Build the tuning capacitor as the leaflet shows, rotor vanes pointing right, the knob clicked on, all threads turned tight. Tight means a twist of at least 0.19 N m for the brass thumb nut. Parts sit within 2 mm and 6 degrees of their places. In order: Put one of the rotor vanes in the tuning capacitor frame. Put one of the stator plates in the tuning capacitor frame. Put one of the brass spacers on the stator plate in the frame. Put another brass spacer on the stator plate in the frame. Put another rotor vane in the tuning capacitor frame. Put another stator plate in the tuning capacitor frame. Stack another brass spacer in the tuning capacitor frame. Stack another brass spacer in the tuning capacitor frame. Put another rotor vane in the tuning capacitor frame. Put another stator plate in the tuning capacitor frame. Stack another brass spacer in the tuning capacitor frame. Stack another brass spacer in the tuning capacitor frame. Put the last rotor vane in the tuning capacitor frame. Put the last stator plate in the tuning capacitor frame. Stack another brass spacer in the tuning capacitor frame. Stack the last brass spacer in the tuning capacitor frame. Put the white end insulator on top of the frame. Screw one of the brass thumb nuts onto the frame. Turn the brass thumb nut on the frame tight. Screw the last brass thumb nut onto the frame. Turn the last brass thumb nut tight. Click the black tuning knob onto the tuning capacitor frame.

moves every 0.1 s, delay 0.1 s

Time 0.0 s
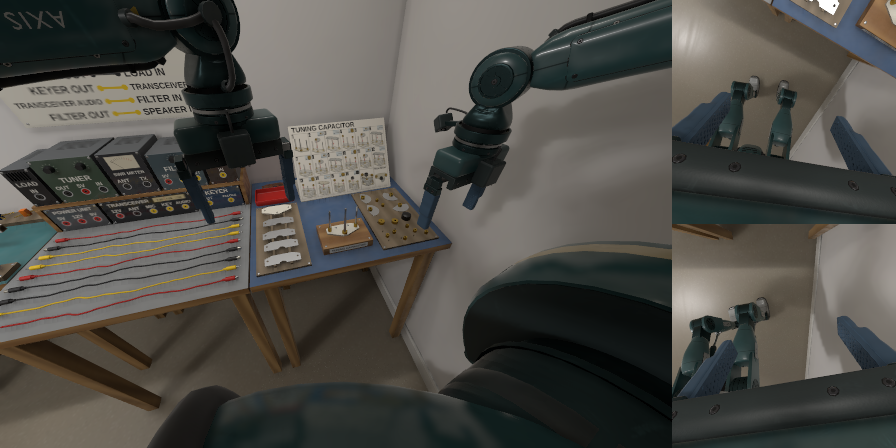C541 R546567333500600499588501547110e595487282 L462552322500600501588499547110e410504269

hold
B504499503
B513496509
B526492518
B539488527
B549486534
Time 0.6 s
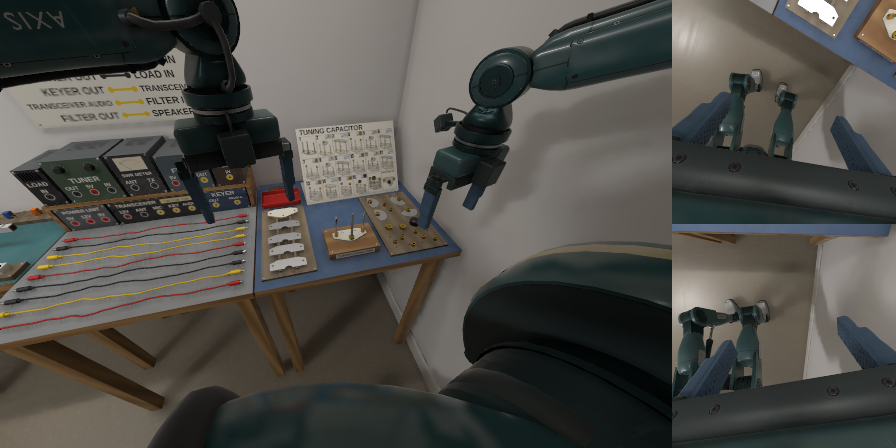C541 R546567334499600500588501547110e596488279 L462552322500600501588499547110e410504268

B556484539
B558484540
B557484540
B554485538
B547487533
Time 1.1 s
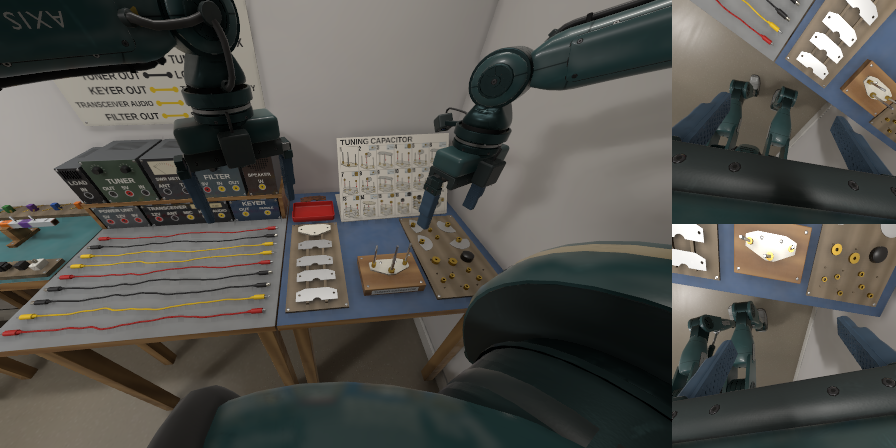C541 R546567333500600499588501547110e596487277 L462552322500600501588499547110e411504267

B538489526
B526492519
B513496510
hold
hold
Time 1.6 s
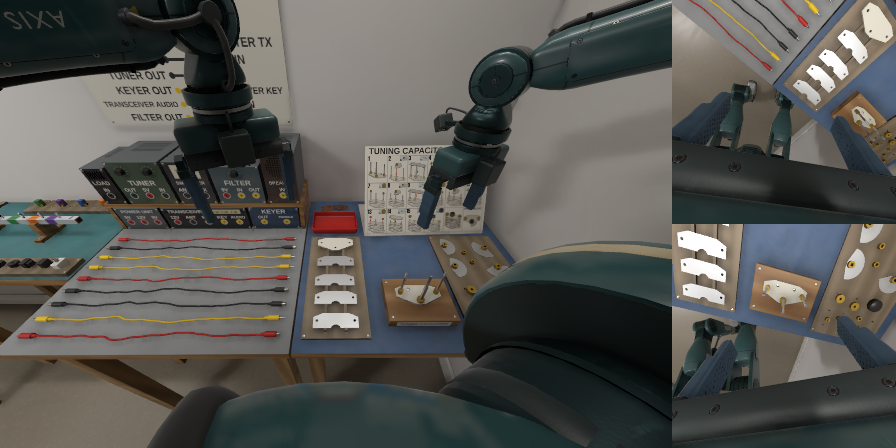C541 R546567333500600499588501547110e595487281 L462552322500600501588499547110e410504268

hold
hold
hold
hold
hold
R500503500 L500503500
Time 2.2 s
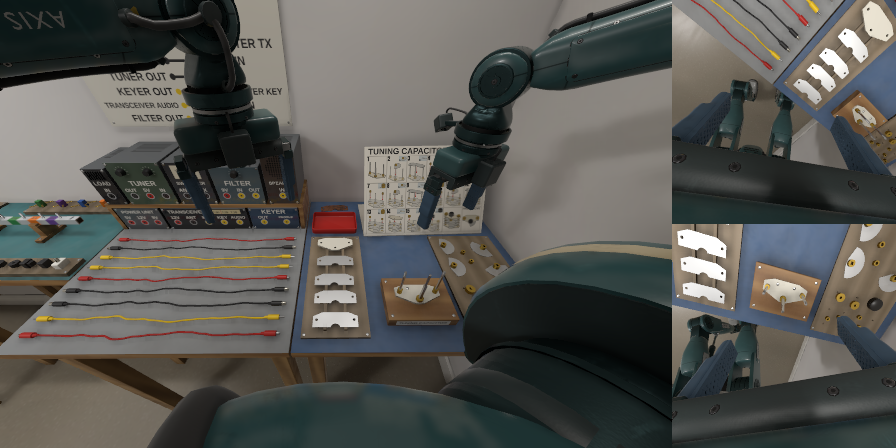C541 R546567333500600499588501547110e595487282 L462552322500600501588499547110e410504269

R500510500e500509500 L500510500e500509500
R500518500e500518500 L500518500e500518500
R500522500e500522500 L500522500e500522500
R500520500e500521500 L500520500e500521500
R500516500e500519499 L500516500e501518500
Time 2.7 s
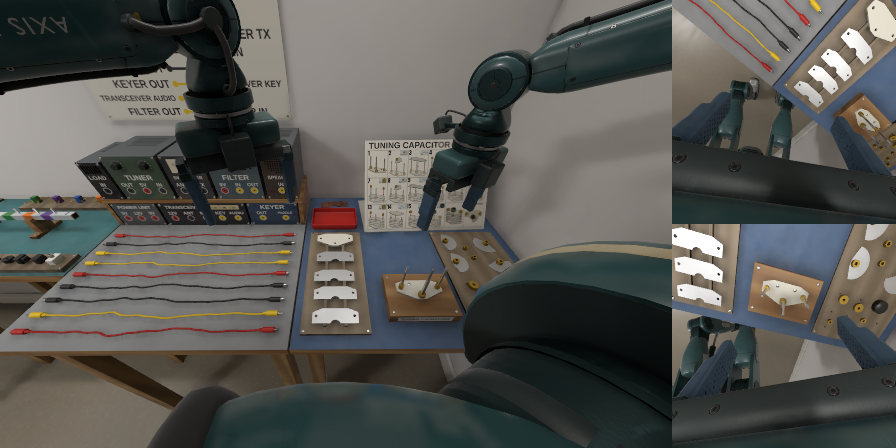C541 R546568333500600499588501547110e595488282 L463553322500600501588499547110e409505269

R500508500e500511499 L500508500e501510500
hold
hold
hold
hold
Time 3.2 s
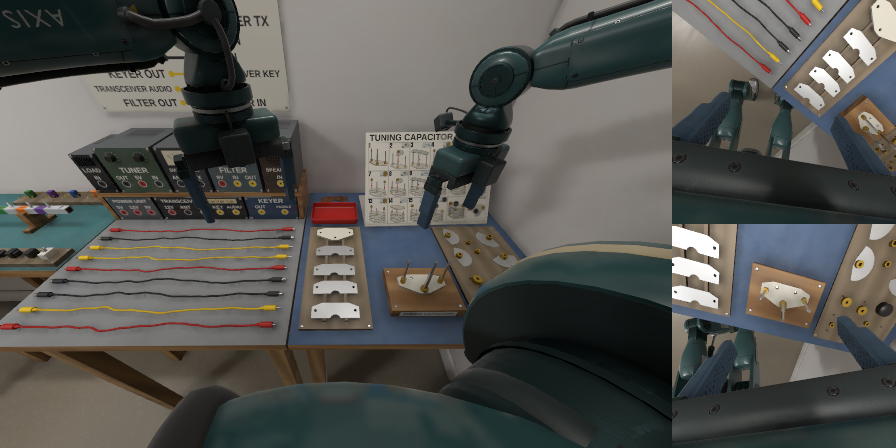C541 R546567333500600500588501547110e595488282 L463552322500600501588499547110e410504269

hold
R501500500
R504500502500502500500
R508499504501505501500e507506496
R512499505502507502500e513511494
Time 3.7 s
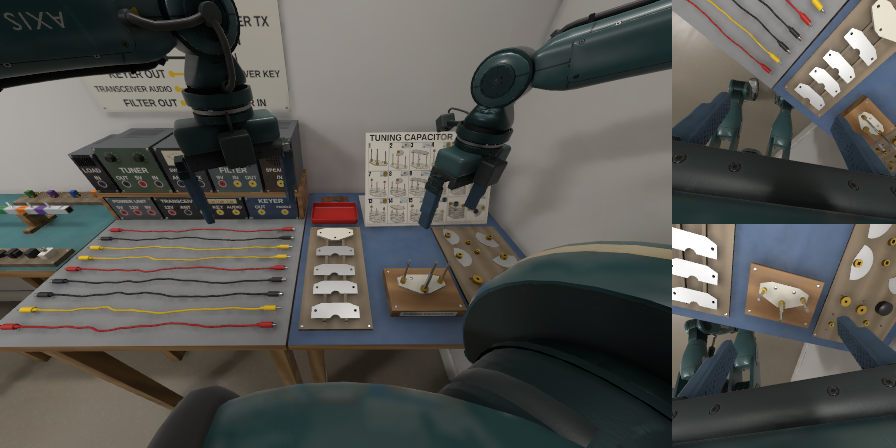C541 R547567334499600500589501545110e595488282 L463552322500600501588499547110e410504269

R516499506502510502500e516515493
R519500508501512503500e517518493
R521503509501514503500e519522493
R523505508501515503500e520525493
R523508508501516504500e520529494
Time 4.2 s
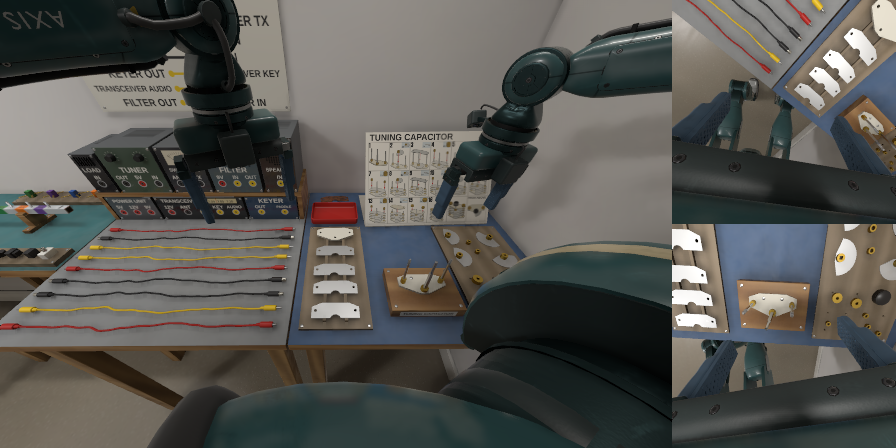C541 R557568338494600503597505524110e604497278 L463552322500600501588499547110e410504269

R522511508500516504500e519533497
R519514508498516503500e517535502
R516517509497516502500e515536505
R512519510497515502500e511536509
R508520510497513501500e509536510
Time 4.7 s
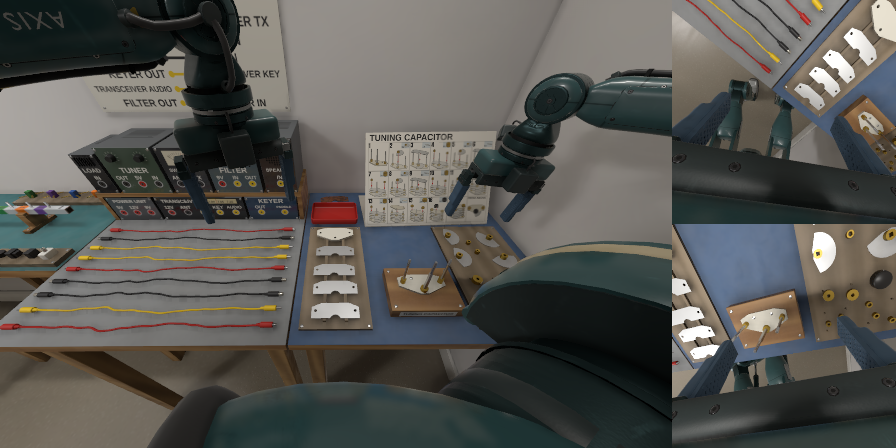C541 R567575343489599503599511494110e614515277 L463552322500600501588499547110e409504269

R504520511497512500500e505534514
R501518512497511499500e502530516
R499516513498509498500e499527518
R497514513498508497500e496521520
R495511512498507496500e495518520
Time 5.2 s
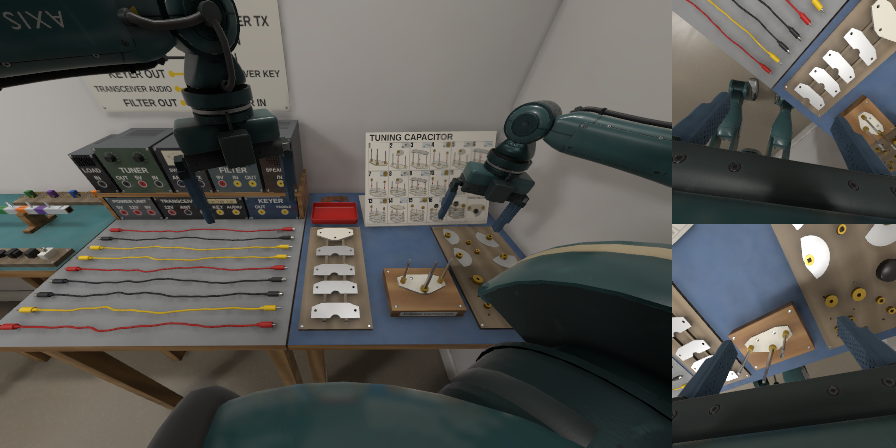C541 R569585349490600500596510473110e616532285 L463552322500600501588499547110e409504269

R495508512499506496500e494514519
R495505512500505496500e494510517
R496503509500505496500e494506515
R497502508500504496500e495504512
R497501506501502497500e496502509
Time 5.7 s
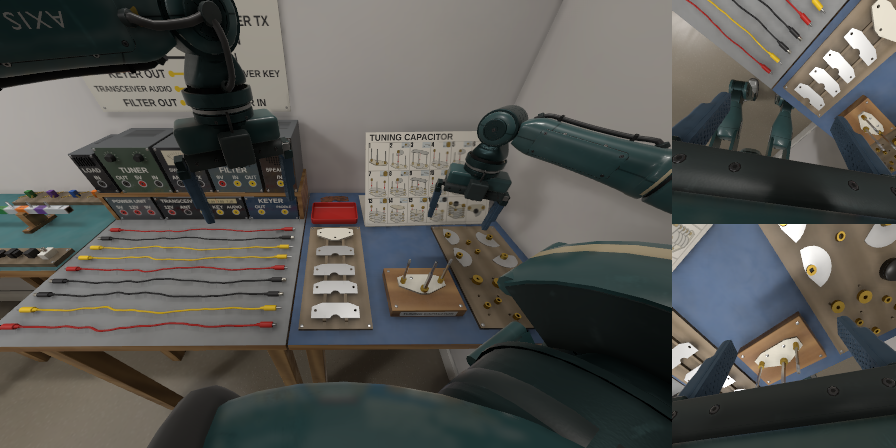C541 R566588355498600499593502463110e613539295 L463552322500600501588499547110e410504269

R498500504501501498500e498502505
hold
hold
hold
hold
R506506501500491500460 L487500490
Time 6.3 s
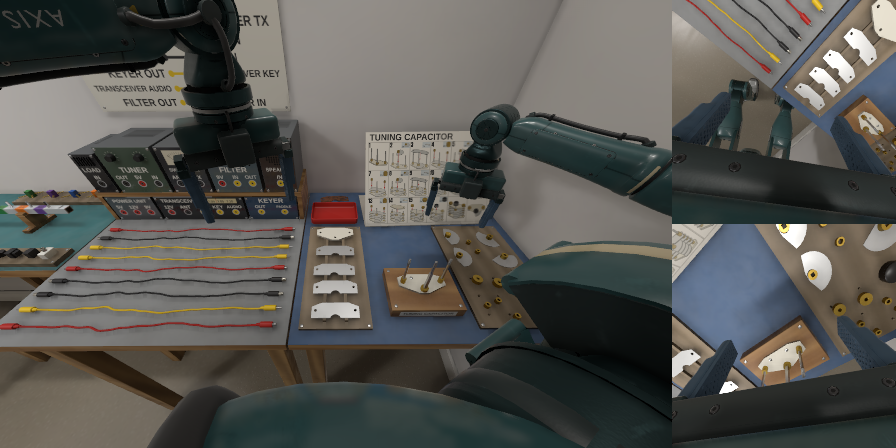C541 R566588357500600500592500462110e612540298 L463552322500600501588499547110e410504269

R512512502500481500460 L473500478
R514514501500473500460 L461499468
R515515502500466500460 L455500463e456500463
R516516502500462500460 L454500462e458502459
R515515502500460500460 L457500464e463505460
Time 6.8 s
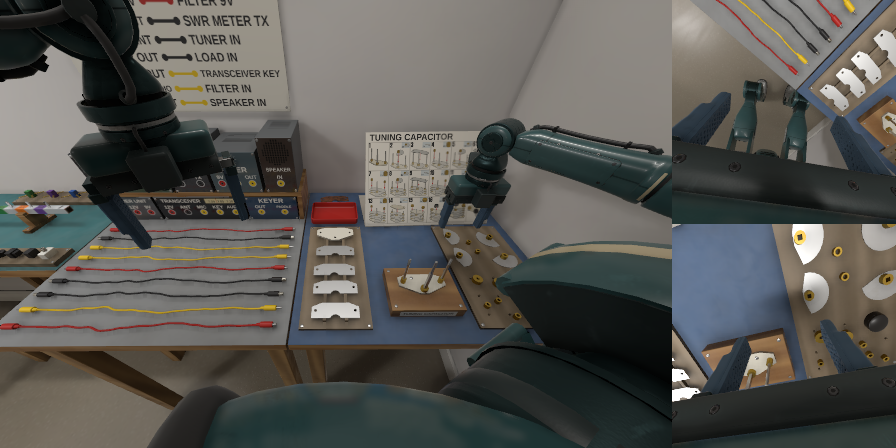C541 R572595358500600500600500507072e613539295 L445552307500600502588499547110e393504257

R513514502500461500460 L467500472e474505468
R513515502500461499500 L477500481
R513516502500461499500 L488500491
R512518502500461500500e502502498
R510519502499464500500e501503499 L500500500
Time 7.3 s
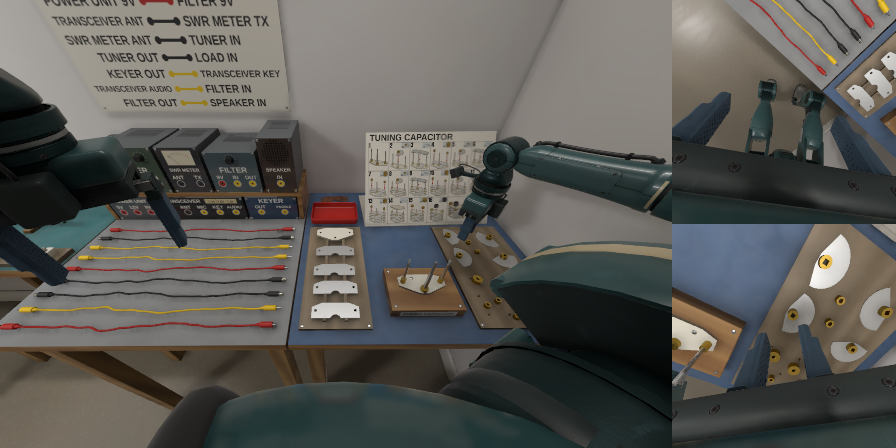C541 R580604359500600500568500573028e614539293 L431552296500600501588499547110e380507241

R508519501500468500500e500502501
R505518501500474500500
R503515500500483500500
R501509500500491500500
hold
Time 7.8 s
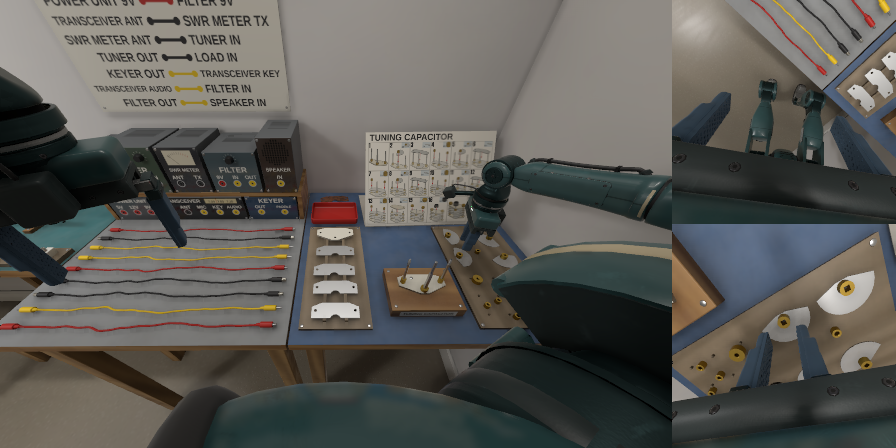C541 R583613359500600500527500596028e614540293 L431552296500600501588499547110e380507241

hold
R500500500
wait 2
R500508500
R499517500
R499520500
R499518500
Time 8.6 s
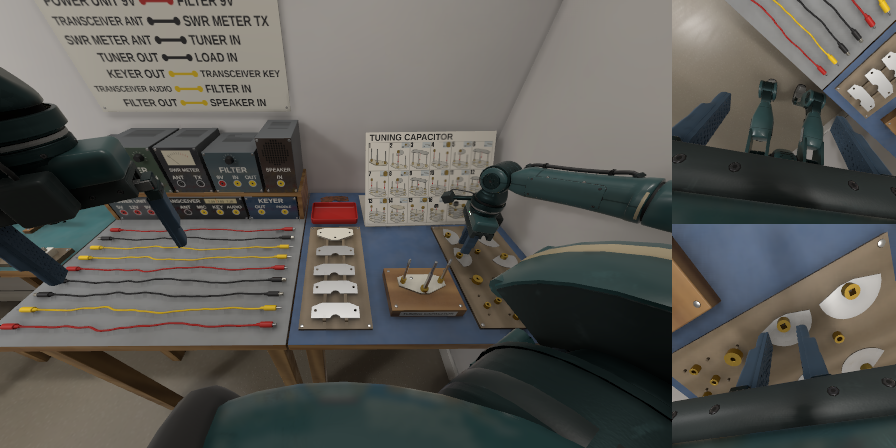C541 R583617359500600500526500596028e613540294 L431552296500600501588499547110e380507241

R500514500
R500510500
R500505500
hold
hold
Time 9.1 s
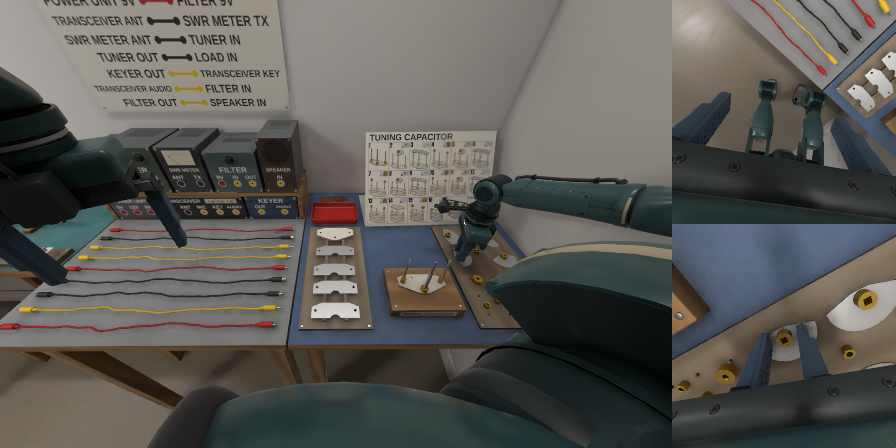C541 R583624359500600500526500596028e612541296 L431552296500600501588499547110e380507241

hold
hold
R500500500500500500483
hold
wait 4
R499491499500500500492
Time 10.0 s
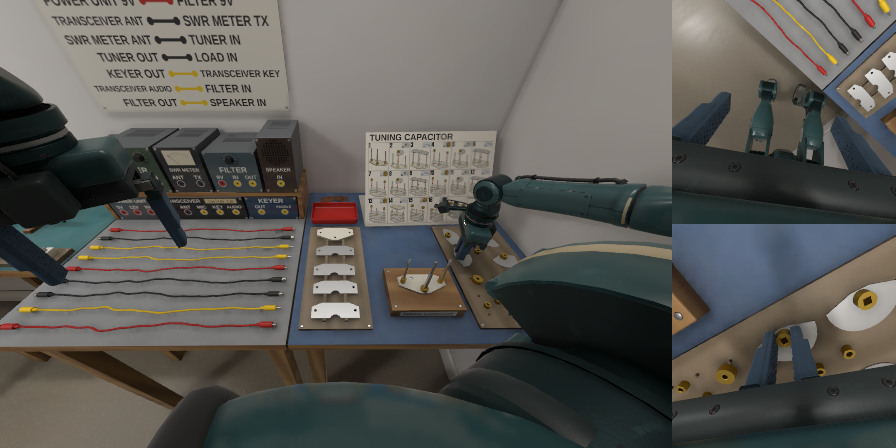C541 R583624359500600500526500596016e612541296 L431552296500600501588499547110e380507241

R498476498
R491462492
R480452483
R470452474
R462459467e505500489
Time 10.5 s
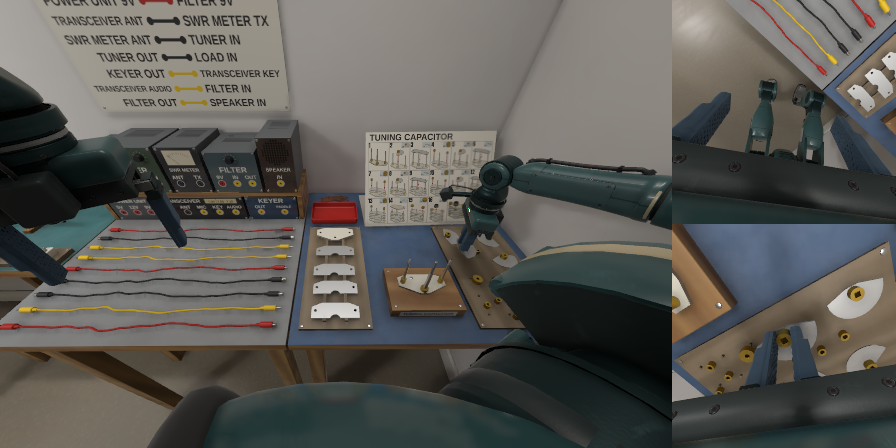C541 R578609355500600500526500596016e615539291 L431552296500600501588499547110e380507241

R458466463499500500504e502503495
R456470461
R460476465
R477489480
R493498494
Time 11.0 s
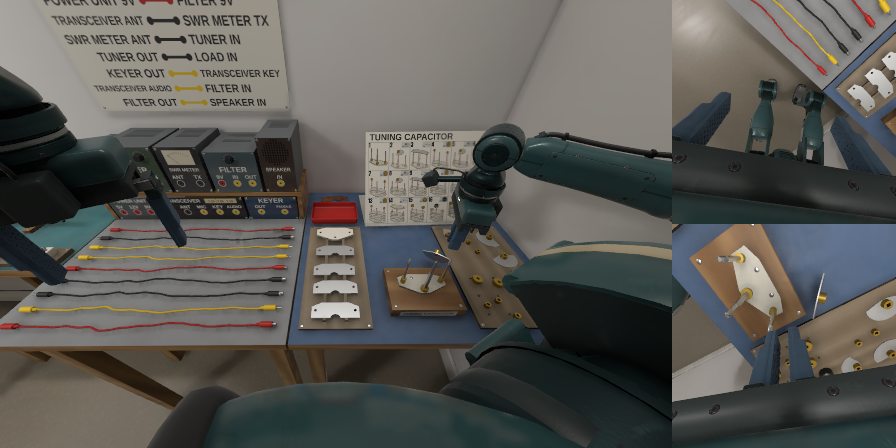C541 R557590336501600500526500596011e615539289 L431552296500600501588499547110e380507241

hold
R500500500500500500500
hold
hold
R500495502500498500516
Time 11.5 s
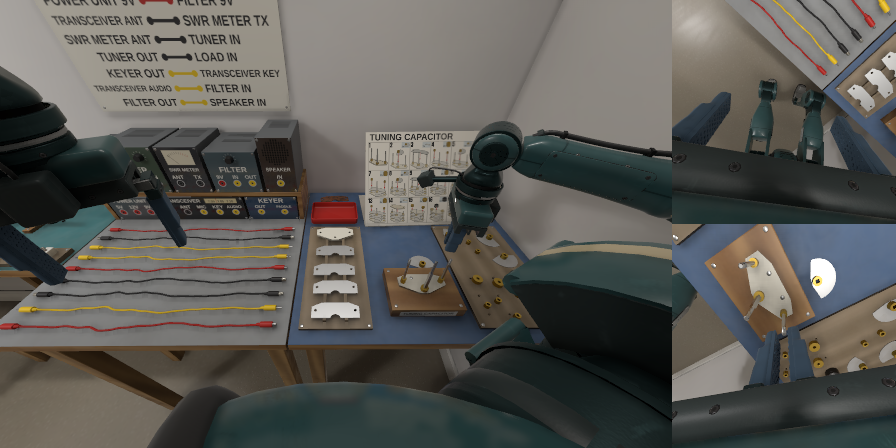C541 R555589335501600500526500596011e615539290 L431552296500600501588499547110e380507241

R500493505500493500500
R500503511500482500500
R500516516500471500500
R500521518500463500500
R499520517500459500500
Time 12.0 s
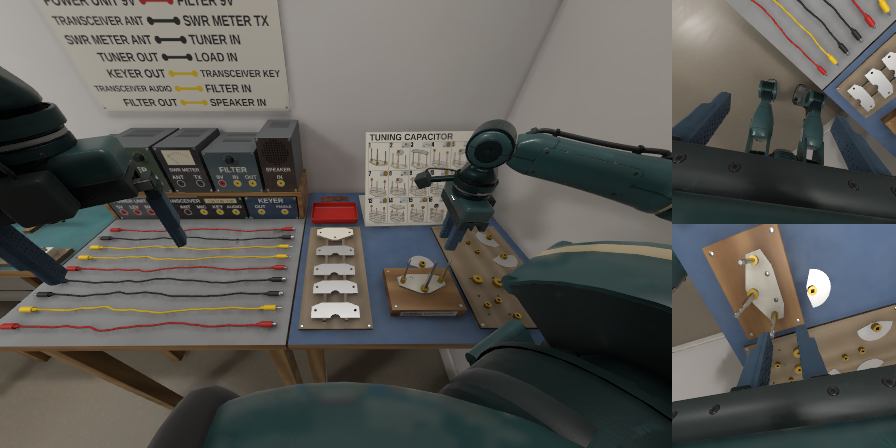C541 R555591339500600500501500600027e614539293 L431552296500600501588499547110e380507241

R499519516500457500500
R500520515500456500500
R500520514500457500500
R500521513500458500500
R500523511500459500500
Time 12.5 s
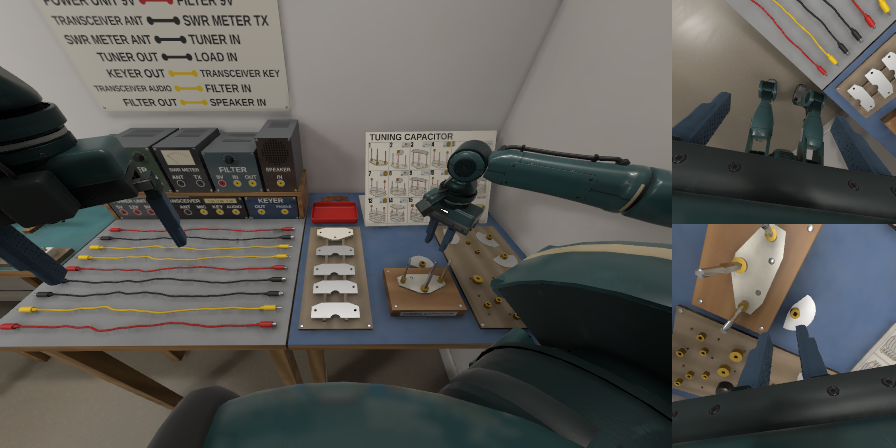C541 R555602348500600500429500570027e611540298 L431552296500600501588499547110e380507241

R500524509500463500500
R500523506500471500500
R500520503500480500500
R500511502500490500500
hold
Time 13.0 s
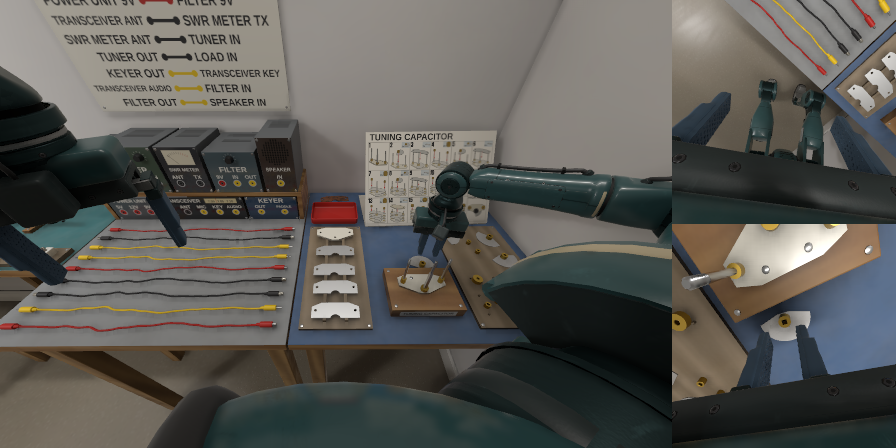C541 R555614352500600499401500517027e609542303 L431552296500600501588499547110e380507241

hold
R500500499
hold
hold
hold
R500508500
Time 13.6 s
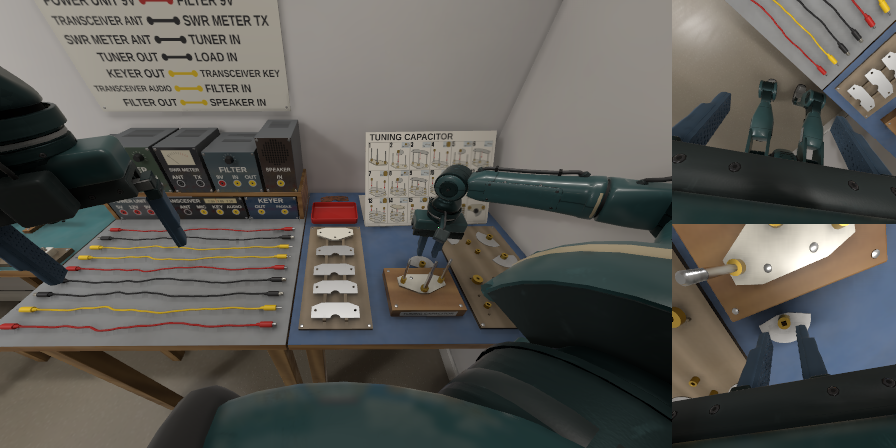C541 R555615352500600499401500514027e609543303 L431552296500600501588499547110e380507241

R500517500500499501500
R500520500
R500518500
R500514500
R500509500
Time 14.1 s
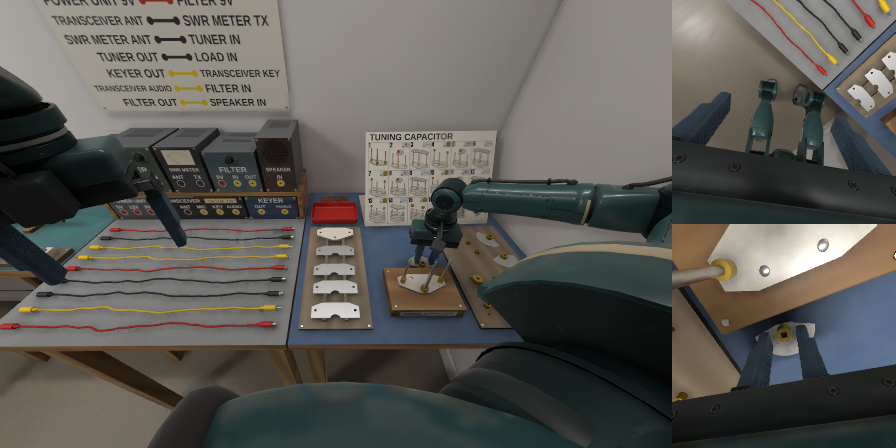C541 R555624352499600499401499514027e608544304 L431552296500600501588499547110e380507241

R500505500
hold
hold
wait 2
R500499500500500500484
hold
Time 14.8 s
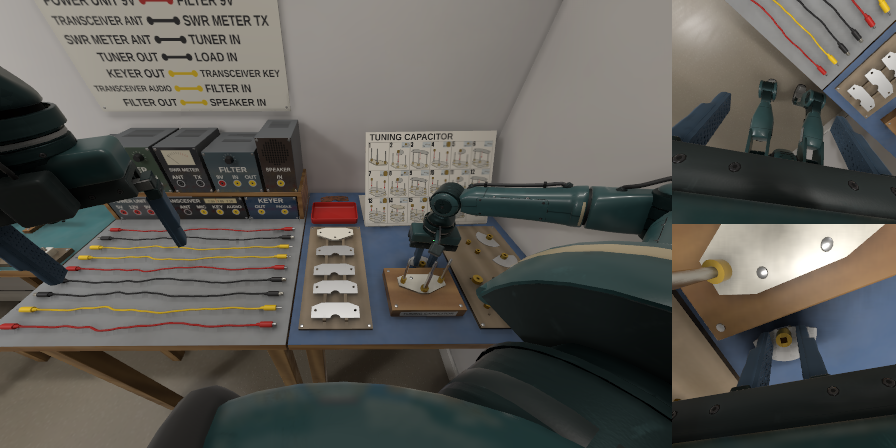C541 R555626352499600499401499514026e607544305 L431552296500600501588499547110e380507241

R500500500
hold
R500493500500501500493
R500480500500503500500
R499465499500512500500
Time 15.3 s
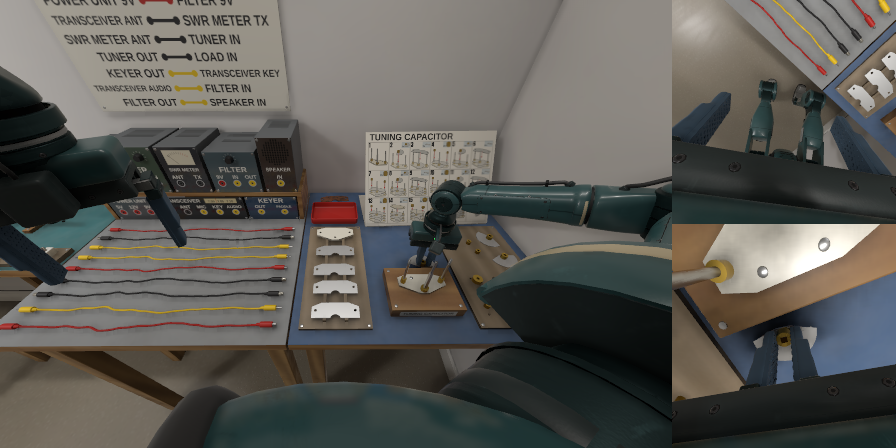C541 R555623352499600499401499515015e608544304 L431552296500600501588499547110e380507241

R499455496500525500500
R498453493500535500500
R497457490500539500500
R495463486499539500500
R494467482499539500500
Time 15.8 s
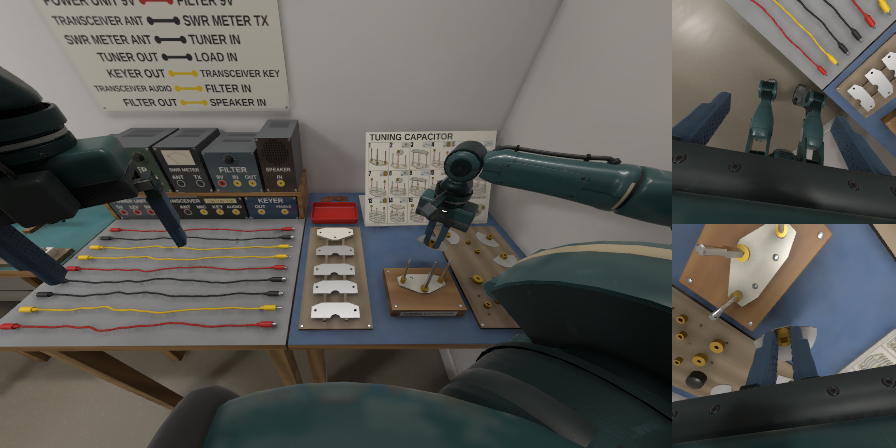C541 R554600348499600500424499565015e611540299 L431552296500600501588499547110e380507241

R492472476500540500500e504499493
R490477470500539500500e505500492
R490484467499535500500e504499492
R490491467499529501500e504500493
R492500474499521501500
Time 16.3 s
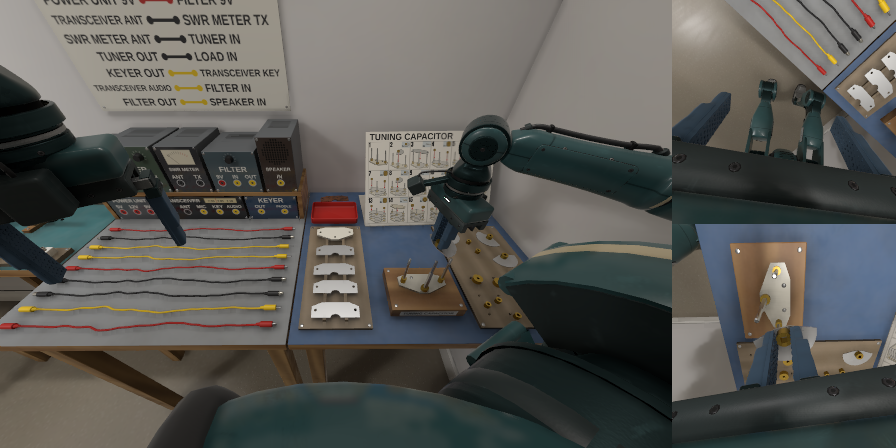C541 R549587333500600500483500599015e613539295 L431552296500600501588499547110e380507241

R495509485499512500500
R498511493499506500500
hold
R500501500
hold
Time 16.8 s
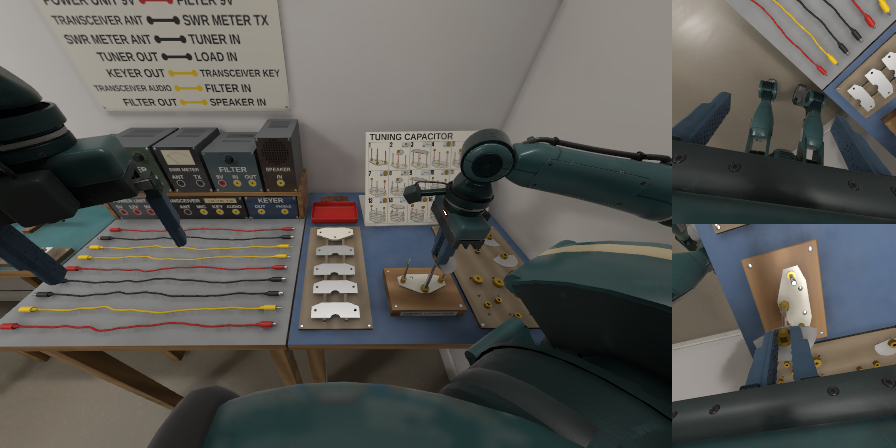C541 R547590327499600500500500600015e614539293 L431552296500600501588499547110e380507241

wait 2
R499501500500501499500
R499502500
R500503500
R500503500
R500504500
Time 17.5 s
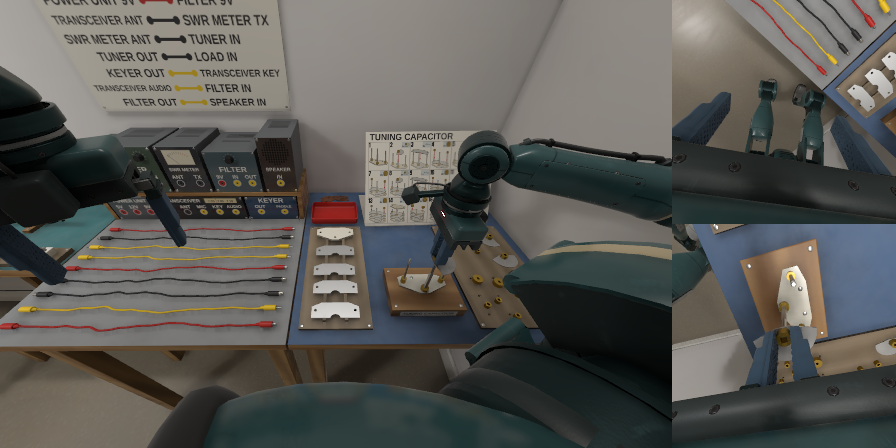C541 R547591327500600499501501600015e614539293 L431552296500600501588499547110e380507241

R500504500
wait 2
R500500500
hold
R500502500
R500511500
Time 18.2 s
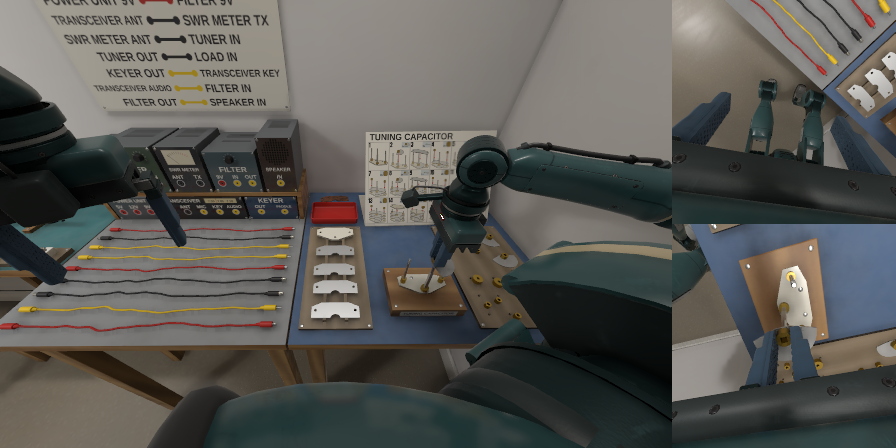C541 R547592327500600500501500600015e614539293 L431552296500600501588499547110e380507241

R500520500
R500525500
R500527500
R500528500
R500527500
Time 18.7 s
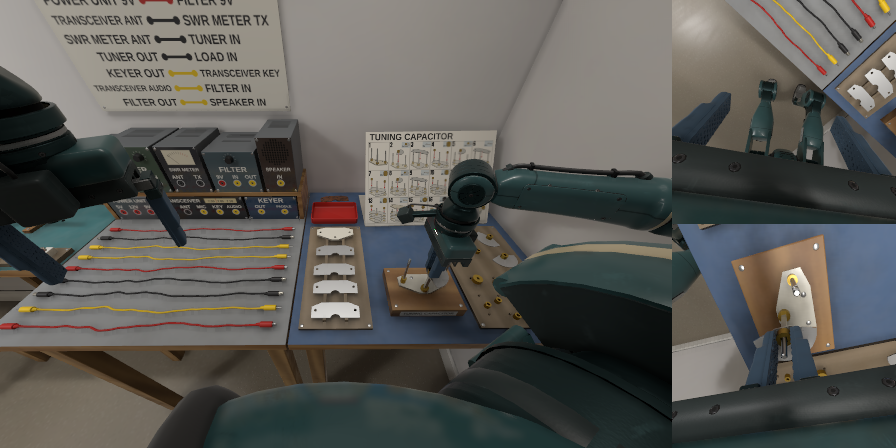C541 R547603327500600499501501600015e613539294 L431552296500600501588499547110e380507241

R500523500
R500517500
R500510500
hold
hold
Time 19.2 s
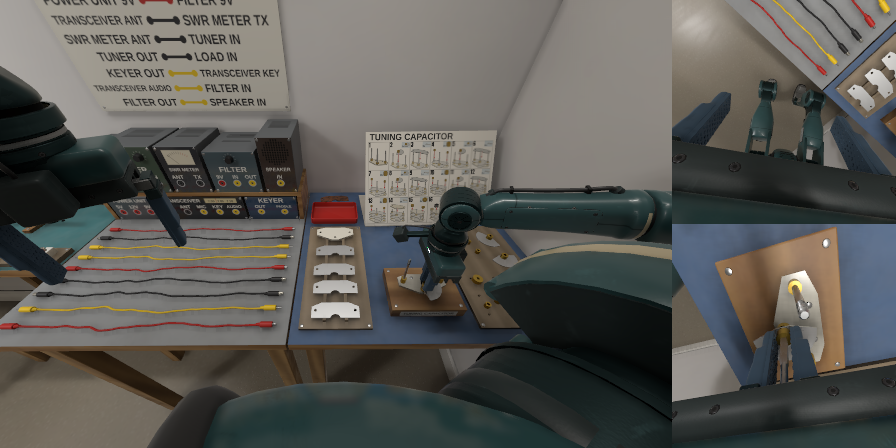C541 R547614327500600499501501600015e612540296 L431552296500600501588499547110e380507241

R500500500500500500530
R500499500
hold
hold
hold
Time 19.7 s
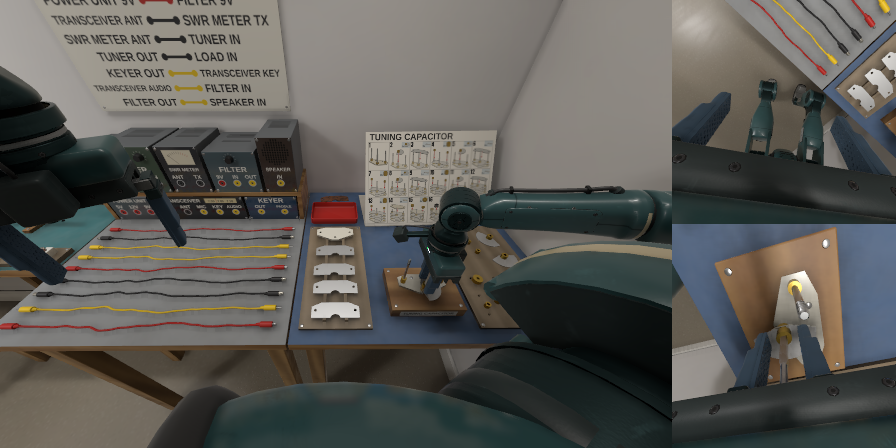C541 R547614327499600500501500600035e613540296 L431552296500600501588499547110e380507241

hold
R500498500
R500487500
R500473500
R500458500
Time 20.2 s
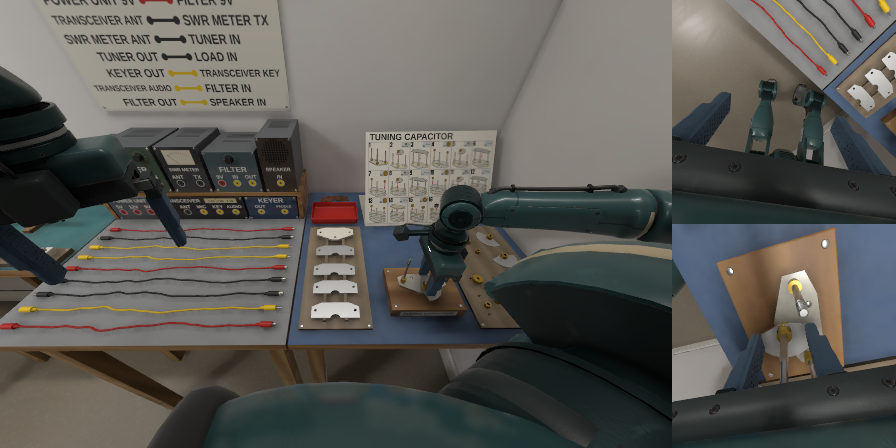C541 R547611327500600499501501600045e613540295 L431552296500600501588499547110e380507241

R499450500
R496456500
R489468501
R475483502
R460497504
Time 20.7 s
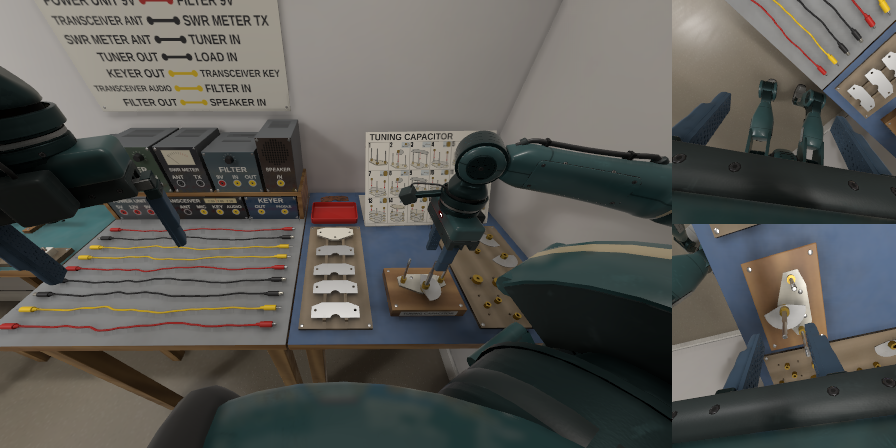C541 R544589327500600500501500600045e613539296 L431552296500600501588499547110e380507241

R450510504500499500500e466509552
R445518504e459509550
R445521505
R445523505
R445524504
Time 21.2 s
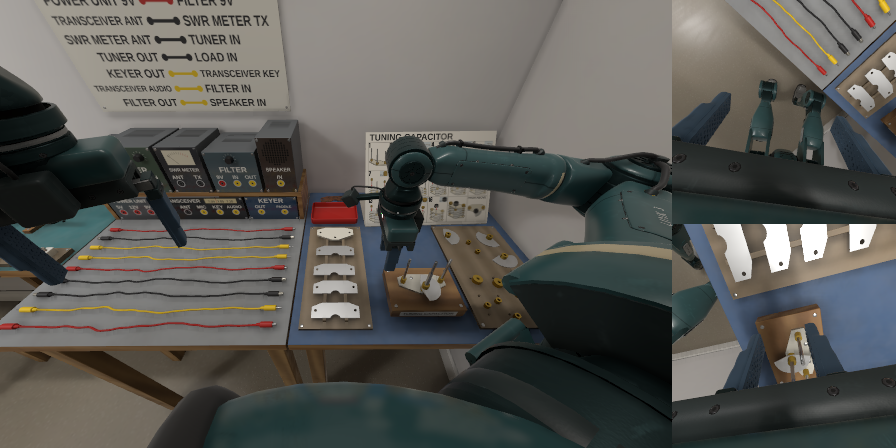C541 R518594329500600500500500600045e593544321 L431552296500600501588500547110e380507241

R446524504500499501500
R451526504
R458527503
R472525502
R485521502
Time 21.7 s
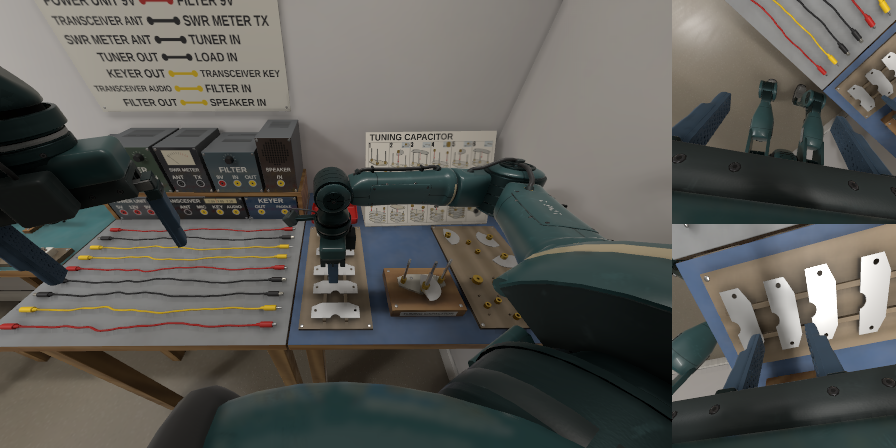C541 R491608331500600499499501600045e566554335 L431552296500600501588500547110e380507241

R494513501
hold
hold
hold
hold
R501508500
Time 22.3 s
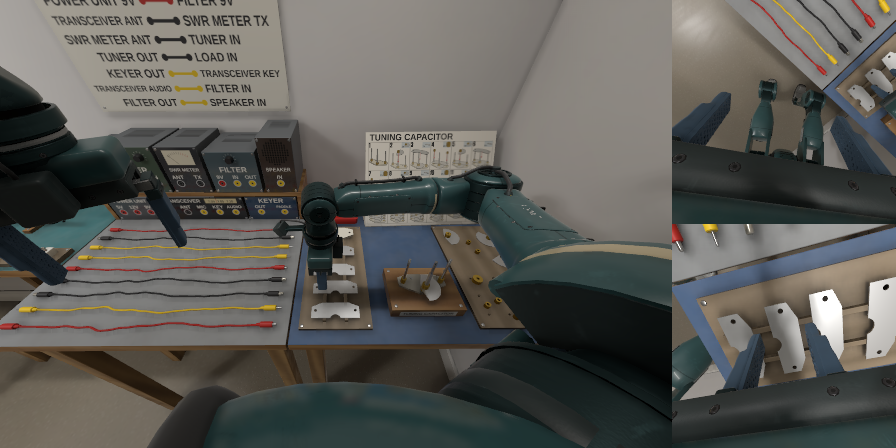C541 R487614332499600500499500600045e562557335 L431552296500600501588499547110e380507241

R501516500e499504499
R500519500e499505499
R500516500e498505499
R500513500
R500509500
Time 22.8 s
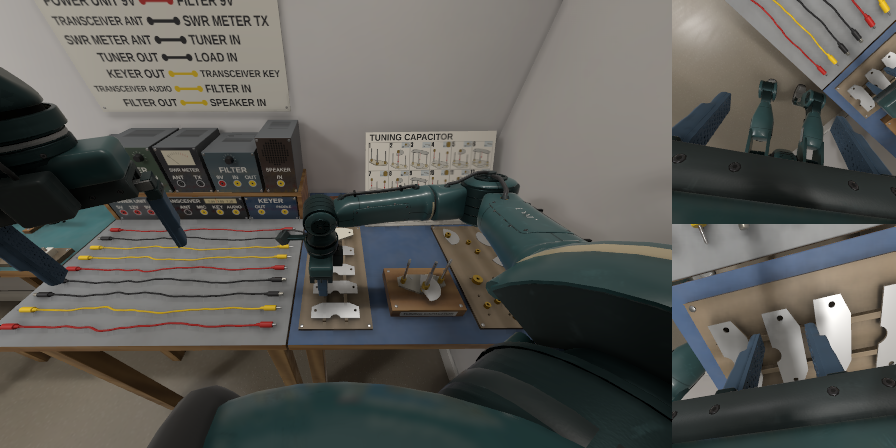C541 R487621332499600499499501600045e562559335 L431552296500600501588499547110e380507241

R500505500
hold
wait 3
R500501500500500500482
hold
hold
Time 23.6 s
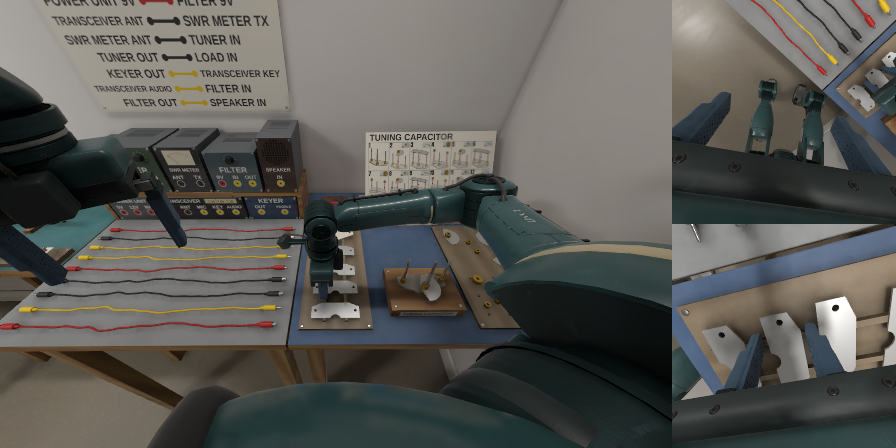C541 R487623332499600499499501600045e562560335 L431552296500600501588499547110e380507241

hold
hold
hold
R500493500
R500480500
R506466501
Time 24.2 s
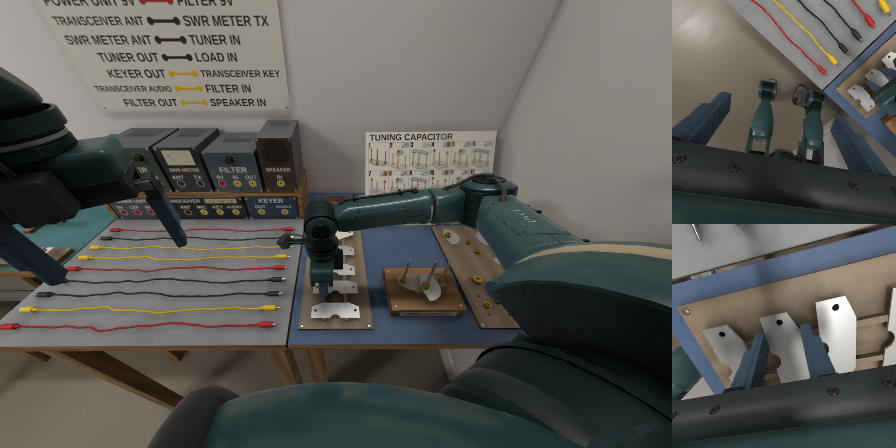C541 R487622332499600499499501600036e562559335 L431552296500600501588499547110e380507241

R517457501
R529456501
R541461500
R548467500
R552471501
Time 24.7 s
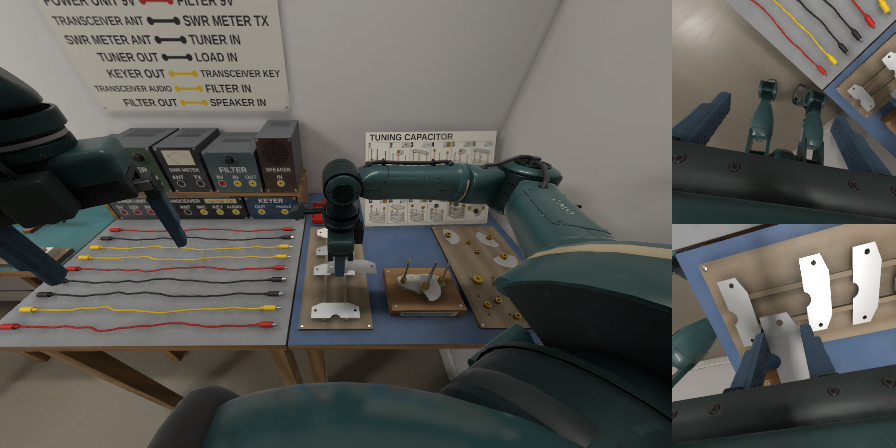C541 R499601332499600500499500600036e575550332 L431552296500600501588499547110e380507241

R554474501
R556475501
R553480501
R548489501
R538502501
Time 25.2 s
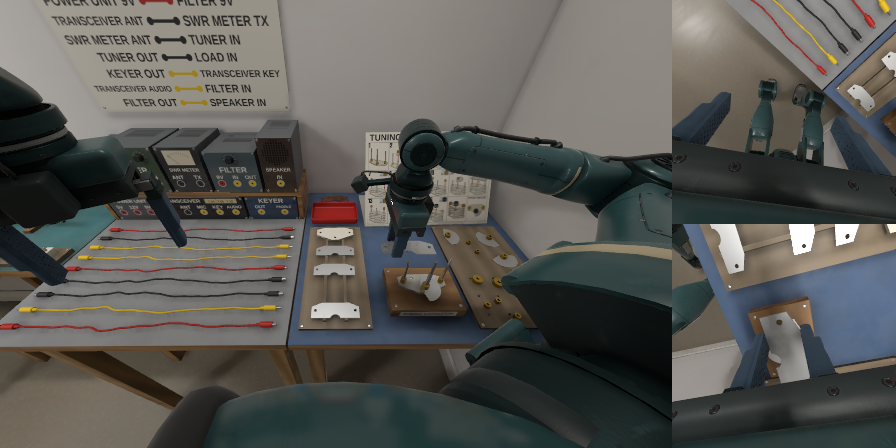C541 R528587333499600500499500600036e600542314 L431552296500600501588499547110e380507241

R525516500
R514523500
R505522501
R500516500
hold
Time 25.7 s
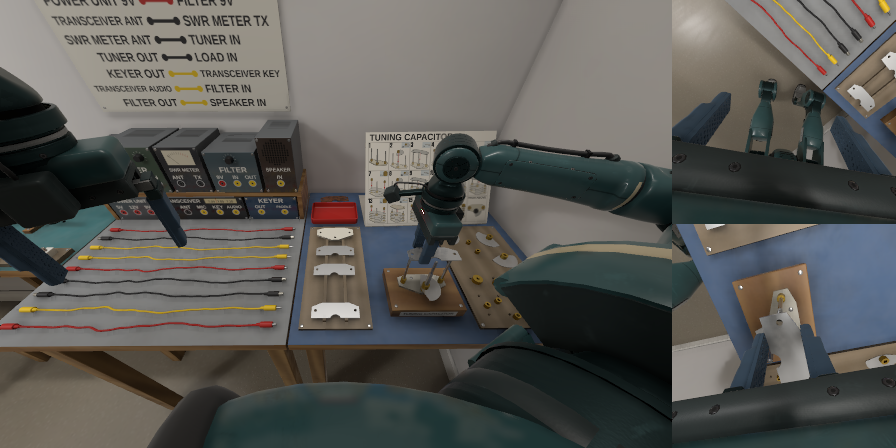C541 R540594333499600499499501600036e609541302 L431552296500600501588499547110e380507241

R500501500
hold
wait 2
R500501500
R500502500
R500503500
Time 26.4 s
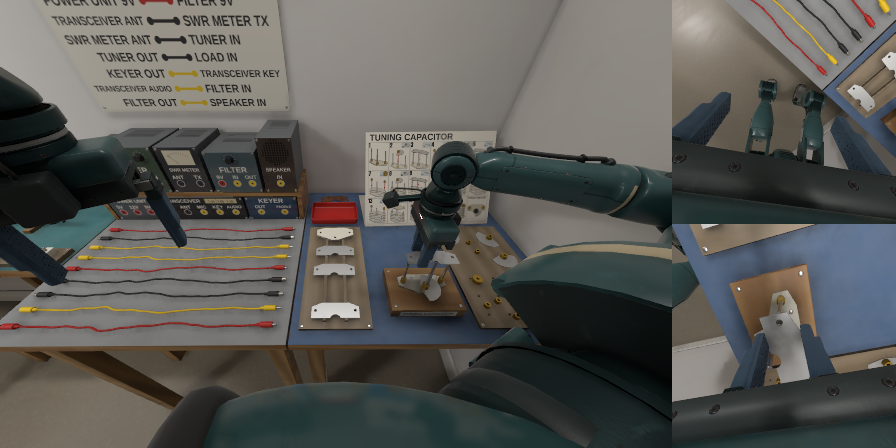C541 R540596333499600500499500600036e609541302 L431552296500600501588499547110e380507241

R500504500
R500504500
R500503500
R500502500
hold
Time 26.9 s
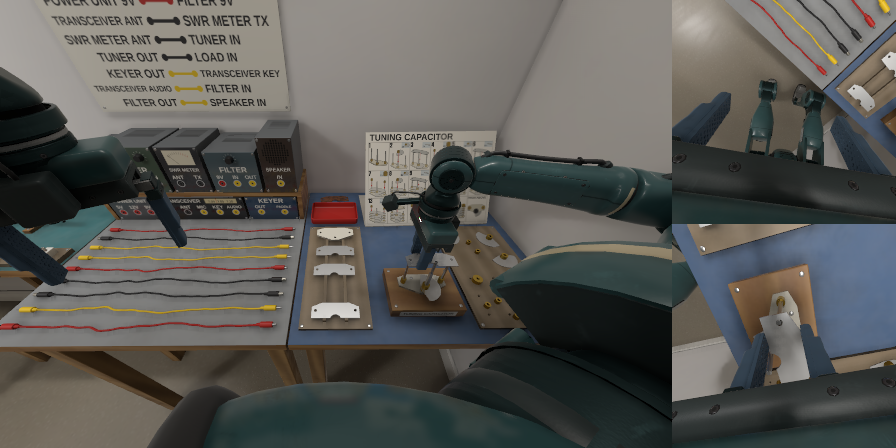C541 R540598333499600499499501600036e609541302 L431552296500600501588499547110e380507241

hold
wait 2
R500503500
R500507500
R500508500
R500506500
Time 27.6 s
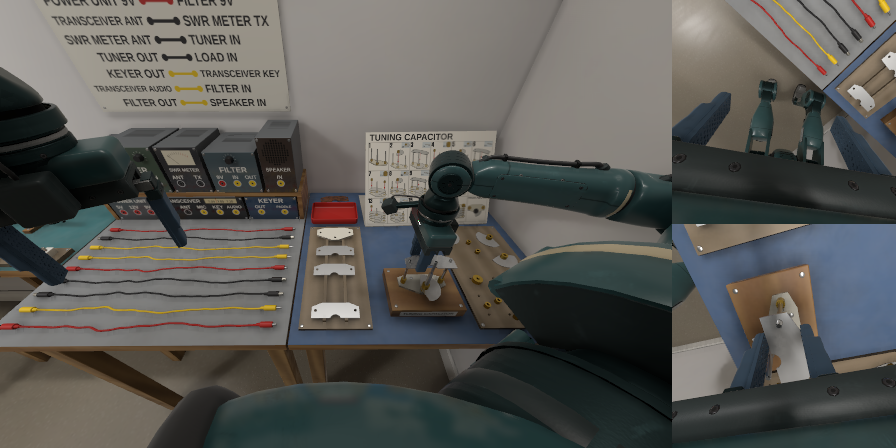C541 R540600333499600499499501600036e609541302 L431552296500600501588499547110e380507241

R500505500
R500504500
R500503500
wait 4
R499502499
R499501499
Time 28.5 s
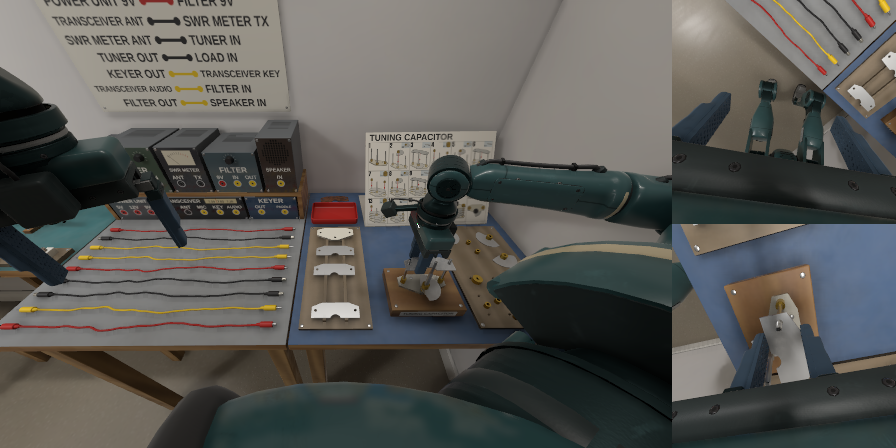C541 R540602333499600500499500600036e609542303 L431552296500600501588499547110e380507242

R499501499
R499500499
hold
R500501500
hold
hold
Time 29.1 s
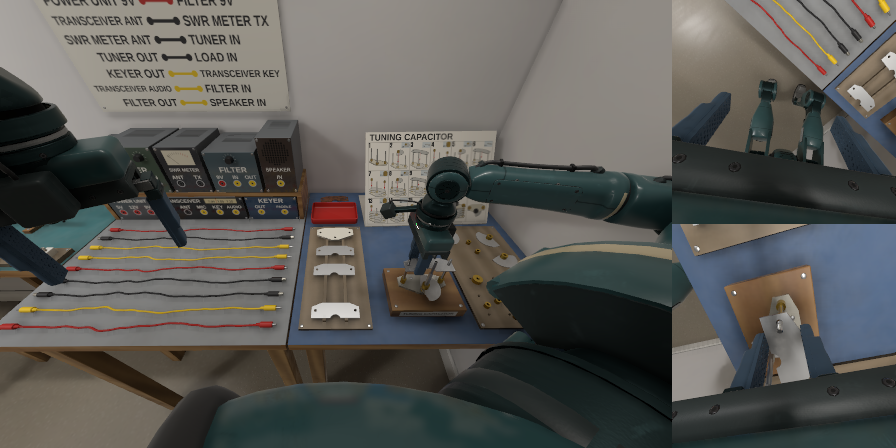C541 R540603333499600500499500600036e609542303 L431552296500600501588499547110e380507241

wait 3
R500512500
R500524500
R500527500
R500522500
R500513500
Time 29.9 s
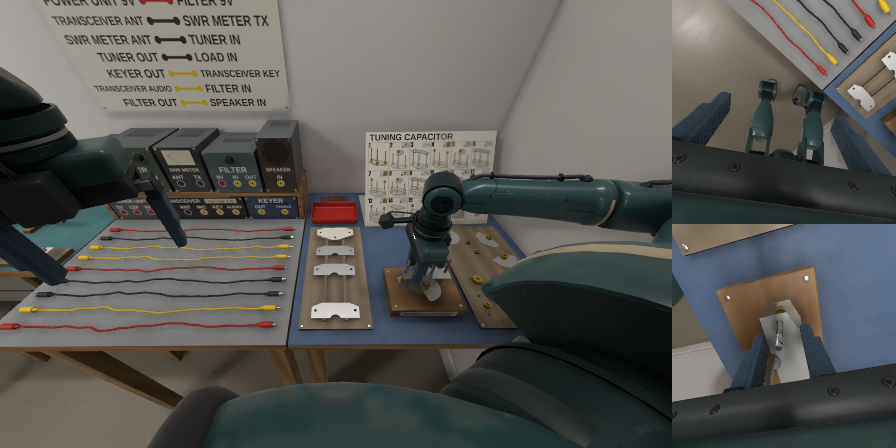C541 R540611332499600499499501600036e608543303 L431552296500600501588499547110e380507241

hold
hold
hold
R500500500500500500510
R500500500500500500509
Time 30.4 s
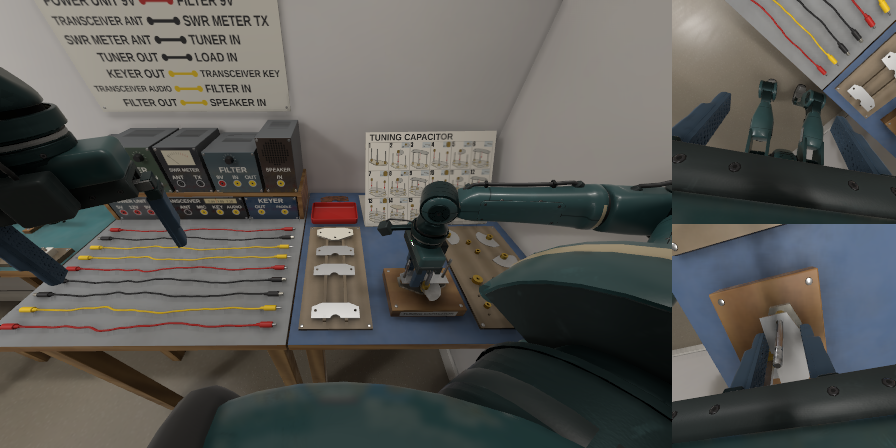C541 R540614332499600499499501600036e608543304 L431552296500600501588499547110e380507241

hold
hold
R500492500
R500478500
R500463500
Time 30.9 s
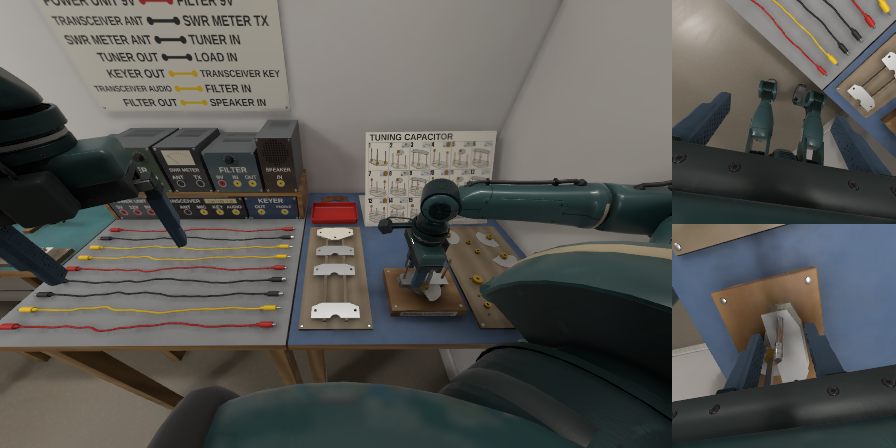C541 R540611332499600499499501600045e608543304 L431552296500600501588499547110e380507241

R500451500
R504452499
R511463498
R524480496e513496478
R539497493e520496460
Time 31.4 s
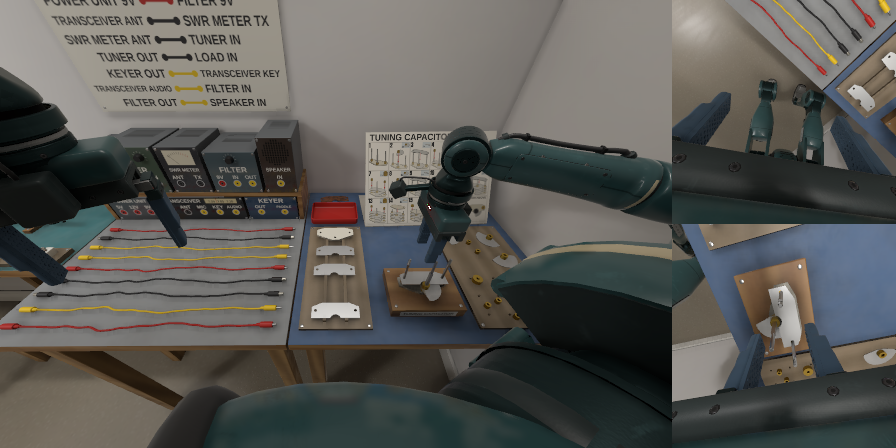C541 R543589332499600500499500600045e610540300 L431552296500600501588499547110e380507241

R550511490
R554521490
R555526490
R556527490e506491450
R553528490e502494459
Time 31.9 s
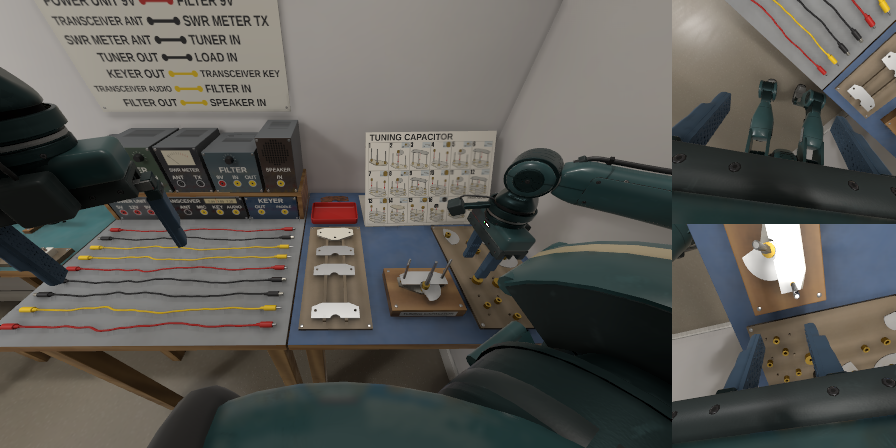C541 R571598327499600500499500600045e619536273 L431552296500600501588499547110e380507241

R548530491e500496470
R536528493500500499500e500497481
R523524496e500499492
R512517498
R504508499
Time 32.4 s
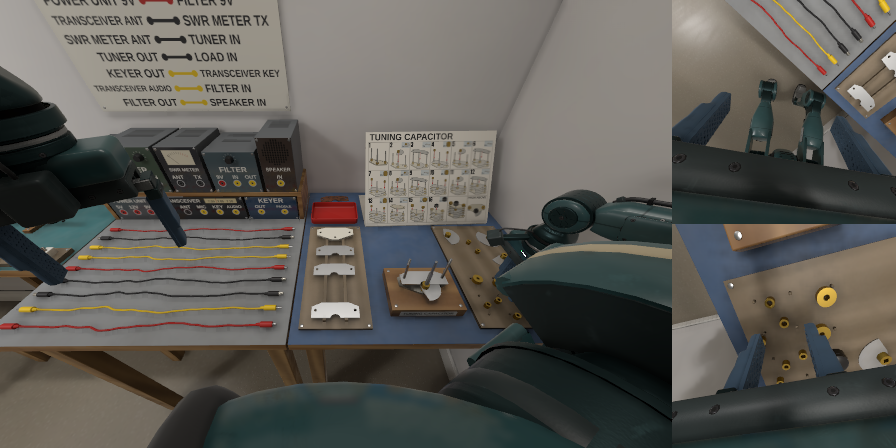C541 R591613323499600500499500600045e620534258 L431552296500600501588499547110e380507241

hold
hold
hold
hold
R500505500500500500477
R500511500
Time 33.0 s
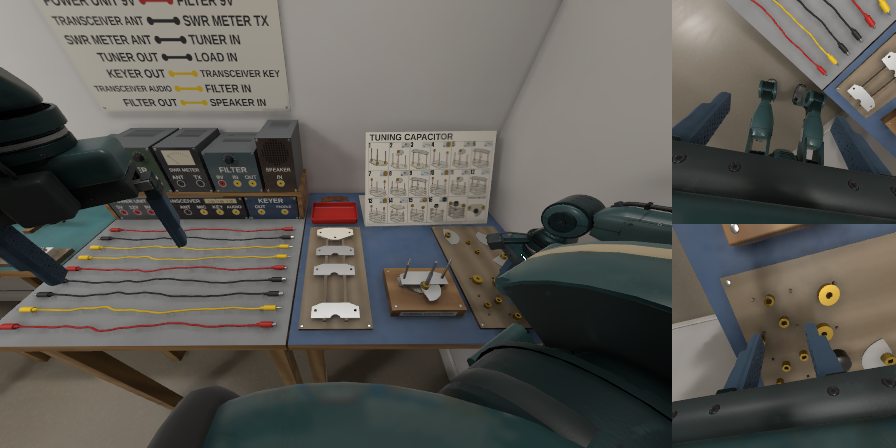C541 R591614323499600500499500600045e620534258 L431552296500600501588499547110e380507241

R500513501
R500512501
R500513500
R500512500
R500510500
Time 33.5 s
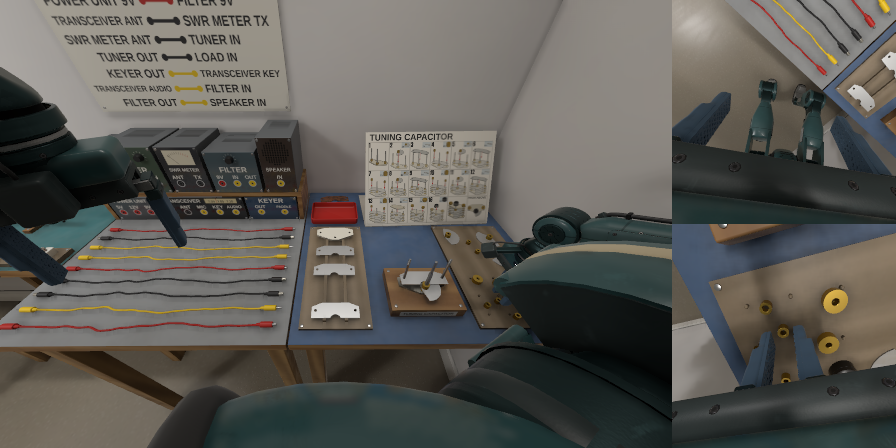C541 R591621323499600500499500600022e620534261 L431552296500600501588499547110e380507241

R500508500
hold
hold
hold
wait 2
R500500500500500500487
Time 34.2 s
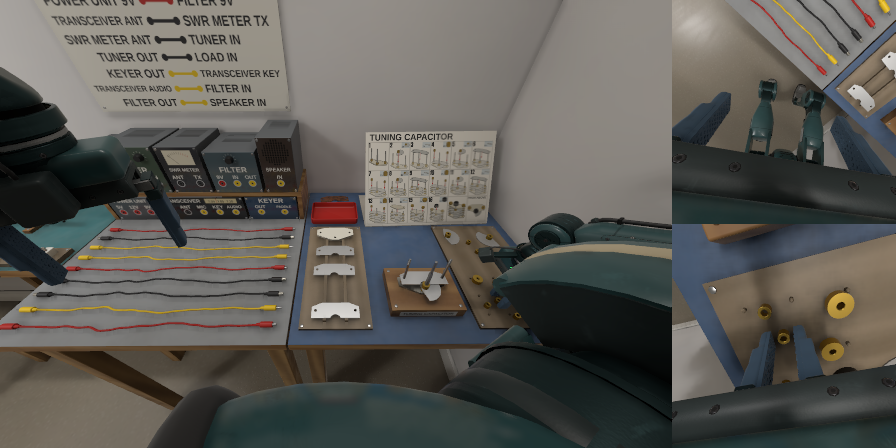C541 R591624323499600500499500600022e620534263 L431552296500600501588499547110e380507241

hold
hold
hold
R500500500500500500496
hold
R499493500
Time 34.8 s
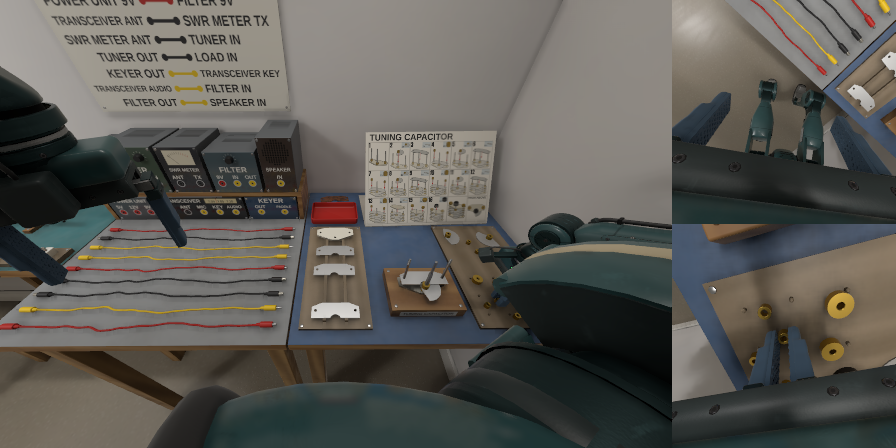C541 R591624323499600500499500600011e620534263 L431552296500600501588499547110e380507241

R498479501e500500491
R490466502e500500491
R478456504e500499498
R466455505e500502510
R456460507e501505522
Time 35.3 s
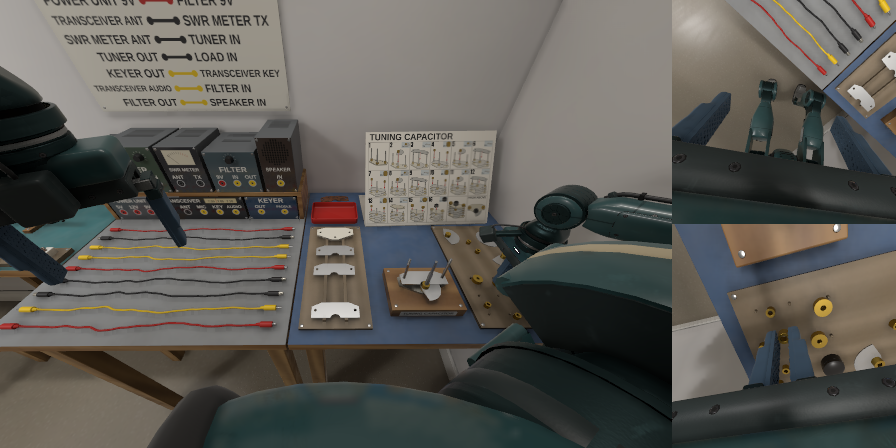C541 R584607325500600500499500600011e620534260 L431552296500600501588499547110e380507241

R450467509e499506536
R447471510e496508546
R446473509
R445473509
R446479509
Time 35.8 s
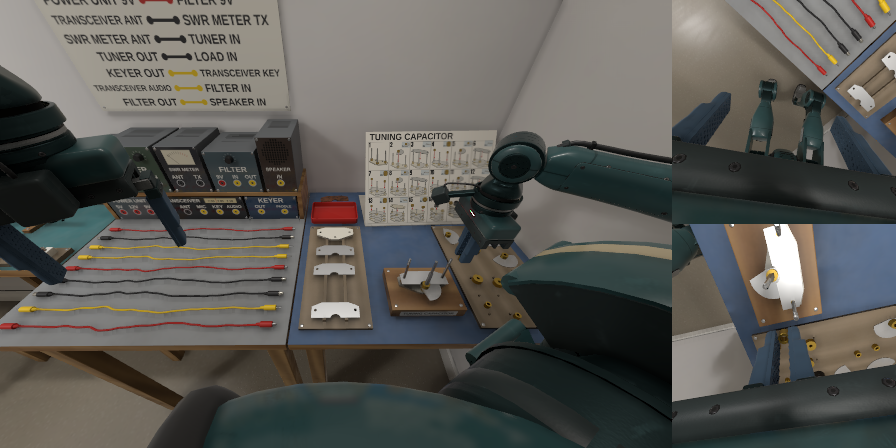C541 R557590329500600500499500600011e618537281 L431552296500600501588499547110e380507241

R451487509
R461499507
R473514504
R486522502
R495522501
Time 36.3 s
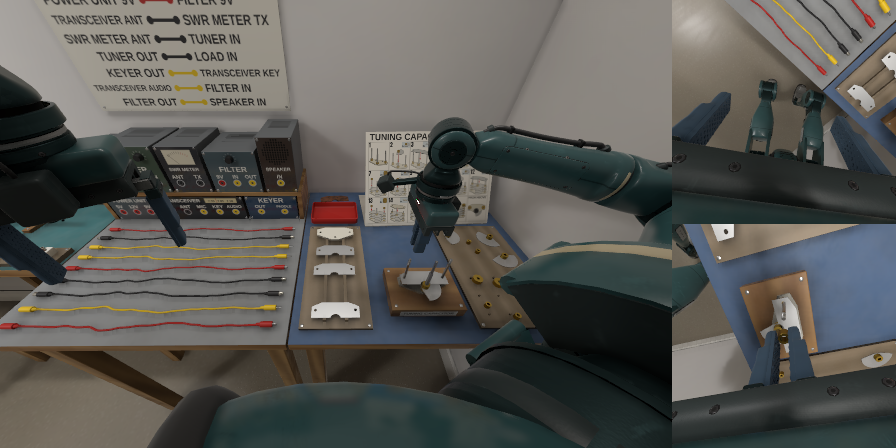C541 R536589332500600499499501600011e607541306 L431552296500600501588499547110e381507241

R499516500
hold
R501501500
hold
hold
hold
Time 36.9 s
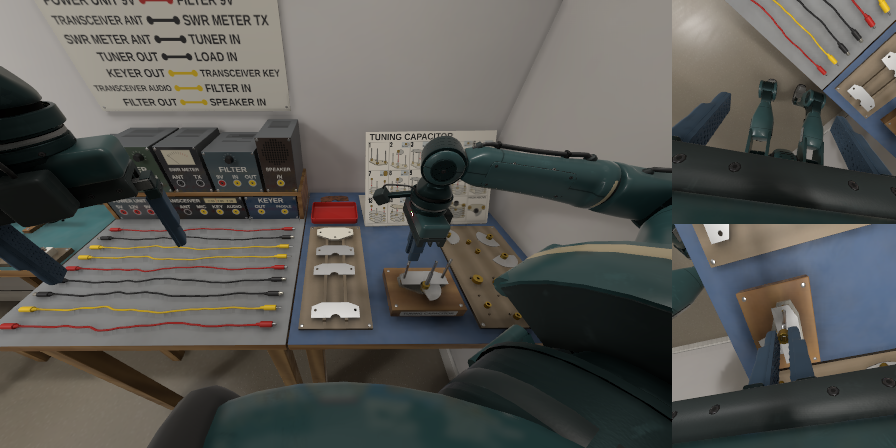C541 R535594333500600499499501600011e606542307 L431552296500600501588499547110e380507241

R500501500
R500502500
R500503499500500499500
R500504499
R500504500
R500504500
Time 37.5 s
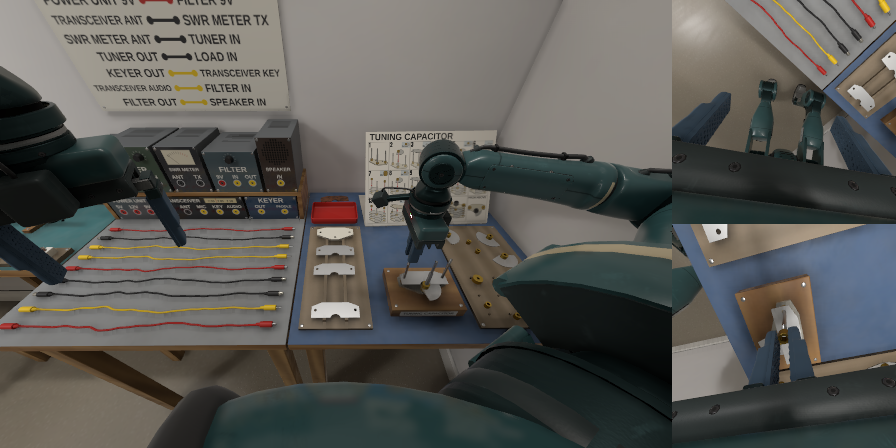C541 R536596332501600499499501600011e606542307 L431552296500600501588499547110e380507241

hold
hold
hold
R500511500
R500522500
R500527500
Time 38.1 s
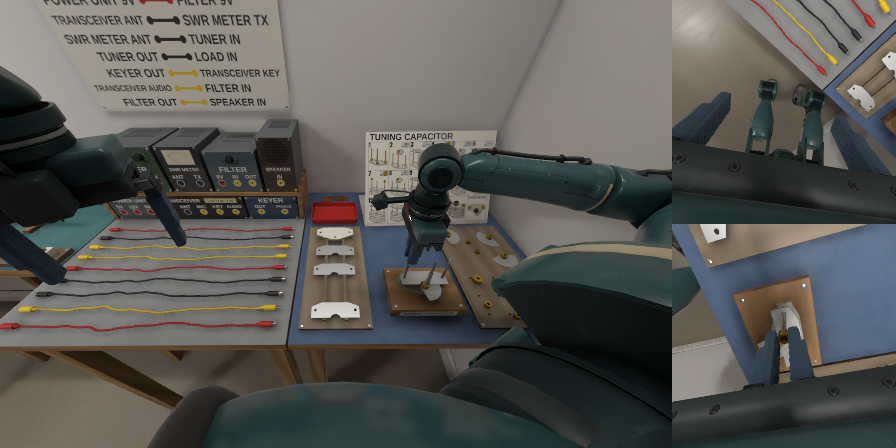C541 R535598332501600499499501600011e606543307 L431552296500600501588499547110e380507241

R500527500
R500523500
R500519500
R500511500
hold
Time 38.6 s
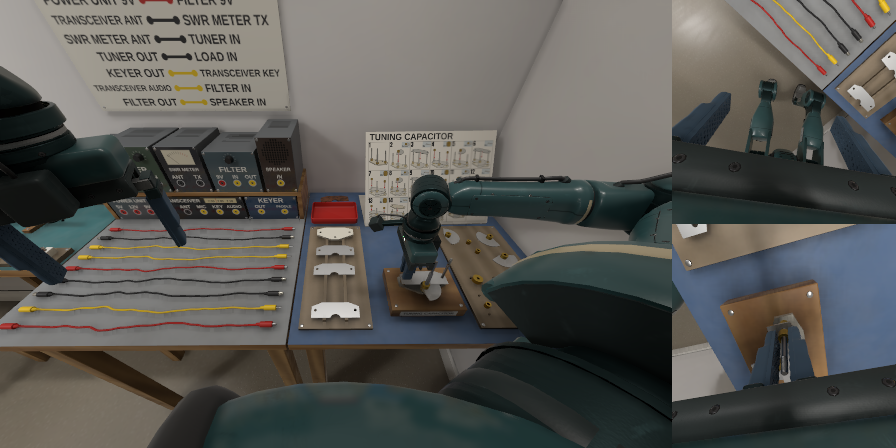C541 R535612332500600499499501600011e605545308 L431552296500600501588499547110e380507241

hold
R500500500500500500511
hold
hold
hold
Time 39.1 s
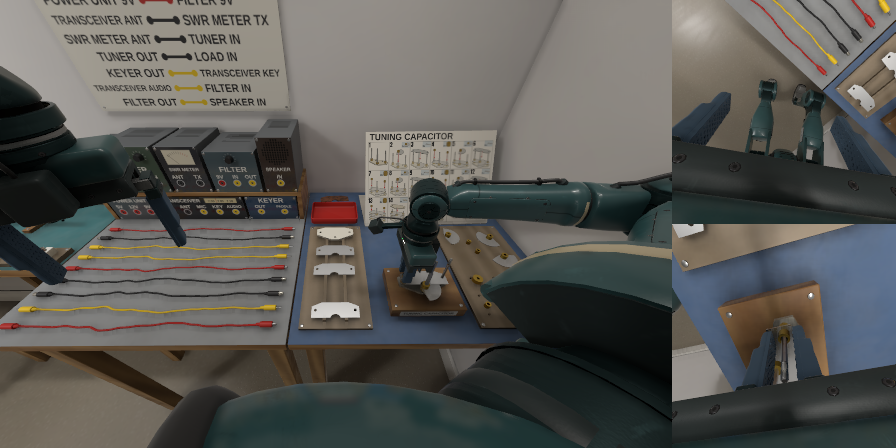C541 R535612332501600499499501600022e605545308 L431552296500600501588499547110e380507241

R500497500
R500484500
R500468500
R500453500
R501446500
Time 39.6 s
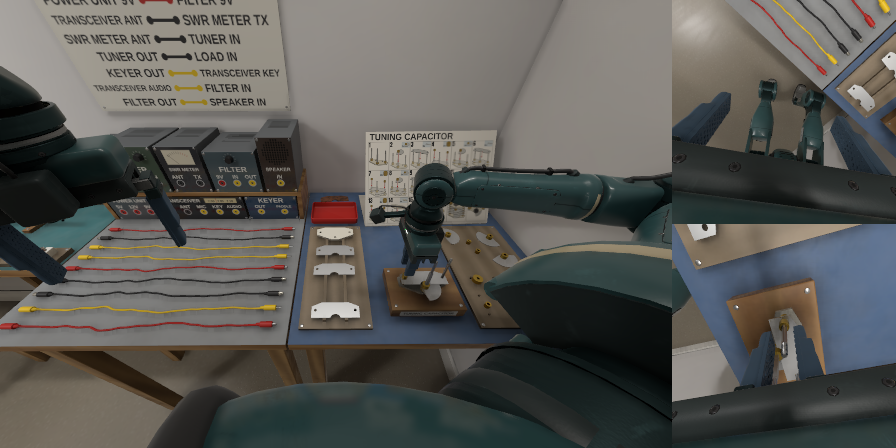C541 R535603332501600499499501600022e606544307 L431552296500600501588499547110e380507241

R505452499
R512465497500501500500
R526485493500503500500
R540503489500504500500
R549518487499505500500e526493442 Le500499500
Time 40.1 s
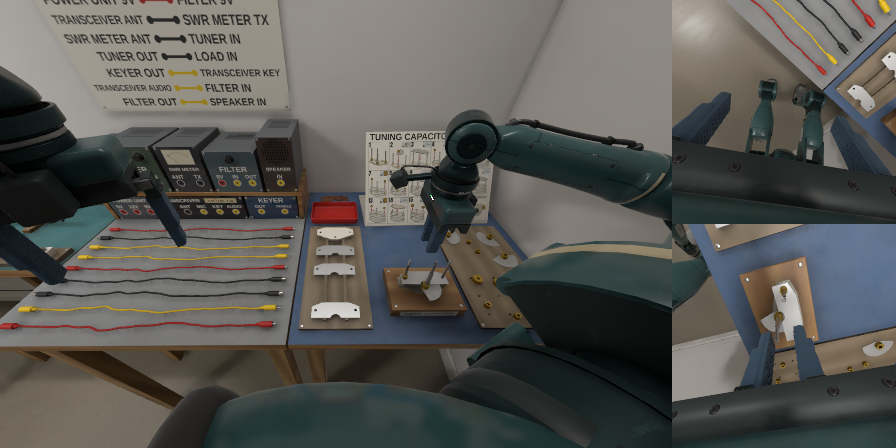C541 R544585330500600500502500600022e610540301 L431552296500600501588499547110e381507241

R554527486499507500500e522495437
R554531487500507500500
R553533486500507500500
R549534487500506500500
R542535490501505500500
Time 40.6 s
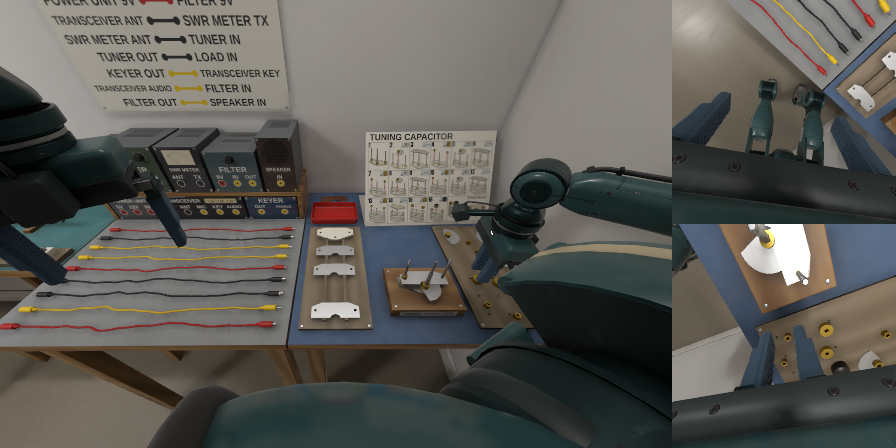C541 R572601323499600499515501599022e620535269 L431552296500600501588499547110e380507241

R529532493
R516525496500502499500e500500496
R506513499e501503499
R501504500
hold
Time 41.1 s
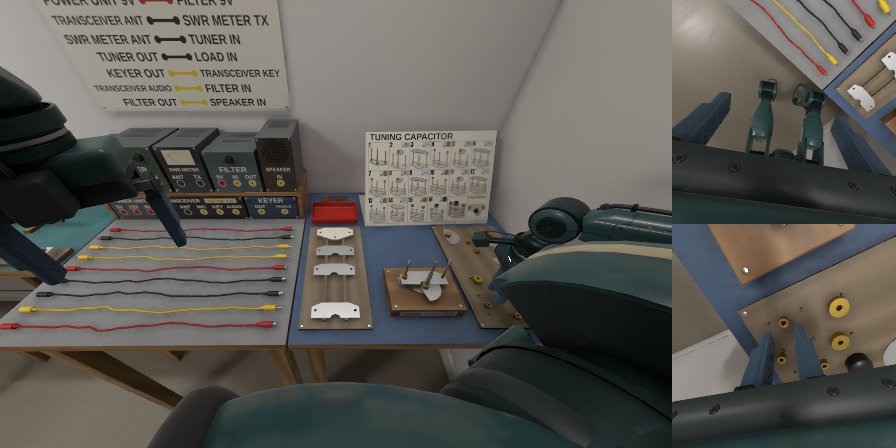C541 R583613320499600500519500598022e620533260 L431552296500600501588499547110e380506241

hold
hold
R500508500
R500517500
R500519500
R500518500
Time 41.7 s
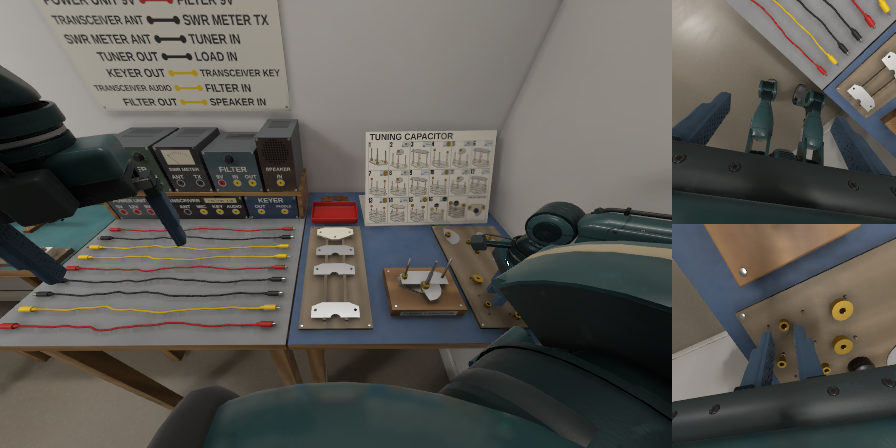C541 R583617320500600500519500598022e620533261 L431552296500600501588499547110e380506241

R500514500
R500509500
R500504500
hold
hold
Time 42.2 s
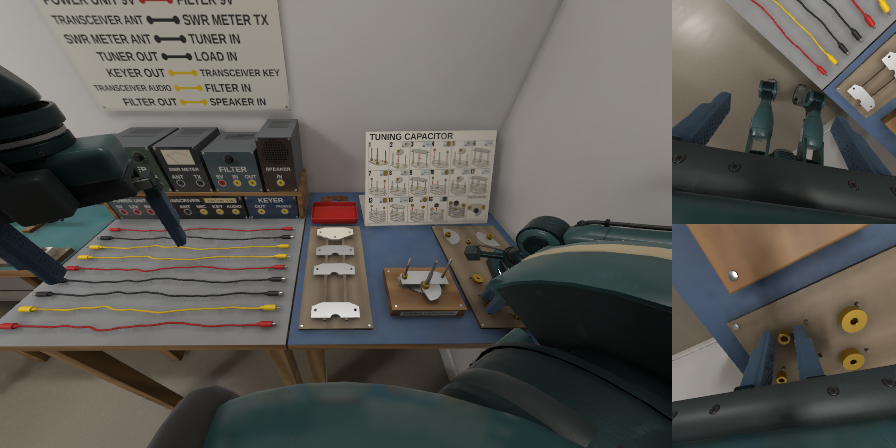C541 R583623320500600500519500598022e620533265 L431552296500600501588499547110e380506241

hold
hold
R500500500500500500486
hold
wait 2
R499492501
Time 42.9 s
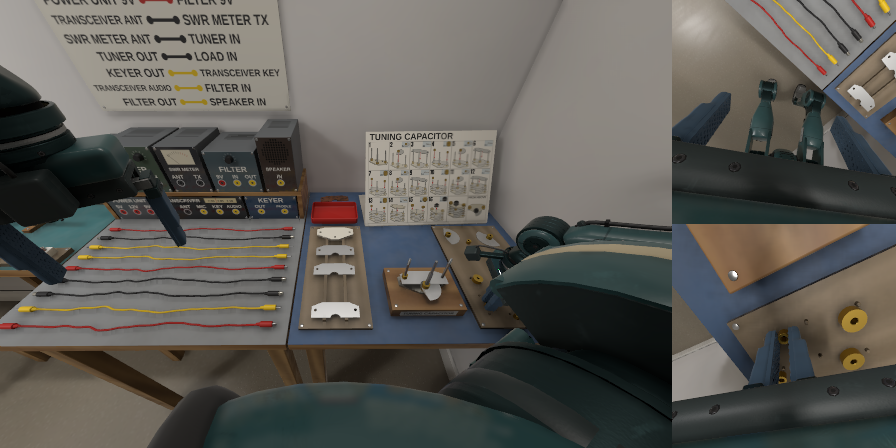C541 R583623320500600500519500598011e620533265 L431552296500600501588499547110e380506241

R498478502500500500496e501501489
R491464504
R480453509
R470451515
R462456519
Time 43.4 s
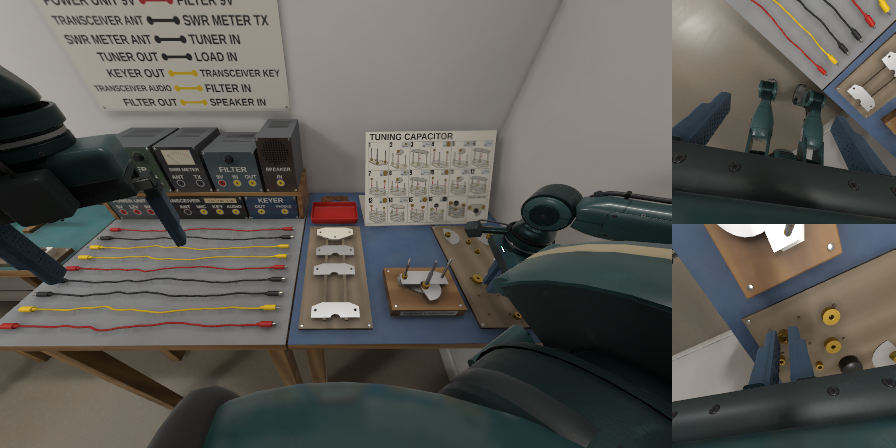C541 R577606323500600500519500598011e620533263 L431552296500600501588499547110e380506241

R460465520
R463474518
R472488514
R482502509
R491508505
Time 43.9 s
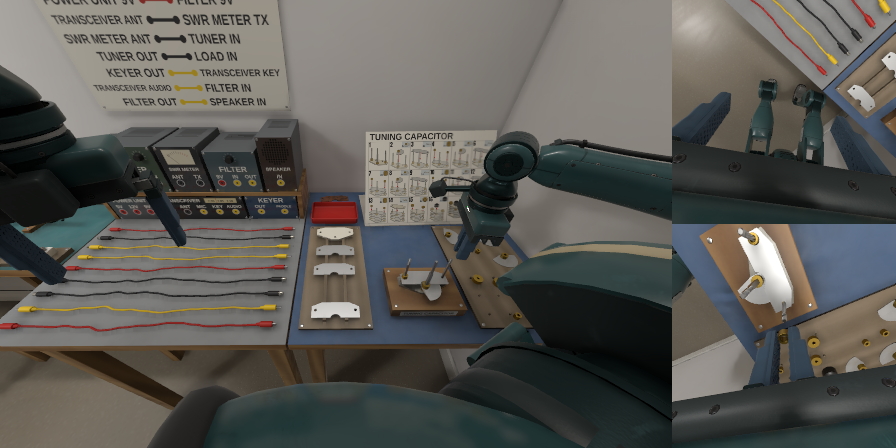C541 R560592332500600499519501598011e617537283 L431552296500600501588499547110e381506241

R497505502
hold
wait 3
R500501500
R500502500
R500503499
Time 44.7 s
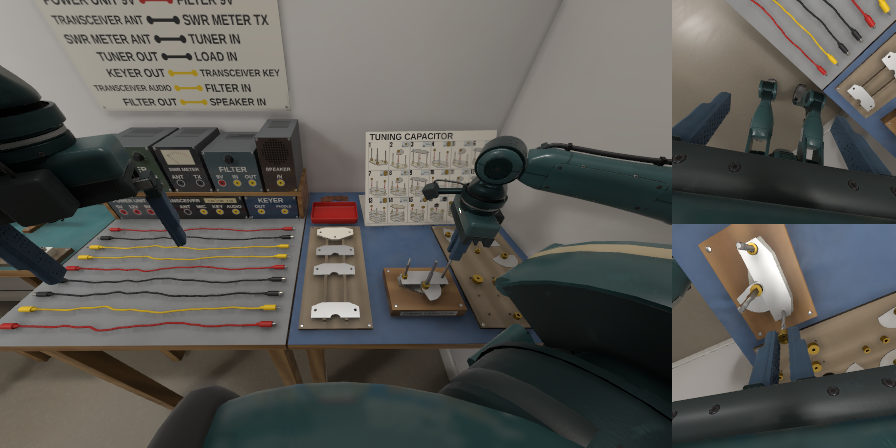C541 R558594333500600500519500598011e616537286 L431552296500600501588499547110e380506241

R500504499
R500504500
R500504500
hold
hold
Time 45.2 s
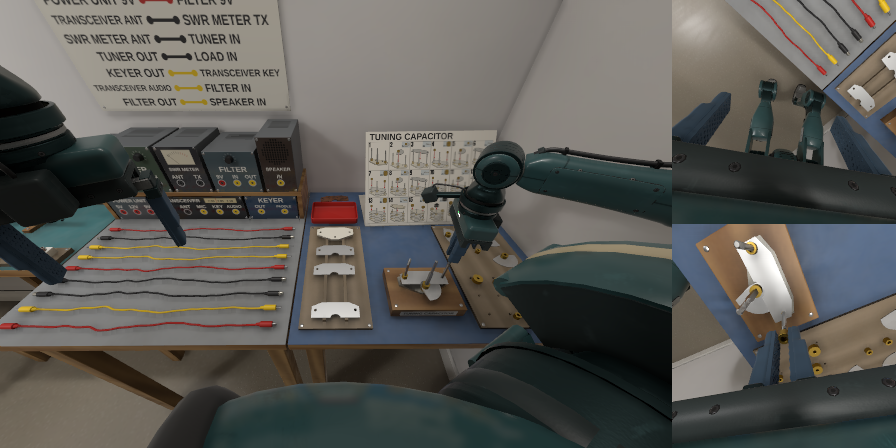C541 R558596333500600499519501598011e616537286 L431552296500600501588499547110e380506241

hold
R500511501
R500522501
R500527500
R500527500
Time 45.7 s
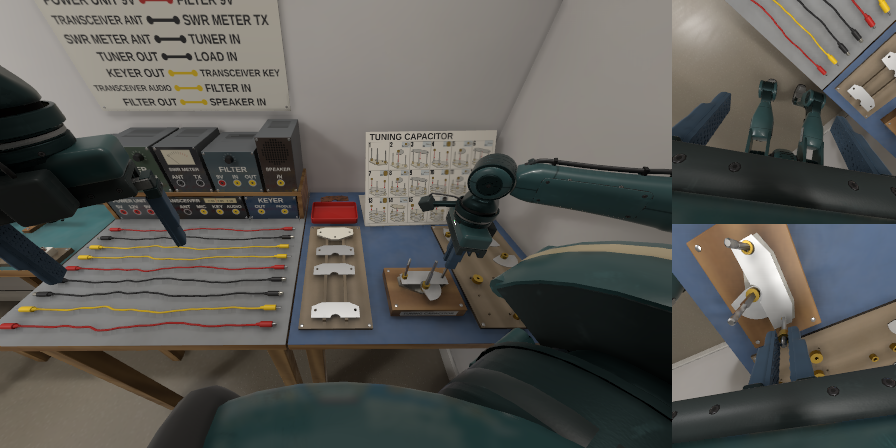C541 R558603333500600499519501598011e616537286 L431552296500600501588499547110e380506241

R500523500
R500518500
R500510500
hold
hold
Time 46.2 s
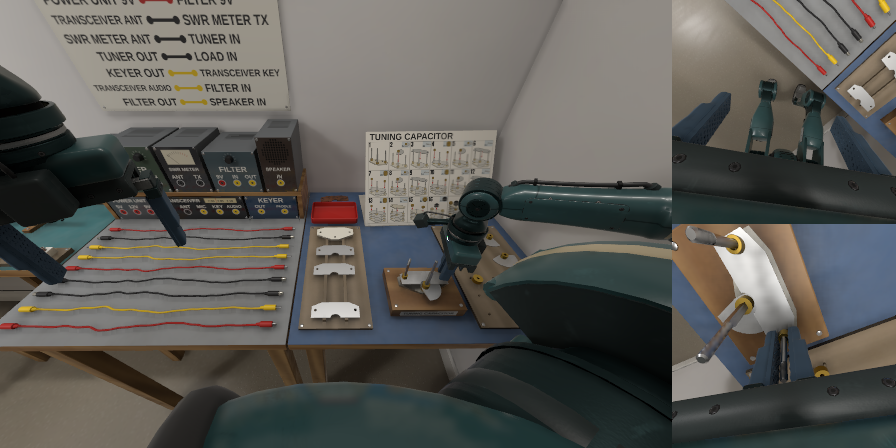C541 R558612333500600499519501598011e615537289 L431552296500600501588499547110e380506241

R500500500500500500516
hold
hold
hold
R500498500
R500487500e503502495
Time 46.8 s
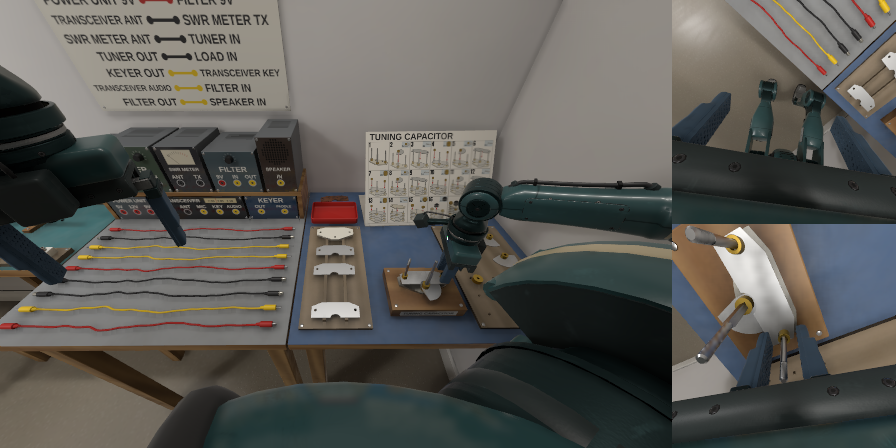C541 R558612333500600499519501598027e615537289 L431552296500600501588499547110e380506241

R500474500e503503493
R500463500
R501460501
R505467509
R510480519500499500500
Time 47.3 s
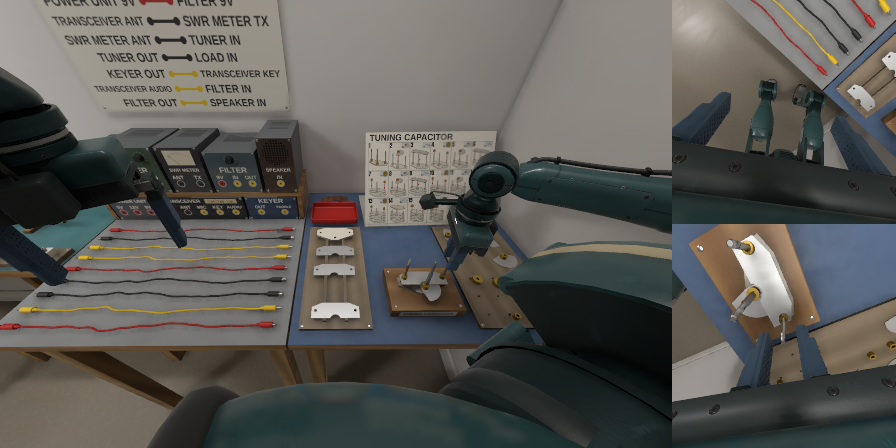C541 R558598333500600500519500598027e617538286 L431552296500600501588499547110e380507241

R516495532500498500500
R522507543500497500500
R525515548500497500500
R525519549500497500500
R525522549500497500500
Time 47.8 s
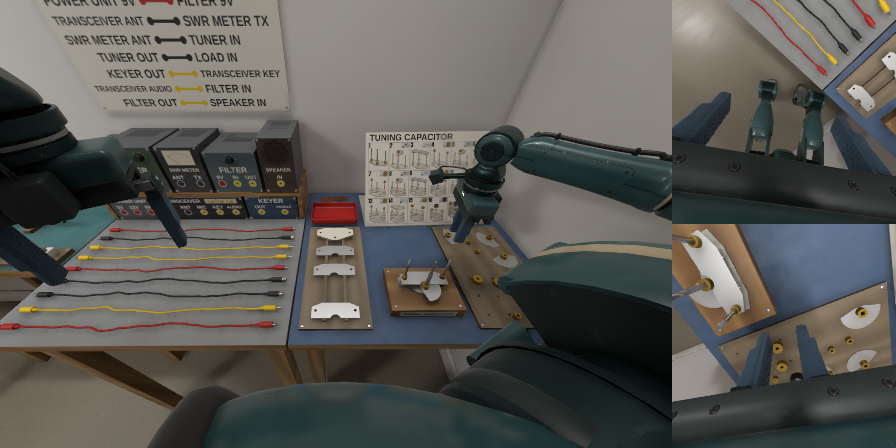C541 R568596352499600499515501599027e614539292 L431552296500600501588499547110e380507241

R524523548501497500500
R523524544501497499500
R520524538501498499500
R514523527501498500500
R509519516
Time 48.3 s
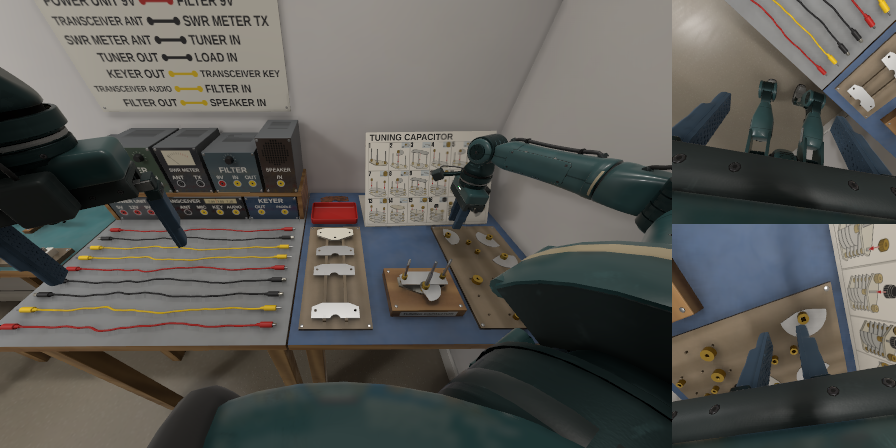C541 R580608376499600499510501599027e606543307 L431552296500600501588499547110e380507241

R504511507
R501504503
hold
hold
hold
R500509500
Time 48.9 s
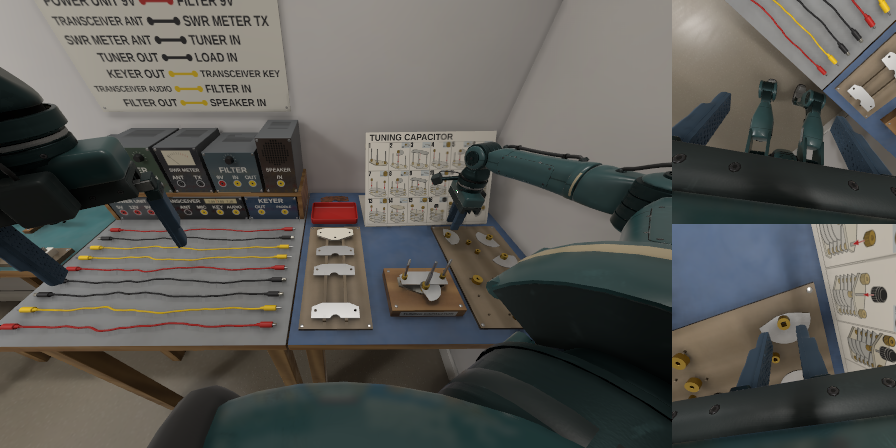C541 R582613381499600500509500600027e604545310 L431552296500600501588499547110e380507241

R500517500
R500520500
R500519500
R500515500
R500509500
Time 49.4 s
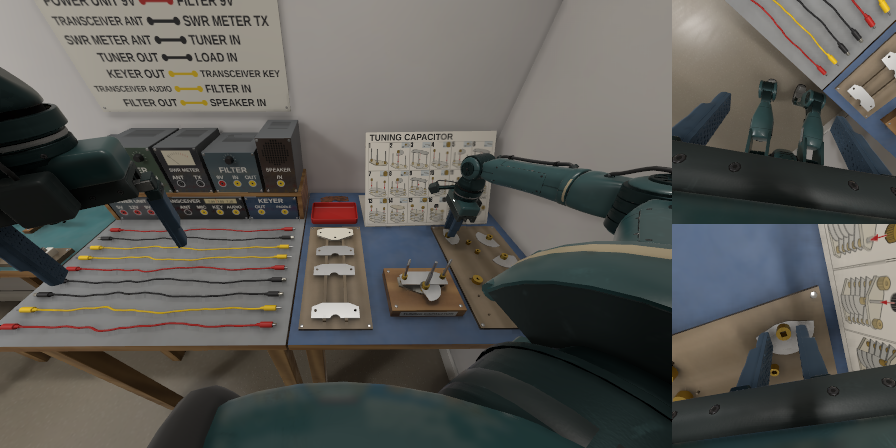C541 R582622380499600500509500600027e603546311 L431552296500600501588499547110e380507241

R500505500
hold
hold
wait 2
R500500500500500500483
hold
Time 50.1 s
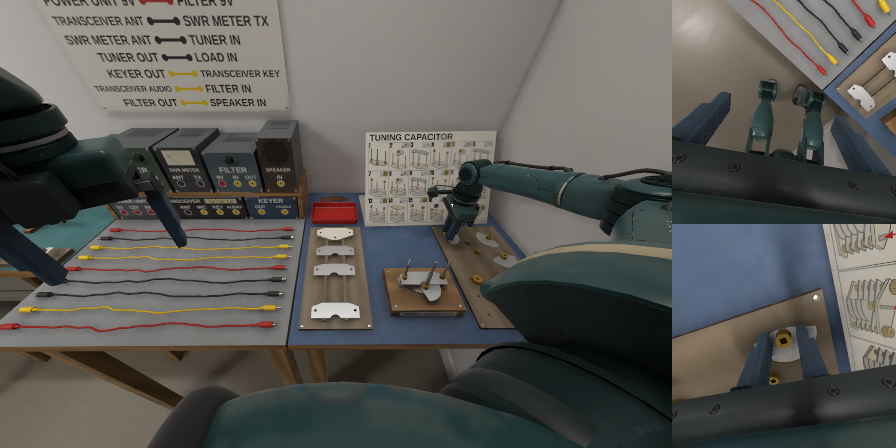C541 R582624380499600500509500600027e602547311 L431552296500600501588499547110e380507241

hold
hold
hold
hold
R499491499500500500493
R498476497
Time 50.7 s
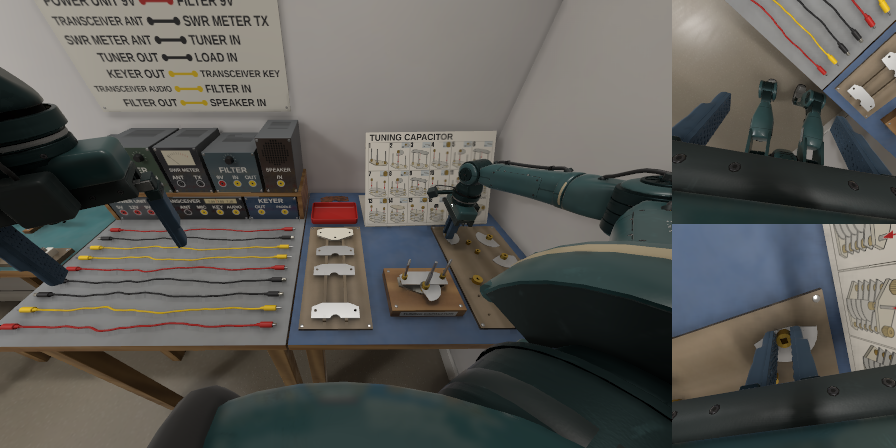C541 R582624380499600500509500600016e602547311 L431552296500600501588499547110e380507241

R493463490
R485456477
R477457465
R470464456
R467473451
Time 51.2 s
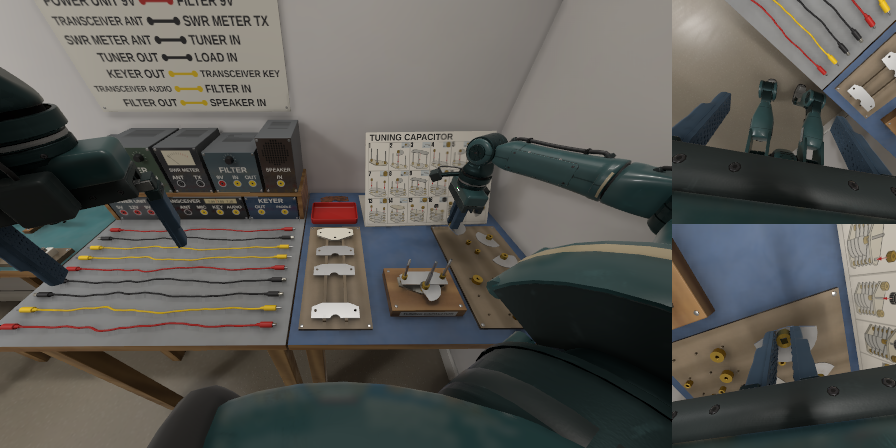C541 R574603369500600501509499600015e608542303 L431552296500600501588499547110e380507241

R466477449e511496481
R464478448e509500486
R464479448
R466482451
R470488456
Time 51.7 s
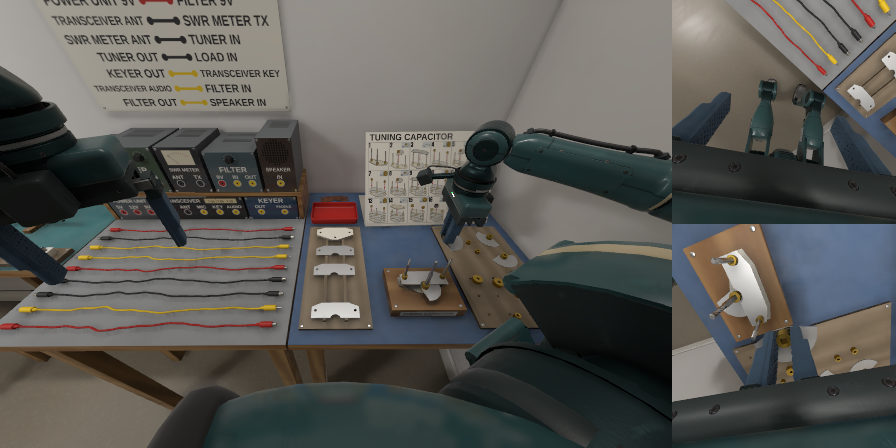C541 R556590341500600501509499600015e614539293 L431552296500600501588499547110e380507241

R477495466
R484504478
R491508488
hold
hold
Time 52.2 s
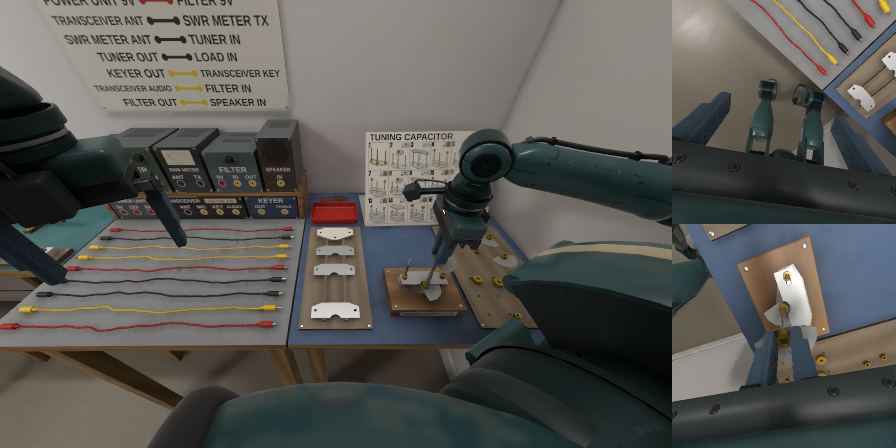C541 R547590327499600500509501600015e614539293 L431552296500600501588499547110e380507241

hold
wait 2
R500501500
R500502500500500499500
R500503500
R500504500
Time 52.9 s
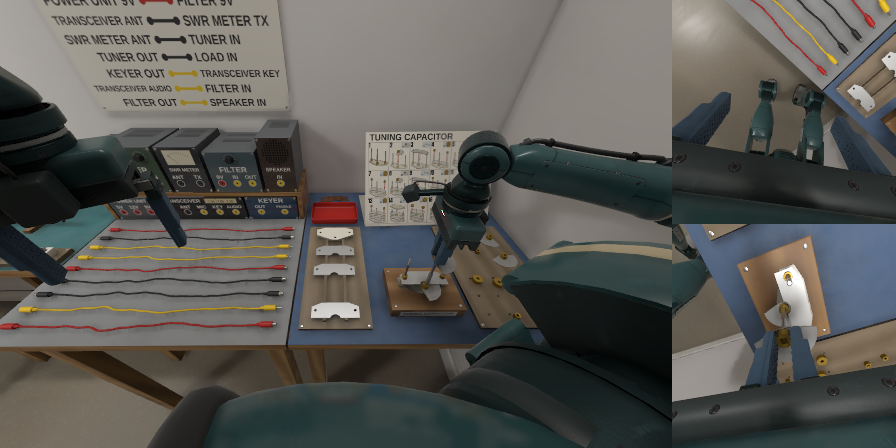C541 R547591327500600499509501600015e614539293 L431552296500600501588499547110e380507241

R500504500
R500504500
hold
hold
hold
R500510499
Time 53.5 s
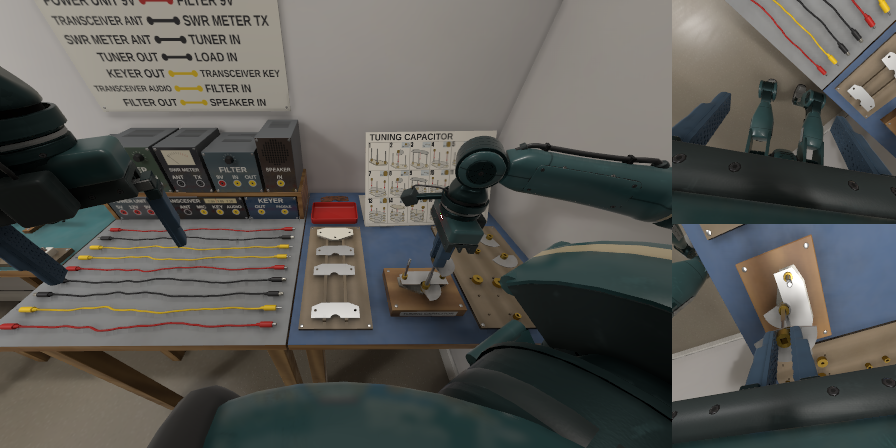C541 R547592327500600499509501600015e614539293 L431552296500600501588499547110e380507241

R500519500
R500523500
R500524500
R500525500
R500525500
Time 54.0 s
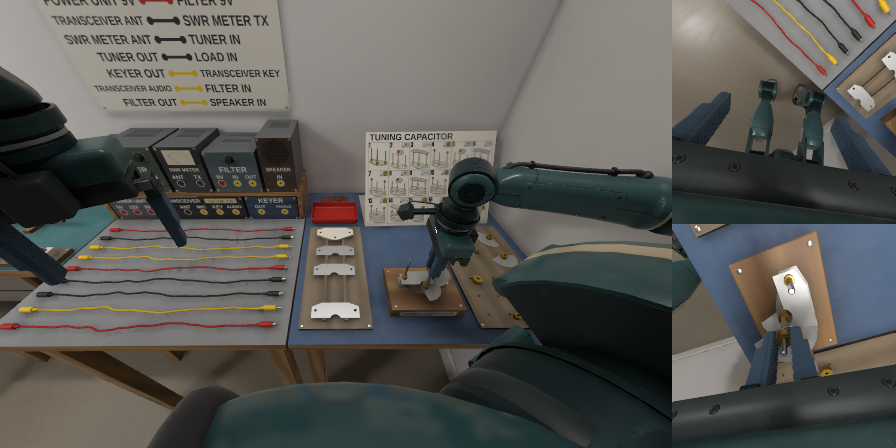C541 R547602327500600499509501600015e613539294 L431552296500600501588499547110e380507241

R500520500
R500515500
R500508500
hold
R500500500
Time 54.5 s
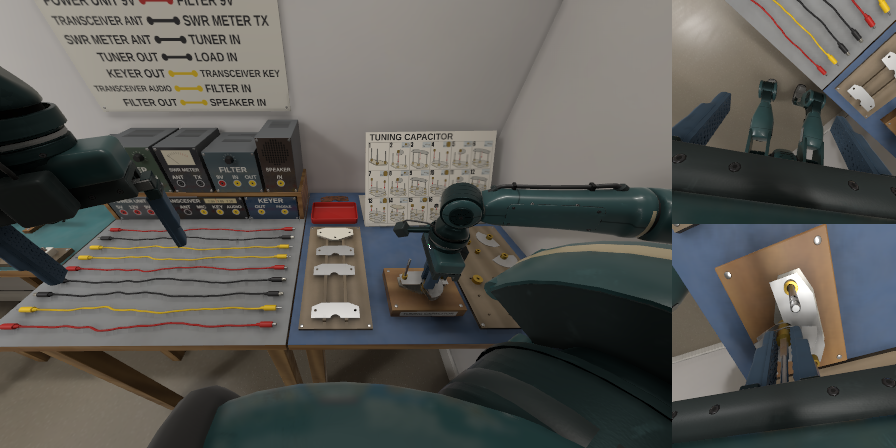C541 R547612327500600499509501600015e613540295 L431552296500600501588499547110e380507241

hold
R500500500500500500530
hold
hold
R500499500
hold
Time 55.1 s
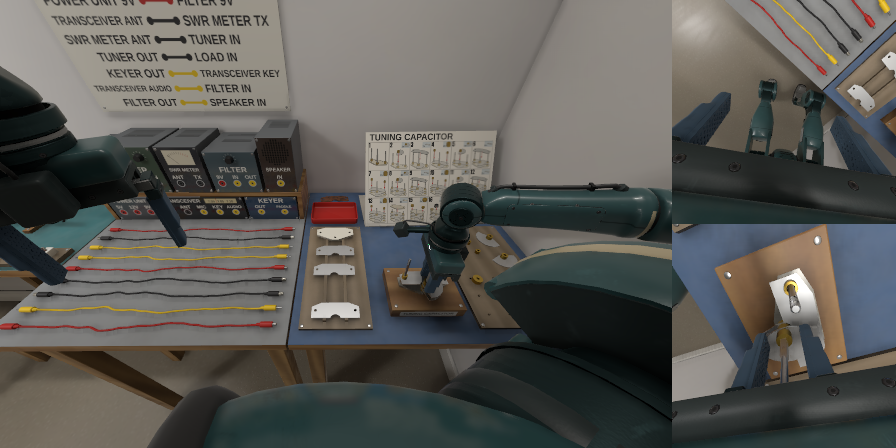C541 R547612327500600499509501600039e613540295 L431552296500600501588499547110e380507241

hold
R500498500
R500487500
R500474500
R500461500
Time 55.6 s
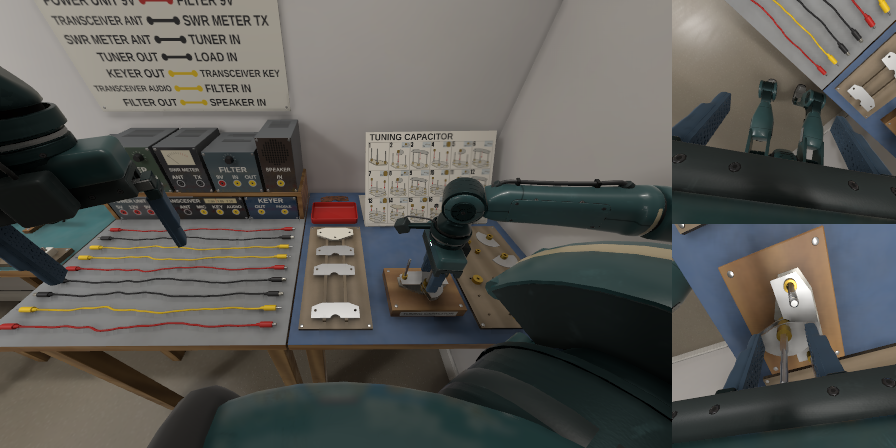C541 R547607327500600499509501600045e613539295 L431552296500600501588499547110e380507241

R499454500
R494459499
R486471498500499500500
R471487495
R458500493499498500500
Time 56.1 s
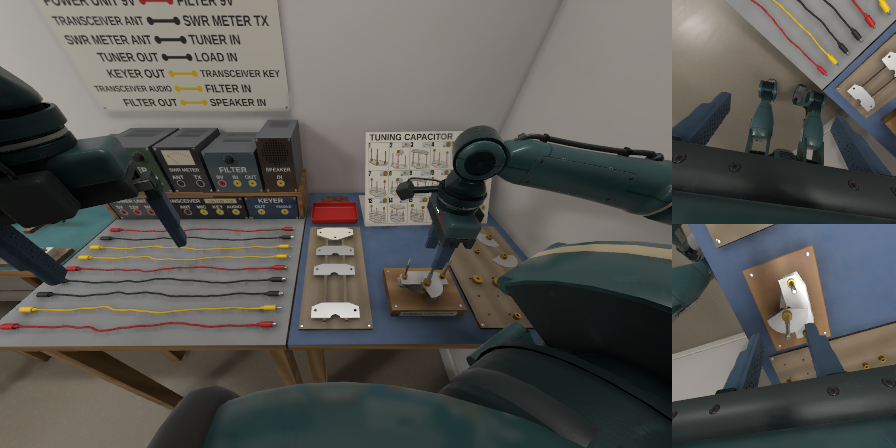C541 R542588327500600500508500600045e612539296 L431552296500600501588499547110e380507241

R450512492499497500500e466508549 Le500500500
R447519491500497500500
R446521490
R446522490500498501500
R446523491500497501500
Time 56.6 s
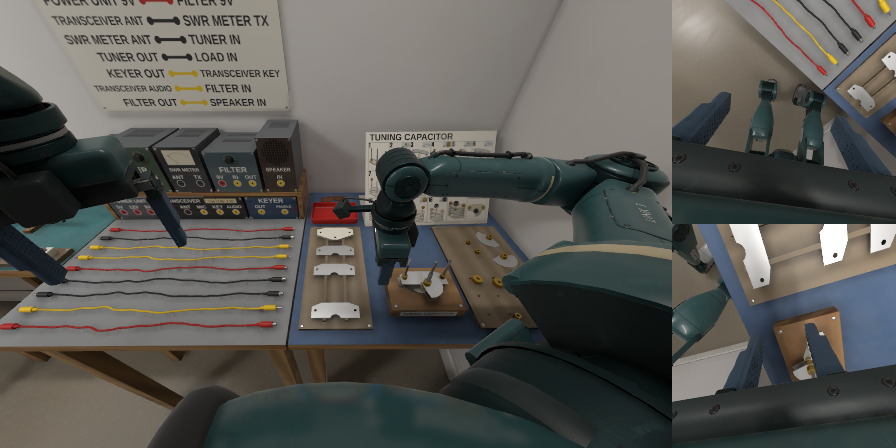C541 R515596321501600499504501600045e592544321 L431552296500600501588500547110e380507241

R447524490500497501500
R452526491500497501500
R459527493
R473525495500499500500
R485520497e484508503
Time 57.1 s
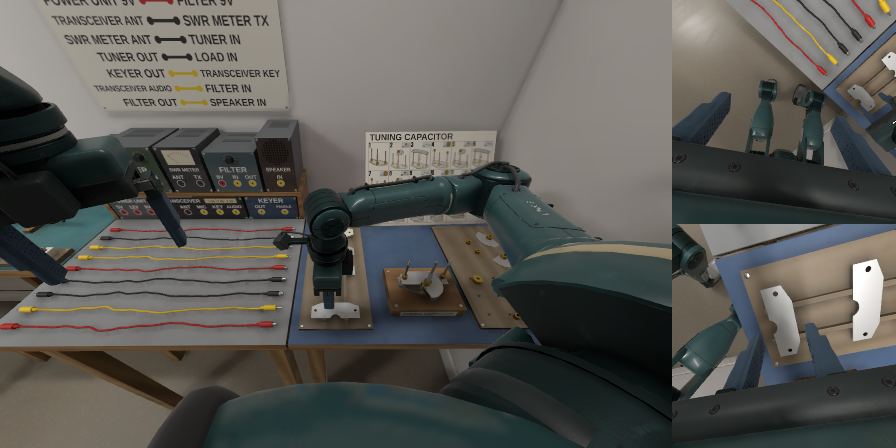C541 R489610317500600499499501600045e564554335 L431552296500600501588500547110e380507241

R494511499
hold
R500500501
hold
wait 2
R500508500
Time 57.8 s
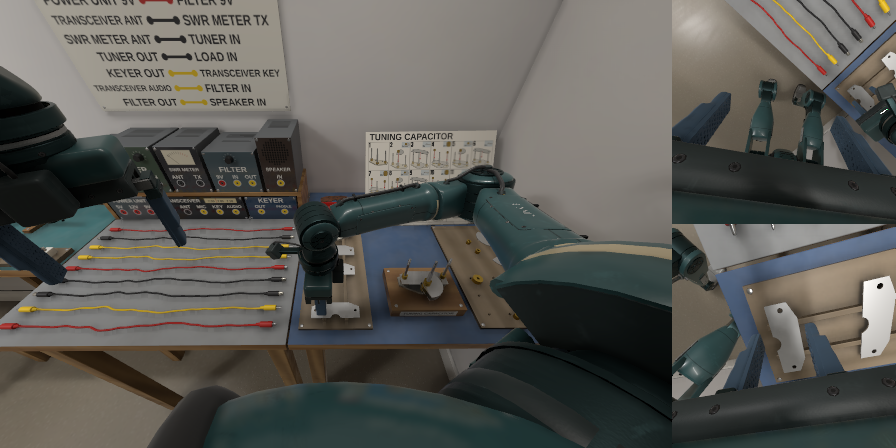C541 R487614316500600499499501600045e560556336 L431552296500600501588499547110e380507241

R500516500
R500518500
R500517500
R500513499
R500509499
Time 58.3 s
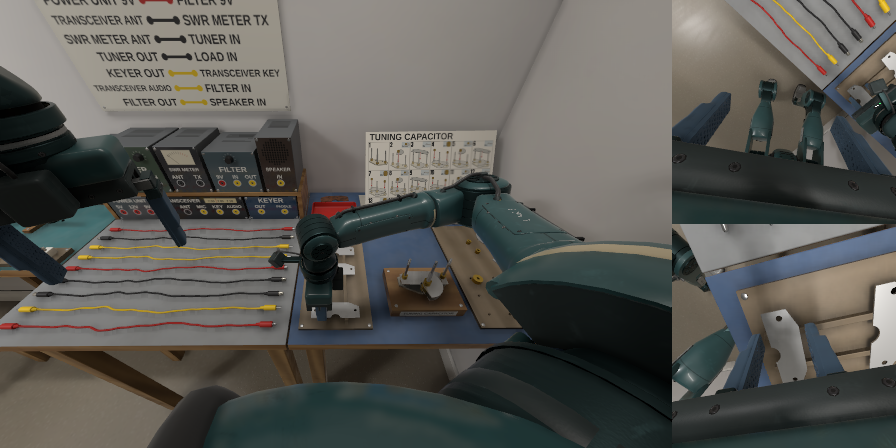C541 R487621316500600499499501600045e560560335 L431552296500600501588499547110e380507241

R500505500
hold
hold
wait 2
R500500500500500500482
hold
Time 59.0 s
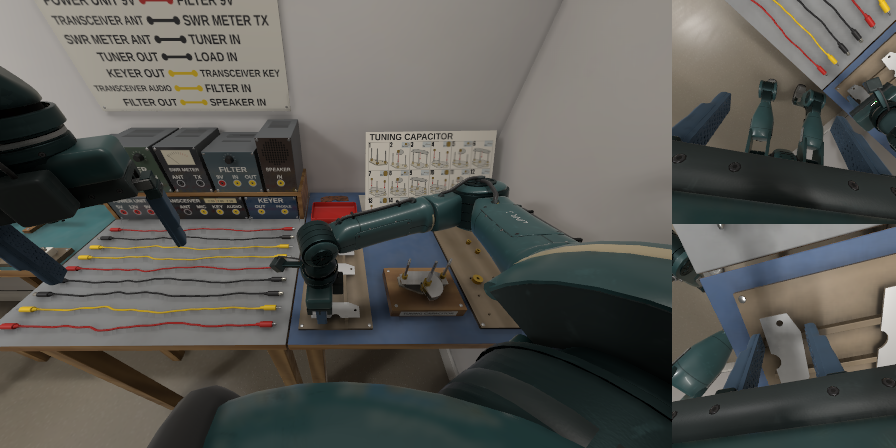C541 R487623316500600499499501600045e559561335 L431552296500600501588499547110e380507241

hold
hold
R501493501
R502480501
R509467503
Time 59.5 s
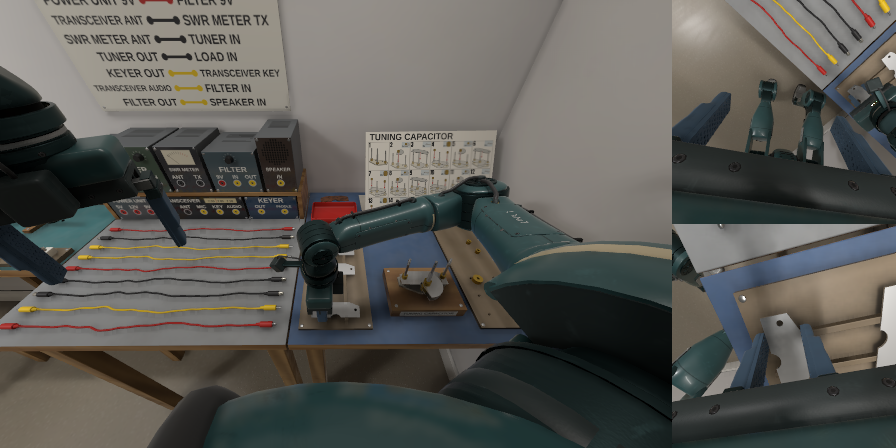C541 R487622316500600499499501600036e560561335 L431552296500600501588499547110e380507241

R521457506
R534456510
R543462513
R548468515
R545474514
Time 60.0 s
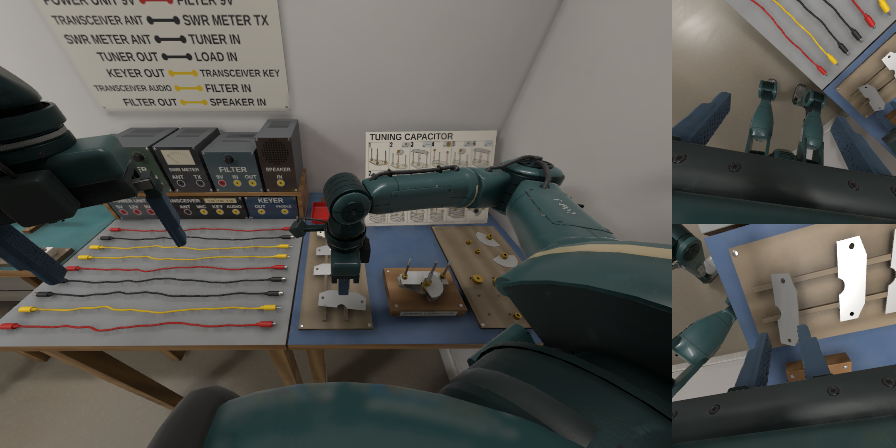C541 R501601321500600500499500600027e575550332 L431552296500600501588499547110e380507241

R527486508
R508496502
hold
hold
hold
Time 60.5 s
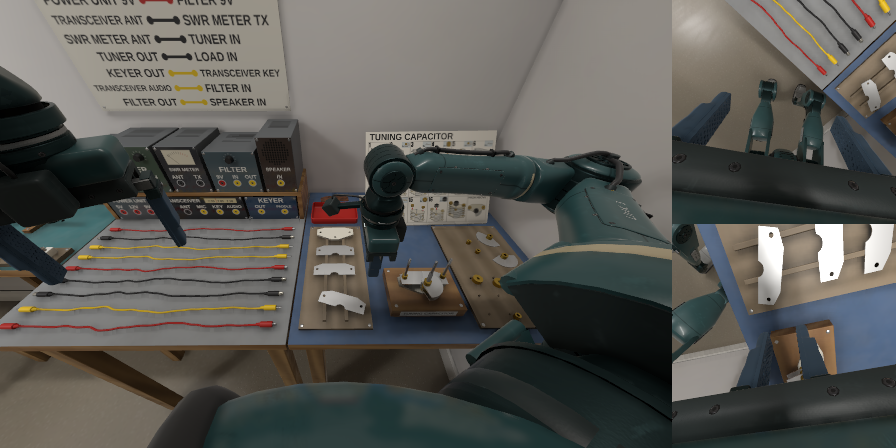C541 R513594324500600499499501600027e588546325 L431552296500600501588499547110e381507241

R493498500500502500518
R483499500500505500500
R472511500500509500500
R465525500500514500500
R463534500500516501500
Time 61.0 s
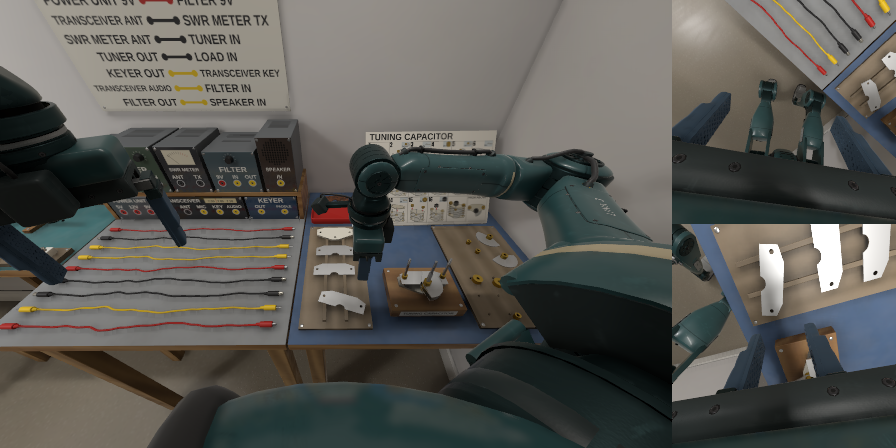C541 R506596324500600499506501600045e581547329 L431552296500600501588499547110e380507241

R467536500500515501500
R478532500500511500500
R489524500500506500500
R496514500501503501500
hold
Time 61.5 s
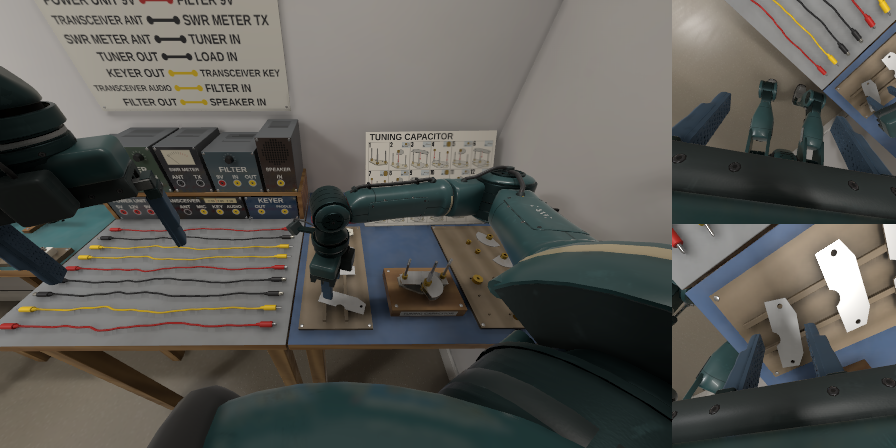C541 R492613324500600499529501596045e566557334 L431552296500600501588499547110e381506241

R500500500500500500500
hold
hold
R500507500
R499515500
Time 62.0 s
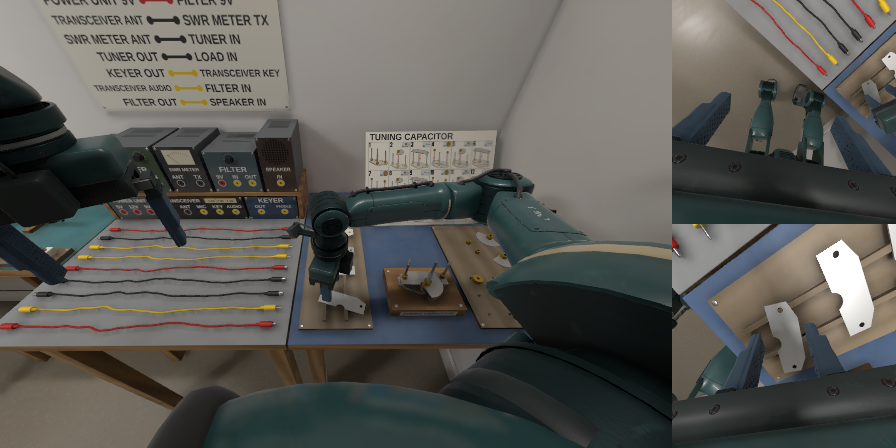C541 R492614324500600499530501595045e566557334 L431552296500600501588499547110e380507241

R500519500
R500517500
R500513500
R500509501
hold
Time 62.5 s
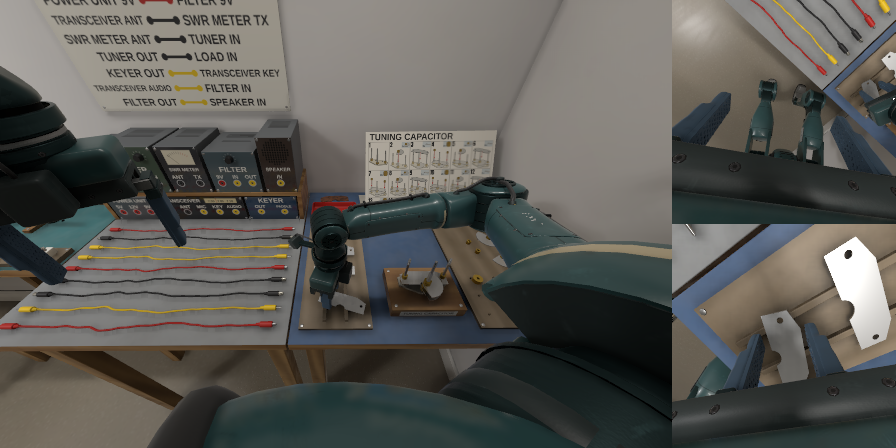C541 R491622324500600499530501595045e566561333 L431552296500600501588499547110e380507241

hold
hold
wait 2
R500500500500500500482
hold
hold
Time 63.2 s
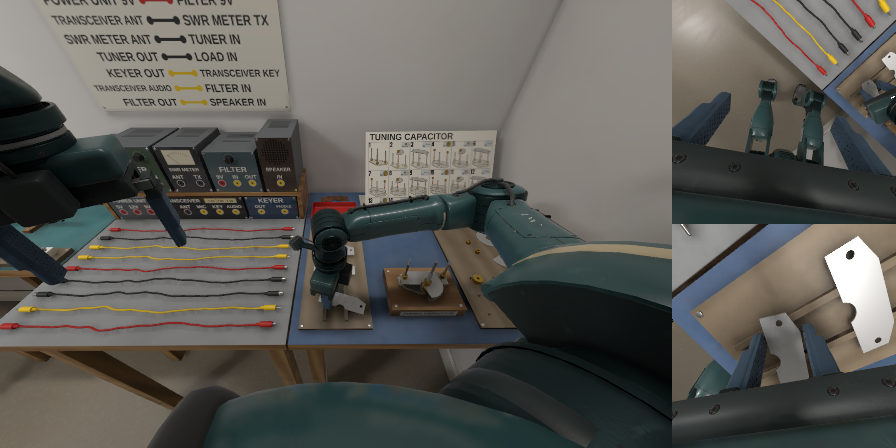C541 R491623324500600499530501595037e566561333 L431552296500600501588499547110e380507241

hold
R500493500e500493502
R500480500
R503467500
R510459501500498500500
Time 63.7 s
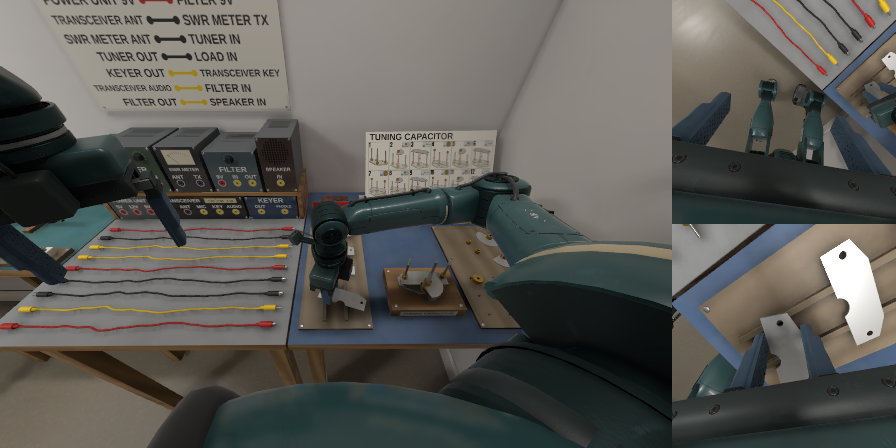C541 R491617324500600499530501595036e566559334 L431552296500600501588499547110e380507241

R521456504500495500500
R535459506500492500500
R545465507499491500500
R550470508499490500500
R552474509500490499500
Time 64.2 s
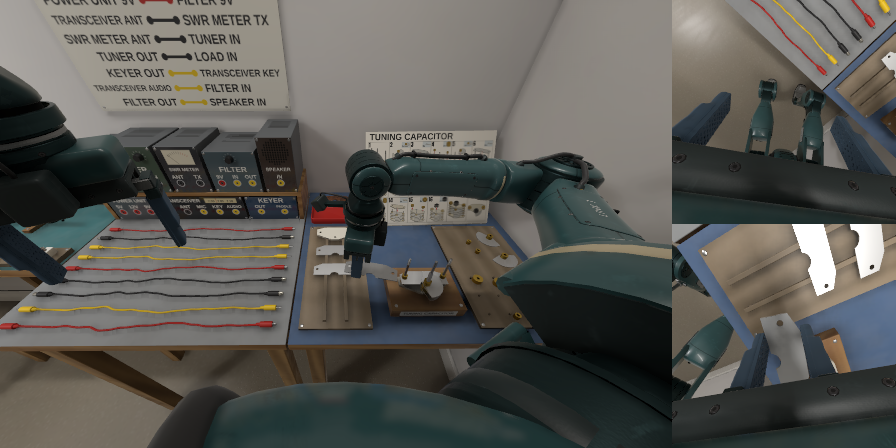C541 R508596327499600499518501598036e581548329 L431552296500600501588499547110e380507241

R553475509500490499500
R550481509500491499500
R546490508500493499500
R536503506500495500500
R523517504500497500500
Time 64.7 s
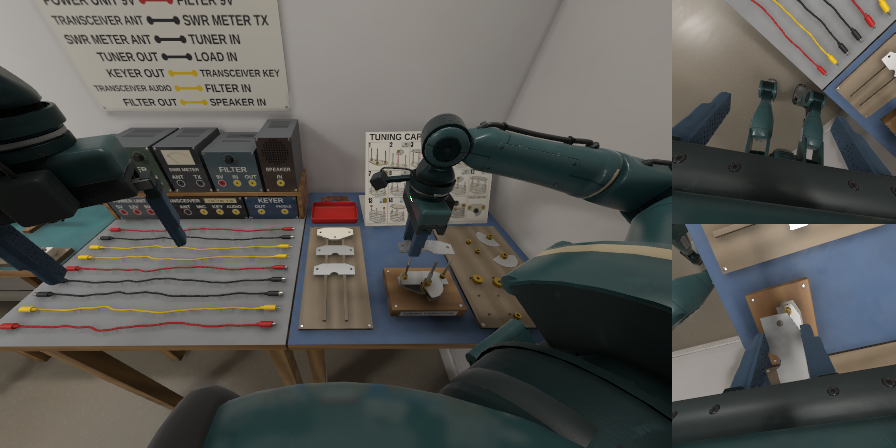C541 R535586332499600499502501600036e604542309 L431552296500600501588499547110e380507241

R512523503500498499500
R505521501
R501515500
hold
hold
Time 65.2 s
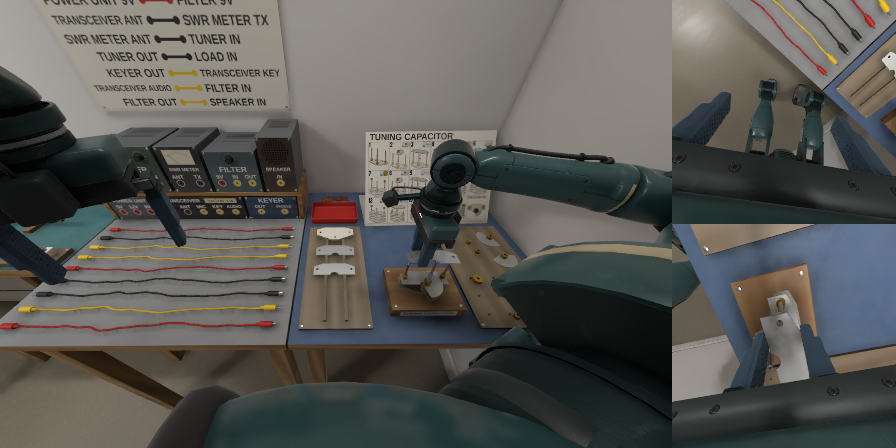C541 R540596333500600499499501600036e609541303 L431552296500600501588499547110e380507241

hold
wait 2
R500501500500499501500
R500502500
R500503500500499500500
R500504500
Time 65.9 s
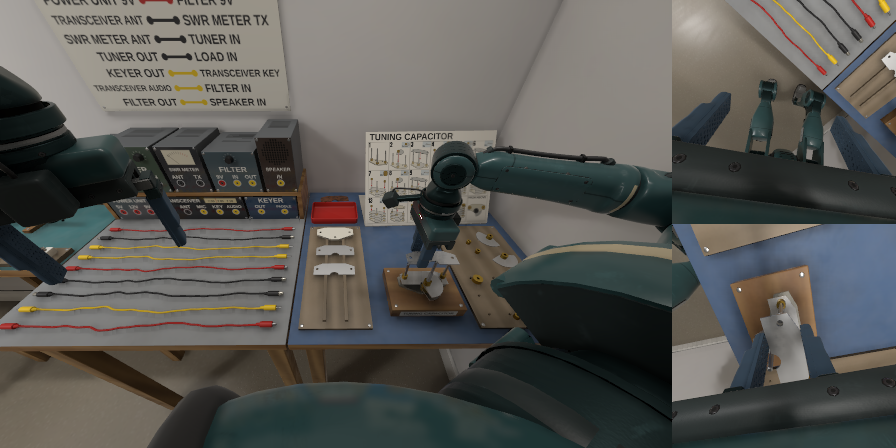C541 R540596333499600499498501600036e609541302 L431552296500600501588499547110e380507241

R500504500
R500503500
R500502500
hold
hold
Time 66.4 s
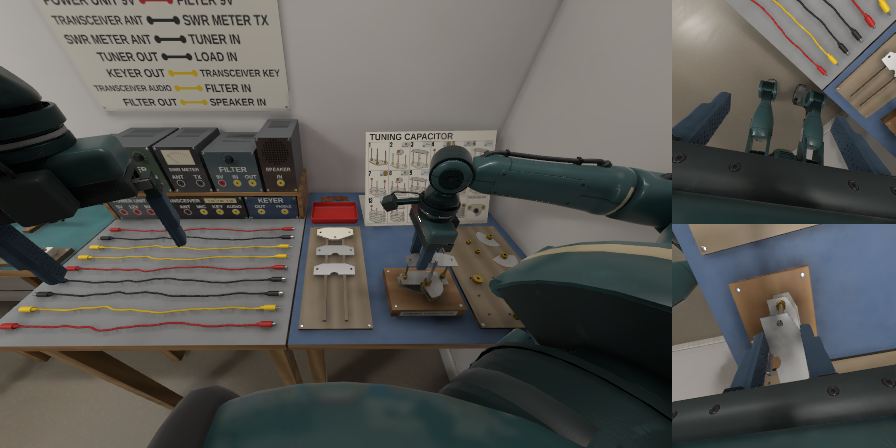C541 R540598333499600499498501600036e609541303 L431552296500600501588499547110e380507241

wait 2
R500503500
R500506500
R500507500
R500507500
R500506500
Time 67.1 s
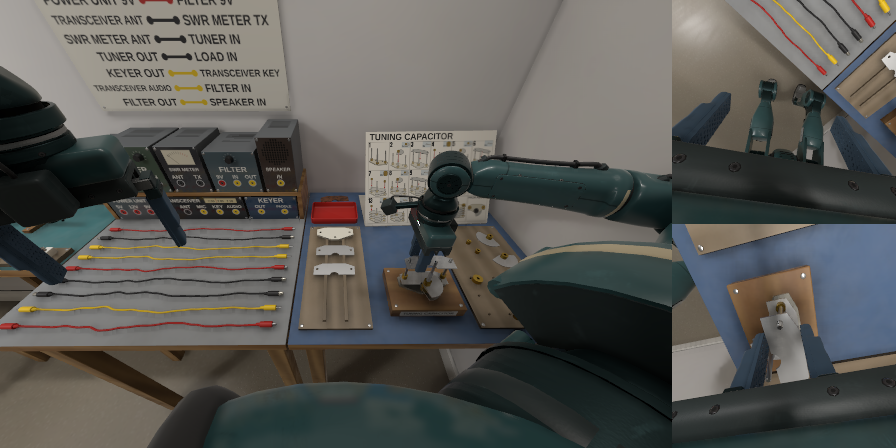C541 R540601333499600499498501600036e609541303 L431552296500600501588499547110e380507241

R500504500
R500502500
hold
hold
R500500500
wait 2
R500511500
R500521500
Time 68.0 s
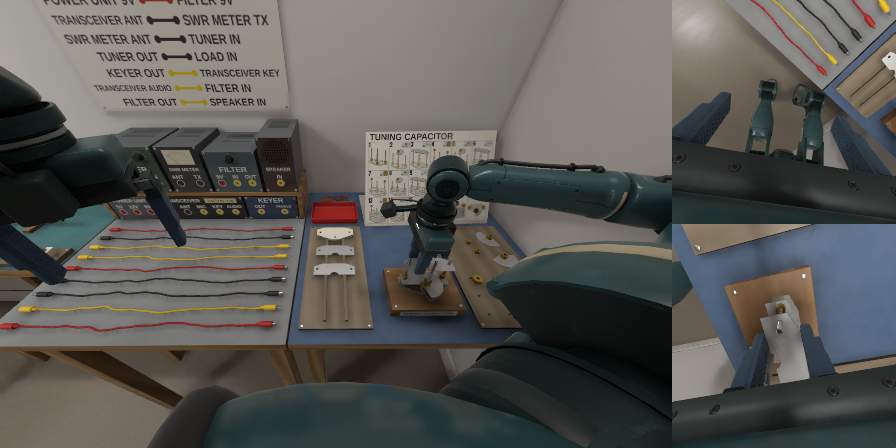C541 R540602333499600499498501600036e609542303 L431552296500600501588499547110e380507241

R500521500500500501500
R500516500
R500509500
hold
hold
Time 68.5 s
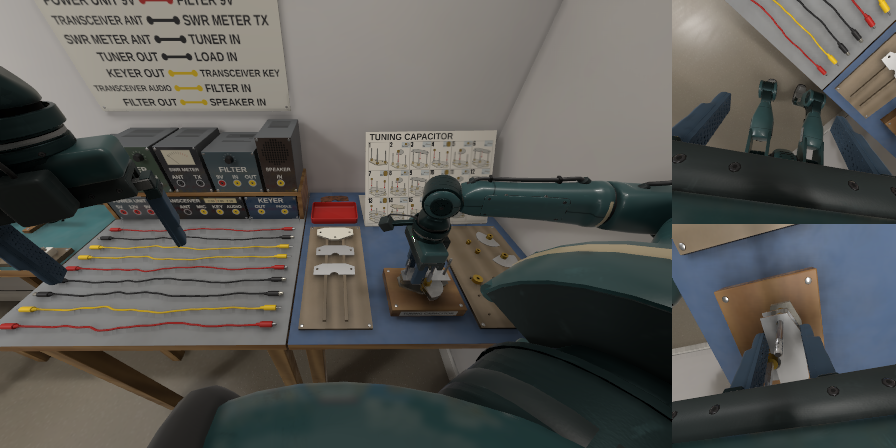C541 R540611333498600499498501600036e608543303 L431552296500600501588499547110e380507241

R500500500500500500510
R500500500500500500509
hold
hold
R500498500
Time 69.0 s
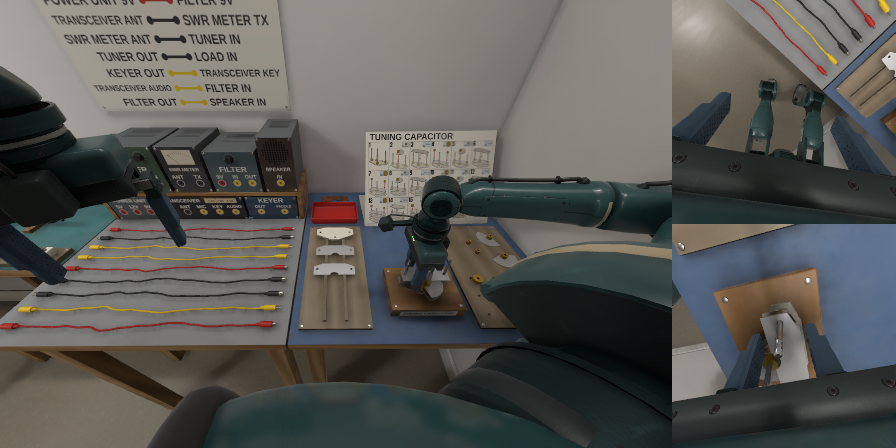C541 R540611333498600499498501600045e608543303 L431552296500600501588499547110e380507241

R500485500
R500470500
R501459500
R504455499
R514465495
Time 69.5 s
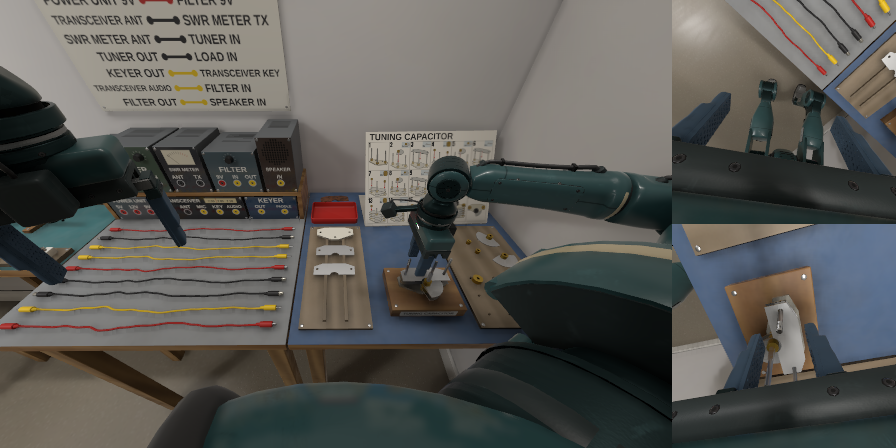C541 R540600333498600499498501600045e609541302 L431552296500600501588499547110e380507241

R526480491
R541497486e521493453
R552510482e522492437
R556519480e516491433
R556522481500500499500e510489435
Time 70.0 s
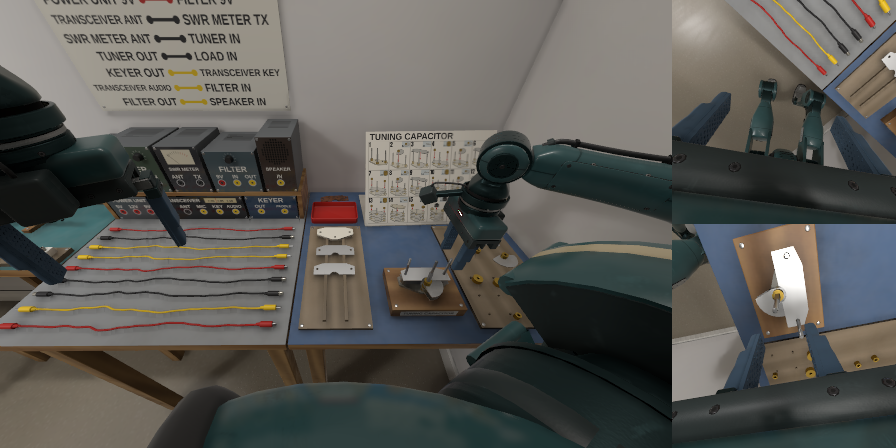C541 R557592327498600499498501600045e618537281 L431552296500600501588499547110e380507241

R556523481e503489440
R555524481e498491448
R551525483e496494459
R545526485e496496469
R532524489e497499483
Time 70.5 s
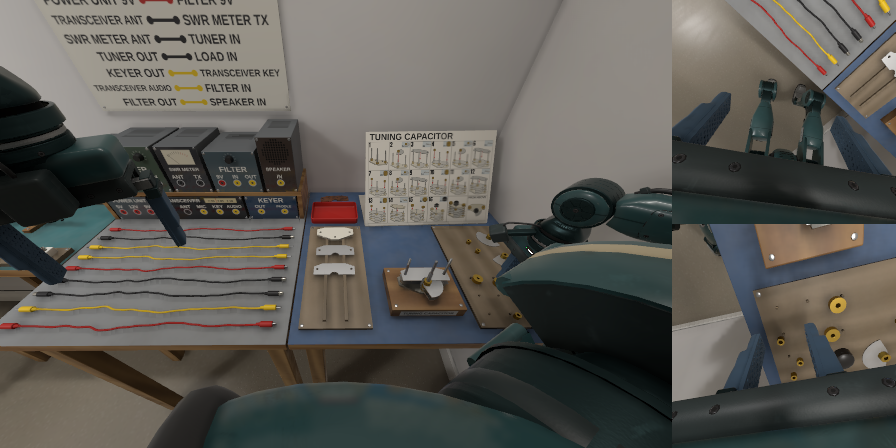C541 R587605317498600500498500600045e619532251 L431552296500600501588499547110e380507241

R519521493
R508512497
hold
hold
hold
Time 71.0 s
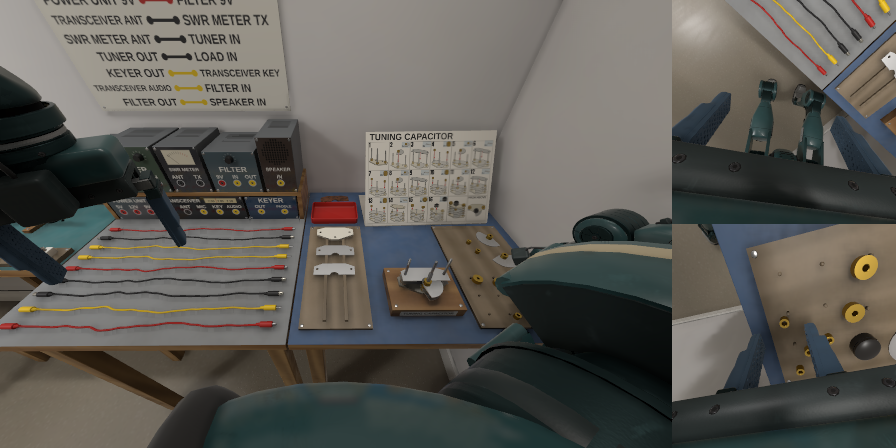C541 R597613313499600500498500600045e618532246 L431552296500600501588499547110e380507241

hold
hold
R500506500500500500477
R500511501
R500513501
R500513500
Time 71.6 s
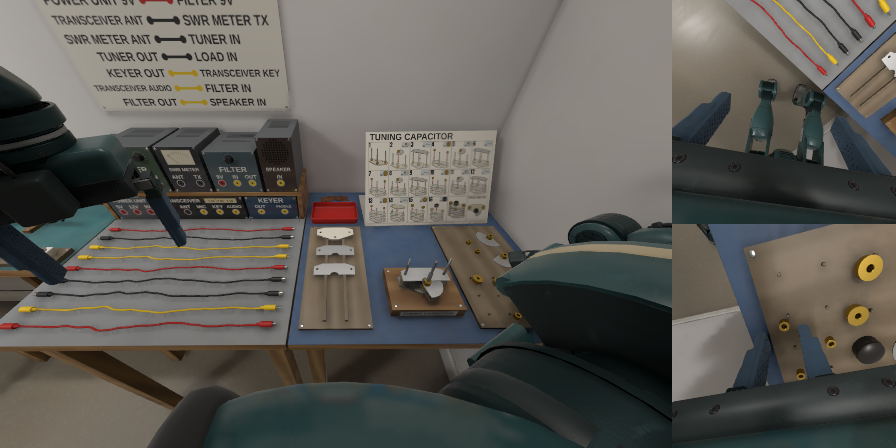C541 R596616314499600500498500600028e618532247 L431552296500600501588499547110e380507241

R500513500
R500512500
R500510500e501505502
R500508500
R500504500
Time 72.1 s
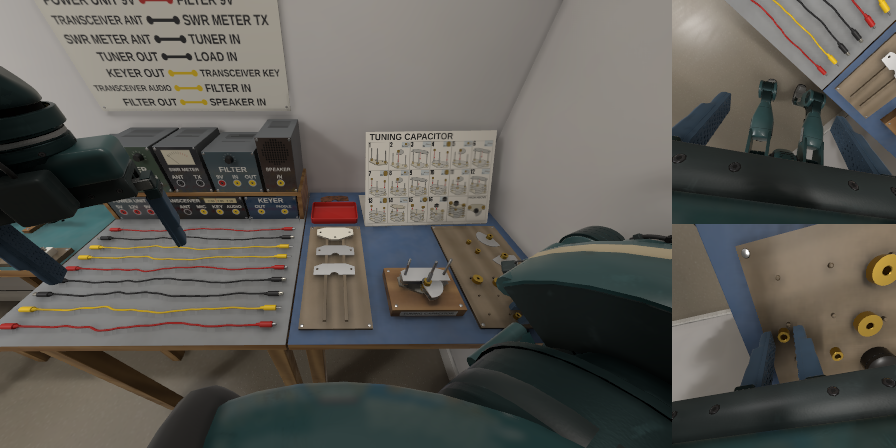C541 R596623314499600500498500600022e619534250 L431552296500600501588499547110e380507241

hold
hold
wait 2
R500500500500500499487
hold
hold
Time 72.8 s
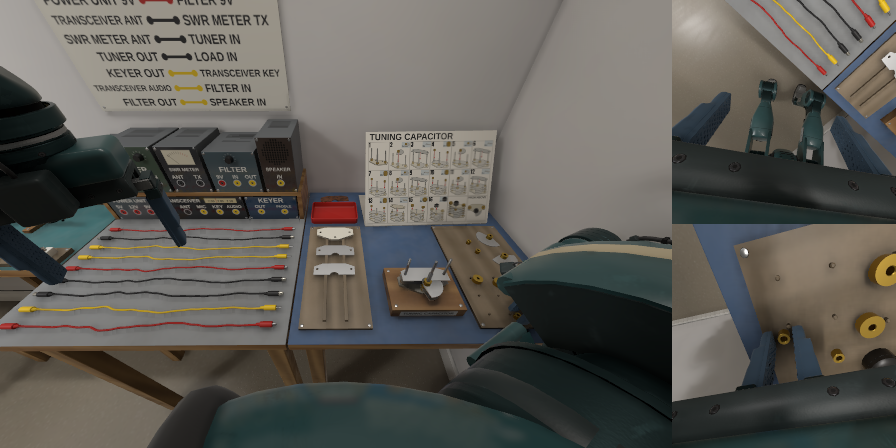C541 R597623314500600500498500600016e619534251 L431552296500600501588499547110e380507241

hold
R500500500500500501495
hold
R499492501500500500504
R497477501
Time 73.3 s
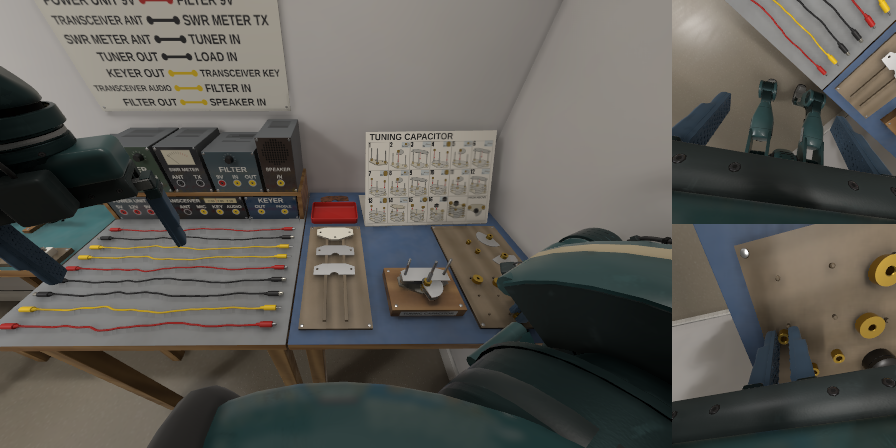C541 R596623314499600500498500600012e619534251 L431552296500600501588499547110e380507241

R488464503
R475455508e500498502
R462456512e503503514
R452462515e504505531
R446469517e503506547
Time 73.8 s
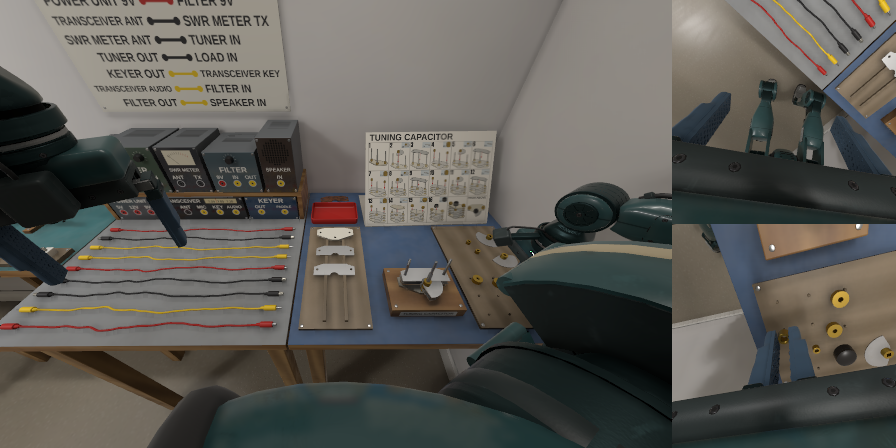C541 R584603318500600500498500600012e619533251 L431552296500600501588499547110e380507241

R442472518e501509557
R442474519e495511565
R442474519e489513569
R444478518
R446485516
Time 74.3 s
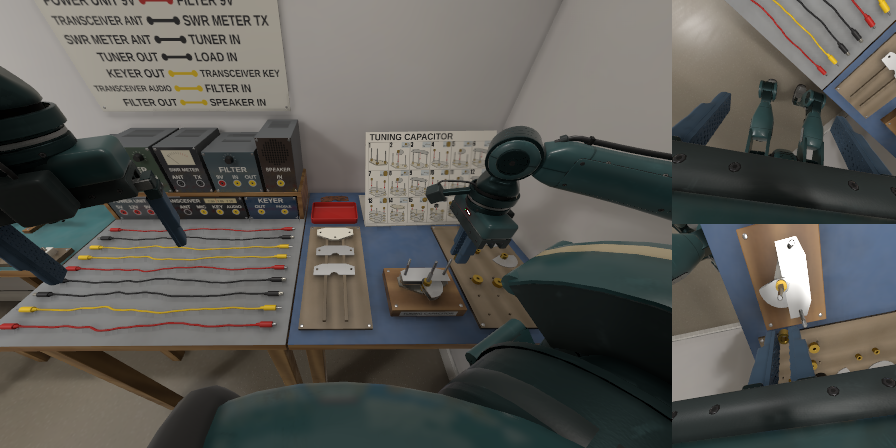C541 R553587327500600499498501600012e617537283 L431552296500600501588500547110e380506241

R456497513
R469513510500500501500
R482522506
R493524502
R499517500
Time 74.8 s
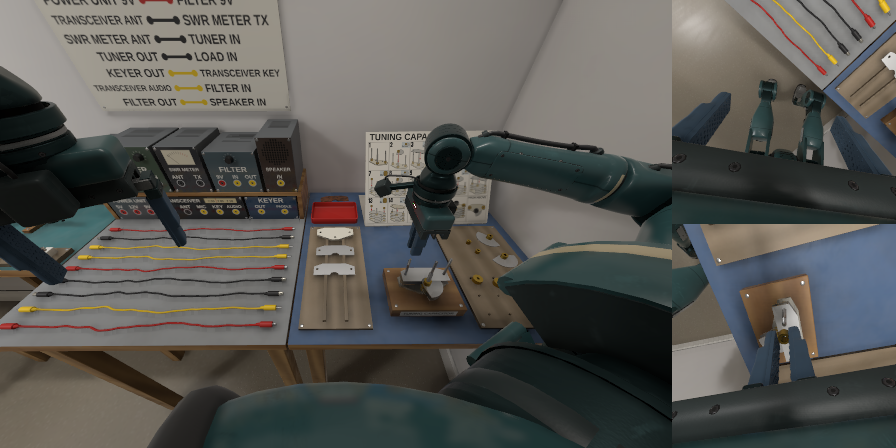C541 R535591333499600499498501600012e606542307 L431552296500600501588499547110e380506241

R501508500
hold
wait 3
R500501500
hold
R500503500
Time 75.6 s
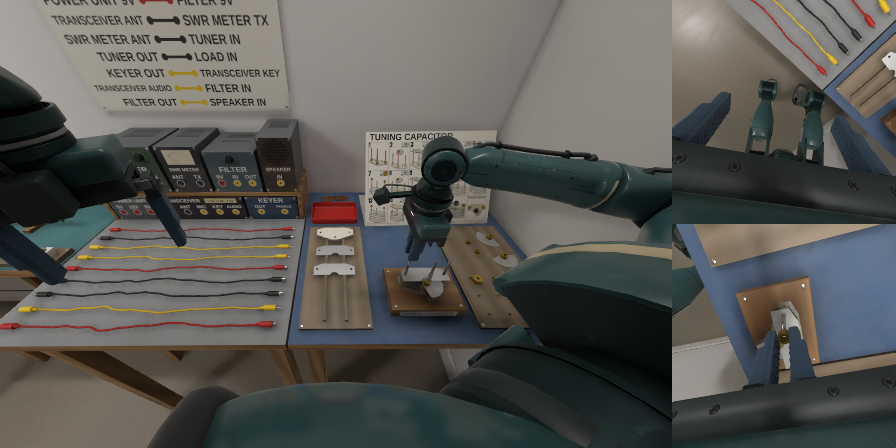C541 R535595333499600499498501600012e606542307 L431552296500600501588499547110e380507241

R500504500
R500504500
R500503500
R500502500
hold
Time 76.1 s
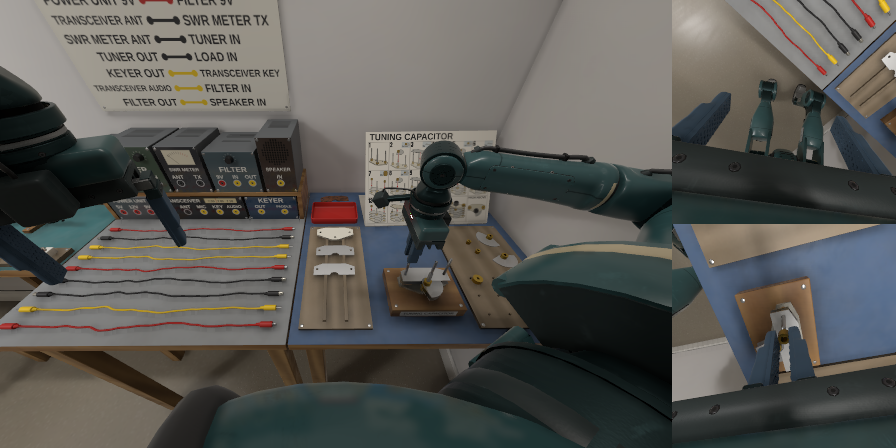C541 R535596333499600499498501600012e606542307 L431552296500600501588499547110e380507241

hold
R500509499
R500518500
R500522500
R500522500
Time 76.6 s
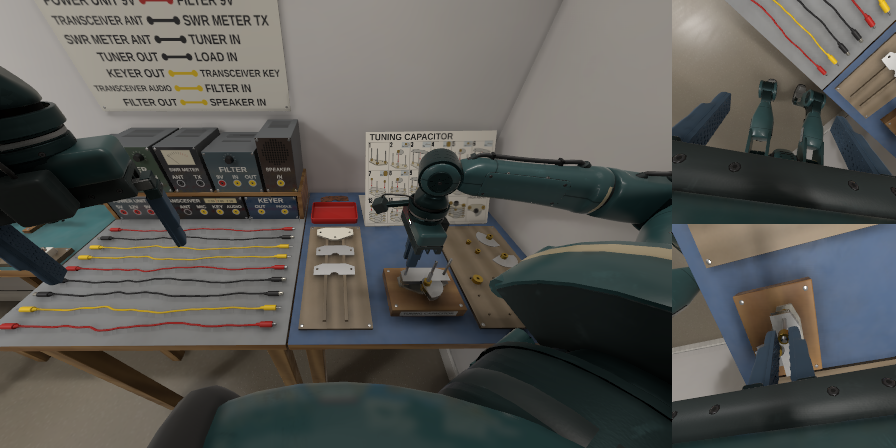C541 R535600333499600499498501600012e606543307 L431552296500600501588499547110e380507241

R500519500
R500514500
R500508500
hold
hold
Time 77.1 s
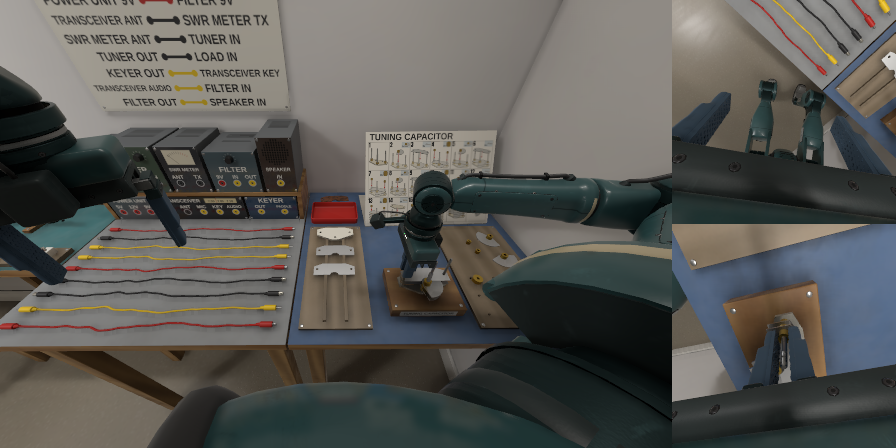C541 R535609332499600499498501600012e606544307 L431552296500600501588499547110e380507241

R500499500500500500510
hold
hold
hold
R500498500
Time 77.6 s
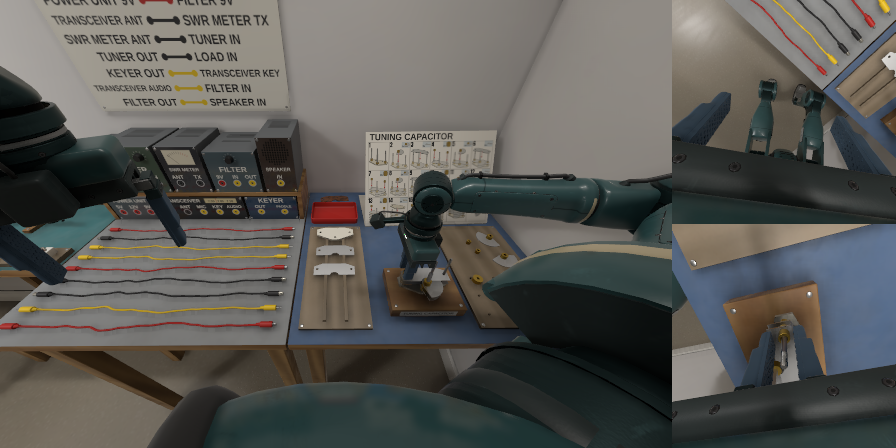C541 R535609332499600499498501600022e606544307 L431552296500600501588499547110e380507241

R500484500
R501470501
R503462502
R508463504500501500500
R523475511500502500500
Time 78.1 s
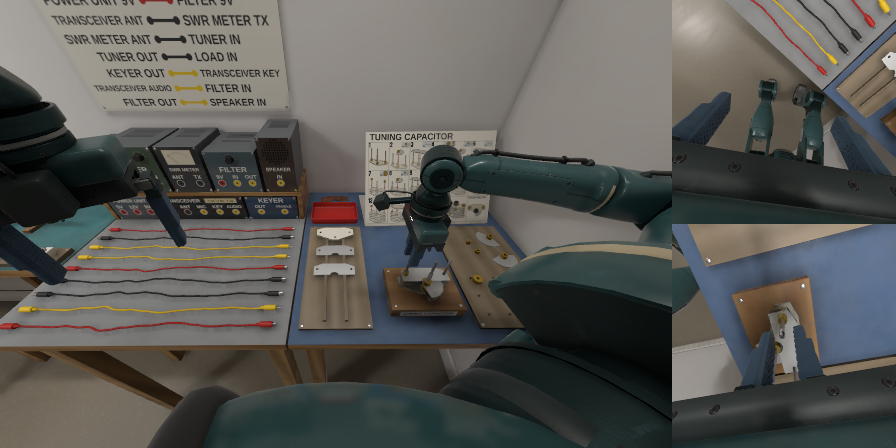C541 R536596333499600499498501600022e607542306 L431552296500600501588499547110e380507241

R539490518500503500500
R550505523500504500500
R554514526500505499500
R556519527500506499500e510497479
R558520528500506500500
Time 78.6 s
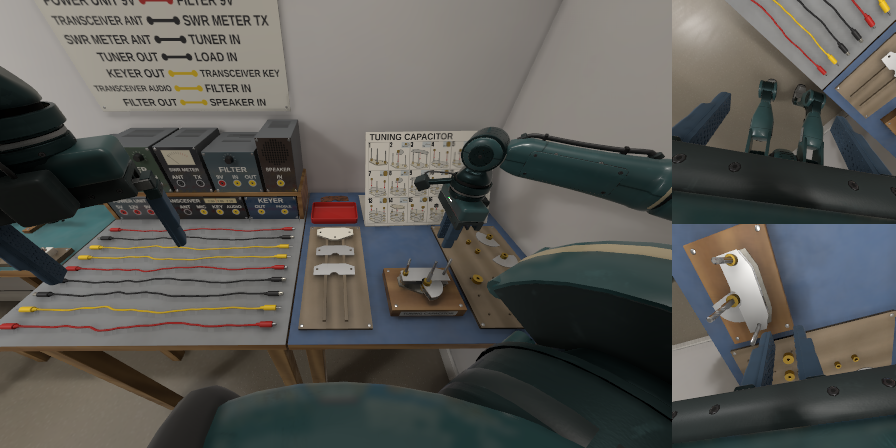C541 R560595345499600499506501600022e614538294 L431552296500600501588499547110e380507241

R556520527500506500500
R556521527500506499500
R552522526501505499500
R547523523501504499500
R533522516
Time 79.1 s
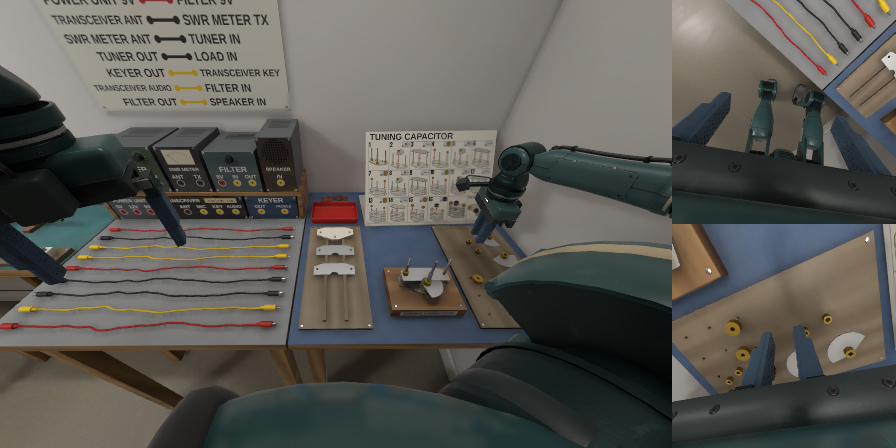C541 R590607359499600499516501599022e615537290 L431552296500600501588499547110e380506241

R520520510
R508513505501501500500
R502505502
hold
hold
hold
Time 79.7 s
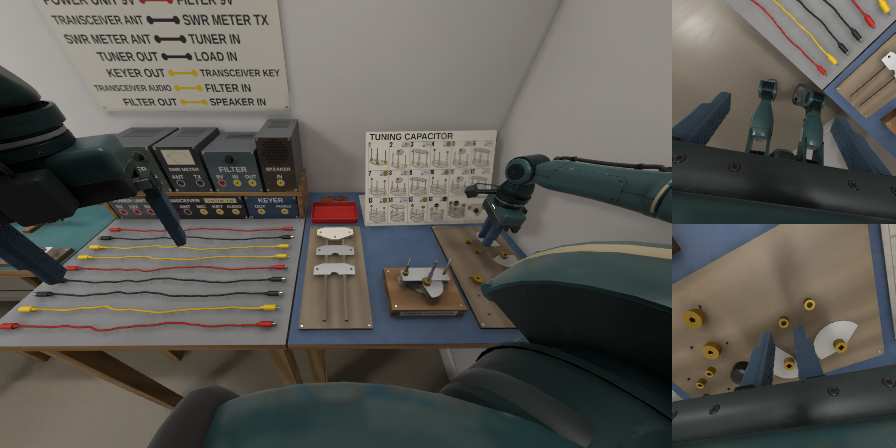C541 R598613363499600500518500598022e614538292 L431552296500600501588499547110e380506241

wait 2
R500508500
R500516500
R500520500499500500500
R499518500
R500514500
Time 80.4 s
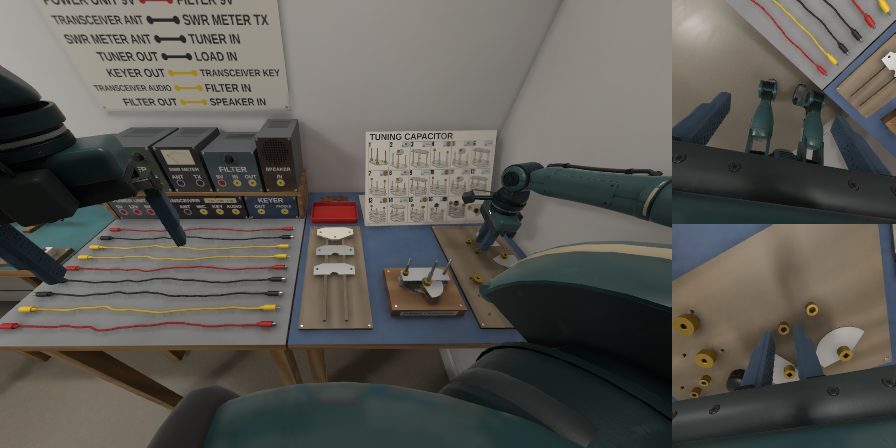C541 R598619363499600500518500598022e613539294 L431552296500600501588499547110e380506241

R500509500
hold
R500501500
R500500500
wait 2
R500500500500500500487
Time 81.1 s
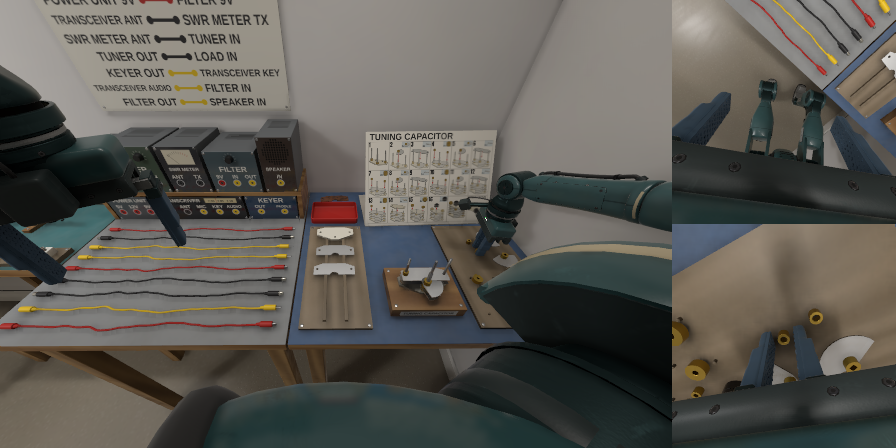C541 R598624363499600500518501598022e613540296 L431552296500600501588499547110e380506241

hold
hold
R500500500500500500495
R499492499
R497478498
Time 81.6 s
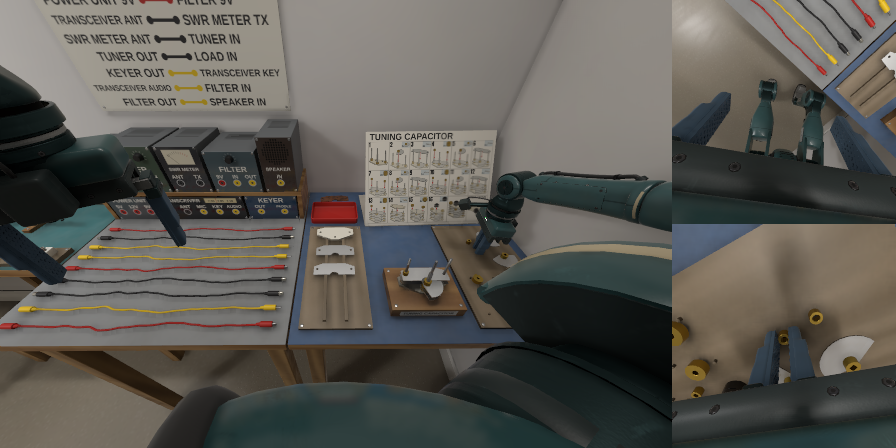C541 R598623363499600500518501598012e613540296 L431552296500600501588499547110e380506241

R489465492500500500504
R477458482e508494481
R466460474e508496479
R458467469e506496482
R454473465e504497487
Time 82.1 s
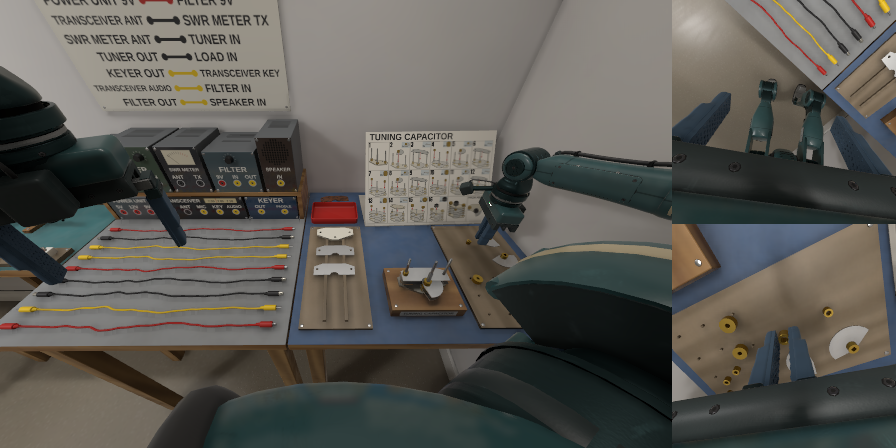C541 R588606356499600500518500598012e616537287 L431552296500600501588499547110e380507241

R452476464e502499493
R453479466e501501498
R458485469
R467493476
R478502484
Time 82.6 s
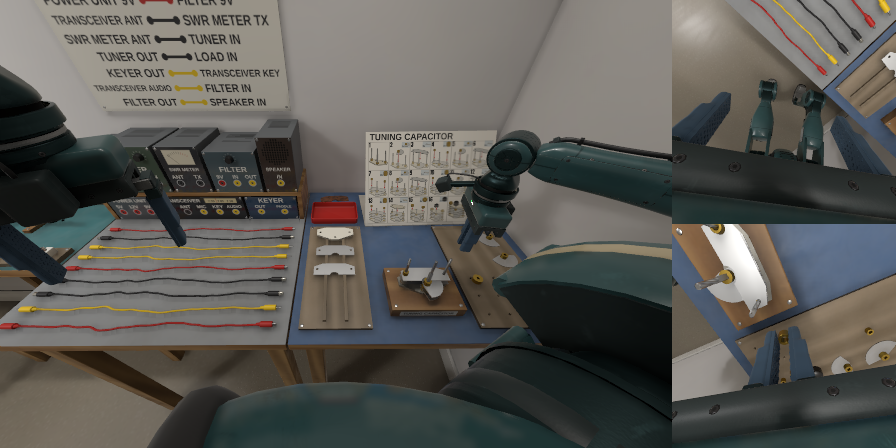C541 R564593337500600500518500598012e617536284 L431552296500600501588499547110e380506241

R488506491
hold
hold
hold
hold
hold
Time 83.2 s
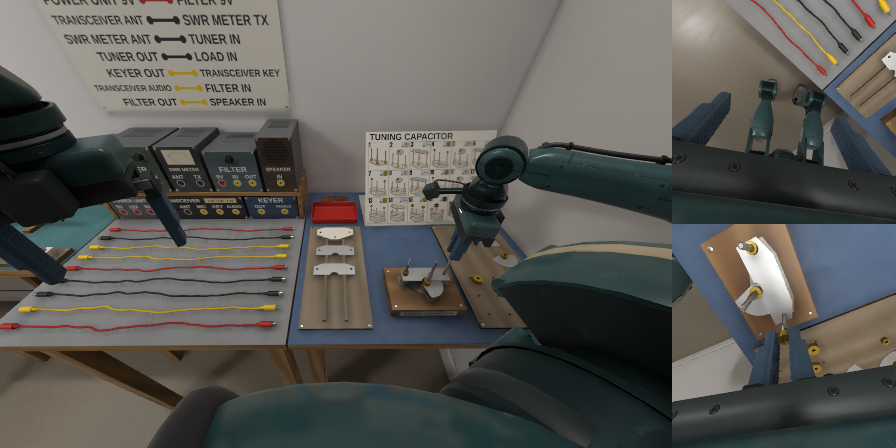C541 R558594333499600499518501598012e616536285 L431552296500600501588499547110e380506241

R500501500
R500502500
R500503500
R500504500
R500504500
R500503500
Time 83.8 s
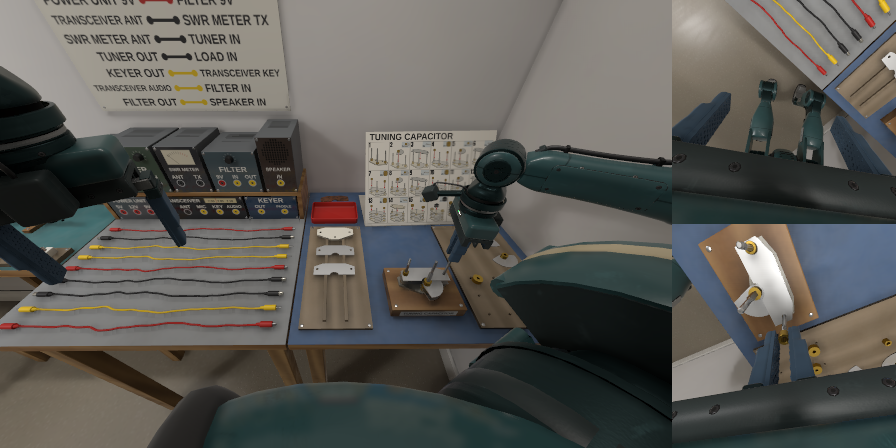C541 R558596333499600499518501598012e616536286 L431552296500600501588499547110e380506241

R500502500
hold
hold
hold
R500509500
R500518500
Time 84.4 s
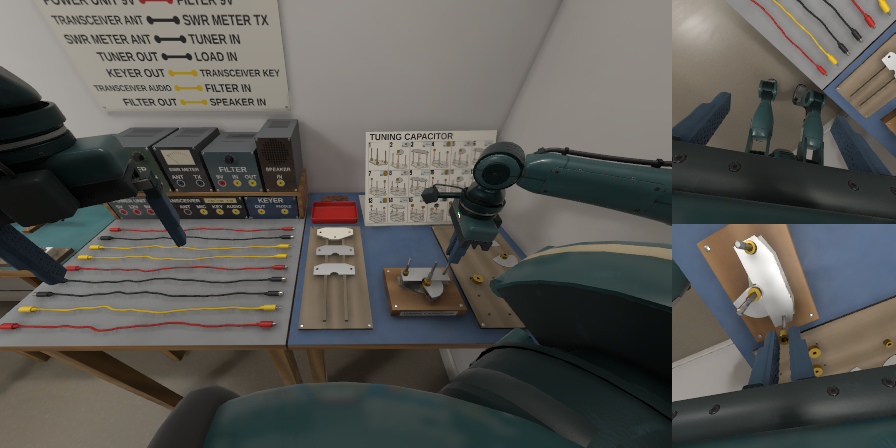C541 R558597333499600499518501598012e616536286 L431552296500600501588499547110e380507241

R500522500
R500522501
R500518500
R500513500
R500507500
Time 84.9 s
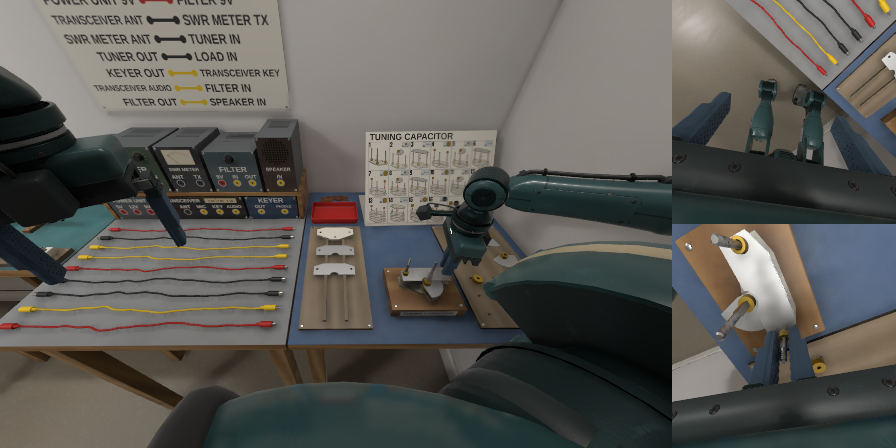C541 R558608333499600499518501598012e616536287 L431552296500600501588499547110e380506241

hold
hold
hold
R500500500500500499515
hold
R500500500500500500500
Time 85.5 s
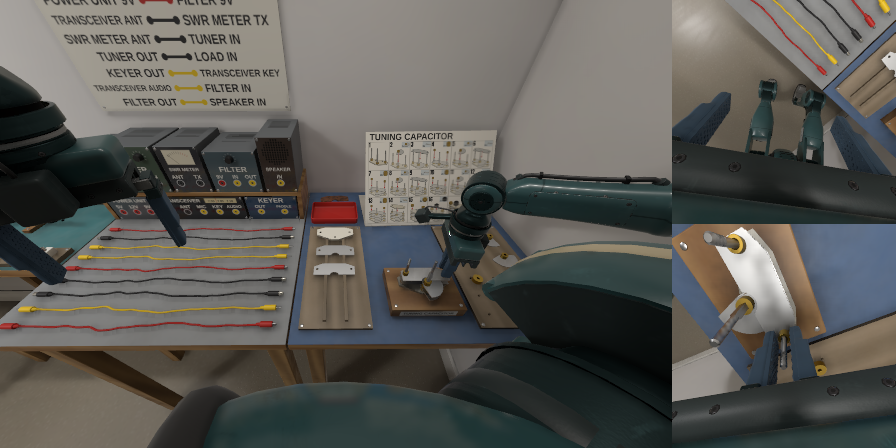C541 R558609333500600499518501598019e616536288 L431552296500600501588499547110e380506241

hold
R500493500
R500479500
R501467501500501500500
R503462501500503500500
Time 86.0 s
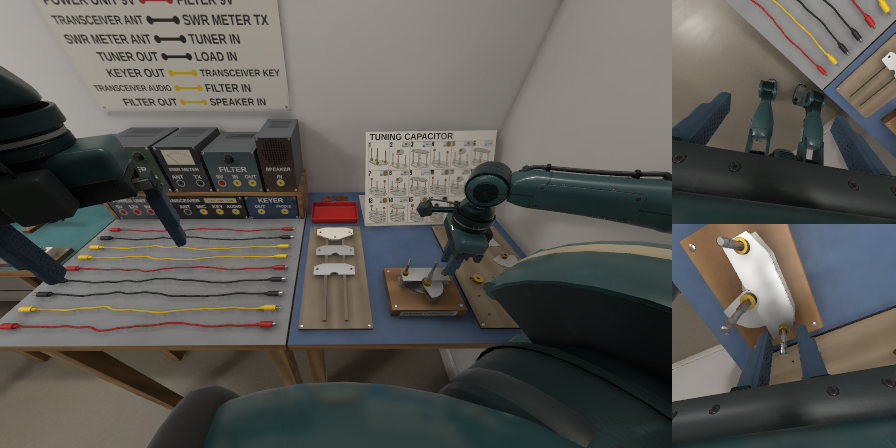C541 R558603333500600499518501598027e616536287 L431552296500600501588499547110e380506241

R512468505500507500500e503501491
R525481511500513500500e504500487
R538496517499520500500e504499486
R548507521499527500500
R553515523500533500500
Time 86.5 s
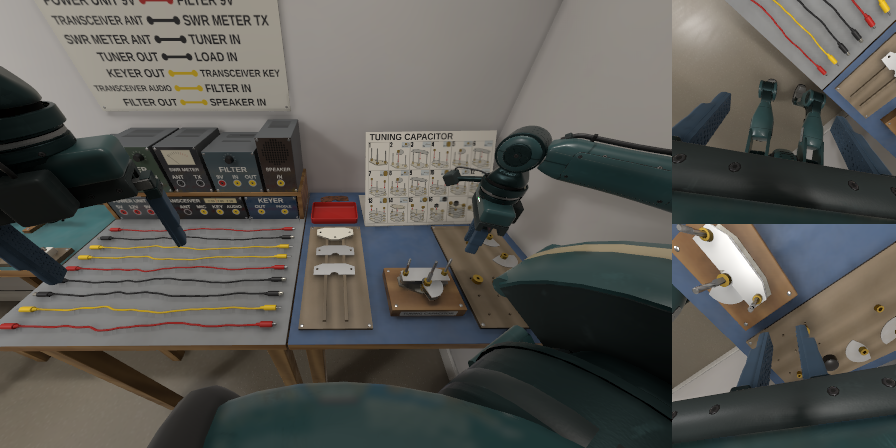C541 R571592339499600499542501591027e618536281 L431552296500600501588499547110e380507241

R553519524501536499500
R553521524501536499500
R553521524500536500500
R550522522500532500500e498506511
R547524521501527499500
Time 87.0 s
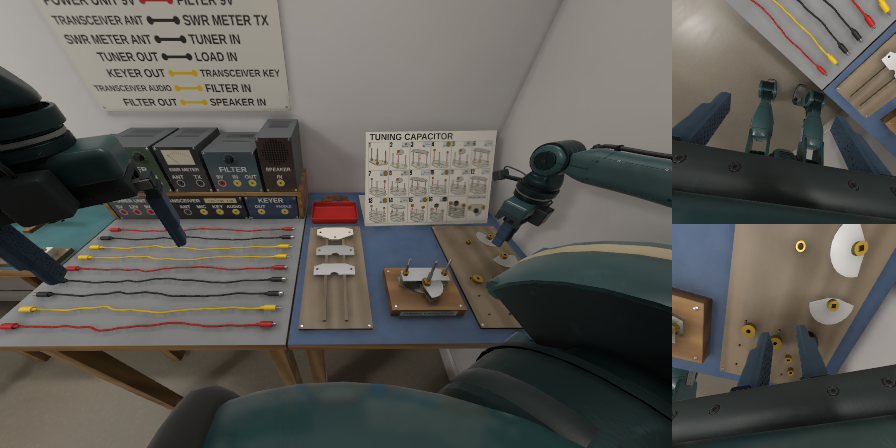C541 R600603352498600499589502545027e618534280 L431552296500600501588499547110e380507241

R537523517501520499500
R524521511500513499500
R512515506500507499500
R504507502
hold
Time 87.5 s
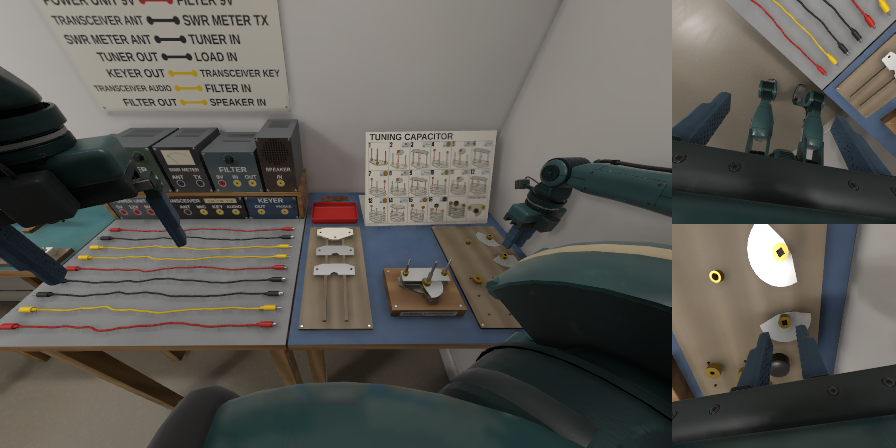C541 R615613358499600499598501518027e616537286 L431552296500600501588499547110e380507241

hold
hold
hold
R500509500
R500517500
R500520500
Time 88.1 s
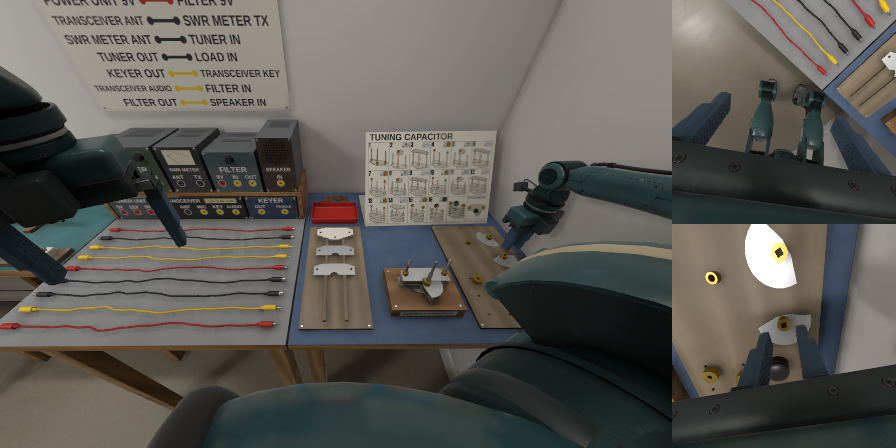C541 R615616358500600499598500519027e616537287 L431552296500600501588499547110e380507241

R500518501
R500515501
R500510500
R500505500
hold
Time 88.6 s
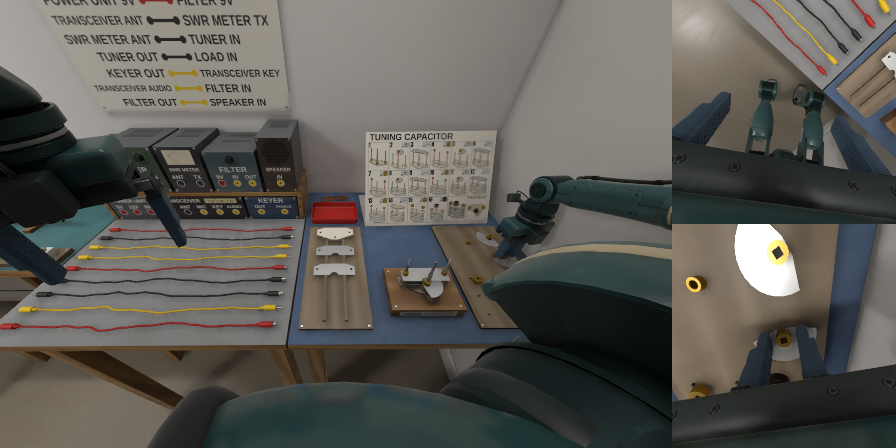C541 R615624359500600499598501519027e615538290 L431552296500600501588499547110e380507241

hold
hold
hold
R500500500500500500484
hold
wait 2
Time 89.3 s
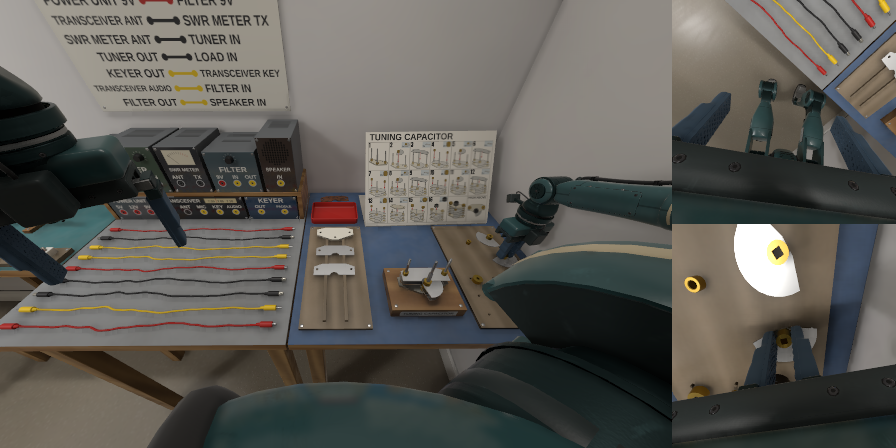C541 R615624359500600500598501519016e615538290 L431552296500600501588499547110e380507241

R499492500500499500493
R499477499500498500500
R492464496500493500500
R480457491500486500500
R467458485500478500500e506496479
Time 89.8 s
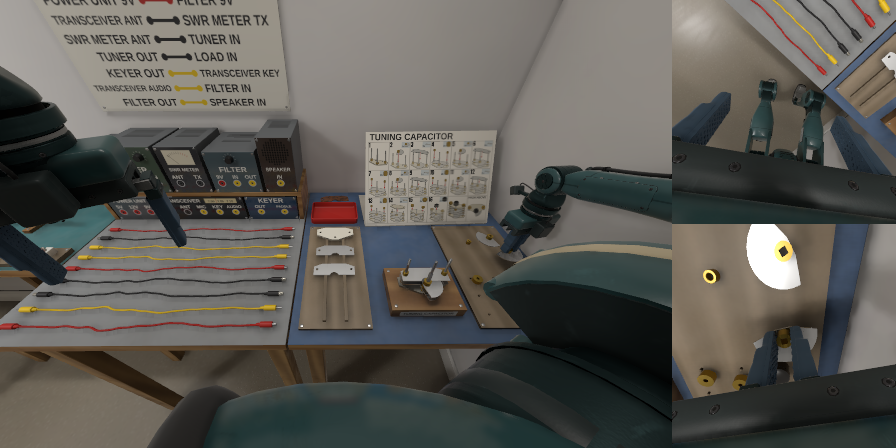C541 R613615358500600500597500524016e616537287 L431552296500600501588499547110e380507241

R455466480500472500500
R448474477500469501500
R444480475499466501500
R442482474499464500500
R442483474499464500500e500504504
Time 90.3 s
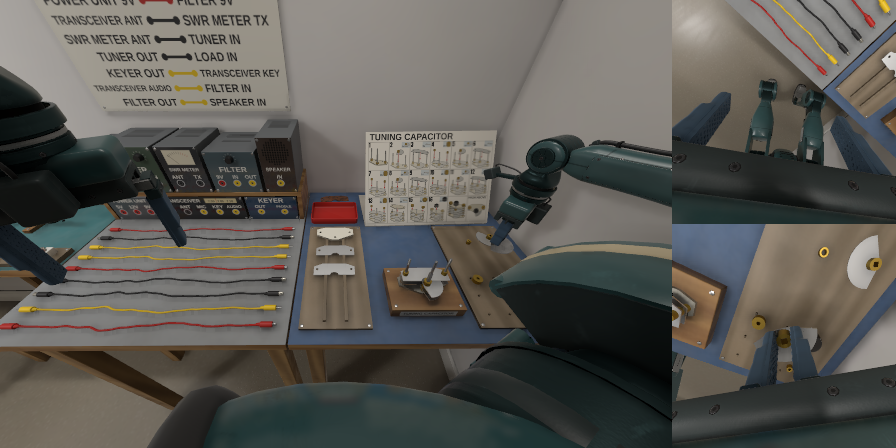C541 R589597347500600500572500569016e618534278 L431552296500600501588499547110e380507241

R442484474499465501500e498506511
R442484474499467501500e495507520
R445487475499472500500
R450491478499478500500
R461499483499485501500
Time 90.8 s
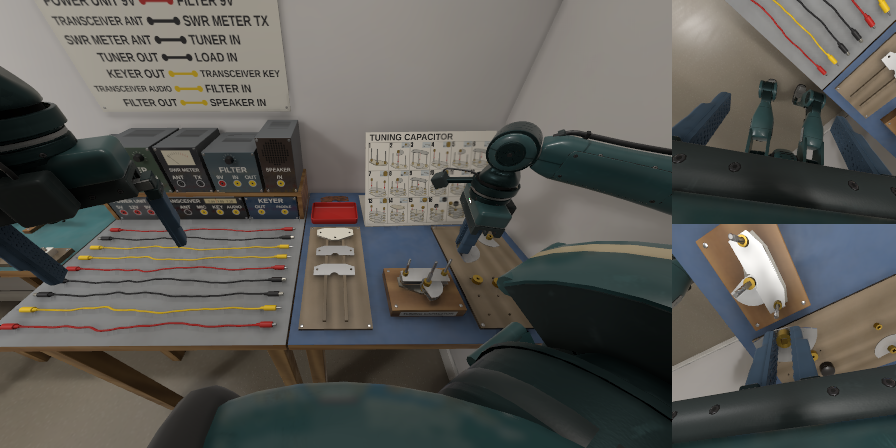C541 R559589333501600500518500598016e617537285 L431552296500600501588500547110e380507241

R476507489499491501500
R488508494
R495504498500499501500
hold
hold
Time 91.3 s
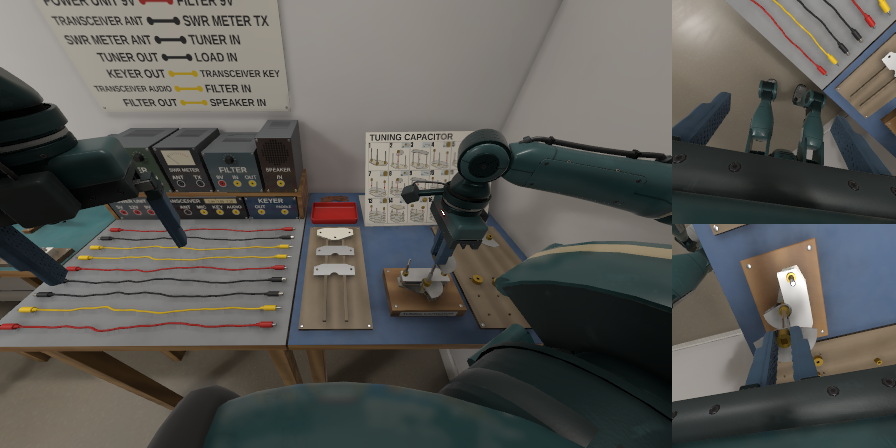C541 R546590327500600499502501600016e614538293 L431552296500600501588499547110e380507241

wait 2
R500501500
R500502500
R500503500500499500500
R500504500
R500504500
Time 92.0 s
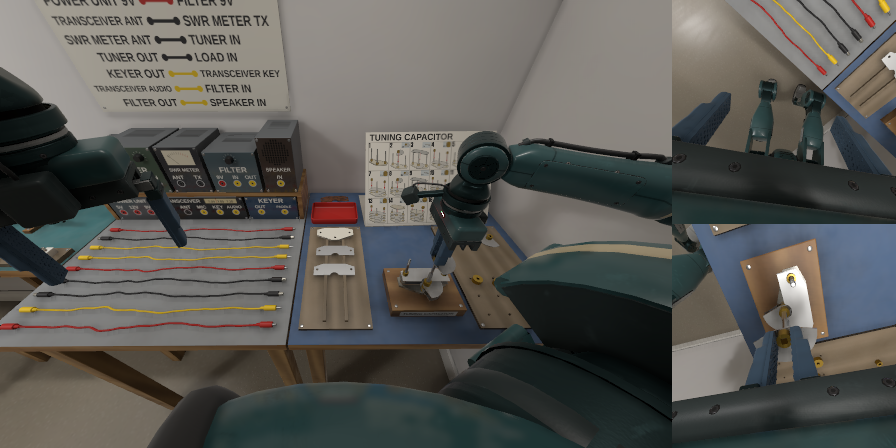C541 R547591327500600499502501600016e614538293 L431552296500600501588499547110e380507241

R500504500
hold
hold
hold
R500511500
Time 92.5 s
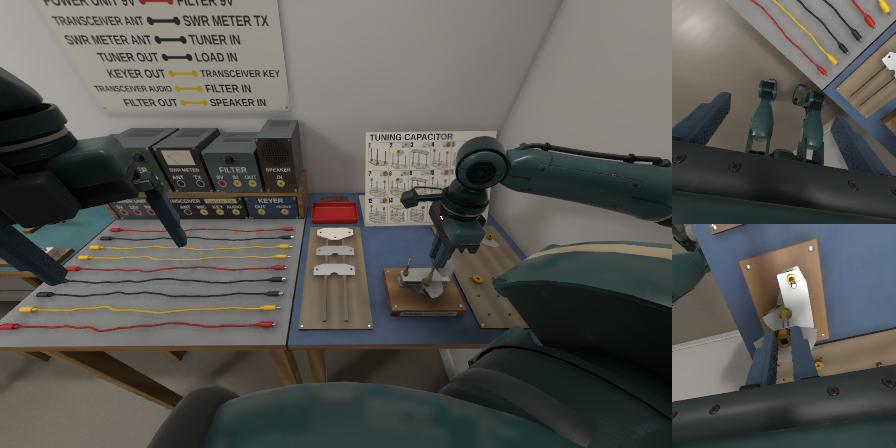C541 R546592327500600499501501600016e614538293 L431552296500600501588499547110e380507241

R500522500
R500527500
R500527500
R500524500
R500518500
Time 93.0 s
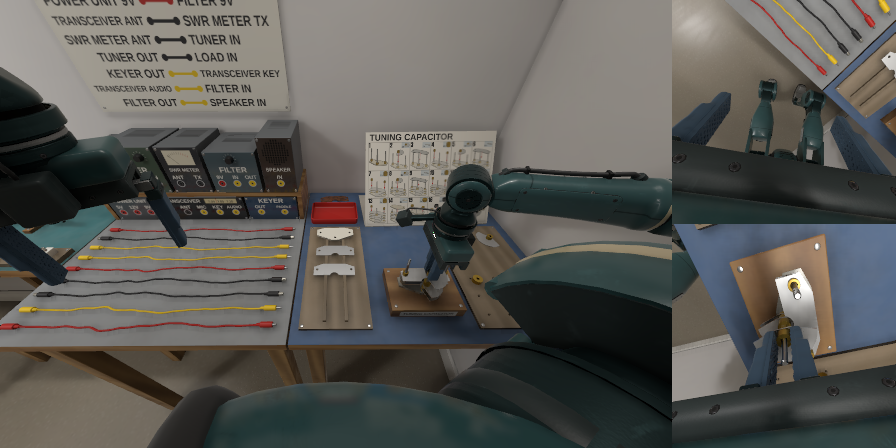C541 R546605327500600499502501600016e613539294 L431552296500600501588499547110e380507241

R500510500
hold
hold
hold
R500500500500500500529
hold
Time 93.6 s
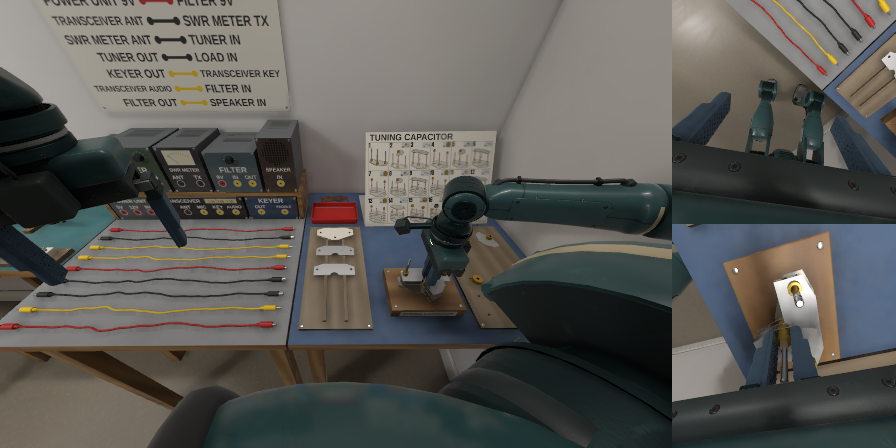C541 R546608327500600499502501600016e613539295 L431552296500600501588499547110e380507241

R500499500
hold
hold
hold
R500492500
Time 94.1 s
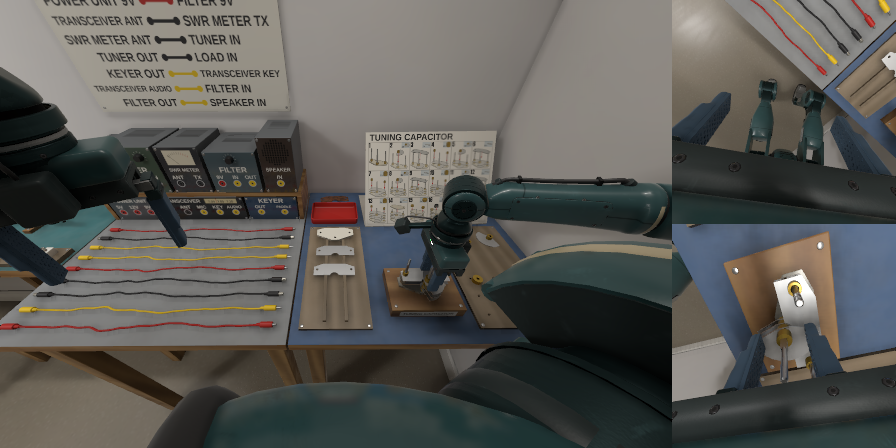C541 R546608327500600499502501600045e613539295 L431552296500600501588499547110e380507241

R500477500
R500463500
R499455501
R490462503
R476476507
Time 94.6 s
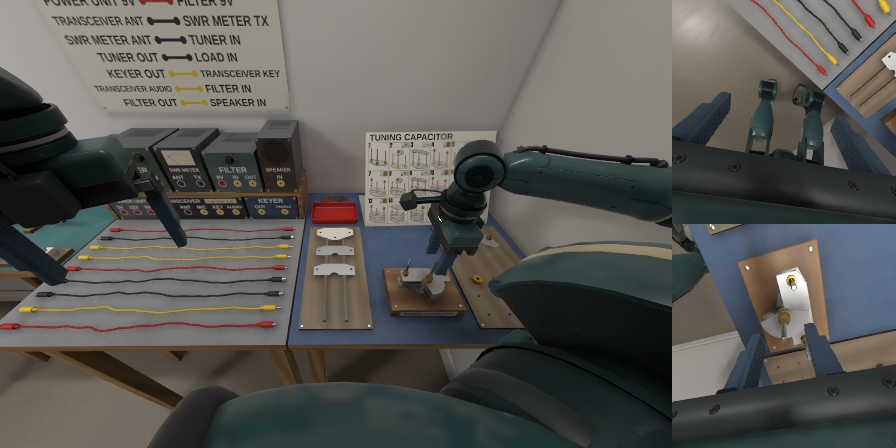C541 R546591328500600500502500600045e614538293 L431552296500600501588499547110e380507241

R461494513
R448509516
R441518518500499500500e453518555
R441523518e450516547
R442524518500499501500e448515539
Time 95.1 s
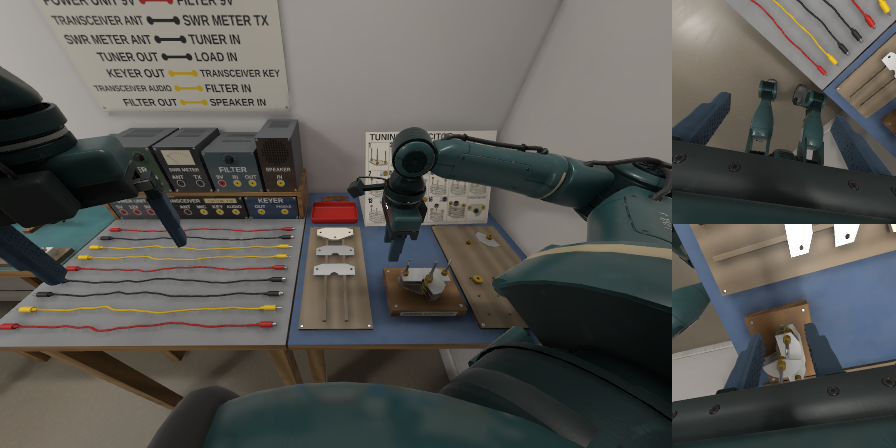C541 R521593335500600499501501600045e597545317 L431552296500600501588500547110e380506241

R442525518
R444527518501499500500
R448529516501499500500
R459529513
R474527508
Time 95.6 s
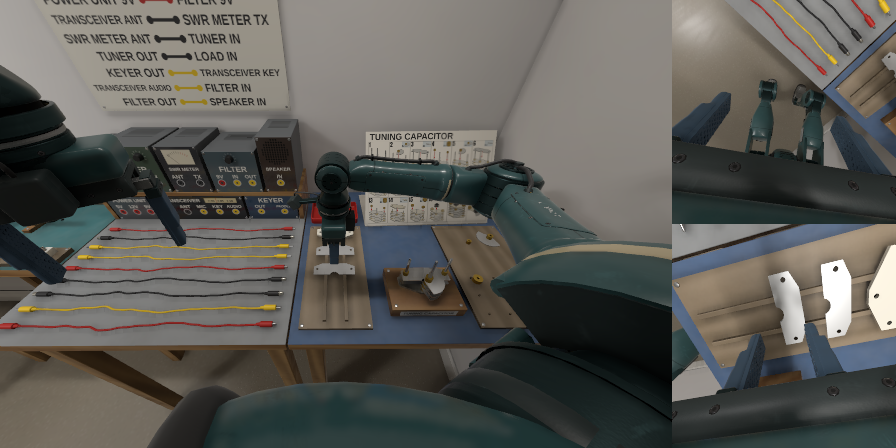C541 R491607344500600499499501600045e568554334 L431552296500600501588499547110e381506241

R488519505
R496509502
R500502501
hold
hold
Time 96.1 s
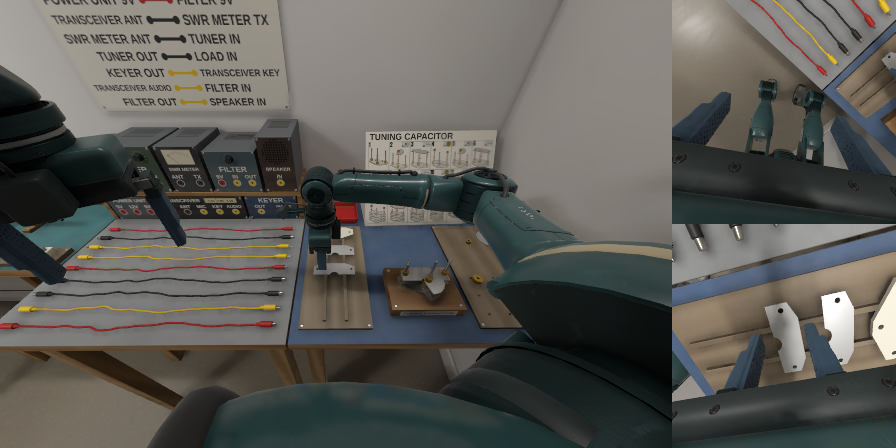C541 R486613346500600499499501600045e560558336 L431552296500600501588499547110e380506241

hold
R500508500
R500516500
R500518500
R500516501
R500513500
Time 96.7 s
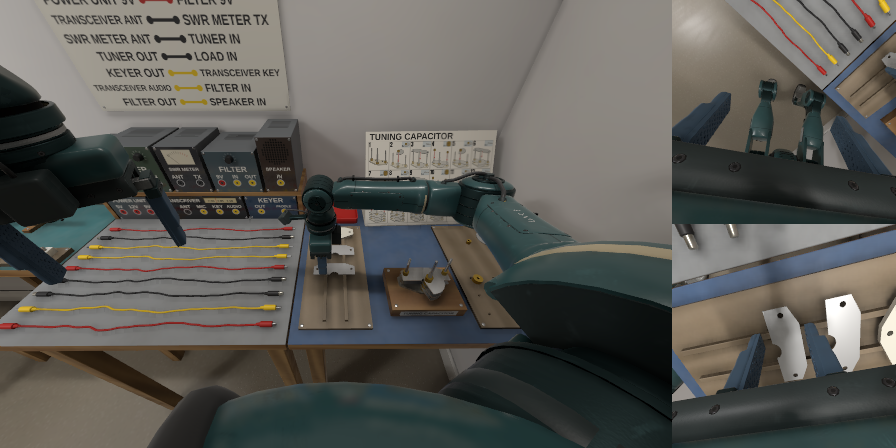C541 R486619346500600499499501600045e560560335 L431552296500600501588499547110e380506241

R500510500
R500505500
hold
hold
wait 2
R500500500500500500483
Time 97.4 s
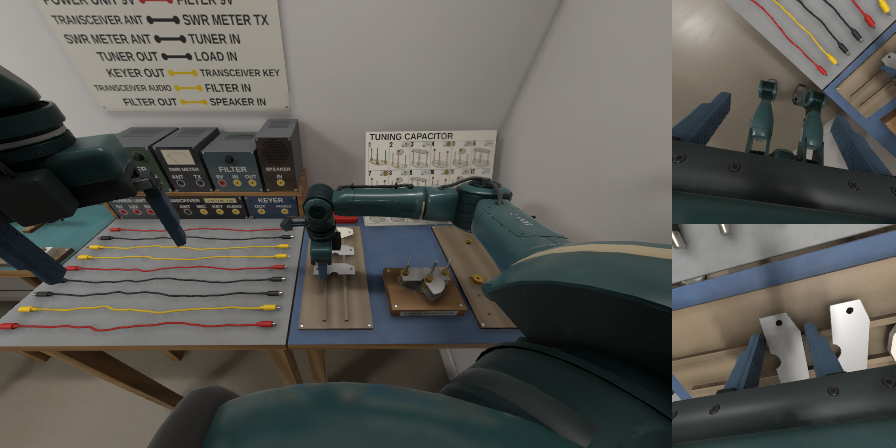C541 R486623346500600499499501600045e560562335 L431552296500600501588499547110e380506241

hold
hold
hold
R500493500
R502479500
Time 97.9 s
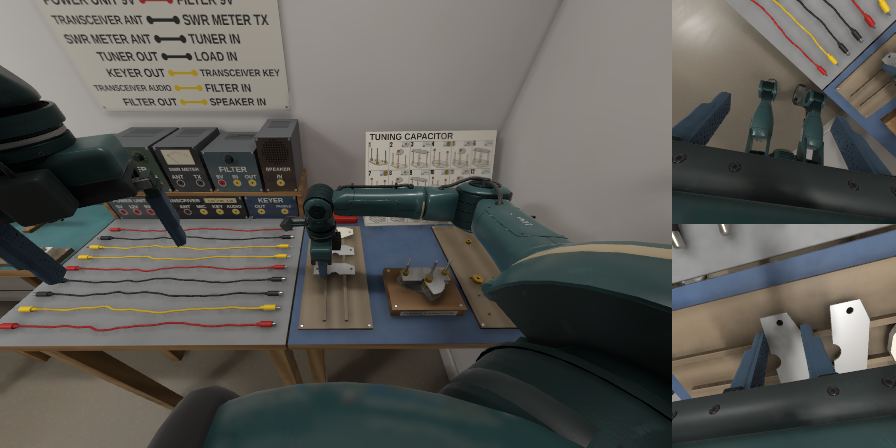C541 R486623346500600499499501600036e560562335 L431552296500600501588499547110e380506241

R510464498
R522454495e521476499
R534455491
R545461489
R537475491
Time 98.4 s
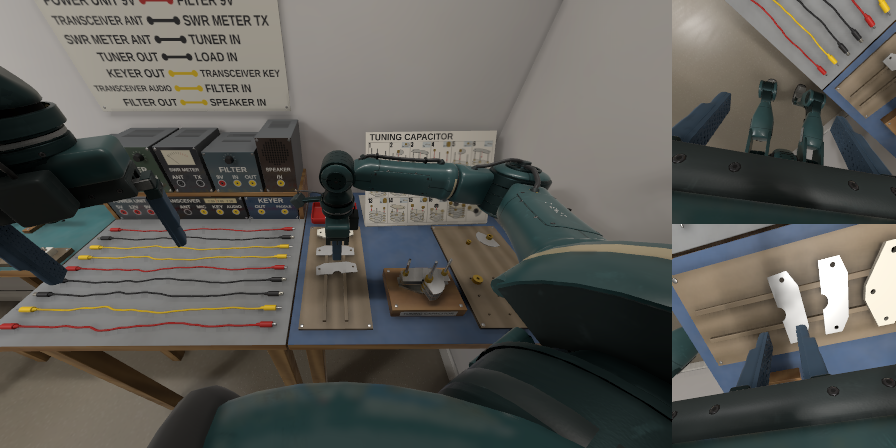C541 R497602343499600500499500600028e570553334 L431552296500600501588499547110e380507241

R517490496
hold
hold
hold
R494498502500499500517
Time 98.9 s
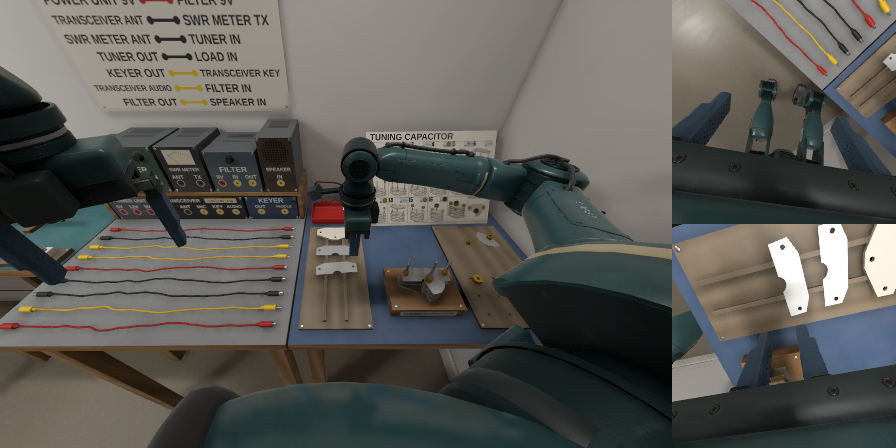C541 R504598341500600499499501600028e579550330 L431552296500600501588499547110e380507241

R487498504
R479508506500498500500
R473520507500496500500
R471528508500495500500
R474530508500495500500
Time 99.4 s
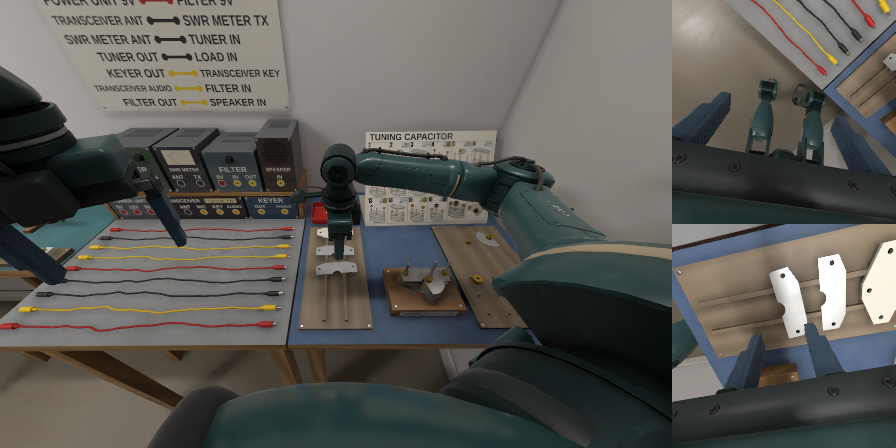C541 R494603344500600499494501600045e570552334 L431552296500600501588499547110e380507241

R483527505
R491520502500498501500
R497511501
R500503500501500500500
hold
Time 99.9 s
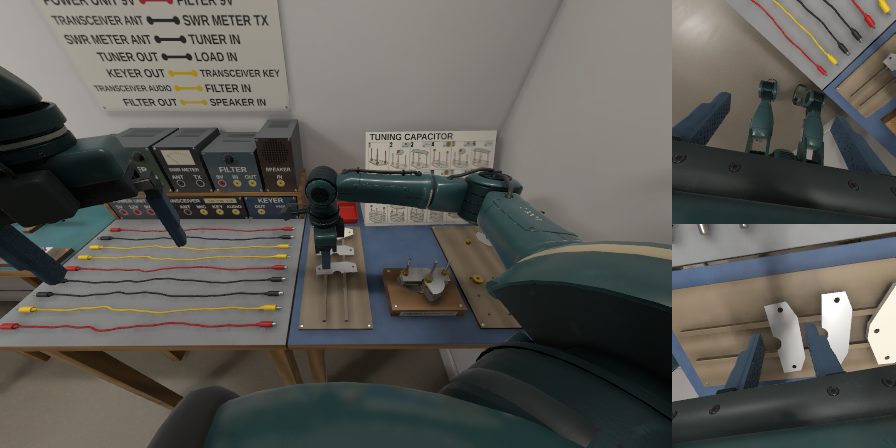C541 R487614346499600499490501599045e562558335 L431552296500600501588499547110e380507241

hold
R500500500
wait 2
R500508500
R499516500
R499519500
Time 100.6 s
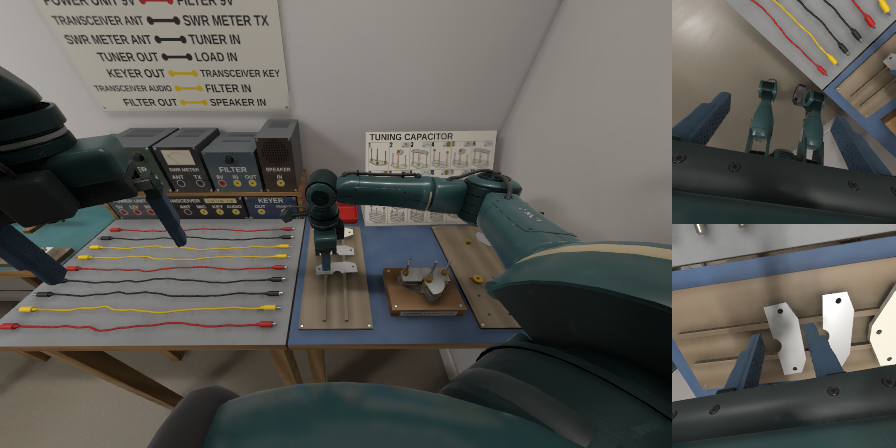C541 R488616346500600499490501599045e562559335 L431552296500600501588499547110e380507241

R500516501
R500513500
R500509500
R500505500
hold
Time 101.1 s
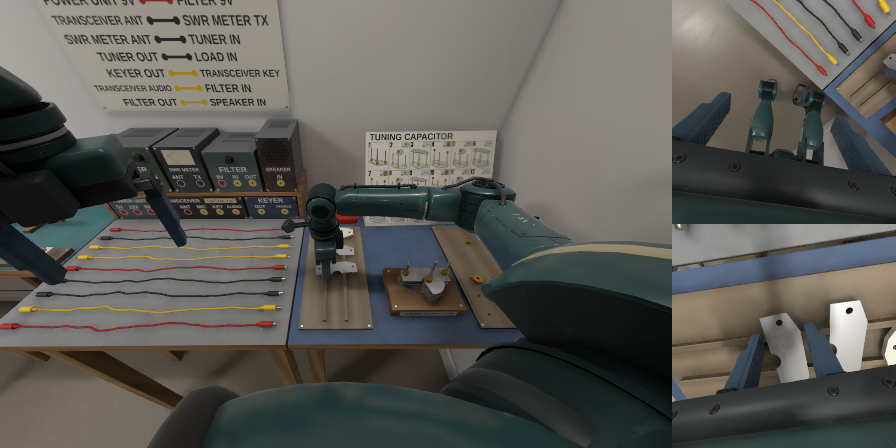C541 R487623346500600500490500599045e562562334 L431552296500600501588499547110e380507241

hold
hold
hold
R500500500500500500483
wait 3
R501493500
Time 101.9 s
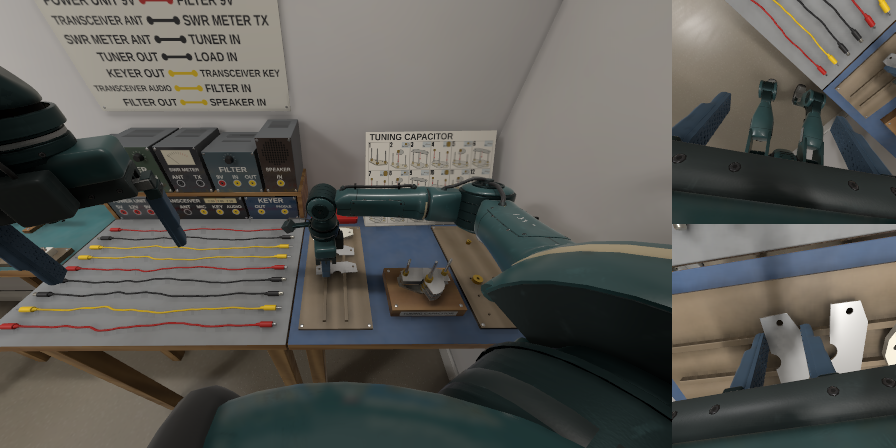C541 R487623346500600499490501599036e562562334 L431552296500600501588499547110e380507241

R502480500
R509467498500501500500e511484501
R521457495e523479498
R533457492500502500500e533478493
R542462489499502500500
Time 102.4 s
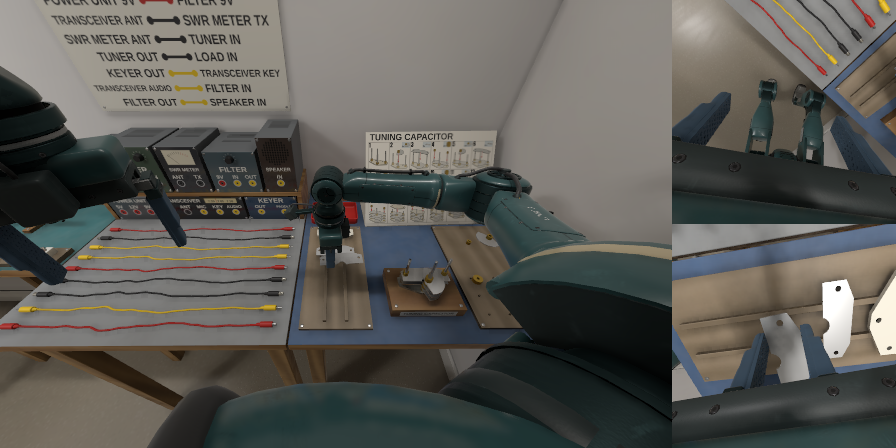C541 R492610345499600500491500600036e567556334 L431552296500600501588499547110e381507241

R547466487499503500500
R550470487499503499500
R552473487500503499500
R553475487
R550480487499502500500
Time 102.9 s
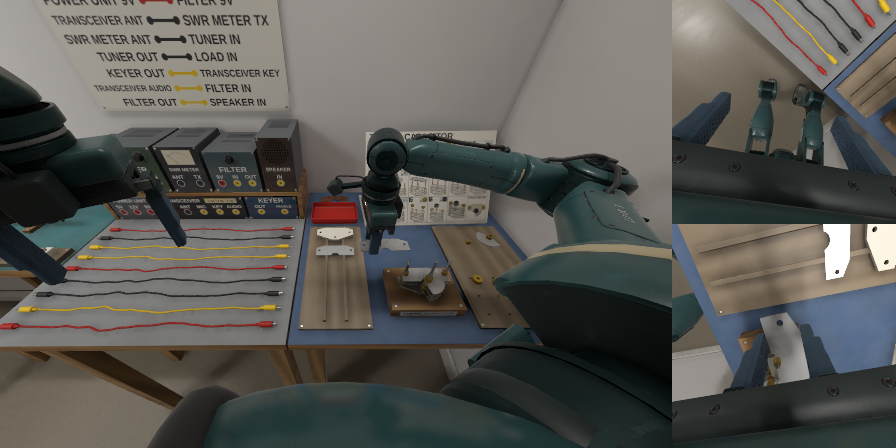C541 R517592339499600500496500600036e591546323 L431552296500600501588499547110e380507241

R545488488
R536501491500501499500
R524516494500501499500
R512523497
R504522499
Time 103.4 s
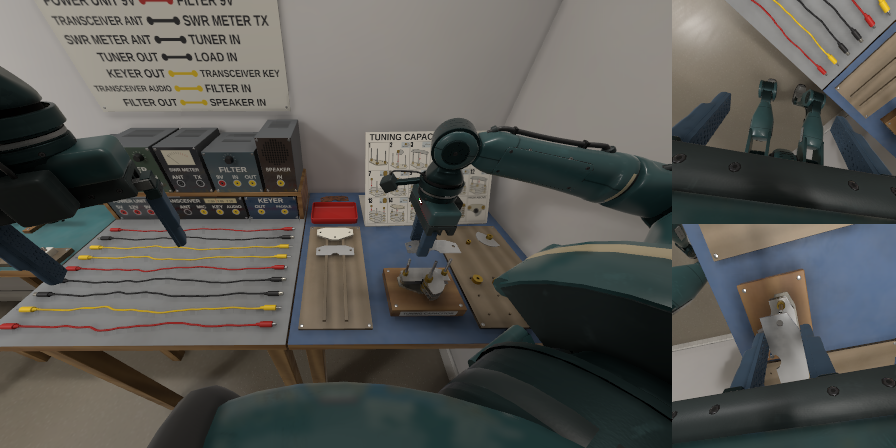C541 R539589333499600499499501600036e608541304 L431552296500600501588499547110e380507241

R501515500
R500506500
hold
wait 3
R500501500
R500502500
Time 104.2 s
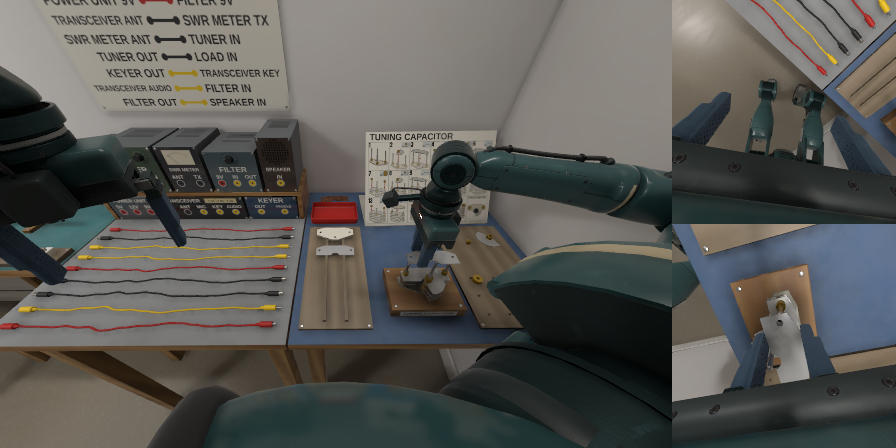C541 R540596333499600499499501600036e609541303 L431552296500600501588499547110e380507241

R500503500
R500504500
R500504500
R500503500
R500502500
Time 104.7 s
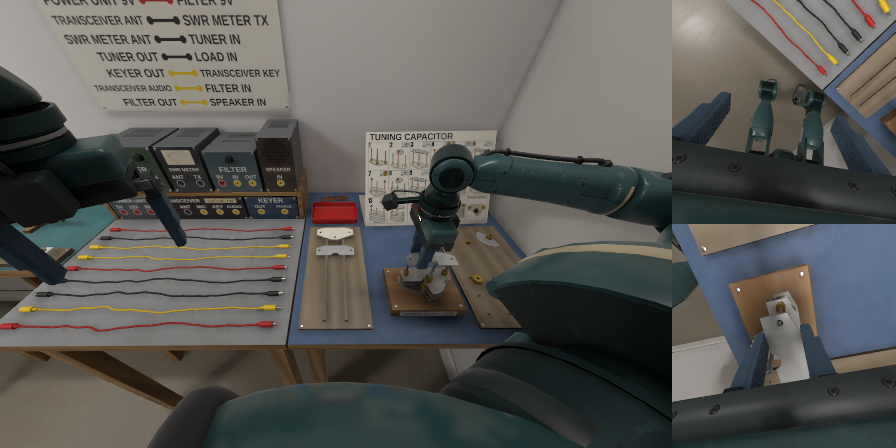C541 R540598333499600499499501600036e609541303 L431552296500600501588499547110e380507241

hold
hold
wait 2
R500503500
R500507500
R500508500
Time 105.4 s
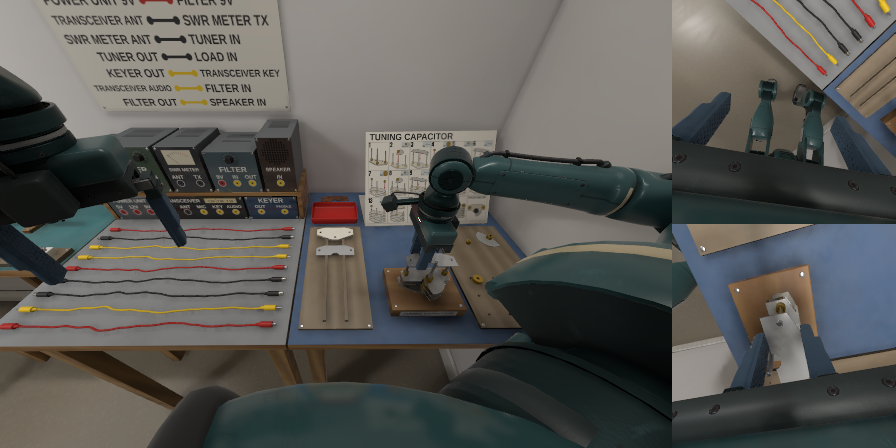C541 R540599333499600499499501600036e609541303 L431552296500600501588499547110e380507241

R500506500
R500505500
R500505500
hold
hold
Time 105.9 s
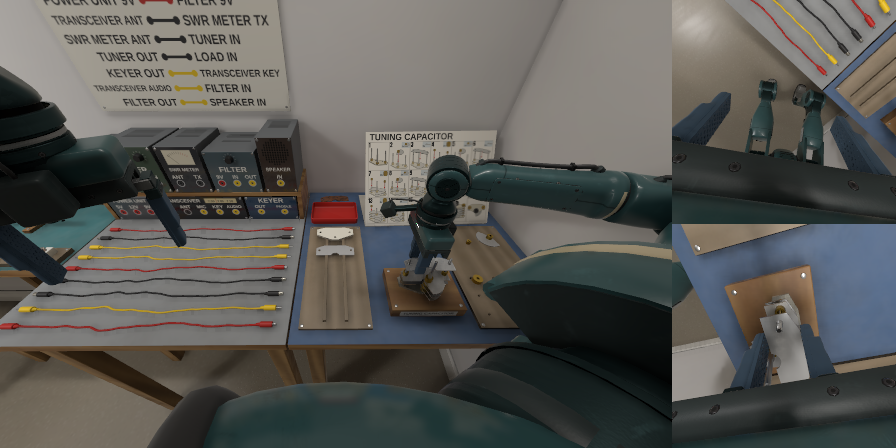C541 R540602333499600499499501600036e609542303 L431552296500600501588499547110e380507241

hold
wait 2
R500507500
R500514500
R500514500
R500510500
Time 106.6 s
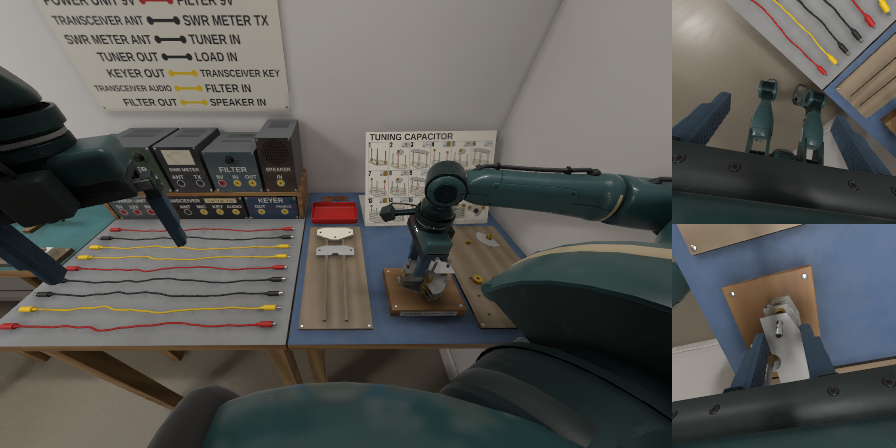C541 R540605333499600499499501600036e609542303 L431552296500600501588499547110e380507241

R500505500
hold
hold
R500500500
R500500500500500500510
R500500500500500500509
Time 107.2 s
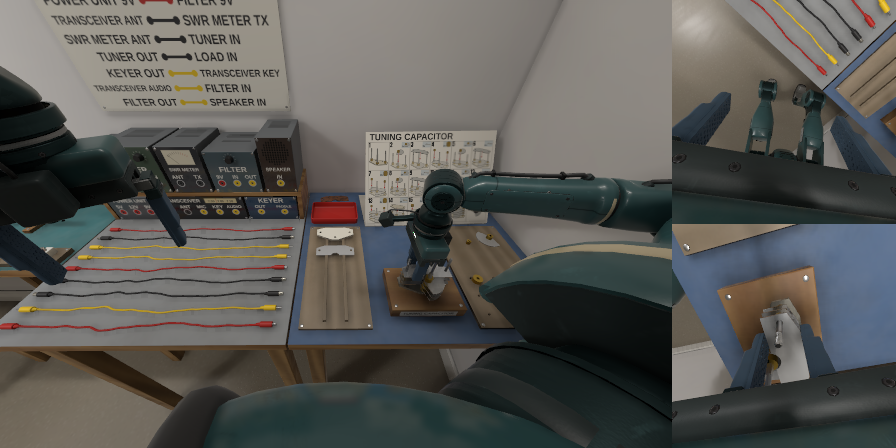C541 R540608333499600499499501600036e608542303 L431552296500600501588499547110e380507241

hold
hold
R500497500
R500484500
R500470501
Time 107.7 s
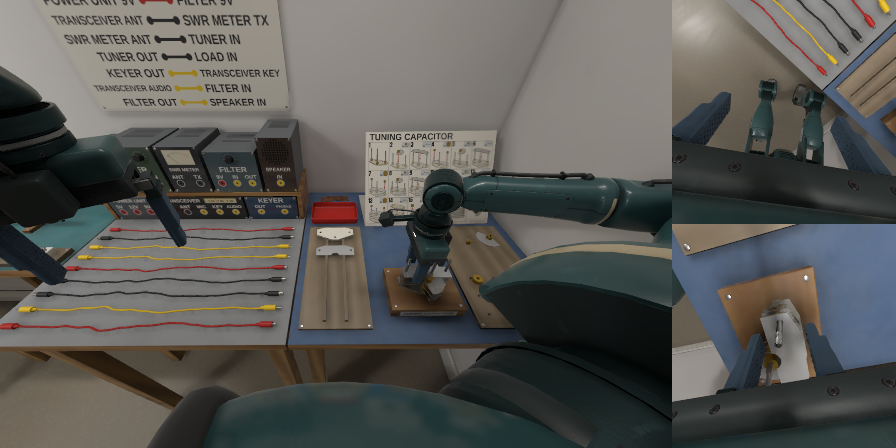C541 R540608333499600499499501600045e608542303 L431552296500600501588499547110e380507241

R503462502
R508462505
R521474514
R534489524
R544504531
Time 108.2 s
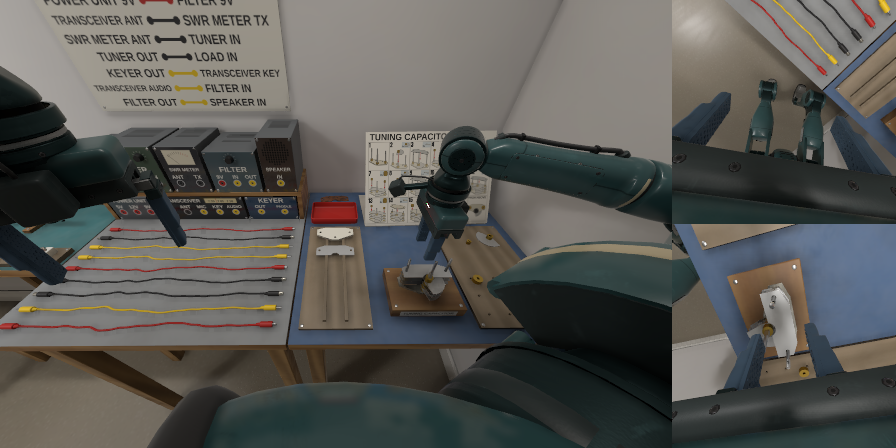C541 R544590336499600500499500600045e610540300 L431552296500600501588499547110e381507241

R549515535
R551521536e505499491
R551522537e503503496
R551522537
R550523535
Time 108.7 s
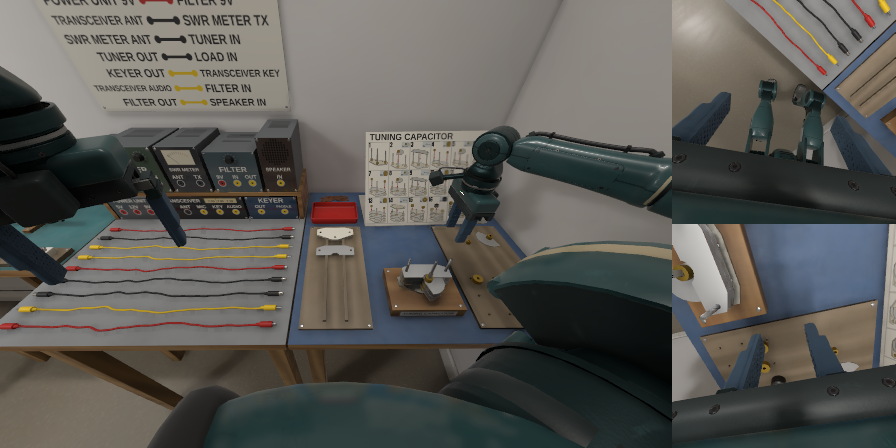C541 R570597355499600499499501600045e614538293 L431552296500600501588499547110e380507241

R547525533
R541525530
R530524522
R518522513
R507513506
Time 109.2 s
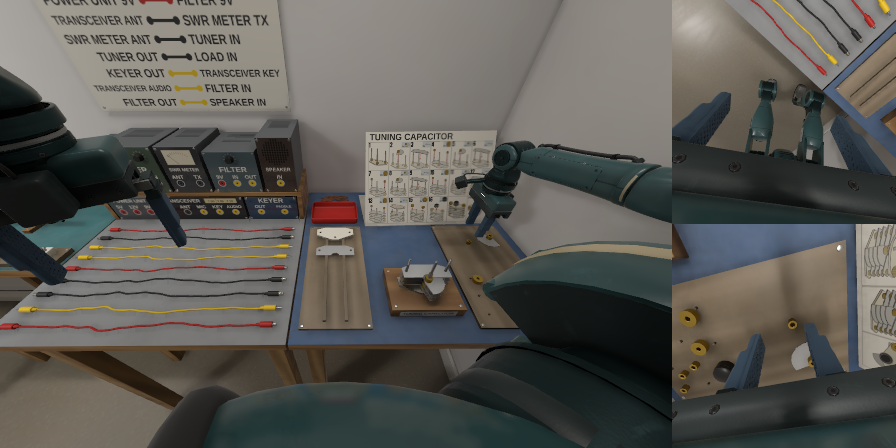C541 R594610371499600499499501600045e610541300 L431552296500600501588499547110e380507241

hold
hold
hold
hold
R500506501500500500477
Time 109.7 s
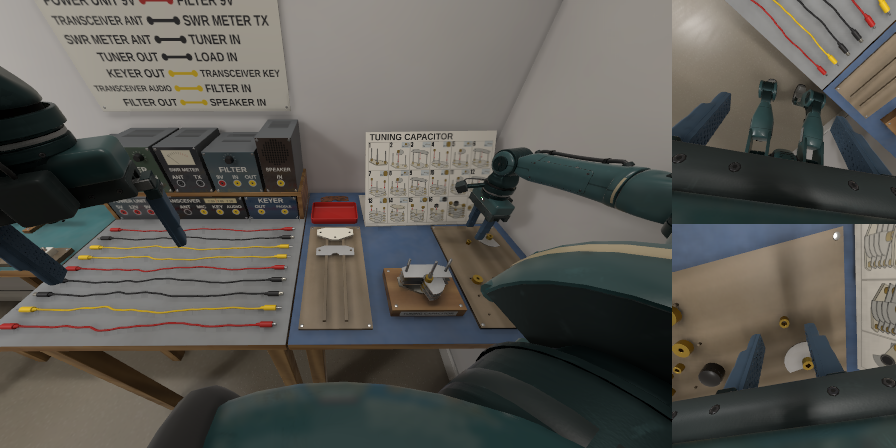C541 R595614373499600500499500600045e610542301 L431552296500600501588499547110e380507241

R500511501
R500513500
R500513500
R500513500
R500513500
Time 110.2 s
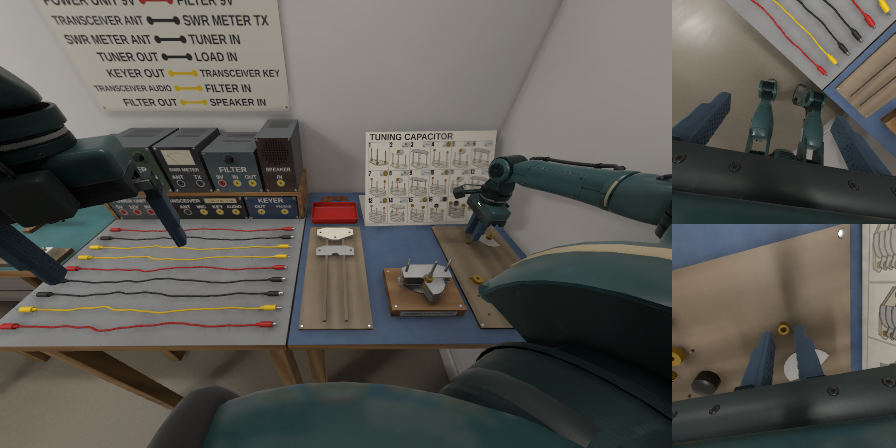C541 R596619373499600500499500600022e609542302 L431552296500600501588499547110e380507241

R500511500
R500508500
hold
R500501500
hold
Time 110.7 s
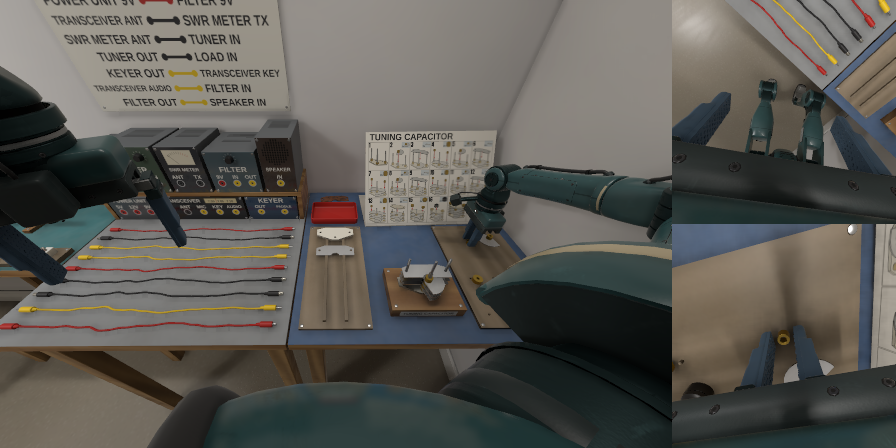C541 R596624373499600500499500600022e608543303 L431552296500600501588499547110e380507241

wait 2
R500500500500499500487
hold
R500500500500500500500
R500500500500500500495
R499492499
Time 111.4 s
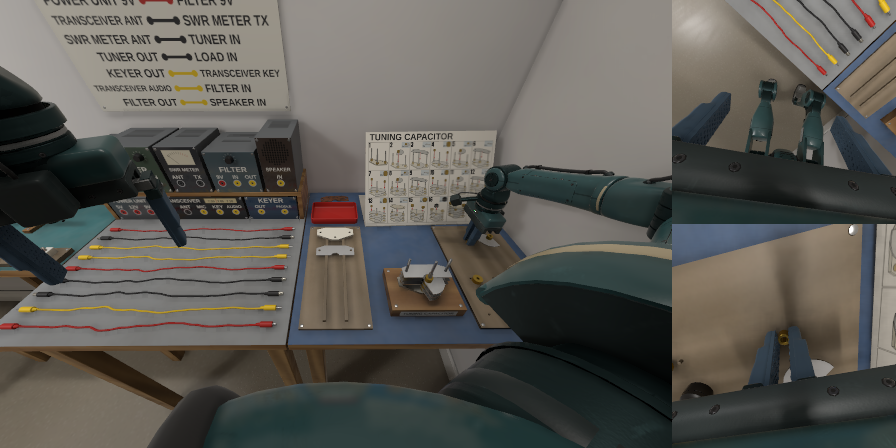C541 R596624373499600500498500600012e608543303 L431552296500600501588499547110e380507241

R498479498
R490468494500501500504
R478463486
R466465478
R458472472
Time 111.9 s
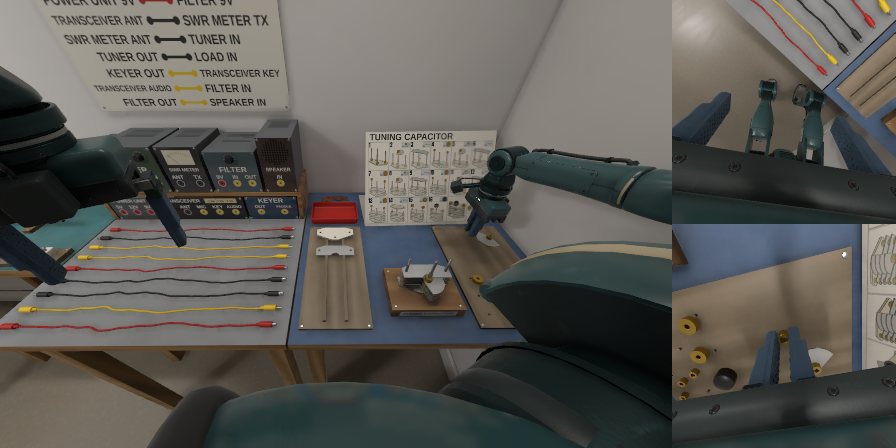C541 R589610368500600500499500600012e611540299 L431552296500600501588499547110e380507241

R453478469
R452482468
R451484467
R450484468
R450485468
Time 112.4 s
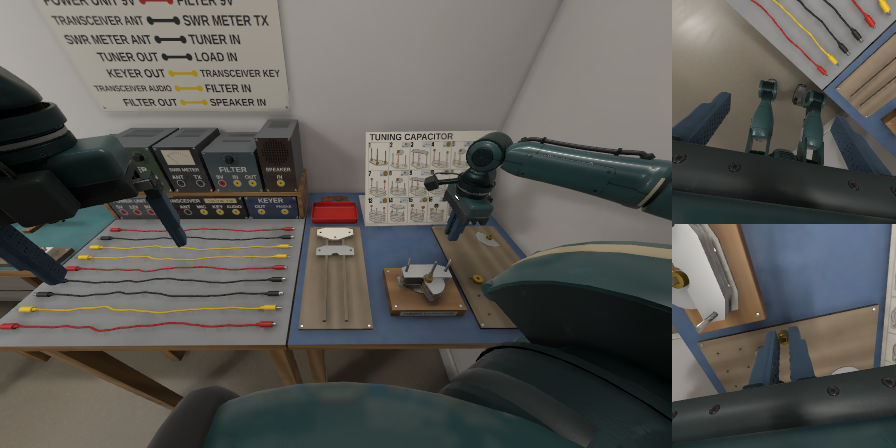C541 R563598351500600500499500600012e613538294 L431552296500600501588499547110e380507241

R450486468
R453488470
R459493473
R469500480
R481507488
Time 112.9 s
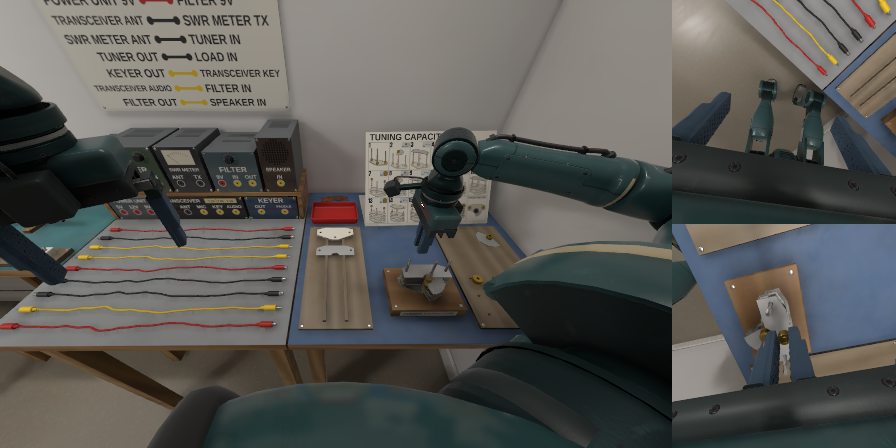C541 R539592335500600500499500600012e608541303 L431552296500600501588499547110e380507241

R490508494
hold
R499501500
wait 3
R501501500
R501502500
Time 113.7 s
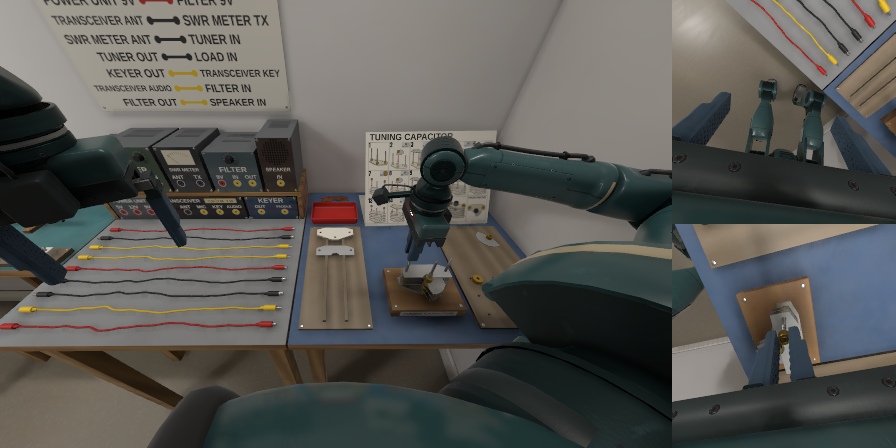C541 R535594333499600499499501600012e606543307 L431552296500600501588499547110e380507241

R500503500
R500504500
R500504500
R500504500
hold
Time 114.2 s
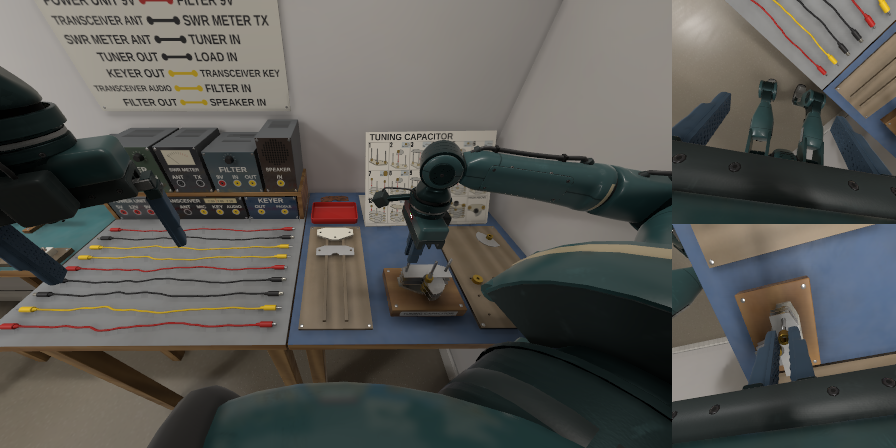C541 R535596333499600499499501600012e606543307 L431552296500600501588499547110e380507241

hold
hold
R500510500
R500521500
R500522500
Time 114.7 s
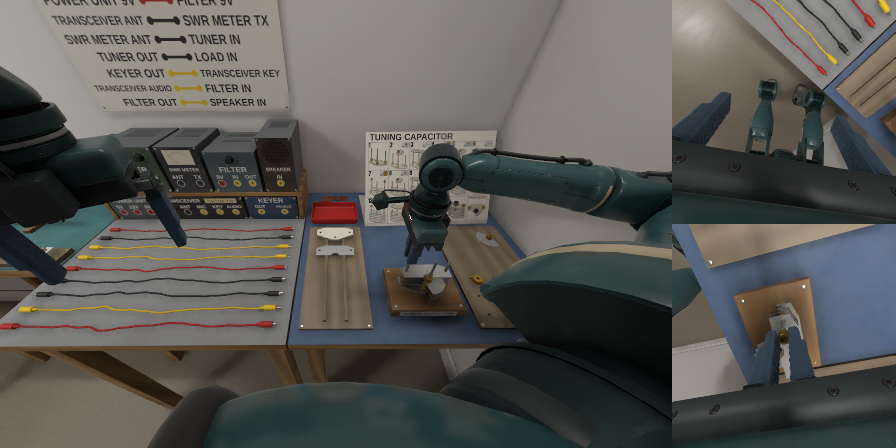C541 R535598333499600499499501600011e606543307 L431552296500600501588499547110e380507241

R500518500
R500510500
hold
hold
R500500500500500500511
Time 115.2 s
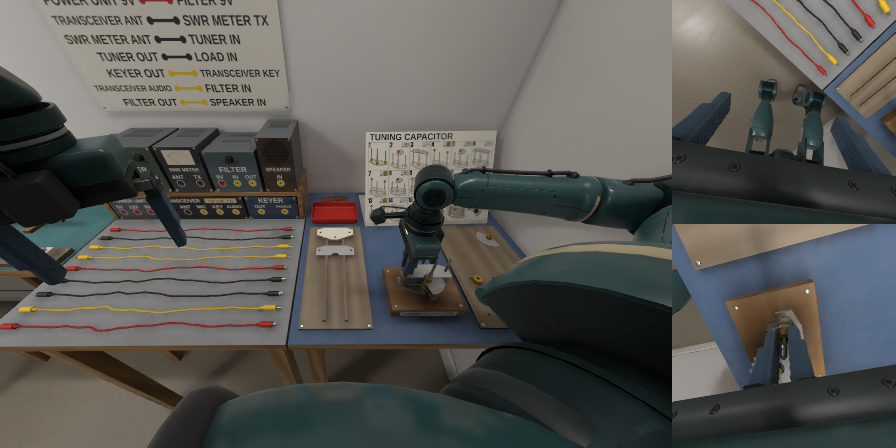C541 R535606333499600499499501600011e606544307 L431552296500600501588499547110e380507241

hold
hold
hold
R500497500
R500486500
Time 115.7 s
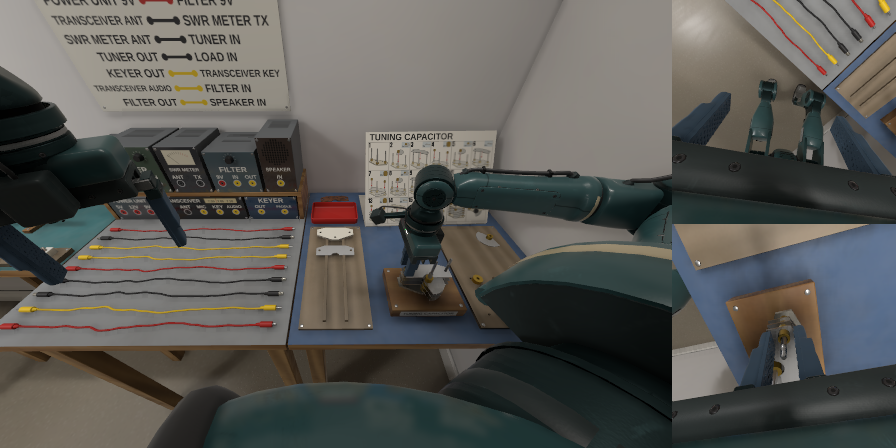C541 R535606333499600499499501600022e606544307 L431552296500600501588499547110e380507241

R500473500
R501464500
R505462499500501500500
R517471498500502500500
R531485497500503500500
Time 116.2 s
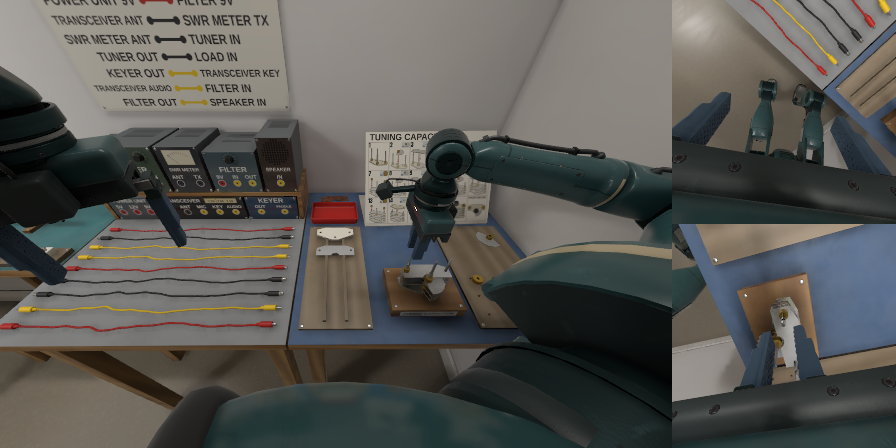C541 R537590332499600500499500600022e607542306 L431552296500600501588499547110e380507241

R545499497500504499500
R553510496499506499500
R557516496500507500500e517482445
R558519496500507500500
R557520495500508500500
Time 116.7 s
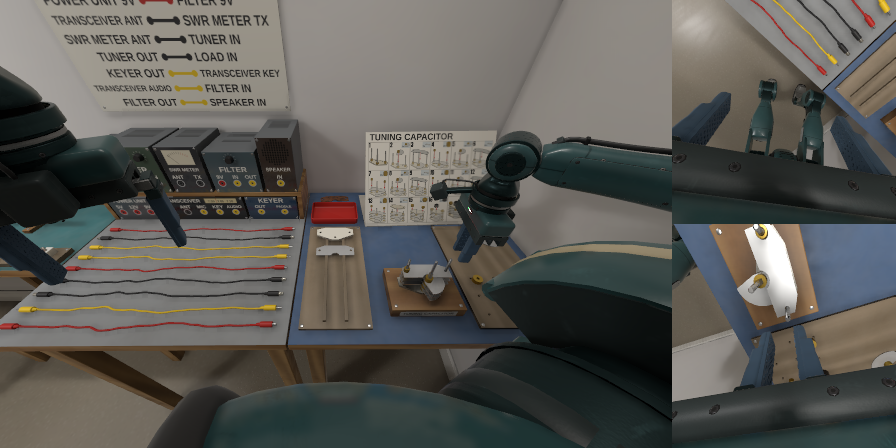C541 R563593331499600499510501600022e617533282 L431552296500600501588499547110e380507241

R557520495500508500500
R557520496500508500500
R556520496500507499500e500496476
R551522496500506499500
R544524497501505500500
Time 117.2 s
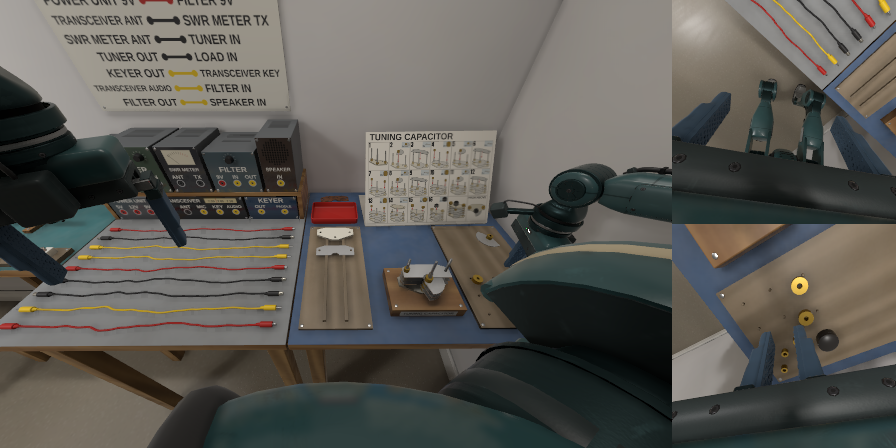C541 R594604328499600499524501597022e619526262 L431552296500600501588499547110e380507241

R530523498
R517520498500502499500
R507511499
R502503500
hold
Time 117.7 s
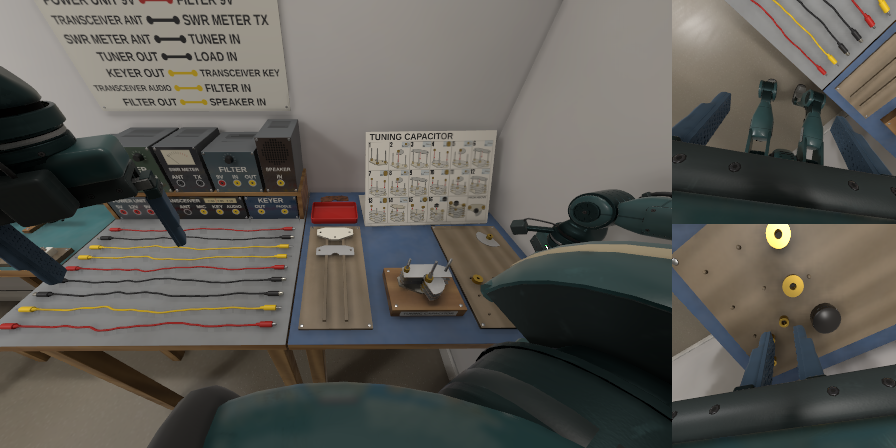C541 R606613327499600500528500596022e619527260 L431552296500600501588499547110e380507241

hold
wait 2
R499509500
R499517500
R500519501
R501517500
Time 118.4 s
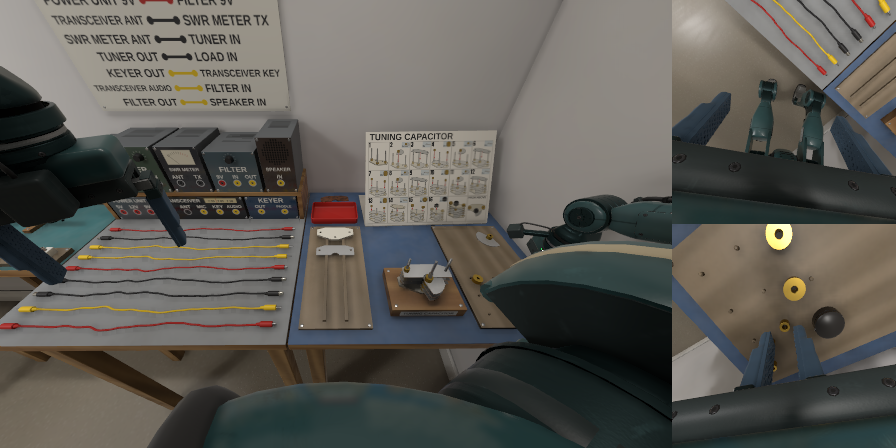C541 R606617327499600500528500596022e619527262 L431552296500600501588499547110e380506241

R500513500
R500510500
Re501504499
hold
hold
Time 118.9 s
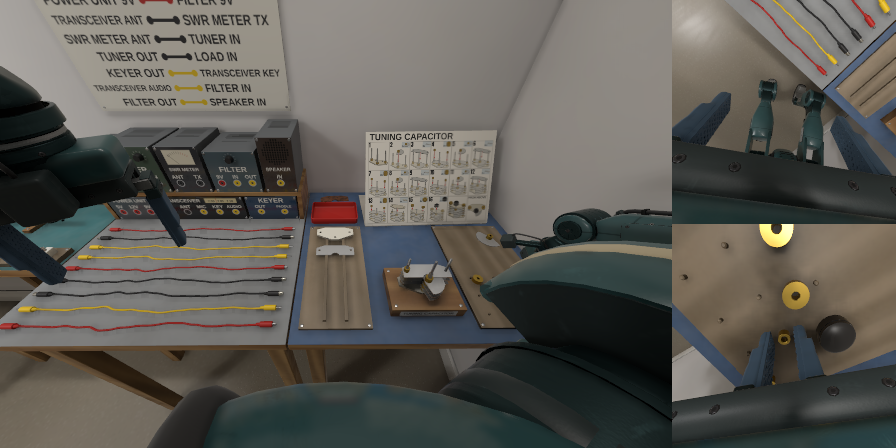C541 R606624327499600500528500596022e619529265 L431552296500600501588499547110e380506241

hold
hold
R500500500500500500486
hold
hold
hold
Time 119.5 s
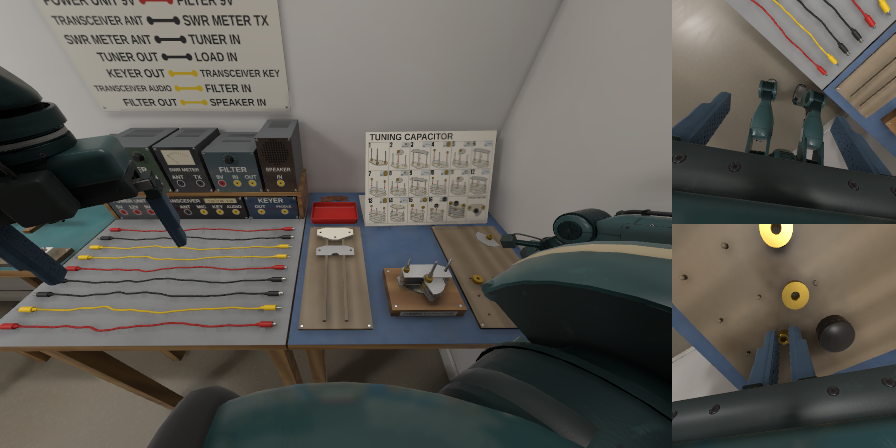C541 R606624328499600500528500596012e619529265 L431552296500600501588499547110e380507241

hold
hold
R499492500500500500496
R497478500
R487466501
R472459504
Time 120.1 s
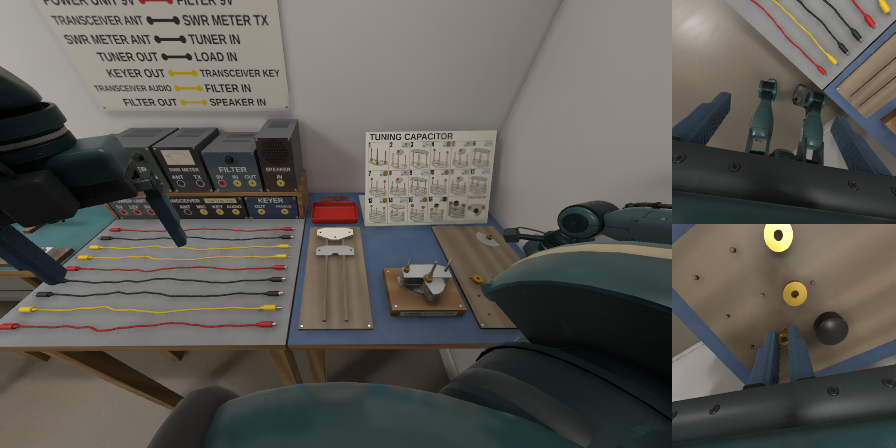C541 R605617328499600500528500596011e619528263 L431552296500600501588499547110e380507241

R458460506
R450467506e500503513
R444473506e501508521
R441476507e500511531
R444480507e497512538
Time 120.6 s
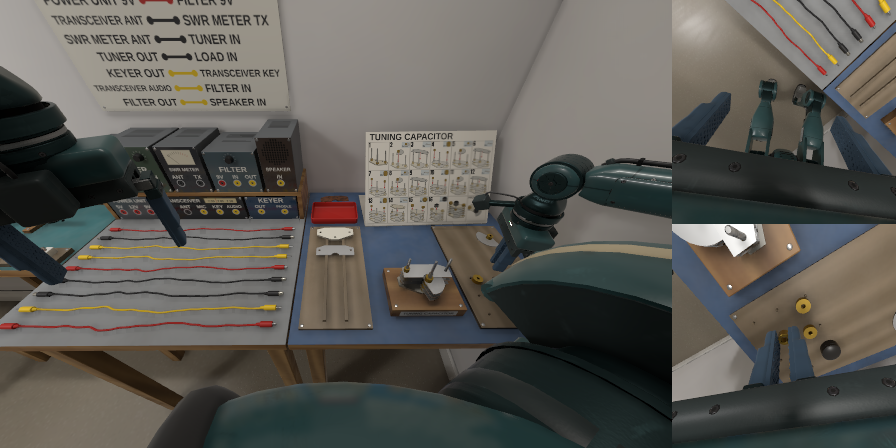C541 R579598330500600500528500596011e619528267 L431552296500600501588500547110e380507241

R451485506e495513538
R462492504
R476501503
R487505502
R494504501
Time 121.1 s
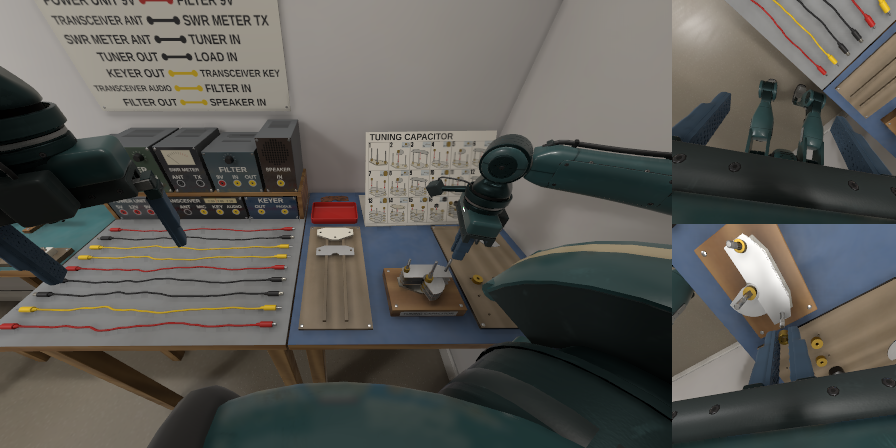C541 R559594333500600499528501596011e617534284 L431552296500600501588499547110e380507241

R499501500
hold
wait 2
R500501500
R500502500
R500503500
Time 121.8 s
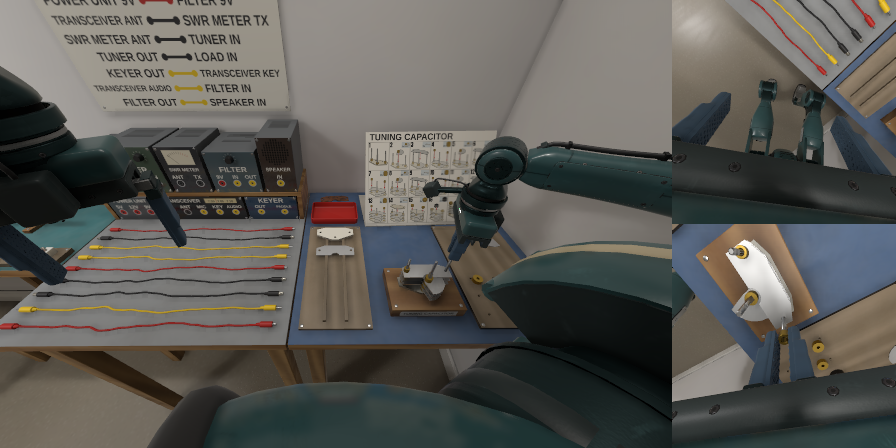C541 R558594333499600500528501596011e616534285 L431552296500600501588499547110e380507241

R500504500
R500504500
R500504500
hold
hold
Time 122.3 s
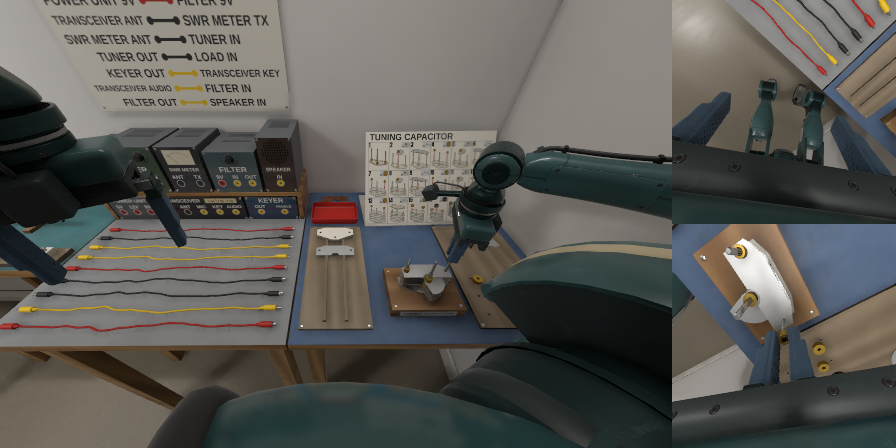C541 R558596333500600499528501596011e616534286 L431552296500600501588499547110e380507241

hold
R500511500
R500521500
R500522500
R500517500
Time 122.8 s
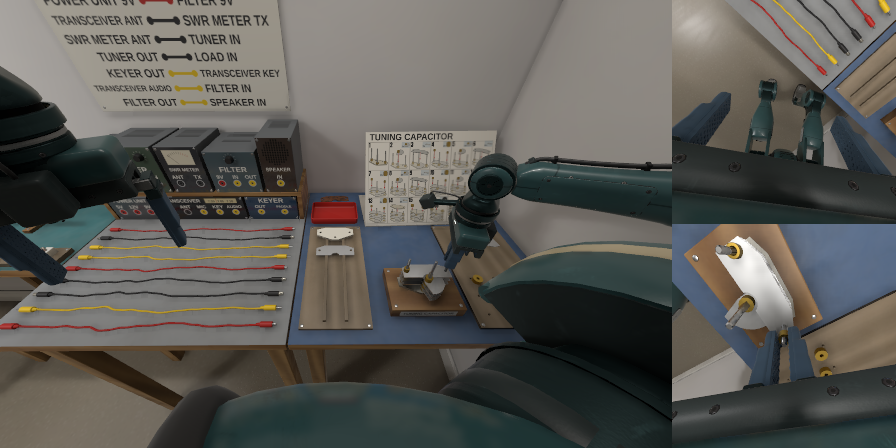C541 R558602333499600499528501596011e616534286 L431552296500600501588499547110e380507241

R500509501
R500503500
hold
hold
R500500500500500500516
hold
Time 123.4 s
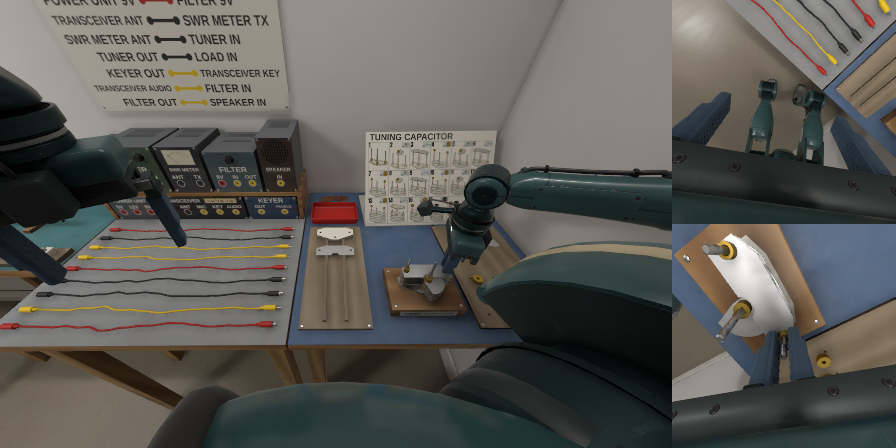C541 R558606333499600499528501596011e616534287 L431552296500600501588499547110e380507241

hold
hold
R500493500
R500480500
R502470502500502500500
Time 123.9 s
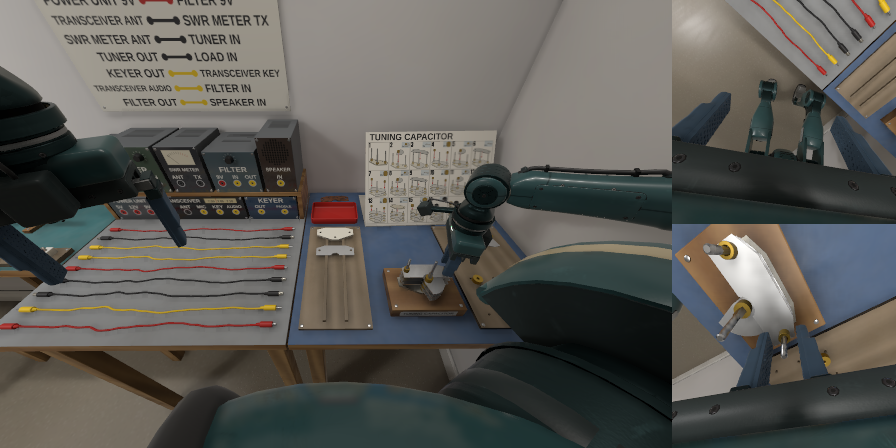C541 R558605333499600499528501596027e616534287 L431552296500600501588499547110e380507241

R506468504500506500500
R515475511500512500500
R526487521499519500500
R536498529499527500500e501502498
R541508533500534500500
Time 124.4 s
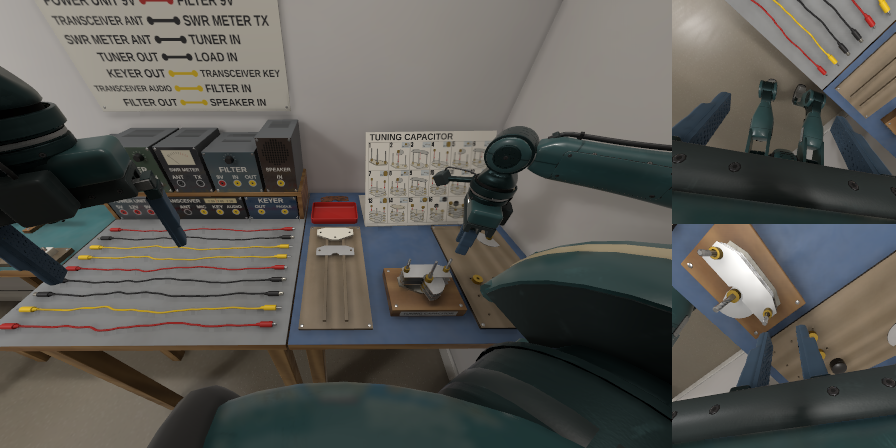C541 R565591338499600499545501589027e617533284 L431552296500600501588499547110e380507241

R542513533500537500500
R541515532500539499500
R540516532500539499500
R539516532501539499500
R540516532501539499500
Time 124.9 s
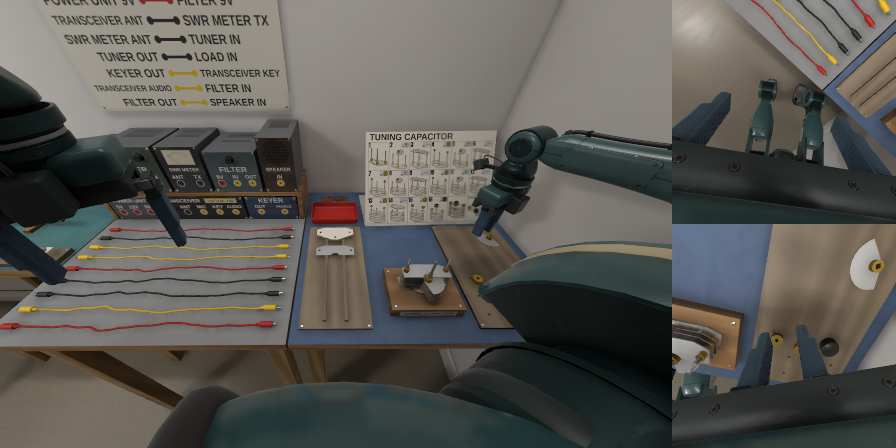C541 R587597356499600499592502540027e616534288 L431552296500600501588499547110e380507241

R542517533501539499500
R540519532500535500500
R537521530500530500500
R530521524501522499500
R520520516501514499500
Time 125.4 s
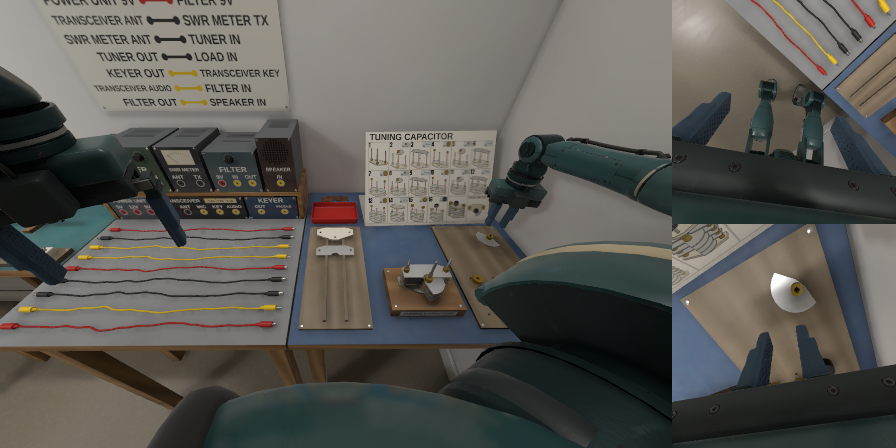C541 R609607374498600499596501473027e610540300 L431552296500600501588499547110e380507241

R510515509500507499500
R504507504
hold
R500500500501500500500
hold
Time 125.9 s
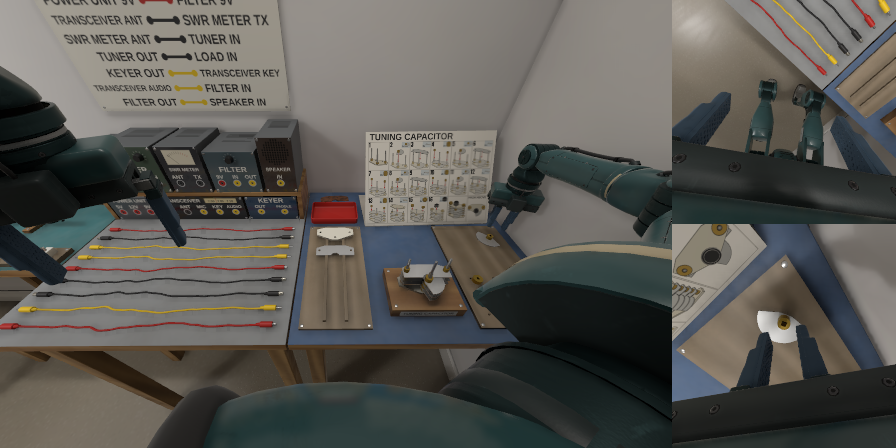C541 R615613378499600499592500460027e607544305 L431552296500600501588499547110e380507241

hold
R500508500
R500517500
R500520500
R500519500
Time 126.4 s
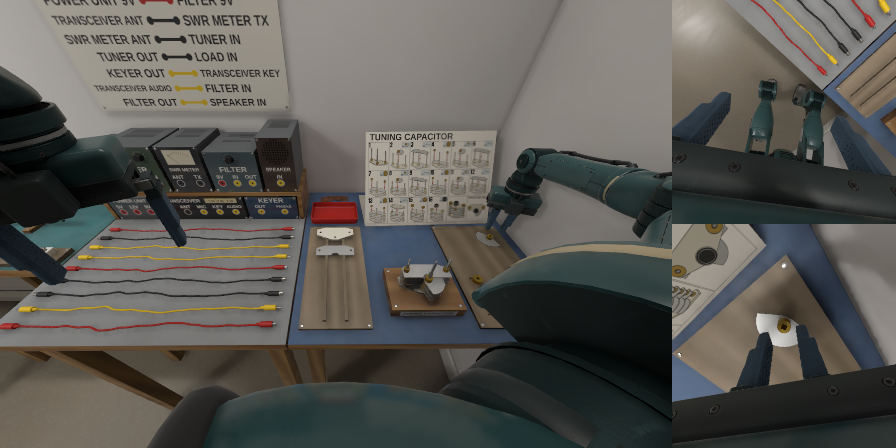C541 R615617378499600500592501460027e607545306 L431552296500600501588499547110e380507241

R500515500
R500510500
R500505500
hold
hold
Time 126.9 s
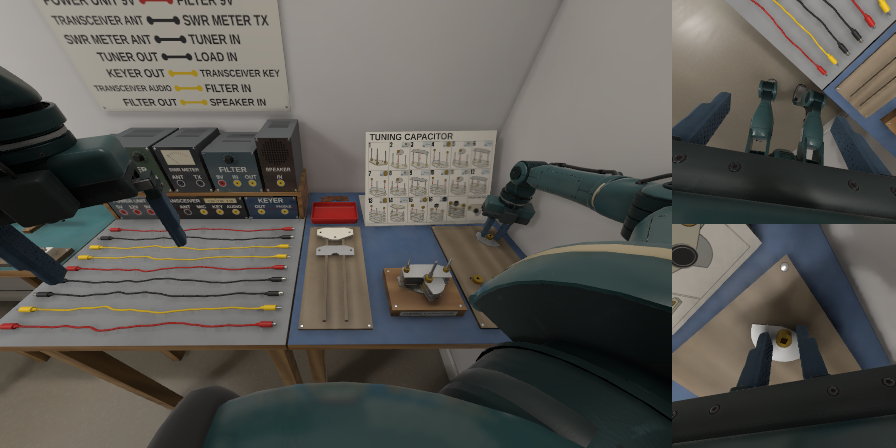C541 R615624378499600500592501460027e606547307 L431552296500600501588499547110e380507241

hold
hold
R500500500500500500483
hold
hold
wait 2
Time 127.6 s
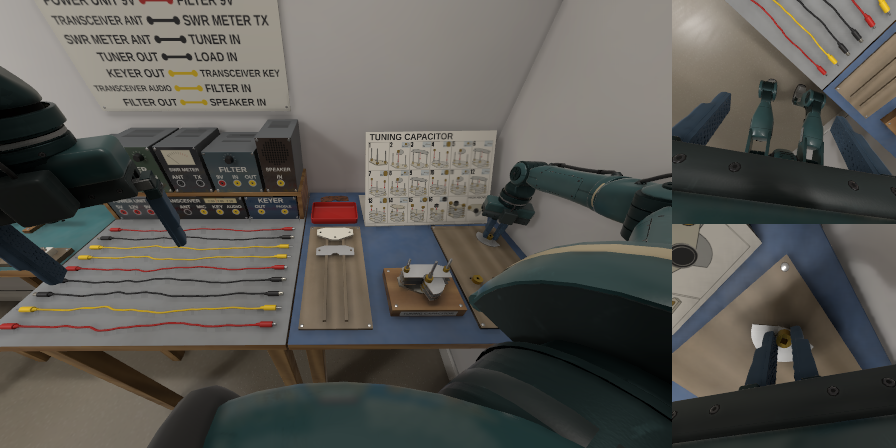C541 R615624378499600500592501460016e606547307 L431552296500600501588499547110e380507241

hold
R500492500500499500490
R500479500500498500500
R495467496500491500500
R485460489500479500500
R476461482500470500500
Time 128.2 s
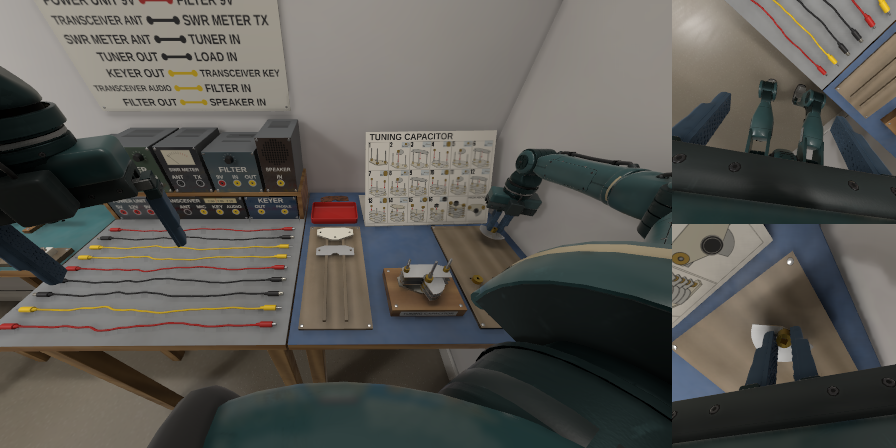C541 R613614377499600500595501470016e607544305 L431552296500600501588499547110e380507241

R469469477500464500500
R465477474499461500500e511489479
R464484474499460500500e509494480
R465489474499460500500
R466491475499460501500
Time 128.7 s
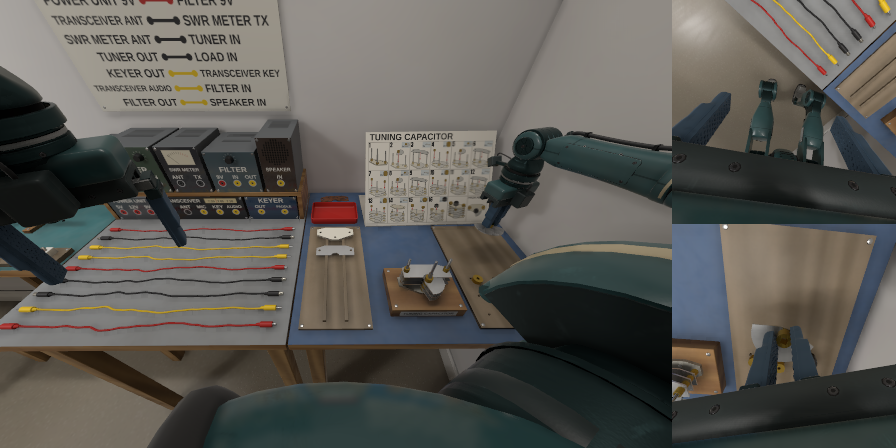C541 R595600364500600500592500539016e614537292 L431552296500600501588499547110e380507241

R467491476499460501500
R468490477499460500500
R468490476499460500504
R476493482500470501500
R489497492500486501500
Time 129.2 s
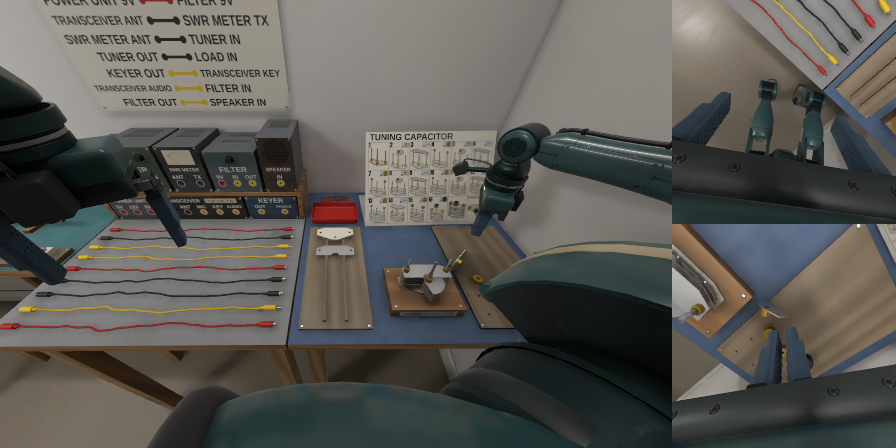C541 R578594351500600500541500591010e616534287 L431552296500600501588499547110e380507241

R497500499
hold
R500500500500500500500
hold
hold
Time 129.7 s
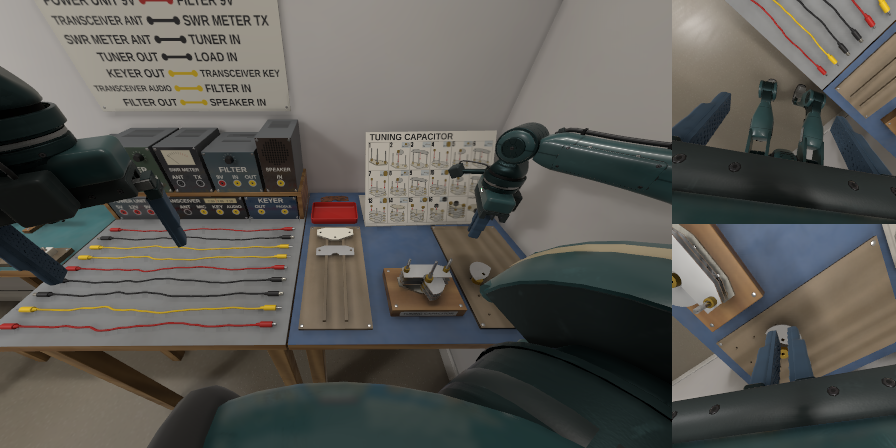C541 R576594350500600500535500594010e616534286 L431552296500600501588499547110e380507241

hold
hold
R505506497504505503540
R510512494508510508540
R513516493511514512540
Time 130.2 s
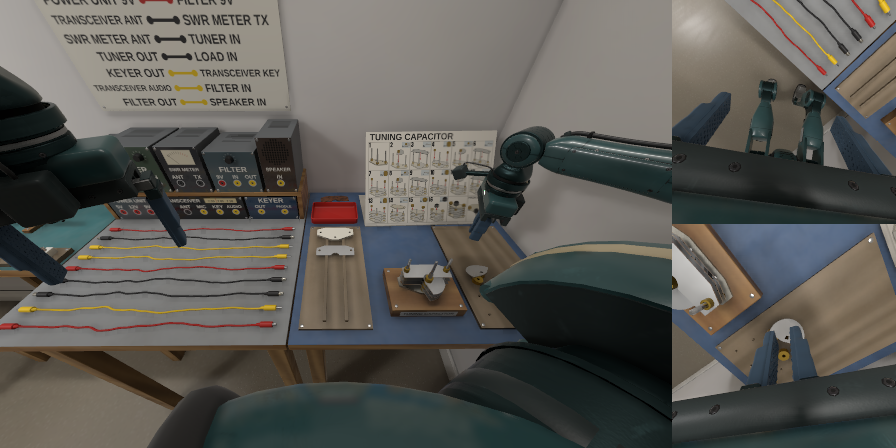C541 R578596349496600504539498592019e617533284 L431552296500600501588499547110e381507241

R513516494513517516540
R512515494513518518540
R511514494512518519540
R510515495511517520532
R510516496510517521500e501519464
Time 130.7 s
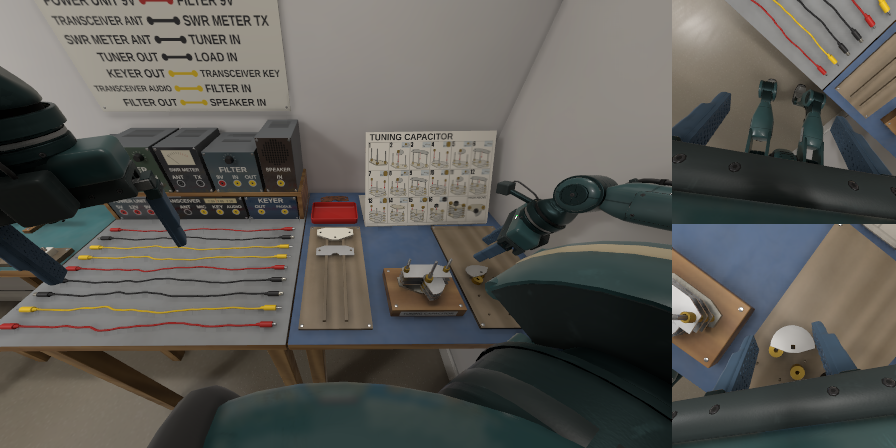C541 R584604345471591531568497573064e619529262 L431552296500600501588499547110e380507241

R509517497509516521500
R507518497508514520500
R505518498506510515500
R503516499504506510500
R501510499501503505500
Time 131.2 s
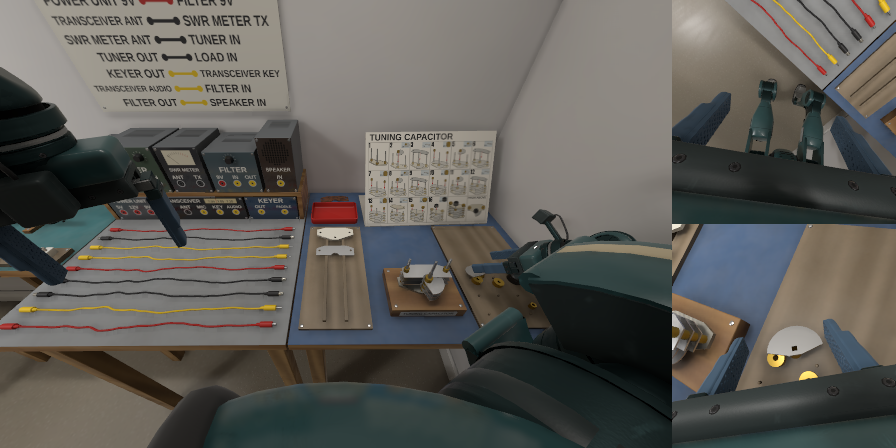C541 R588614344454571553583513554083e619543247 L431552296500600501588499547110e380507241

hold
R500500500500500500500
hold
hold
R500506500
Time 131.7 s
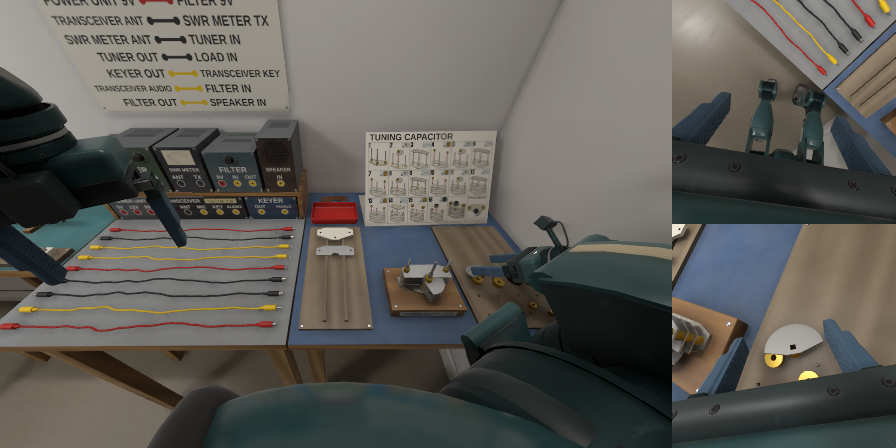C541 R588615344453569554583516553083e618547246 L431552296500600501588499547110e380507241

R500512500
R500514500
R500513500
hold
R500502500
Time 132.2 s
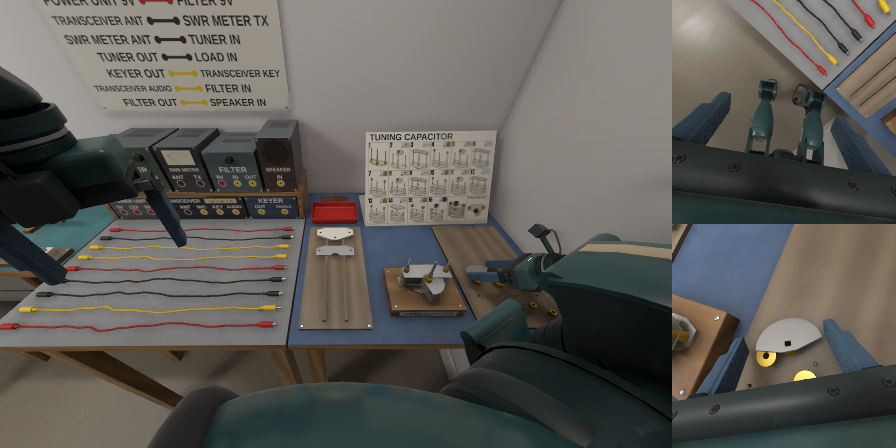C541 R588621344453570554583516553083e618550247 L431552296500600501588499547110e380507241

hold
hold
hold
R500500500500500500483
hold
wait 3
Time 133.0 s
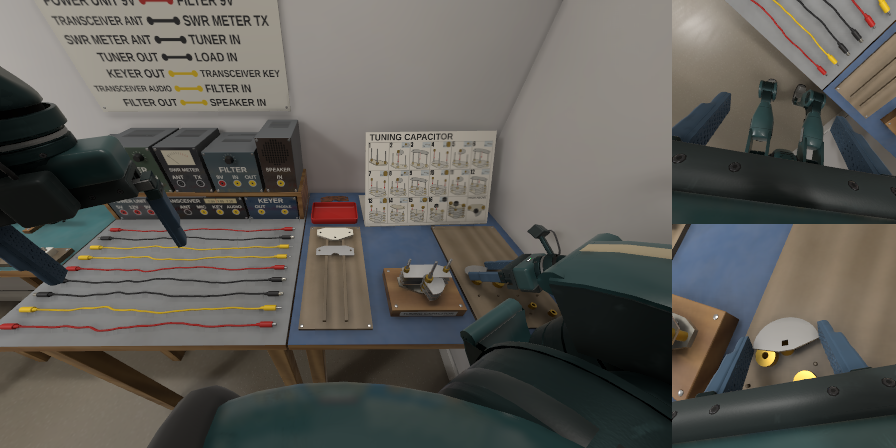C541 R588621344453570554583515553071e618550247 L431552296500600501588499547110e380507241

hold
R500495500500499498492
R501486500500497496500
R501481500501494491500
R502482501501490485500
R504486504501487482500
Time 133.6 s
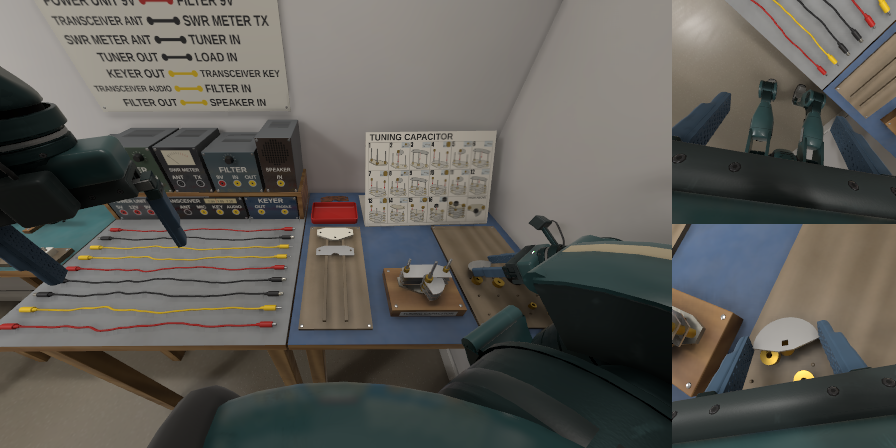C541 R589615344457574552581506559071e619545247 L431552296500600501588499547110e380507241

R506489506500487481500
R507491506499487480500
R507494507499488480500
R508496508498488480500
R508497508497489479500
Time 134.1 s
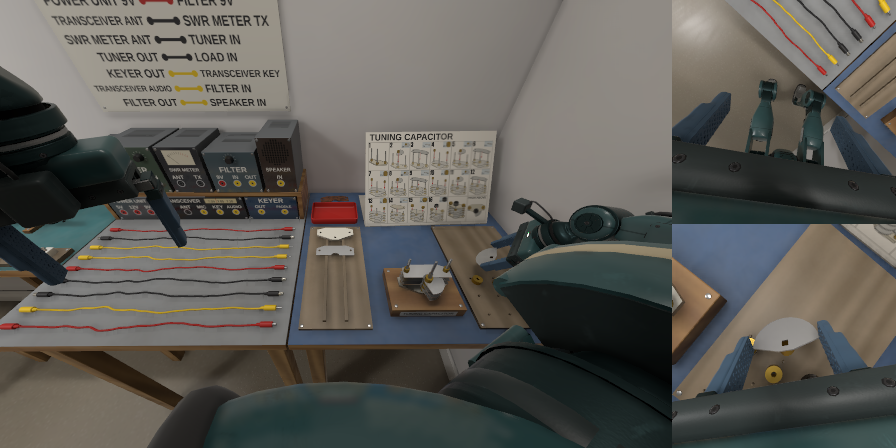C541 R592610347475587542561480577071e620533256 L431552296500600501588499547110e380507241

R509498508496489479500
R509499508496490479500
R510500509495491479500
R510500508494491479500
R510500508493491479500
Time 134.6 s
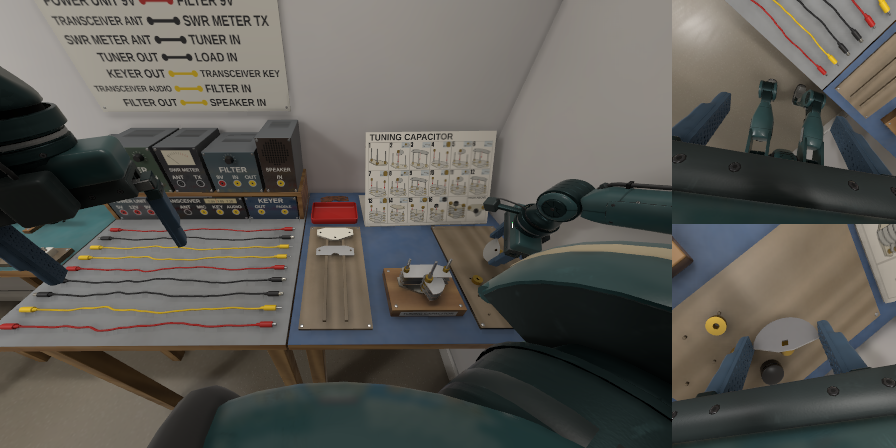C541 R597610352505595532533468589071e619528268 L431552296500600501588499547110e380507241

R510500508493492478500
R510501508493493478500
R510500508492494478500
R510500508492495479500
R511500509492495479500
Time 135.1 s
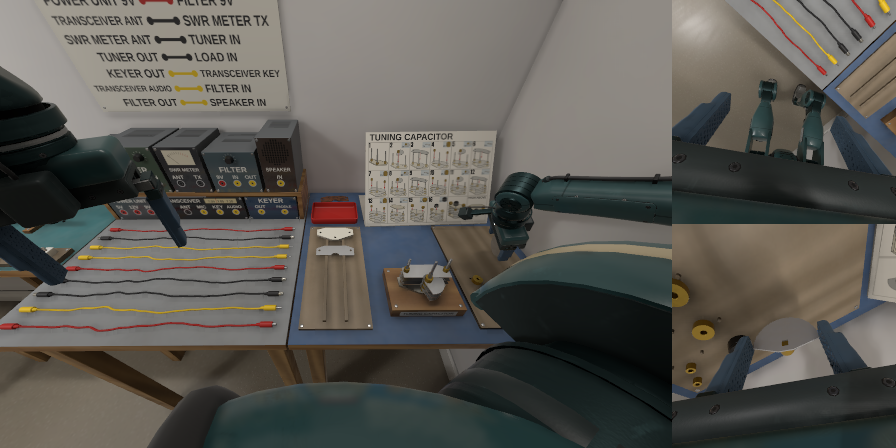C541 R603610356539589522508473596071e617530283 L431552296500600501588499547110e380507241

R510501509491496478500
R510501509491497478500
R510502509492498478500
R510503509492499478500
R509507509492499479500
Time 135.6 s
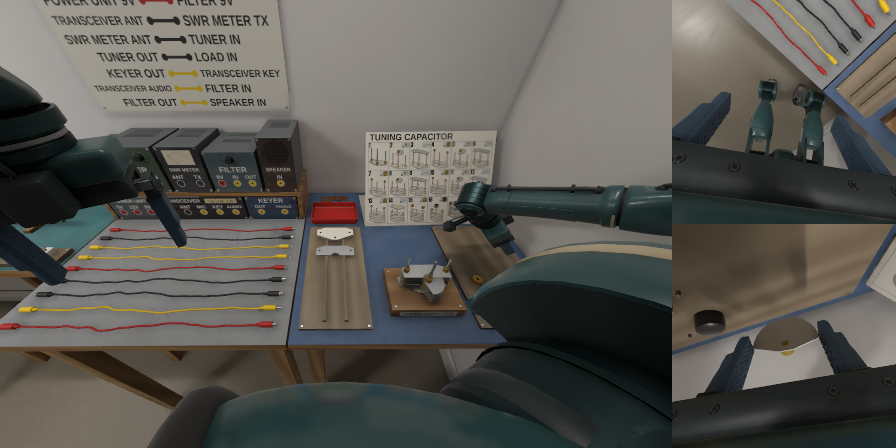C541 R609611361572569512493489599071e611540299 L431552296500600501588499547110e380507241

R507512507493500481500
R505516503495500487500
R502519501
R500515500500500499500
R500507500
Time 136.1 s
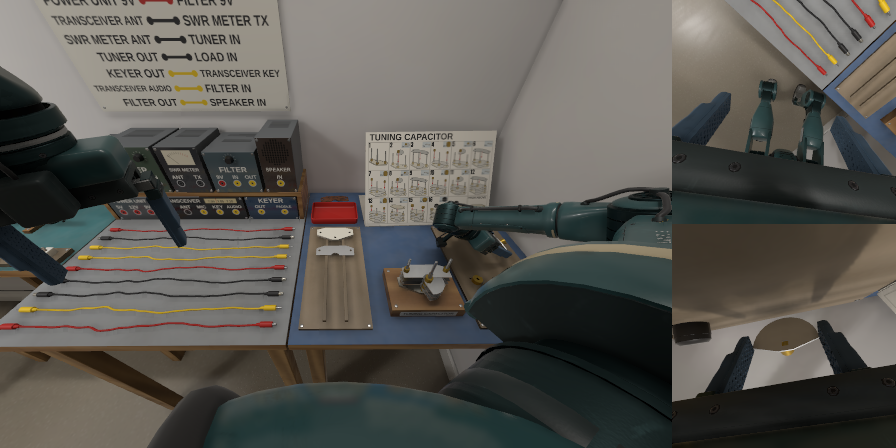C541 R611619364586551507492501600071e604551309 L431552296500600501588499547110e380507241

R500502500
hold
hold
hold
R498501500499500507500
R495503500499500515500
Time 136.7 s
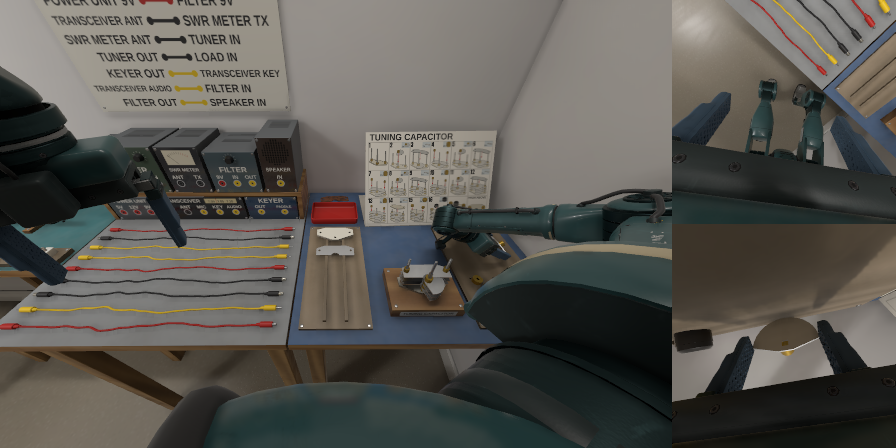C541 R611620364585552507492501600071e603552309 L431552296500600501588499547110e380507241

R495503500499500518500
R494504500498500518500
R495505500498500517500
R496505500499500517500
R496505500499500518500
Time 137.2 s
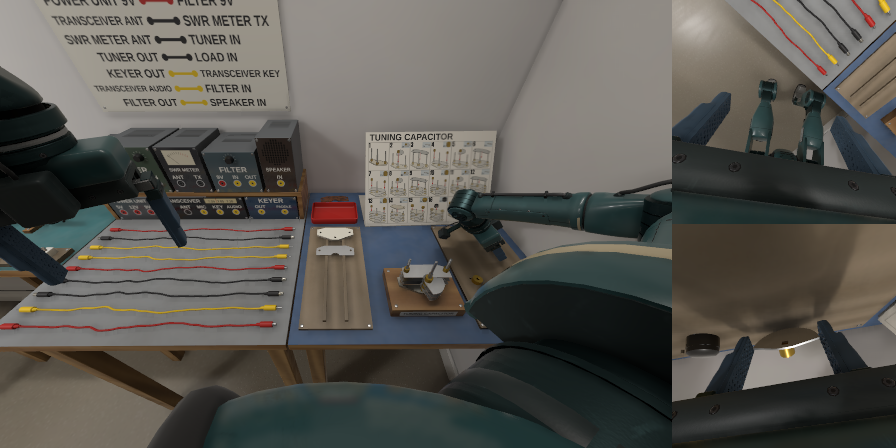C541 R609621364565576505492501600071e607546305 L431552296500600501588499547110e380507241

R496504500498500518500
R497504500498500518500
R497505500499500518500
R497505500499500517500
R498505499499500517500
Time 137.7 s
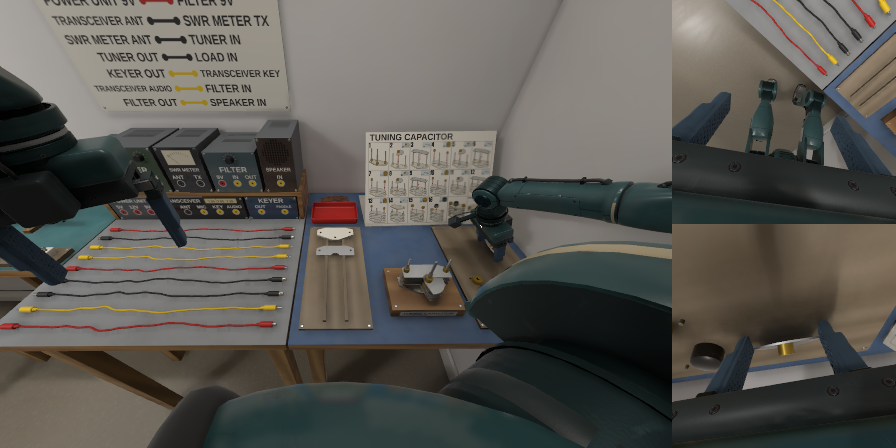C541 R606623364537593503492500600071e611540299 L431552296500600501588499547110e380507241

R498505499499500518500
R498504499498500517500
R498504500498500517500
R499504500499500516500
R500503500500500510500
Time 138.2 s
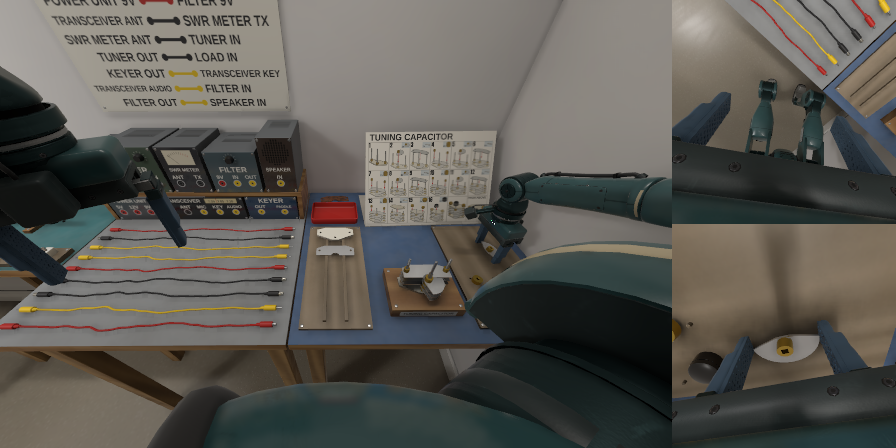C541 R605625363505600500492501600071e612538296 L431552296500600501588499547110e380507241

hold
hold
hold
hold
R499501500500500500512
hold
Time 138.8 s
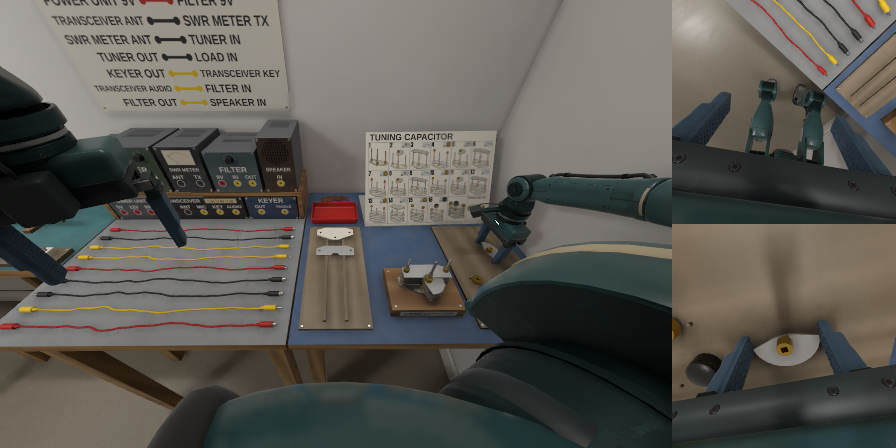C541 R605625363500600500492500600070e612537296 L431552296500600501588499547110e380507241

hold
hold
R501492500e503502497
R501479500
R502472500
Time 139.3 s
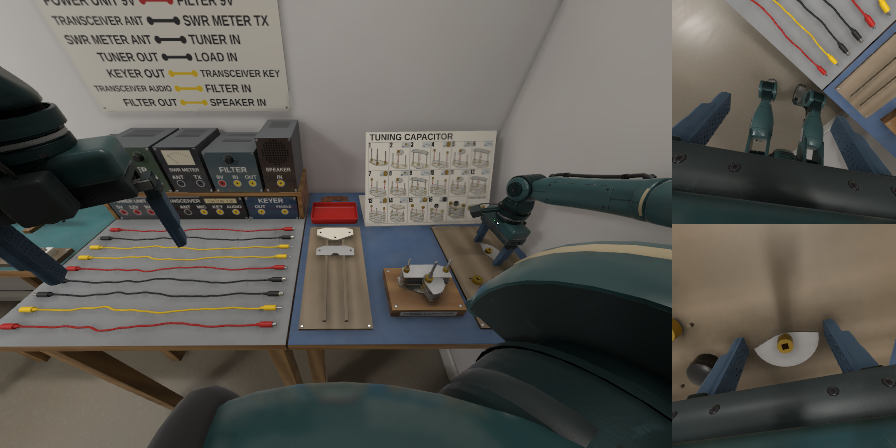C541 R605624363500600500492500600082e613538295 L431552296500600501588499547110e380507241

R504474500
R504482501
R502493500
hold
R500500500
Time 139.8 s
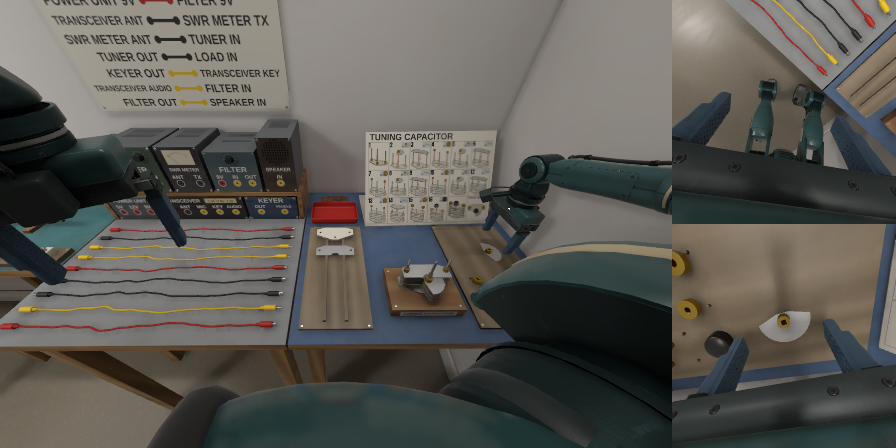C541 R606613363500600500492500600082e614536292 L431552296500600501588499547110e380507241

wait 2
R499506500500500500460
R499512500500500500460
R499514500499500500460
R499513500500500500460
R499513500500500500464
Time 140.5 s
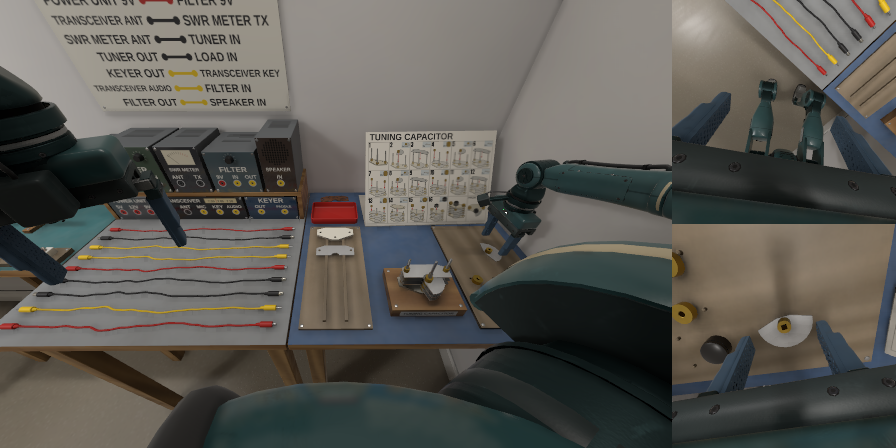C541 R606617363500600499492501600064e614536293 L431552296500600501588499547110e380507241

R499513500
R500511500
R500509500
hold
hold
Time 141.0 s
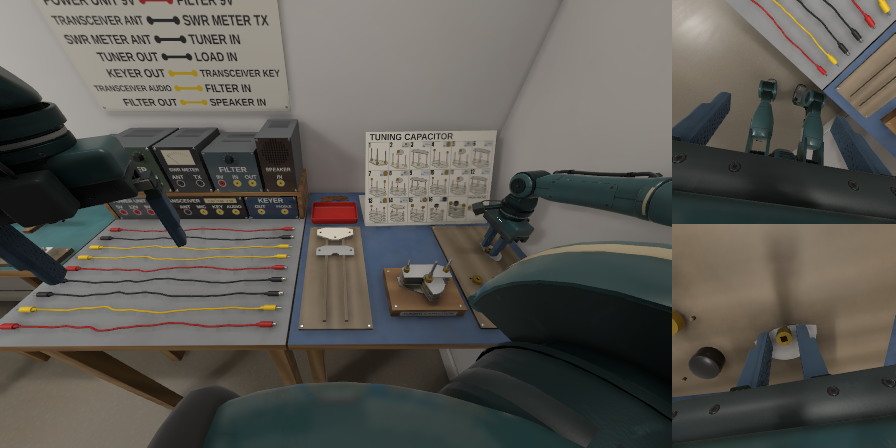C541 R606624363500600499492501600028e613538295 L431552296500600501588499547110e380507241

hold
hold
hold
R500500500500500500483
hold
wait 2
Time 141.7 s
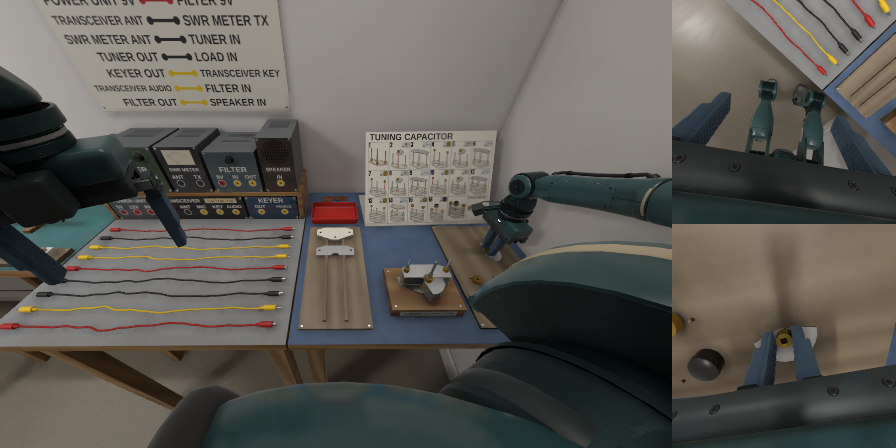C541 R606624363500600499492501600017e613538295 L431552296500600501588499547110e380507241

R500500500500500500493
hold
R500493500
R498480499
R491467495500501500500
R481458488500502500500
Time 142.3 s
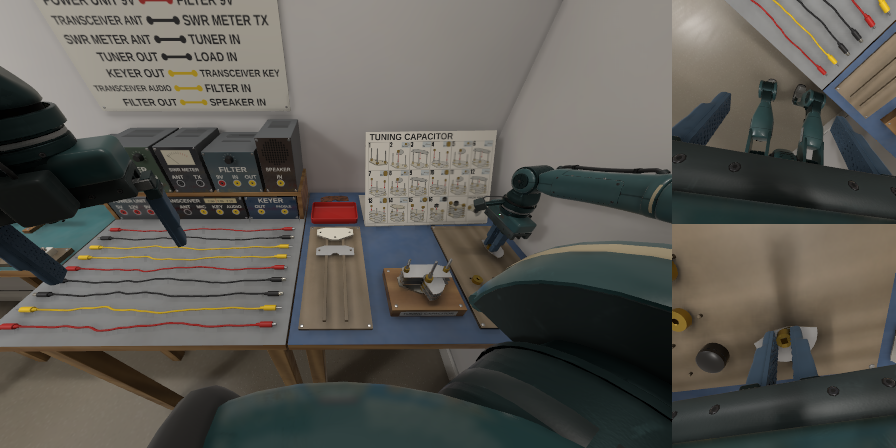C541 R605618363500600499492501600015e613537294 L431552296500600501588499547110e380507241

R470459482500502500500
R460467476500503500500
R454474472499504500500
R452478471499504501500
R451481470499503501500e502500494
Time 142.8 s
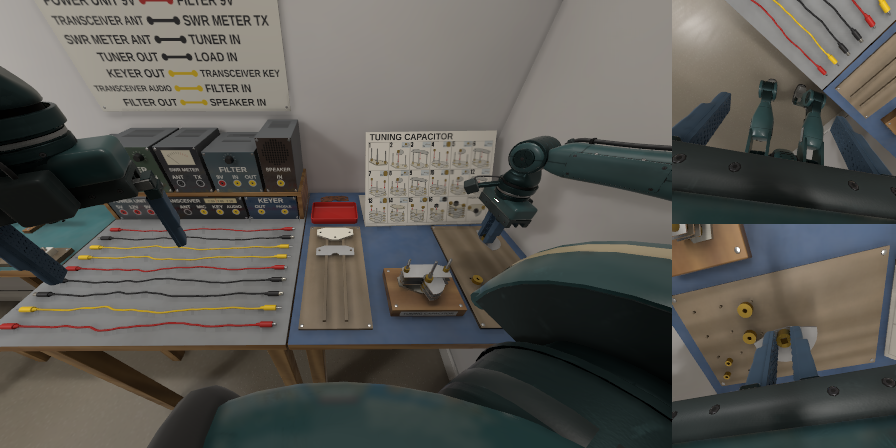C541 R585599351500600500498500600015e616530285 L431552296500600501588499547110e380507241

R451482470499503500500
R450482471499504501500
R449483470499503501500
R452486472500502501500
R459491476500502500500
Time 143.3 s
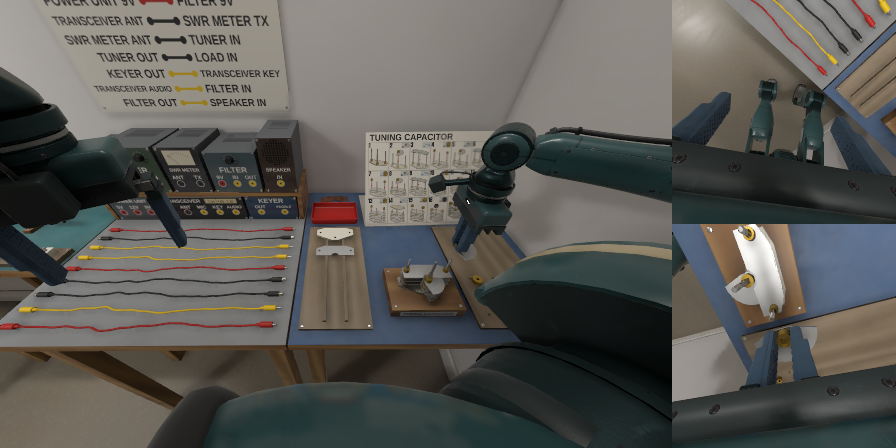C541 R559589334500600499504501600015e616531285 L431552296500600501588500547110e380507241

R469498482499502500500
R480506489499501501500
R490508494
hold
R499501500
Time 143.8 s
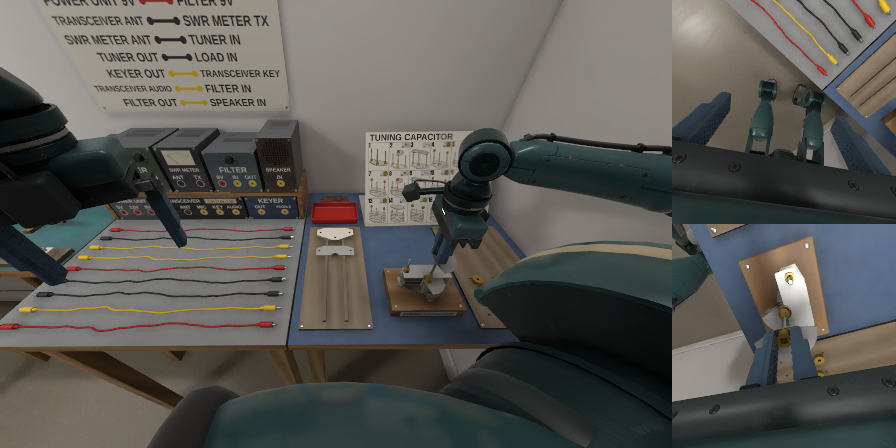C541 R547590327500600499506501600015e614535293 L431552296500600501588499547110e380507241

hold
R500501500
hold
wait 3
R500502500
R500503500
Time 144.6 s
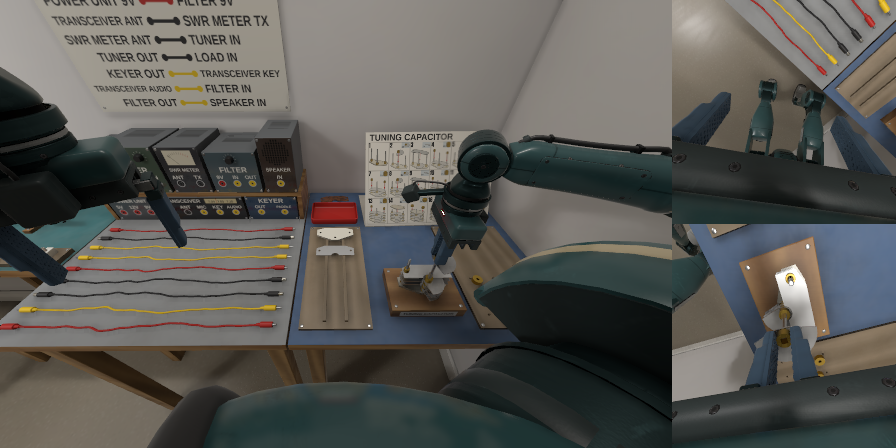C541 R547590327500600499506501600015e614535293 L431552296500600501588499547110e380507241

R500504500
R500504500
R500503499
R500502500
hold
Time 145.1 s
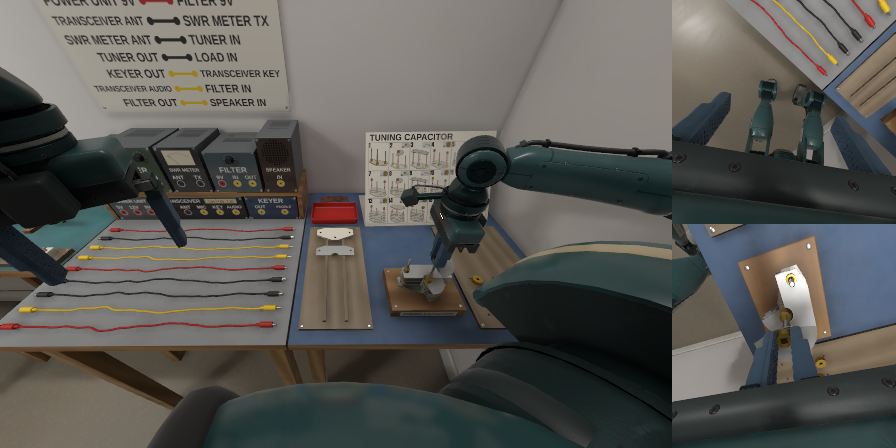C541 R547592327500600499506501600015e614535293 L431552296500600501588499547110e380507241

hold
hold
R500508500
R500518500
R500523499
R500522500
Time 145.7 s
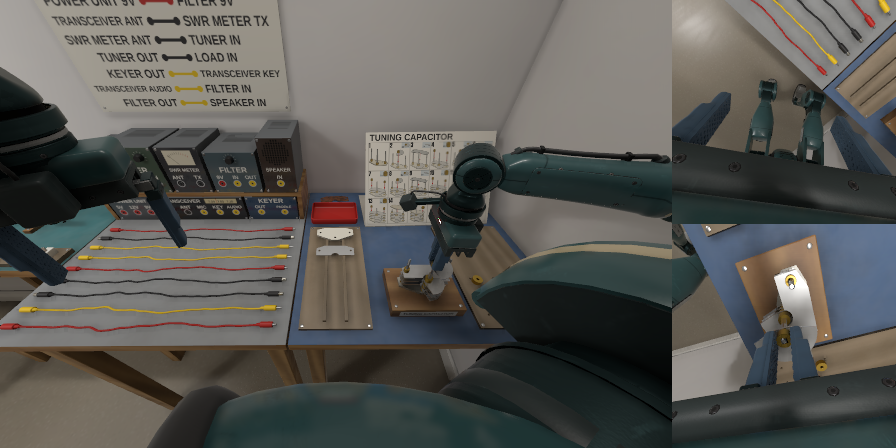C541 R547596327500600499506501600015e613535293 L431552296500600501588499547110e380507241

R500519500
R500514500
R500507500
hold
hold
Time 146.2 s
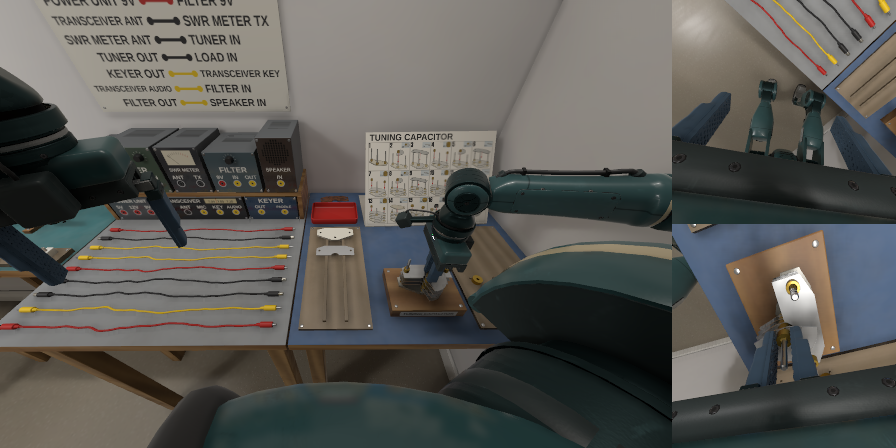C541 R547605327500600499506501600015e613536295 L431552296500600501588499547110e380507241

hold
R500500500500500500530
hold
hold
R500499500
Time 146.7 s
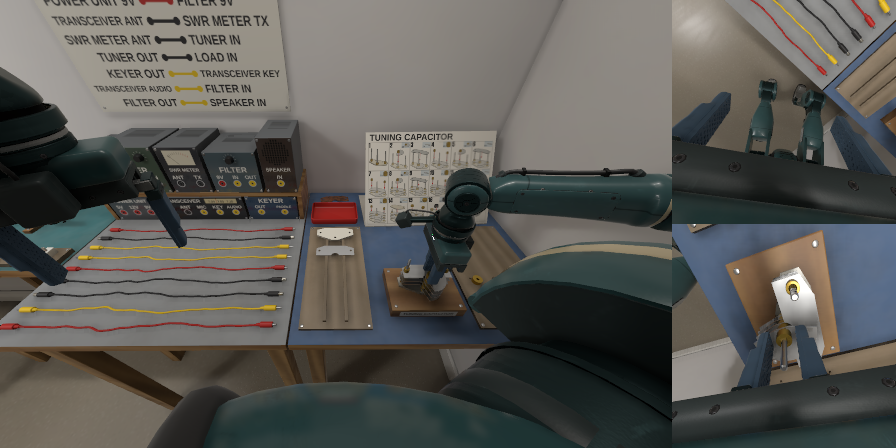C541 R547605327500600499506501600031e613536295 L431552296500600501588499547110e380507241

hold
R500500500
R500498500
R500487500
R500474500
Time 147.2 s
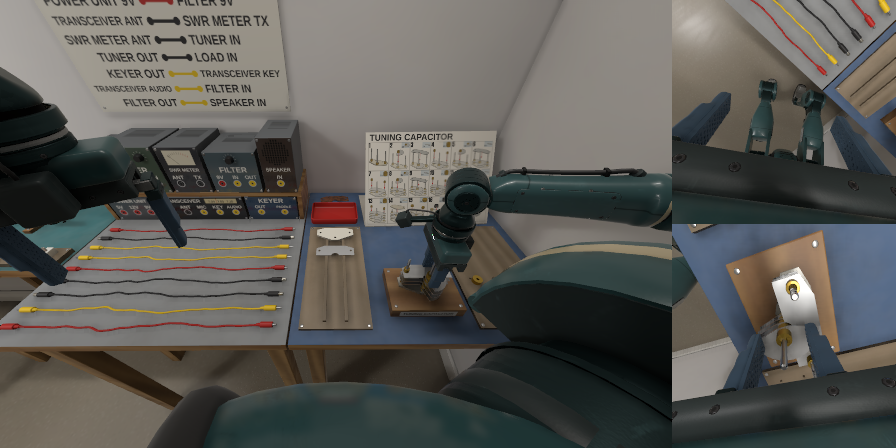C541 R547605327500600499506501600045e613536295 L431552296500600501588499547110e380507241

R498465501
R495463503
R485473509
R474486516500499500500
R462500523
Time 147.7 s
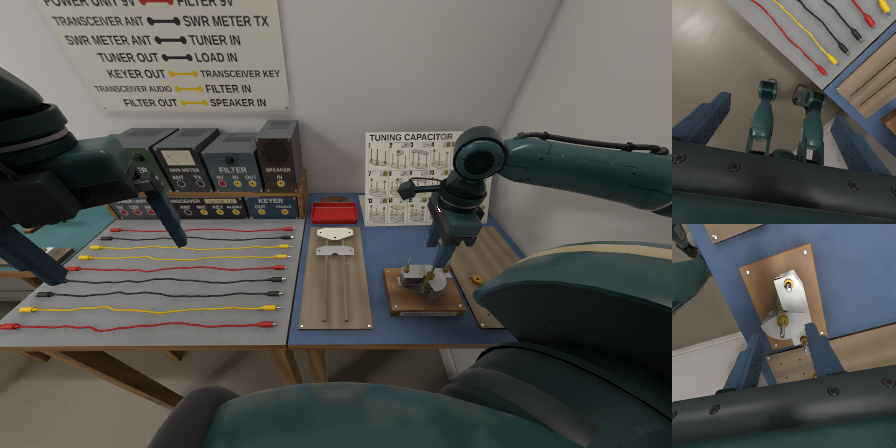C541 R544588329500600499506501600045e612537298 L431552296500600501588499547110e380507242

R454511528500499500500e460531551
R451517529500498500500e456527546
R450519529
R451520529501498500500
R451521529501498500500
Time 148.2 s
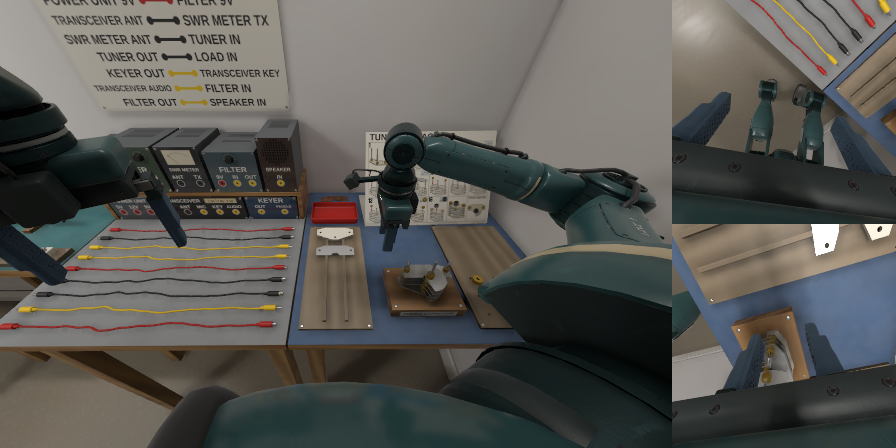C541 R520593343500600499503501600045e590552322 L431552296500600501588500547110e380507241

R452522529501498501500
R453523528501498501500
R458524526
R463526523501499500500
R475525516
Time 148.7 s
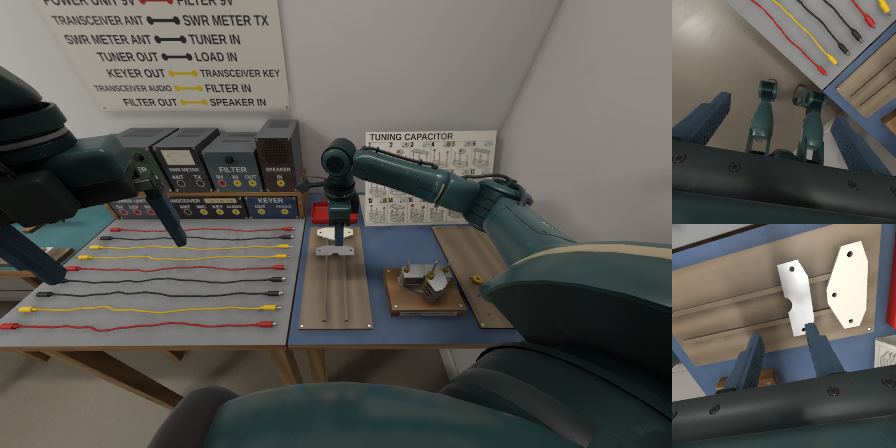C541 R494605358500600499500501600045e564561334 L431552296500600501588500547110e380507241

R486521509
R495512504
hold
hold
hold
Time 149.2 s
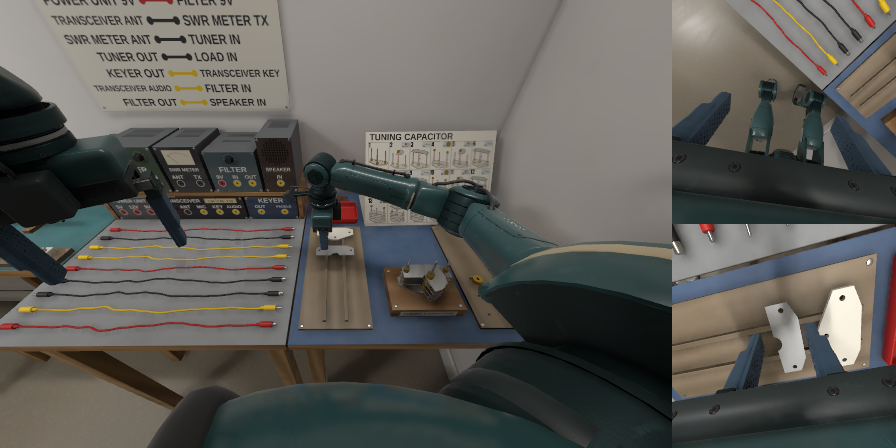C541 R486614363500600500499500600045e556565335 L431552296500600501588499547110e380507241

hold
R500508501
R500516501
R500519500
R500517499
R500513500
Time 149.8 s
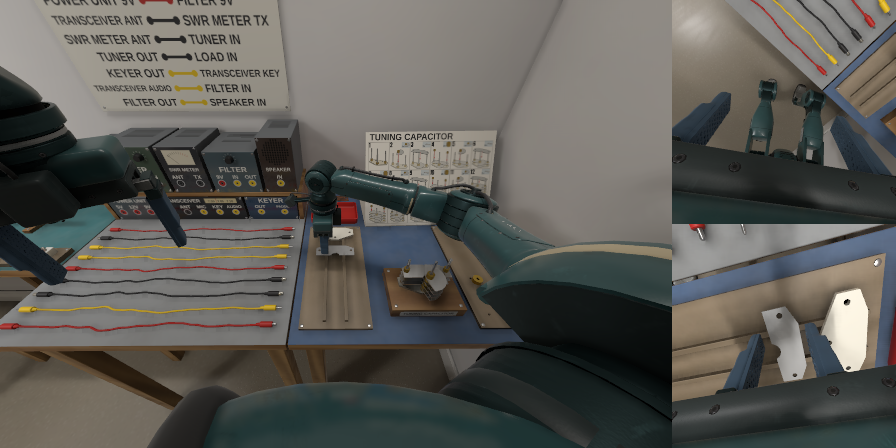C541 R486619363500600500499500600045e556567334 L431552296500600501588499547110e380507241

R500509500
R500505500
hold
hold
hold
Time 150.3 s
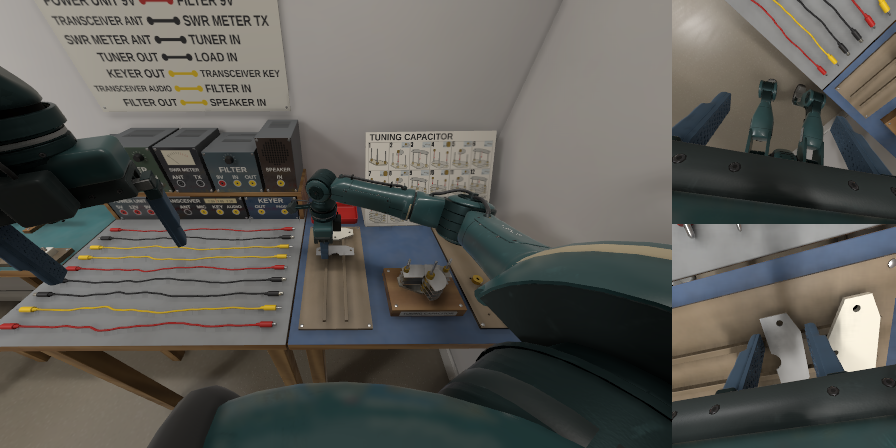C541 R486623363500600500499500600045e555569333 L431552296500600501588499547110e380507241

hold
R500501500500500500482
hold
hold
hold
R501493500
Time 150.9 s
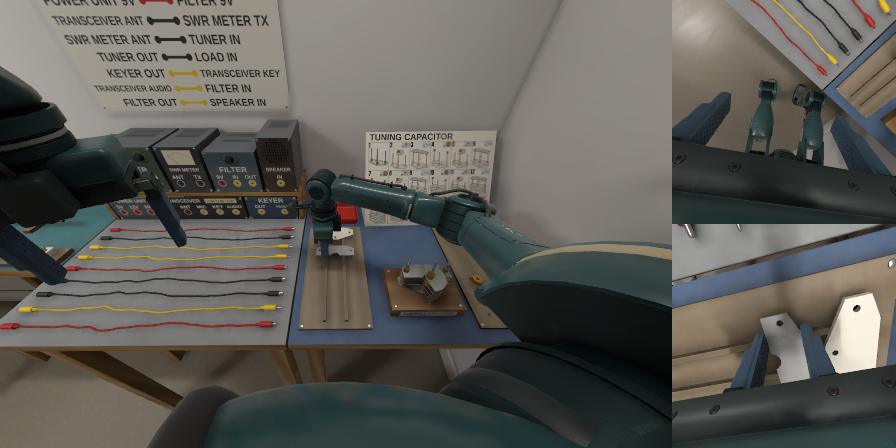C541 R486623363500600500499500600036e555569333 L431552296500600501588499547110e380507241

R502480499
R509467495e513484503
R521460488
R533461482
R542467477
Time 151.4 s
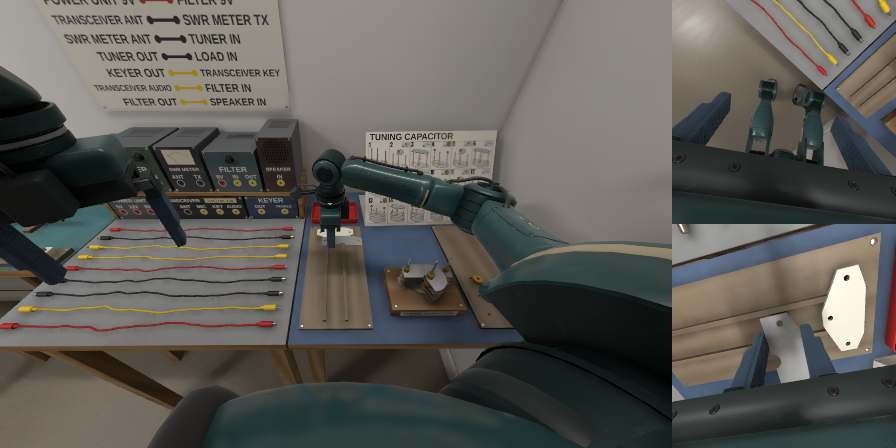C541 R493608359500600500499500600036e561563334 L431552296500600501588499547110e380507241

R547474474
R549478472
R550480472
R550481472
R549483472
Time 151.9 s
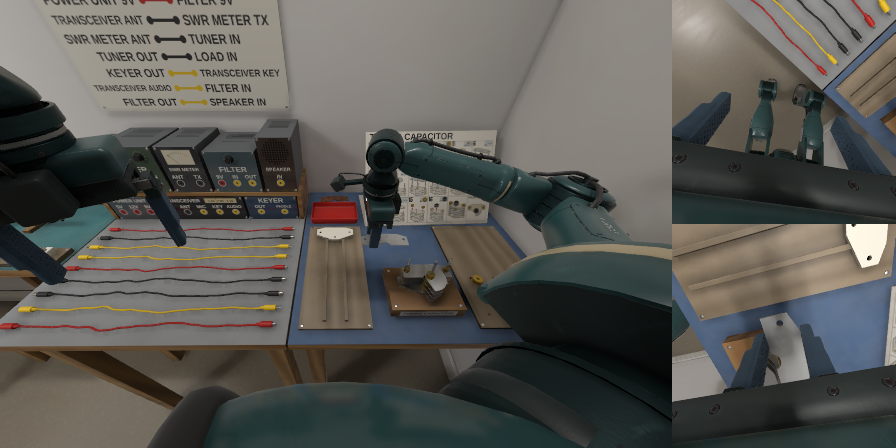C541 R519595345500600500499500600036e587555324 L431552296500600501588499547110e380507241

R545486474
R538493478
R529502483
R517510490
R507516496
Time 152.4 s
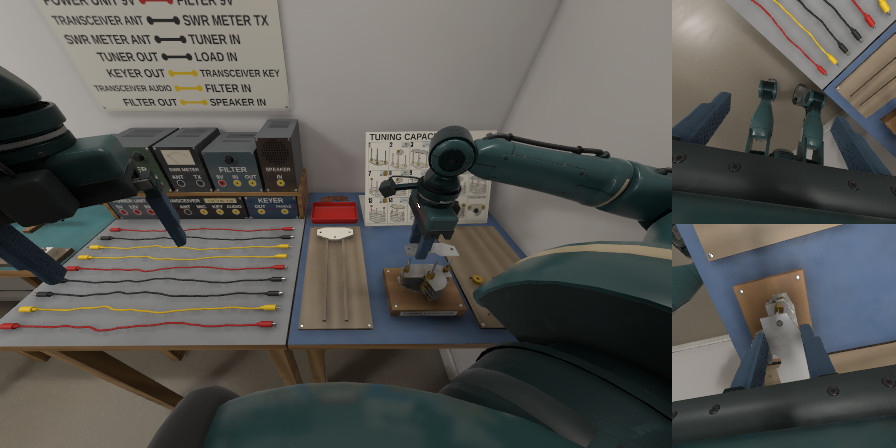C541 R539591333500600500499500600036e607542305 L431552296500600501588499547110e380507241

R502514500
R500507500
hold
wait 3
R500501500
R500502500500499501500
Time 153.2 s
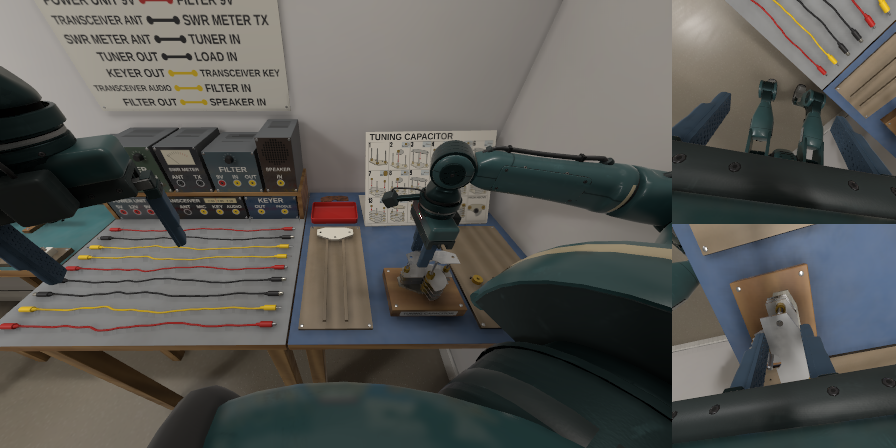C541 R540596333500600499499501600036e609541303 L431552296500600501588499547110e380506241

R500503500
R500503500
R500504500
R500504500
hold
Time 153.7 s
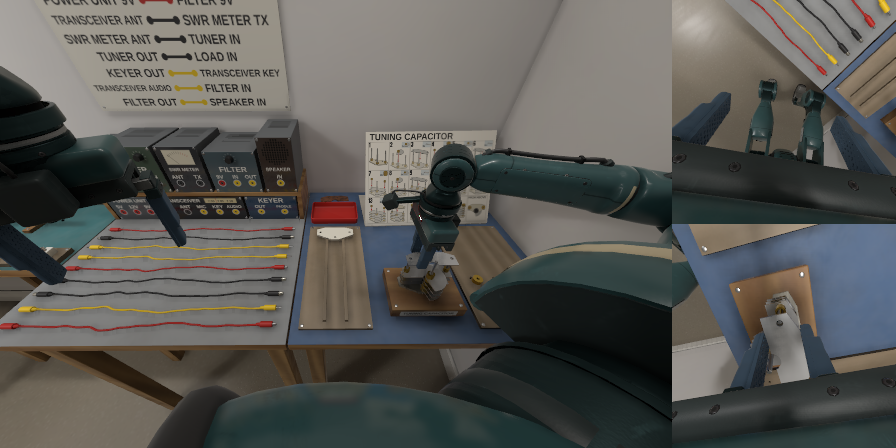C541 R540598333499600499498501600036e609541302 L431552296500600501588499547110e380506241

hold
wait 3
R500503500
R500507500
R500508500
R500506500
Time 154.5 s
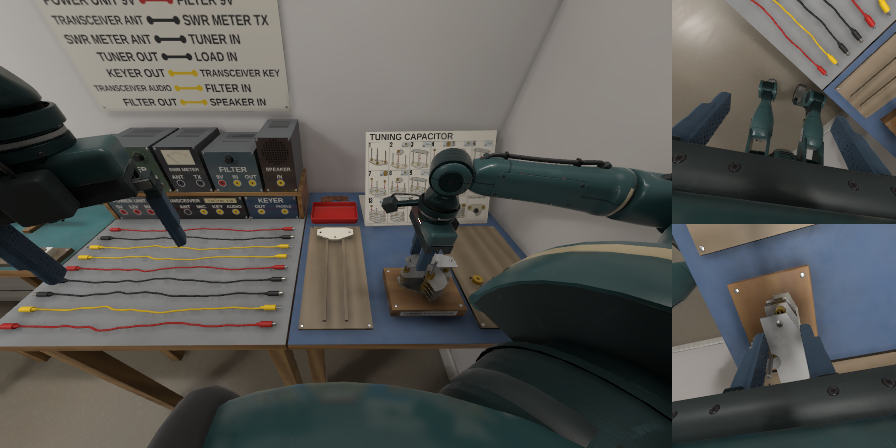C541 R540600333499600500498500600036e609541302 L431552296500600501588499547110e380506241

R500505500
R500505500
hold
hold
hold
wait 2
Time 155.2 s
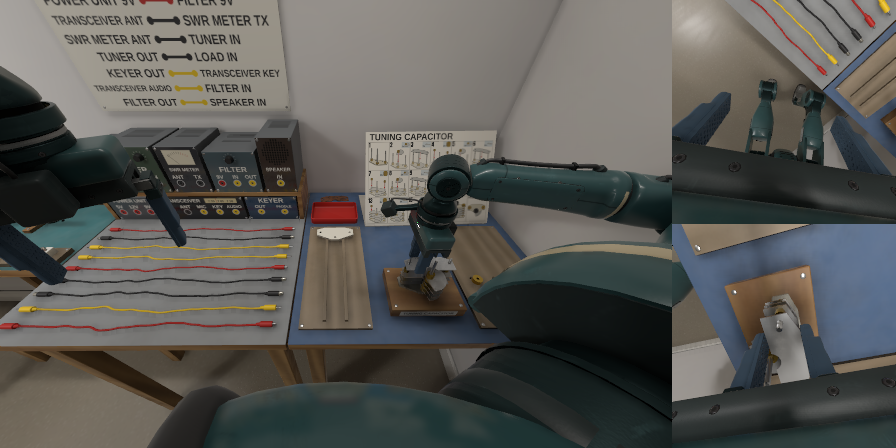C541 R540602333499600500498500600036e609541303 L431552296500600501588499547110e380507241

R499502499
R499501499
R499501499
R499500499
R500501499
R500501500
hold
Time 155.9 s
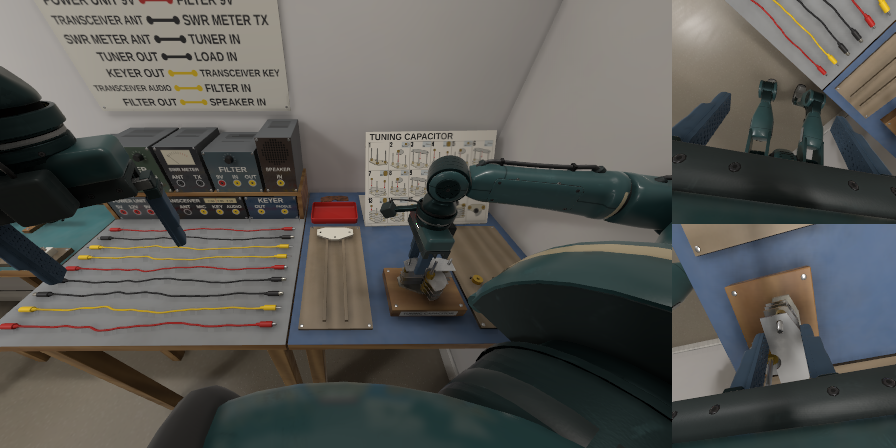C541 R539602333499600500498500600036e609542303 L431552296500600501588499547110e380506241

hold
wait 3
R500505500
R500509500
R500507500
hold
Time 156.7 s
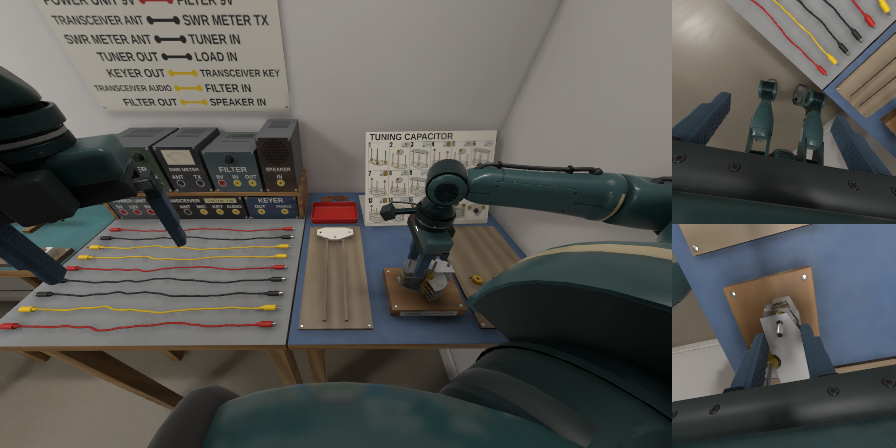C541 R540604333499600499498501600036e609542303 L431552296500600501588499547110e380506241

hold
hold
R500500500500500500510
R500500500500500500509
hold
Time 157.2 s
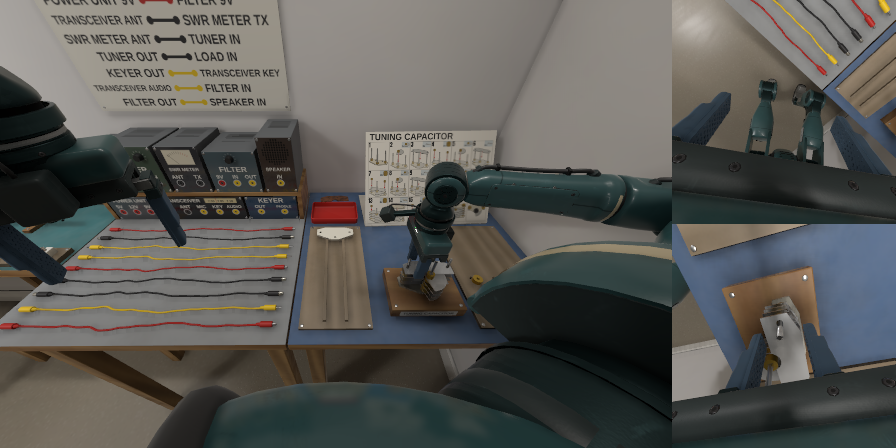C541 R540605333499600499498501600045e609542303 L431552296500600501588499547110e380506241

hold
R501491500
R501477500500501500500
R505467499500502500500
R514464497500502500500
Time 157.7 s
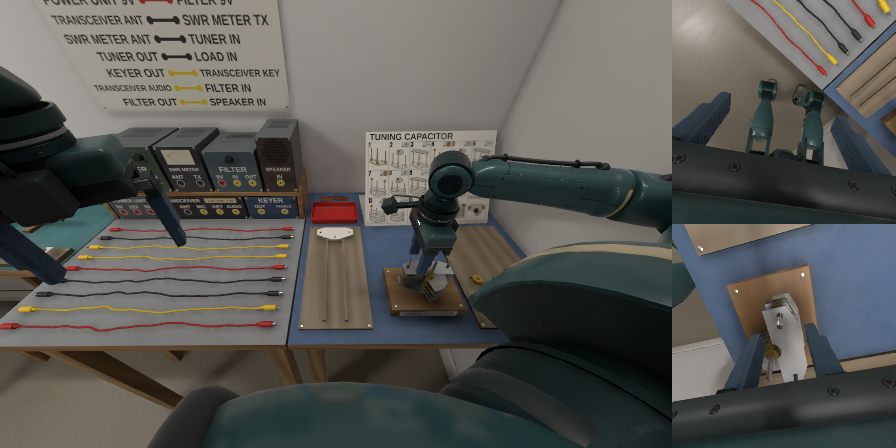C541 R540598333499600499499501600045e609541302 L431552296500600501588499547110e380506241

R529472495500503500500
R543488492499505500500e520476453
R553503490499507500500e517474444
R557514490500507500500
R559520489500507499500
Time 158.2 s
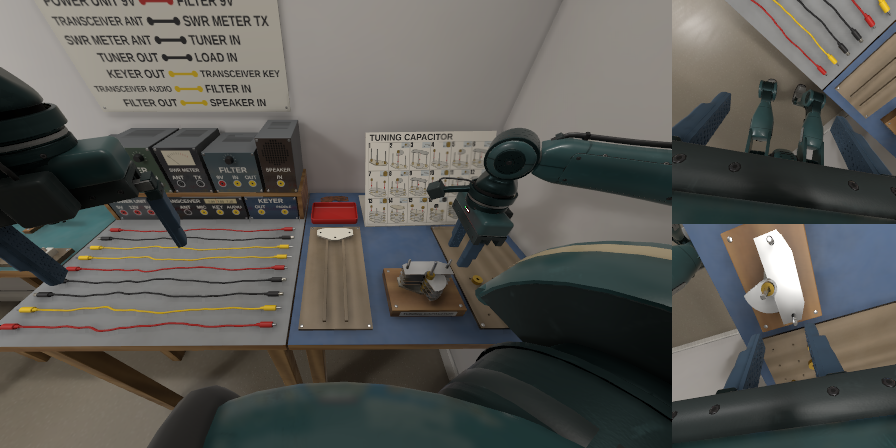C541 R561591329499600499508501600045e617530283 L431552296500600501588499547110e380507241

R559521489500508499500
R559521490500508500500
R559522490500507500500
R556523490500506499500e498496478
R552524490500506499500e499501485
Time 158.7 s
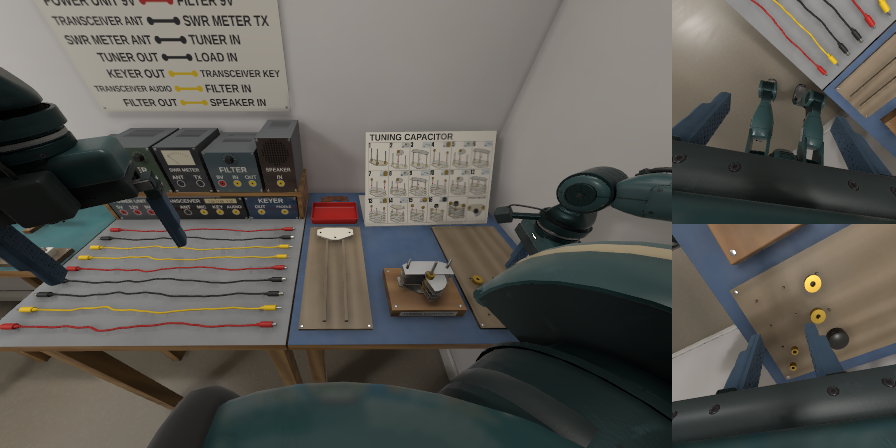C541 R593603323498600499522501597045e617520259 L431552296500600501588499547110e380507241

R542523492500505499500e500503493
R528521495e501504500
R514516498e502505502
Re501502501
hold
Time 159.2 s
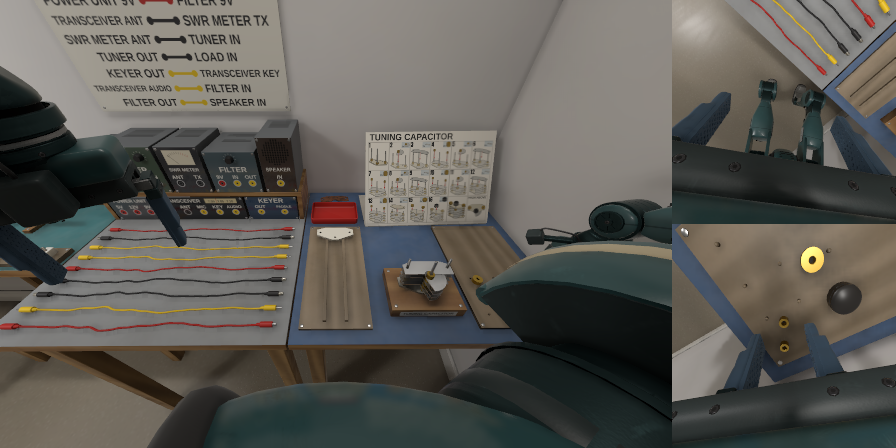C541 R610614320499600499528501596045e617522255 L431552296500600501588499547110e380507241

hold
R500500500500501500500
hold
hold
hold
R499505500500500500477
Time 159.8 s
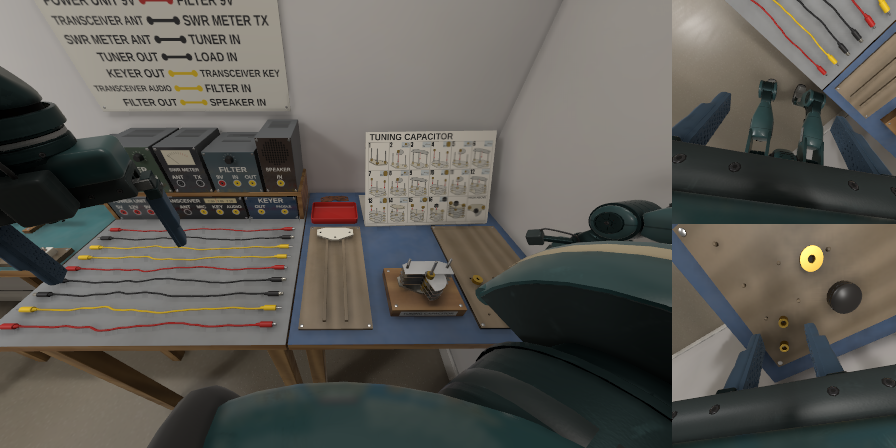C541 R610614320499600500529501596045e617521255 L431552296500600501588499547110e380507241

R499511500
R500513500
R500513500
R500513500
R500512500
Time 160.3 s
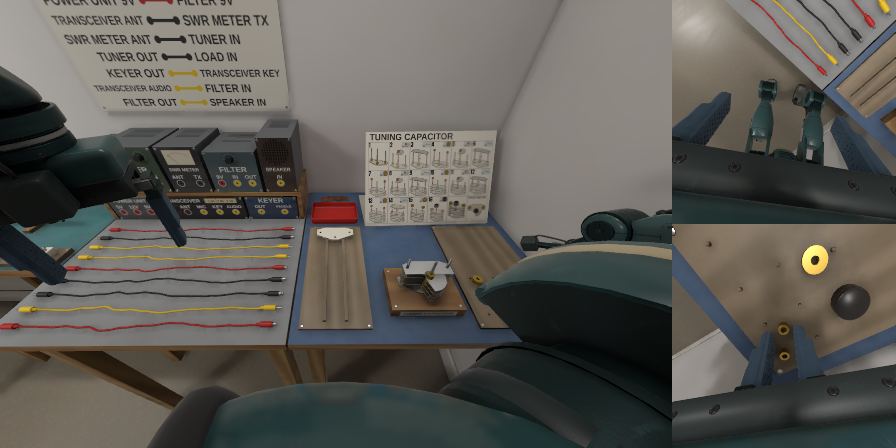C541 R609619320499600500529501596022e618523258 L431552296500600501588499547110e380507241

R501510499
R500508500
R500504500
R500501500
hold
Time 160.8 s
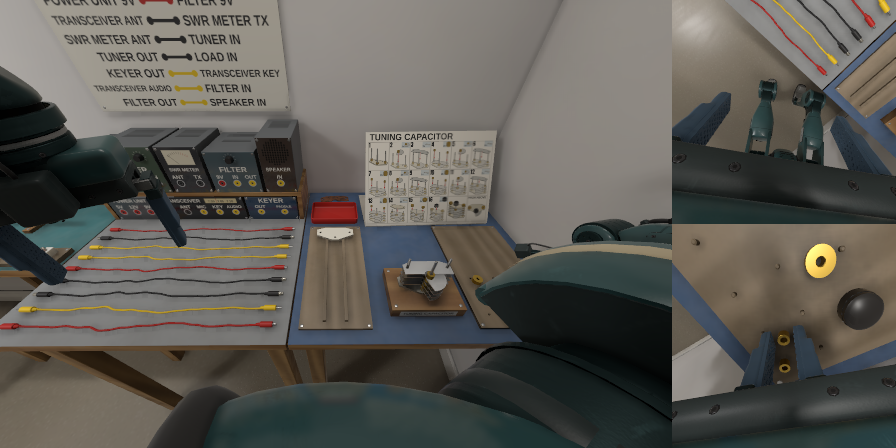C541 R609624320499600500529501596022e618524261 L431552296500600501588499547110e380507241

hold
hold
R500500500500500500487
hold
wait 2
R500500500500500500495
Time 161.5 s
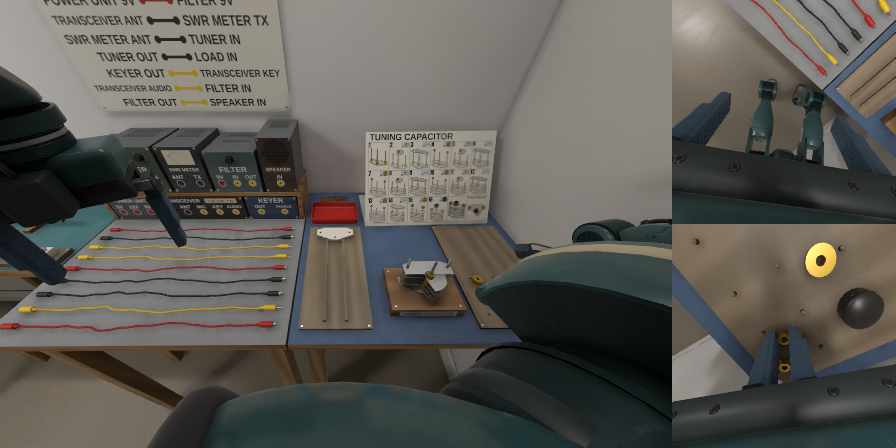C541 R610624320499600500529501596012e618524261 L431552296500600501588499547110e380507241

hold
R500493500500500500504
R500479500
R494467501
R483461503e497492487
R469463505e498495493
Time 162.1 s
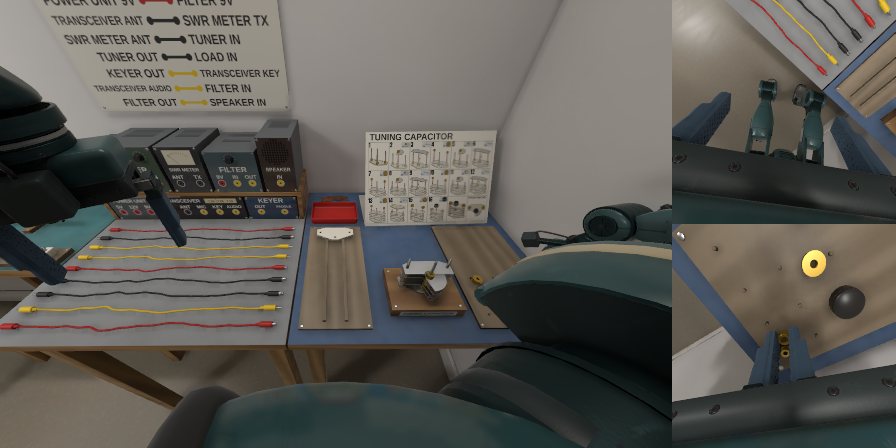C541 R608613321499600500529500596012e617521257 L431552296500600501588499547110e380507241

R456467508e500498503
R448474509
R444479510
R443481510
R444482510
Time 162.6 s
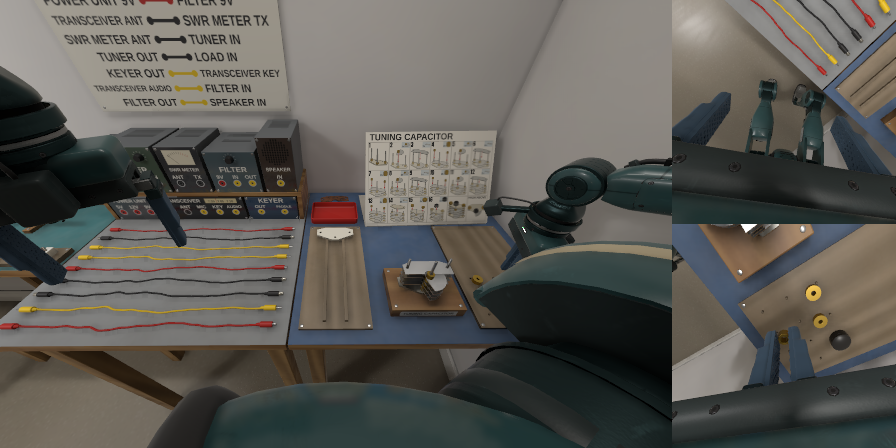C541 R582598325500600499528501596012e617520261 L431552296500600501588500547110e380507241

R443483510
R443483510
R443485510
R444488510
R450496509
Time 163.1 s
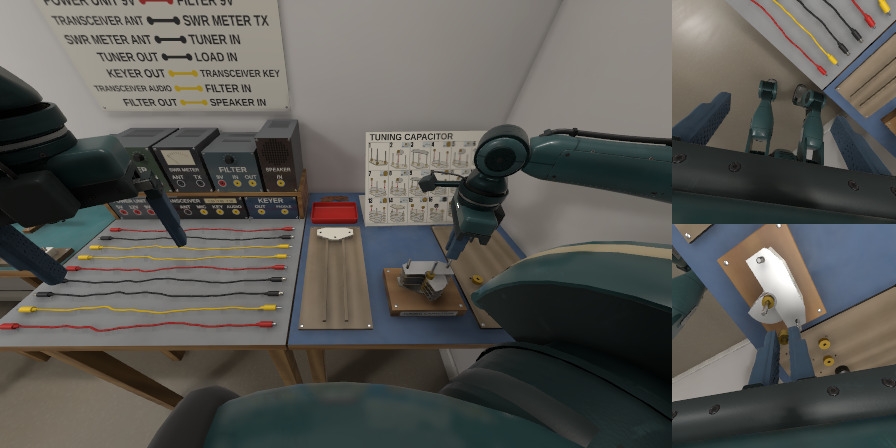C541 R551588330500600499528501596012e615530287 L431552296500600501588500547110e380507241

R459507507
R472515505
R487517502
R496513501
R499506500
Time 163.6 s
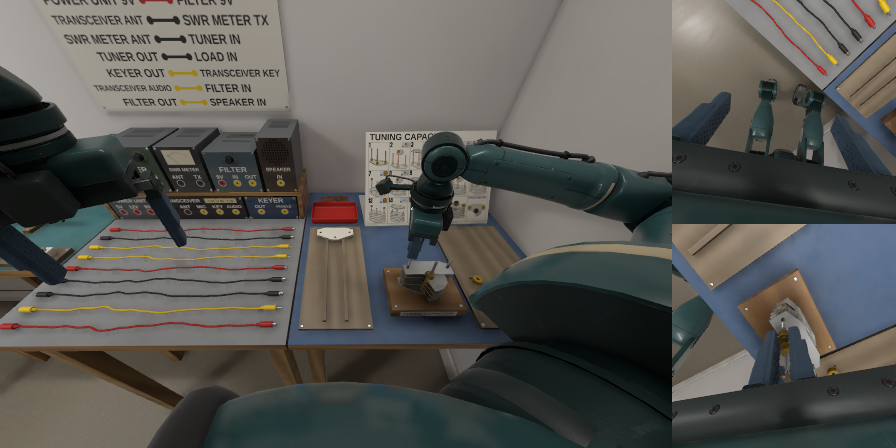C541 R535593333500600499528501596012e606544307 L431552296500600501588499547110e380507241

R500502500
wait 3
R500501500
R500502500
R500503500
R500503500
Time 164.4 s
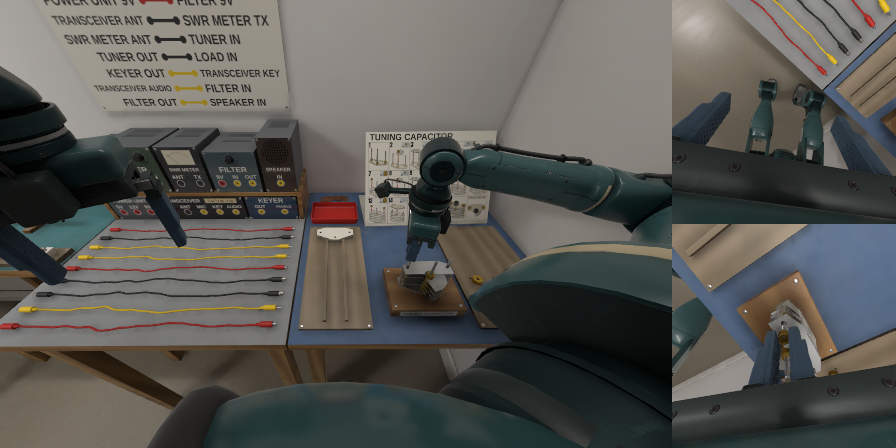C541 R535595333500600499528501596012e606545307 L431552296500600501588499547110e380507241

R500504500
R500504500
hold
hold
hold
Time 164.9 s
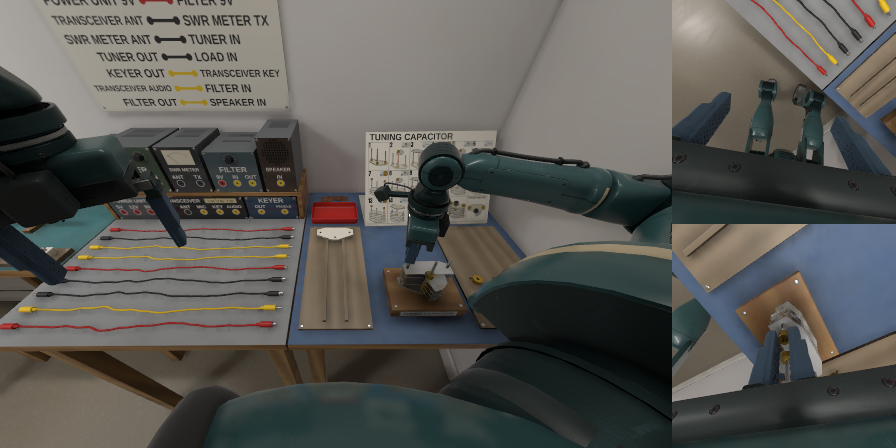C541 R535597333500600499528501596012e606545307 L431552296500600501588499547110e380507241

R500507500
R500514500
R500515500
R500511500
R500506500
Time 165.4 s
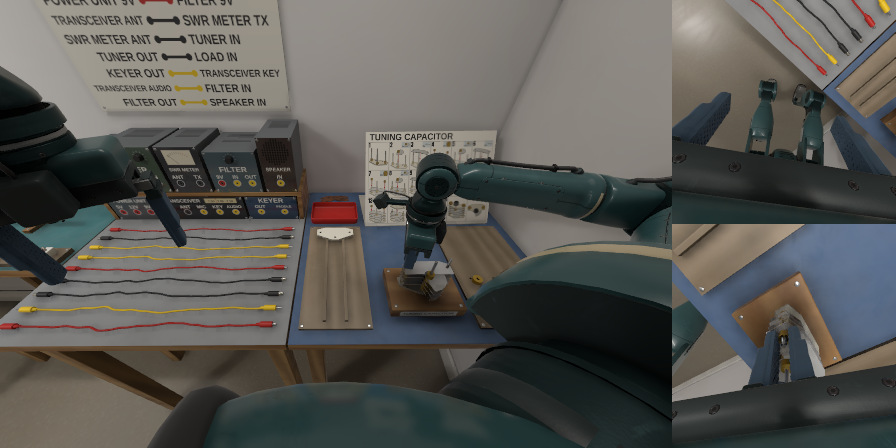C541 R535602333500600499528501596012e606545307 L431552296500600501588499547110e380507241

hold
hold
hold
R500500500500500500510
hold
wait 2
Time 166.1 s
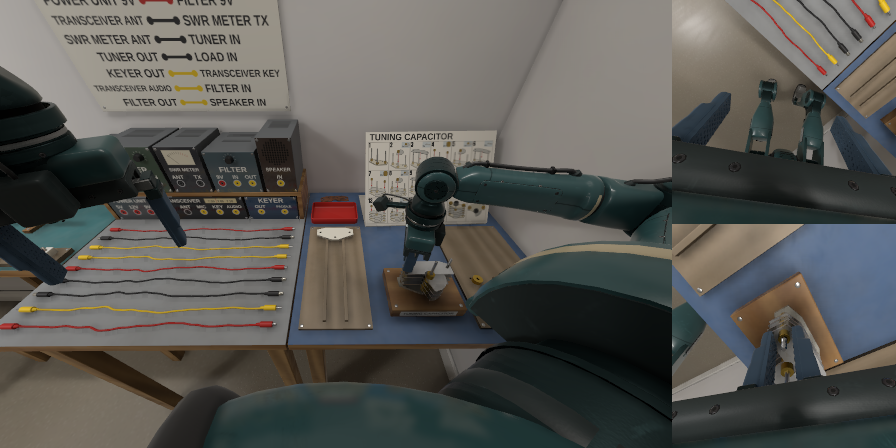C541 R535603333499600499528501596022e606546307 L431552296500600501588499547110e380507241

R500491500
R500477500
R503467499500501500500
R509466498500502500500
R523475495500504500500
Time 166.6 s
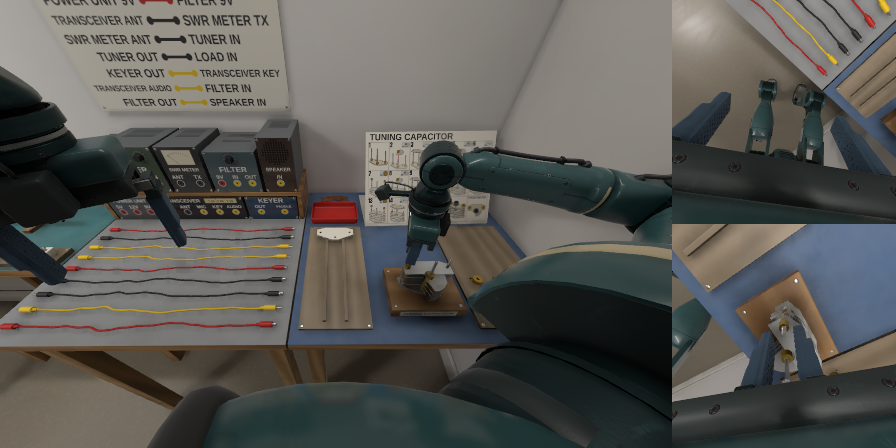C541 R536594333499600499529501596022e606544306 L431552296500600501588499547110e380507241

R541489491499507500500e524470456
R553502489500509500500e525465440
R558511488500511500500
R561516487500513500500
R562518487500514500500
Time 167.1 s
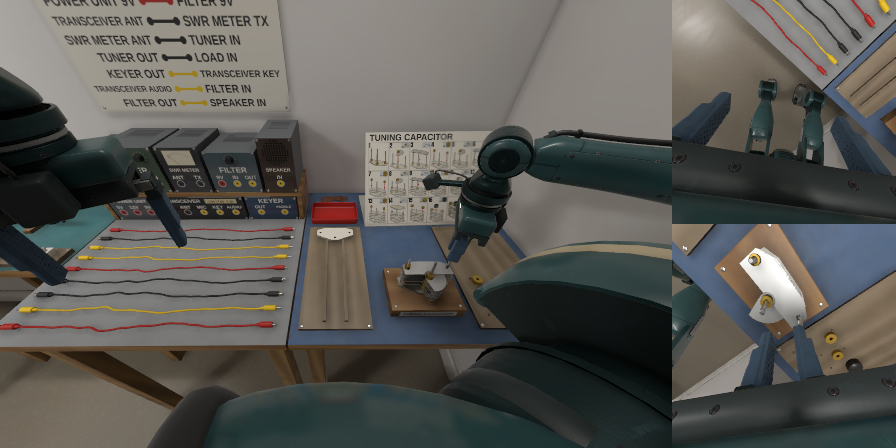C541 R558590328499600499542501591022e617529282 L431552296500600501588499547110e380507241

R562517487500515499500
R562517487500515499500
R561518488500514500500e496492467
R560518488500513500500e497498473
R559520488500512499500e498501481
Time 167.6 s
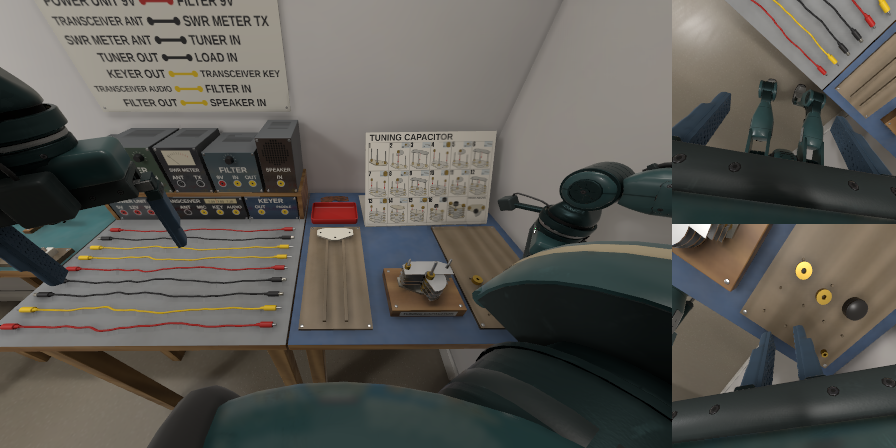C541 R592600321498600499565501576022e616518256 L431552296500600501588499547110e380507241

R554522488500510499500e499502489
R543523491500508499500e501505496
R527522494500505499500e502506501
R513516498e502505503
R505508500
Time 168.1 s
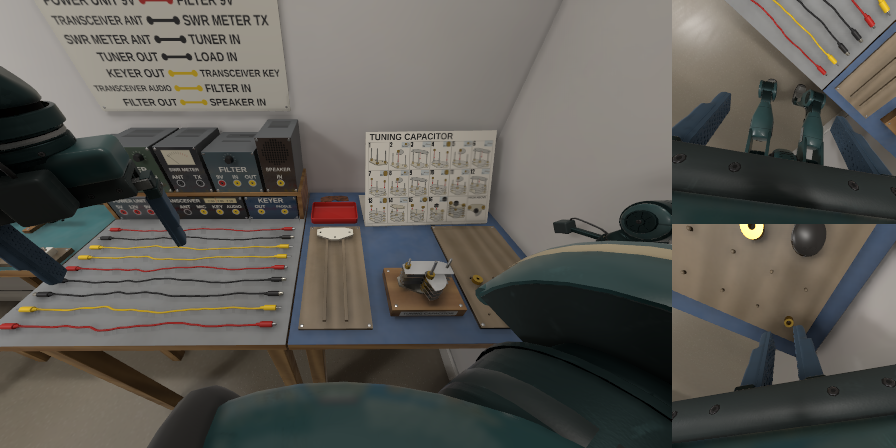C541 R617611316499600500577501563022e616520250 L431552296500600501588499547110e380506241

hold
R499500500
hold
hold
hold
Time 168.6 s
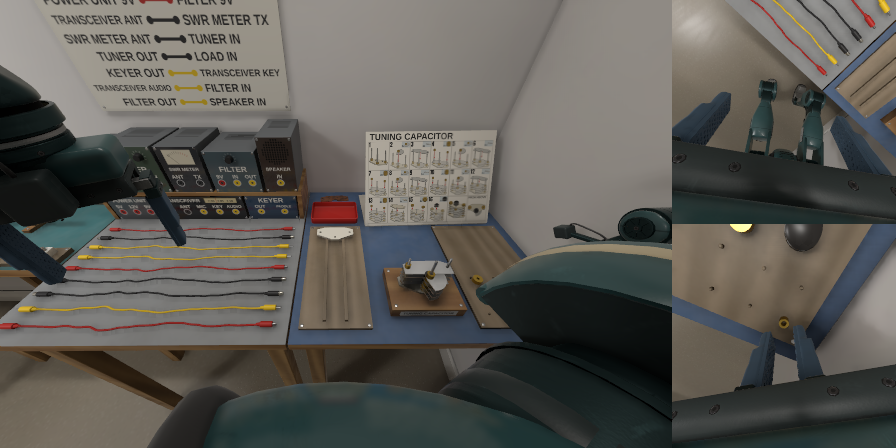C541 R618613316499600500577501563022e617520251 L431552296500600501588499547110e380506241

R500508500
R500516500
R500519500
R500518500
R500514500
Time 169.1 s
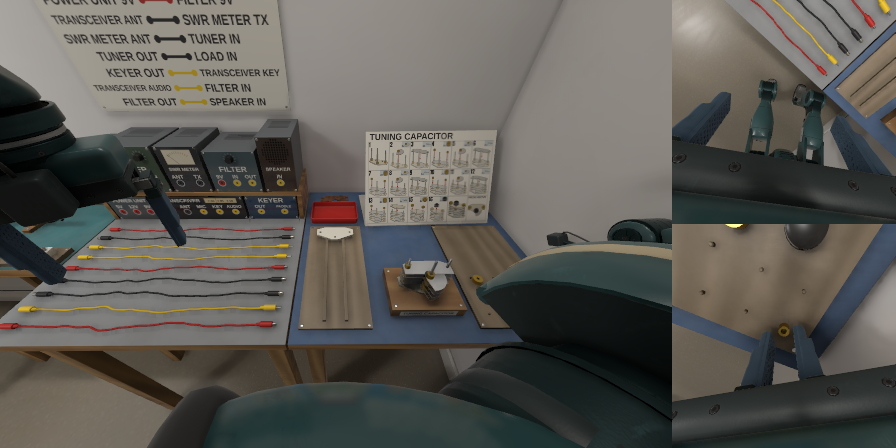C541 R618620316499600500577501563022e617522254 L431552296500600501588499547110e380506241

R500509500
R500504500
R500501500
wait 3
R500500500500501500487
hold
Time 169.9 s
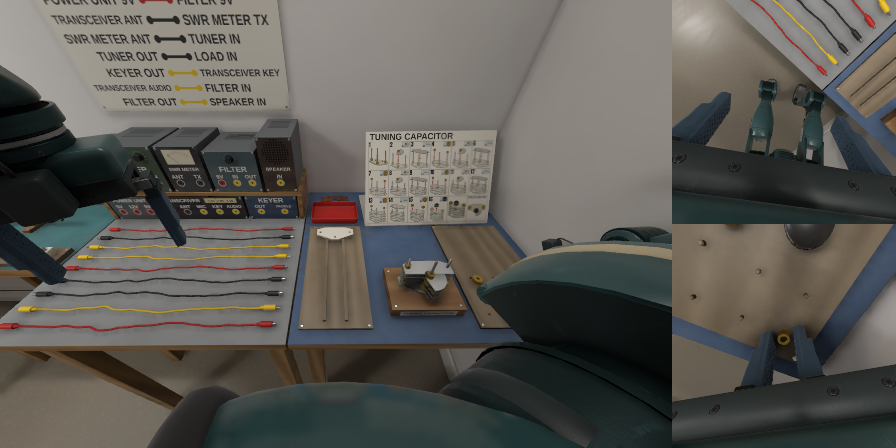C541 R618623316499600500577501563022e618523256 L431552296500600501588499547110e380506241

hold
hold
R499492500
R496478501500500500496
R487467504
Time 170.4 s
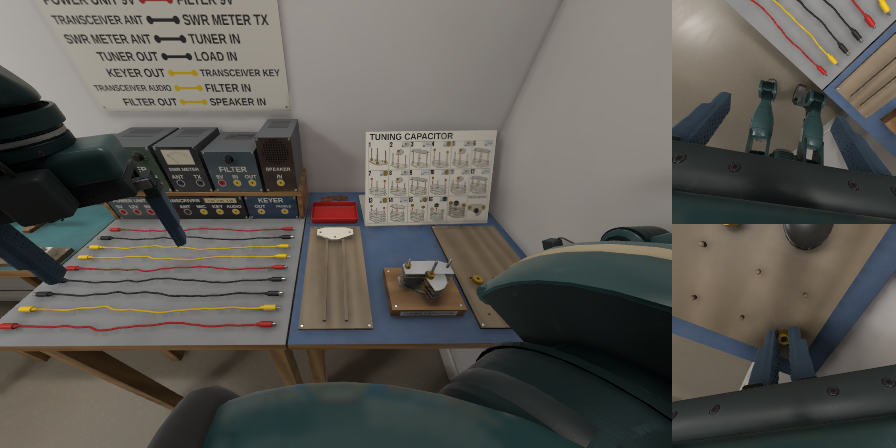C541 R618622316499600500578501563012e618523255 L431552296500600501588499547110e380506241

R472461508e497491491
R459463512
R450470515
R444476517
R443480517
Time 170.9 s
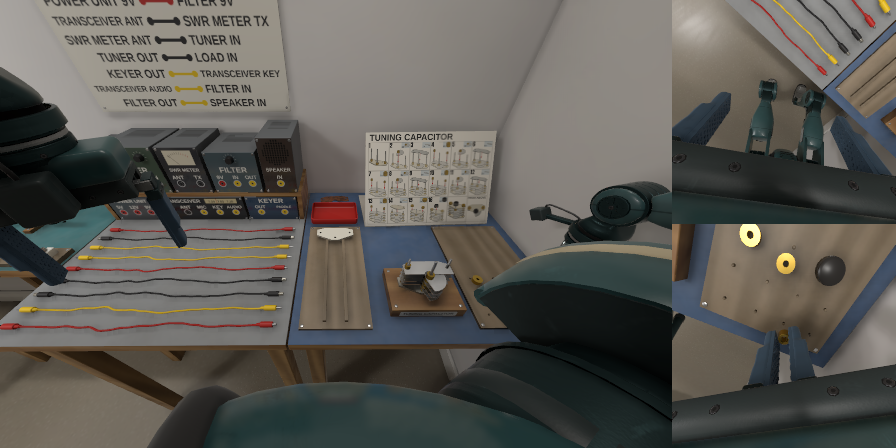C541 R601604321500600500578500563012e616518254 L431552296500600501588500547110e380507241

R442482517
R442482517
R445485516e500519544
R451489514e498524544
R463497511
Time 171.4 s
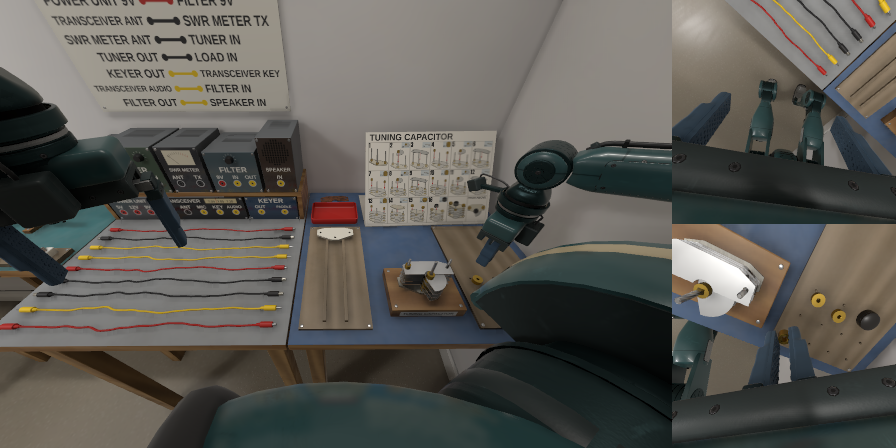C541 R570593330500600499578500563012e617523274 L431552296500600501588500547110e380507241

R477505507
R489508504
R496505501
hold
R500500500
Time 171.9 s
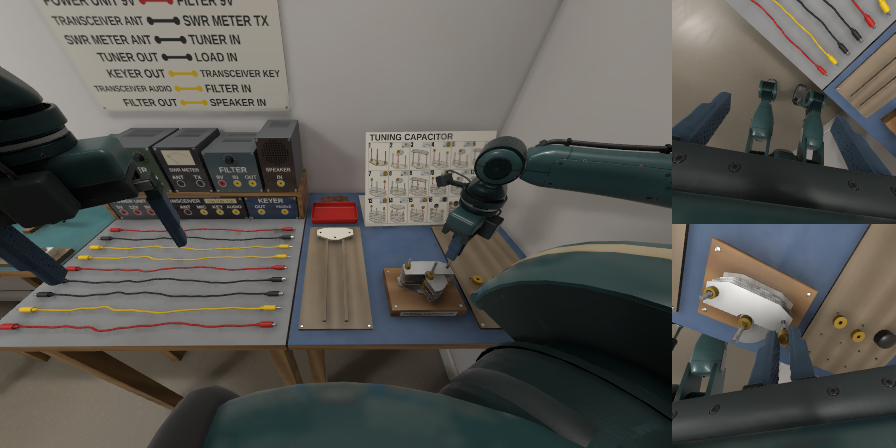C541 R558595333500600499578501563012e616530286 L431552296500600501588499547110e380507241

hold
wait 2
R500501500
R501502500
R501504499
R500504500
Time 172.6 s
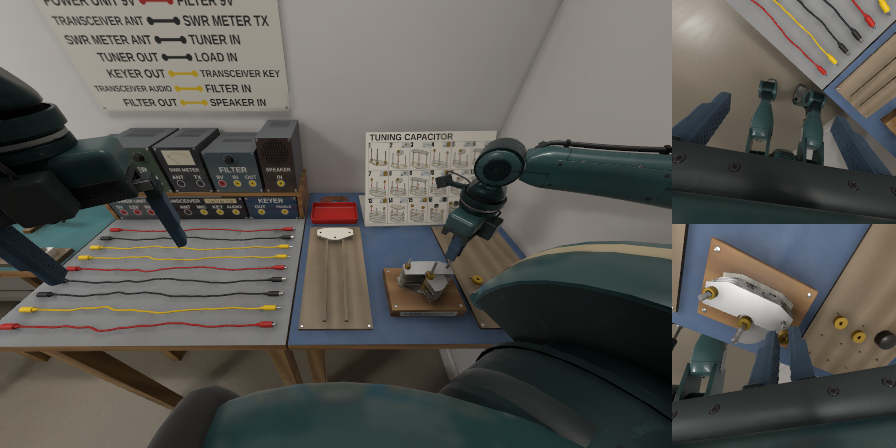C541 R558595333500600499578501563012e616530286 L431552296500600501588499547110e380507241

R500504500
R500503500
R500502500
hold
hold
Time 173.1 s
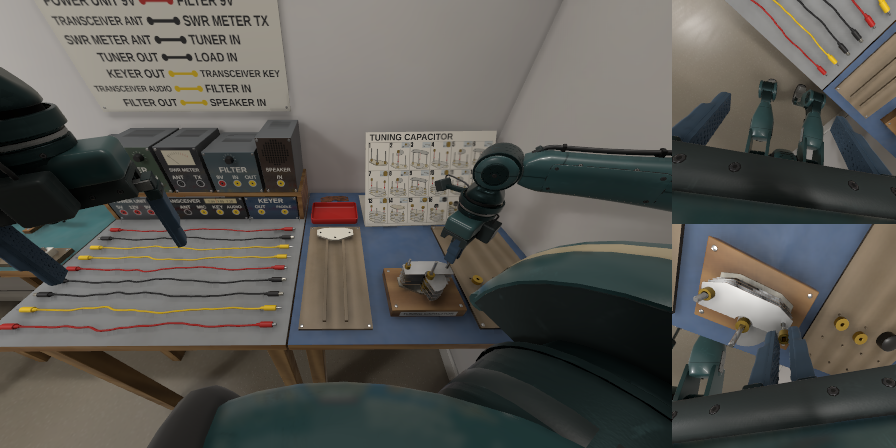C541 R558597333500600499578501563012e616530286 L431552296500600501588499547110e380507241

hold
R500507500
R500514500
R500515500
R500511500
R500506500
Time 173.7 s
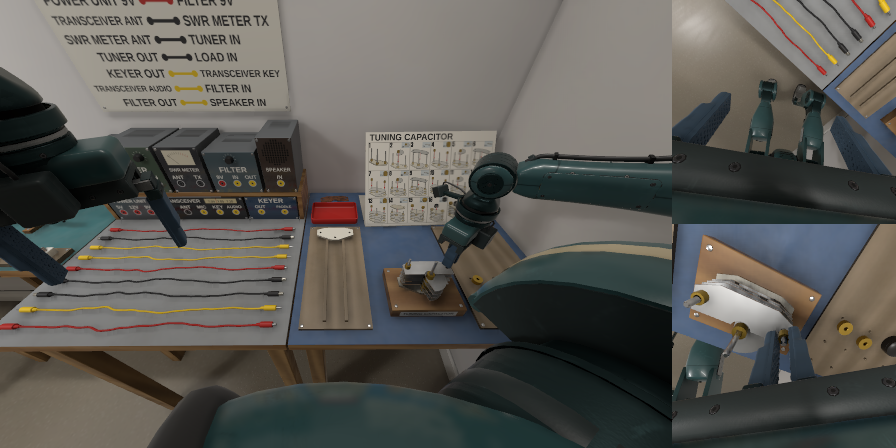C541 R558601333500600499578501563012e615530287 L431552296500600501588499547110e380507241

hold
hold
hold
R500499500500500500510
hold
R500500500
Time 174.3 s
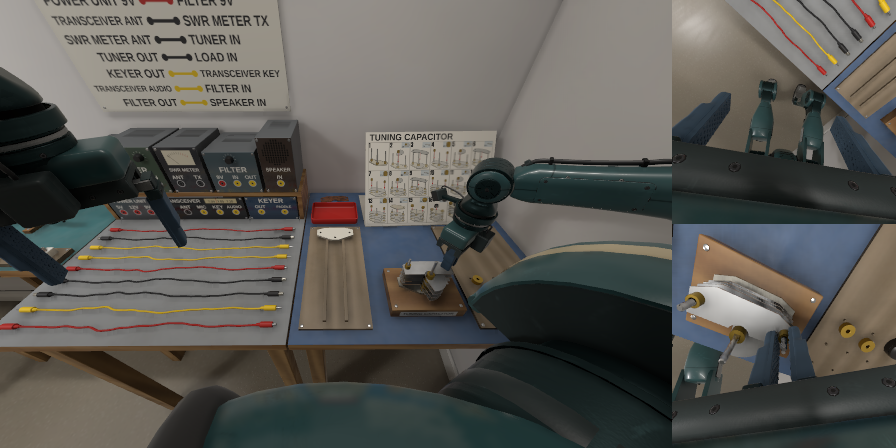C541 R558603333500600499578501563016e615530287 L431552296500600501588499547110e380507241

hold
R500493500
R500481500
R496473503500498500500
R489473508500495500500
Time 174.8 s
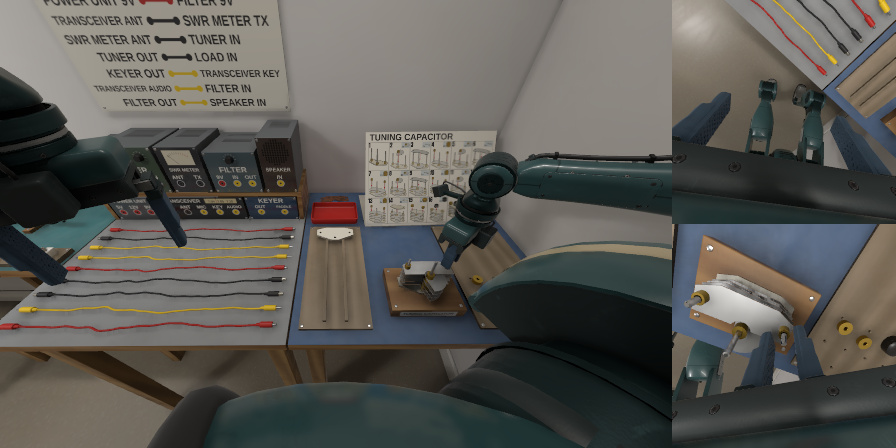C541 R558599333500600499578501563022e615530286 L431552296500600501588499547110e380507241

R478482516500492500500
R465494525500489500500
R457504531500485500500
R454511533500482500500
R453514534500480500500
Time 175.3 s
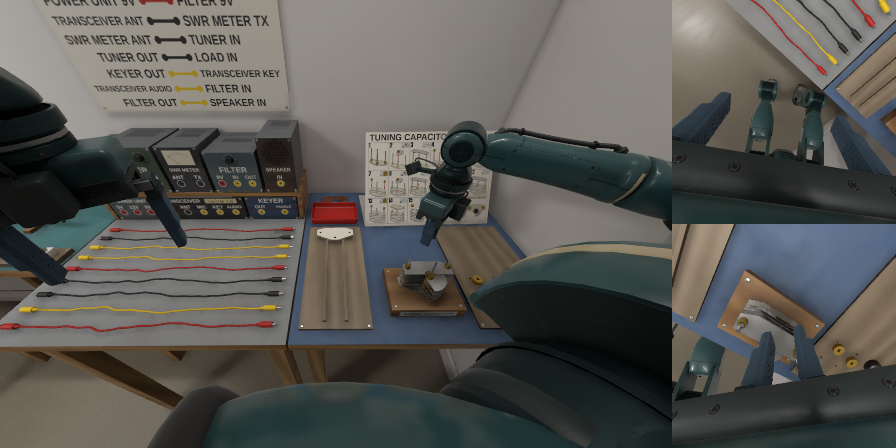C541 R544592343500600499565501576022e608542304 L431552296500600501588499547110e380507241

R453515534500479500500
R454515533500479500500e455522535
R454515533501479501500e455515530
R453515534501479501500
R454516534501480500500
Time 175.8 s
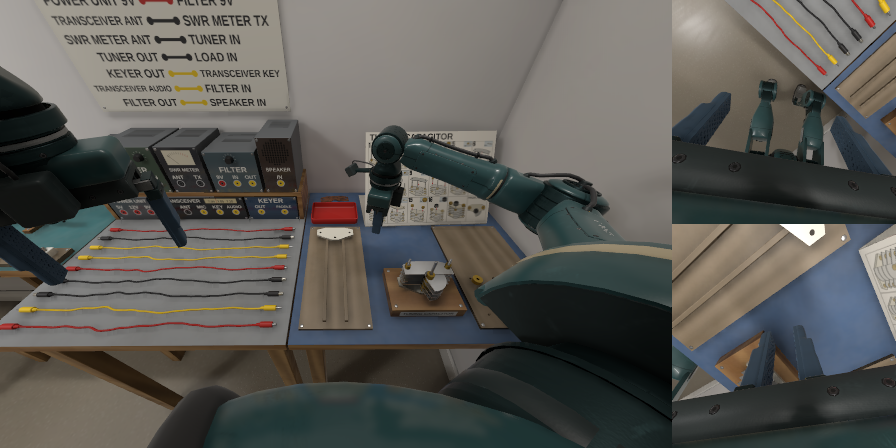C541 R518600362499600499531502595022e583557326 L431552296500600501588500547110e380507241

R455517533501482500500
R460519530501486500500
R469520524501490501500
R480518516502494501500
R490514509502496500500
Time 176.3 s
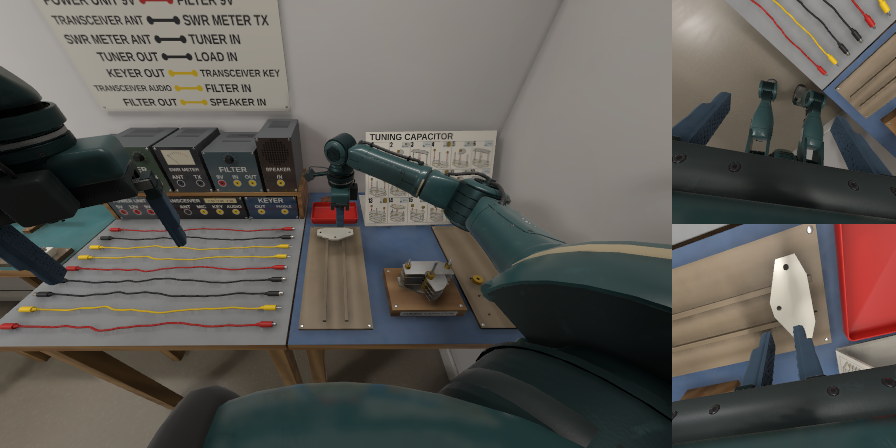C541 R496609378500600498502502600022e557562335 L431552296500600501588499547110e381506241

R497507504
hold
hold
hold
hold
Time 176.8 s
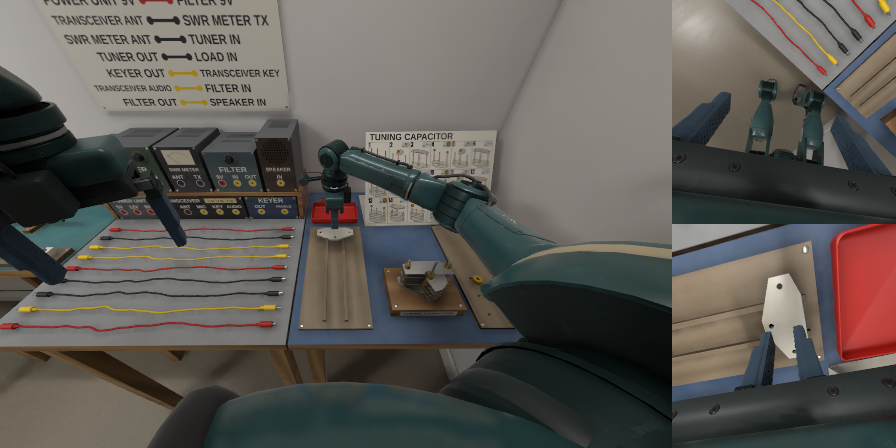C541 R493613380500600500498500600022e554563336 L431552296500600501588499547110e380507241

R500506500500500500540
R500512500500500500540
R500515500500500500538
R500514500
R500514500
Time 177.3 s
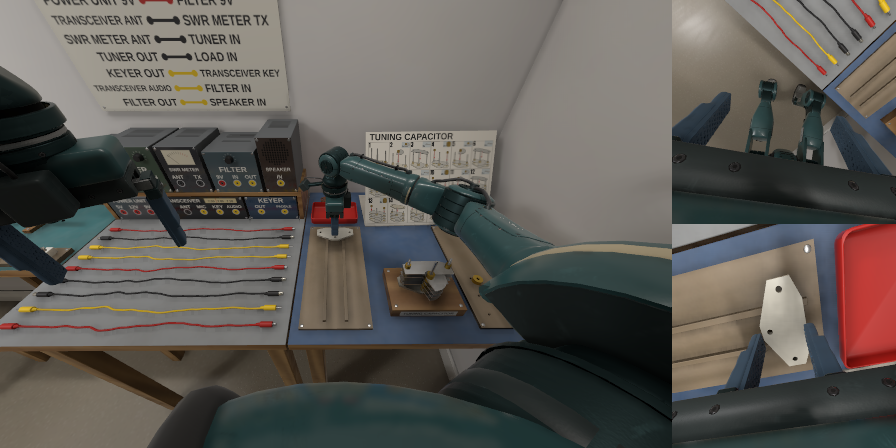C541 R493618380500600500498500600048e553564335 L431552296500600501588499547110e380507241

R500513500
R500511500
R500509500
R500505500
hold
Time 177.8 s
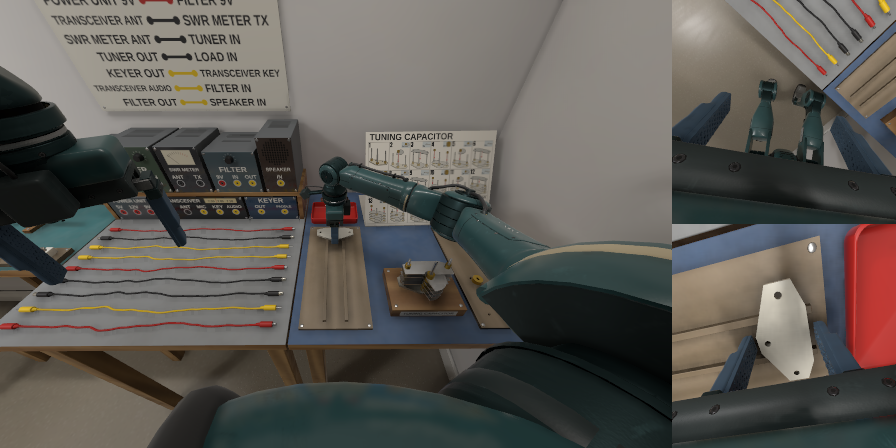C541 R493624380500600500498500600063e553567334 L431552296500600501588499547110e380507241

hold
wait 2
R501500500500501500481
hold
R500500500
hold
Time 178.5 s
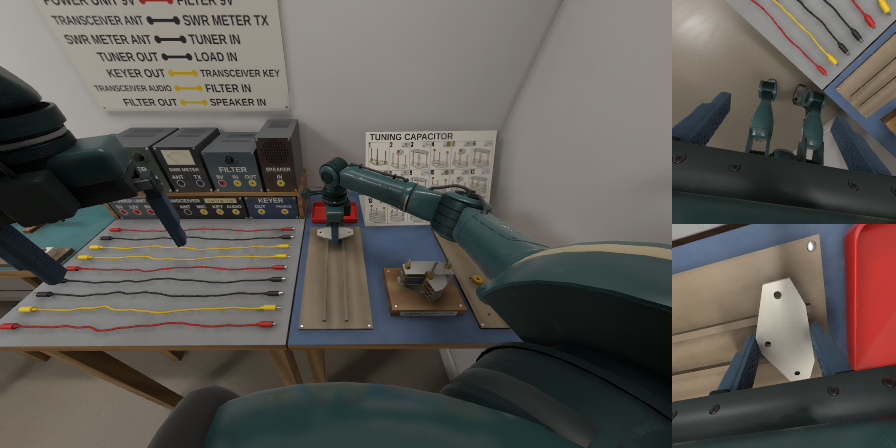C541 R493624380500600500499500600054e553567334 L431552296500600501588499547110e380507241

R500493500
R502479499
R509467492
R518460482e529484499
R529462474
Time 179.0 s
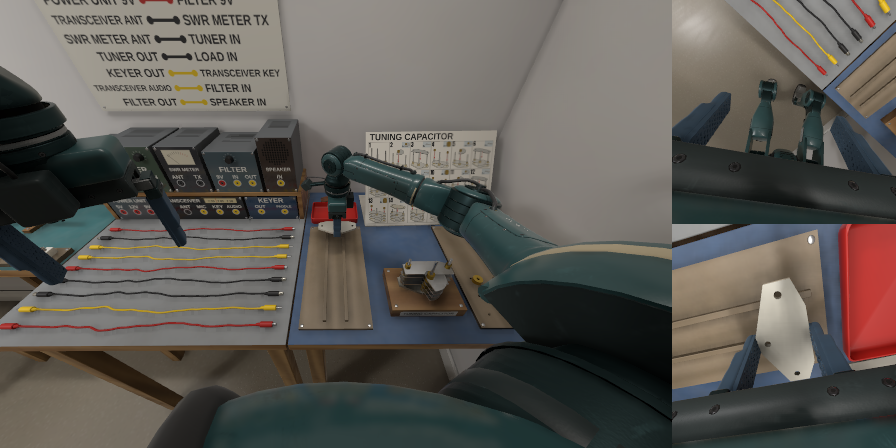C541 R496614378500600500499500600053e556565335 L431552296500600501588499547110e381507241

R537468467
R542475463
R543480461
R543482460
R544482460
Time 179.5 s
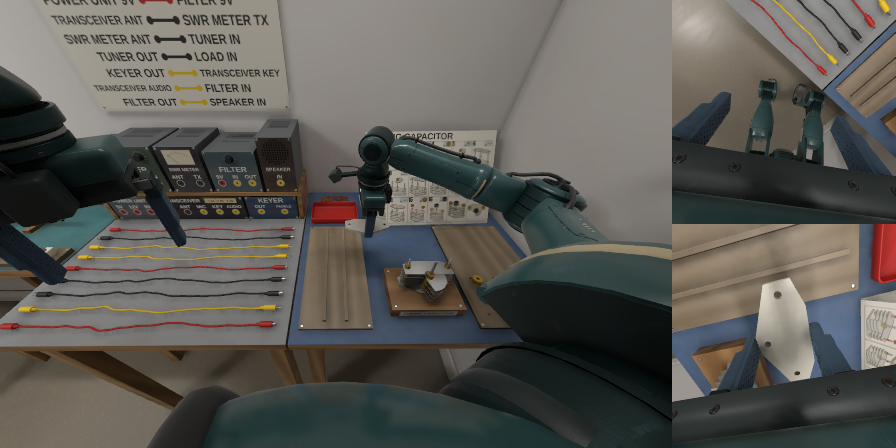C541 R517598359500600501499499600053e581557327 L431552296500600501588499547110e380507241

R544482460
R544483460
R542487462
R537492466
R528499474
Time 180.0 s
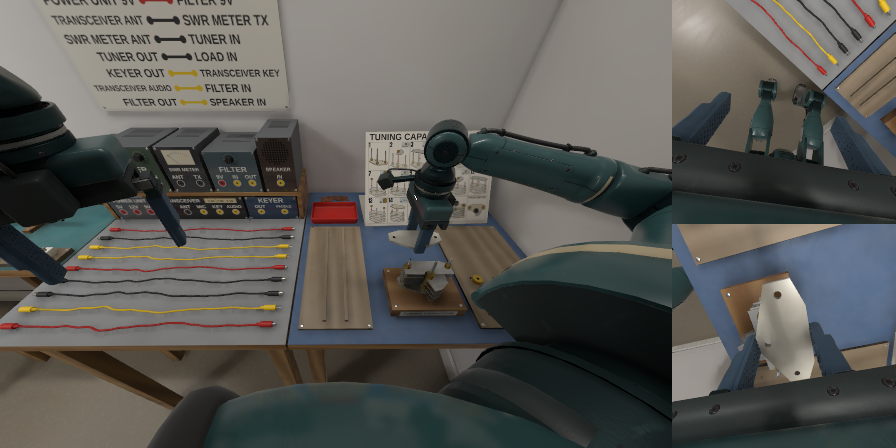C541 R540590338500600500499500600053e606544307 L431552296500600501588499547110e380507241

R517507484
R508509492
R503504498
hold
R500500500
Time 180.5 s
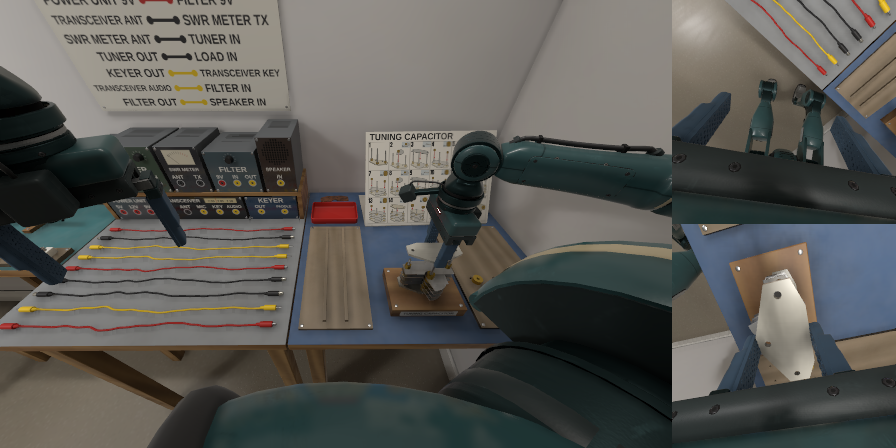C541 R547592331500600499499501600053e613535295 L431552296500600501588499547110e380507241

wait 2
R500501500
R501502500
R501503500
R500503500
R500504500
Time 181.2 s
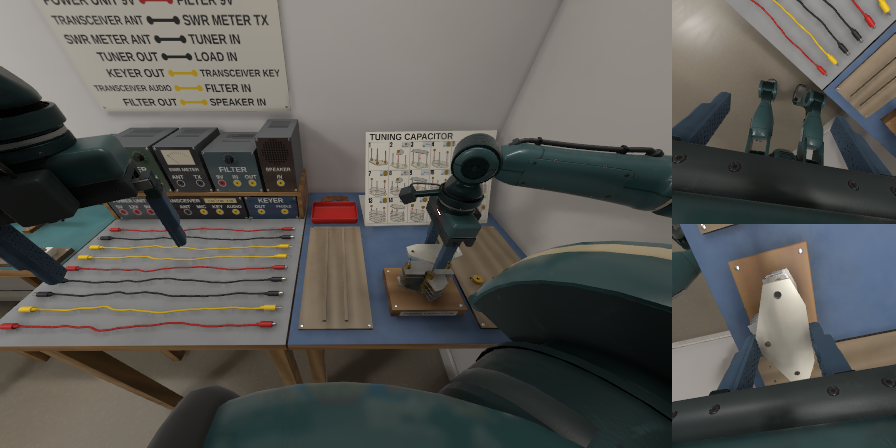C541 R547593331500600499499501600053e613535295 L431552296500600501588499547110e380506241

R500504500
hold
hold
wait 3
R500505500
R500510500
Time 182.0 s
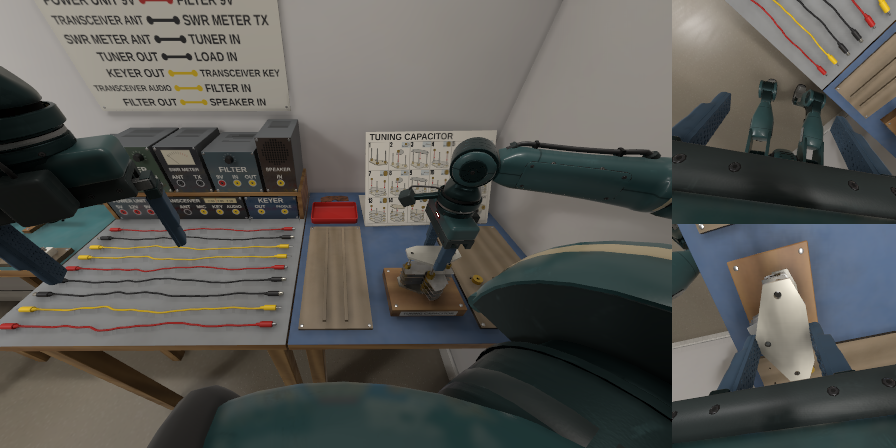C541 R547594331500600499499501600053e613535295 L431552296500600501588499547110e380506241

R500509500
R500506500
R500504500
R500503500
R500502500
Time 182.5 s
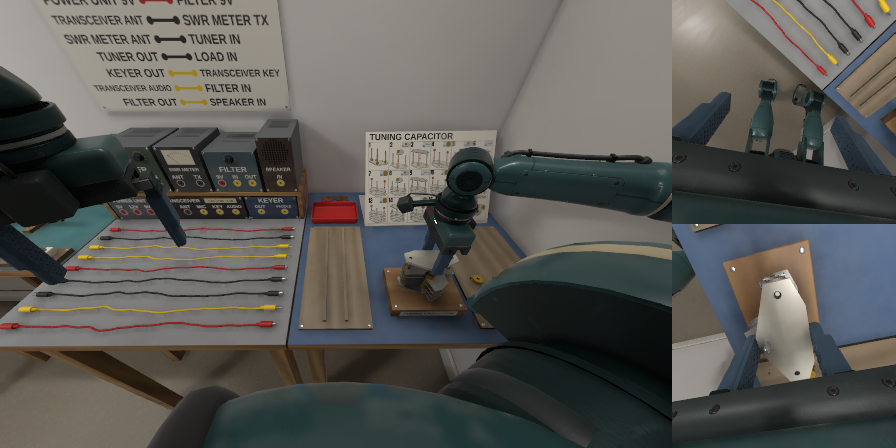C541 R547598331500600499499501600053e612535295 L431552296500600501588499547110e380506241

hold
hold
hold
hold
R500506500499500500500
R500511500499500501500
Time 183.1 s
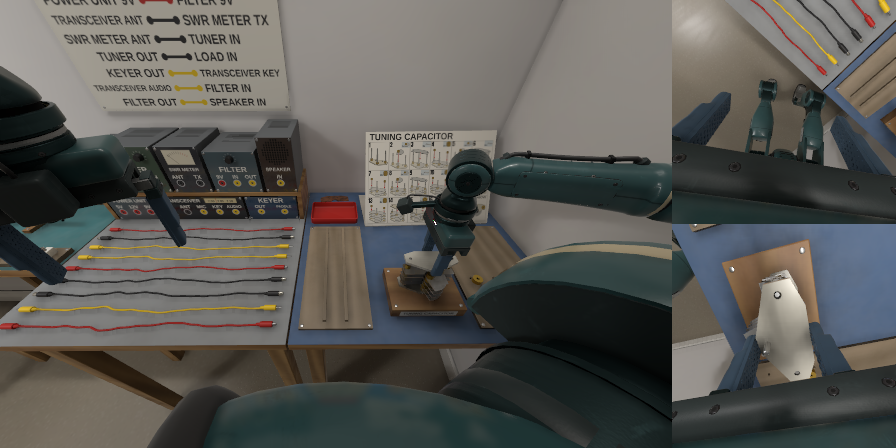C541 R547599331500600499499501600053e612536295 L431552296500600501588499547110e380507241

R500509500499500501500
hold
hold
hold
hold
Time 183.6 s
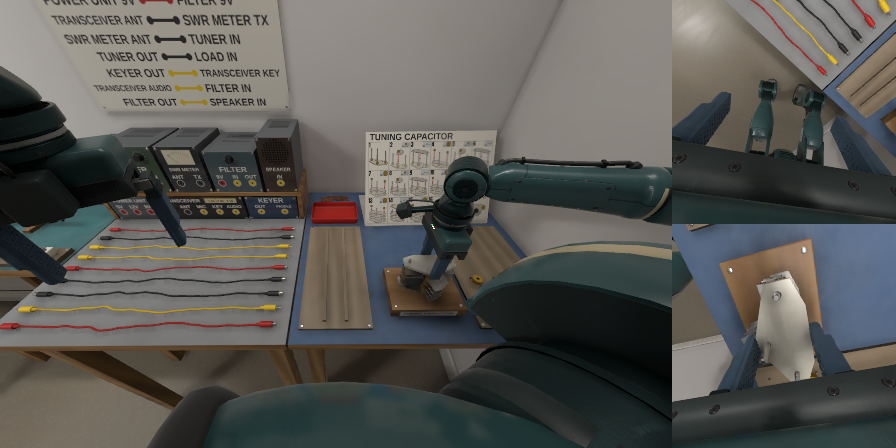C541 R547602331499600498499502600053e612536296 L431552296500600501588499547110e380507241

R500500500500500500510
hold
hold
hold
R499493500
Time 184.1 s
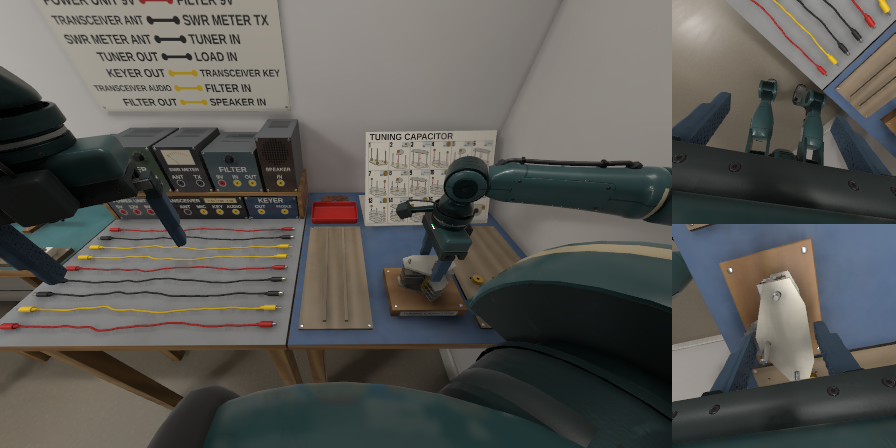C541 R547602331499600498499502600063e612536296 L431552296500600501588499547110e380506241

R499481500
R505477501500497500500
R514481502500492500500
R527492504500485500500e509489477
R540506505500476500500
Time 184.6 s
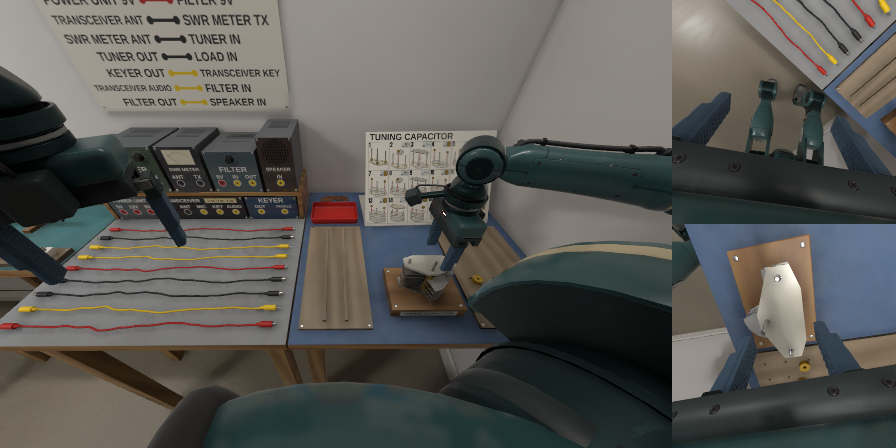C541 R551593332499600498491502600063e613533293 L431552296500600501588499547110e380507241

R548517507500468500500
R550523507501463500500
R548525507501464500500
R544526506501468500500
R536525505501475500500
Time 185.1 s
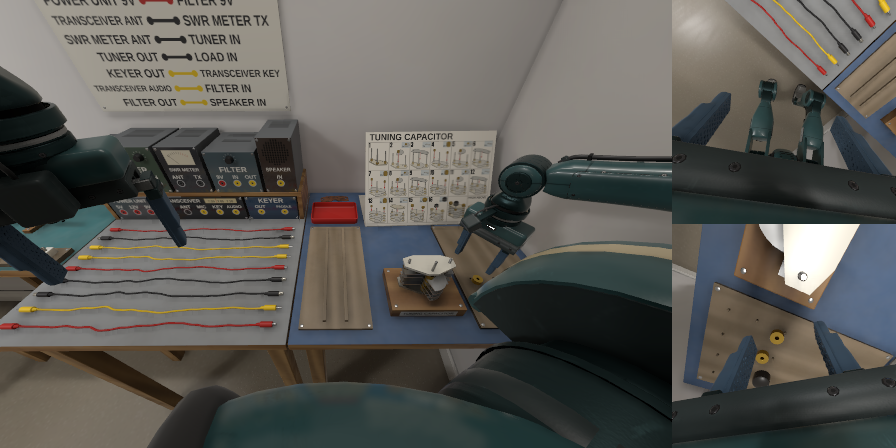C541 R576604336499600499436500577063e617525278 L431552296500600501588499547110e380507241

R523522503501484499500
R512516501500492499500
R504507500500497500500
R500501500
hold
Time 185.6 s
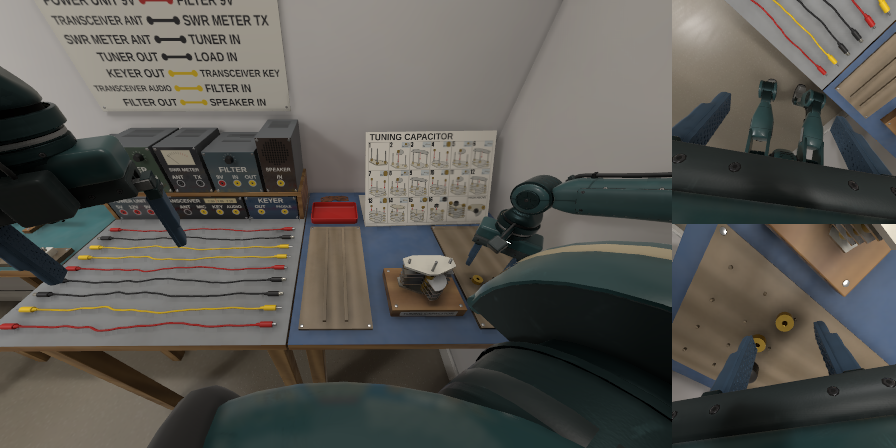C541 R585613337499600499421500562063e617524277 L431552296500600501588499547110e380507241

hold
hold
hold
R500506501500500500470
R500512501
R500515500
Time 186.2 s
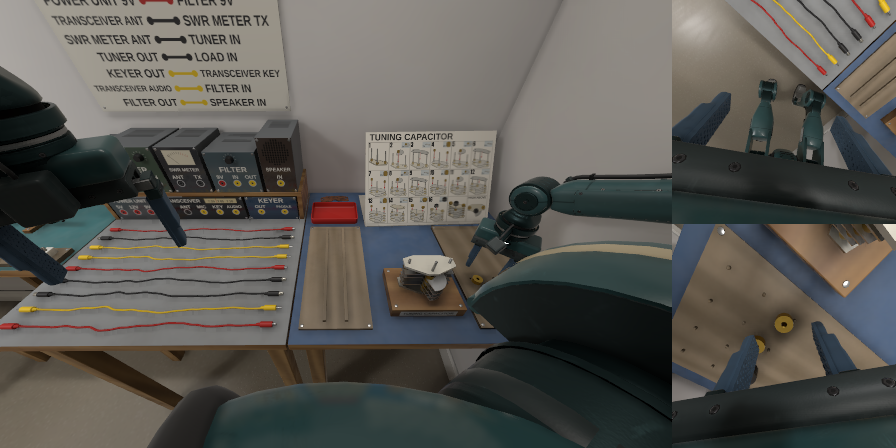C541 R585614337499600499421500562055e617525278 L431552296500600501588499547110e380507241

R500514499
R499514500
R500514500
R500512500
R500508500
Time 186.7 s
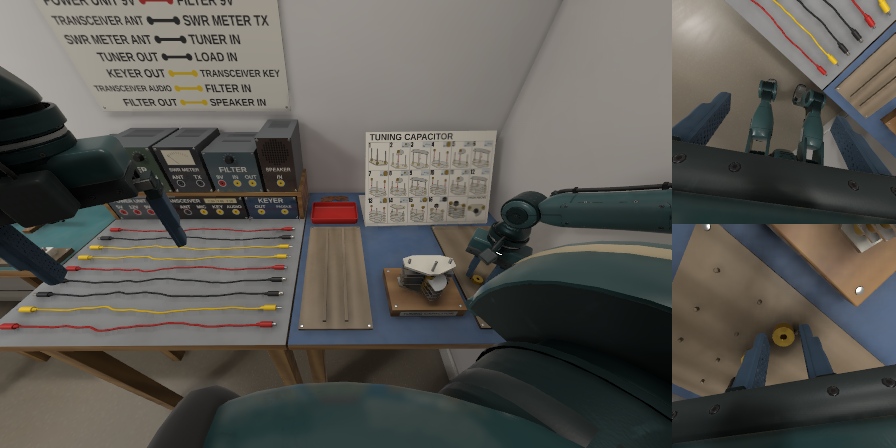C541 R585622337499600499421500562033e616527282 L431552296500600501588499547110e380507241

R500504500
hold
hold
R500500500
hold
hold
R500500500500500500467
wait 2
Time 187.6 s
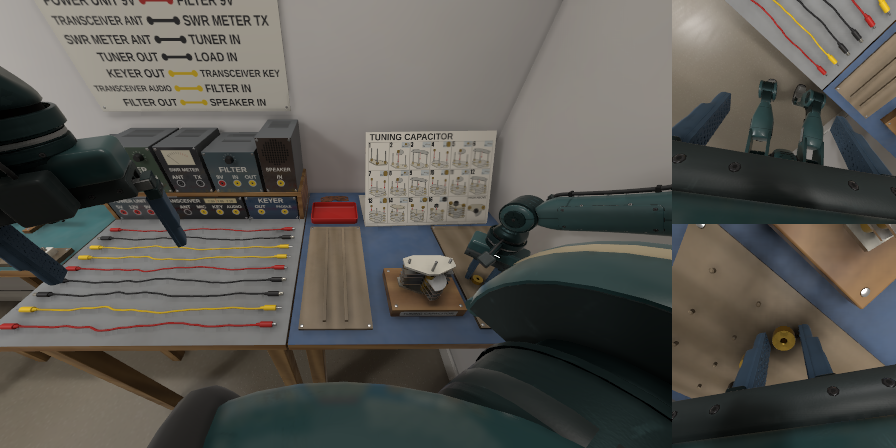C541 R585624337499600500421499562028e616527283 L431552296500600501588499547110e380507241

hold
hold
hold
R499493500500498500500
R499479500500494500500e502497490
R496463500500485500500e503495484
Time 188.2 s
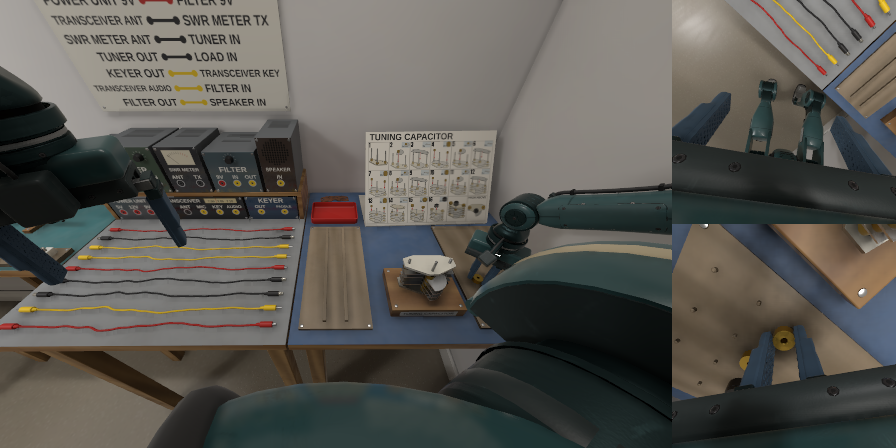C541 R585621337499600499420500560023e616527282 L431552296500600501588499547110e380507241

R489451499500474500500
R480449497500465500500
R471455497500461500500
R464465497499460500500
R459475497499459500500
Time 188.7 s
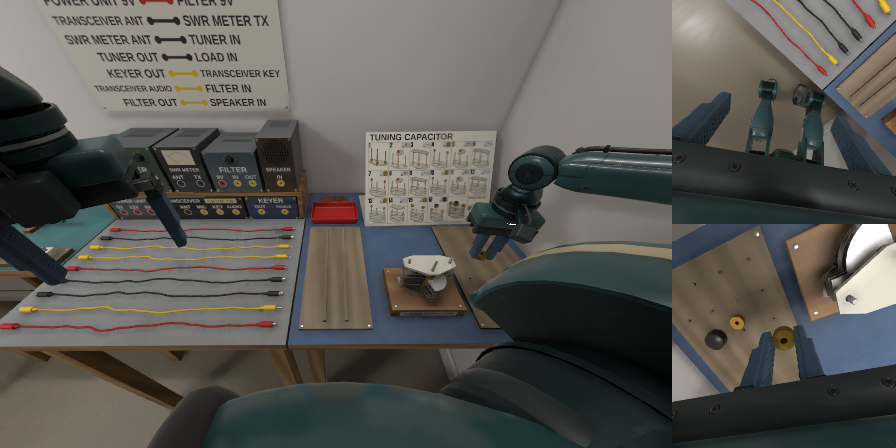C541 R575597336499600500400499506023e617525276 L431552296500600501588499547110e380507241

R455481496500459500500
R452485496500460500500
R449488496500461500500
R448492496499465501500
R453498496499471501500
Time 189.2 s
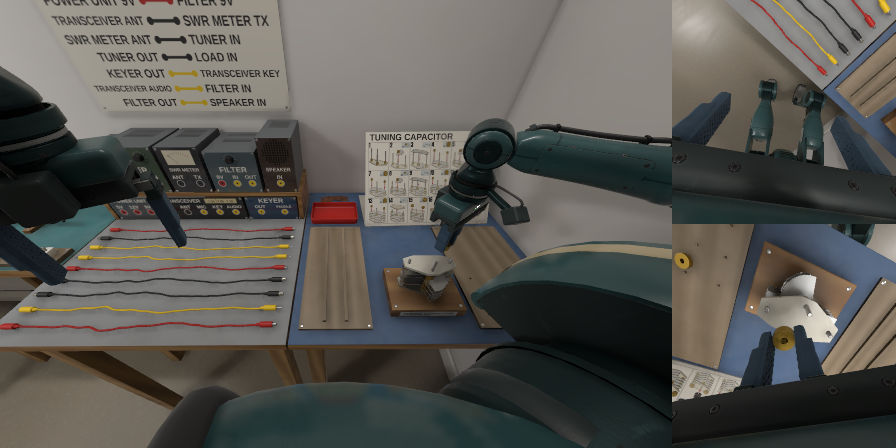C541 R549588334500600500424500435023e614534292 L431552296500600501588500547110e380507241

R465507497500480500500
R478515498500489500500
R491519499
R499515500
hold
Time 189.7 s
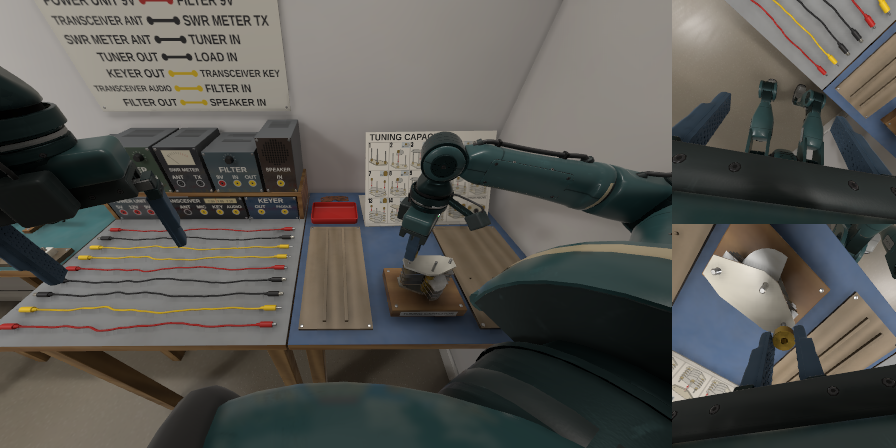C541 R535594332500600499443499418023e606544307 L431552296500600501588499547110e380507241

R500501500
hold
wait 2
R500501500
hold
R500503500
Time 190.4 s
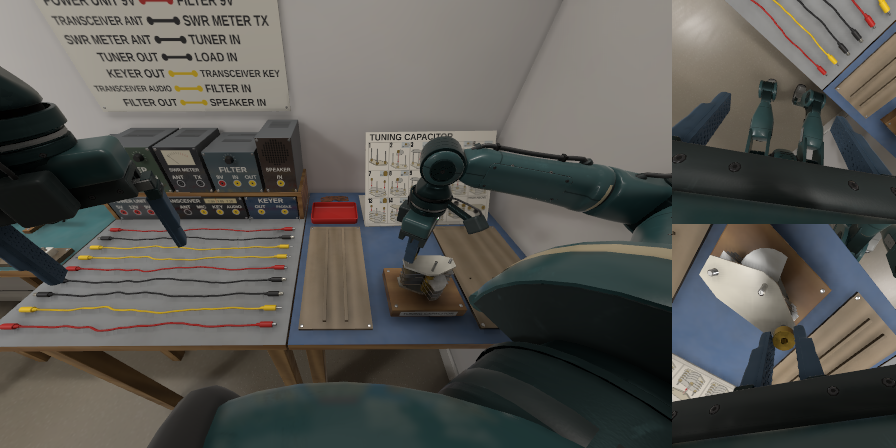C541 R535595333500600499443499418023e606544307 L431552296500600501588499547110e380507241

R500504500
R500504500
R500503500
hold
hold
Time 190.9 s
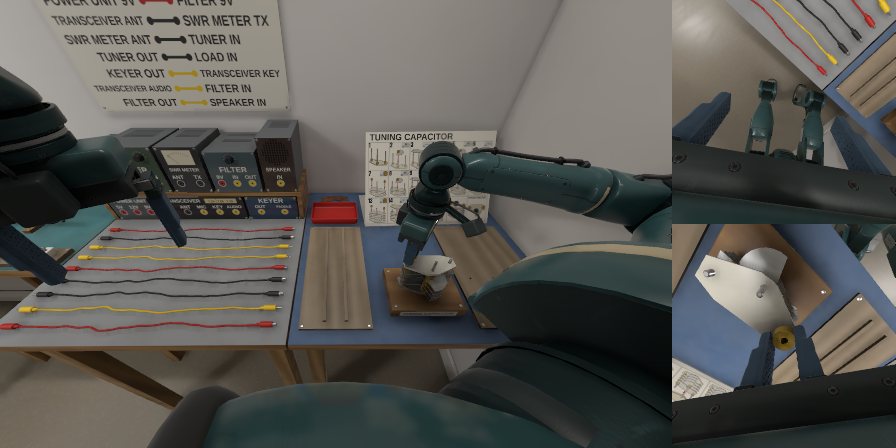C541 R535596333500600499443499418023e606545307 L431552296500600501588499547110e380507241

hold
R500502500
R500503500
R500503500
R500502500500504501500
R500501501501524501500
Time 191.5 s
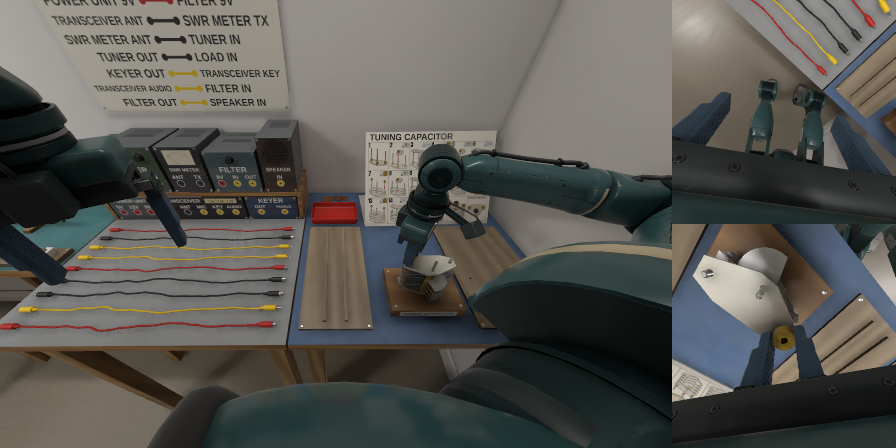C541 R535598333500600499443499418023e606545307 L431552296500600501588499547110e380507241

R500501501500546500500
R500501501500555500500
R500501501500558500500
R500501501500558500500
R500501501500558500500
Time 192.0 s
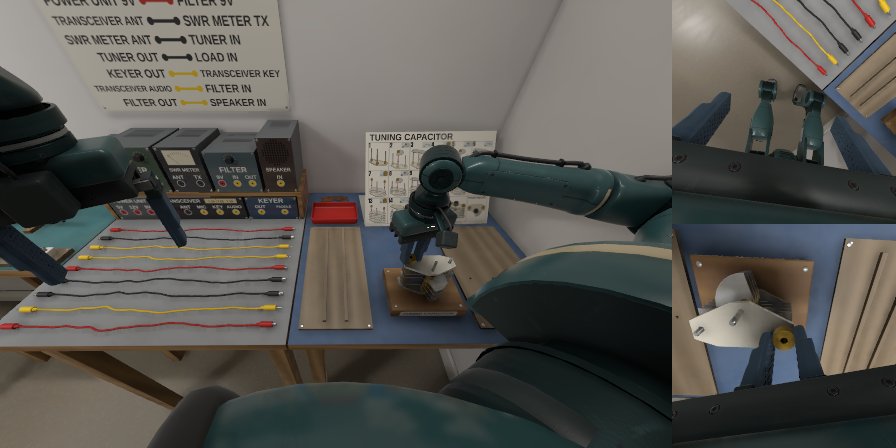C541 R535598333499600499401499483023e606545307 L431552296500600501588499547110e380507241

R500501500500558500500
R500501500500559500500
R500501500500558500500
R500501500500558500500
R500501500500558500500
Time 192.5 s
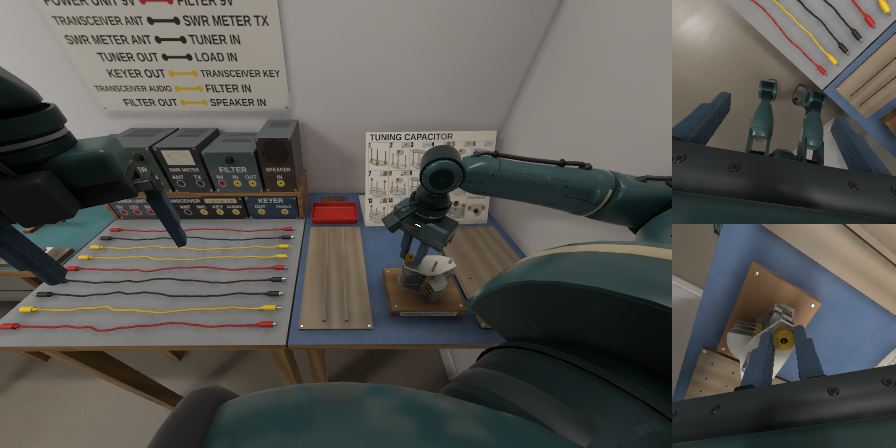C541 R535598333499600500440500580023e606545306 L431552296500600501588499547110e380507241

R500501500500558500500
R500501500500558500500
R500501500500558500500
R500501500500558500500
R500501500500558500500
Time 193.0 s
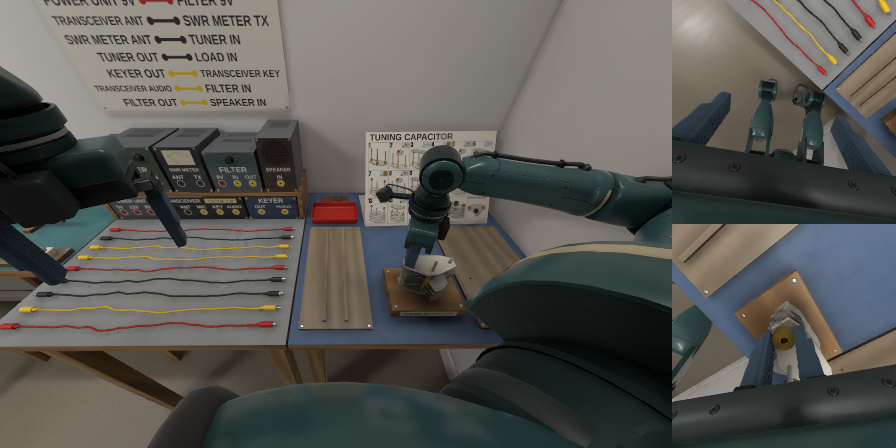C541 R535598333499600500544500590023e606545306 L431552296500600501588499547110e380507241

R500501500500558500500
R500501500500558500500
R500501500500558500500e501497501
R500501500500558500500
R500501500500558500500
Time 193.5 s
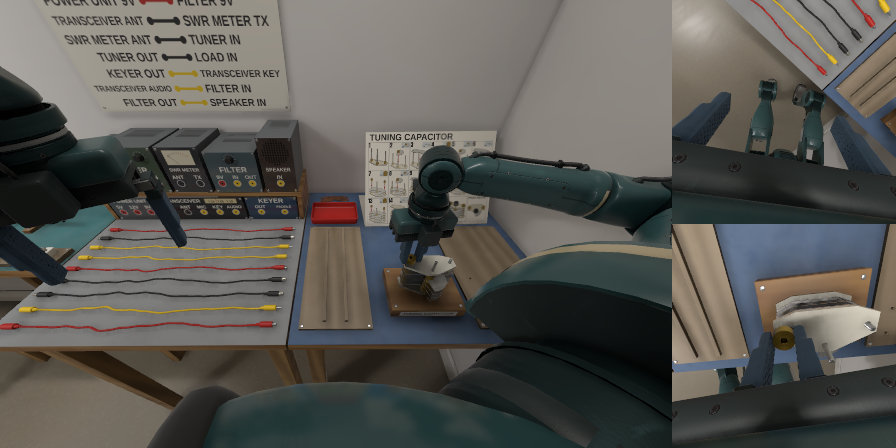C541 R535598333500600500600500502023e606545307 L431552296500600501588499547110e380507241

R500501500500558500500
R500501500500558500500
R500501500500558500500
R500501500500558500500
R500501500500554500500
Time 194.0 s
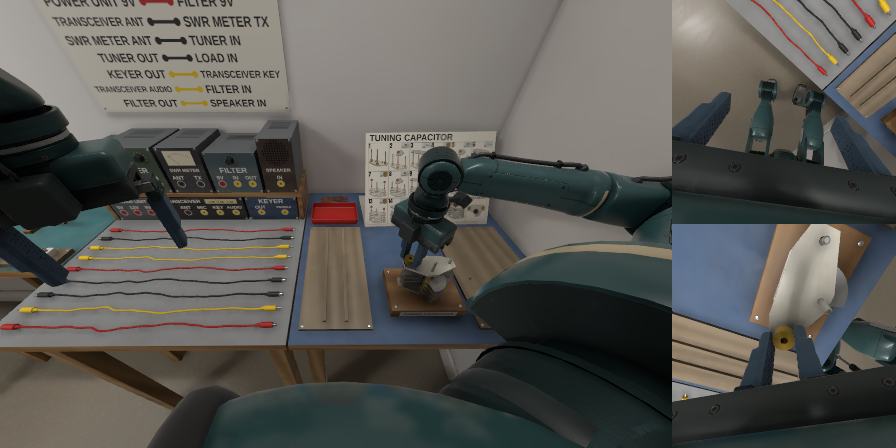C541 R536598333500600499547499412023e606545307 L431553296500600501588499547110e380507241

R500501500500534500500
hold
hold
R500501501500500500500
R500501501500500500510
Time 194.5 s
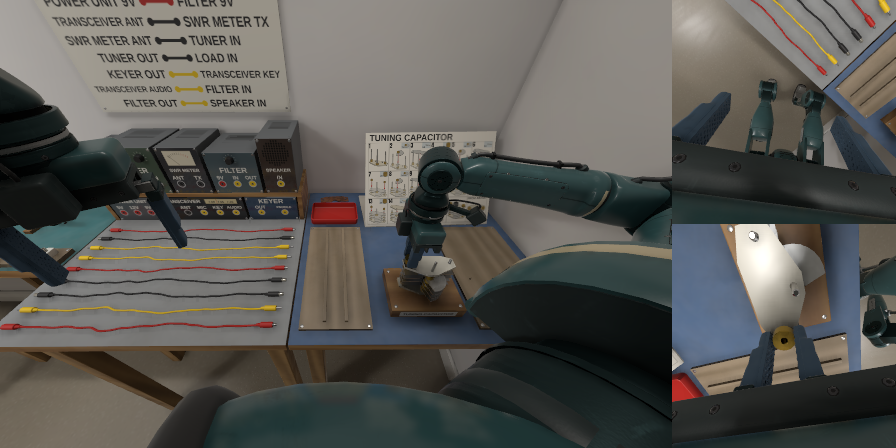C541 R536598333500600499497499400023e606545307 L431553296500600501588499547110e380507241

R500501500500500500506
hold
hold
R500499500500495500500
R500499501500475500500
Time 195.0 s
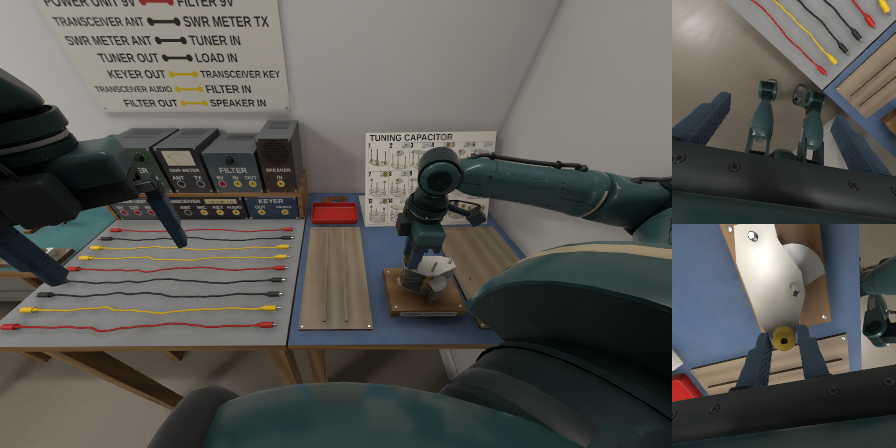C541 R536599333500600499498499400029e606545307 L431553296500600501588499547110e380507241

R500499501500453500500
R501500500500444500500
R500500500500442501500
R500500500500442501500
R500500500500442500500
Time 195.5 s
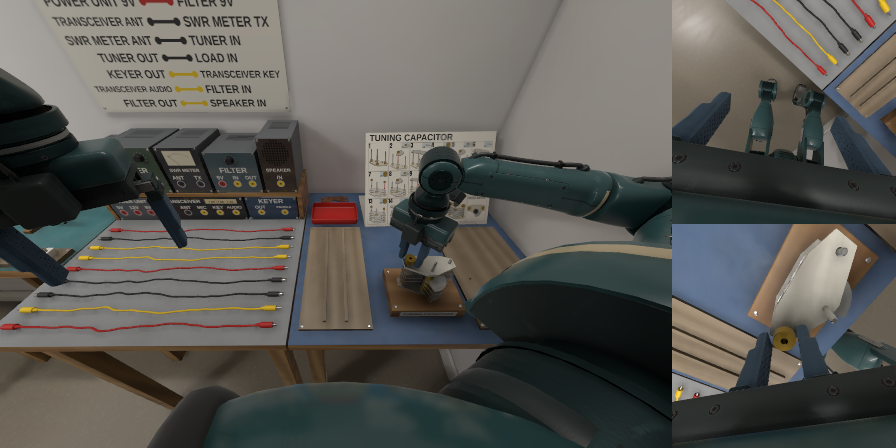C541 R536598333499600499578500437029e606545306 L431553296500600501588499547110e380507241

R500500500500441500500
R499500500500441500500
R500500500500442500500
R500500500500442500500
R500500500500442500500
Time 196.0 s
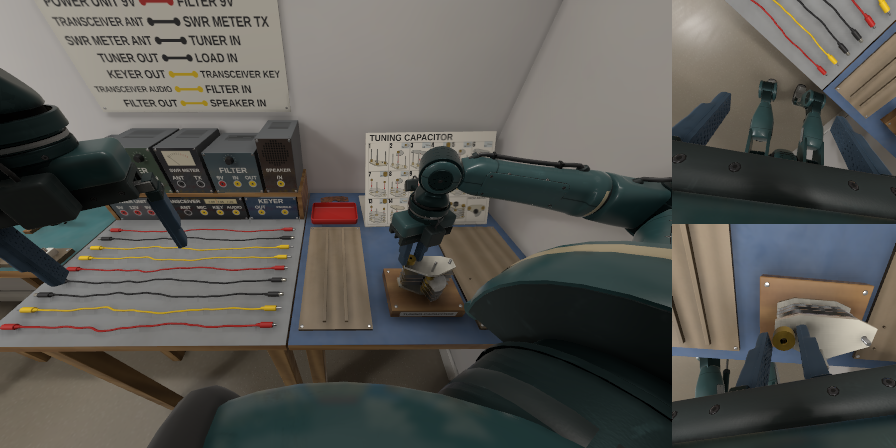C541 R536598333499600499591501541029e606545306 L431553296500600501588499547110e380507241

R499500500500441500500
R499500500500441500500
R500500500500442500500
R500500500500442500500
R500500499500442500500
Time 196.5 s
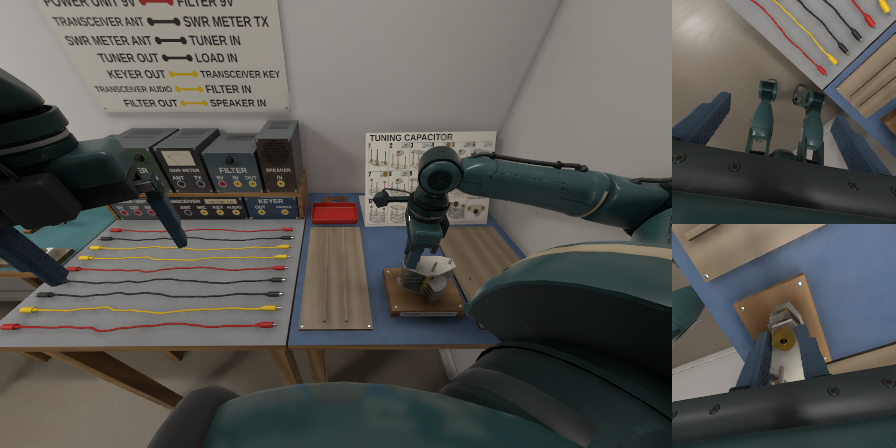C541 R535598333499600499505501600029e606546307 L431553296500600501588499547110e380507241

R500500499500441500500
R500500500500441500500
R500500500500442500500
R500500500500441501500
R501500500500441501500
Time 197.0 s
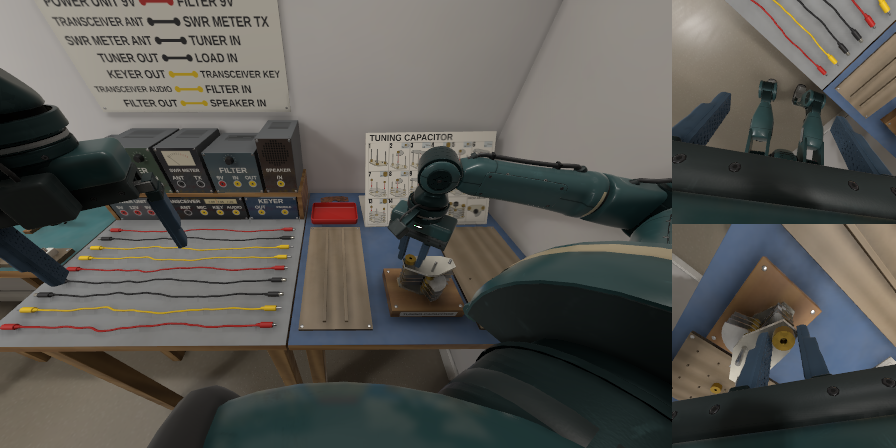C541 R535598332500600499413500549029e606546307 L431553296500600501588499547110e380507241

R501500500500441500500e501495499 Le501500500
R500500500500441500500
R500499500501441500500
R501500499500442500500
R501500500500446500500
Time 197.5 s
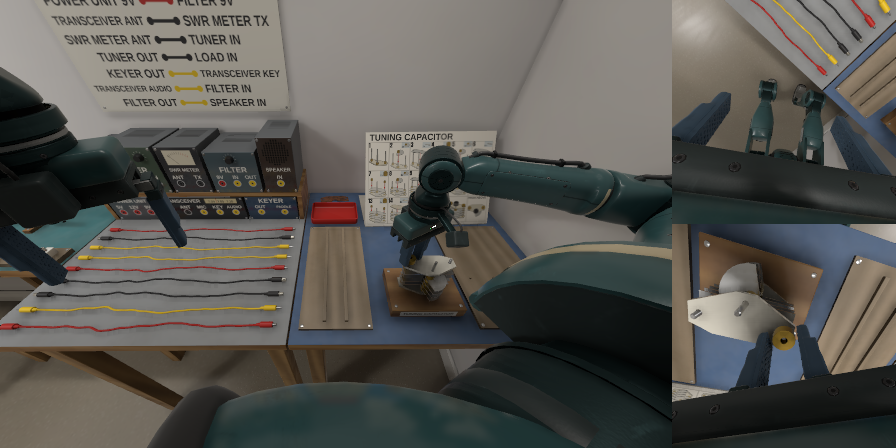C541 R536598332500600500418500443029e606544306 L431552296500600501588499547110e380506241

R500501500500466500500
R500500500500488500500
hold
R500500500
hold
hold
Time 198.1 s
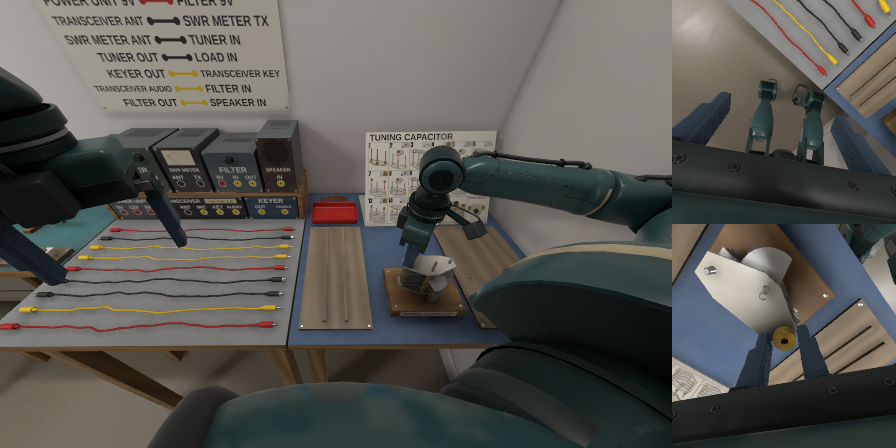C541 R536598332500600499447499415029e606544306 L431552296500600501588499547110e380506241

R500500500500500500471
hold
hold
hold
R500500500500513500500
R500500500500537500500
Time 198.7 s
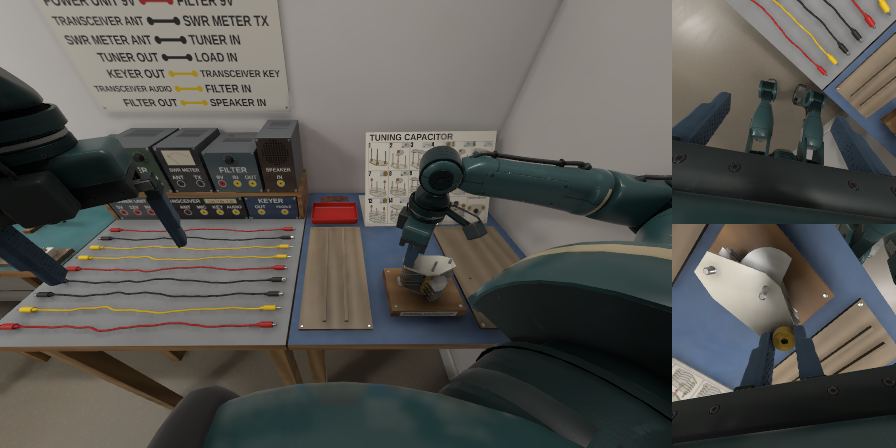C541 R536598332500600499447499415023e606544306 L431552296500600501588499547110e380506241

R499500500500553500500
R499500500500558500500
R499500500500559500500
R500500500500558500500
R500500501500558500500
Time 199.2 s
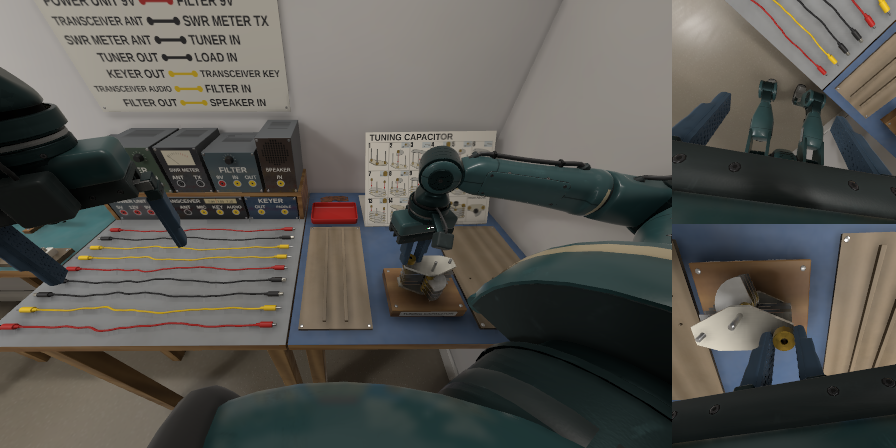C541 R535598332500600499401500490023e606545307 L431552296500600501588499547110e380506241

R500500501500559500500
R500500501500559500500
R500500501500558500500
R500500501500559500500
R500500501500559500500
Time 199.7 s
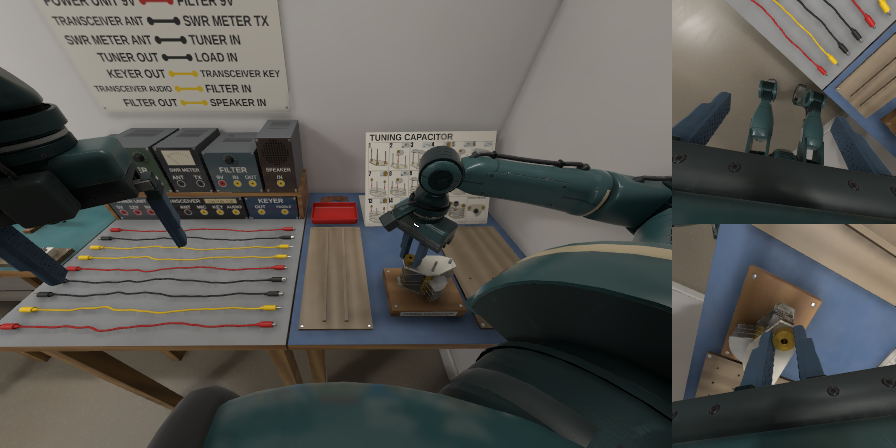C541 R535598332499600499446500584023e606545307 L431552296500600501588499547110e380506241

R500500501500559500500
R500500501500558500500
R500500501500559500500
R501500501500559500500
R501500500500559500500
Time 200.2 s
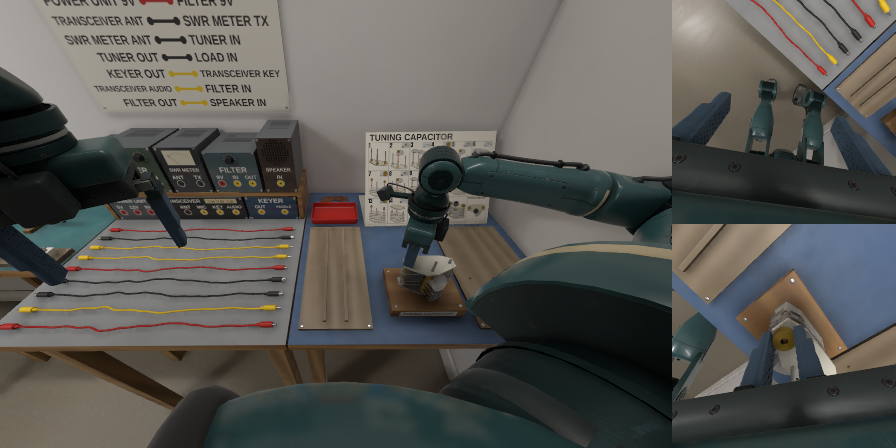C541 R535598333499600499551501586023e606545307 L431552296500600501588499547110e380506241

R501500500500559500500
R501500500500558500500
R501500500500558500500
R500500500500558500500
R500500500500559500500
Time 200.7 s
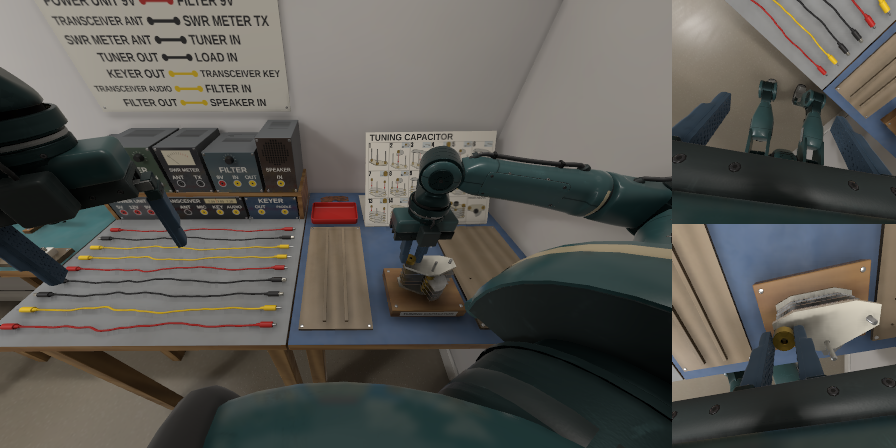C541 R536598333499600500600501493023e606545306 L431552296500600501588499547110e380506241

R500500500500559500500
R500500500500559500500
R500500500500559500500
R500500500500559500500
R500500500500545500500
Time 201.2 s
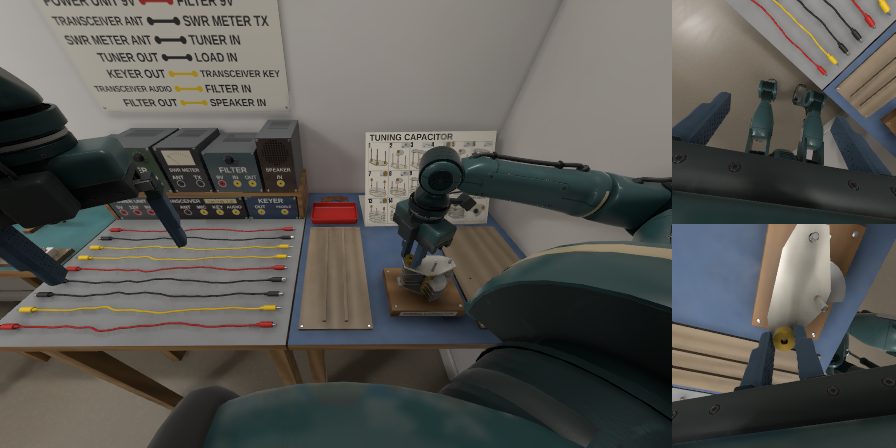C541 R536598333500600500538500407023e606545306 L431552296500600501588499547110e380506241

R500500500500522500500
hold
hold
R500500500500500500510
R500500500500500500506
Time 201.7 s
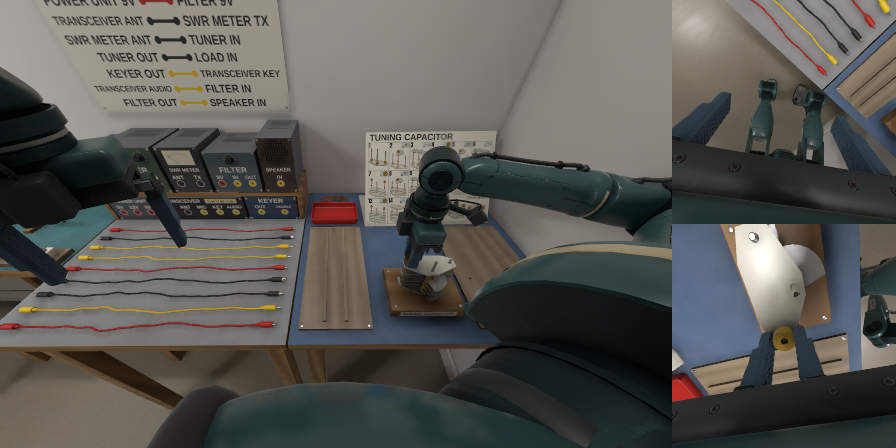C541 R536598333500600499497499400023e606545306 L431552296500600501588499547110e380506241

hold
hold
R500500500500496500500
R500500500500476500500
R500500500500454500500
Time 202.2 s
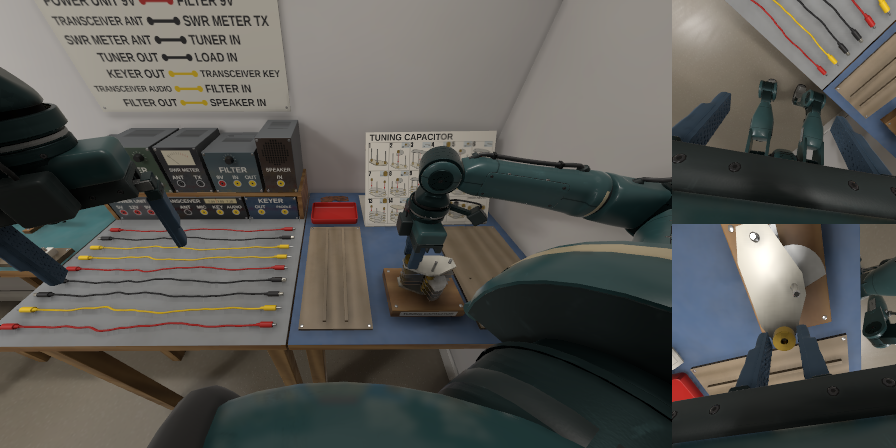C541 R536598333500600500499500400029e606545306 L431552296500600501588499547110e380506241

R500500500500444500500
R500500501500441500500
R500500501500441500500
R499500500500441500500
R499500500500442500500
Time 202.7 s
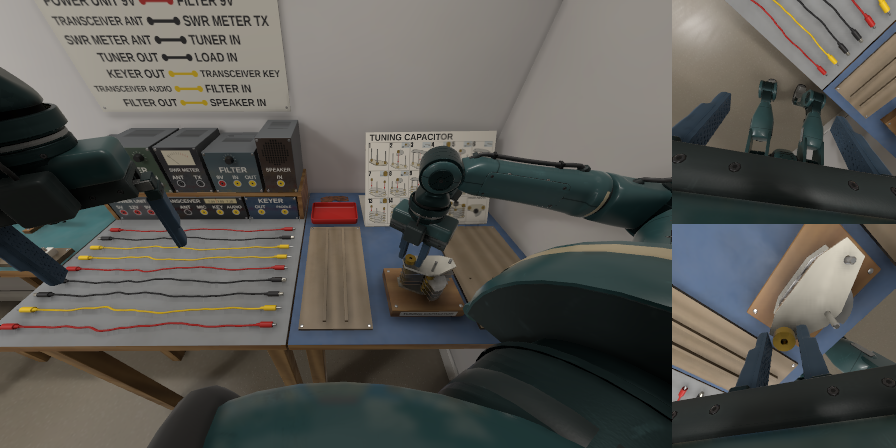C541 R536598333500600500584500446029e606545306 L431552296500600501588499547110e380506241

R500500500500441500500
R500500500500442500500
R500500500500442500500
R499500500500441500500
R500500500500441500500
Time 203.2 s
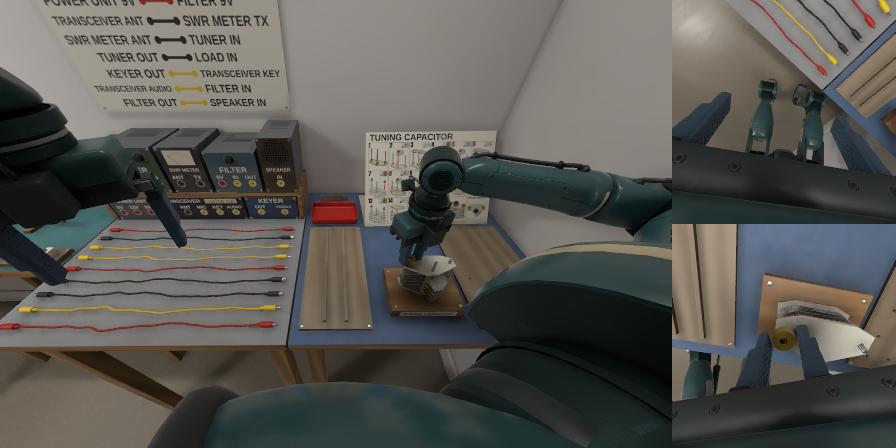C541 R535598333499600500586501550029e606545306 L431552296500600501588499547110e380506241

R500500499500441499500
R500500499500442499500
R499500500500442500500
R500500500500441500500
R500500500500441500500
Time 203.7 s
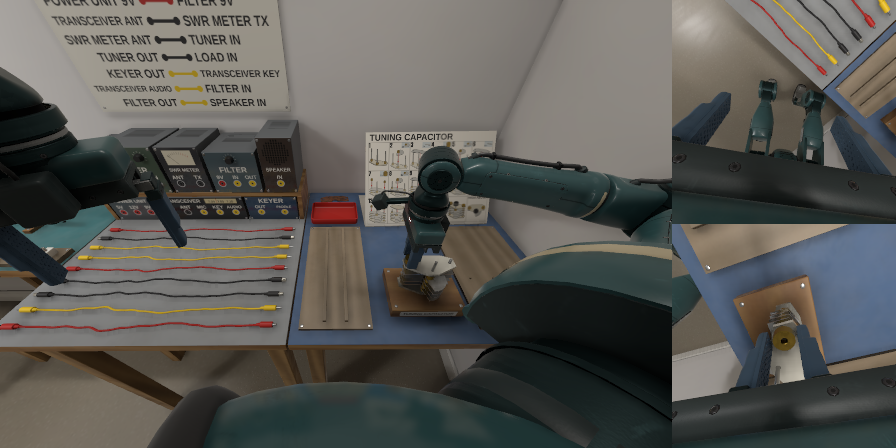C541 R535598333500600499494501600029e606546307 L431552296500600501588499547110e380506241

R500500500500441500500
R500500500500441500500
R501500499500442500500
R501500499500441500500
R500500500500442500500
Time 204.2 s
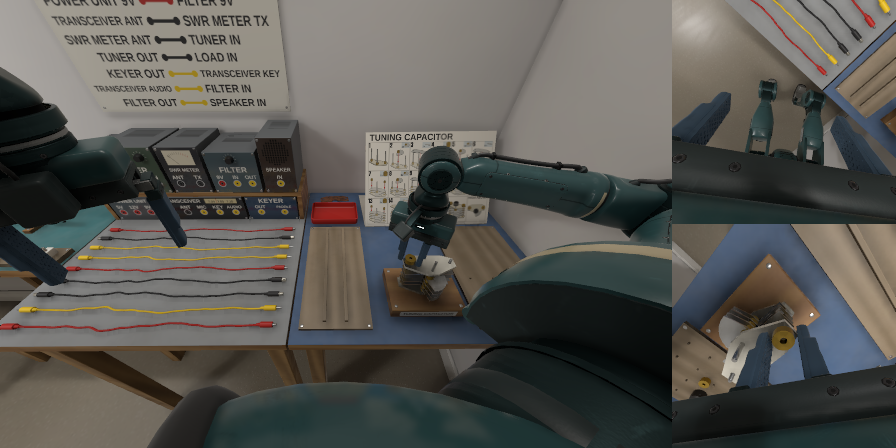C541 R535598332500600499408500539029e606546307 L431552296500600501588499547110e380506241

R500500500500441500500
R500500500500442500500
R501500500500442500500
R501500500500445500500
R500500500500465500500
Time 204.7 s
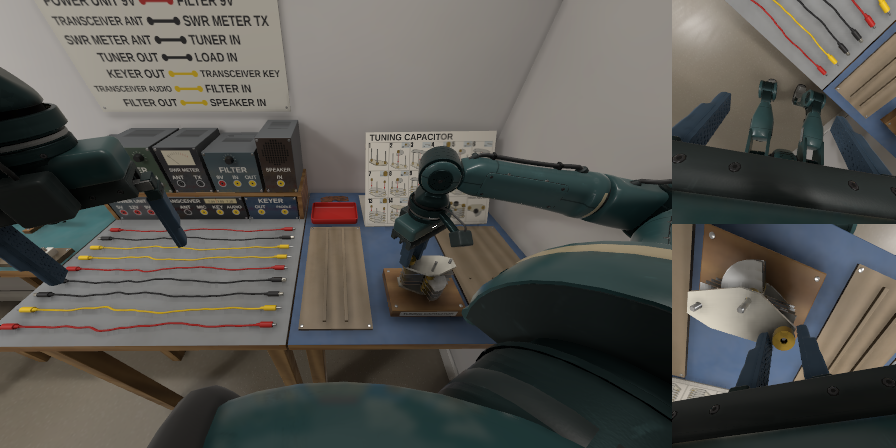C541 R536598332500600499424499435029e606546306 L431552296500600501588499547110e380506241

hold
hold
hold
hold
R500500501500500500471
hold
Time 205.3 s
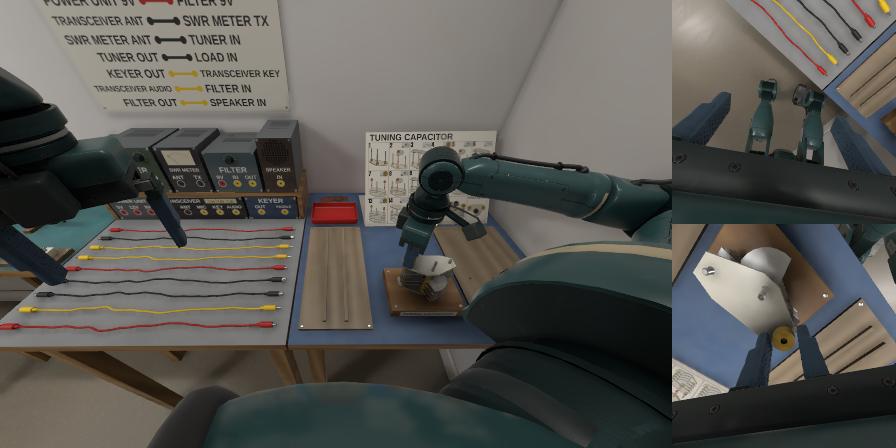C541 R536598332500600499447499415029e606546306 L431552296500600501588499547110e380506241

R500500500
hold
R500500500500513500500
R500500500500537500500
R500500500500553500500
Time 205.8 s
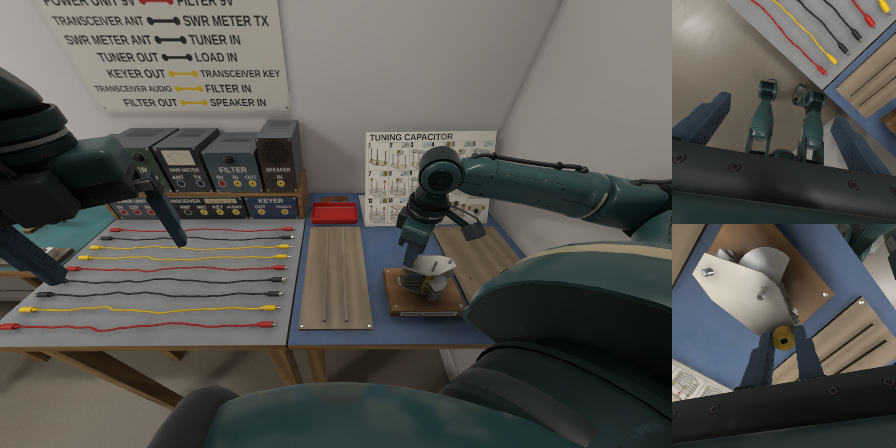C541 R536598332500600499441499419023e606546306 L431552296500600501588499547110e380506241

R500500500500558500500
R500500500500558500500
R500500500500558500500e501496501
R500500500500559500500
R500500500500559500500
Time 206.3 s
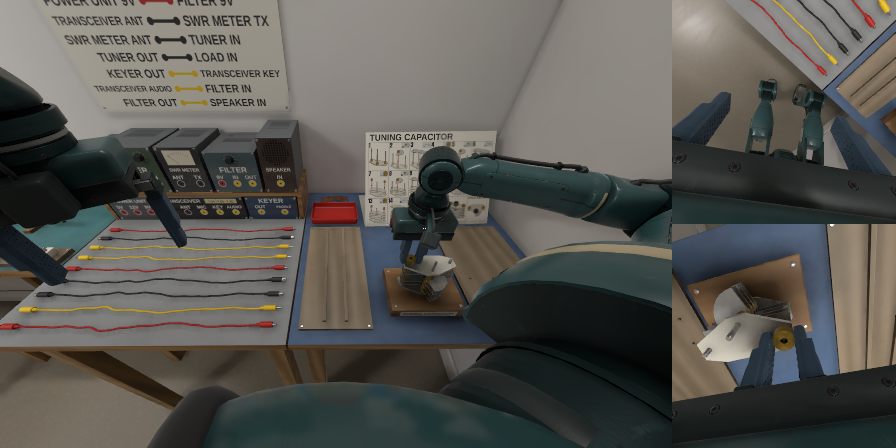C541 R535598332500600499401500512023e606546307 L431552296500600501588499547110e380506241

R500500500500558500500
R500500500500558500500
R500500500500558500500
R500500501500559500500
R500500501500559500500
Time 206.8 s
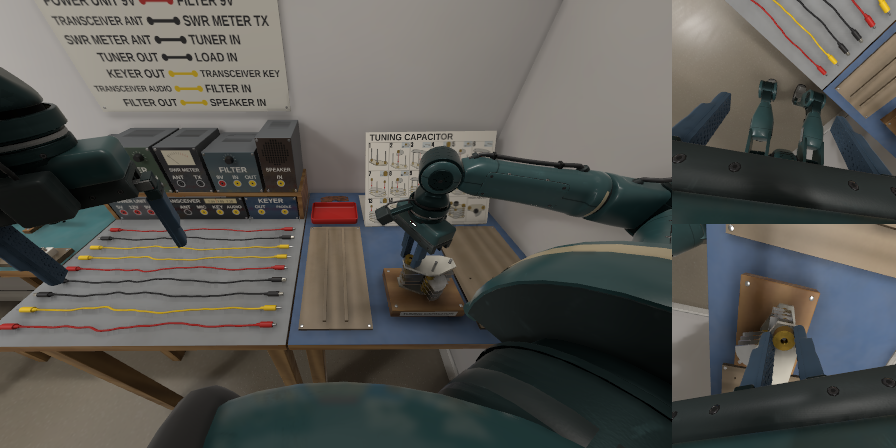C541 R535598332499600499466500594023e606545306 L431552296500600501588499547110e380506241

R500500501500559500500
R500500501500558500500
R500500501500559500500
R500500501500559500500
R500500501500559500500
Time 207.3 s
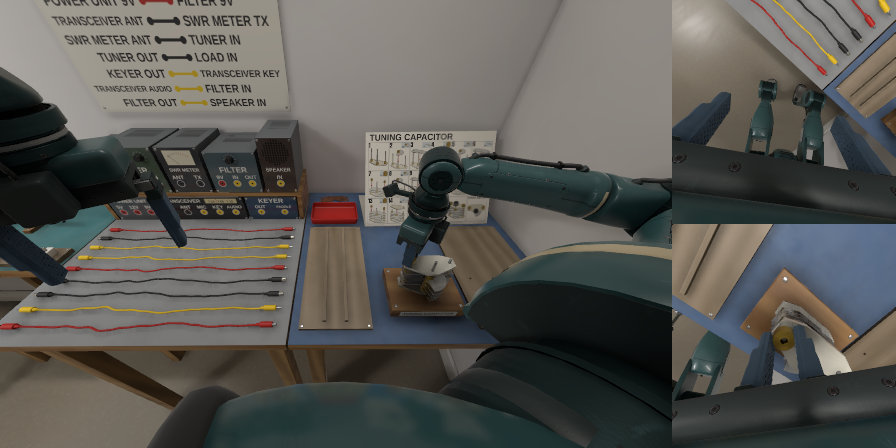C541 R535598333499600500569501573023e606546306 L431552296500600501588499547110e380506241

R500500501500559500500
R501500501500559500500
R501500501500558500500
R501500500500559500500
R500500500500559500500
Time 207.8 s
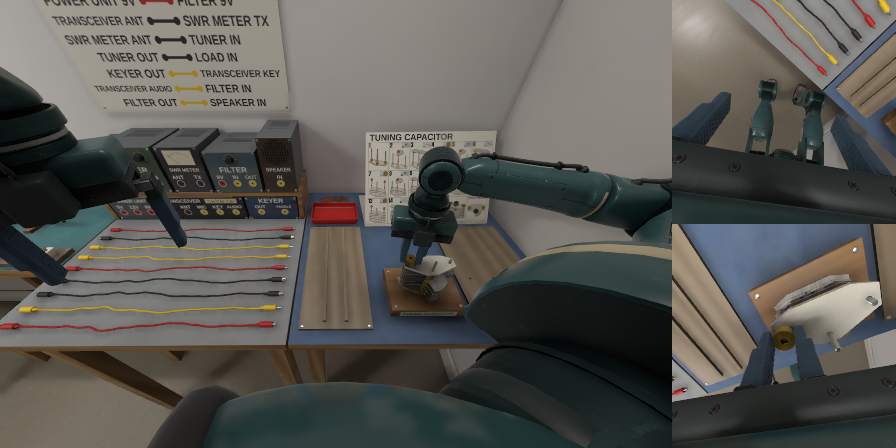C541 R536598333499600499596500471023e606546306 L431552296500600501588499547110e381506241

R500500500500558500500
R500500500500558500500
R501500500500558500500
R501500500500546500500
R500500500500522500500
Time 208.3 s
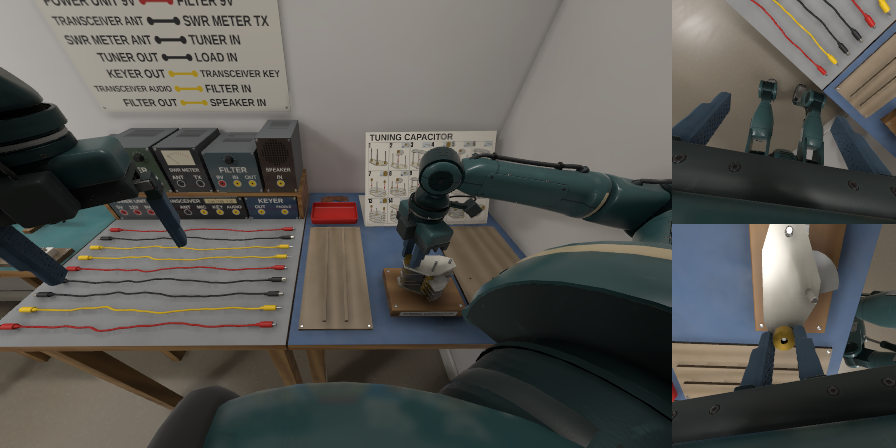C541 R536598333499600499517500401023e606546306 L431552296500600501588499547110e380506241

R500500500500506500500
hold
hold
R500500500500500500510
R500500500500500500506
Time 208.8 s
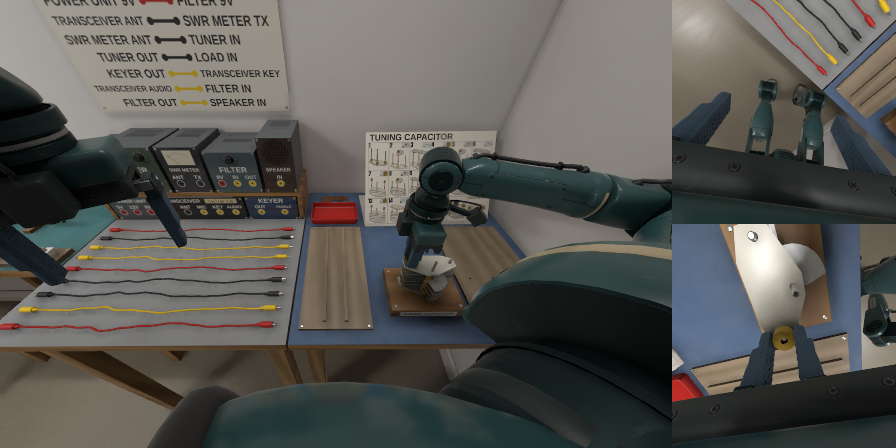C541 R536598333499600499497499400023e606546306 L431552296500600501588499547110e380506241

hold
hold
R500500500500486500500
R500500500500463500500
R500500501500447500500
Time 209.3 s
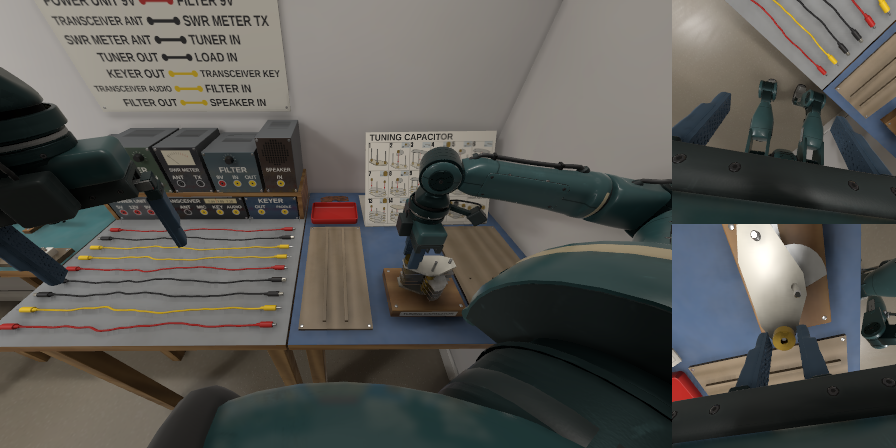C541 R536598333499600499505500400029e606546306 L431552296500600501588499547110e380506241

R500500501500442500500
R500500500500442500500
R500500500500442499500
R500500500500442499500
R500500500500441500500
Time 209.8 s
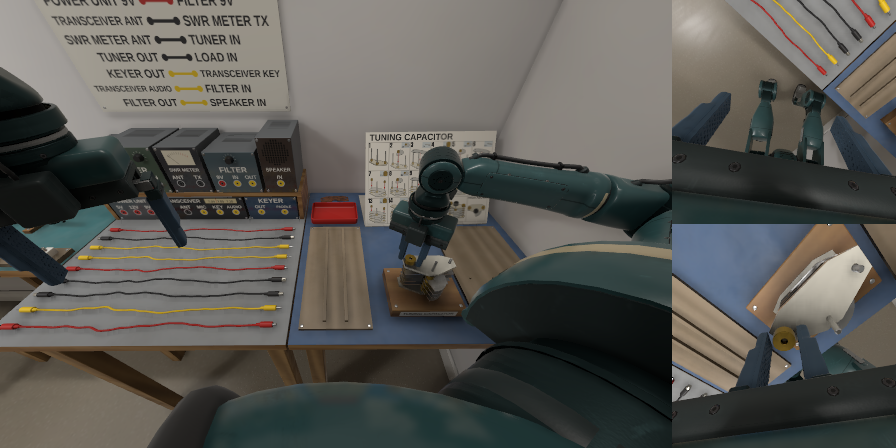C541 R536598333500600500589500455029e606546307 L431552296500600501588499547110e380506241

R500500500500441500500e501496500
R499500500500442500500
R499500500500441500500
R500501499500441500500
R500500499500442500500
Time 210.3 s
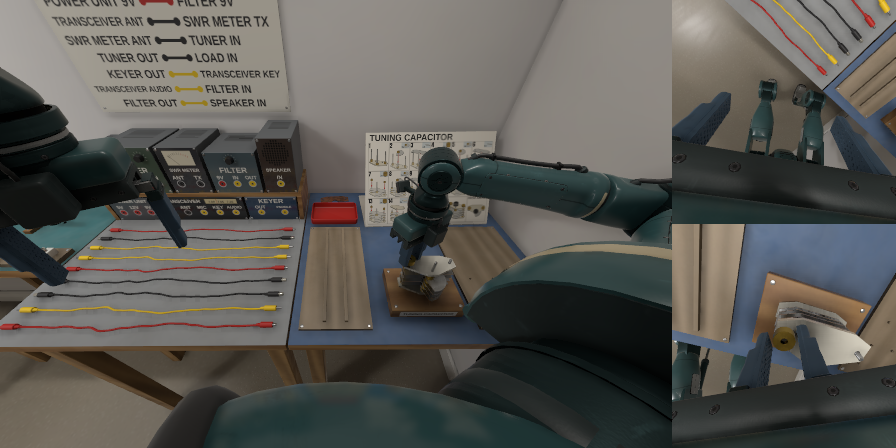C541 R535599333500600500580500560029e606546307 L431552296500600501588499547110e380507241

R500500500500441500500
R500500500500441500500
R500500500500442500500
R500500500500441500500
R500500500500441500500
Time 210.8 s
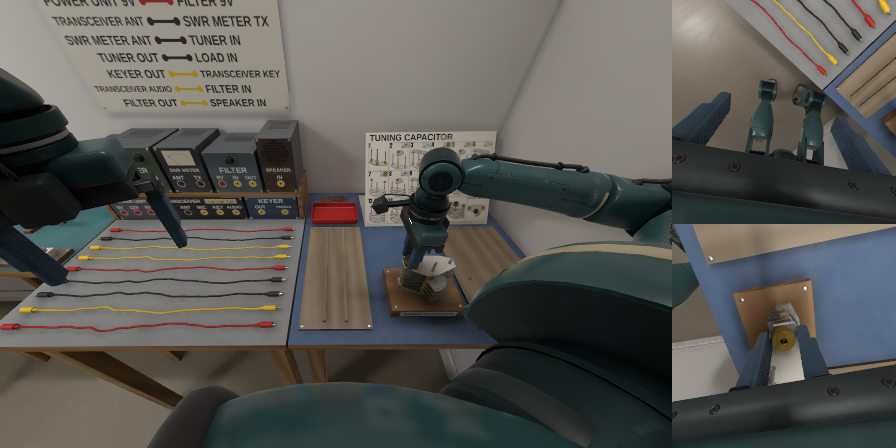C541 R535599333499600499483500598029e606546306 L431552296500600501588499547110e380507241

R500500500500441500500
R500500500501442500500
R500500499501442500500
R501500499500441500500
R501500500500441500500
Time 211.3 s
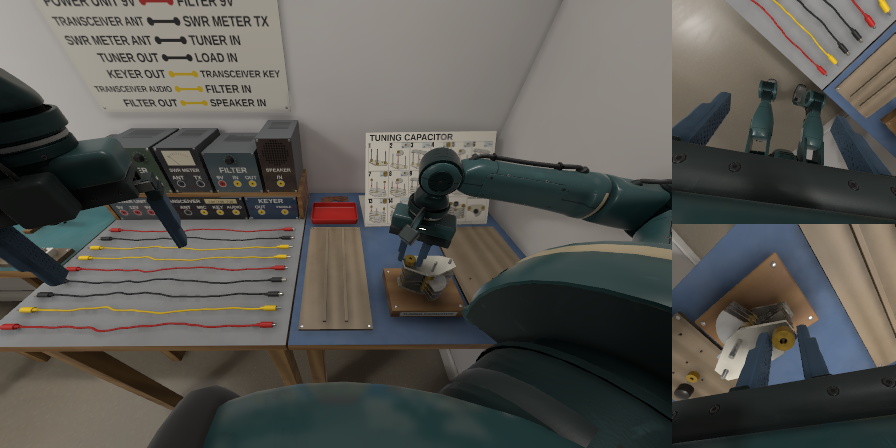C541 R535599332499600500404499528029e606546306 L431552296500600501588499547110e380507241

R501500501500442500500
R500500500500441500500
R500500500500441500500
R500500500500455500500
R500500500500478500500
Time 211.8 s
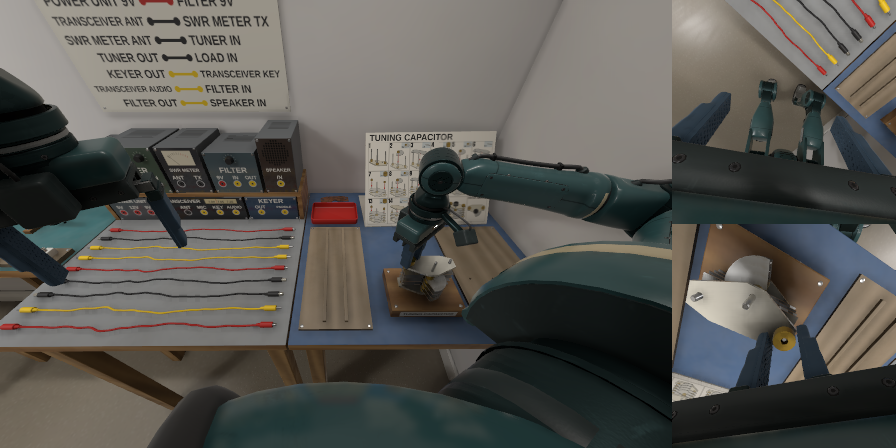C541 R536599332499600499432499427029e606546306 L431552296500600501588499547110e380507241

hold
hold
hold
hold
R500500500500500500471
hold
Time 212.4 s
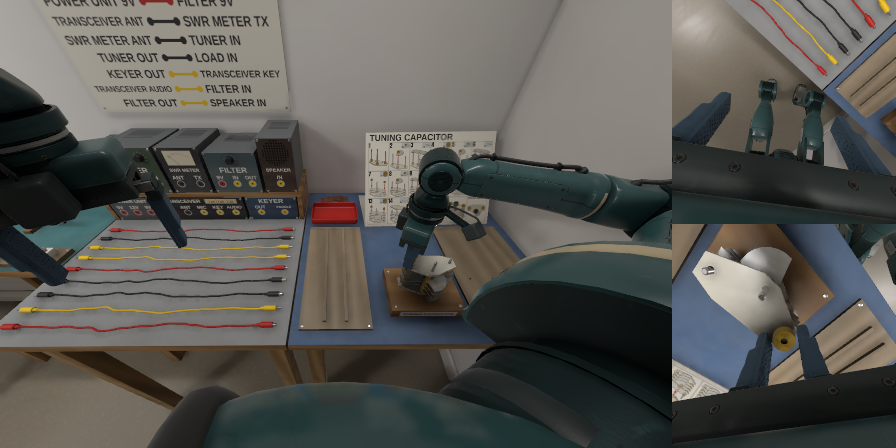C541 R536599332500600499447499415029e606546306 L431552296500600501588499547110e380507241

hold
hold
R500500500500513500500
R500500500500537500500
R500500500500554500500
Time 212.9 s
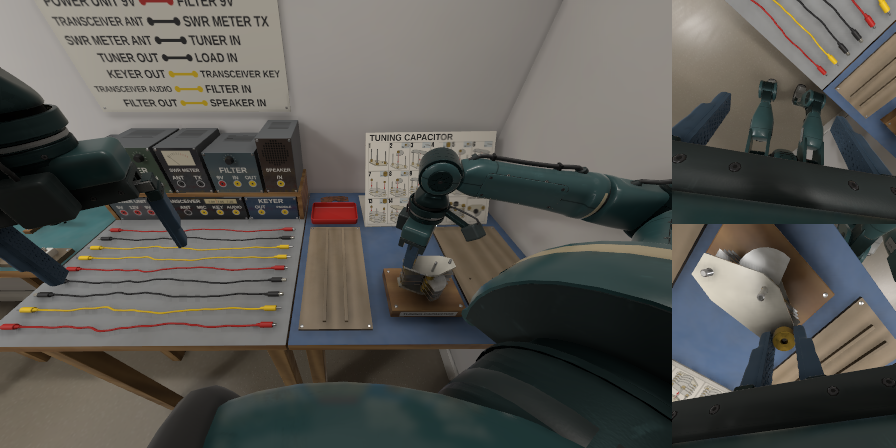C541 R536599332500600499441499419023e606546306 L431552296500600501588499547110e380507241

R499500500500558500500
R499500500500558500500
R500500500500559500500
R500500500500559500500
R500500500500559500500
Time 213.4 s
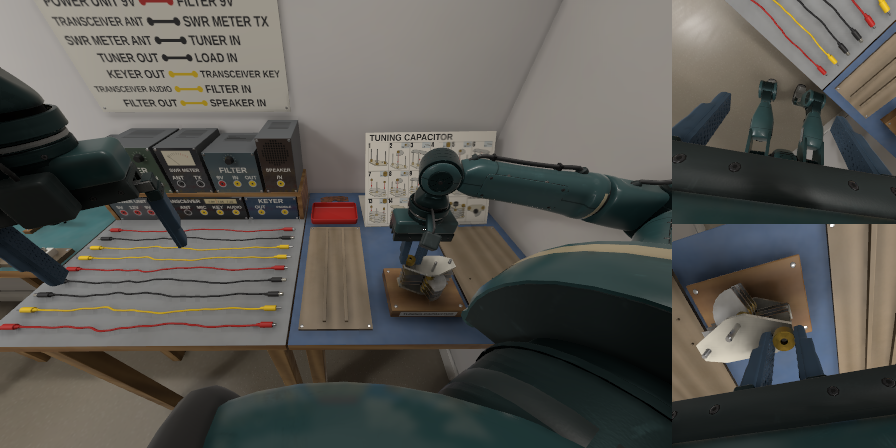C541 R535599332499600499401499512023e606546306 L431552296500600501588499547110e380507241

R500500501500559500500
R500500501500558500500
R500500501500559500500e499498502
R500500501500559500500
R500500501500558500500
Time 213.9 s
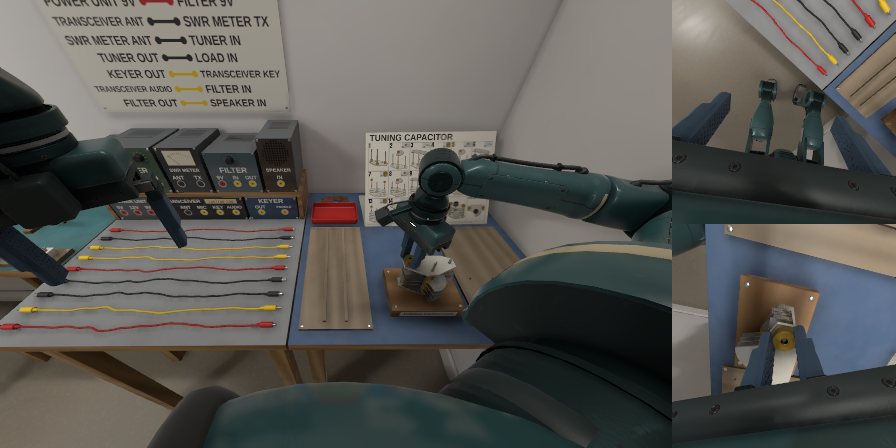C541 R535599333499600500467500594023e606546306 L431552296500600501588499547110e380507241

R500500501500559500500
R500500501500559500500
R500500501500559500500
R500500500500558500500
R501500500500559500500
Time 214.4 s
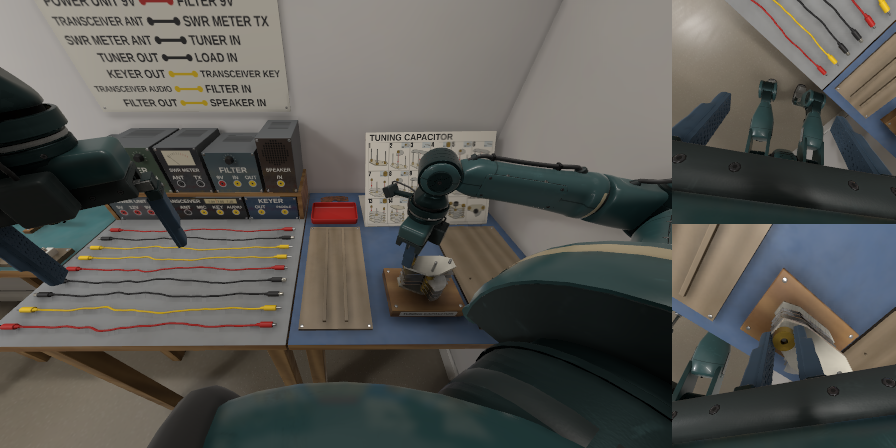C541 R535599333500600500569500572023e606546307 L431552296500600501588499547110e380506241

R501500500500559500500
R500500500500559500500
R500500500500558500500
R500500500500558500500
R500500500500559500500
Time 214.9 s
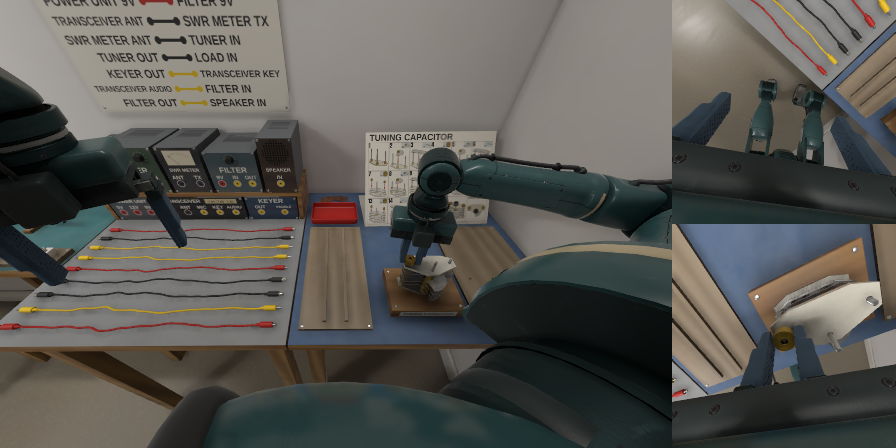C541 R535599333500600500595500470023e606546307 L431552296500600501588499547110e380506241

R500500500500559500500
R500500500500559500500
R500500500500559500500
R500500500500546500500
R500500500500522500500
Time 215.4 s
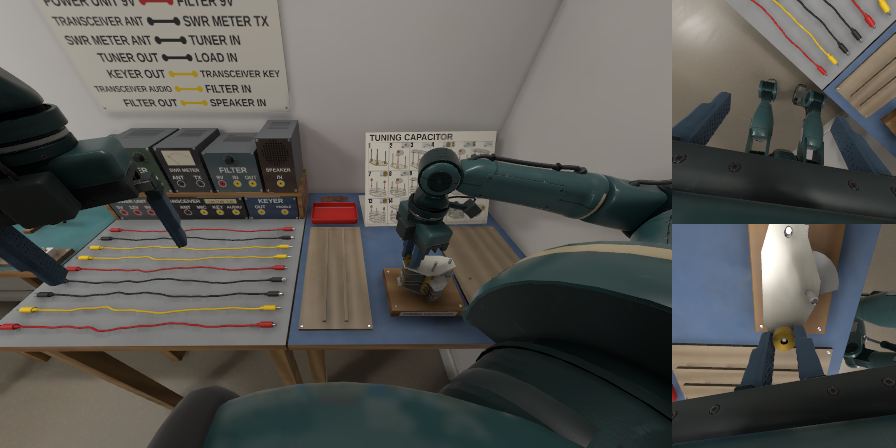C541 R536599333500600499516499401023e606546307 L431552296500600501588499547110e380506241

R500500500500506500500
hold
hold
R500500500500500500510
R500500500500500500506
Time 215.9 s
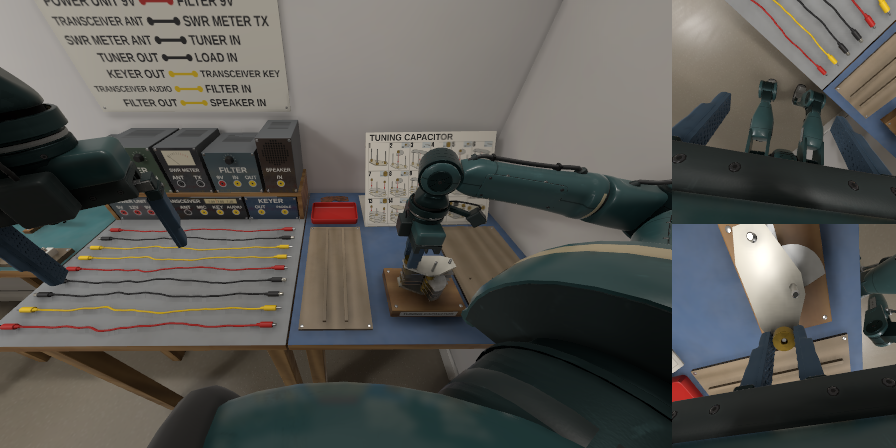C541 R536599333500600499496499400023e606546306 L431552296500600501588499547110e380506241

hold
hold
R500500500500486500500
R500500500500463500500
R500500500500447500500
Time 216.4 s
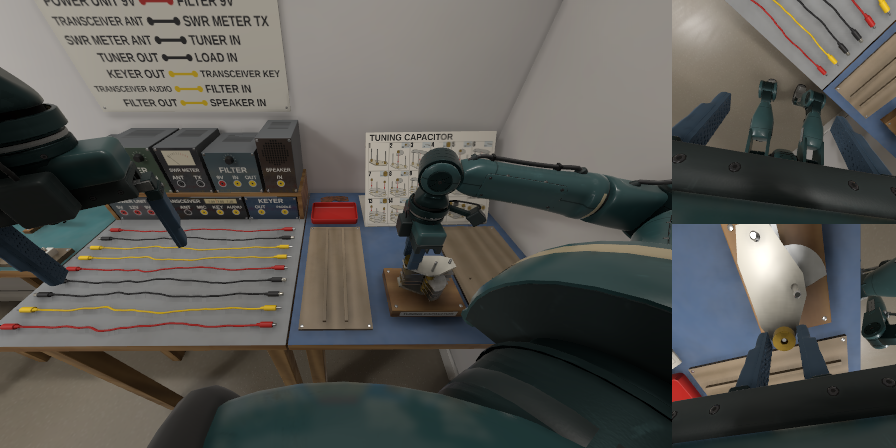C541 R536599333500600499504499400029e606546306 L431552296500600501588499547110e380506241

R500500501500442500500
R500500501500441500500
R500500500500441500500
R499500500500441500500
R499500500500441500500e501497501
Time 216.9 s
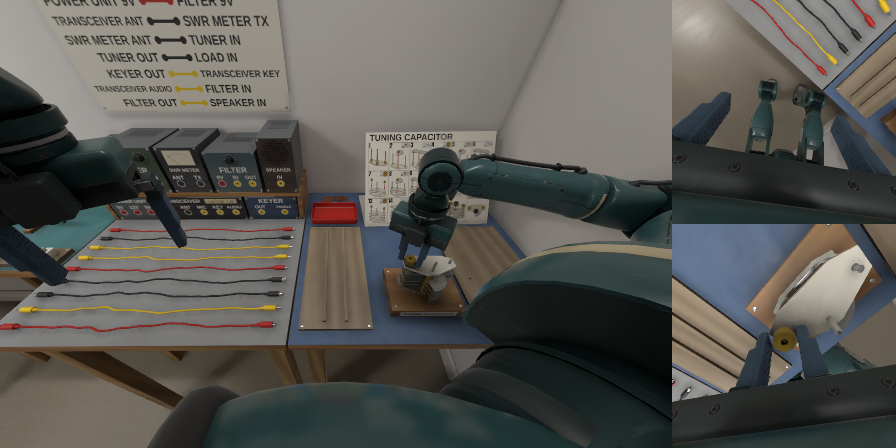C541 R536599333500600500589500454029e606546306 L431552296500600501588499547110e380506241

R500500500500441500500
R500499500500441500500
R500500500500441500500
R499500500500442500500
R500500500500442500500
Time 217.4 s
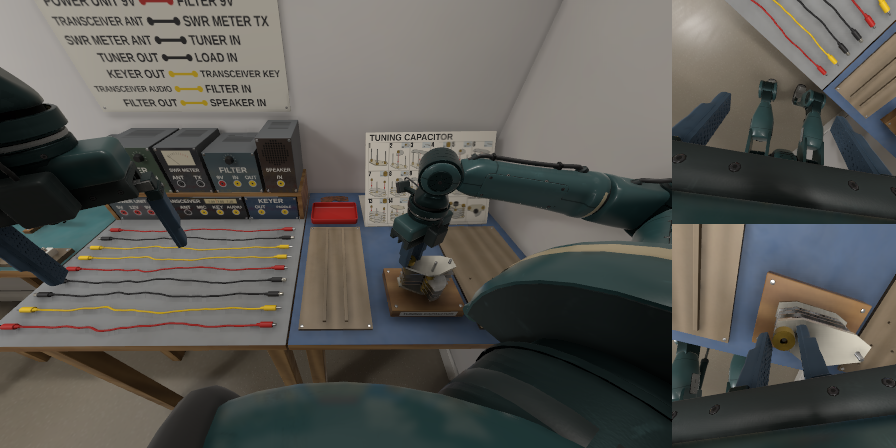C541 R535599333499600500580501560029e606546306 L431552296500600501588499547110e380506241

R500500499500442500500
R500500499500441500500
R500500500500442500500
R500500500500441500500
R500500500500441500500
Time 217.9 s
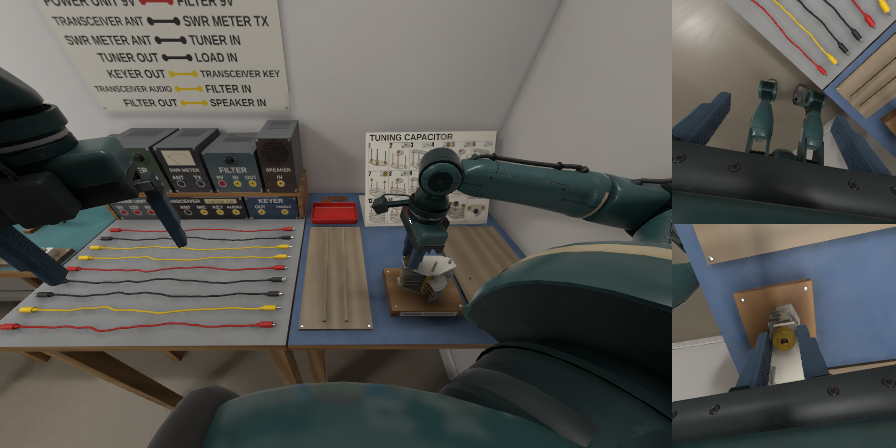C541 R535599333499600499483500599029e606546306 L431552296500600501588499547110e380506241

R500500500501441500500
R500500500501441500500
R501500499500441500500
R501500500500441500500
R500500500500441500500
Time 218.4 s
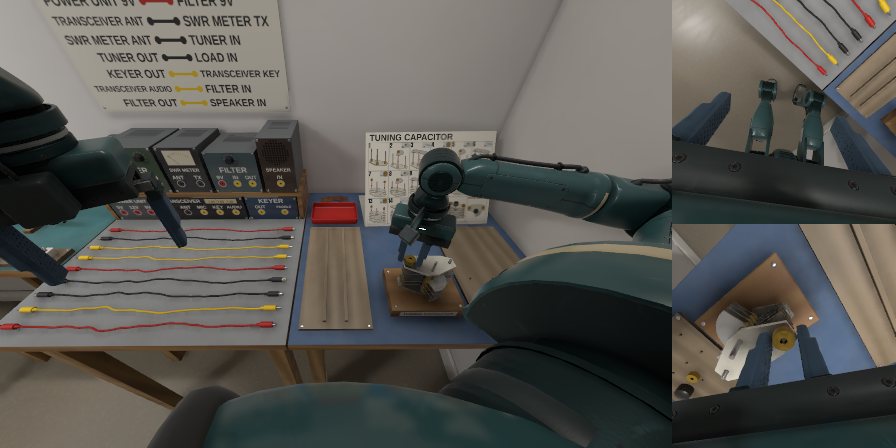C541 R535599332499600499404499528029e606546306 L431552296500600501588499547110e380506241

R500500500500442500500
R500500500500442500500
R501500500500441500500
R500500500500454500500
R500500500500479500500
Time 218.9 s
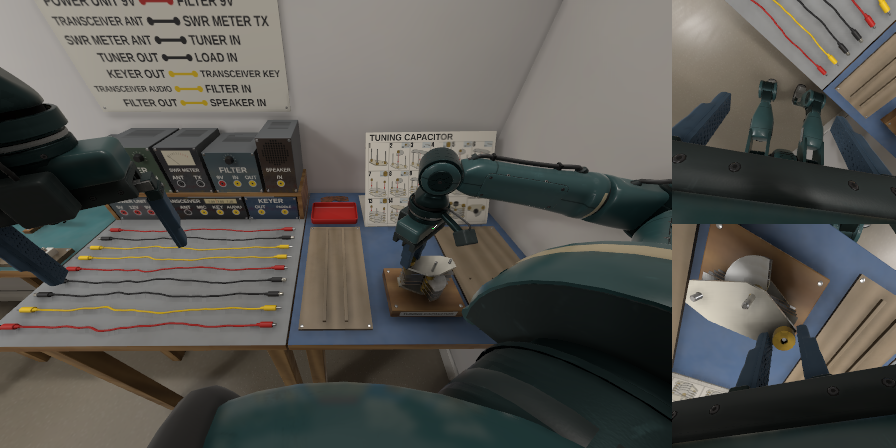C541 R536599332500600499432499426029e606546306 L431552296500600501588499547110e380506241

R500500500500495500500
hold
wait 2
R500500500500500500471
hold
hold
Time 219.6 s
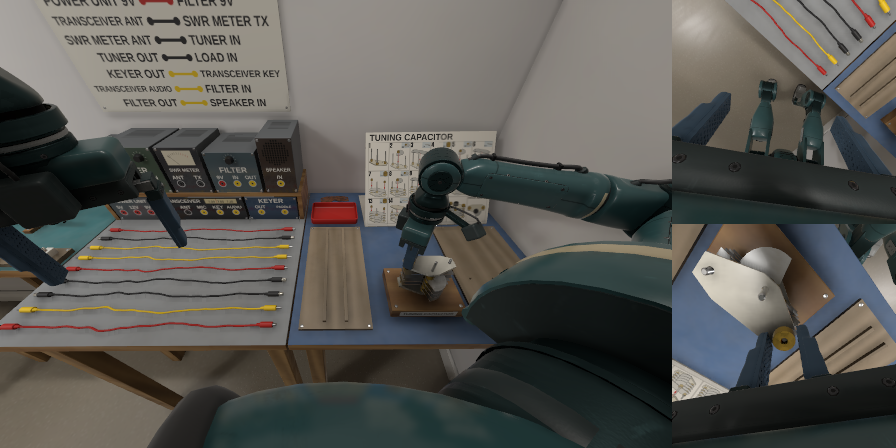C541 R536599332500600499447499415024e606546306 L431552296500600501588499547110e380506241

hold
R500500500500513500500
R500500500500535500500
R500500500500550500500
R500500500500555500500
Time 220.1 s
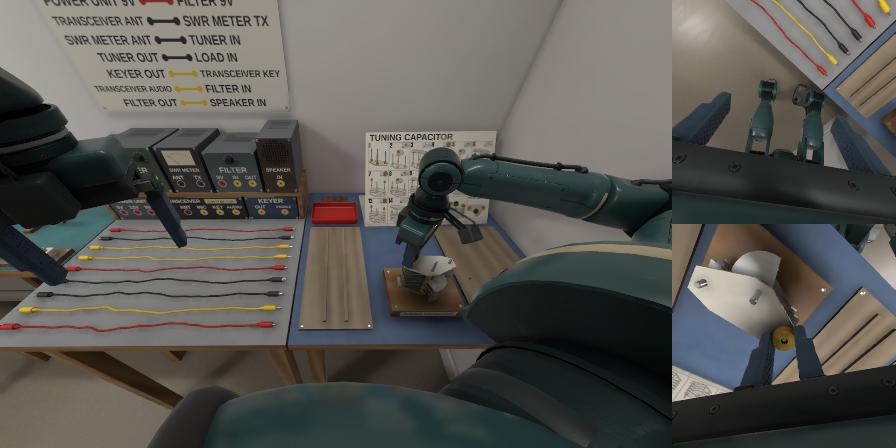C541 R536599332500600499428499430023e606546306 L431552296500600501588499547110e380506241

R500500500500556500500
R500500500500556500500
R500500500500556500500
R500500501500556500500
R500500501500556500500
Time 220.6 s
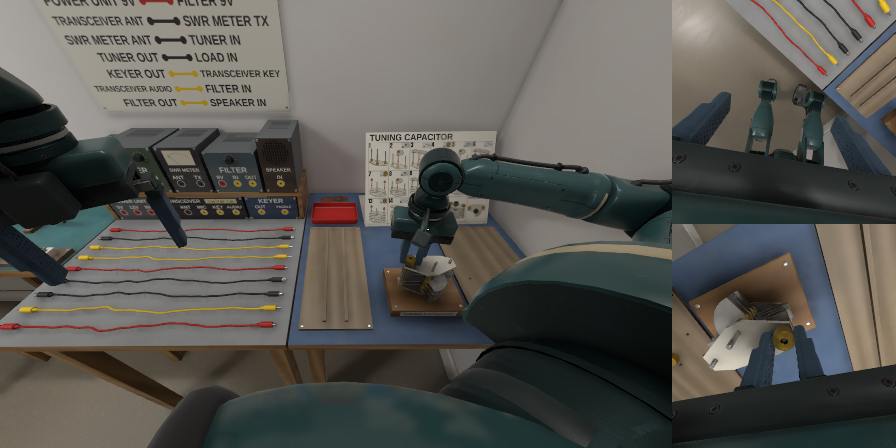C541 R535599332499600499404499527023e606546306 L431552296500600501588499547110e380506241

R500500501500556500500
R500500501500556500500e501497501
R500500501500556500500
R500500501500555500500
R500500501500555500500
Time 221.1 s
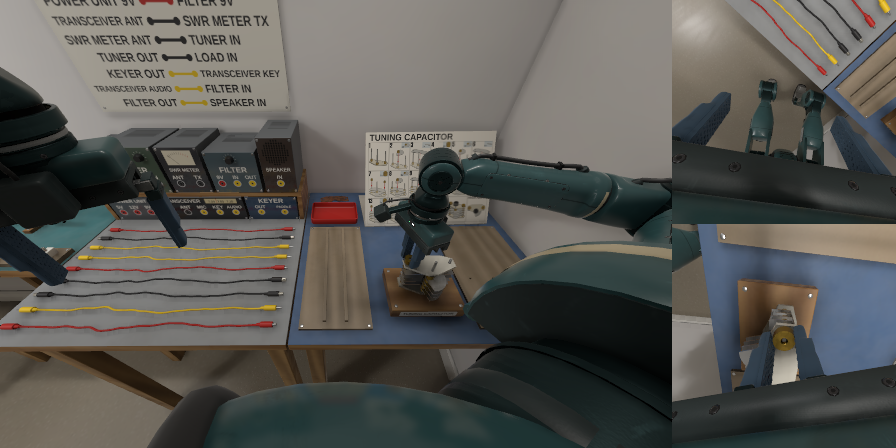C541 R535599333499600499477500597023e606545306 L431552296500600501588499547110e380506241

R500500501500556500500
R500500501500556500500
R501500501500556500500
R501500501500555500500
R501500500500555500500
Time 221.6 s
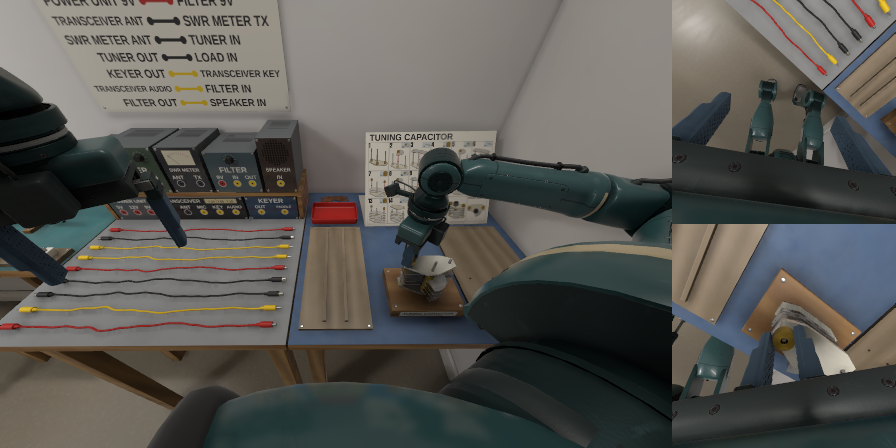C541 R535599333499600500573501569023e606546306 L431552296500600501588499547110e380506241

R501500500500556500500
R500500500500557500500
R500500500500556500500
R501500500500556500500
R501500500500556500500
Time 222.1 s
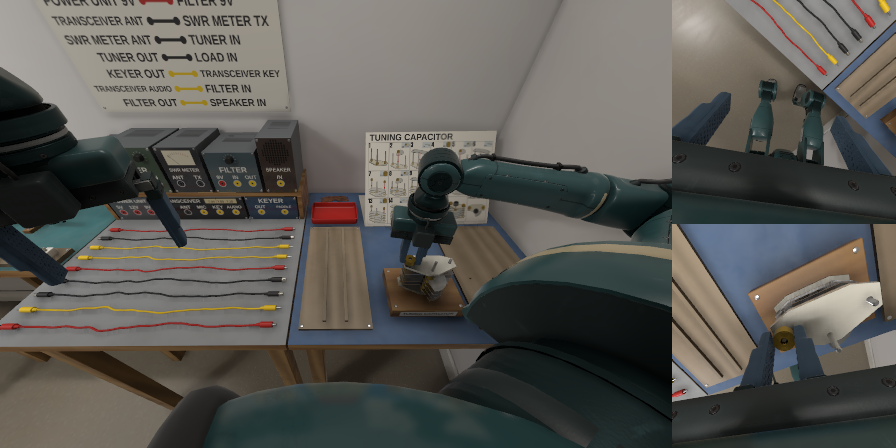C541 R535599333500600500596500471023e606546307 L431552296500600501588499547110e380506241

R500500500500555500500
R500500500500556500500
R500500500500545500500
R500500500500522501500
hold
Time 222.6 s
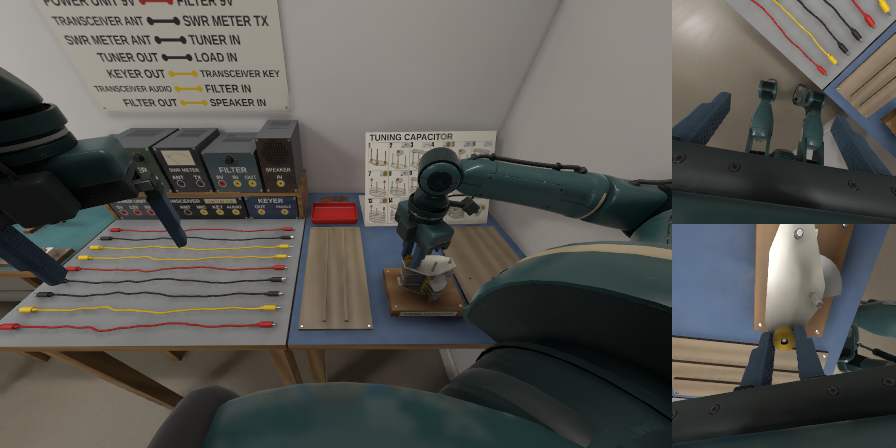C541 R536599333500600499530499405023e606546307 L431552296500600501588499547110e380506241

hold
R500500500500501500511
hold
hold
hold
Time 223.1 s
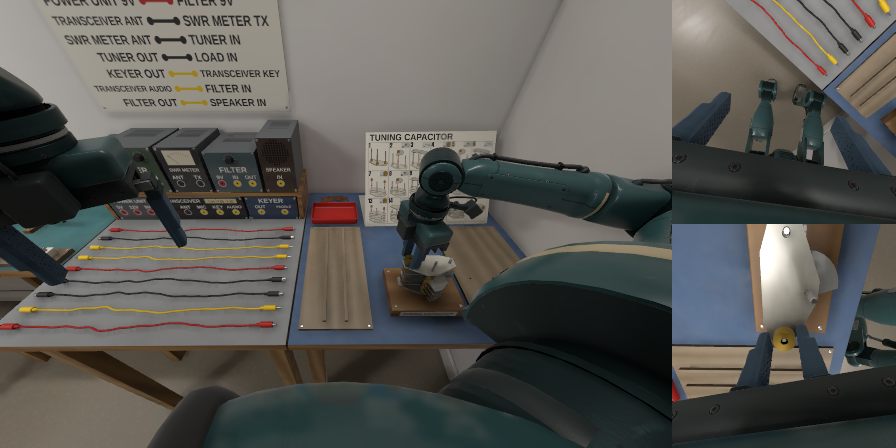C541 R536599333499600499525499403032e606546306 L431552296500600501588499547110e380506241

R500498500
R501486500500497500500
R503473500500492500500
R512469500500486500500
R522473501500481500500
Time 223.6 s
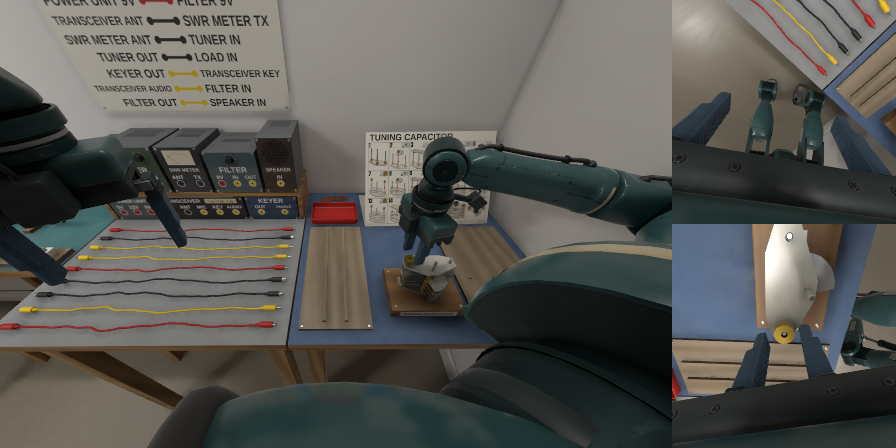C541 R536593333499600499530500405033e607545306 L431552296500600501588499547110e380506241

R536487502500474500500e518468466
R546502502500467500500
R550513502500463500500
R549519501500460499500
R547522501500459499500
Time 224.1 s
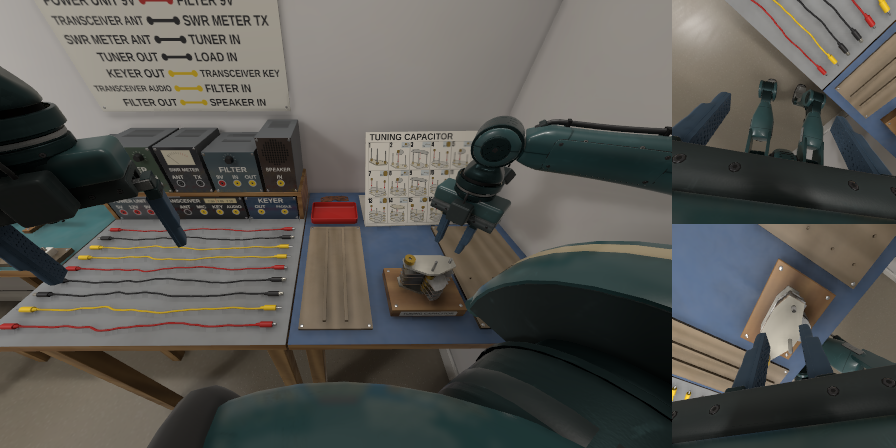C541 R556588334499600500574500432033e615527287 L431552296500600501588499547110e380506241

R547522502500459500500
R549523502500459500500
R550524502500459500500
R547526502500463500500e502501490
R543527502500470500500
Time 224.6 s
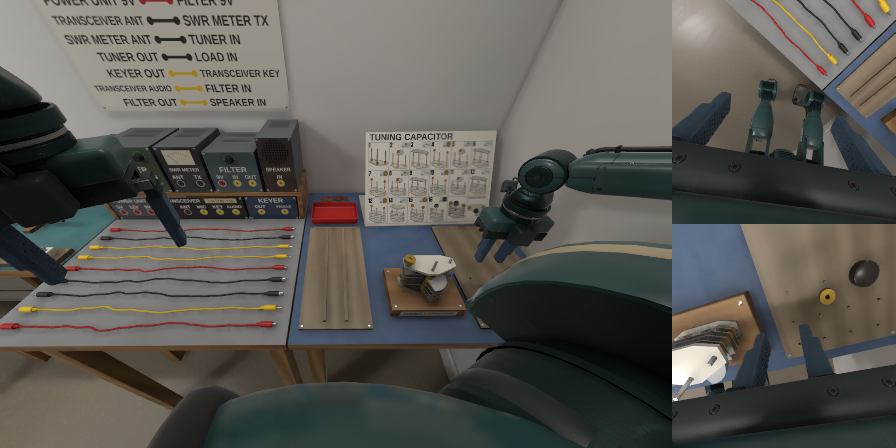C541 R583601335499600500600501503033e616519273 L431552296500600501588499547110e380506241

R531525501500479499500
R518520500500487499500
R508511500
hold
hold
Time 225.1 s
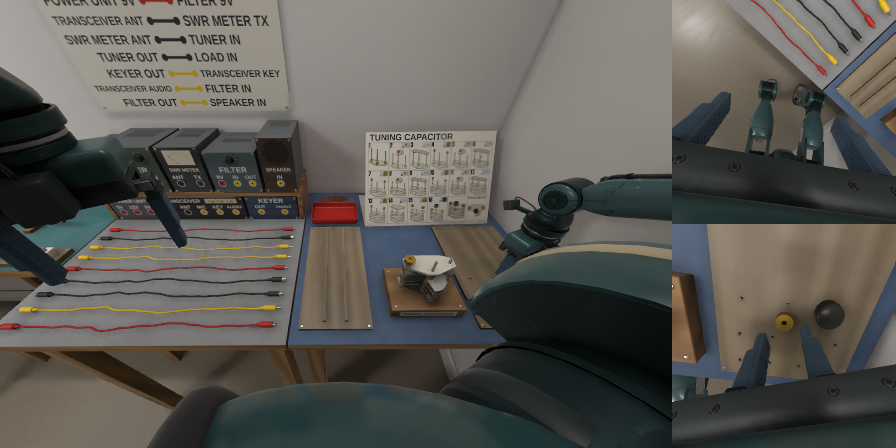C541 R598613335499600499593501536033e617521273 L431552296500600501588499547110e380506241

hold
hold
R500509500500499500500
R500518501
R499521501
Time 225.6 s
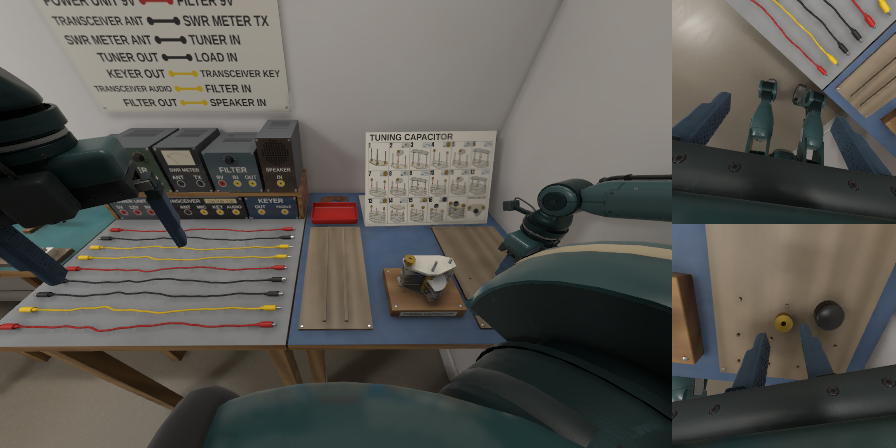C541 R598614335499600499593501537033e617521274 L431552296500600501588499547110e380506241

R499520500
R500515500
R500511500
hold
hold
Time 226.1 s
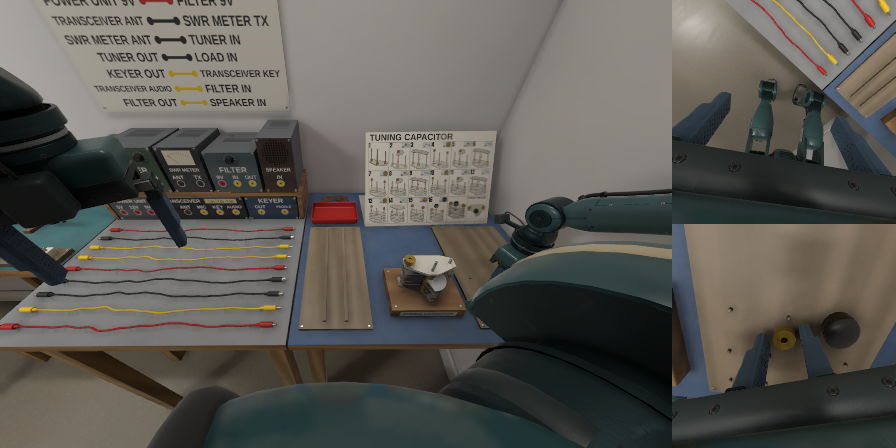C541 R597624335499600499593501537033e617524278 L431552296500600501588499547110e380506241

R500500500
hold
hold
R500500500500500500467
hold
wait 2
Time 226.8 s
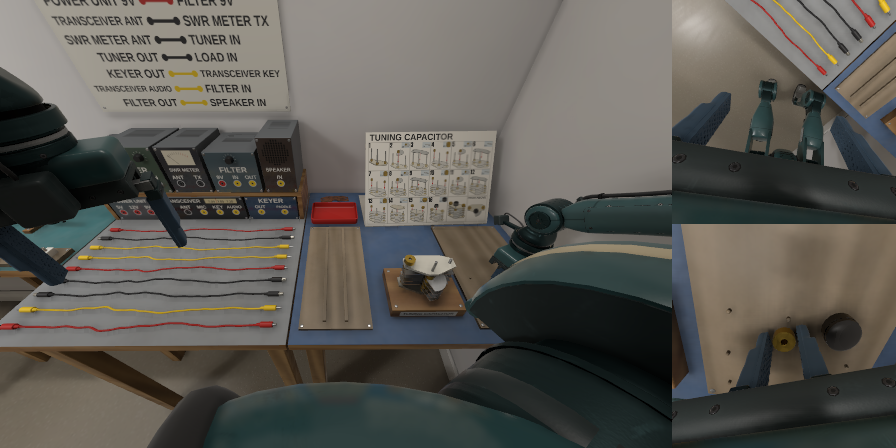C541 R597624335499600499593501537024e617524278 L431552296500600501588499547110e380506241

hold
hold
R499492500500496500500
R498479500500490500500
R492469499500479500500
R484466499500468500500e501495487
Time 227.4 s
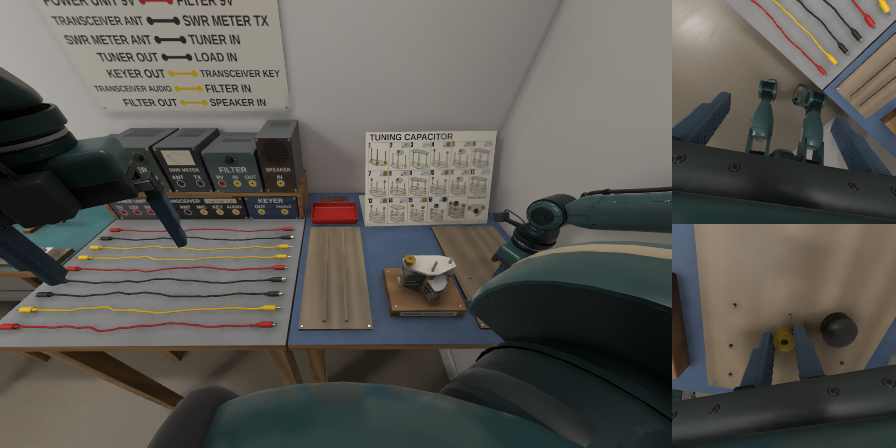C541 R597620335499600500590501544023e617522276 L431552296500600501588499547110e380506241

R479468499500461500500e501498490
R477473499500459500500e501500494
R476478498500458500500
R474481498500458500500
R473484498500458500500
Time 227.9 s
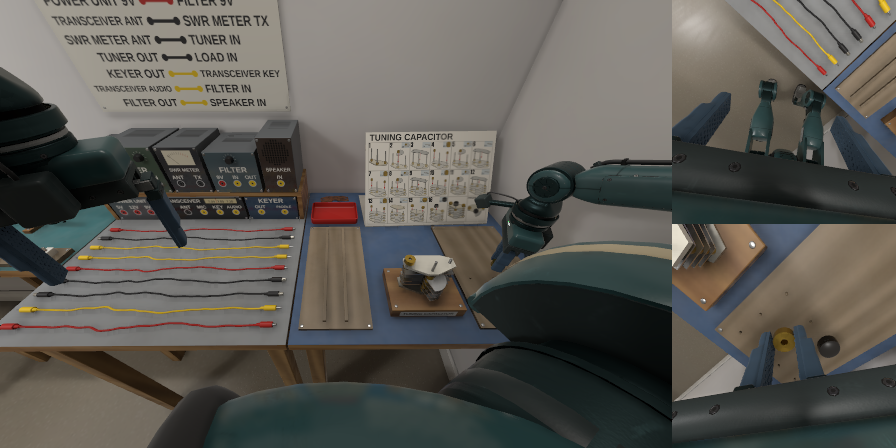C541 R586604335500600500539500592023e617521272 L431552296500600501588499547110e380506241

R473485499499458500500
R472485498499458500500
R469485498500458500500
R468487498500461500500e500513516
R468490498500466501500e498517520
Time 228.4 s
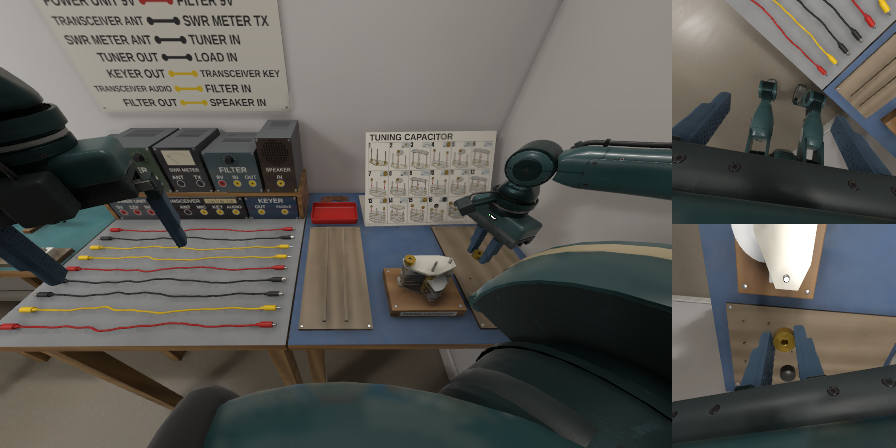C541 R570595334500600500461500592023e617524277 L431552296500600501588499547110e380506241

R472496498500473501500e497513519
R481505499500483500500
R490508499500491500500
hold
R500501500
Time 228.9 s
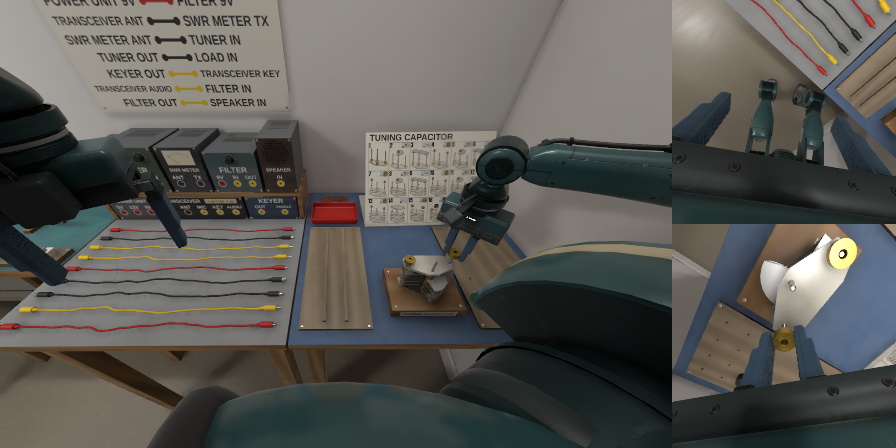C541 R558594333500600500426500567023e616530285 L431552296500600501588499547110e380506241

hold
hold
hold
R500501500
R500502500
R500503500
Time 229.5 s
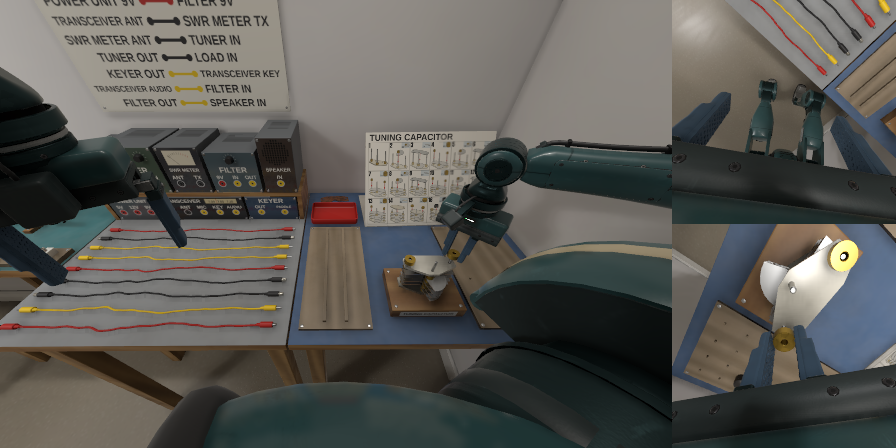C541 R558595333500600500425500567023e616530285 L431552296500600501588499547110e380506241

R500504500
R500504500
R500504500
hold
hold
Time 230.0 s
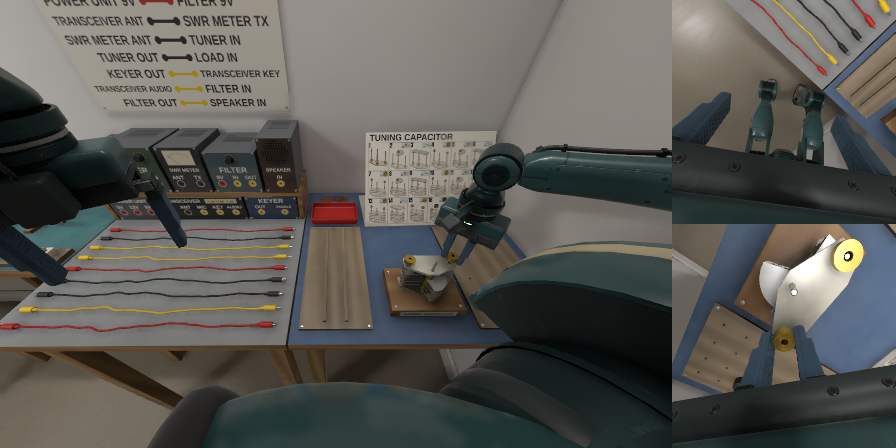C541 R558597333500600500425500567023e616530286 L431552296500600501588499547110e380506241

hold
R500501500
R500502500
R500503500
R500503500500504500500
R500502500500524500500
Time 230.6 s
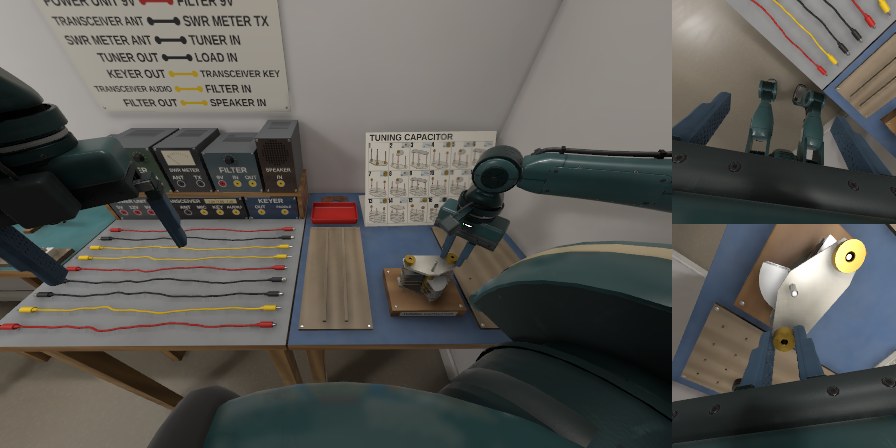C541 R558598333500600499426500567023e616530286 L431552296500600501588499547110e380506241

R500501501500545500500
R500501501500555500500
R500500501500557500500
R500500501500558500500
R500500500500557500500
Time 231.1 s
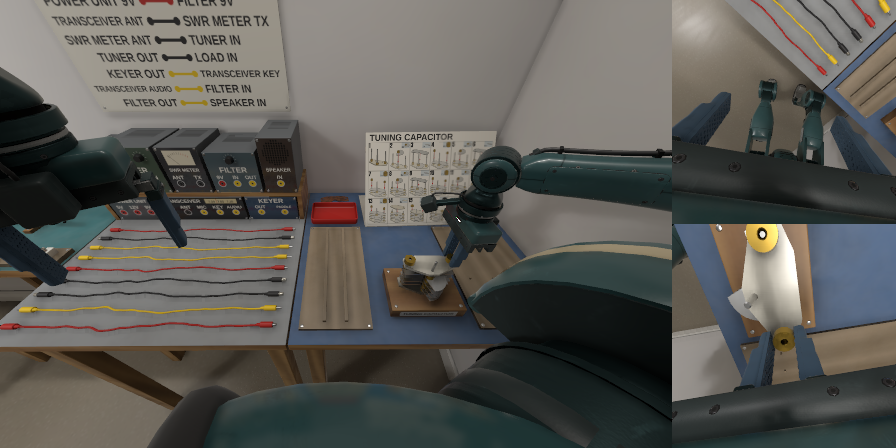C541 R558598333500600499505501600023e615529286 L431552296500600501588499547110e380506241

R501501500500557500500e500502500
R501501500500557500500
R501501500500558500500
R501501500500558500500
R500501500500557500500
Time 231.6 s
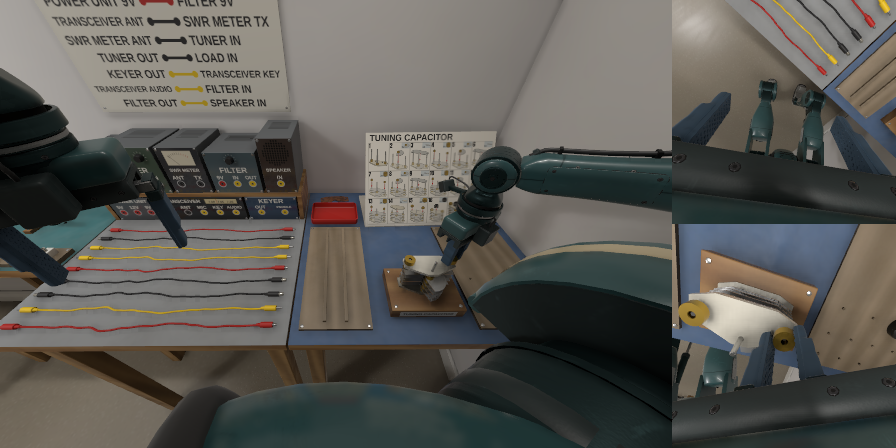C541 R558598333499600499591501542023e615529286 L431553296500600501588499547110e380507241

R500500500500557500500
R500500500500557500500e501502499
R500500500500557500500
R500500500500557500500
R500500500500558500500
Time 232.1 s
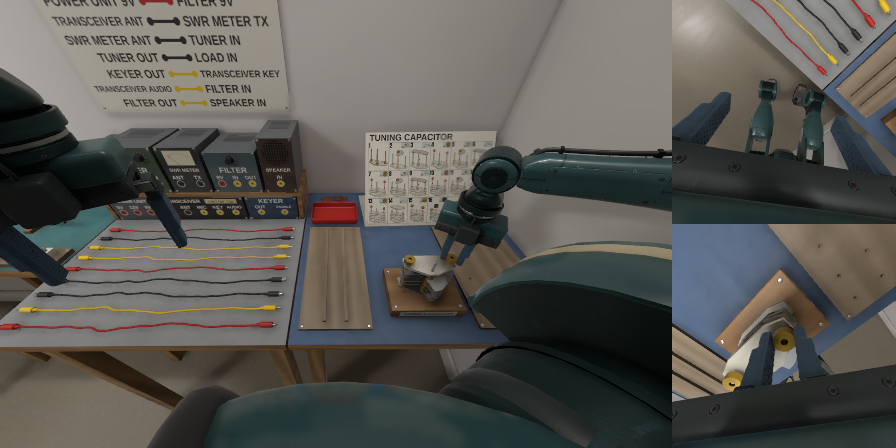C541 R558598333499600499580500439023e615529286 L431552296500600501588499547110e380507241

R500500500500557500500
R500500500500558500500
R500500500500558500500
R499500500500554500500e501501499
R499500500500534500500
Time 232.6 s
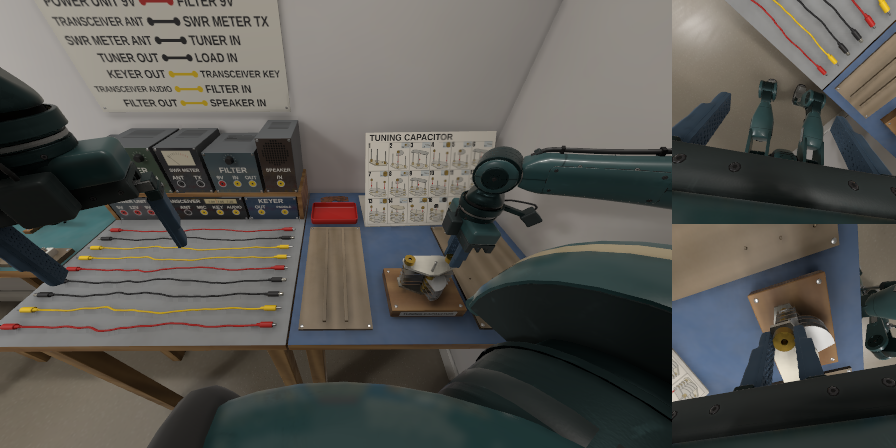C541 R559598333499600500484499401023e615528286 L431552296500600501588499547110e380506241

hold
hold
hold
R500500500500500500510
R499500500500500500506
hold
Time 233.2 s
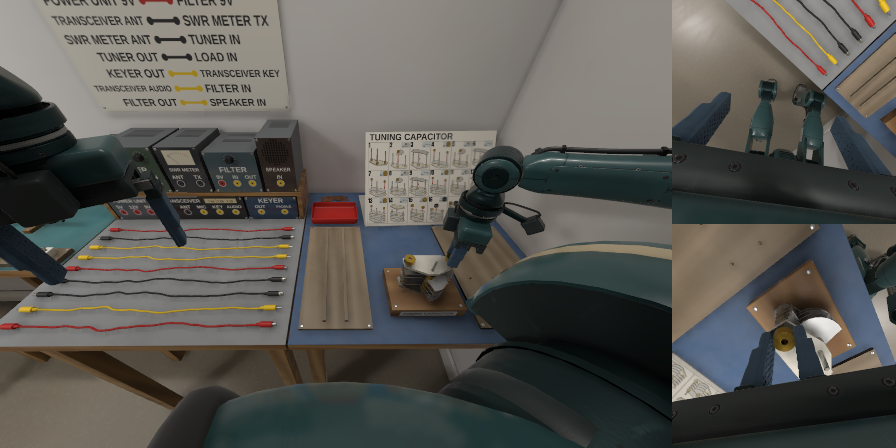C541 R559598333499600500465499406024e615528286 L431552296500600501588499547110e380506241

hold
R501500500500486500500
R501500500500463500500
R500500501500447500500
R500500501500443500500
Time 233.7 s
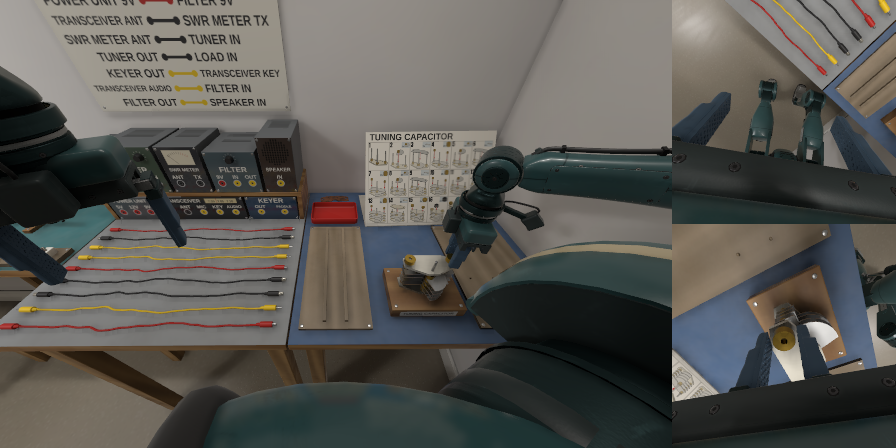C541 R559598333499600500490500400029e615528286 L431552296500600501588499547110e380506241

R500500500500442500500e501502499
R500500500500442500500
R500500500500442500500
R500500501500441500500
R500500500500441500500
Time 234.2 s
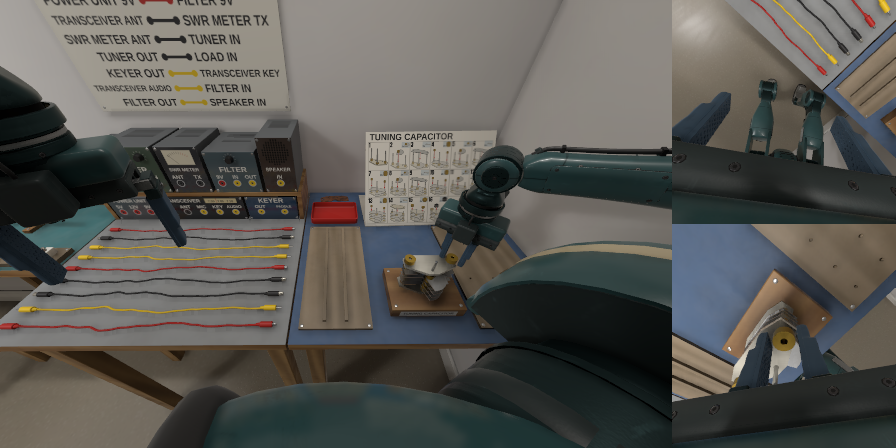C541 R558598333499600500584501445029e615528286 L431552296500600501588499547110e380506241

R499500500500441500500e501505501
R499500500500442500500
R500500500500441500500
R500501499500441500500
R499500500500442500500
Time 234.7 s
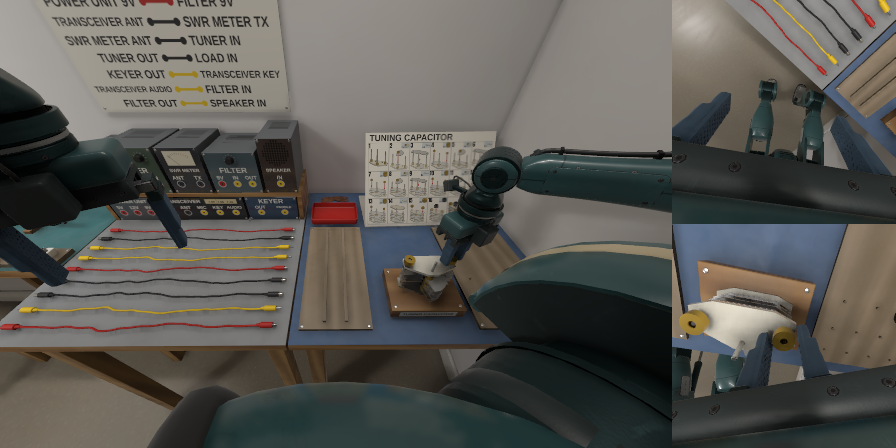C541 R558598333499600499586501551029e616529286 L431553296500600501588499547110e380507241

R499499500500442499500
R500499500500441500500
R500500500500441500500
R500500500500442500500e500502500
R500501499500442500500
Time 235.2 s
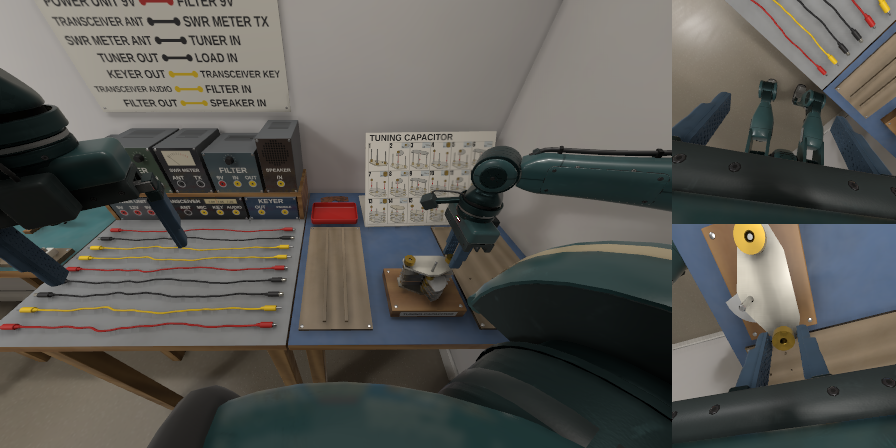C541 R558598333500600499493501600029e615529286 L431553296500600501588499547110e380507241

R500500499500442500500
R500500500500442500500
R500500500500442500500e501504500
R500500500500442500500
R501500500500441500500
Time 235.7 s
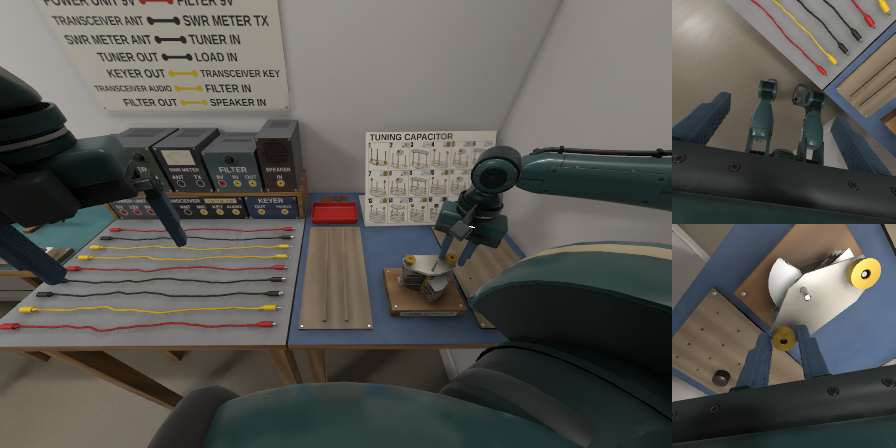C541 R558598333500600499408500539029e616530286 L431552296500600501588499547110e380506241

R501500500500442500500
R500500500500442500500
R500500500500455500500
R500500500500478500500
R500500500500494500500
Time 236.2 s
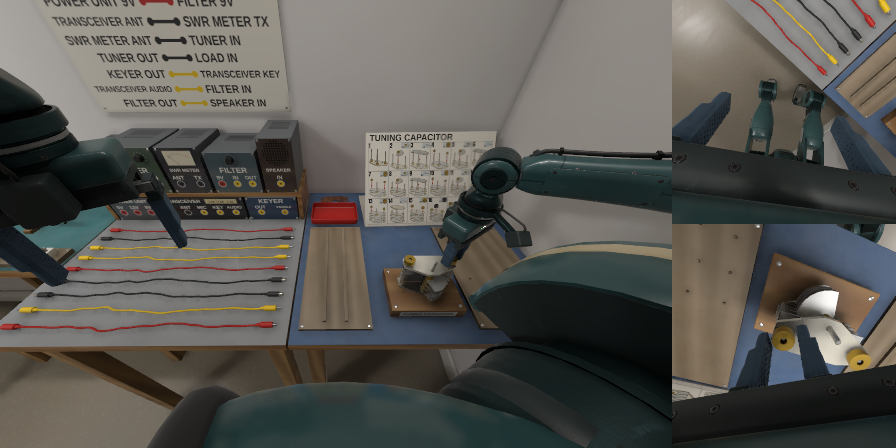C541 R558598333500600500419500441029e616530286 L431553296500600501588499547110e380507241

hold
hold
hold
R500500500500500500471
hold
hold
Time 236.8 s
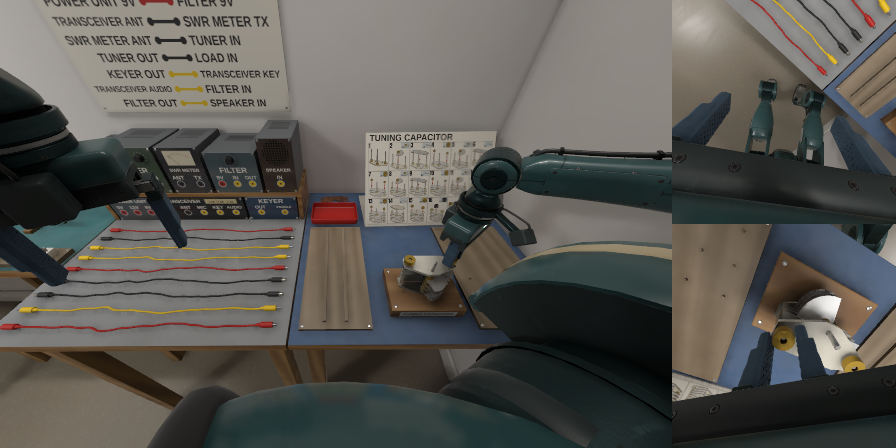C541 R558598333500600500422500437023e616530286 L431552296500600501588499547110e380507241

hold
R500500500500514500500
R500500500500537501500
R500500500500553500500
R499500500500558500500e501504500
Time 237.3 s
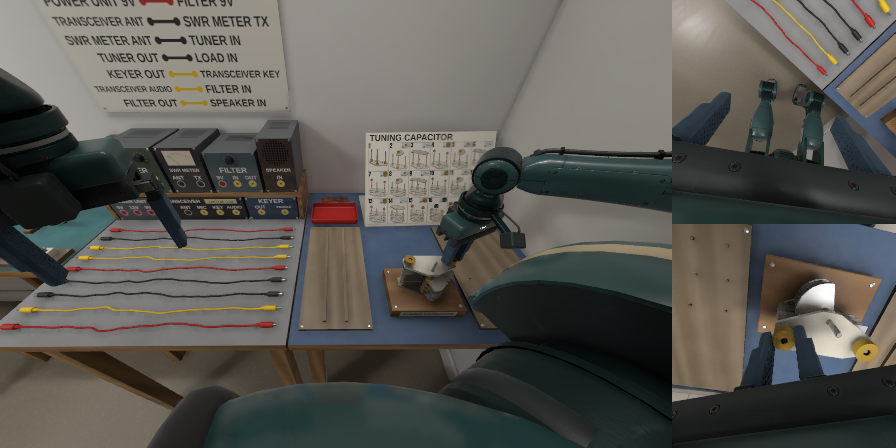C541 R558598333500600500405500469023e616529286 L431552296500600501588499547110e380507241

R499500500500559500500
R499500500500558500500
R499500500500558500500
R499500500500558500500
R499500500500559500500
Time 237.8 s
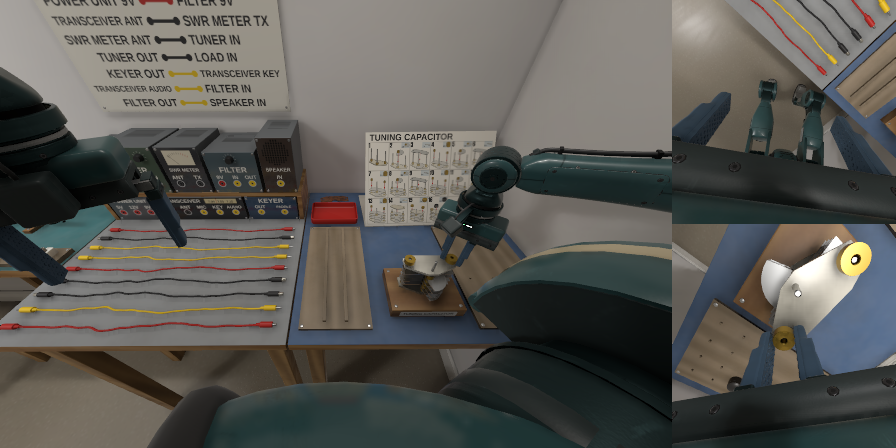C541 R558598333500600499429500571023e615530286 L431552296500600501588499547110e380506241

R499500500500559500500
R499500500500559500500
R500500501500559500500e500504501
R500500501500558500500
R500500501500559500500
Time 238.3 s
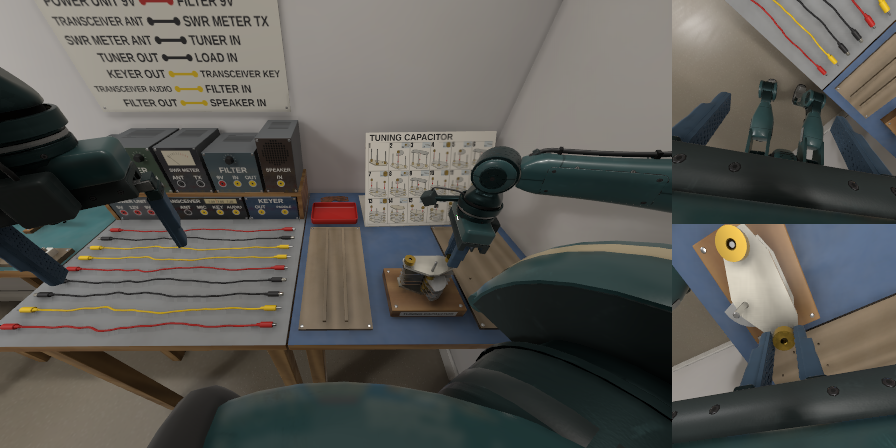C541 R558598333500600499531501595023e615530286 L431552296500600501588499547110e380507241

R500500501500559500500
R500500501500558500500
R500500501500559500500
R500500501500559500500
R500500501500558500500
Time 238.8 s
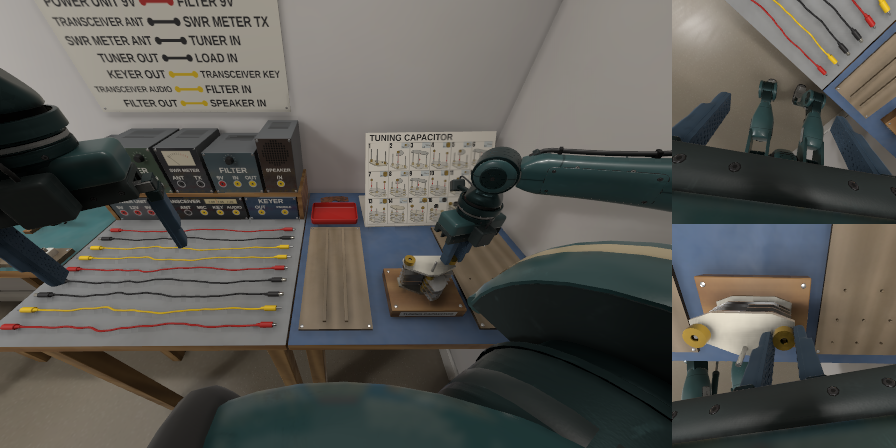C541 R558598333499600499599501514023e615529286 L431553296500600501588499547110e380507241

R500500500500558500500e501501498
R500500500500559500500
R501500500500559500500
R500500500500559500500
R500500500500559499500
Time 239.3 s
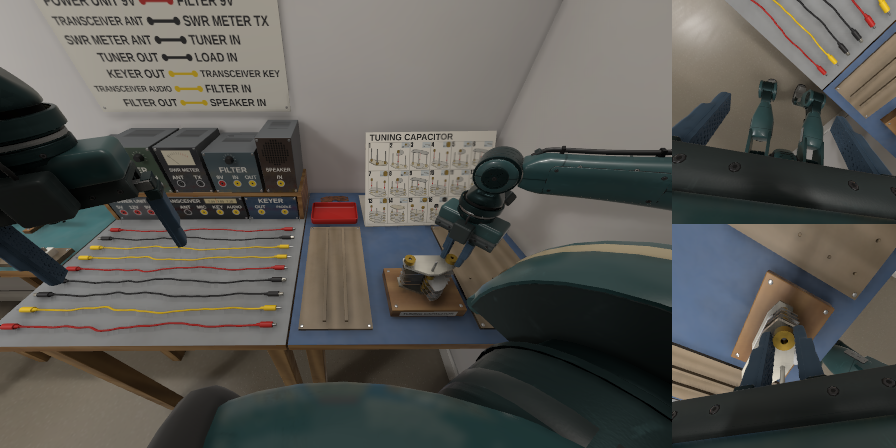C541 R558598333499600499557500418023e615528286 L431552296500600501588499547110e380506241

R500500500500559500500
R500500500500558500500e501502499
R500500500500545500500
R500500500500522500500
hold
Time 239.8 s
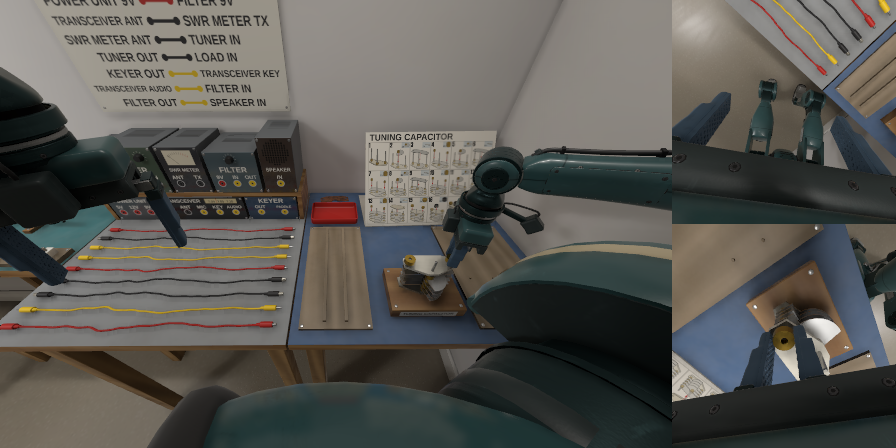C541 R558598333499600500466500406023e615528286 L431552296500600501588499547110e380506241

hold
R500500500500500500510
R500500500500500500506
hold
hold
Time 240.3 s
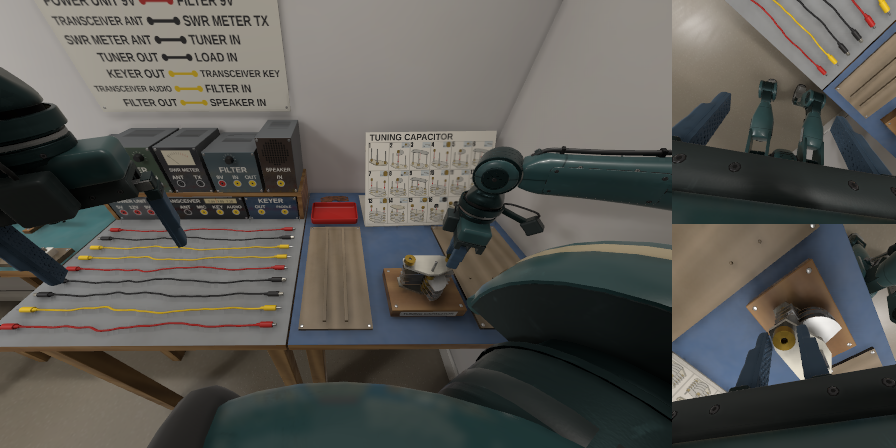C541 R558598333499600500465500406029e615528286 L431552296500600501588499547110e380506241

R500500500500496500500
R500500500500476500500
R500500500500454500500
R500500500500444500500
R500500501500441500500
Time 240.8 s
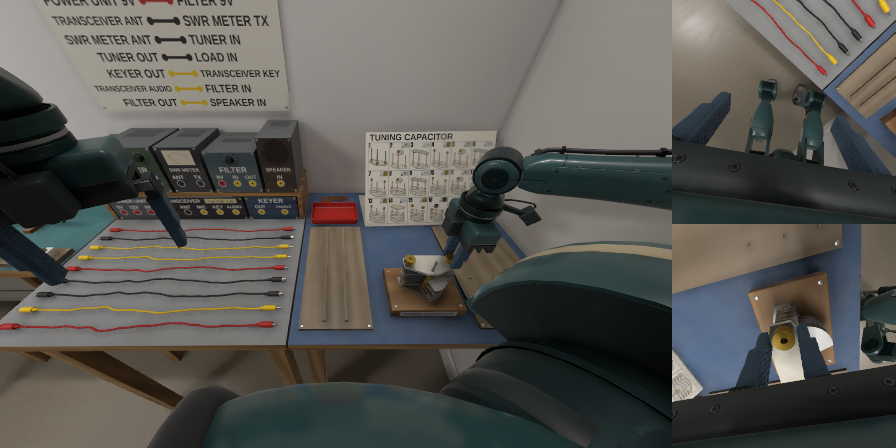C541 R558598333499600500511500401029e615528286 L431552296500600501588499547110e380506241

R500500501500441500500
R500500500500442500500e501504500
R500500500500442500500
R500500500500441500500
R500500500500442500500
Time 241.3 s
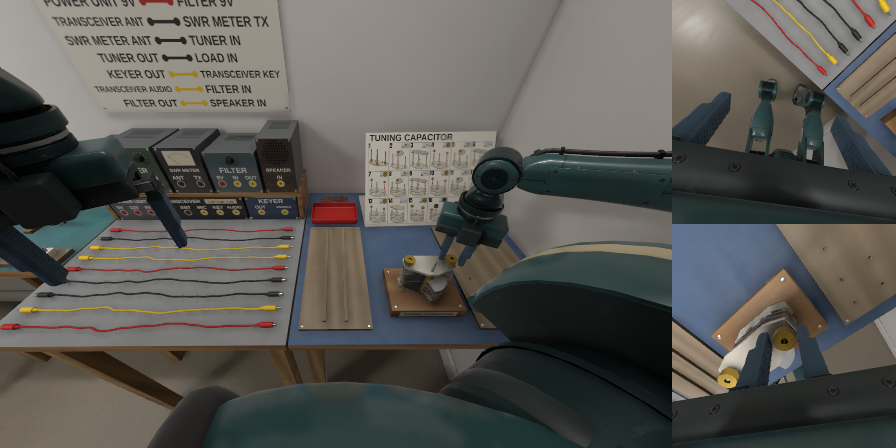C541 R558599333499600499594501465029e616529286 L431552296500600501588499547110e380507241

R499500500500442500500
R500500500500441500500
R500500500500441500500
R500500500500442500500e500505501
R499500499500442500500
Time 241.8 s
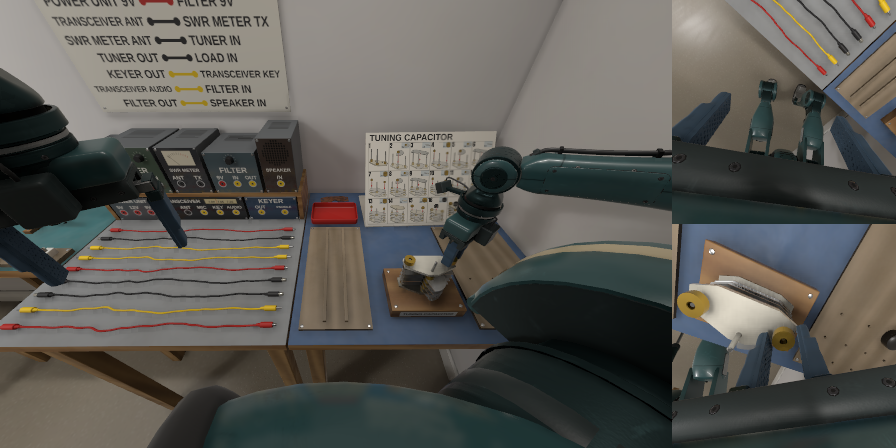C541 R558598333499600499573501568029e615529286 L431552296500600501588499547110e380507241

R499500500500441500500
R500500500500441500500
R500500500500442500500
R500500500500441500500
R500500499500441500500
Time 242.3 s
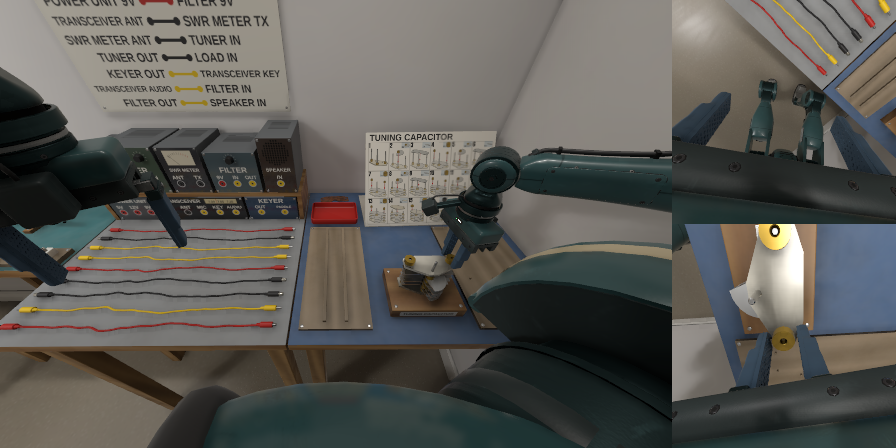C541 R558598333500600499472501596029e615530287 L431552296500600501588499547110e380507241

R500500499500442500500
R500500500500441500500e502502498
R501500500500442500500
R501500500500442500500
R500500500500441500500
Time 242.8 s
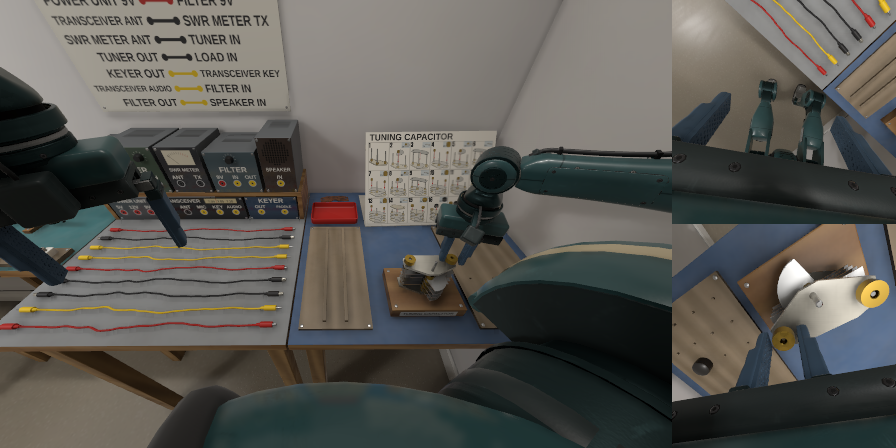C541 R558598333500600499402500518029e615530286 L431552296500600501588499547110e380506241

R500500500500442501500
R500500500500446501500
R501500500500466500500
hold
R500500500
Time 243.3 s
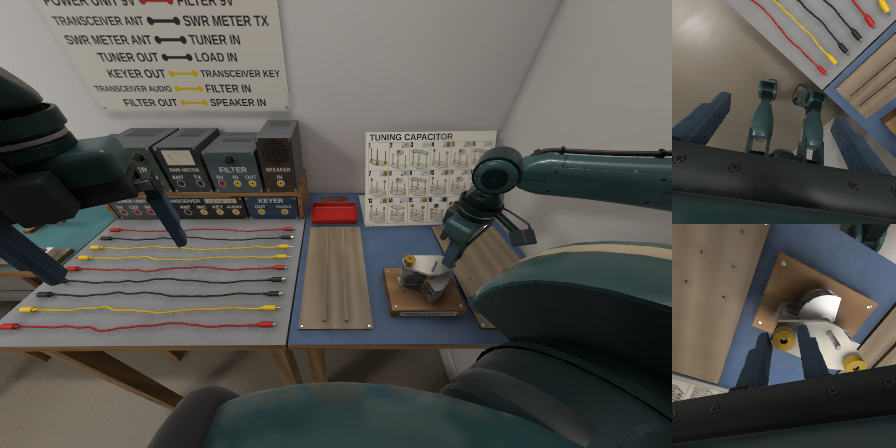C541 R558598333500600500422499437029e616529286 L431552296500600501588499547110e380506241

R500500500500500500500
hold
hold
R500500500500500500471
hold
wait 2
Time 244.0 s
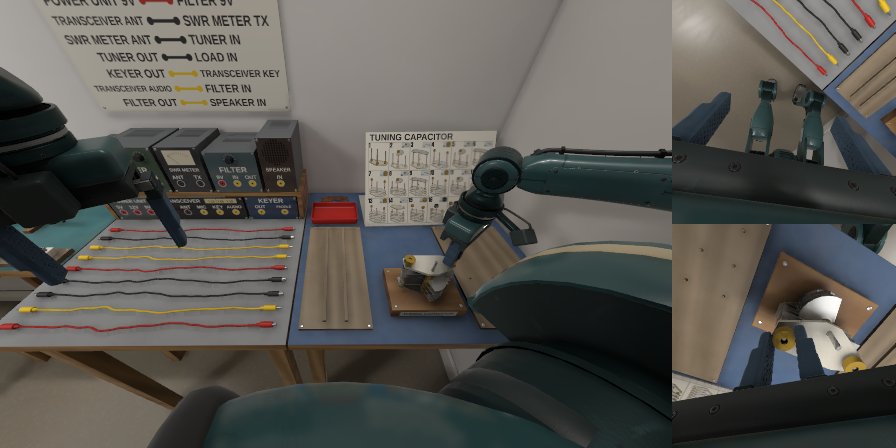C541 R558598333500600500422500437023e615529286 L431552296500600501588499547110e380506241

R500500500500514500500e501505500
R500500500500537500500
R499500500500553500500
R499500500500558500500
R499500500500558500500
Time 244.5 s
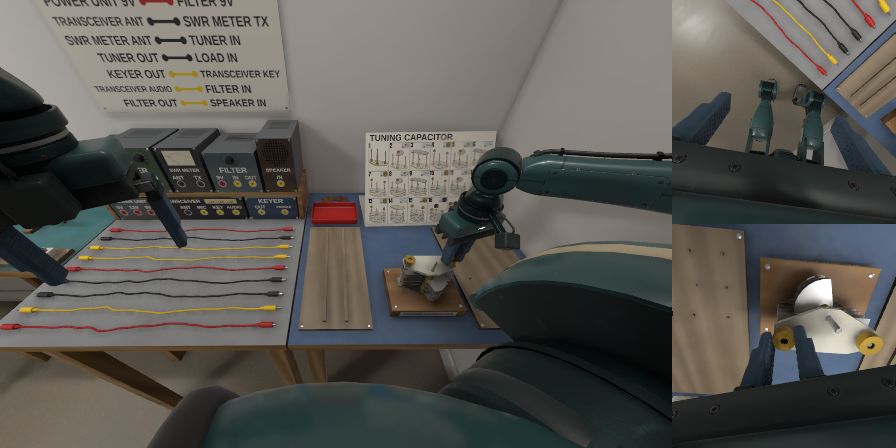C541 R558598333500600499402500480023e616530286 L431552296500600501588499547110e380507241

R499500500500558500500
R500500500500559500500
R500500501500559500500
R500500501500558500500e500504501
R500500501500558500500
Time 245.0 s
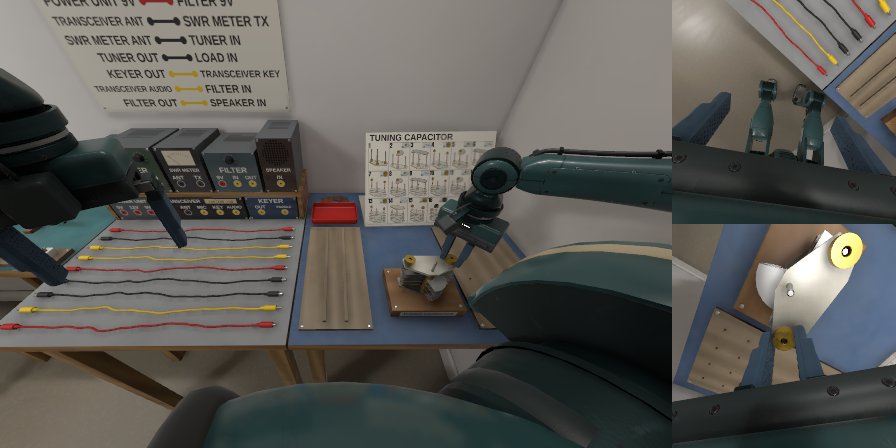C541 R558598333499600499438500578023e615529286 L431552296500600501588499547110e380507241

R500500501500559500500
R500500500500559500500
R500500500500559500500
R500500500500558500500
R500500500500558500500
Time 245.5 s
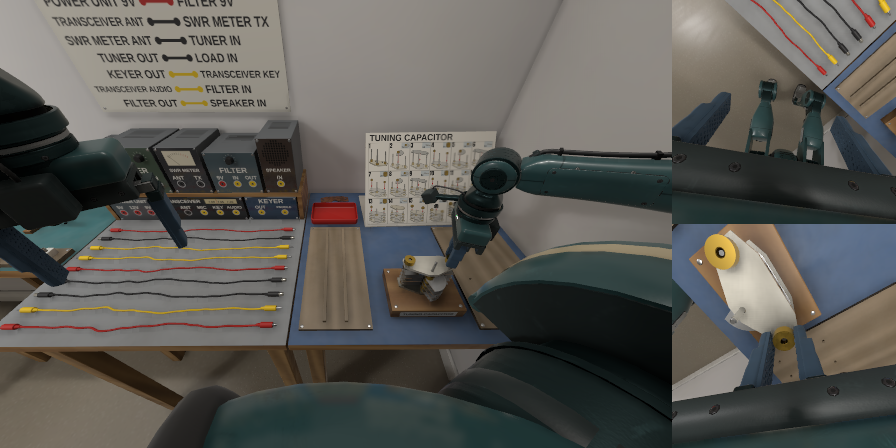C541 R558599333499600499542501591023e616529286 L431553296500600501588499547110e380507241

R500500500500559500500
R501500500500559500500e500501499
R501500500500559500500
R501500500500559500500
R500500500500558500500
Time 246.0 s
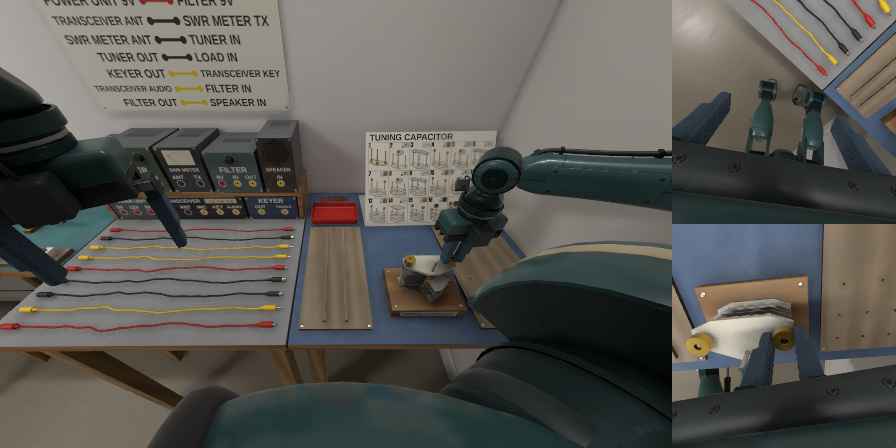C541 R558598333499600500600501503023e616529286 L431552296500600501588499547110e380506241

R500500500500558500500
R500500500500559500500
R500500500500559500500e501501499
R500500500500559500500
R500500500500558500500
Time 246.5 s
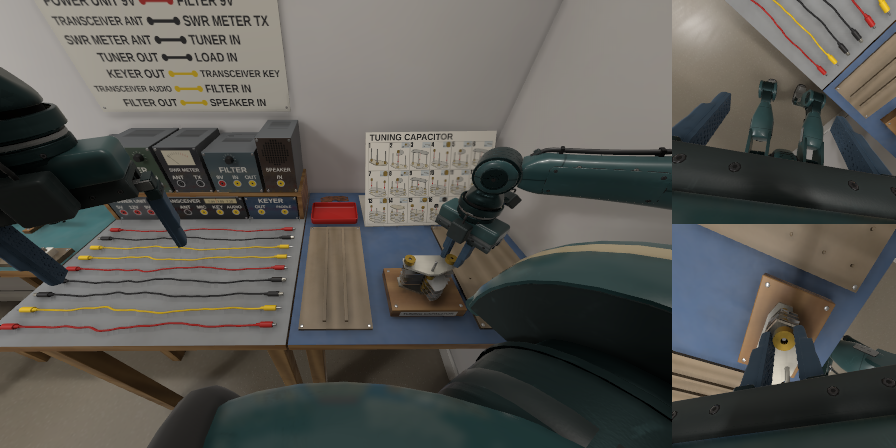C541 R558598333499600500547500412023e615528286 L431552296500600501588499547110e380506241

R500500500500558500500
R500500500500546500500
R500500500500523500500
hold
hold
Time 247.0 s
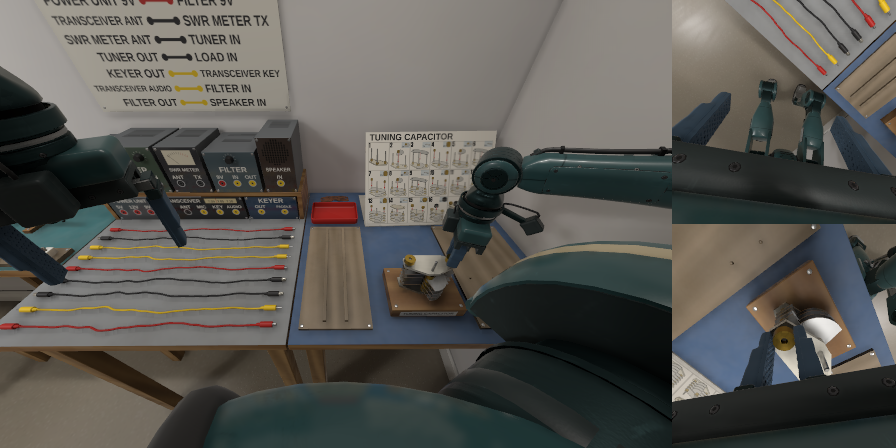C541 R558598333500600500465500406023e615527286 L431552296500600501588499547110e380506241

R500500500500500500510
R500500500500500500506
hold
hold
R500500500500496500500
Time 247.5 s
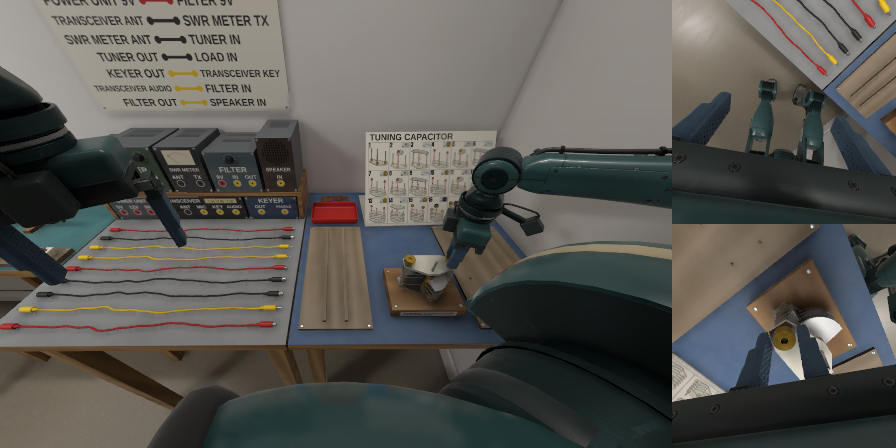C541 R558598333500600500464500407029e615527286 L431552296500600501588499547110e380506241

R500500500500475500500e501502499
R500500500500453500500
R500500500500444500500
R500500501500442500500
R500500501500441500500e501503500
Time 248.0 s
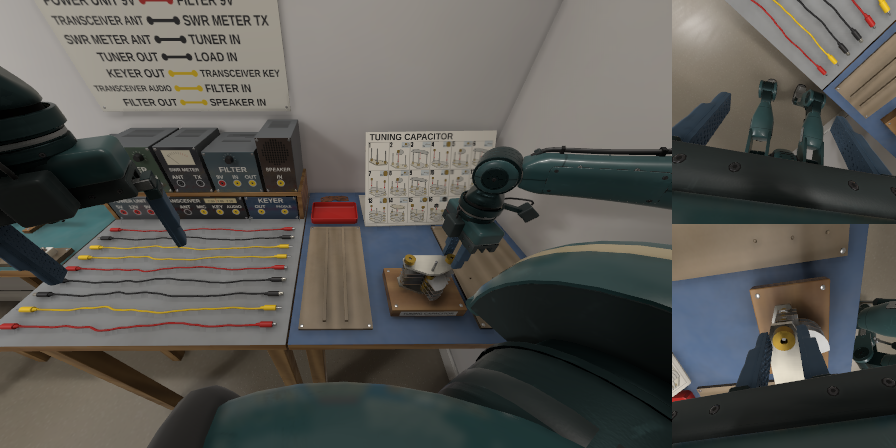C541 R558598333499600500521500402029e615528286 L431552296500600501588499547110e380506241

R500500500500441500500
R500500500500441500500
R500501500499441500500
R499500500500441500500
R499500500500442500500
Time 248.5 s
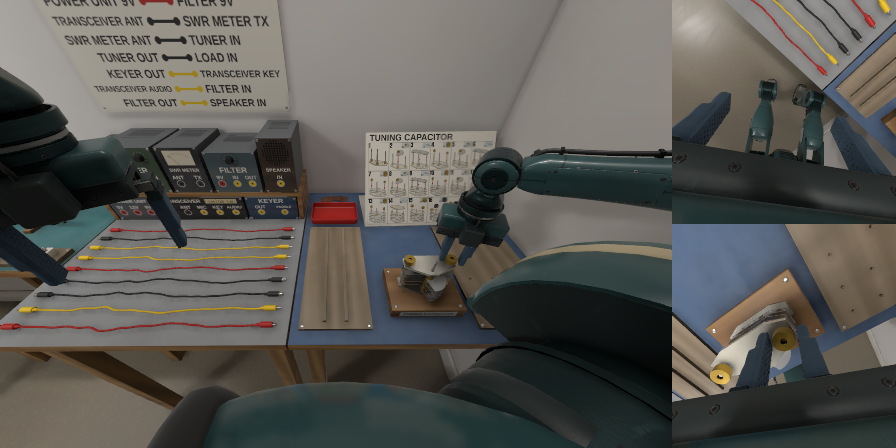C541 R559599333499600499597501476029e615529286 L431552296500600501588499547110e380506241

R500500500500442500500e500504501
R500500500500442500500
R500500500500441500500
R499500499500441500500
R499500500500441500500
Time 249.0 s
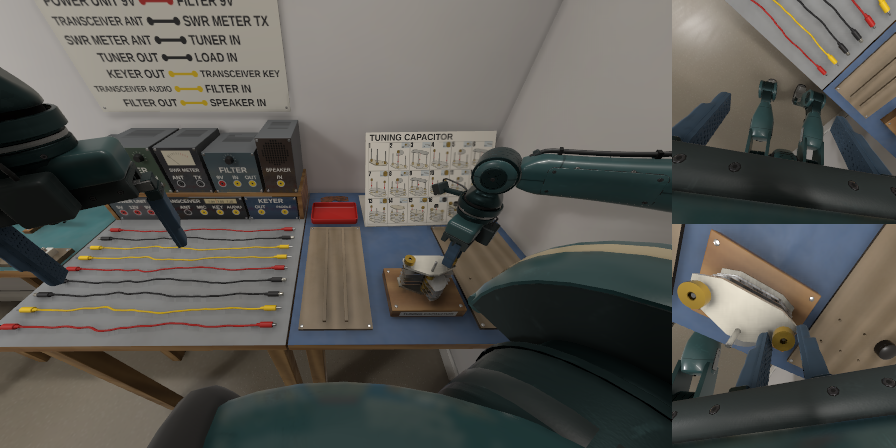C541 R558599333499600499565501576029e615529286 L431552296500600501588499547110e380506241

R500500500500442500500
R500500500500442500500
R500500499500441500500e501503499
R500500499500441500500
R500500500500442500500
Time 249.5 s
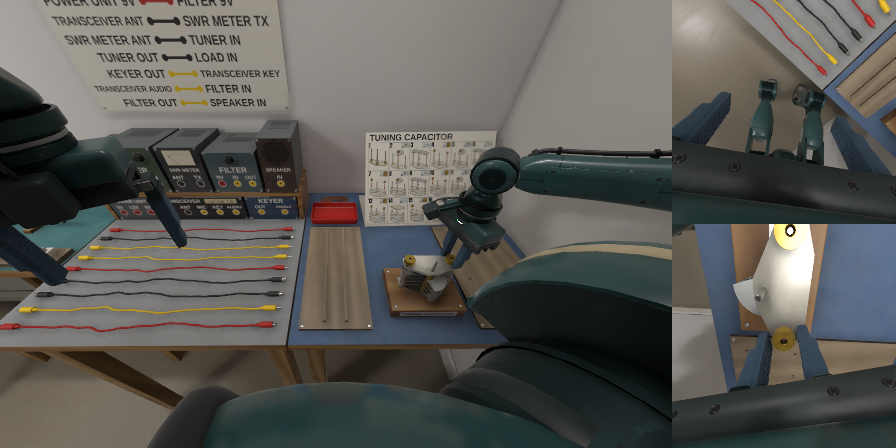C541 R558599333500600499461501592029e615529286 L431552296500600501588499547110e380506241

R500500500500441500500
R500500500500441500500
R501500500501441500500
R501500500501442500500e500501498
R501500500500442500500
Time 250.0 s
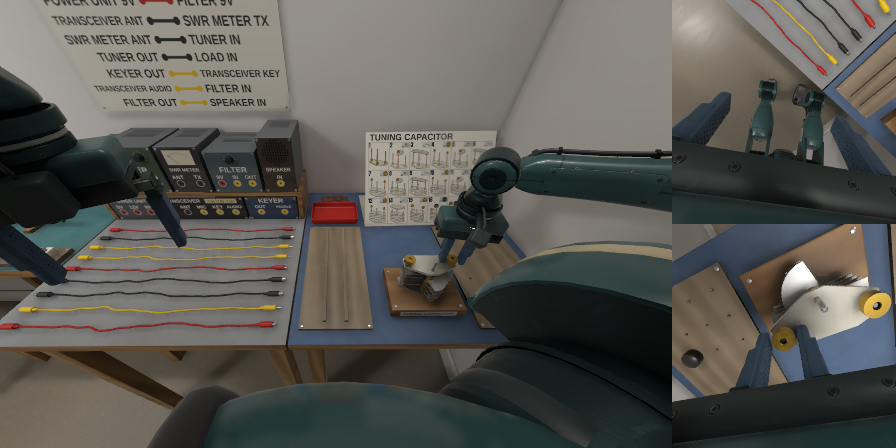C541 R558598333500600500400500506029e615529286 L431552296500600501588499547110e380506241

R500500500500445500500
R500500501500466500500
R500500500500488500500
hold
hold
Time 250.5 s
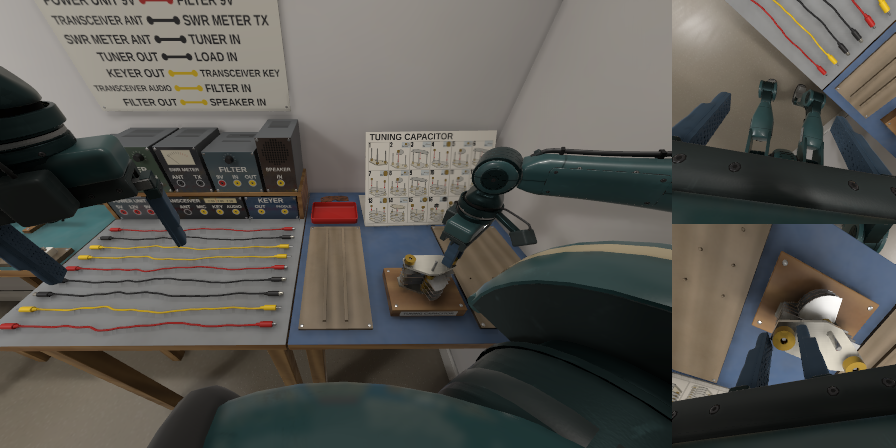C541 R558598333500600500423500437029e616529286 L431552296500600501588499547110e381506241

hold
R500500500500500500472
hold
hold
hold
R500500500500513500500
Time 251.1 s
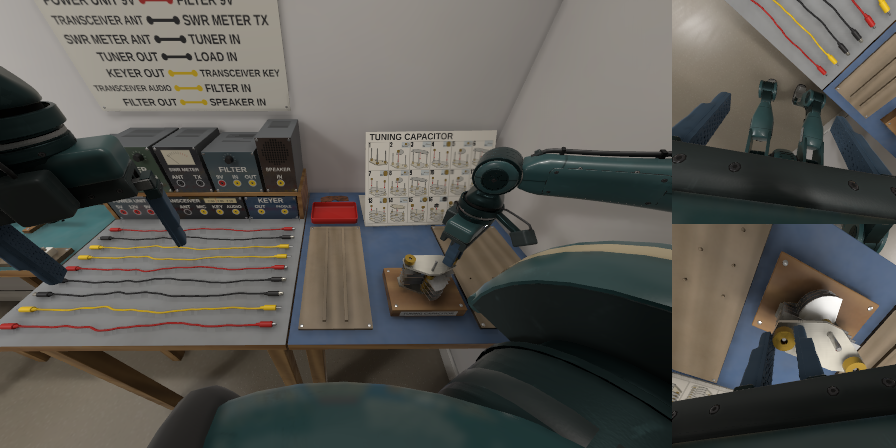C541 R558598333500600500423500437023e616529286 L431552296500600501588499547110e380506241

R500500500500537500500
R500500500500553500500
R499500500500558500500e500503502
R499500500500559500500
R499500500500558500500
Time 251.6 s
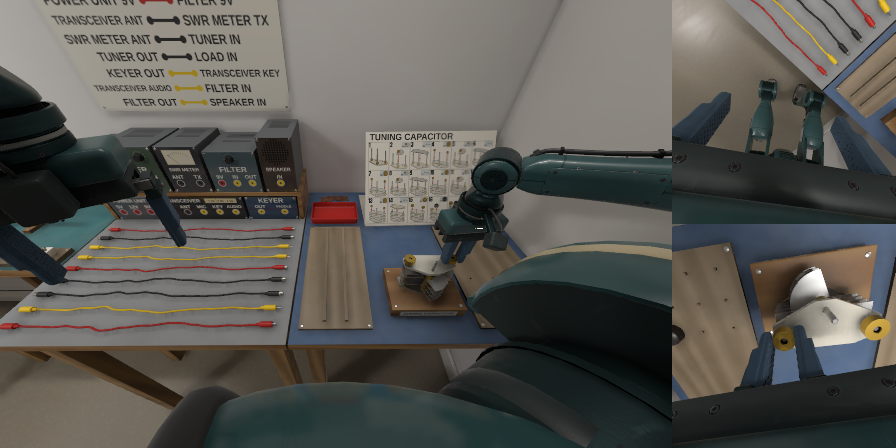C541 R558599333500600500400500501023e616529286 L431552296500600501588499547110e380506241

R499500500500558500500
R499500500500559500500
R500500501500559500500
R500499501500559500500e500504501
R500499501500559500500
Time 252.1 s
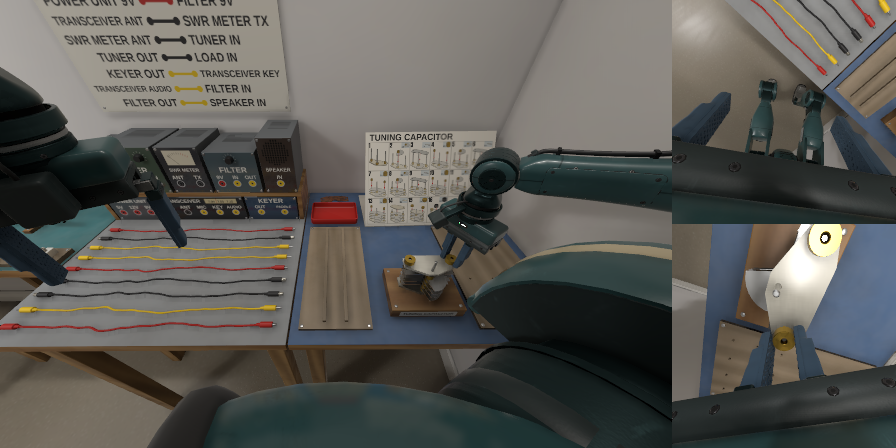C541 R558599333500600499456501590023e615529287 L431552296500600501588499547110e380506241

R500500500500559500500
R500500500500558500500
R500500500500558500500
R500500500500559500500
R500500500500558500500
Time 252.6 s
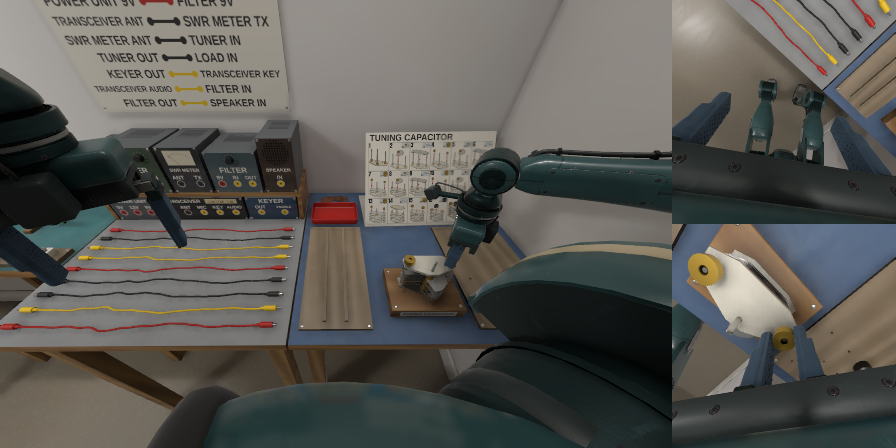C541 R558599333499600499561501579023e615529286 L431552296500600501588499547110e380507241

R500500500500558500500
R500500500500559500500e501501498
R501500500500559500500
R500500500500558500500
R500500500500558500500
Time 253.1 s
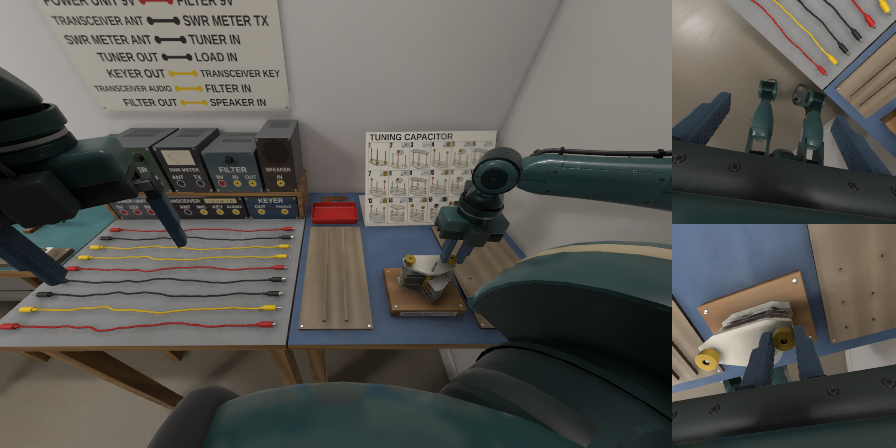C541 R558599333499600499598501481023e615529286 L431552296500600501588499547110e380506241

R500500500500559500500
R500500500500559500500e500502500
R500500500500559500500
R500500500500558500500
R500500500500558500500
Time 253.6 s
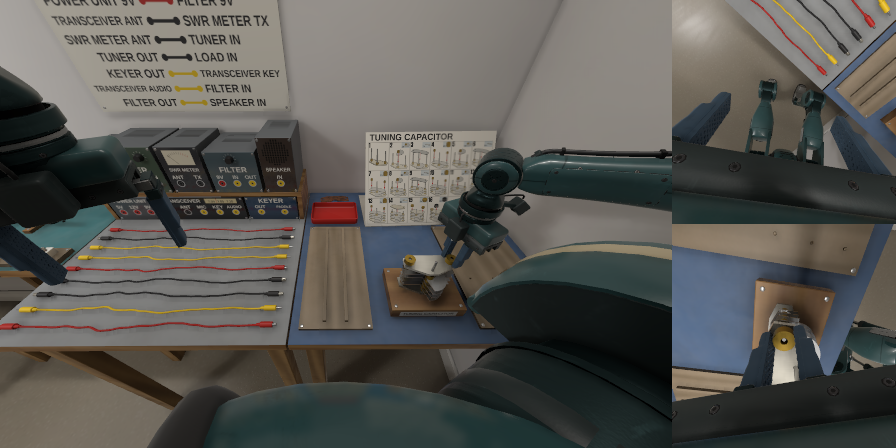C541 R558599333499600500527500404023e615528286 L431552296500600501588499547110e380506241

R500500500500545500500
R500500500500522500500
hold
hold
R500500500500500500510
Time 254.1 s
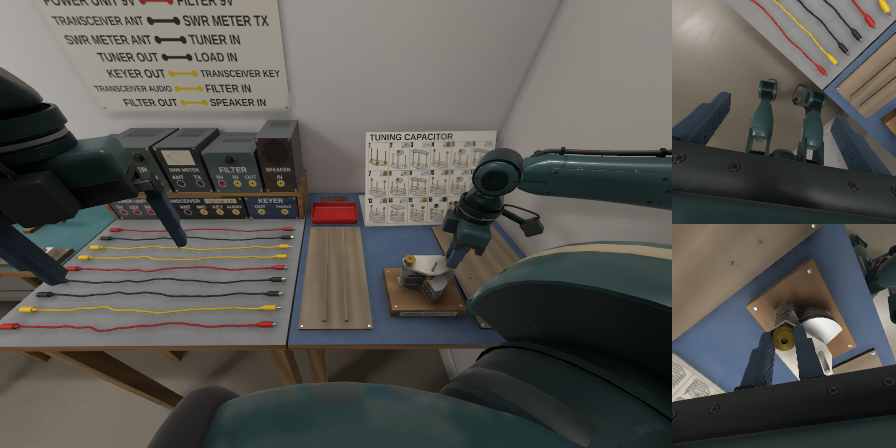C541 R558599333499600500465500406023e615528286 L431552296500600501588499547110e380506241

R500500500500500500506
hold
hold
R500500500500496500500
R500500500500476500500
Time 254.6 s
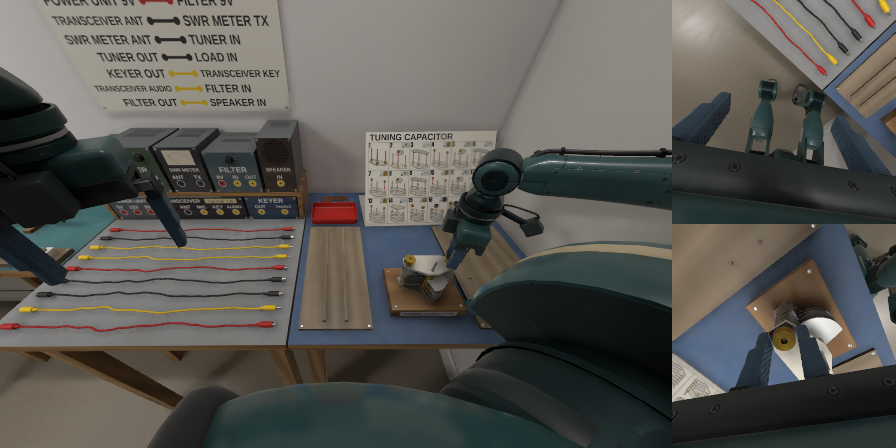C541 R558599333499600500465500406029e615528286 L431552296500600501588499547110e380506241

R500500500500454500500
R500499500500444500500e501503499
R500500501500442500500
R500500501500441500500
R500500500500442499500
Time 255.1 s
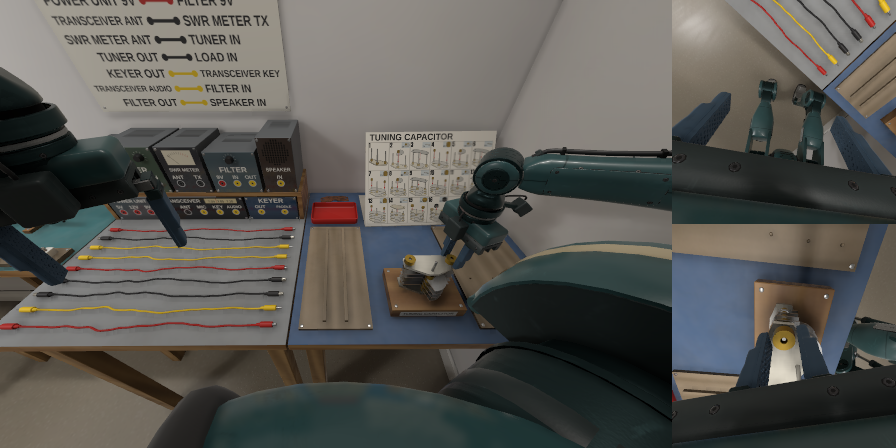C541 R558599333499600500543501410029e616528285 L431552296500600501588499547110e380506241

R500500500500441499500
R499500500500441500500
R500500500499441500500e500505502
R500500500500442500500
R500500500500441500500
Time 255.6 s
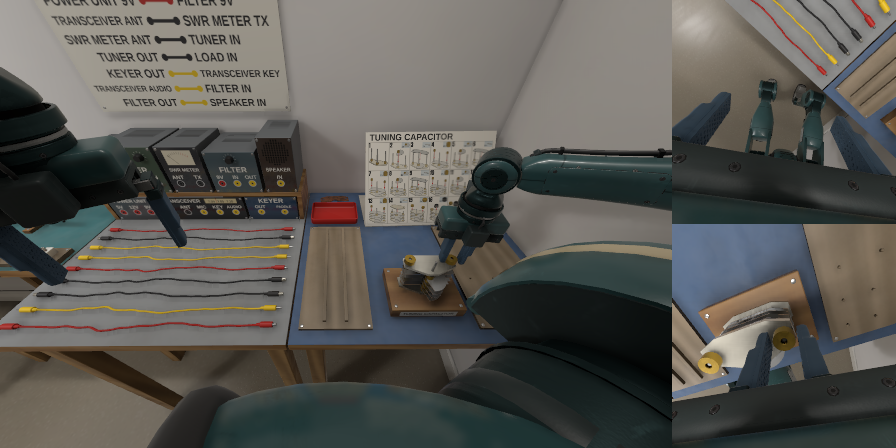C541 R558599333499600499600501498029e616529286 L431552296500600501588499547110e380506241

R500500499500441500500
R499500500500442500500
R499500500500442500500
R500500500500442500500
R500500500500442500500
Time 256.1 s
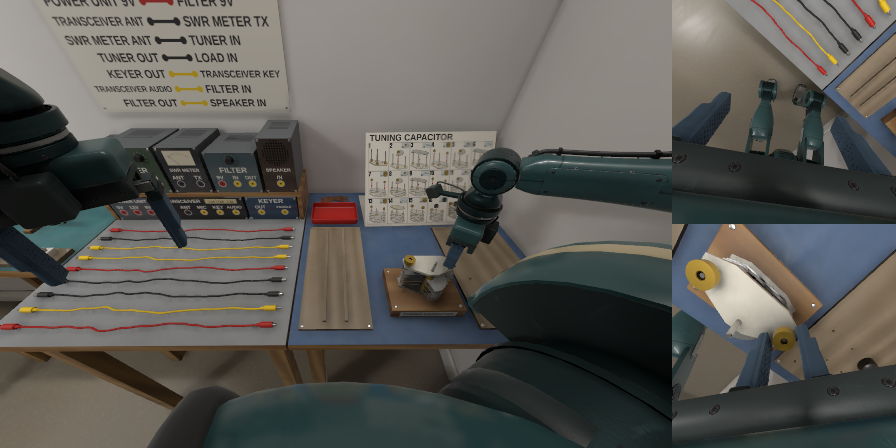C541 R558599333499600499546501589029e615529286 L431552296500600501588499547110e380507241

R500500499500441500500e500503500
R500500499500441500500
R500500500500441500500
R500500500500442500500
R500500500500442500500
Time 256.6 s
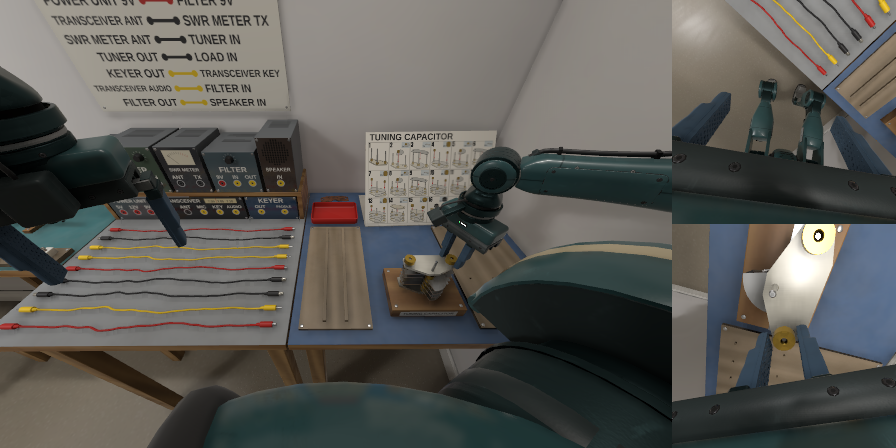C541 R558598333500600499441501581029e615529286 L431552296500600501588499547110e380506241

R500500500500442500500
R501500500501442500500e501503498
R501500500501442500500
R500500500500441500500
R500500500499446500500
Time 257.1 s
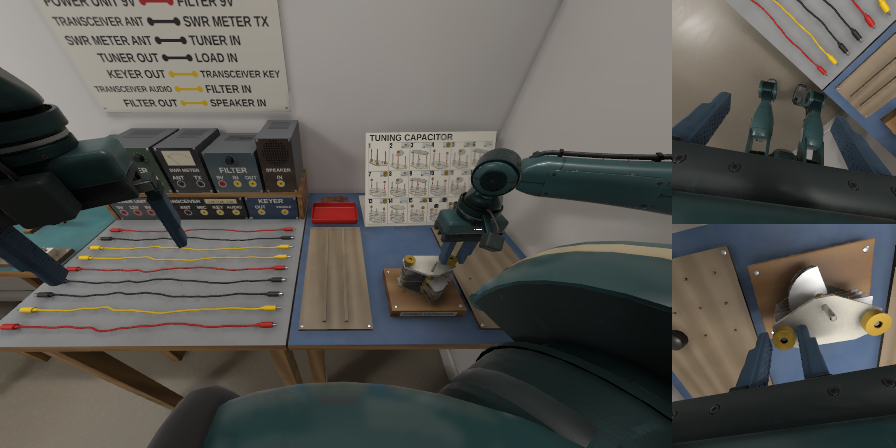C541 R558599333500600500401500484029e616530286 L431552296500600501588499547110e380507241

R500500500500466500500
R500500500500488500500
hold
hold
hold
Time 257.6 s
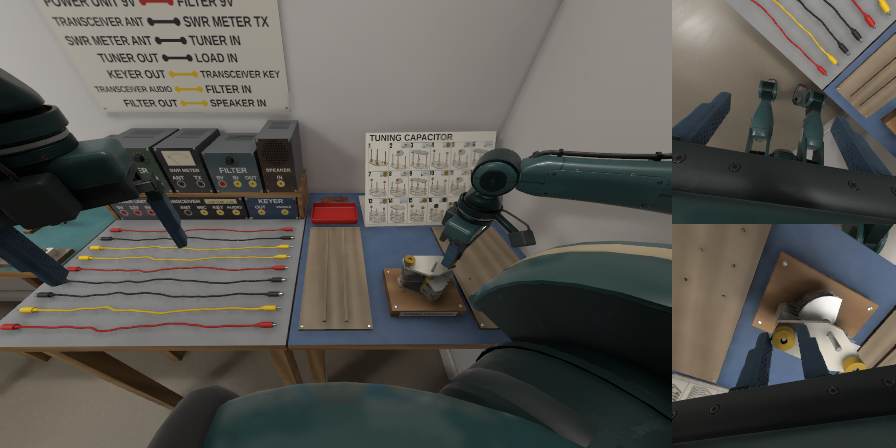C541 R558599333500600500422500437029e616530286 L431553296500600501588499547110e380507241

R500500500500500500472
hold
hold
hold
R500500500500513500500
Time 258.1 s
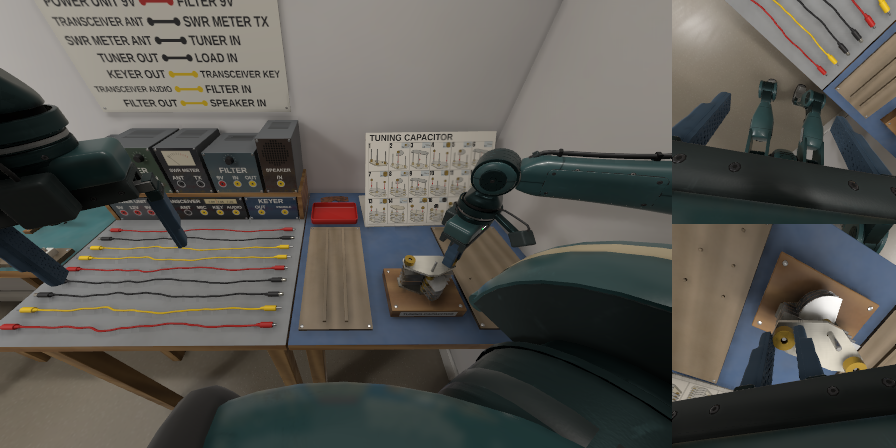C541 R558599333500600500422500437023e616530286 L431553296500600501588499547110e380507241

R500500500500536500500
R500500500500552500500
R500500500500557500500
R499500500500558500500e500503501
R499501500500558500500
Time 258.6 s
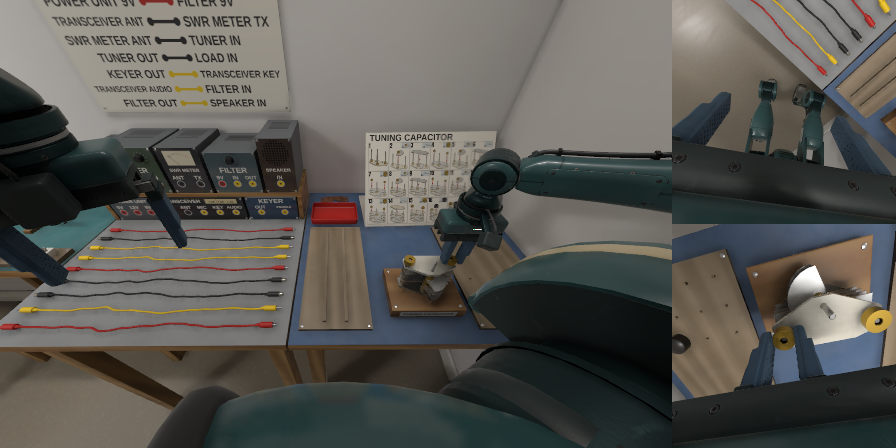C541 R558599333500600499401500510022e615529286 L431553296500600501588499547110e380507241

R499500500500557500500
R499500500500557500500
R499500500500558500500
R499500500500558500500
R500500500500558500500
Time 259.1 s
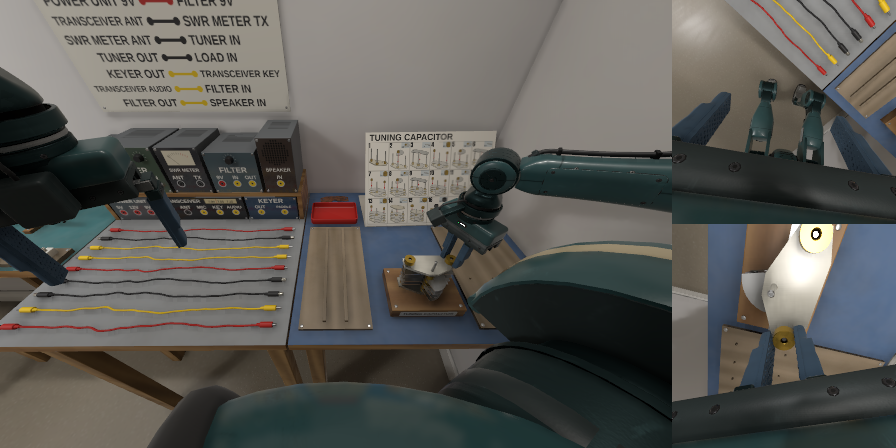C541 R558599333500600499463501593022e615529286 L431552296500600501588499547110e380506241

R500500500500558500500e500503500
R500500500500558500500
R500500501500557500500
R500500501500557500500
R500500501500557500500
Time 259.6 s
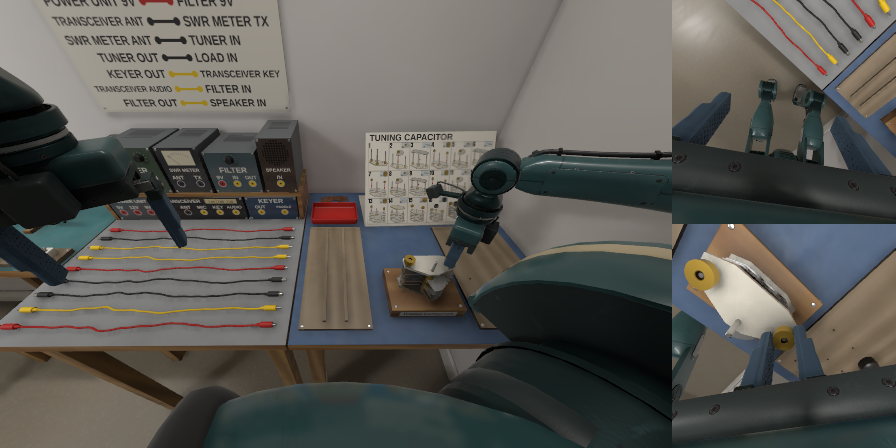C541 R558599333499600499565501576022e615529286 L431552296500600501588499547110e380506241

R500500501500557500500
R500500501500557500500
R500500500500558500500e500501499
R500500500500558500500
R500500500500558500500
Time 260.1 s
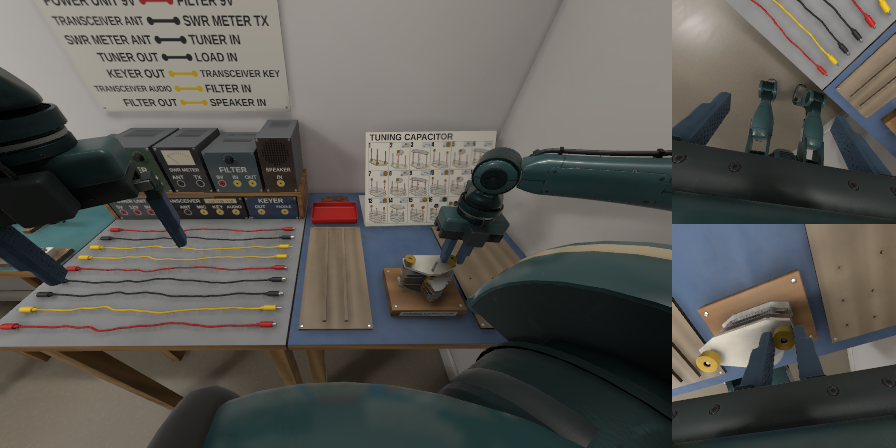C541 R558598333499600499598501478022e615528286 L431552296500600501588499547110e380506241

R501500500500558500500
R500500500500558500500
R500500500500558500500e501503500
R500500500500559500500
R500501500500559500500
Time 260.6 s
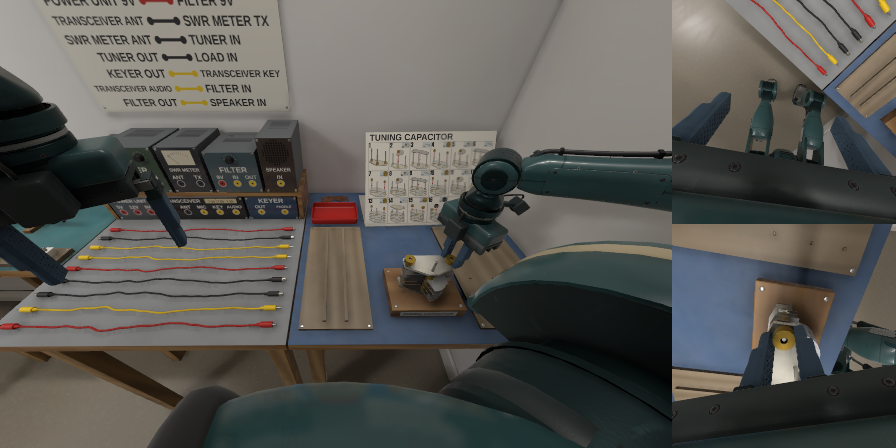C541 R558599333499600500527500404023e615529286 L431552296500600501588499547110e380507241

R500501500500545500500
R500500500500522500500
R500500500500507500500
hold
hold
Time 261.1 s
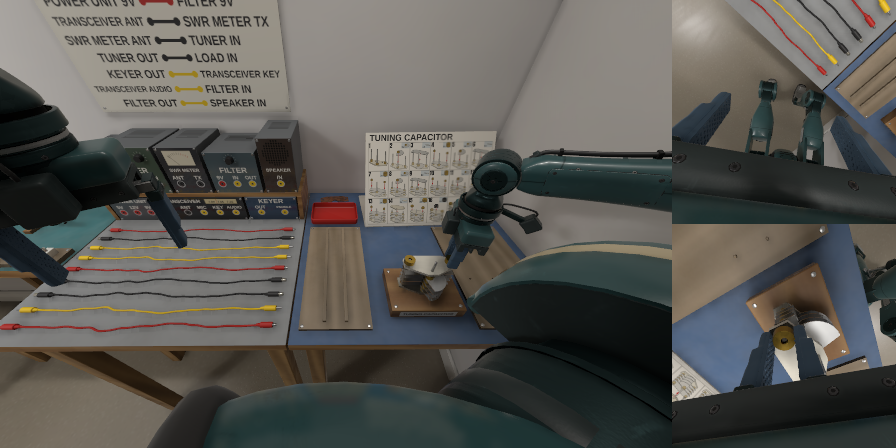C541 R558599333499600500476499403023e615529286 L431553296500600501588499547110e380507241

R500500500500511500500
R500500500500519500500
R500500500500514500500
hold
hold
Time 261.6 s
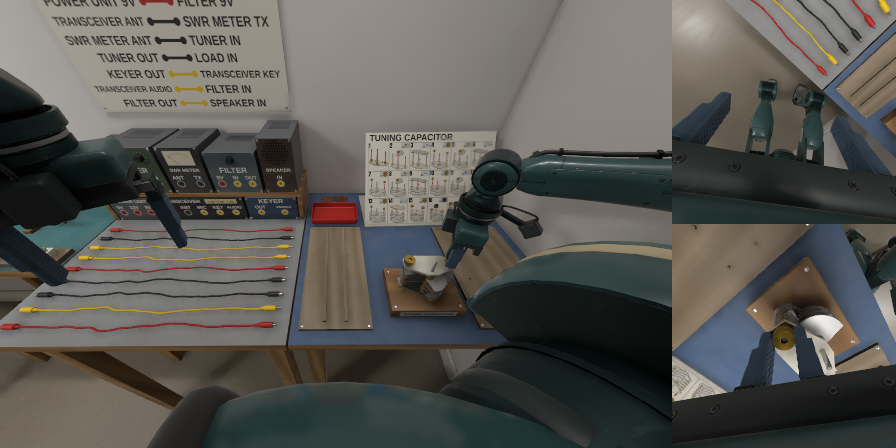C541 R558599333499600500459499409023e615528286 L431552296500600501588499547110e380507241

R501500500500500500510
R501500500500500500506
R500500500
hold
R500500500500496500500
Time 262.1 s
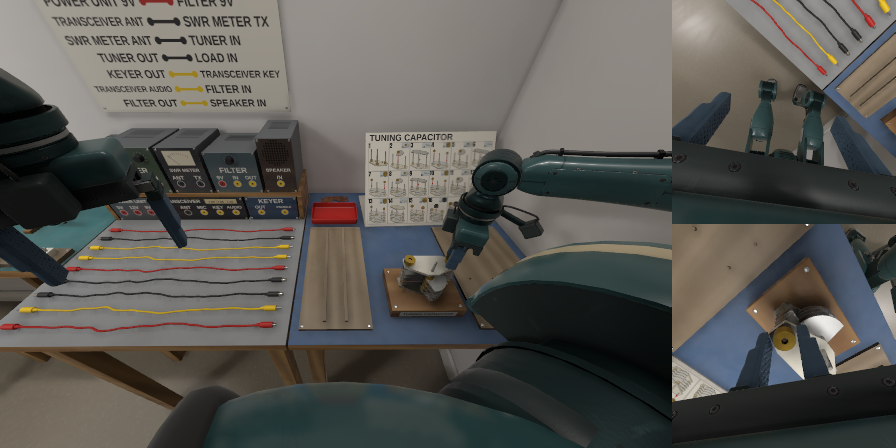C541 R558599333499600500458499409028e615528286 L431552296500600501588499547110e380507241

R500500500500476500500
R500500500500454500500
R500500500500444500500
R500500500500443500500e500503500
R500500501500442500500
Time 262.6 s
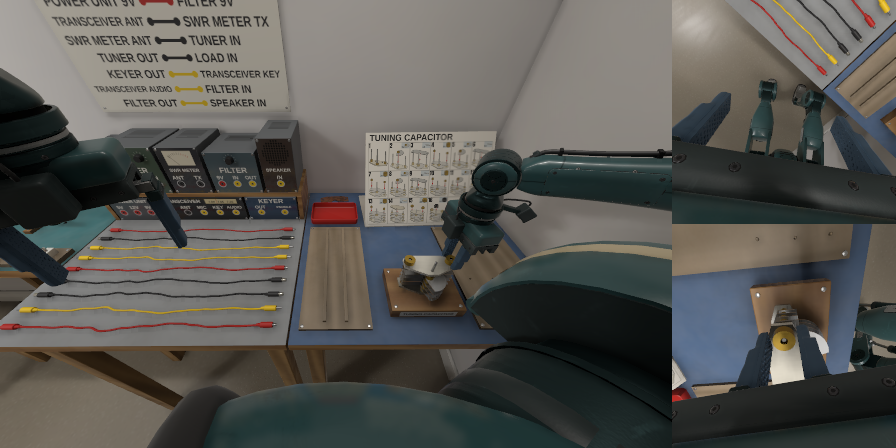C541 R559599333499600500525500403028e615528286 L431552296500600501588499547110e380506241

R500500501500446500500
R500500500500466500500
hold
hold
R500500500500500500500
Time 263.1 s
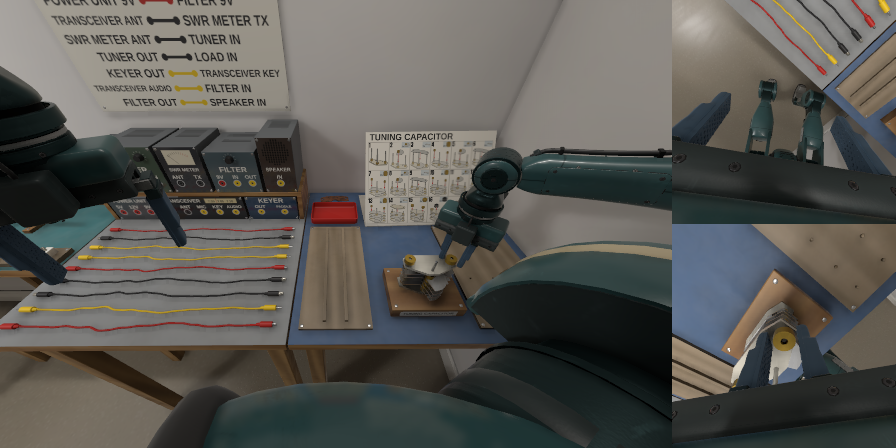C541 R558599333499600499577500437028e615528286 L431552296500600501588499547110e380506241

hold
hold
R500500500500500500472
hold
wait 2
R500500500500510500500
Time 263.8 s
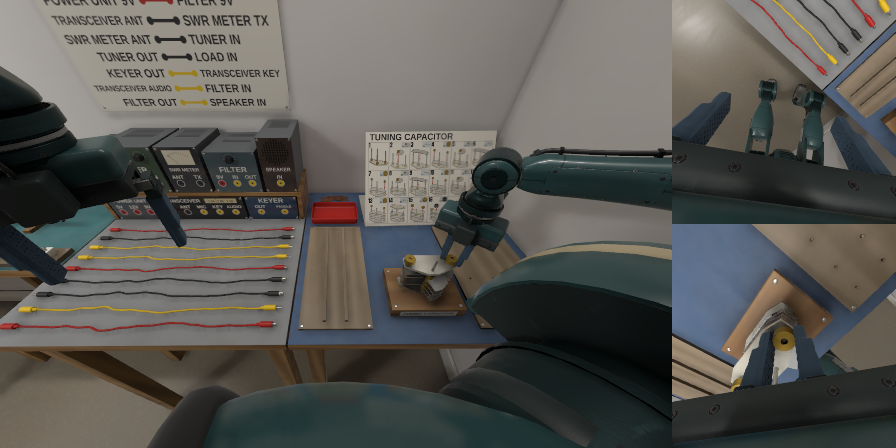C541 R558599333499600499577500437023e615528286 L431552296500600501588499547110e380506241

R500500500500527500500
R500500499500539500500
R500500499500543500500
R500500500500534500500
R501500500500517500500
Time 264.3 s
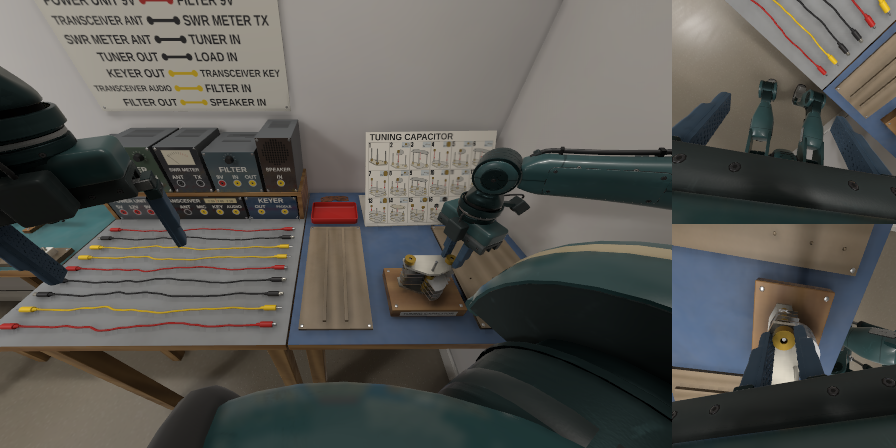C541 R558599333499600500532500405023e615528286 L431552296500600501588499547110e381506241

hold
hold
R500500500500501500523
hold
hold
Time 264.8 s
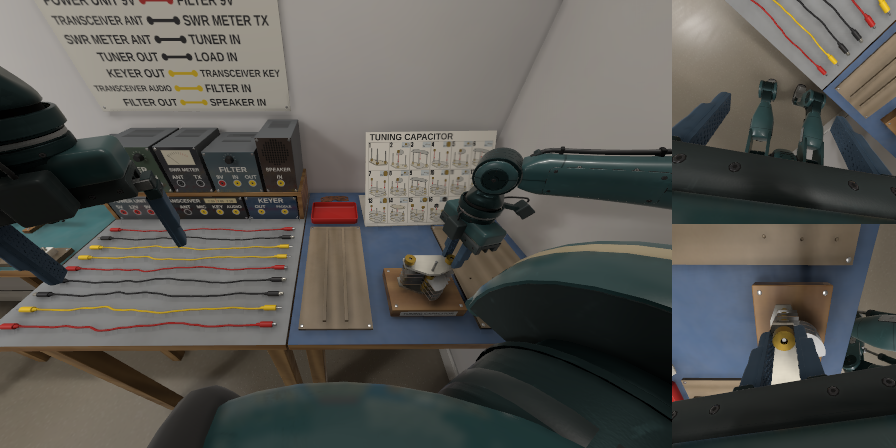C541 R558599333499600500523500403028e615527286 L431552296500600501588499547110e380506241

hold
hold
hold
R500498500
R503488500e502501495
R508479501
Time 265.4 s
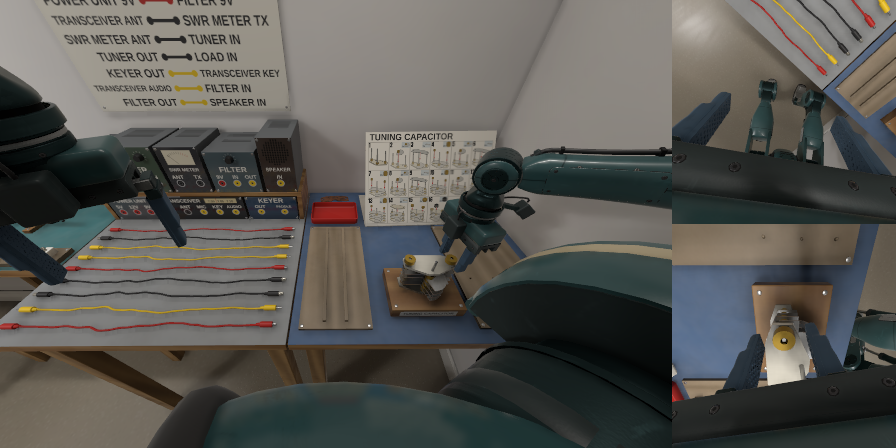C541 R558598333499600500523500403046e615527286 L431552296500600501588499547110e380506241

R523484503
R539494504
R552506506
R559516507
R561521507e501496483
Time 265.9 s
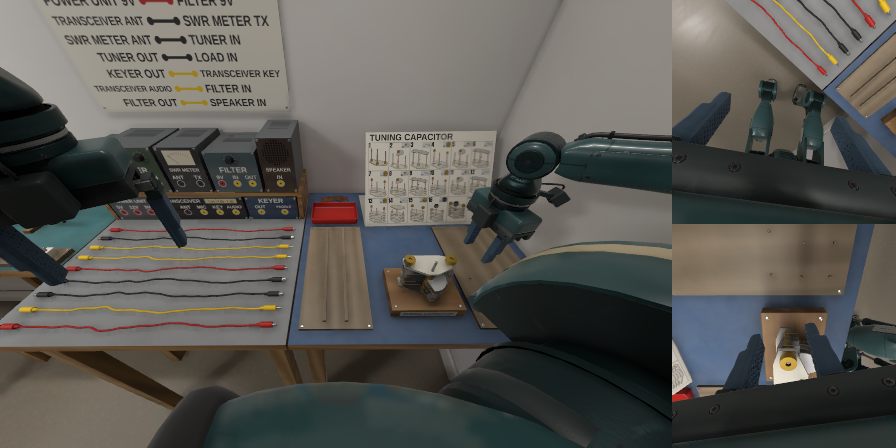C541 R574594335499600500523500403046e617522275 L431552296500600501588499547110e380506241

R560522507
R556523507
R551524506
R537523505500500499500
R522520503
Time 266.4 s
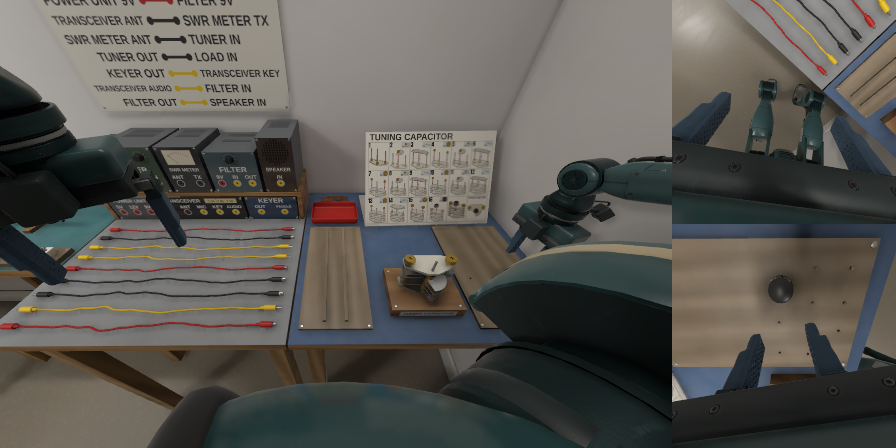C541 R606606339498600500523500403046e617522270 L431552296500600501588499547110e380506241

R510512501
hold
hold
hold
hold
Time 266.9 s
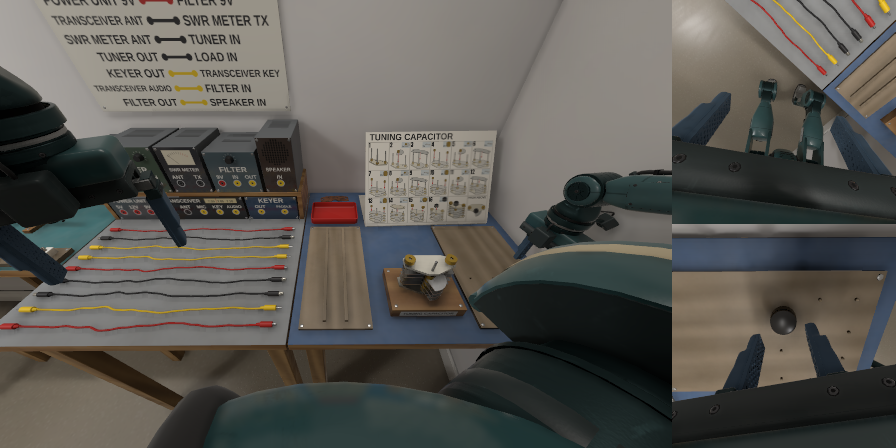C541 R612611339499600500523500403046e617523272 L431552296500600501588499547110e380506241

R500509501
R500519501
R500524500
R499523500
R499517500
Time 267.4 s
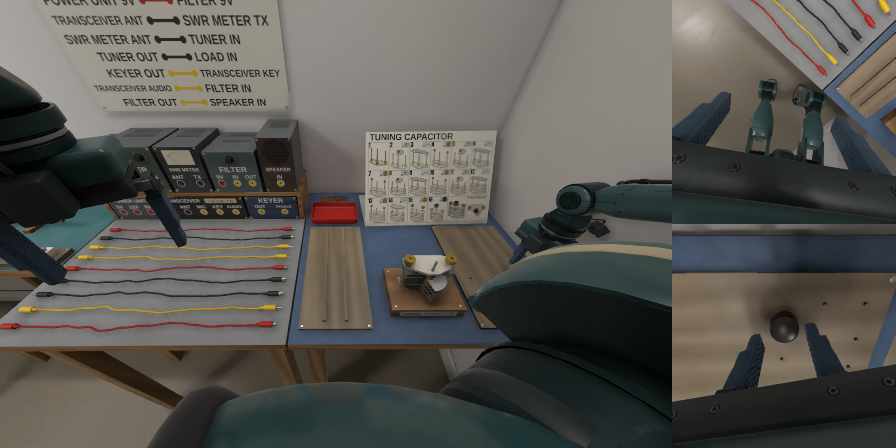C541 R612618339499600500523500403046e617525275 L431552296500600501588499547110e380506241

R500512500
hold
R500502500
hold
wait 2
R500487500
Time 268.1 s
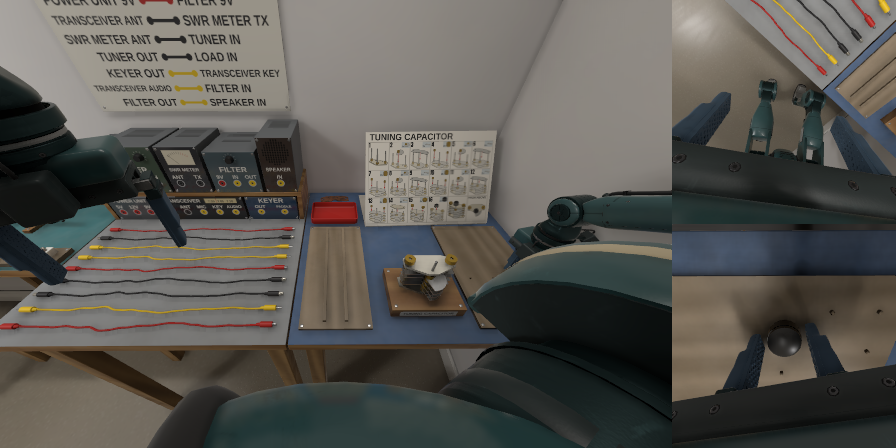C541 R612624340499600500523500403046e617526278 L431552296500600501588499547110e380506241

R500474500
R500471500e502496485
R500475500e501496489
R500485500e500496494
hold
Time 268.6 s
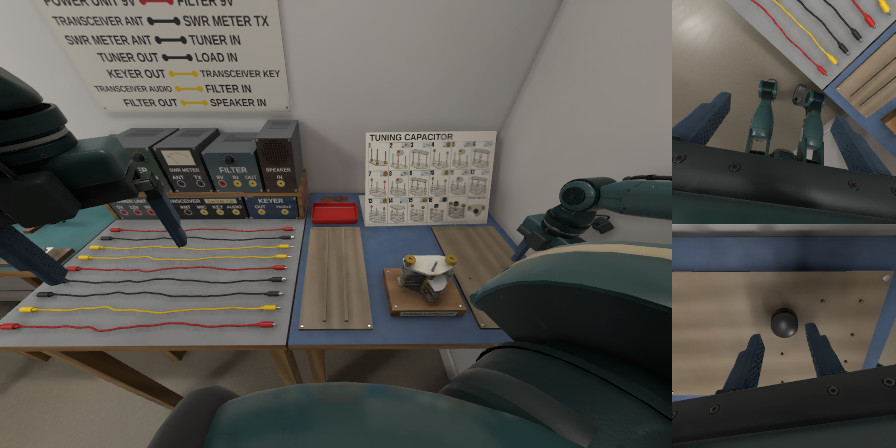C541 R612613340499600500523500403046e618524273 L431552296500600501588499547110e380506241

hold
hold
R500500500
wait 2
R500510500
R500520500
R500524500
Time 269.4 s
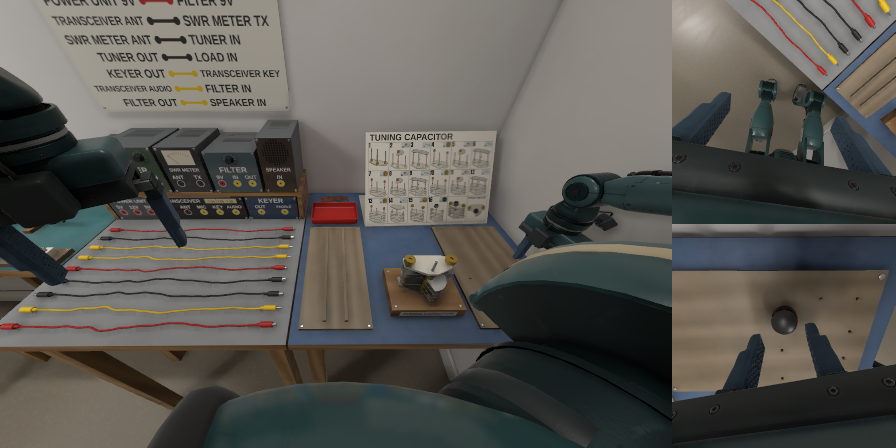C541 R612613340499600500523500403046e618524273 L431552296500600501588499547110e380506241

R500522500
R500517500
R500512500
R500506500
hold
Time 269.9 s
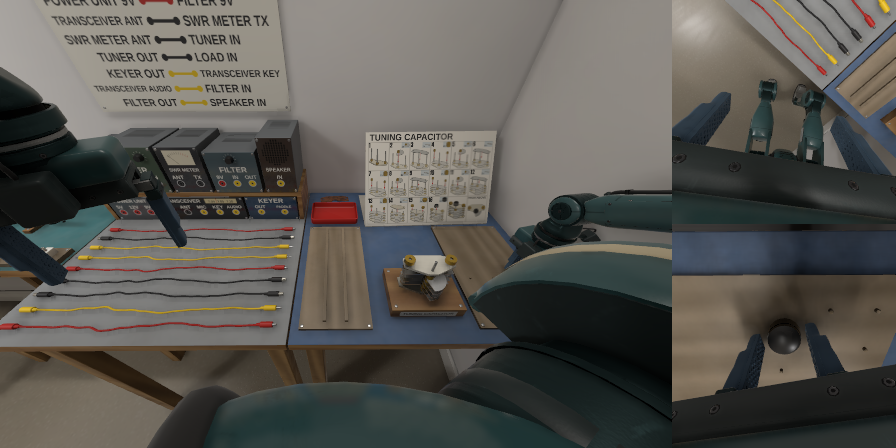C541 R612623339499600500523500403046e617526277 L431552296500600501588499547110e380506241

R500500500
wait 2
R500487500
R500474500
R500471500
R500475500
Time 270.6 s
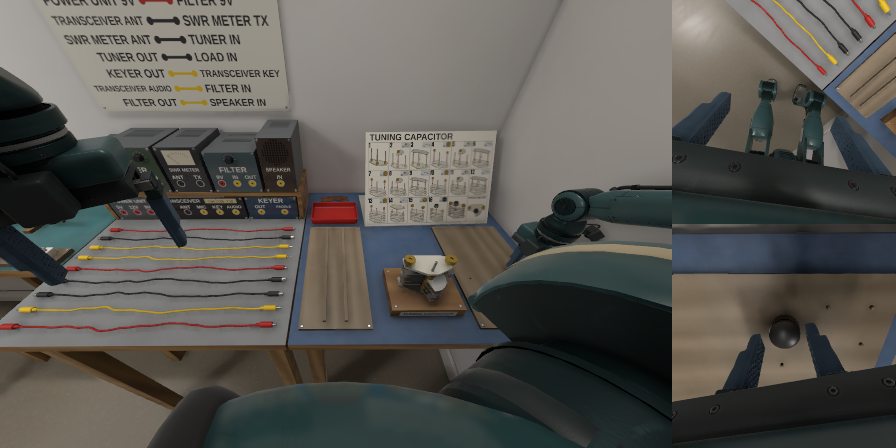C541 R612618340499600500523500403046e617525275 L431552296500600501588499547110e380506241

R500485500
hold
hold
R500500500
hold
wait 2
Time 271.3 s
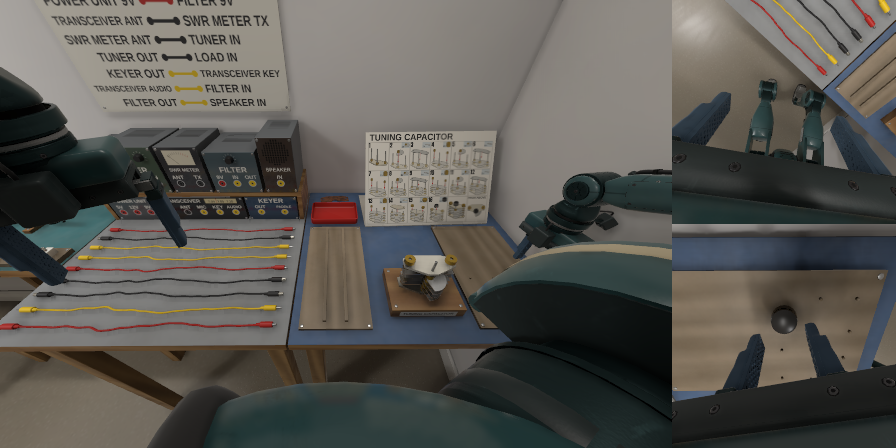C541 R612611340499600500523500403046e617523272 L431552296500600501588499547110e380506241

R500507500
R500514500
R500519500
R500519500
R500517500
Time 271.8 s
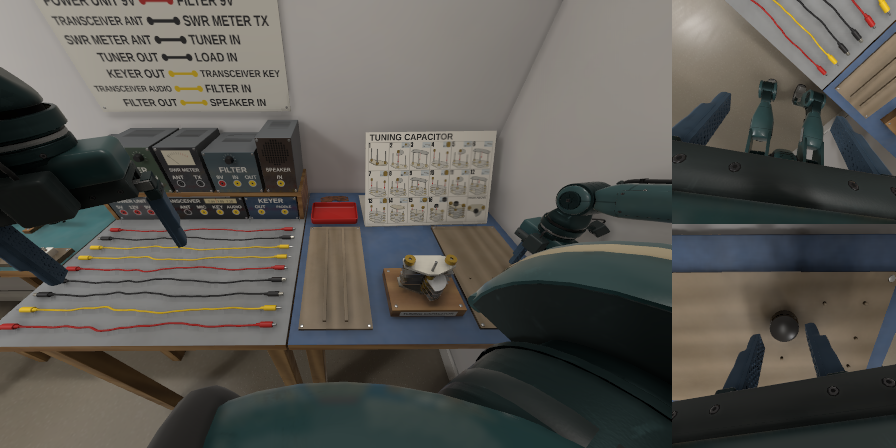C541 R612618339499600500523500403046e617524274 L431552296500600501588499547110e380506241

R500514500e501507503
R500511500
R500508500
R500504500
hold
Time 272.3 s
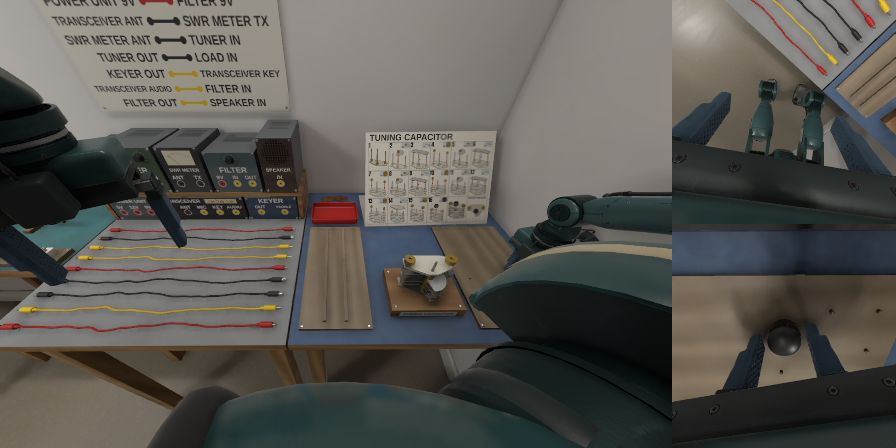C541 R612624339499600500523500403046e618527277 L431552296500600501588499547110e380506241

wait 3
R500500500500500500460
R500500500500500500460
R500500500500500500460
R500500500500500500463
hold
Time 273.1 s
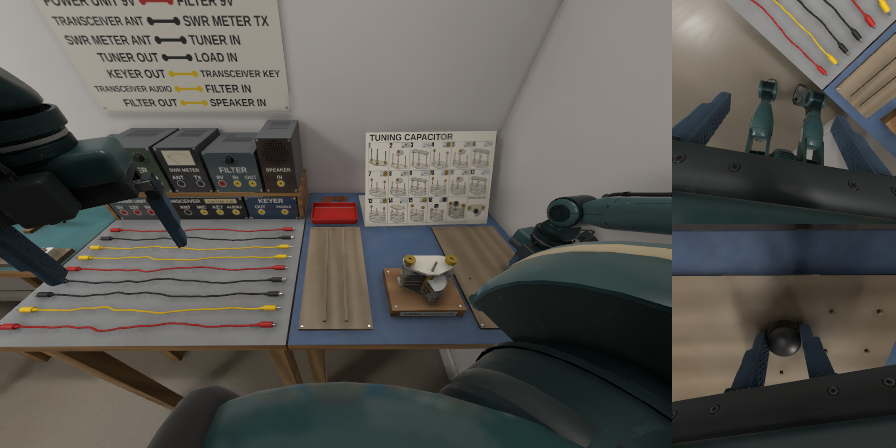C541 R612624340499600500523500403034e617527277 L431552296500600501588499547110e380506241

hold
R499493500
R498480500
R491468498
R480459496
R467459494
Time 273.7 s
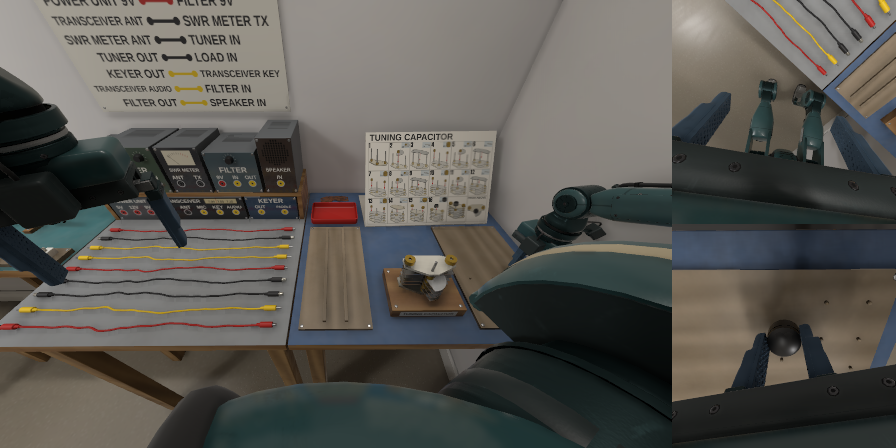C541 R610616339499600500523500403034e618525274 L431552296500600501588499547110e380506241

R456466492
R450474491
R447478490e500501502
R445481489e500505508
R445482490e500507515
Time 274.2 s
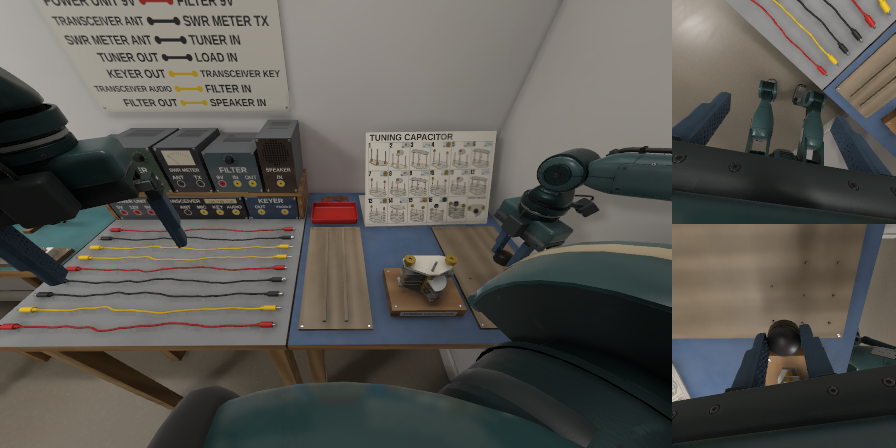C541 R586598335500600500523500403034e617521270 L431552296500600501588500547110e380506241

R446482490e499511522
R446483490
R450486491
R456491492
R466498494
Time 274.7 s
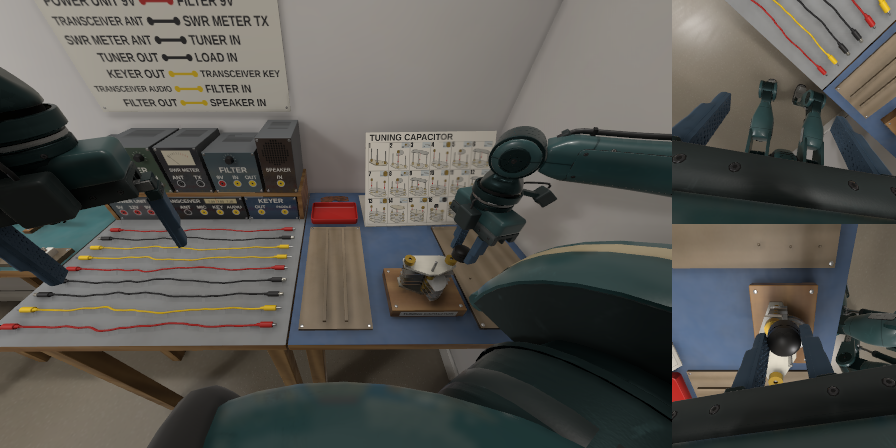C541 R557589329500600500523500403034e616527283 L431552296500600501588500547110e380506241

R480506497
R491508499
R497504499
R499501500
hold
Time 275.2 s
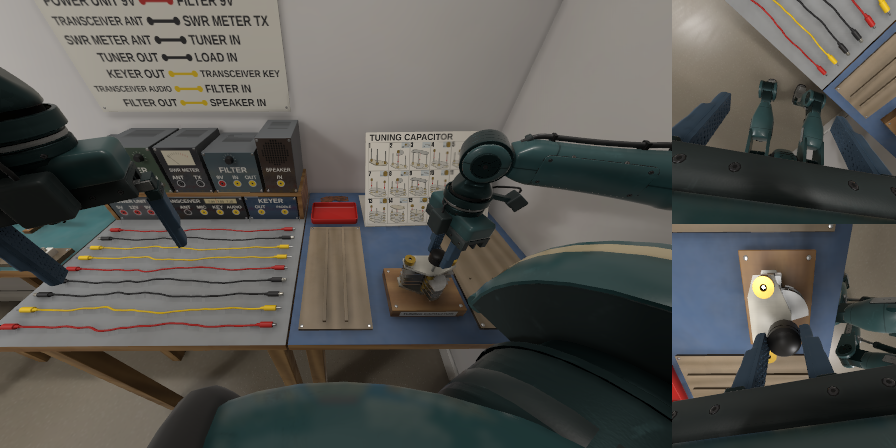C541 R547590327500600499523499403034e614533292 L431552296500600501588499547110e380506241

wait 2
R500501500
R500502500
R501503500
R501503500
R500504500
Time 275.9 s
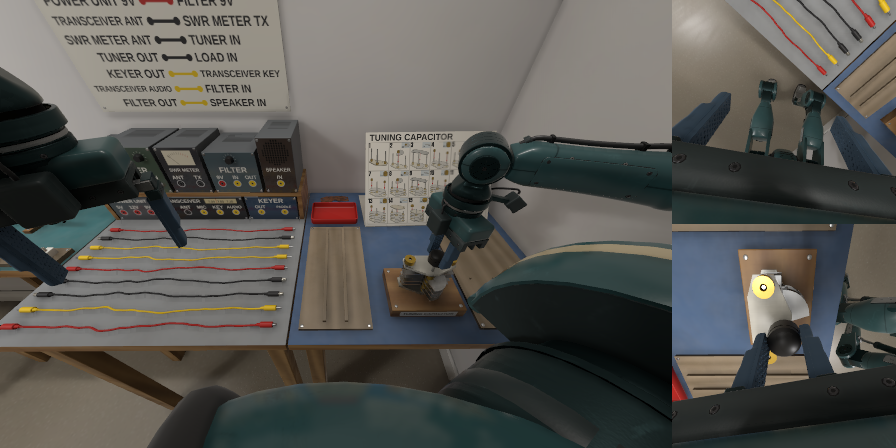C541 R547591327500600499523500403034e614533292 L431552296500600501588499547110e380506241

R500504500
hold
hold
hold
R499502500
R499505500
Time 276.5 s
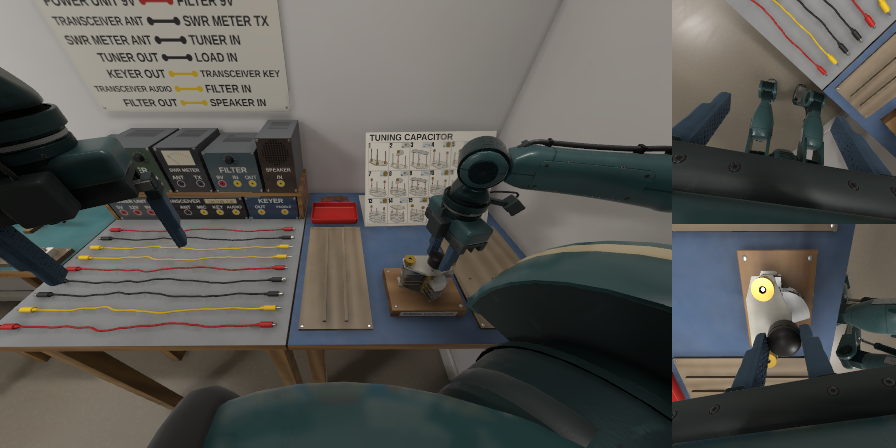C541 R547592327500600499523500403034e614533292 L431552296500600501588499547110e380506241

R500506500
R500506500
R500506500
R500509500
R500511500
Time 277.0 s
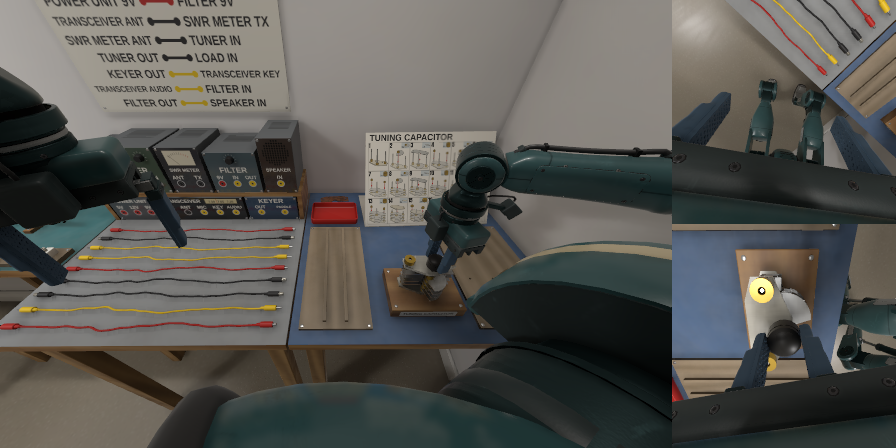C541 R547594327500600500523500403034e614533293 L431552296500600501588499547110e381507242

R500514500
R500515500
R500516500
hold
hold
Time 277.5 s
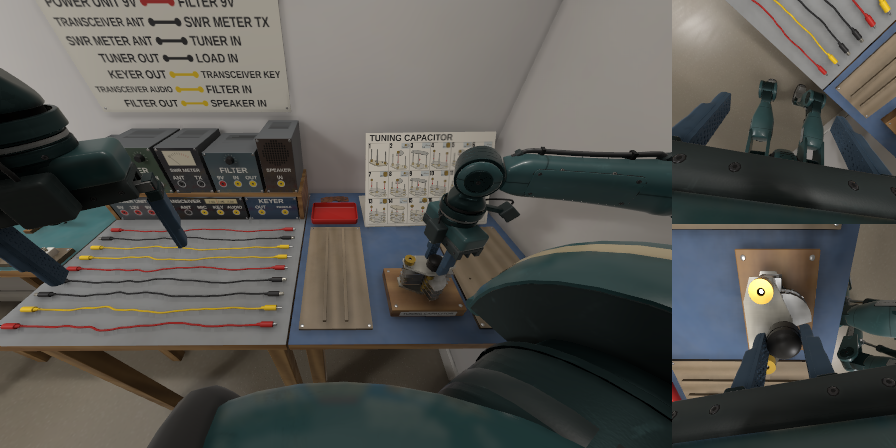C541 R547596328500600500524500403035e614533293 L431552296500600501588499547110e381507242

hold
R500509500
R500506500
R500503500
R500501500
R500500500
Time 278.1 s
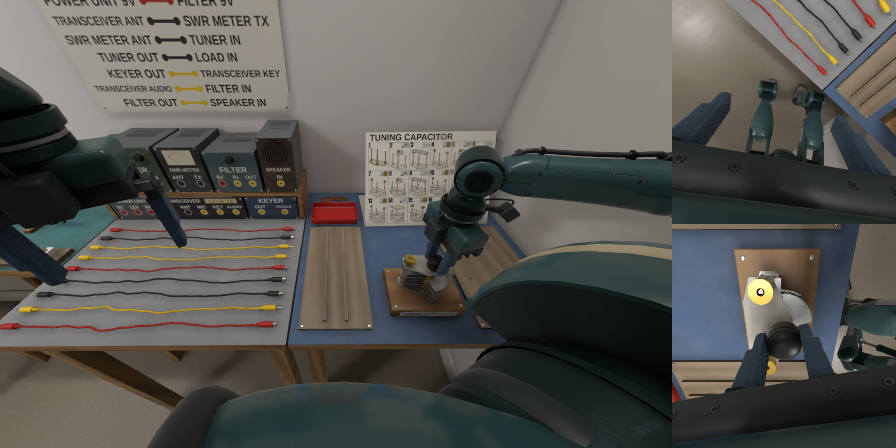C541 R547596327500600500523500403034e614533293 L431552296500600501588499547110e380506241

R500499500
hold
hold
R500499500500500500526
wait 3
R500500500
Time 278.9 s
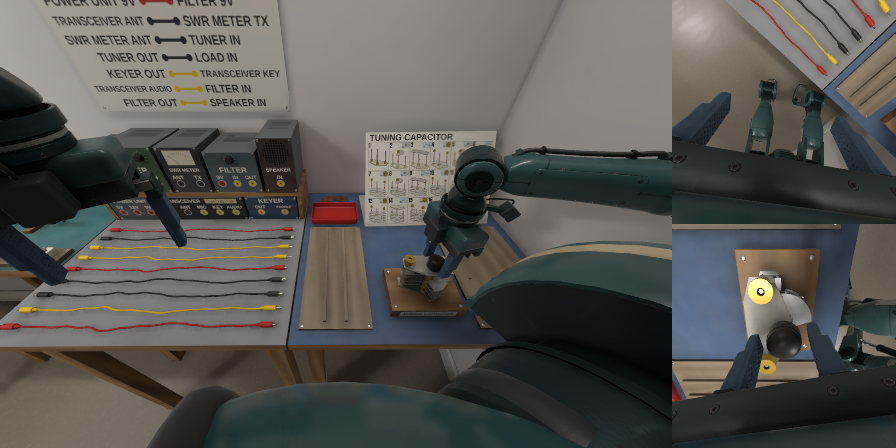C541 R547596327500600500523500403054e614533292 L431552296500600501588499547110e380506241

hold
R500493500
R500482500
R501468500
R502455499
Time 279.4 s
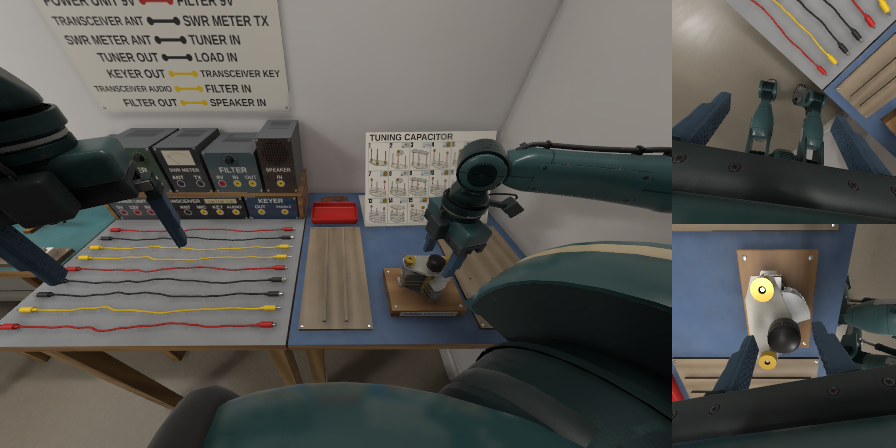C541 R547592327500600500523500403060e614532292 L431552296500600501588499547110e380506241

R504452497
R507458496e500503500
R508467496e500503500
R506476497e500502501
R504484498e500501501
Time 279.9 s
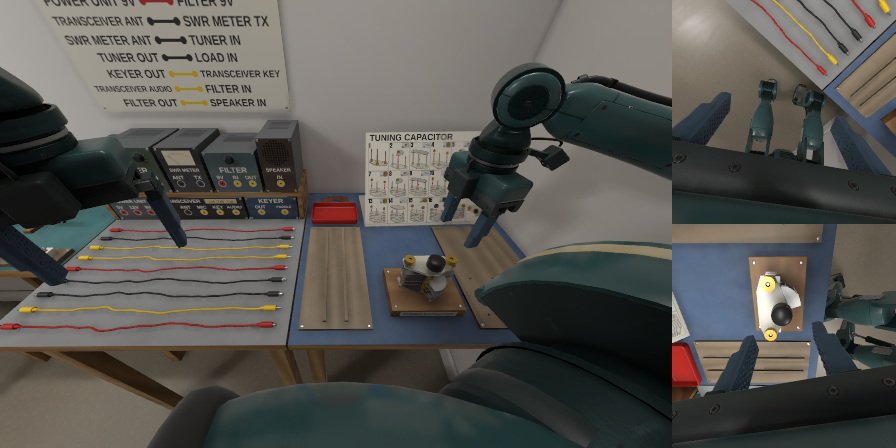C541 R550569326500600500523500403060e614533291 L431552296500600501588499547110e380506241

R502493499e500502501
Re500500500
hold
hold
hold
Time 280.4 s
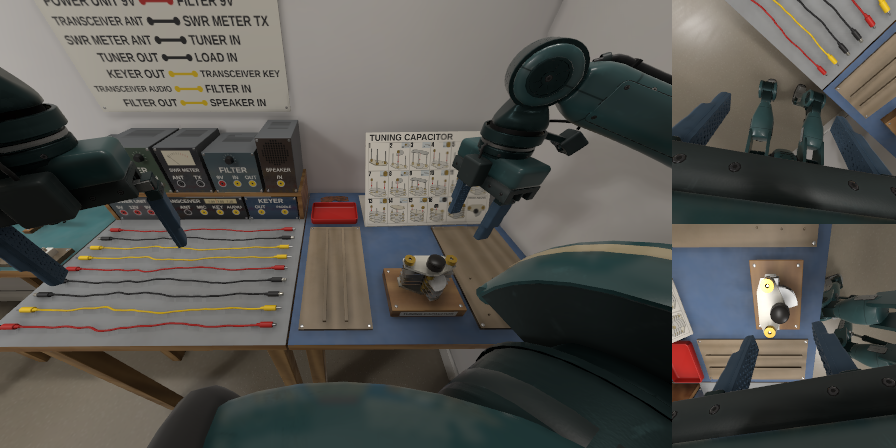C541 R551565325500600500523500403060e614533291 L431552296500600501588499547110e380506241

hold
hold
hold
hold
hold
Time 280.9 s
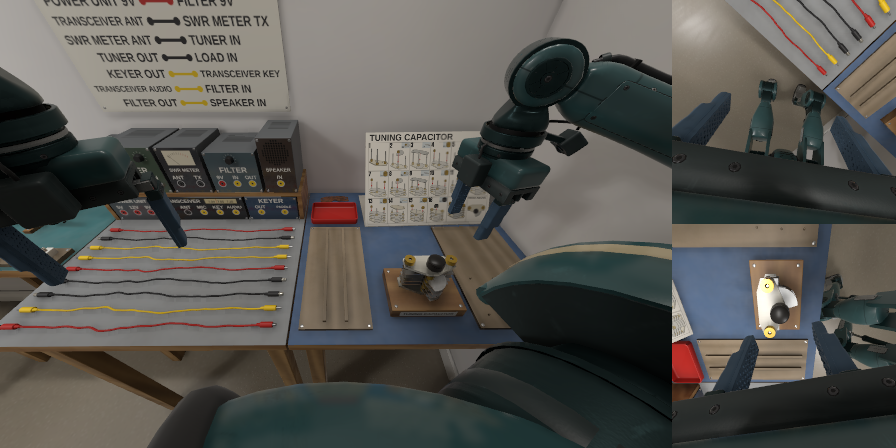C541 R551565325500600500523500403060e614533291 L431552296500600501588499547110e380506241

hold
hold
hold
hold
hold
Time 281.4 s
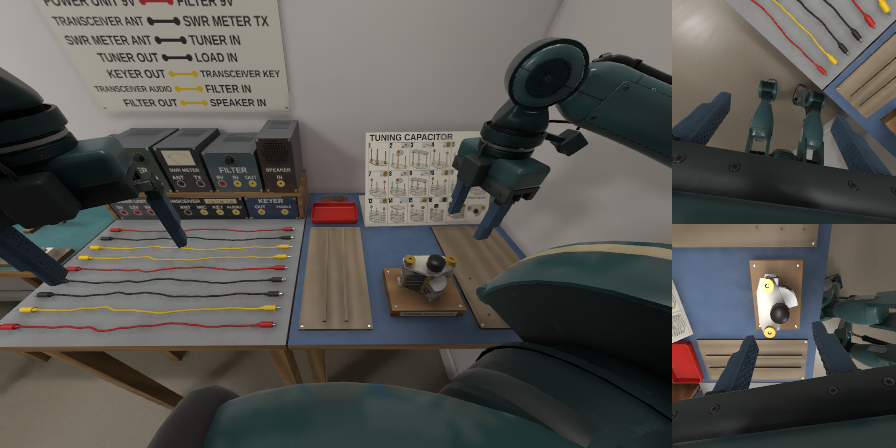C541 R551565325500600500523500403060e614533291 L431552296500600501588499547110e380506241

done
